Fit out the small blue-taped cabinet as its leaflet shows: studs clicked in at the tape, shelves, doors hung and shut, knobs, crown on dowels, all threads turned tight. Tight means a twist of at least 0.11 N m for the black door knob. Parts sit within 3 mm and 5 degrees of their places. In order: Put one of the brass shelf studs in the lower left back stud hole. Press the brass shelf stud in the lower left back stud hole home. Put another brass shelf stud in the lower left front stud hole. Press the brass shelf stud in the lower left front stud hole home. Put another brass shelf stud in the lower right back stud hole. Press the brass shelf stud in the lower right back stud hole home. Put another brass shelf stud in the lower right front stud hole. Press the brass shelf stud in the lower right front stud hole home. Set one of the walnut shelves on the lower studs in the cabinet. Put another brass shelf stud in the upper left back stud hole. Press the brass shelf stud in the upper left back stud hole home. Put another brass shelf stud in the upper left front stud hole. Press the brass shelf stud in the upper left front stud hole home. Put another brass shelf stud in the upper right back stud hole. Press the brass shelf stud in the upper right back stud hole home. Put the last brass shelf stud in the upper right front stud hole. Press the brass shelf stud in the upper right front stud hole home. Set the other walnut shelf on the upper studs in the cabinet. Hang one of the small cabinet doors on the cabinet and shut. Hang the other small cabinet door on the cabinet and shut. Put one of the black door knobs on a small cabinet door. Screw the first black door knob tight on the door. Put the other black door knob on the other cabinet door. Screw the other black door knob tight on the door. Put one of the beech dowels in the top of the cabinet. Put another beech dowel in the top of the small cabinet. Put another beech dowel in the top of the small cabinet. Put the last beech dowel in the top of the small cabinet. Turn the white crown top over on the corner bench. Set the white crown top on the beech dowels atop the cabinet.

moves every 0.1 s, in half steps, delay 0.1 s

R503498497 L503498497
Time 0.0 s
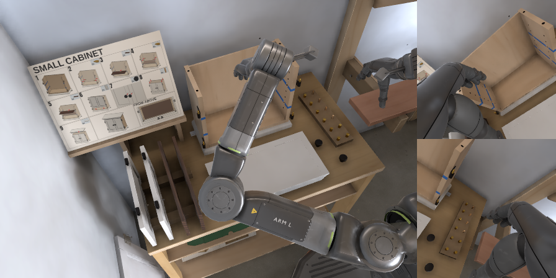C555 R609684420500600500474500596096t515488623i521606624m504606625r487607622l472604602e692651410 L523663407500600500527500404096t515512623i521394624m504394625r487393622l472396602e497659327

B500503501
B501511504
B502522508
B502533512
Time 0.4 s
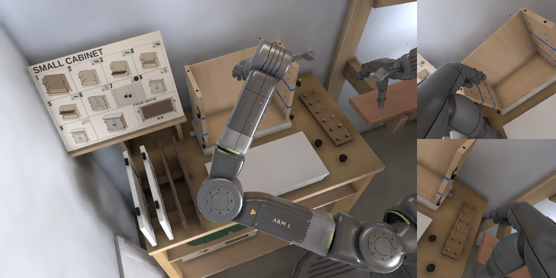C555 R608684419500600500473500596096t515488623i521606624m504606625r487607622l472604602e690651410 L521663407500600500527500404096t515512623i521394624m504394625r487393622l472396602e495659326

R489498496 B503543515
B503549518
B504554520
B504556520
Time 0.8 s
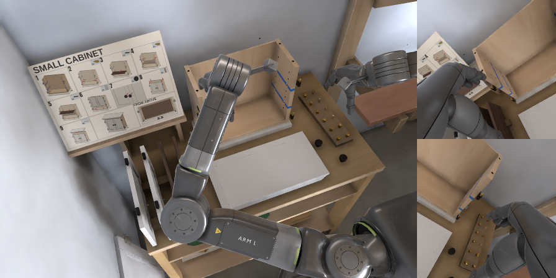C555 R580684414500600500468500595096t515488623i521606624m504606625r487607622l472604602e668650409 L495663396500600500532500405096t515512623i521394624m504394625r487393622l472396602e477659316

L504496499 B503555520
B503552519
B503549518
B503542515
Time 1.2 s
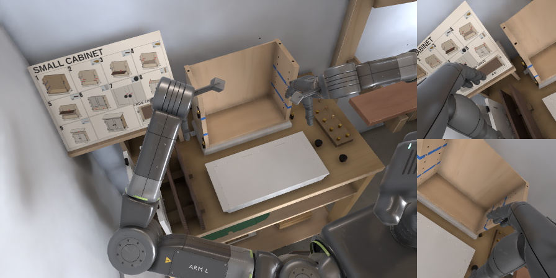C555 R551684405501600500462500593096t515488623i521606624m504606625r487607622l472604602e638651406 L466663383501600500538500407096t515512623i521394624m504394625r487393622l472396602e453659302

B502535513
B502525509
B501513505
hold
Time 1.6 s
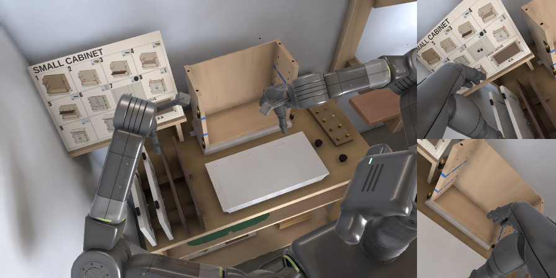C555 R534684399501600500459500591096t515488623i521606624m504606625r487607622l472604602e620651403 L450663374501600500541500409096t515512623i521394624m504394625r487393622l472396602e439659292

hold
hold
hold
hold
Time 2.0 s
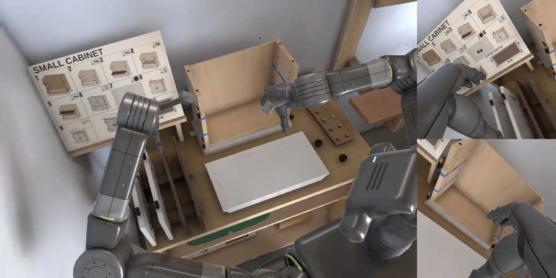C555 R535684400500600500459500591096t515488623i521606624m504606625r487607622l472604602e619651403 L452663375500600500541500409096t515512623i521394624m504394625r487393622l472396602e438659292

hold
hold
hold
hold
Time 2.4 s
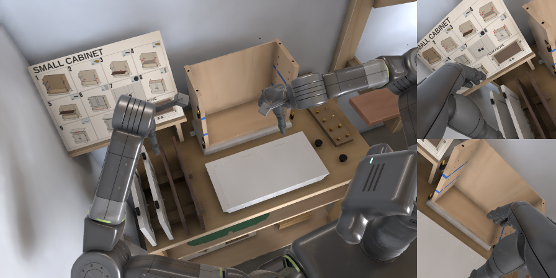C555 R534684400501600500459500591096t515488623i521606624m504606625r487607622l472604602e618651403 L450663374501600500541500409096t515512623i521394624m504394625r487393622l472396602e438659291

hold
E499500
E484497
E456491
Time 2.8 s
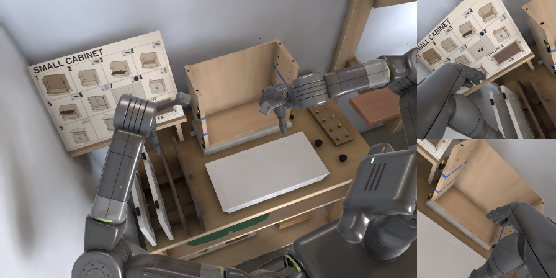C555 R534684400500600500459500591096t515488623i521606624m504606625r487607622l472604602e618651403 L451663374500600500541500409096t515512623i521394624m504394625r487393622l472396602e438659291

E423484
E397479
E388478
E399480
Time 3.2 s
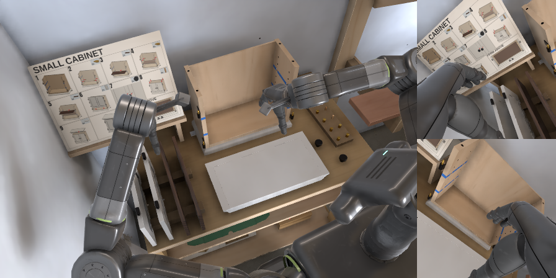C555 R534684400500600500459500591096t515488623i521606624m504606625r487607622l472604602e618651403 L451663374500600500541500409096t515512623i521394624m504394625r487393622l472396602e438659291

E428485
hold
hold
hold
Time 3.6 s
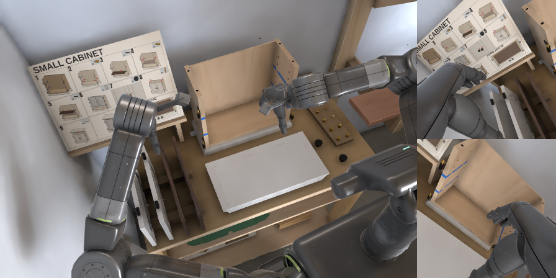C555 R534684400500600500459500591096t515488623i521606624m504606625r487607622l472604602e618651403 L451663374500600500541500409096t515512623i521394624m504394625r487393622l472396602e438659291

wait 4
Rm500499500
Ri498500500m500485500r500492501l500499501
Ri496500500m500453485r500462496l502480507
Ri495500500m501445465r502437471l505448498
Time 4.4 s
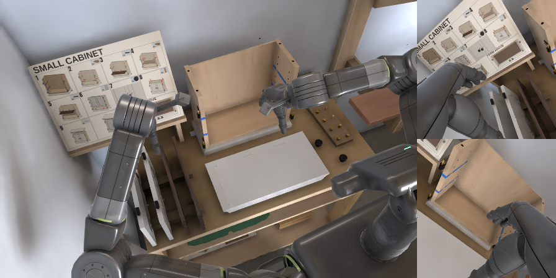C555 R534684400500600500459500591096t515488623i521606624m504603625r487605622l472604602e618651403 L451663374500600500541500409096t515512623i521394624m504394625r487393622l472396602e438659291

Rm502458453r502446450l507438471
Ri498500500m502482464r502473451l505458452
Rr501495473l502486464
Rl500500482
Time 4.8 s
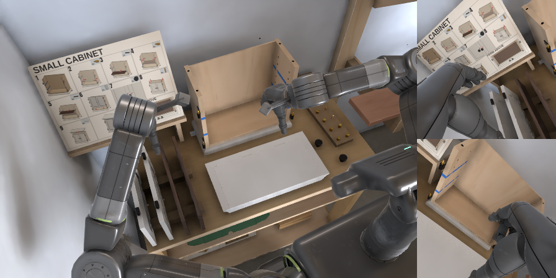C555 R534684400500600500459500591072t515488623i516604624m506545580r489540576l479538578e618651403 L451663374500600500541500409096t515512623i521394624m504394625r487393622l472396602e438659291

Rr500501497
R504504500497502503500t500505501i500495501l501501496 L504502500500504500500t500495501i500505501m500506500r500506500l500504502
R504512501493506508500t500511501i500489501 L506510500500512500500t500489501i500511501m500511500r500511500l500508504
R505524504486510514500t500512501i500489501 L509520503497522501500t500489501i500512501m500512500r500512500l500508504
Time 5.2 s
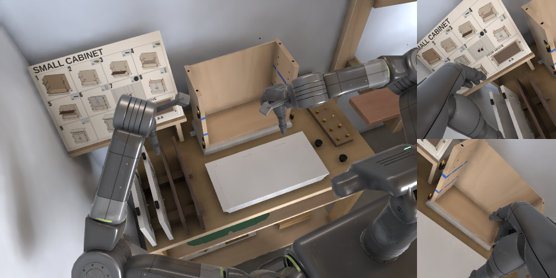C555 R534684400500600499460501591070t515489623i516604624m506543575r490540567l478539560e618651403 L451664374500600500540500408096t515511623i521396625m504395625r488394622l472397603e438659291

R506536507480514518500t500513500i500488500 L511530506497530501500t500488500i500512500m500512500r500512500
R507546509475516523500t500512500i500487500 L512538509497536501500t500488500i500511500m500512500r500512500l501506503
R507548511474518525500t500513500i500487500 L512540507497538501500t500488500i500511500m500512500r500512500l501510503
R507548509474518525500t500513500i500487500 L512538507497540501500t500487500i500511500m500512500r500512500l500514502
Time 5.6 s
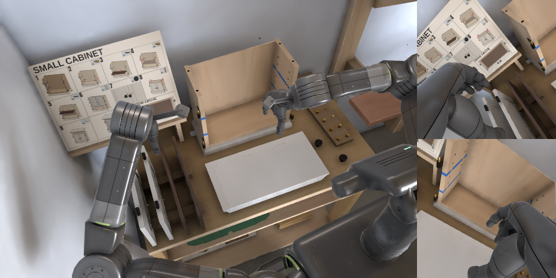C555 R534692401487598486468509594046t515505624i516588625m506543575r490540566l479539560e624659405 L452670376500600498521498402069t515496624i521412626m504411625r488411622l472405607e437663290

R507548509474516525500t500512500i500488500 L511538506497540501500t500489500i500511500m500512500r500512500l500514501
R507548509472516524500t500510500i500488500 L511540506497538501500t500490500i500512500m500512500r500512500l500511500
R508548507472518524500t500509500i500494500 L512542507497538501500t500491500i500506500m500505500r500505500l500505500
R509548505473520522500t500508500i500496500 L512542509497540501500t500498500i500505500m500504500r500504500l500504500
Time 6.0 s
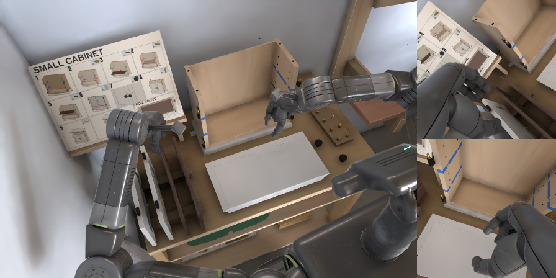C555 R534702402467590470477523595023t515520624i516572625m506543575r490540566l479539560e633671405 L454679377498600496492496400041t515482624i521426626m504426625r488426622l473422609e436668289

R509546505475520523500t500503500i499497500 L512540509497540501500t500497500m500502500r500502500l500504500
R511544506475518523500i499499500 L512538507497540501500i500503500
R512540502473518522500t500503499i500495499m500500499r500500499 L512540507496540500500t500493498i500504499m500503499e501512513
R515536501473520522500t500502500i500499500r501500500 L512540507496538500500t500499500i500501500m500501500
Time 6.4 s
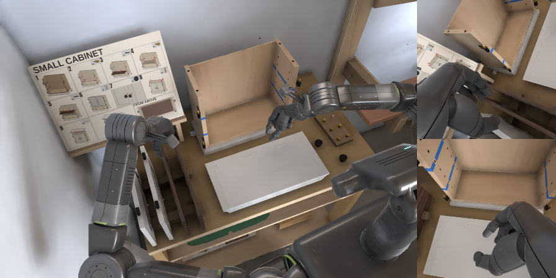C555 R535712403449576460485538591015t515526624i515568625m506543575r490540566l479539560e641682403 L456688379496600495463494407032t515477625i521431626m504430625r488430622l473427609e436672291

R515534499473520520500t500504499i500496499 L512540507497538501500i500499500
R515532499472520519500t500508498i501492498m500500497r500500498l500500498 L512540507497540501500
R516530497472520519500t500501500i500499500m500500501r499500500l500499500 L511540506497540501500m500499500
R518530498472522519500t500504499i500496499m500500499r499500499l500500499 L511540506497540501500
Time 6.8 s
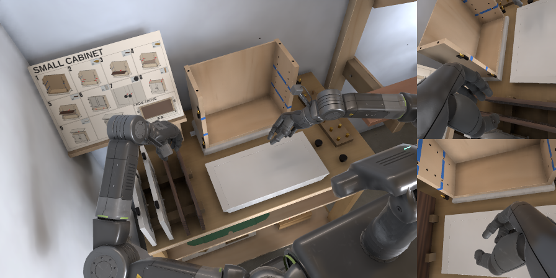C555 R537719403432558455491554584008t515530623i515563624m506543573r491540566l479539559e650690399 L458697381494600494439491422030t515476624i521432625m504431625r488430622l473428609e437675295

R518528498472522519500t499495501i499505501m500500502r500500501l500500501 L511540506497540501500
R518524498472522519500t500496501 L512540507497540501500
R518522498472520519500 L512540507497538501500
R518520498472520519500i500502501 L511542506496538500500
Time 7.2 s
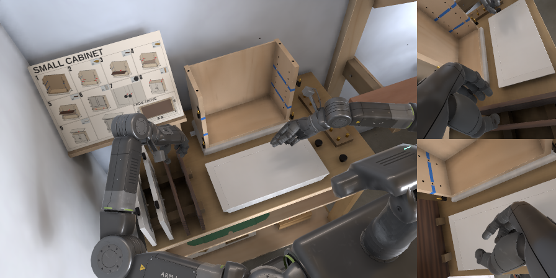C555 R539724403418538457495570572010t515529624i515564625m507543574r490540565l479539559e658696394 L460706382491599494418489443030t515476624i521431625m504430625r488430622l473428609e439679301

R518516498472520517500e532508476 L510540508497538501500
R517512500472520517500e530504477 L511540506497540501500
R516510502472520519500 L511540506497540501500
R518510502472522519500 L511546506497538501500
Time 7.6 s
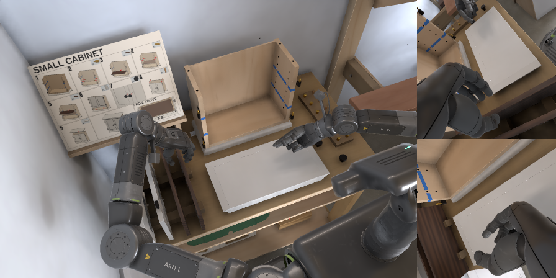C555 R542727403409518464494582556013t515527624i515567626m506543574r490540566l479539559e665698389 L462715384489599495406488469030t515476624i521431625m504430625r488430622l473428609e441682308

R518506502472522519500 L509550505497536501500
R518502502472520517500 L508552503497528501500
R518500504472520517500 L504550501e507514511
R519500507473520520500 L501538498
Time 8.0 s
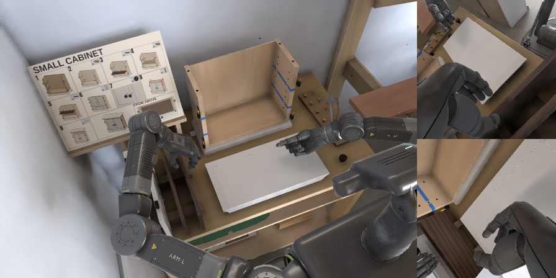C555 R546728405403499477489591539013t515527624i515567626m506543574r490540566l479539559e670700384 L464726386487599496401487494030t515476624i521431625m504430625r488430622l473428609e444686315

R519498507473520520500
R520496509473522520500
R519496511473522520500
R520496516473520520500
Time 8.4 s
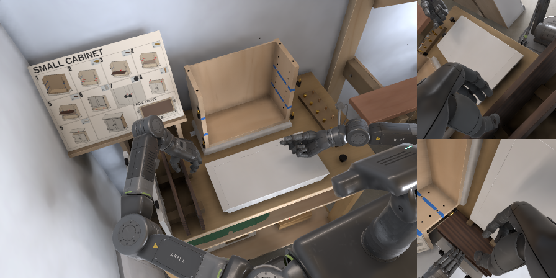C555 R550728408402481494481595523013t515527624i515567626m506543574r490540566l479539559e674700379 L464731386487599496401487495030t515476624i521431625m504430625r488430622l473428609e445687315

R518492520473520520500
R520490520473522522500
R520490520475522523500
R515492516481516517500 L501498498
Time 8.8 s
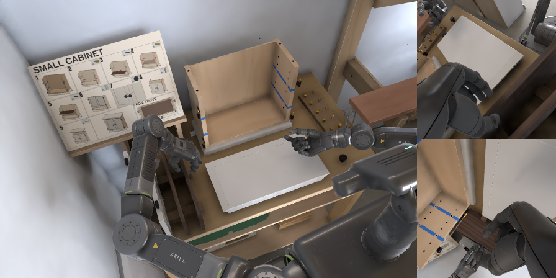C555 R553726412405469511470595509013t515527624i515567626m506543574r490540566l479539559e677701376 L464731386487599496401487495030t515476624i521431625m504430625r488430622l473428609e445687315

R508494507491508507500
hold
hold
R499498497
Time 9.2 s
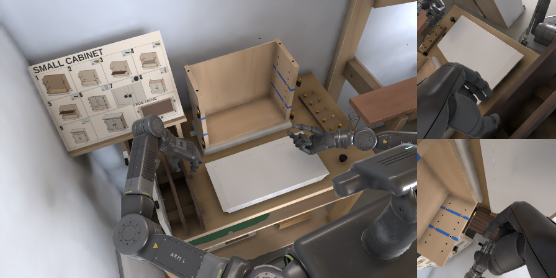C555 R556725416411463524462592502013t515527624i515567626m506543574r490540566l479539559e679702374 L464731386487599496401487495030t515476624i521431625m504430625r488430622l473428609e445687315

hold
hold
R500496496
L500496496
R500496496
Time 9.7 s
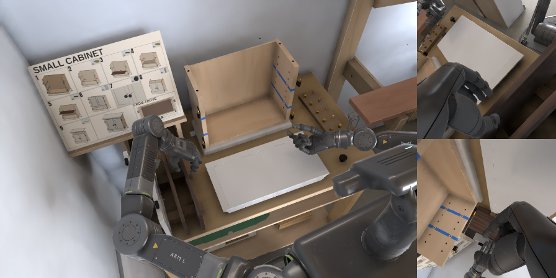C555 R556725415410463524462592502013t515527624i515567626m506543574r490540566l479539559e678702374 L464731386487599496401487495030t515476624i521431625m504430625r488430622l473428609e445687315

hold
hold
hold
R509494510488510509500
R518492520479518518500
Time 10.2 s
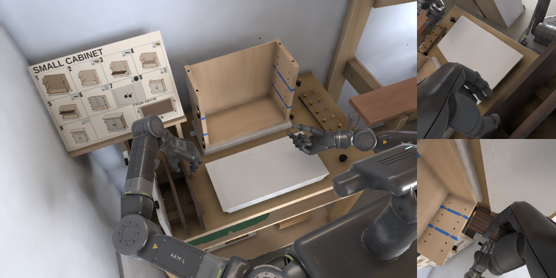C555 R556725415410463524462592502013t515527624i515567626m506543574r490540566l479539559e678701375 L464731385487599496401487495030t515476624i521431625m504430625r488430622l473428609e444687314

R523490525477522523500
R526492529475522523500
R525490531477522523500
R527492531477524523500
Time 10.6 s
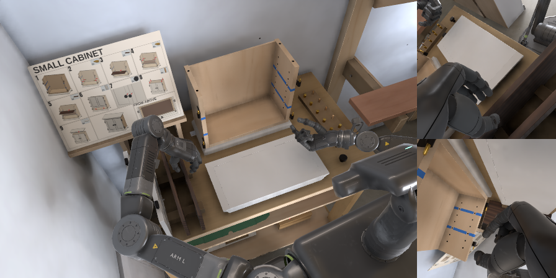C555 R561723421421456543449586493013t515527624i515567626m506543574r490540566l479539559e680707369 L464731385487599496401487495030t515476624i521431625m504430625r488430622l473428609e444687314

R527494531477524521500
R528492534477524521500
R529494536477524523500
R530496534477524523500
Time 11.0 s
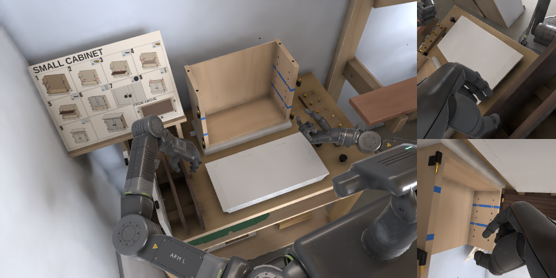C555 R566722428435454561436576490013t515527624i515567626m506543574r490540566l479539559e680711365 L464731385487599496401487495030t515476624i521431625m504430625r488430622l473428609e444687314

R528496534477524523500
R528496534479524522500
R529500532479524522500
R529502530477524521500
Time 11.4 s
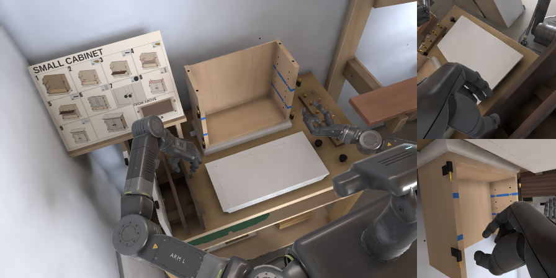C555 R573721437455457578422562490013t515527624i515567626m506543574r490540566l479539559e680714363 L464731385487599496401487495030t515476624i521431625m504430625r488430622l473428609e444687314

R529504530477526521500
R532508529477526521500
R530510528477524521500
R531512526477524523500
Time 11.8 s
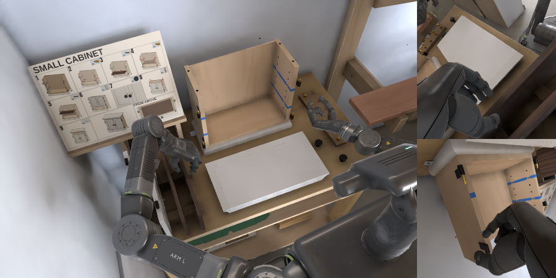C555 R581723445479467592411546497013t515527624i515567626m506543574r490540566l479539559e679715363 L464731385487599496401487495030t515476624i521431625m504430625r488430622l473428609e444687314

R531512526477524521500
R531514526475524521500
R531514526477524521500
R528516523477524521500
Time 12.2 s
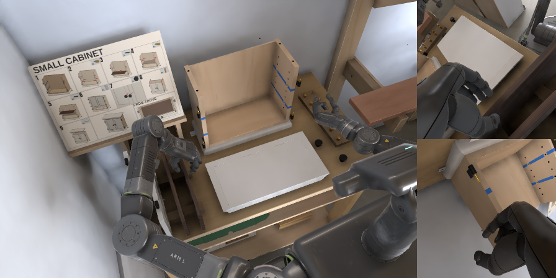C555 R589727451500482598405532506013t515527624i515567626m506543574r490540566l479539559e678717364 L464731385487599496401487495030t515476624i521431625m504430625r488430622l473428609e444687314

R525518520475524521500
R522516516473522520500
R519518513473522520500
R514520509473522520500
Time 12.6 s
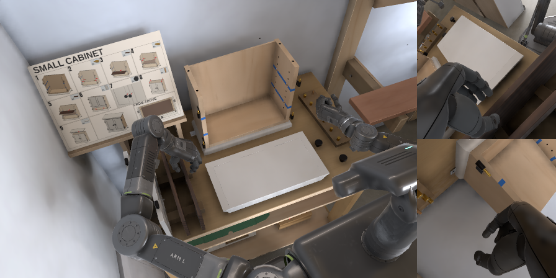C555 R595732456518502598403519518013t515527624i515567626m506543574r490540566l479539559e675719365 L464731385487599496401487495030t515476624i521431625m504430625r488430622l473428609e444687314

R509522505473520522500
R506524502471518521500 L501498498
R504526500472518519500
R501526496472518519500
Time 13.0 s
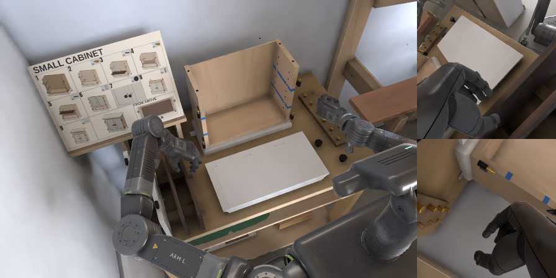C555 R597737458530522593405510528013t515527624i515567626m506543574r490540566l479539559e672721367 L464731386487599496401487495030t515476624i521431625m504430625r488430622l473428609e444687314

R501526496470516519500
R500526496469516521500
R501528496471518521500
R501530496471518521500
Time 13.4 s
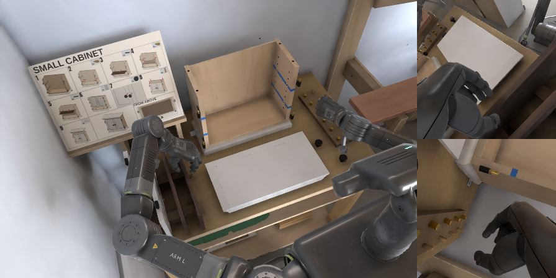C555 R598745457536549579408503540013t515527624i515567626m506543574r490540566l479539559e669722369 L464731386487599496401487495030t515476624i521431625m504430625r488430622l473428609e444687314

R501534498472516519500
R501540498475514516500
R501544496486508510500
R501542496494504504500
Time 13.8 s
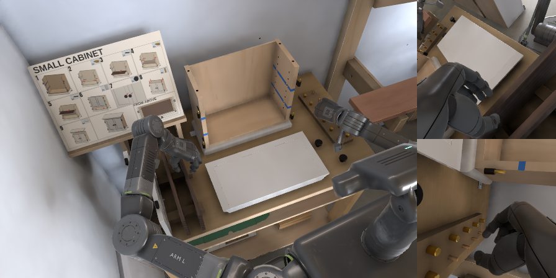C555 R598754456536569563413500550013t515527624i515567626m506543574r490540566l479539559e665725370 L464731386487599496401487495030t515476624i521431625m504430625r488430622l473428609e444687314

R503526497
R501508498
hold
hold
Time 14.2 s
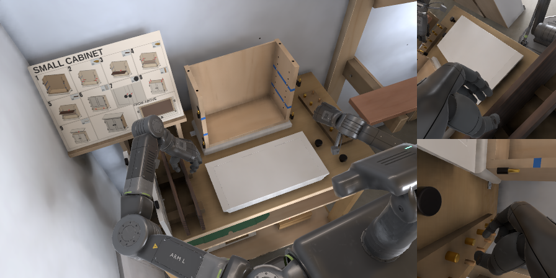C555 R598760456536571560414500552013t515527624i515567626m506543574r490540566l479539559e664727369 L464731386487599496401487495030t515476624i521431625m504430625r488430622l473428609e444687314

hold
R500508500
R500518500
R498524499
R498520499
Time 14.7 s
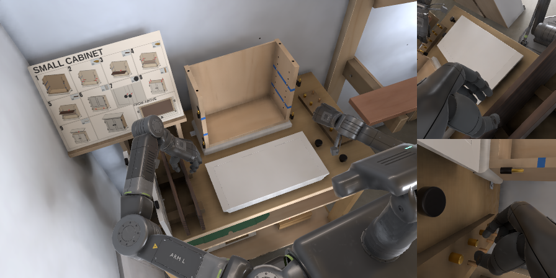C555 R598761456536571560414500552013t515527624i515567626m506543574r490540566l479539559e664728368 L464731385487599496401487495030t515476624i521431625m504430625r488430622l473428609e444687314

R501512498
hold
R501498498
hold
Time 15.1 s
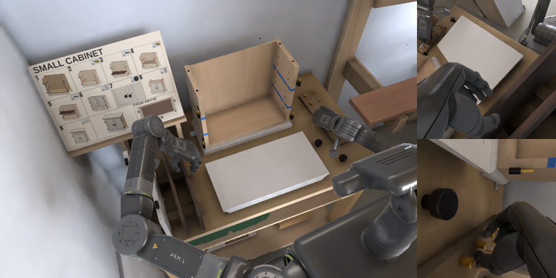C555 R598765456536571560414500552013t515527624i515567626m506543574r490540566l479539559e663729368 L464731386487599496401487495030t515476624i521431625m504430625r488430622l473428609e444687314

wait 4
R500496500
hold
hold
hold
R501498498t500505500i500494500
hold
Rt500505500i501494500
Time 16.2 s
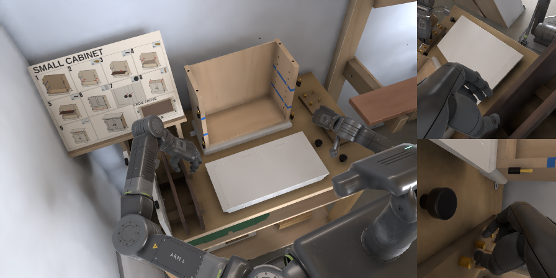C555 R598765456536571561414500552012t515527624i515566626m506543574r490540566l479539559e663729368 L464731386487599496401487495030t515476624i521431625m504430625r488430622l473428609e444687314

Rt500504500i501494500
Rt500504500i501494500
Rt500504500i501494500
Rt500501499i500497499
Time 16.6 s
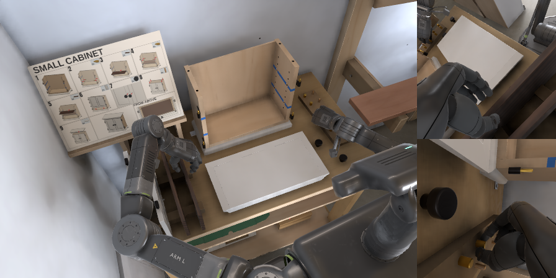C555 R598765456536571561414500552002t515533625i516558626m506543574r490540566l479539559e663729368 L464731386487599496401487495030t515476624i521431625m504430625r488430622l473428609e444687314

Rt501506498i501493497m500500499r500500499l500500499
Rt501512496i502488495m500500497r500500497l501500497
R501498498t501515495i502486494
R501486498i502487495m500500497r500500497
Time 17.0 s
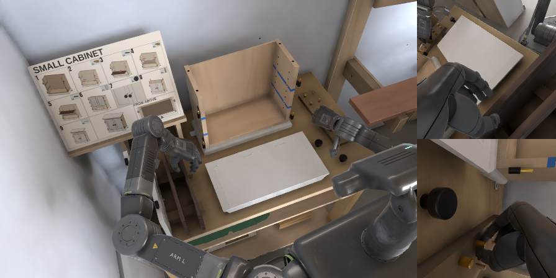C555 R598765456536571560414500552001t515533624i516556625m506543574r490540565l478539559e663729368 L464731386487599496401487495030t515476624i521431625m504430625r488430622l473428609e444687314

R501468498m500500497r500500497l501501498
R489450494500500504500m500500497l501501498
R469442485500498513500m500500497r500500497l500500498
R443448475497498525500t502514496m500500497r500500497l500500498
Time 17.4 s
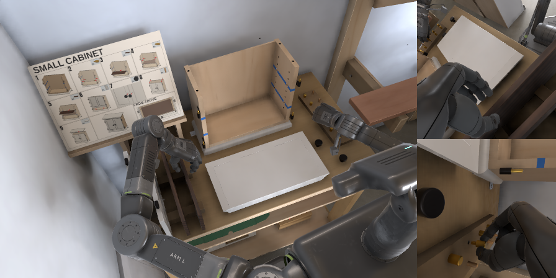C555 R597760456536571561414499552000t515534624i516556625m507543569r490540561l479540555e664727369 L464731386487599496401487495030t515476624i521431625m504430625r488430622l473428609e444687314

R424466468495498532500
R415478464493498536500m500500497r500501498l500501498
R413480464494498538500
R412482466494498540500
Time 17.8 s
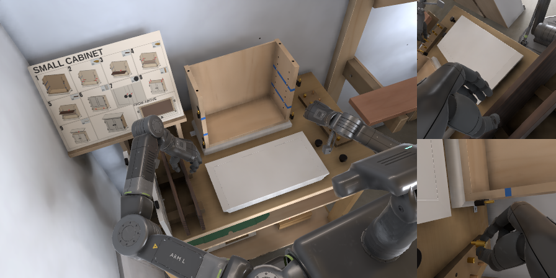C555 R585753451521578559415485551000t515535624i517556625m507543566r490540559l479540553e659731369 L464731386487599496401487495030t515476624i521431625m504430625r488430622l473428609e444687314

R413482470492498540500m500501498r499501499l500501499
R415482477493498538500
R414484485491498537500
R413486494491498537500m500501499r500501499
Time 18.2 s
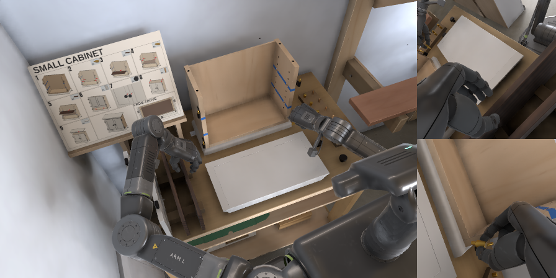C555 R563749444495584554423462551001t515535624i517556625m507544563r490542557l478541552e648739367 L464731385487599496401487495030t515476624i521431625m504430625r488430622l473428609e444687314

R415486501488498538500
R414488507486500538500
R415488516487500536500
R413490521487498536500
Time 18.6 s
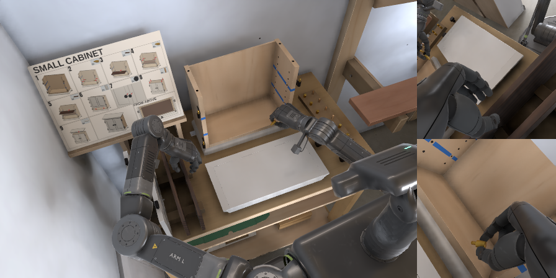C555 R546747443474584547433449554001t515535624i517556625m507545563r490542556l478542551e634744366 L464731386487599496401487495030t515476624i521431625m504430625r488430622l473428609e444687314

R415490528487498536500
R416492531484500537500
R416492531484500537500
R416490531484500537500
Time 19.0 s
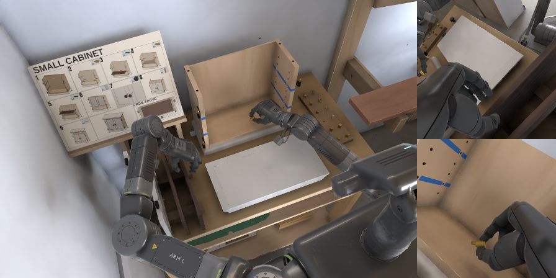C555 R524745449450578537449439560001t515535624i517556625m507545563r490542556l478542551e619744369 L464731385487599496401487495030t515476624i521431625m504430625r488430622l473428609e444687314

R418490532485498535500
R415492533485498535500
R414494532484500537500
R414494526486500533500
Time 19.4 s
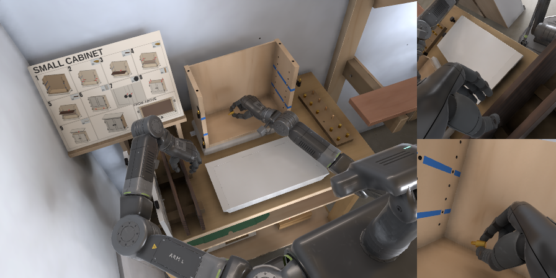C555 R504743456430566528465435568001t515535624i517556625m507545563r490542556l478542551e605738375 L464731385487599496401487495030t515476624i521431625m504430625r488430622l473428609e444687314

R413494517488500527500
R426494509493500519500
R446496497497502509500
R469496491t503514495r500501499
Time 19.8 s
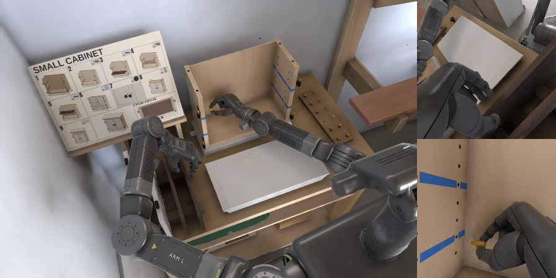C555 R485742459418553522478436573001t515535624i517556625m507545563r490542556l478542551e591724384 L463731385487599496401487495030t515476624i521431625m504430625r488430622l473428609e444687314

R488498491500500500500
hold
hold
hold
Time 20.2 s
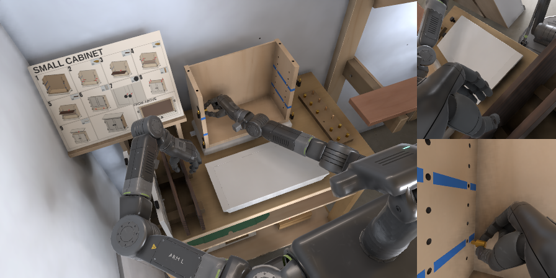C555 R481742458417552522479436574001t516535624i517556625m507545563r490543556l478542551e587721384 L464731385487599496401487495030t515476624i521431625m504430625r488430622l473428609e444687314

hold
hold
R503496497
hold
R505496498
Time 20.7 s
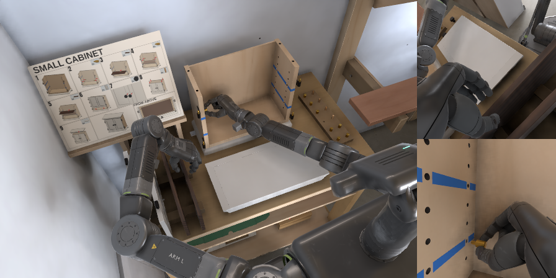C555 R481742458418552522479436574001t516535624i517556625m507545563r490543556l478542551e587721384 L464731385487599496401487495030t515476624i521431625m504430625r488430622l473428609e444687314

hold
hold
hold
R497496497
R490498498
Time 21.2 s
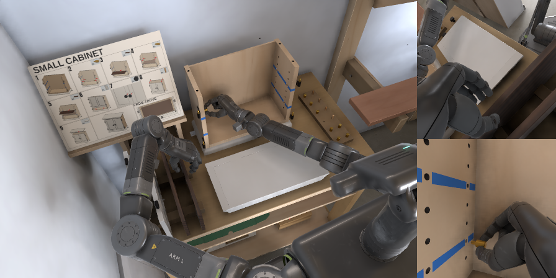C555 R481742458418552522479436574001t516535624i517556625m507545563r490543556l478542551e587722384 L464731385487599496401487495030t515476624i521431625m504430625r488430622l473428609e444687314

R489496496
R491496495
R494496493
R493496495
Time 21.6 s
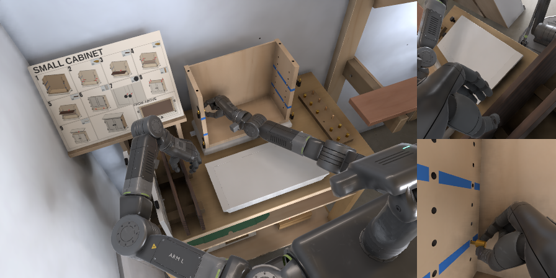C555 R478742458418552522479436574001t516535624i517556625m507545563r490543556l478542551e584720384 L463731385487599496401487495030t515476624i521431625m504430625r488430622l473428609e444687314

R491496495e488484504
R488496491e488484504
hold
hold
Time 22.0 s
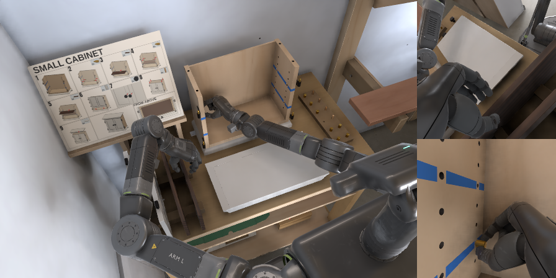C555 R476742457418552522479436574001t516535624i517556625m507545563r490543556l478542551e582717384 L464731385487599496401487495030t515476624i521431625m504430625r488430622l473428609e444687314

hold
Rt501507498i501493498
Rt499500500i500499500
Rt500499500i500501500
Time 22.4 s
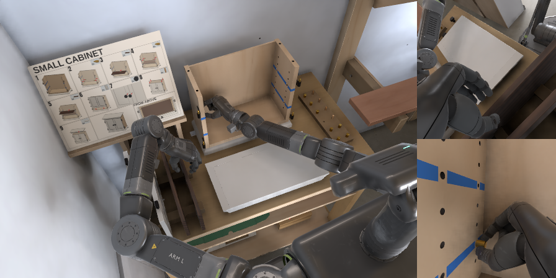C555 R476742457418552522479436574002t515534624i516557626m507545563r490543556l478542551e582717384 L464731385487599496401487495030t515476624i521431625m504430625r488430622l473428609e444687314

Rt500498500i500501500
Rt501498500i500502500
Rt501498500i500503500
Rt500494500i499508499m500498503r500498504l500499502
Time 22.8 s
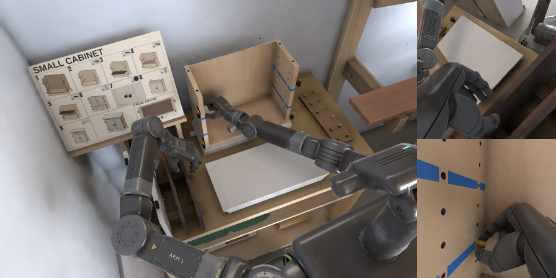C555 R476742457418552522479436574005t515532624i516559626m507545563r490543556l478542551e582717384 L463731385487599496401487495030t515476624i521431625m504430625r488430622l473428609e444687314

Rt500496500m500499504r500499504l501498505
Ri499505500m500499508r500498507l500499504
Rm500500505
R508496501r500500503l500500502
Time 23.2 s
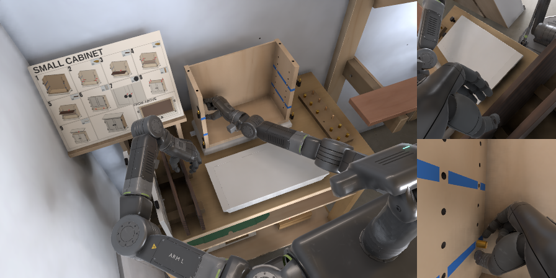C555 R476742457418552522479436574012t515528624i515566625m507544569r490541562l478540555e582717384 L463731385487599496401487495030t515476624i521431625m504430625r488430622l473428609e444687314

R518496504m500500502r500500502
R524498505r500500502
R526498505m499500502l500500502
R522502491m499500502r500500502
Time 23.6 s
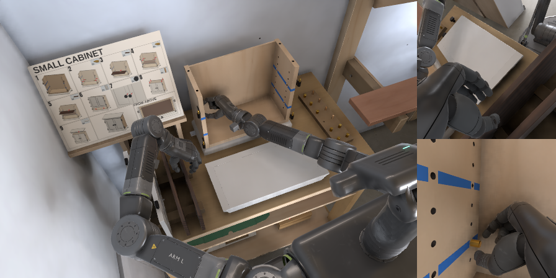C555 R479742458418552522479436574013t515527624i515566626m507544571r490541565l478540557e585719385 L464731385487599496401487495030t515476624i521431625m504430625r488430622l473428609e444687314

R517512470m500500502
R511514466m500500502l501500501
R498504478
R485496488l501499501e489490502
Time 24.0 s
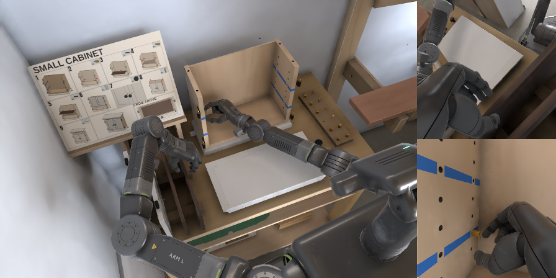C555 R481745454418552522479436574012t515527624i515566626m506543573r490541566l479540559e588727380 L464731385487599496401487495030t515476624i521431625m504430625r488430622l473428609e444687314

R476496489e481478510
R468496484e476476508
R459496479e470472506
R458498476i500504501
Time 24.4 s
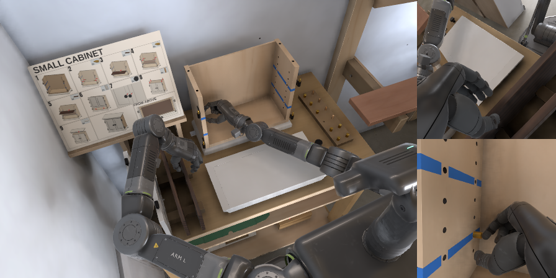C555 R480744454418551524481435574011t515527624i515563624m506543574r490541566l479539560e586725380 L465731386487599496401487495030t515476624i521431625m504430625r488430622l473428609e445687315

hold
R470500478i500507502
R489500483i499508503
R504500489i499509503
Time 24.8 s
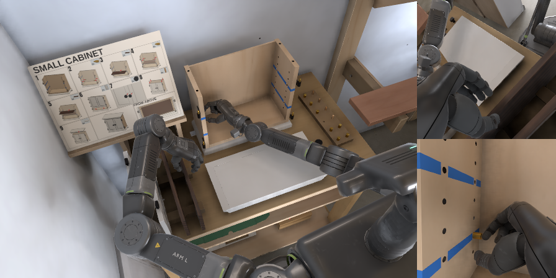C555 R480744455418551525482435574010t515527624i515562624m506543574r490541566l479539560e585723381 L465731386487599496401486495030t515476624i521431625m504430625r488430622l473428609e445687315

R517498495e531510509
R517496500i500507502e526504510
R512496502e512500507
R509494499i500498499e504500501
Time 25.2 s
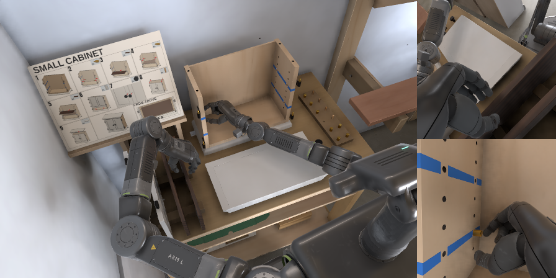C555 R481745454418552522479436574014t515528624i515570627m506544574r490541566l479539560e590726382 L463731385487599496401487494030t515476624i521431625m504430625r488430622l473428609e444687314

Ri500495498
Ri500496499
hold
R503498499
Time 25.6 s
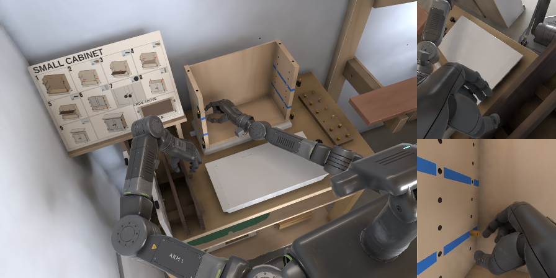C555 R482744454418552522479436574013t515527624i515567626m506544574r490541566l479539560e591726382 L464731385487599496401487495030t515476624i521431625m504430625r488430622l473428609e444687314

R514498503
R535496509
R544494503503498497500e523534479
R543492494507496494500e507550453
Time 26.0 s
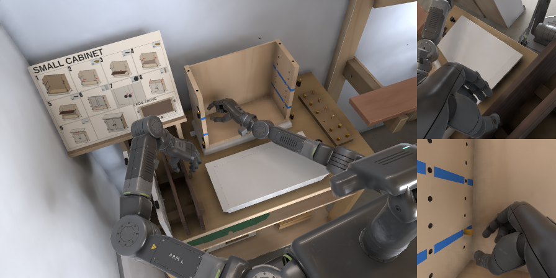C555 R487744456418552522479436573013t515527624i515567626m506544574r490541566l479539560e593727382 L463731385487599496401487495030t515476624i521431625m504430625r488430622l473428609e444687314

R542496490507496492500
R542496490508496490500
R540494489508496490500
R550494486510496489500
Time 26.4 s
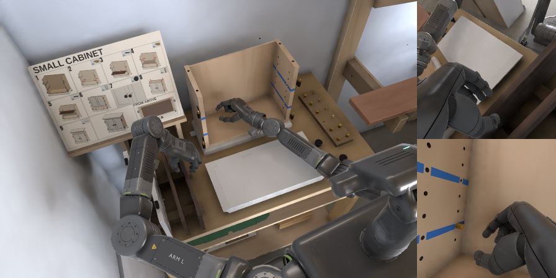C555 R495744454421557522472433569013t515527624i515567626m506544574r490541566l479539560e596736374 L463731385487599496401487495030t515476624i521431625m504430625r488430622l473428609e444687314

R572492479515492482500
R591490472520488475500e590526493
R602490467523488472500e606516501
R600492466523488472500
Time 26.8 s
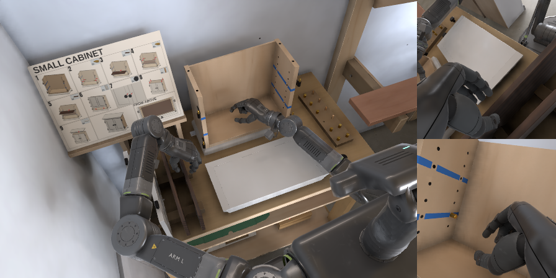C555 R511743450428565525458431559013t515527624i515567626m506544574r490541566l479539560e608742370 L464731385487599496401487495030t515476624i521431625m504430625r488430622l473428609e444687314

R598492466523486472500
R598492466521486472500
R598492466520486473500
R597492468523486472500
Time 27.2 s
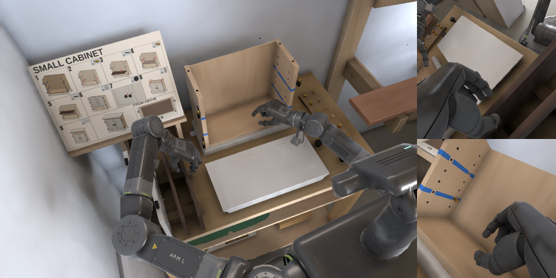C555 R532742443440574532440433543013t515527624i515567626m506544574r490541566l479539560e630742370 L464731385487599496401487495030t515476624i521431625m504430625r488430622l473428609e444687314

R599494468523486472500
R597496474521488472500
R591498484521488472500
R584498499519490471500
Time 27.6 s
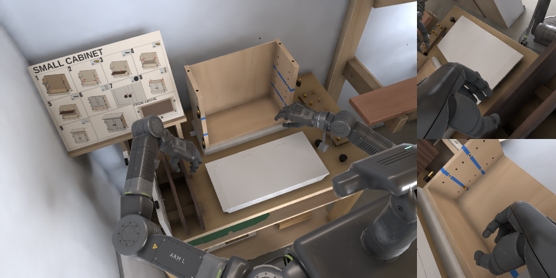C555 R553742438453579540423441526013t515527624i515567626m506544574r490541566l479539560e654735369 L464731385487599496401487495030t515476624i521431625m504430625r488430622l473428609e444687314

R580502514520494469500
R572506531521496467500e541456509
R563510549519498466500
R552514566518500468500
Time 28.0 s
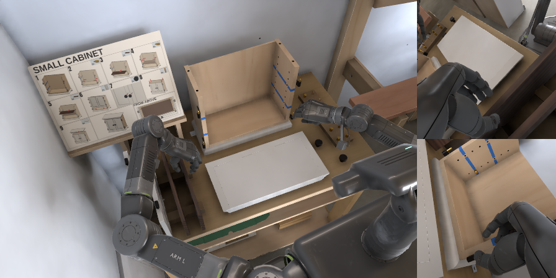C555 R570743443470581550411458515013t515527624i515567626m506544574r490541566l479539560e667723370 L464731386487599496401487495030t515476624i521431625m504430625r488430622l473428609e444687314

R541516585518502468500
R533518595515506469500
R525518601515508471500
R518518601514508473500
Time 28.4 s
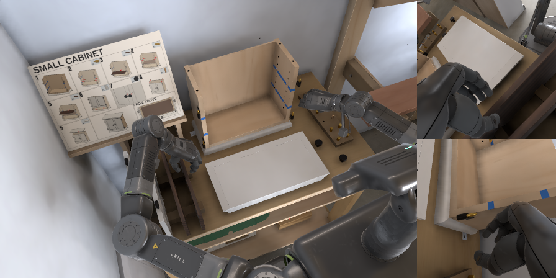C555 R579747462490579560404477514013t515527624i515567626m506544574r490541566l479539560e664719377 L464731386487599496401487495030t515476624i521431625m504430625r488430622l473428609e444687314

R516518602514508473500
R515522597512508474500
R514530588511506476500
R512536571511506483500
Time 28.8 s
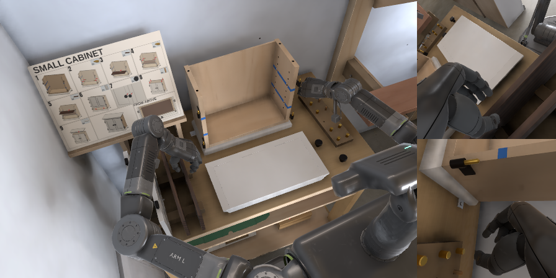C555 R584752484508574567402495517013t515527624i515567626m506544574r490541566l479539560e652718386 L464731386487599496401487495030t515476624i521431625m504430625r488430622l473428609e444687314

R506540536507504492500
R501536509503502497500
R499518497
hold
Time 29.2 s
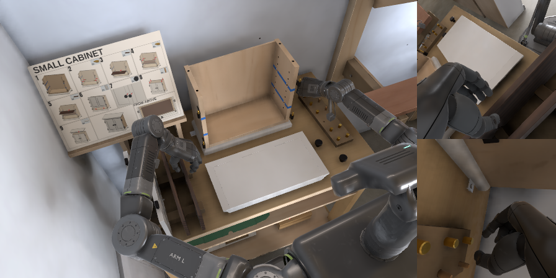C555 R585759491514571569402500519013t515527624i515567626m506544574r490541566l479539560e644719389 L464731386487599496401487495030t515476624i521431625m504430625r488430622l473428609e444687314

hold
R501498498
hold
R501502498
R501512496
R500522496
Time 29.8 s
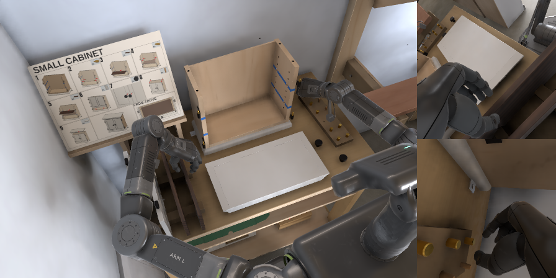C555 R585760491514570570402500519013t515527624i515567626m506544574r490541566l479539560e643719389 L464731386487599496401487495030t515476624i521431625m504430625r488430622l473428609e444687314

R500526496
R501518498
R501510498
hold
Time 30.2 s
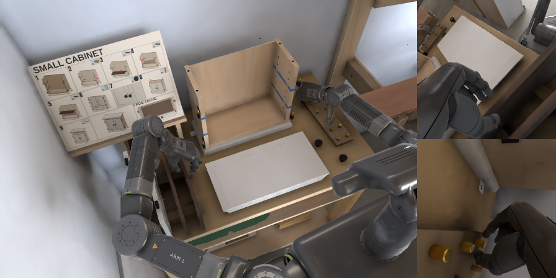C555 R585765491514571569402500520013t515527624i515567626m506544574r490541566l479539560e642721389 L464731386487599496401487495030t515476624i521431625m504430625r488430622l473428609e444687314

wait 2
Ri500499499
R499498497
hold
R499498497
hold
Ri499502500
Rt501505499i500497499m500500499r500500499l500500499
Rt501507499i501495499m500500497r500500497l500500497
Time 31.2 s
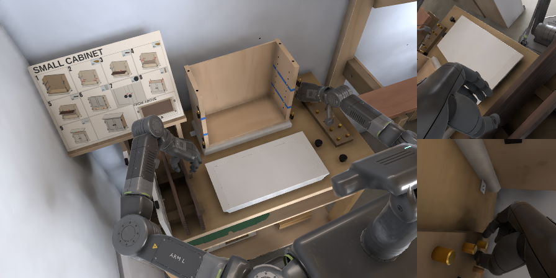C555 R585766491514571570402500519013t515527624i515566625m506544574r490541566l479539560e642721389 L464731386487599496401487495030t515476624i521431625m504430625r488430622l473428609e444687314

Rt501509498i501493499
Rt501509497i501492498m500500497r500500497l501500497
Rt500504499i500497499m500500497r500500497l501501497
R500496500t500500501i500500501m500500497r500500497
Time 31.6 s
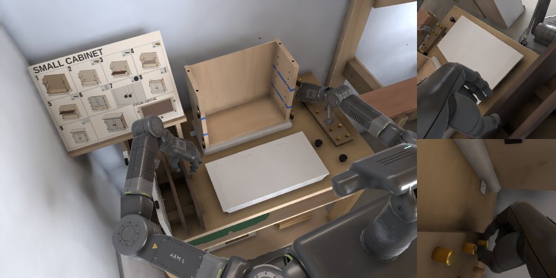C555 R585766491514571570402500519002t515535623i516560624m506544571r490541563l479539557e642721389 L464731386487599496401487495030t515476624i521431625m504430625r488430622l473428609e444687314

R500480500t500500501i500501501m500500497r500500497l500500498
R499460497t501502500i500499500m500500497r500500497l500501498
R498444478496502505500t500504499i500497499m500500497r500501498
R491440454493506512500i500496499m500501498l500501499
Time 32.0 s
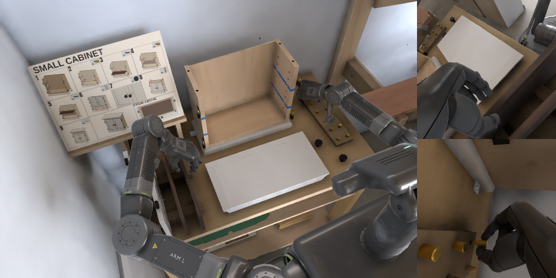C555 R585762491514571570402500519002t515535623i516560624m506544567r490540560l479540554e643720389 L464731386487599496401487495030t515476624i521431625m504430625r488430622l473428609e444687314

R488450428489510519500t500504499i500496499m500501498r499501499l500501499
R483464406486514527500t501506499i501495499r499501498
R481472395483516528500t501507498i501494498m500500498l500501499
R479474394483516528500t501508498i501492498r500501498
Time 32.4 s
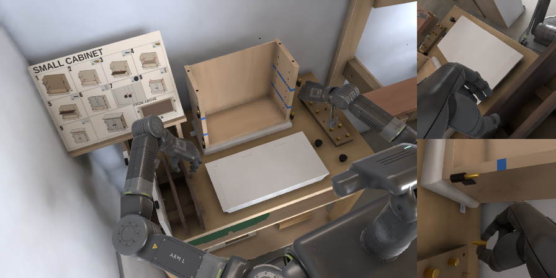C555 R581752474507578562405487528001t515536623i516559624m506545564r490542558l479541552e652722383 L464731385487599496401487495030t515476624i521431625m504430625r488430622l473428609e444687314

R479474396483514528500t500509497i501491497m500500499l500500499
R477476396483514530500i501490497r500501499
R473476400483514530500t501511496i502489496e509540446
R469476405484514532500e496544447
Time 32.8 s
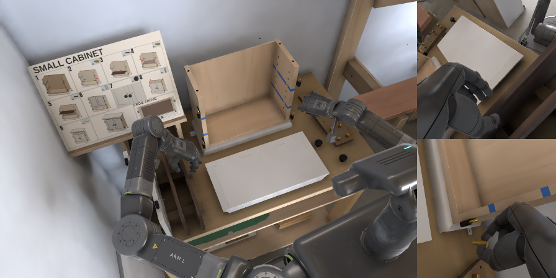C555 R576747452496585552413471540000t515536623i516558624m506545563r490543556l478542551e659728373 L464731385487599496401487495030t515476624i521431625m504430625r488430622l473428609e444687314

R460478417484514532500
R451482431482512532500
R440486448484510532500
R432488460485508535500
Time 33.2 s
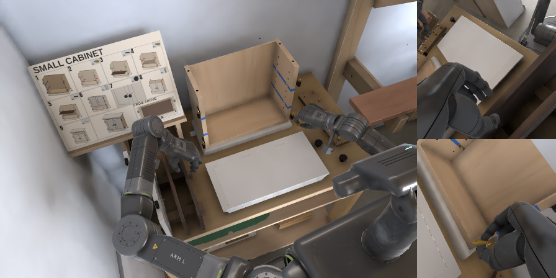C555 R566743435480588542426458552000t515537623i516558624m506545563r490543556l478542551e656737363 L464731385487599496401487495030t515476624i521431625m504430625r488430622l473428609e444687314

R424492474485506535500
R417494489486504533500
R408496502487504536500
R402498513489502536500
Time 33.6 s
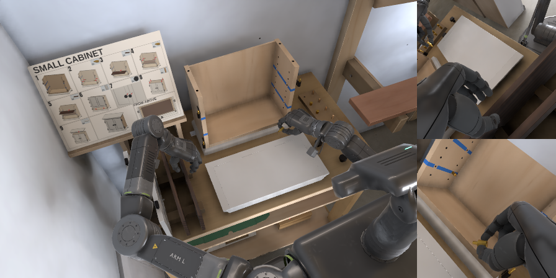C555 R549742431460585534440447560000t515537623i516558624m506545563r490543556l478542551e642746358 L464731385487599496401487495030t515476624i521431625m504430625r488430622l473428609e444687314

R399500518489502534500
R398500522489502534500
R397502524489502536500e431496519
R399502525489502536500e443486528
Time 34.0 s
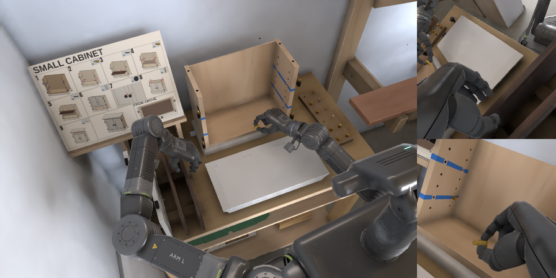C555 R529742434442576529454440566000t515537623i516558624m506545563r490543556l478542551e623750358 L464731386487599496401487495030t515476624i521431625m504430625r488430622l473428609e444687314

R399502525489502536500e430486521
R400502523489502534500
R403502515491502531500
R404500507493502525500
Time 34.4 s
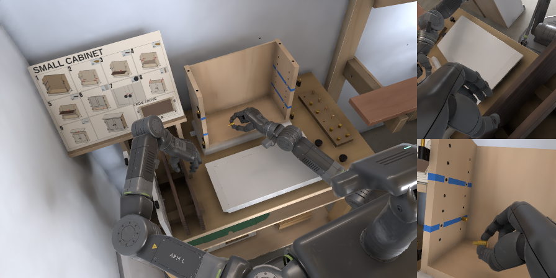C555 R503742440423559523472436572000t515537623i516558624m506545563r490543556l478542551e609747362 L464731385487599496401487495030t515476624i521431625m504430625r488430622l473428609e444687314

R424500498496502516500e434482501
R447498489e454486498
R474498490
hold
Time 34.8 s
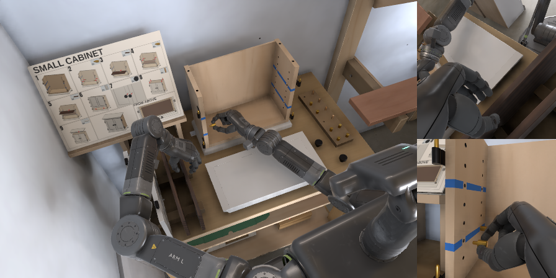C555 R488742439417552522479436574000t515537623i516558624m506545563r490543556l478542551e594743363 L463731385487599496401487495030t515476624i521431625m504430625r488430622l473428609e444687314

hold
hold
hold
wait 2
R506496500
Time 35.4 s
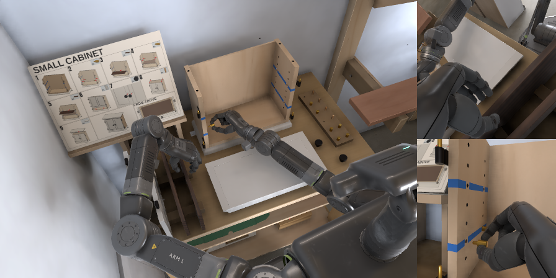C555 R487742439418552522479436574000t515537623i516558624m506545563r490543556l478542551e593743362 L464731385487599496401487495030t515476624i521431625m504430625r488430622l473428609e444687314

hold
hold
R503498499
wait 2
R493496495
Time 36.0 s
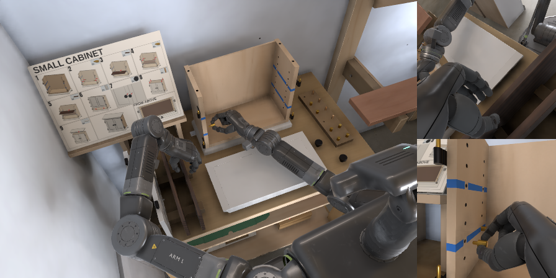C555 R488742439418552522479436574000t515537623i516558624m506545563r490543556l478542551e594743362 L464731385487599496401487495030t515476624i521431625m504430625r488430622l473428609e444687314

R486496491
R486496491
R491498495e495496502
R493498495e496496505
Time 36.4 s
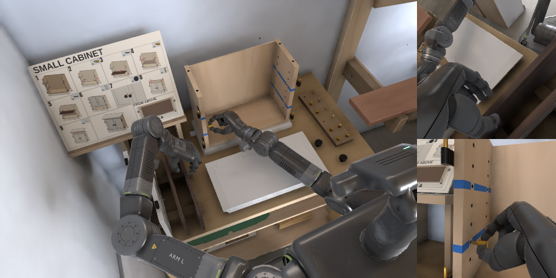C555 R485742437418552522479436574000t515537623i516558624m506545563r490543556l478542551e591743361 L463731385487599496401487495030t515476624i521431625m504430625r488430622l473428609e444687314

R493498495e494496504
R491496495
R491496495
R495496496
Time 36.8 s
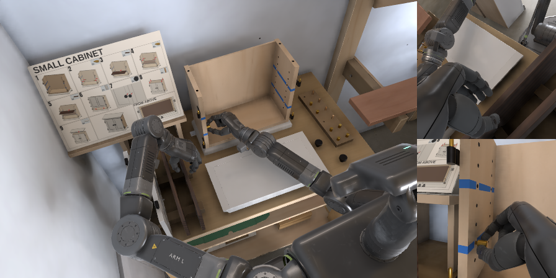C555 R483742437418552522479436574000t515537623i516558624m506545563r490543556l478542551e590742362 L464731385487599496401487495030t515476624i521431625m504430625r488430622l473428609e444687314

hold
hold
Rt501505499i501495499
Rt499500500i500499500
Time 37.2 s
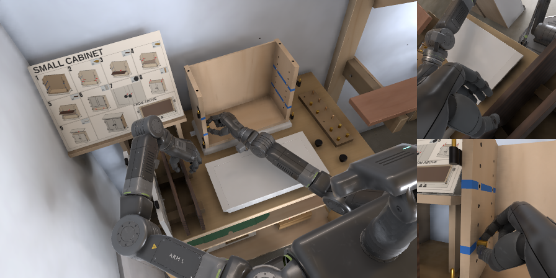C555 R483742436418552522479436574000t515537623i516558624m506545563r490543556l478542551e590742361 L464731385487599496401487495030t515476624i521431625m504430625r488430622l473428609e444687314

Rt500499500i500501500
Rt500499500i500502500
Rt501498500i500502500
Rt501498500i500503500
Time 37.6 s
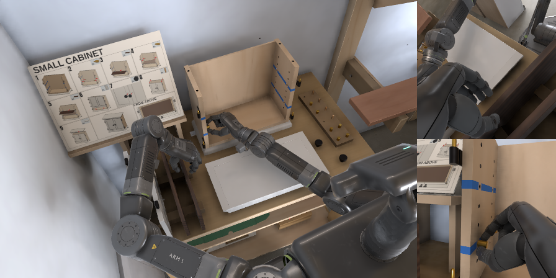C555 R483742436418552522479436574003t515535624i516560625m506545563r490543556l478542551e590742361 L464731385487599496401487495030t515476624i521431625m504430625r488430622l473428609e444687314

R502498501t501498500i500502500
Rt500498500i500501500
hold
Ri500499500
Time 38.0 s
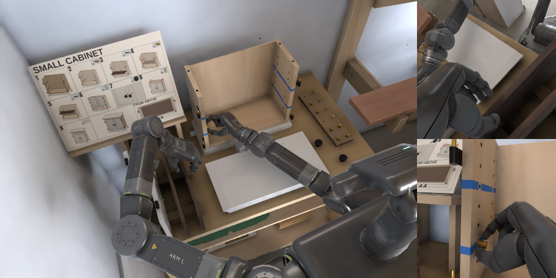C555 R482742437418552522479436574006t515533623i516562625m506545563r490543556l478542551e589742362 L464731385487599496401487495030t515476624i521431625m504430625r488430622l473428609e444687314

R508498501
R518498502
R526498505t500498500i499502500m500500503r500499502l500499503e527502514
R527496508t500497500i499503500m500500505r500498506e528502517
R522502498t500496501i499503501m500497506r500499505l501498506e523506506
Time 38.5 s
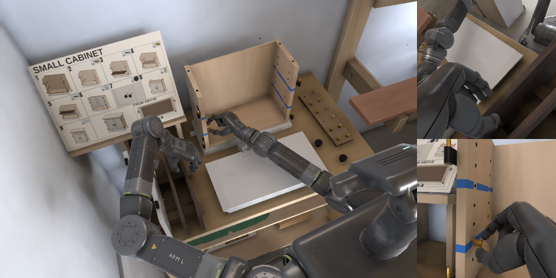C555 R485742437418552522479436574007t515531624i516562625m506545563r490543557l478541551e592742363 L463731385487599496401487495030t515476624i521431625m504430625r488430622l473428609e444687314

R516514478i500502501m500499506e519514488
R508516471m500501504r500500502l500500503e509514480
R495506479m500501504r500500502l500500502e497506486
R483498487r500500502l500500502e482496496
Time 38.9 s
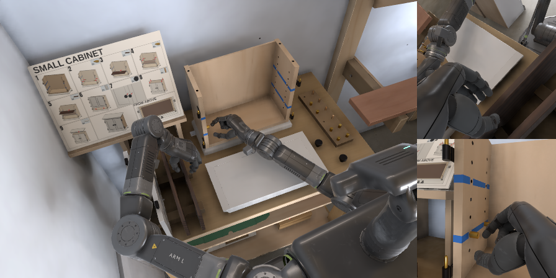C555 R488744435418552522479436574012t515527624i516566626m507543571r490541562l479539557e597745361 L464731385487599496401487495030t515476624i521431625m504430625r488430622l473428609e444687314

R474498490i499500500r500500502e475492497
R462500486i500501500m500500502e469490497
R454500481r500499501l501500501e465490496
R451502478r500499501e467488497
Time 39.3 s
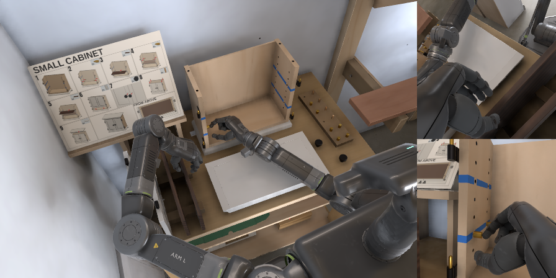C555 R487744434418552524481436574011t515527625i515564625m507543573r490541564l478539559e594744360 L465731386487599496401487495030t515476624i521431625m504430625r488430622l473428609e445687315

R452502478i500504502
R464502483i500505502r500500501
R492500497501500498500t500499500i500506502 B500500500
R490500498i500506502
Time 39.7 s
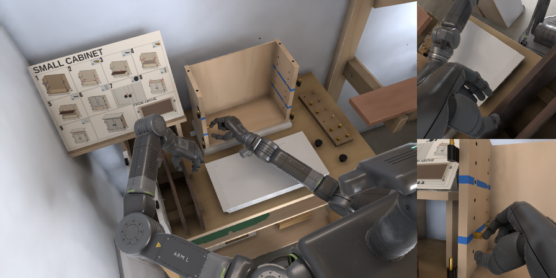C555 R487744434418552525482436574011t515527625i515564624m507543574r490540565l479539560e592744359 L465730386487599496401486495030t515476624i521431625m504430625r488430622l473428609e445687315

Ri500506502 L498498499
Ri500507502
Ri500508502
R488500498
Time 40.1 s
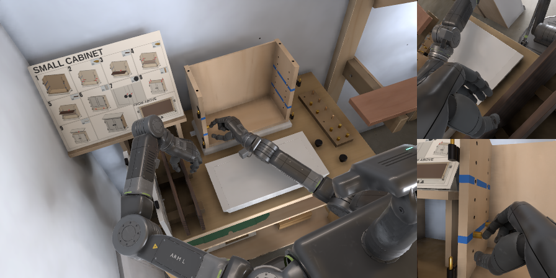C555 R487744434419552527483435574012t515527625i515564625m507543574r490541566l479539560e593745358 L464731385487599496401487495030t515476624i521431625m504430625r488430622l473428609e445687315

R492498497i500508502
R495498496i500508502
R497496497i500508501
R501496498i500502500
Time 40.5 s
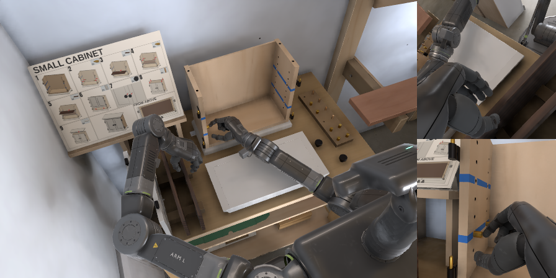C555 R486745434419552526482436574015t515527624i515570627m507543575r490541566l479539560e593745358 L464731386487599496401487495030t515476624i521431625m504430625r488430622l473428609e445687315

R504496499
R514496503i500501500
R516496504i500500499
Ri500497499
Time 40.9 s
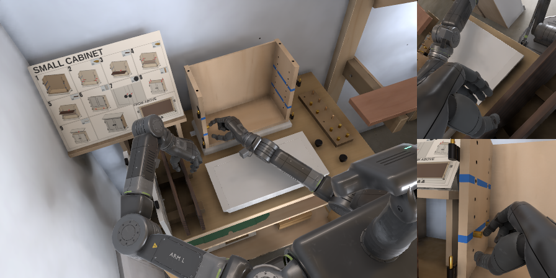C555 R487744434419552526482436574016t515526624i515571626m507543575r490541566l479539560e594745359 L464731386487599496401487495030t515476624i521431625m504430625r488430622l473428609e445687315

Ri500497499
Ri500497500
hold
R508498501t500501500i500498500
R525498507
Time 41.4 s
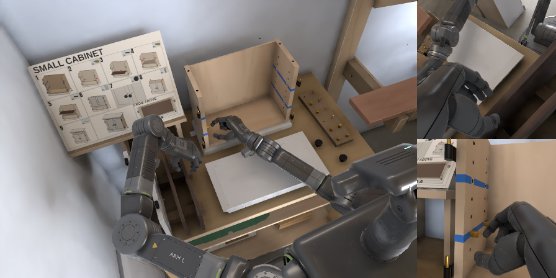C555 R488744434419552525482436574014t515526624i515567626m507543575r490541566l479539560e596745360 L464731386487599496401487495030t515476624i521431625m504430625r488430622l473428609e445687315

R546498513501500498500
R571498511505498487500e580498538
R587500506507498475500e606490549
R597502503510498467500
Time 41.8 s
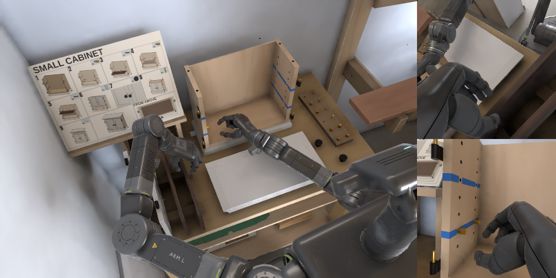C555 R497745436421555526479435573013t515527624i515566625m507543575r490541566l479539560e605745363 L464731386487599496401487495030t515476624i521431625m504430625r488430622l473428609e445687315

R597502501510496465500
R598502499510496465500
R596504499510496465500
R596504501513496464500
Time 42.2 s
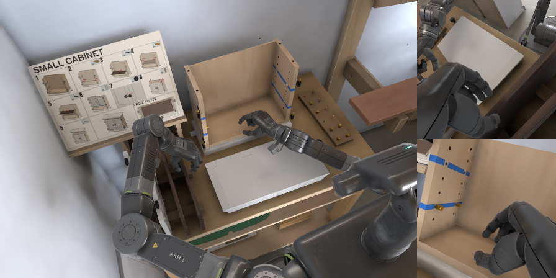C555 R518746437436571530462437568013t515527624i515566625m507543575r490541566l479539560e628740373 L464731386487599496401487495030t515476624i521431625m504430625r488430622l473428609e445687315

R597502501513496464500
R598504499511498464500 L503498499
R596504501510498465500e580438519
R594504500510496465500e576436515
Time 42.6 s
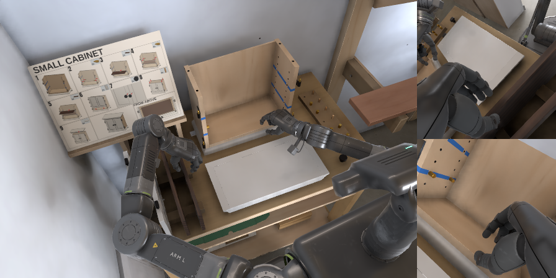C555 R536748438453581535447442562013t515527624i515566625m507543575r490541566l479539560e648730378 L464731386487599496401487495030t515476624i521431625m504430625r488430622l473428609e445687315

R595504503511496464500
R591504507511498464500
R584504516510498465500
R576506525510498465500
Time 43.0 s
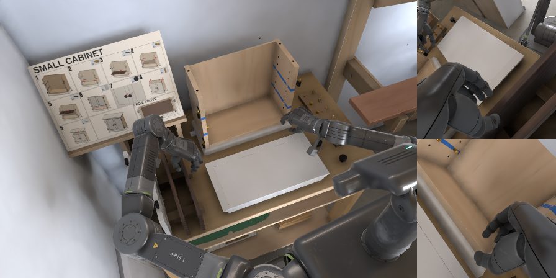C555 R560749439477588542431455556013t515527624i515566625m507543575r490541566l479539560e662718379 L464731386487599496401487495030t515476624i521431625m504430625r488430622l473428609e445687315

R569504538511500464500
R559506549511500464500
R552504561511500464500
R542506573510500465500
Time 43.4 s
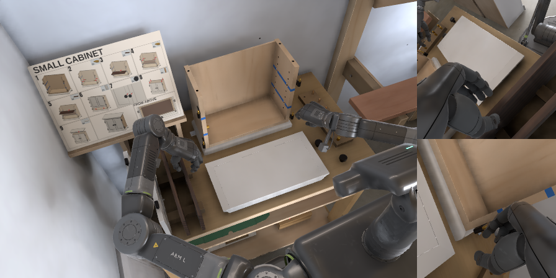C555 R575751447499587549421470553013t515527624i515566625m507543575r490541566l479539560e668709381 L465731386487599496401487495030t515476624i521431625m504430625r488430622l473428609e445687315

R536506583513502464500
R530506587513502464500
R529506591512502466500e455490535
R525514584511500470500
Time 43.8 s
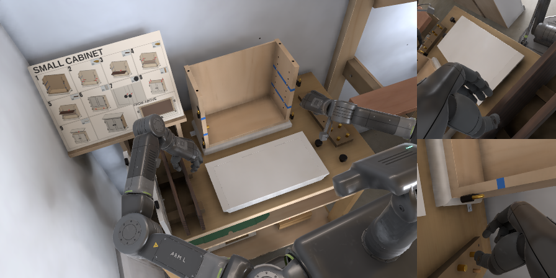C555 R583752462519581555416485552013t515527624i515566625m507543575r490541566l479539560e662707387 L465731386487599496401487495030t515476624i521431625m504430625r488430622l473428609e445687315

R522524568510500474500
R512534536505500485500
R504534512
R501520498
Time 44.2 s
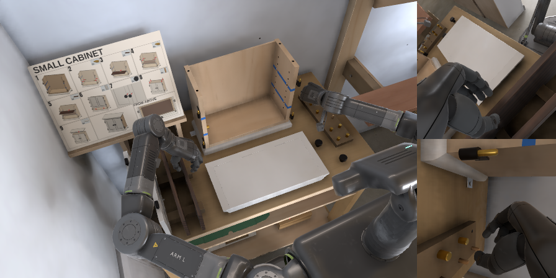C555 R589757479536571560414500551013t515527624i515566625m507543575r490541566l479539560e654707391 L464731386487599496401487495030t515476624i521431625m504430625r488430622l473428609e445687315

hold
hold
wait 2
R499498497
hold
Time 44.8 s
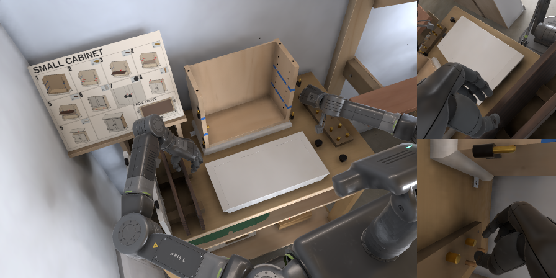C555 R589760479536571560414500551013t515527624i515566625m507543575r490541566l479539560e653708391 L464731386487599496401487495030t515476624i521431625m504430625r488430622l473428609e445687315

hold
R499498497
R499506497501500498500
R501516498
R503522499501502498500
R501520498
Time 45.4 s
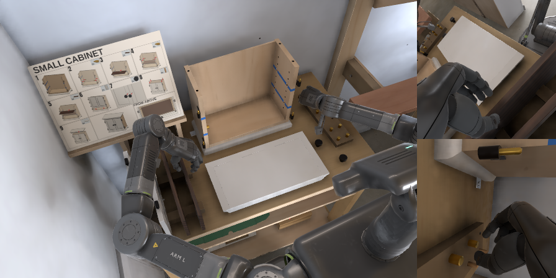C555 R589762479536571560414500551013t515527624i515566625m507543575r490541566l479539560e652709391 L464731386487599496401487495030t515476624i521431625m504430625r488430622l473428609e445687315

R499510497
R501502498
hold
hold
hold
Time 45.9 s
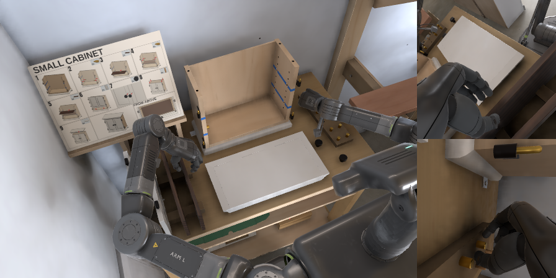C555 R589765479537571560415500552013t515527624i515566625m507543575r490541566l479539560e651711391 L464731386487599496401487495030t515476624i521431625m504430625r488430622l473428609e445687315

Rt500505500i500495500
hold
Rt500505500i500495500
Rt500505500i500495500
Rt500505500i501495500
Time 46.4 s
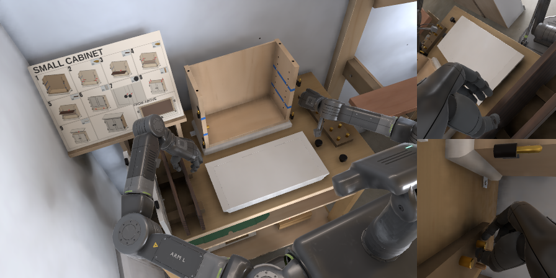C555 R589765479537571560415500552005t515532625i515561625m507543575r490541566l479539560e651711391 L464731386487599496401487495030t515476624i521431625m504430625r488430622l473428609e445687315

Rt500505500i501495500
Rt500501500i500497500
Rt501506498i501494498m500500499r500500499l500500499
Rt502512496i502489496m500500497r500500497l500500497
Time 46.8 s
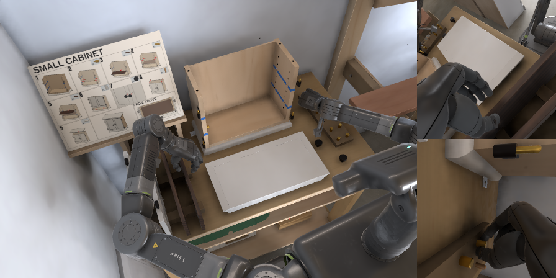C555 R589765479537571560415500552002t515534625i516558626m507543575r490541566l479539560e651711391 L464731386487599496401487495030t515476624i521431625m504430625r488430622l473428609e445687315

Rt502516494i503486494
R499486497m500500497r500500497
R499468497i502485495m500500497r500500497l501501498
R497452486501498496500m500500497l501501498
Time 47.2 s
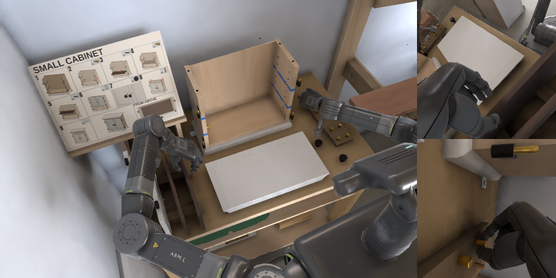C555 R589764479537571560415500552000t515536624i517557625m507544571r490540562l479539557e651711391 L464731386487599496401487495030t515476624i521431625m504430625r488430622l473428609e445687315

R494444464500492489500m500500497r500500497l501501498
R490450439496486482500i502485494m500500497l500500498
R484464420494482475500m500500497r500501497l500500498
R480478408491480471500
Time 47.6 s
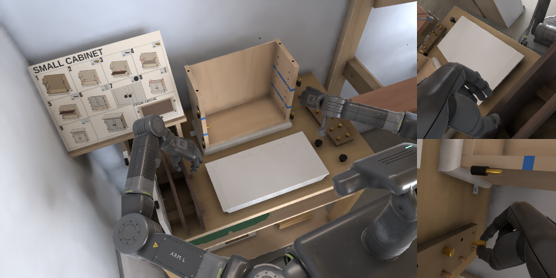C555 R587754471539568562412509546000t515536624i516557626m507544567r490541559l479540554e656706391 L465731386487599496401487495030t515476624i521431625m504430625r488430622l473428609e445687315

R477480404492480469500m500500497r500501498l500501498e504480506
R470478413493482468500e486482514
R460476424491482467500
R442470438489484466500m500501498r499501499l500501499
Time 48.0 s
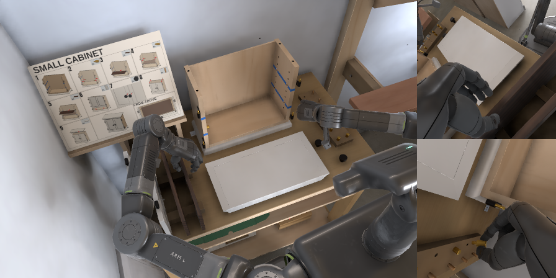C555 R583750454544562565410528534000t515536624i516557625m507544564r490541557l478541552e657702392 L464731386487599496401487495030t515476624i521431625m504430625r488430622l473428609e445687315

R425464456490488464500
R411462474491490465500
R406464489493490466500
R411468504494490464500
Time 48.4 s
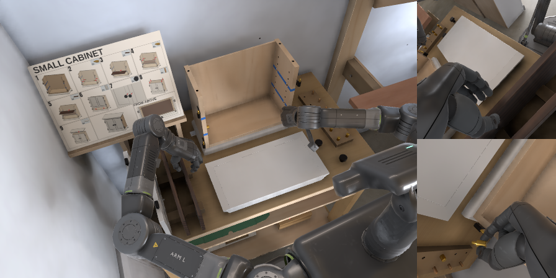C555 R569743445552555566417552522000t515536624i516557625m507545563r490542556l478542551e639701399 L464731386487599496401487495030t515476624i521431625m504430625r488430622l473428609e445687315

R427476514498490463500
R442488526502488465500
R455500535503486467500
R466506541503484467500
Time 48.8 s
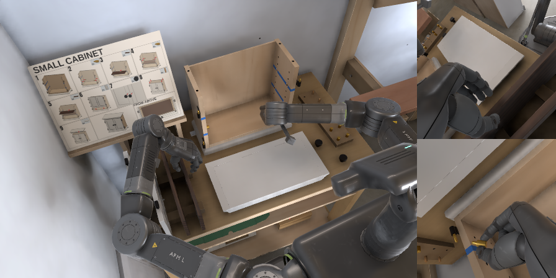C555 R551738449560539570435575515000t515536624i516557625m507545563r490542556l478542551e615697403 L464731386487599496401487495030t515476624i521431625m504430625r488430622l473428609e445687315

R471510545505482468500
R472510547507482469500
R473510545507484469500
R474512544505484468500
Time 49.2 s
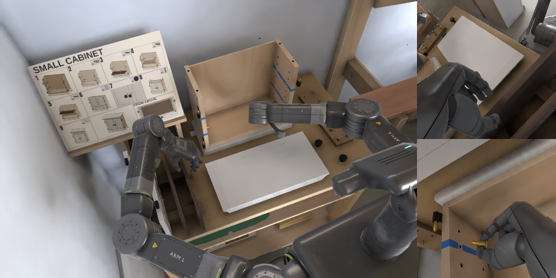C555 R544740459559521578454588511000t515536624i516557625m507545563r490542556l478542551e600695401 L464731386487599496401487495030t515476624i521431625m504430625r488430622l473428609e445687315

R474510544505482468500
R473510545505482468500
R473512545505482468500
R484510545505484470500
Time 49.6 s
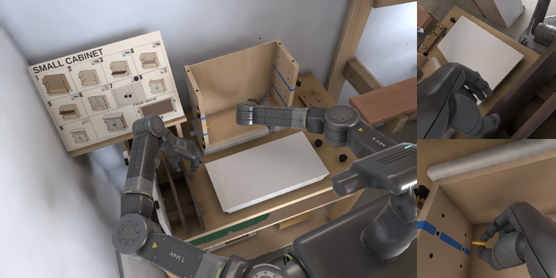C555 R538742469553504585475596510000t515536624i516557625m507545563r490542556l478542551e585695396 L464731386487599496401487495030t515476624i521431625m504430625r488430622l473428609e445687315

R501510545506484472500
R521506537505488481500
R535502526
R537500516
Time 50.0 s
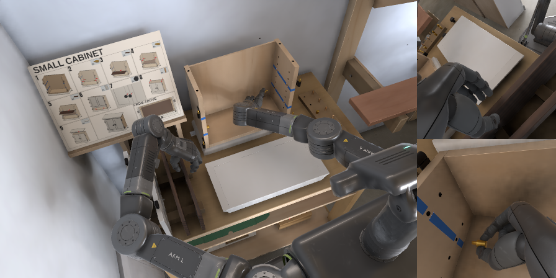C555 R537743477545493589491599512000t515536624i516557625m507545563r490542556l478542551e572698387 L464731386487599496401487495030t515476624i521431625m504430625r488430622l473428609e445687315

hold
R507498498
hold
hold
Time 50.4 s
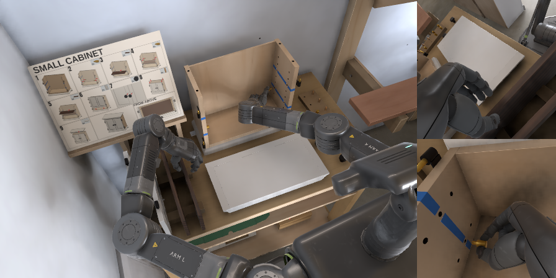C555 R541743479544493590491599512000t515536624i516557625m507545563r490542556l478542551e578698391 L464731386487599496401487495030t515476624i521431625m504430625r488430622l473428609e445687315

R505498498
Rt503515496r500501499
R509498499
R517498500
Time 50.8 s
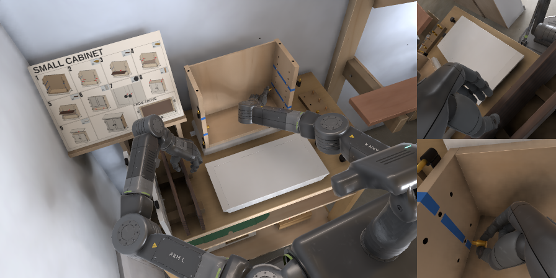C555 R541743479544493589491599512000t515536624i516557625m507545563r490543556l478542551e578698391 L464731386487599496401487495030t515476624i521431625m504430625r488430622l473428609e445687315

R521496501
R519496501
R513498500
R512498502
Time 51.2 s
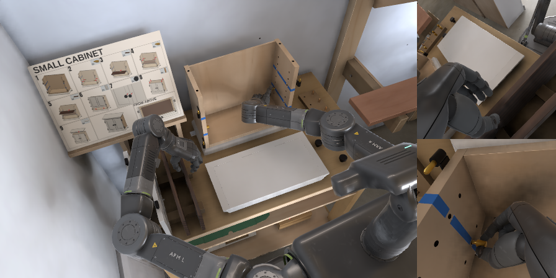C555 R544743480544493590491599512000t515536625i516557625m507545563r490543556l478542551e582697394 L464731386487599496401487495030t515476624i521431625m504430625r488430622l473428609e445687315

R514498503
R518496502
R519496505
R519496505
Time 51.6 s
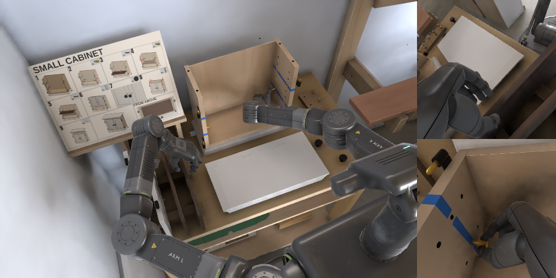C555 R545743480543493590491599512000t514536625i516557626m507545563r490543556l478542551e584697395 L464731386487599496401487495030t515476624i521431625m504430625r488430622l473428609e445687315

hold
hold
Rt506514495
R516496504
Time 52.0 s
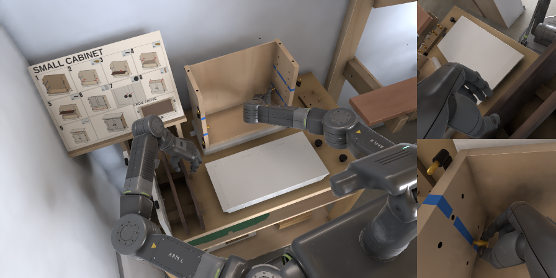C555 R545743480543493590491599512000t513536625i516557626m507545563r490543556l478542551e585697395 L464731386487599496401487495030t515476624i521431625m504430625r488430622l473428609e445687315

R508496503
R502496501
R501496498
R503494497
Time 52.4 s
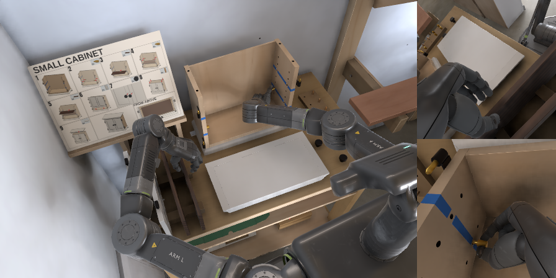C555 R545743480544493590491599512000t515536624i516557626m507545563r490543556l478542551e584697394 L464731386487599496401487495030t515476624i521431625m504430625r488430622l473428609e445687315

R507494498
R510494502
R512496502e501492504
R514496503
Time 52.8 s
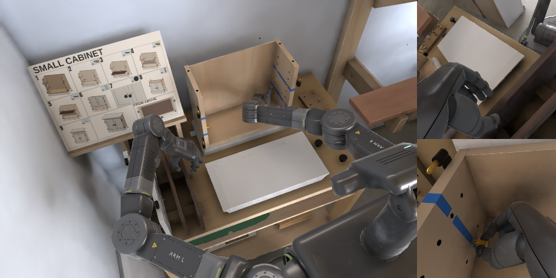C555 R545743480544493590491599512000t516536624i516557626m507545563r490543556l478542551e584697394 L464731386487599496401487495030t515476624i521431625m504430625r488430622l473428609e445687315

R518496504
R519496505
hold
hold
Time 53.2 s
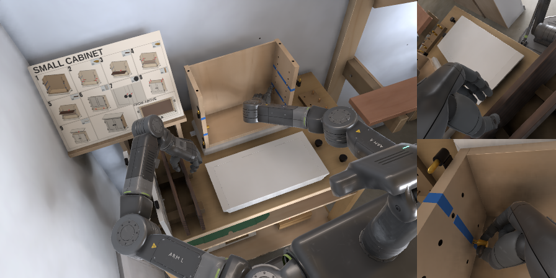C555 R545743480543493590491599512000t515537624i516558626m507545563r490543556l478542551e585696396 L464731386487599496401487495030t515476624i521431625m504430625r488430622l473428609e445687315

R508496501
R503498499
R500498500
R501498504
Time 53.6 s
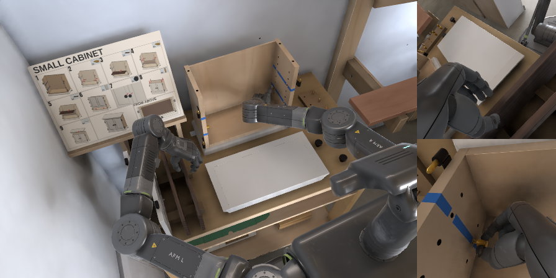C555 R545743480544493590491599512000t516536624i516558626m507545563r490543556l478542551e584696395 L464731386487599496401487495030t515476624i521431625m504430625r488430622l473428609e445687315

R505498504
R508498503
R510498502
R510498502t501514495
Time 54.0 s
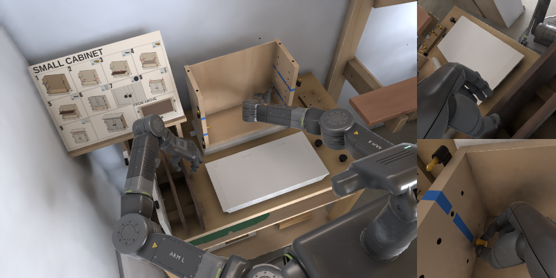C555 R545742481544493589491599512000t517536624i516558625m507545563r490543556l478542551e582696394 L464731386487599496401487495030t515476624i521431625m504430625r488430622l473428609e445687315

R512498502
R510498502
R508498501
hold
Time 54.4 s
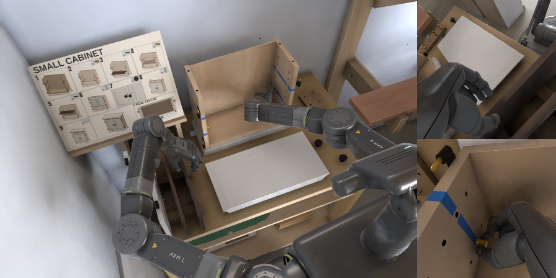C555 R546743481544493589491599512000t516536624i516558625m507545563r490543556l478542551e584696395 L464731386487599496401487495030t515476624i521431625m504430625r488430622l473428609e445687315

hold
hold
R507500498
hold
hold
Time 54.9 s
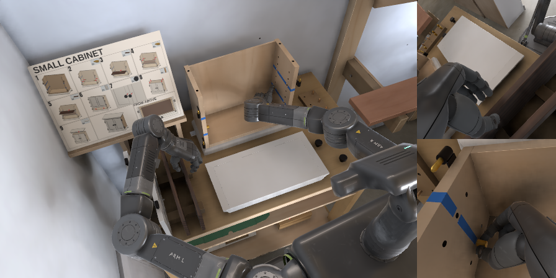C555 R547743481544493590491599512000t515536624i516557625m507545563r490543556l478542551e584696395 L464731386487599496401487495030t515476624i521431625m504430625r488430622l473428609e445687315

R504498499
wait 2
Rt501507498i501492498
Rt500501500i500499500
Rt500499500i500501500
Rt500499500i500502500
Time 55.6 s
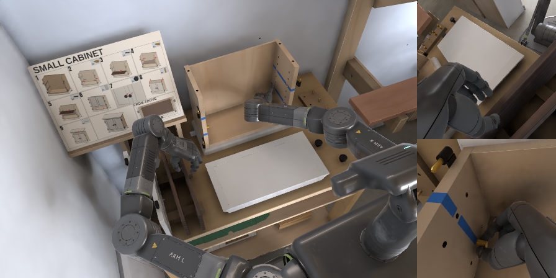C555 R547743481544493589491599512001t515536624i516558626m507545563r490543556l478542551e585696395 L464731386487599496401487495030t515476624i521431625m504430625r488430622l473428609e445687315

Rt501498500i500502500
Rt501497500i500503500
Rt501492500i499506500m500499504r500499504l501498502
Rt501491500l500499503
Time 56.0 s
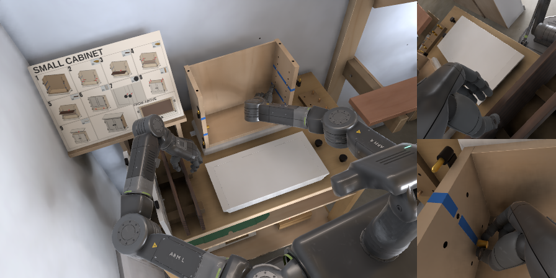C555 R547743481544493589491599512004t514533624i516560626m507545563r490543556l478542551e585696395 L464731386487599496401487495030t515476624i521431625m504430625r488430622l473428609e445687315

Rt501492500m499499508r500498507l501498505
Rt501494500l500499503
Rr500500503
Rt501498500m500500502r500500502l500500502
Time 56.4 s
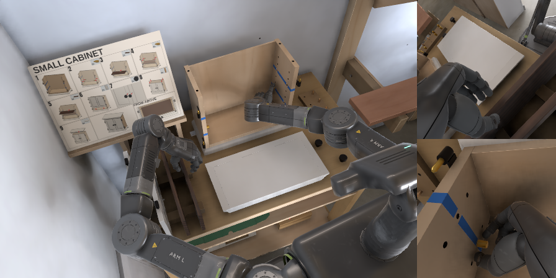C555 R547743481544493589491599512014t514526624i515566626m506543569r490541561l478540555e585696395 L464731386487599496401487495030t515476624i521431625m504430625r488430622l473428609e445687315

R497498497t501500500m500500502r500500502
R488498493m500500502r500500502
R481498489t501502500m500500502r500500502l500500502
R481496489t500503500m500501502
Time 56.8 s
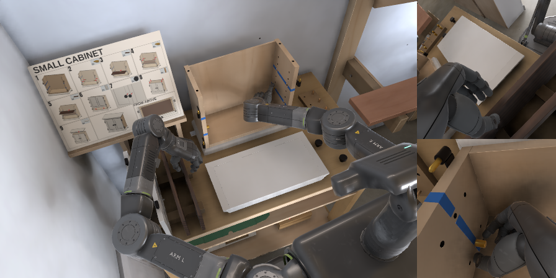C555 R546743481544493589491599512016t515524624i515566626m506543572r490541565l478540558e583697394 L464731386487599496401487495030t515476624i521431625m504430625r488430622l473428609e445687315

R489486490r500499501l501500501
R498470487l501499501
R510466491
R518478498
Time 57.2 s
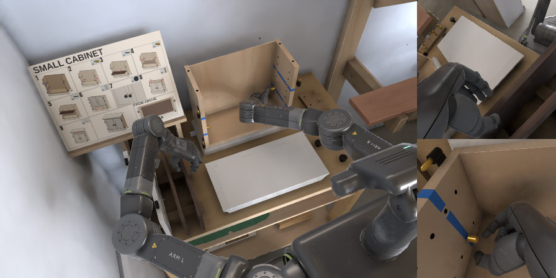C555 R542740478544493589491599512013t515527624i515566626m506544574r490540566l479540559e582695394 L464731386487599496401487495030t515476624i521431625m504430625r488430622l473428609e445687315

R522492504
R526498505
R535498509
R544498514i501500499
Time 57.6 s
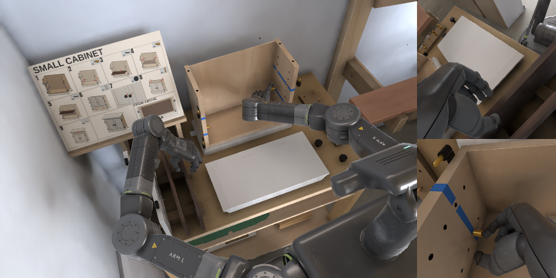C555 R544738478543493590490599512013t515527624i515567626m506544574r490540566l479539560e587694397 L464731386487599496401487495030t515476624i521431625m504430625r488430622l473428609e445687315

R546498515i501499499
hold
R533500510i501498500
R518500504
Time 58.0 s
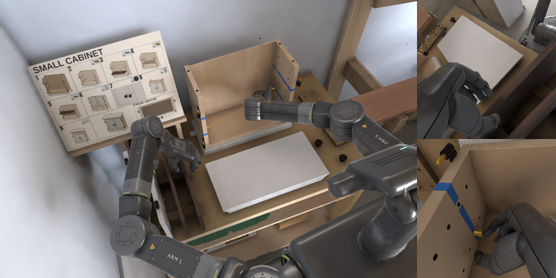C555 R544738478541494591489599511014t515527624i515568625m506544574r490540566l479539560e590693399 L463731385487599496401487495030t515476624i521431625m504430625r488430622l473428609e445687314

R504500499i501497500
R491500495
R489500494499504496500i501497500
hold
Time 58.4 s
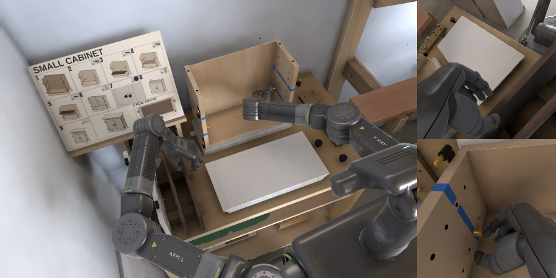C555 R544738478544493590490599512013t515527624i515567625m506544574r490540566l479539560e586694397 L465731386487599496401487496030t515476624i521431625m504430625r488430622l473428609e445687315

R496498494i499500500
hold
hold
R484498490499500502500i500501500
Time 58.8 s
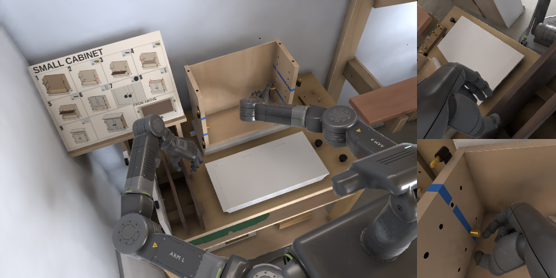C555 R542738478544493589491599512013t515527624i515565625m506544574r490540566l479539560e583694395 L464731386487599496401487495030t515476624i521431625m504430625r488430622l473428609e445687315

R468498478500500506500
R479500463496500516500
R510502455495502526500e566506530
R530502451492504533500
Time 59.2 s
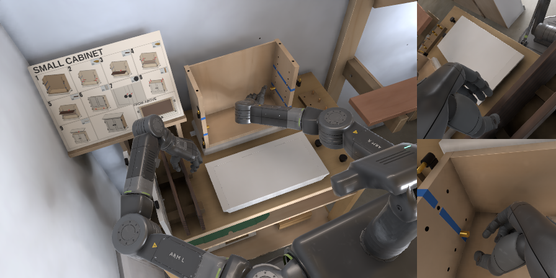C555 R537739473544496590487599511013t515527624i515566625m506544574r490540566l479539560e582694394 L464731386487599496401487495030t515476624i521431625m504430625r488430622l473428609e445687315

R537504445491504537500
R536504443490504539500
R536504443492504540500
R535504445493504538500
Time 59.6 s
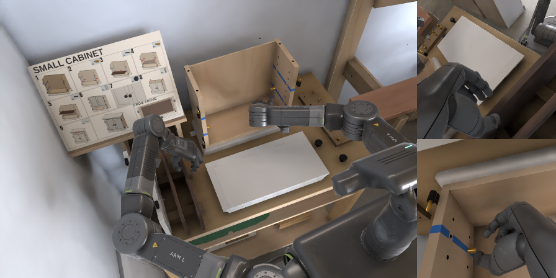C555 R544740462545514588462592505013t515527624i515566625m506544574r490540566l479539560e602697401 L464731386487599496401487495030t515476624i521431625m504430625r488430622l473428609e445687315

R536506443491504537500
R538504443490502539500
R537504445490502539500
R539506452491504537500
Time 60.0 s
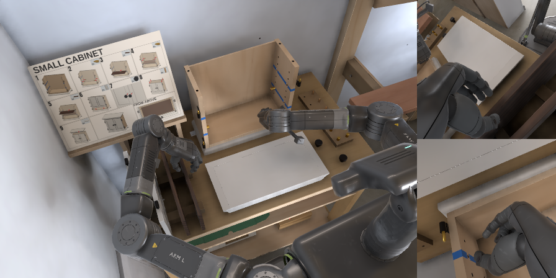C555 R550742450540532586438578500013t515527624i515566625m506544574r490540566l479539560e620701402 L464731386487599496401487495030t515476624i521431625m504430625r488430622l473428609e445687315

R542508460491504537500
R549508475491504537500e590506480
R555508490491506537500
R560510509491506537500
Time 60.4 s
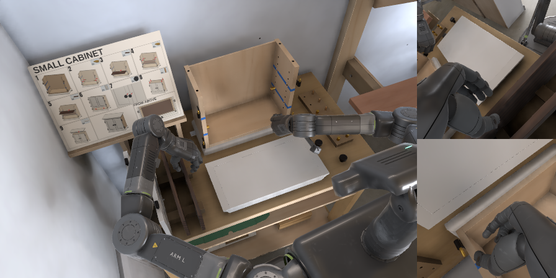C555 R559745442531547582419558497013t515527624i515566625m506544574r490540566l479539560e639704398 L464731386487599496401487495030t515476624i521431625m504430625r488430622l473428609e445687315

R567512526491504537500
R575514546491504537500
R578514560491506537500
R583514571489506536500
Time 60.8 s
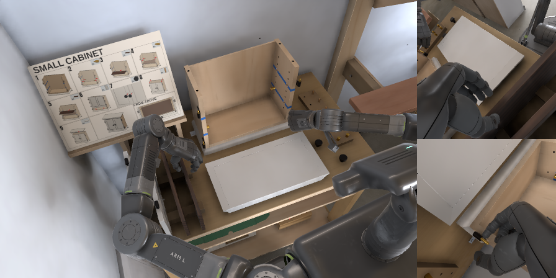C555 R570748445521559578407537497013t515527624i515566625m506544574r490540566l479539560e659702391 L464731386487599496401487495030t515476624i521431625m504430625r488430622l473428609e445687315

R582514574490506535500
R577518570492506533500
R569526563494504530500
R546532542497502520500
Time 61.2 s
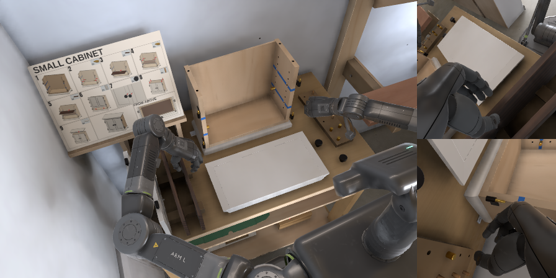C555 R588752462506569572400509500013t515527624i515566625m506544574r490540566l479539560e670698384 L465731386487599496401487495030t515476624i521431625m504430625r488430622l473428609e445687315

R519536518499502508500
R502528501
hold
hold
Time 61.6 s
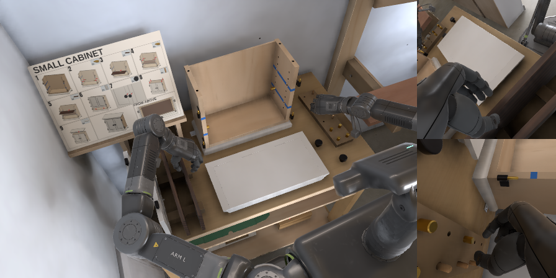C555 R594760468501571571400500502013t515527624i515566625m506544574r490540566l479539560e670698384 L465731386487599496401487495030t515476624i521431625m504430625r488430622l473428609e445687315

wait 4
R499498497
hold
R499498497
hold
hold
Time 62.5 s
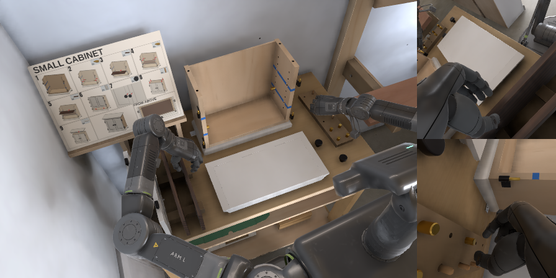C555 R594760468501571571400500502013t515527624i515566625m506544574r490540566l479539560e670698384 L465731386487599496401487495030t515476624i521431625m504430625r488430622l473428609e445687315

R499508497
R499518496
R499522496
R499520496502500501500
hold
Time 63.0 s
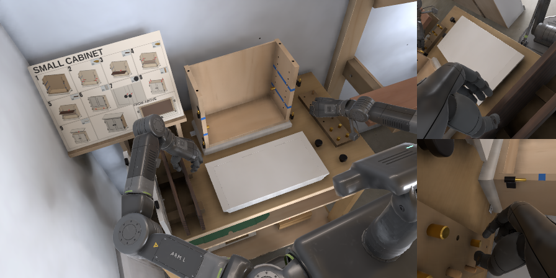C555 R594763467501571571400500502013t515527624i515566625m506544574r490540566l479539560e669700384 L465731386487599496401487495030t515476624i521431625m504430625r488430622l473428609e445687315

R501502498
hold
hold
hold
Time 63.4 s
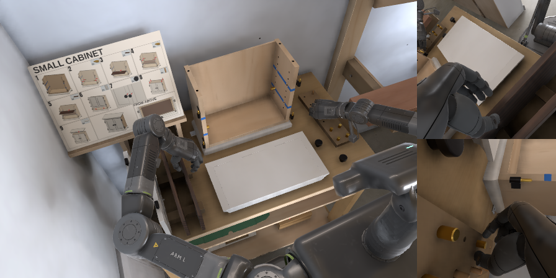C555 R594765467501570571400500502013t515527624i515566625m506544574r490540566l479539560e669701384 L465731386487599496401487495030t515476624i521431625m504430625r488430622l473428609e445687315

Rt500504500i500496500
hold
Ri500495500
Rt500503500i501495500
Rt500503500i501495500
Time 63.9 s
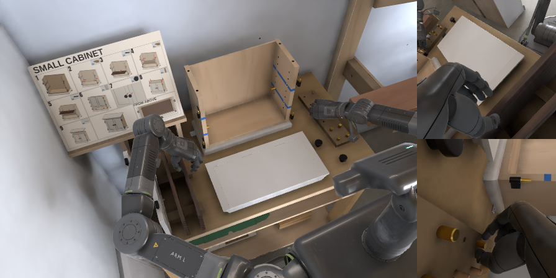C555 R594765467501570571400500502007t515531624i515562625m506544574r490540566l479539560e669701384 L465731386487599496401487495030t515476624i521431625m504430625r488430622l473428609e445687315

Rt500503500i501495500
Rt499503500i500495500
Rt499500500i500499500
Rt500505499i500495498m500500499r500500499l500500499
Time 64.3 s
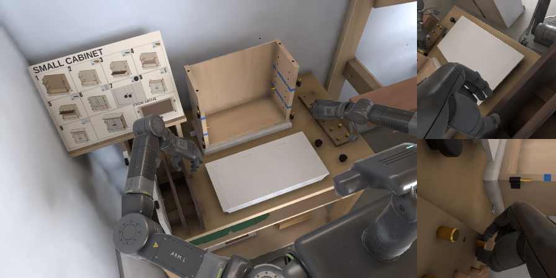C555 R594765467501570571400500502003t515533624i516557626m506544574r490540566l479539560e669701384 L465731386487599496401487495030t515476624i521431625m504430625r488430622l473428609e445687315

Rt502510497i502490496m500500497r500500497l501500497
Rt502514495i502487494
Ri502488495m500500497r500500497l501501497
R499488497t501514496i502488496m500500497r500500497l501500497
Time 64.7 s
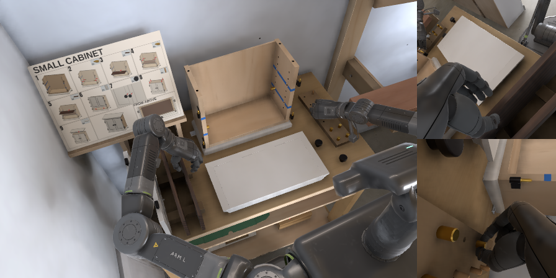C555 R594765467501570571400500502001t515534624i516556625m506544572r490540564l479539557e669701384 L465731386487599496401487495030t515476624i521431625m504430625r488430622l473428609e445687315

R499468497m500500497r500500497
R496452494501500496500m500500497r500500497l500500498
R488448485504498489500i502487495m500500497r500500497l500500498
R479458475506496479500
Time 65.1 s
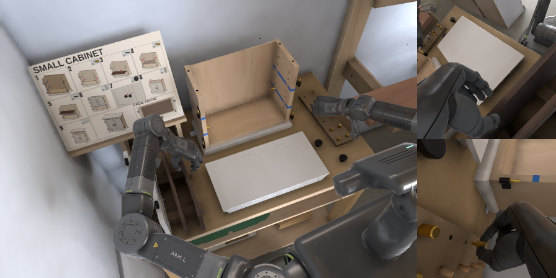C555 R594760467502570571400501502001t515534624i516556625m506544569r490540561l479539554e670699384 L465731386487599496401487495030t515476624i521431625m504430625r488430622l473428609e445687315

R473474469508496471500t502513496m500500497r500501498l500501498
R468490465510494465500e479504516
R466494464511494464500
R468492465511494464500t503514495m500500497r500501499l500501499
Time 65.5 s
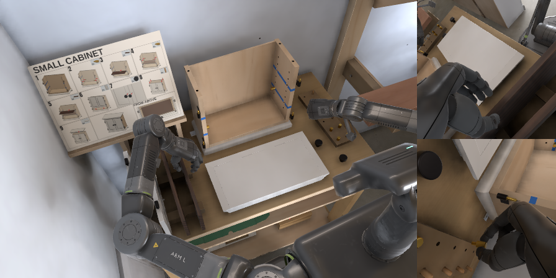C555 R588754461514563576403524498001t515534624i516556625m506544565r490540558l479540552e669699385 L465731386487599496401487495030t515476624i521431625m504430625r488430622l473428609e445687315

R469494463510494465500
R467494462510494465500
R469494463510496465500r499501499l500501499
R469494463511496464500
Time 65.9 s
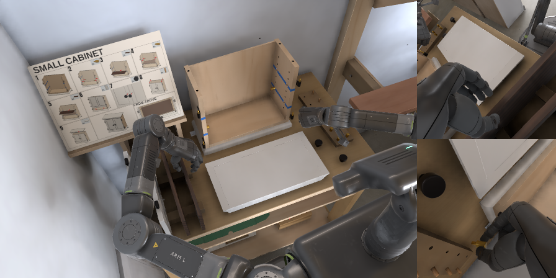C555 R582753454526552581412547497001t515534624i516556625m506545563r490541557l478541551e662701389 L465731386487599496401487495030t515476624i521431625m504430625r488430622l473428609e445687315

R469494463511494464500
R471494464510494465500m500501500r500502499
R470494466510494465500
R467494469510496465500
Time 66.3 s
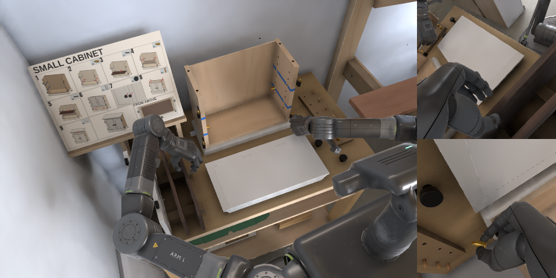C555 R576751446534537586427569499001t515534624i516556625m506545563r490543556l478542550e652704394 L464731386487599496401487495030t515476624i521431625m504430625r488430622l473428609e445687315

R462494476510496465500
R456492486509496463500
R448490498509498463500
R440486512509500465500
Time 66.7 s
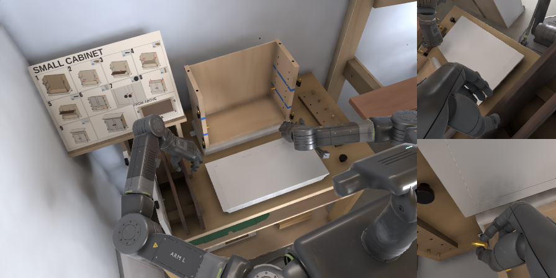C555 R567750443539521590448585502001t515534624i516556625m507545563r490543556l478542550e637706398 L464731386487599496401487495030t515476624i521431625m504430625r488430622l473428609e445687315

R434484523507500464500
R428482534507502464500
R424482540507502464500
R432482546508502467500
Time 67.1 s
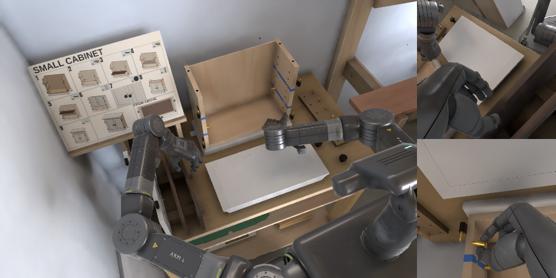C555 R555747447543507590469595507001t515534624i516556625m506545563r490543556l478542550e614705400 L464731386487599496401487495030t515476624i521431625m504430625r488430622l473428609e445687315

R453484547506500470500
R488488540504500478500
R521492529
R532496516
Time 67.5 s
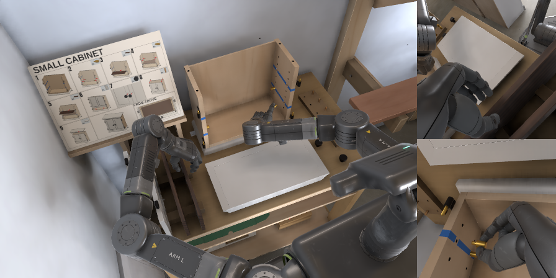C555 R545743457544493589492599512001t515534624i516556625m506545563r490543556l478542550e595702397 L464731386487599496401487495030t515476624i521431625m504430625r488430622l473428609e445687315

R521498506
hold
hold
hold
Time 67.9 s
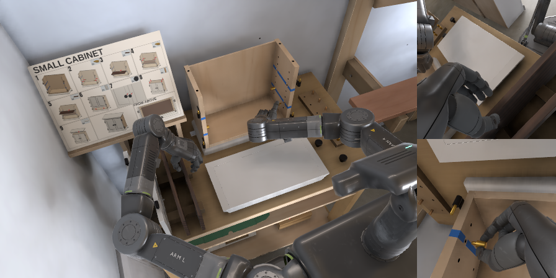C555 R548743459544493590491599512001t515534624i516556625m506545563r490543556l478542550e598702399 L464731386487599496401487495030t515476624i521431625m504430625r488430622l473428609e445687315

hold
R504498499
R506498500
hold
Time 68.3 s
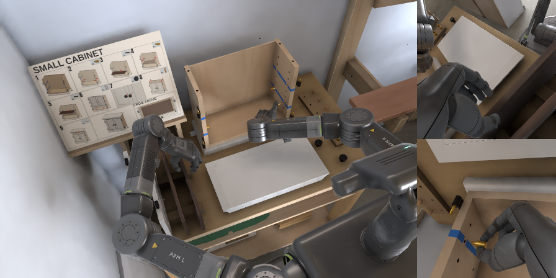C555 R548743459544493590491599512001t515534624i516556625m506545563r490543556l478542550e598702399 L464731386487599496401487495030t515476624i521431625m504430625r488430622l473428609e445687315

hold
hold
R510500502
R516500504
R516500504e509494505
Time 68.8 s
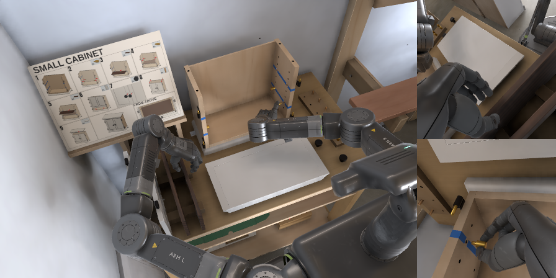C555 R549743459544493590491599512001t515534624i516556625m506545563r490543556l478542550e599702399 L464731386487599496401487495030t515476624i521431625m504430625r488430622l473428609e445687315

R512498502
R512496502
R512496502
R514498503
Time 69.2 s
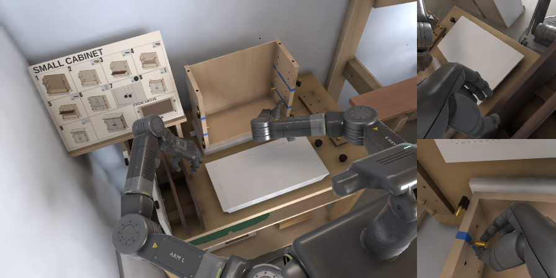C555 R552743460544493590491599512001t515534624i516556625m506545563r490543556l478542550e601701400 L464731386487599496401487495030t515476624i521431625m504430625r488430622l473428609e445687315

R514498503
R510498502
hold
hold
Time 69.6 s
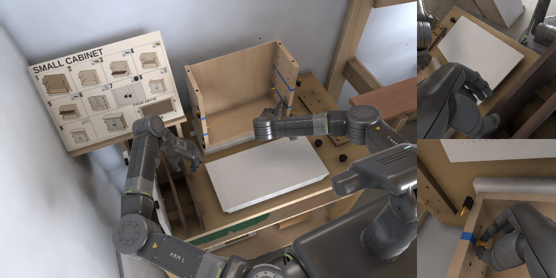C555 R553743461544493590491599512001t515534624i516556625m507545563r490543556l478542550e603701400 L464731386487599496401487495030t515476624i521431625m504430625r488430622l473428609e445687315

Rt501507498i501494498
Rt499500500i500499500
Rt500499500i500501500
Rt500499500i500501500
Rt501498500i500502500
Rt501497500i500503500
Rt501494500i499508500m500498503r500498504l500499503
Rt500496500m500499503r500499503
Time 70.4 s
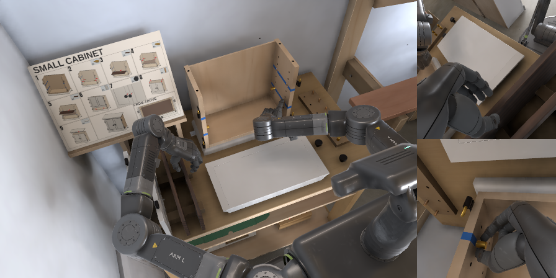C555 R553743461544493590491599512005t515532624i516558626m507545563r490543556l478542550e603701400 L464731386487599496401487495030t515476624i521431625m504430625r488430622l473428609e445687315

Rm500500505r500498507l501498506
Rm500500504r500499504l501499503
R497498497m500497505r500500504l500500502
R488498493m500498505r500500502l501499503
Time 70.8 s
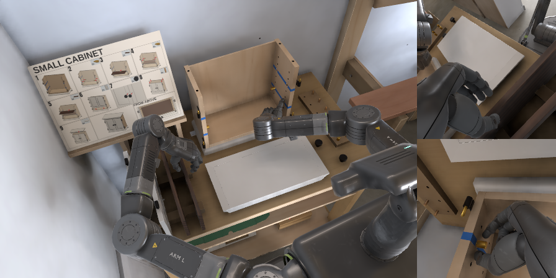C555 R553743461544493590491599512013t515527624i515566626m507544568r490541562l479540556e603701400 L464731386487599496401487495030t515476624i521431625m504430625r488430622l473428609e445687315

R480498491r500500502
R480498491r500500502l501499503
R489488490m500501502r500500502
R500466487r500499501l500500501
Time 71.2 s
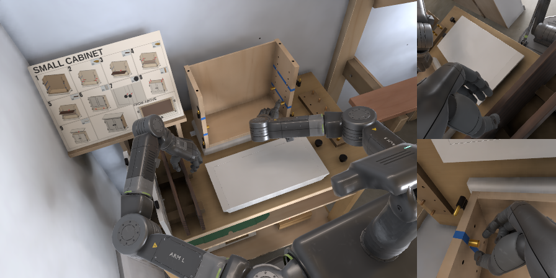C555 R550743460544493590491599512012t515527624i515566626m507542572r490541565l479539559e600701399 L464731386487599496401487495030t515476624i521431625m504430625r488430622l473428609e445687315

R510462491r500499501
R516478497
R522494504
R527496508
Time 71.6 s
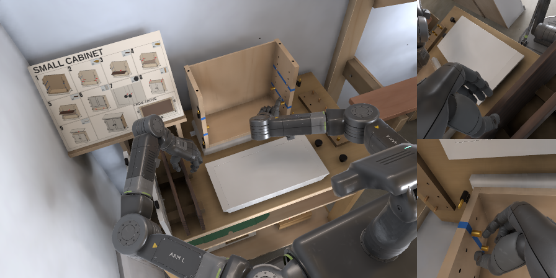C555 R550738458544494590491599511012t515527624i515566626m507543574r490540566l479539560e602699401 L464731386487599496401487495030t515476624i521431625m504430625r488430622l473428609e445687315

R532498512
R541498515
R543500516
R541500515
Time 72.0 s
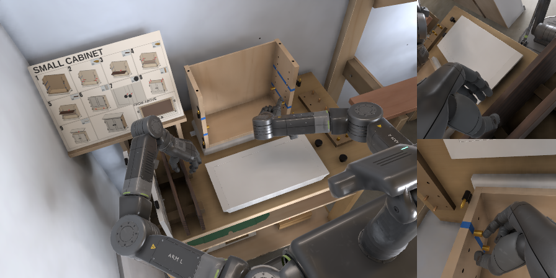C555 R551738458542494591490599511013t515527624i515567626m507543574r490540566l479539560e605699401 L463731385487599496401487495030t515476624i521431625m504430625r488430622l473428609e445687314

R531500514
R516500508i501498500
R501502503
R490500498i501497499
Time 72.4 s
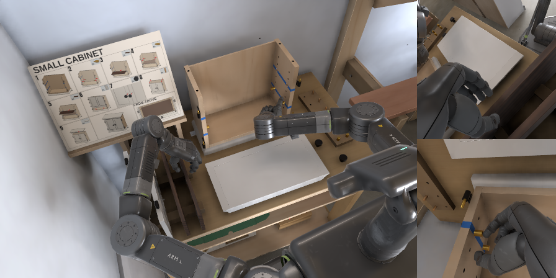C555 R551738458542495591489599511013t515527624i515568626m507543574r490540566l479539560e606699401 L464731386487599496401487495030t515476624i521431625m504430625r488430622l473428609e445687315

R487500495
hold
R495498496i500501500
hold
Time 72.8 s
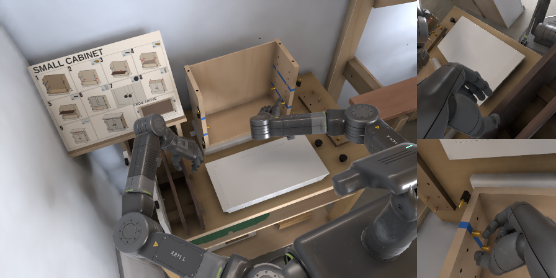C555 R550738458544494590491599512012t515527624i516565625m507543574r490540566l479539560e601700400 L465731386487599496401487496030t515476624i521431625m504430625r488430622l473428609e445687315

hold
R503498499i499501501
hold
L503508499
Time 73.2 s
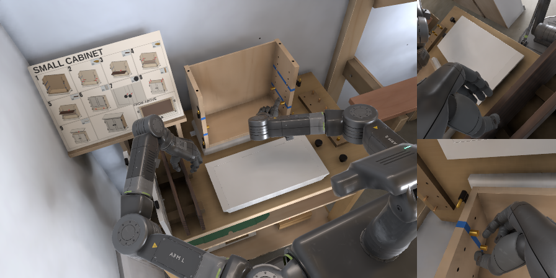C555 R549738457544493590491599512013t515527624i515566625m507543574r490540566l479539560e600700400 L464731386487599496401487495030t515476624i521431625m504430625r488430622l473428609e445687315

L499526497499500502500
L497546497499500504500
L500556500
L502556501
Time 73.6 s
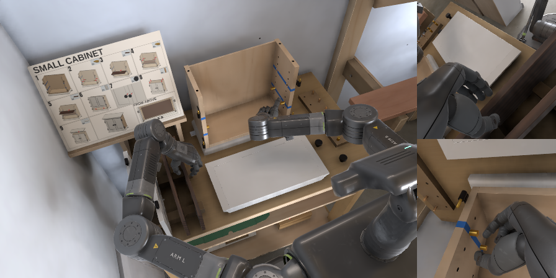C555 R549738457544493590491599512013t515527624i515567626m507543574r490540566l479539560e600700400 L463738386486599495401485495030t515476624i521431625m504430625r488430622l473428609e445689315

L503546499
L503530499
L503512499
L503500499
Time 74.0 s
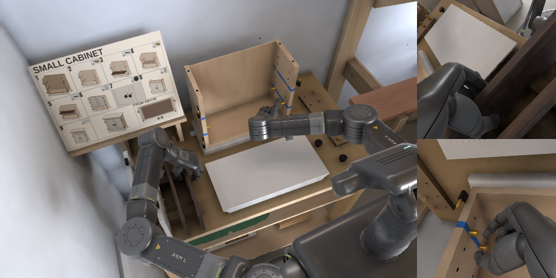C555 R549738457544493590491599512013t515527624i515567626m507543574r490540566l479539560e600700400 L463747386486599495401485495030t515476624i521431625m504430625r488430622l473428609e446694314

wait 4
L504496499
hold
hold
hold
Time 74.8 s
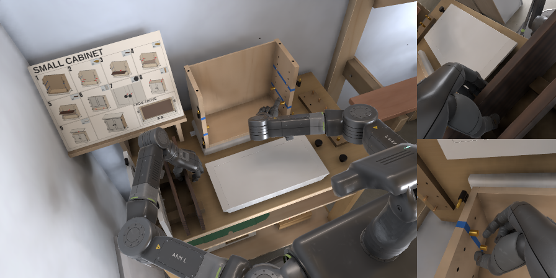C555 R549738457544493590491599512013t515527624i515567626m507543574r490540566l479539560e600700400 L464747386486599495401485495030t515476624i521431625m504430625r488430622l473428609e446694314

Lt500495500i500505500m500505500r500505500l500505500
hold
Lt500495500i500505500m500505500r500505500l500505500
Lt500495500i500506500m500505500r500505500l500505500
Lt500496500i500505500m500505500r500505500l500506500
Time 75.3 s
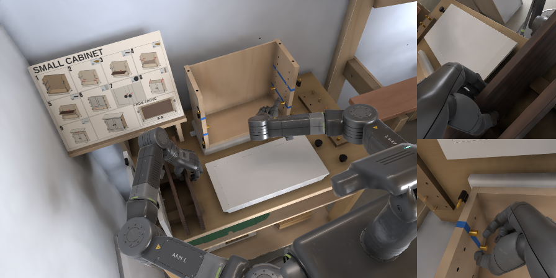C555 R549738457544493590491599512013t515527624i515567626m507543574r490540566l479539560e600700400 L464747386486599495401485495020t515471624i521436626m504436625r488435622l472433609e446694315

Lt500496500i500506500m500505500r500505500l500506500
Lt500495500i500506500m500505500r500505500l500506500
Lt499500500i500501500m500505500r500505500l500506500
Lt500500499i500500499m500505500r500505500l500506500
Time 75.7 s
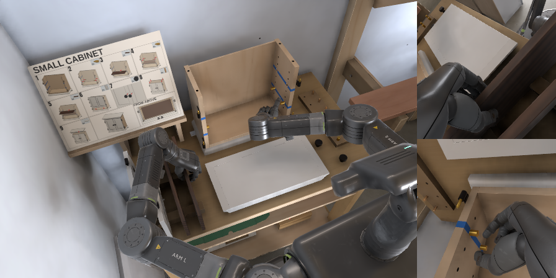C555 R549738457544493590491599512013t515527624i515567626m507543574r490540566l479539560e600700400 L464747386486599495401485495012t515468625i521441626m504442625r488442622l472441610e446694315

Lt500500499m500505500r500505500l500505500
Lm500505500r500505500
Lt501480494i499511497m500503498
Lt504463483i499520492m500507495
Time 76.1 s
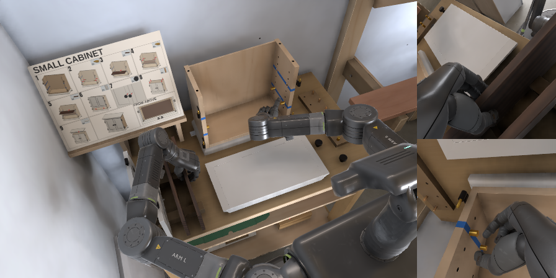C555 R549738457544493590491599512013t515527624i515567626m507543574r490540566l479539560e600700400 L464747386486599495401485495011t515469624i521441625m504447626r488448622l472447610e446694315

Lt506452472i499526487m501512492
R491498495 L503486499t506456473i498527486
R473498486499502502500 L503466499t505457474i498529486m501514492r500501500l500501500
R478498477496504511500 L505444498r501507496e494470500
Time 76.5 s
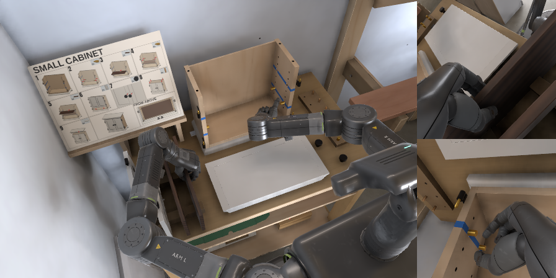C555 R548738457544493590491599512013t515527624i515567626m507543574r490540566l479539560e600700400 L464747386486599495401486495006t517464624i521441626m505445625r488449622l472447610e446694315

R509500476492508523500 L510428495503504503500m501515492r501508496e493466502
R540502478488512532500 L528430487506512506500e491472495
R552504479487512536500 L553446477509524512500i498531484m504513493r501504498
R552502479487512536500e571506509 L569460468510530514500
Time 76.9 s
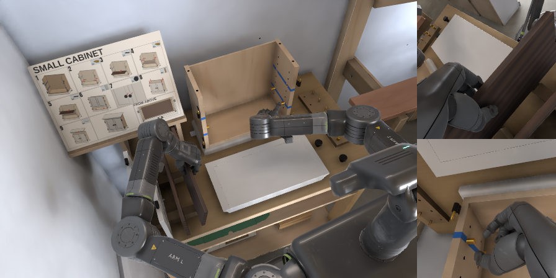C555 R550739452550508587475597506013t515527624i515567626m507543574r490540566l479539560e603701400 L467733384483599499401483500005t518463623i521440626m501447625r487452620l472448610e444688313

R551502478487514536500e571504504 L571464464511532517500t502459475r501503499
R549502477485514535500 L569468463514532516500
R548504479485514535500 L567470467514534516500
R552504481487514536500 L567472473513532517500
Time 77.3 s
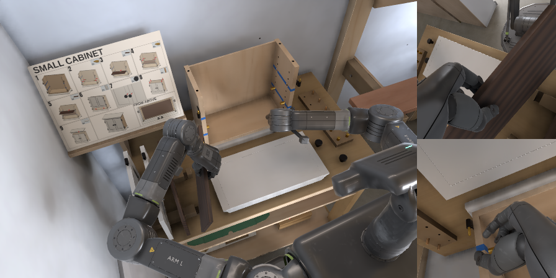C555 R560741447552529580451587500013t515527624i515567626m507543574r490540566l479539560e618702401 L481727378473595513407470521005t520463623i522441626m508446625r488451621l472448610e443686311

R554504481489512536500 L566474482513530517500
R555506484489512536500 L562480488515528518500t499458475r500502499
R554506486491512537500 L558484493516526521500
R555508490495512537500 L555490501518526521500
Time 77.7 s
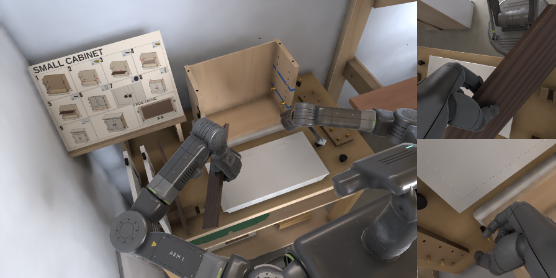C555 R571743443549550572429571499013t515527624i515567626m507543574r490540566l479539560e636705399 L494722375465589530418455536005t520463623i522441626m508446625r488451621l472448610e444683315

R556510493497512537500 L550494508520524522500
R557512495499512538500 L547498517522522523500
R558512498501510539500 L543502522522520523500t498459475m497515491
R559514500503510537500 L540506525523520523500
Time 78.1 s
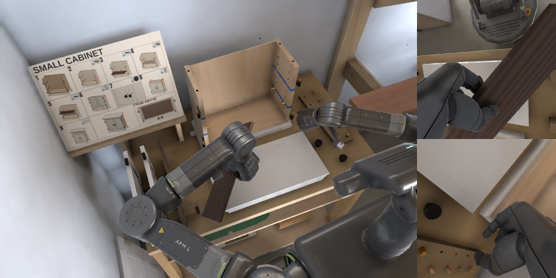C555 R582746442539563567413548505013t515527624i515567626m507543574r490540566l479539560e655706391 L504721379458576549434437541005t519463623i522441626m508445625r487451621l472448610e449682323

R558514504505510538500 L537506526523518523500
R557514506508510537500 L538508529523518525500t499459476r501504498
R557514506508510537500 L537508528523518525500
R554518505508510537500 L537508528523520523500e535492538
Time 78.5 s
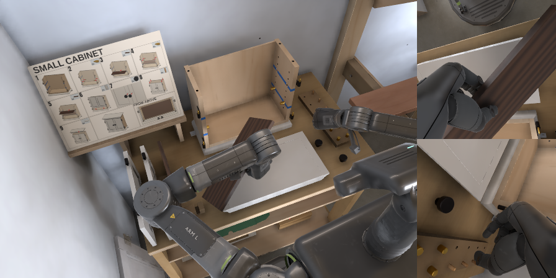C555 R593749443527569567404526512013t515527624i515567626m507543574r490540566l479539560e673702379 L511723385454561564450422538005t518463623i521441626m505446625r487450621l472448610e456681333

R552524504509510535500 L537508528525520524500
R538532501508506526500 L535508527523518523500
R518540498 L534508529523518523500t498459476r501505498
R503536499 L533510531523520523500
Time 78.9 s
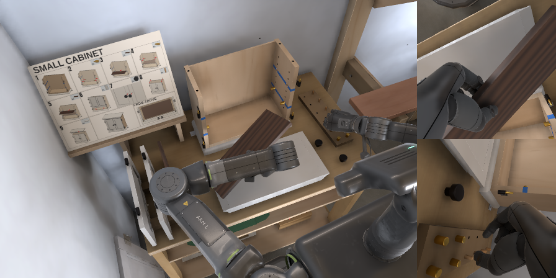C555 R603756444514571569402500519013t515527624i515567626m507543574r490540566l479539560e684698369 L520724393455538581472408528005t518463623i521441626m505446625r487450621l472448610e464681341

R498516499500500500500 L533510531523520523500
R498502499 L534510529525518524500
L534508529525518524500
L531508532523518523500
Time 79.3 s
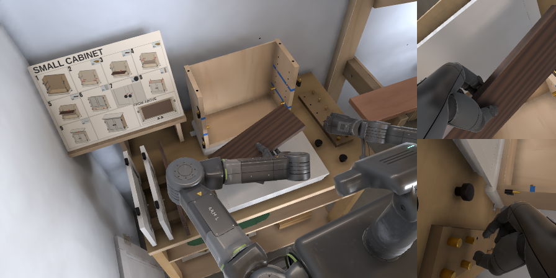C555 R603760445514571569402500519013t515527624i515567626m507543574r490540566l479539560e684700369 L528726401462515591492401513005t518463623i521441626m505445625r487450622l472448610e472681347

L524506540522518523500
L513504545515514516500t497460476
L497500544
L490498533
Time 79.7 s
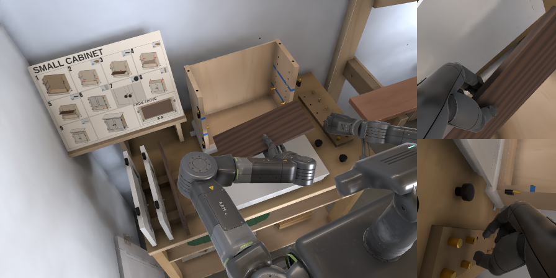C555 R603760445514571569402500519013t515527624i515567626m507543574r490540566l479539560e683700369 L532727410471499596507400501005t517463623i521441626m505445625r487450622l472448610e479681351

L491498514500500500500
L497496501
L499496497502500501500
hold
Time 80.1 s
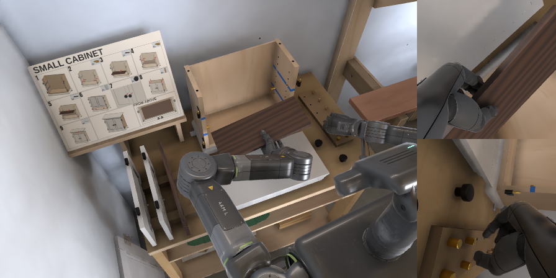C555 R603760445514571569402500519013t515527624i515567626m507543574r490540566l479539560e683700369 L531728414471499596507400501005t517463623i521441626m505445625r487450622l472448610e479681351

Lt497460477i498531483
hold
hold
R497496497 L498498495
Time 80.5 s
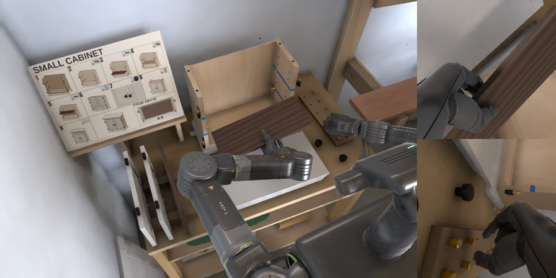C555 R603760445514571569402500519013t515527624i515567626m507543574r490540566l479539560e683700369 L531728414471498596507400500005t517464623i521442626m505445625r487450622l472448610e479681351

R497494497
L498498495
hold
hold
L499496497
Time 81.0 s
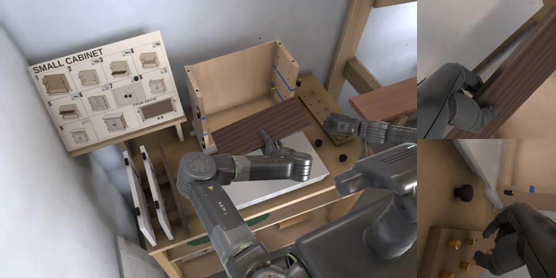C555 R603760444514571569402500519013t515527624i515567626m507543574r490540566l479539560e683700369 L531728413471498596507400500005t517464623i520442626m505446625r487450622l472448610e479681351

L497496501
L491494518502498501500
L484492539504496501500
L480494555503496499500
L477496562
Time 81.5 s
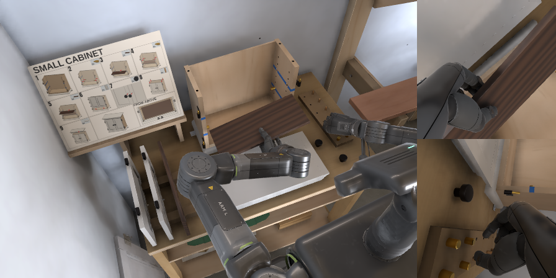C555 R603760444514571569402500519013t515527624i515567626m507543574r490540566l479539560e683700369 L529727417470497595507400500005t517464623i520442626m505446625r487450622l472448610e479681351

L476500566501500503500
L474504565500500506500
L476512561497500509500
R499498497 L477518562495502513500
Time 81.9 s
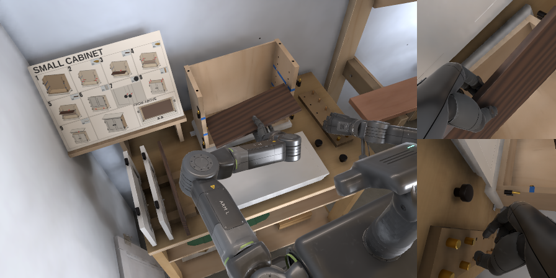C555 R603760444514571569402500519013t515527624i515567626m507543574r490540566l479539560e683700369 L525728430469497595508400499005t517464623i520442626m505446625r487450622l472448610e481681352

L478524560496502516500
L476524559496500518500
L477524558494500517500
L481522553495500515500e543534511
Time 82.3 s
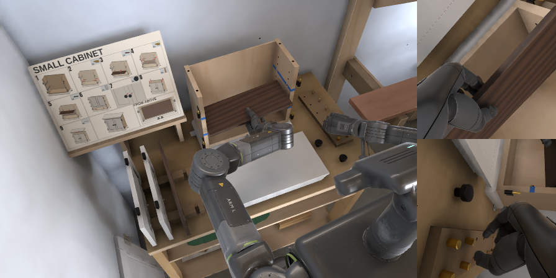C555 R603760444514571569402500519013t515527624i515567626m507543574r490540566l479539560e683700369 L520733443469497595518402503005t517464624i520442626m505446625r487450622l472448610e488684355

R499496497 L488526534e527548501
L493526512499502504500e514546497
L496514501e507526498
L499502497502500501500
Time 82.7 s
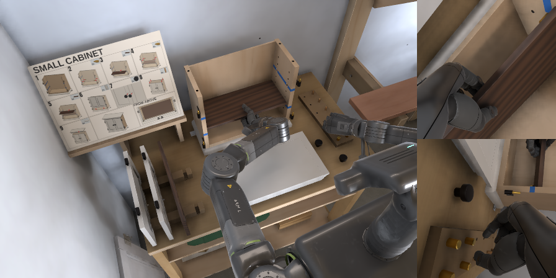C555 R603760445514571569402500519013t515527624i515567626m507543574r490540566l479539560e683700369 L517739453469498595526404506005t516464624i520442626m505446625r487450622l472448610e494691356

hold
hold
L499496497
R499502497
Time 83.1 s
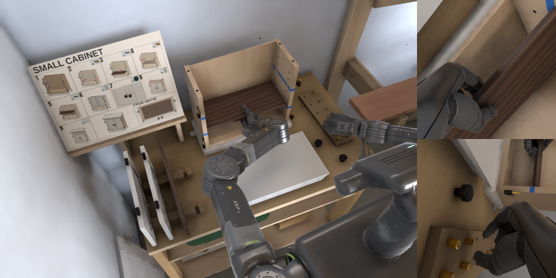C555 R603760444514571569402500519013t515527624i515567626m507543574r490540566l479539560e683700369 L517740453469497595526404506005t516464624i520442626m505446625r487450622l472448610e494693355

R499514496
R499522496 Li498531482r501506497
R499524496
R499516496
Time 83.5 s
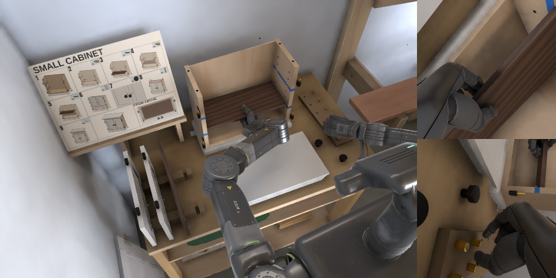C555 R603764444514571569402500519013t515527624i515567626m507543574r490540566l479539560e683702368 L517740453470497595526404506005t517464624i521442626m505446625r487450622l472448610e494693355

hold
hold
R499498497 L499496497499500502500
hold
hold
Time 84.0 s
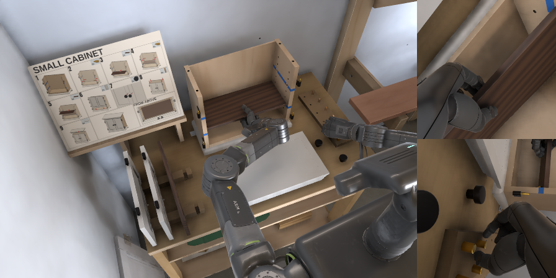C555 R603765444514571569402500519013t515527624i515567626m507543574r490540566l479539560e682704368 L517740453470498595526404506005t517464624i522442626m505446625r487450621l472448610e494692356

Rt500502500i501496500 L499498496t499469486i498524489m500511494r501504498
R499496497t500505500i501494500 Lt498488496i499508497m500504498r501501499
Ri501493500 Lt500501500i500499500m500499500r500499500l500499500
Rt500504500i501493500 Li501499500m500499500r500498500l500498500
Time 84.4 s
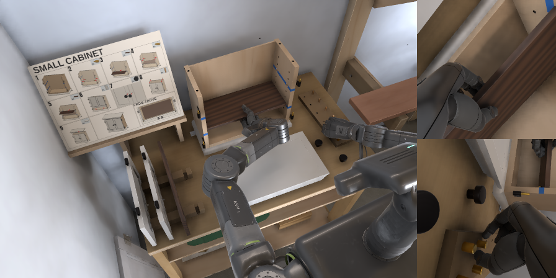C555 R603765444514571569402500519011t515528624i515565626m507543574r490540566l479539560e682704368 L517740453470498595527404506006t517465624i521442626m505446625r487451621l472448610e494693356

Rt500504500i501494500 Lt499502500i501499500m500498500r500498500l500497500
Rt500504500i501493499 Lt499502500i500499500r500498500l500497500
Rt500504500i501493499 Lt499505499i500496499m500493499r500493500l500494500
Rt500503499i500494498r500500499 Lt499509500i499489499m500488500r500485500l500484500
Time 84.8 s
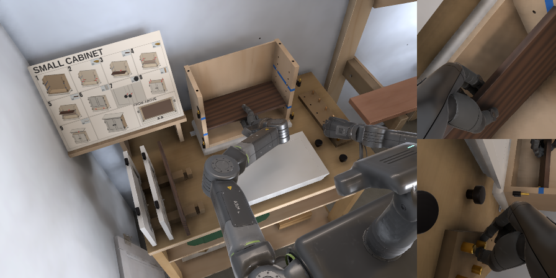C555 R603765444514571569402500519002t515533625i516557626m507543574r490540566l479539560e682704368 L517740453470497595527404506011t517467624i522439626m505443626r487448621l472445609e494693356

Rt501508497i501491496m500500498r500500497l500501498 Lt499511500i499487499m499486500r500481500
Rt501510497i502489496m500500497l501500497 Lt499508501i500492500
Rt500506498i501494498m500500497r500500497l501500497 Li500498500l501493500
Rm500500497r500500497l501500497
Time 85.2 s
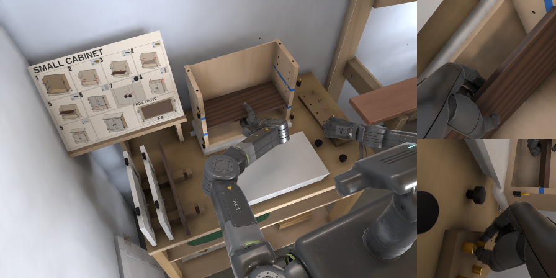C555 R603765444514571569402500519001t515534624i516556625m507543572r490540564l479539558e682704368 L517740453470497595527404506035t516477624i521427625m504429625r487429622l472430610e494692356

R499494497m500500497r500500497 L500498494
R499476497m500500497r500500497l500500498 L506498477e488512493
R496454499 L513498454e475522487
R476438496497502508500m500500497r500501498l500501499 L523498425
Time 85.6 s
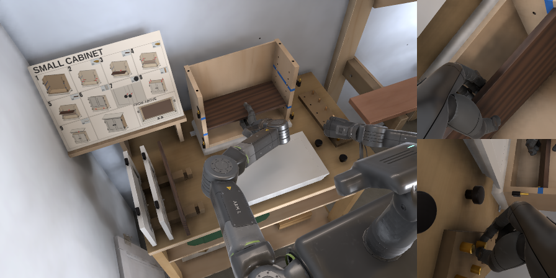C555 R603764444514571569402500519001t515533624i516556626m507543568r490540560l479539555e683703368 L517740452470498595527404506036t515479625i521427625m504428625r487427622l473425610e493693355

R451430489493506519500 L523494406501500498500
R427436484490508528500 L494488406496496488500
R414450484488510532500t501506498m500501499r499501499l500501499e472530519 L452482416490494479500
R406454485487512536500 L422476429487492472500
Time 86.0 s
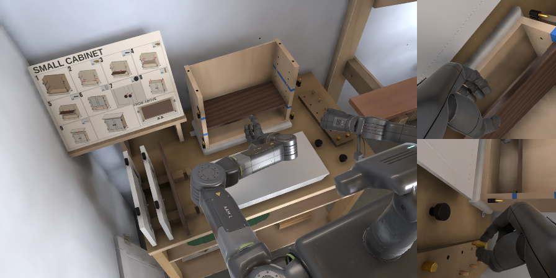C555 R596752443509574567403492522001t515533624i516556626m507543566r490541559l479540554e682702371 L521739437470499595525404507036t515479625i521427625m504428625r487427622l473425610e483695351

R404454484487512536500 L405474438486490467500
R406456485487510536500 L400474442484490467500
R410456489487510536500 L402474443484490467500
R410458495487510536500 L403472444484490467500
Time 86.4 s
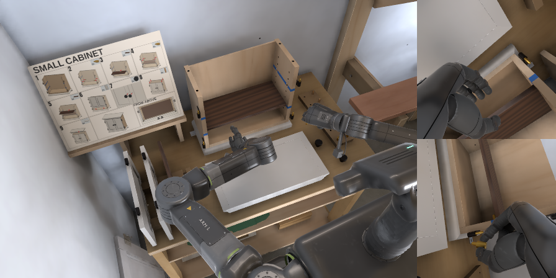C555 R573742439492581558411468533002t515533624i516556626m507544565r490541558l478541553e672712375 L502735421465517592501402519036t515479625i521427625m504428625r487427622l473425610e462691337

R409460499485508535500 L405472446483488466500
R407462504484508537500 L410474448483486466500
R407464511484508537500 L416476450484484469500
R409468516485506535500 L427478454483484470500
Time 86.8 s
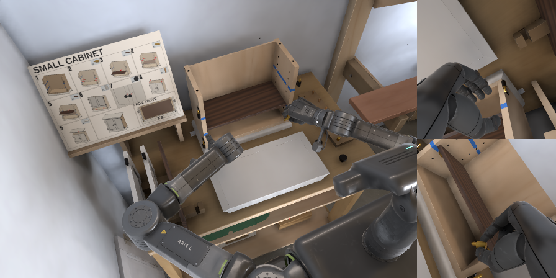C555 R556735439477583551422453541002t515533624i516556626m507544565r490541558l478541553e657723379 L485731411464534587479406528036t515479625i521427625m504428625r487427622l473425610e447686319

R407468522483504534500 L436478460483480470500
R411472527483504534500t501508498i501492497r500501499 L448482466482478472500
R411474534483504536500t502509498i502491497m500500499l500500499 L460486470481476476500
R410476536483504536500t502510497i502490496r500501498 L469488474480476478500
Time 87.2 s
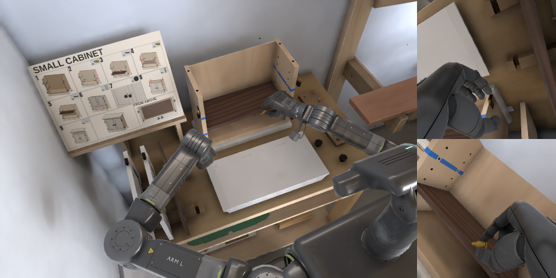C555 R533728443455580540440439552002t515533624i516556626m507544565r490542558l478541553e638730382 L469728400463555575452420535036t515479625i521427625m504428625r487427622l473425610e441683308

R409476539483502536500t502512497i502489496m500501498l500501499 L476488478480474478500
R411476540483502536500t502513496i502487495r500501499 L480490480480472478500
R411476540483502536500t502514496 L483490481480472480500
R411478540483502534500l500500499 L485490482480472480500
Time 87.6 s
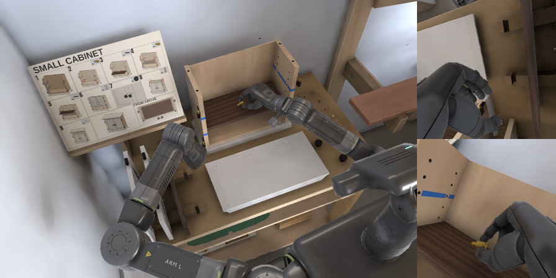C555 R513723451436570531458434562002t515534624i517555625m507545563r490543556l478542552e618731384 L463726395461571559433434535036t515479625i521427625m504428625r487427622l473425610e441682307

R412478538483504534500 L485490484482472481500
R413480530485504531500 L485492484482472481500e502490507
R415484518487502525500 L485492484482474481500
R428490504493502514500 L483490483480474480500
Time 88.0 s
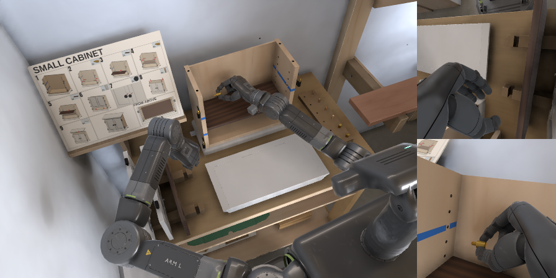C555 R492719459421557524474435571001t515534624i517556625m507545563r490543556l478542551e598726384 L459725391463584540418450528036t515479625i521427625m504428625r487427622l473425610e441681308

R450494490e451478493 L483490481480472480500
R476496491t501511497i501489496e476488496 L485492482480472480500
Rt501507498i500493498r500500499e492496499 L485492484482472481500e502492505
Rt501505498i500495498r500499500l501500501 L485492484482472481500
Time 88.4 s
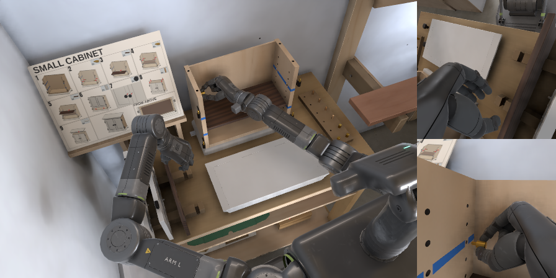C555 R480718458418552522479436574001t515534624i517556625m507545563r490543556l478542551e587721383 L455724386471593520407467516036t515479625i521427625m504428625r487427622l473425610e441680309

Ri501494498m500499501r500499501 L483492483482472481500
L483504483481474482500
Rm500499502r500500501l501499501 L484514486483478483500
L493528491489486490500
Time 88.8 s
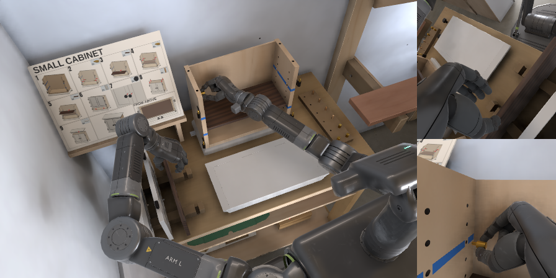C555 R480718459418552523479436574002t515533624i516556625m507545564r490542557l478542551e587721383 L451724382482598502402482500036t515479625i521427625m504428625r487427622l473425610e442680310

L499536496
L503526497
hold
L503498499
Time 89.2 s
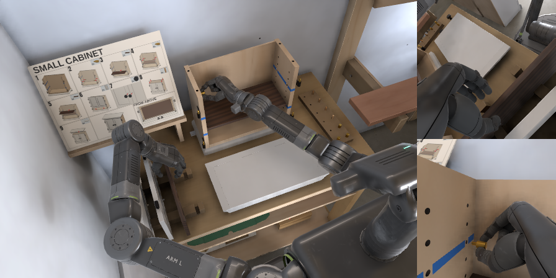C555 R480718459418553523479436574002t515533624i516556625m507544565r490542557l479541552e587721383 L450730381487599496401487495036t515479625i521427625m504428625r487427622l473425610e442683310

hold
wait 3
R507496498 L506496500
hold
R504498499
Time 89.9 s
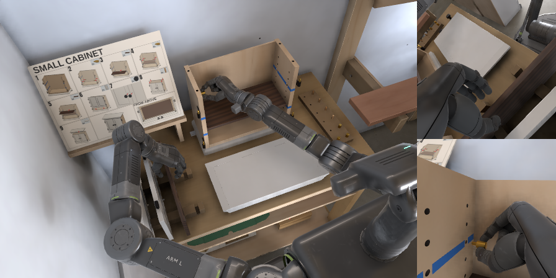C555 R481718459418552523479436574002t515533624i516556625m507544565r490542557l479541552e587722383 L451731381487599496401487495036t515479625i521427625m504428625r487427622l473425610e442683310

hold
L502498501
hold
R501498498
R493498495
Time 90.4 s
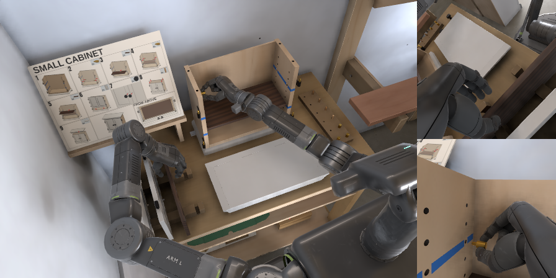C555 R481718459418553523479436574002t515533624i516556625m507544565r490542557l479541552e587722383 L451731382487599496401487495036t515479625i521427625m504428625r487427622l473425610e442683311

R487496495
R489496496
R493496495e494490504
R493496495e498490506
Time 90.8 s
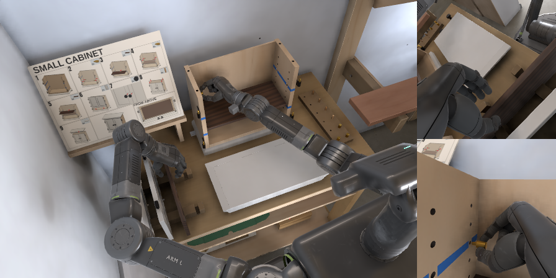C555 R478718458418553522479436574002t515533624i516556625m507544565r490542557l479541552e585721383 L451731382487599496401487495036t515479625i521427625m504428625r487427622l473425610e442683311

R493496495e494490504
R491498495
R493496495
hold
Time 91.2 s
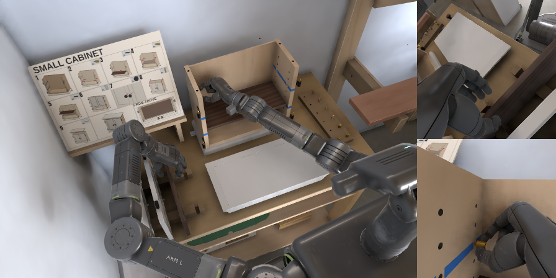C555 R476718457418552522479436574002t515533624i516556625m507544565r490542557l479541552e584719383 L451731382487599496401487495036t515479625i521427625m504428625r487427622l473425610e442683311

hold
Rt501505499i501495499
R501498498t500502500i500498500
Rt500499500i500501500
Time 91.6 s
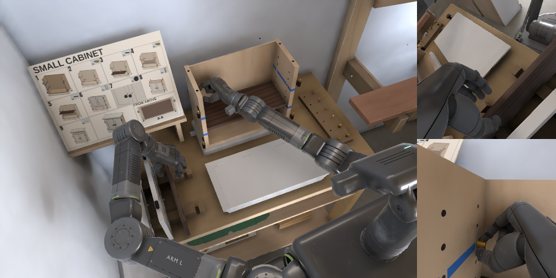C555 R476718457418552523479436574002t515533624i516556626m507544565r490542557l479541552e583719383 L451731382487599496401487495036t515479625i521427625m504428625r487427622l473425610e442683311

Rt500499500
Rt500498500i500502500
Rt501498500i500503500
Rt500495500i499506500m500500501r500500501l500500501
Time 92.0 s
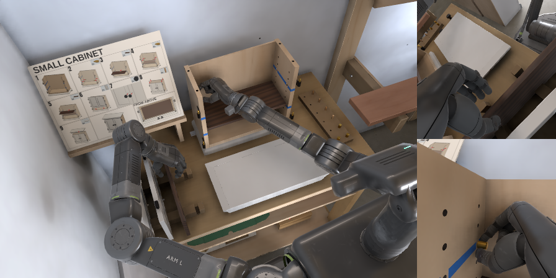C555 R475718457418553523479436574005t515531624i516558626m507544565r490542557l479541552e583719383 L451731382487599496401487495036t515479625i521427625m504428625r487427622l473425610e442683311

Rt501493500i499509499m500501503r500498503l500499504
Rt501492500m499501504r500497504
Rt501493501m499501504r500498504l500499502
R505498498i500501501m500498505r500499503l500500502
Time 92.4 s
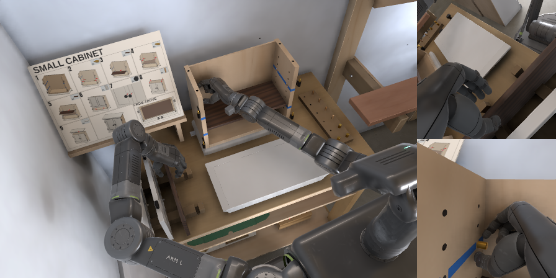C555 R475718457418553523479436574015t515526624i515565625m507545568r490540560l478540555e583719383 L451731382487599496401487495036t515479625i521427625m504428625r487427622l473425610e442683311

R513496500m500498504
R521498506i500499500m500499504r500500502
R527498508t500503500r500500502l500500502
R526500503t500506500e527500514
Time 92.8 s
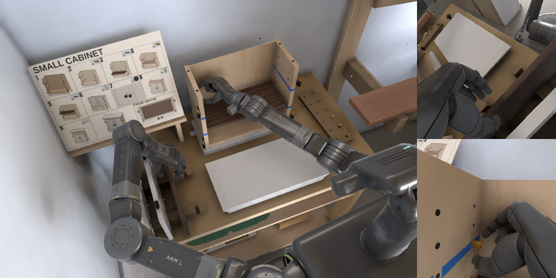C555 R478718458418553523479436574019t515521625i515566626m506543574r490539564l478540557e585720384 L451731382487599496401487495036t515479625i521427625m504428625r487427622l473425610e442683311

R520508486r500501502
R516516468l501500501
R503514467
R492502482l501499501
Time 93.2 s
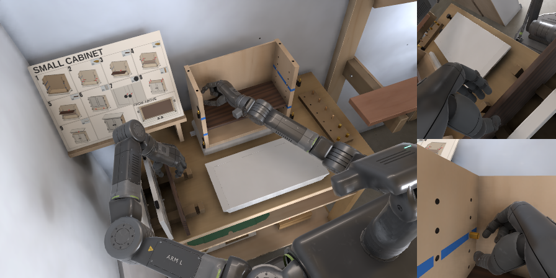C555 R482721455418553523479436574013t516526625i516566625m506544574r490540566l478540559e590724383 L451731382487599496401487495036t515479625i521427625m504428625r487427622l473425610e442683311

R481496489
R472498488e475488497
R463500484e473484499 L503498499
R456498480i500501501e469482497
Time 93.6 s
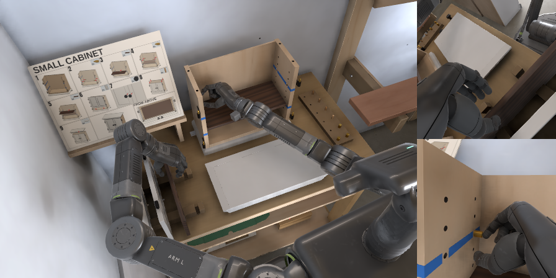C555 R480720454418552524481436574013t515527625i515565624m506544574r490540566l479539560e588725381 L452731382487599496401486495036t515479625i521427625m504428625r487427622l473425610e442683311

R456502480i500503502e474484497
R461502479i500504502
R492500497501500498500i500506502 L492502497 B500500500
hold
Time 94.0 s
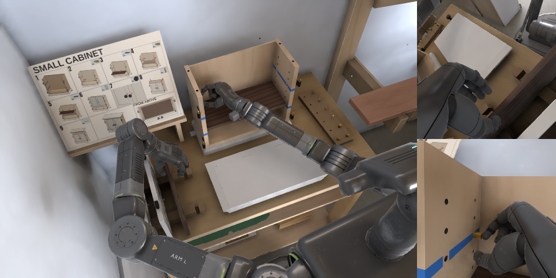C555 R480720454418552525482435574012t516527625i515563624m506544574r490540566l479539560e586724381 L453730382486599496401486496036t515479625i521427625m504428625r487427622l473425610e443683311

Ri500506502
Ri500507502
hold
Ri500507502
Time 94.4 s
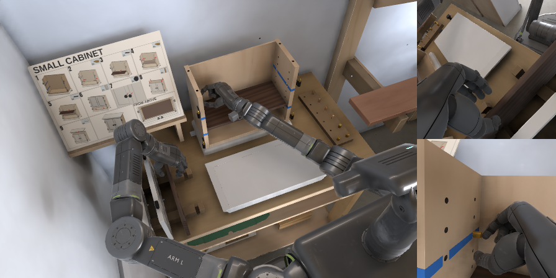C555 R480720454419552526482435574012t516527625i515565625m506544574r490540566l479539560e587725380 L452731382487599496401487495036t515479625i521427625m504428625r487427622l473425610e442683311

R491498495i500507502
R495498496i500508502
Ri500508501
R499496497
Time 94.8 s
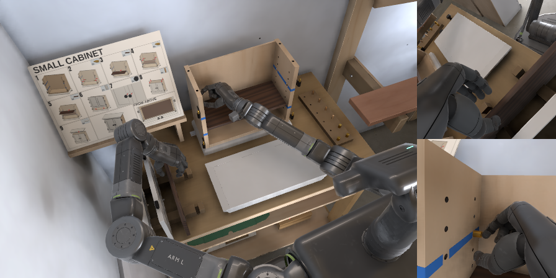C555 R480721454419553526482436574015t516527625i515569627m506544574r490540566l479539560e587725380 L451731382487599496401487495036t515479625i521427625m504428625r487427622l473425610e442683311

R505496498i500502500
R513496500i500501500
R516496502i500500499
R514498503i500498499
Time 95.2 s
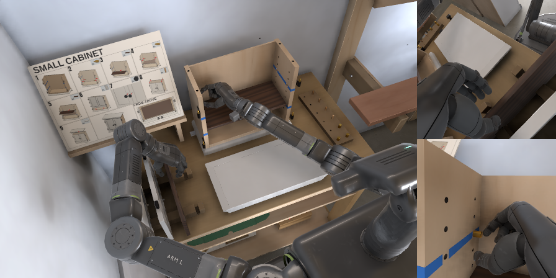C555 R480720454419553525481436574015t516527625i515570627m506544574r490540566l479539560e588725381 L451731382487599496401487495036t515479625i521427625m504428625r487427622l473425610e442683311

Ri500497499
hold
Ri500498500
hold
R518496502
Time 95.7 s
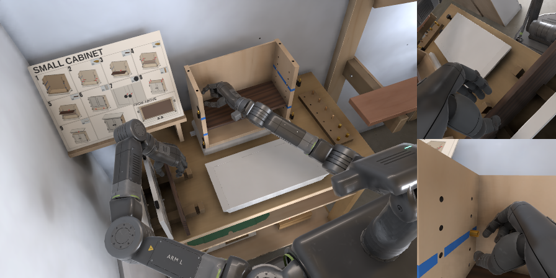C555 R482721455419553525481436574014t515527625i515567626m506544574r490540566l479539560e590725382 L451731382487599496401487495036t515479625i521427625m504428625r487427622l473425610e442683311

R540498508
R567504503503500492500
R587512489505502480500
R600518476508502471500
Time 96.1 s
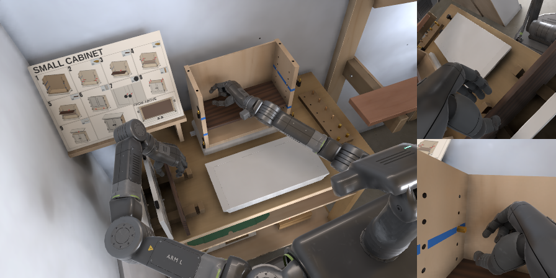C555 R491721455421556526479435573014t515527625i515567626m506544574r490540566l479539560e597727384 L451731382487599496401487495036t515479625i521427625m504428625r487427622l473425610e442683311

R602520471510502467500
R600522470510502467500
R601522468508502467500e603490509
R602522471508500467500e602480507
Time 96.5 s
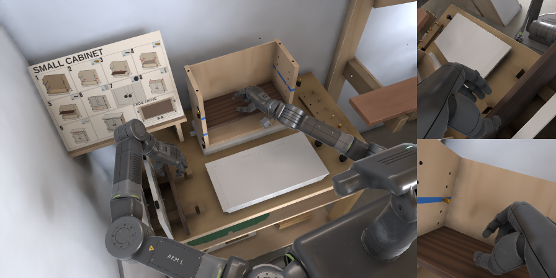C555 R513727450436570532466437570014t515527625i515567626m506544574r490540566l479539560e619730385 L451731382487599496401487495036t515479625i521427625m504428625r487427622l473425610e442683311

R604524471510500467500e599478502
R604524471510500465500
R601524473508500465500
R598524476509500463500
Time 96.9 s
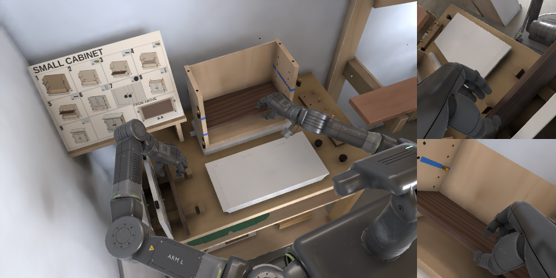C555 R535732444455581538451442566014t515527625i515567626m506544574r490540566l479539560e640726385 L452731382487599496401487495036t515479625i521427625m504428625r487427622l473425610e442683311

R599524478509500463500
R597524479509500463500
R594526481510498461500
R589524483509496463500
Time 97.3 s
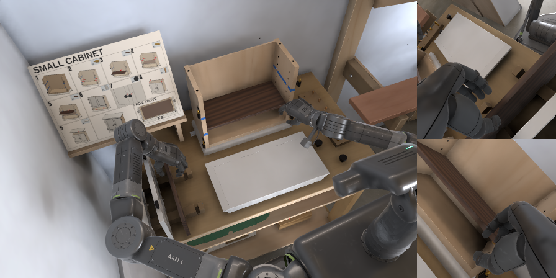C555 R557738440478587544437453562014t515527625i515567626m506544574r490540566l479539560e657719383 L452731382487599496401487495036t515479625i521427625m504428625r487427622l473425610e442683311

R588524485509496463500
R586524484509498463500e553456483
R584526485509498463500e547458483
R583526487509496463500
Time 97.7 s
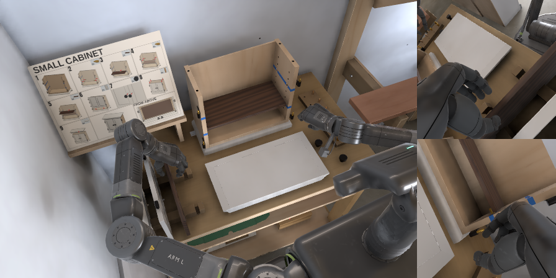C555 R576744437501587550425468558014t515527625i515567626m506544574r490540566l479539560e669710379 L452731382487599496401487496036t515479625i521427625m504428625r487427622l473425610e443683311

R583526487510496461500
R584524485510496461500
R582526485509496463500
R577530487508496467500
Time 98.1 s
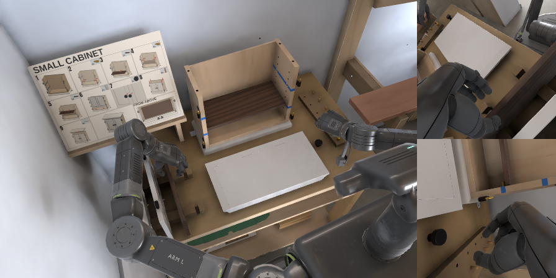C555 R594749435522579556417486553014t515527625i515567626m506544574r490540566l479539560e678702374 L452731382487599496401487496036t515479625i521427625m504428625r487427622l473425610e443683311

R572538488507498469500
R550542492506498479500
R521544495503500491500
R503530499
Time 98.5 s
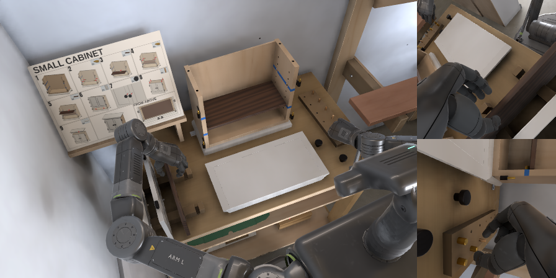C555 R608757433536571561414499551014t515527625i515567626m506544574r490540566l479539560e683698370 L452731382487599496401487496036t515479625i521427625m504428625r487427622l473425610e443683311

R498512499
hold
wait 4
R498498499
hold
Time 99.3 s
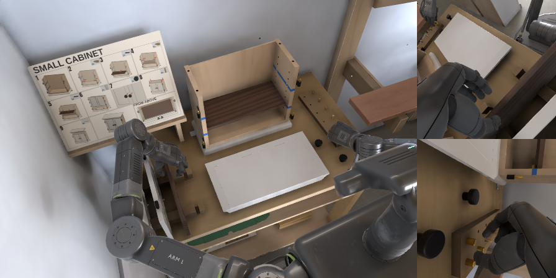C555 R607760433536571561414499552014t515527625i515567626m506544574r490540566l479539560e683701370 L452731382487599496401487495036t515479625i521427625m504428625r487427622l473425610e443683311

R499498497
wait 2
R501508498
R501518498499500497500
R499522496
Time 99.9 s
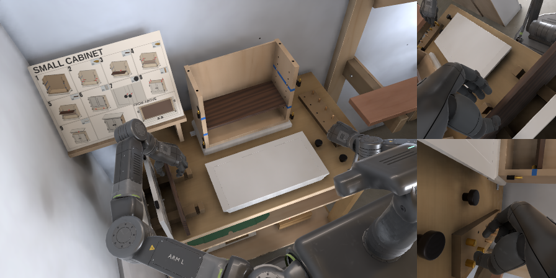C555 R607761433536571561414499552014t515527625i515567626m506544574r490540566l479539560e682701370 L452731382487599496401487495036t515479625i521427625m504428625r487427622l473425610e443683311

R499518497
R501510498
hold
hold
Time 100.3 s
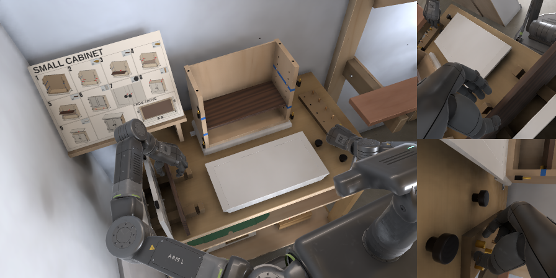C555 R607765433537571560414501552014t515527625i515567626m506544574r490540566l479539560e681703370 L452731382487599496401487495036t515479625i521427625m504428625r487427622l473425610e443683311

hold
Rt499506500i500494500
hold
Rt500506500i500494500
Rt500506500i500494500
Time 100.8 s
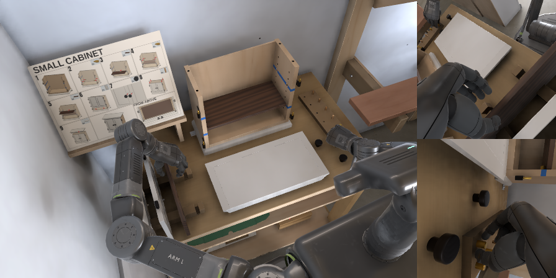C555 R607765433537571560414501552008t515531625i515563626m506544574r490540566l479539560e681703370 L452731382487599496401487495036t515479625i521427625m504428625r487427622l473425610e443683311

Rt500506500i501494500
Rt500506500i501494500
Rt501504498i501495498
Rt501509496i501490496m500500498r500500498l500501498
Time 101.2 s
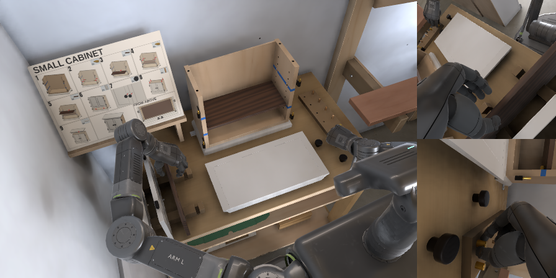C555 R607765432537571560414500552001t515535625i516559627m506544574r490540566l479539560e681703370 L452731382487599496401487495036t515479625i521427625m504428625r487427622l473425610e443683311

Rt502515494i503486494m500500497r500500497l500500497
Rt502516495i503486495m500500497l501500497
R501488498i502486495m500500497r500500497l501500497
R501468498m500500497r500500497
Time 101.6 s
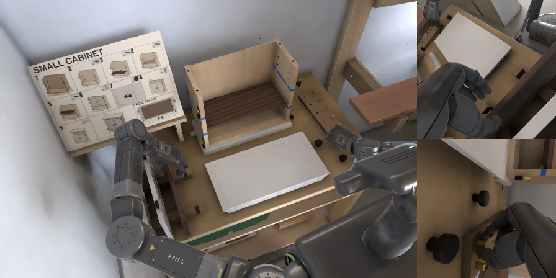C555 R607765433537571560414501552000t515536624i517557626m506544571r490540563l479539557e681703370 L452731382487599496401487495036t515479625i521427625m504428625r487427622l473425610e443683311

R487448500499500504500m500500497l500500498
R468438501495500513500m500500497r500500497l500500498
R443440505494500523500
R425452507491500531500m500500497r500501497l500501498e475508527
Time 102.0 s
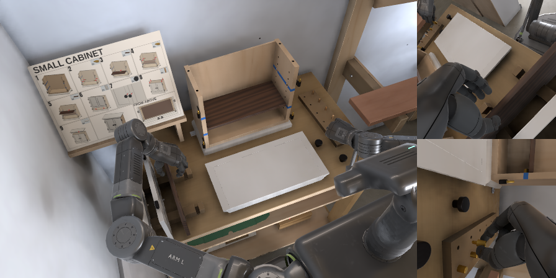C555 R603755433532574559415496552000t515536624i516557626m506544568r490540560l479539554e682701371 L452731382487599496401487495036t515479625i521427625m504428625r487427622l473425610e443683311

R413462507489502536500e466520530
R412464509489502536500m500500497l500501498e463528527
R412464509489500536500m500500497r499501498
R412464509488500538500
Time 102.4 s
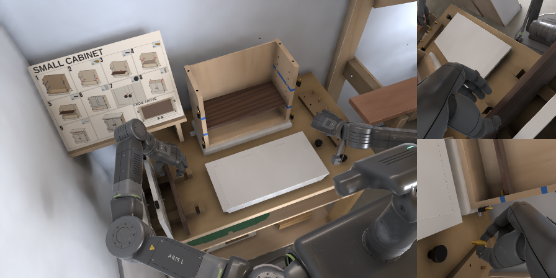C555 R584747435512584552418479553000t515536624i516557626m506544565r490541558l479541552e675704376 L452731382487599496401487496036t515479625i521427625m504428625r487427622l473425610e443683311

R413466507488500538500
R413466507489500536500m500501499r500502499l500501499
R413464507489500536500
R413466507488502538500
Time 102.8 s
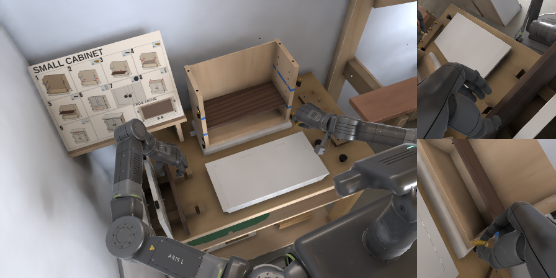C555 R564741436489589544426463556000t515536624i516557626m506545563r490542556l478541551e665711381 L452731382487599496401487496036t515479625i521427625m504428625r487427622l473425610e443683311

R413466507488502538500
R413468507489500536500
R414468508489500536500e436530511
R413466507488500538500e433532508
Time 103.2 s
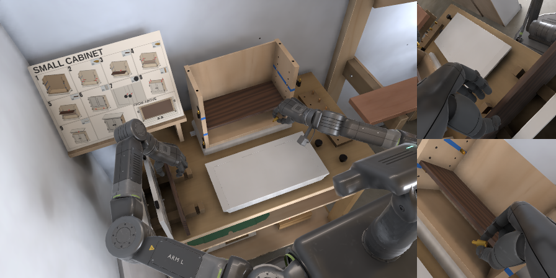C555 R544734438465586536439450561000t515536624i516557626m507545563r490543556l478542551e652719385 L452731382487599496401487495036t515479625i521427625m504428625r487427622l473425610e443683311

R415468506491502537500e429536502
R413470505491502537500
R413470507488500538500
R413470507488500538500
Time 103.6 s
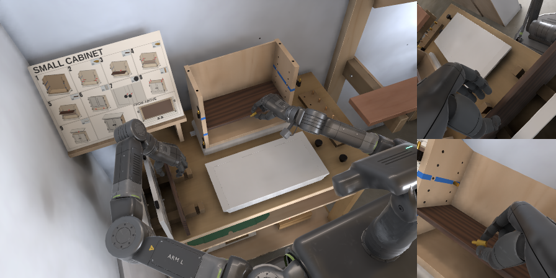C555 R527728439446578531452441565000t515536624i516557626m507545563r490543556l478542551e637726385 L452731382487599496401487495036t515479625i521427625m504428625r487427622l473425610e442683311

R413468507488502538500
R414470508489502536500
R414472503490502533500
R412476496492502529500
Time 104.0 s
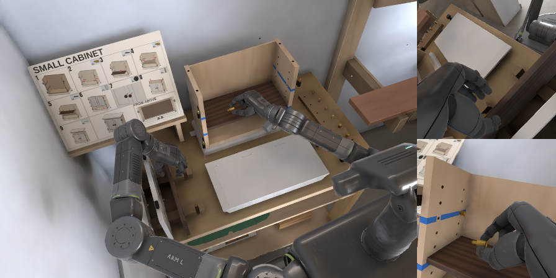C555 R504721441424561524471436572000t515536624i516557626m507545563r490543556l478542551e618733382 L451731382487599496401487495036t515479625i521427625m504428625r487427622l473425610e442683311

R421482491494500521500
R441490487499500510500
R466494488
R487498493
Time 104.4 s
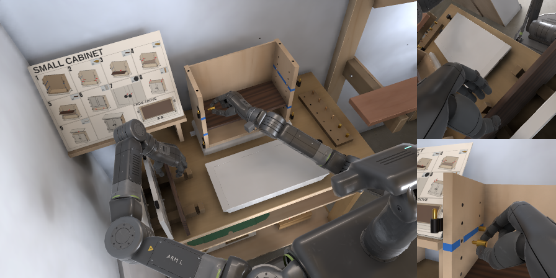C555 R488718439418552522479436574000t515536624i516557626m507545563r490543556l478542551e601735377 L451731382487599496401487495036t515479625i521427625m504428625r487427622l473425610e442683311

R501498498
hold
hold
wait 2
R504498499
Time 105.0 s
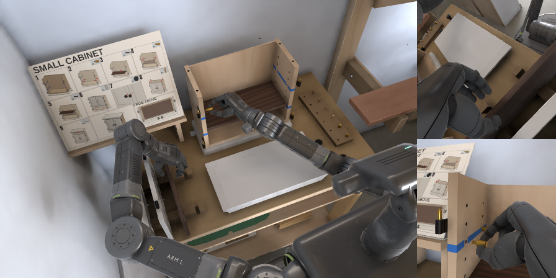C555 R488718439418552522479436574000t515536624i516557626m507545563r490543556l478542551e598735376 L451731382487599496401487496036t515479625i521427625m504428625r487427622l473425610e442683311

hold
hold
hold
R498498495
R492498493
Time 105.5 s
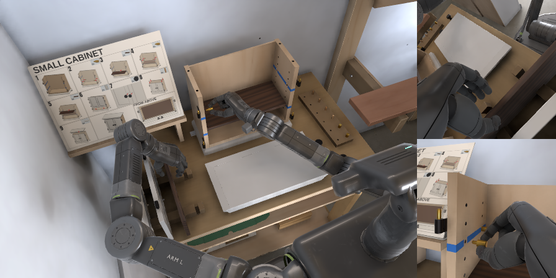C555 R488718439418552522479436574000t515536624i516557626m507545563r490543556l478542551e599735376 L451731382487599496401487495036t515479625i521427625m504428625r487427622l473425610e442683311

R490498492
R491498495
R493498495
R493498495
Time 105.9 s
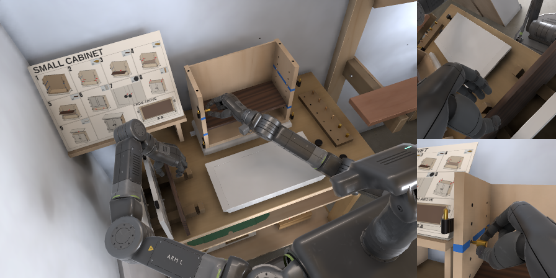C555 R485718437418552522479436574000t515536624i516557626m507545563r490543556l478542551e596735375 L451731382487599496401487495036t515479625i521427625m504428625r487427622l473425610e442683311

R493496495
R491496495
hold
R499498497
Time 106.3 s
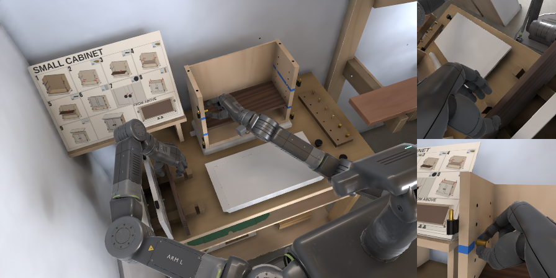C555 R483718437418552522479436574000t515536624i516557626m507545563r490543556l478542551e594735374 L451731382487599496401487495036t515479625i521427625m504428625r487427622l473425610e442683311

hold
hold
Rt502511497i502489496
Rt501504499i501496499
Rt500499500i500501500
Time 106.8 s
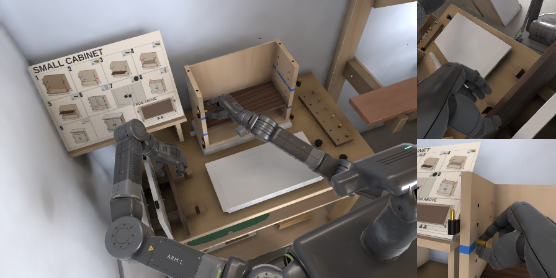C555 R483718437418552522479436574000t515536625i516558626m507545563r490543556l478542551e594735374 L451731382487599496401487495036t515479625i521427625m504428625r487427622l473425610e442683311

Rt500499500i500501500
Rt500498500i499502500
Rt500498500i499502500
Rt500495500i499505500m500500502r500499501l500499501
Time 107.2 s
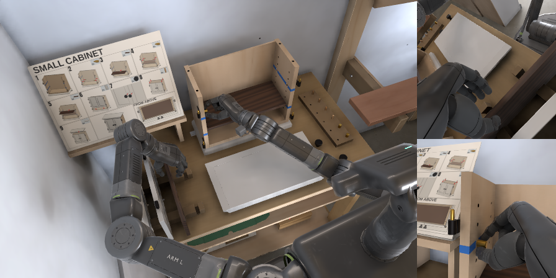C555 R483718437418552522479436574003t515534625i516560626m507545563r490543556l478542551e594735374 L451731382487599496401487495036t515479625i521427625m504428625r487427622l473425610e442683311

Rt500494500i499507500r500499502
Ri500505500m500499507r500498506l500499504
Rm500497506r500499504l501499504
Rm500499507r500497504l501499506
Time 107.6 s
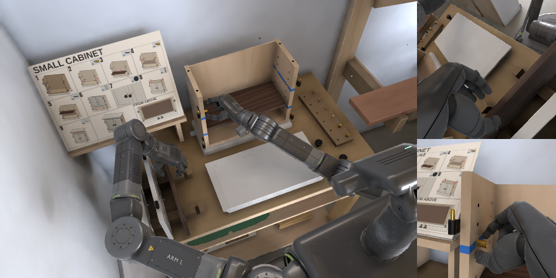C555 R483718437418552522479436574012t515528625i515566626m507545566r490542558l478541552e594735374 L451731382487599496401487495036t515479625i521427625m504428625r487427622l473425610e442683311

Rm500500505r500499505
Rl500499504
Rr500501503l500500502
R504496499m500500501
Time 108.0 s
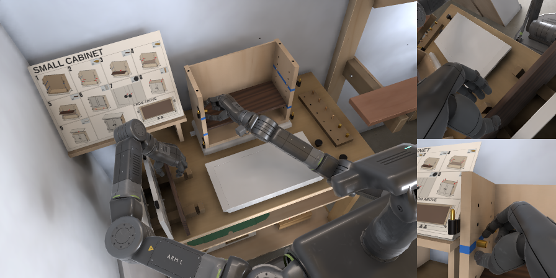C555 R483718437418552522479436574012t515527625i515566626m507543573r490540565l479539558e594735374 L451731382487599496401487495036t515479625i521427625m504428625r487427622l473425610e442683311

R514496503r500500501
R523498506
R525498507
R525500502e522500510
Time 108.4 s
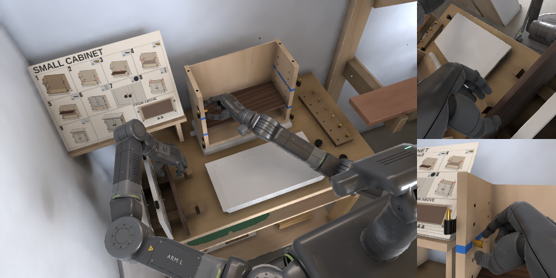C555 R485718437418552522479436574012t515527625i515566626m507543574r490540566l478539559e596735374 L451731382487599496401487495036t515479625i521427625m504428625r487427622l473425610e442683311

R520508486
R515516471
R501512473
R488502485
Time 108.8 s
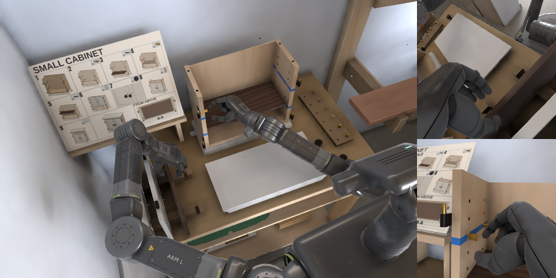C555 R488719436418552522479436574012t515527625i515566626m507543574r490540566l478539559e600737373 L451731382487599496401487496036t515479625i521427625m504428625r487427622l473425610e442683311

R478498490
R471498487
R459500483i500501500e467490497
R452500479e471484504
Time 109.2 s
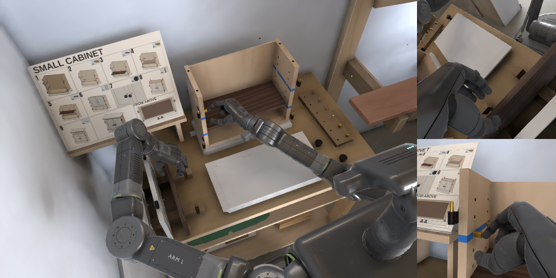C555 R487720434418552524481436574012t515527625i515565625m507543574r490540566l478539559e597738371 L452731382487599496401486496036t515479625i521427625m504428625r487427622l473425610e443683311

R452502479e477486505
R457502478i500504501e483490505
R476502483
R495502490i500506502
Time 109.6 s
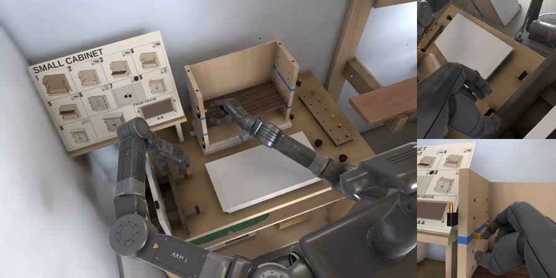C555 R487720434419552526483436574011t515527625i515563624m507543574r490540566l478539559e595737371 L453730383486599496401486496036t515479625i521427625m504428625r487427622l473425610e443683312

R510500497
R518500502
R518498504
Ri500501500
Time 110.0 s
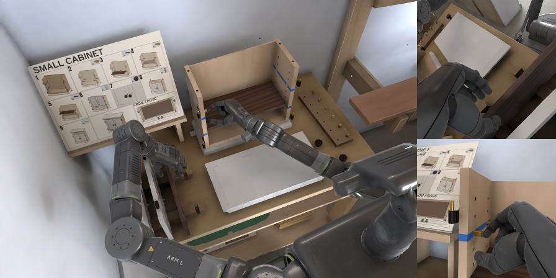C555 R487721433418552523480436574013t515527625i515567626m507543574r490540566l478539559e600738373 L451731382487599496401487495036t515479625i521427625m504428625r487427622l473425610e442683311

Ri500498500
hold
hold
hold
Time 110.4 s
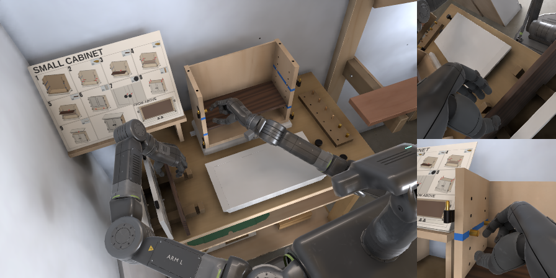C555 R489721434418552522479436574013t515527625i515568626m507543574r490540566l478539559e602737374 L451731382487599496401487495036t515479625i521427625m504428625r487427622l473425610e442683311

R521498506
R547500512501500498500
R572508513505498487500
R585514511511498476500
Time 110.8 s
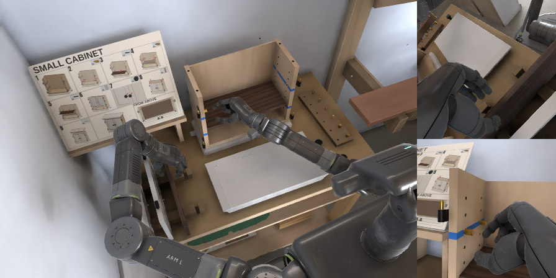C555 R493721436418553522479436574013t515527625i515567626m507543574r490540566l478539559e606737375 L451731382487599496401487495036t515479625i521427625m504428625r487427622l473425610e442683311

R592516510513496471500e602464543
R591518507514496467500e602454541
R593520508515496465500
R591522507515496465500
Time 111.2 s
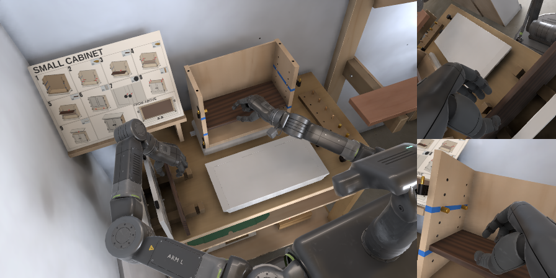C555 R513725438430566526464435567013t515527625i515567626m507543574r490540566l478539559e627731383 L452731382487599496401487496036t515479625i521427625m504428625r487427622l473425610e443683311

R595522508515496465500
R593522506514494467500
R591522507512494466500
R591520507512496466500
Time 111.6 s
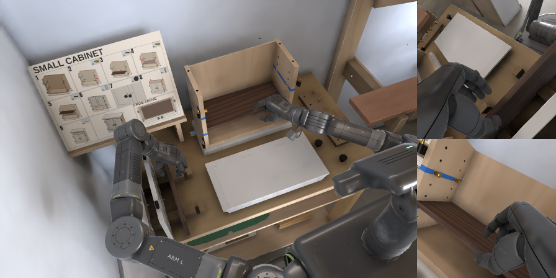C555 R533731440447579532446440559013t514527625i515567626m507543574r490540566l478539559e646721387 L451731382487599496401487495036t515479625i521427625m504428625r487427622l473425610e442683311

R591522507514496467500
R593524506515496465500
R592524505515496465500e558448491
R591522507515496465500e555448488
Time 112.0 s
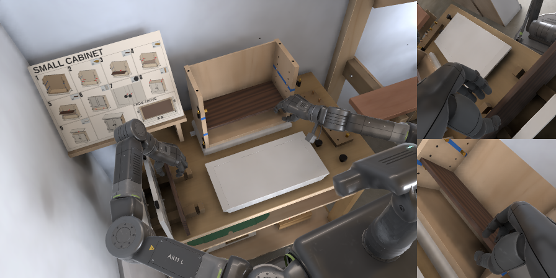C555 R552736442467586540431449552013t515527625i515567626m507543574r490540566l478539559e660710386 L452731382487599496401487495036t515479625i521427625m504428625r487427622l473425610e443683311

R591524507515496465500
R589524506514496467500
R592526505515496465500
R590524505514496467500
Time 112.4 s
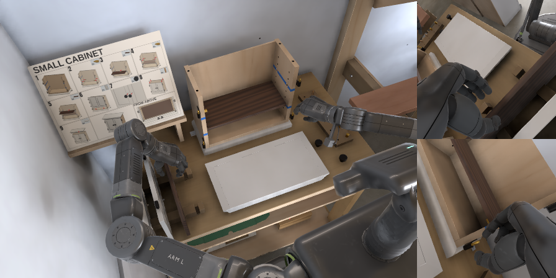C555 R573742444488587549418463545013t514527625i515567626m507543574r490540566l478539559e672701382 L452731382487599496401487495036t515479625i521427625m504428625r487427622l473425610e443683311

R591524507515496465500
R591526507515498465500
R591526507515498465500
R588528504512496466500
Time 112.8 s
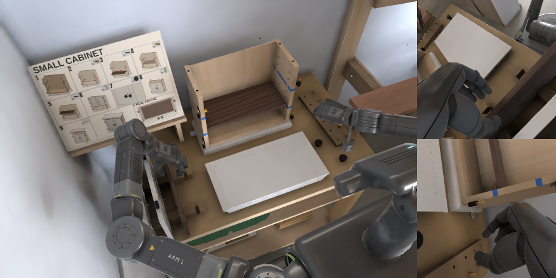C555 R590747446505582557411478540013t514527625i515567626m507543574r490540566l478539559e680694376 L452731382487599496401487495036t515479625i521427625m504428625r487427622l473425610e443683311

R582532504511496470500
R571538504511498474500
R542542502508498484500
R515540499
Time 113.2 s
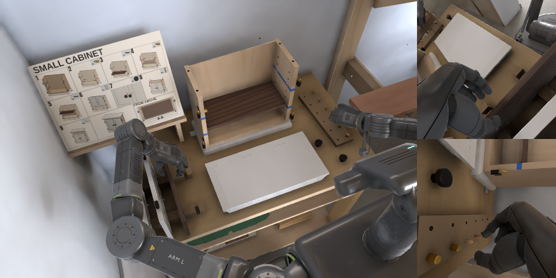C555 R609753448522573564407496536013t514527625i515567626m507543574r490540566l478539559e685691371 L452731382487599496401487496036t515479625i521427625m504428625r487427622l473425610e443683311

R501524498
hold
hold
hold
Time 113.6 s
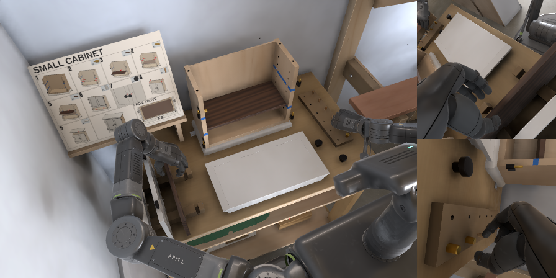C555 R613760448525571566407500536013t515527625i515567626m507543574r490540566l478539559e684693371 L452731382487599496401487496036t515479625i521427625m504428625r487427622l473425610e443683311

hold
hold
R496498499
hold
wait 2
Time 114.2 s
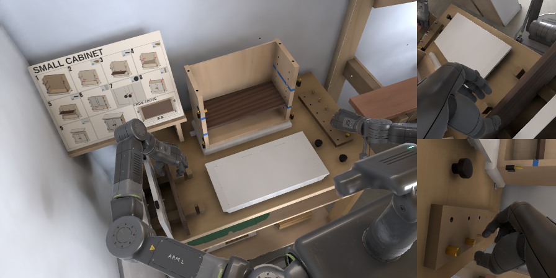C555 R612760448525571566407500536013t515527625i515567626m507543574r490540566l478539559e684693371 L452731382487599496401487495036t515479625i521427625m504428625r487427622l473425610e443683311

R501508498500502500500
R501518496
R501522496
R501518496501500498500
R499512496
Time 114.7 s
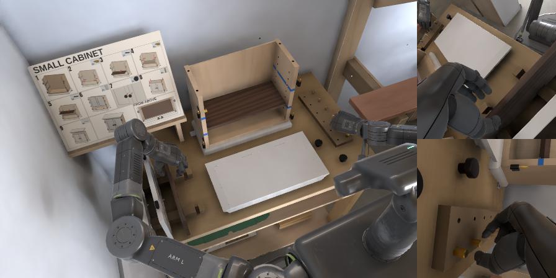C555 R612763448526571566407500536013t514527625i515567626m507543574r490540566l478539559e684695371 L452731382487599496401487495036t515479625i521427625m504428625r487427622l473425610e443683311

hold
hold
hold
Rt500506500i500493500
hold
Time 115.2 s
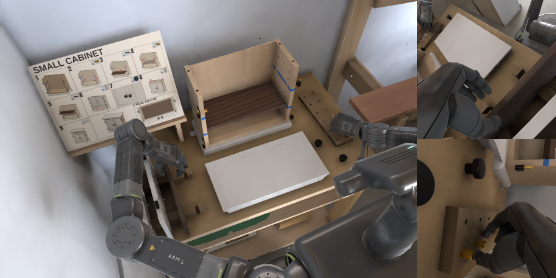C555 R612765448526571566407501536013t514527625i515567626m507543574r490540566l478539559e683696372 L452731382487599496401487495036t515479625i521427625m504428625r487427622l473425610e443683311

Rt500506499i500492499
Rt501506499i501492499
Rt500505500i501493500
Rt500501499i500498499
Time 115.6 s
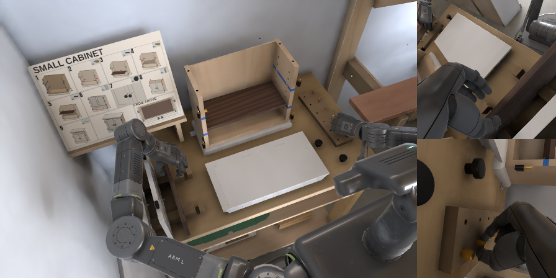C555 R612765448526571566407501536002t515534624i516558626m507543574r490540566l478539559e683696372 L452731382487599496401487495036t515479625i521427625m504428625r487427622l473425610e443683311

Rt501506498i501493497m500500499r500500499l501500499
Rt501512495i502488494m500500497r500500497l501500497
R500488500t501514496i502487495
R501468498t501514496i502486495m500500497r500500497
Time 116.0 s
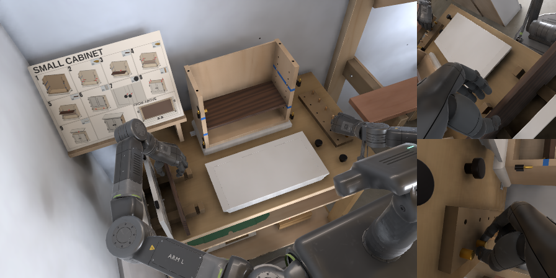C555 R612765448526571566407501536000t515535624i516557625m507544572r490540564l479539558e683696372 L452731382487599496401487495036t515479625i521427625m504428625r487427622l473425610e443683311

R490446499501500496500m500500497r500500497l500500498
R470434496500498487500m500500497l500500498e491482518
R447436494500494477500m500500497r500500497l500501498e475494535
R428446493501490468500
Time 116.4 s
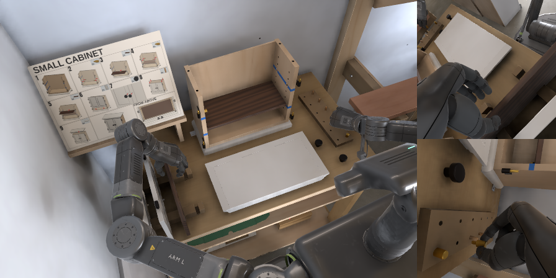C555 R610756448529569566407504536000t515535624i516557625m507544569r490540561l479540555e683693373 L452731382487599496401486495036t515479625i521427625m504428625r487427622l473425610e443683311

R418456492500490464500m500500497r500501497l500501498
R415456493501490462500
R415456493501490462500m500500497r500501498l500501498
R418458492501490462500
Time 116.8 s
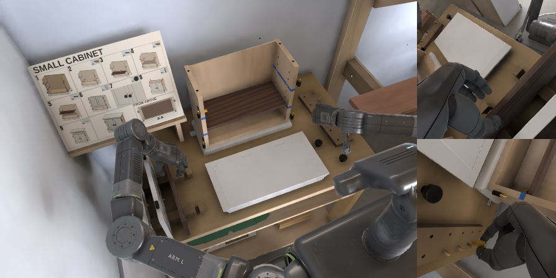C555 R594746447540561569408527529000t515535624i516557625m507544566r490541558l479541553e670696385 L452731382487599496401487496036t515479625i521427625m504428625r487427622l473425610e443683311

R418458492503492463500m500501498r499501499l500501498
R418456492503492463500e389492556
R418458492501490462500
R420458492501490462500m500500499r500501499
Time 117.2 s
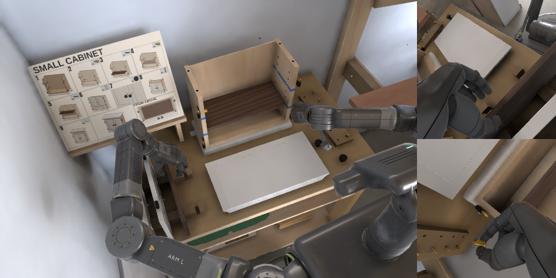C555 R575735445551545573419554523001t515535624i516557625m507545563r490542557l478542551e649698397 L452731382487599496401487495036t515479625i521427625m504428625r487427622l473425610e442683311

R422460498500490464500
R425462503500490464500
R430466511502490465500
R435472521502488465500
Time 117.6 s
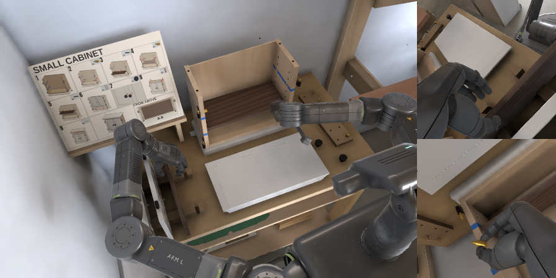C555 R560728445555533577433572518000t515535624i516557625m507545563r490542556l478542551e625693404 L451731382487599496401487495036t515479625i521427625m504428625r487427622l473425610e442683311

R442476532502488465500
R449480541502488465500
R456484552502488465500
R459488562502486465500
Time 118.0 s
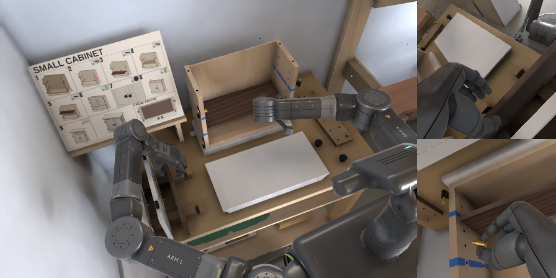C555 R546722454555514582456589514000t515535624i516557625m507545563r490542556l478542551e606688404 L451731382487599496401487495036t515479625i521427625m504428625r487427622l473425610e442683311

R463492567502486465500
R464492570502486465500
R477492570501486467500
R493492568500486470500
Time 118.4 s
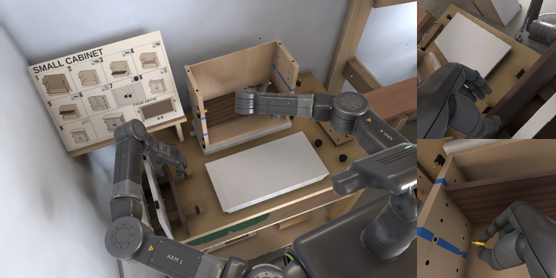C555 R537720468550499587480597512000t515535624i516557625m507545563r490542556l478542551e588685399 L451731382487599496401487495036t515479625i521427625m504428625r487427622l473425610e442683311

R516494557501490479500
R536498536
R538500518
hold
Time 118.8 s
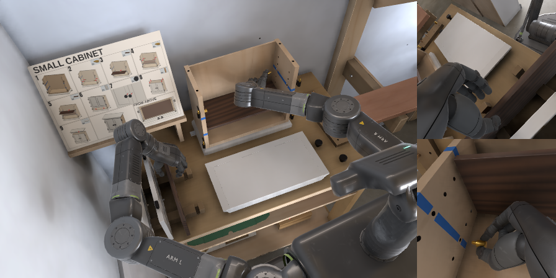C555 R539719478545493589492599512000t515535624i516557625m507545563r490542556l478542551e583685396 L451731382487599496401487495036t515479625i521427625m504428625r487427622l473425610e442683311

R506498500500498500500
hold
hold
hold
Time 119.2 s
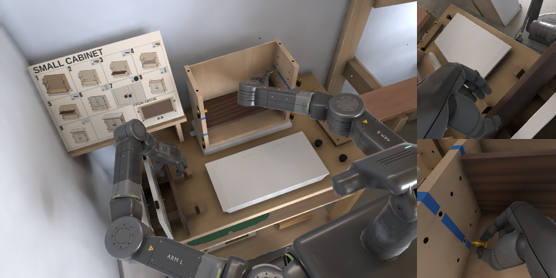C555 R541719479544493590492599512000t515535624i516557625m507545563r490542556l478542551e585685398 L451731382487599496401487495036t515479625i521427625m504428625r487427622l473425610e442683311

hold
R507498498
R509500499
hold
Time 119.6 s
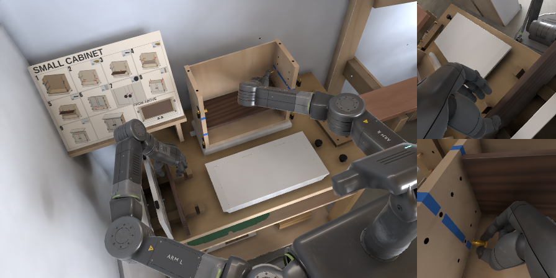C555 R542719479544493590491599512000t515535624i516557625m507545563r490542556l478542551e586685398 L451731382487599496401487495036t515479625i521427625m504428625r487427622l473425610e442683311

hold
hold
R506496500
R512494502
R514494503
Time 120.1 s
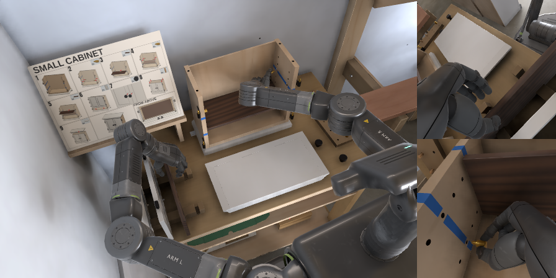C555 R542719479544493590491599512000t515535624i516557625m507545563r490542556l478542551e587685398 L451731382487599496401487495036t515479625i521427625m504428625r487427622l473425610e442683311

R512498502
R512498502
R514498503e503492503
R515498501
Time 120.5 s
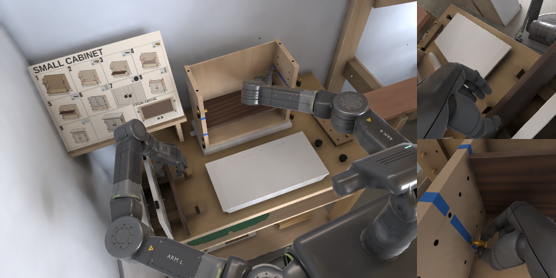C555 R544719480544493590491599512000t515535624i516557625m507545563r490542556l478542551e589685399 L451731382487599496401487496036t515479625i521427625m504428625r487427622l473425610e442683311

R516496502
hold
R506498500
hold
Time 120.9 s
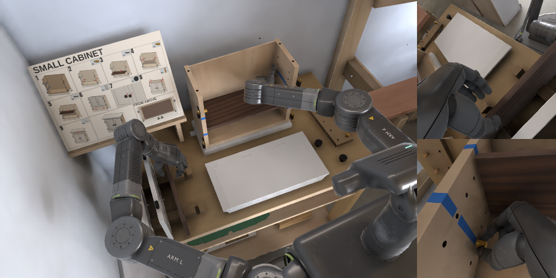C555 R546719481544493590491599512000t514536624i516557625m507545563r490542556l478542551e591683400 L451731382487599496401487495036t515479625i521427625m504428625r487427622l473425610e442683311

Rt503513496r500501500
hold
Rt501507498i501493498
Rt499500500i500500501r500499500
Rt499499500i500501500
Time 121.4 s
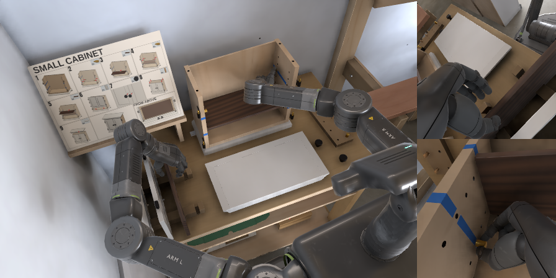C555 R546719481544493590491599512001t515535624i516557626m507545563r490543556l478542551e591683400 L451731382487599496401487495036t515479625i521427625m504428625r487427622l473425610e442683311

Rt500498500i500501499
Rt500498500i500502499
Rt500497500
Rt500494500i499507500m500499504r500500503l500499503
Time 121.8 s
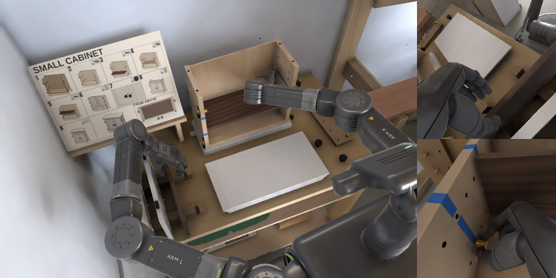C555 R546719481544493590491599512004t514533624i516559626m507545563r490542556l478542551e591683400 L451731382487599496401487495036t515479625i521427625m504428625r487427622l473425610e442683311

Rr500499504
Rt501497500m499499508r500497505l501498506
Rr500499506l500499504
R499498497l500500503
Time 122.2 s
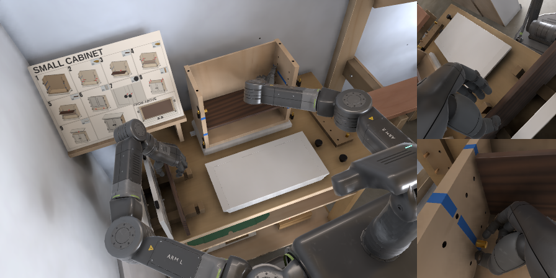C555 R546719481544493590491599512012t514528624i515566625m507543567r490541560l478541554e591683400 L451731382487599496401487496036t515479625i521427625m504428625r487427622l473425610e442683311

R489498494m500500502r500501503l500500502
R482498491m500500502r500500502
R480498491m500500502
R487486489m500500502l500500501
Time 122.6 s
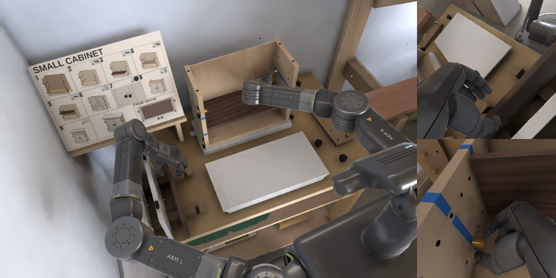C555 R545719480544493590491599512012t515528624i515567625m506543571r490540565l478540558e588684399 L451731382487599496401487495036t515479625i521427625m504428625r487427622l473425610e442683311

R498468487m500501502
R510464491
R518478498l501499501
R524492504
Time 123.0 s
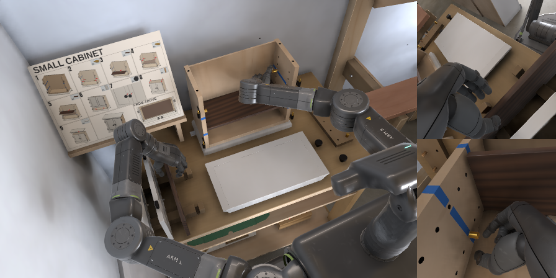C555 R542715478544493590491599512012t515528624i515567625m506543574r490540566l478540559e589681400 L451731382487599496401487495036t515479625i521427625m504428625r487427622l473425610e442683311

R525498507
R533498510500502500500
R542498513
R544498514
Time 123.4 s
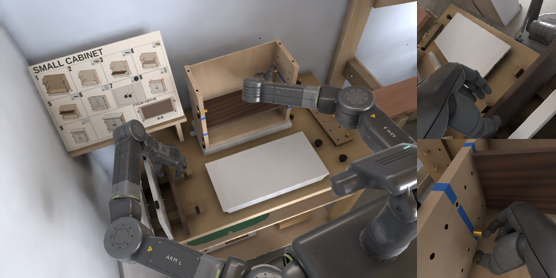C555 R544714478542493590491599512013t515528624i515567625m506544574r490540566l479539560e592681401 L451731382487599496401487495036t515479625i521427625m504428625r487427622l473425610e442683311

Ri501498500
R532500512
R515500505
R502500501i501497500
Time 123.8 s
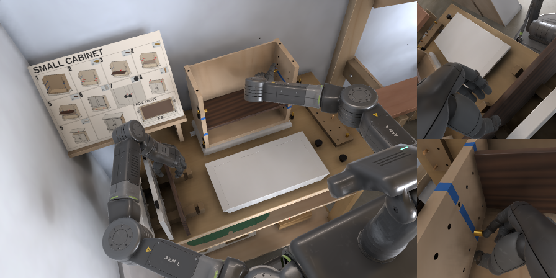C555 R544714478541494591489599511013t515528624i515568625m506544574r490540566l479539560e595681402 L451731382487599496401487495036t515479625i521427625m504428625r487427622l473425610e442683311

R491500497
R487500493
R491498495i501498500
Ri499500500
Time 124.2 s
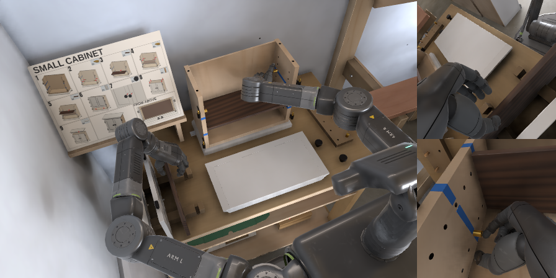C555 R544714478544494590491599512012t515528624i515565625m506544574r490540566l479539560e590681400 L452731383487599496401486496036t515479625i521427625m504428625r487427622l473425610e443683312

R499498497
Ri499501500
R501498498i500501500
R484498490499502502500
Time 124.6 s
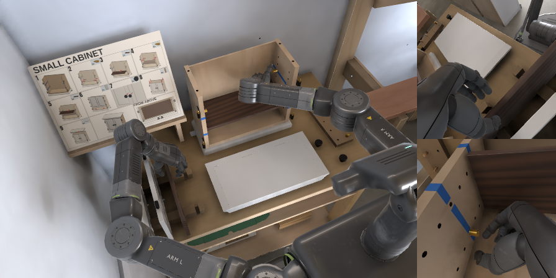C555 R542714478544493590491599512012t515528624i515565625m506544574r490540566l479539560e588681399 L451731382487599496401487496036t515479625i521427625m504428625r487427622l473425610e442683311

R468498478501502504500
R475500463500506517500
R500502458503512529500
R519502454502516535500
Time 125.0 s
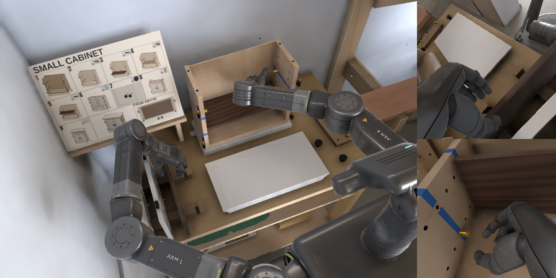C555 R537714473546496589486598512012t515528624i515566625m506544574r490540566l479539560e584682398 L451731382487599496401487496036t515479625i521427625m504428625r487427622l473425610e442683311

R523504453502518537500e545500518
R523504453502518537500
R523504455502516535500
R525506454502516535500
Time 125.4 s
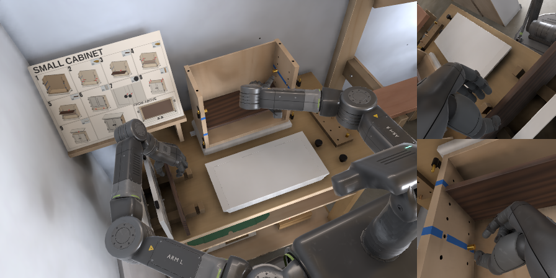C555 R541716464556508583463592516012t515528624i515566625m506544574r490540566l479539560e594682402 L452731382487599496401487496036t515479625i521427625m504428625r487427622l473425610e442683311

R533510456502518537500
R541514462502518537500
R549518464504518536500
R557522465504518536500
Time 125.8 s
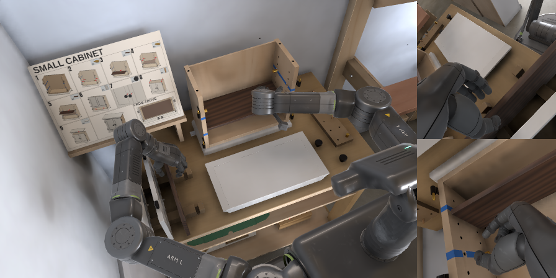C555 R546718455561520577445580522012t515528624i515566625m506544574r490540566l479539560e606686404 L451731382487599496401487495036t515479625i521427625m504428625r487427622l473425610e442683311

R564526470504518536500
R573530473504518536500
R581534476505518534500
R588538479505518534500
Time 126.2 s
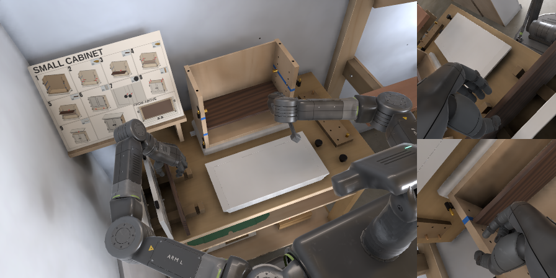C555 R560725448563537569428560534012t515528624i515566625m506544574r490540566l479539560e624693404 L451731382487599496401487495036t515479625i521427625m504428625r487427622l473425610e442683311

R594542481505518534500
R600544483505518534500e614518460
R602546483505518534500e615508452
R602546481504518536500
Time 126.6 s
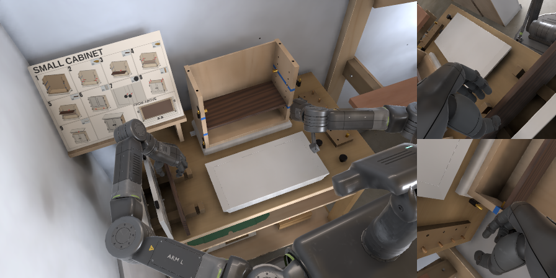C555 R577733444561548563421542544012t515528624i515566625m506544574r490540566l479539560e646699398 L451731382487599496401487495036t515479625i521427625m504428625r487427622l473425610e442683311

R600546481504518536500
R600544483505520534500
R598544482505518534500
R593550483506516532500
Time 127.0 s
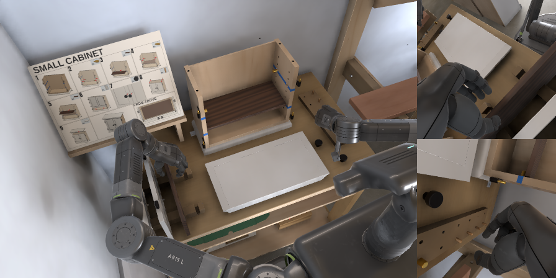C555 R600745439554563556420517557012t515528624i515566625m506544574r490540566l479539560e670698384 L452731382487599496401487495036t515479625i521427625m504428625r487427622l473425610e443683311

R580552484505514527500
R548550492503510516500
R518544498500504506500
R501528498
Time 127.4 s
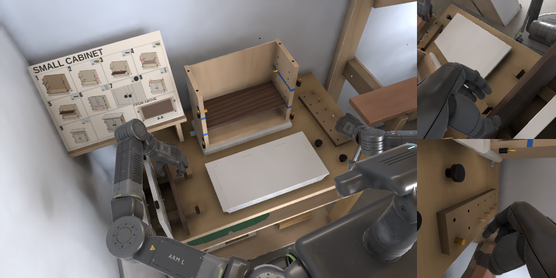C555 R616756436547570554424500565012t515528624i515566625m506544574r490540566l479539560e683694373 L452731382487599496401487496036t515479625i521427625m504428625r487427622l473425610e443683311

R499510497500500500500
hold
hold
hold
hold
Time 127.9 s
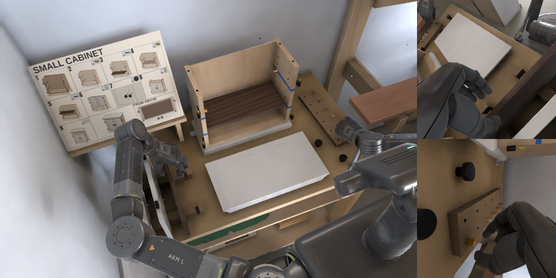C555 R616760436546571553425500566012t515528624i515566625m506544574r490540566l479539560e682695373 L452731382487599496401487496036t515479625i521427625m504428625r487427622l473425610e443683311

R498496499
R496496499
R496496499
hold
hold
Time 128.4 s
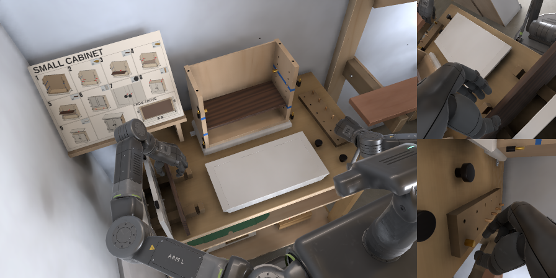C555 R616760436546571553425500566012t515528624i515566625m506544574r490540566l479539560e682696373 L452731382487599496401487495036t515479625i521427625m504428625r487427622l473425610e443683311

R501510498
R503520497
R503526497
R503522499
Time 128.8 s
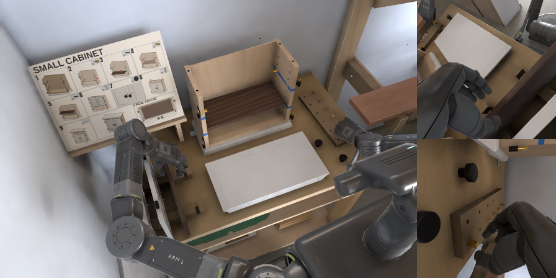C555 R616762436546571553425500566012t515528624i515566625m506544574r490540566l479539560e682697373 L452731382487599496401487495036t515479625i521427625m504428625r487427622l473425610e443683311

R501514498
R501502498
hold
hold
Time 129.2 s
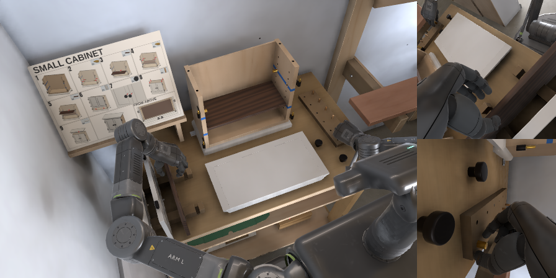C555 R616765436546571553425500566012t515528624i515566625m506544574r490540566l479539560e681698373 L452731382487599496401487495036t515479625i521427625m504428625r487427622l473425610e443683311

Rt500505500i500495500
hold
Rt500505500i501495500
Rt500504500i501494500
Rt500504500
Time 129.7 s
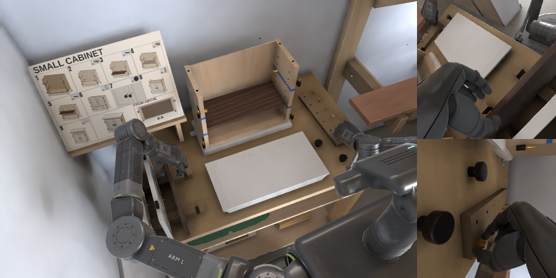C555 R616765436546571553425500566006t515532624i515562626m506544574r490540566l479539560e681698373 L452731382487599496401487495036t515479625i521427625m504428625r487427622l473425610e443683311

Rt500504500i500495500
Rt500502499i500497499
Rt500507498i501492497m500500498r500500499l500500499
Rt501512496i502487495m500500497r500500497l500500497
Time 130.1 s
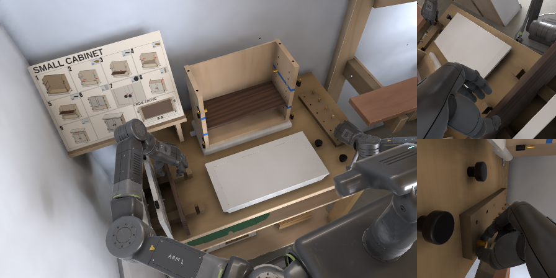C555 R616765436546571553425500566002t515534625i516558626m506544574r490540566l479539560e681698373 L452731382487599496401487495036t515479625i521427625m504428625r487427622l473425610e443683311

Rt501515495i502486495m500500497l501500497
R501486498m500500497r500500497
R501466498m500500497r500500497l501501497
R485446501501498496500m500500497
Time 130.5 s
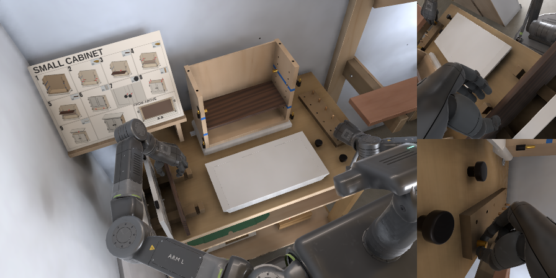C555 R616765436546571553425500566000t515535624i516557625m506544571r490540563l479539557e681698373 L452731382487599496401487495036t515479625i521427625m504428625r487427622l473425610e443683311

R461432503499492491500i503486495m500500497r500500497l500500498e486488522
R434432506497484484500m500500497r500500497l500500498
R412438509495478479500
R400446511494476476500m500500497r500501498l500501498
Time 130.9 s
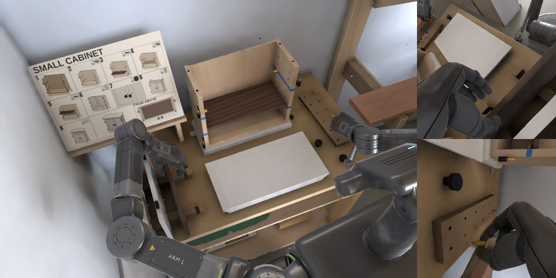C555 R609752437547568556421505561000t515535624i517557626m506544567r491540559l479540554e679696377 L452731382487599496401486495036t515479625i521427625m504428625r487427622l473425610e443683311

R398448512496474475500
R398448512496474475500
R398448512497474473500t503513496m500501498r499501499l500501499e403496563
R402450512496474471500
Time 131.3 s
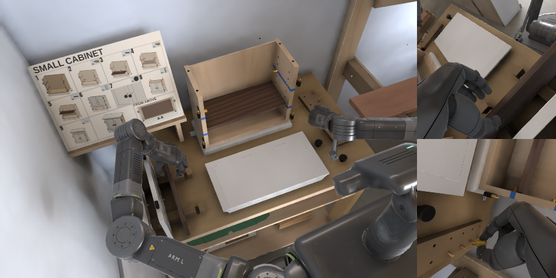C555 R591743440548563561414520547000t515536624i518557626m506544565r491541558l479541552e662700389 L452731382487599496401487496036t515479625i521427625m504428625r487427622l473425610e443683311

R409454512496476469500
R419458511496478469500r500501499
R430464511499480468500
R440470513500480466500
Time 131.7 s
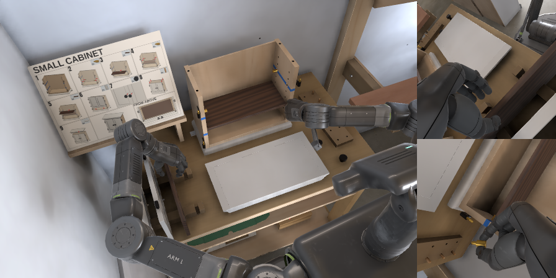C555 R568731444550553569414543529001t515535624i518557626m506545563r490541557l478541551e642696400 L451731382487599496401487495036t515479625i521427625m504428625r487427622l473425610e442683311

R448476513500482464500
R457480514500484464500
R466486511502486465500
R473488511503488463500
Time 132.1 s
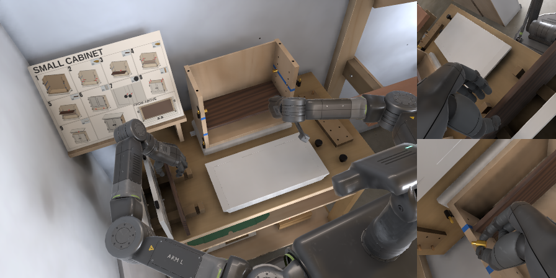C555 R556726447552539575426564518001t515535624i518557626m506545563r490542556l478541551e625691404 L451731382487599496401487495036t515479625i521427625m504428625r487427622l473425610e442683311

R474490512503488463500
R474490512503488463500
R476492513503488463500
R476490513503488463500
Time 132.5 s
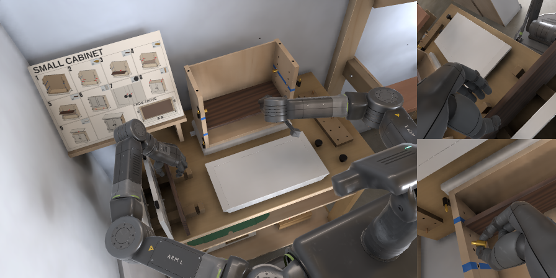C555 R550723450554523581445582514001t515535624i518557626m506545563r490542556l478541551e612687405 L451731382487599496401487495036t515479625i521427625m504428625r487427622l473425610e442683311

R478490513503488463500
R476490513503488463500t503514495r500501499
R477492511503488463500e449482488
R487490512504488465500
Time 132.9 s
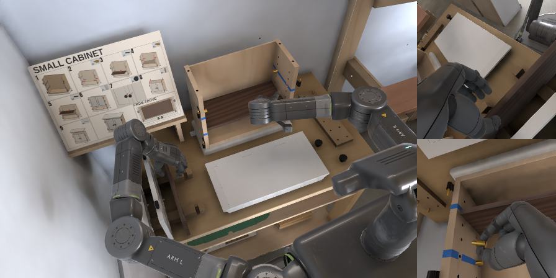C555 R545721453551506586469594512001t516535624i518557626m506545563r490542556l478541551e600684403 L451731382487599496401487495036t515479625i521427625m504428625r487427622l473425610e442683311

R500490517503488467500
R519494519502492477500
R538494518500496489500
R538496512
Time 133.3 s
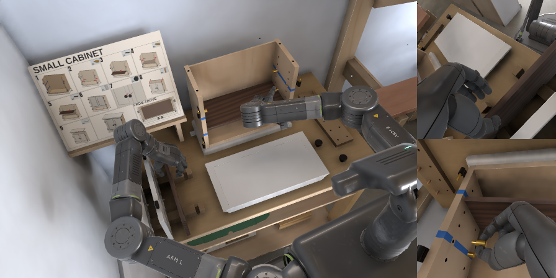C555 R543719457544493589490599512000t516536624i518557626m506545563r490543556l478541551e596682402 L451731382487599496401487495036t515479625i521427625m504428625r487427622l473425610e442683311

R521498506500500500500
hold
hold
hold
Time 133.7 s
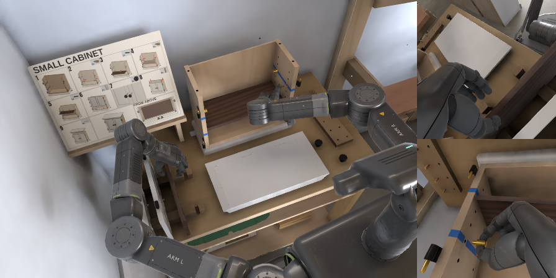C555 R548719459544493590492599512000t516536624i518557626m506545563r490543556l478541551e600681403 L452731382487599496401487496036t515479625i521427625m504428625r487427622l473425610e442683311

hold
hold
R507498498
R507498498
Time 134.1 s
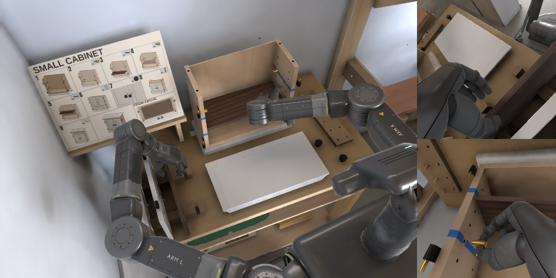C555 R548719459544493590492599512000t516536624i518557626m506545563r490543556l478541551e600681403 L451731382487599496401487495036t515479625i521427625m504428625r487427622l473425610e442683311

hold
hold
R509498503t503513496i501485494
R515498505
R515496505
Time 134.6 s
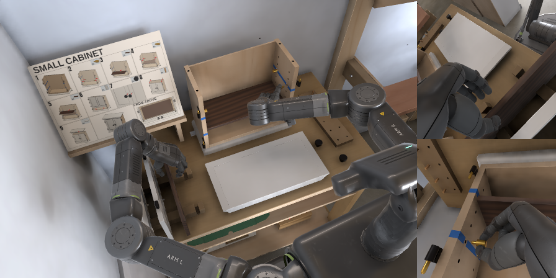C555 R548719459544493590492599512000t516536624i518557626m506545563r490543556l478541551e601681403 L451731382487599496401487495036t515479625i521427625m504428625r487427622l473425610e442683311

R514496503
R512498502
R512498502
R514498503t500513496i502486495
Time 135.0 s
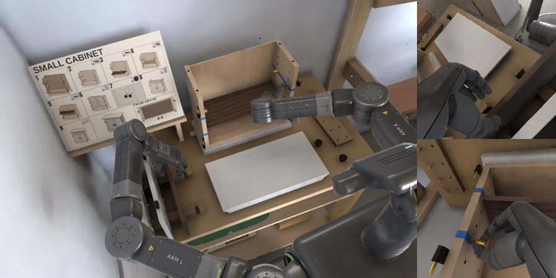C555 R551719460544493590491599512001t518535624i516557625m506545563r490543556l478541551e603681404 L451731382487599496401487495036t515479625i521427625m504428625r487427622l473425610e442683311

R518498504
hold
R515498505
hold
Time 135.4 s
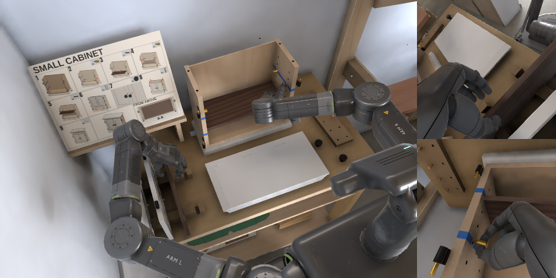C555 R552719460543493590491599512000t516536624i516557626m506545563r490543556l478541551e604681404 L451731382487599496401487495036t515479625i521427625m504428625r487427622l473425610e442683311

hold
R506498502
R498498499
R499496497
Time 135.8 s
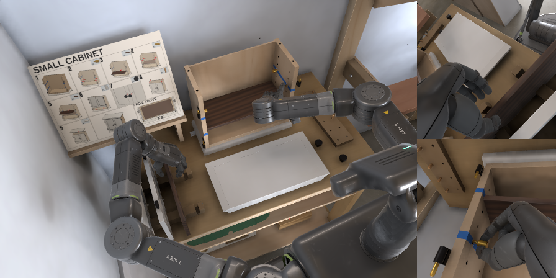C555 R552719460543493590491599512000t515536624i516557626m506545563r490543556l478541551e604681404 L451731382487599496401487495036t515479625i521427625m504428625r487427622l473425610e442683311

R501494498
R504494499
R508494501
R509496499
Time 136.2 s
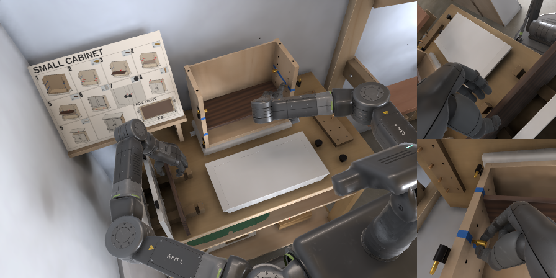C555 R552719460544493590492599512001t517536624i516557626m506545563r490543556l478541551e603681404 L452731382487599496401487496036t515479625i521427625m504428625r487427622l473425610e443683311

R510498501
R510498501
R510498501
Rt500512496i503484494
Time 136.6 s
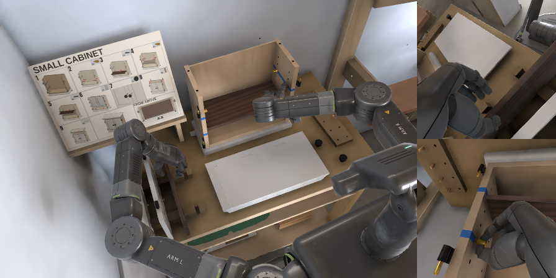C555 R553719461544493590492599512000t517536624i516558626m506545563r490543556l478541551e605681404 L451731382487599496401487496036t515479625i521427625m504428625r487427622l473425610e442683311

hold
hold
R504498499
R506500500
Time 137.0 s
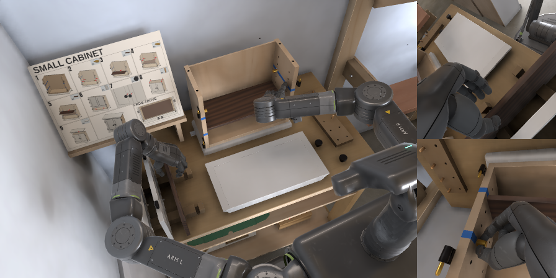C555 R553719461544493590492599512000t516536624i516558626m506545563r490543556l478541551e605681404 L451731382487599496401487495036t515479625i521427625m504428625r487427622l473425610e442683311

hold
hold
Rt501509497i502488496
Rt500503499i500496499
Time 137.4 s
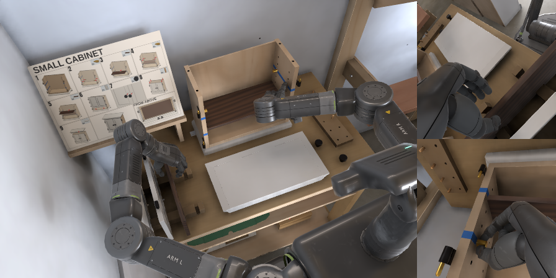C555 R553719461544493590491599512000t516536624i516557626m506545563r490543556l478541551e605681405 L451731382487599496401487495036t515479625i521427625m504428625r487427622l473425610e442683311

Rt500499500i500501500
Rt500499500
Rt500498500i500502500
Rt501498500i500502500
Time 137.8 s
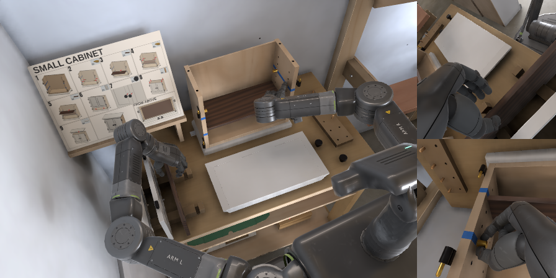C555 R554719461544493590492599512003t515534624i516559626m506545563r490543556l478541551e605681405 L451731382487599496401487495036t515479625i521427625m504428625r487427622l473425610e442683311

Rt501494500i499507500m500500502r500499501l500499501
Rt501491500i499509499m500501504r500499502l501498503
Rt501490500i499507499m500499505r500500505l500498505
Ri499502499m500498507r500499504
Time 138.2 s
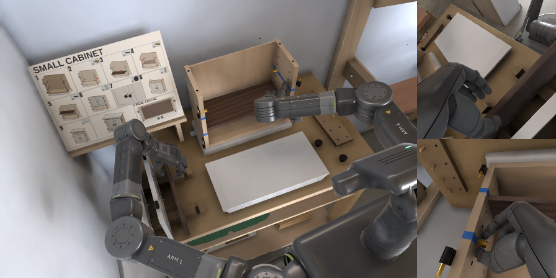C555 R554719461544493590492599512010t515530624i516565626m506545565r490542557l478540552e605681404 L451731382487599496401487496036t515479625i521427625m504428625r487427622l473425610e442683311

R501498498t501494500r500499507
R493498495t501497501m500499505l501500502
R484498492m500500502r500499504
R480498491t500504501m500500502l500500502
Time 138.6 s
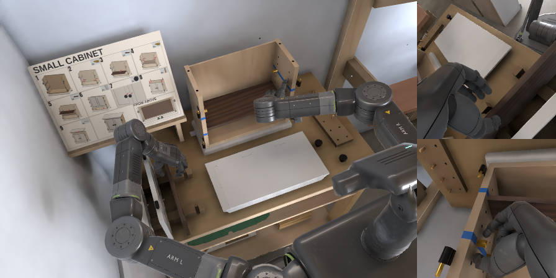C555 R553719461544493590492599512018t515522624i515568625m507543572r490541564l478539556e605681404 L451731382487599496401487496036t515479625i521427625m504428625r487427622l473425610e442683311

R483494489r500500501l500500502
R493480489t499504500
R504464489
R513470494l500500501
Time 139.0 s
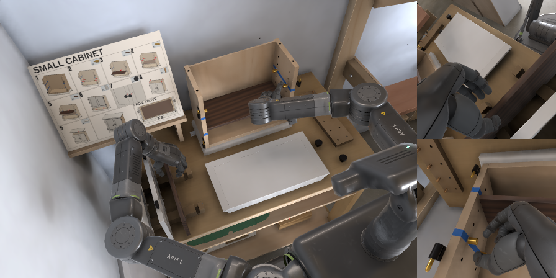C555 R549717459544493590492599512014t515526625i515567625m507543573r490540566l479539559e601681404 L451731382487599496401487495036t515479625i521427625m504428625r487427622l473425610e442683311

R519488500t500501500
R524498504
R531498509i500499501
R538498512
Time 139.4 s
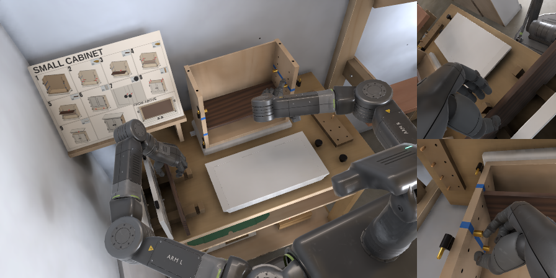C555 R551714458543493590491599511013t515527625i515568625m507543573r490540566l478539560e604679404 L451731382487599496401487495036t515479625i521427625m504428625r487427622l473425610e442683311

R545498516i501498501
R543500516i501497500e514492503
R539500516
R508500501500500500500t500501500i501496500 B500500500
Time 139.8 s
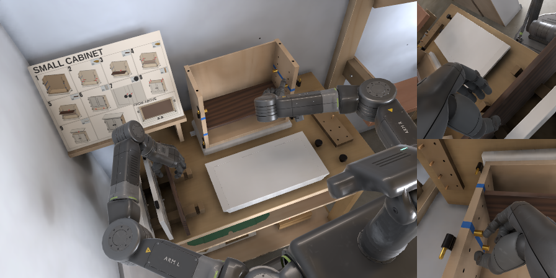C555 R551714458541494591489599511013t515527625i514568626m507543573r490540566l478539560e608678405 L450731381487599496401487495036t515479625i521427625m504428625r487427622l473425610e442683311

hold
Ri501495500
Ri501496499
hold
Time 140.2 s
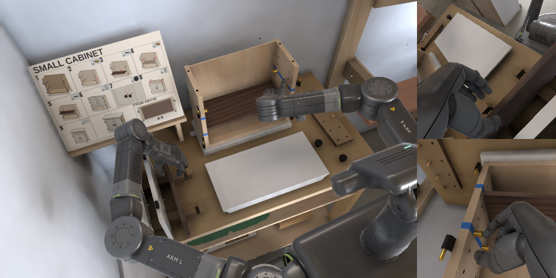C555 R551714458539495592487599510012t515528625i515567626m507543574r490540566l478539560e608678405 L452731382487599496401486496036t515479625i521427625m504428625r487427622l473425610e442683311

R508498503
hold
R504498501
R498498499
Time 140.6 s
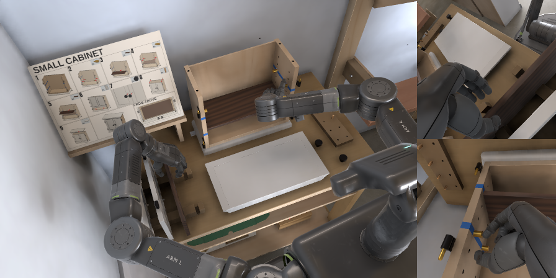C555 R551714458540495592488599511012t515528625i515566626m507543574r490540566l478539560e607678405 L451731382487599496401487495036t515479625i521427625m504428625r487427622l473425610e442683311

R491498495i501496499
Ri500499500
R497498497i500502500
Ri499503500
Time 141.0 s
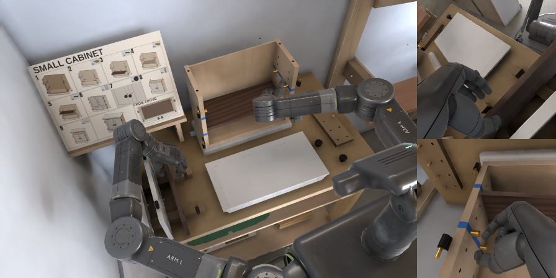C555 R550714457541495591489599511010t515528625i516563625m507543574r490540566l478539560e605678405 L451731382487599496401487495036t515479625i521427625m504428625r487427622l473425610e442683311

hold
hold
L501516498t500498500r500503500l500503500
L499538496499500502500t500494499i500502500m500501500
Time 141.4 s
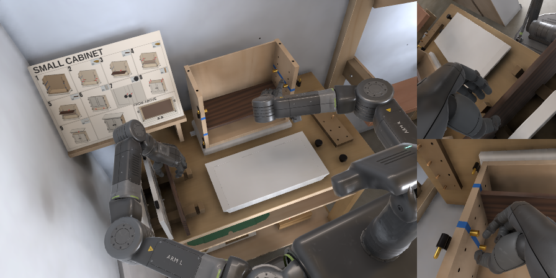C555 R549714457541494591489599511011t515528625i515565625m507543574r490540566l478539560e604678405 L451731382487599496401487495036t515479625i521427625m504428625r487427622l473425610e442683311

L499554496t500497500m500502500r500502500l500500499
L503556499t500497500i500501500m500501500r500501500l500501500
L503550499t500493499i500503500m500502500
L503540499t500499500i500501500m500501500l500501500
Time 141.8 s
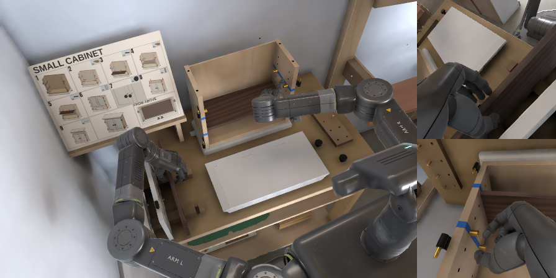C555 R549714457540494591489599511011t515528625i515566625m507543574r490540566l478539560e604678405 L450740381486599496401486495031t515475624i521429625m504429625r487430621l473427609e443687310

L503520499t500502500i500501500
Lm500501500
hold
hold
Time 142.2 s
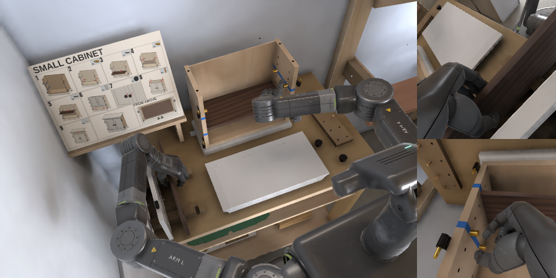C555 R549714457540494591489599511011t515528625i515566625m507543574r490540566l478539560e604678405 L451747381486599496401486495029t515475624i521431625m504430625r487430621l473428609e443690311

Rt500494500i500506501 Lt500496500i500504500m500505500r500505500l500505500
hold
Ri500505500 Lt500496500i500505500m500505500r500505500l500505500
L503498499t500496500i500505500m500505500r500505500l500505500
Li500505500m500505500r500505500l500505500
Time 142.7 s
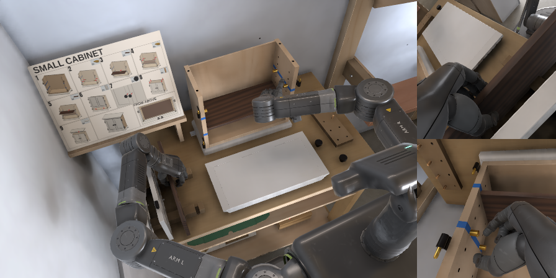C555 R549714457540494591489599511019t515523625i515571626m507543574r490540566l478539560e604678405 L451747381486599496401486495023t515472624i521434625m504435625r487435621l473432609e443690311

Lt500497500i500505500m500505500r500505500l500505500
Lt499497500i500505500m500505500r500505500l500505500
Lt499496500i500505500m500505500r500505500l500505500
Lt500501500i500501500m500505500r500505500l500505500
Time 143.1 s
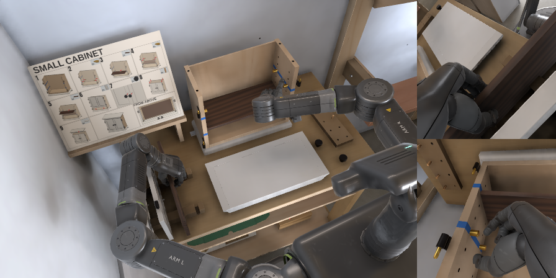C555 R549714457540494591489599511020t515522625i515572625m507543574r490540566l478539560e604678405 L451747381486599496401486495013t515468624i521440626m504442625r487441622l472439609e443690311

Lt500501500m500505500r500505500l500505500
Lt500498499i500503499m500501499r500505500l500505500
Lt501479493i499512496m500503498
Lt504462482i499520491m500507495
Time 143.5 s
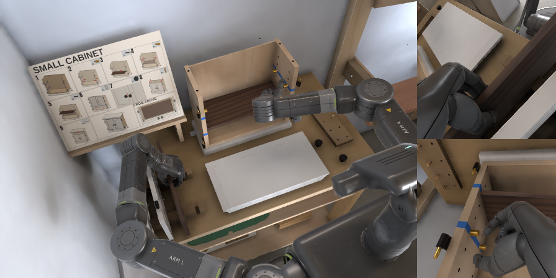C555 R549714457540494591489599511020t515522625i515572625m507543574r490540566l478539560e604678405 L451747381486599496401486495011t515469625i521441626m504446626r487447622l472445609e443690311

Lt506453472i498527486m501512493
R493496495499500502500 L503484499t506456474m501513493
R475496487499502504500 L503464499i497529486
R480490478498504512500 L506442500501500503500m500514493r500501500
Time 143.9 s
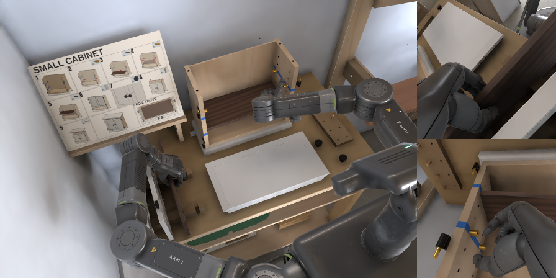C555 R549714457540495591489599511020t515522625i515572625m507543574r490540566l478539560e604678405 L451747381486599496401486495006t517464623i522441626m505445625r487449622l472447609e443690311

R512480472496506524500 L515428499501502504500r501507497e494468498
R543472475494506534500 L544430495504508508500e493470491
R558470476493508538500 L582444491508516513500t504459475i498531484m501515492r501505498e493476489
R558470476490508539500 L608460490510520519500t503460476r501503498e497482497
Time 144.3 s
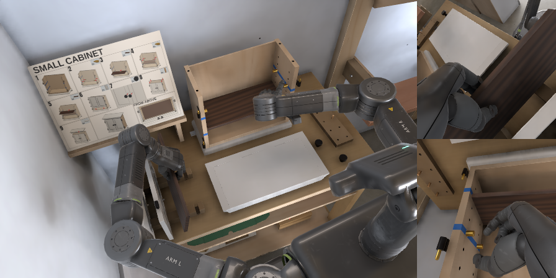C555 R549711452544504590474596508020t515522625i515572625m507543574r490540566l478539560e608678405 L454734381484599497401484497005t517462623i521440626m504445625r487450622l472447609e442684309

R556470476491510537500 L612466490511520521500e501486504
R553470477493510538500 L610468489513522522500e506484519
R553470477493510538500 L610466491513524522500i498529485m496516491r501505497e512482532
R556472476493508538500 L606466494513524522500e519480543
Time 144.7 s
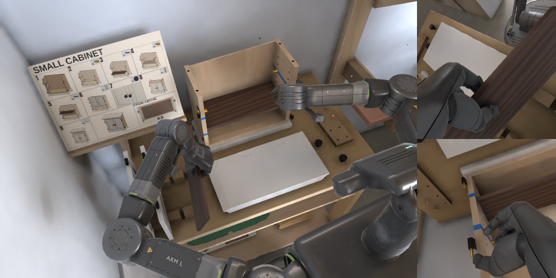C555 R561706447546522586449586505020t515522625i515572625m507543574r490540566l478539560e625677406 L476727380469595509406469510005t519463623i522441626m509445626r487450621l472447609e442681310

R556470476492508540500 L601468498515524523500e523478549
R556470476490510539500 L587470502516524525500t501460476i499530484m501514492
R556472476491510537500 L574476508516524525500
R554470475491508537500 L559476513517524523500
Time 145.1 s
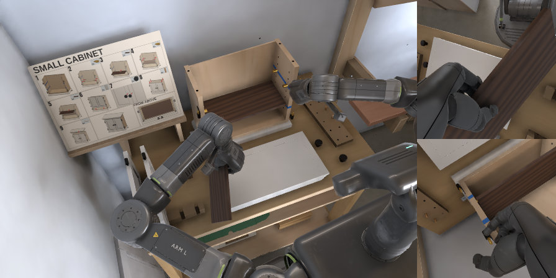C555 R572701442542540581427568504020t515522625i515572625m507543574r490540566l478539560e643678403 L496721380457586526415451521004t518463623i520441626m502447625r488451620l472447609e446676320

R552470474489508536500 L548480515517522523500
R549468475487510536500 L541482517519522524500
R547468475484512532500 L536484519521524525500t499460476i498531484r501503499
R543466475480512531500 L533484520520524526500
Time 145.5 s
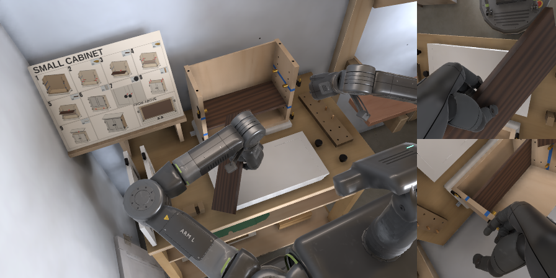C555 R583695437533557575411546505020t515522625i515572625m507543574r490540566l478539560e660678396 L507716384448573544430434527004t518463623i521441626m501447625r488451620l472447609e453672330

R537464475476512530500 L531484520518522526500
R532464477473512527500 L531484520518522526500
R527464478472512524500 L531484520519524524500
R523466478470512523500 L531484520519524524500
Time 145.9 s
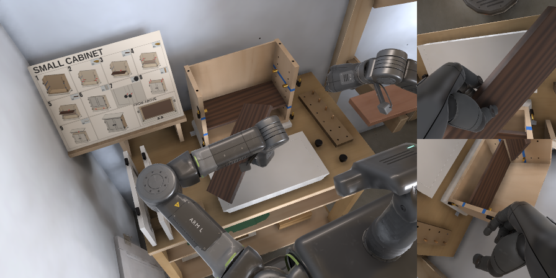C555 R590690432526573564404529506020t515522625i515572625m507543574r490540566l478539560e670677389 L513714389445558560446420527004t518463623i521441626m501447625r488450621l472447609e461668338

R518466479467512520500 L529486519519522524500t498460477m504514492r501505498
R516466480466510517500 L529486519520522526500e537476526
R513466481466510517500 L529486521518522526500e536474524
R515466482464510517500 L529484521519524524500
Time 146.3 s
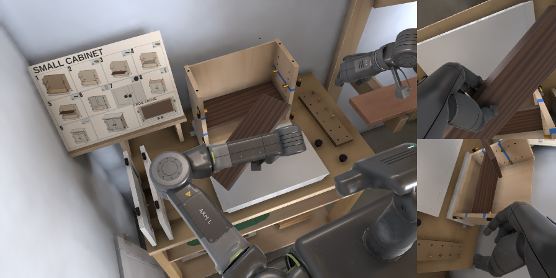C555 R595683427516590540401513510020t515522625i515572625m507543574r490540566l478539560e673675386 L520710396448536578469408522005t518463623i522441626m503446625r488450621l472447609e468664343

R515466482464510517500 L529484521519524524500
R513468481467510516500 L529484521521524525500t497460476m501514492
R513470481469510516500 L529486521520522526500
R512474483474508514500 L525486524519522524500
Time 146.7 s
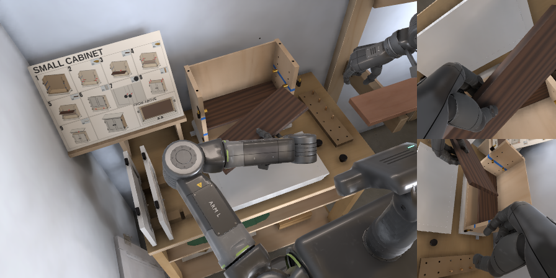C555 R598677423506599515401504515020t515522625i515572625m507543574r490540566l478539560e673674386 L527706401458516589489401512005t518463623i522441626m504446625r488450622l472447609e475660347

R509480486480506510500 L521486531517520523500
R505486491487504506500 L510488538513516517500
L495492543
L488496532t496460477
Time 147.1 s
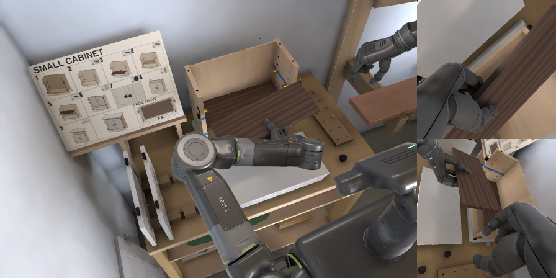C555 R600673420499600499402499520020t515522625i515572625m507543574r490540566l478539560e674673386 L532704409470499595506400501005t517463623i522441626m504446625r488450622l472447609e480658350

L490496516
hold
L499496496
L499496496502500501500
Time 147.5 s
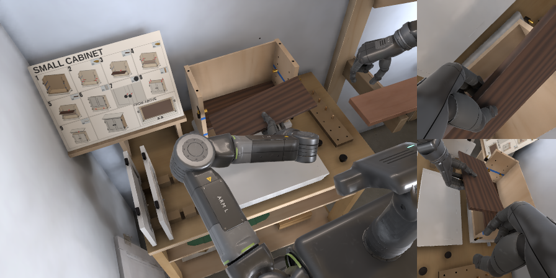C555 R600673420498600499402499520020t515522625i515572625m507543574r490540566l478539560e674673386 L531704414471499596507400501005t517464623i522441626m504446625r488450622l472447609e479658350

hold
hold
hold
hold
R496498494 L499498496
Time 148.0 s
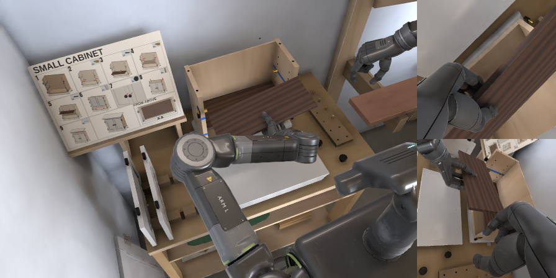C555 R600673420498600499402499520020t515522625i515572625m507543574r490540566l478539560e674673386 L531703414471498596507400500005t517464623i522442626m504446625r488450622l472447609e479658350

R494498494 L498498495
L496498494
R497496497
hold
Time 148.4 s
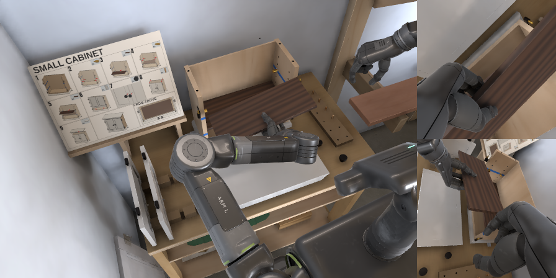C555 R599673420498600499402499520020t515522625i515572625m507543574r490540566l478539560e674673386 L530704413471498596507400500005t517464623i522442626m504446625r488450622l472447609e479658349

hold
hold
L493494519503498499500
L488494540503498497500
L482496555501498496500
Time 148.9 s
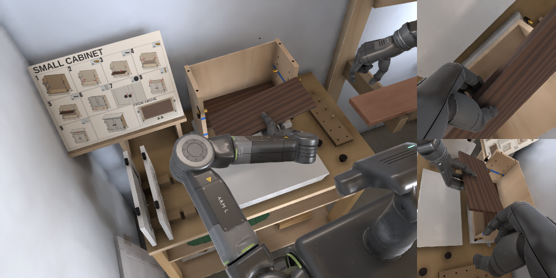C555 R599673420498600499402499520020t515522625i515572625m507543574r490540566l478539560e674673386 L530703415471498596507400500005t517464624i522442626m504446625r488450622l472447609e479658349

L478498562
L475500563499500502500
L475504563500502506500
L478512562498502510500
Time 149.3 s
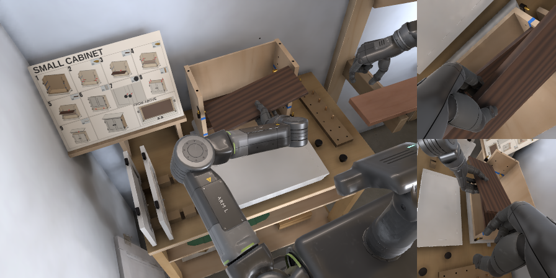C555 R599673420498600499402499520020t515522625i515572625m507543574r490540566l478539560e674673386 L526704428469498595506400500005t517464624i522442626m504446625r488450622l472447609e479660350

L478518560497500514500
L478522560495500515500
L478522560494500517500
L477524558496502518500
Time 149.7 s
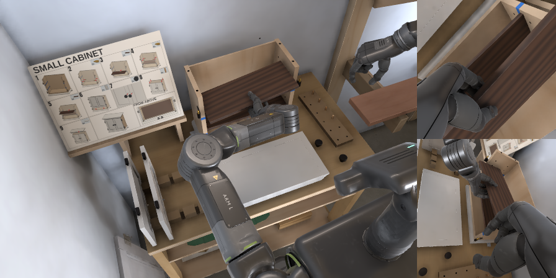C555 R599673420498600499402499520020t515522625i515572625m507543574r490540566l478539560e674673386 L521708442470498595514401503005t517464624i522442626m504446625r488450622l472447609e484663353

L479524552496502516500
L486526533
L496524511499500504500e511534506
L498514499i497530483r501507496e503528503
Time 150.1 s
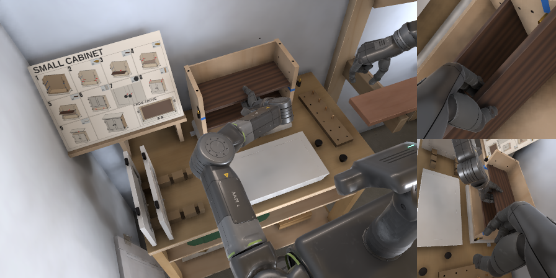C555 R599673420498600499402499520020t515522625i515572625m507543574r490540566l478539560e674673386 L517714453470498595524403506005t517464624i522442626m504446625r488449622l472447609e490668356

L499502497
hold
hold
hold
hold
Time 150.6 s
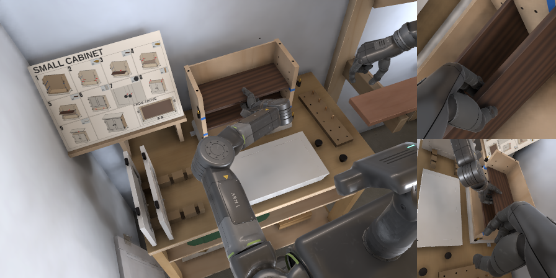C555 R599673420498600499402499520020t515522625i515572625m507543574r490540566l478539560e674673386 L517716453470499595524403506005t517464624i521442626m504446625r488450621l472447609e490671356

Rt500499500i500502501m500500501
Rt500492501i501510502m499501512r500499505l501500501
Rt500480501i501520501m498510532r499501525l502497513
Rt500471499i504527499m497538547r496526550l499509538
Rt500474497i504523497m497560537r495560549l493541547
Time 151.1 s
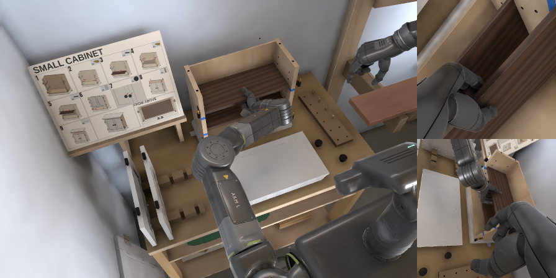C555 R599673420498600499402499520034t515514626i516582627m506544588r490538574l480538563e674673386 L517716453470499595524403506005t517464624i521442626m504446625r488450621l472447609e490671356

Ri505514497m499552518r498560529l491565528
Rm501526502r501536506
Rm501510500r502516498l499525495
Rr501508498l500509495
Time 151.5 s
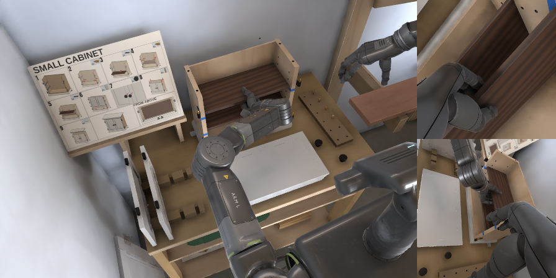C555 R599673420498600499402499520096t515489623i521602625m504603625r487599623l471598606e674673386 L517716453470499595524403506005t517464624i521442626m504446625r488450621l472447609e490671356

Rm500503500r500506499
Rl500505497 Lt496470486i498522489m501510494r500504498
Lt498491497i499507498m500503499r500501499
Lt500501500i500499500m500499500r500499500l500499500
Lt500501500i500499500m500499500r500499500l500498500
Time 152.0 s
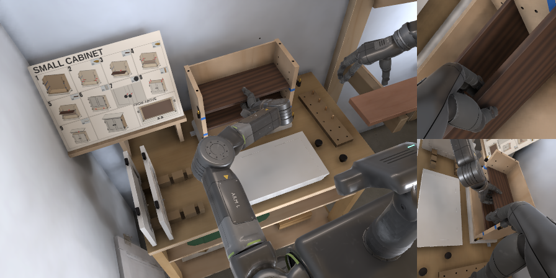C555 R599673420498600499402499520096t515488623i521602625m504607625r488607622l472602604e674673386 L517716453470499596525403506007t517465624i522441626m504445625r488449621l472447609e490671356

L499498497t500502500i500499500m500498500r500498500l500497500
Lt499502500i500499500m500498500r500498500l500497500
Lt499506499i500495499m500492499r501491500l500493500
Lt499510500i500489499m500487500r500486500l499487500
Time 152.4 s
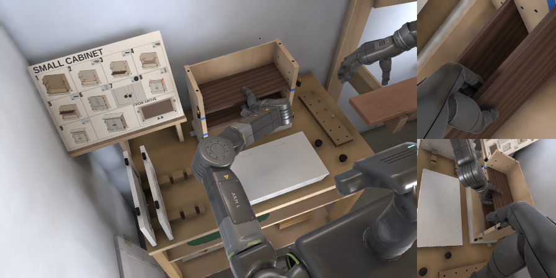C555 R599673420498600499402499520096t515488623i521602625m504607625r488607622l472602603e674673386 L517716453470498596525403506011t517467624i522439626m504443626r488447621l472445609e490671356

Lt499511500i499488499m500486500r500482500l500484500
Lt499507501i499493500
Ll501492500
hold
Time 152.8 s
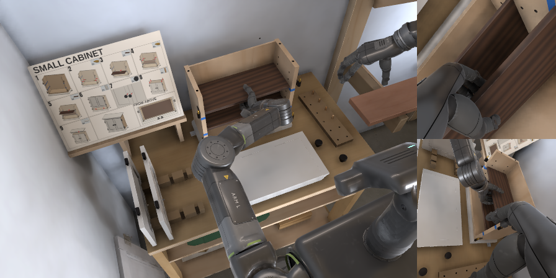C555 R599673420498600499402499520096t515488623i521602625m504607625r488607622l472602603e674673386 L517716453470498596525403506036t516478624i521427625m504428625r488428621l472428609e490671356

L501498492
L508498473
L514496450
L523496423
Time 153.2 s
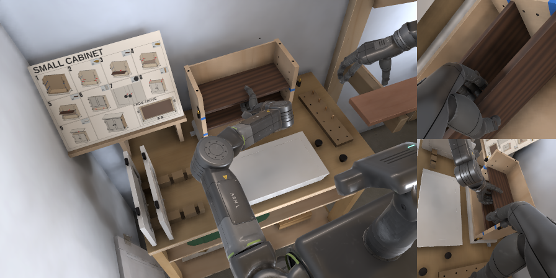C555 R599673420498600499402499520096t515488623i521602625m504607625r488607622l472603603e674673386 L518716450471499596525403506036t515479625i521428625m504427625r488427621l472425609e490671356

L525498409499498497500
L503496414495490490500
L479494429492482482500
L458492445490478475500
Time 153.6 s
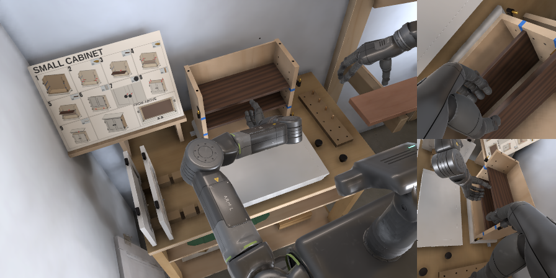C555 R599673419498600499402499520096t515488623i521603625m504607625r488607622l472603603e674673386 L521716433467502594520402510036t515479625i521428625m504427625r488427621l473425609e483669353

L448494456489476473500
L444494461487474472500
Ri500503499 L446494461486476474500
L446492461486476474500
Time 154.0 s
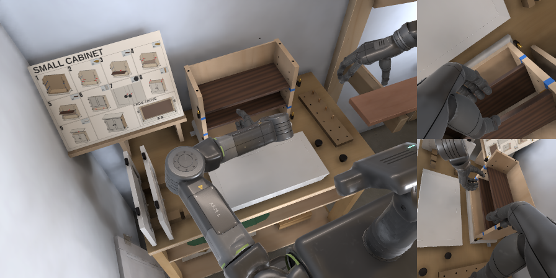C555 R599673420498600499402499520096t515488623i521603625m504607625r488607622l472603603e674673386 L511716424454516588501402519036t515479625i521428625m504427625r488427621l473425609e473669348

L445492463487474472500e457496467
L445492463487474472500e459494466
L443492462487476472500
L443494462489476473500
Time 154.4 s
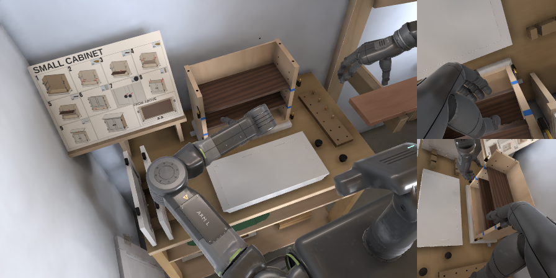C555 R599673420498600499402499520096t515488623i521604625m504607625r488607622l472603603e674673386 L499715416445535576477406527036t515479625i521428625m504427625r488427621l472425609e464668341

L443494462489476473500
L445492463486476474500
L443494462486476474500
L443494464487476472500
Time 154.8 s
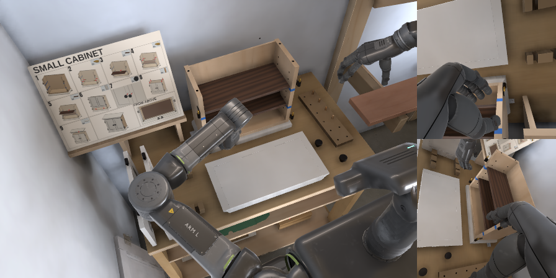C555 R599673420498600499402499520096t515488623i521604625m504607625r488607622l472603603e674673386 L488715408442553562454416529036t515479625i521428625m504427625r488427621l472425609e455669332

L441494464487474472500
L443494464486476474500
L443494464488476474500
L442494462489476473500
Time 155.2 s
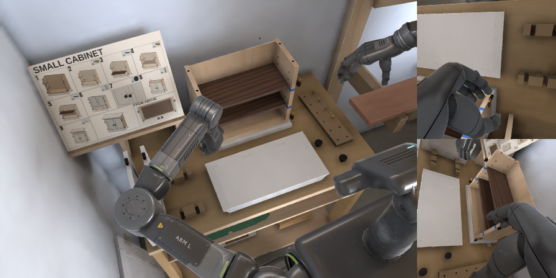C555 R599673420498600499402499520096t515488623i521604625m504607625r488607622l472603603e674673386 L474715399446572543431432526036t515479625i521428625m504427625r488427621l472425609e449671323

L442494462487476472500
L439494463487476472500e480500461
L441496464486476474500
L441494464486476474500
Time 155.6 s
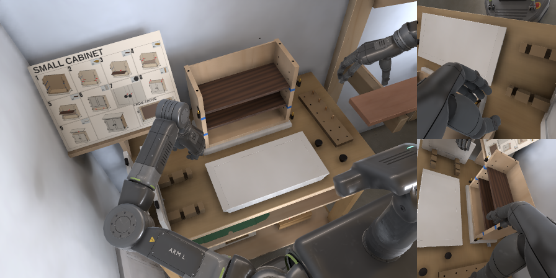C555 R599673420498600499402499520096t515488623i521604625m504607625r488607622l472603603e674673386 L462714391456585527415450518036t515479625i521428625m504427625r488427621l472425609e444672315

L443496462486476474500
L441496464488474474500
L442496462488476474500
L440496461487476472500
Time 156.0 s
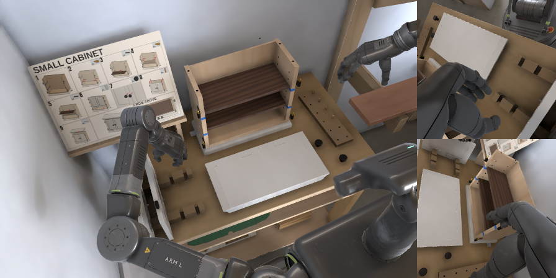C555 R599673420498600499402499520096t515488623i521604625m504607625r488607622l472603603e674673386 L450714383470595511405469505036t515479625i521428625m504427625r488427621l472425609e441674308

L442498462487476472500
L445506465487478476500
L451518470489482479500
L471532481494488487500e498510493
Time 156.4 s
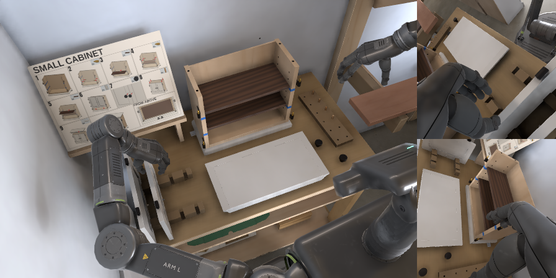C555 R599673419499600499402499520096t515488623i521604625m504607625r488607622l472603603e674673386 L440715376486599500401486493036t515479625i521428625m504427625r488427621l472425609e440676305

L492538493
L501524498
hold
hold
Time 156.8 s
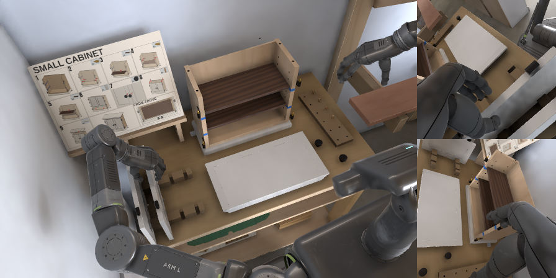C555 R599673420499600499402499520096t515488623i521604625m504607625r488607622l472603603e674673386 L437722374492600497401492488036t515479625i521428625m504427625r488427621l472425609e440678304

hold
L501498498
hold
hold
L503498499
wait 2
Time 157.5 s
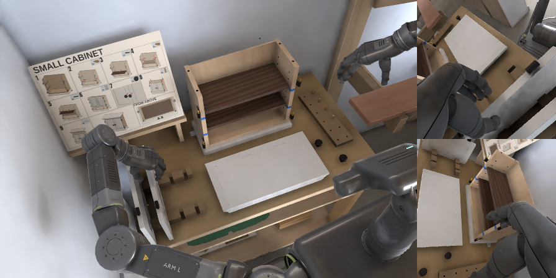C555 R599673420499600499402499520096t515488623i521604625m504607625r488607622l472603603e674673386 L437722374492600497401492488036t515479625i521428625m504427625r488427621l472425609e440678304

hold
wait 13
L503520499t500496500i500502500m500501500r500502500l500502500
L502542501t500490498i500505499m501502499
L503558499498502499500t500496500i500502500m500501500
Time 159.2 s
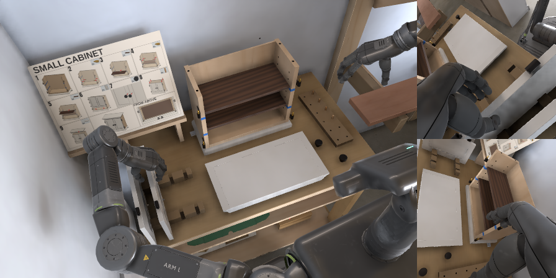C555 R599673419499600499402499520096t515488623i521604625m504607625r488607622l472603603e674673386 L437725374492600497401492488034t515477625i521429625m504428625r488428621l472426609e440679304

L501562498t500502500m500501500
L501558498499500502500
L501546498m500501500
L501524498
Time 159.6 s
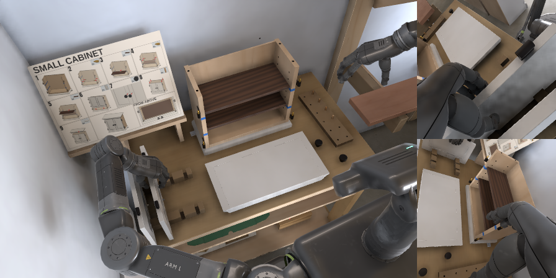C555 R599673420499600499402499520096t515488623i521604625m504607625r488607622l472603603e674673386 L437737374492600496401491488032t515476624i521430625m504429625r488429621l472427609e440684305

L501508498
hold
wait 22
Rt500511502i500494501m500494500r500494500l500495503 Lt500495500i500505500m500504500r500505500l500505500
Rt500516502i500489501m500489500r500489500l500491505
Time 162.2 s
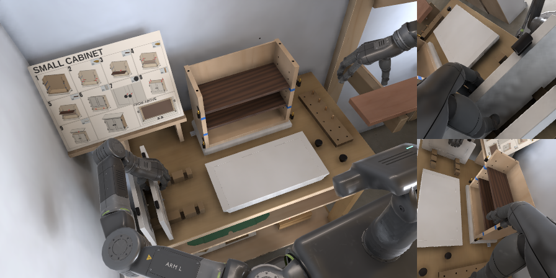C555 R599673420499600499402499520096t515488623i521604625m504607625r488607622l472603603e674673386 L437739374491600496401491488032t515477624i521430625m504430625r488429621l472427609e440686305

Rt500516501i500490500m500488500r500488500l500490505 Li500506500m500505500r500505500l500505500
Rt500511500i500494499m500488500r500488500l500490504 Lt500496500i500506500m500505500r500505500l500505500
Rt500510500i500493499m500488500r500488500l500491502 Lt500496500i500506500m500505500r500505500l500505500
Rt500512500i500490500m500488500r500488500l500489501 Li500506500m500505500r500505500l500506500
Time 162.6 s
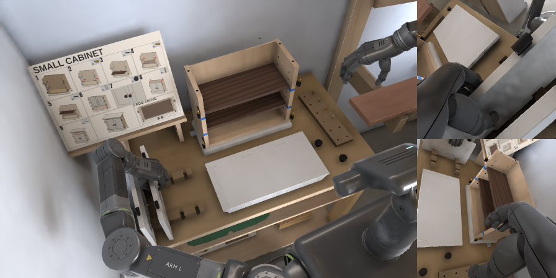C555 R599673420499600499402499520072t515506625i521592626m504593625r488593622l472592608e674673386 L437739374491600496401491488021t515472624i521437626m504435625r488435621l472433609e440686305

Rt500513500i500489500m500488500r500488500l500488500 Lt500496500i500506500m500505500r500505500l500506500
Rt500510500i500489500m500488500r500488500l500489500 Lt500496500i500506500m500505500r500505500l500506500
Rt500502500i500489500m500490500r500494500l500495500 Lt499496500i500506500m500505500r500505500l500506500
Rt500502500i500495500m500495500r500495500l500496500 Lt499501500i500502499m500505500r500505500l500506500
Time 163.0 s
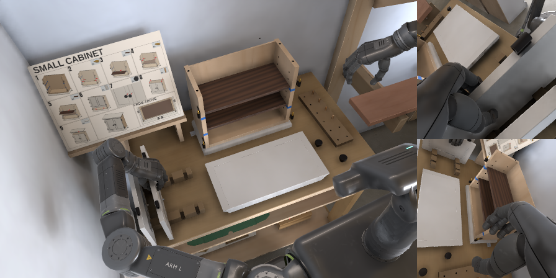C555 R599673420499600499402499520045t515519625i521580626m504578625r488578622l472577609e674673386 L437739374491600496401491488010t516468624i521444626m504441625r488442622l472440610e440686305

Rt500499500m500499500r500497500 Li500501499m500505500r500505500
Rt501512497i500494498m500497499 L501498498m500505500r500504500l501503500
Rt500502500i500497500m500498500 Lt501488497i500507498m500501499r500505500l501504500
Rt501510498i500494499m500497499 Lt503470488i499517493m501505496
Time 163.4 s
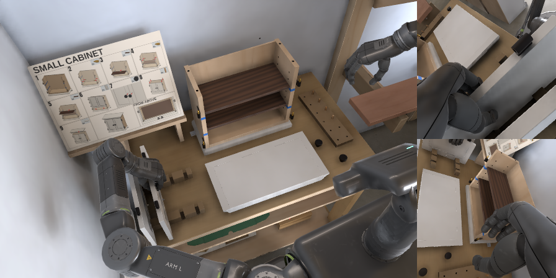C555 R599673420499600499402499520038t515520625i521574626m504573625r488573622l472574609e674673386 L437739374491600496401491488008t515469625i521445626m504447625r488447622l472446610e440686305

Rt500496501i500501501m500500501 Lt506456476i498525488m501509494
Lt506455473i498528485m501511493
R491496497 L501486498i497529484m501512493r501507496
R472494496 L501464498i497530484r501508496e498480499
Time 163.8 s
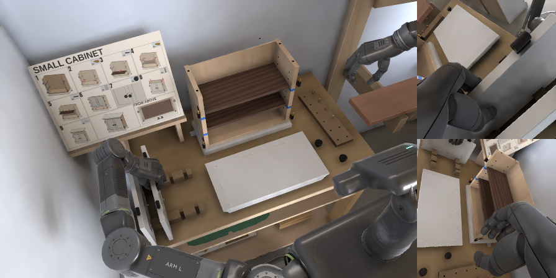C555 R599673420499600499402499520029t515526624i521570625m504571625r488572622l472574609e674673386 L437739374492600496401491488003t516464624i521445626m504448624r488450622l473450610e440686305

R448492496 L504442499503500499500
R425490496 L513426498503502497500m496513493r501505498
R408488496 L537430497507506492500
R400488495 L572442494514510484500
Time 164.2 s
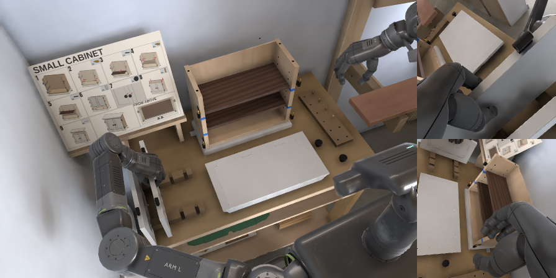C555 R589671419499600499402499520033t515523624i521571626m504571626r488572622l472574609e667673391 L438730374493600497401493488003t517464624i522446626m509448624r487452621l473450610e440682304

R400486495 L596454492518512479500r502507497
R400486495500500500500 L605458493521512478500e491504465
R400486495 L606460494521512478500e493502472
R399488497e416476525 L608460495522512476500e496506477
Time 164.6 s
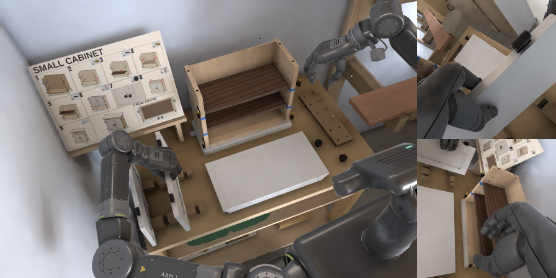C555 R567669419499600498402499520033t515523624i521571626m504571626r488572622l472574609e649669400 L456720374506599509400506496003t517464624i522446626m509448624r488452622l473450610e438682297

R403486497e421474518 L606460496520512475500e498510482
R410486497 L606460496522512476500e499508491
R425490496 L607462498523512477500
R446492497 L606464502527512478500
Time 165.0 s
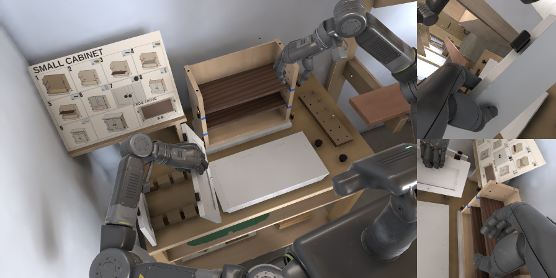C555 R546667419499600498402500520033t515523624i521571626m504571626r488572622l472574609e632664405 L479712374523595523403522508003t517464624i522446626m509448624r488452622l473450610e437683293

R469494497 L604470508532512482500
R490496498 L595478513535510485500
L584484520538508488500m497514492r501507496e505520510
L568492523539506493500e506518513
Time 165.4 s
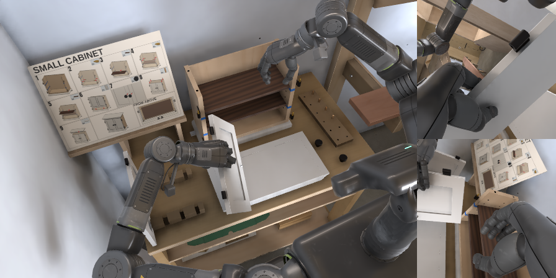C555 R537666418499600498402500519033t515523624i521571626m504571626r488572622l472574609e624662405 L498707375536586537407531520003t517464624i522446626m509448624r488452622l473450610e438687294

L556498527539504497500m498512493r501508496e507524511
L544504531540502500500m502507496r502507496e507524511
L537508533540500502500t504456473m503505497r502505497
L533512533541500504500
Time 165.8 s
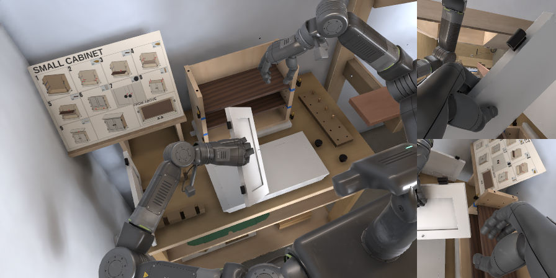C555 R537666418499600498402499520033t515523624i521571626m504571626r488572622l472574609e624662405 L513706382541569560409526533002t517464624i522445626m502450624r487454621l473450610e439691297

L531512532541500504500m501509496r501506496
L531514532541500504500
L531512532539498504500
L531512532539498504500t503457474m500510494
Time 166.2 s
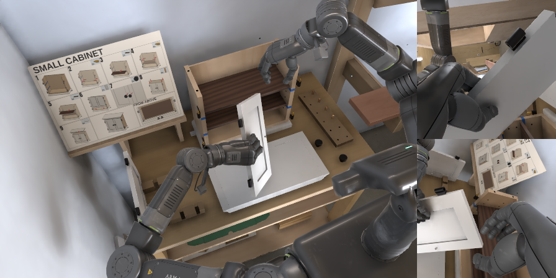C555 R537666418499600498402499520033t515523624i521571626m504571626r488572622l472574609e624662405 L519708391539550577408512538002t518464624i522445626m505449624r488453621l473450610e441698299

L531512532539500504500e518536515
L530514534539500504500e522538516
L532514535541498504500
L530514534540498506500
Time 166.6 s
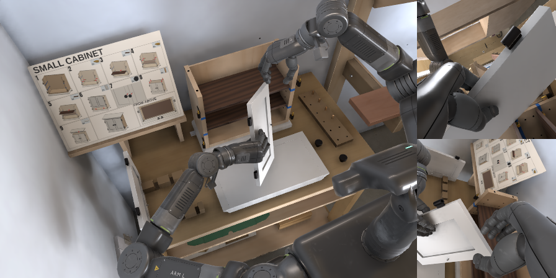C555 R538666418499600498402499520033t515523624i521571626m504571626r488572622l472574609e624662405 L525711399537527589408499539002t519464624i522446626m507449624r488453620l473450610e445706302

L530514534538500505500t501457474i496530484m498511494r501505497
L528512534537500503500
L524510528533498503500
L518506519525498503500t500456474m501507496
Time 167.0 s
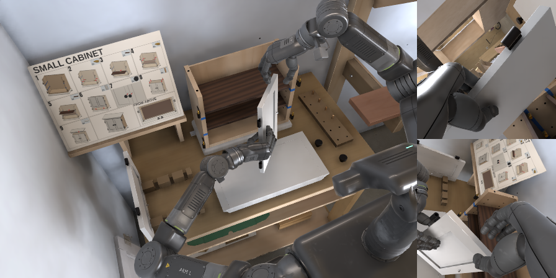C555 R538666418499600498402499520033t515523624i521571626m504571626r488572622l472574609e624662405 L531713407536503593408485536002t519464624i522446626m503450624r488453620l473450610e453717306

L513502511516500502500
hold
hold
hold
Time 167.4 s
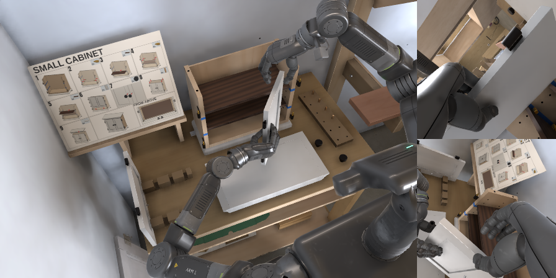C555 R538666419499600498402499520033t515523624i521571626m504571626r488572622l472574609e624662405 L534715410536492593408480534002t518464624i522446626m503449624r488453620l473450610e458723307

hold
hold
R503498499
Lt499457474i496531483r501505498
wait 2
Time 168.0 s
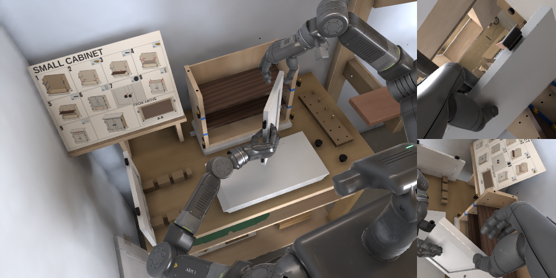C555 R538666419499600498402499520033t515523624i521571626m504571626r488572622l472574609e624662405 L534714410536492593408480534002t518464624i522446626m503449624r488453621l473450610e458723307

R498516499498494499500 Lm501508495l501503499
R495534502497490497500
R492556504497490497500
R493566502497492497500
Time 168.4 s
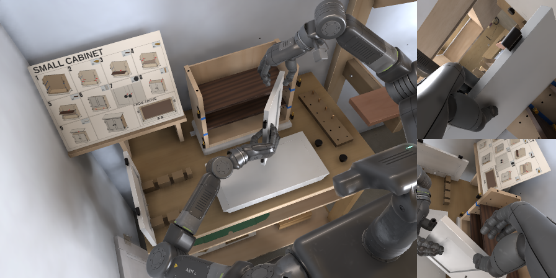C555 R538668419499600497401500517033t515523624i521571626m504571626r488572622l472574609e624665405 L534714410536492593408480534002t518464624i522446626m503449624r489453621l473450609e458723307

R498574499
R503576497500498500500 Lt498457474i497531482l501501499
R504574495
R504570495
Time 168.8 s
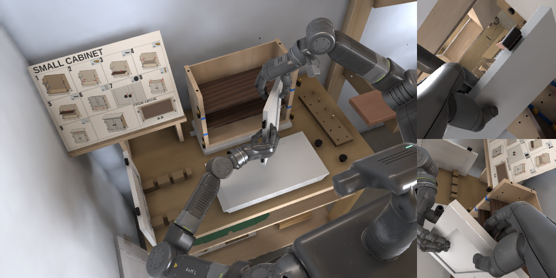C555 R536683420502600496401502512033t515523624i521571626m504571626r488572622l472574609e626674406 L534715410536492593408480534002t518464624i522446626m503449624r489453621l473451609e458723307

R501556496e516526497 Lt498457474i497531482l502501499
R501540496
R501518496
hold
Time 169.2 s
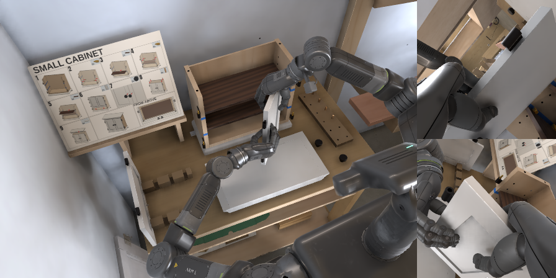C555 R537698419501600496401502512033t515523624i521571626m504571626r488572622l472574609e630680405 L534714410536492593408480534002t517464624i521446626m503449624r489453621l473450609e458723307

hold
Rt500503500i500496500m500496500r500497500l500497500
R501500498t500505500i500494500m500494500r500495500l500495500
Ri500494500m500494500r500495500l501495500
Rt500504500i500494500m500494500r500495500l501495500 Lt497457474m502508496l502501499
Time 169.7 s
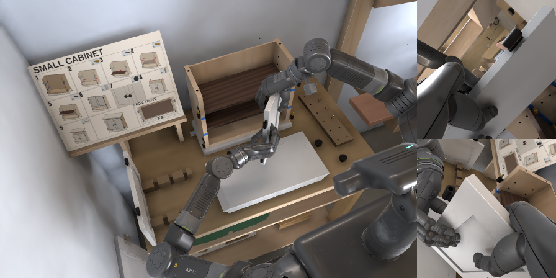C555 R537698419501600496401502512028t515525624i521568626m504568626r488570622l472571609e630681405 L534715410536492593408480534002t517464624i521446626m503449624r489453621l473450609e458723307

Rt500504500i500494500m500494500r500495500l500495500
Rt500504500i500494500m500494500r500495500l500495500
Rt500504500i500494499m500494499r500495500l500495500 Lt496457474l501500500
Rt500504500i500497499m500494499r500495500l500495500
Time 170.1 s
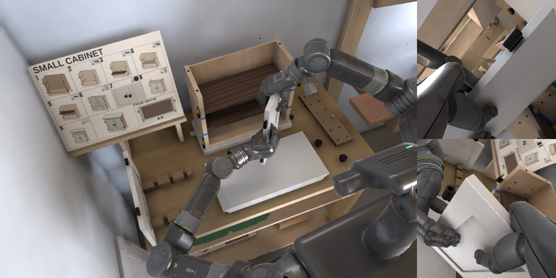C555 R537698419501600496401502512016t515530624i521561626m504560626r488563622l472565609e630681405 L534715410536492593408480534002t517464624i522446626m504449624r489452621l474450608e458723307

Rt499504500i500499500m500494500r500495500l500495500
Rt499505500m500495500r500495500l500495500
Rt500505500m500495500r500495500l500495500
Rt501509497i500494498m500498498r500494500l500494500
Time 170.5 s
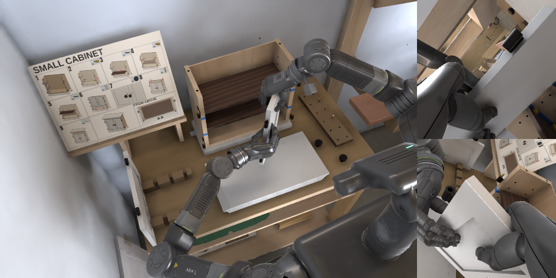C555 R537698419501600496401502512008t515534624i521559626m504554626r488558622l472559609e630681405 L534714410536492593408479534002t517464624i522446626m504448625r488452621l474448609e458723307

Rt503526488i499484493m500493495
Rt506540476i498476488m501488492
Rt506542473i498474487m501486492
Rt506542474i498473487m501485493r500498500
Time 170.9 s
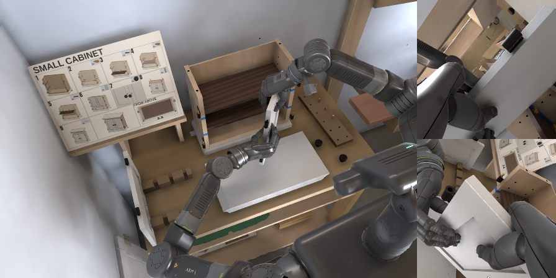C555 R537699419501600496401502512003t516538623i522558625m504554625r488552622l472553609e630681405 L534714410536492593408480534002t516464624i522446626m504448625r488452621l474448609e458723307

Rt505541474m502485492l500499500
Ri498473486
Rr501493496
hold
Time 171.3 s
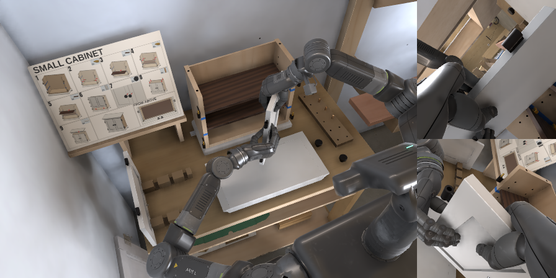C555 R537698419501600496401502512002t517538623i520557625m503553625r488551622l472552609e630681405 L534714410536492593408480534002t516464624i522446626m505448625r488452621l474448609e458723307

L501498498t496476491i498517493m500504498r500504498l500501500
Rr501496498 Lt500499500i500501500m500501500r500500501l500499500
Lt500501500i500499500m500499500r500499500
Lt500501499i501498500m500498500r500498500l500498500
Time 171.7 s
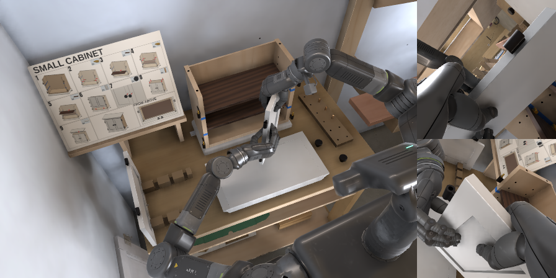C555 R537698419501600496401502512002t516538623i520557625m502552625r488549621l472552609e630681405 L534715410536492593408480534004t516466625i521446626m504448625r488452622l474449609e458723307

Lt499501499i500498500m500497500r500497500l500497500
Lt499501499i500497500m500497500r500497500l500496500
Lt499506500i500491499m500490500r500488500l500488500
Rt504541474r500497499 Lt499511500i500487499m500485500r500485500l499487501
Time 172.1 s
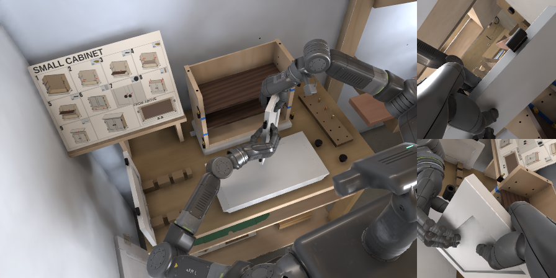C555 R537699419501600496401502512002t517538623i520557625m502552625r488549621l472552609e630681405 L534714410536492593408480534009t517468624i521443626m504445625r488449622l474445609e458723307

Li500487499m500486500r500482500l499486500
Lt499505501i500492500r500489500l500490500
Li500497500r499494500l500493500
hold
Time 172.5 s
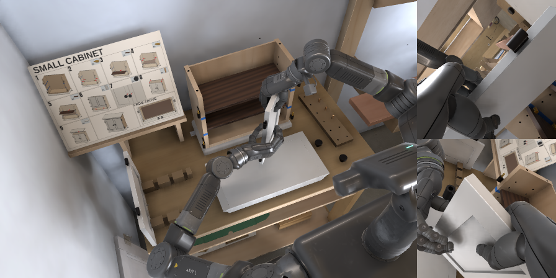C555 R537699419501600496401502512002t516538623i520557625m502552625r488549621l472552609e630681405 L534714410536492593408480534034t516478624i521429625m504430625r488430622l473430609e458723307

Rt503541474i499473486m503486492 L496498488t500499500
L490496469e481492476
L480496448
L474496431
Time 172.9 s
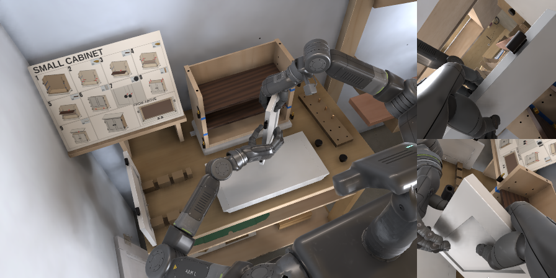C555 R537699419501600496401502512002t517538623i521557625m507553625r488549621l472552609e630681405 L533714408536492593408480534034t515478625i521429625m504429625r487429622l473426610e456723305

Rt501542474m497486492 L474496431
L480498444e491504442
L487498465e501510462
L495498485e502508484
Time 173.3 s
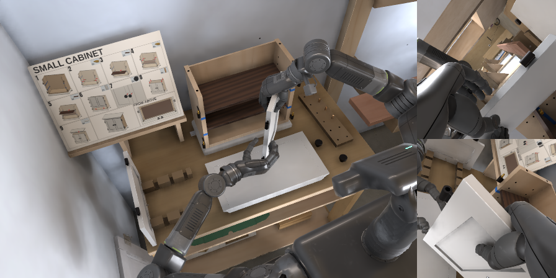C555 R537699419501600496401502512002t517537624i522556625m509554625r487549621l472552609e630681405 L528714395536492593408479533034t515478625i521429625m504429625r487429622l473426610e451722291

L501498496e501502498
Le501500503
hold
L499498497t500499500m500499501l500501500
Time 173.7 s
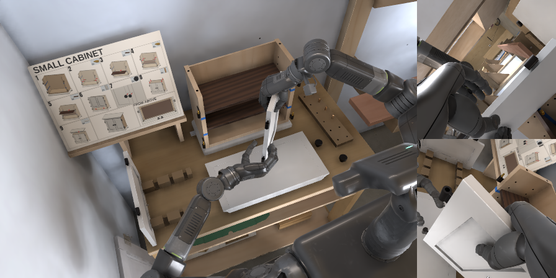C555 R537699419501600496401502512002t517537624i522556625m509554625r487549622l472552609e630681405 L527714393536492593408480534034t515478625i521429625m504429625r487429622l473426610e452723289

R494496498500508500500 L483496494494498500500i500501500m500500501
R484498498500516500500i498475487m496484491r501496498 L465496490487494502500m500501500
R474498497501524498500 L446494485478490503500
R469500497501532498500 L428492480471486502500
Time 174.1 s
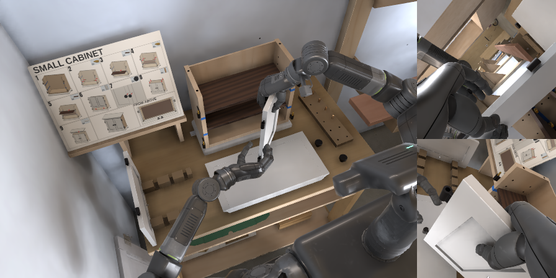C555 R535699419501600496402502520002t517538624i521556625m508554625r488549621l472552609e629681405 L522714391533498594407481532032t515477625i521429625m504429625r487429622l473427610e450720287

R465500498503536499500 L419490477468484501500e459428460
R462502499503538499500r501495498 L417492476465484502500
R464500500502540501500 L418492479465484502500
R463500502500540500500 L418492481467484503500
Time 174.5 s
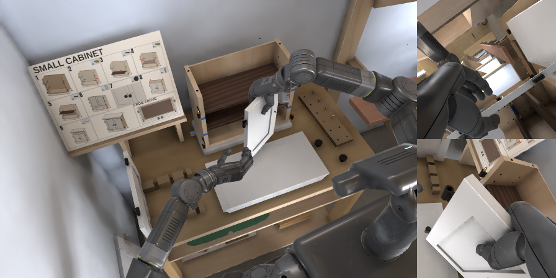C555 R527700419501600496411503545002t517538624i520557625m507553625r488549621l472552609e622679406 L504714387522522595404487525032t515477625i521429625m504430625r487429622l473427610e442706279

R464500500500538500500i499474486r501497499 L418490481467484503500
R464502500503538499500 L416490480465484502500
R464500500503538499500 L418492481465484502500e490454481
R464500500503538499500 L417492483465484502500
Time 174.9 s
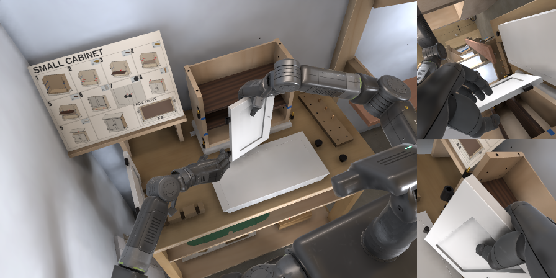C555 R519701420501600496424503565002t517538624i521556625m507553625r488549622l472552609e613677406 L488713383513542590402490518032t515477625i521429625m504430625r487429622l473427610e438696273

R465500498502538501500 L417492483467484503500
R466502500500538500500e440484489 L417492483467484503500
R464502500500540500500e437482486 L417492483465484502500
R465502502503538499500 L419492483465484502500
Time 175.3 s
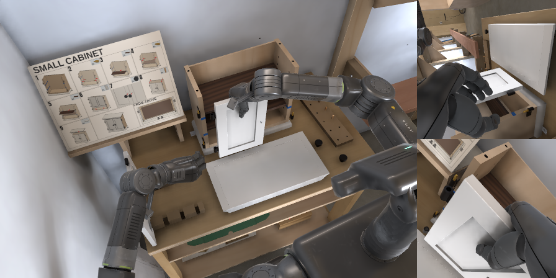C555 R510702420500600497449503586002t517538624i521556625m507553625r488549622l472552609e601674404 L467713379501566575401492508032t515477625i521430625m504430625r487429622l473427610e437689271

R465502509503536499500 L419492483466484505500
R466500517502532501500 L419492483466482505500
R473502528500520500500 L419494483465482502500
R484502537t501541475i498475487r500496498 L419494483465484502500
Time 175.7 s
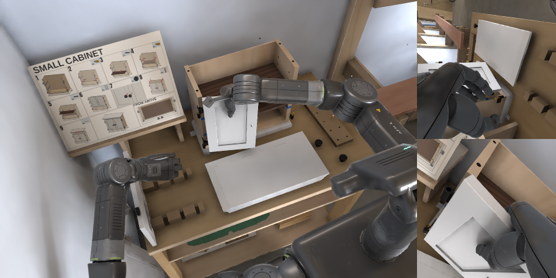C555 R502704423500600497471502596002t517538624i521556625m507553625r488549622l472552609e589672400 L448713375491582556400491497032t515477625i521430625m504430625r487429622l473427610e436687276

R495500526 L418494485466484505500e499484544
L418494485466484505500e501482551
L424502485469484504500e502486554
L436516488473488503500e504492546
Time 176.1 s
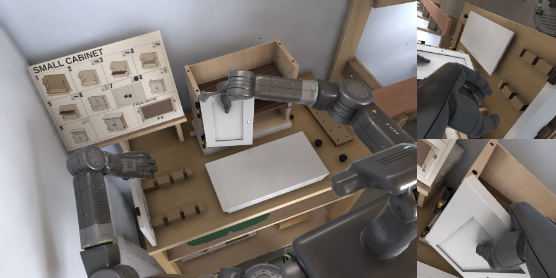C555 R500705427501600497473503596002t517538624i521557625m507553625r488549622l472552609e585672399 L432712371485592536401489489032t515477625i521430625m504430625r487429622l473427610e436684285

L460530492482492502500e504502529
Rm499484490r501497498 L487536495e501508509
L501524496
hold
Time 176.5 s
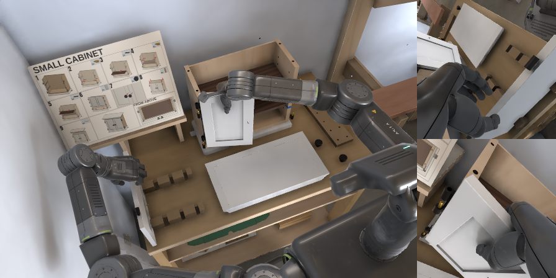C555 R500705427501600497472503596002t516538624i521557625m506553625r488549622l472552609e585672399 L423719369483596522402486485032t515477625i521430625m504430625r487429622l473427610e437684291

Rt501541475m502487493r501494497
hold
Ri499474486m504489494
hold
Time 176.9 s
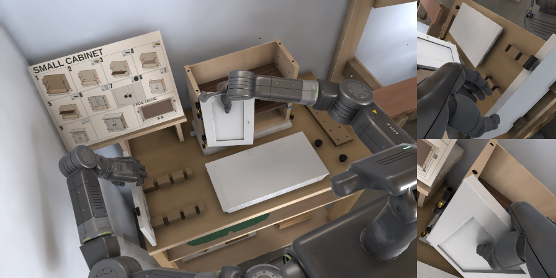C555 R500705427500600497472503596002t516538624i520557625m501552624r488549621l472552609e585672399 L423720369483596522402486485032t515477625i521430625m504430625r487429622l473427610e437684290

Rm503487493
R504494499m499485492 L504496499
R504492499i498475487m498483490
hold
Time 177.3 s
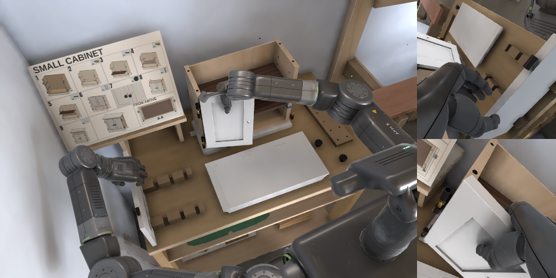C555 R500705427501600497472503596002t516537624i521556625m507553625r488549621l472552609e585672399 L423720369483596522402486485032t515477625i521430625m504430625r487429622l473427610e437684290

Ri498475487m499484491r501495497
Rm501487492
hold
R503498497
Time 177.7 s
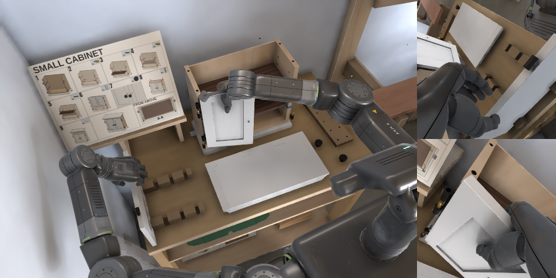C555 R500704427501600497472503596002t516537624i521556625m505553625r488549621l472552609e585672399 L423720369483596522402486485032t515477625i521430625m504430625r487429622l473427610e437684290

R503500497m500485492
R503502497499500502500
R503502497
R503502497t500541475m502487493
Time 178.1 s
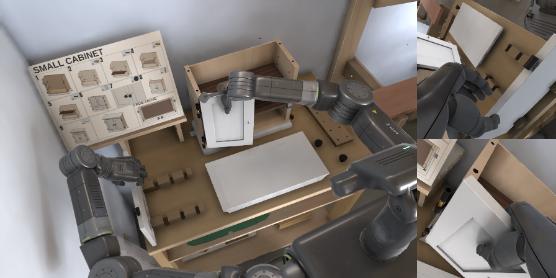C555 R500705427500600497472503596002t516537624i521556625m503552625r488549621l472552609e586673399 L423720369483596522402486485032t515477625i521430625m504430625r487429622l473427610e437684290

R503502499
R503502499
R503504499
R503504499
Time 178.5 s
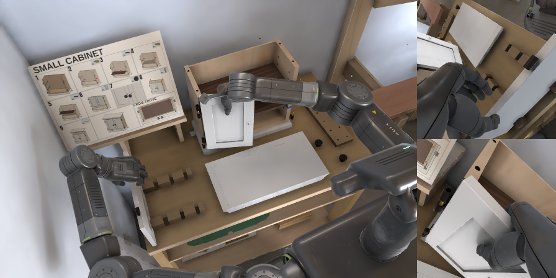C555 R500707427500600497472503596002t516537624i521556625m503552625r488549621l472552609e586673399 L423720369483596522402486485032t515477625i521430625m504430625r487429622l473427610e437684290

R504504499
R505502498
hold
hold
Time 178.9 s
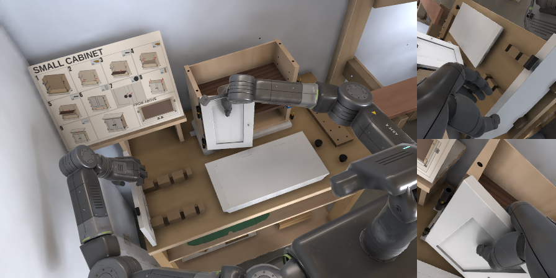C555 R500708427500600497472503596002t516537624i521556625m503552625r488549621l472552609e586675399 L423720369483596522402486485032t515477625i521430625m504430625r487429622l473427610e437684290

hold
R503500499
R503506499
R503510499
R503510499
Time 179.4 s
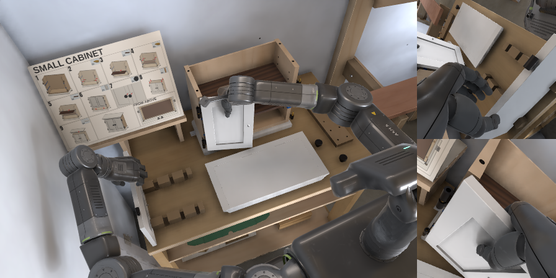C555 R500710427500600497472503596002t516537624i521556625m503552625r488549621l472552609e586675399 L423720369483596522402486485032t515477625i521430625m504430625r487429622l473427610e437684290

hold
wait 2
Rt498523490i499486494m501493496r501497499
Rt501500500i500499500m500499500r500499500
Rt500499500i500501500m500501500r500501500l500501500
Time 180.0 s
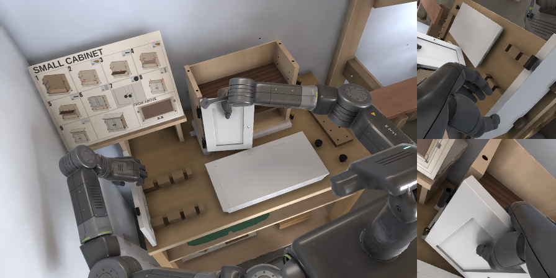C555 R500711427500600497472503596002t516537624i521556625m503553625r488549621l472552609e586676399 L423720369483596522402486485032t515477625i521430625m504430625r487429622l473427610e437684290

Rt500499500i500502500m500502500r500502500l500502500
Rt499500499i500502499m500503499r500503500l500503500
Rt499499500i500502500m500503500r500503500l500504500
Rt499493500i500509500m500510500r500508499l500510500
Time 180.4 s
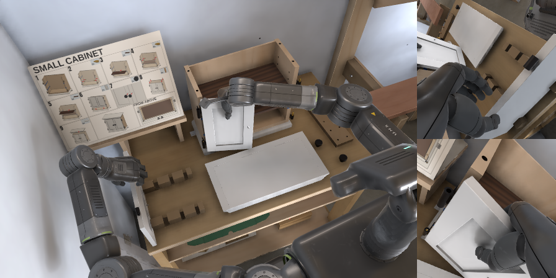C555 R500711427500600497472503596008t516534624i521559625m502555624r488552621l472554609e586676399 L423720369483596522402486485032t515477625i521430625m504430625r487429622l473427610e437684290

Rt499489500i500513500m501513500r500514500l500515500
Rt500491500i500509500m501511500r500512500l500512500
Ri500503500r500511501l500509500
Rt500499500l501505500
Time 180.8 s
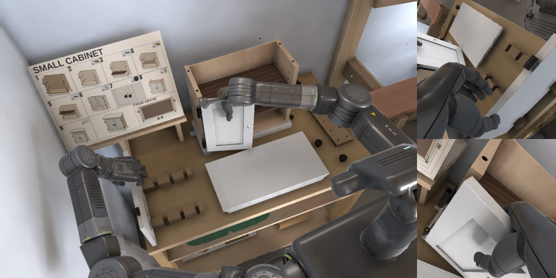C555 R500711427500600497472503596030t515525624i521571625m503568625r488565621l472568609e586676399 L423720369483596522402486485032t515477625i521430625m504430625r487429622l473427610e437684290

hold
R503488499
R503468499
R503444499e495464496
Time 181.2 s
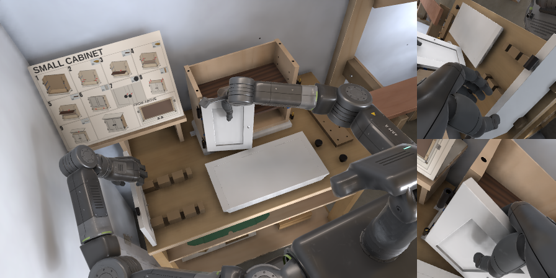C555 R500710427500600497472503596030t515524624i521570625m503569625r488569622l473572609e586676399 L423720369483596522402486485032t515477625i521430625m504430625r487429622l473427610e437684290

R504426501502498501500
R502432507502492501500
R500462511500484500500
R501488515500480500500
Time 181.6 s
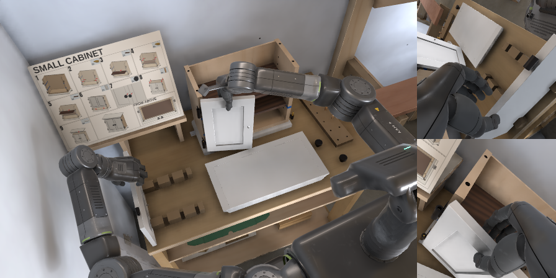C555 R500697428500600498468502595030t515524624i521570625m503569625r488569622l473572609e585668398 L423719369483596522402486485032t515477625i521430625m504430625r487429622l473427610e437684290

R502496518500480500500
R501498515500482500500
R500498511499484502500
R499498508499484502500
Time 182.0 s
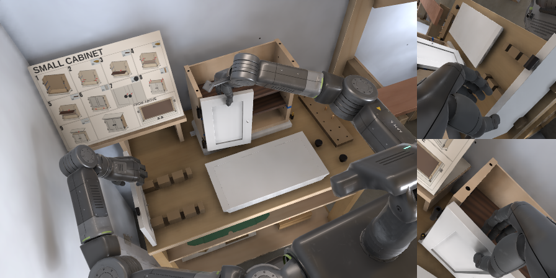C555 R499697431500600497455503589030t515524624i521570625m503569625r488569622l473572609e587668399 L423720369483596522402486485032t515477625i521430625m504430625r487429622l473427610e437684290

R499498508500486500500
R498498510500488500500
R499498508500488500500
R500498506502488501500
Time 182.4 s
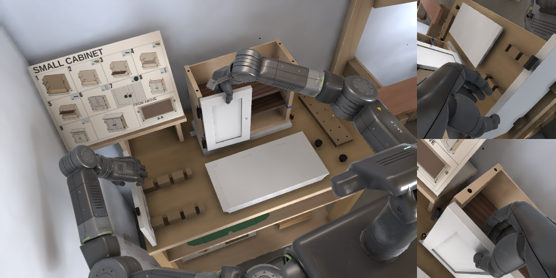C555 R499697433501600497447503584030t515524624i521570625m503569625r488569622l473572609e587669399 L423719369483596522402486485032t515477625i521430625m504430625r487429622l473427610e437684290

R500496506502490501500
R502496507500492500500
R501496504499492502500
R501498504499492502500
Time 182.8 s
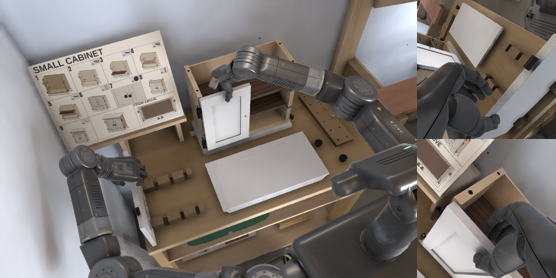C555 R498697435501600497441503580031t515523624i521570625m503569625r488569622l473572609e587669399 L423719369483596522402486485032t515477625i521430625m504430625r487429622l473427610e437684290

R500498506500490500500t500502500
R501498503500498500500
R506498494500510500500t499504500
R510498491502514501500t499505500
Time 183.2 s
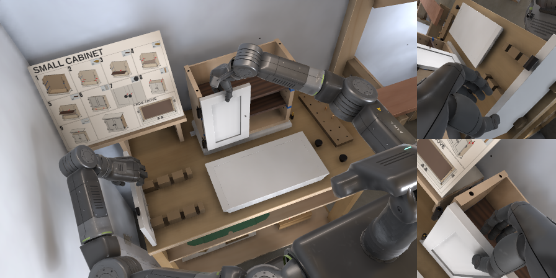C555 R498697435501600497438503579033t516521625i521570625m503569625r488569622l473572609e587670399 L423719369483596522402486485032t515477625i521430625m504430625r487429622l473427610e437684290

Rt499505500
R503498497500502500500
hold
Rt499501499
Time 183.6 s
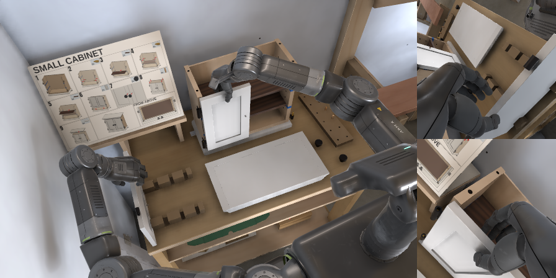C555 R498697434500600497442502582029t515526625i521570625m503569625r488569622l473572609e588670400 L423719369483596522402486485032t515477625i521430625m504430625r487429622l473427610e437684290

L503502499
L504520499
L504540499
Rt500501500 L503556499
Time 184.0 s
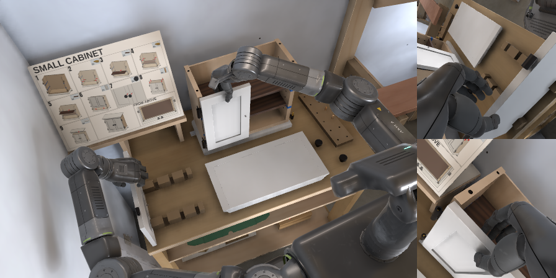C555 R498697435501600497442502582029t514525624i521570625m503569625r488569622l473572609e587670399 L423723369483596522402486485032t515477625i521430625m504430625r487429622l473427610e437685290

Rt501500500 L503562499
L503556499
L503544499
L503524499
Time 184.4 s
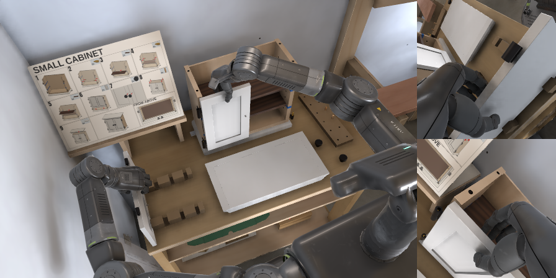C555 R498697435501600497442502582030t515525624i521570625m503569625r488569622l473572609e587670399 L423735369483596522402486485032t515477625i521430625m504430625r487429622l473427610e437689289

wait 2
Rt500499500
hold
Rt500498500i500502500m501502500r500502500l500502500 Lt500494500i500505500m500504500r500506500l500504500
hold
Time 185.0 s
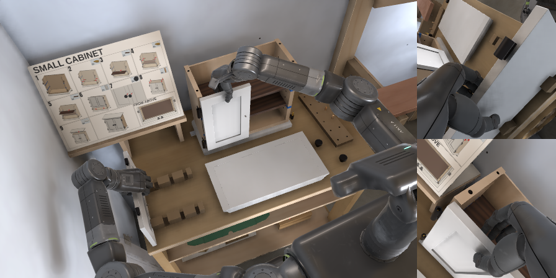C555 R498697435500600497442502582031t515524624i521570625m503569625r488569622l473572609e587670399 L423738369483596522402486485032t515477625i521430625m504430625r487429622l473427610e438691289

Rr500502500 Li500505500m500504500r500506500l500504500
Lt500495500i500505500m500504500r500506500l500505500
Lt500495500i500505500m500504500r500506500l500506500
Lt500495500i500505500m500504500r500506500l500506500
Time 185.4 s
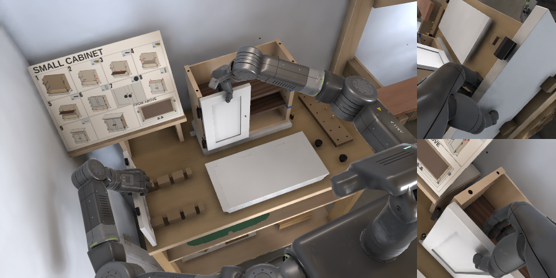C555 R498697435500600497442502582033t515523624i521572625m504571625r488572622l473574609e587670399 L423737369483596522402486485019t515469625i521436625m504435625r487437622l472433610e438691289

Lt500495500i500505500m500505500r500506500l500506500
Lt500495500i500505500m500504500r500506500l500506500
Lt500494500i500505500m500505500r500506500l500506500
Lt500499499i500501499m500505500r500502499l500506499
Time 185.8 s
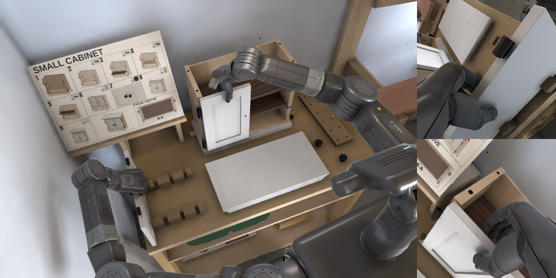C555 R498697435501600497442502582034t515523624i521572625m504571625r488572622l473574609e587670399 L423737369483596522402486485009t515465625i521442626m504441625r487444622l472441610e438691289

Li500500499m500505500l500505499
Lm500505500
Lm500505500
L504496499t501481494i499508498m500503498r501502499
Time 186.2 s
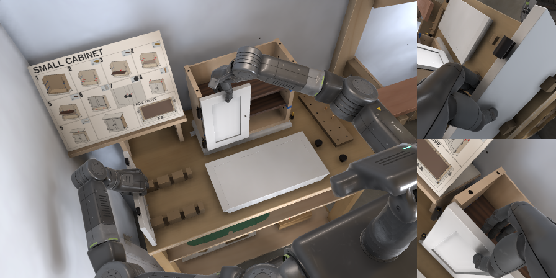C555 R498697435501600497442502582034t515523624i521572625m504571625r488572622l473574609e587670399 L423738369483596522402486485007t516466625i522442625m504446625r487444622l472446609e438691289

Lt504463483i498517493m500507495r501504498
Lt506453471i498523488m501511492r501506498
R504484499 Lt506456472i499524488m501513493r501507497
R504462499 Lt506456472i499525487m501514492l501501500
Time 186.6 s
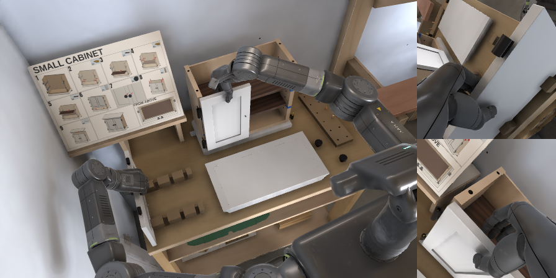C555 R498697435501600497442502582034t515523624i521572625m504571625r488572622l473574609e587670399 L423738369483596522402486485002t516462624i521443625m505446625r487444622l472447609e438691289

R505442491502496501500e496464494 Lr501508497
R509436482506488500500
R513444471513480498500 Li497524488r501507497
R516466461517472500500
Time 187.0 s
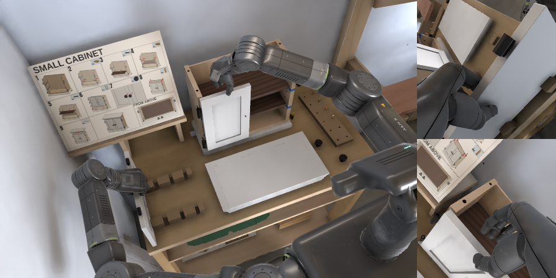C555 R499685433501600501438500578034t515523624i521572625m504571625r488572622l473574609e588664399 L423737369483596522402486485003t518463624i522444625m509446625r487445622l473447609e438690289

R519482458520468499500 L503486499
R520488456522466499500 L503466499
R521488454522466499500 L503440499
R521488454519466500500 L506422494502496501500
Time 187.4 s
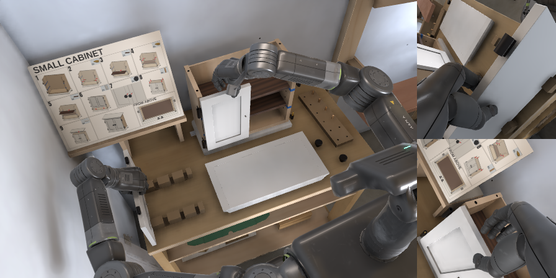C555 R502681424499599516421490561034t515523624i521572625m504571625r488572622l473574609e595664402 L423734369483596522402486485003t518462624i522444625m509446625r488445622l473447609e438690289

R520488456519466500500 L514418479499486502500m496515491
R521488454520466499500 L523418459495474502500
R521488454520466499500e534494506 L530420447491466501500
R520488456520466499500e532496505 L533424444491462501500t503457473i497525487m499513493
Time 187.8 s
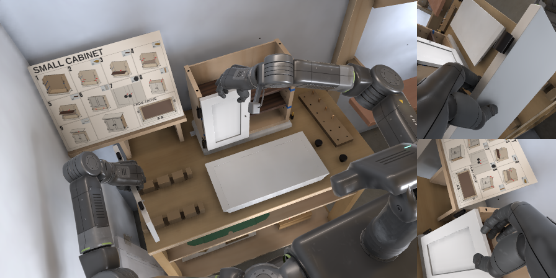C555 R506679416494595530409483537034t515523624i521572625m504571625r488572622l473574609e603665404 L426718363479596517405484473002t518462624i522443625m506447624r488446621l473448609e436685284

R520488456520466499500 L536428447490462498500
R522490457518464498500 L541434451488464498500
R524490458513464498500 L549446458483468494500t502457473m497514492e501478473
R524490458510462497500 L559462466479470488500e500484487
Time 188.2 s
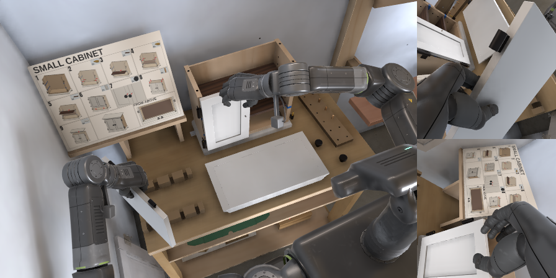C555 R509677407486590541402480510034t515523624i521572625m504571625r488572622l473574609e610665405 L433704352477597504415482450002t519462624i522443625m508447625r488446621l473448609e436679272

R526488458506462494500 L566482475475476482500t501457473i498526486m499513493e499492502
R525490460505462493500 L567500486473482480500m503507497
R524488462501462492500 L570510495472486477500
R526490463495462490500 L571520502471490475500i499527486m499511494
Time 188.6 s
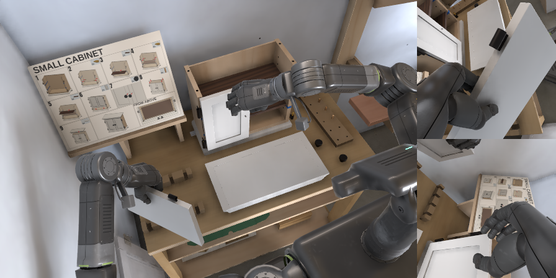C555 R513675399479589541402484485034t515523624i521572625m504571625r488572622l473574609e616665406 L445701347488598486421482441002t519462624i520443625m506448624r488448620l473448609e436677272

R527490465491464488500 L573522509472492473500
R527490467490464488500 L573520516474494471500
R526490469488464485500 L573518520474494471500t500457473i499528485m502509495
R525490466488464485500 L572518524477494470500
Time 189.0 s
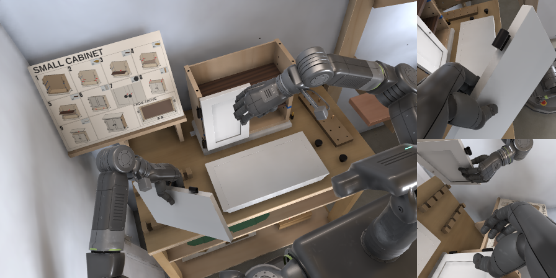C555 R519673391477593528410491457034t515523624i521572625m504571625r488572622l473574609e617666406 L463707348511593464422486439001t519462624i520442625m503448624r488448620l473448609e436681279

R524492468488466485500 L573516528477496470500
R526492469488466485500 L572514535477496468500e508524554
R526490469488466485500 L575514540477496468500t499457473m500510494r500503499e512524555
R524490468488464485500 L575512540479496469500
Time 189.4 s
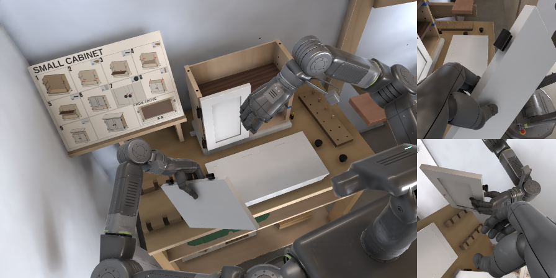C555 R523672385481597517421495438034t515523624i521572625m504571625r488572622l473574609e614667406 L477710354529582451421491439002t519462624i521442625m505448624r488448620l473448609e437686290

R524490468488464485500 L577512541480496467500
R524494468488466485500 L575514540478496467500
R524492468488466487500 L575514540477496468500
R522492470488468487500 L575514540479498469500t499458474m501510496r501504498
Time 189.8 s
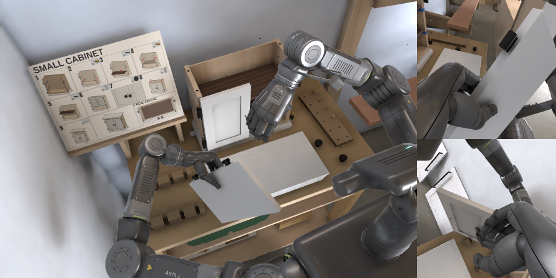C555 R528671378489599504440497420034t515523624i521572625m504571625r488572622l473574609e608667405 L493713362548564440422500437002t518462624i521442625m504447624r487447621l473448609e441694302

R520494473490472488500 L577514541479498469500e532540552
R516496480493480491500 L577514541477496468500e535540549
R511496487496486494500 L575514540477496468500e541544545
R507496492 L574514537479496469500m500512494e547550540
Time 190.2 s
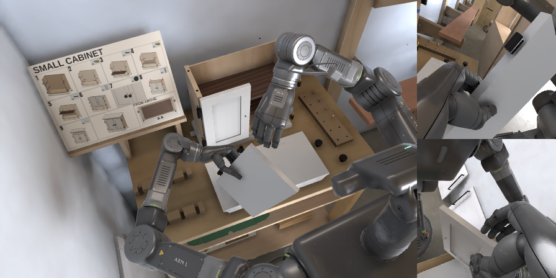C555 R532670372497600495458494410034t515523624i521572625m504571625r488572622l473574609e603667404 L511716372563538432425508435002t516462624i521443625m505446625r488448620l473448609e448703313

L564510529484496475500e548554532
L548508521488496481500e541550521
L528502512491498488500e529534513
L513500505
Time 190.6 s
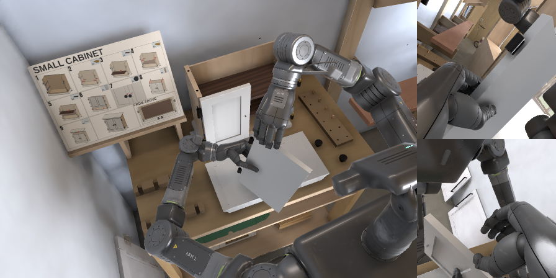C555 R532670371498600495459494409034t515523624i521572625m504571625r488572622l473574609e602667404 L522718377569521430428513432002t516462624i521443625m502447624r488448620l473447609e457713319

L504496499499500497500t500458474r500503499
hold
Ll500501500
hold
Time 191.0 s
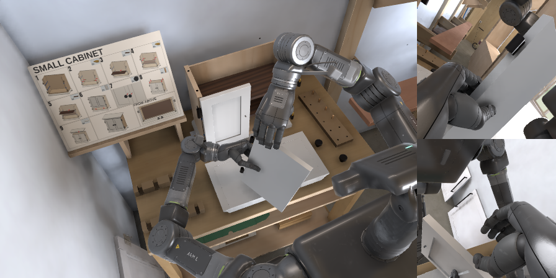C555 R532670371498600495459494409034t515523624i521572625m504571625r488572622l473574609e602667404 L523718378569518430428514432002t515462624i521443625m502447624r487448621l473447609e459715320

hold
hold
R503500499 Li498528484l500502499
hold
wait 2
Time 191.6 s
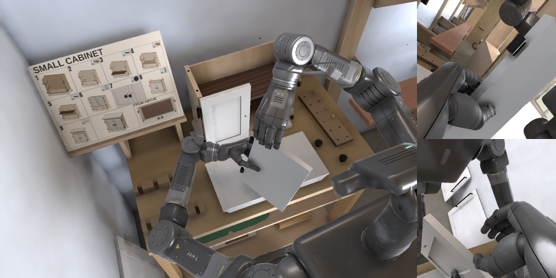C555 R532670371498600495459494409034t515523624i521572625m504571625r488572622l473574609e602667404 L523718378569518430428514432002t515462624i521443625m502447624r487448621l472448609e459715320

R513512494504502506500
R522528491507504511500e543520509
R528548493509506516500
R528564493509504516500
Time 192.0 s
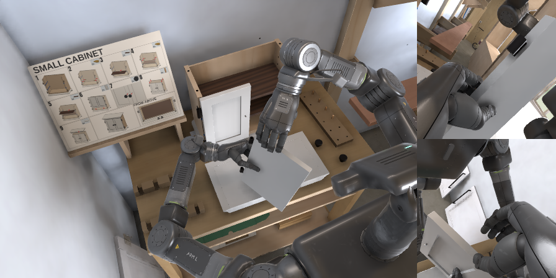C555 R534673371494600497458495409034t515523624i521572625m504571625r488572622l473574609e606669405 L523718378569518430428514432002t515462624i521443625m502447624r487448621l472448609e459715320

R514574497507502511500
R498580499
R489580500
R490576498
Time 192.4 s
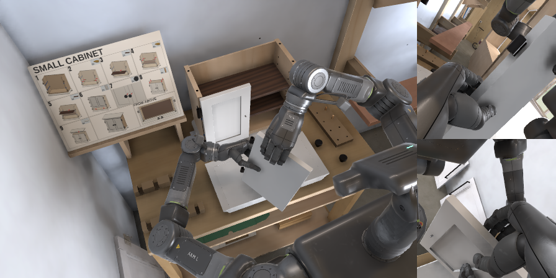C555 R536691371486599502457496410034t515523624i521572625m504571625r488572622l473574609e615680406 L524718378569518430428514432002t515462624i521443625m502447624r487448621l472448609e459715320

R492560499
R496542499
R498520499 Lt500458475m503512494r501502500l502502500
hold
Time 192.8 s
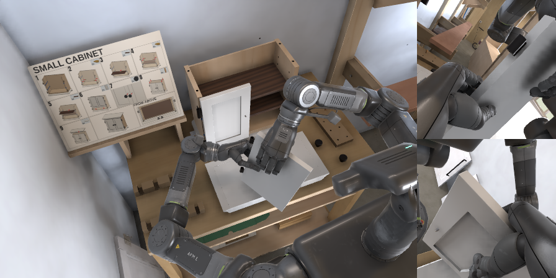C555 R534703371487599502457496410034t515523624i521572625m504571625r488572622l473574609e616689405 L524718378569518430428514432002t515462624i521443625m502447624r487448620l472448609e459715320

hold
hold
Rt500505500i500495500m500496500r500495500l500496500 Lm500511495r500503499l500501499
hold
Rm500496500r500495500l500496500
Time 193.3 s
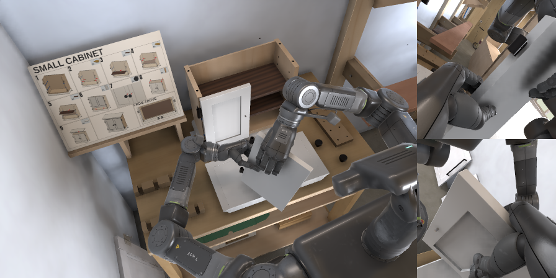C555 R534703371487599502457496410033t515523624i521572625m504571625r488572622l473574609e616689405 L523718378569518430428513432002t515462624i522443625m505446625r488448621l473448609e459715320

Rt500504500i500495500m500496500r500495500l500495500
Ri500495500m500496500r500495500l500495500
Rt500503500i500495500m500496500r500495500l500495500
Rt500503500i500495500m500496500r500495500l500494500
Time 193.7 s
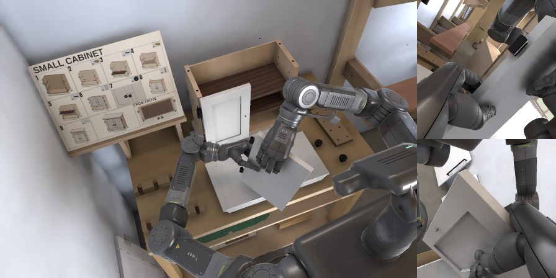C555 R534703371487599502457496410022t515529624i521565625m504565625r488565622l473568609e616689405 L523718378569518430428513432003t515462624i522443625m506446625r488449621l473448609e459715320

Rt500504500i500495500m500496500r500495500l500494500 Ll502502499
Ri500495500m500496500r500495500l500494500
Rt500504500i500500499m500496500r500495500l500494500
Rt499504500i499501499m500496500r500495500l500494500
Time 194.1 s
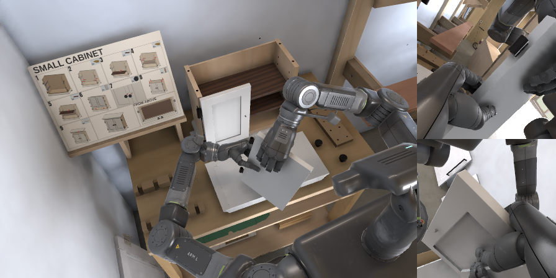C555 R534703371487599502457496410012t516533624i522560626m504560625r488558622l472560610e616689405 L523718378569518430428513432003t515462624i522443625m506446625r488449621l474448608e459715320

Rt499504500m500496500r500495500l500495500 Lt501458474l500501500
Rt500504500m500496500
Rt500501500m499500500r500501500l500502500
Rt502518493i500491497m500496497
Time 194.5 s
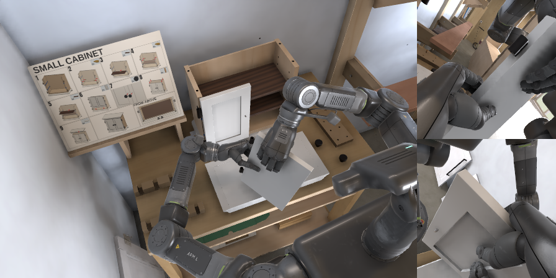C555 R534703371487599502457496410007t515536625i521561625m504556626r488552622l472553610e616689405 L523718378569518430428513432003t515462624i522443625m506446625r488449621l473448609e459715320

Rt504534482i499482493m500491495
Rt507544472i499476489m501487493r500498499 Lt501458475l502502499
Rt506541473m501487493r500496498
Rt506541474i500476489m501486493r501493497l500499500
hold
Rr501495498
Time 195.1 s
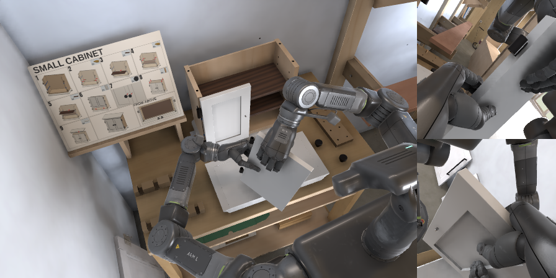C555 R534703371487599502456496410002t516540623i521559625m504556625r487553621l472556610e616689405 L524718378569518430428513432003t516462624i522443625m506446625r488449621l474449608e459715320

Rt505541473i501476489 L501496498501500498500l500501500
hold
L503498499t500467483i498522489m499509496r500502499
L503498499500500500500t499488496i499508497m499503499r500501500l501500500
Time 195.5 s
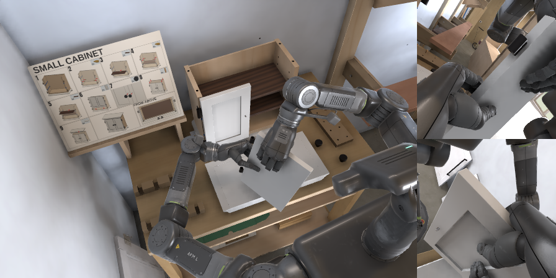C555 R534703371487599502457496410002t516540623i520559625m503555625r488552621l472555610e616689405 L523718378569518430428514432003t516462624i522443625m506446625r488449621l473448609e459715320

Lt500501500i500499500m500499500r500499500
Lt500501500r500498500l500499500
Lt500501500i501498500m501498500r500497500l499497500
Lt500501500i501498500m501498500r500497500l500497500
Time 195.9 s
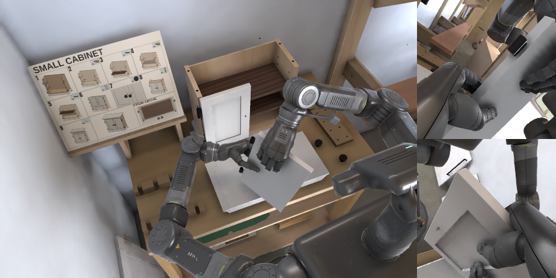C555 R534703371487599502457496410002t516540623i520559625m503555625r488552621l472555610e616689405 L524718378569518430428514432006t516465625i521442625m505445625r488449621l474448609e459715320

Rt504541474m502486493r500497499 Lt500505499i500494500m501493500r500493500l500494500
Lt500511499i500488500m499488500r500491500l500489500
Lt500512500i499488500m499487500r500486500l499484500
Rr500498499 Lt500508500i499493500m498491500r500489500
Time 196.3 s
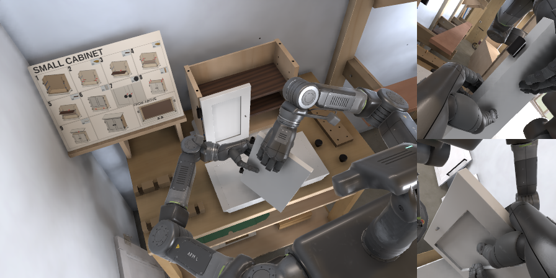C555 R534703371487599502457496410002t516540623i520559625m503555625r487552621l472555610e616689405 L524718378569517430428514432018t516470624i522435625m506438625r488441621l473441609e459715320

Lm499495500r500491500l500491500
Lm499498500
L498498499
L486496510l500499500
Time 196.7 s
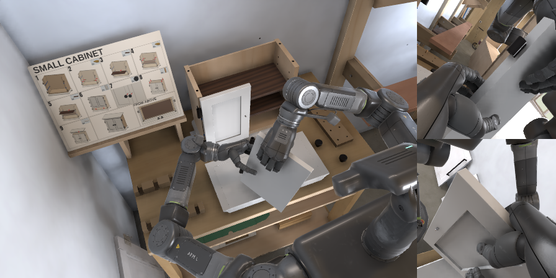C555 R534703371487599502457496410002t516540623i521559625m504555625r487552621l472555610e616689405 L524718378569517430428514432034t516478624i521428625m505429625r488429621l473427609e459715320

Rt503541474m501486492r501498499 L471492526
L455488541
L446488549
Rt502540474i499475488m503486492r501497498 L453490542
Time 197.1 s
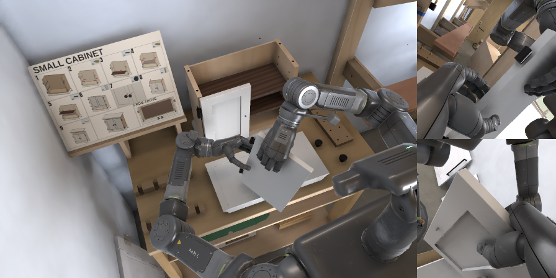C555 R534703371487599502457496410002t516540623i521559625m502555625r488552621l472555610e616689405 L517717383569517430428514432035t516478624i521428625m504429625r488428621l473427609e461713325

L466490528
L483494511
L495496502
hold
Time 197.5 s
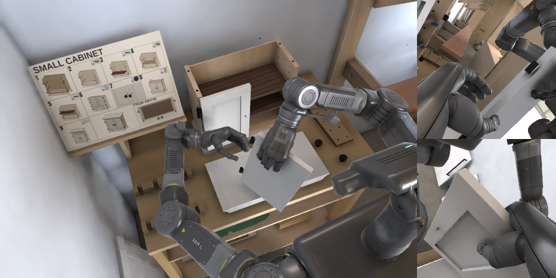C555 R534703371487599502457496410002t516540623i521559625m501554624r488552621l472555610e616689405 L510716390569517430428514432035t516478624i521428625m504429625r488428621l473427609e465709332

Rm504485492r500496499
hold
R503496503500504500500 L494496500500496500500t499506500i500494500m500494500r500494500l500493500
R506496513498512499500t500541474i498477489m496488494r500499499e516492502 L477492504501490503500
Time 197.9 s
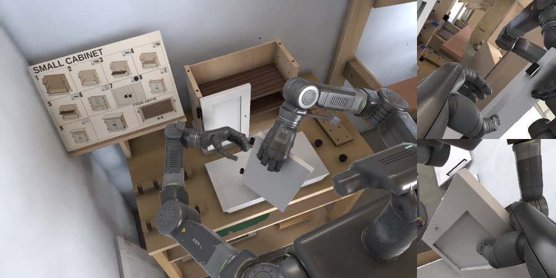C555 R534703371487599502457496410002t517539623i521558625m509555625r487552621l472555610e616689405 L510716390569517430428514432035t516478624i521428625m504429625r488428621l473427609e465709332

R508496524498520499500 L454488509500482506500
R511496534496530499500 L433484514499474508500e466476477
R513496541496534499500t502541474m500485492r502493497 L422482516499468508500
R511496545496536499500 L417478517499466508500
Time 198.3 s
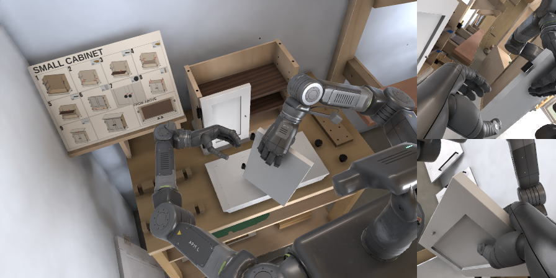C555 R535703375487599502447495415002t515539623i523558625m504556625r487554622l472555610e621688405 L503714392575519437434512426046t515484624i521422625m504423625r488423621l473420609e460706329

R513496545497538497500 L415476518499466508500
R513496545497538497500m503485491 L415478518499466508500
R515496546498538499500 L417480519498466510500
R513494545498538499500 L417478519498466510500
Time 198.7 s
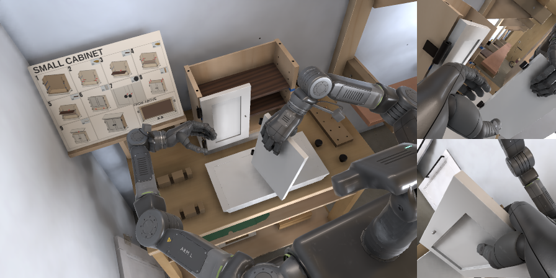C555 R538703386491600502424494435002t516539623i523558625m502555625r488553621l472555610e629688404 L483710398588524460457507410046t515484624i521422625m504423625r488422621l473420609e454701323

R515496546496538499500 L415478516499464508500
R513496547496538499500 L417478517499464508500e480470484
R515496548497538497500 L419480518498466510500
R513494545497536497500 L426480516499468508500
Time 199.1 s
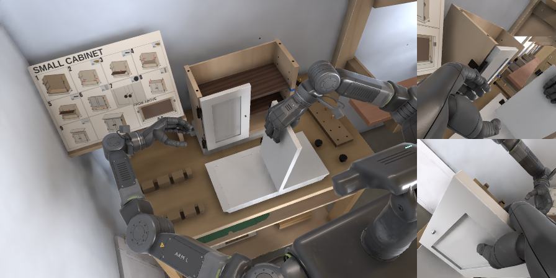C555 R541703396492600502409494460002t516539623i523558625m503555625r488553621l472555610e636687403 L464706403594530483481504402046t515484624i521422625m504423625r488422621l473420609e449696319

R515496548496538499500 L438484514498472506500
R513496547498538499500 L454484511498480506500
R515496546499538497500 L475490506499488504500
R515496546497538497500 L491494501
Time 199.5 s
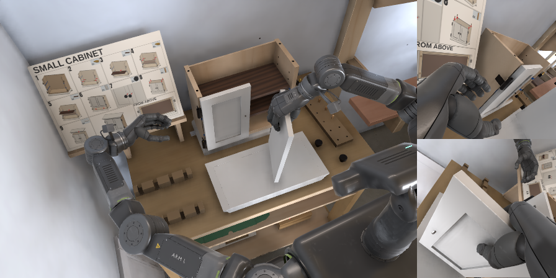C555 R543703406495600501401495486002t516539623i523558625m503555625r488553621l472555610e640686403 L451703407594535501501502400046t515484624i521422625m504423625r488422621l473420609e447691318

R513496545496538499500e513486498
R513494547496538499500
R515494548498538499500
R515496546499538497500
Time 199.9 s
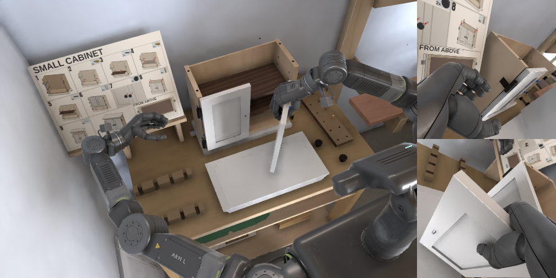C555 R546703417497600499401497514002t516539623i523558625m503555625r488553621l472555610e643683402 L449703408594535504503502400046t515484624i521422625m504423625r488422621l473420609e447691318

R515496546497538497500i497476488m502484491r500494497
R513496545496536499500
R509496550496536499500m501485492
R507498556499534497500i499477488m498488493
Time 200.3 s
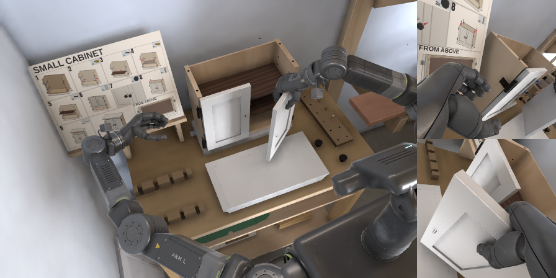C555 R548703426498600498407499538002t516539623i521558625m506555625r488553621l472555610e644682402 L449703408594535503503502400046t515484624i521422625m504423625r488422621l473420609e447691318

R502498554499524497500
R493500549500512500500
R490500535t501541475m501485492r501496498
hold
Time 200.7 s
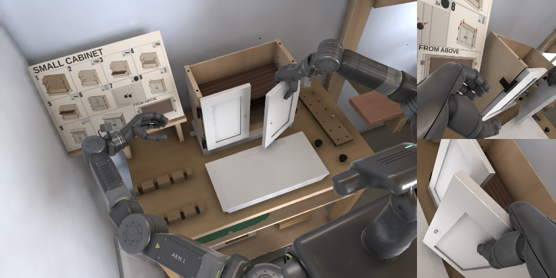C555 R548704438499600496418501557002t515539623i521558625m504555624r487552621l472555610e640681403 L449703408594535503503502400046t515484624i521422625m504423625r488422621l473420609e447691318

R502496501
Rm499487493
hold
hold
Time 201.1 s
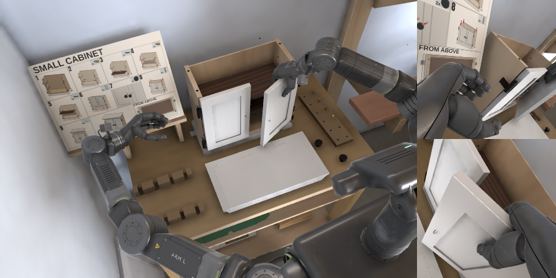C555 R548704441498600497418500557002t515539623i521558625m505555625r487553621l472555610e639681404 L449703408594535503503502400046t515484624i521422625m504423625r488422621l473420609e447691317

R501496498m501485491
R499494497
hold
R501492498m498488494
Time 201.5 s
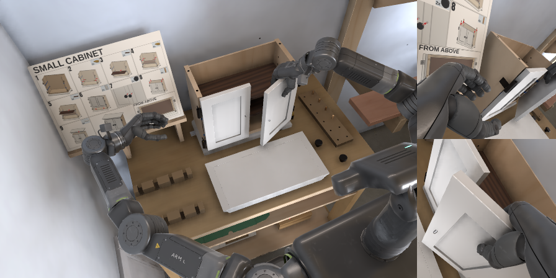C555 R547704441498600497418500557002t516539624i521558624m507555624r487552621l472555610e639681404 L449703408594535503503502400046t515484624i521422625m504423625r488422621l473420609e447691317

hold
hold
Rm499486493
hold
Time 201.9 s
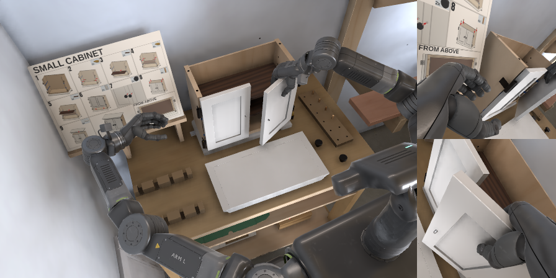C555 R547704441498600497418500557002t515539623i521558624m505555625r488552621l472555610e638681404 L449703408594535503503502400046t515484624i521422625m504423625r488422621l473420609e447691317

R504498495
R505498493m501485492
R507498492
R507498492m502484491
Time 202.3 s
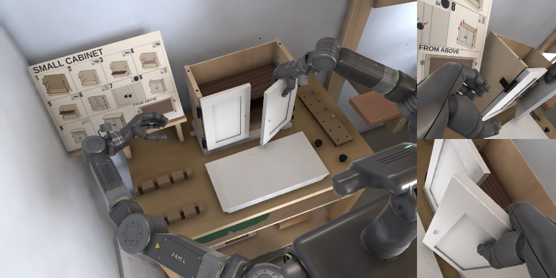C555 R547704440498600497418500557002t515539623i521558624m503555625r487553621l472555610e639681404 L449703408594535503503502400046t515484624i521422625m504423625r488422621l473420609e447691317

Ri499476488m504483490
Rm502484491
Ri499477488m499487493
hold
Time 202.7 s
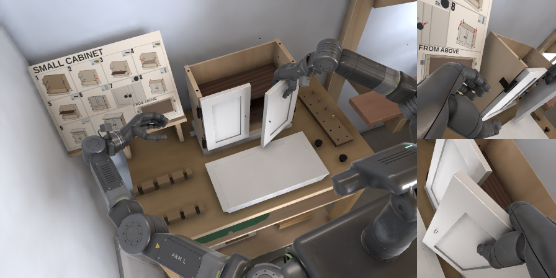C555 R548705439498600497418500557002t515539624i520558624m506555624r488552621l472555610e640682403 L449703408594535503503502400046t515484624i521422625m504423625r488422621l473420609e447691317

hold
R500496500
R499496502499500502500m500486492
R500498500
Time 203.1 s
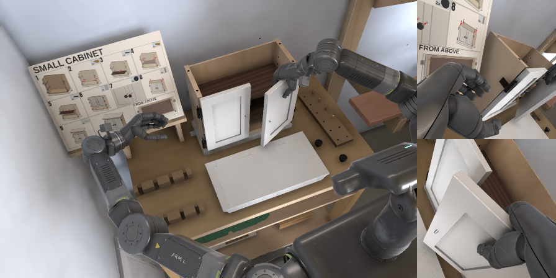C555 R548705439498600497418500557002t515539623i520558624m505555625r488552621l472555610e640682403 L449703408594535503503502400046t515484624i521422625m504423625r488422621l473420609e447691317

R501500498
R501502498m503484490
R503504499
R503504499
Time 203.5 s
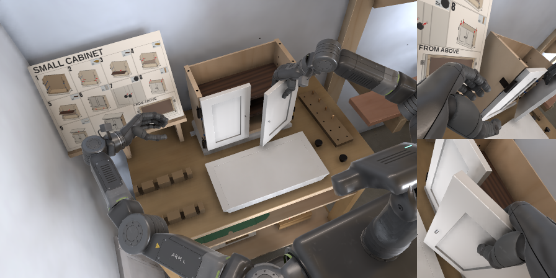C555 R548706440498600497418500557002t515539623i520558624m502555624r488552621l472555610e640682403 L449703408594535503503502400046t515484624i521422625m504423625r488422621l473420609e447691317

R503504497m500486492r501497499
R503506499m500487493
R504508499498500499500m501486492 L503498499
R504508499m502485491
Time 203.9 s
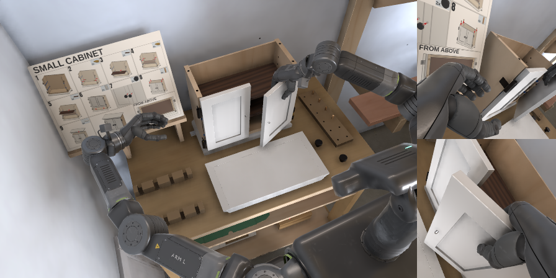C555 R548707439498600497418500557002t515539623i520558624m503555624r488552621l472555610e640683403 L449703408594535503503502400046t515484624i521422625m504423625r488422621l473420609e447691318

R504506499m498488494
hold
R506506502
Rm500486493
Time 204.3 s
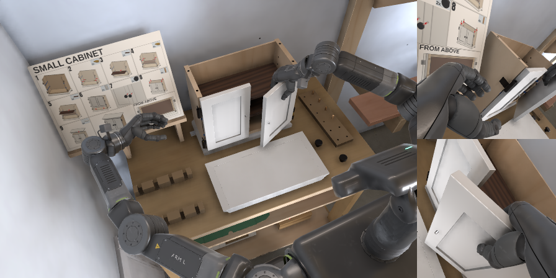C555 R547707439498600497417500556002t515539623i520558624m505555624r488552621l472555610e639683403 L449703408594535503503502400046t515484624i521422625m504423625r488422621l473420609e447691318

R506502500
R506496500e502492501
R506490500m498487494
R504484499
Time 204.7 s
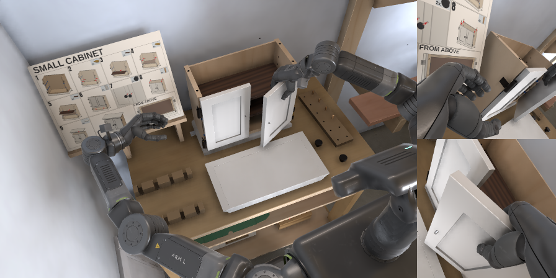C555 R547707439498600497417501556002t515539624i521558624m508556624r488553621l472555610e639682403 L449703408594535503503502400046t515484624i521422625m504423625r488422621l473420609e447691318

R501482498
hold
hold
Rt502541475m499486493r500495498
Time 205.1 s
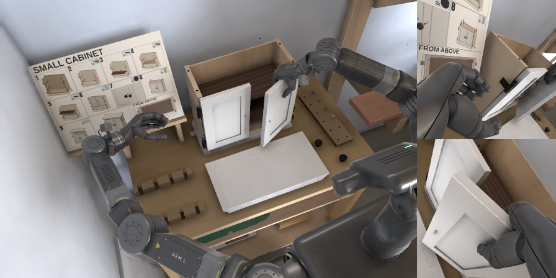C555 R548705440498600496418501557003t515539623i521558624m506556625r488553621l472555610e639681403 L449703408594535503503502400046t515484624i521422625m504423625r488422621l473420609e447691318

hold
hold
R503496497
R506494496
R506494496
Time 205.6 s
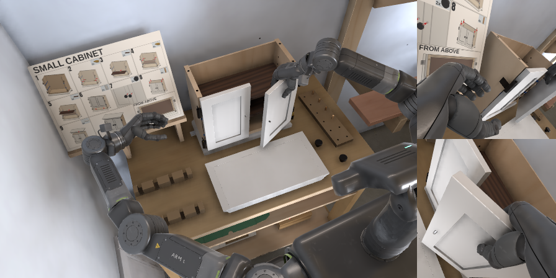C555 R548705440498600496418501557003t515539623i521558624m508556625r487553621l472555610e640681403 L449703408594535503503502400046t515484624i521422625m504423625r488422621l473420609e447691317

R506494496
hold
hold
hold
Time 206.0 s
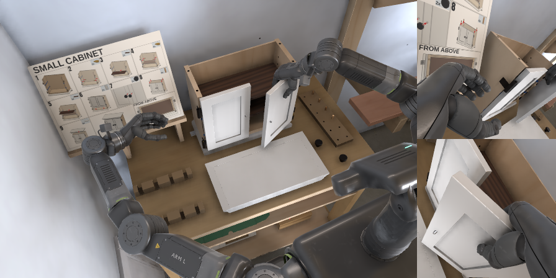C555 R548705439498600496418500557003t515539623i521558624m508556625r487553621l472555610e640681403 L449703408594535503503502400046t515484624i521422625m504423625r488422621l473420609e447691317

hold
R501498496r501494498
R501500496
R503500499503500499500
R503502499m497486492r501496498
R503504499500500500500
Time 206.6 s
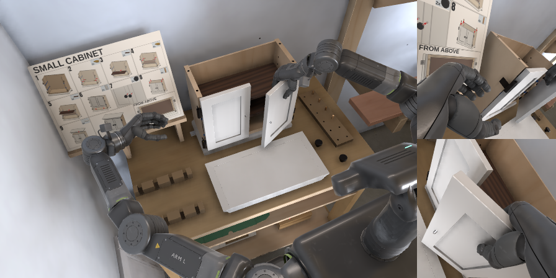C555 R549705439498600497418500557003t515539624i521558624m508556625r487553622l472555610e640681403 L449703408594535503503502400046t515484624i521422625m504423625r488422621l473420609e447691318

R503504499
R503502499t503541475m501485492r501495498
R503506499
R503508499
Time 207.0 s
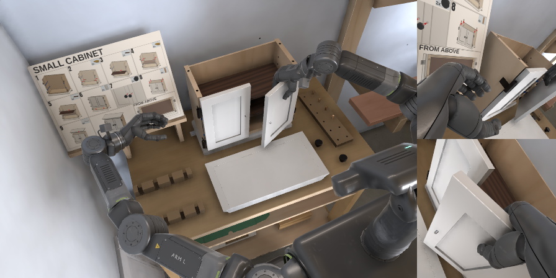C555 R548706439498600497418500557002t515539623i520558624m503555624r488552621l472555610e640682403 L449703408594535503503502400046t515484624i521422625m504423625r488422621l473420609e447691318

R504508499
hold
hold
R506500502
R506492500
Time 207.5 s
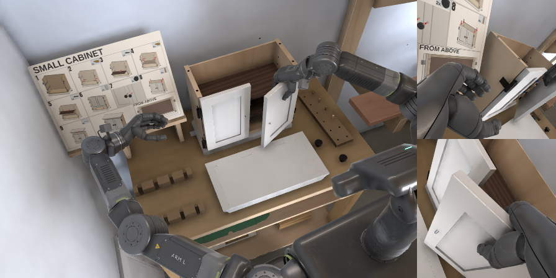C555 R548707439498600497417500556002t515539623i520558624m504555624r488552621l472555610e640682403 L449703408594535503503502400046t515484624i521422625m504423625r488422621l473420609e447691318

R504486499
R503482499
hold
hold
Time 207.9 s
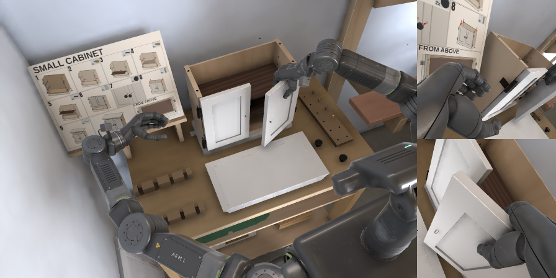C555 R549705439499600497418501557002t515539623i520558624m504555624r488552621l472555610e640681403 L449703408594535503503502400046t515484624i521422625m504423625r488422621l473420609e447691318

hold
hold
R503496499
hold
hold
R503494497
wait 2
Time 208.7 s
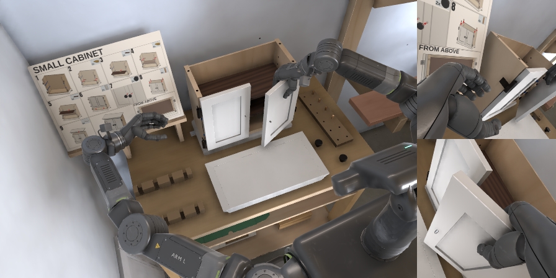C555 R549705439498600497418501557002t515539623i520558624m504555624r488552621l472555610e640681403 L449703408594535503503502400046t515484624i521422625m504423625r488422621l473420609e447691318

R503496499
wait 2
R500496500
R500496500499500502500
R498494499
R500494500497500501500
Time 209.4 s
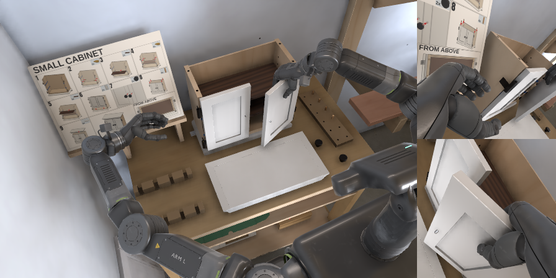C555 R548705439498600496418500557002t515539623i520558624m504555624r488552621l472555610e640681403 L449703408594535503503502400046t515484624i521422625m504423625r488422621l473420609e447691318

R500494500
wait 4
R501496498
R501498498
R501500498
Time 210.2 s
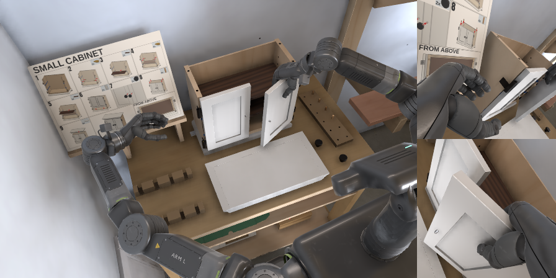C555 R548705440498600495418501557002t515539623i520558624m504555624r488552621l472555610e640681403 L449703408594535503503502400046t515484624i521422625m504423625r488422621l473420609e447691318

R503502499
R503504499
R503504497
R501504496
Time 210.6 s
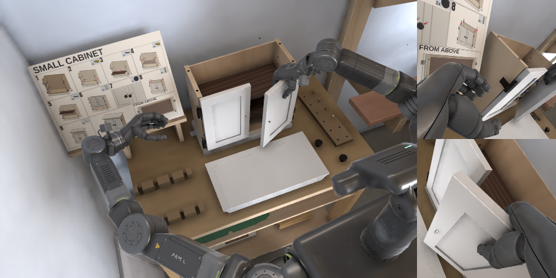C555 R548706440498600495418501557002t515539623i520558624m504555624r488552621l472555610e640682403 L449703408594535503503502400046t515484624i521422625m504423625r488422621l473420609e447691318

R501504496
R501504498
hold
R503498499
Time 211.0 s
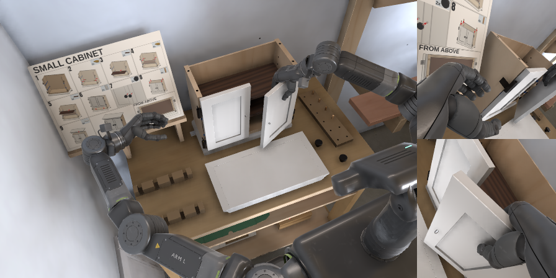C555 R548708439498600495418501557002t515539623i520558624m504555624r488552621l472555610e640683403 L449703408594535503503502400046t515484624i521422625m504423625r488422621l473420609e447691318

hold
hold
hold
R501500496
R501506496
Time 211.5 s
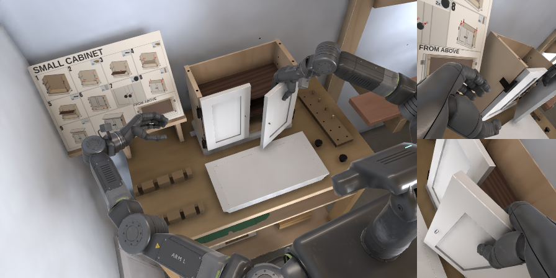C555 R548708440498600495418501557002t515539623i520558624m504555624r488552621l472555610e640683403 L449703408594535503503502400046t515484624i521422625m504423625r488422621l473420609e447691318

R503512499
R503510499
R503504499
hold
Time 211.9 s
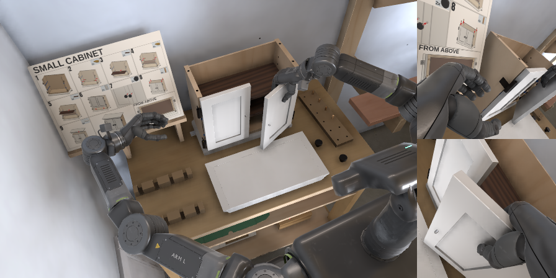C555 R548710440497600495418500557002t515539623i520558624m504555624r488552621l472555610e641684403 L449703408594535503503502400046t515484624i521422625m504423625r488422621l473420609e447691318

hold
Rt500532484i500482492m501489495r500496498
Rt500512496i500494498m500496498r500499499
Rt500499500i499500500m500501500r500501500l500501500
Ri499502500r500502500l500502500
Rt500499499i499502500m500502500r500502500l500503500
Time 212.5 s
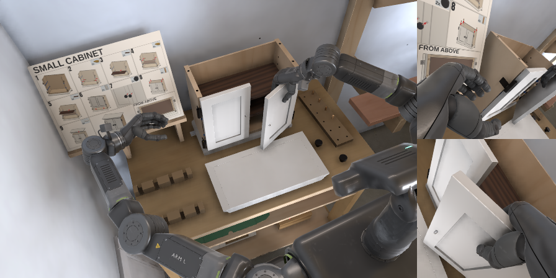C555 R548710440497600495418500557005t515537624i521559625m504556624r488553621l472555610e641684403 L449703408594535503503502400046t515484624i521422625m504423625r488422621l473420609e447691318

Rt500499500i500502500m500502500r500503500l500503500
Rt500494500i499506500m500506500r500507500l500507500
Rt500486500i500512500m500511500r501510500l500512500
Rt500488500i500510500r500511500
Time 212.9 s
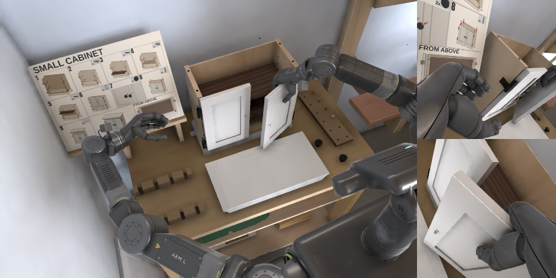C555 R548710440497600495418500557011t515535624i520562625m504559624r488557621l472560610e641684403 L449703408594535503503502400046t515484624i521422625m504423625r488422621l473420609e447691318

Rt500493501i501505501m500507501r500510500l500508500
Ri501499501
Rt500501500
R501498498
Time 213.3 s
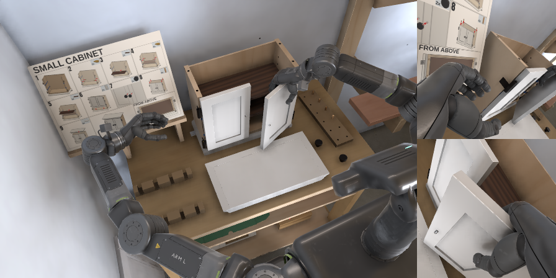C555 R548710440497600495418500557032t515523625i521571626m504569625r488569621l472571610e641684403 L449703408594535503503502400046t515484624i521422625m504423625r488422621l473420609e447691318

R501482498
R501460498
R500436500500502500500
R499430502500506500500e483462507
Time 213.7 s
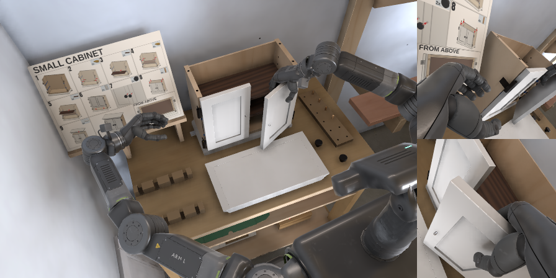C555 R548707440498600495418501557030t515525624i521569626m504569625r488570621l472572610e640683403 L449703408594535503503502400046t515484624i521422625m504423625r488422621l473420609e447691318

R495448507500514500500e481468506
R493478512500520500500e483482505
R491498514500522500500
R493500514500520500500
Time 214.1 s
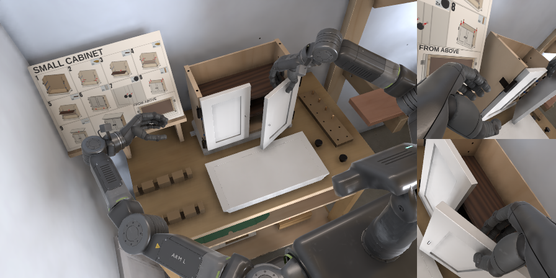C555 R547697441497600495422501562030t515524624i521569626m504569625r488570621l472572610e636677404 L449703408594535503503502400046t515484624i521422625m504423625r488422621l473420609e447691318

R493498514502520501500
R493498512502518501500t499506500
R493498512500518500500t499508500
R493500512500518500500t499510499
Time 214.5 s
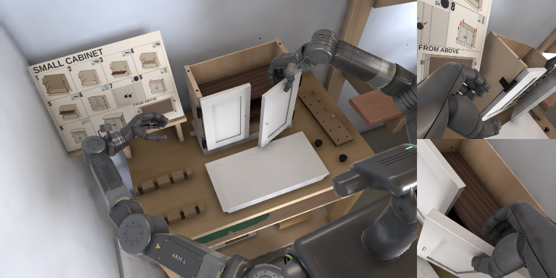C555 R545697444497600496433501574036t515518625i521569626m504569625r488570621l472572610e634676405 L449703408593535503503502400046t515484624i521422625m504423625r488422621l473420609e447691318

R495500513502516501500t500512499
R495500513502514501500t500513498
R495500513500514500500t500513498
R497498508500514500500t500501500
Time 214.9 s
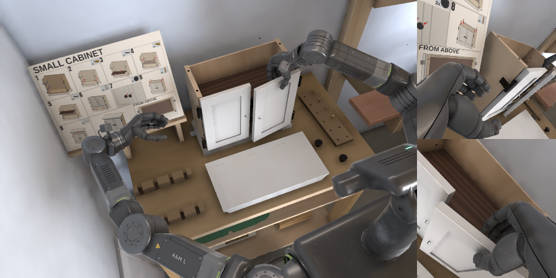C555 R544697446496600496441501581031t515523625i521569626m504569625r488570621l472572610e631675405 L449703408594535503503502400046t515484624i521422625m504423625r488422621l473420609e447691318

R500498506500514500500t500496501
R500498506502512501500t500494501
R500498506500510500500t500496500
R502498507500510500500
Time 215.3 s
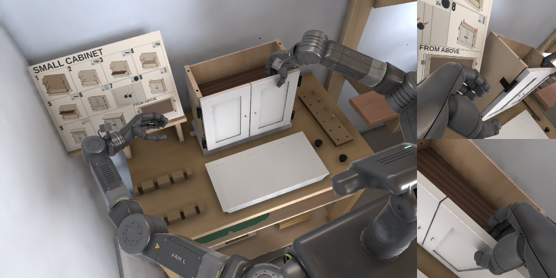C555 R542697449496600497450501587028t515526625i521569626m504569625r488570621l472572610e628675406 L449703408594535503503502400046t515484624i521422625m504423625r488422621l473420609e447691317

R500498506500510500500
R501498504500508500500
R501498504500508500500
R501498504502508501500
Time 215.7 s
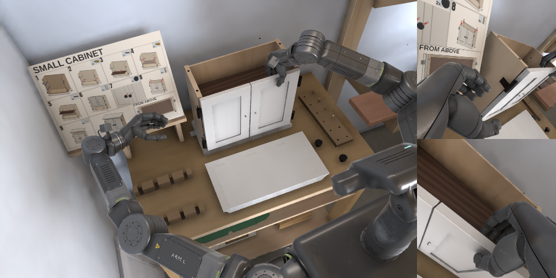C555 R542697450496600497456501590031t515523624i521569626m504569625r488570621l472572610e627674406 L449703408594535503503502400046t515484624i521422625m504423625r488422621l473420609e447691318

R503498497502498501500
R506498489500486500500t501503500
R505498491t501504500
Rt500501500
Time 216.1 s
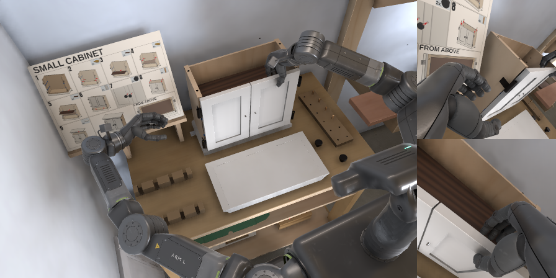C555 R542697450496600497455501589031t515523625i521569626m504569625r488570621l472572610e627674406 L449703408594535503503502400046t515484624i521422625m504423625r488422621l473420609e447691318

R501498496500498500500
hold
hold
R503484499
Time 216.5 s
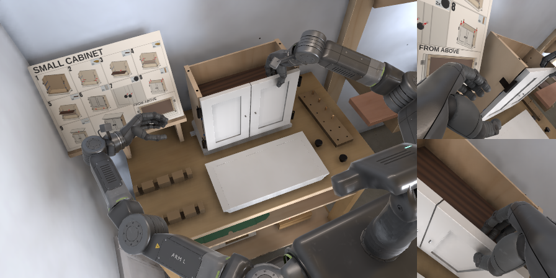C555 R542697449496600497453501588030t515524625i521569626m504569625r488570621l472572610e628674406 L449703408594535503503502400046t515484624i521422625m504423625r488422621l473420609e447691318

R503468499
R503454499
R503448497e492470499
R503454497e492470499
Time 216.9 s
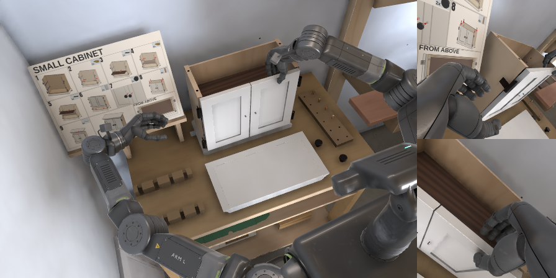C555 R542692449496600497453501588030t515524625i521569626m504569625r488570621l472572610e626672406 L449703408594535503503502400046t515484624i521422625m504423625r488422621l473420609e447691318

R503466499
R503480499
R503492499
hold
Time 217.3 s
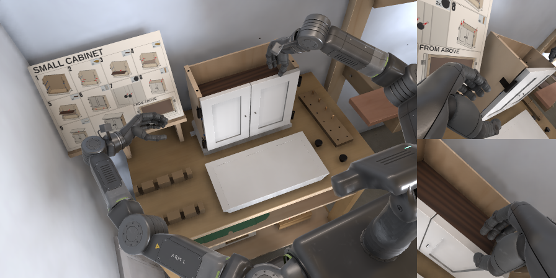C555 R542685449496600497453501588030t515524625i521569626m504569625r488570621l472572610e625667406 L449703408594535503503502400046t515484624i521422625m504423625r488422621l473420609e447691317

hold
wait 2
R503500499
hold
hold
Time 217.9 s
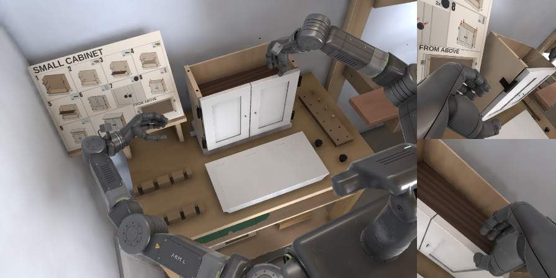C555 R542685449496600497453501588030t515524625i521569626m504569625r488570621l472572610e625667406 L449703408594535503503502400046t515484624i521422625m504423625r488422621l473420609e447691318

hold
Rt500499500i500502500
Rt500491501i500511502m500506501r500495498l501499499
Rt500479502i501521502m501518502r501482487l503486495
Rt500469499i502530499m502529501r502471467l506471480
Rt500472497i502525497m502530499r502477456l506471463
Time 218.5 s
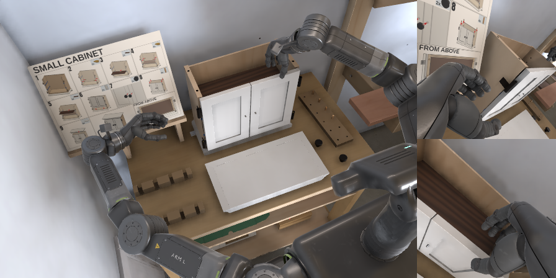C555 R542685449496600497453501588058t515510627i522585628m504581627r488557613l475563607e625667406 L449703408594535503503502400046t515484624i521422625m504423625r488422621l473420609e447691318

Rr501489464l502483459
Rr501498481l501496473
Rr500499493l501500488
Rr500500495l500500495
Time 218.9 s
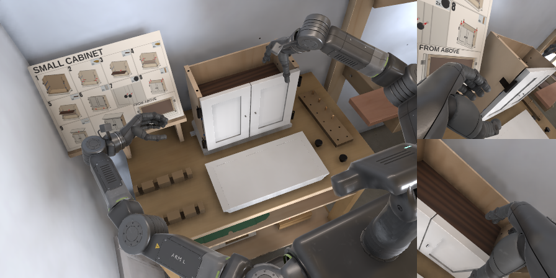C555 R542685449496600497453501588096t515488623i523604625m506606626r490539571l478539563e625667406 L449703408594535503503502400046t515484624i521422625m504423625r488422621l473420609e447691318

R506498496501496503500t500505501i500495500m500495499r500501496
R512496490501488503500t500511501i500489500m500489499
R522494480501480503500t500512501m500489500
R529492474502470505500t500513500i501494498m501487500
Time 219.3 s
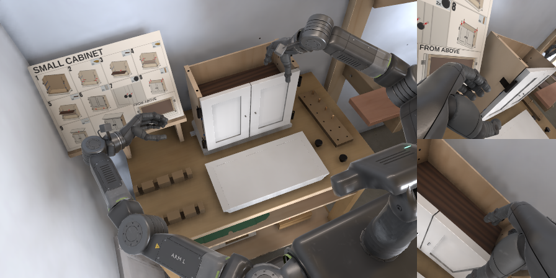C555 R544684448495600497448500585086t515496624i523594627m506598625r490540566l478539559e627668406 L449703408594535503503502400046t515484624i521422625m504423625r488422621l473420609e447691318

R534492470504464508500t500512500i501494499m501487500
R538492467504460506500t500513500i500489500m500488500
R538496465502460505500t500512500i500487500m500488500
R540506466502460505500t500504500i500498500m500499500r500500499
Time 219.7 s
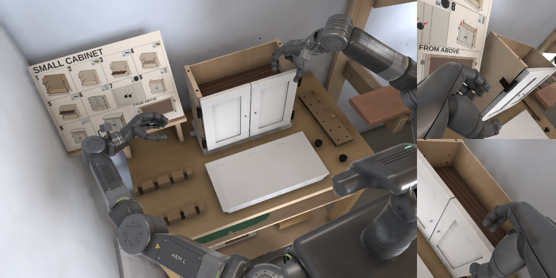C555 R550683442492600498428495569058t515511624i524584625m506583625r490540566l478539559e637672404 L449703408594535503503502400046t515484624i521422625m504423625r488422621l473420609e447691318

R546520468503460503500t501508499i500497500m500497499r500500498l501501498
R550532467501460503500t500501500i500497500m500497500r500500499l501500500
R555546467502460501500t500502500i500496500m500497500
R559560466503460499500t500508499i500493499m500494499r500500498l500500499
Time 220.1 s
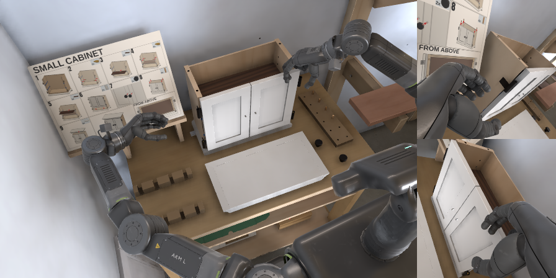C555 R560689435490599497411492545046t515517624i524579625m506578625r490540565l479539559e649678401 L449703408594535503503502400046t515484624i521422625m504423625r488422621l473420609e447691318

R563572467503462499500t500501500i500499500m500499500r500500501l500500501e564532464
R567580469501462498500t500507500i500496500m500496500r500500499l500500499e563528461
R567586469501462496500t500495501i500502501m500502501r500500502l500500501e559524460
R567590467504462495500l500500501e553526460
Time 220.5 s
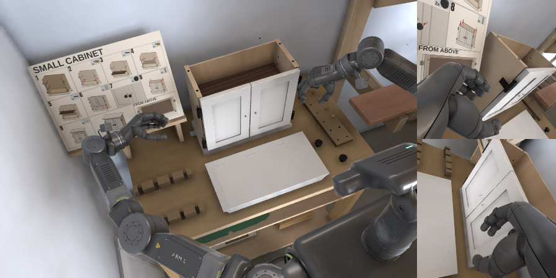C555 R573705428492600497402493518038t515522624i524575625m506575625r490540565l479539559e662684393 L449703408594535503503502400046t515484624i521422625m504423625r488422621l473420609e447691318

R567586469503462497500t500495500i500502500e549520458
R567588469503462497500
R567588469503462497500
R567588467504462495500
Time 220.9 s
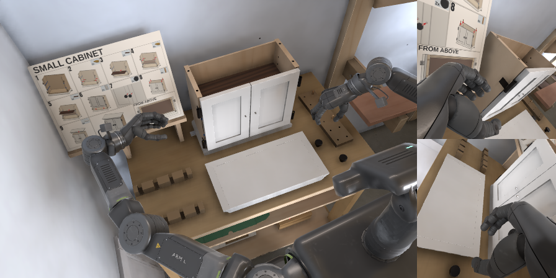C555 R587724422495600498401495491045t515517624i524577625m506577625r490540566l479539560e673689384 L449703408593535503503502400046t515484624i521422625m504423625r488422621l473420609e447691318

R567588469502462494500
R565588468501462496500
R562588469503464497500
R557588472503468497500
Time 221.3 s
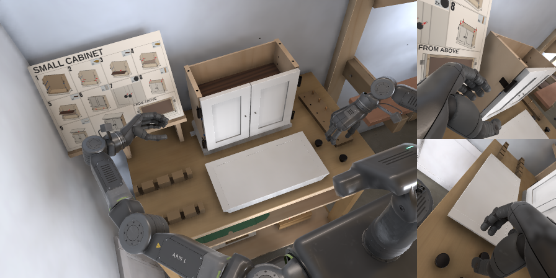C555 R599740416498600498406498467045t515517624i524577625m506577625r490540566l479539560e680691378 L449703408593535503503502400046t515484624i521422625m504423625r488422621l473420609e447691318

R542580479503476497500
R521564489
R506540496
R501518498
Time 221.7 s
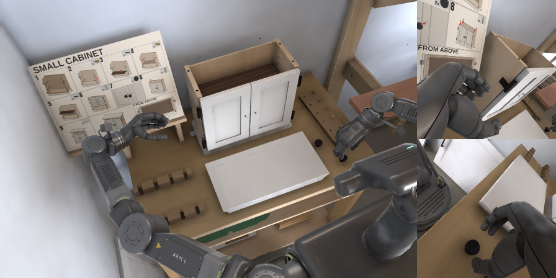C555 R608757412500600500412500452045t515517624i524577625m506577625r490540566l479539560e681693375 L449703408593535503503502400046t515484624i521422625m504423625r488422621l473420609e447691318

hold
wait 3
R498496499
hold
R498496499
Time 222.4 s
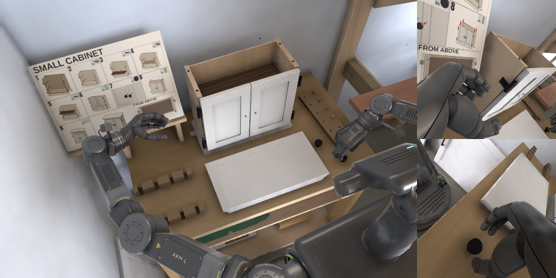C555 R608760412500600500412500452045t515517624i524577625m506577625r490540566l479539560e681694375 L449703408593535503503502400046t515484624i521422625m504423625r488422621l473420609e447691318

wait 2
R499498497
hold
R499506497500498500500
R499522497
R499532496
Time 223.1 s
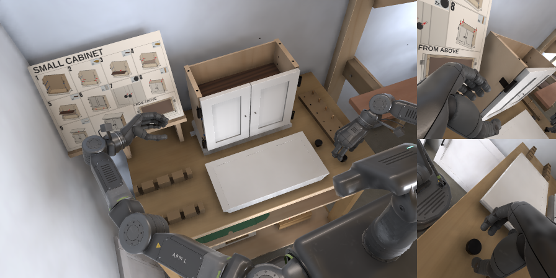C555 R608760413500600500412500452045t515517624i524577625m506577625r490540566l479539560e681695375 L449703408593535503503502400046t515484624i521422625m504423625r488422621l473420609e447691318

R499534496
R501524498500500500500e494504504
R501512498
hold
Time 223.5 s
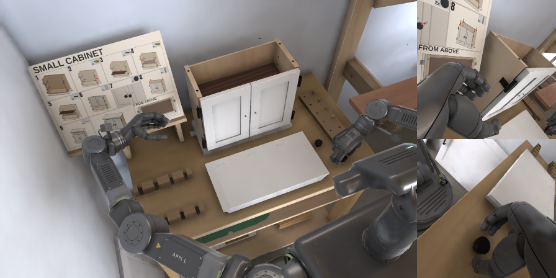C555 R607766412500600500413500451045t515517624i524577625m506577625r490540566l479539560e679697376 L449703408593535503503502400046t515484624i521422625m504423625r488422621l473420609e447691318

hold
hold
Rt500503500i500497500m500497500
Rt500506500i500495500m500495500
Rm500495500
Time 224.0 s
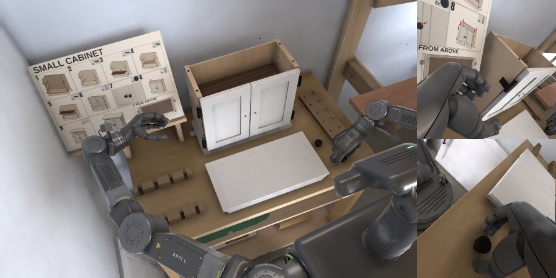C555 R607767412500600500413500451042t515518624i524575625m506575625r490540566l479539560e679697376 L449703408593535503503502400046t515484624i521422625m504423625r488422621l473420609e447691318

Rt500504500i500495500m500495500
Rt500504500i500495500m500495500
Ri500495500m500495500
Rt500504500i500495500m500495500
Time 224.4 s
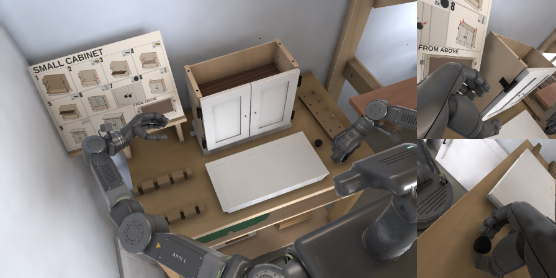C555 R608767412500600500413500451030t515524624i524569625m506569625r490540566l479539560e679697376 L449703408593535503503502400046t515484624i521422625m504423625r488422621l473420609e447691318

Rt500504500i500495500m500495500
Rt500504500i500495500m500495500
Rt500501500i500499500m500499500
Rt500507498i499498499m500498499r500500499l500500499
Rt501514496i499495498m500495497r500500497l501500497
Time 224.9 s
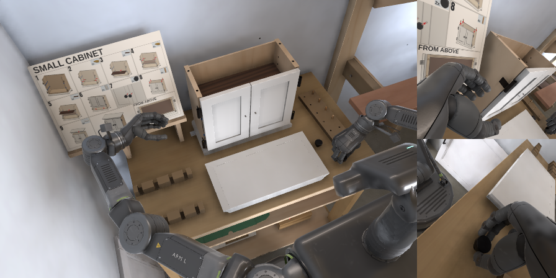C555 R607767412500600500413500451024t515525625i524564626m506564626r490540566l479539560e679697376 L449703408593535503503502400046t515484624i521422625m504423625r488422621l473420609e447691318

R501494498t501518495i499492498m499492497
R501474498t501516496i499492498r500500497l501501497
R496454501503498499500t501516496i499491498m500492497r500500497l501500497
R476446506508492495500r500500497
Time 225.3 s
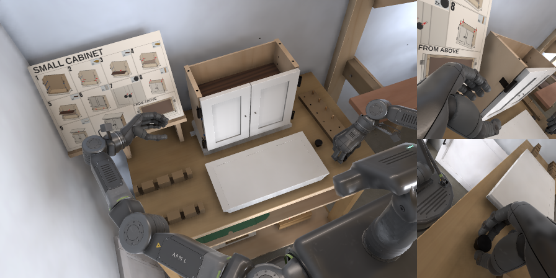C555 R608767412500600500413500451021t515528624i524565625m506564625r490540564l479539557e680696376 L449703408593535503503502400046t515484624i521422625m504423625r488422621l473420609e447691318

R454448511517484489500m500492497r500500497l500500498
R437456515524480485500
R431464515527478484500r500500497l500500498
R428468516527476484500
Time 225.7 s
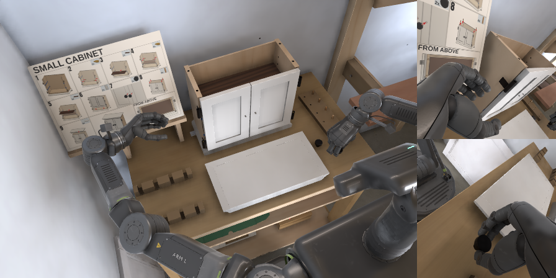C555 R600755415506599511418511444021t515528624i524564626m506564625r490540560l479539554e675696380 L449703408593535503503502400046t515484624i521422625m504423625r488422621l473420609e447691318

R428468516527476484500r500501498l500501498
R430470517527476484500
R431470515529476485500
R431470515530476483500i498491497r499501499l500501499
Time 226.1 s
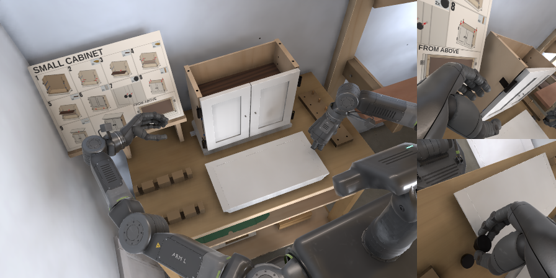C555 R585749420514594532432532435021t515528624i524564626m506564625r491541558l479540552e661698390 L449703408593535503503502400046t515484624i521422625m504423625r488422621l473420609e447691318

R430470517528476482500e421488542
R432472518527478484500
R432472518527476484500r500502499l500501500
R435474515527476484500
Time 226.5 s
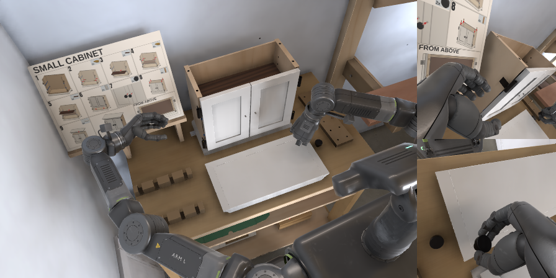C555 R570743425517583553448554433021t515528624i524564625m506564625r490541557l478541551e645697399 L449703408594535503503502400046t515484624i521422625m504423625r488422621l473420609e447691318

R436474513529476485500
R440474512529476485500
R445476510527476484500
R451480506527476484500
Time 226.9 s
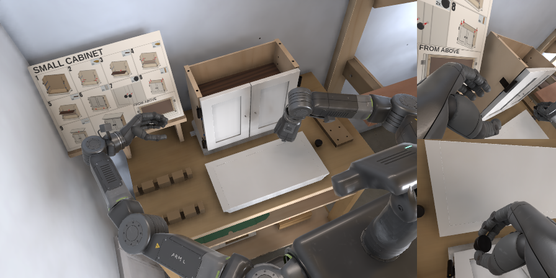C555 R556737429515568571467572438021t515528624i524564625m506564625r490543556l478542551e629694403 L449703408594535503503502400046t515484624i521422625m504423625r488422621l473420609e447691318

R457484501529476485500
R463486497529474485500
R468486495527474484500
R474490490527476484500
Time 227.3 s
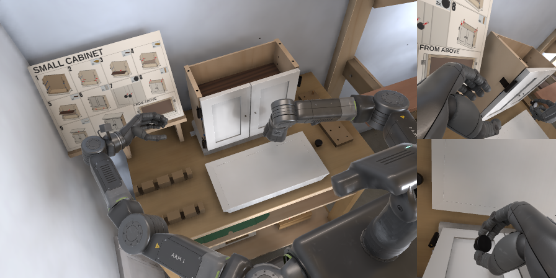C555 R546733430508551586487586451021t515528624i524564625m506564625r490543556l478542551e617690405 L449703408594535503503502400046t515484624i521422625m504423625r488422621l473420609e447691318

R479492488528476487500
R482494485528474487500
R485494484526476486500
R485496482527476484500
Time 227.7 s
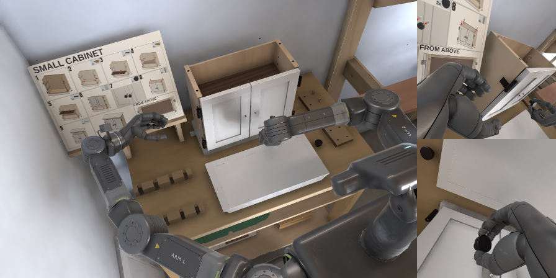C555 R540731428496532595504595469021t515528624i524564625m506564625r490543556l478542551e612689405 L449703408594535503503502400046t515484624i521422625m504423625r488422621l473420609e447691318

R486496484529476485500
R486496484526476486500
R486494486526476486500
R486494493526476486500
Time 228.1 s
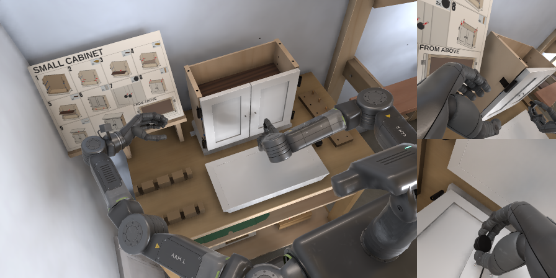C555 R535730425481514597519598490021t515528624i524564625m506564625r490543556l478542551e607687404 L449703408594535503503502400046t515484624i521422625m504423625r488422621l473420609e447691318

R484496503524478487500
R484496522515486493500
R487498536
R492498527
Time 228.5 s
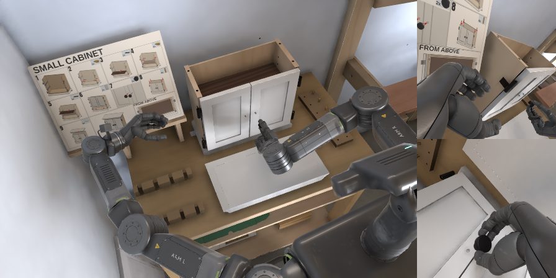C555 R531729426468500595527596509021t515528624i524564625m506564625r490543556l478542551e605685404 L449703408594535503503502400046t515484624i521422625m504423625r488422621l473420609e447691318

R498498510
hold
hold
hold
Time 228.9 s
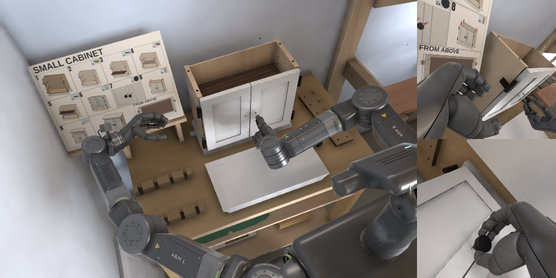C555 R530729430468500595527596509021t515528624i524564625m506564625r490543556l478542551e605685404 L449703408594535503503502400046t515484624i521422625m504423625r488422621l473420609e447691318

R503498499501500498500
R504498501
R502496507500500500500
R499494515
R498494516
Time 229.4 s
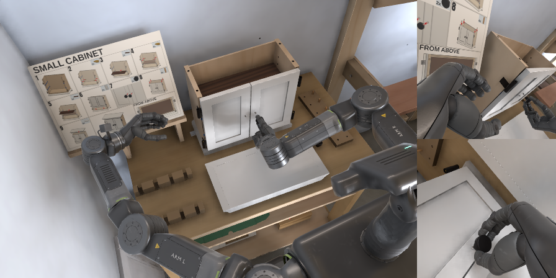C555 R529729430467500595528596510021t515528624i524564625m506564625r490543556l478542551e605685404 L449703408594535503503502400046t515484624i521422625m504423625r488422621l473420609e447691318

R498498512
R499498508
R500498506497500508500
R501498504486500544500
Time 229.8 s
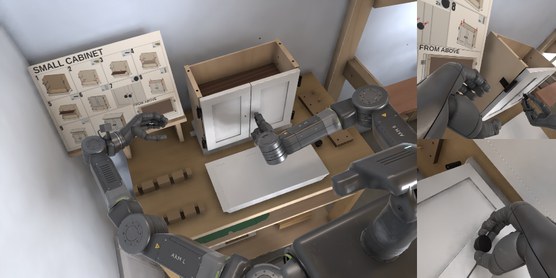C555 R529728433468500595528596509021t515528624i524564625m506564625r490543556l478542551e605684404 L449703408594535503503502400046t515484624i521422625m504423625r488422621l473420609e447691318

R504498501472500583500
R504498499465500602500e611546498
R504496499466500598500
R504496499479498565500
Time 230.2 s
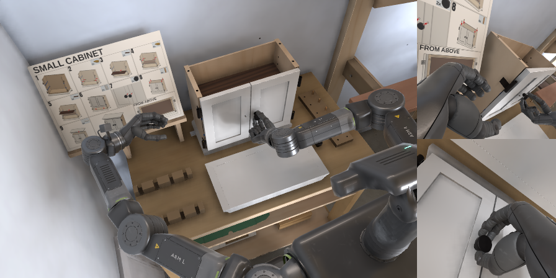C555 R528728434468500595488599496021t514528624i524564625m506564625r490543556l478542551e620691404 L449703408594535503503502400046t515484624i521422625m504423625r488422621l473420609e447691318

hold
Rt504516496
hold
hold
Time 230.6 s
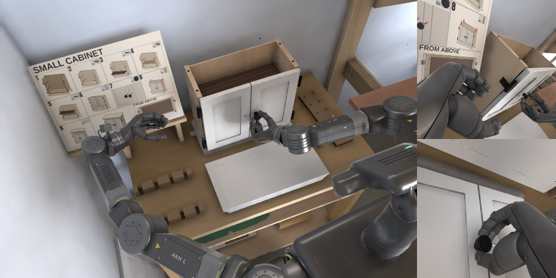C555 R528728434467500594453587483021t514528624i524564625m506564625r490543556l478542551e628696403 L449703408594535503503502400046t515484624i521422625m504423625r488422621l473420609e447691318

hold
Rt502512497i499493498m500494498
Rt501504499i500498499m500498499
Rt500499500i500501500m500501500
Rt500499500i500501500m500501500
Rt500498500i500502500m500502500
Rt500498500i500502500m500502500
Rt500494500i500506500m500506500r500499501l500499501
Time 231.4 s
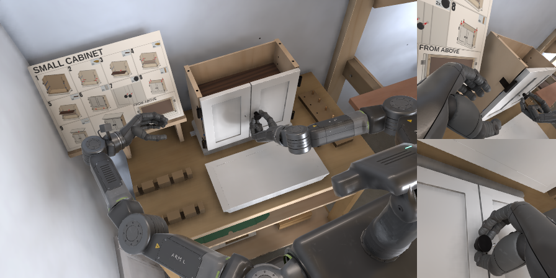C555 R528728434467500594453587484025t514526624i524566625m506566626r490543556l478542551e629696403 L449703408594535503503502400046t515484624i521422625m504423625r488422621l473420609e447691318

Rt501490500i500511500m500512499r500500503l500500503
Rt501490500i500511500m500512499r500499504l500499504
Rm500507500r500498507l501497504
Rl501498505
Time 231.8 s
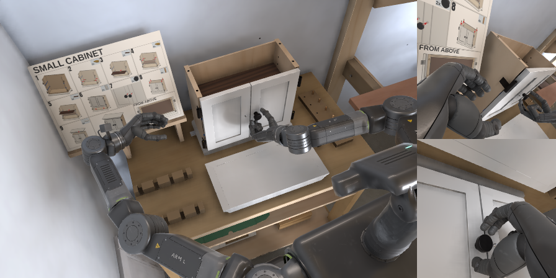C555 R529728434467500594453587484047t515516624i524578625m506579625r490542560l478541554e629696403 L449703408594535503503502400046t515484624i521422625m504423625r488422621l473420609e447691318

Rr500499504
R505500498r500500502
R526506499r500500502l500500502
R547508500499502502500
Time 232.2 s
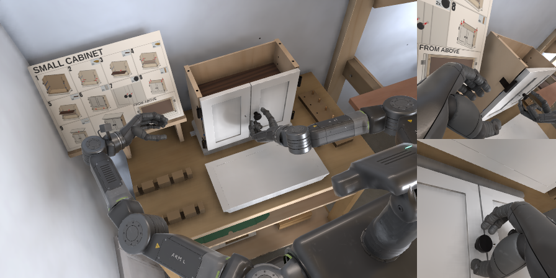C555 R529728434467500594453587484050t515514624i524579625m506580625r490540565l479539558e629696403 L449703408594535503503502400046t515484624i521422625m504423625r488422621l473420609e447691318

R552494502
R541476504
R500464500
R458460491
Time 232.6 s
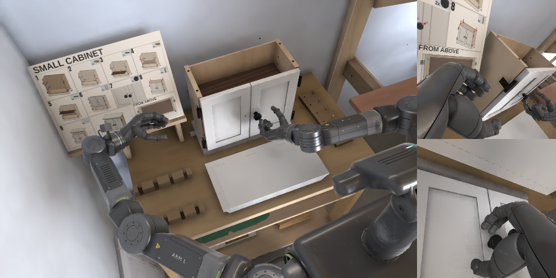C555 R538727435468500595452586484050t515514624i524579625m506580625r490540566l478539560e638695402 L449703408594535503503502400046t515484624i521422625m504423625r488422621l473420609e447691318

R433458484
R430454483
R453486489i498496500m498492499
R488526493i498492500m500498500
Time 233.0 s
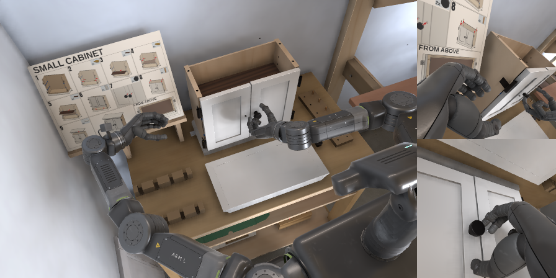C555 R526720432468500595453587484052t515514624i525583625m506580625r490540566l478539560e627692404 L449703408594535503503502400046t515484624i521422625m504423625r488422621l473420609e447691318

R539552504i499498500
R577548517e574512489
R577520517
R547484511
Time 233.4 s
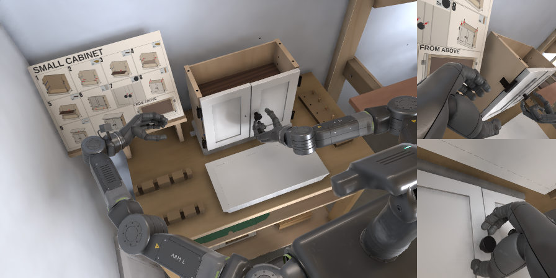C555 R534729434468500595452586484050t515514624i523579625m506579626r490540566l478539560e632696402 L449703408594535503503502400046t515484624i521422625m504423625r488422621l473420609e447691318

R498466499
R457460491
R434458482
R428454480
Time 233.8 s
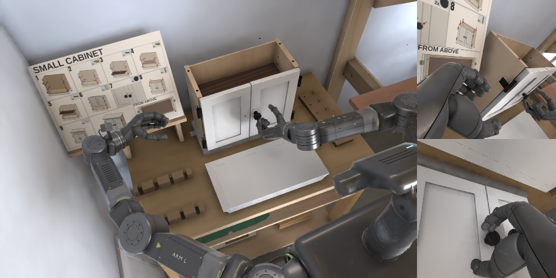C555 R535725435469501595453587484052t515514624i523579625m509583626r490540566l478539560e634693403 L449703408593535503503502400046t515484624i521422625m504423625r488422621l473420609e447691318

R454484487m498492499
R488526493i499493500m499498499
R539552504i500499500
R577550517m500501500
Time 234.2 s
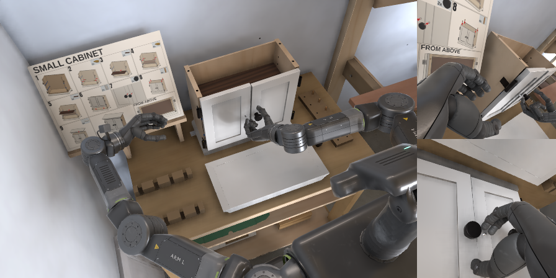C555 R525724432468500595452586484049t515514624i523579626m506578625r490540566l478539560e624693404 L448703407594535504503502400046t515484624i521422625m504423625r488422621l473420609e447691317

R577518517
R547484511
R496466499
R457460491
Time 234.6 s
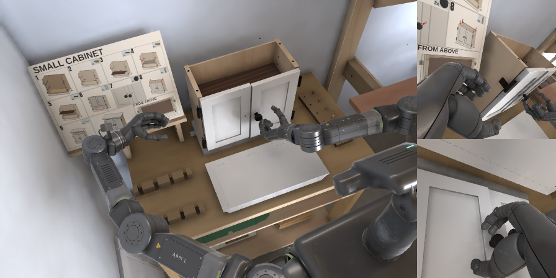C555 R538727435468500595452586484050t515514624i523579626m506579625r490540566l478539560e638694402 L450703408593535503503502400046t515484624i521422625m504423625r488422621l473420609e447691318

R433458484e433480516
R429456479
R455484484m498492499
R488526493i499493500m500498500
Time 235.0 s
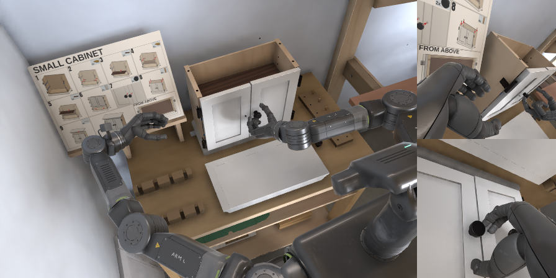C555 R525720432468500595452587484052t515514624i524582626m506580625r490540566l478539560e627691404 L449703408594535503503502400046t515484624i521422625m504423625r488422621l473420609e447691318

R538552505i500498500
R577550517
R577518517i500501500m500501500
R547486511
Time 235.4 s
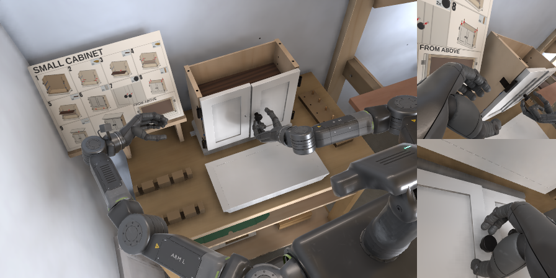C555 R534729434468500595452586484050t515514624i524579626m506579625r490540566l478539560e632695403 L449703408594535503503502400046t515484624i521422625m504423625r488422621l473420609e447691318

R498464499
R457460491
R433458484
R429454479m498494499
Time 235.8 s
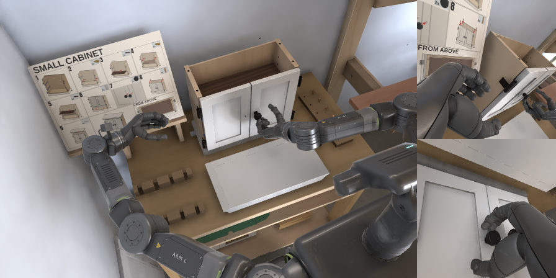C555 R533724435468501595453587483054t515514624i524580626m509587626r490540566l478539560e634693403 L449703408593535503503502400046t515484624i521422625m504423625r488422621l473420609e447691318

R455486484i499496500m498492499
R489526494i499493500m500498500
R538552505e532520493
R577550517i500499500
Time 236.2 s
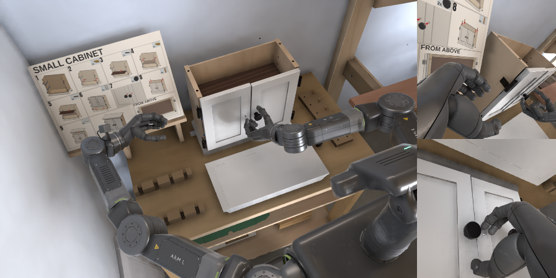C555 R525724432468500595452586484050t515514624i524579626m506579625r490540566l478539560e624693404 L449703407594535504503502400046t515484624i521422625m504423625r488422621l473420609e447691317

R575518517i500501500m500501500
R549486511i500501500
R498464499
R457462489
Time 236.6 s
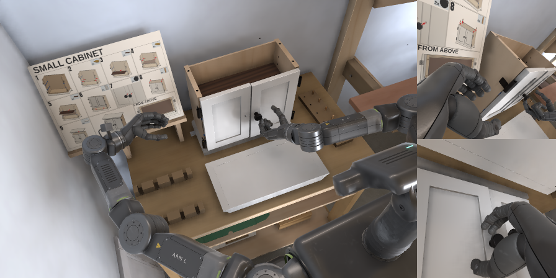C555 R538726435468500595452586484050t515514624i524579626m506580625r490540566l478539560e637693402 L449703408593535503503502400046t515484624i521422625m504423625r488422621l473420609e447691318

R434458482
R428456480m497494499
R452484485m498492499
R484524492i498493500m500498500
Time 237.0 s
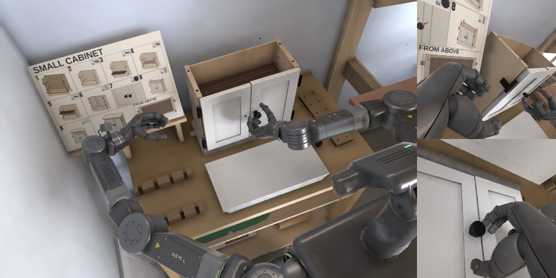C555 R527721433468500595453587483054t515514624i525585626m506581625r490540566l478539560e627691404 L449703408594535503503502400046t515484624i521422625m504423625r488422621l473420609e447691318

R515546505
R532540518i500499500
R525522513m500501500
R510506502
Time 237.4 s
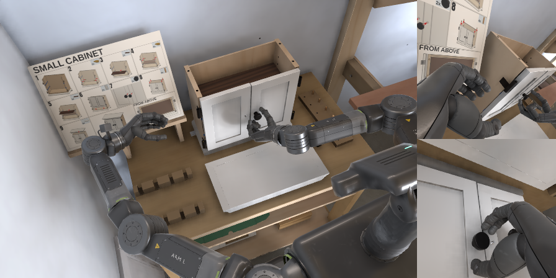C555 R528728434468500595452586484050t515514624i523579626m506579625r490540566l478539560e627695403 L449703408594535503503502400046t515484624i521422625m504423625r488422621l473420609e447691318

hold
R501498498
hold
R515502499
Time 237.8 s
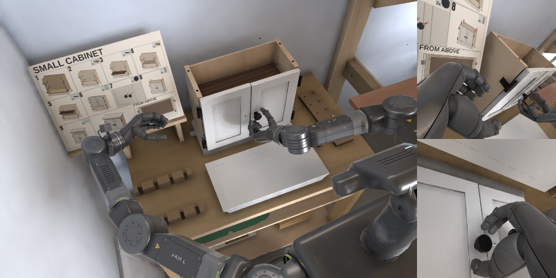C555 R528728434468500595452586484050t515514624i524579626m506580625r490540566l478539560e628695403 L449703408594535503503502400046t515484624i521422625m504423625r488422621l473420609e447691318

R537510497501498498500
R551506499
R549486505
R520468503e516476502
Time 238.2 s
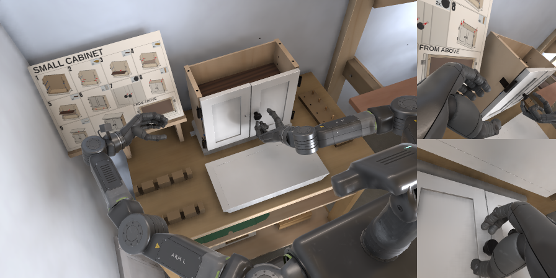C555 R535729434467500594453587484050t515514624i524579626m506580625r490540566l478539560e634695402 L449703408594535503503502400046t515484624i521422625m504423625r488422621l473420609e447691318

R477462494e473476511
R445460487
R430454483
R442468490m498494500
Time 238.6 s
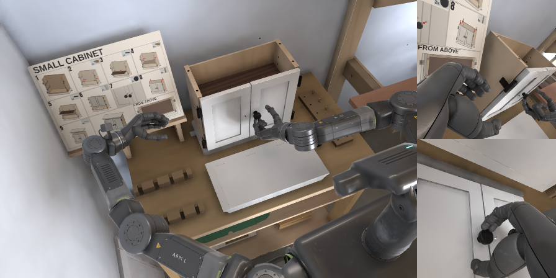C555 R531723433467501594454587483054t515514624i525583626m507583625r490540566l478539560e632691404 L449703408594535503503502400046t515484624i521422625m504423625r488422621l473420609e447691318

R466504494
R513542500m500499500
R562554512
R581536517
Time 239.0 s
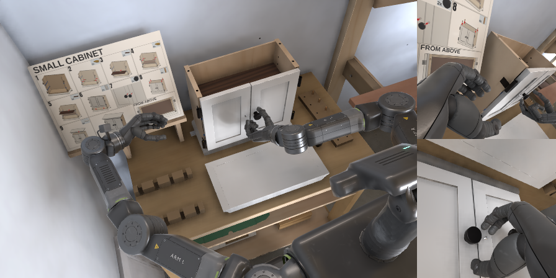C555 R527726432467500594454587484050t515514624i524579626m506579625r490540566l478539560e625693404 L449703408594535503503502400046t515484624i521422625m504423625r488422621l473420609e447691318

R567500514
R524472504
R474462495
R443460488
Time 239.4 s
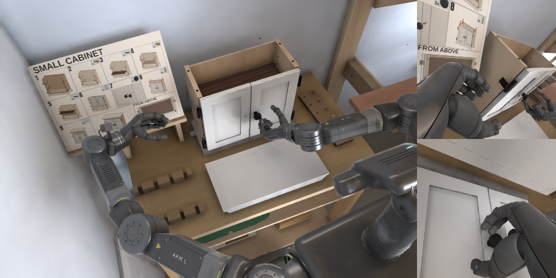C555 R537726435467500594453587484050t515514624i524579626m507579625r490540566l478539560e637693402 L449703408593535503503502400046t515484624i521422625m504423625r488422621l473420609e447691318

R430452483
R442468490
R465504496
R512544502e506518496
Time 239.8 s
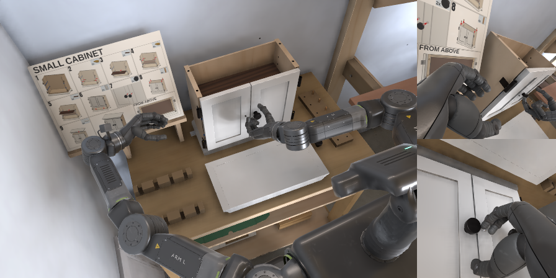C555 R524721432467500594454587483050t515514624i524580626m506579625r490540566l478539560e625690404 L449703408594535503503502400046t515484624i521422625m504423625r488422621l473420609e447691318

R562554512
R581532517
R565500513
R523472506
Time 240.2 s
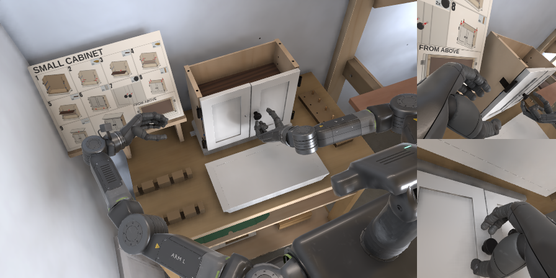C555 R536729434467500594453587484050t515514624i524579626m506579625r490540566l478539560e633694403 L449703408593535503503502400046t515484624i521422625m504423625r488422621l473420609e447691318

R474462495
R443460486
R428452482
R438466488
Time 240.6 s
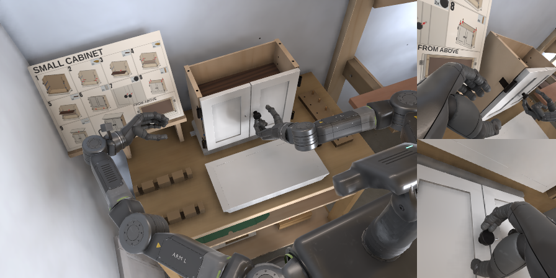C555 R533725434467502594454587483052t515514624i524579626m509584625r490540566l478539560e632691404 L450703408593535503503502400046t515484624i521422625m504423625r488422621l473420609e447691318

R461502496
R509542505
R562552512
R582534515
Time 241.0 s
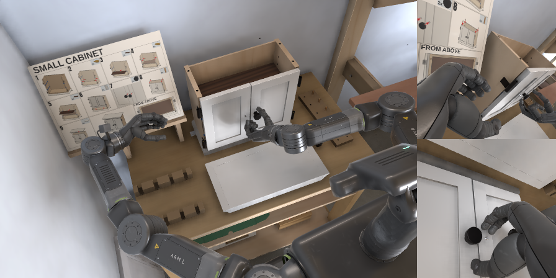C555 R526726433467501594454587483050t515514624i524579626m506579625r490540566l478539560e625692404 L448703408594535503503502400046t515484624i521422625m504423625r488422621l473420609e447691318

R565500513
R521472506
R474462495e473476509
R443460486
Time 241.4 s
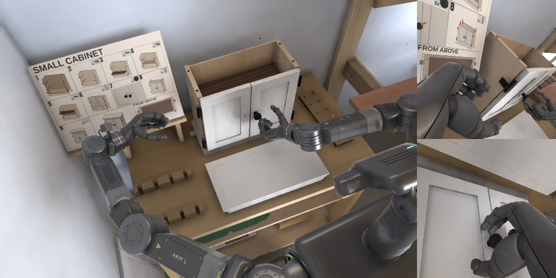C555 R537727435467500594453587484050t515514624i524579626m506579625r490540566l478539560e637693402 L449703408593535503503502400046t515484624i521422625m504423625r488422621l473420609e447691318

R428452482
R440466489
R464502493
R498540499
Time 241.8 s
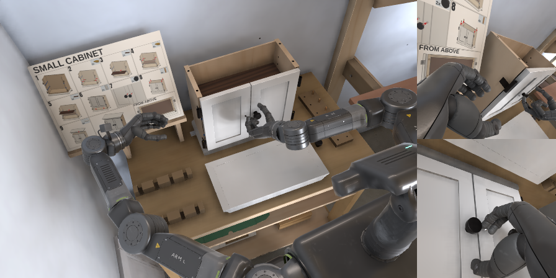C555 R524720432467500594454587484051t515514624i524580626m506579625r490540566l478539560e625689405 L449703408594535503503502400046t515484624i521422625m504423625r488422621l473420609e447691318

R526544511
R531530515506500483500
R519512507518500451500
R503500499526500429500
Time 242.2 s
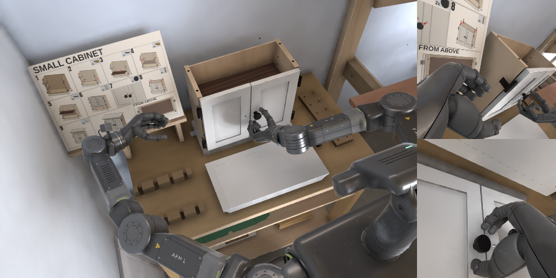C555 R528729434467500595462591487050t515514624i524579626m506579625r490540566l478539560e626693404 L449703408593535503503502400046t515484624i521422625m504423625r488422621l473420609e447691318

R499498497529500419500
R499498497528500417500
R503496499527502418500
R504496499521502437500e423468489
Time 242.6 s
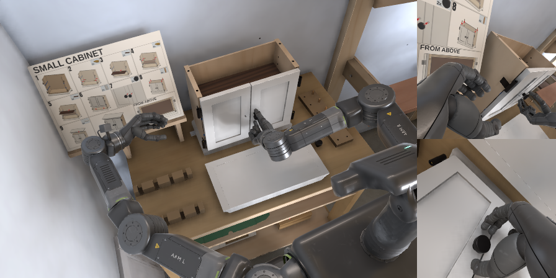C555 R528729434466500594519598507050t515514624i524579626m506579625r490540566l478539560e609684405 L449703408594535503503502400046t515484624i521422625m504423625r488422621l473420609e447691318

R503496497511502470500
R503496499503500491500
hold
hold
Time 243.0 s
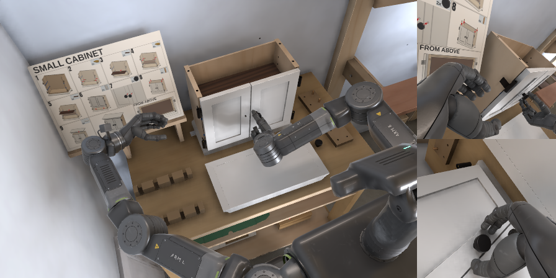C555 R528728434467500594539591514050t515514624i524579626m506579625r490540566l478539560e599680403 L449703408594535503503502400046t515484624i521422625m504423625r488422621l473420609e447691318

hold
hold
R503500497
hold
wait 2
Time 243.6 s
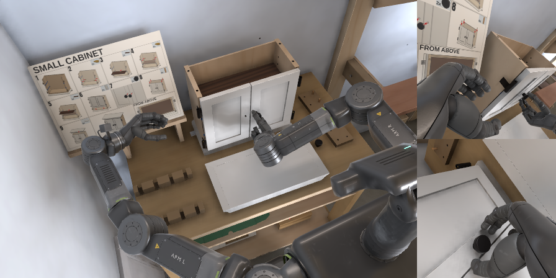C555 R528729434467500594539591514050t515514624i524579626m506579625r490540566l478539560e599680403 L449703408594535503503502400046t515484624i521422625m504423625r488422621l473420609e447691318

Rt500505500i500495500m500495500
hold
Ri500494500m500495500
Rt500504500i500494500m500495500
Rt500504500i500494500m500495500
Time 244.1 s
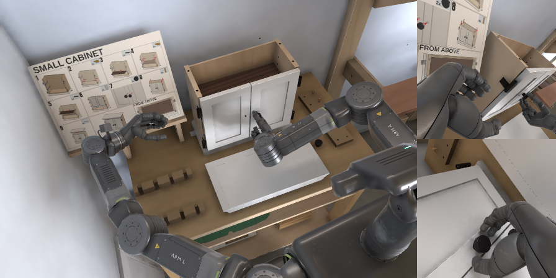C555 R528729434467500594539591514041t515519624i524574626m506574625r490540566l478539560e599680403 L449703408594535503503502400046t515484624i521422625m504423625r488422621l473420609e447691318

Ri500494500m500495500
Rt500504500i500494500m500495500
Rt500504500i500494500m500495500
Rt500504500i500494500m500495500
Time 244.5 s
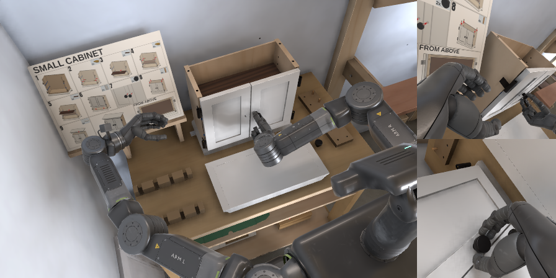C555 R528729434467500594539591514031t515522624i524567626m506569625r490540566l478539560e599680403 L449703408594535503503502400046t515484624i521422625m504423625r488422621l473420609e447691318

Rt500504500i500498500m500495500
Rt499500500i500499499m500495500
Rt500501500i500497499m500499500
Rt500511498i499491498m500496498r500500499l501500499
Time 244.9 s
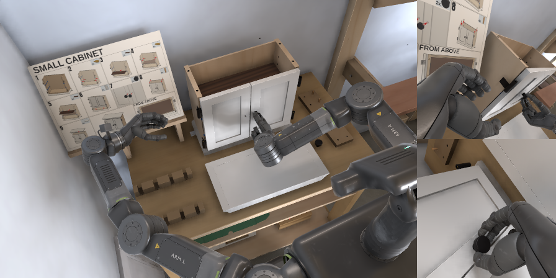C555 R528729434467500594539591514024t515524625i524564626m506563626r490540566l478539560e599680403 L449703408594535503503502400046t515484624i521422625m504423625r488422621l473420609e447691318

Rt501519495i498488497m500492496r500500497l501500497
R503498499491500524500t501520494i498488496
R503498499477500564500t502520494i498487496m499491496r500500497l501500497
R503498499468500593500m499490496r500500497l501500497
R503500499465500602500t506521494i497487496
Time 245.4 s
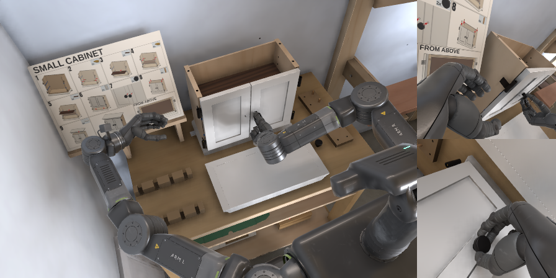C555 R528729434467500595520598507020t512527624i525562626m506562625r490540563l479539557e606682405 L449703408594535503503502400046t515484624i521422625m504423625r488422621l473420609e447691318

R503498499472498583500t509524493i496487496m500488495r500500497l500500498
R501496496487498542500t512527491i496487495m500487494r500500497l500500498
R501496498t514527491l500500498
Rt516527491m499486494r500501498l500501498
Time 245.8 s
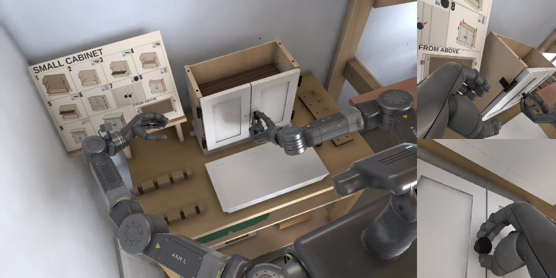C555 R528729434467500595466593488018t507528624i525559625m507563625r490540559l479539554e623691405 L449703408593535503503502400046t515484624i521422625m504423625r488422621l473420609e447691318

Rt517527491
Rt514521495i498491497m499489496
Rt505507499i499497499m500496499r500499500
Rt500499500i500501500m501500500r500499501l500499501
Rt500499500m500501500
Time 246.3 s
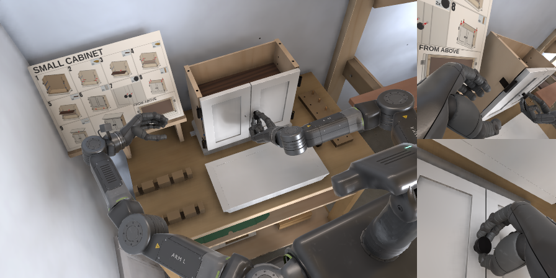C555 R528729434467500594466593488020t507527624i525560626m507563626r491540558l479540552e624691405 L449703408594535503503502400046t515484624i521422625m504423625r488422621l473420609e447691318

Rt500498500i499501500m500502500
Rt500498500i499502500m500502500
R503498499t502495500i499507500m500505500r500500501l500500501
Rt505491500i500515499m500510499r500500502l501499502
Rt506492500i499515499m499511499r499501504l500500505
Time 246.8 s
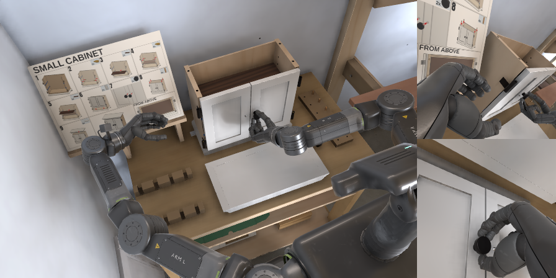C555 R528729434467500594465593488027t507524624i524564626m507566626r491540559l478539553e624691405 L449703408594535503503502400046t515484624i521422625m504423625r488422621l473420609e447691318

Rt505495501i500509500r499500505
Rt504499500i500502500
Ri500499500r500500502l500500502
R504498495r500500502
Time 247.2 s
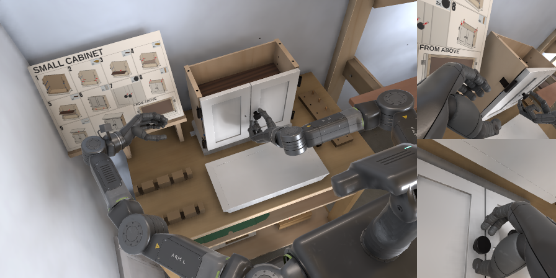C555 R528729434467500594465593488047t513516624i524578625m506577625r490540564l478539558e624691405 L449703408594535503503502400046t515484624i521422625m504423625r488422621l473420609e447691318

R510498478l501500501
R519498460498500499500
R530502451490500498500
R542506456482502496500
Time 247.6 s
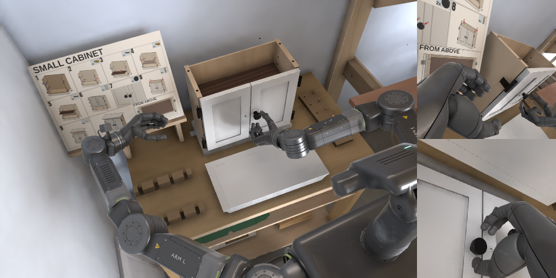C555 R530729430467500594465593488046t515517624i524577625m506577625r490540566l479539559e624691404 L449703408594535503503502400046t515484624i521422625m504423625r488422621l473420609e447691318

R548508473473504492500
R549510494467504490500
R549512507465502491500
R549512507463502491500
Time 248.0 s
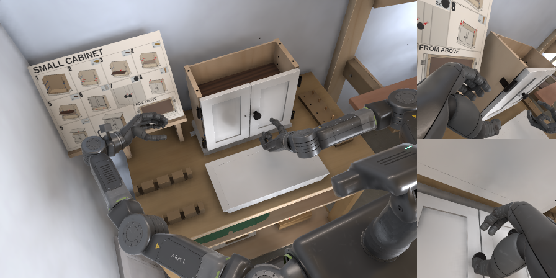C555 R537731424469515594469592475046t515517624i524577625m506577625r490540566l479539559e632689404 L449703408594535503503502400046t515484624i521422625m504423625r488422621l473420609e447691318

R549512507463504491500
R549512507463504491500
R549514507464504489500
R547512506463502491500
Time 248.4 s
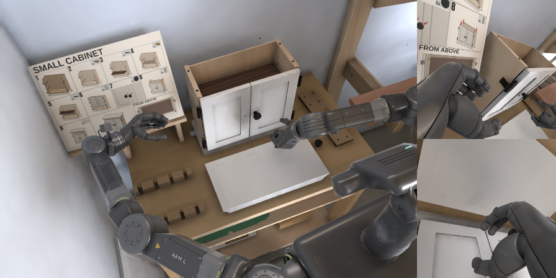C555 R547735425472541587474584452046t515517624i524577625m506577625r490540566l479539559e641685403 L449703408594535503503502400046t515484624i521422625m504423625r488422621l473420609e447691318

R547512506465502491500
R548514509465504491500
R548514509464504489500
R548514509464504489500e510494497
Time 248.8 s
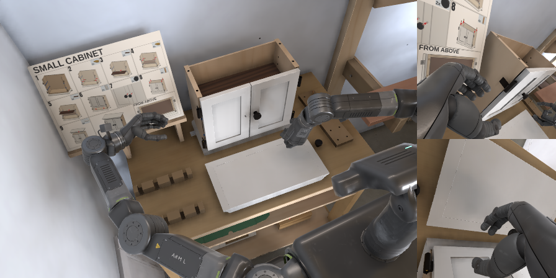C555 R559740427478567571479568430046t515517624i524577625m506577625r490540566l479539559e647683401 L449703408594535503503502400046t515484624i521422625m504423625r488422621l473420609e447691318

R546514508463502491500e505498498
R548514509463502491500e503502499
R549516507465504491500e500506500
R548518509465504490500e496510501
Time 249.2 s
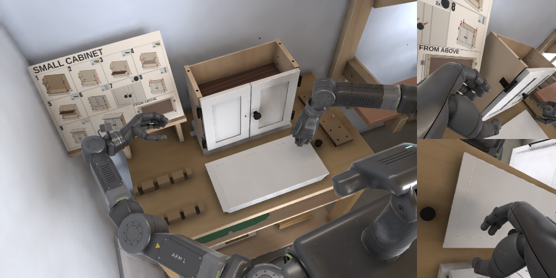C555 R568744428485585551482548414046t515517624i524577625m506577625r490540566l479539559e648683400 L449703408594535503503502400046t515484624i521422625m504423625r488422621l473420609e447691318

R546516508464502489500e489510502
R546516508464502489500e481508506
R546516508465504490500
R545518510465504490500
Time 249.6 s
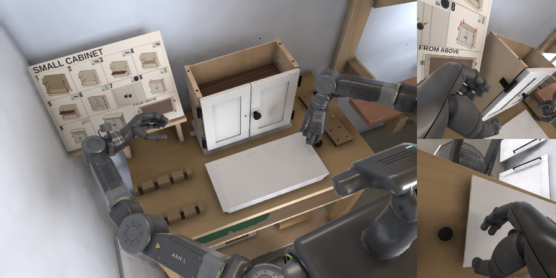C555 R579748429493596526482525405046t515517624i524577625m506577625r490540566l479539559e647685401 L449703408593535503503502400046t515484624i521422625m504423625r488422621l473420609e447691318

R543526509467502490500
R538536507471502492500
R523542502482502496500
R509540499
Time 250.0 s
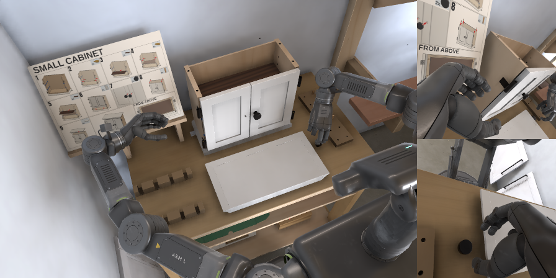C555 R587753430499600505481505402046t515517624i524577625m506577625r490540566l479539559e641689402 L449703408593535503503502400046t515484624i521422625m504423625r488422621l473420609e447691318

R503524499
R501508498
hold
hold
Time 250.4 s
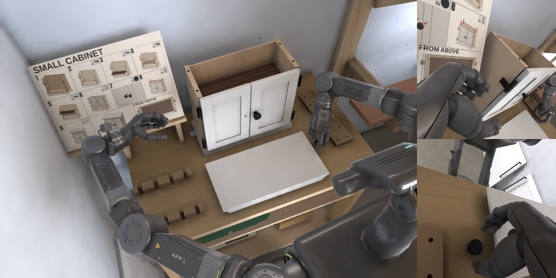C555 R589760431500600500481500402046t515517624i524577625m506577625r490540566l479539559e640692402 L449703408593535503503502400046t515484624i521422625m504423625r488422621l473420609e447691318

hold
R500512500
R501528498
R499534497
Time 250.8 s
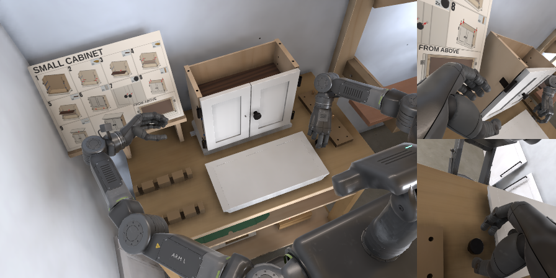C555 R589762431500600500481500402046t515517624i524577625m506577625r490540566l479539559e639693402 L449703408594535503503502400046t515484624i521422625m504423625r488422621l473420609e447691318

R499530497
R499518497
hold
hold
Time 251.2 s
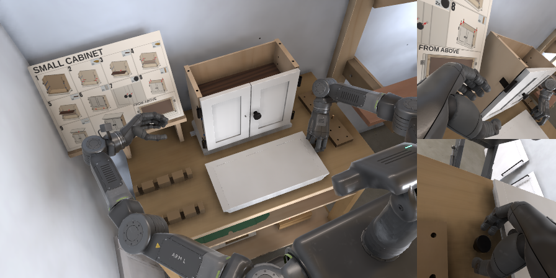C555 R588767430500600500481500402046t515517624i524577625m506577625r490540566l479539559e637696401 L449703408594535503503502400046t515484624i521422625m504423625r488422621l473420609e447691318

hold
Rt500504500i500495500m500496500
hold
Rt500504500i500495500m500496500
Rt500503500i500496500m500496500
Rt500503500i500496500m500496500
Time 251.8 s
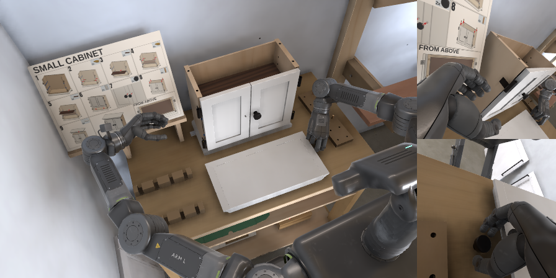C555 R588767430500600500481500402038t515520624i524572625m506573625r490540566l479539559e637696401 L449703408594535503503502400046t515484624i521422625m504423625r488422621l473420609e447691318

Rt500503500i500496500m500496500
Rt500503500i500496500m500496500
Rt500503500i500496500m500496500
Rt500503500i500496500m500496500
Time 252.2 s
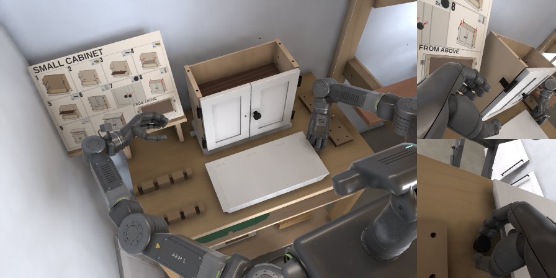C555 R588767430500600500481500402030t515523624i524567625m506568625r490540566l479539559e637696401 L449703408594535503503502400046t515484624i521422625m504423625r488422621l473420609e447691318

Rt500504500i500496500m500496500
Rt500499500i499500500m500496500
Ri500501500m500496500
Rt500503500i500498500m500500499
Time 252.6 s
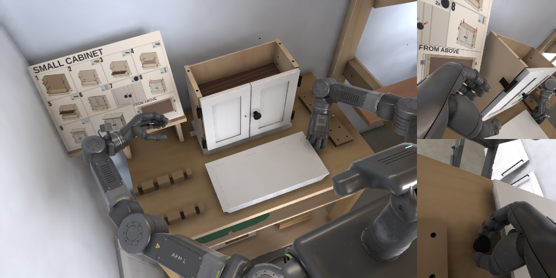C555 R588767430500600500481500402024t515525624i524565626m506564625r490540566l479539559e637696401 L449703408594535503503502400046t515484624i521422625m504423625r488422621l473420609e447691318

Rt501511498i500494499m500498499r500501498l500500499
Rt501512498r500500497l500500497
Rt501509498l501500497
R501486498t501510498m500496499r500500497
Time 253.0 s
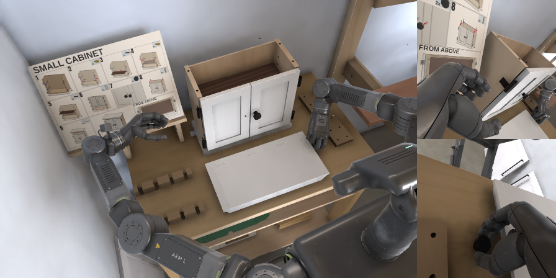C555 R588767430500600500481500402022t515526624i524564626m506564625r490540564l479539558e637696401 L449703408594535503503502400046t515484624i521422625m504423625r488422621l473420609e447691318

R501464498t501511497i498493498m500495498r500500497l501501498e504478506
R497446497506500500500l500500498
R489440496519500500500t501513497i499492498m500494498r500500497l500500498
R484442496532502501500l500500498
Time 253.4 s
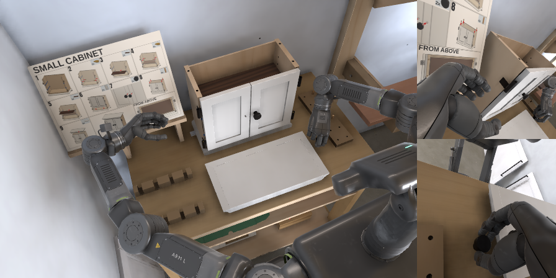C555 R588761430500600502481502402022t515527624i524564626m506563625r490540561l479540555e639692402 L449703408594535503503502400046t515484624i521422625m504423625r488422621l473420609e447691318

R481450495537502503500
R477456494537502503500t501514497r500501498l500501498
R477460494538502501500t501512497
R476460496540502502500r500501498
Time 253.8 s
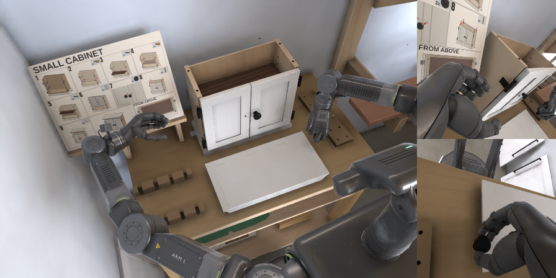C555 R584751431499596527480526406022t515527624i525564626m507563625r490540559l479540553e648685400 L449703408594535503503502400046t515484624i521422625m504423625r488422621l473420609e447691318

R478462496539502504500r500501499l500501499
R476462496539502504500e514474497
R476462496540502502500
R472464494540500500500r499501499
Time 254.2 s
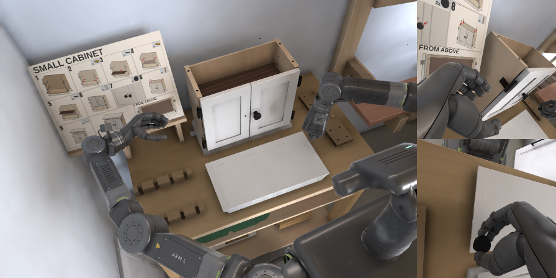C555 R579742431498585553477551417022t515527624i525564626m507563625r490541557l478541551e652681399 L449703408594535503503502400046t515484624i521422625m504423625r488422621l473420609e447691318

R469466493539496499500
R461470490539494497500
R457474489538492495500
R452478487537490492500
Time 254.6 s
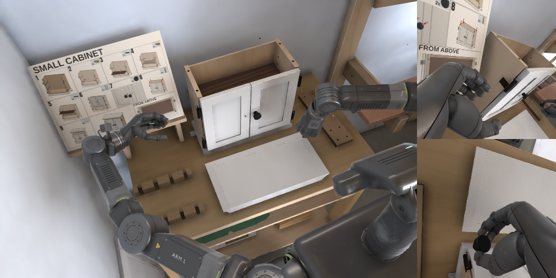C555 R572735431498566575479573435022t515527624i525564626m507563625r490542556l478541551e649677400 L449703408594535503503502400046t515484624i521422625m504423625r488422621l473420609e447691318

R446484485535488491500
R440488483534484489500
R437492481533482484500
R435494481531482484500
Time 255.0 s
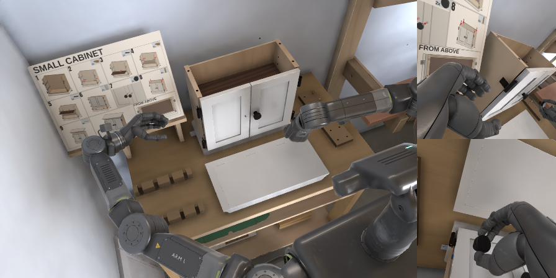C555 R560731429494544589490589455022t515527624i525564626m507563625r490542556l478541551e637676404 L449703408594535503503502400046t515484624i521422625m504423625r488422621l473420609e447691318

R433496480530482483500
R433498480530480481500e408496503
R433500480530480481500e405494498
R433498480528480482500t502513497r500501500
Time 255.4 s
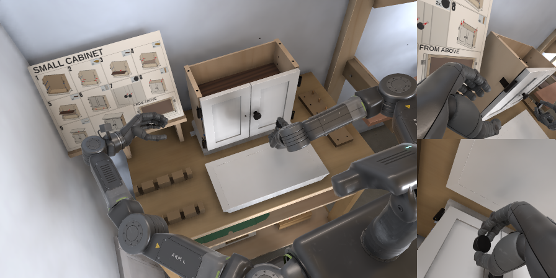C555 R545730425485525596507597476022t515527624i525564626m507563625r490542556l478541551e617676406 L449703408594535503503502400046t515484624i521422625m504423625r488422621l473420609e447691318

R433500480528480482500
R435498487528480482500
R436498494528482482500t501514497i498491498
R447498511519486488500t501515496i498491497m499494498
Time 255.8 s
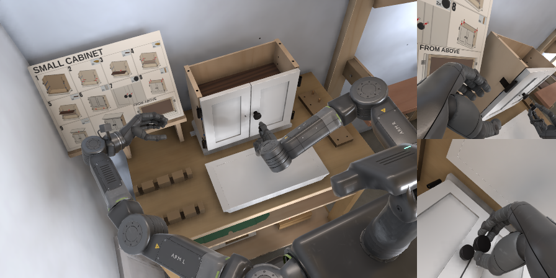C555 R529729422473507596522598499022t515527624i525564626m507563625r490543556l478541551e599676403 L449703408594535503503502400046t515484624i521422625m504423625r488422621l473420609e447691318

R466498528509492493500t502517495i498490496m499493497
R486498533
Ri498490497m500493497
R503498503499500502500
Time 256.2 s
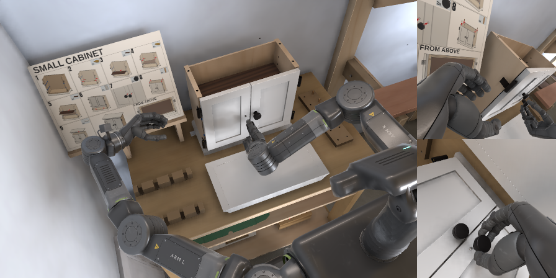C555 R521729426467500595528595510021t515527624i524564625m506563625r490543556l478541551e592676401 L449703408594535503503502400046t515484624i521422625m504423625r488422621l473420609e447691318

Rt501512497i499492498m500496498
Ri499492498
R502496501t500512497
R499496508
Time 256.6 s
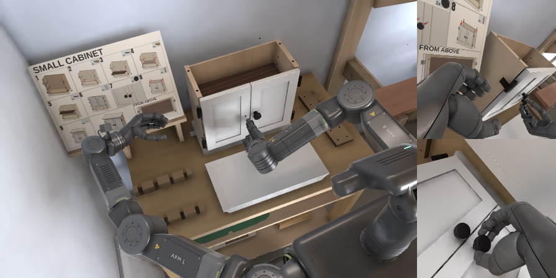C555 R521729427467500595528596509021t516527624i524564626m506563625r490543556l478541551e592676401 L449703408594535503503502400046t515484624i521422625m504423625r488422621l473420609e447691318

R497494514
R497496514
R498496512
R499498508
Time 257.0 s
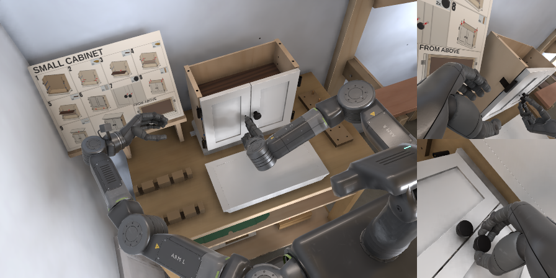C555 R520728429468500595528596509021t515527624i524564626m506563625r490543556l478541551e592676401 L449703408594535503503502400046t515484624i521422625m504423625r488422621l473420609e447691318

R500498506498500506500
R501498504487500542500
R502498501472500583500
R504498499464500604500
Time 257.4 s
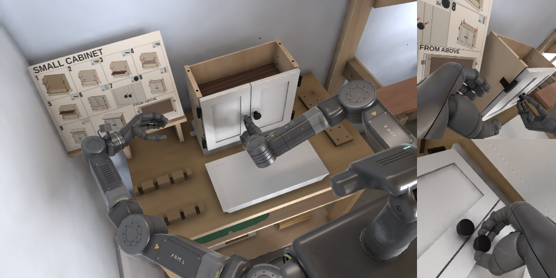C555 R519729431468500595516598506021t515527624i524564626m506563625r490543556l478541551e596677403 L449703408594535503503502400046t515484624i521422625m504423625r488422621l473420609e447691318

R504498499466498598500t502513496i498491497m500494498e607558509
R503498499479498565500t503515496i498490497m500493498
Rt504517496i498490497m500492498
R503498499m500492497
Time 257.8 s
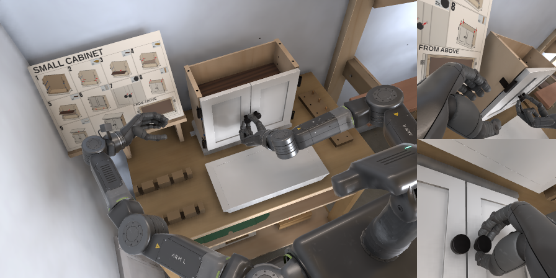C555 R519728431467501595454588484021t514527624i524563626m506564625r490543556l478541551e616687405 L449703408593535503503502400046t515484624i521422625m504423625r488422621l473420609e447691318

Rt503517495
hold
hold
hold
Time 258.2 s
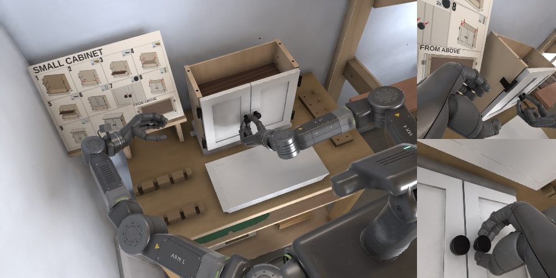C555 R519728431467500594453587484021t514527624i524564626m506563625r490543556l478541551e617687405 L449703408594535503503502400046t515484624i521422625m504423625r488422621l473420609e447691318

R504498499
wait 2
Rt502509498i499495499m500496499
Rt500499500i500499500m500499500
Ri500501500m500501500
Rt500499500i500501500m500502500
Rt500498500i500502500m500502500
Rt500497500i500503500m500503500
Rt501492500i500509500m500510500r500499502l500499501
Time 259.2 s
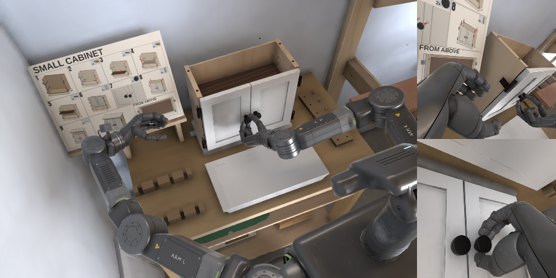C555 R519728431467500594453587484026t514525624i524566626m506566625r490543556l478541551e617687405 L449703408594535503503502400046t515484624i521422625m504423625r488422621l473420609e447691318

Rt501489500i500513499m500515499r500498506l501498505
Rt501492500m500511500r500499505l500499504
Rm500505500r500499503l500499503
Rr500500502l500500502
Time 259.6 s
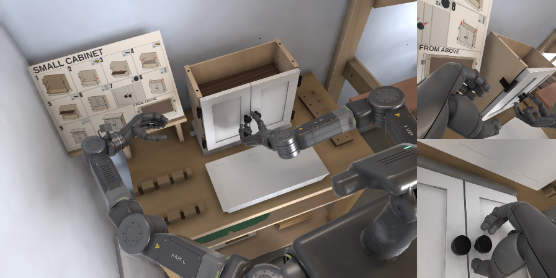C555 R519728431467500594453587484048t515515624i524578625m506579625r490541561l478540555e617687405 L449703408594535503503502400046t515484624i521422625m504423625r488422621l473420609e447691318

Rr500500502
R515500499499502502500r500500502l501500502
R539506499r500500502
R554502503r500500502l501500502
R551486506
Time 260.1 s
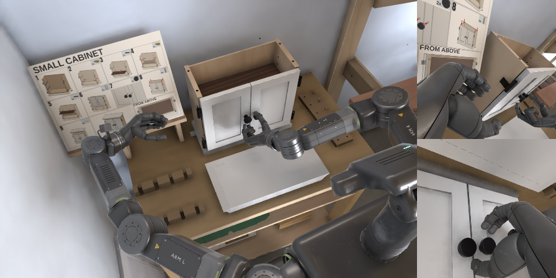C555 R522729431468500595453587484051t515514624i524580625m506580625r490541564l478539558e620688405 L449703408594535503503502400046t515484624i521422625m504423625r488422621l473420609e447691318

R520470503
R477462494r500499501
R445460487
R429452485m498498500
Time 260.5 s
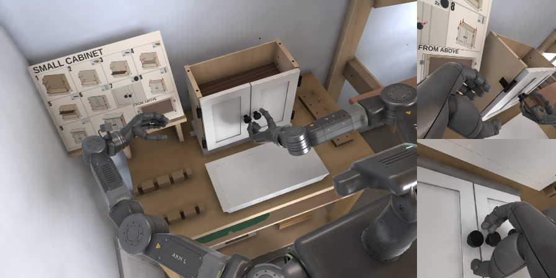C555 R526725431468501595453587483052t515514624i524580625m509584625r490541566l479540559e624685405 L449703408593535503503502400046t515484624i521422625m504423625r488422621l473420609e447691318

R440468489
R468504495i498493501m499496500
R513542500501500503500m500499500e505522498
R562552512
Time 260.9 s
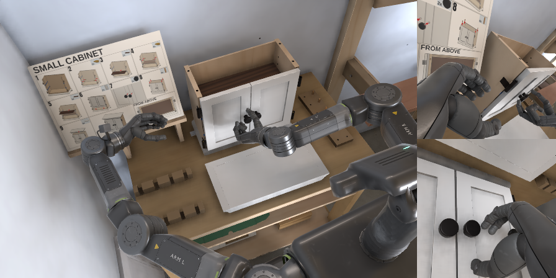C555 R515723429468500595453587484050t515514624i524580626m506579625r490540566l479540559e613684405 L448703408594535504503502400046t515484624i521422625m504423625r488422621l473420609e447691318

R581534517m500501500
R565500513
R522474504i500501499
R474462495
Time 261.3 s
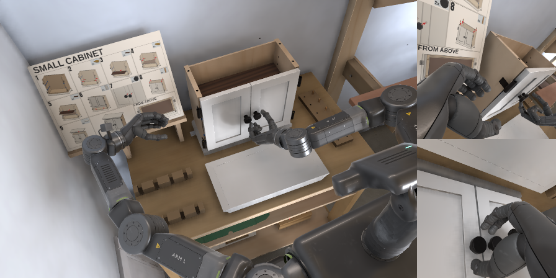C555 R529728432468500595452586484050t515514624i524579626m506579625r490540566l479540559e625687405 L449703408593535503503502400046t515484624i521422625m504423625r488422621l473420609e447691318

R445460488
R430452483
R441468487m498492499
R467504490i498493500
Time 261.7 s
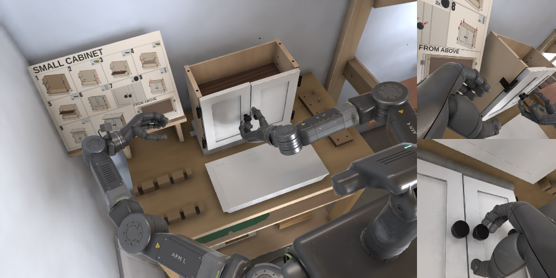C555 R520722430468501595453587483055t515514624i526586625m506582626r490540566l479540559e617684406 L449703408594535503503502400046t515484624i521422625m504423625r488422621l473420609e447691318

R513544498m500499500
R562554512e554524498
R581536517e573508499
R565500515
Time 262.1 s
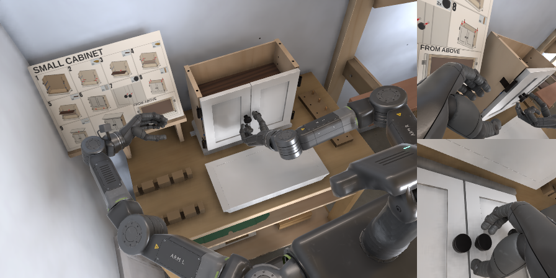C555 R523728431468500595452586484050t515514624i524579625m506579625r490540566l479540559e618687405 L449703408594535503503502400046t515484624i521422625m504423625r488422621l473420609e447691318

R524474504i500501500
R475460493
R443460486
R428454482
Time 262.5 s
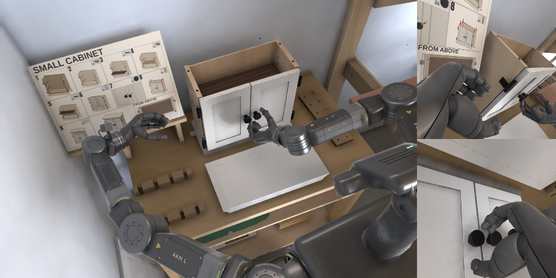C555 R526725431469501595453587484052t515514624i524579625m509584626r490540566l479540559e624684405 L449703408593535503503502400046t515484624i521422625m504423625r488422621l473420609e447691318

R441468487m497492499
R467504490i498493500
R515544499m500499500
R562556512i500499500m501501500
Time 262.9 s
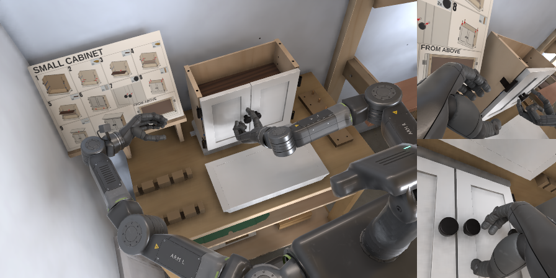C555 R515723429468500595452586484050t515514624i524579625m506579625r490540566l479540559e613683405 L448703407594535504503502400046t515484624i521422625m504423625r488422621l473420609e447691318

R581534517
R565500513
R524474504
R474462495e473474505
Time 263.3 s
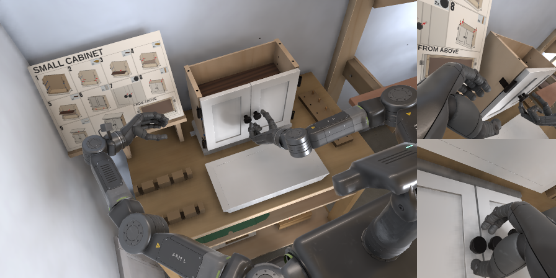C555 R529728432468500595452586484050t515514624i524579625m507580625r490540566l479540559e626687405 L449703408593535503503502400046t515484624i521422625m504423625r488422621l473420609e447691318

R443460488
R428454482m498498500
R442468485m497492499
R467504490m499496500
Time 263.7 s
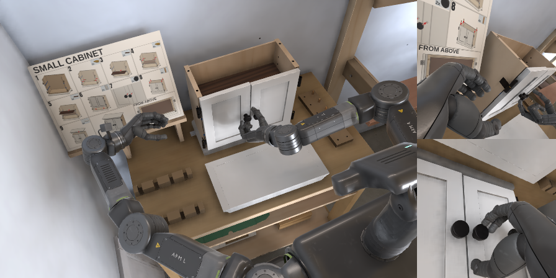C555 R518721430468500595453587484053t515514624i525584625m507581625r490540566l479540559e617683406 L449703408594535503503502400046t515484624i521422625m504423625r488422621l473420609e447691318

R513542498i499497500m500499500
R564554512
R580536519m500501500
R565500515
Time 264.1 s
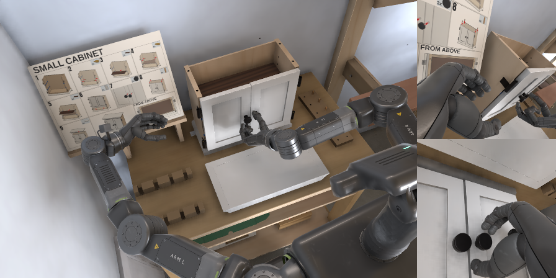C555 R523729431468500595452586484050t515514624i523579625m506579625r490540566l479540559e618686405 L449703408594535503503502400046t515484624i521422625m504423625r488422621l473420609e447691318

R522472504
R475462493
R443460486e443478505
R428454482m498498500e431476503
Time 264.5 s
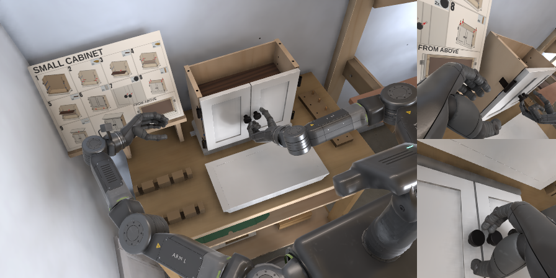C555 R526725432468501595453587484052t515514624i523579625m509584626r490540566l479540559e624685405 L449703408593535503503502400046t515484624i521422625m504423625r488422621l473420609e447691318

R442470485m497492499e441484500
R468506488e465508498
R501538498i500497500m500499500
R527542514
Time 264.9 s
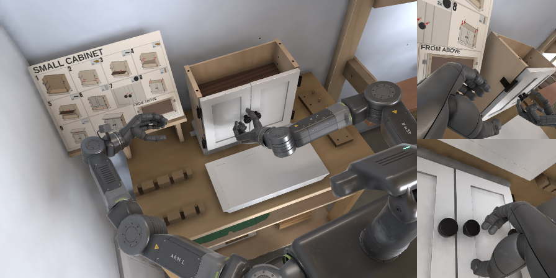C555 R515723429468500595452586484050t515514624i523579625m506579625r490540566l479540559e612682406 L448703407594535504503502400046t515484624i521422625m504423625r488422621l473420609e447691317

R532532516
R519516507i500501500
R504502499m500501500
hold
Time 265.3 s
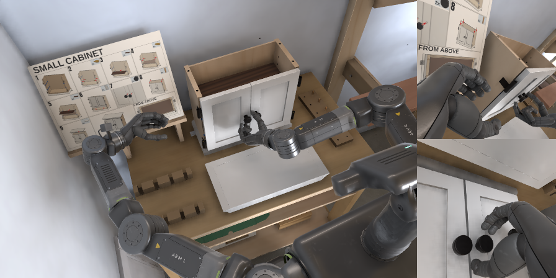C555 R519728431468500595452586484050t515514624i524579625m506579625r490540566l479540559e616686405 L449703408593535503503502400046t515484624i521422625m504423625r488422621l473420609e447691318

hold
hold
hold
R526504499
R548508498
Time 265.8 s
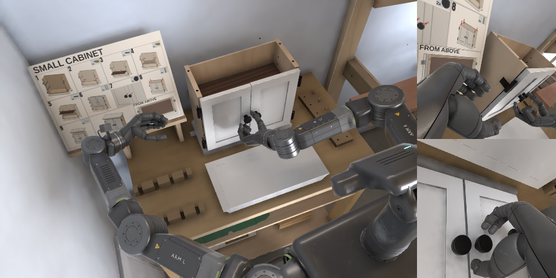C555 R519728431468500595452586484050t515514624i524580625m506580625r490540566l479540559e616686405 L449703408594535503503502400046t515484624i521422625m504423625r488422621l473420609e447691318

R552496502
R538478505
R498466499
R459462489
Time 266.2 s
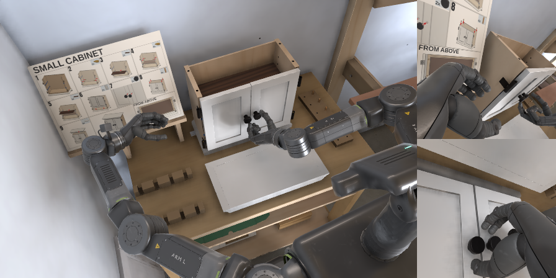C555 R528727432468500595452586484050t515514624i524580625m506580625r490540566l479540559e625686405 L449703408594535503503502400046t515484624i521422625m504423625r488422621l473420609e447691318

R438458484500500500500m500499500
R431456484
R454486487i499495500m499493499
R489526494i499494500m500499500
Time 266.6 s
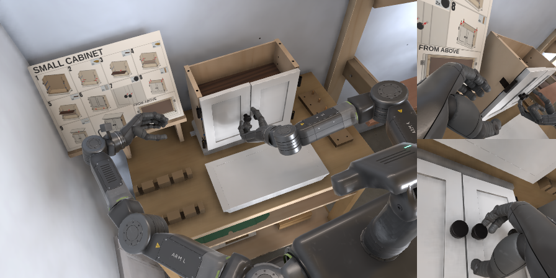C555 R517721430468500595453587484053t515514624i524584625m507580625r490540566l479540559e615682406 L449703408594535503503502400046t515484624i521422625m504423625r488422621l473420609e447691318

R540552506i500498500e532524499
R577550517e568518499
R575518517i500501500
R550486510
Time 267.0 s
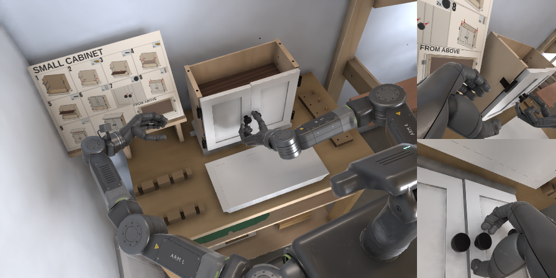C555 R522728431468500595452586484050t515514624i524579625m507579625r490540566l479540559e619686405 L449703408594535503503502400046t515484624i521422625m504423625r488422621l473420609e447691318

R498466499
R457462491
R435458485m499500500
R430454483
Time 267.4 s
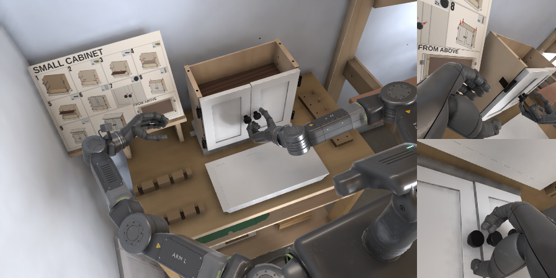C555 R525725431468501595453587484052t515514624i524579625m509583626r490540566l479540559e622683406 L449703408593535503503502400046t515484624i521422625m504423625r488422621l473420609e447691318

R456488486i499496500m498494499
R488528491i499494500m500499500
R541552504i500498500
R577548517
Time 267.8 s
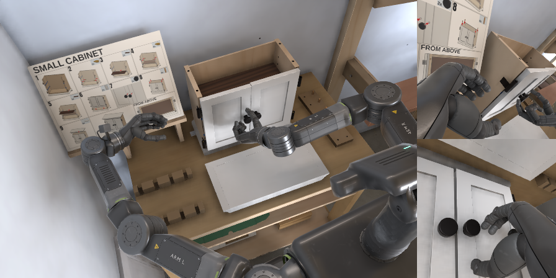C555 R515723429468500595453587484050t515514624i524579625m506579625r490540566l479540559e612684405 L448703407594535504503502400046t515484624i521422625m504423625r488422621l473420609e447691317

R574518518i500501500e568496501
R547486511e544480501
R498464499
R457460489
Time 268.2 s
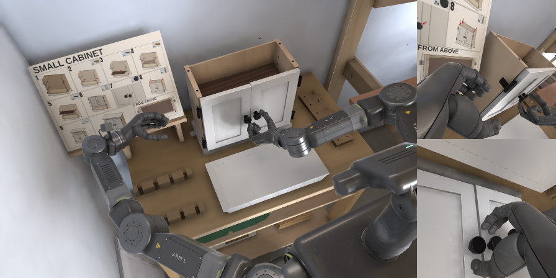C555 R527728432468500595452586484050t515514624i524579625m506579625r490540566l479540559e625684405 L450703408593535503503502400046t515484624i521422625m504423625r488422621l473420609e447691318

R436458483
R430456481
R454486486i499497500m498493499
R489528494i499494500m499498500
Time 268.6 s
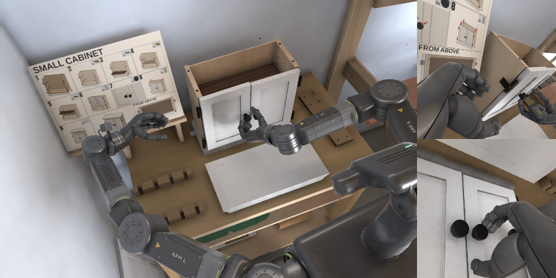C555 R517721430468500595453587484053t515514624i525584625m507581625r490540566l479540559e615681406 L449703408594535503503502400046t515484624i521422625m504423625r488422621l473420609e447691318

R540552506i500498500m500500499
R577550517m501501500
R575518517i500501500
R547484511
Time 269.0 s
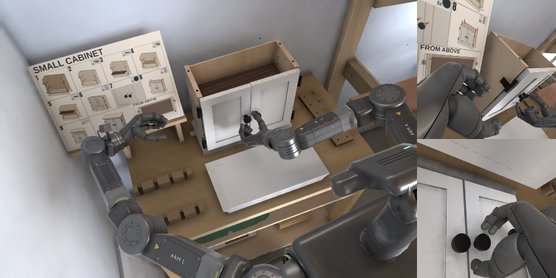C555 R522729431468500595452586484050t515514624i524579625m506579625r490540566l479540559e620686405 L449703408594535503503502400046t515484624i521422625m504423625r488422621l473420609e447691318

R498464499
R457462489e456474505
R436458483m499500500
R428454482
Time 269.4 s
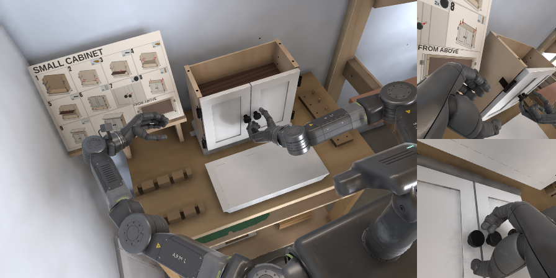C555 R526725432469501595453587484052t515514624i524579625m510582625r490540566l479540559e622683406 L450703408593535503503502400046t515484624i521422625m504423625r488422621l473420609e447691318

R452486487m497493499
R484526492i499494500m499498500
R515546505i500498500
R532538516502500494500m501501500
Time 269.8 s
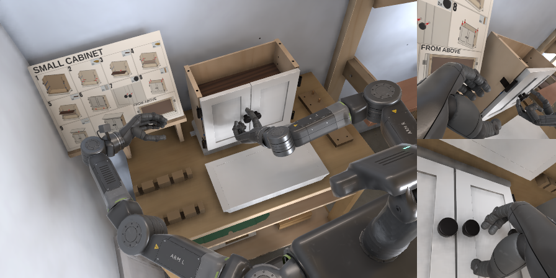C555 R515723429468500595453587484050t515514624i524580625m506579625r490540566l479540559e612683405 L448703407594535504503502400046t515484624i521422625m504423625r488422621l473420609e447691317

R527522514510500467500
R509506503521498437500
R497496497526498422500
R499496497528500417500
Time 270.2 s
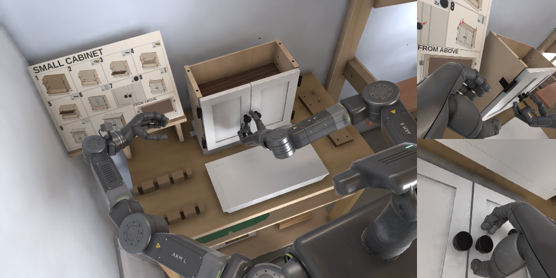C555 R519729432467500595473596491050t515514624i524579626m507580625r490540566l479540559e609681405 L449703408593535503503502400046t515484624i521422625m504423625r488422621l473420609e447691318

R503496499527502418500
R505498498525502424500
R503496497516500450500
R503496499507500481500
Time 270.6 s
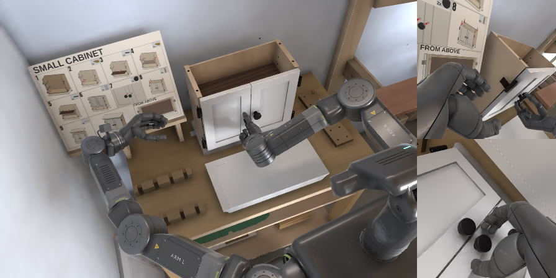C555 R519729431467500595531595510050t515514624i524579626m507580625r490540566l479540559e590673401 L449703408594535503503502400046t515484624i521422625m504423625r488422621l473420609e447691318

hold
hold
hold
hold
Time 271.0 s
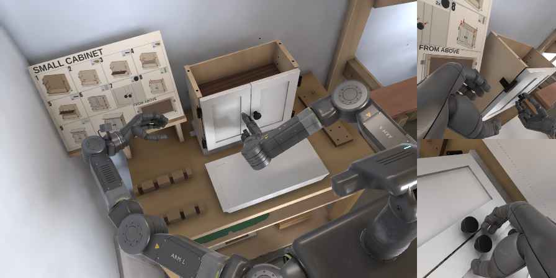C555 R519728432467500595539591513050t515514624i524579626m507580625r490540566l479540559e588673400 L449703408594535503503502400046t515484624i521422625m504423625r488422621l473420609e447691318

hold
R501498496
hold
R501498498
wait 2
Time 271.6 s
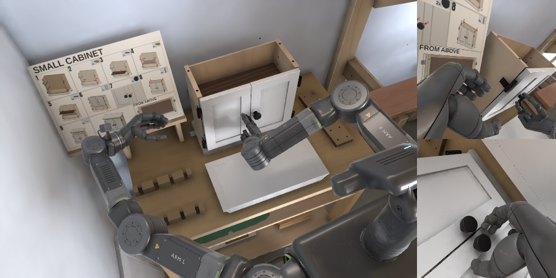C555 R518728431467500595538591513050t515514624i524579626m507580625r490540566l479540559e587673399 L449703408594535503503502400046t515484624i521422625m504423625r488422621l473420609e447691318

hold
Rt500505500i500495500m500495500
hold
Rt500505500i500495500m500495500
Rt500504500i500494500m500495500
Rt500504500i500494500m500495500
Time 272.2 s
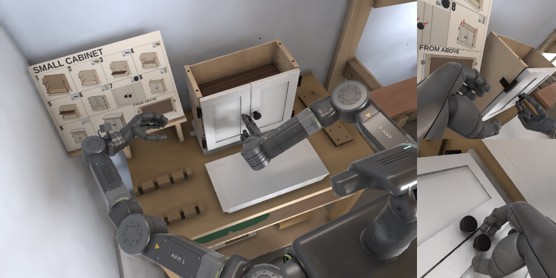C555 R518729431467500595538591513042t515518624i524575626m507575625r490540566l479540559e587673399 L449703408594535503503502400046t515484624i521422625m504423625r488422621l473420609e447691318

Rt500504500i500494500m500495500
Rt500504500i500494500m500495500
Rt500504500i500494500m500495500
Rt500504500i500499500m500495500
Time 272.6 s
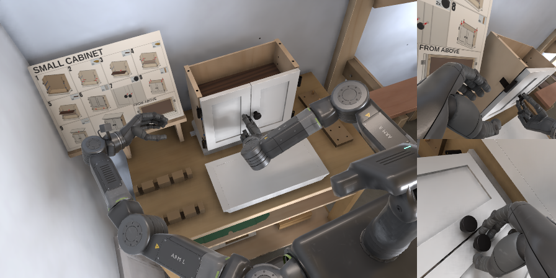C555 R518729431467500595538591513030t515523624i524567626m507569625r490540566l479540559e587673399 L449703408594535503503502400046t515484624i521422625m504423625r488422621l473420609e447691318

Rt500504500m500495500
Rt500505500m500495500
Rt500504499i499495499m500499499
Rt501513496i499490497m499494497r500500498l500500499
Rt502522493i498486496m499490495r500500497l500500497
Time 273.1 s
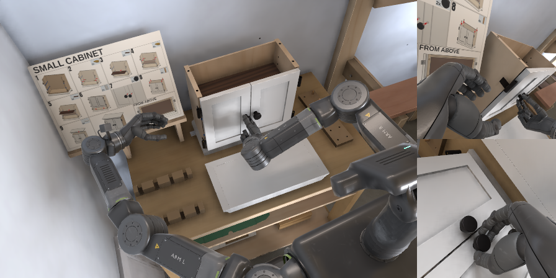C555 R518729431467500595538591513024t515527625i524567626m507564626r490540566l479540559e587673399 L449703408594535503503502400046t515484624i521422625m504423625r488422621l473420609e447691318

R503498499492500523500e521496507
R503498499479500563500t501516495i498489497m500493497r500500497
R503498499468500593500t502517495r500500497l501501498
R503500499464500604500t505520494i498489497m500491497l501501498
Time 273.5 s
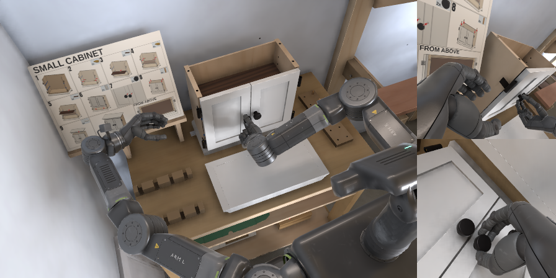C555 R518728431468500595520598507020t513529624i524564625m506563624r490540563l479540556e593673402 L449703408594535503503502400046t515484624i521422625m504423625r488422621l473420609e447691318

R503498499473500582500t508523492i498488496m500490496r500500497l501501498
R504498499487500542500t511524492i497488496l500500498
R503498499t514523492i497488496m499490496r500501497l500500498
R503498499l500500498
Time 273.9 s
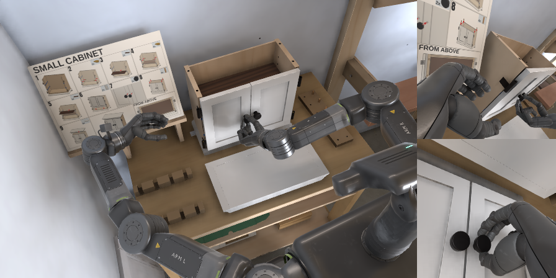C555 R518728431468500595465593488018t508530623i525563625m507562624r490540559l479541553e611682405 L449703408594535503503502400046t515484624i521422625m504423625r488422621l473420609e447691318

hold
Rt511518495i498490497m500494498
Rt503506499i499496499m500498499
Rt500499500i500501500m500501500r500500501l500500501
R506498500499500502500t500499500i500501500m500502500
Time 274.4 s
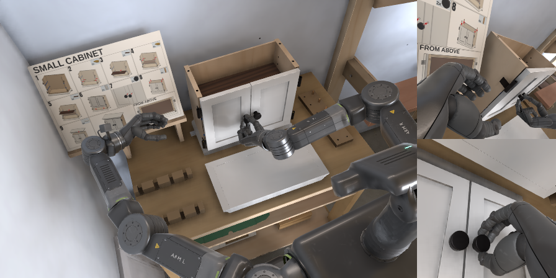C555 R518728431468500595465593488019t509529624i525564625m506561624r490541557l479541552e611682405 L449703408594535503503502400046t515484624i521422625m504423625r488422621l473420609e447691318

R504498499t501498500i500502500m500502500
Rt501498500i500502500m500503500
Rt502495500i500506500m500506500r500500501l500500501
Rt504489501i499511500m501514501r500500502l500499504
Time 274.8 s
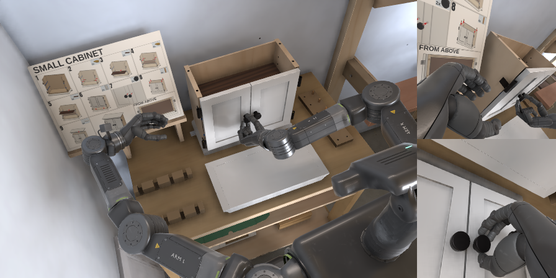C555 R518728431468500595464593488024t508526623i525567626m506564624r490541558l478541553e611682405 L449703408594535503503502400046t515484624i521422625m504423625r488422621l473420609e447691318

Rt505491501
Rr500500502l501499504
Rt503498500m500502500r500500502l501499503
Rr500500502
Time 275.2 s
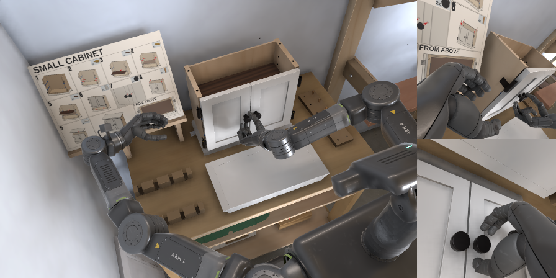C555 R518728431468500595464593488045t514517624i524577626m507577625r490541561l479539558e611682405 L449703408594535503503502400046t515484624i521422625m504423625r488422621l473420609e447691318

R504498495r500500502l500500502
R510498478r500500502
R518498457r500500502
R521498448r500500502
R519498454r500500502
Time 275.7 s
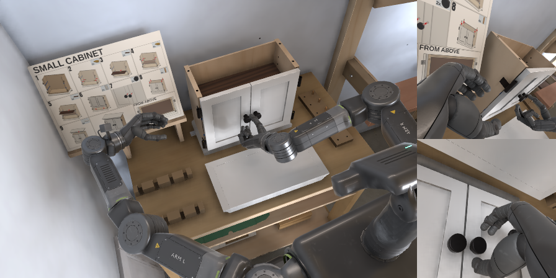C555 R519728428468500595464593488046t515516624i524577626m507577625r490541564l478539559e612682405 L449703408594535503503502400046t515484624i521422625m504423625r488422621l473420609e447691318

R512498472
hold
hold
hold
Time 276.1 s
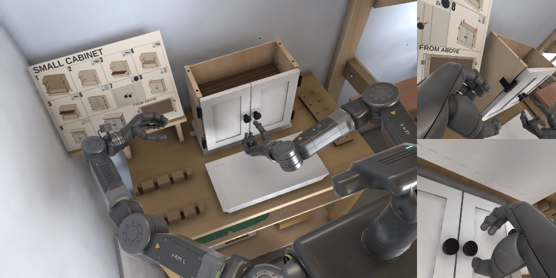C555 R522728421468500595464593488046t515516624i524577626m507577625r490541566l479539560e612683405 L449703408594535503503502400046t515484624i521422625m504423625r488422621l473420609e447691318

hold
Rt500499500i499502500m500499500
Rt500493501i498509501m499491497
Rt500483501i495519501m498475480
Rt500476500i494524499m499468460
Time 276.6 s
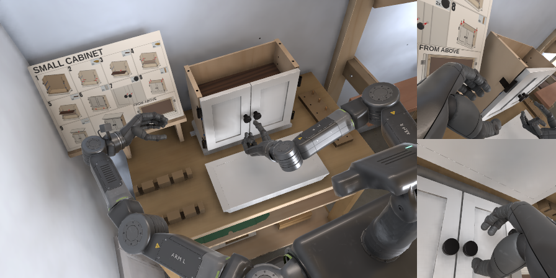C555 R522728421468500595464593488048t515515625i523580626m506575624r490541566l479539560e612683405 L449703408594535503503502400046t515484624i521422625m504423625r488422621l473420609e447691318

Rt501478498i494519497m501479460
Ri496510497m501491474
Rm501499488
Rm500499494
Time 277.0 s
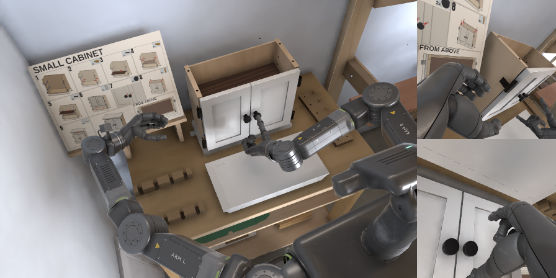C555 R522728421468500595464593488071t515489623i516605624m506544581r490541566l479539560e612683405 L449703408594535503503502400046t515484624i521422625m504423625r488422621l473420609e447691318

Rm500500496
R510500502499502504500t500510501i500495501
R526506510495504507500t499516501i499489501
R546512521493510514500t499515501i499488501
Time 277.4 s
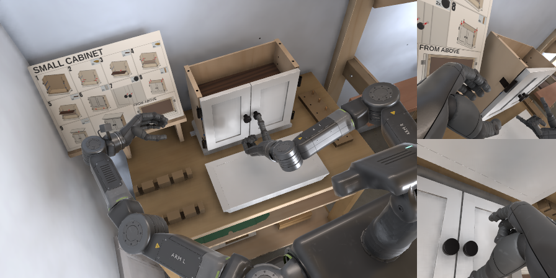C555 R522728421468500595464592488071t516488623i515605624m506543575r490541566l479539560e612684405 L449703408594535503503502400046t515484624i521422625m504423625r488422621l473420609e447691318

R565516532490516522500t500513500i500491499e570514500
R577520539487518525500t500513500i500491499
R583520541486518527500t500514500i500489500
R585520541485518529500t500513500i500487500
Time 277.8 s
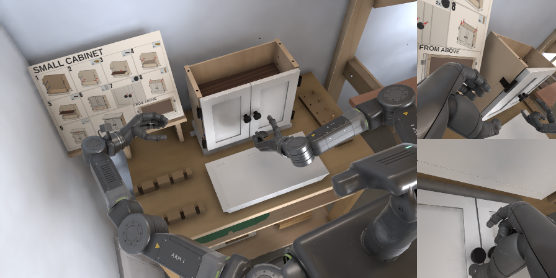C555 R535732427477504597450585485042t515509624i515589625m506543575r490541566l479539560e626687405 L449703408594535503503502400046t515484624i521422625m504423625r488422621l473420609e447691318

R585522541485520529500t500510500i500487500
R585522541483520528500t500508500i500488500
R585522541484520526500t500508500i500489500
R584522543486520527500t500501499i500496499m500500499
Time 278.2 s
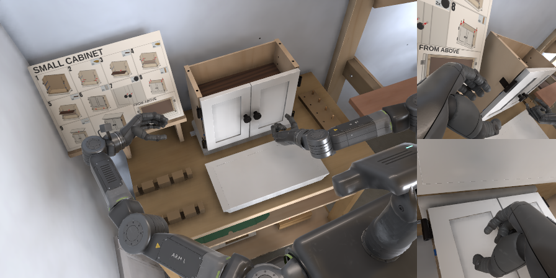C555 R553738436490512599432571484021t515523624i515573625m506543574r490541566l479539560e646691400 L449703408594535503503502400046t515484624i521422625m504423625r488422621l473420609e447691318

R584520543485520529500t500499500i500498500m500501500e572500465
R584520543485518529500t500499500e569496463
R582520545485518529500t500504500i500496500m500500499r500500499l500500499e560494464
R577520547486520527500t500501500i500498500m500500501r500499500l501500500e548500466
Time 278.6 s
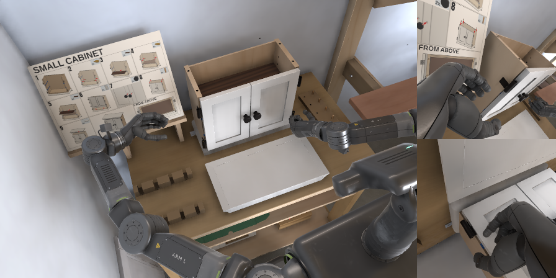C555 R571743446501522598417554488017t515524624i515569625m506544574r490541566l479539560e662691392 L449703408594535503503502400046t515484624i521422625m504423625r488422621l473420609e447691318

R570518553486520527500t500501500i500498500m500500501e536502472
R559516562486520527500t501505499i501495499m500500499r500500499l500500499
R549514571483520528500t500501500i500499500m500500499r500501500l499500500
R537512579483520528500t500504499i500495499m500500499r500501499l500500499
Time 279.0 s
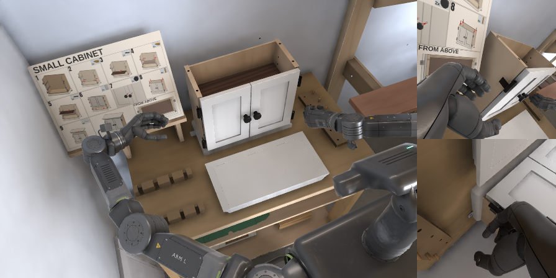C555 R586748457509533594407535496012t515527624i515565625m506544574r490540566l479539559e670691387 L449703408593535503503502400046t515484624i521422625m504423625r488422621l473420609e447691318

R528508587486520527500t500499501i499502501m500500501r500500501l500500501
R519508594486520527500t500502500i500498500l501500500
R511508598486518527500t500499501i500502501l500500501
R508508596486518527500i500501500
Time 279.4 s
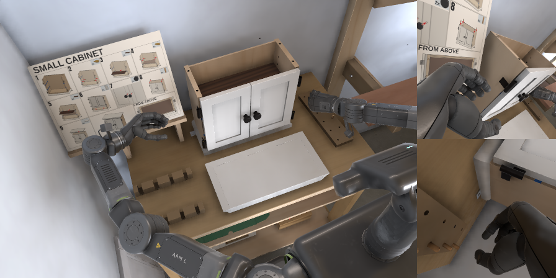C555 R593751475514547587402516508010t515529624i515564625m506543574r490540566l479539559e666693389 L449703408593535503503502400046t515484624i521422625m504423625r488422621l473420609e447691318

R507518587487516523500
R505526563490512516500
R502534529495506507500
R502528505
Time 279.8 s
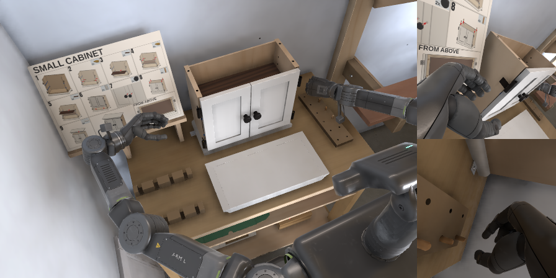C555 R594755492515556581402502517011t515529625i515565625m506544574r490540566l478539560e655694396 L449703408593535503503502400046t515484624i521422625m504423625r488422621l473420609e447691318

R504516495
hold
hold
hold
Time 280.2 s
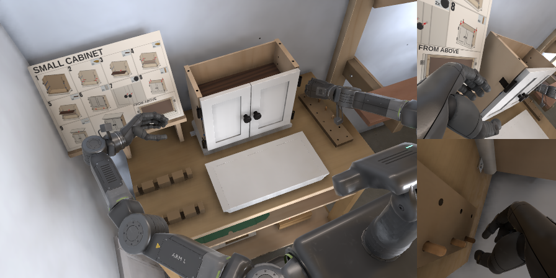C555 R594760494516558580402500519011t515528625i515565625m506544574r490540566l478539560e653697396 L449703408593535503503502400046t515484624i521422625m504423625r488422621l473420609e447691318

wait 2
R499496497
hold
R498496499
hold
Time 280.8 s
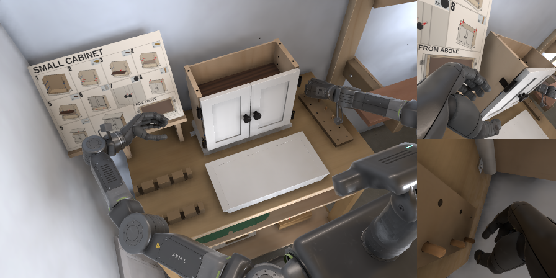C555 R594760494516558580402500519011t515528625i515565625m506544574r490540566l478539560e653697396 L449703408593535503503502400046t515484624i521422625m504423625r488422621l473420609e447691318

hold
hold
R501508496502500501500
R501520496
R501526496
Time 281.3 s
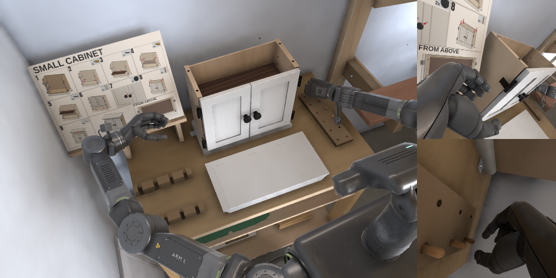C555 R594760494516557580402500519011t515528625i515565625m506544574r490540566l478539560e653698395 L449703408593535503503502400046t515484624i521422625m504423625r488422621l473420609e447691318

R501522496
R501512496
hold
hold
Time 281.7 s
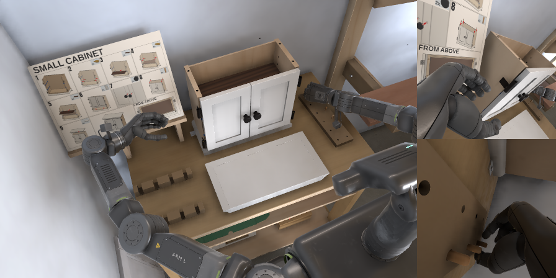C555 R594765494516557581402500519011t515528625i515565625m506544574r490540566l478539560e651702394 L449703408593535503503502400046t515484624i521422625m504423625r488422621l473420609e447691318

R501498498500502500500
hold
hold
hold
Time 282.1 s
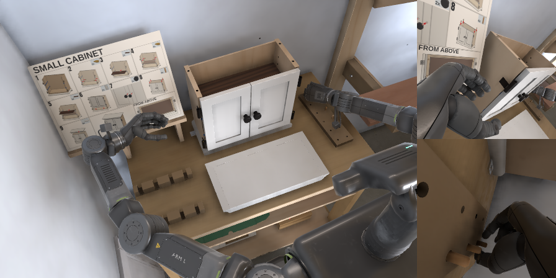C555 R594765494516557580402500520011t515528625i515565625m506544574r490540566l478539560e651703394 L449703408593535503503502400046t515484624i521422625m504423625r488422621l473420609e447691318

Rt500506500i500495500
hold
Rt500506500i500495500
Rt500506500i501495500
Rt500505500i501495500
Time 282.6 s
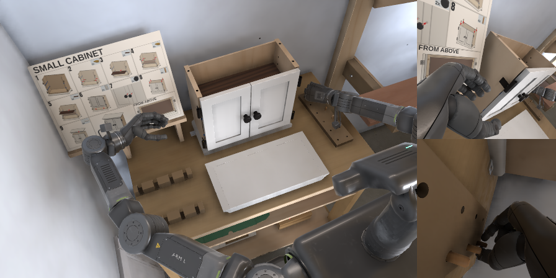C555 R594765494516557580402500520002t515535625i516560626m506544574r490540566l478539560e651703394 L449703408593535503503502400046t515484624i521422625m504423625r488422621l473420609e447691318

Rt500505500i501494500
Rt500502499i500497499
Rt501507497i501494497m500500499r500500499l501500499
Rt501509496i501492496m500500497r500500497l501500497
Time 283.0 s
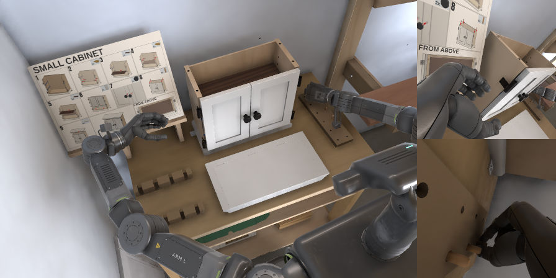C555 R594765494516557580402500520000t515537625i516557626m506544574r490540566l478539560e651703394 L449703408593535503503502400046t515484624i521422625m504423625r488422621l473420609e447691318

Rt501509497i501493498
R501486498m500500497r500500497l501500497
R501466498i501492498m500500497r500500497l500500497
R498440495m500500497
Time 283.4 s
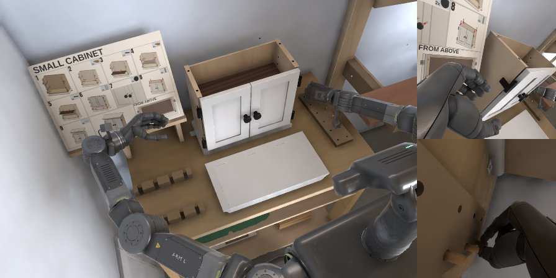C555 R594764494516557580402500520000t515538624i516556626m506544571r491540563l479539556e652702394 L449703408594535503503502400046t515484624i521422625m504423625r488422621l473420609e447691318

R492418487499498502500m500500497r500500497l500500498
R488402474m500500497r499500497l500501498
R483396464499498502500
R481394459m500500497r500501498l500501498
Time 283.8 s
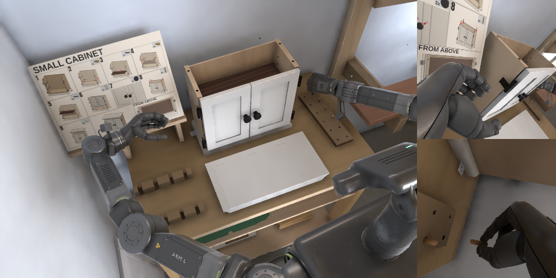C555 R592746491515557581402499519000t515538624i516556626m506544567r490540559l479540553e657691395 L449703408594535503503502400046t515484624i521422625m504423625r488422621l473420609e447691318

R479394458499498502500e525432494
R479396458497498501500e519436494
R478394460497498501500m500501498r499501499l500501499e519444490
R478392460499496502500e514450490
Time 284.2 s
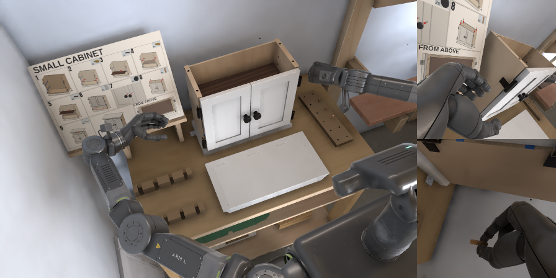C555 R588727483513558580402498518000t515538624i516556626m506544565r491541558l479540552e664678393 L449703408594535503503502400046t515484624i521422625m504423625r488422621l473420609e447691318

R479396458
R476398460499498502500
R473394463497498503500
R463400467497496501500
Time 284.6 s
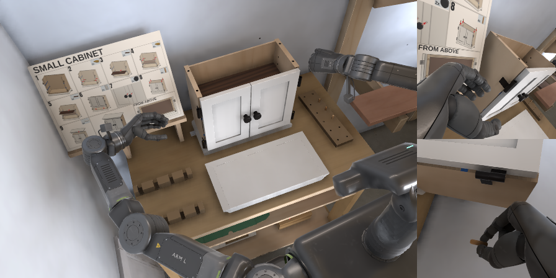C555 R583705475511558581401497515000t515538624i516556626m506545563r490542557l478541551e667668391 L449703408593535503503502400046t515484624i521422625m504423625r488422621l473420609e447691318

R446404472499494502500
R430416483500494500500e454458522
R415430495500492500500e434456529
R403446503500490500500e423462532
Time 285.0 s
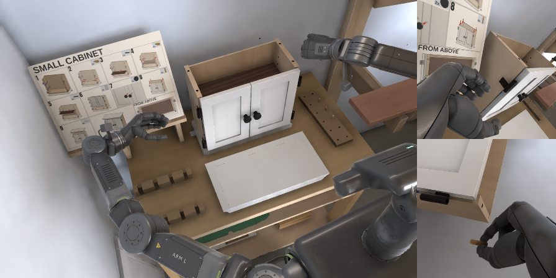C555 R570684469507559580401497511000t515538624i516556626m506545563r490542557l478541551e662660393 L449703408593535503503502400046t515484624i521422625m504423625r488422621l473420609e447691318

R397458509500490500500
R395468509500492500500
R392476504500490500500
R392482499502490501500
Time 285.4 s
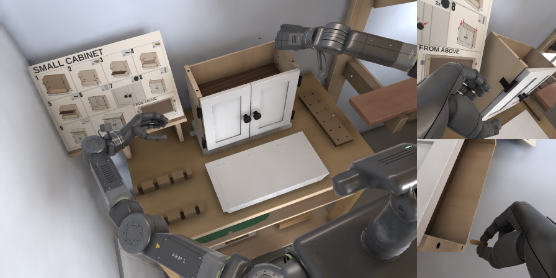C555 R548676471502560580400497505000t515538624i516556626m506545563r490542557l478541551e644653399 L449703408593535503503502400046t515484624i521422625m504423625r488422621l473420609e447691318

R392486493502490501500e406488513
R390492486501492503500e401490509
R392496480501492503500e405496504
R394502476501492503500e406504500
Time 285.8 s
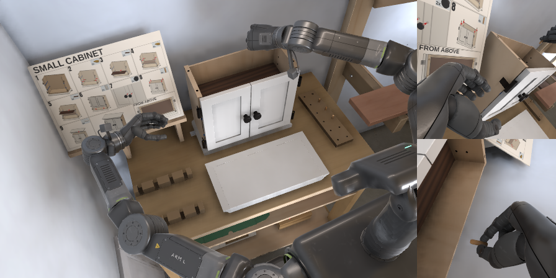C555 R524674470496560580400497498000t515538624i516556626m506545563r490542557l478541551e624651402 L449703408594535503503502400046t515484624i521422625m504423625r488422621l473420609e447691318

R394502474503492503500e404504495
R396504475503492503500
R394504474504492501500
R396500475504492501500
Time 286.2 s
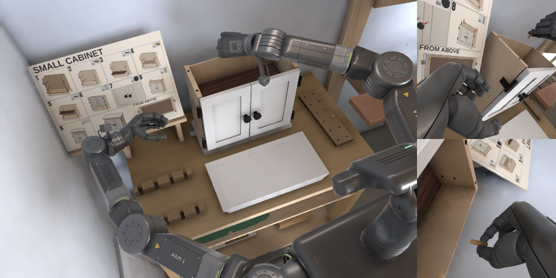C555 R501676465491559580400495492000t515538624i516556626m506545563r490542557l478541551e604652401 L449703408594535503503502400046t515484624i521422625m504423625r488422621l473420609e447691318

R394502474501492503500
R403502475501492503500
R412502479501494503500
R426504482503494503500
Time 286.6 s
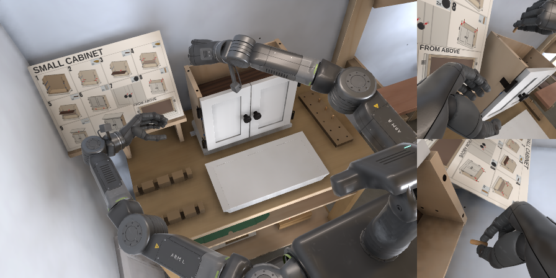C555 R478676460486558580401495487000t515538624i516556626m506545563r490542557l478541551e581656394 L449703408594535503503502400046t515484624i521422625m504423625r488422621l473420609e447691317

R454520486
R483530494
R500524500
hold
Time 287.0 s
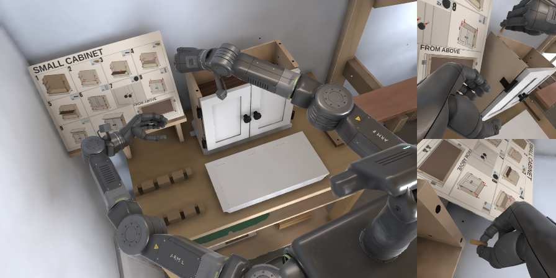C555 R469681458484557580401494485000t515538624i516556626m506545563r490542557l478541551e567661386 L449703408594535503503502400046t515484624i521422625m504423625r488422621l473420609e447691317

hold
hold
hold
hold
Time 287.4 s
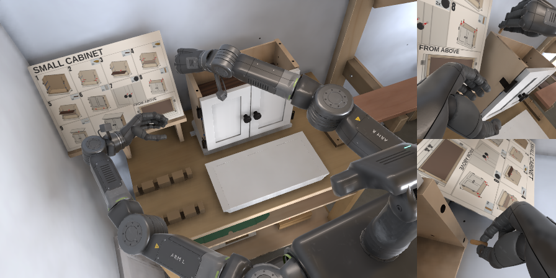C555 R469682458484557580401494485000t515538624i516556626m506545563r490542557l478541551e567662386 L449703408594535503503502400046t515484624i521422625m504423625r488422621l473420609e447691317

hold
R510498495
hold
hold
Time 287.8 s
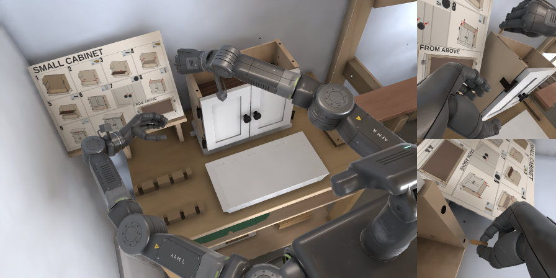C555 R469682458484557580401494484000t515538624i516556626m506545563r490542557l478541551e568662387 L449703408594535503503502400046t515484624i521422625m504423625r488422621l473420609e447691317

hold
hold
R506504496
R506508496
R505506498
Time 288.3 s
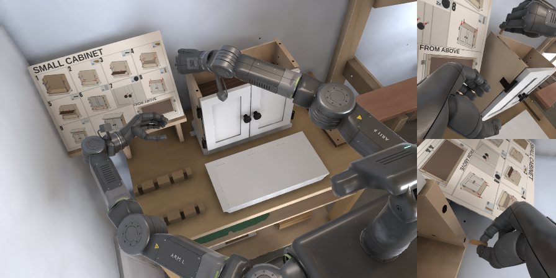C555 R469682458484557580401494485000t515538624i516556626m506545563r490542557l478541551e569662388 L449703408594535503503502400046t515484624i521422625m504423625r488422621l473420609e447691317

hold
hold
R504498495
hold
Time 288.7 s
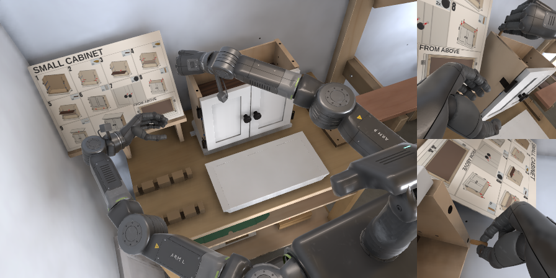C555 R469683458484557580401494485000t515538624i516556626m506545563r490542557l478541551e569662388 L449703408594535503503502400046t515484624i521422625m504423625r488422621l473420609e447691317

hold
R507500498
R507504498
R505508498
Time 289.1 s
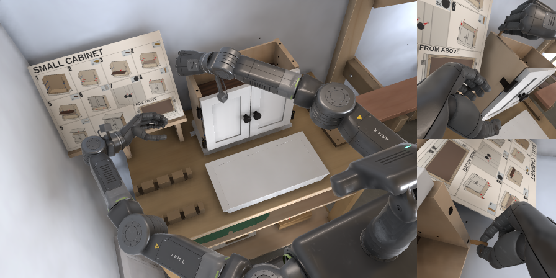C555 R469683458484557580401494484000t515538624i516556626m506545563r490542557l478541551e570662388 L449703408594535503503502400046t515484624i521422625m504423625r488422621l473420609e447691317

R503510497
R503512497
R506512496
R505506498
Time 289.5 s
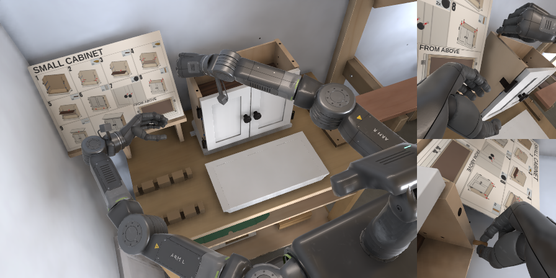C555 R469686458484557580401494484000t515538624i516556626m506545563r490542557l478541551e570664388 L449703408594535503503502400046t515484624i521422625m504423625r488422621l473420609e447691317

R505502498
Re495496496
hold
hold
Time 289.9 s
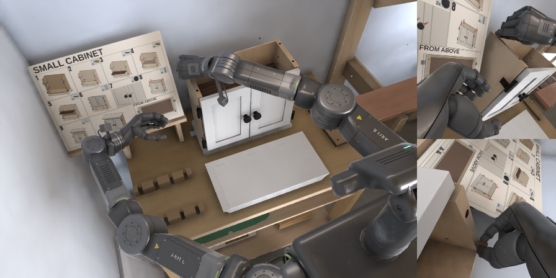C555 R469688458484557580401494484000t515538624i516556626m506545563r490542557l478541551e570664389 L449703408594535503503502400046t515484624i521422625m504423625r488422621l473420609e447691317

hold
R505500498t501504499i501496499r500501500
R505502498t501500500i500499500r500500499
R505502498t500499500i500501500r500499500
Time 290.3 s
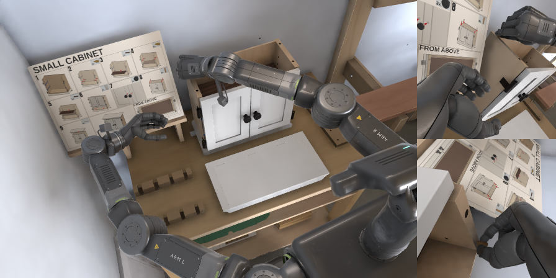C555 R469687458484557580401494484000t515538624i516556626m506545563r490542557l478541551e570663389 L449703408594535503503502400046t515484624i521422625m504423625r488422621l473420609e447691317

Rt500498500i500502500r500499500
R505492498t500498500i500502500
R505482498t500497500i499503500r500501500
R506464496t500493500i499507500m500498503r500500502l500500502
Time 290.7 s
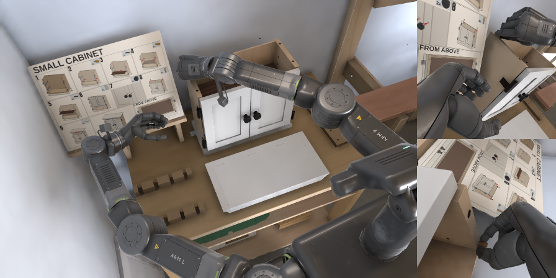C555 R469688458484557580401494485001t515535624i516558626m506545563r490541557l478541551e570663389 L449703408594535503503502400046t515484624i521422625m504423625r488422621l473420609e447691317

R512452496m500499503r500499506l500499503
R535458491m500499507
R560474488498500499500r500500503l501498505
R579488486m500500503r500500502l501499503e594464545
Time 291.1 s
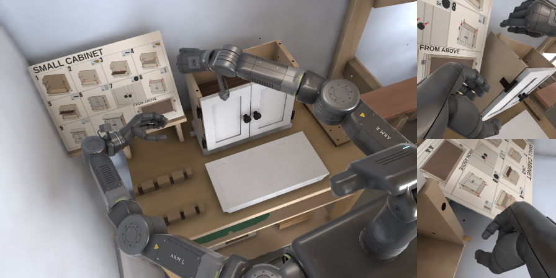C555 R470681458484557580401494484010t515529624i515564626m507544566r490540560l478541554e574659390 L449703408594535503503502400046t515484624i521422625m504423625r488422621l473420609e447691317

R596494482498502499500m500500502r500500502l500500503
R611500476498502499500m500500502r500500502l500500502
R615502476r500500502
R615504476496502499500m500500502r500500502
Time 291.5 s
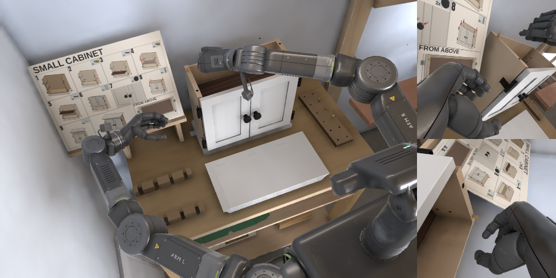C555 R491679454485558580401494485011t515528624i515565626m507543571r490540564l478540558e597652400 L449703408594535503503502400046t515484624i521422625m504423625r488422621l473420609e447691317

R617504476m500500502l501500501
R614504478496502499500e610494502
R616502478496502499500e611496493
R614502478e609500486
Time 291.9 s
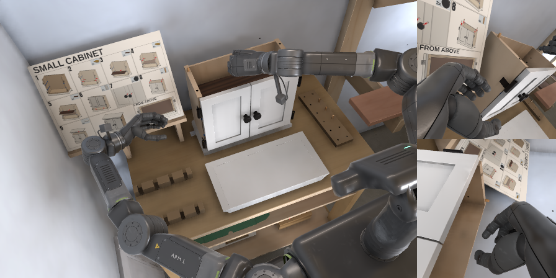C555 R515680449486559579401494487011t515528624i515565626m507543574r490540566l479539559e623651403 L449703408594535503503502400046t515484624i521422625m504423625r488422621l473420609e447691318

R619508477496502499500
R616512478496504499500
R611530481496506499500
R602544482498508499500
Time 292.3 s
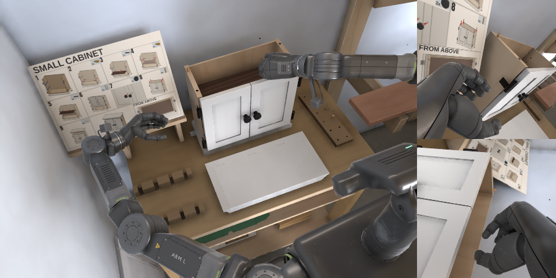C555 R539682444487561579401494488011t515528624i515565626m507543574r490540566l479539559e646653399 L449703408594535503503502400046t515484624i521422625m504423625r488422621l473420609e447691318

R593562485499510497500
R583572488499512497500
R576584496498512499500
R569588504498514499500e545540476
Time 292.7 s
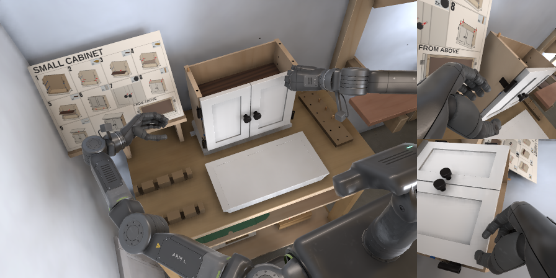C555 R559694441493561579400495495011t515528624i515565626m507543574r490540566l479539559e663661392 L449703408594535503503502400046t515484624i521422625m504423625r488422621l473420609e447691318

R566588518498514499500
R562586533496512499500
R558584551494510498500
R552576561494508498500
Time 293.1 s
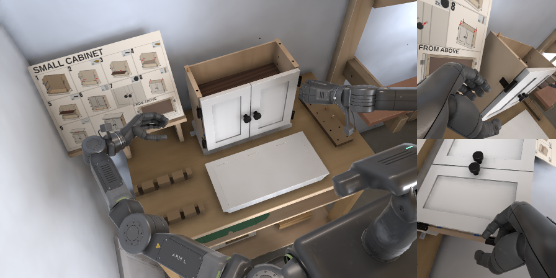C555 R573713445500563578400495504011t515528624i515565626m507543574r490540566l479539559e672670387 L449703408593535503503502400046t515484624i521422625m504423625r488422621l473420609e447691318

R551574570494508498500
R549570571494508498500
R549570571494508498500
R548570573494508498500
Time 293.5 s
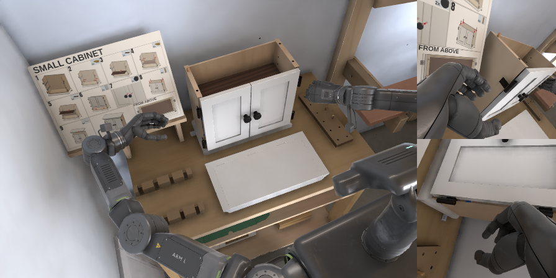C555 R584730459506566575401497511011t515528624i515565626m507543574r490540566l479539559e672675387 L449703408593535503503502400046t515484624i521422625m504423625r488422621l473420609e447691318

R548570573494508498500
R549570571494508498500e463508527
R543570564496506499500
R536568553496506499500
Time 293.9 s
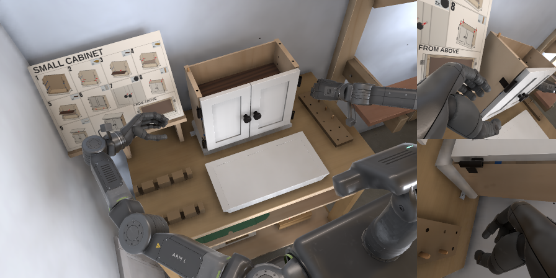C555 R593743473511569572401499516011t515528624i515565626m507543574r490540566l479539559e666678391 L449703408593535503503502400046t515484624i521422625m504423625r488422621l473420609e447691318

R521562529
R507544509
R501522498
R501506498
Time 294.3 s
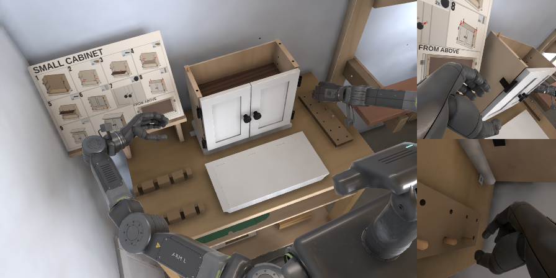C555 R599758483514571569402500519011t515528624i515565626m507543574r490540566l479539559e660683395 L449703408593535503503502400046t515484624i521422625m504423625r488422621l473420609e447691318

hold
hold
hold
hold
hold
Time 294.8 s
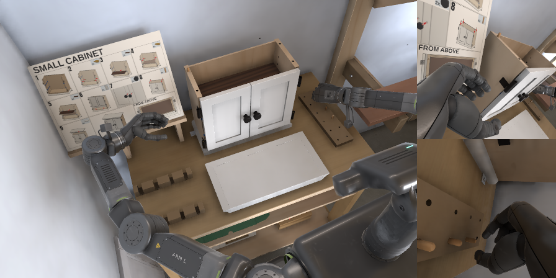C555 R599760483514571569402500519011t515528624i515565626m507543574r490540566l479539559e660684395 L449703408593535503503502400046t515484624i521422625m504423625r488422621l473420609e447691318

R496496499
hold
hold
hold
R499508497
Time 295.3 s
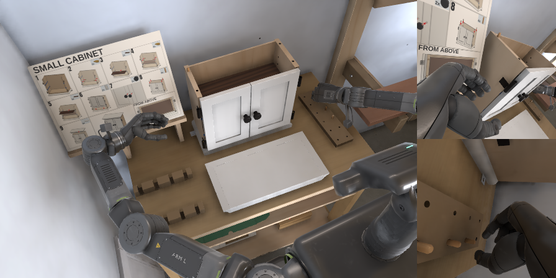C555 R599760483514571569402500519011t515528624i515565626m507543574r490540566l479539559e660684395 L449703408593535503503502400046t515484624i521422625m504423625r488422621l473420609e447691318

R499520497
R499526497
R501520498
R501512496
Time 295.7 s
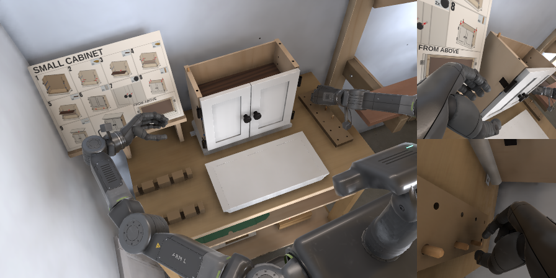C555 R599763483514571569402500519011t515528624i515565626m507543574r490540566l479539559e659687395 L449703408593535503503502400046t515484624i521422625m504423625r488422621l473420609e447691318

hold
R501498498
hold
hold
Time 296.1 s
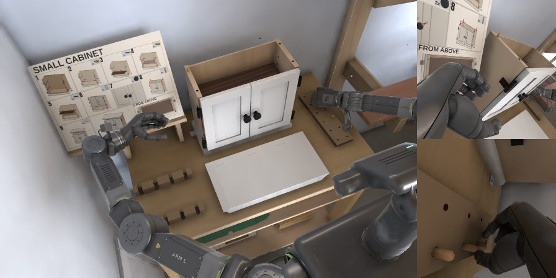C555 R599765483514571569402500519011t515528624i515565626m507543574r490540566l479539559e659689395 L449703408593535503503502400046t515484624i521422625m504423625r488422621l473420609e447691318

Rt500505500i500493500
hold
Rt500505500i501492500
Rt500505500i501492500
Rt500505500i501493499
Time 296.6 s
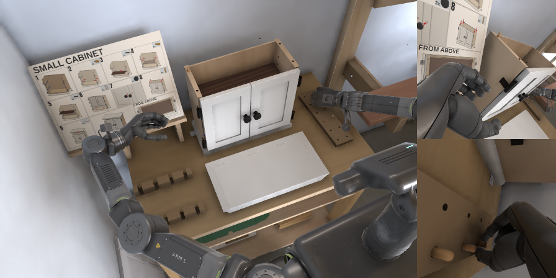C555 R599765483514571569402500519003t515533624i516559626m507543574r490540566l479539559e659689395 L449703408593535503503502400046t515484624i521422625m504423625r488422621l473420609e447691318

Rt500505500i501494499
Rt501503499i501495499
Rt501507497i501491497m500500498r500500498l500500499
Rt501508497i501489496m500500497r500500497l500500497
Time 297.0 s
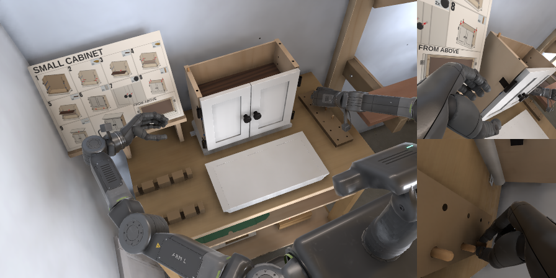C555 R599765483514571569402500519000t515535625i516555626m507543574r490540566l479539559e659689395 L449703408593535503503502400046t515484624i521422625m504423625r488422621l473420609e447691318

Rt501510497i502489497m500500497
R501486496m500500497r500500497l501500497
R501466496m500500497r500500497l501501498
R497442490m500500497l501501498
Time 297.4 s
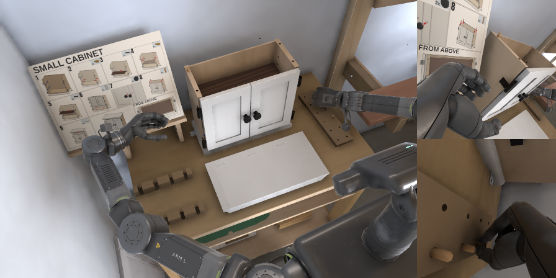C555 R599764483514571569402500519000t515535624i517553626m507543570r490540563l479539556e659688395 L449703408593535503503502400046t515484624i521422625m504423625r488422621l473420609e447691318

R485422476m500500497r500500497l500500498
R475410457499502502500
R468410442m500500497r500501497l500500498
R462412435
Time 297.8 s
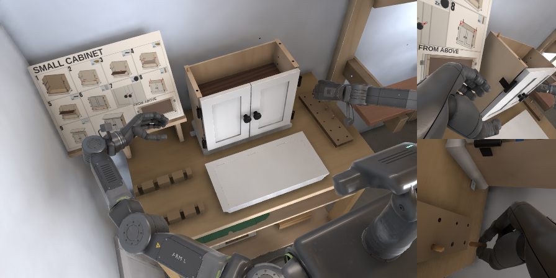C555 R596750478514571569402500520000t515535624i517553626m507543567r490540559l479540554e664679393 L449703408594535503503502400046t515484624i521422625m504423625r488422621l473420609e447691318

R459412432
R459412432501500503500m500501499r500501499l500501499
R459414432
R461414433499500502500
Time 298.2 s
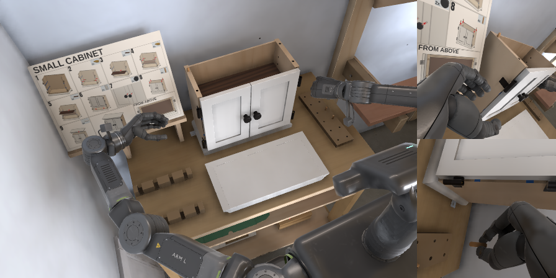C555 R588732464513571570402499520000t515535624i517553626m507544564r490541558l479540552e670674389 L449703408594535503503502400046t515484624i521422625m504423625r488422621l473420609e447691318

R461414433t502510498r499501499e498468499
R461412433499500502500e495466502
R458412434e488464504
R456416435
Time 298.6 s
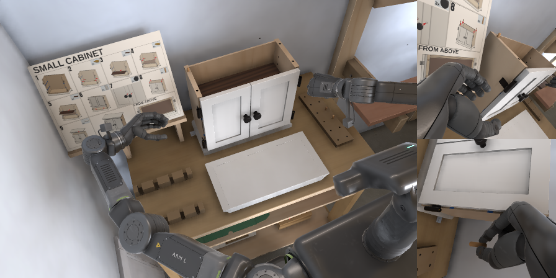C555 R579714450512571570402497520000t515535625i517553626m507544564r490542557l478541552e670668388 L449703408593535503503502400046t515484624i521422625m504423625r488422621l473420609e447690318

R450414437499500502500
R440422442
R429428449
R416434457500498500500e425448532
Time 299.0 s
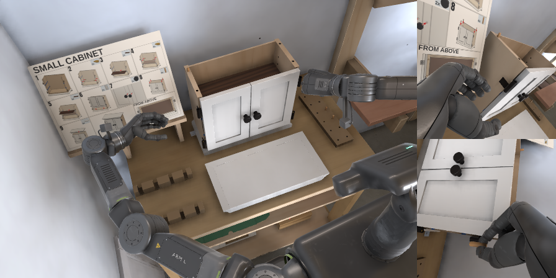C555 R569697437511571569402496520000t515536625i517553626m507544564r490542557l478541552e665660391 L449703408593535503503502400046t515484624i521422625m504423625r488422621l473420609e447691318

R405442468501498503500t503510497i501490497e410450531
R399456478501498503500e402456528
R393468489499496502500
R393476497
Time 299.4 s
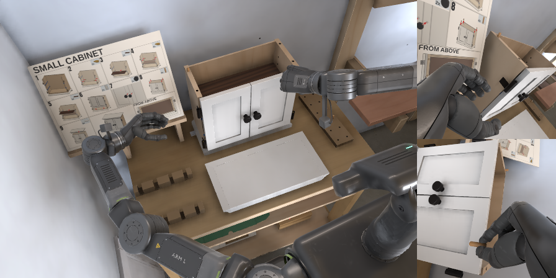C555 R552686431510571570402496519000t515535625i517553626m507544564r490542557l478541552e646650398 L449703408594535503503502400046t515484624i521422625m504423625r488422621l473420609e447691318

R390482503502496501500
R390484505e393488508
R391486507501496503500e396490500
R389488507501494503500e398496495
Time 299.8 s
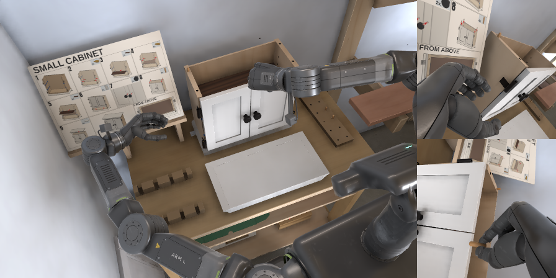C555 R528681431509571570401496517000t515535625i517553626m507544564r490542557l478541552e623646401 L449703408594535503503502400046t515484624i521422625m504423625r488422621l473420609e447691318

R391488507e395504490
R390486509501496503500e394508483
R390486509501496503500i501492497e392508474
R393488508501494503500e393512467
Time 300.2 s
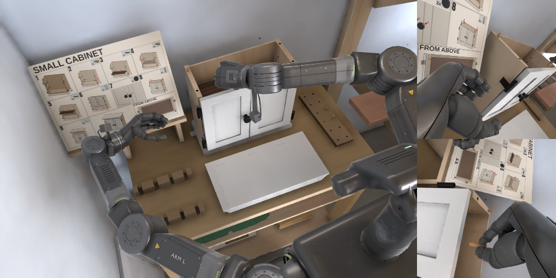C555 R504679432506571570401495514000t515535625i517553626m507544564r490542557l478541552e601646399 L449703408594535503503502400046t515484624i521422625m504423625r488422621l473420609e447691318

R395488509e392514457
R419500507504496501500e410528465
R456522505i501495498e448540485
R487528506e480538501
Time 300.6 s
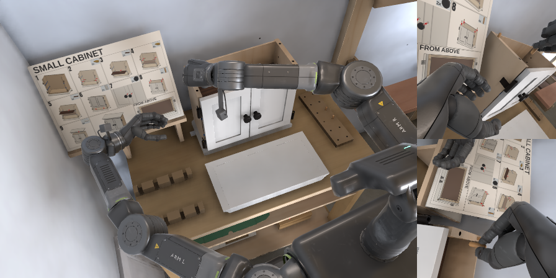C555 R479678434504571570401495511000t515534625i517551625m507544564r490542557l478541552e579649391 L449703408594535503503502400046t515484624i521422625m504423625r488422621l473420609e447691318

hold
R504500499
hold
hold
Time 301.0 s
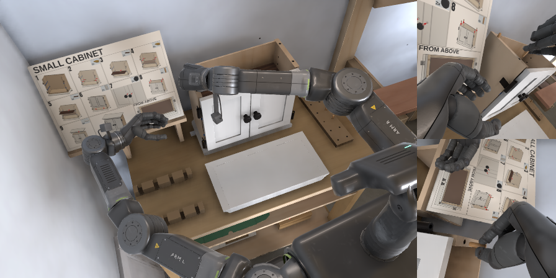C555 R477681435503571571401494511000t515534625i517551625m507544564r490542557l478541552e577654391 L449703408593535503503502400046t515484624i521422625m504423625r488422621l473420609e447691318

hold
hold
R508498501
hold
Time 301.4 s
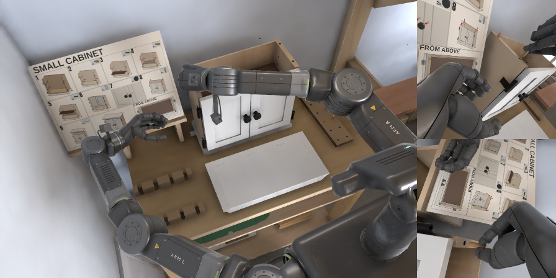C555 R476681434503570571401494510000t515534625i517551625m507544564r490542557l478541552e577654391 L449703408594535503503502400046t515484624i521422625m504423625r488422621l473420609e447691318

R506498500
hold
hold
R501502498
R499506497
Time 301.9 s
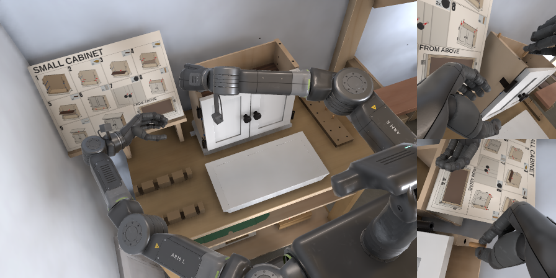C555 R477682435503570571401494510000t515534625i517551625m507544564r490542557l478541552e578654391 L449703408594535503503502400046t515484624i521422625m504423625r488422621l473420609e447691318

hold
R503500499
hold
hold
R503500499
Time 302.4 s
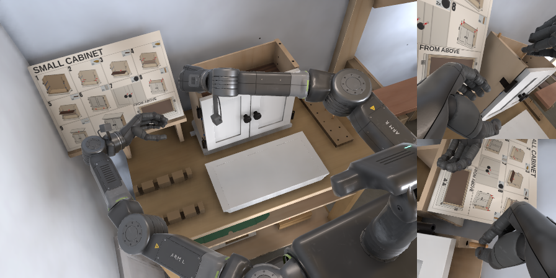C555 R476683435503570571401494510000t515534625i517551625m507544564r490542557l478541552e577654391 L449703408594535503503502400046t515484624i521422625m504423625r488422621l473420609e447691318

R503502499
R503506497
R503508497
R504512499
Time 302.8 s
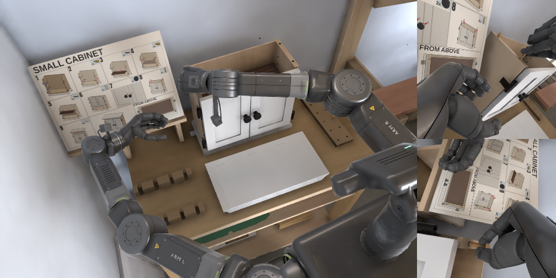C555 R476684435503570571401494510000t515534625i517551625m507544564r490542557l478541552e577655391 L449703408594535503503502400046t515484624i521422625m504423625r488422621l473420609e447691318

R504512499
R503508499
hold
hold
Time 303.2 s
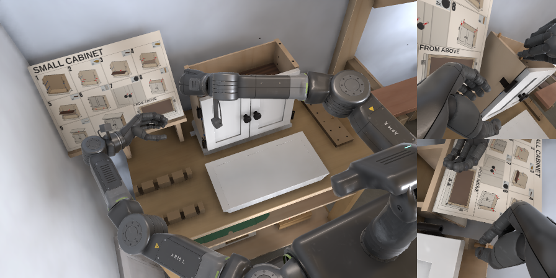C555 R476687435503570571401494510000t515534625i517551625m507544564r490542557l478541552e577656392 L449703408594535503503502400046t515484624i521422625m504423625r488422621l473420609e447691318

hold
hold
hold
R503496497
hold
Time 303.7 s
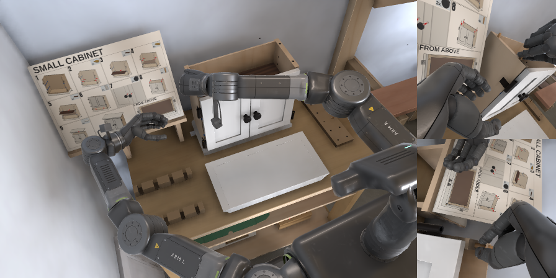C555 R476687435503570571401494510000t515534625i517551625m507544564r490542557l478541552e577656392 L449703408594535503503502400046t515484624i521422625m504423625r488422621l473420609e447691318

hold
hold
R504500499t500506498i500497499
R504502499t500499500i500501500
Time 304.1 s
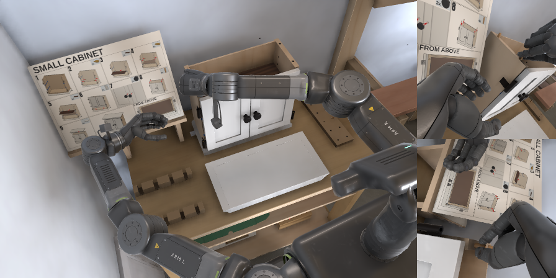C555 R476686434503570571401494510000t515534625i517551625m507544564r490542557l478541552e577656392 L449703408594535503503502400046t515484624i521422625m504423625r488422621l473420609e447691318

hold
Rt501499500i500502501
R505494498t501499500i500503501
R505484498t500498499i499504501
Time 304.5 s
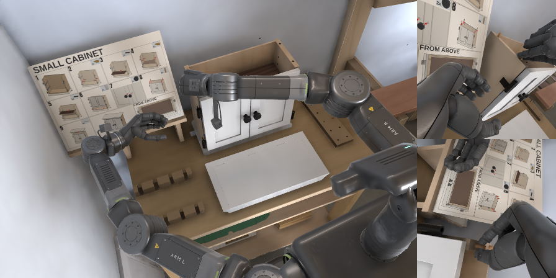C555 R476687434503570571401494510002t515531626i517552626m507544564r490542557l478541552e577656392 L449703408594535503503502400046t515484624i521422625m504423625r488422621l473420609e447691318

R505464498t500494499i498513500m500499504r500500502l500499502
R511452498t500493499i498514499m500500506r500498506l501497503
R544464495500504500500t500496500i499510499m500500506l501498505
R582486491500508500500t500501500r500499503l500500504e570476530
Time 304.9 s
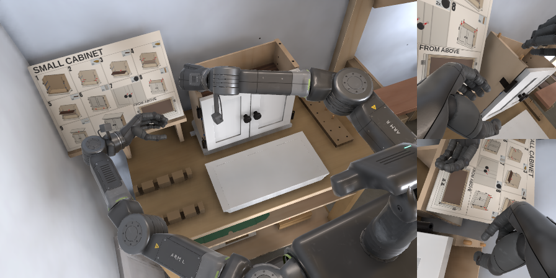C555 R478680434503570571401494511013t515525625i515563626m507544569r490541560l478539554e578654391 L449703408594535503503502400046t515484624i521422625m504423625r488422621l473420609e447691318

R606504489500510500500t500503500m499500502r500500502l500500502
R613516488498512499500m499500502r500500502l500500502
R614520486499512497500m500500502
R614522486499510497500m500500502r500500502l501500502e588498521
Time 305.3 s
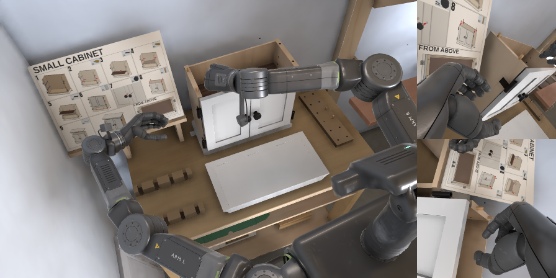C555 R499682432509570570402494518012t515527625i515566626m506544572r490540564l478539558e595650399 L449703408593535503503502400046t515484624i521422625m504423625r488422621l473420609e447691318

R614524486501510498500m500500502r500500502e590498516
R613524488499512497500
R613522488499512497500
R612524492499512497500
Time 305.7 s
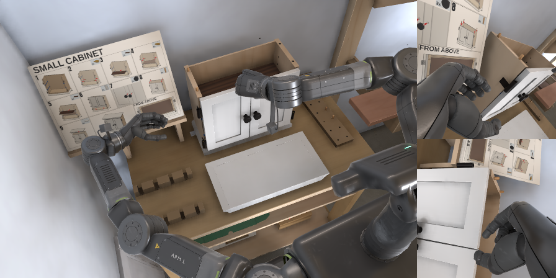C555 R523687429515570570403495525012t515528625i515566626m506544574r490540566l479539559e615650402 L449703408594535503503502400046t515484624i521422625m504423625r488422621l473420609e447691318

R610530497499512497500e590514499
R609538503499512497500e587518493
R607546511499510497500e589528490
R599550519499510497500e581534487
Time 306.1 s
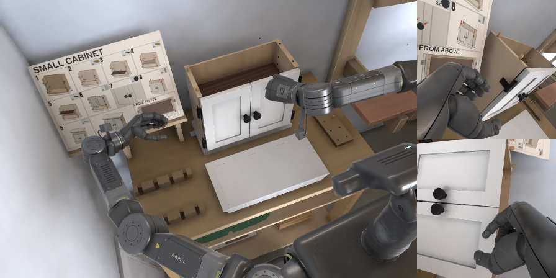C555 R543693429520570568405496532012t515528625i515566626m506544574r490540566l479539559e634654402 L449703408594535503503502400046t515484624i521422625m504423625r488422621l473420609e447691318

R593556530499510497500e578538484
R588562538500510500500e573538480
R580568544500508500500
R571568549498508499500
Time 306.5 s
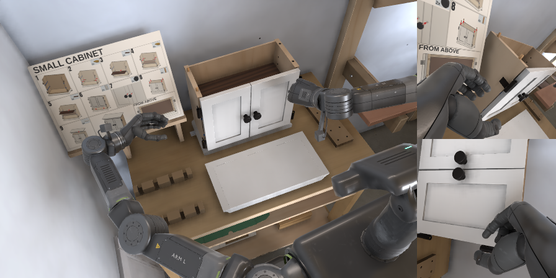C555 R565707436526570566408497539012t515528625i515566626m506544574r490540566l479539559e651661399 L449703408594535503503502400046t515484624i521422625m504423625r488422621l473420609e447691318

R566572554499508497500
R562574557501506498500
R562576557500506500500
R562574557500506500500e524526485
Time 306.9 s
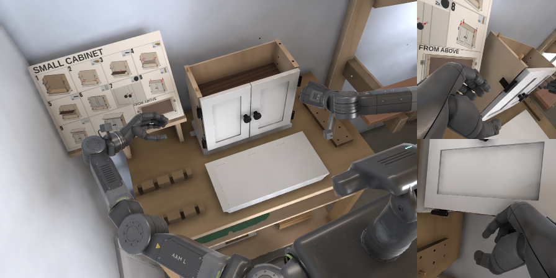C555 R577720446530570565410498543012t515528625i515566626m506544574r490540566l479539559e661670395 L449703408593535503503502400046t515484624i521422625m504423625r488422621l473420609e447691318

R562574557500506500500
R562574557500506500500
R562578557498506499500
R559572555499506497500
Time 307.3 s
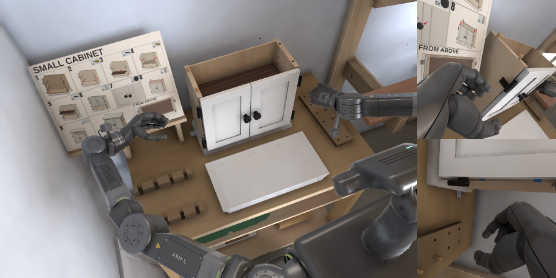C555 R590737459533571563412499547012t515528625i515566626m506544574r490540566l479539559e666676392 L449703408593535503503502400046t515484624i521422625m504423625r488422621l473420609e447691318

R554572551501506498500
R546572542500506500500
R527562525e487524506
R510548508e487518506
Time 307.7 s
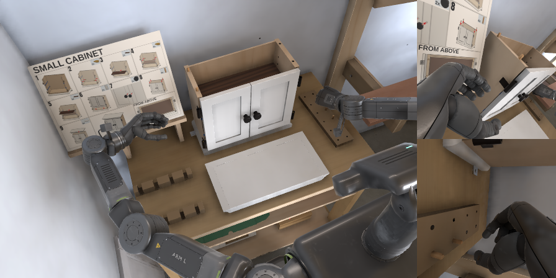C555 R602753470536571560414500551012t515528625i515566626m506544574r490540566l479539559e665682392 L449703408593535503503502400046t515484624i521422625m504423625r488422621l473420609e447691318

R501526498
hold
hold
hold
hold
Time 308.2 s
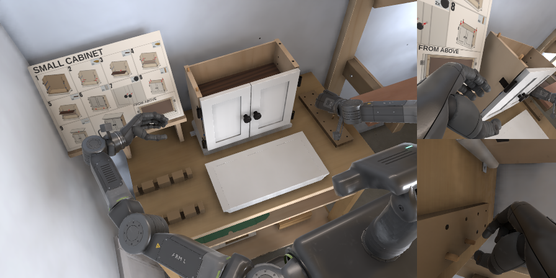C555 R603760471537571560414500552012t515528625i515566626m506544574r490540566l479539559e664685393 L449703408593535503503502400046t515484624i521422625m504423625r488422621l473420609e447691318

hold
hold
R498498499
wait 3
R501508498
R501518496
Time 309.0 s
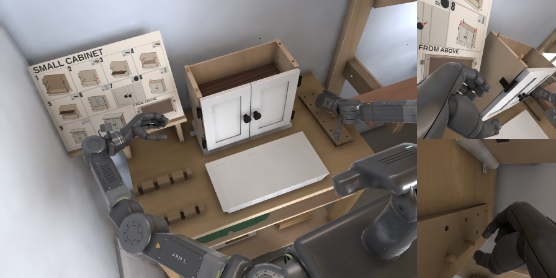C555 R603760471537571560414500552012t515528625i515566626m506544574r490540566l479539559e663685393 L449703408593535503503502400046t515484624i521422625m504423625r488422621l473420609e447691318

R503524497
R504520499
R503512499
R501502498502500501500
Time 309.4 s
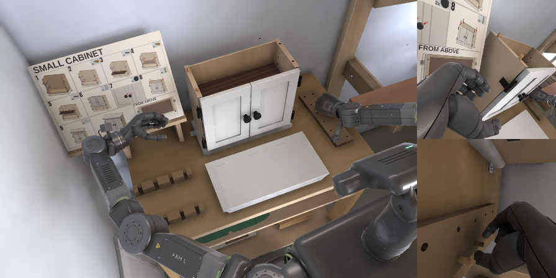C555 R603764471537571560414500552012t515528625i515566626m506544574r490540566l479539559e662688393 L449703408593535503503502400046t515484624i521422625m504423625r488422621l473420609e447691318

hold
hold
R501498498
Rt499506500i500494500
hold
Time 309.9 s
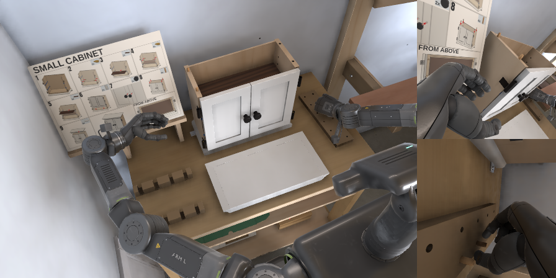C555 R603765471536571561414500552012t515528625i515566626m506544574r490540566l479539559e662688393 L449703408593535503503502400046t515484624i521422625m504423625r488422621l473420609e447691318

Rt500505500i501494500
Rt500505500i501494500
Rt501505500i501494500
Rt500505500i500494500
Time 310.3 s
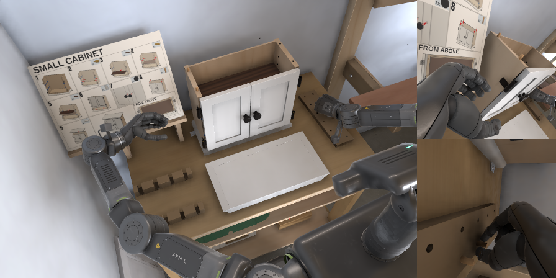C555 R603765471536571561414500552001t515535625i516558626m506544574r490540566l479539559e662688393 L449703408593535503503502400046t515484624i521422625m504423625r488422621l473420609e447691318

Ri500494500
Rt500505498i501494498
Rt501509497i502490496m500500497r500500497l500500498
Ri501492496l501500497
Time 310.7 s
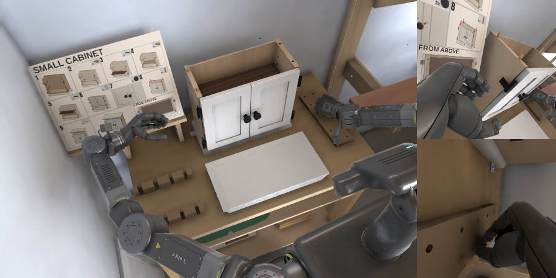C555 R603765471536571561414500552000t515536625i516554626m506544574r490540566l479539559e662688393 L449703408593535503503502400046t515484624i521422625m504423625r488422621l473420609e447691318

R503488499i501494497m500500497r500500497
R501468498m500500497r500500497l501501497
R497442501m500500497
R491418507500502500500m500500497r500500497l500500498
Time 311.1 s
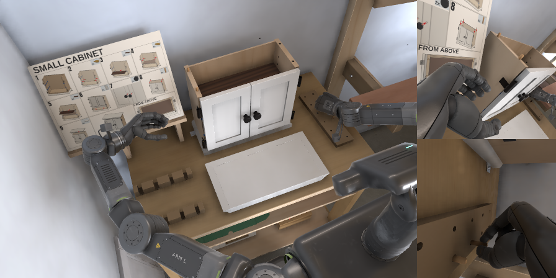C555 R603761471536571561414500552000t515537625i516555626m506544570r490540561l479539556e663687392 L449703408593535503503502400046t515484624i521422625m504423625r488422621l473420609e447691318

R481404517502502501500m500500497r500501497l500500498e495454509
R472400524501504503500
R466398528501506503500m500500497r500501498l500501498
R466396528501506503500
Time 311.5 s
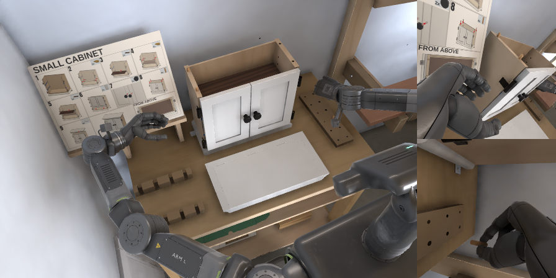C555 R599741475537571560416498554000t515537625i516555626m506544566r490541558l479540553e663678393 L449703408593535503503502400046t515484624i521422625m504423625r488422621l473420609e447691318

R466396528501504503500
R464394528503504503500m500501498r500501499l500501499e472454513
R463398527503504503500
R456400522501504503500
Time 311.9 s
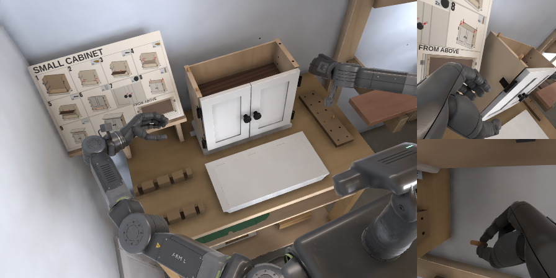C555 R591720481538571560417496556000t515537625i516555626m506545564r490542557l478541552e658670396 L449703408593535503503502400046t515484624i521422625m504423625r488422621l473420609e447691318

R446406519501504503500
R439408516502504501500
R430412511e433456516
R424420504
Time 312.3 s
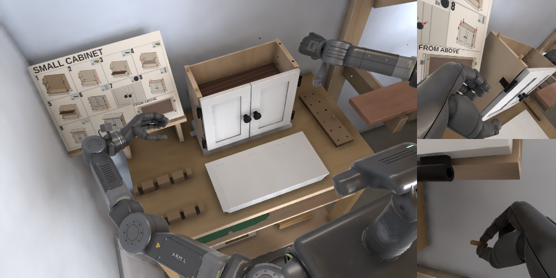C555 R579700486538571559419495559000t515537625i516555626m506545563r490542557l478541552e648662400 L449703408593535503503502400046t515484624i521422625m504423625r488422621l473420609e447691318

R418426502502500501500
R415428501
R415432499
R416436497
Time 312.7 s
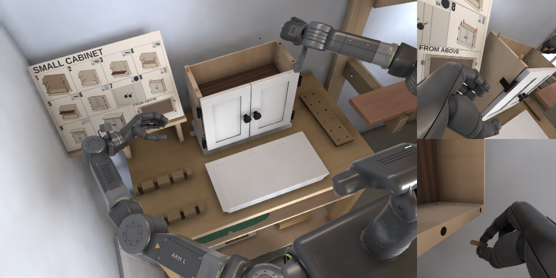C555 R564687487538571560419494559000t515537625i516555626m506545563r490542557l478541552e632654403 L449703408594535503503502400046t515484624i521422625m504423625r488422621l473420609e447691318

R433458497
R463498497e458494500
R489520500e485504501
hold
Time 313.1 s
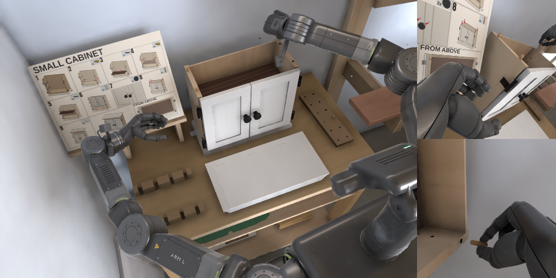C555 R550680486539570560419495559000t515537625i516555626m506545563r490542557l478541551e618651403 L449703408594535503503502400046t515484624i521422625m504423625r488422621l473420609e447691317

hold
R503498497
R501498496
hold
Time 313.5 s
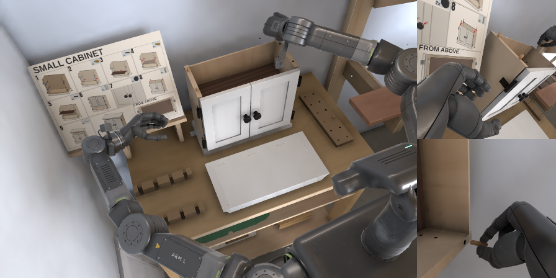C555 R549682486538570560419494559000t515537625i516555626m506545563r490542557l478541551e618651403 L449703408594535503503502400046t515484624i521422625m504423625r488422621l473420609e447691318

R503504497
R506510496
R506508496
hold
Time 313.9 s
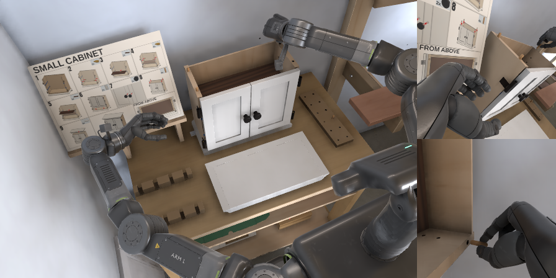C555 R550683486538570560419494559000t515537625i516555626m506545563r490542557l478541551e618652403 L449703408594535503503502400046t515484624i521422625m504423625r488422621l473420609e447691318

hold
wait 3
R505498498
hold
hold
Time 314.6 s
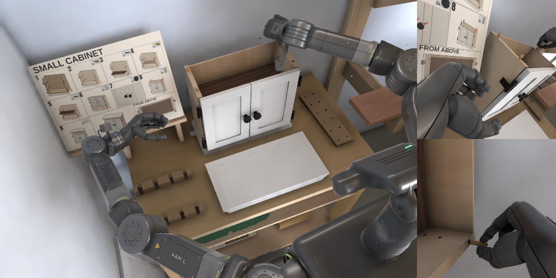C555 R550683486538570560419494559000t515537625i516555626m506545563r490542557l478541551e619652403 L449703408594535503503502400046t515484624i521422625m504423625r488422621l473420609e447691318

hold
R504498501
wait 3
R501500498
R501504498
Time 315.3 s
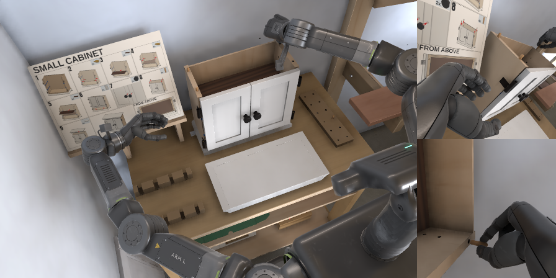C555 R550683486538570560419494559000t515537625i516555626m506545563r490542557l478541551e619652403 L449703408594535503503502400046t515484624i521422625m504423625r488422621l473420609e447691318

R501506496
R503510497
R504512499
R504514499
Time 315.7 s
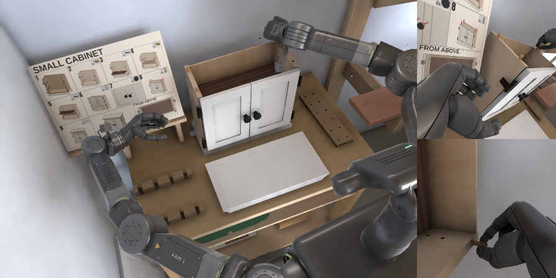C555 R550685486538570560419494559000t515537625i516555626m506545563r490542557l478541551e619653403 L449703408594535503503502400046t515484624i521422625m504423625r488422621l473420609e447691318

R503508499
hold
hold
R503500497t502506498i501494498
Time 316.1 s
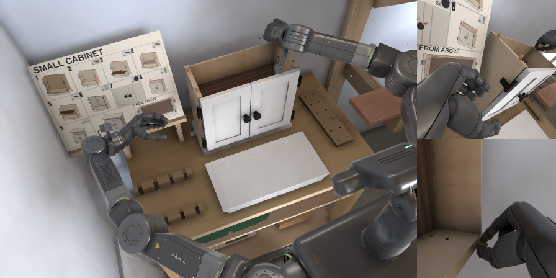C555 R550687486538570560419494559000t515537625i516555626m506545563r490542557l478541551e619654403 L449703408594535503503502400046t515484624i521422625m504423625r488422621l473420609e447691318

R503502497t500502499i500498499
Rt500499500i500501500
Rt500498500i500501500
R503492499t500498500i500502500
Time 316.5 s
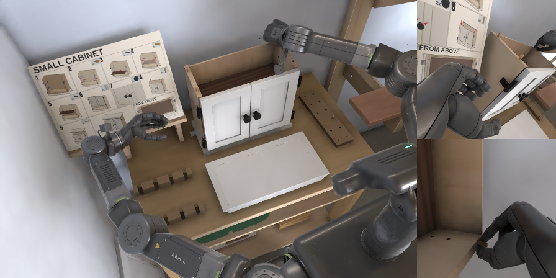C555 R550688486538570560419494559000t515536625i516556626m506545563r490542557l478541551e619654403 L449703408594535503503502400046t515484624i521422625m504423625r488422621l473420609e447691318

R503484499t500498500i500502500
R503466499t500495500i499506500m500500502r500500501l500499501
R510456495t500494500i499508500r500500503l500499504
R543472486m500499504r500499504l500499503
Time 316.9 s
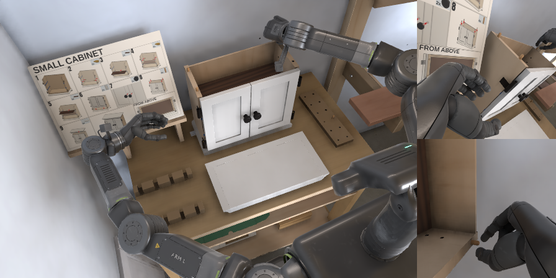C555 R550684486538570560419494559004t515533625i516559626m506545564r490542557l478541552e619653403 L449703408594535503503502400046t515484624i521422625m504423625r488422621l473420609e447691318

R578502477m500498508r500497504l501498503e581494493
R601526473r500497504l501498503
R604538472l501499503
R600548470498500499500m500500502r500500502
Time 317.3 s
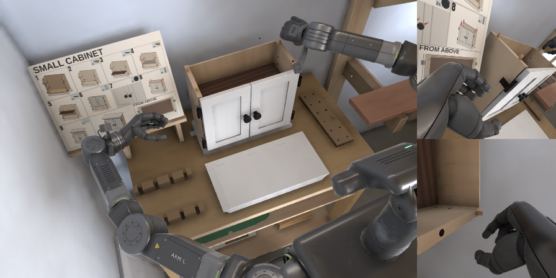C555 R566685481538570560419494558011t515529624i515566626m506543572r490539563l479538557e634651402 L449703408594535503503502400046t515484624i521422625m504423625r488422621l473420609e447691318

R592556469m500500502l500500502
R586566467498498499500r500501501
R577574468498498499500r500501501l500500501
R567582469499498497500r500501501l500501501e558530474
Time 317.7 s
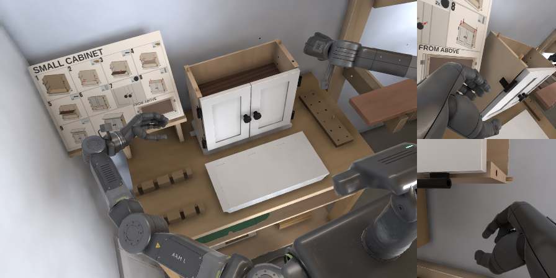C555 R585697475538571560418494558011t515528624i515566626m506543574r490539564l478538559e654658397 L449703408594535503503502400046t515484624i521422625m504423625r488422621l473420609e447691318

R557592467497498497500r500501501
R546598468497496497500
R539600469499496497500r500500501
R536602471499496497500
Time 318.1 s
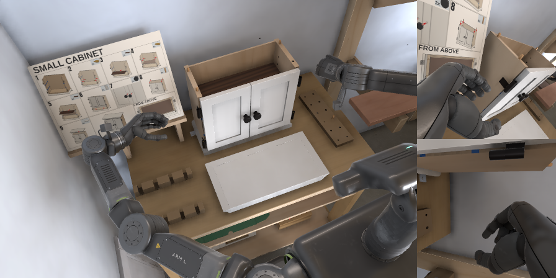C555 R596717469538571560417497556011t515528624i515566626m506543574r490540566l478539560e665666392 L449703408593535503503502400046t515484624i521422625m504423625r488422621l473420609e447691318

R536602471498496499500
R536602471498496499500e517534487
R534602470499494497500
R531598473
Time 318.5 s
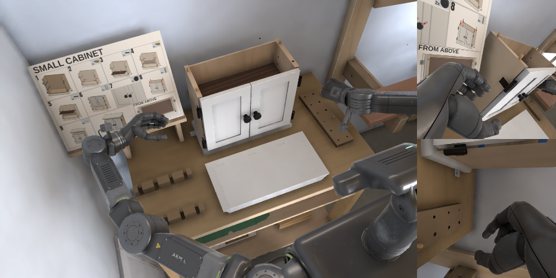C555 R603737464537571560416498554011t515528624i515566626m506543574r490540566l478539560e671675388 L449703408593535503503502400046t515484624i521422625m504423625r488422621l473420609e447691318

R527594478499496497500
R516572486
R505552493
R499526497
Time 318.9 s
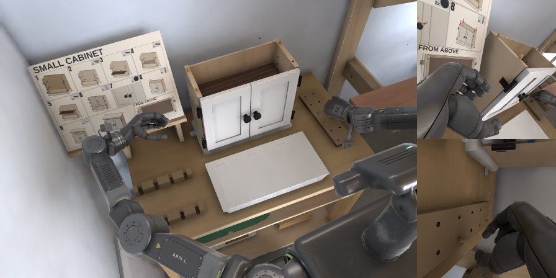C555 R608757459536571561414500551011t515528624i515566626m506543574r490540566l478539560e672682387 L449703408593535503503502400046t515484624i521422625m504423625r488422621l473420609e447691318

hold
hold
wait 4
R498496499
hold
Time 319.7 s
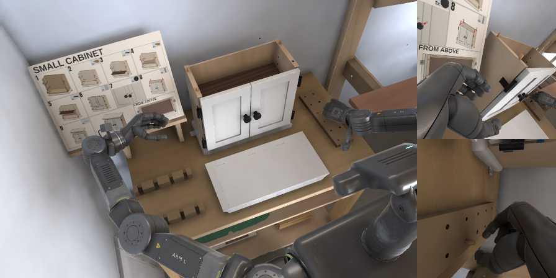C555 R608760459536571561414500551011t515528624i515566626m506543574r490540566l478539560e671684387 L449703408593535503503502400046t515484624i521422625m504423625r488422621l473420609e447691318

hold
hold
R503508497
R503520497
R503524497500502500500
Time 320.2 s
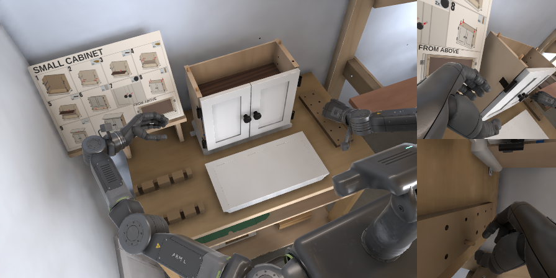C555 R608760460536571561414500551011t515528624i515566626m506543574r490540566l478539560e671684387 L449703408593535503503502400046t515484624i521422625m504423625r488422621l473420609e447691318

R501522496e492506505
R501512496e494500504
hold
hold
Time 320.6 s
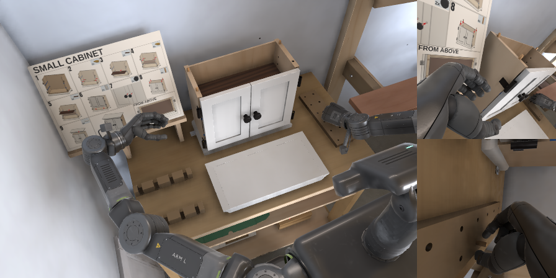C555 R608765459537571561415500552011t515528624i515566626m506543574r490540566l478539560e669685388 L449703408593535503503502400046t515484624i521422625m504423625r488422621l473420609e447691318

hold
Rt500505500i500494500
hold
Rt500505500i500493500
Rt500505500i501493500
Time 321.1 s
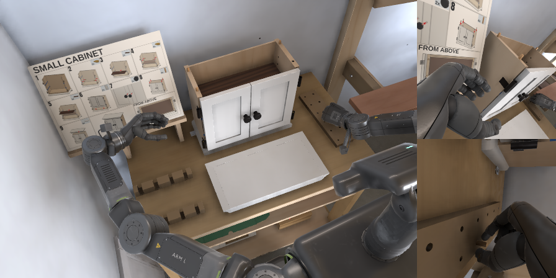C555 R608765459537571560415500552004t515532625i515561626m506543574r490540566l478539560e669685388 L449703408593535503503502400046t515484624i521422625m504423625r488422621l473420609e447691318

Rt500505500i501493500
Rt500505500i501493499
Rt500501500i500496499
Rt501505498i501493497m500500499r500500499l501500499
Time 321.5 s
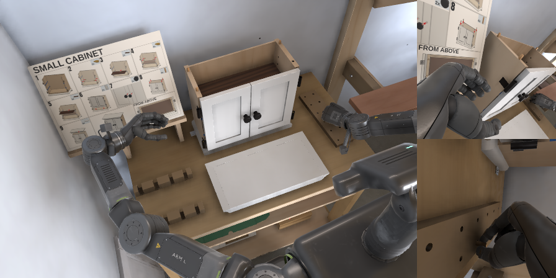C555 R608765459537571561415500552000t515536625i516555626m506543574r490540566l478539560e669685388 L449703408593535503503502400046t515484624i521422625m504423625r488422621l473420609e447691318

Rt501509497i502490497m500500497r500500497l501500497
hold
R501488498m500500497r500500497
R501470498m500500497r500500497l500500498
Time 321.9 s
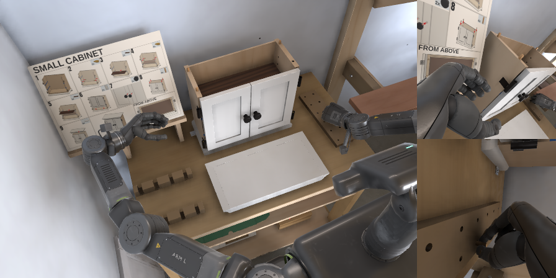C555 R608765459537571561415500552000t515536624i516555626m506543572r490540564l479539557e669685388 L449703408593535503503502400046t515484624i521422625m504423625r488422621l473420609e447691318

R498444499m500500497l500500498
R493420502499502502500m500500497r500500497l500501498
R486406503501504503500m500500497r500500497l501501498
R476398506501504503500e504462499
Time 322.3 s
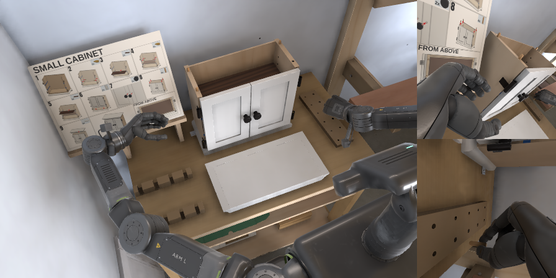C555 R607752459537571560415499553000t515536624i517554626m506543568r491540560l479540555e672681387 L449703408593535503503502400046t515484624i521422625m504423625r488422621l473420609e447691318

R474396508501504503500m500500497r499501498l500501498e496460505
R471394509501504503500
R469396508504506501500
R468396507504506501500t502508497m500501499r500501499l500501499
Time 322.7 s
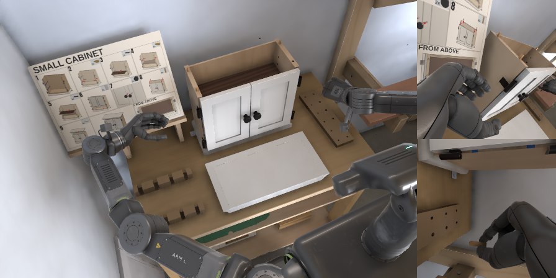C555 R601730461537571560417497555000t515536624i517554626m506543565r490541558l479541553e672674387 L449703408594535503503502400046t515484624i521422625m504423625r488422621l473420609e447691318

R464398506501504503500
R457400506501504503500e470460519
R449404505r500501499e460454522
R440408502502502501500
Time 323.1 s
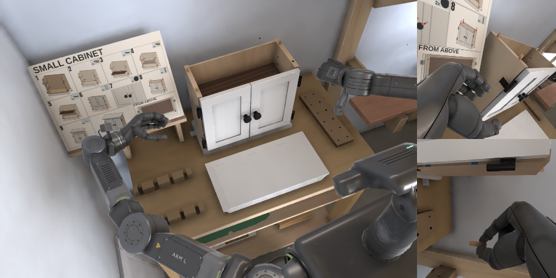C555 R595712463538571560418495558000t515536624i517554626m506544564r490541557l478542552e668667390 L449703408593535503503502400046t515484624i521422625m504423625r488422621l473420609e447691318

R432418499502502501500
R424418498
R422424499
R418428498e422456523
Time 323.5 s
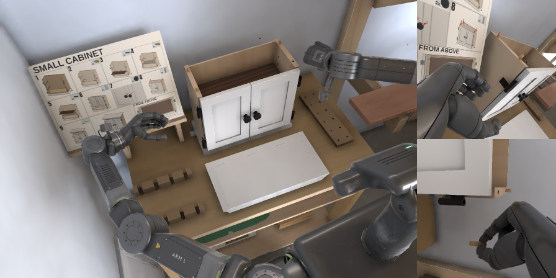C555 R580694463538570560419494559000t515536624i517554626m506544564r490542556l478542552e656658396 L449703408594535503503502400046t515484624i521422625m504423625r488422621l473420609e447691318

R418434496e421460518
R419436494e423462513
R438460495e437476509
R465498496e466496507
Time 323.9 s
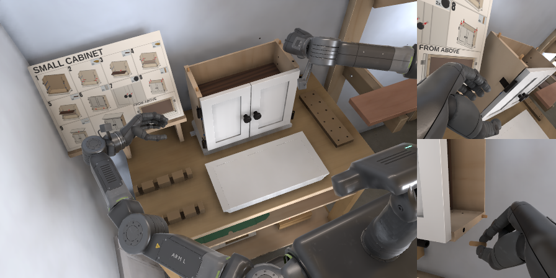C555 R561679463538570560419494559000t515536624i517554626m506544564r490542556l478542552e640649399 L449703408594535503503502400046t515484624i521422625m504423625r488422621l473420609e447691318

R490520498499500502500e487508506
R500514500
hold
hold
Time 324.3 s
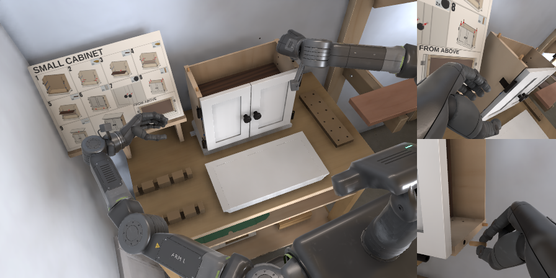C555 R558681463538571560419494559000t515536624i517554626m506544564r490542556l478542552e635649400 L449703408593535503503502400046t515484624i521422625m504423625r488422621l473420609e447691318

R503498499
hold
hold
hold
R504498499
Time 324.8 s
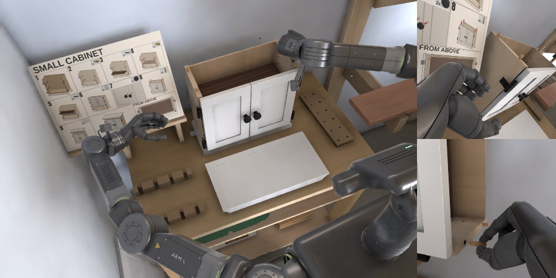C555 R558681463538571560419494559000t515536624i517554626m506544564r490542556l478542552e636649400 L449703408594535503503502400046t515484624i521422625m504423625r488422621l473420609e447691318

hold
hold
hold
R501504498
R501508498
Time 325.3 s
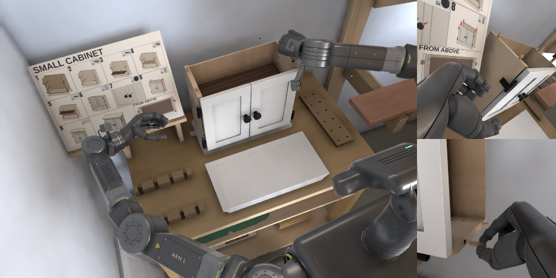C555 R558682463538571560419494559000t515536624i517554626m506544564r490542556l478542552e636649400 L449703408594535503503502400046t515484624i521422625m504423625r488422621l473420609e447691318

hold
hold
hold
R503502499
R503504499
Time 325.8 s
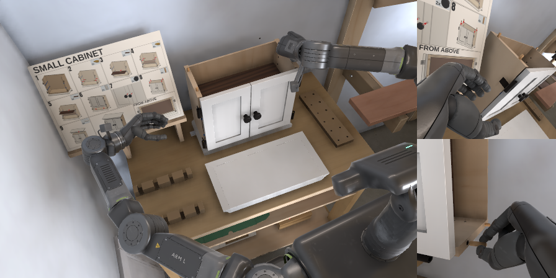C555 R558683463538571560419494559000t515536624i517554626m506544564r490542556l478542552e636650401 L449703408594535503503502400046t515484624i521422625m504423625r488422621l473420609e447691318

R503508499
R501510498
R501512498
R503512497
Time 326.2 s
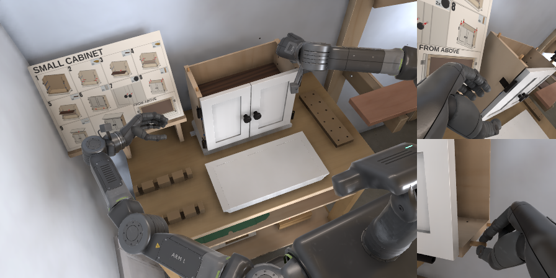C555 R558685463538571560419494559000t515536624i517554626m506544564r490542556l478542552e636651401 L449703408594535503503502400046t515484624i521422625m504423625r488422621l473420609e447691318

R503508497
hold
hold
hold
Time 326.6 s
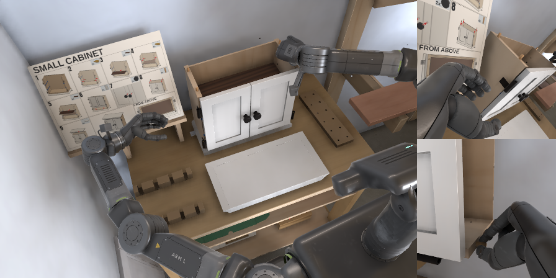C555 R558687463538571560419494559000t515536624i517554626m506544564r490542556l478542552e636652401 L449703408594535503503502400046t515484624i521422625m504423625r488422621l473420609e447691318

hold
R503500499t502506499i501493498
R503504499t500502499i500497499
Rt500499500i500501500
R503498499t500499500
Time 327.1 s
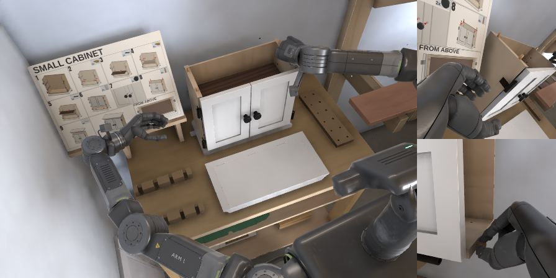C555 R558687463538571560419494559000t515536624i517555626m506544564r490542556l478542552e636652401 L449703408594535503503502400046t515484624i521422625m504423625r488422621l473420609e447691318

R503492499t500499500i500502500
R503484499t500498500i500503500
R503472499t500494500i499507500m500500502r500499501l500499501
R503462499t500492500i499510499m500499505r500499504
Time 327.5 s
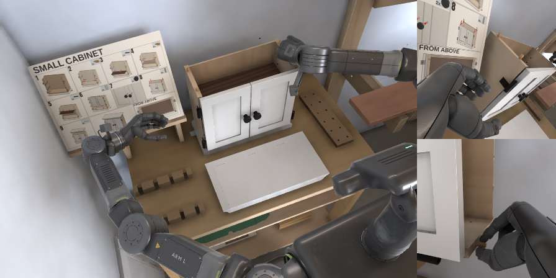C555 R558686463538571560419494559001t515534624i517556626m506544564r490542556l478542552e636652401 L449703408594535503503502400046t515484624i521422625m504423625r488422621l473420609e447691318

R501458498t500495500i499508499m500499504l501497503
R501462498t500499500i499504499m500498505r500499507l500499503
R503476499i499501500m500499504l501499506
Rr500499504
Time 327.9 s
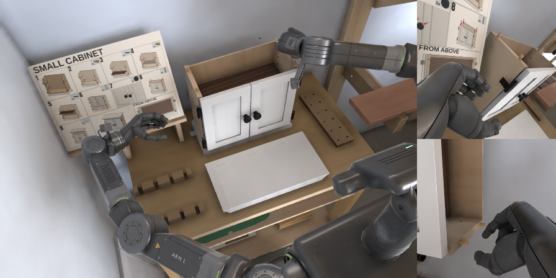C555 R557679463538571560419494559012t515527624i516566625m507543569r490541561l479539554e635649400 L449703408594535503503502400046t515484624i521422625m504423625r488422621l473420609e447691318

Rm500500502r500500502
Rm500501502
hold
hold
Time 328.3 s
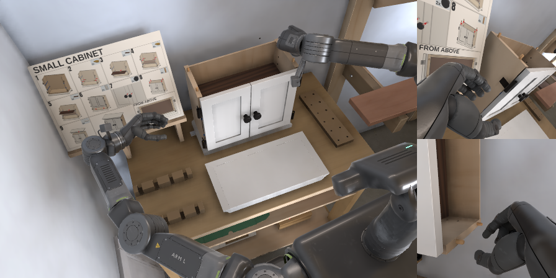C555 R558678463538571560419494559011t515528624i515566625m507543573r490540565l479539559e635648400 L449703408594535503503502400046t515484624i521422625m504423625r488422621l473420609e447691318

Rm500501502 Lt502499501i500498500
Lt525487500i501488500m500491502r500497501
Lt547465489i503459491m500472503r499481501l497494499
Lt551444472i504449482m500448494r497458494l493481495
Lt527434457i505451474m500439479r496444480l490468485
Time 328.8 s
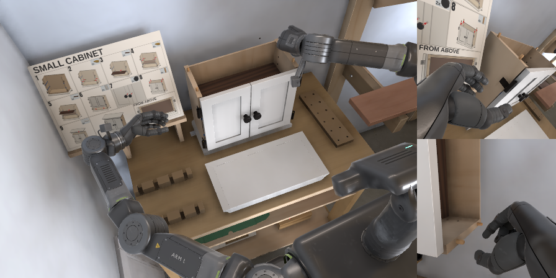C555 R558678463538571560419494559011t515528624i515566625m507544575r490540566l479539559e635648400 L449703408594535503503502400049t551464621i523395622m504404629r487411623l471416609e447691318

Lt494442458i503477484m500455476r496455477l491468481
Lt486467476i502490491l494478483
Lt490488492i499500500l498491492
Lt497504504i495513511m500514510r500503503
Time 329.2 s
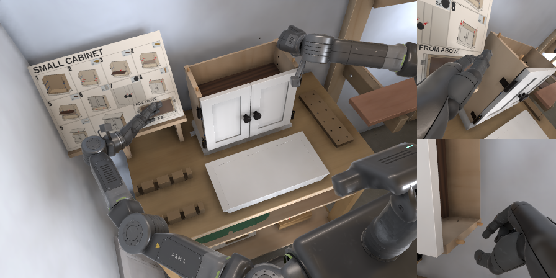C555 R558678463538571560419494559011t515528624i515566625m507544575r490540566l479539559e635648400 L449703408594535503503502400029t561399576i526361601m504349605r483358600l461381589e447691318

Lt495518511i491545526m499560521r501532519l501516511
Lt485532512i492576523m501597495r505582510l508554514
Lt473542504i496573511m502586460r507594470l515576488
Lt470539494i499544500m502546454r506565450l514561462
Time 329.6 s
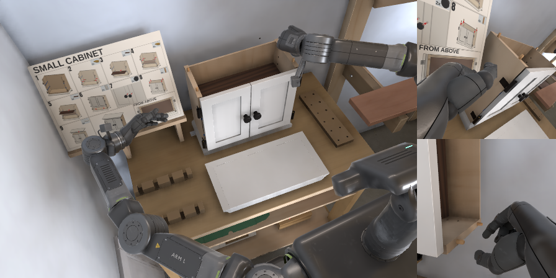C555 R558678463538571560419494559011t515528624i515566625m507544575r490540566l479539559e635648400 L449703408594535503503502400000t549421588i517418629m504431617r486418619l465417604e447691318

Lt479525493i500517497l512526461
Lt488513495i500503499l505504481
Lt495505498i500502499m500501495r500500494l501501494
Rt502501500i500502500 Lt497503498i501505499r500500496l500500496
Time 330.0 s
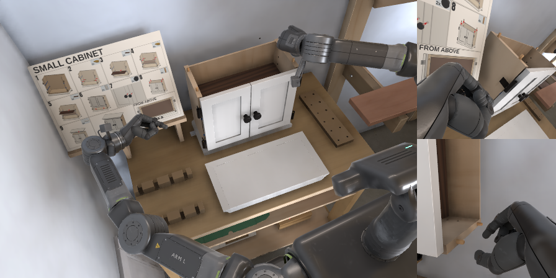C555 R558678463538571560419494559011t515528624i515566625m507544575r490540566l479539559e635648400 L449703408594535503503502400000t523453581i517447626m506456578r490460570l478461563e447691318

Rt522508499i500514501m499498509r500499504l500500501 Li500503499l500500497
Rt544528488i500546494m497522541r499504527l500499512 Lt499501499i500503499
Rt548546472i507562482m495572548r495540553l494513536 Li500502500
Rt528557459i509555475m496603519r491593536l484553541 Li500503499
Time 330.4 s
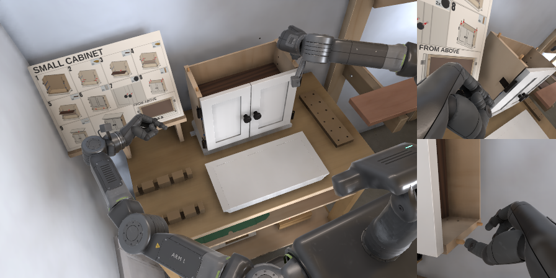C555 R558678463538571560419494559014t548544620i515596625m505550603r490540583l479538567e635648400 L449703408594535503503502400000t521456580i517451625m506457575r490460566l478461560e447691318

Rt500551459i509532479m501584490r491598503l481577517 Li500501500
Rt487532474i506514488r498566478l485568491
Rt490513489i503503497m502510492l495534484 Li500498501
Rt496498502i496484514m500486509r502500500l500510492
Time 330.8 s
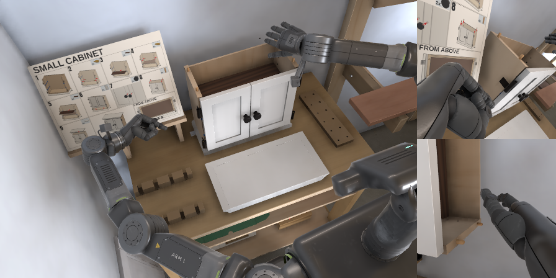C555 R558678463538571560419494559028t560601575i525640600m504648608r482642601l460616592e635648400 L449703408594535503503502400000t521456580i517452624m506457575r490460566l478461560e447691318

Rt497482511i491451527m499441518r502461520l502487509
Rt487468513i491423524m501405491r505414508l509446513
Rt475457506i497426509m502417457r506408471l516423488
Rt470460496i501452498m501456451r506440448l514438461
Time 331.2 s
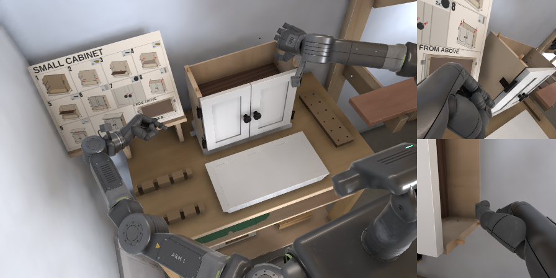C555 R558678463538571560419494559000t549580587i516580629m505568616r486578617l465584604e635648400 L449703408594535503503502400000t521456580i518452625m506457575r490460566l478461560e447691318

Rt478473496i501483497r503480462l512473459
Rt487487495i500496499r501497487l504496479
Rt494497496m500499497r500500494l501500494
R506496489t498499498 L511498500501500503500
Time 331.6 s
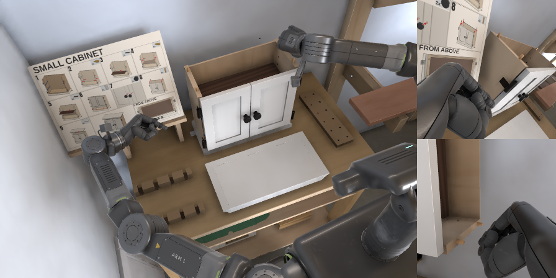C555 R558678463538571560419494559000t524546584i517550625m506544576r490540570l478538562e635648400 L449703408594535503503502400000t521456580i518452625m506457575r490460566l478461560e447691318

R513488471t499499498e513488492 L532502501505496508500
R516486457499504504500e519484490 L557504501507492515500
R513496454493510512500t499499498 L581506500510490520500
R508506460490516522500 L597508501512488526500e480510437
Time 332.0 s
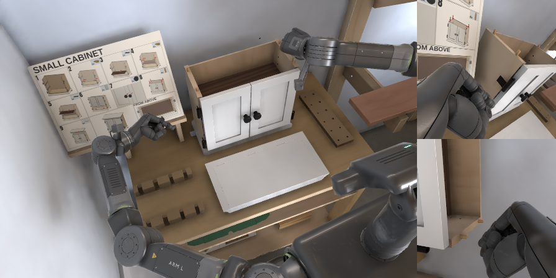C555 R559677458538571559420493559000t522545581i517548625m506543574r490541566l478539560e638647399 L455704409591541507505505400000t521456580i518452625m506457575r490460566l478461560e444694311

R505518470486522527500 L609516503515488529500e483502447
R503524475485524529500 L616520504514488531500
R502524477485522529500 L613530499512492532500
R503522475485522529500 L610538495512496532500
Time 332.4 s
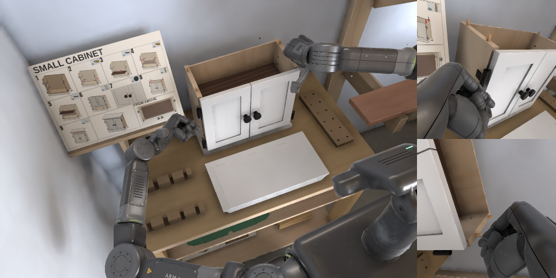C555 R560681450530584546433485573000t521544580i517548625m506543574r490541566l478539560e640648399 L479709410578559520512517402000t521456580i518452625m506457575r490460566l478461560e441695300

R503522474485524529500 L601550490509502533500
R501524473485524529500 L597562486505506534500
R498528476485522529500 L585570484501508532500e505490527
R496534475483522528500 L580578480499510532500e510502531
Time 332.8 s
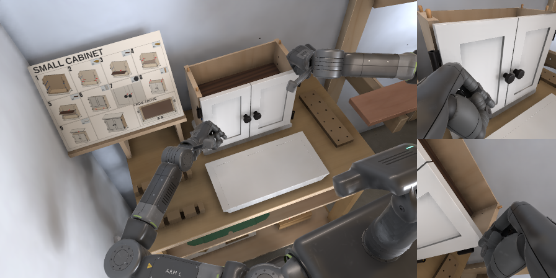C555 R559687444518593532450481584000t521544580i517548625m506543574r490541566l478539560e642652400 L499722408563575522505524403000t521456580i518452625m506457575r490460566l478461560e440693300

R494542475483524528500 L574578472501512532500
R492548476484524526500 L574576461503514533500
R487556476484522526500e500528506 L569566444509514533500
R484562475484522526500e500528506 L567554426516514533500
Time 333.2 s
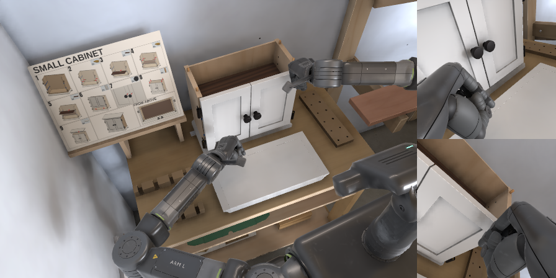C555 R557697439503598519469483594000t521544580i517548625m506543574r490541566l478539560e643658401 L514739401545587518490525404000t521456580i518452625m506457575r490460566l478461560e443696305

R482570474483524528500 L558536410523514530500
R479576475482524525500 L550522403527512527500
R475586476482524525500 L544514395530512524500
R470590476482524525500 L539512399530512522500
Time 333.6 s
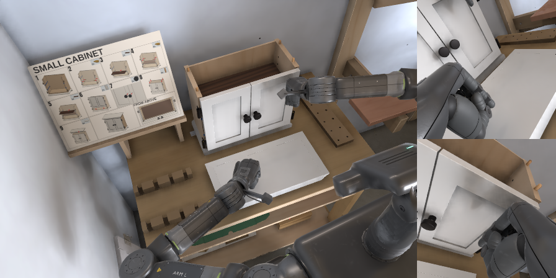C555 R552712434486599507488491599000t521544580i517548625m506543574r490541566l478539560e642666402 L526747382529591529475537410000t521456580i518452625m506457575r490460566l478461560e445708297

R470594476482524527500e487556506 L529526419527512518500
R471594479482524527500e486554503 L521542448521510514500
R473596480482524525500 L509548482512506509500
R473598482483524524500 L497542508e508514495
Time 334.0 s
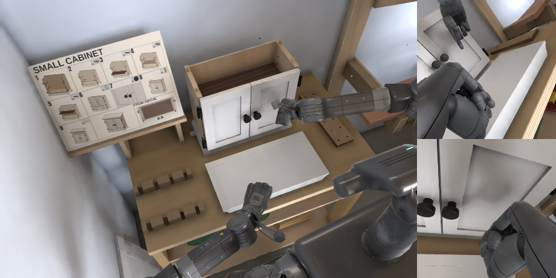C555 R546730429470595499504502600000t521544580i517548625m506543574r490541566l478539560e639678404 L531752369522588542464547419000t521456580i518452625m506457575r490460566l478461560e447717283

R475598493486518521500 L496524511
R478592507491512514500
R486570514495506507500e482536496
R493546514
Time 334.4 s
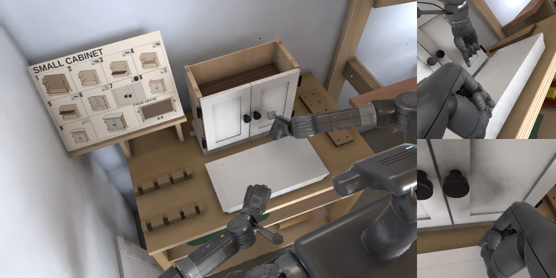C555 R539753428456590494517515597000t521544580i517548625m506543574r490541566l478539560e635691403 L530758370520588544463548421000t521456580i518452625m506457575r490460566l478461560e449719282

R498522510
hold
R500496500
hold
hold
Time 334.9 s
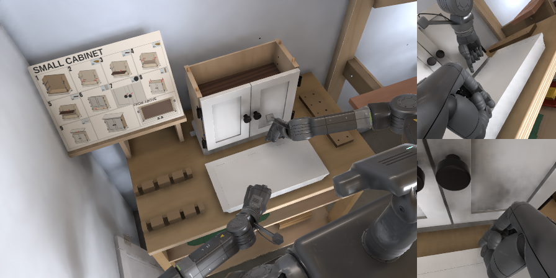C555 R539757430455589494517515597000t521544580i517548625m506543574r490541566l478539560e633694403 L530758370520588544463548421000t521456580i518452625m506457575r490460566l478461560e449719282

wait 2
R499498497 L500498500
hold
L498500499
hold
L501498498
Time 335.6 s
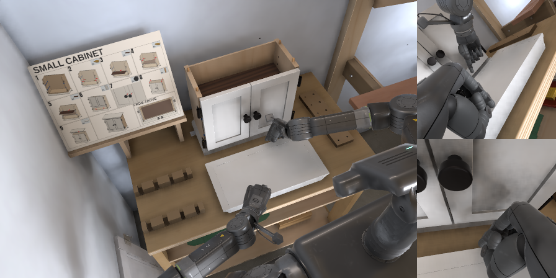C555 R538757430455589494517515597000t521544580i517548625m506543574r490541566l478539560e633694403 L530758370521588544463548421000t521456580i518452625m506457575r490460566l478461560e448719282

hold
R501504504 L502504501
R498514512 L502514501
R497524514 L502524501
R500530506 L502530501
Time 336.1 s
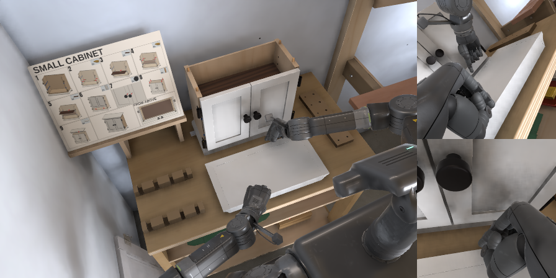C555 R538758431455589494517515597000t521544580i517548625m506543574r490541566l478539560e632695403 L530759370521588544463548421000t521456580i518452625m506457575r490460566l478461560e449720282

R503528499 L500528500
R502518494 L499518504
R503508491 L497508508
R504502489 L497502509
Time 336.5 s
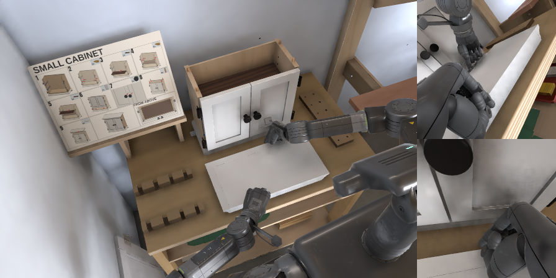C555 R538764432455589494517515597000t521544580i517548625m506543574r490541566l478539560e631698402 L530765371521588544463548421000t521456580i518452625m506457575r490460566l478461560e451722281

R509498488502496501500 L495498507
R512498490505490504500 L491498501498498499500
R520500486509482505500e536494494 L486498497497494497500i499497501
R528500480511474506500 L481498495495492496500
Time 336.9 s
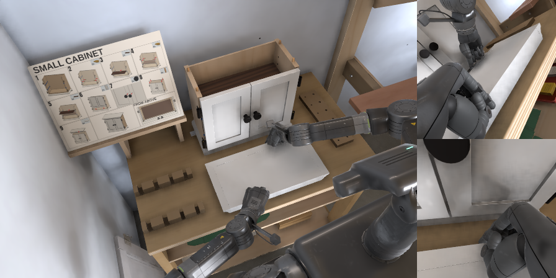C555 R539764430454589494514513598000t521544580i517552626m506543574r490541566l478539560e634698401 L529765372521588543463548420000t521456580i518455624m506457575r490460566l478461560e451722281

R534498472512470507500i500495499 L480498491495492496500i499496501
R536500466514468509500 L481498489496492494500i498494502
R535500462514468509500i501493498 L481496487496492494500i498494502
R533500461511468510500i501492498 L481498487496492494500
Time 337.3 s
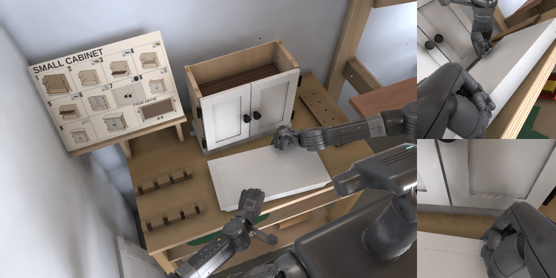C555 R544764427452587493496506600000t521544580i516555627m506543574r490541566l478539560e645698399 L526765370522588541469547417000t521456580i518457623m506457575r490460566l478461560e450721278

R532500458511470510500i501491497 L483498488496492494500i498493502
R533498457511470510500i502487496 L483498488496492494500i498492503
R531498456509470510500i502485495e552494474 L484498490497492497500
R529498455509470512500i503484495e550492473 L484498490497492497500
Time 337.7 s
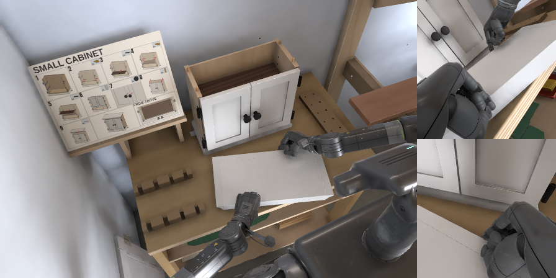C555 R552764419447584490473494596000t521544580i516556627m506543574r490541566l478539560e657698393 L523765366525589539476545414000t521456580i518457623m506457575r490460566l478461560e449719273

R526498456509470512500i503484495 L486496493496494494500i498491503
R525496456509470512500i502487495 L486496497496494494500i498490503
R519496460507474511500i502486495 L489498500498494495500i498489504
R512494468505480510500 L493498502499494497500i497487504
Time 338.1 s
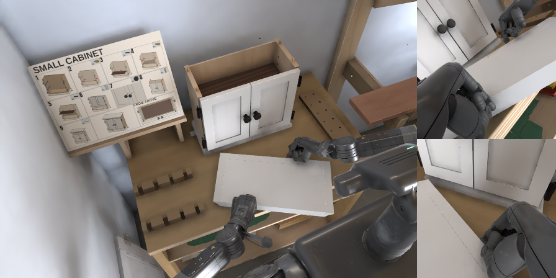C555 R558765411444582485455485588000t521544580i517549625m506543574r490541566l478539560e667697387 L520765364526589538482543411000t521456580i518458622m506457575r490460566l478461560e448717270

R503494475502486507500 L496498501499496497500i497487504
Li497486504
hold
Li497486505
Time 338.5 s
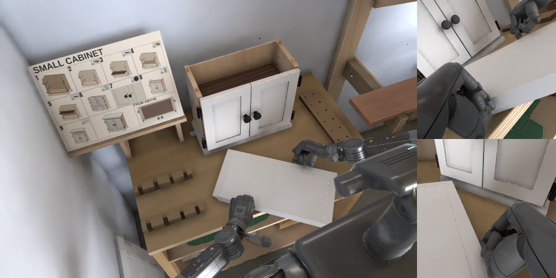C555 R561765408443580482448481583000t521544580i518544623m506543574r490541566l478539560e671698384 L518765364526589537485542410000t521456580i518457622m506457575r490460566l478461560e448717269

hold
R491492488499496502500i501495498 Li497489504
R499494480501490504500 L501496504499498497500i498491502
R505494470504482508500i501496498 L496496505498496495500
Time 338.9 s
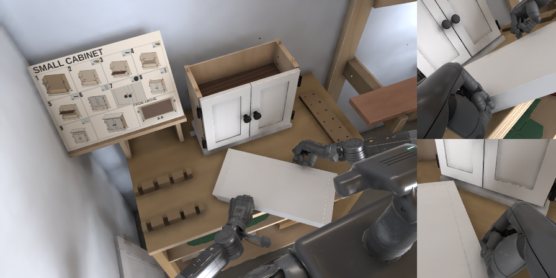C555 R561765408443580482447481583000t521544580i518544623m506543574r490541566l478539560e671698384 L518765364526589537485542410000t521456580i518455623m506457575r490460566l478461560e448717269

R511494459506474513500 L492498510498494495500i498491503
R514494454509468516500 L488498515498490495500i497489504
R515494452509466516500i499500500 L486498521496490492500i498491504
R514496456507468515500i499502501 L487498525496490492500i498491503e498500518
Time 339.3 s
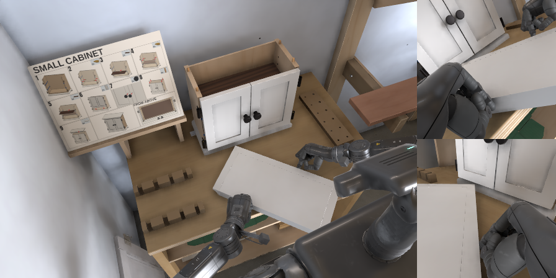C555 R565765402441577476436473572000t521543581i518542622m506543574r490541566l478539560e676701378 L516765366528589537491540409000t521456580i518458622m506457575r490460566l478461560e448717269

R511496459507468515500 L488498532496490492500
R507496464507470515500 L490498535496490492500
R504496465507474515500i499503501 L491498537496490492500i498490504
R504496465507476515500i499505502 L495496538496490492500i498491504
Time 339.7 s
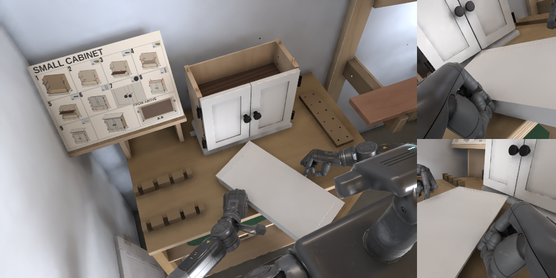C555 R568765394440573469426464557000t521543581i518542622m506543574r490541566l478539560e679705371 L514765370529589536498538408000t521456580i519460621m506457575r490460566l478461560e448717273

R501496462508476513500i499506502 L496496539496490492500
R498496463508478513500i498507502 L499496538496490492500
R496496464508482513500i498508503 L501498539496490494500i499496502
R494496464508484513500i498508503 L505498538498490495500i499497501
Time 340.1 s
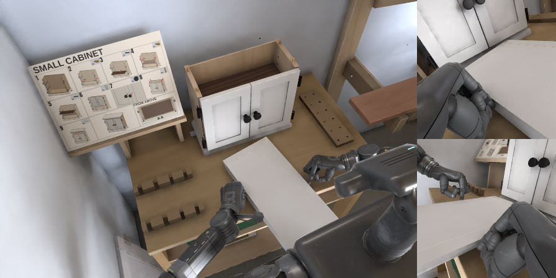C555 R570765386439569462421452539000t521543581i518542622m506543574r490541566l478539560e680709368 L512765378531588535508534407000t521456580i518456623m506457575r490460566l478461560e449720278

R492496463508484513500i498509503 L508498537498490495500
R490498462509486512500i498511504 L512496536498492493500
R488498464509490512500i497512504 L515496535496492492500
R485498465509492512500i497512504e497524484 L515496535498492495500i499497501
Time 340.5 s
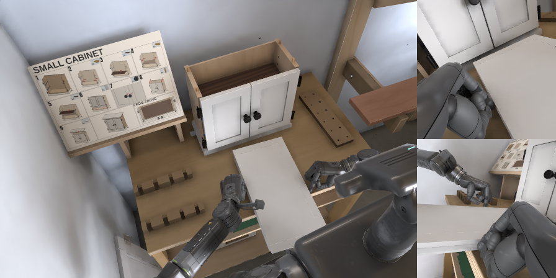C555 R570765380438567460422444528000t521543581i518541622m506543574r490541566l478539560e680711366 L512765386532588535516532407000t521456580i518456623m506457575r490460566l478461560e451723284

R485496471507494509500i498511504e497520486 L513498528498492495500i499498501
R487496478504496506500i497512504 L512498519i499500500
Ri497513504 L509498510499498497500i500501500
Ri497514504 Li500502499
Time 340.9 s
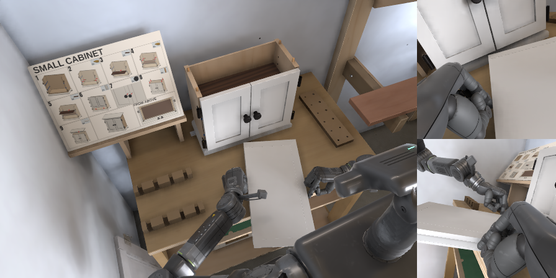C555 R568765374436565460424438521000t521544580i518542623m506543574r490541566l478539560e679714364 L514765392532588535522529407000t521456580i517453624m506457575r490460566l478461560e454726290

Ri497514504 Li500503499
Ri497516504 Li501504498
R493496502i497514504
R492496497 L508498503i501505498
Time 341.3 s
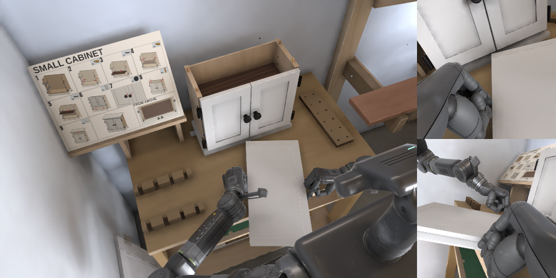C555 R568765373436565460424438521000t521544580i518545624m506543574r490541566l478539560e679715364 L514765392532588535522529407000t521456580i517451625m506457575r490460566l478461560e455726290

R493496491i497515504 L512498509i501506498
R489496483503500503500i497516504 L518498519501498498500
R481496476508500507500i497515504 L523498530499496497500i501506498
R473498475509502510500 L527498537498494495500i501507497e524512545
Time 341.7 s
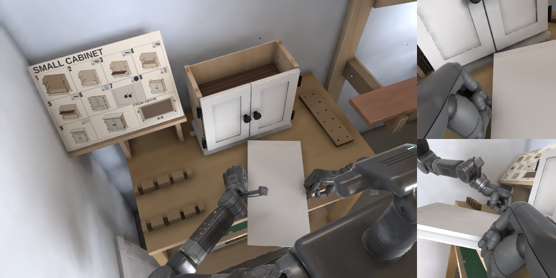C555 R568765372435565460424438521000t521544580i518546624m506543574r490541566l478539560e680715363 L515765394532588535523529407000t521456580i517453624m506457575r490460566l478461560e456727292

R468498482511504510500i497515504 L527498542496492494500
R465496490511504510500 L529498543495492496500i501506497
R460496494511506510500 L532498546495492496500i501504498
R458494500512510509500 L532498548495492496500
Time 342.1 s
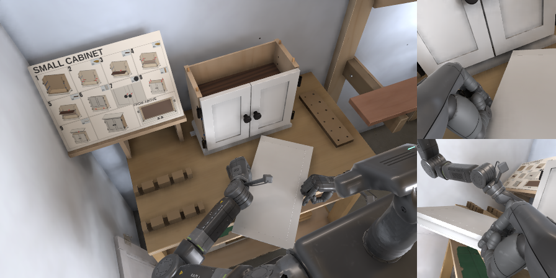C555 R563766367431563466429431517000t521544580i518545624m506543574r490541566l478539560e678720360 L519765403532588535529526408000t521456580i518455623m506457575r490460566l478461560e461729302

R456494505514514509500i496517504 L531498550497492497500
R453494513514516507500i496517504 L531498550497492497500i501506498
R451494518514518507500i496518504 L531498550495494496500i501506497
R448494521514520507500i497517504 L533498550494494498500i501509496
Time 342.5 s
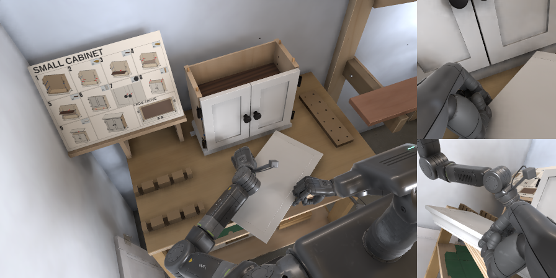C555 R555766368425562478434426516000t521544580i517547624m506543574r490541566l478539560e674727356 L523765414531589535536523410000t521456580i517451625m506457575r490460566l478461560e469732312

R448496521514524507500 L532500546494492498500e540496553
R449494522515526505500 L535498538494492498500i503514494
R450494520516528504500i497515503 L536498530494494500500i503515494
R456494516514528503500i497515503 L535498521496496499500i502516493
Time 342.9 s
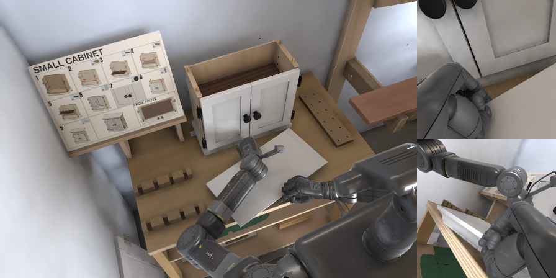C555 R545766372420560496440422518000t521544580i517549625m506543574r490541566l478539560e668736348 L528765424530590533542519411000t521456580i518449625m506457575r490460566l478461560e477731322

R466494511511524504500i497514503r500499501 L528498510498496499500i495513494
R482492504508516503500i497514503 L517496506498498499500i496515493
R493490495 L505496508i504517493
R500476494 L501482509
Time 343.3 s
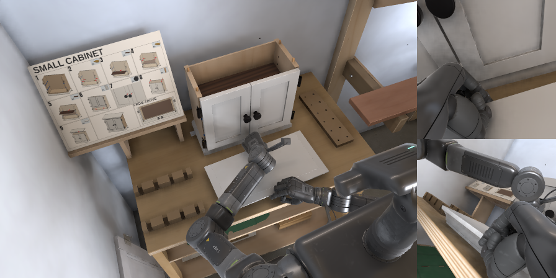C555 R538766373420559513444420521000t521544580i517550624m506543574r490540566l478539560e661744337 L533765428529590532544517412000t521456580i518451625m506457575r490460566l478461560e483731327

R501456496 L501460503
R516444514507500498500i498507502 L496448488505506504500
R543444535517500495500i501495499 L480450472511514510500
R564448551524500494500i501490498 L469462461518518515500i499498501e441488464
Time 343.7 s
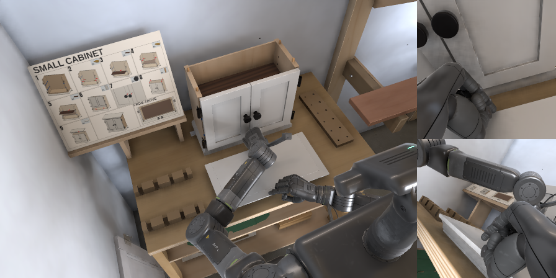C555 R540759373420559515444419520000t521544580i515563628m506543574r490540567l478539560e664741339 L533759429529590532543518411000t521457580i519462620m506457575r490460566l478461560e481729329

R574456559529500491500i501491498 L466474454521522518500i499495502
R579462563531500492500i501494499 L466484452521524518500
R583466564531500492500 L464486453523526519500i499496502
R579466563531500492500i501495499 L464484453523524519500i499495502
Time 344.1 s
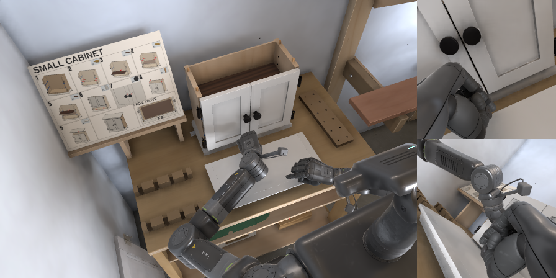C555 R555749386424559526440420504000t521544580i516553626m506543574r490540567l478539560e677729345 L526753420523588541526535410000t521456580i518459622m506457575r490460566l478461560e469727319

R581466565531500492500 L464484453523524519500
R579466563531500492500e534456493 L464484453521524518500i499497501
R576468561529500491500e529460491 L464484453521524518500
R561474550524500492500 L463486455523524519500
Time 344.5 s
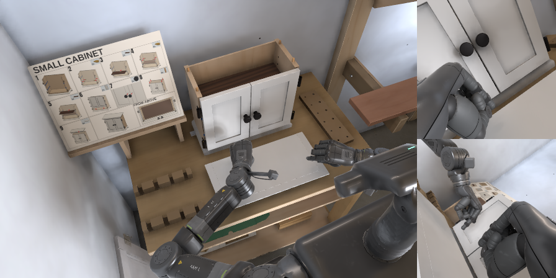C555 R573742400427556539435425487000t521544580i517548625m506543574r490540567l478539560e686718345 L519749411519584552504552415000t521456580i517454624m506457575r490460566l478461560e458724306

R546480538519500494500 L461484454523526519500
R526488522 L461486454521524518500
R509494510504502499500 L463484455524524517500
L463488455524524517500
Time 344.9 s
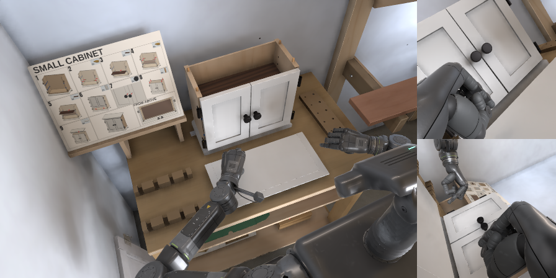C555 R583738409429554546432430477000t521544580i517548625m506543574r490540567l478539560e689713344 L511746401517577562481564425000t521456580i517453624m506457575r490460566l478461560e450719291

R498500499500500500500 L463486455523524519500
L463484455521524518500
L463486455521524518500
L463488457523524519500
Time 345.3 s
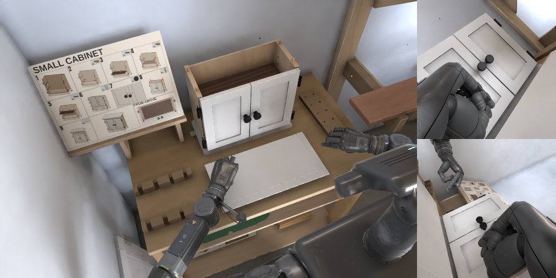C555 R584738409429553547432430476000t521544580i517548625m506543574r490540567l478539560e689713344 L504743392519568571460571442000t521456580i517453624m506457575r490460566l478461560e447717277

L463488457523526519500
L463486457521524518500
L466486460520522516500
L472488466519520513500e509504469
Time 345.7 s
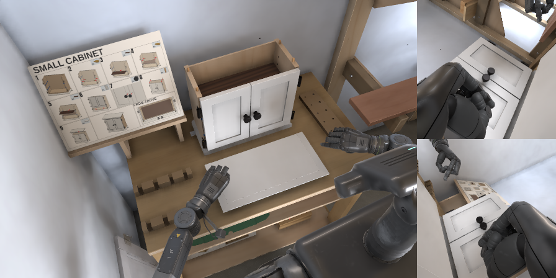C555 R584738409429553546432430476000t521544580i517548625m506543574r490540567l478539560e689713344 L497740384522560577443572460000t521456580i517453624m506457575r490460566l478461560e449718264

L477492475513514511500
L488496487506508506500
hold
hold
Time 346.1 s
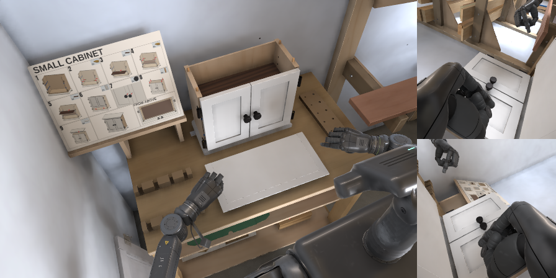C555 R584738409429553547432430476000t521544580i517548625m506543574r490540567l478539560e689713344 L491738377527554580432569476000t521456580i517453624m506457575r490460566l478461560e450717259

hold
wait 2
R497500501 L499500502
R497500503 L499502504
hold
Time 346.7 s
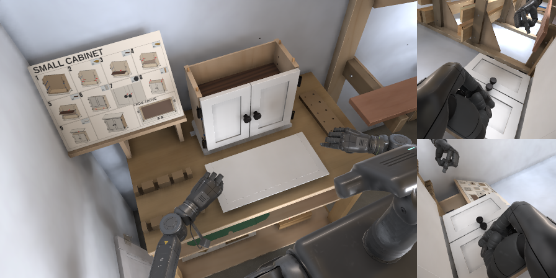C555 R583738409429553546432430476000t521544580i517548625m506543574r490540567l478539560e689713344 L491738377527554580432569476000t521456580i517453624m506457575r490460566l478461560e450717259

R499500502
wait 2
Li500499500
Lt500500510i499489503m500500505
Lt498510531i500470505m499493524
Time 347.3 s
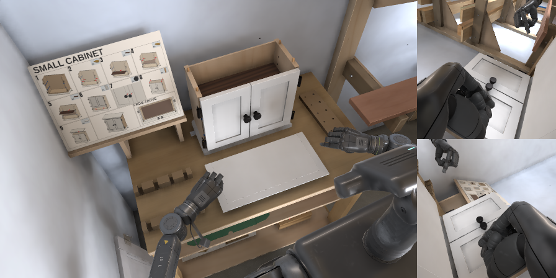C555 R583738409429553547432430476000t521544580i517548625m506543574r490540567l478539560e689713344 L491738377527554580432569476000t521456580i517452624m506457575r490460566l478461560e450718260

Lt495535543i502459503m499468545
Lt495553531i506456497m498443542l501500500
Lt497542513i506470495m501446524
Lt499525500i505482496m503469505
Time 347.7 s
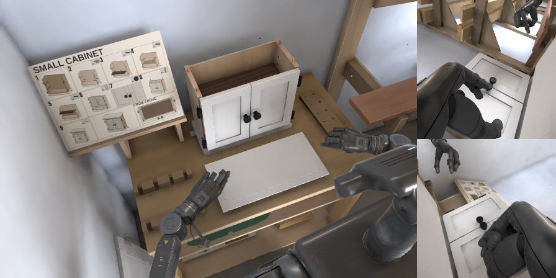C555 R583738409429553546432430476000t521544580i517548625m506543574r490540567l478539560e689713344 L491738377527554580432569476050t517486623i519413629m503429620r490460566l478461560e450718260

Lt499511498m502487500
hold
hold
Rt500501502i500503501m500500501 Lt500501500
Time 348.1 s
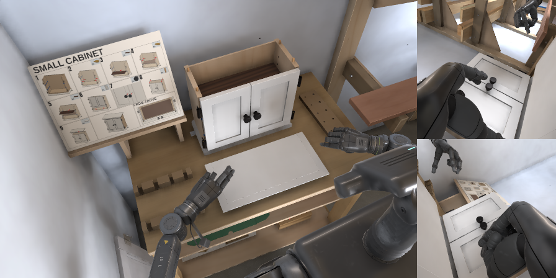C555 R583738409429553546432430476000t521544580i517548625m506543574r490540567l478539560e689713344 L491738377527554580432569476096t515512623i524395624m506394625r490460566l479461560e450718260

Rt499499518i499517504m500501512
Rt496481538i501537504m499510532
Rt495458540i503546500m499538546
Rt495448524i505538496m501560537l501500500
Ri506524495m501546518
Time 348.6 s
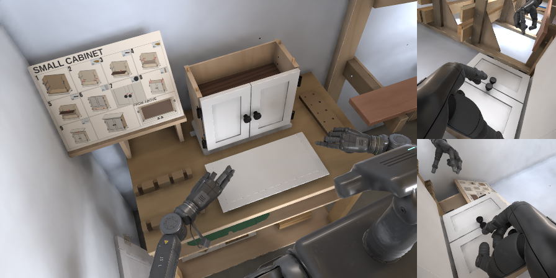C555 R583738409429553546432430476025t518528617i518582629m505553607r490540567l478539560e689713344 L491738377527554580432569476096t515513623i524395624m506394625r490460566l479461560e450718260

Rt499481499m502528503
Rt500492499m501511500
hold
hold
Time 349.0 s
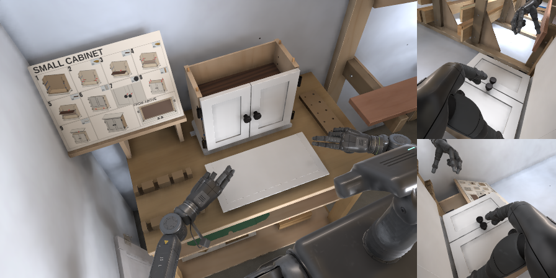C555 R583738409429553546432430476096t515490624i523602625m506602626r490540567l479539560e689713344 L491738377527554580432569476096t515513623i524395624m506394625r490460566l479461560e450718260

hold
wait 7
R504514506496498499500t499509501i500497500m500496499 L505480504t500496501i500504501m500504500
R509530510495494496500t499515501i500491500m500490499 L512460507t500490502i500510501m500510500
R514548516491490495500t500515501i500490500m500489500 L521436507499498502500t500489501i500512500m500512500
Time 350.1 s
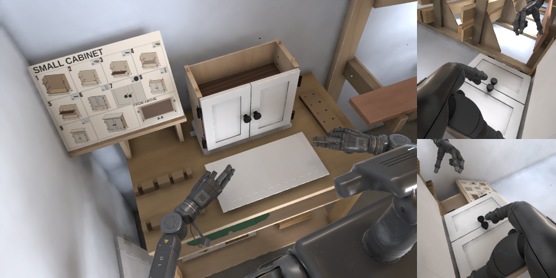C555 R584740409429554545432431477094t515493624i523600626m507604625r490540567l479539560e689713344 L492735378527553580432569476096t515510624i524397625m506396625r490460566l479461560e450717260

R515560518489488494500t500513500m500488500 L526420510t500487500i500511500m500512500
R508564518489490494500t500513500i500493499m500488500 L532408512499498502500t500489500i500511500m500512500
R499564515493492495500t500507500i500490500m500488500 L532410512499498504500t500489500i500511500m500512500
R491550512t500507500i500489500m500488500 L521446507498500506500t500494500i500503500m500503500
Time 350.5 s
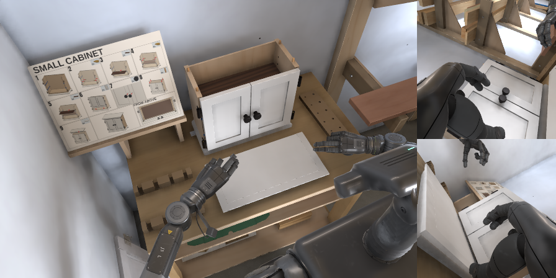C555 R586752412428560536431432476063t515510624i523589625m506588625r490540567l479539560e686715349 L498719380525555580431568475067t515495624i524413626m506412625r490460566l479461560e444707263

R491536507t500503500i501500500m500499500 L504492501497500508500t501478498i499510500m500509499r500499498l500499498
R493518502t500508500i500500499m500499500r500501498l500501498 L487542495498500506500t500497500i500502500m500503500r500499500l500499500
Rt500502500i500496500m500497500r500501500l500501500 L475576493499502504500t500489499i500507499m500508499r500500499l500500499
Ri500497500m500496500r500500499l500500499 L470594489499502504500t499507501i501498500m500499501r500501501l500500501
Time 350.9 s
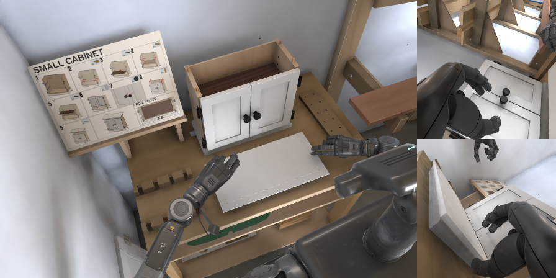C555 R585759414428560535431432476051t515517624i524584625m507583625r490540566l479539559e682720351 L498720379522557579428564474046t515482624i523421626m506420625r490459565l478460559e441701265

Ri500498500m500498500r500500501l500500501 L468596488499502504500t500505500m500498500
R499498502t500501500i500499500m500499500 L469596491498500506500r500500501
Rt500506500i500497500m500498500r500500499l501500499 L469598493498500506500i500499500
Rt500501500i500499500m500499500r500499500l501500500 L475592497t500501500
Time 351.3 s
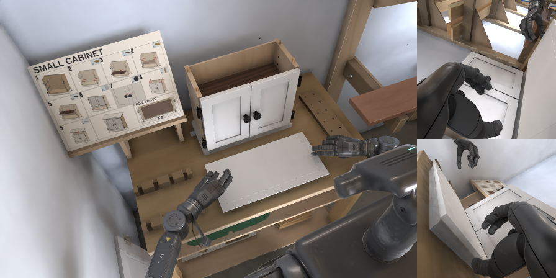C555 R585759413428560535431432476048t515517624i524580625m506579625r490540566l478539560e682720351 L491741377521559578426562474053t515487624i524419626m506419625r490460566l478461560e447712261

Rt500498500i500499500r500499500 L482588502499502504500e532552505
Ri500499500r500500501 L492568510e528544512
L499544515e518530515
L503522510e507514511
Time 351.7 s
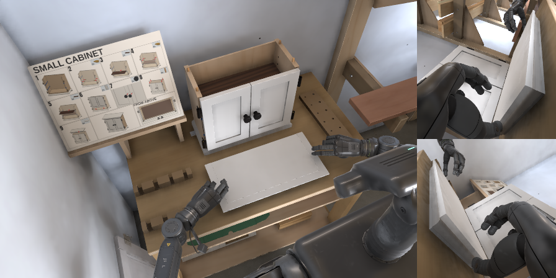C555 R585759414428560535431432476047t515516624i524578625m506578625r490540566l479539559e682720351 L488757378521559578424560474054t515487624i524419626m506419625r490460566l478461560e453722262

Le501504503
hold
hold
hold
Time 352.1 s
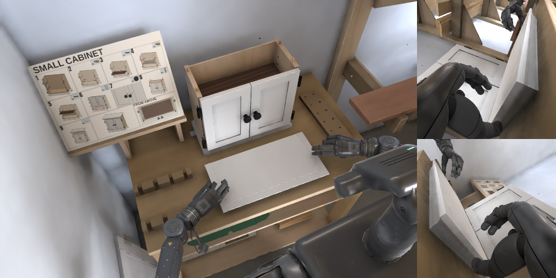C555 R585759414428560535431432476047t515516624i524578625m506578625r490540566l479539560e682720351 L489759379520559578424560474054t515487624i524419626m506419625r490460566l478461560e454724263

hold
L497498501
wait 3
R490508505 L503508510
R481516510498500499500 L503516520
R476518515 L505520527501498498500
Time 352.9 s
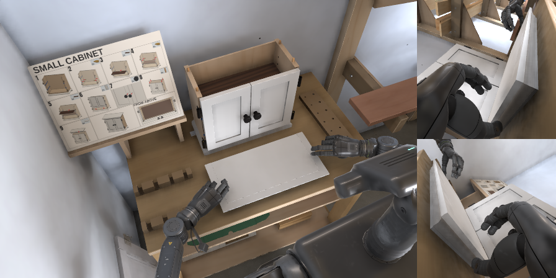C555 R583760414428560535431432476047t515516624i524578625m506578625r490540566l479539560e682721351 L489760380520559578424560474054t515487624i524419626m506419625r490460566l478461560e454725264

R474518514 L505520527
R476518513 L506518525
R480516510 L505514521
R487508506 L504508512
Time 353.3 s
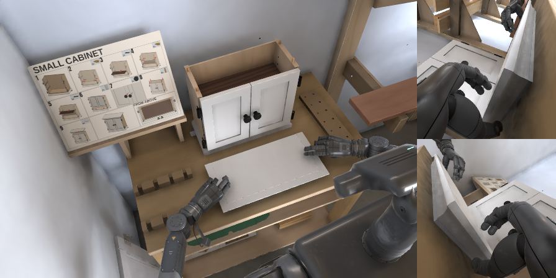C555 R578764417428561534431432476047t515516624i524578625m506578625r490540566l479539560e677725354 L490764386520559578425561474054t515487624i524419626m506419625r490460566l478461560e457729269

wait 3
Rt501498500
Rt501502500i500497500m500497500 Lt501497500i500503500m500502500
Rt501504500i500495500m500495500 Lt501495500i500505500m500505500
Ri500495500m500495500 Li500505500
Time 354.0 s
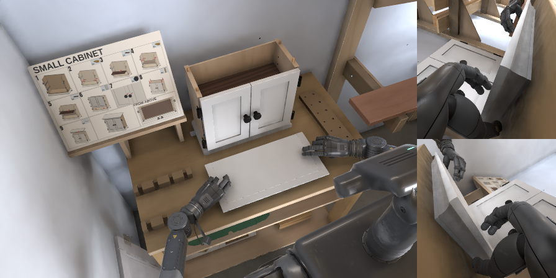C555 R577765417428561534431432476045t515517624i524577625m506577625r490540566l479539560e676726355 L490765387520559578425560474052t515486624i524420626m506419625r490460566l478461560e457730271

Rt500504500i500495500m500495500 Lt500496500i500500499m500505500
Rt500504500i500501500m500495500 Lt500496500i500499500m500505500
Ri500501500m500495500
Rt500504500m500495500 Lt500496500m500504500
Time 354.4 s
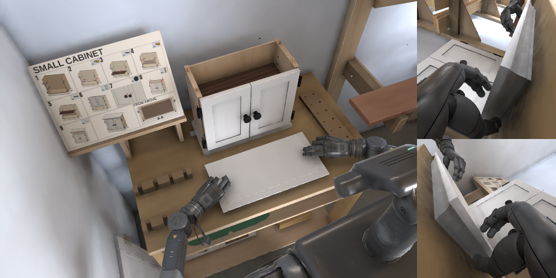C555 R577765417428561534431432476035t515522624i524574626m506571625r490540566l479539560e676726355 L490765386520559578425561474043t515481624i524421625m506425625r490460566l478461560e457730271

Rt500504500m500495500 Lt500496500m500504500
Rt500499500m500495500 Lt500501500m500504500
Rt500504499i500497499m500498499 Lm500504500
Rt500507498i500496499m500497498r500501498l500500499 Lm500504500
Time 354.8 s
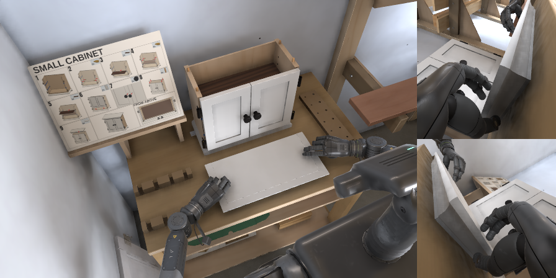C555 R577765417428561534431432476032t515524624i524575626m506567626r490540566l479539560e676726355 L490765386520559578425561474039t515479625i524420626m506430625r490460566l478461560e457730271

Rr500500497l500500498 Lm500504500
Rt500507499i500497500m500496499r500500497 Lm500504500
Rt500507499i500496500r500500498l500500498 Lt500495499i500503499m500501499
R498496499t500508499r500501498l500500498 L497498501t500492499i500504500m500502499r500500498l501500498
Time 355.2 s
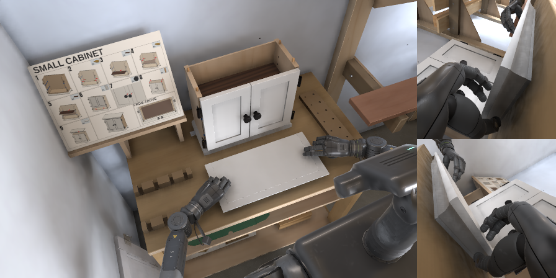C555 R577765417428561534431432476030t515525624i524573625m506566625r490540564l479539558e675726355 L491765386520559578425561474039t515481624i524420626m506434625r490460566l478461560e457730271

R496480499 L499482502r500500497
R496458501t501510498i499495499m500495499r500501498 L501458503t500492499i500504500m500503499r500500497l501500497
R494426504t501513497m500497499l500501499 L504426506t500489498i499504499m500503499r500500497
R495402507t500515497i500497500m500497499l500501499 L503402510t500485497m500503499r500500497l500500498
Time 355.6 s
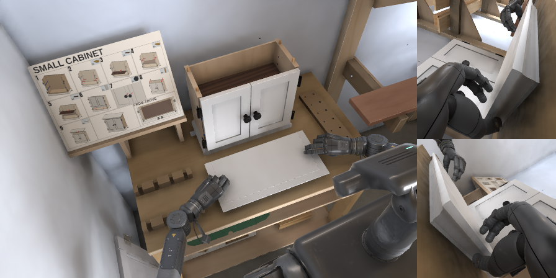C555 R577760418429561534430432477028t516523625i523569625m506561624r490541561l479539556e677724355 L490760387520559578425560473036t516482625i524425625m506437624r490460563l479461557e456728270

R495386507t500516496i500498500r500500499l500501499 L502386511t500484497i500502499l500500498
R495384507t501518496i500498500 L502384511t500484497i500502500m500502500r500499498l500499498
R495378509t501519495i500498499m499497499r500500498l501500499 L502378511t500483497i500502500m500502500
R493378508t501519495m499496498 L503380510t500482496i500502500m500502499r500499499l500499499
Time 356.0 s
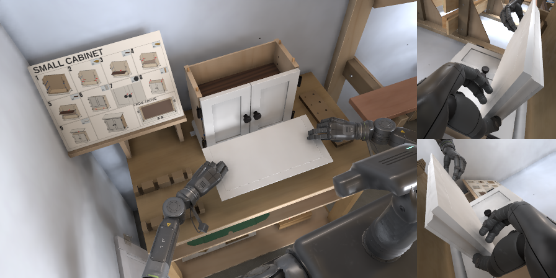C555 R577742420429561535430432477026t516523625i523567625m506561624r490541561l478541555e683713360 L489742389519560578425560473032t516480624i523427624m506439623r490460561l479460555e447717272

R494380506t501521495i500497499l500500499 L503380510t500482496i500502500m500502499r499499499
R494380504t501522494m500496498r499501499l500500499 L503380510t501481496i500502500m500502499l500500499
R494380504t501523494i499496499r499501499 L505378508t501481495r500499498
R494380504t502524493m500496499r500501499l500501499 L504380508t501479495i500503499m500502499
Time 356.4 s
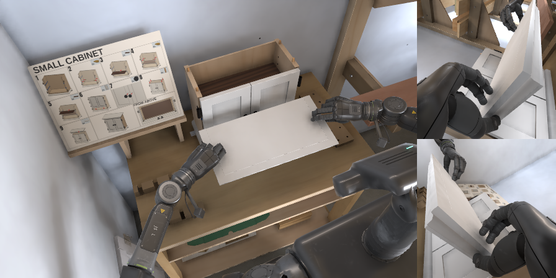C555 R577718422429561534430432477025t516523625i523566624m506560623r490542559l478540554e687699365 L489718392520560578425560473029t516479624i523429625m506441623r490459559l478459554e440702275

R492380504t502525493i499495499r500501499l500501499 L503380510t501478494m500502499l500500499
R492380505t502526492m500495498r500501498l500501499 L502380511t501477494i499504499m500503499
R491382514t502528492i500495499l500500499 L502382518t501476493i499504499r499499499l500499499
R486388527t502529491m500495498 L498386529t502475493i500505499m500503499
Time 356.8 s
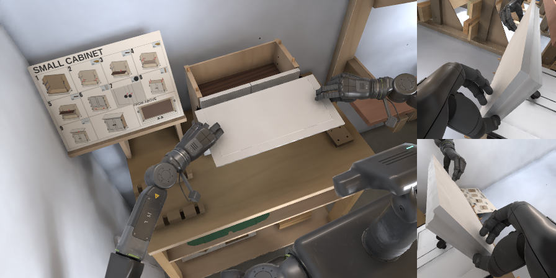C555 R576695424429561534430432477025t516523625i523565624m506559623r490543558l478542553e687689369 L488695394520560578425560473028t516478624i523429624m506441622r490458558l478459553e437690278

R478402549i500494498r500500499l500500499 L490402552t502474492i500505499r500499499l501499499
R471424568 L482424574500502500500m500504498r500500499
R464448587 L475448593l500500499
R459468596 L472468601r500500499
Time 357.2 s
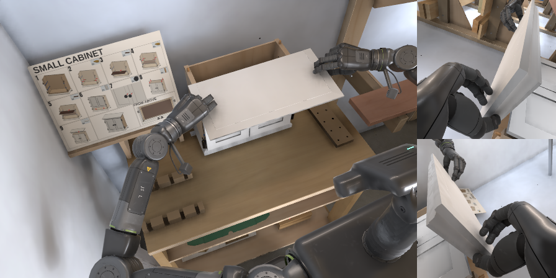C555 R572675437429561534430432477024t516523625i523566624m506559623r490543556l478542551e678689380 L484675407520560578425560473027t516478624i523430624m506441623r490457557l479458552e437684291

R458482599 L471480604
R458486598 L473484603t500475492
R461486596t501528491 L474486601
R462490588 L477490594t500475493m500503499
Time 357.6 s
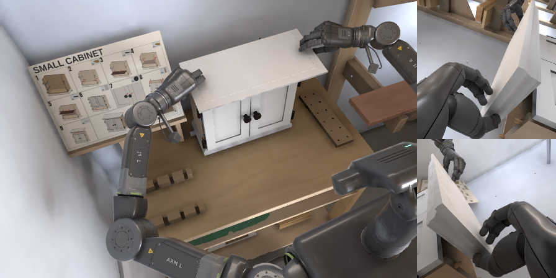C555 R565673457429561534431432477024t516523625i523565624m506559623r490543556l478542551e660691394 L477673426520560577425560473026t516477624i523430624m506442622r490457556l478458551e443683312

R468498565 L484498569
R479506535 L494506540
R488502510 L503500516
Rm500496499 L508492501
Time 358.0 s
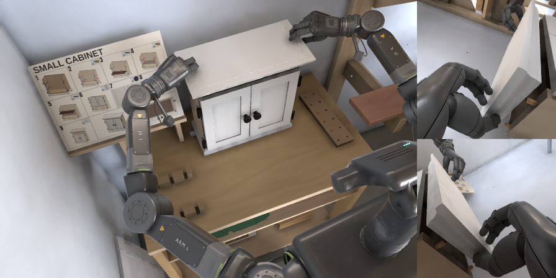C555 R560675473429561534431432477024t516523625i523565624m506559623r490543556l478542551e645688401 L471675443520560577425560473026t516477624i523430624m506442622r490457556l478458551e451682327

hold
hold
R492492493
R492494493498500499500 L509492499498502499500t499476492
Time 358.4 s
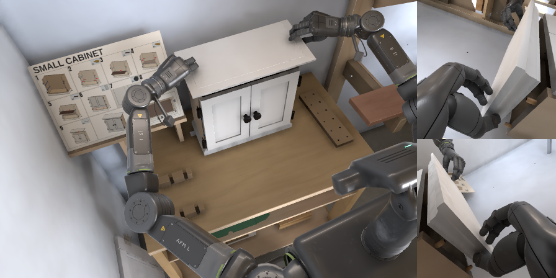C555 R560675473429561534431432477023t516524625i523565624m506559623r490543556l478542551e644688401 L471675442520560578425560473026t517477624i523430624m506442622r490457556l478458551e452682327

R492492493494500498500 L509492499494502498500
R492492493491500497500 L510490497492502497500
R493490491491498497500 L508490496492502497500
R493490491494498498500 L508490496494502498500
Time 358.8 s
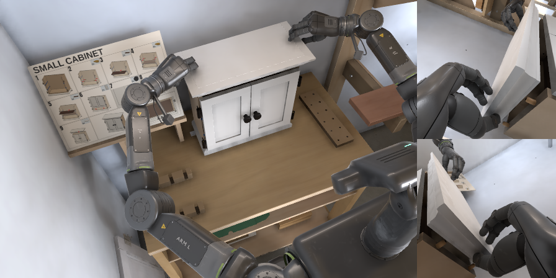C555 R560676473430563532430432480024t516524625i523565624m506559623r490543556l478542551e644687401 L471675443521562575426560471026t516477624i523430624m506442622r490457556l478458551e452681328

L510490497
R493492491
hold
Lt498476493m500502500
hold
R493494489 L510492495
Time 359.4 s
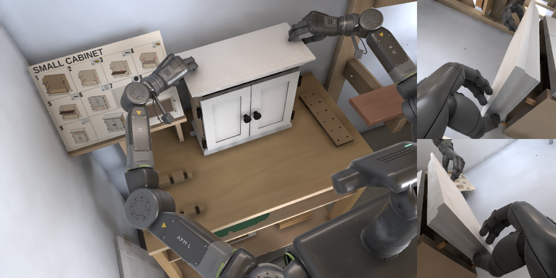C555 R559676473430565530429432482023t516523625i523565624m506559623r490543556l478542551e643687402 L471676443522564574427560469026t516477624i523430624m506442622r490457556l478458551e452680329

R493496489 L511496493
R493498489 L511498493
L510496495
R493496491t500528491i500495499m500497499 L510494497
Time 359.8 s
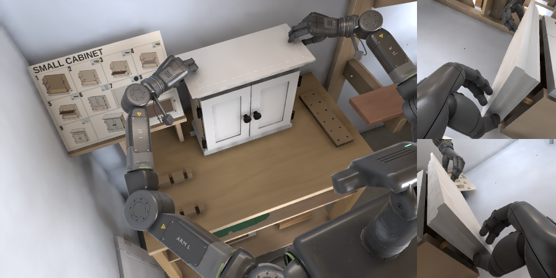C555 R559677473430565530429432482023t516524625i523565624m506559623r490543556l478542551e644687401 L471677442522564574427560469026t516477624i523430624m506442623r490457556l478458551e452681328

R495496492 L510494497
R495496492 L511496498
R495496492 L512498496
R493498491 L510498495
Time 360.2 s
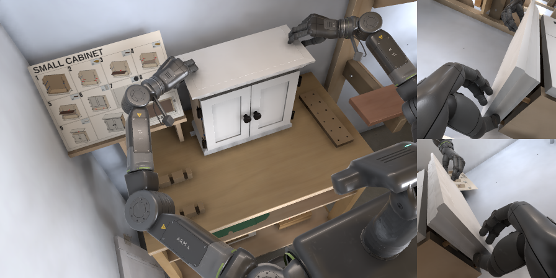C555 R560678473430565530429432482023t516524625i523565624m506559623r490543556l478542551e644688401 L471678442522564574427560469026t516477624i523430624m506442623r490457556l478458551e452681328

R493498491 L510498497
L510496497
R493492491 Lt498475492
hold
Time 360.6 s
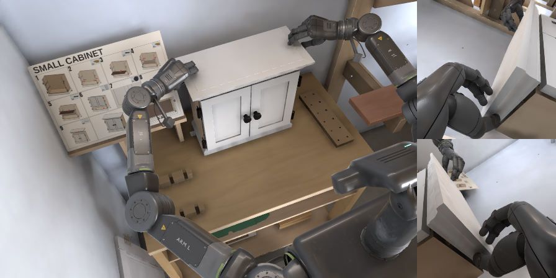C555 R559679473430565530429432482023t516524625i523565624m506559623r490543556l478542551e644689401 L471680442522564574427560469026t516477624i523430624m506442623r490457556l478458551e452682328

hold
hold
R495498492 L511496498
R495506492 L511504498
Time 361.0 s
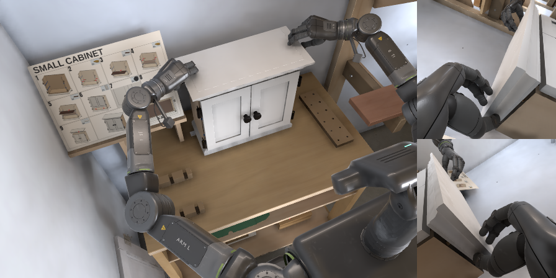C555 R559679473430565530429432482023t516524625i523565624m506559623r490543556l478542551e644689401 L471680442522564574427561469026t516477624i523430624m506442623r490457556l478458551e452682328

R493510491 L510510497
R493510491 L510510497
R492514493 L510512497
R490514492501498498500t502524493i500495499m500494498 L511514500499502502500t502476493m500504498
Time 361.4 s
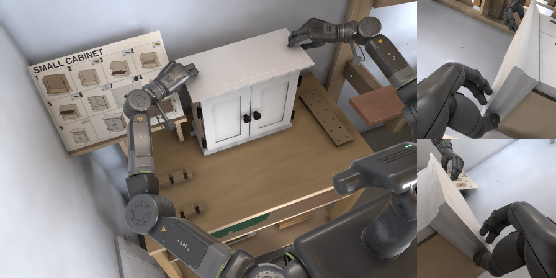C555 R560681473430564531430431482023t515525624i523567624m506560624r490543556l478542551e645690401 L471681442522563574427561470026t515476624i522429624m506441623r490457556l478458551e452684327

R490506492t502517495i500497499m500496498l501500500 L513506500
R489496494t501511497i500499500m500499499r500500501l501500501 L513496500t502483496i500503500m500503499
Rt500506498i501502500m501501500r500499503l501499502
R490496492 Lt501481495i500504500r500500501
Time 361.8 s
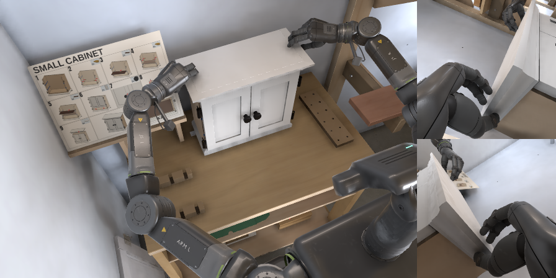C555 R560682473430564531430431482024t515525624i523567624m505560623r490543557l478542552e645691401 L471681442522563574427561470026t516475624i522429624m505441623r490457556l478458551e452684327

Rt501510498i500501500r500499503l501499503 L511496500t502475493i500508499m500507499
Rt502512498i500499500m500499500 Lt502474492m500508498
Rt503514498i500498500 Lt502473491i500509498
Rt501507499i500499500m500499500l500500499 Lt501486497i500504499m500504499
Rt500499500i500501500m500500499r500500499 Lt500499500i500499500m500499500
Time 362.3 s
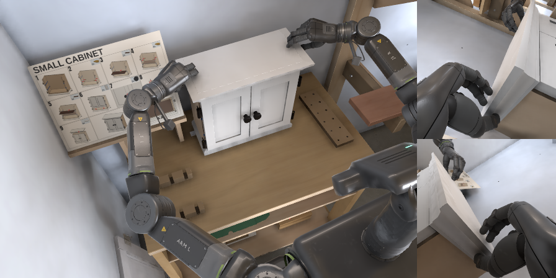C555 R559682472430565531429432482027t514523624i523569624m506562624r490541560l479540555e644690401 L471681442522563574427561470025t516476624i522430625m505442623r490457557l478458551e452684327

Rm500501500 Lt500501500i500498500m500498500
Rt500498500i500503500m500502500 Li500497500m500497500
Rt501499500i500503500m500503501 Lt500500499i500496500m500496500
Rt501499499i500504500m500504500 Lt501500499i500496500m500496500
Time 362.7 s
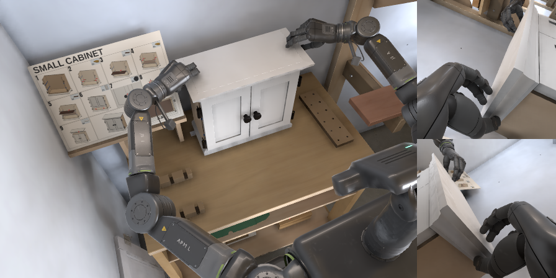C555 R559682472430565530429432481032t513520625i523571624m506563624r490541559l479540554e644690401 L472681442522564574426560470031t515480625i522428625m505440623r490457557l478458551e452684328

Rt501493500i500509501m500513501r500500502l500500502 Lt501506499i500491500m500486501r500500502l501502502
Rt502493500m500513501r500500503l500499504 Lt501507500i501491501m500484502l501502503
Rt501495500i500504500m500511501r500500503 Lt500507500i501495501m501487502r500503504l501502506
Rt501499500l501499503 Lt499502500i501500500r500501504
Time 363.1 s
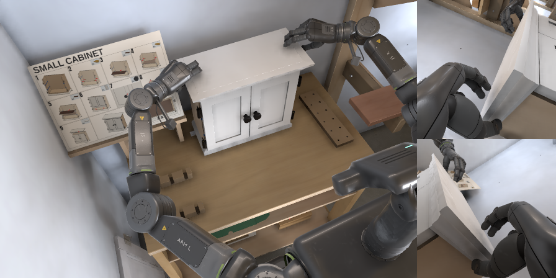C555 R559681472430565530429432481049t515513624i523579625m506576625r490541562l478540556e644690401 L472681442522564574426560470049t516486624i523419625m505425625r490458559l478460553e452684328

Rt500501500r500500502 Lt499499500i501503500m501498500
Rr500500502l500500502 Lm500499500r500500502l500500502
R510494495t500501500 L493494489m500499500r500500502l500500502
R530486494r500499501l500500501 L479486475r500500502
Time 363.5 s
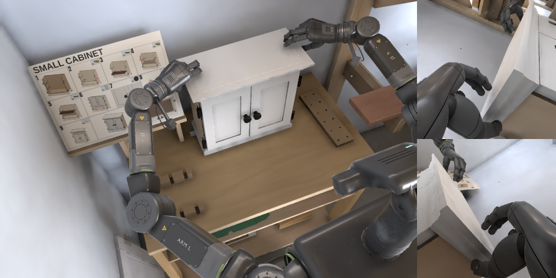C555 R559681472430565530429432481050t515514624i523579625m506579625r490541564l479539559e644690401 L472681442522564574426560470050t515486624i524421625m506421625r490459563l479461558e452684328

R549482477r500499501 L475484451r500500502
R560486452 L481488423
R563496427r500500501 L495496402r500501501
R558502410e591518444 L509500393r500501501
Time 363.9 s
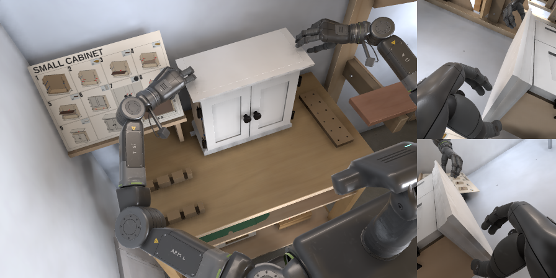C555 R569679466430565531429432482050t515514624i523579625m506579625r490540565l479539560e653691397 L468679431522564574426560470050t515486624i524421625m506421625r490459565l478461559e447684319

R552506404 L516506391
R551508406 L515510393
R555508412 L510508397
R559504419 L502504401
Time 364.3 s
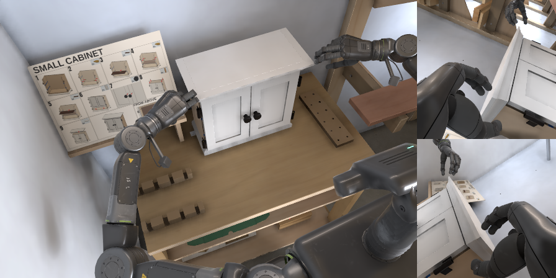C555 R581681446430565531429432482050t515514624i523579625m506579625r490541566l479539560e673692384 L471681408522564574426560470050t515486624i524421625m506421625r490460566l478461559e438686296

R556500433 L497500414
R543498452 L493500436
R527498472 L495500462
L497500486
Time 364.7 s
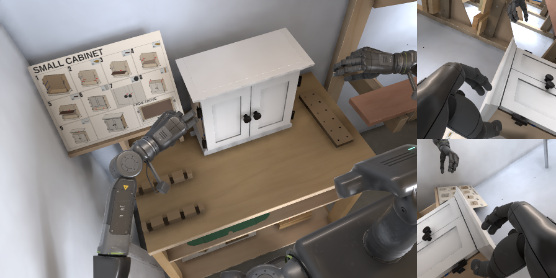C555 R590681434430564531429432481050t515514624i523579625m506579625r490541566l479539560e688684369 L470681393522563574426560470050t515486624i524421625m506421625r490460566l478461559e436685278

R502500501
hold
L500498500
hold
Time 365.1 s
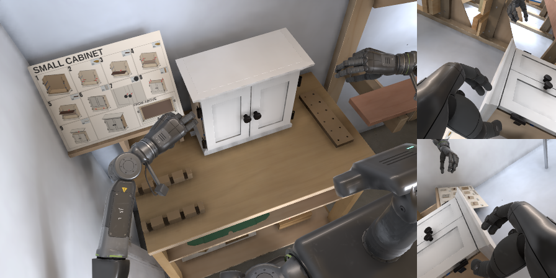C555 R592681433430565530429432481050t515514624i523579625m506579625r490541566l479539560e689682367 L470681391522564574426560470050t515486624i524421625m506421625r490460566l478461559e436685276

hold
R499498497 L499498497
R499498497 L499498497
R501498498
hold
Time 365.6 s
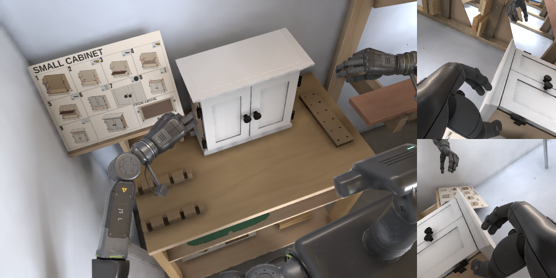C555 R592681433430565530429432481050t515514624i523579625m506579625r490541566l479539560e689682367 L470681391522564574426560470050t515486624i524421625m506421625r490460566l478461559e436685276

hold
hold
hold
hold
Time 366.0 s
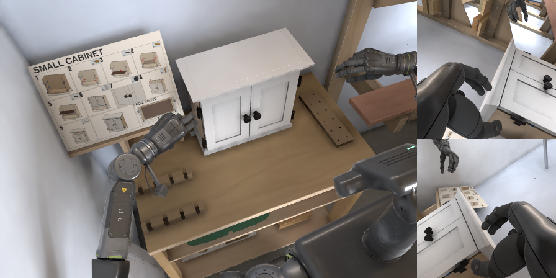C555 R592681433430565530429432481050t515514624i523579625m506579625r490541566l479539560e689682367 L470681391522564574426560470050t515486624i524421625m506421625r490460566l478461559e436685276

hold
hold
hold
hold
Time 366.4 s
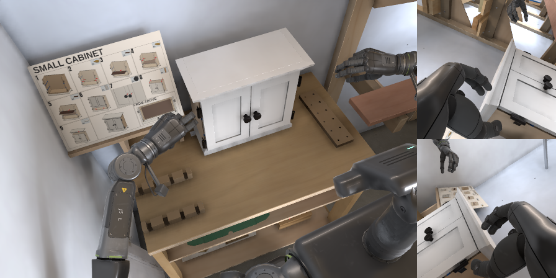C555 R592681433430565530429432481050t515514624i523579625m506579625r490541566l479539560e689682367 L470681391522564574426560470050t515486624i524421625m506421625r490460566l478461559e436685276

done
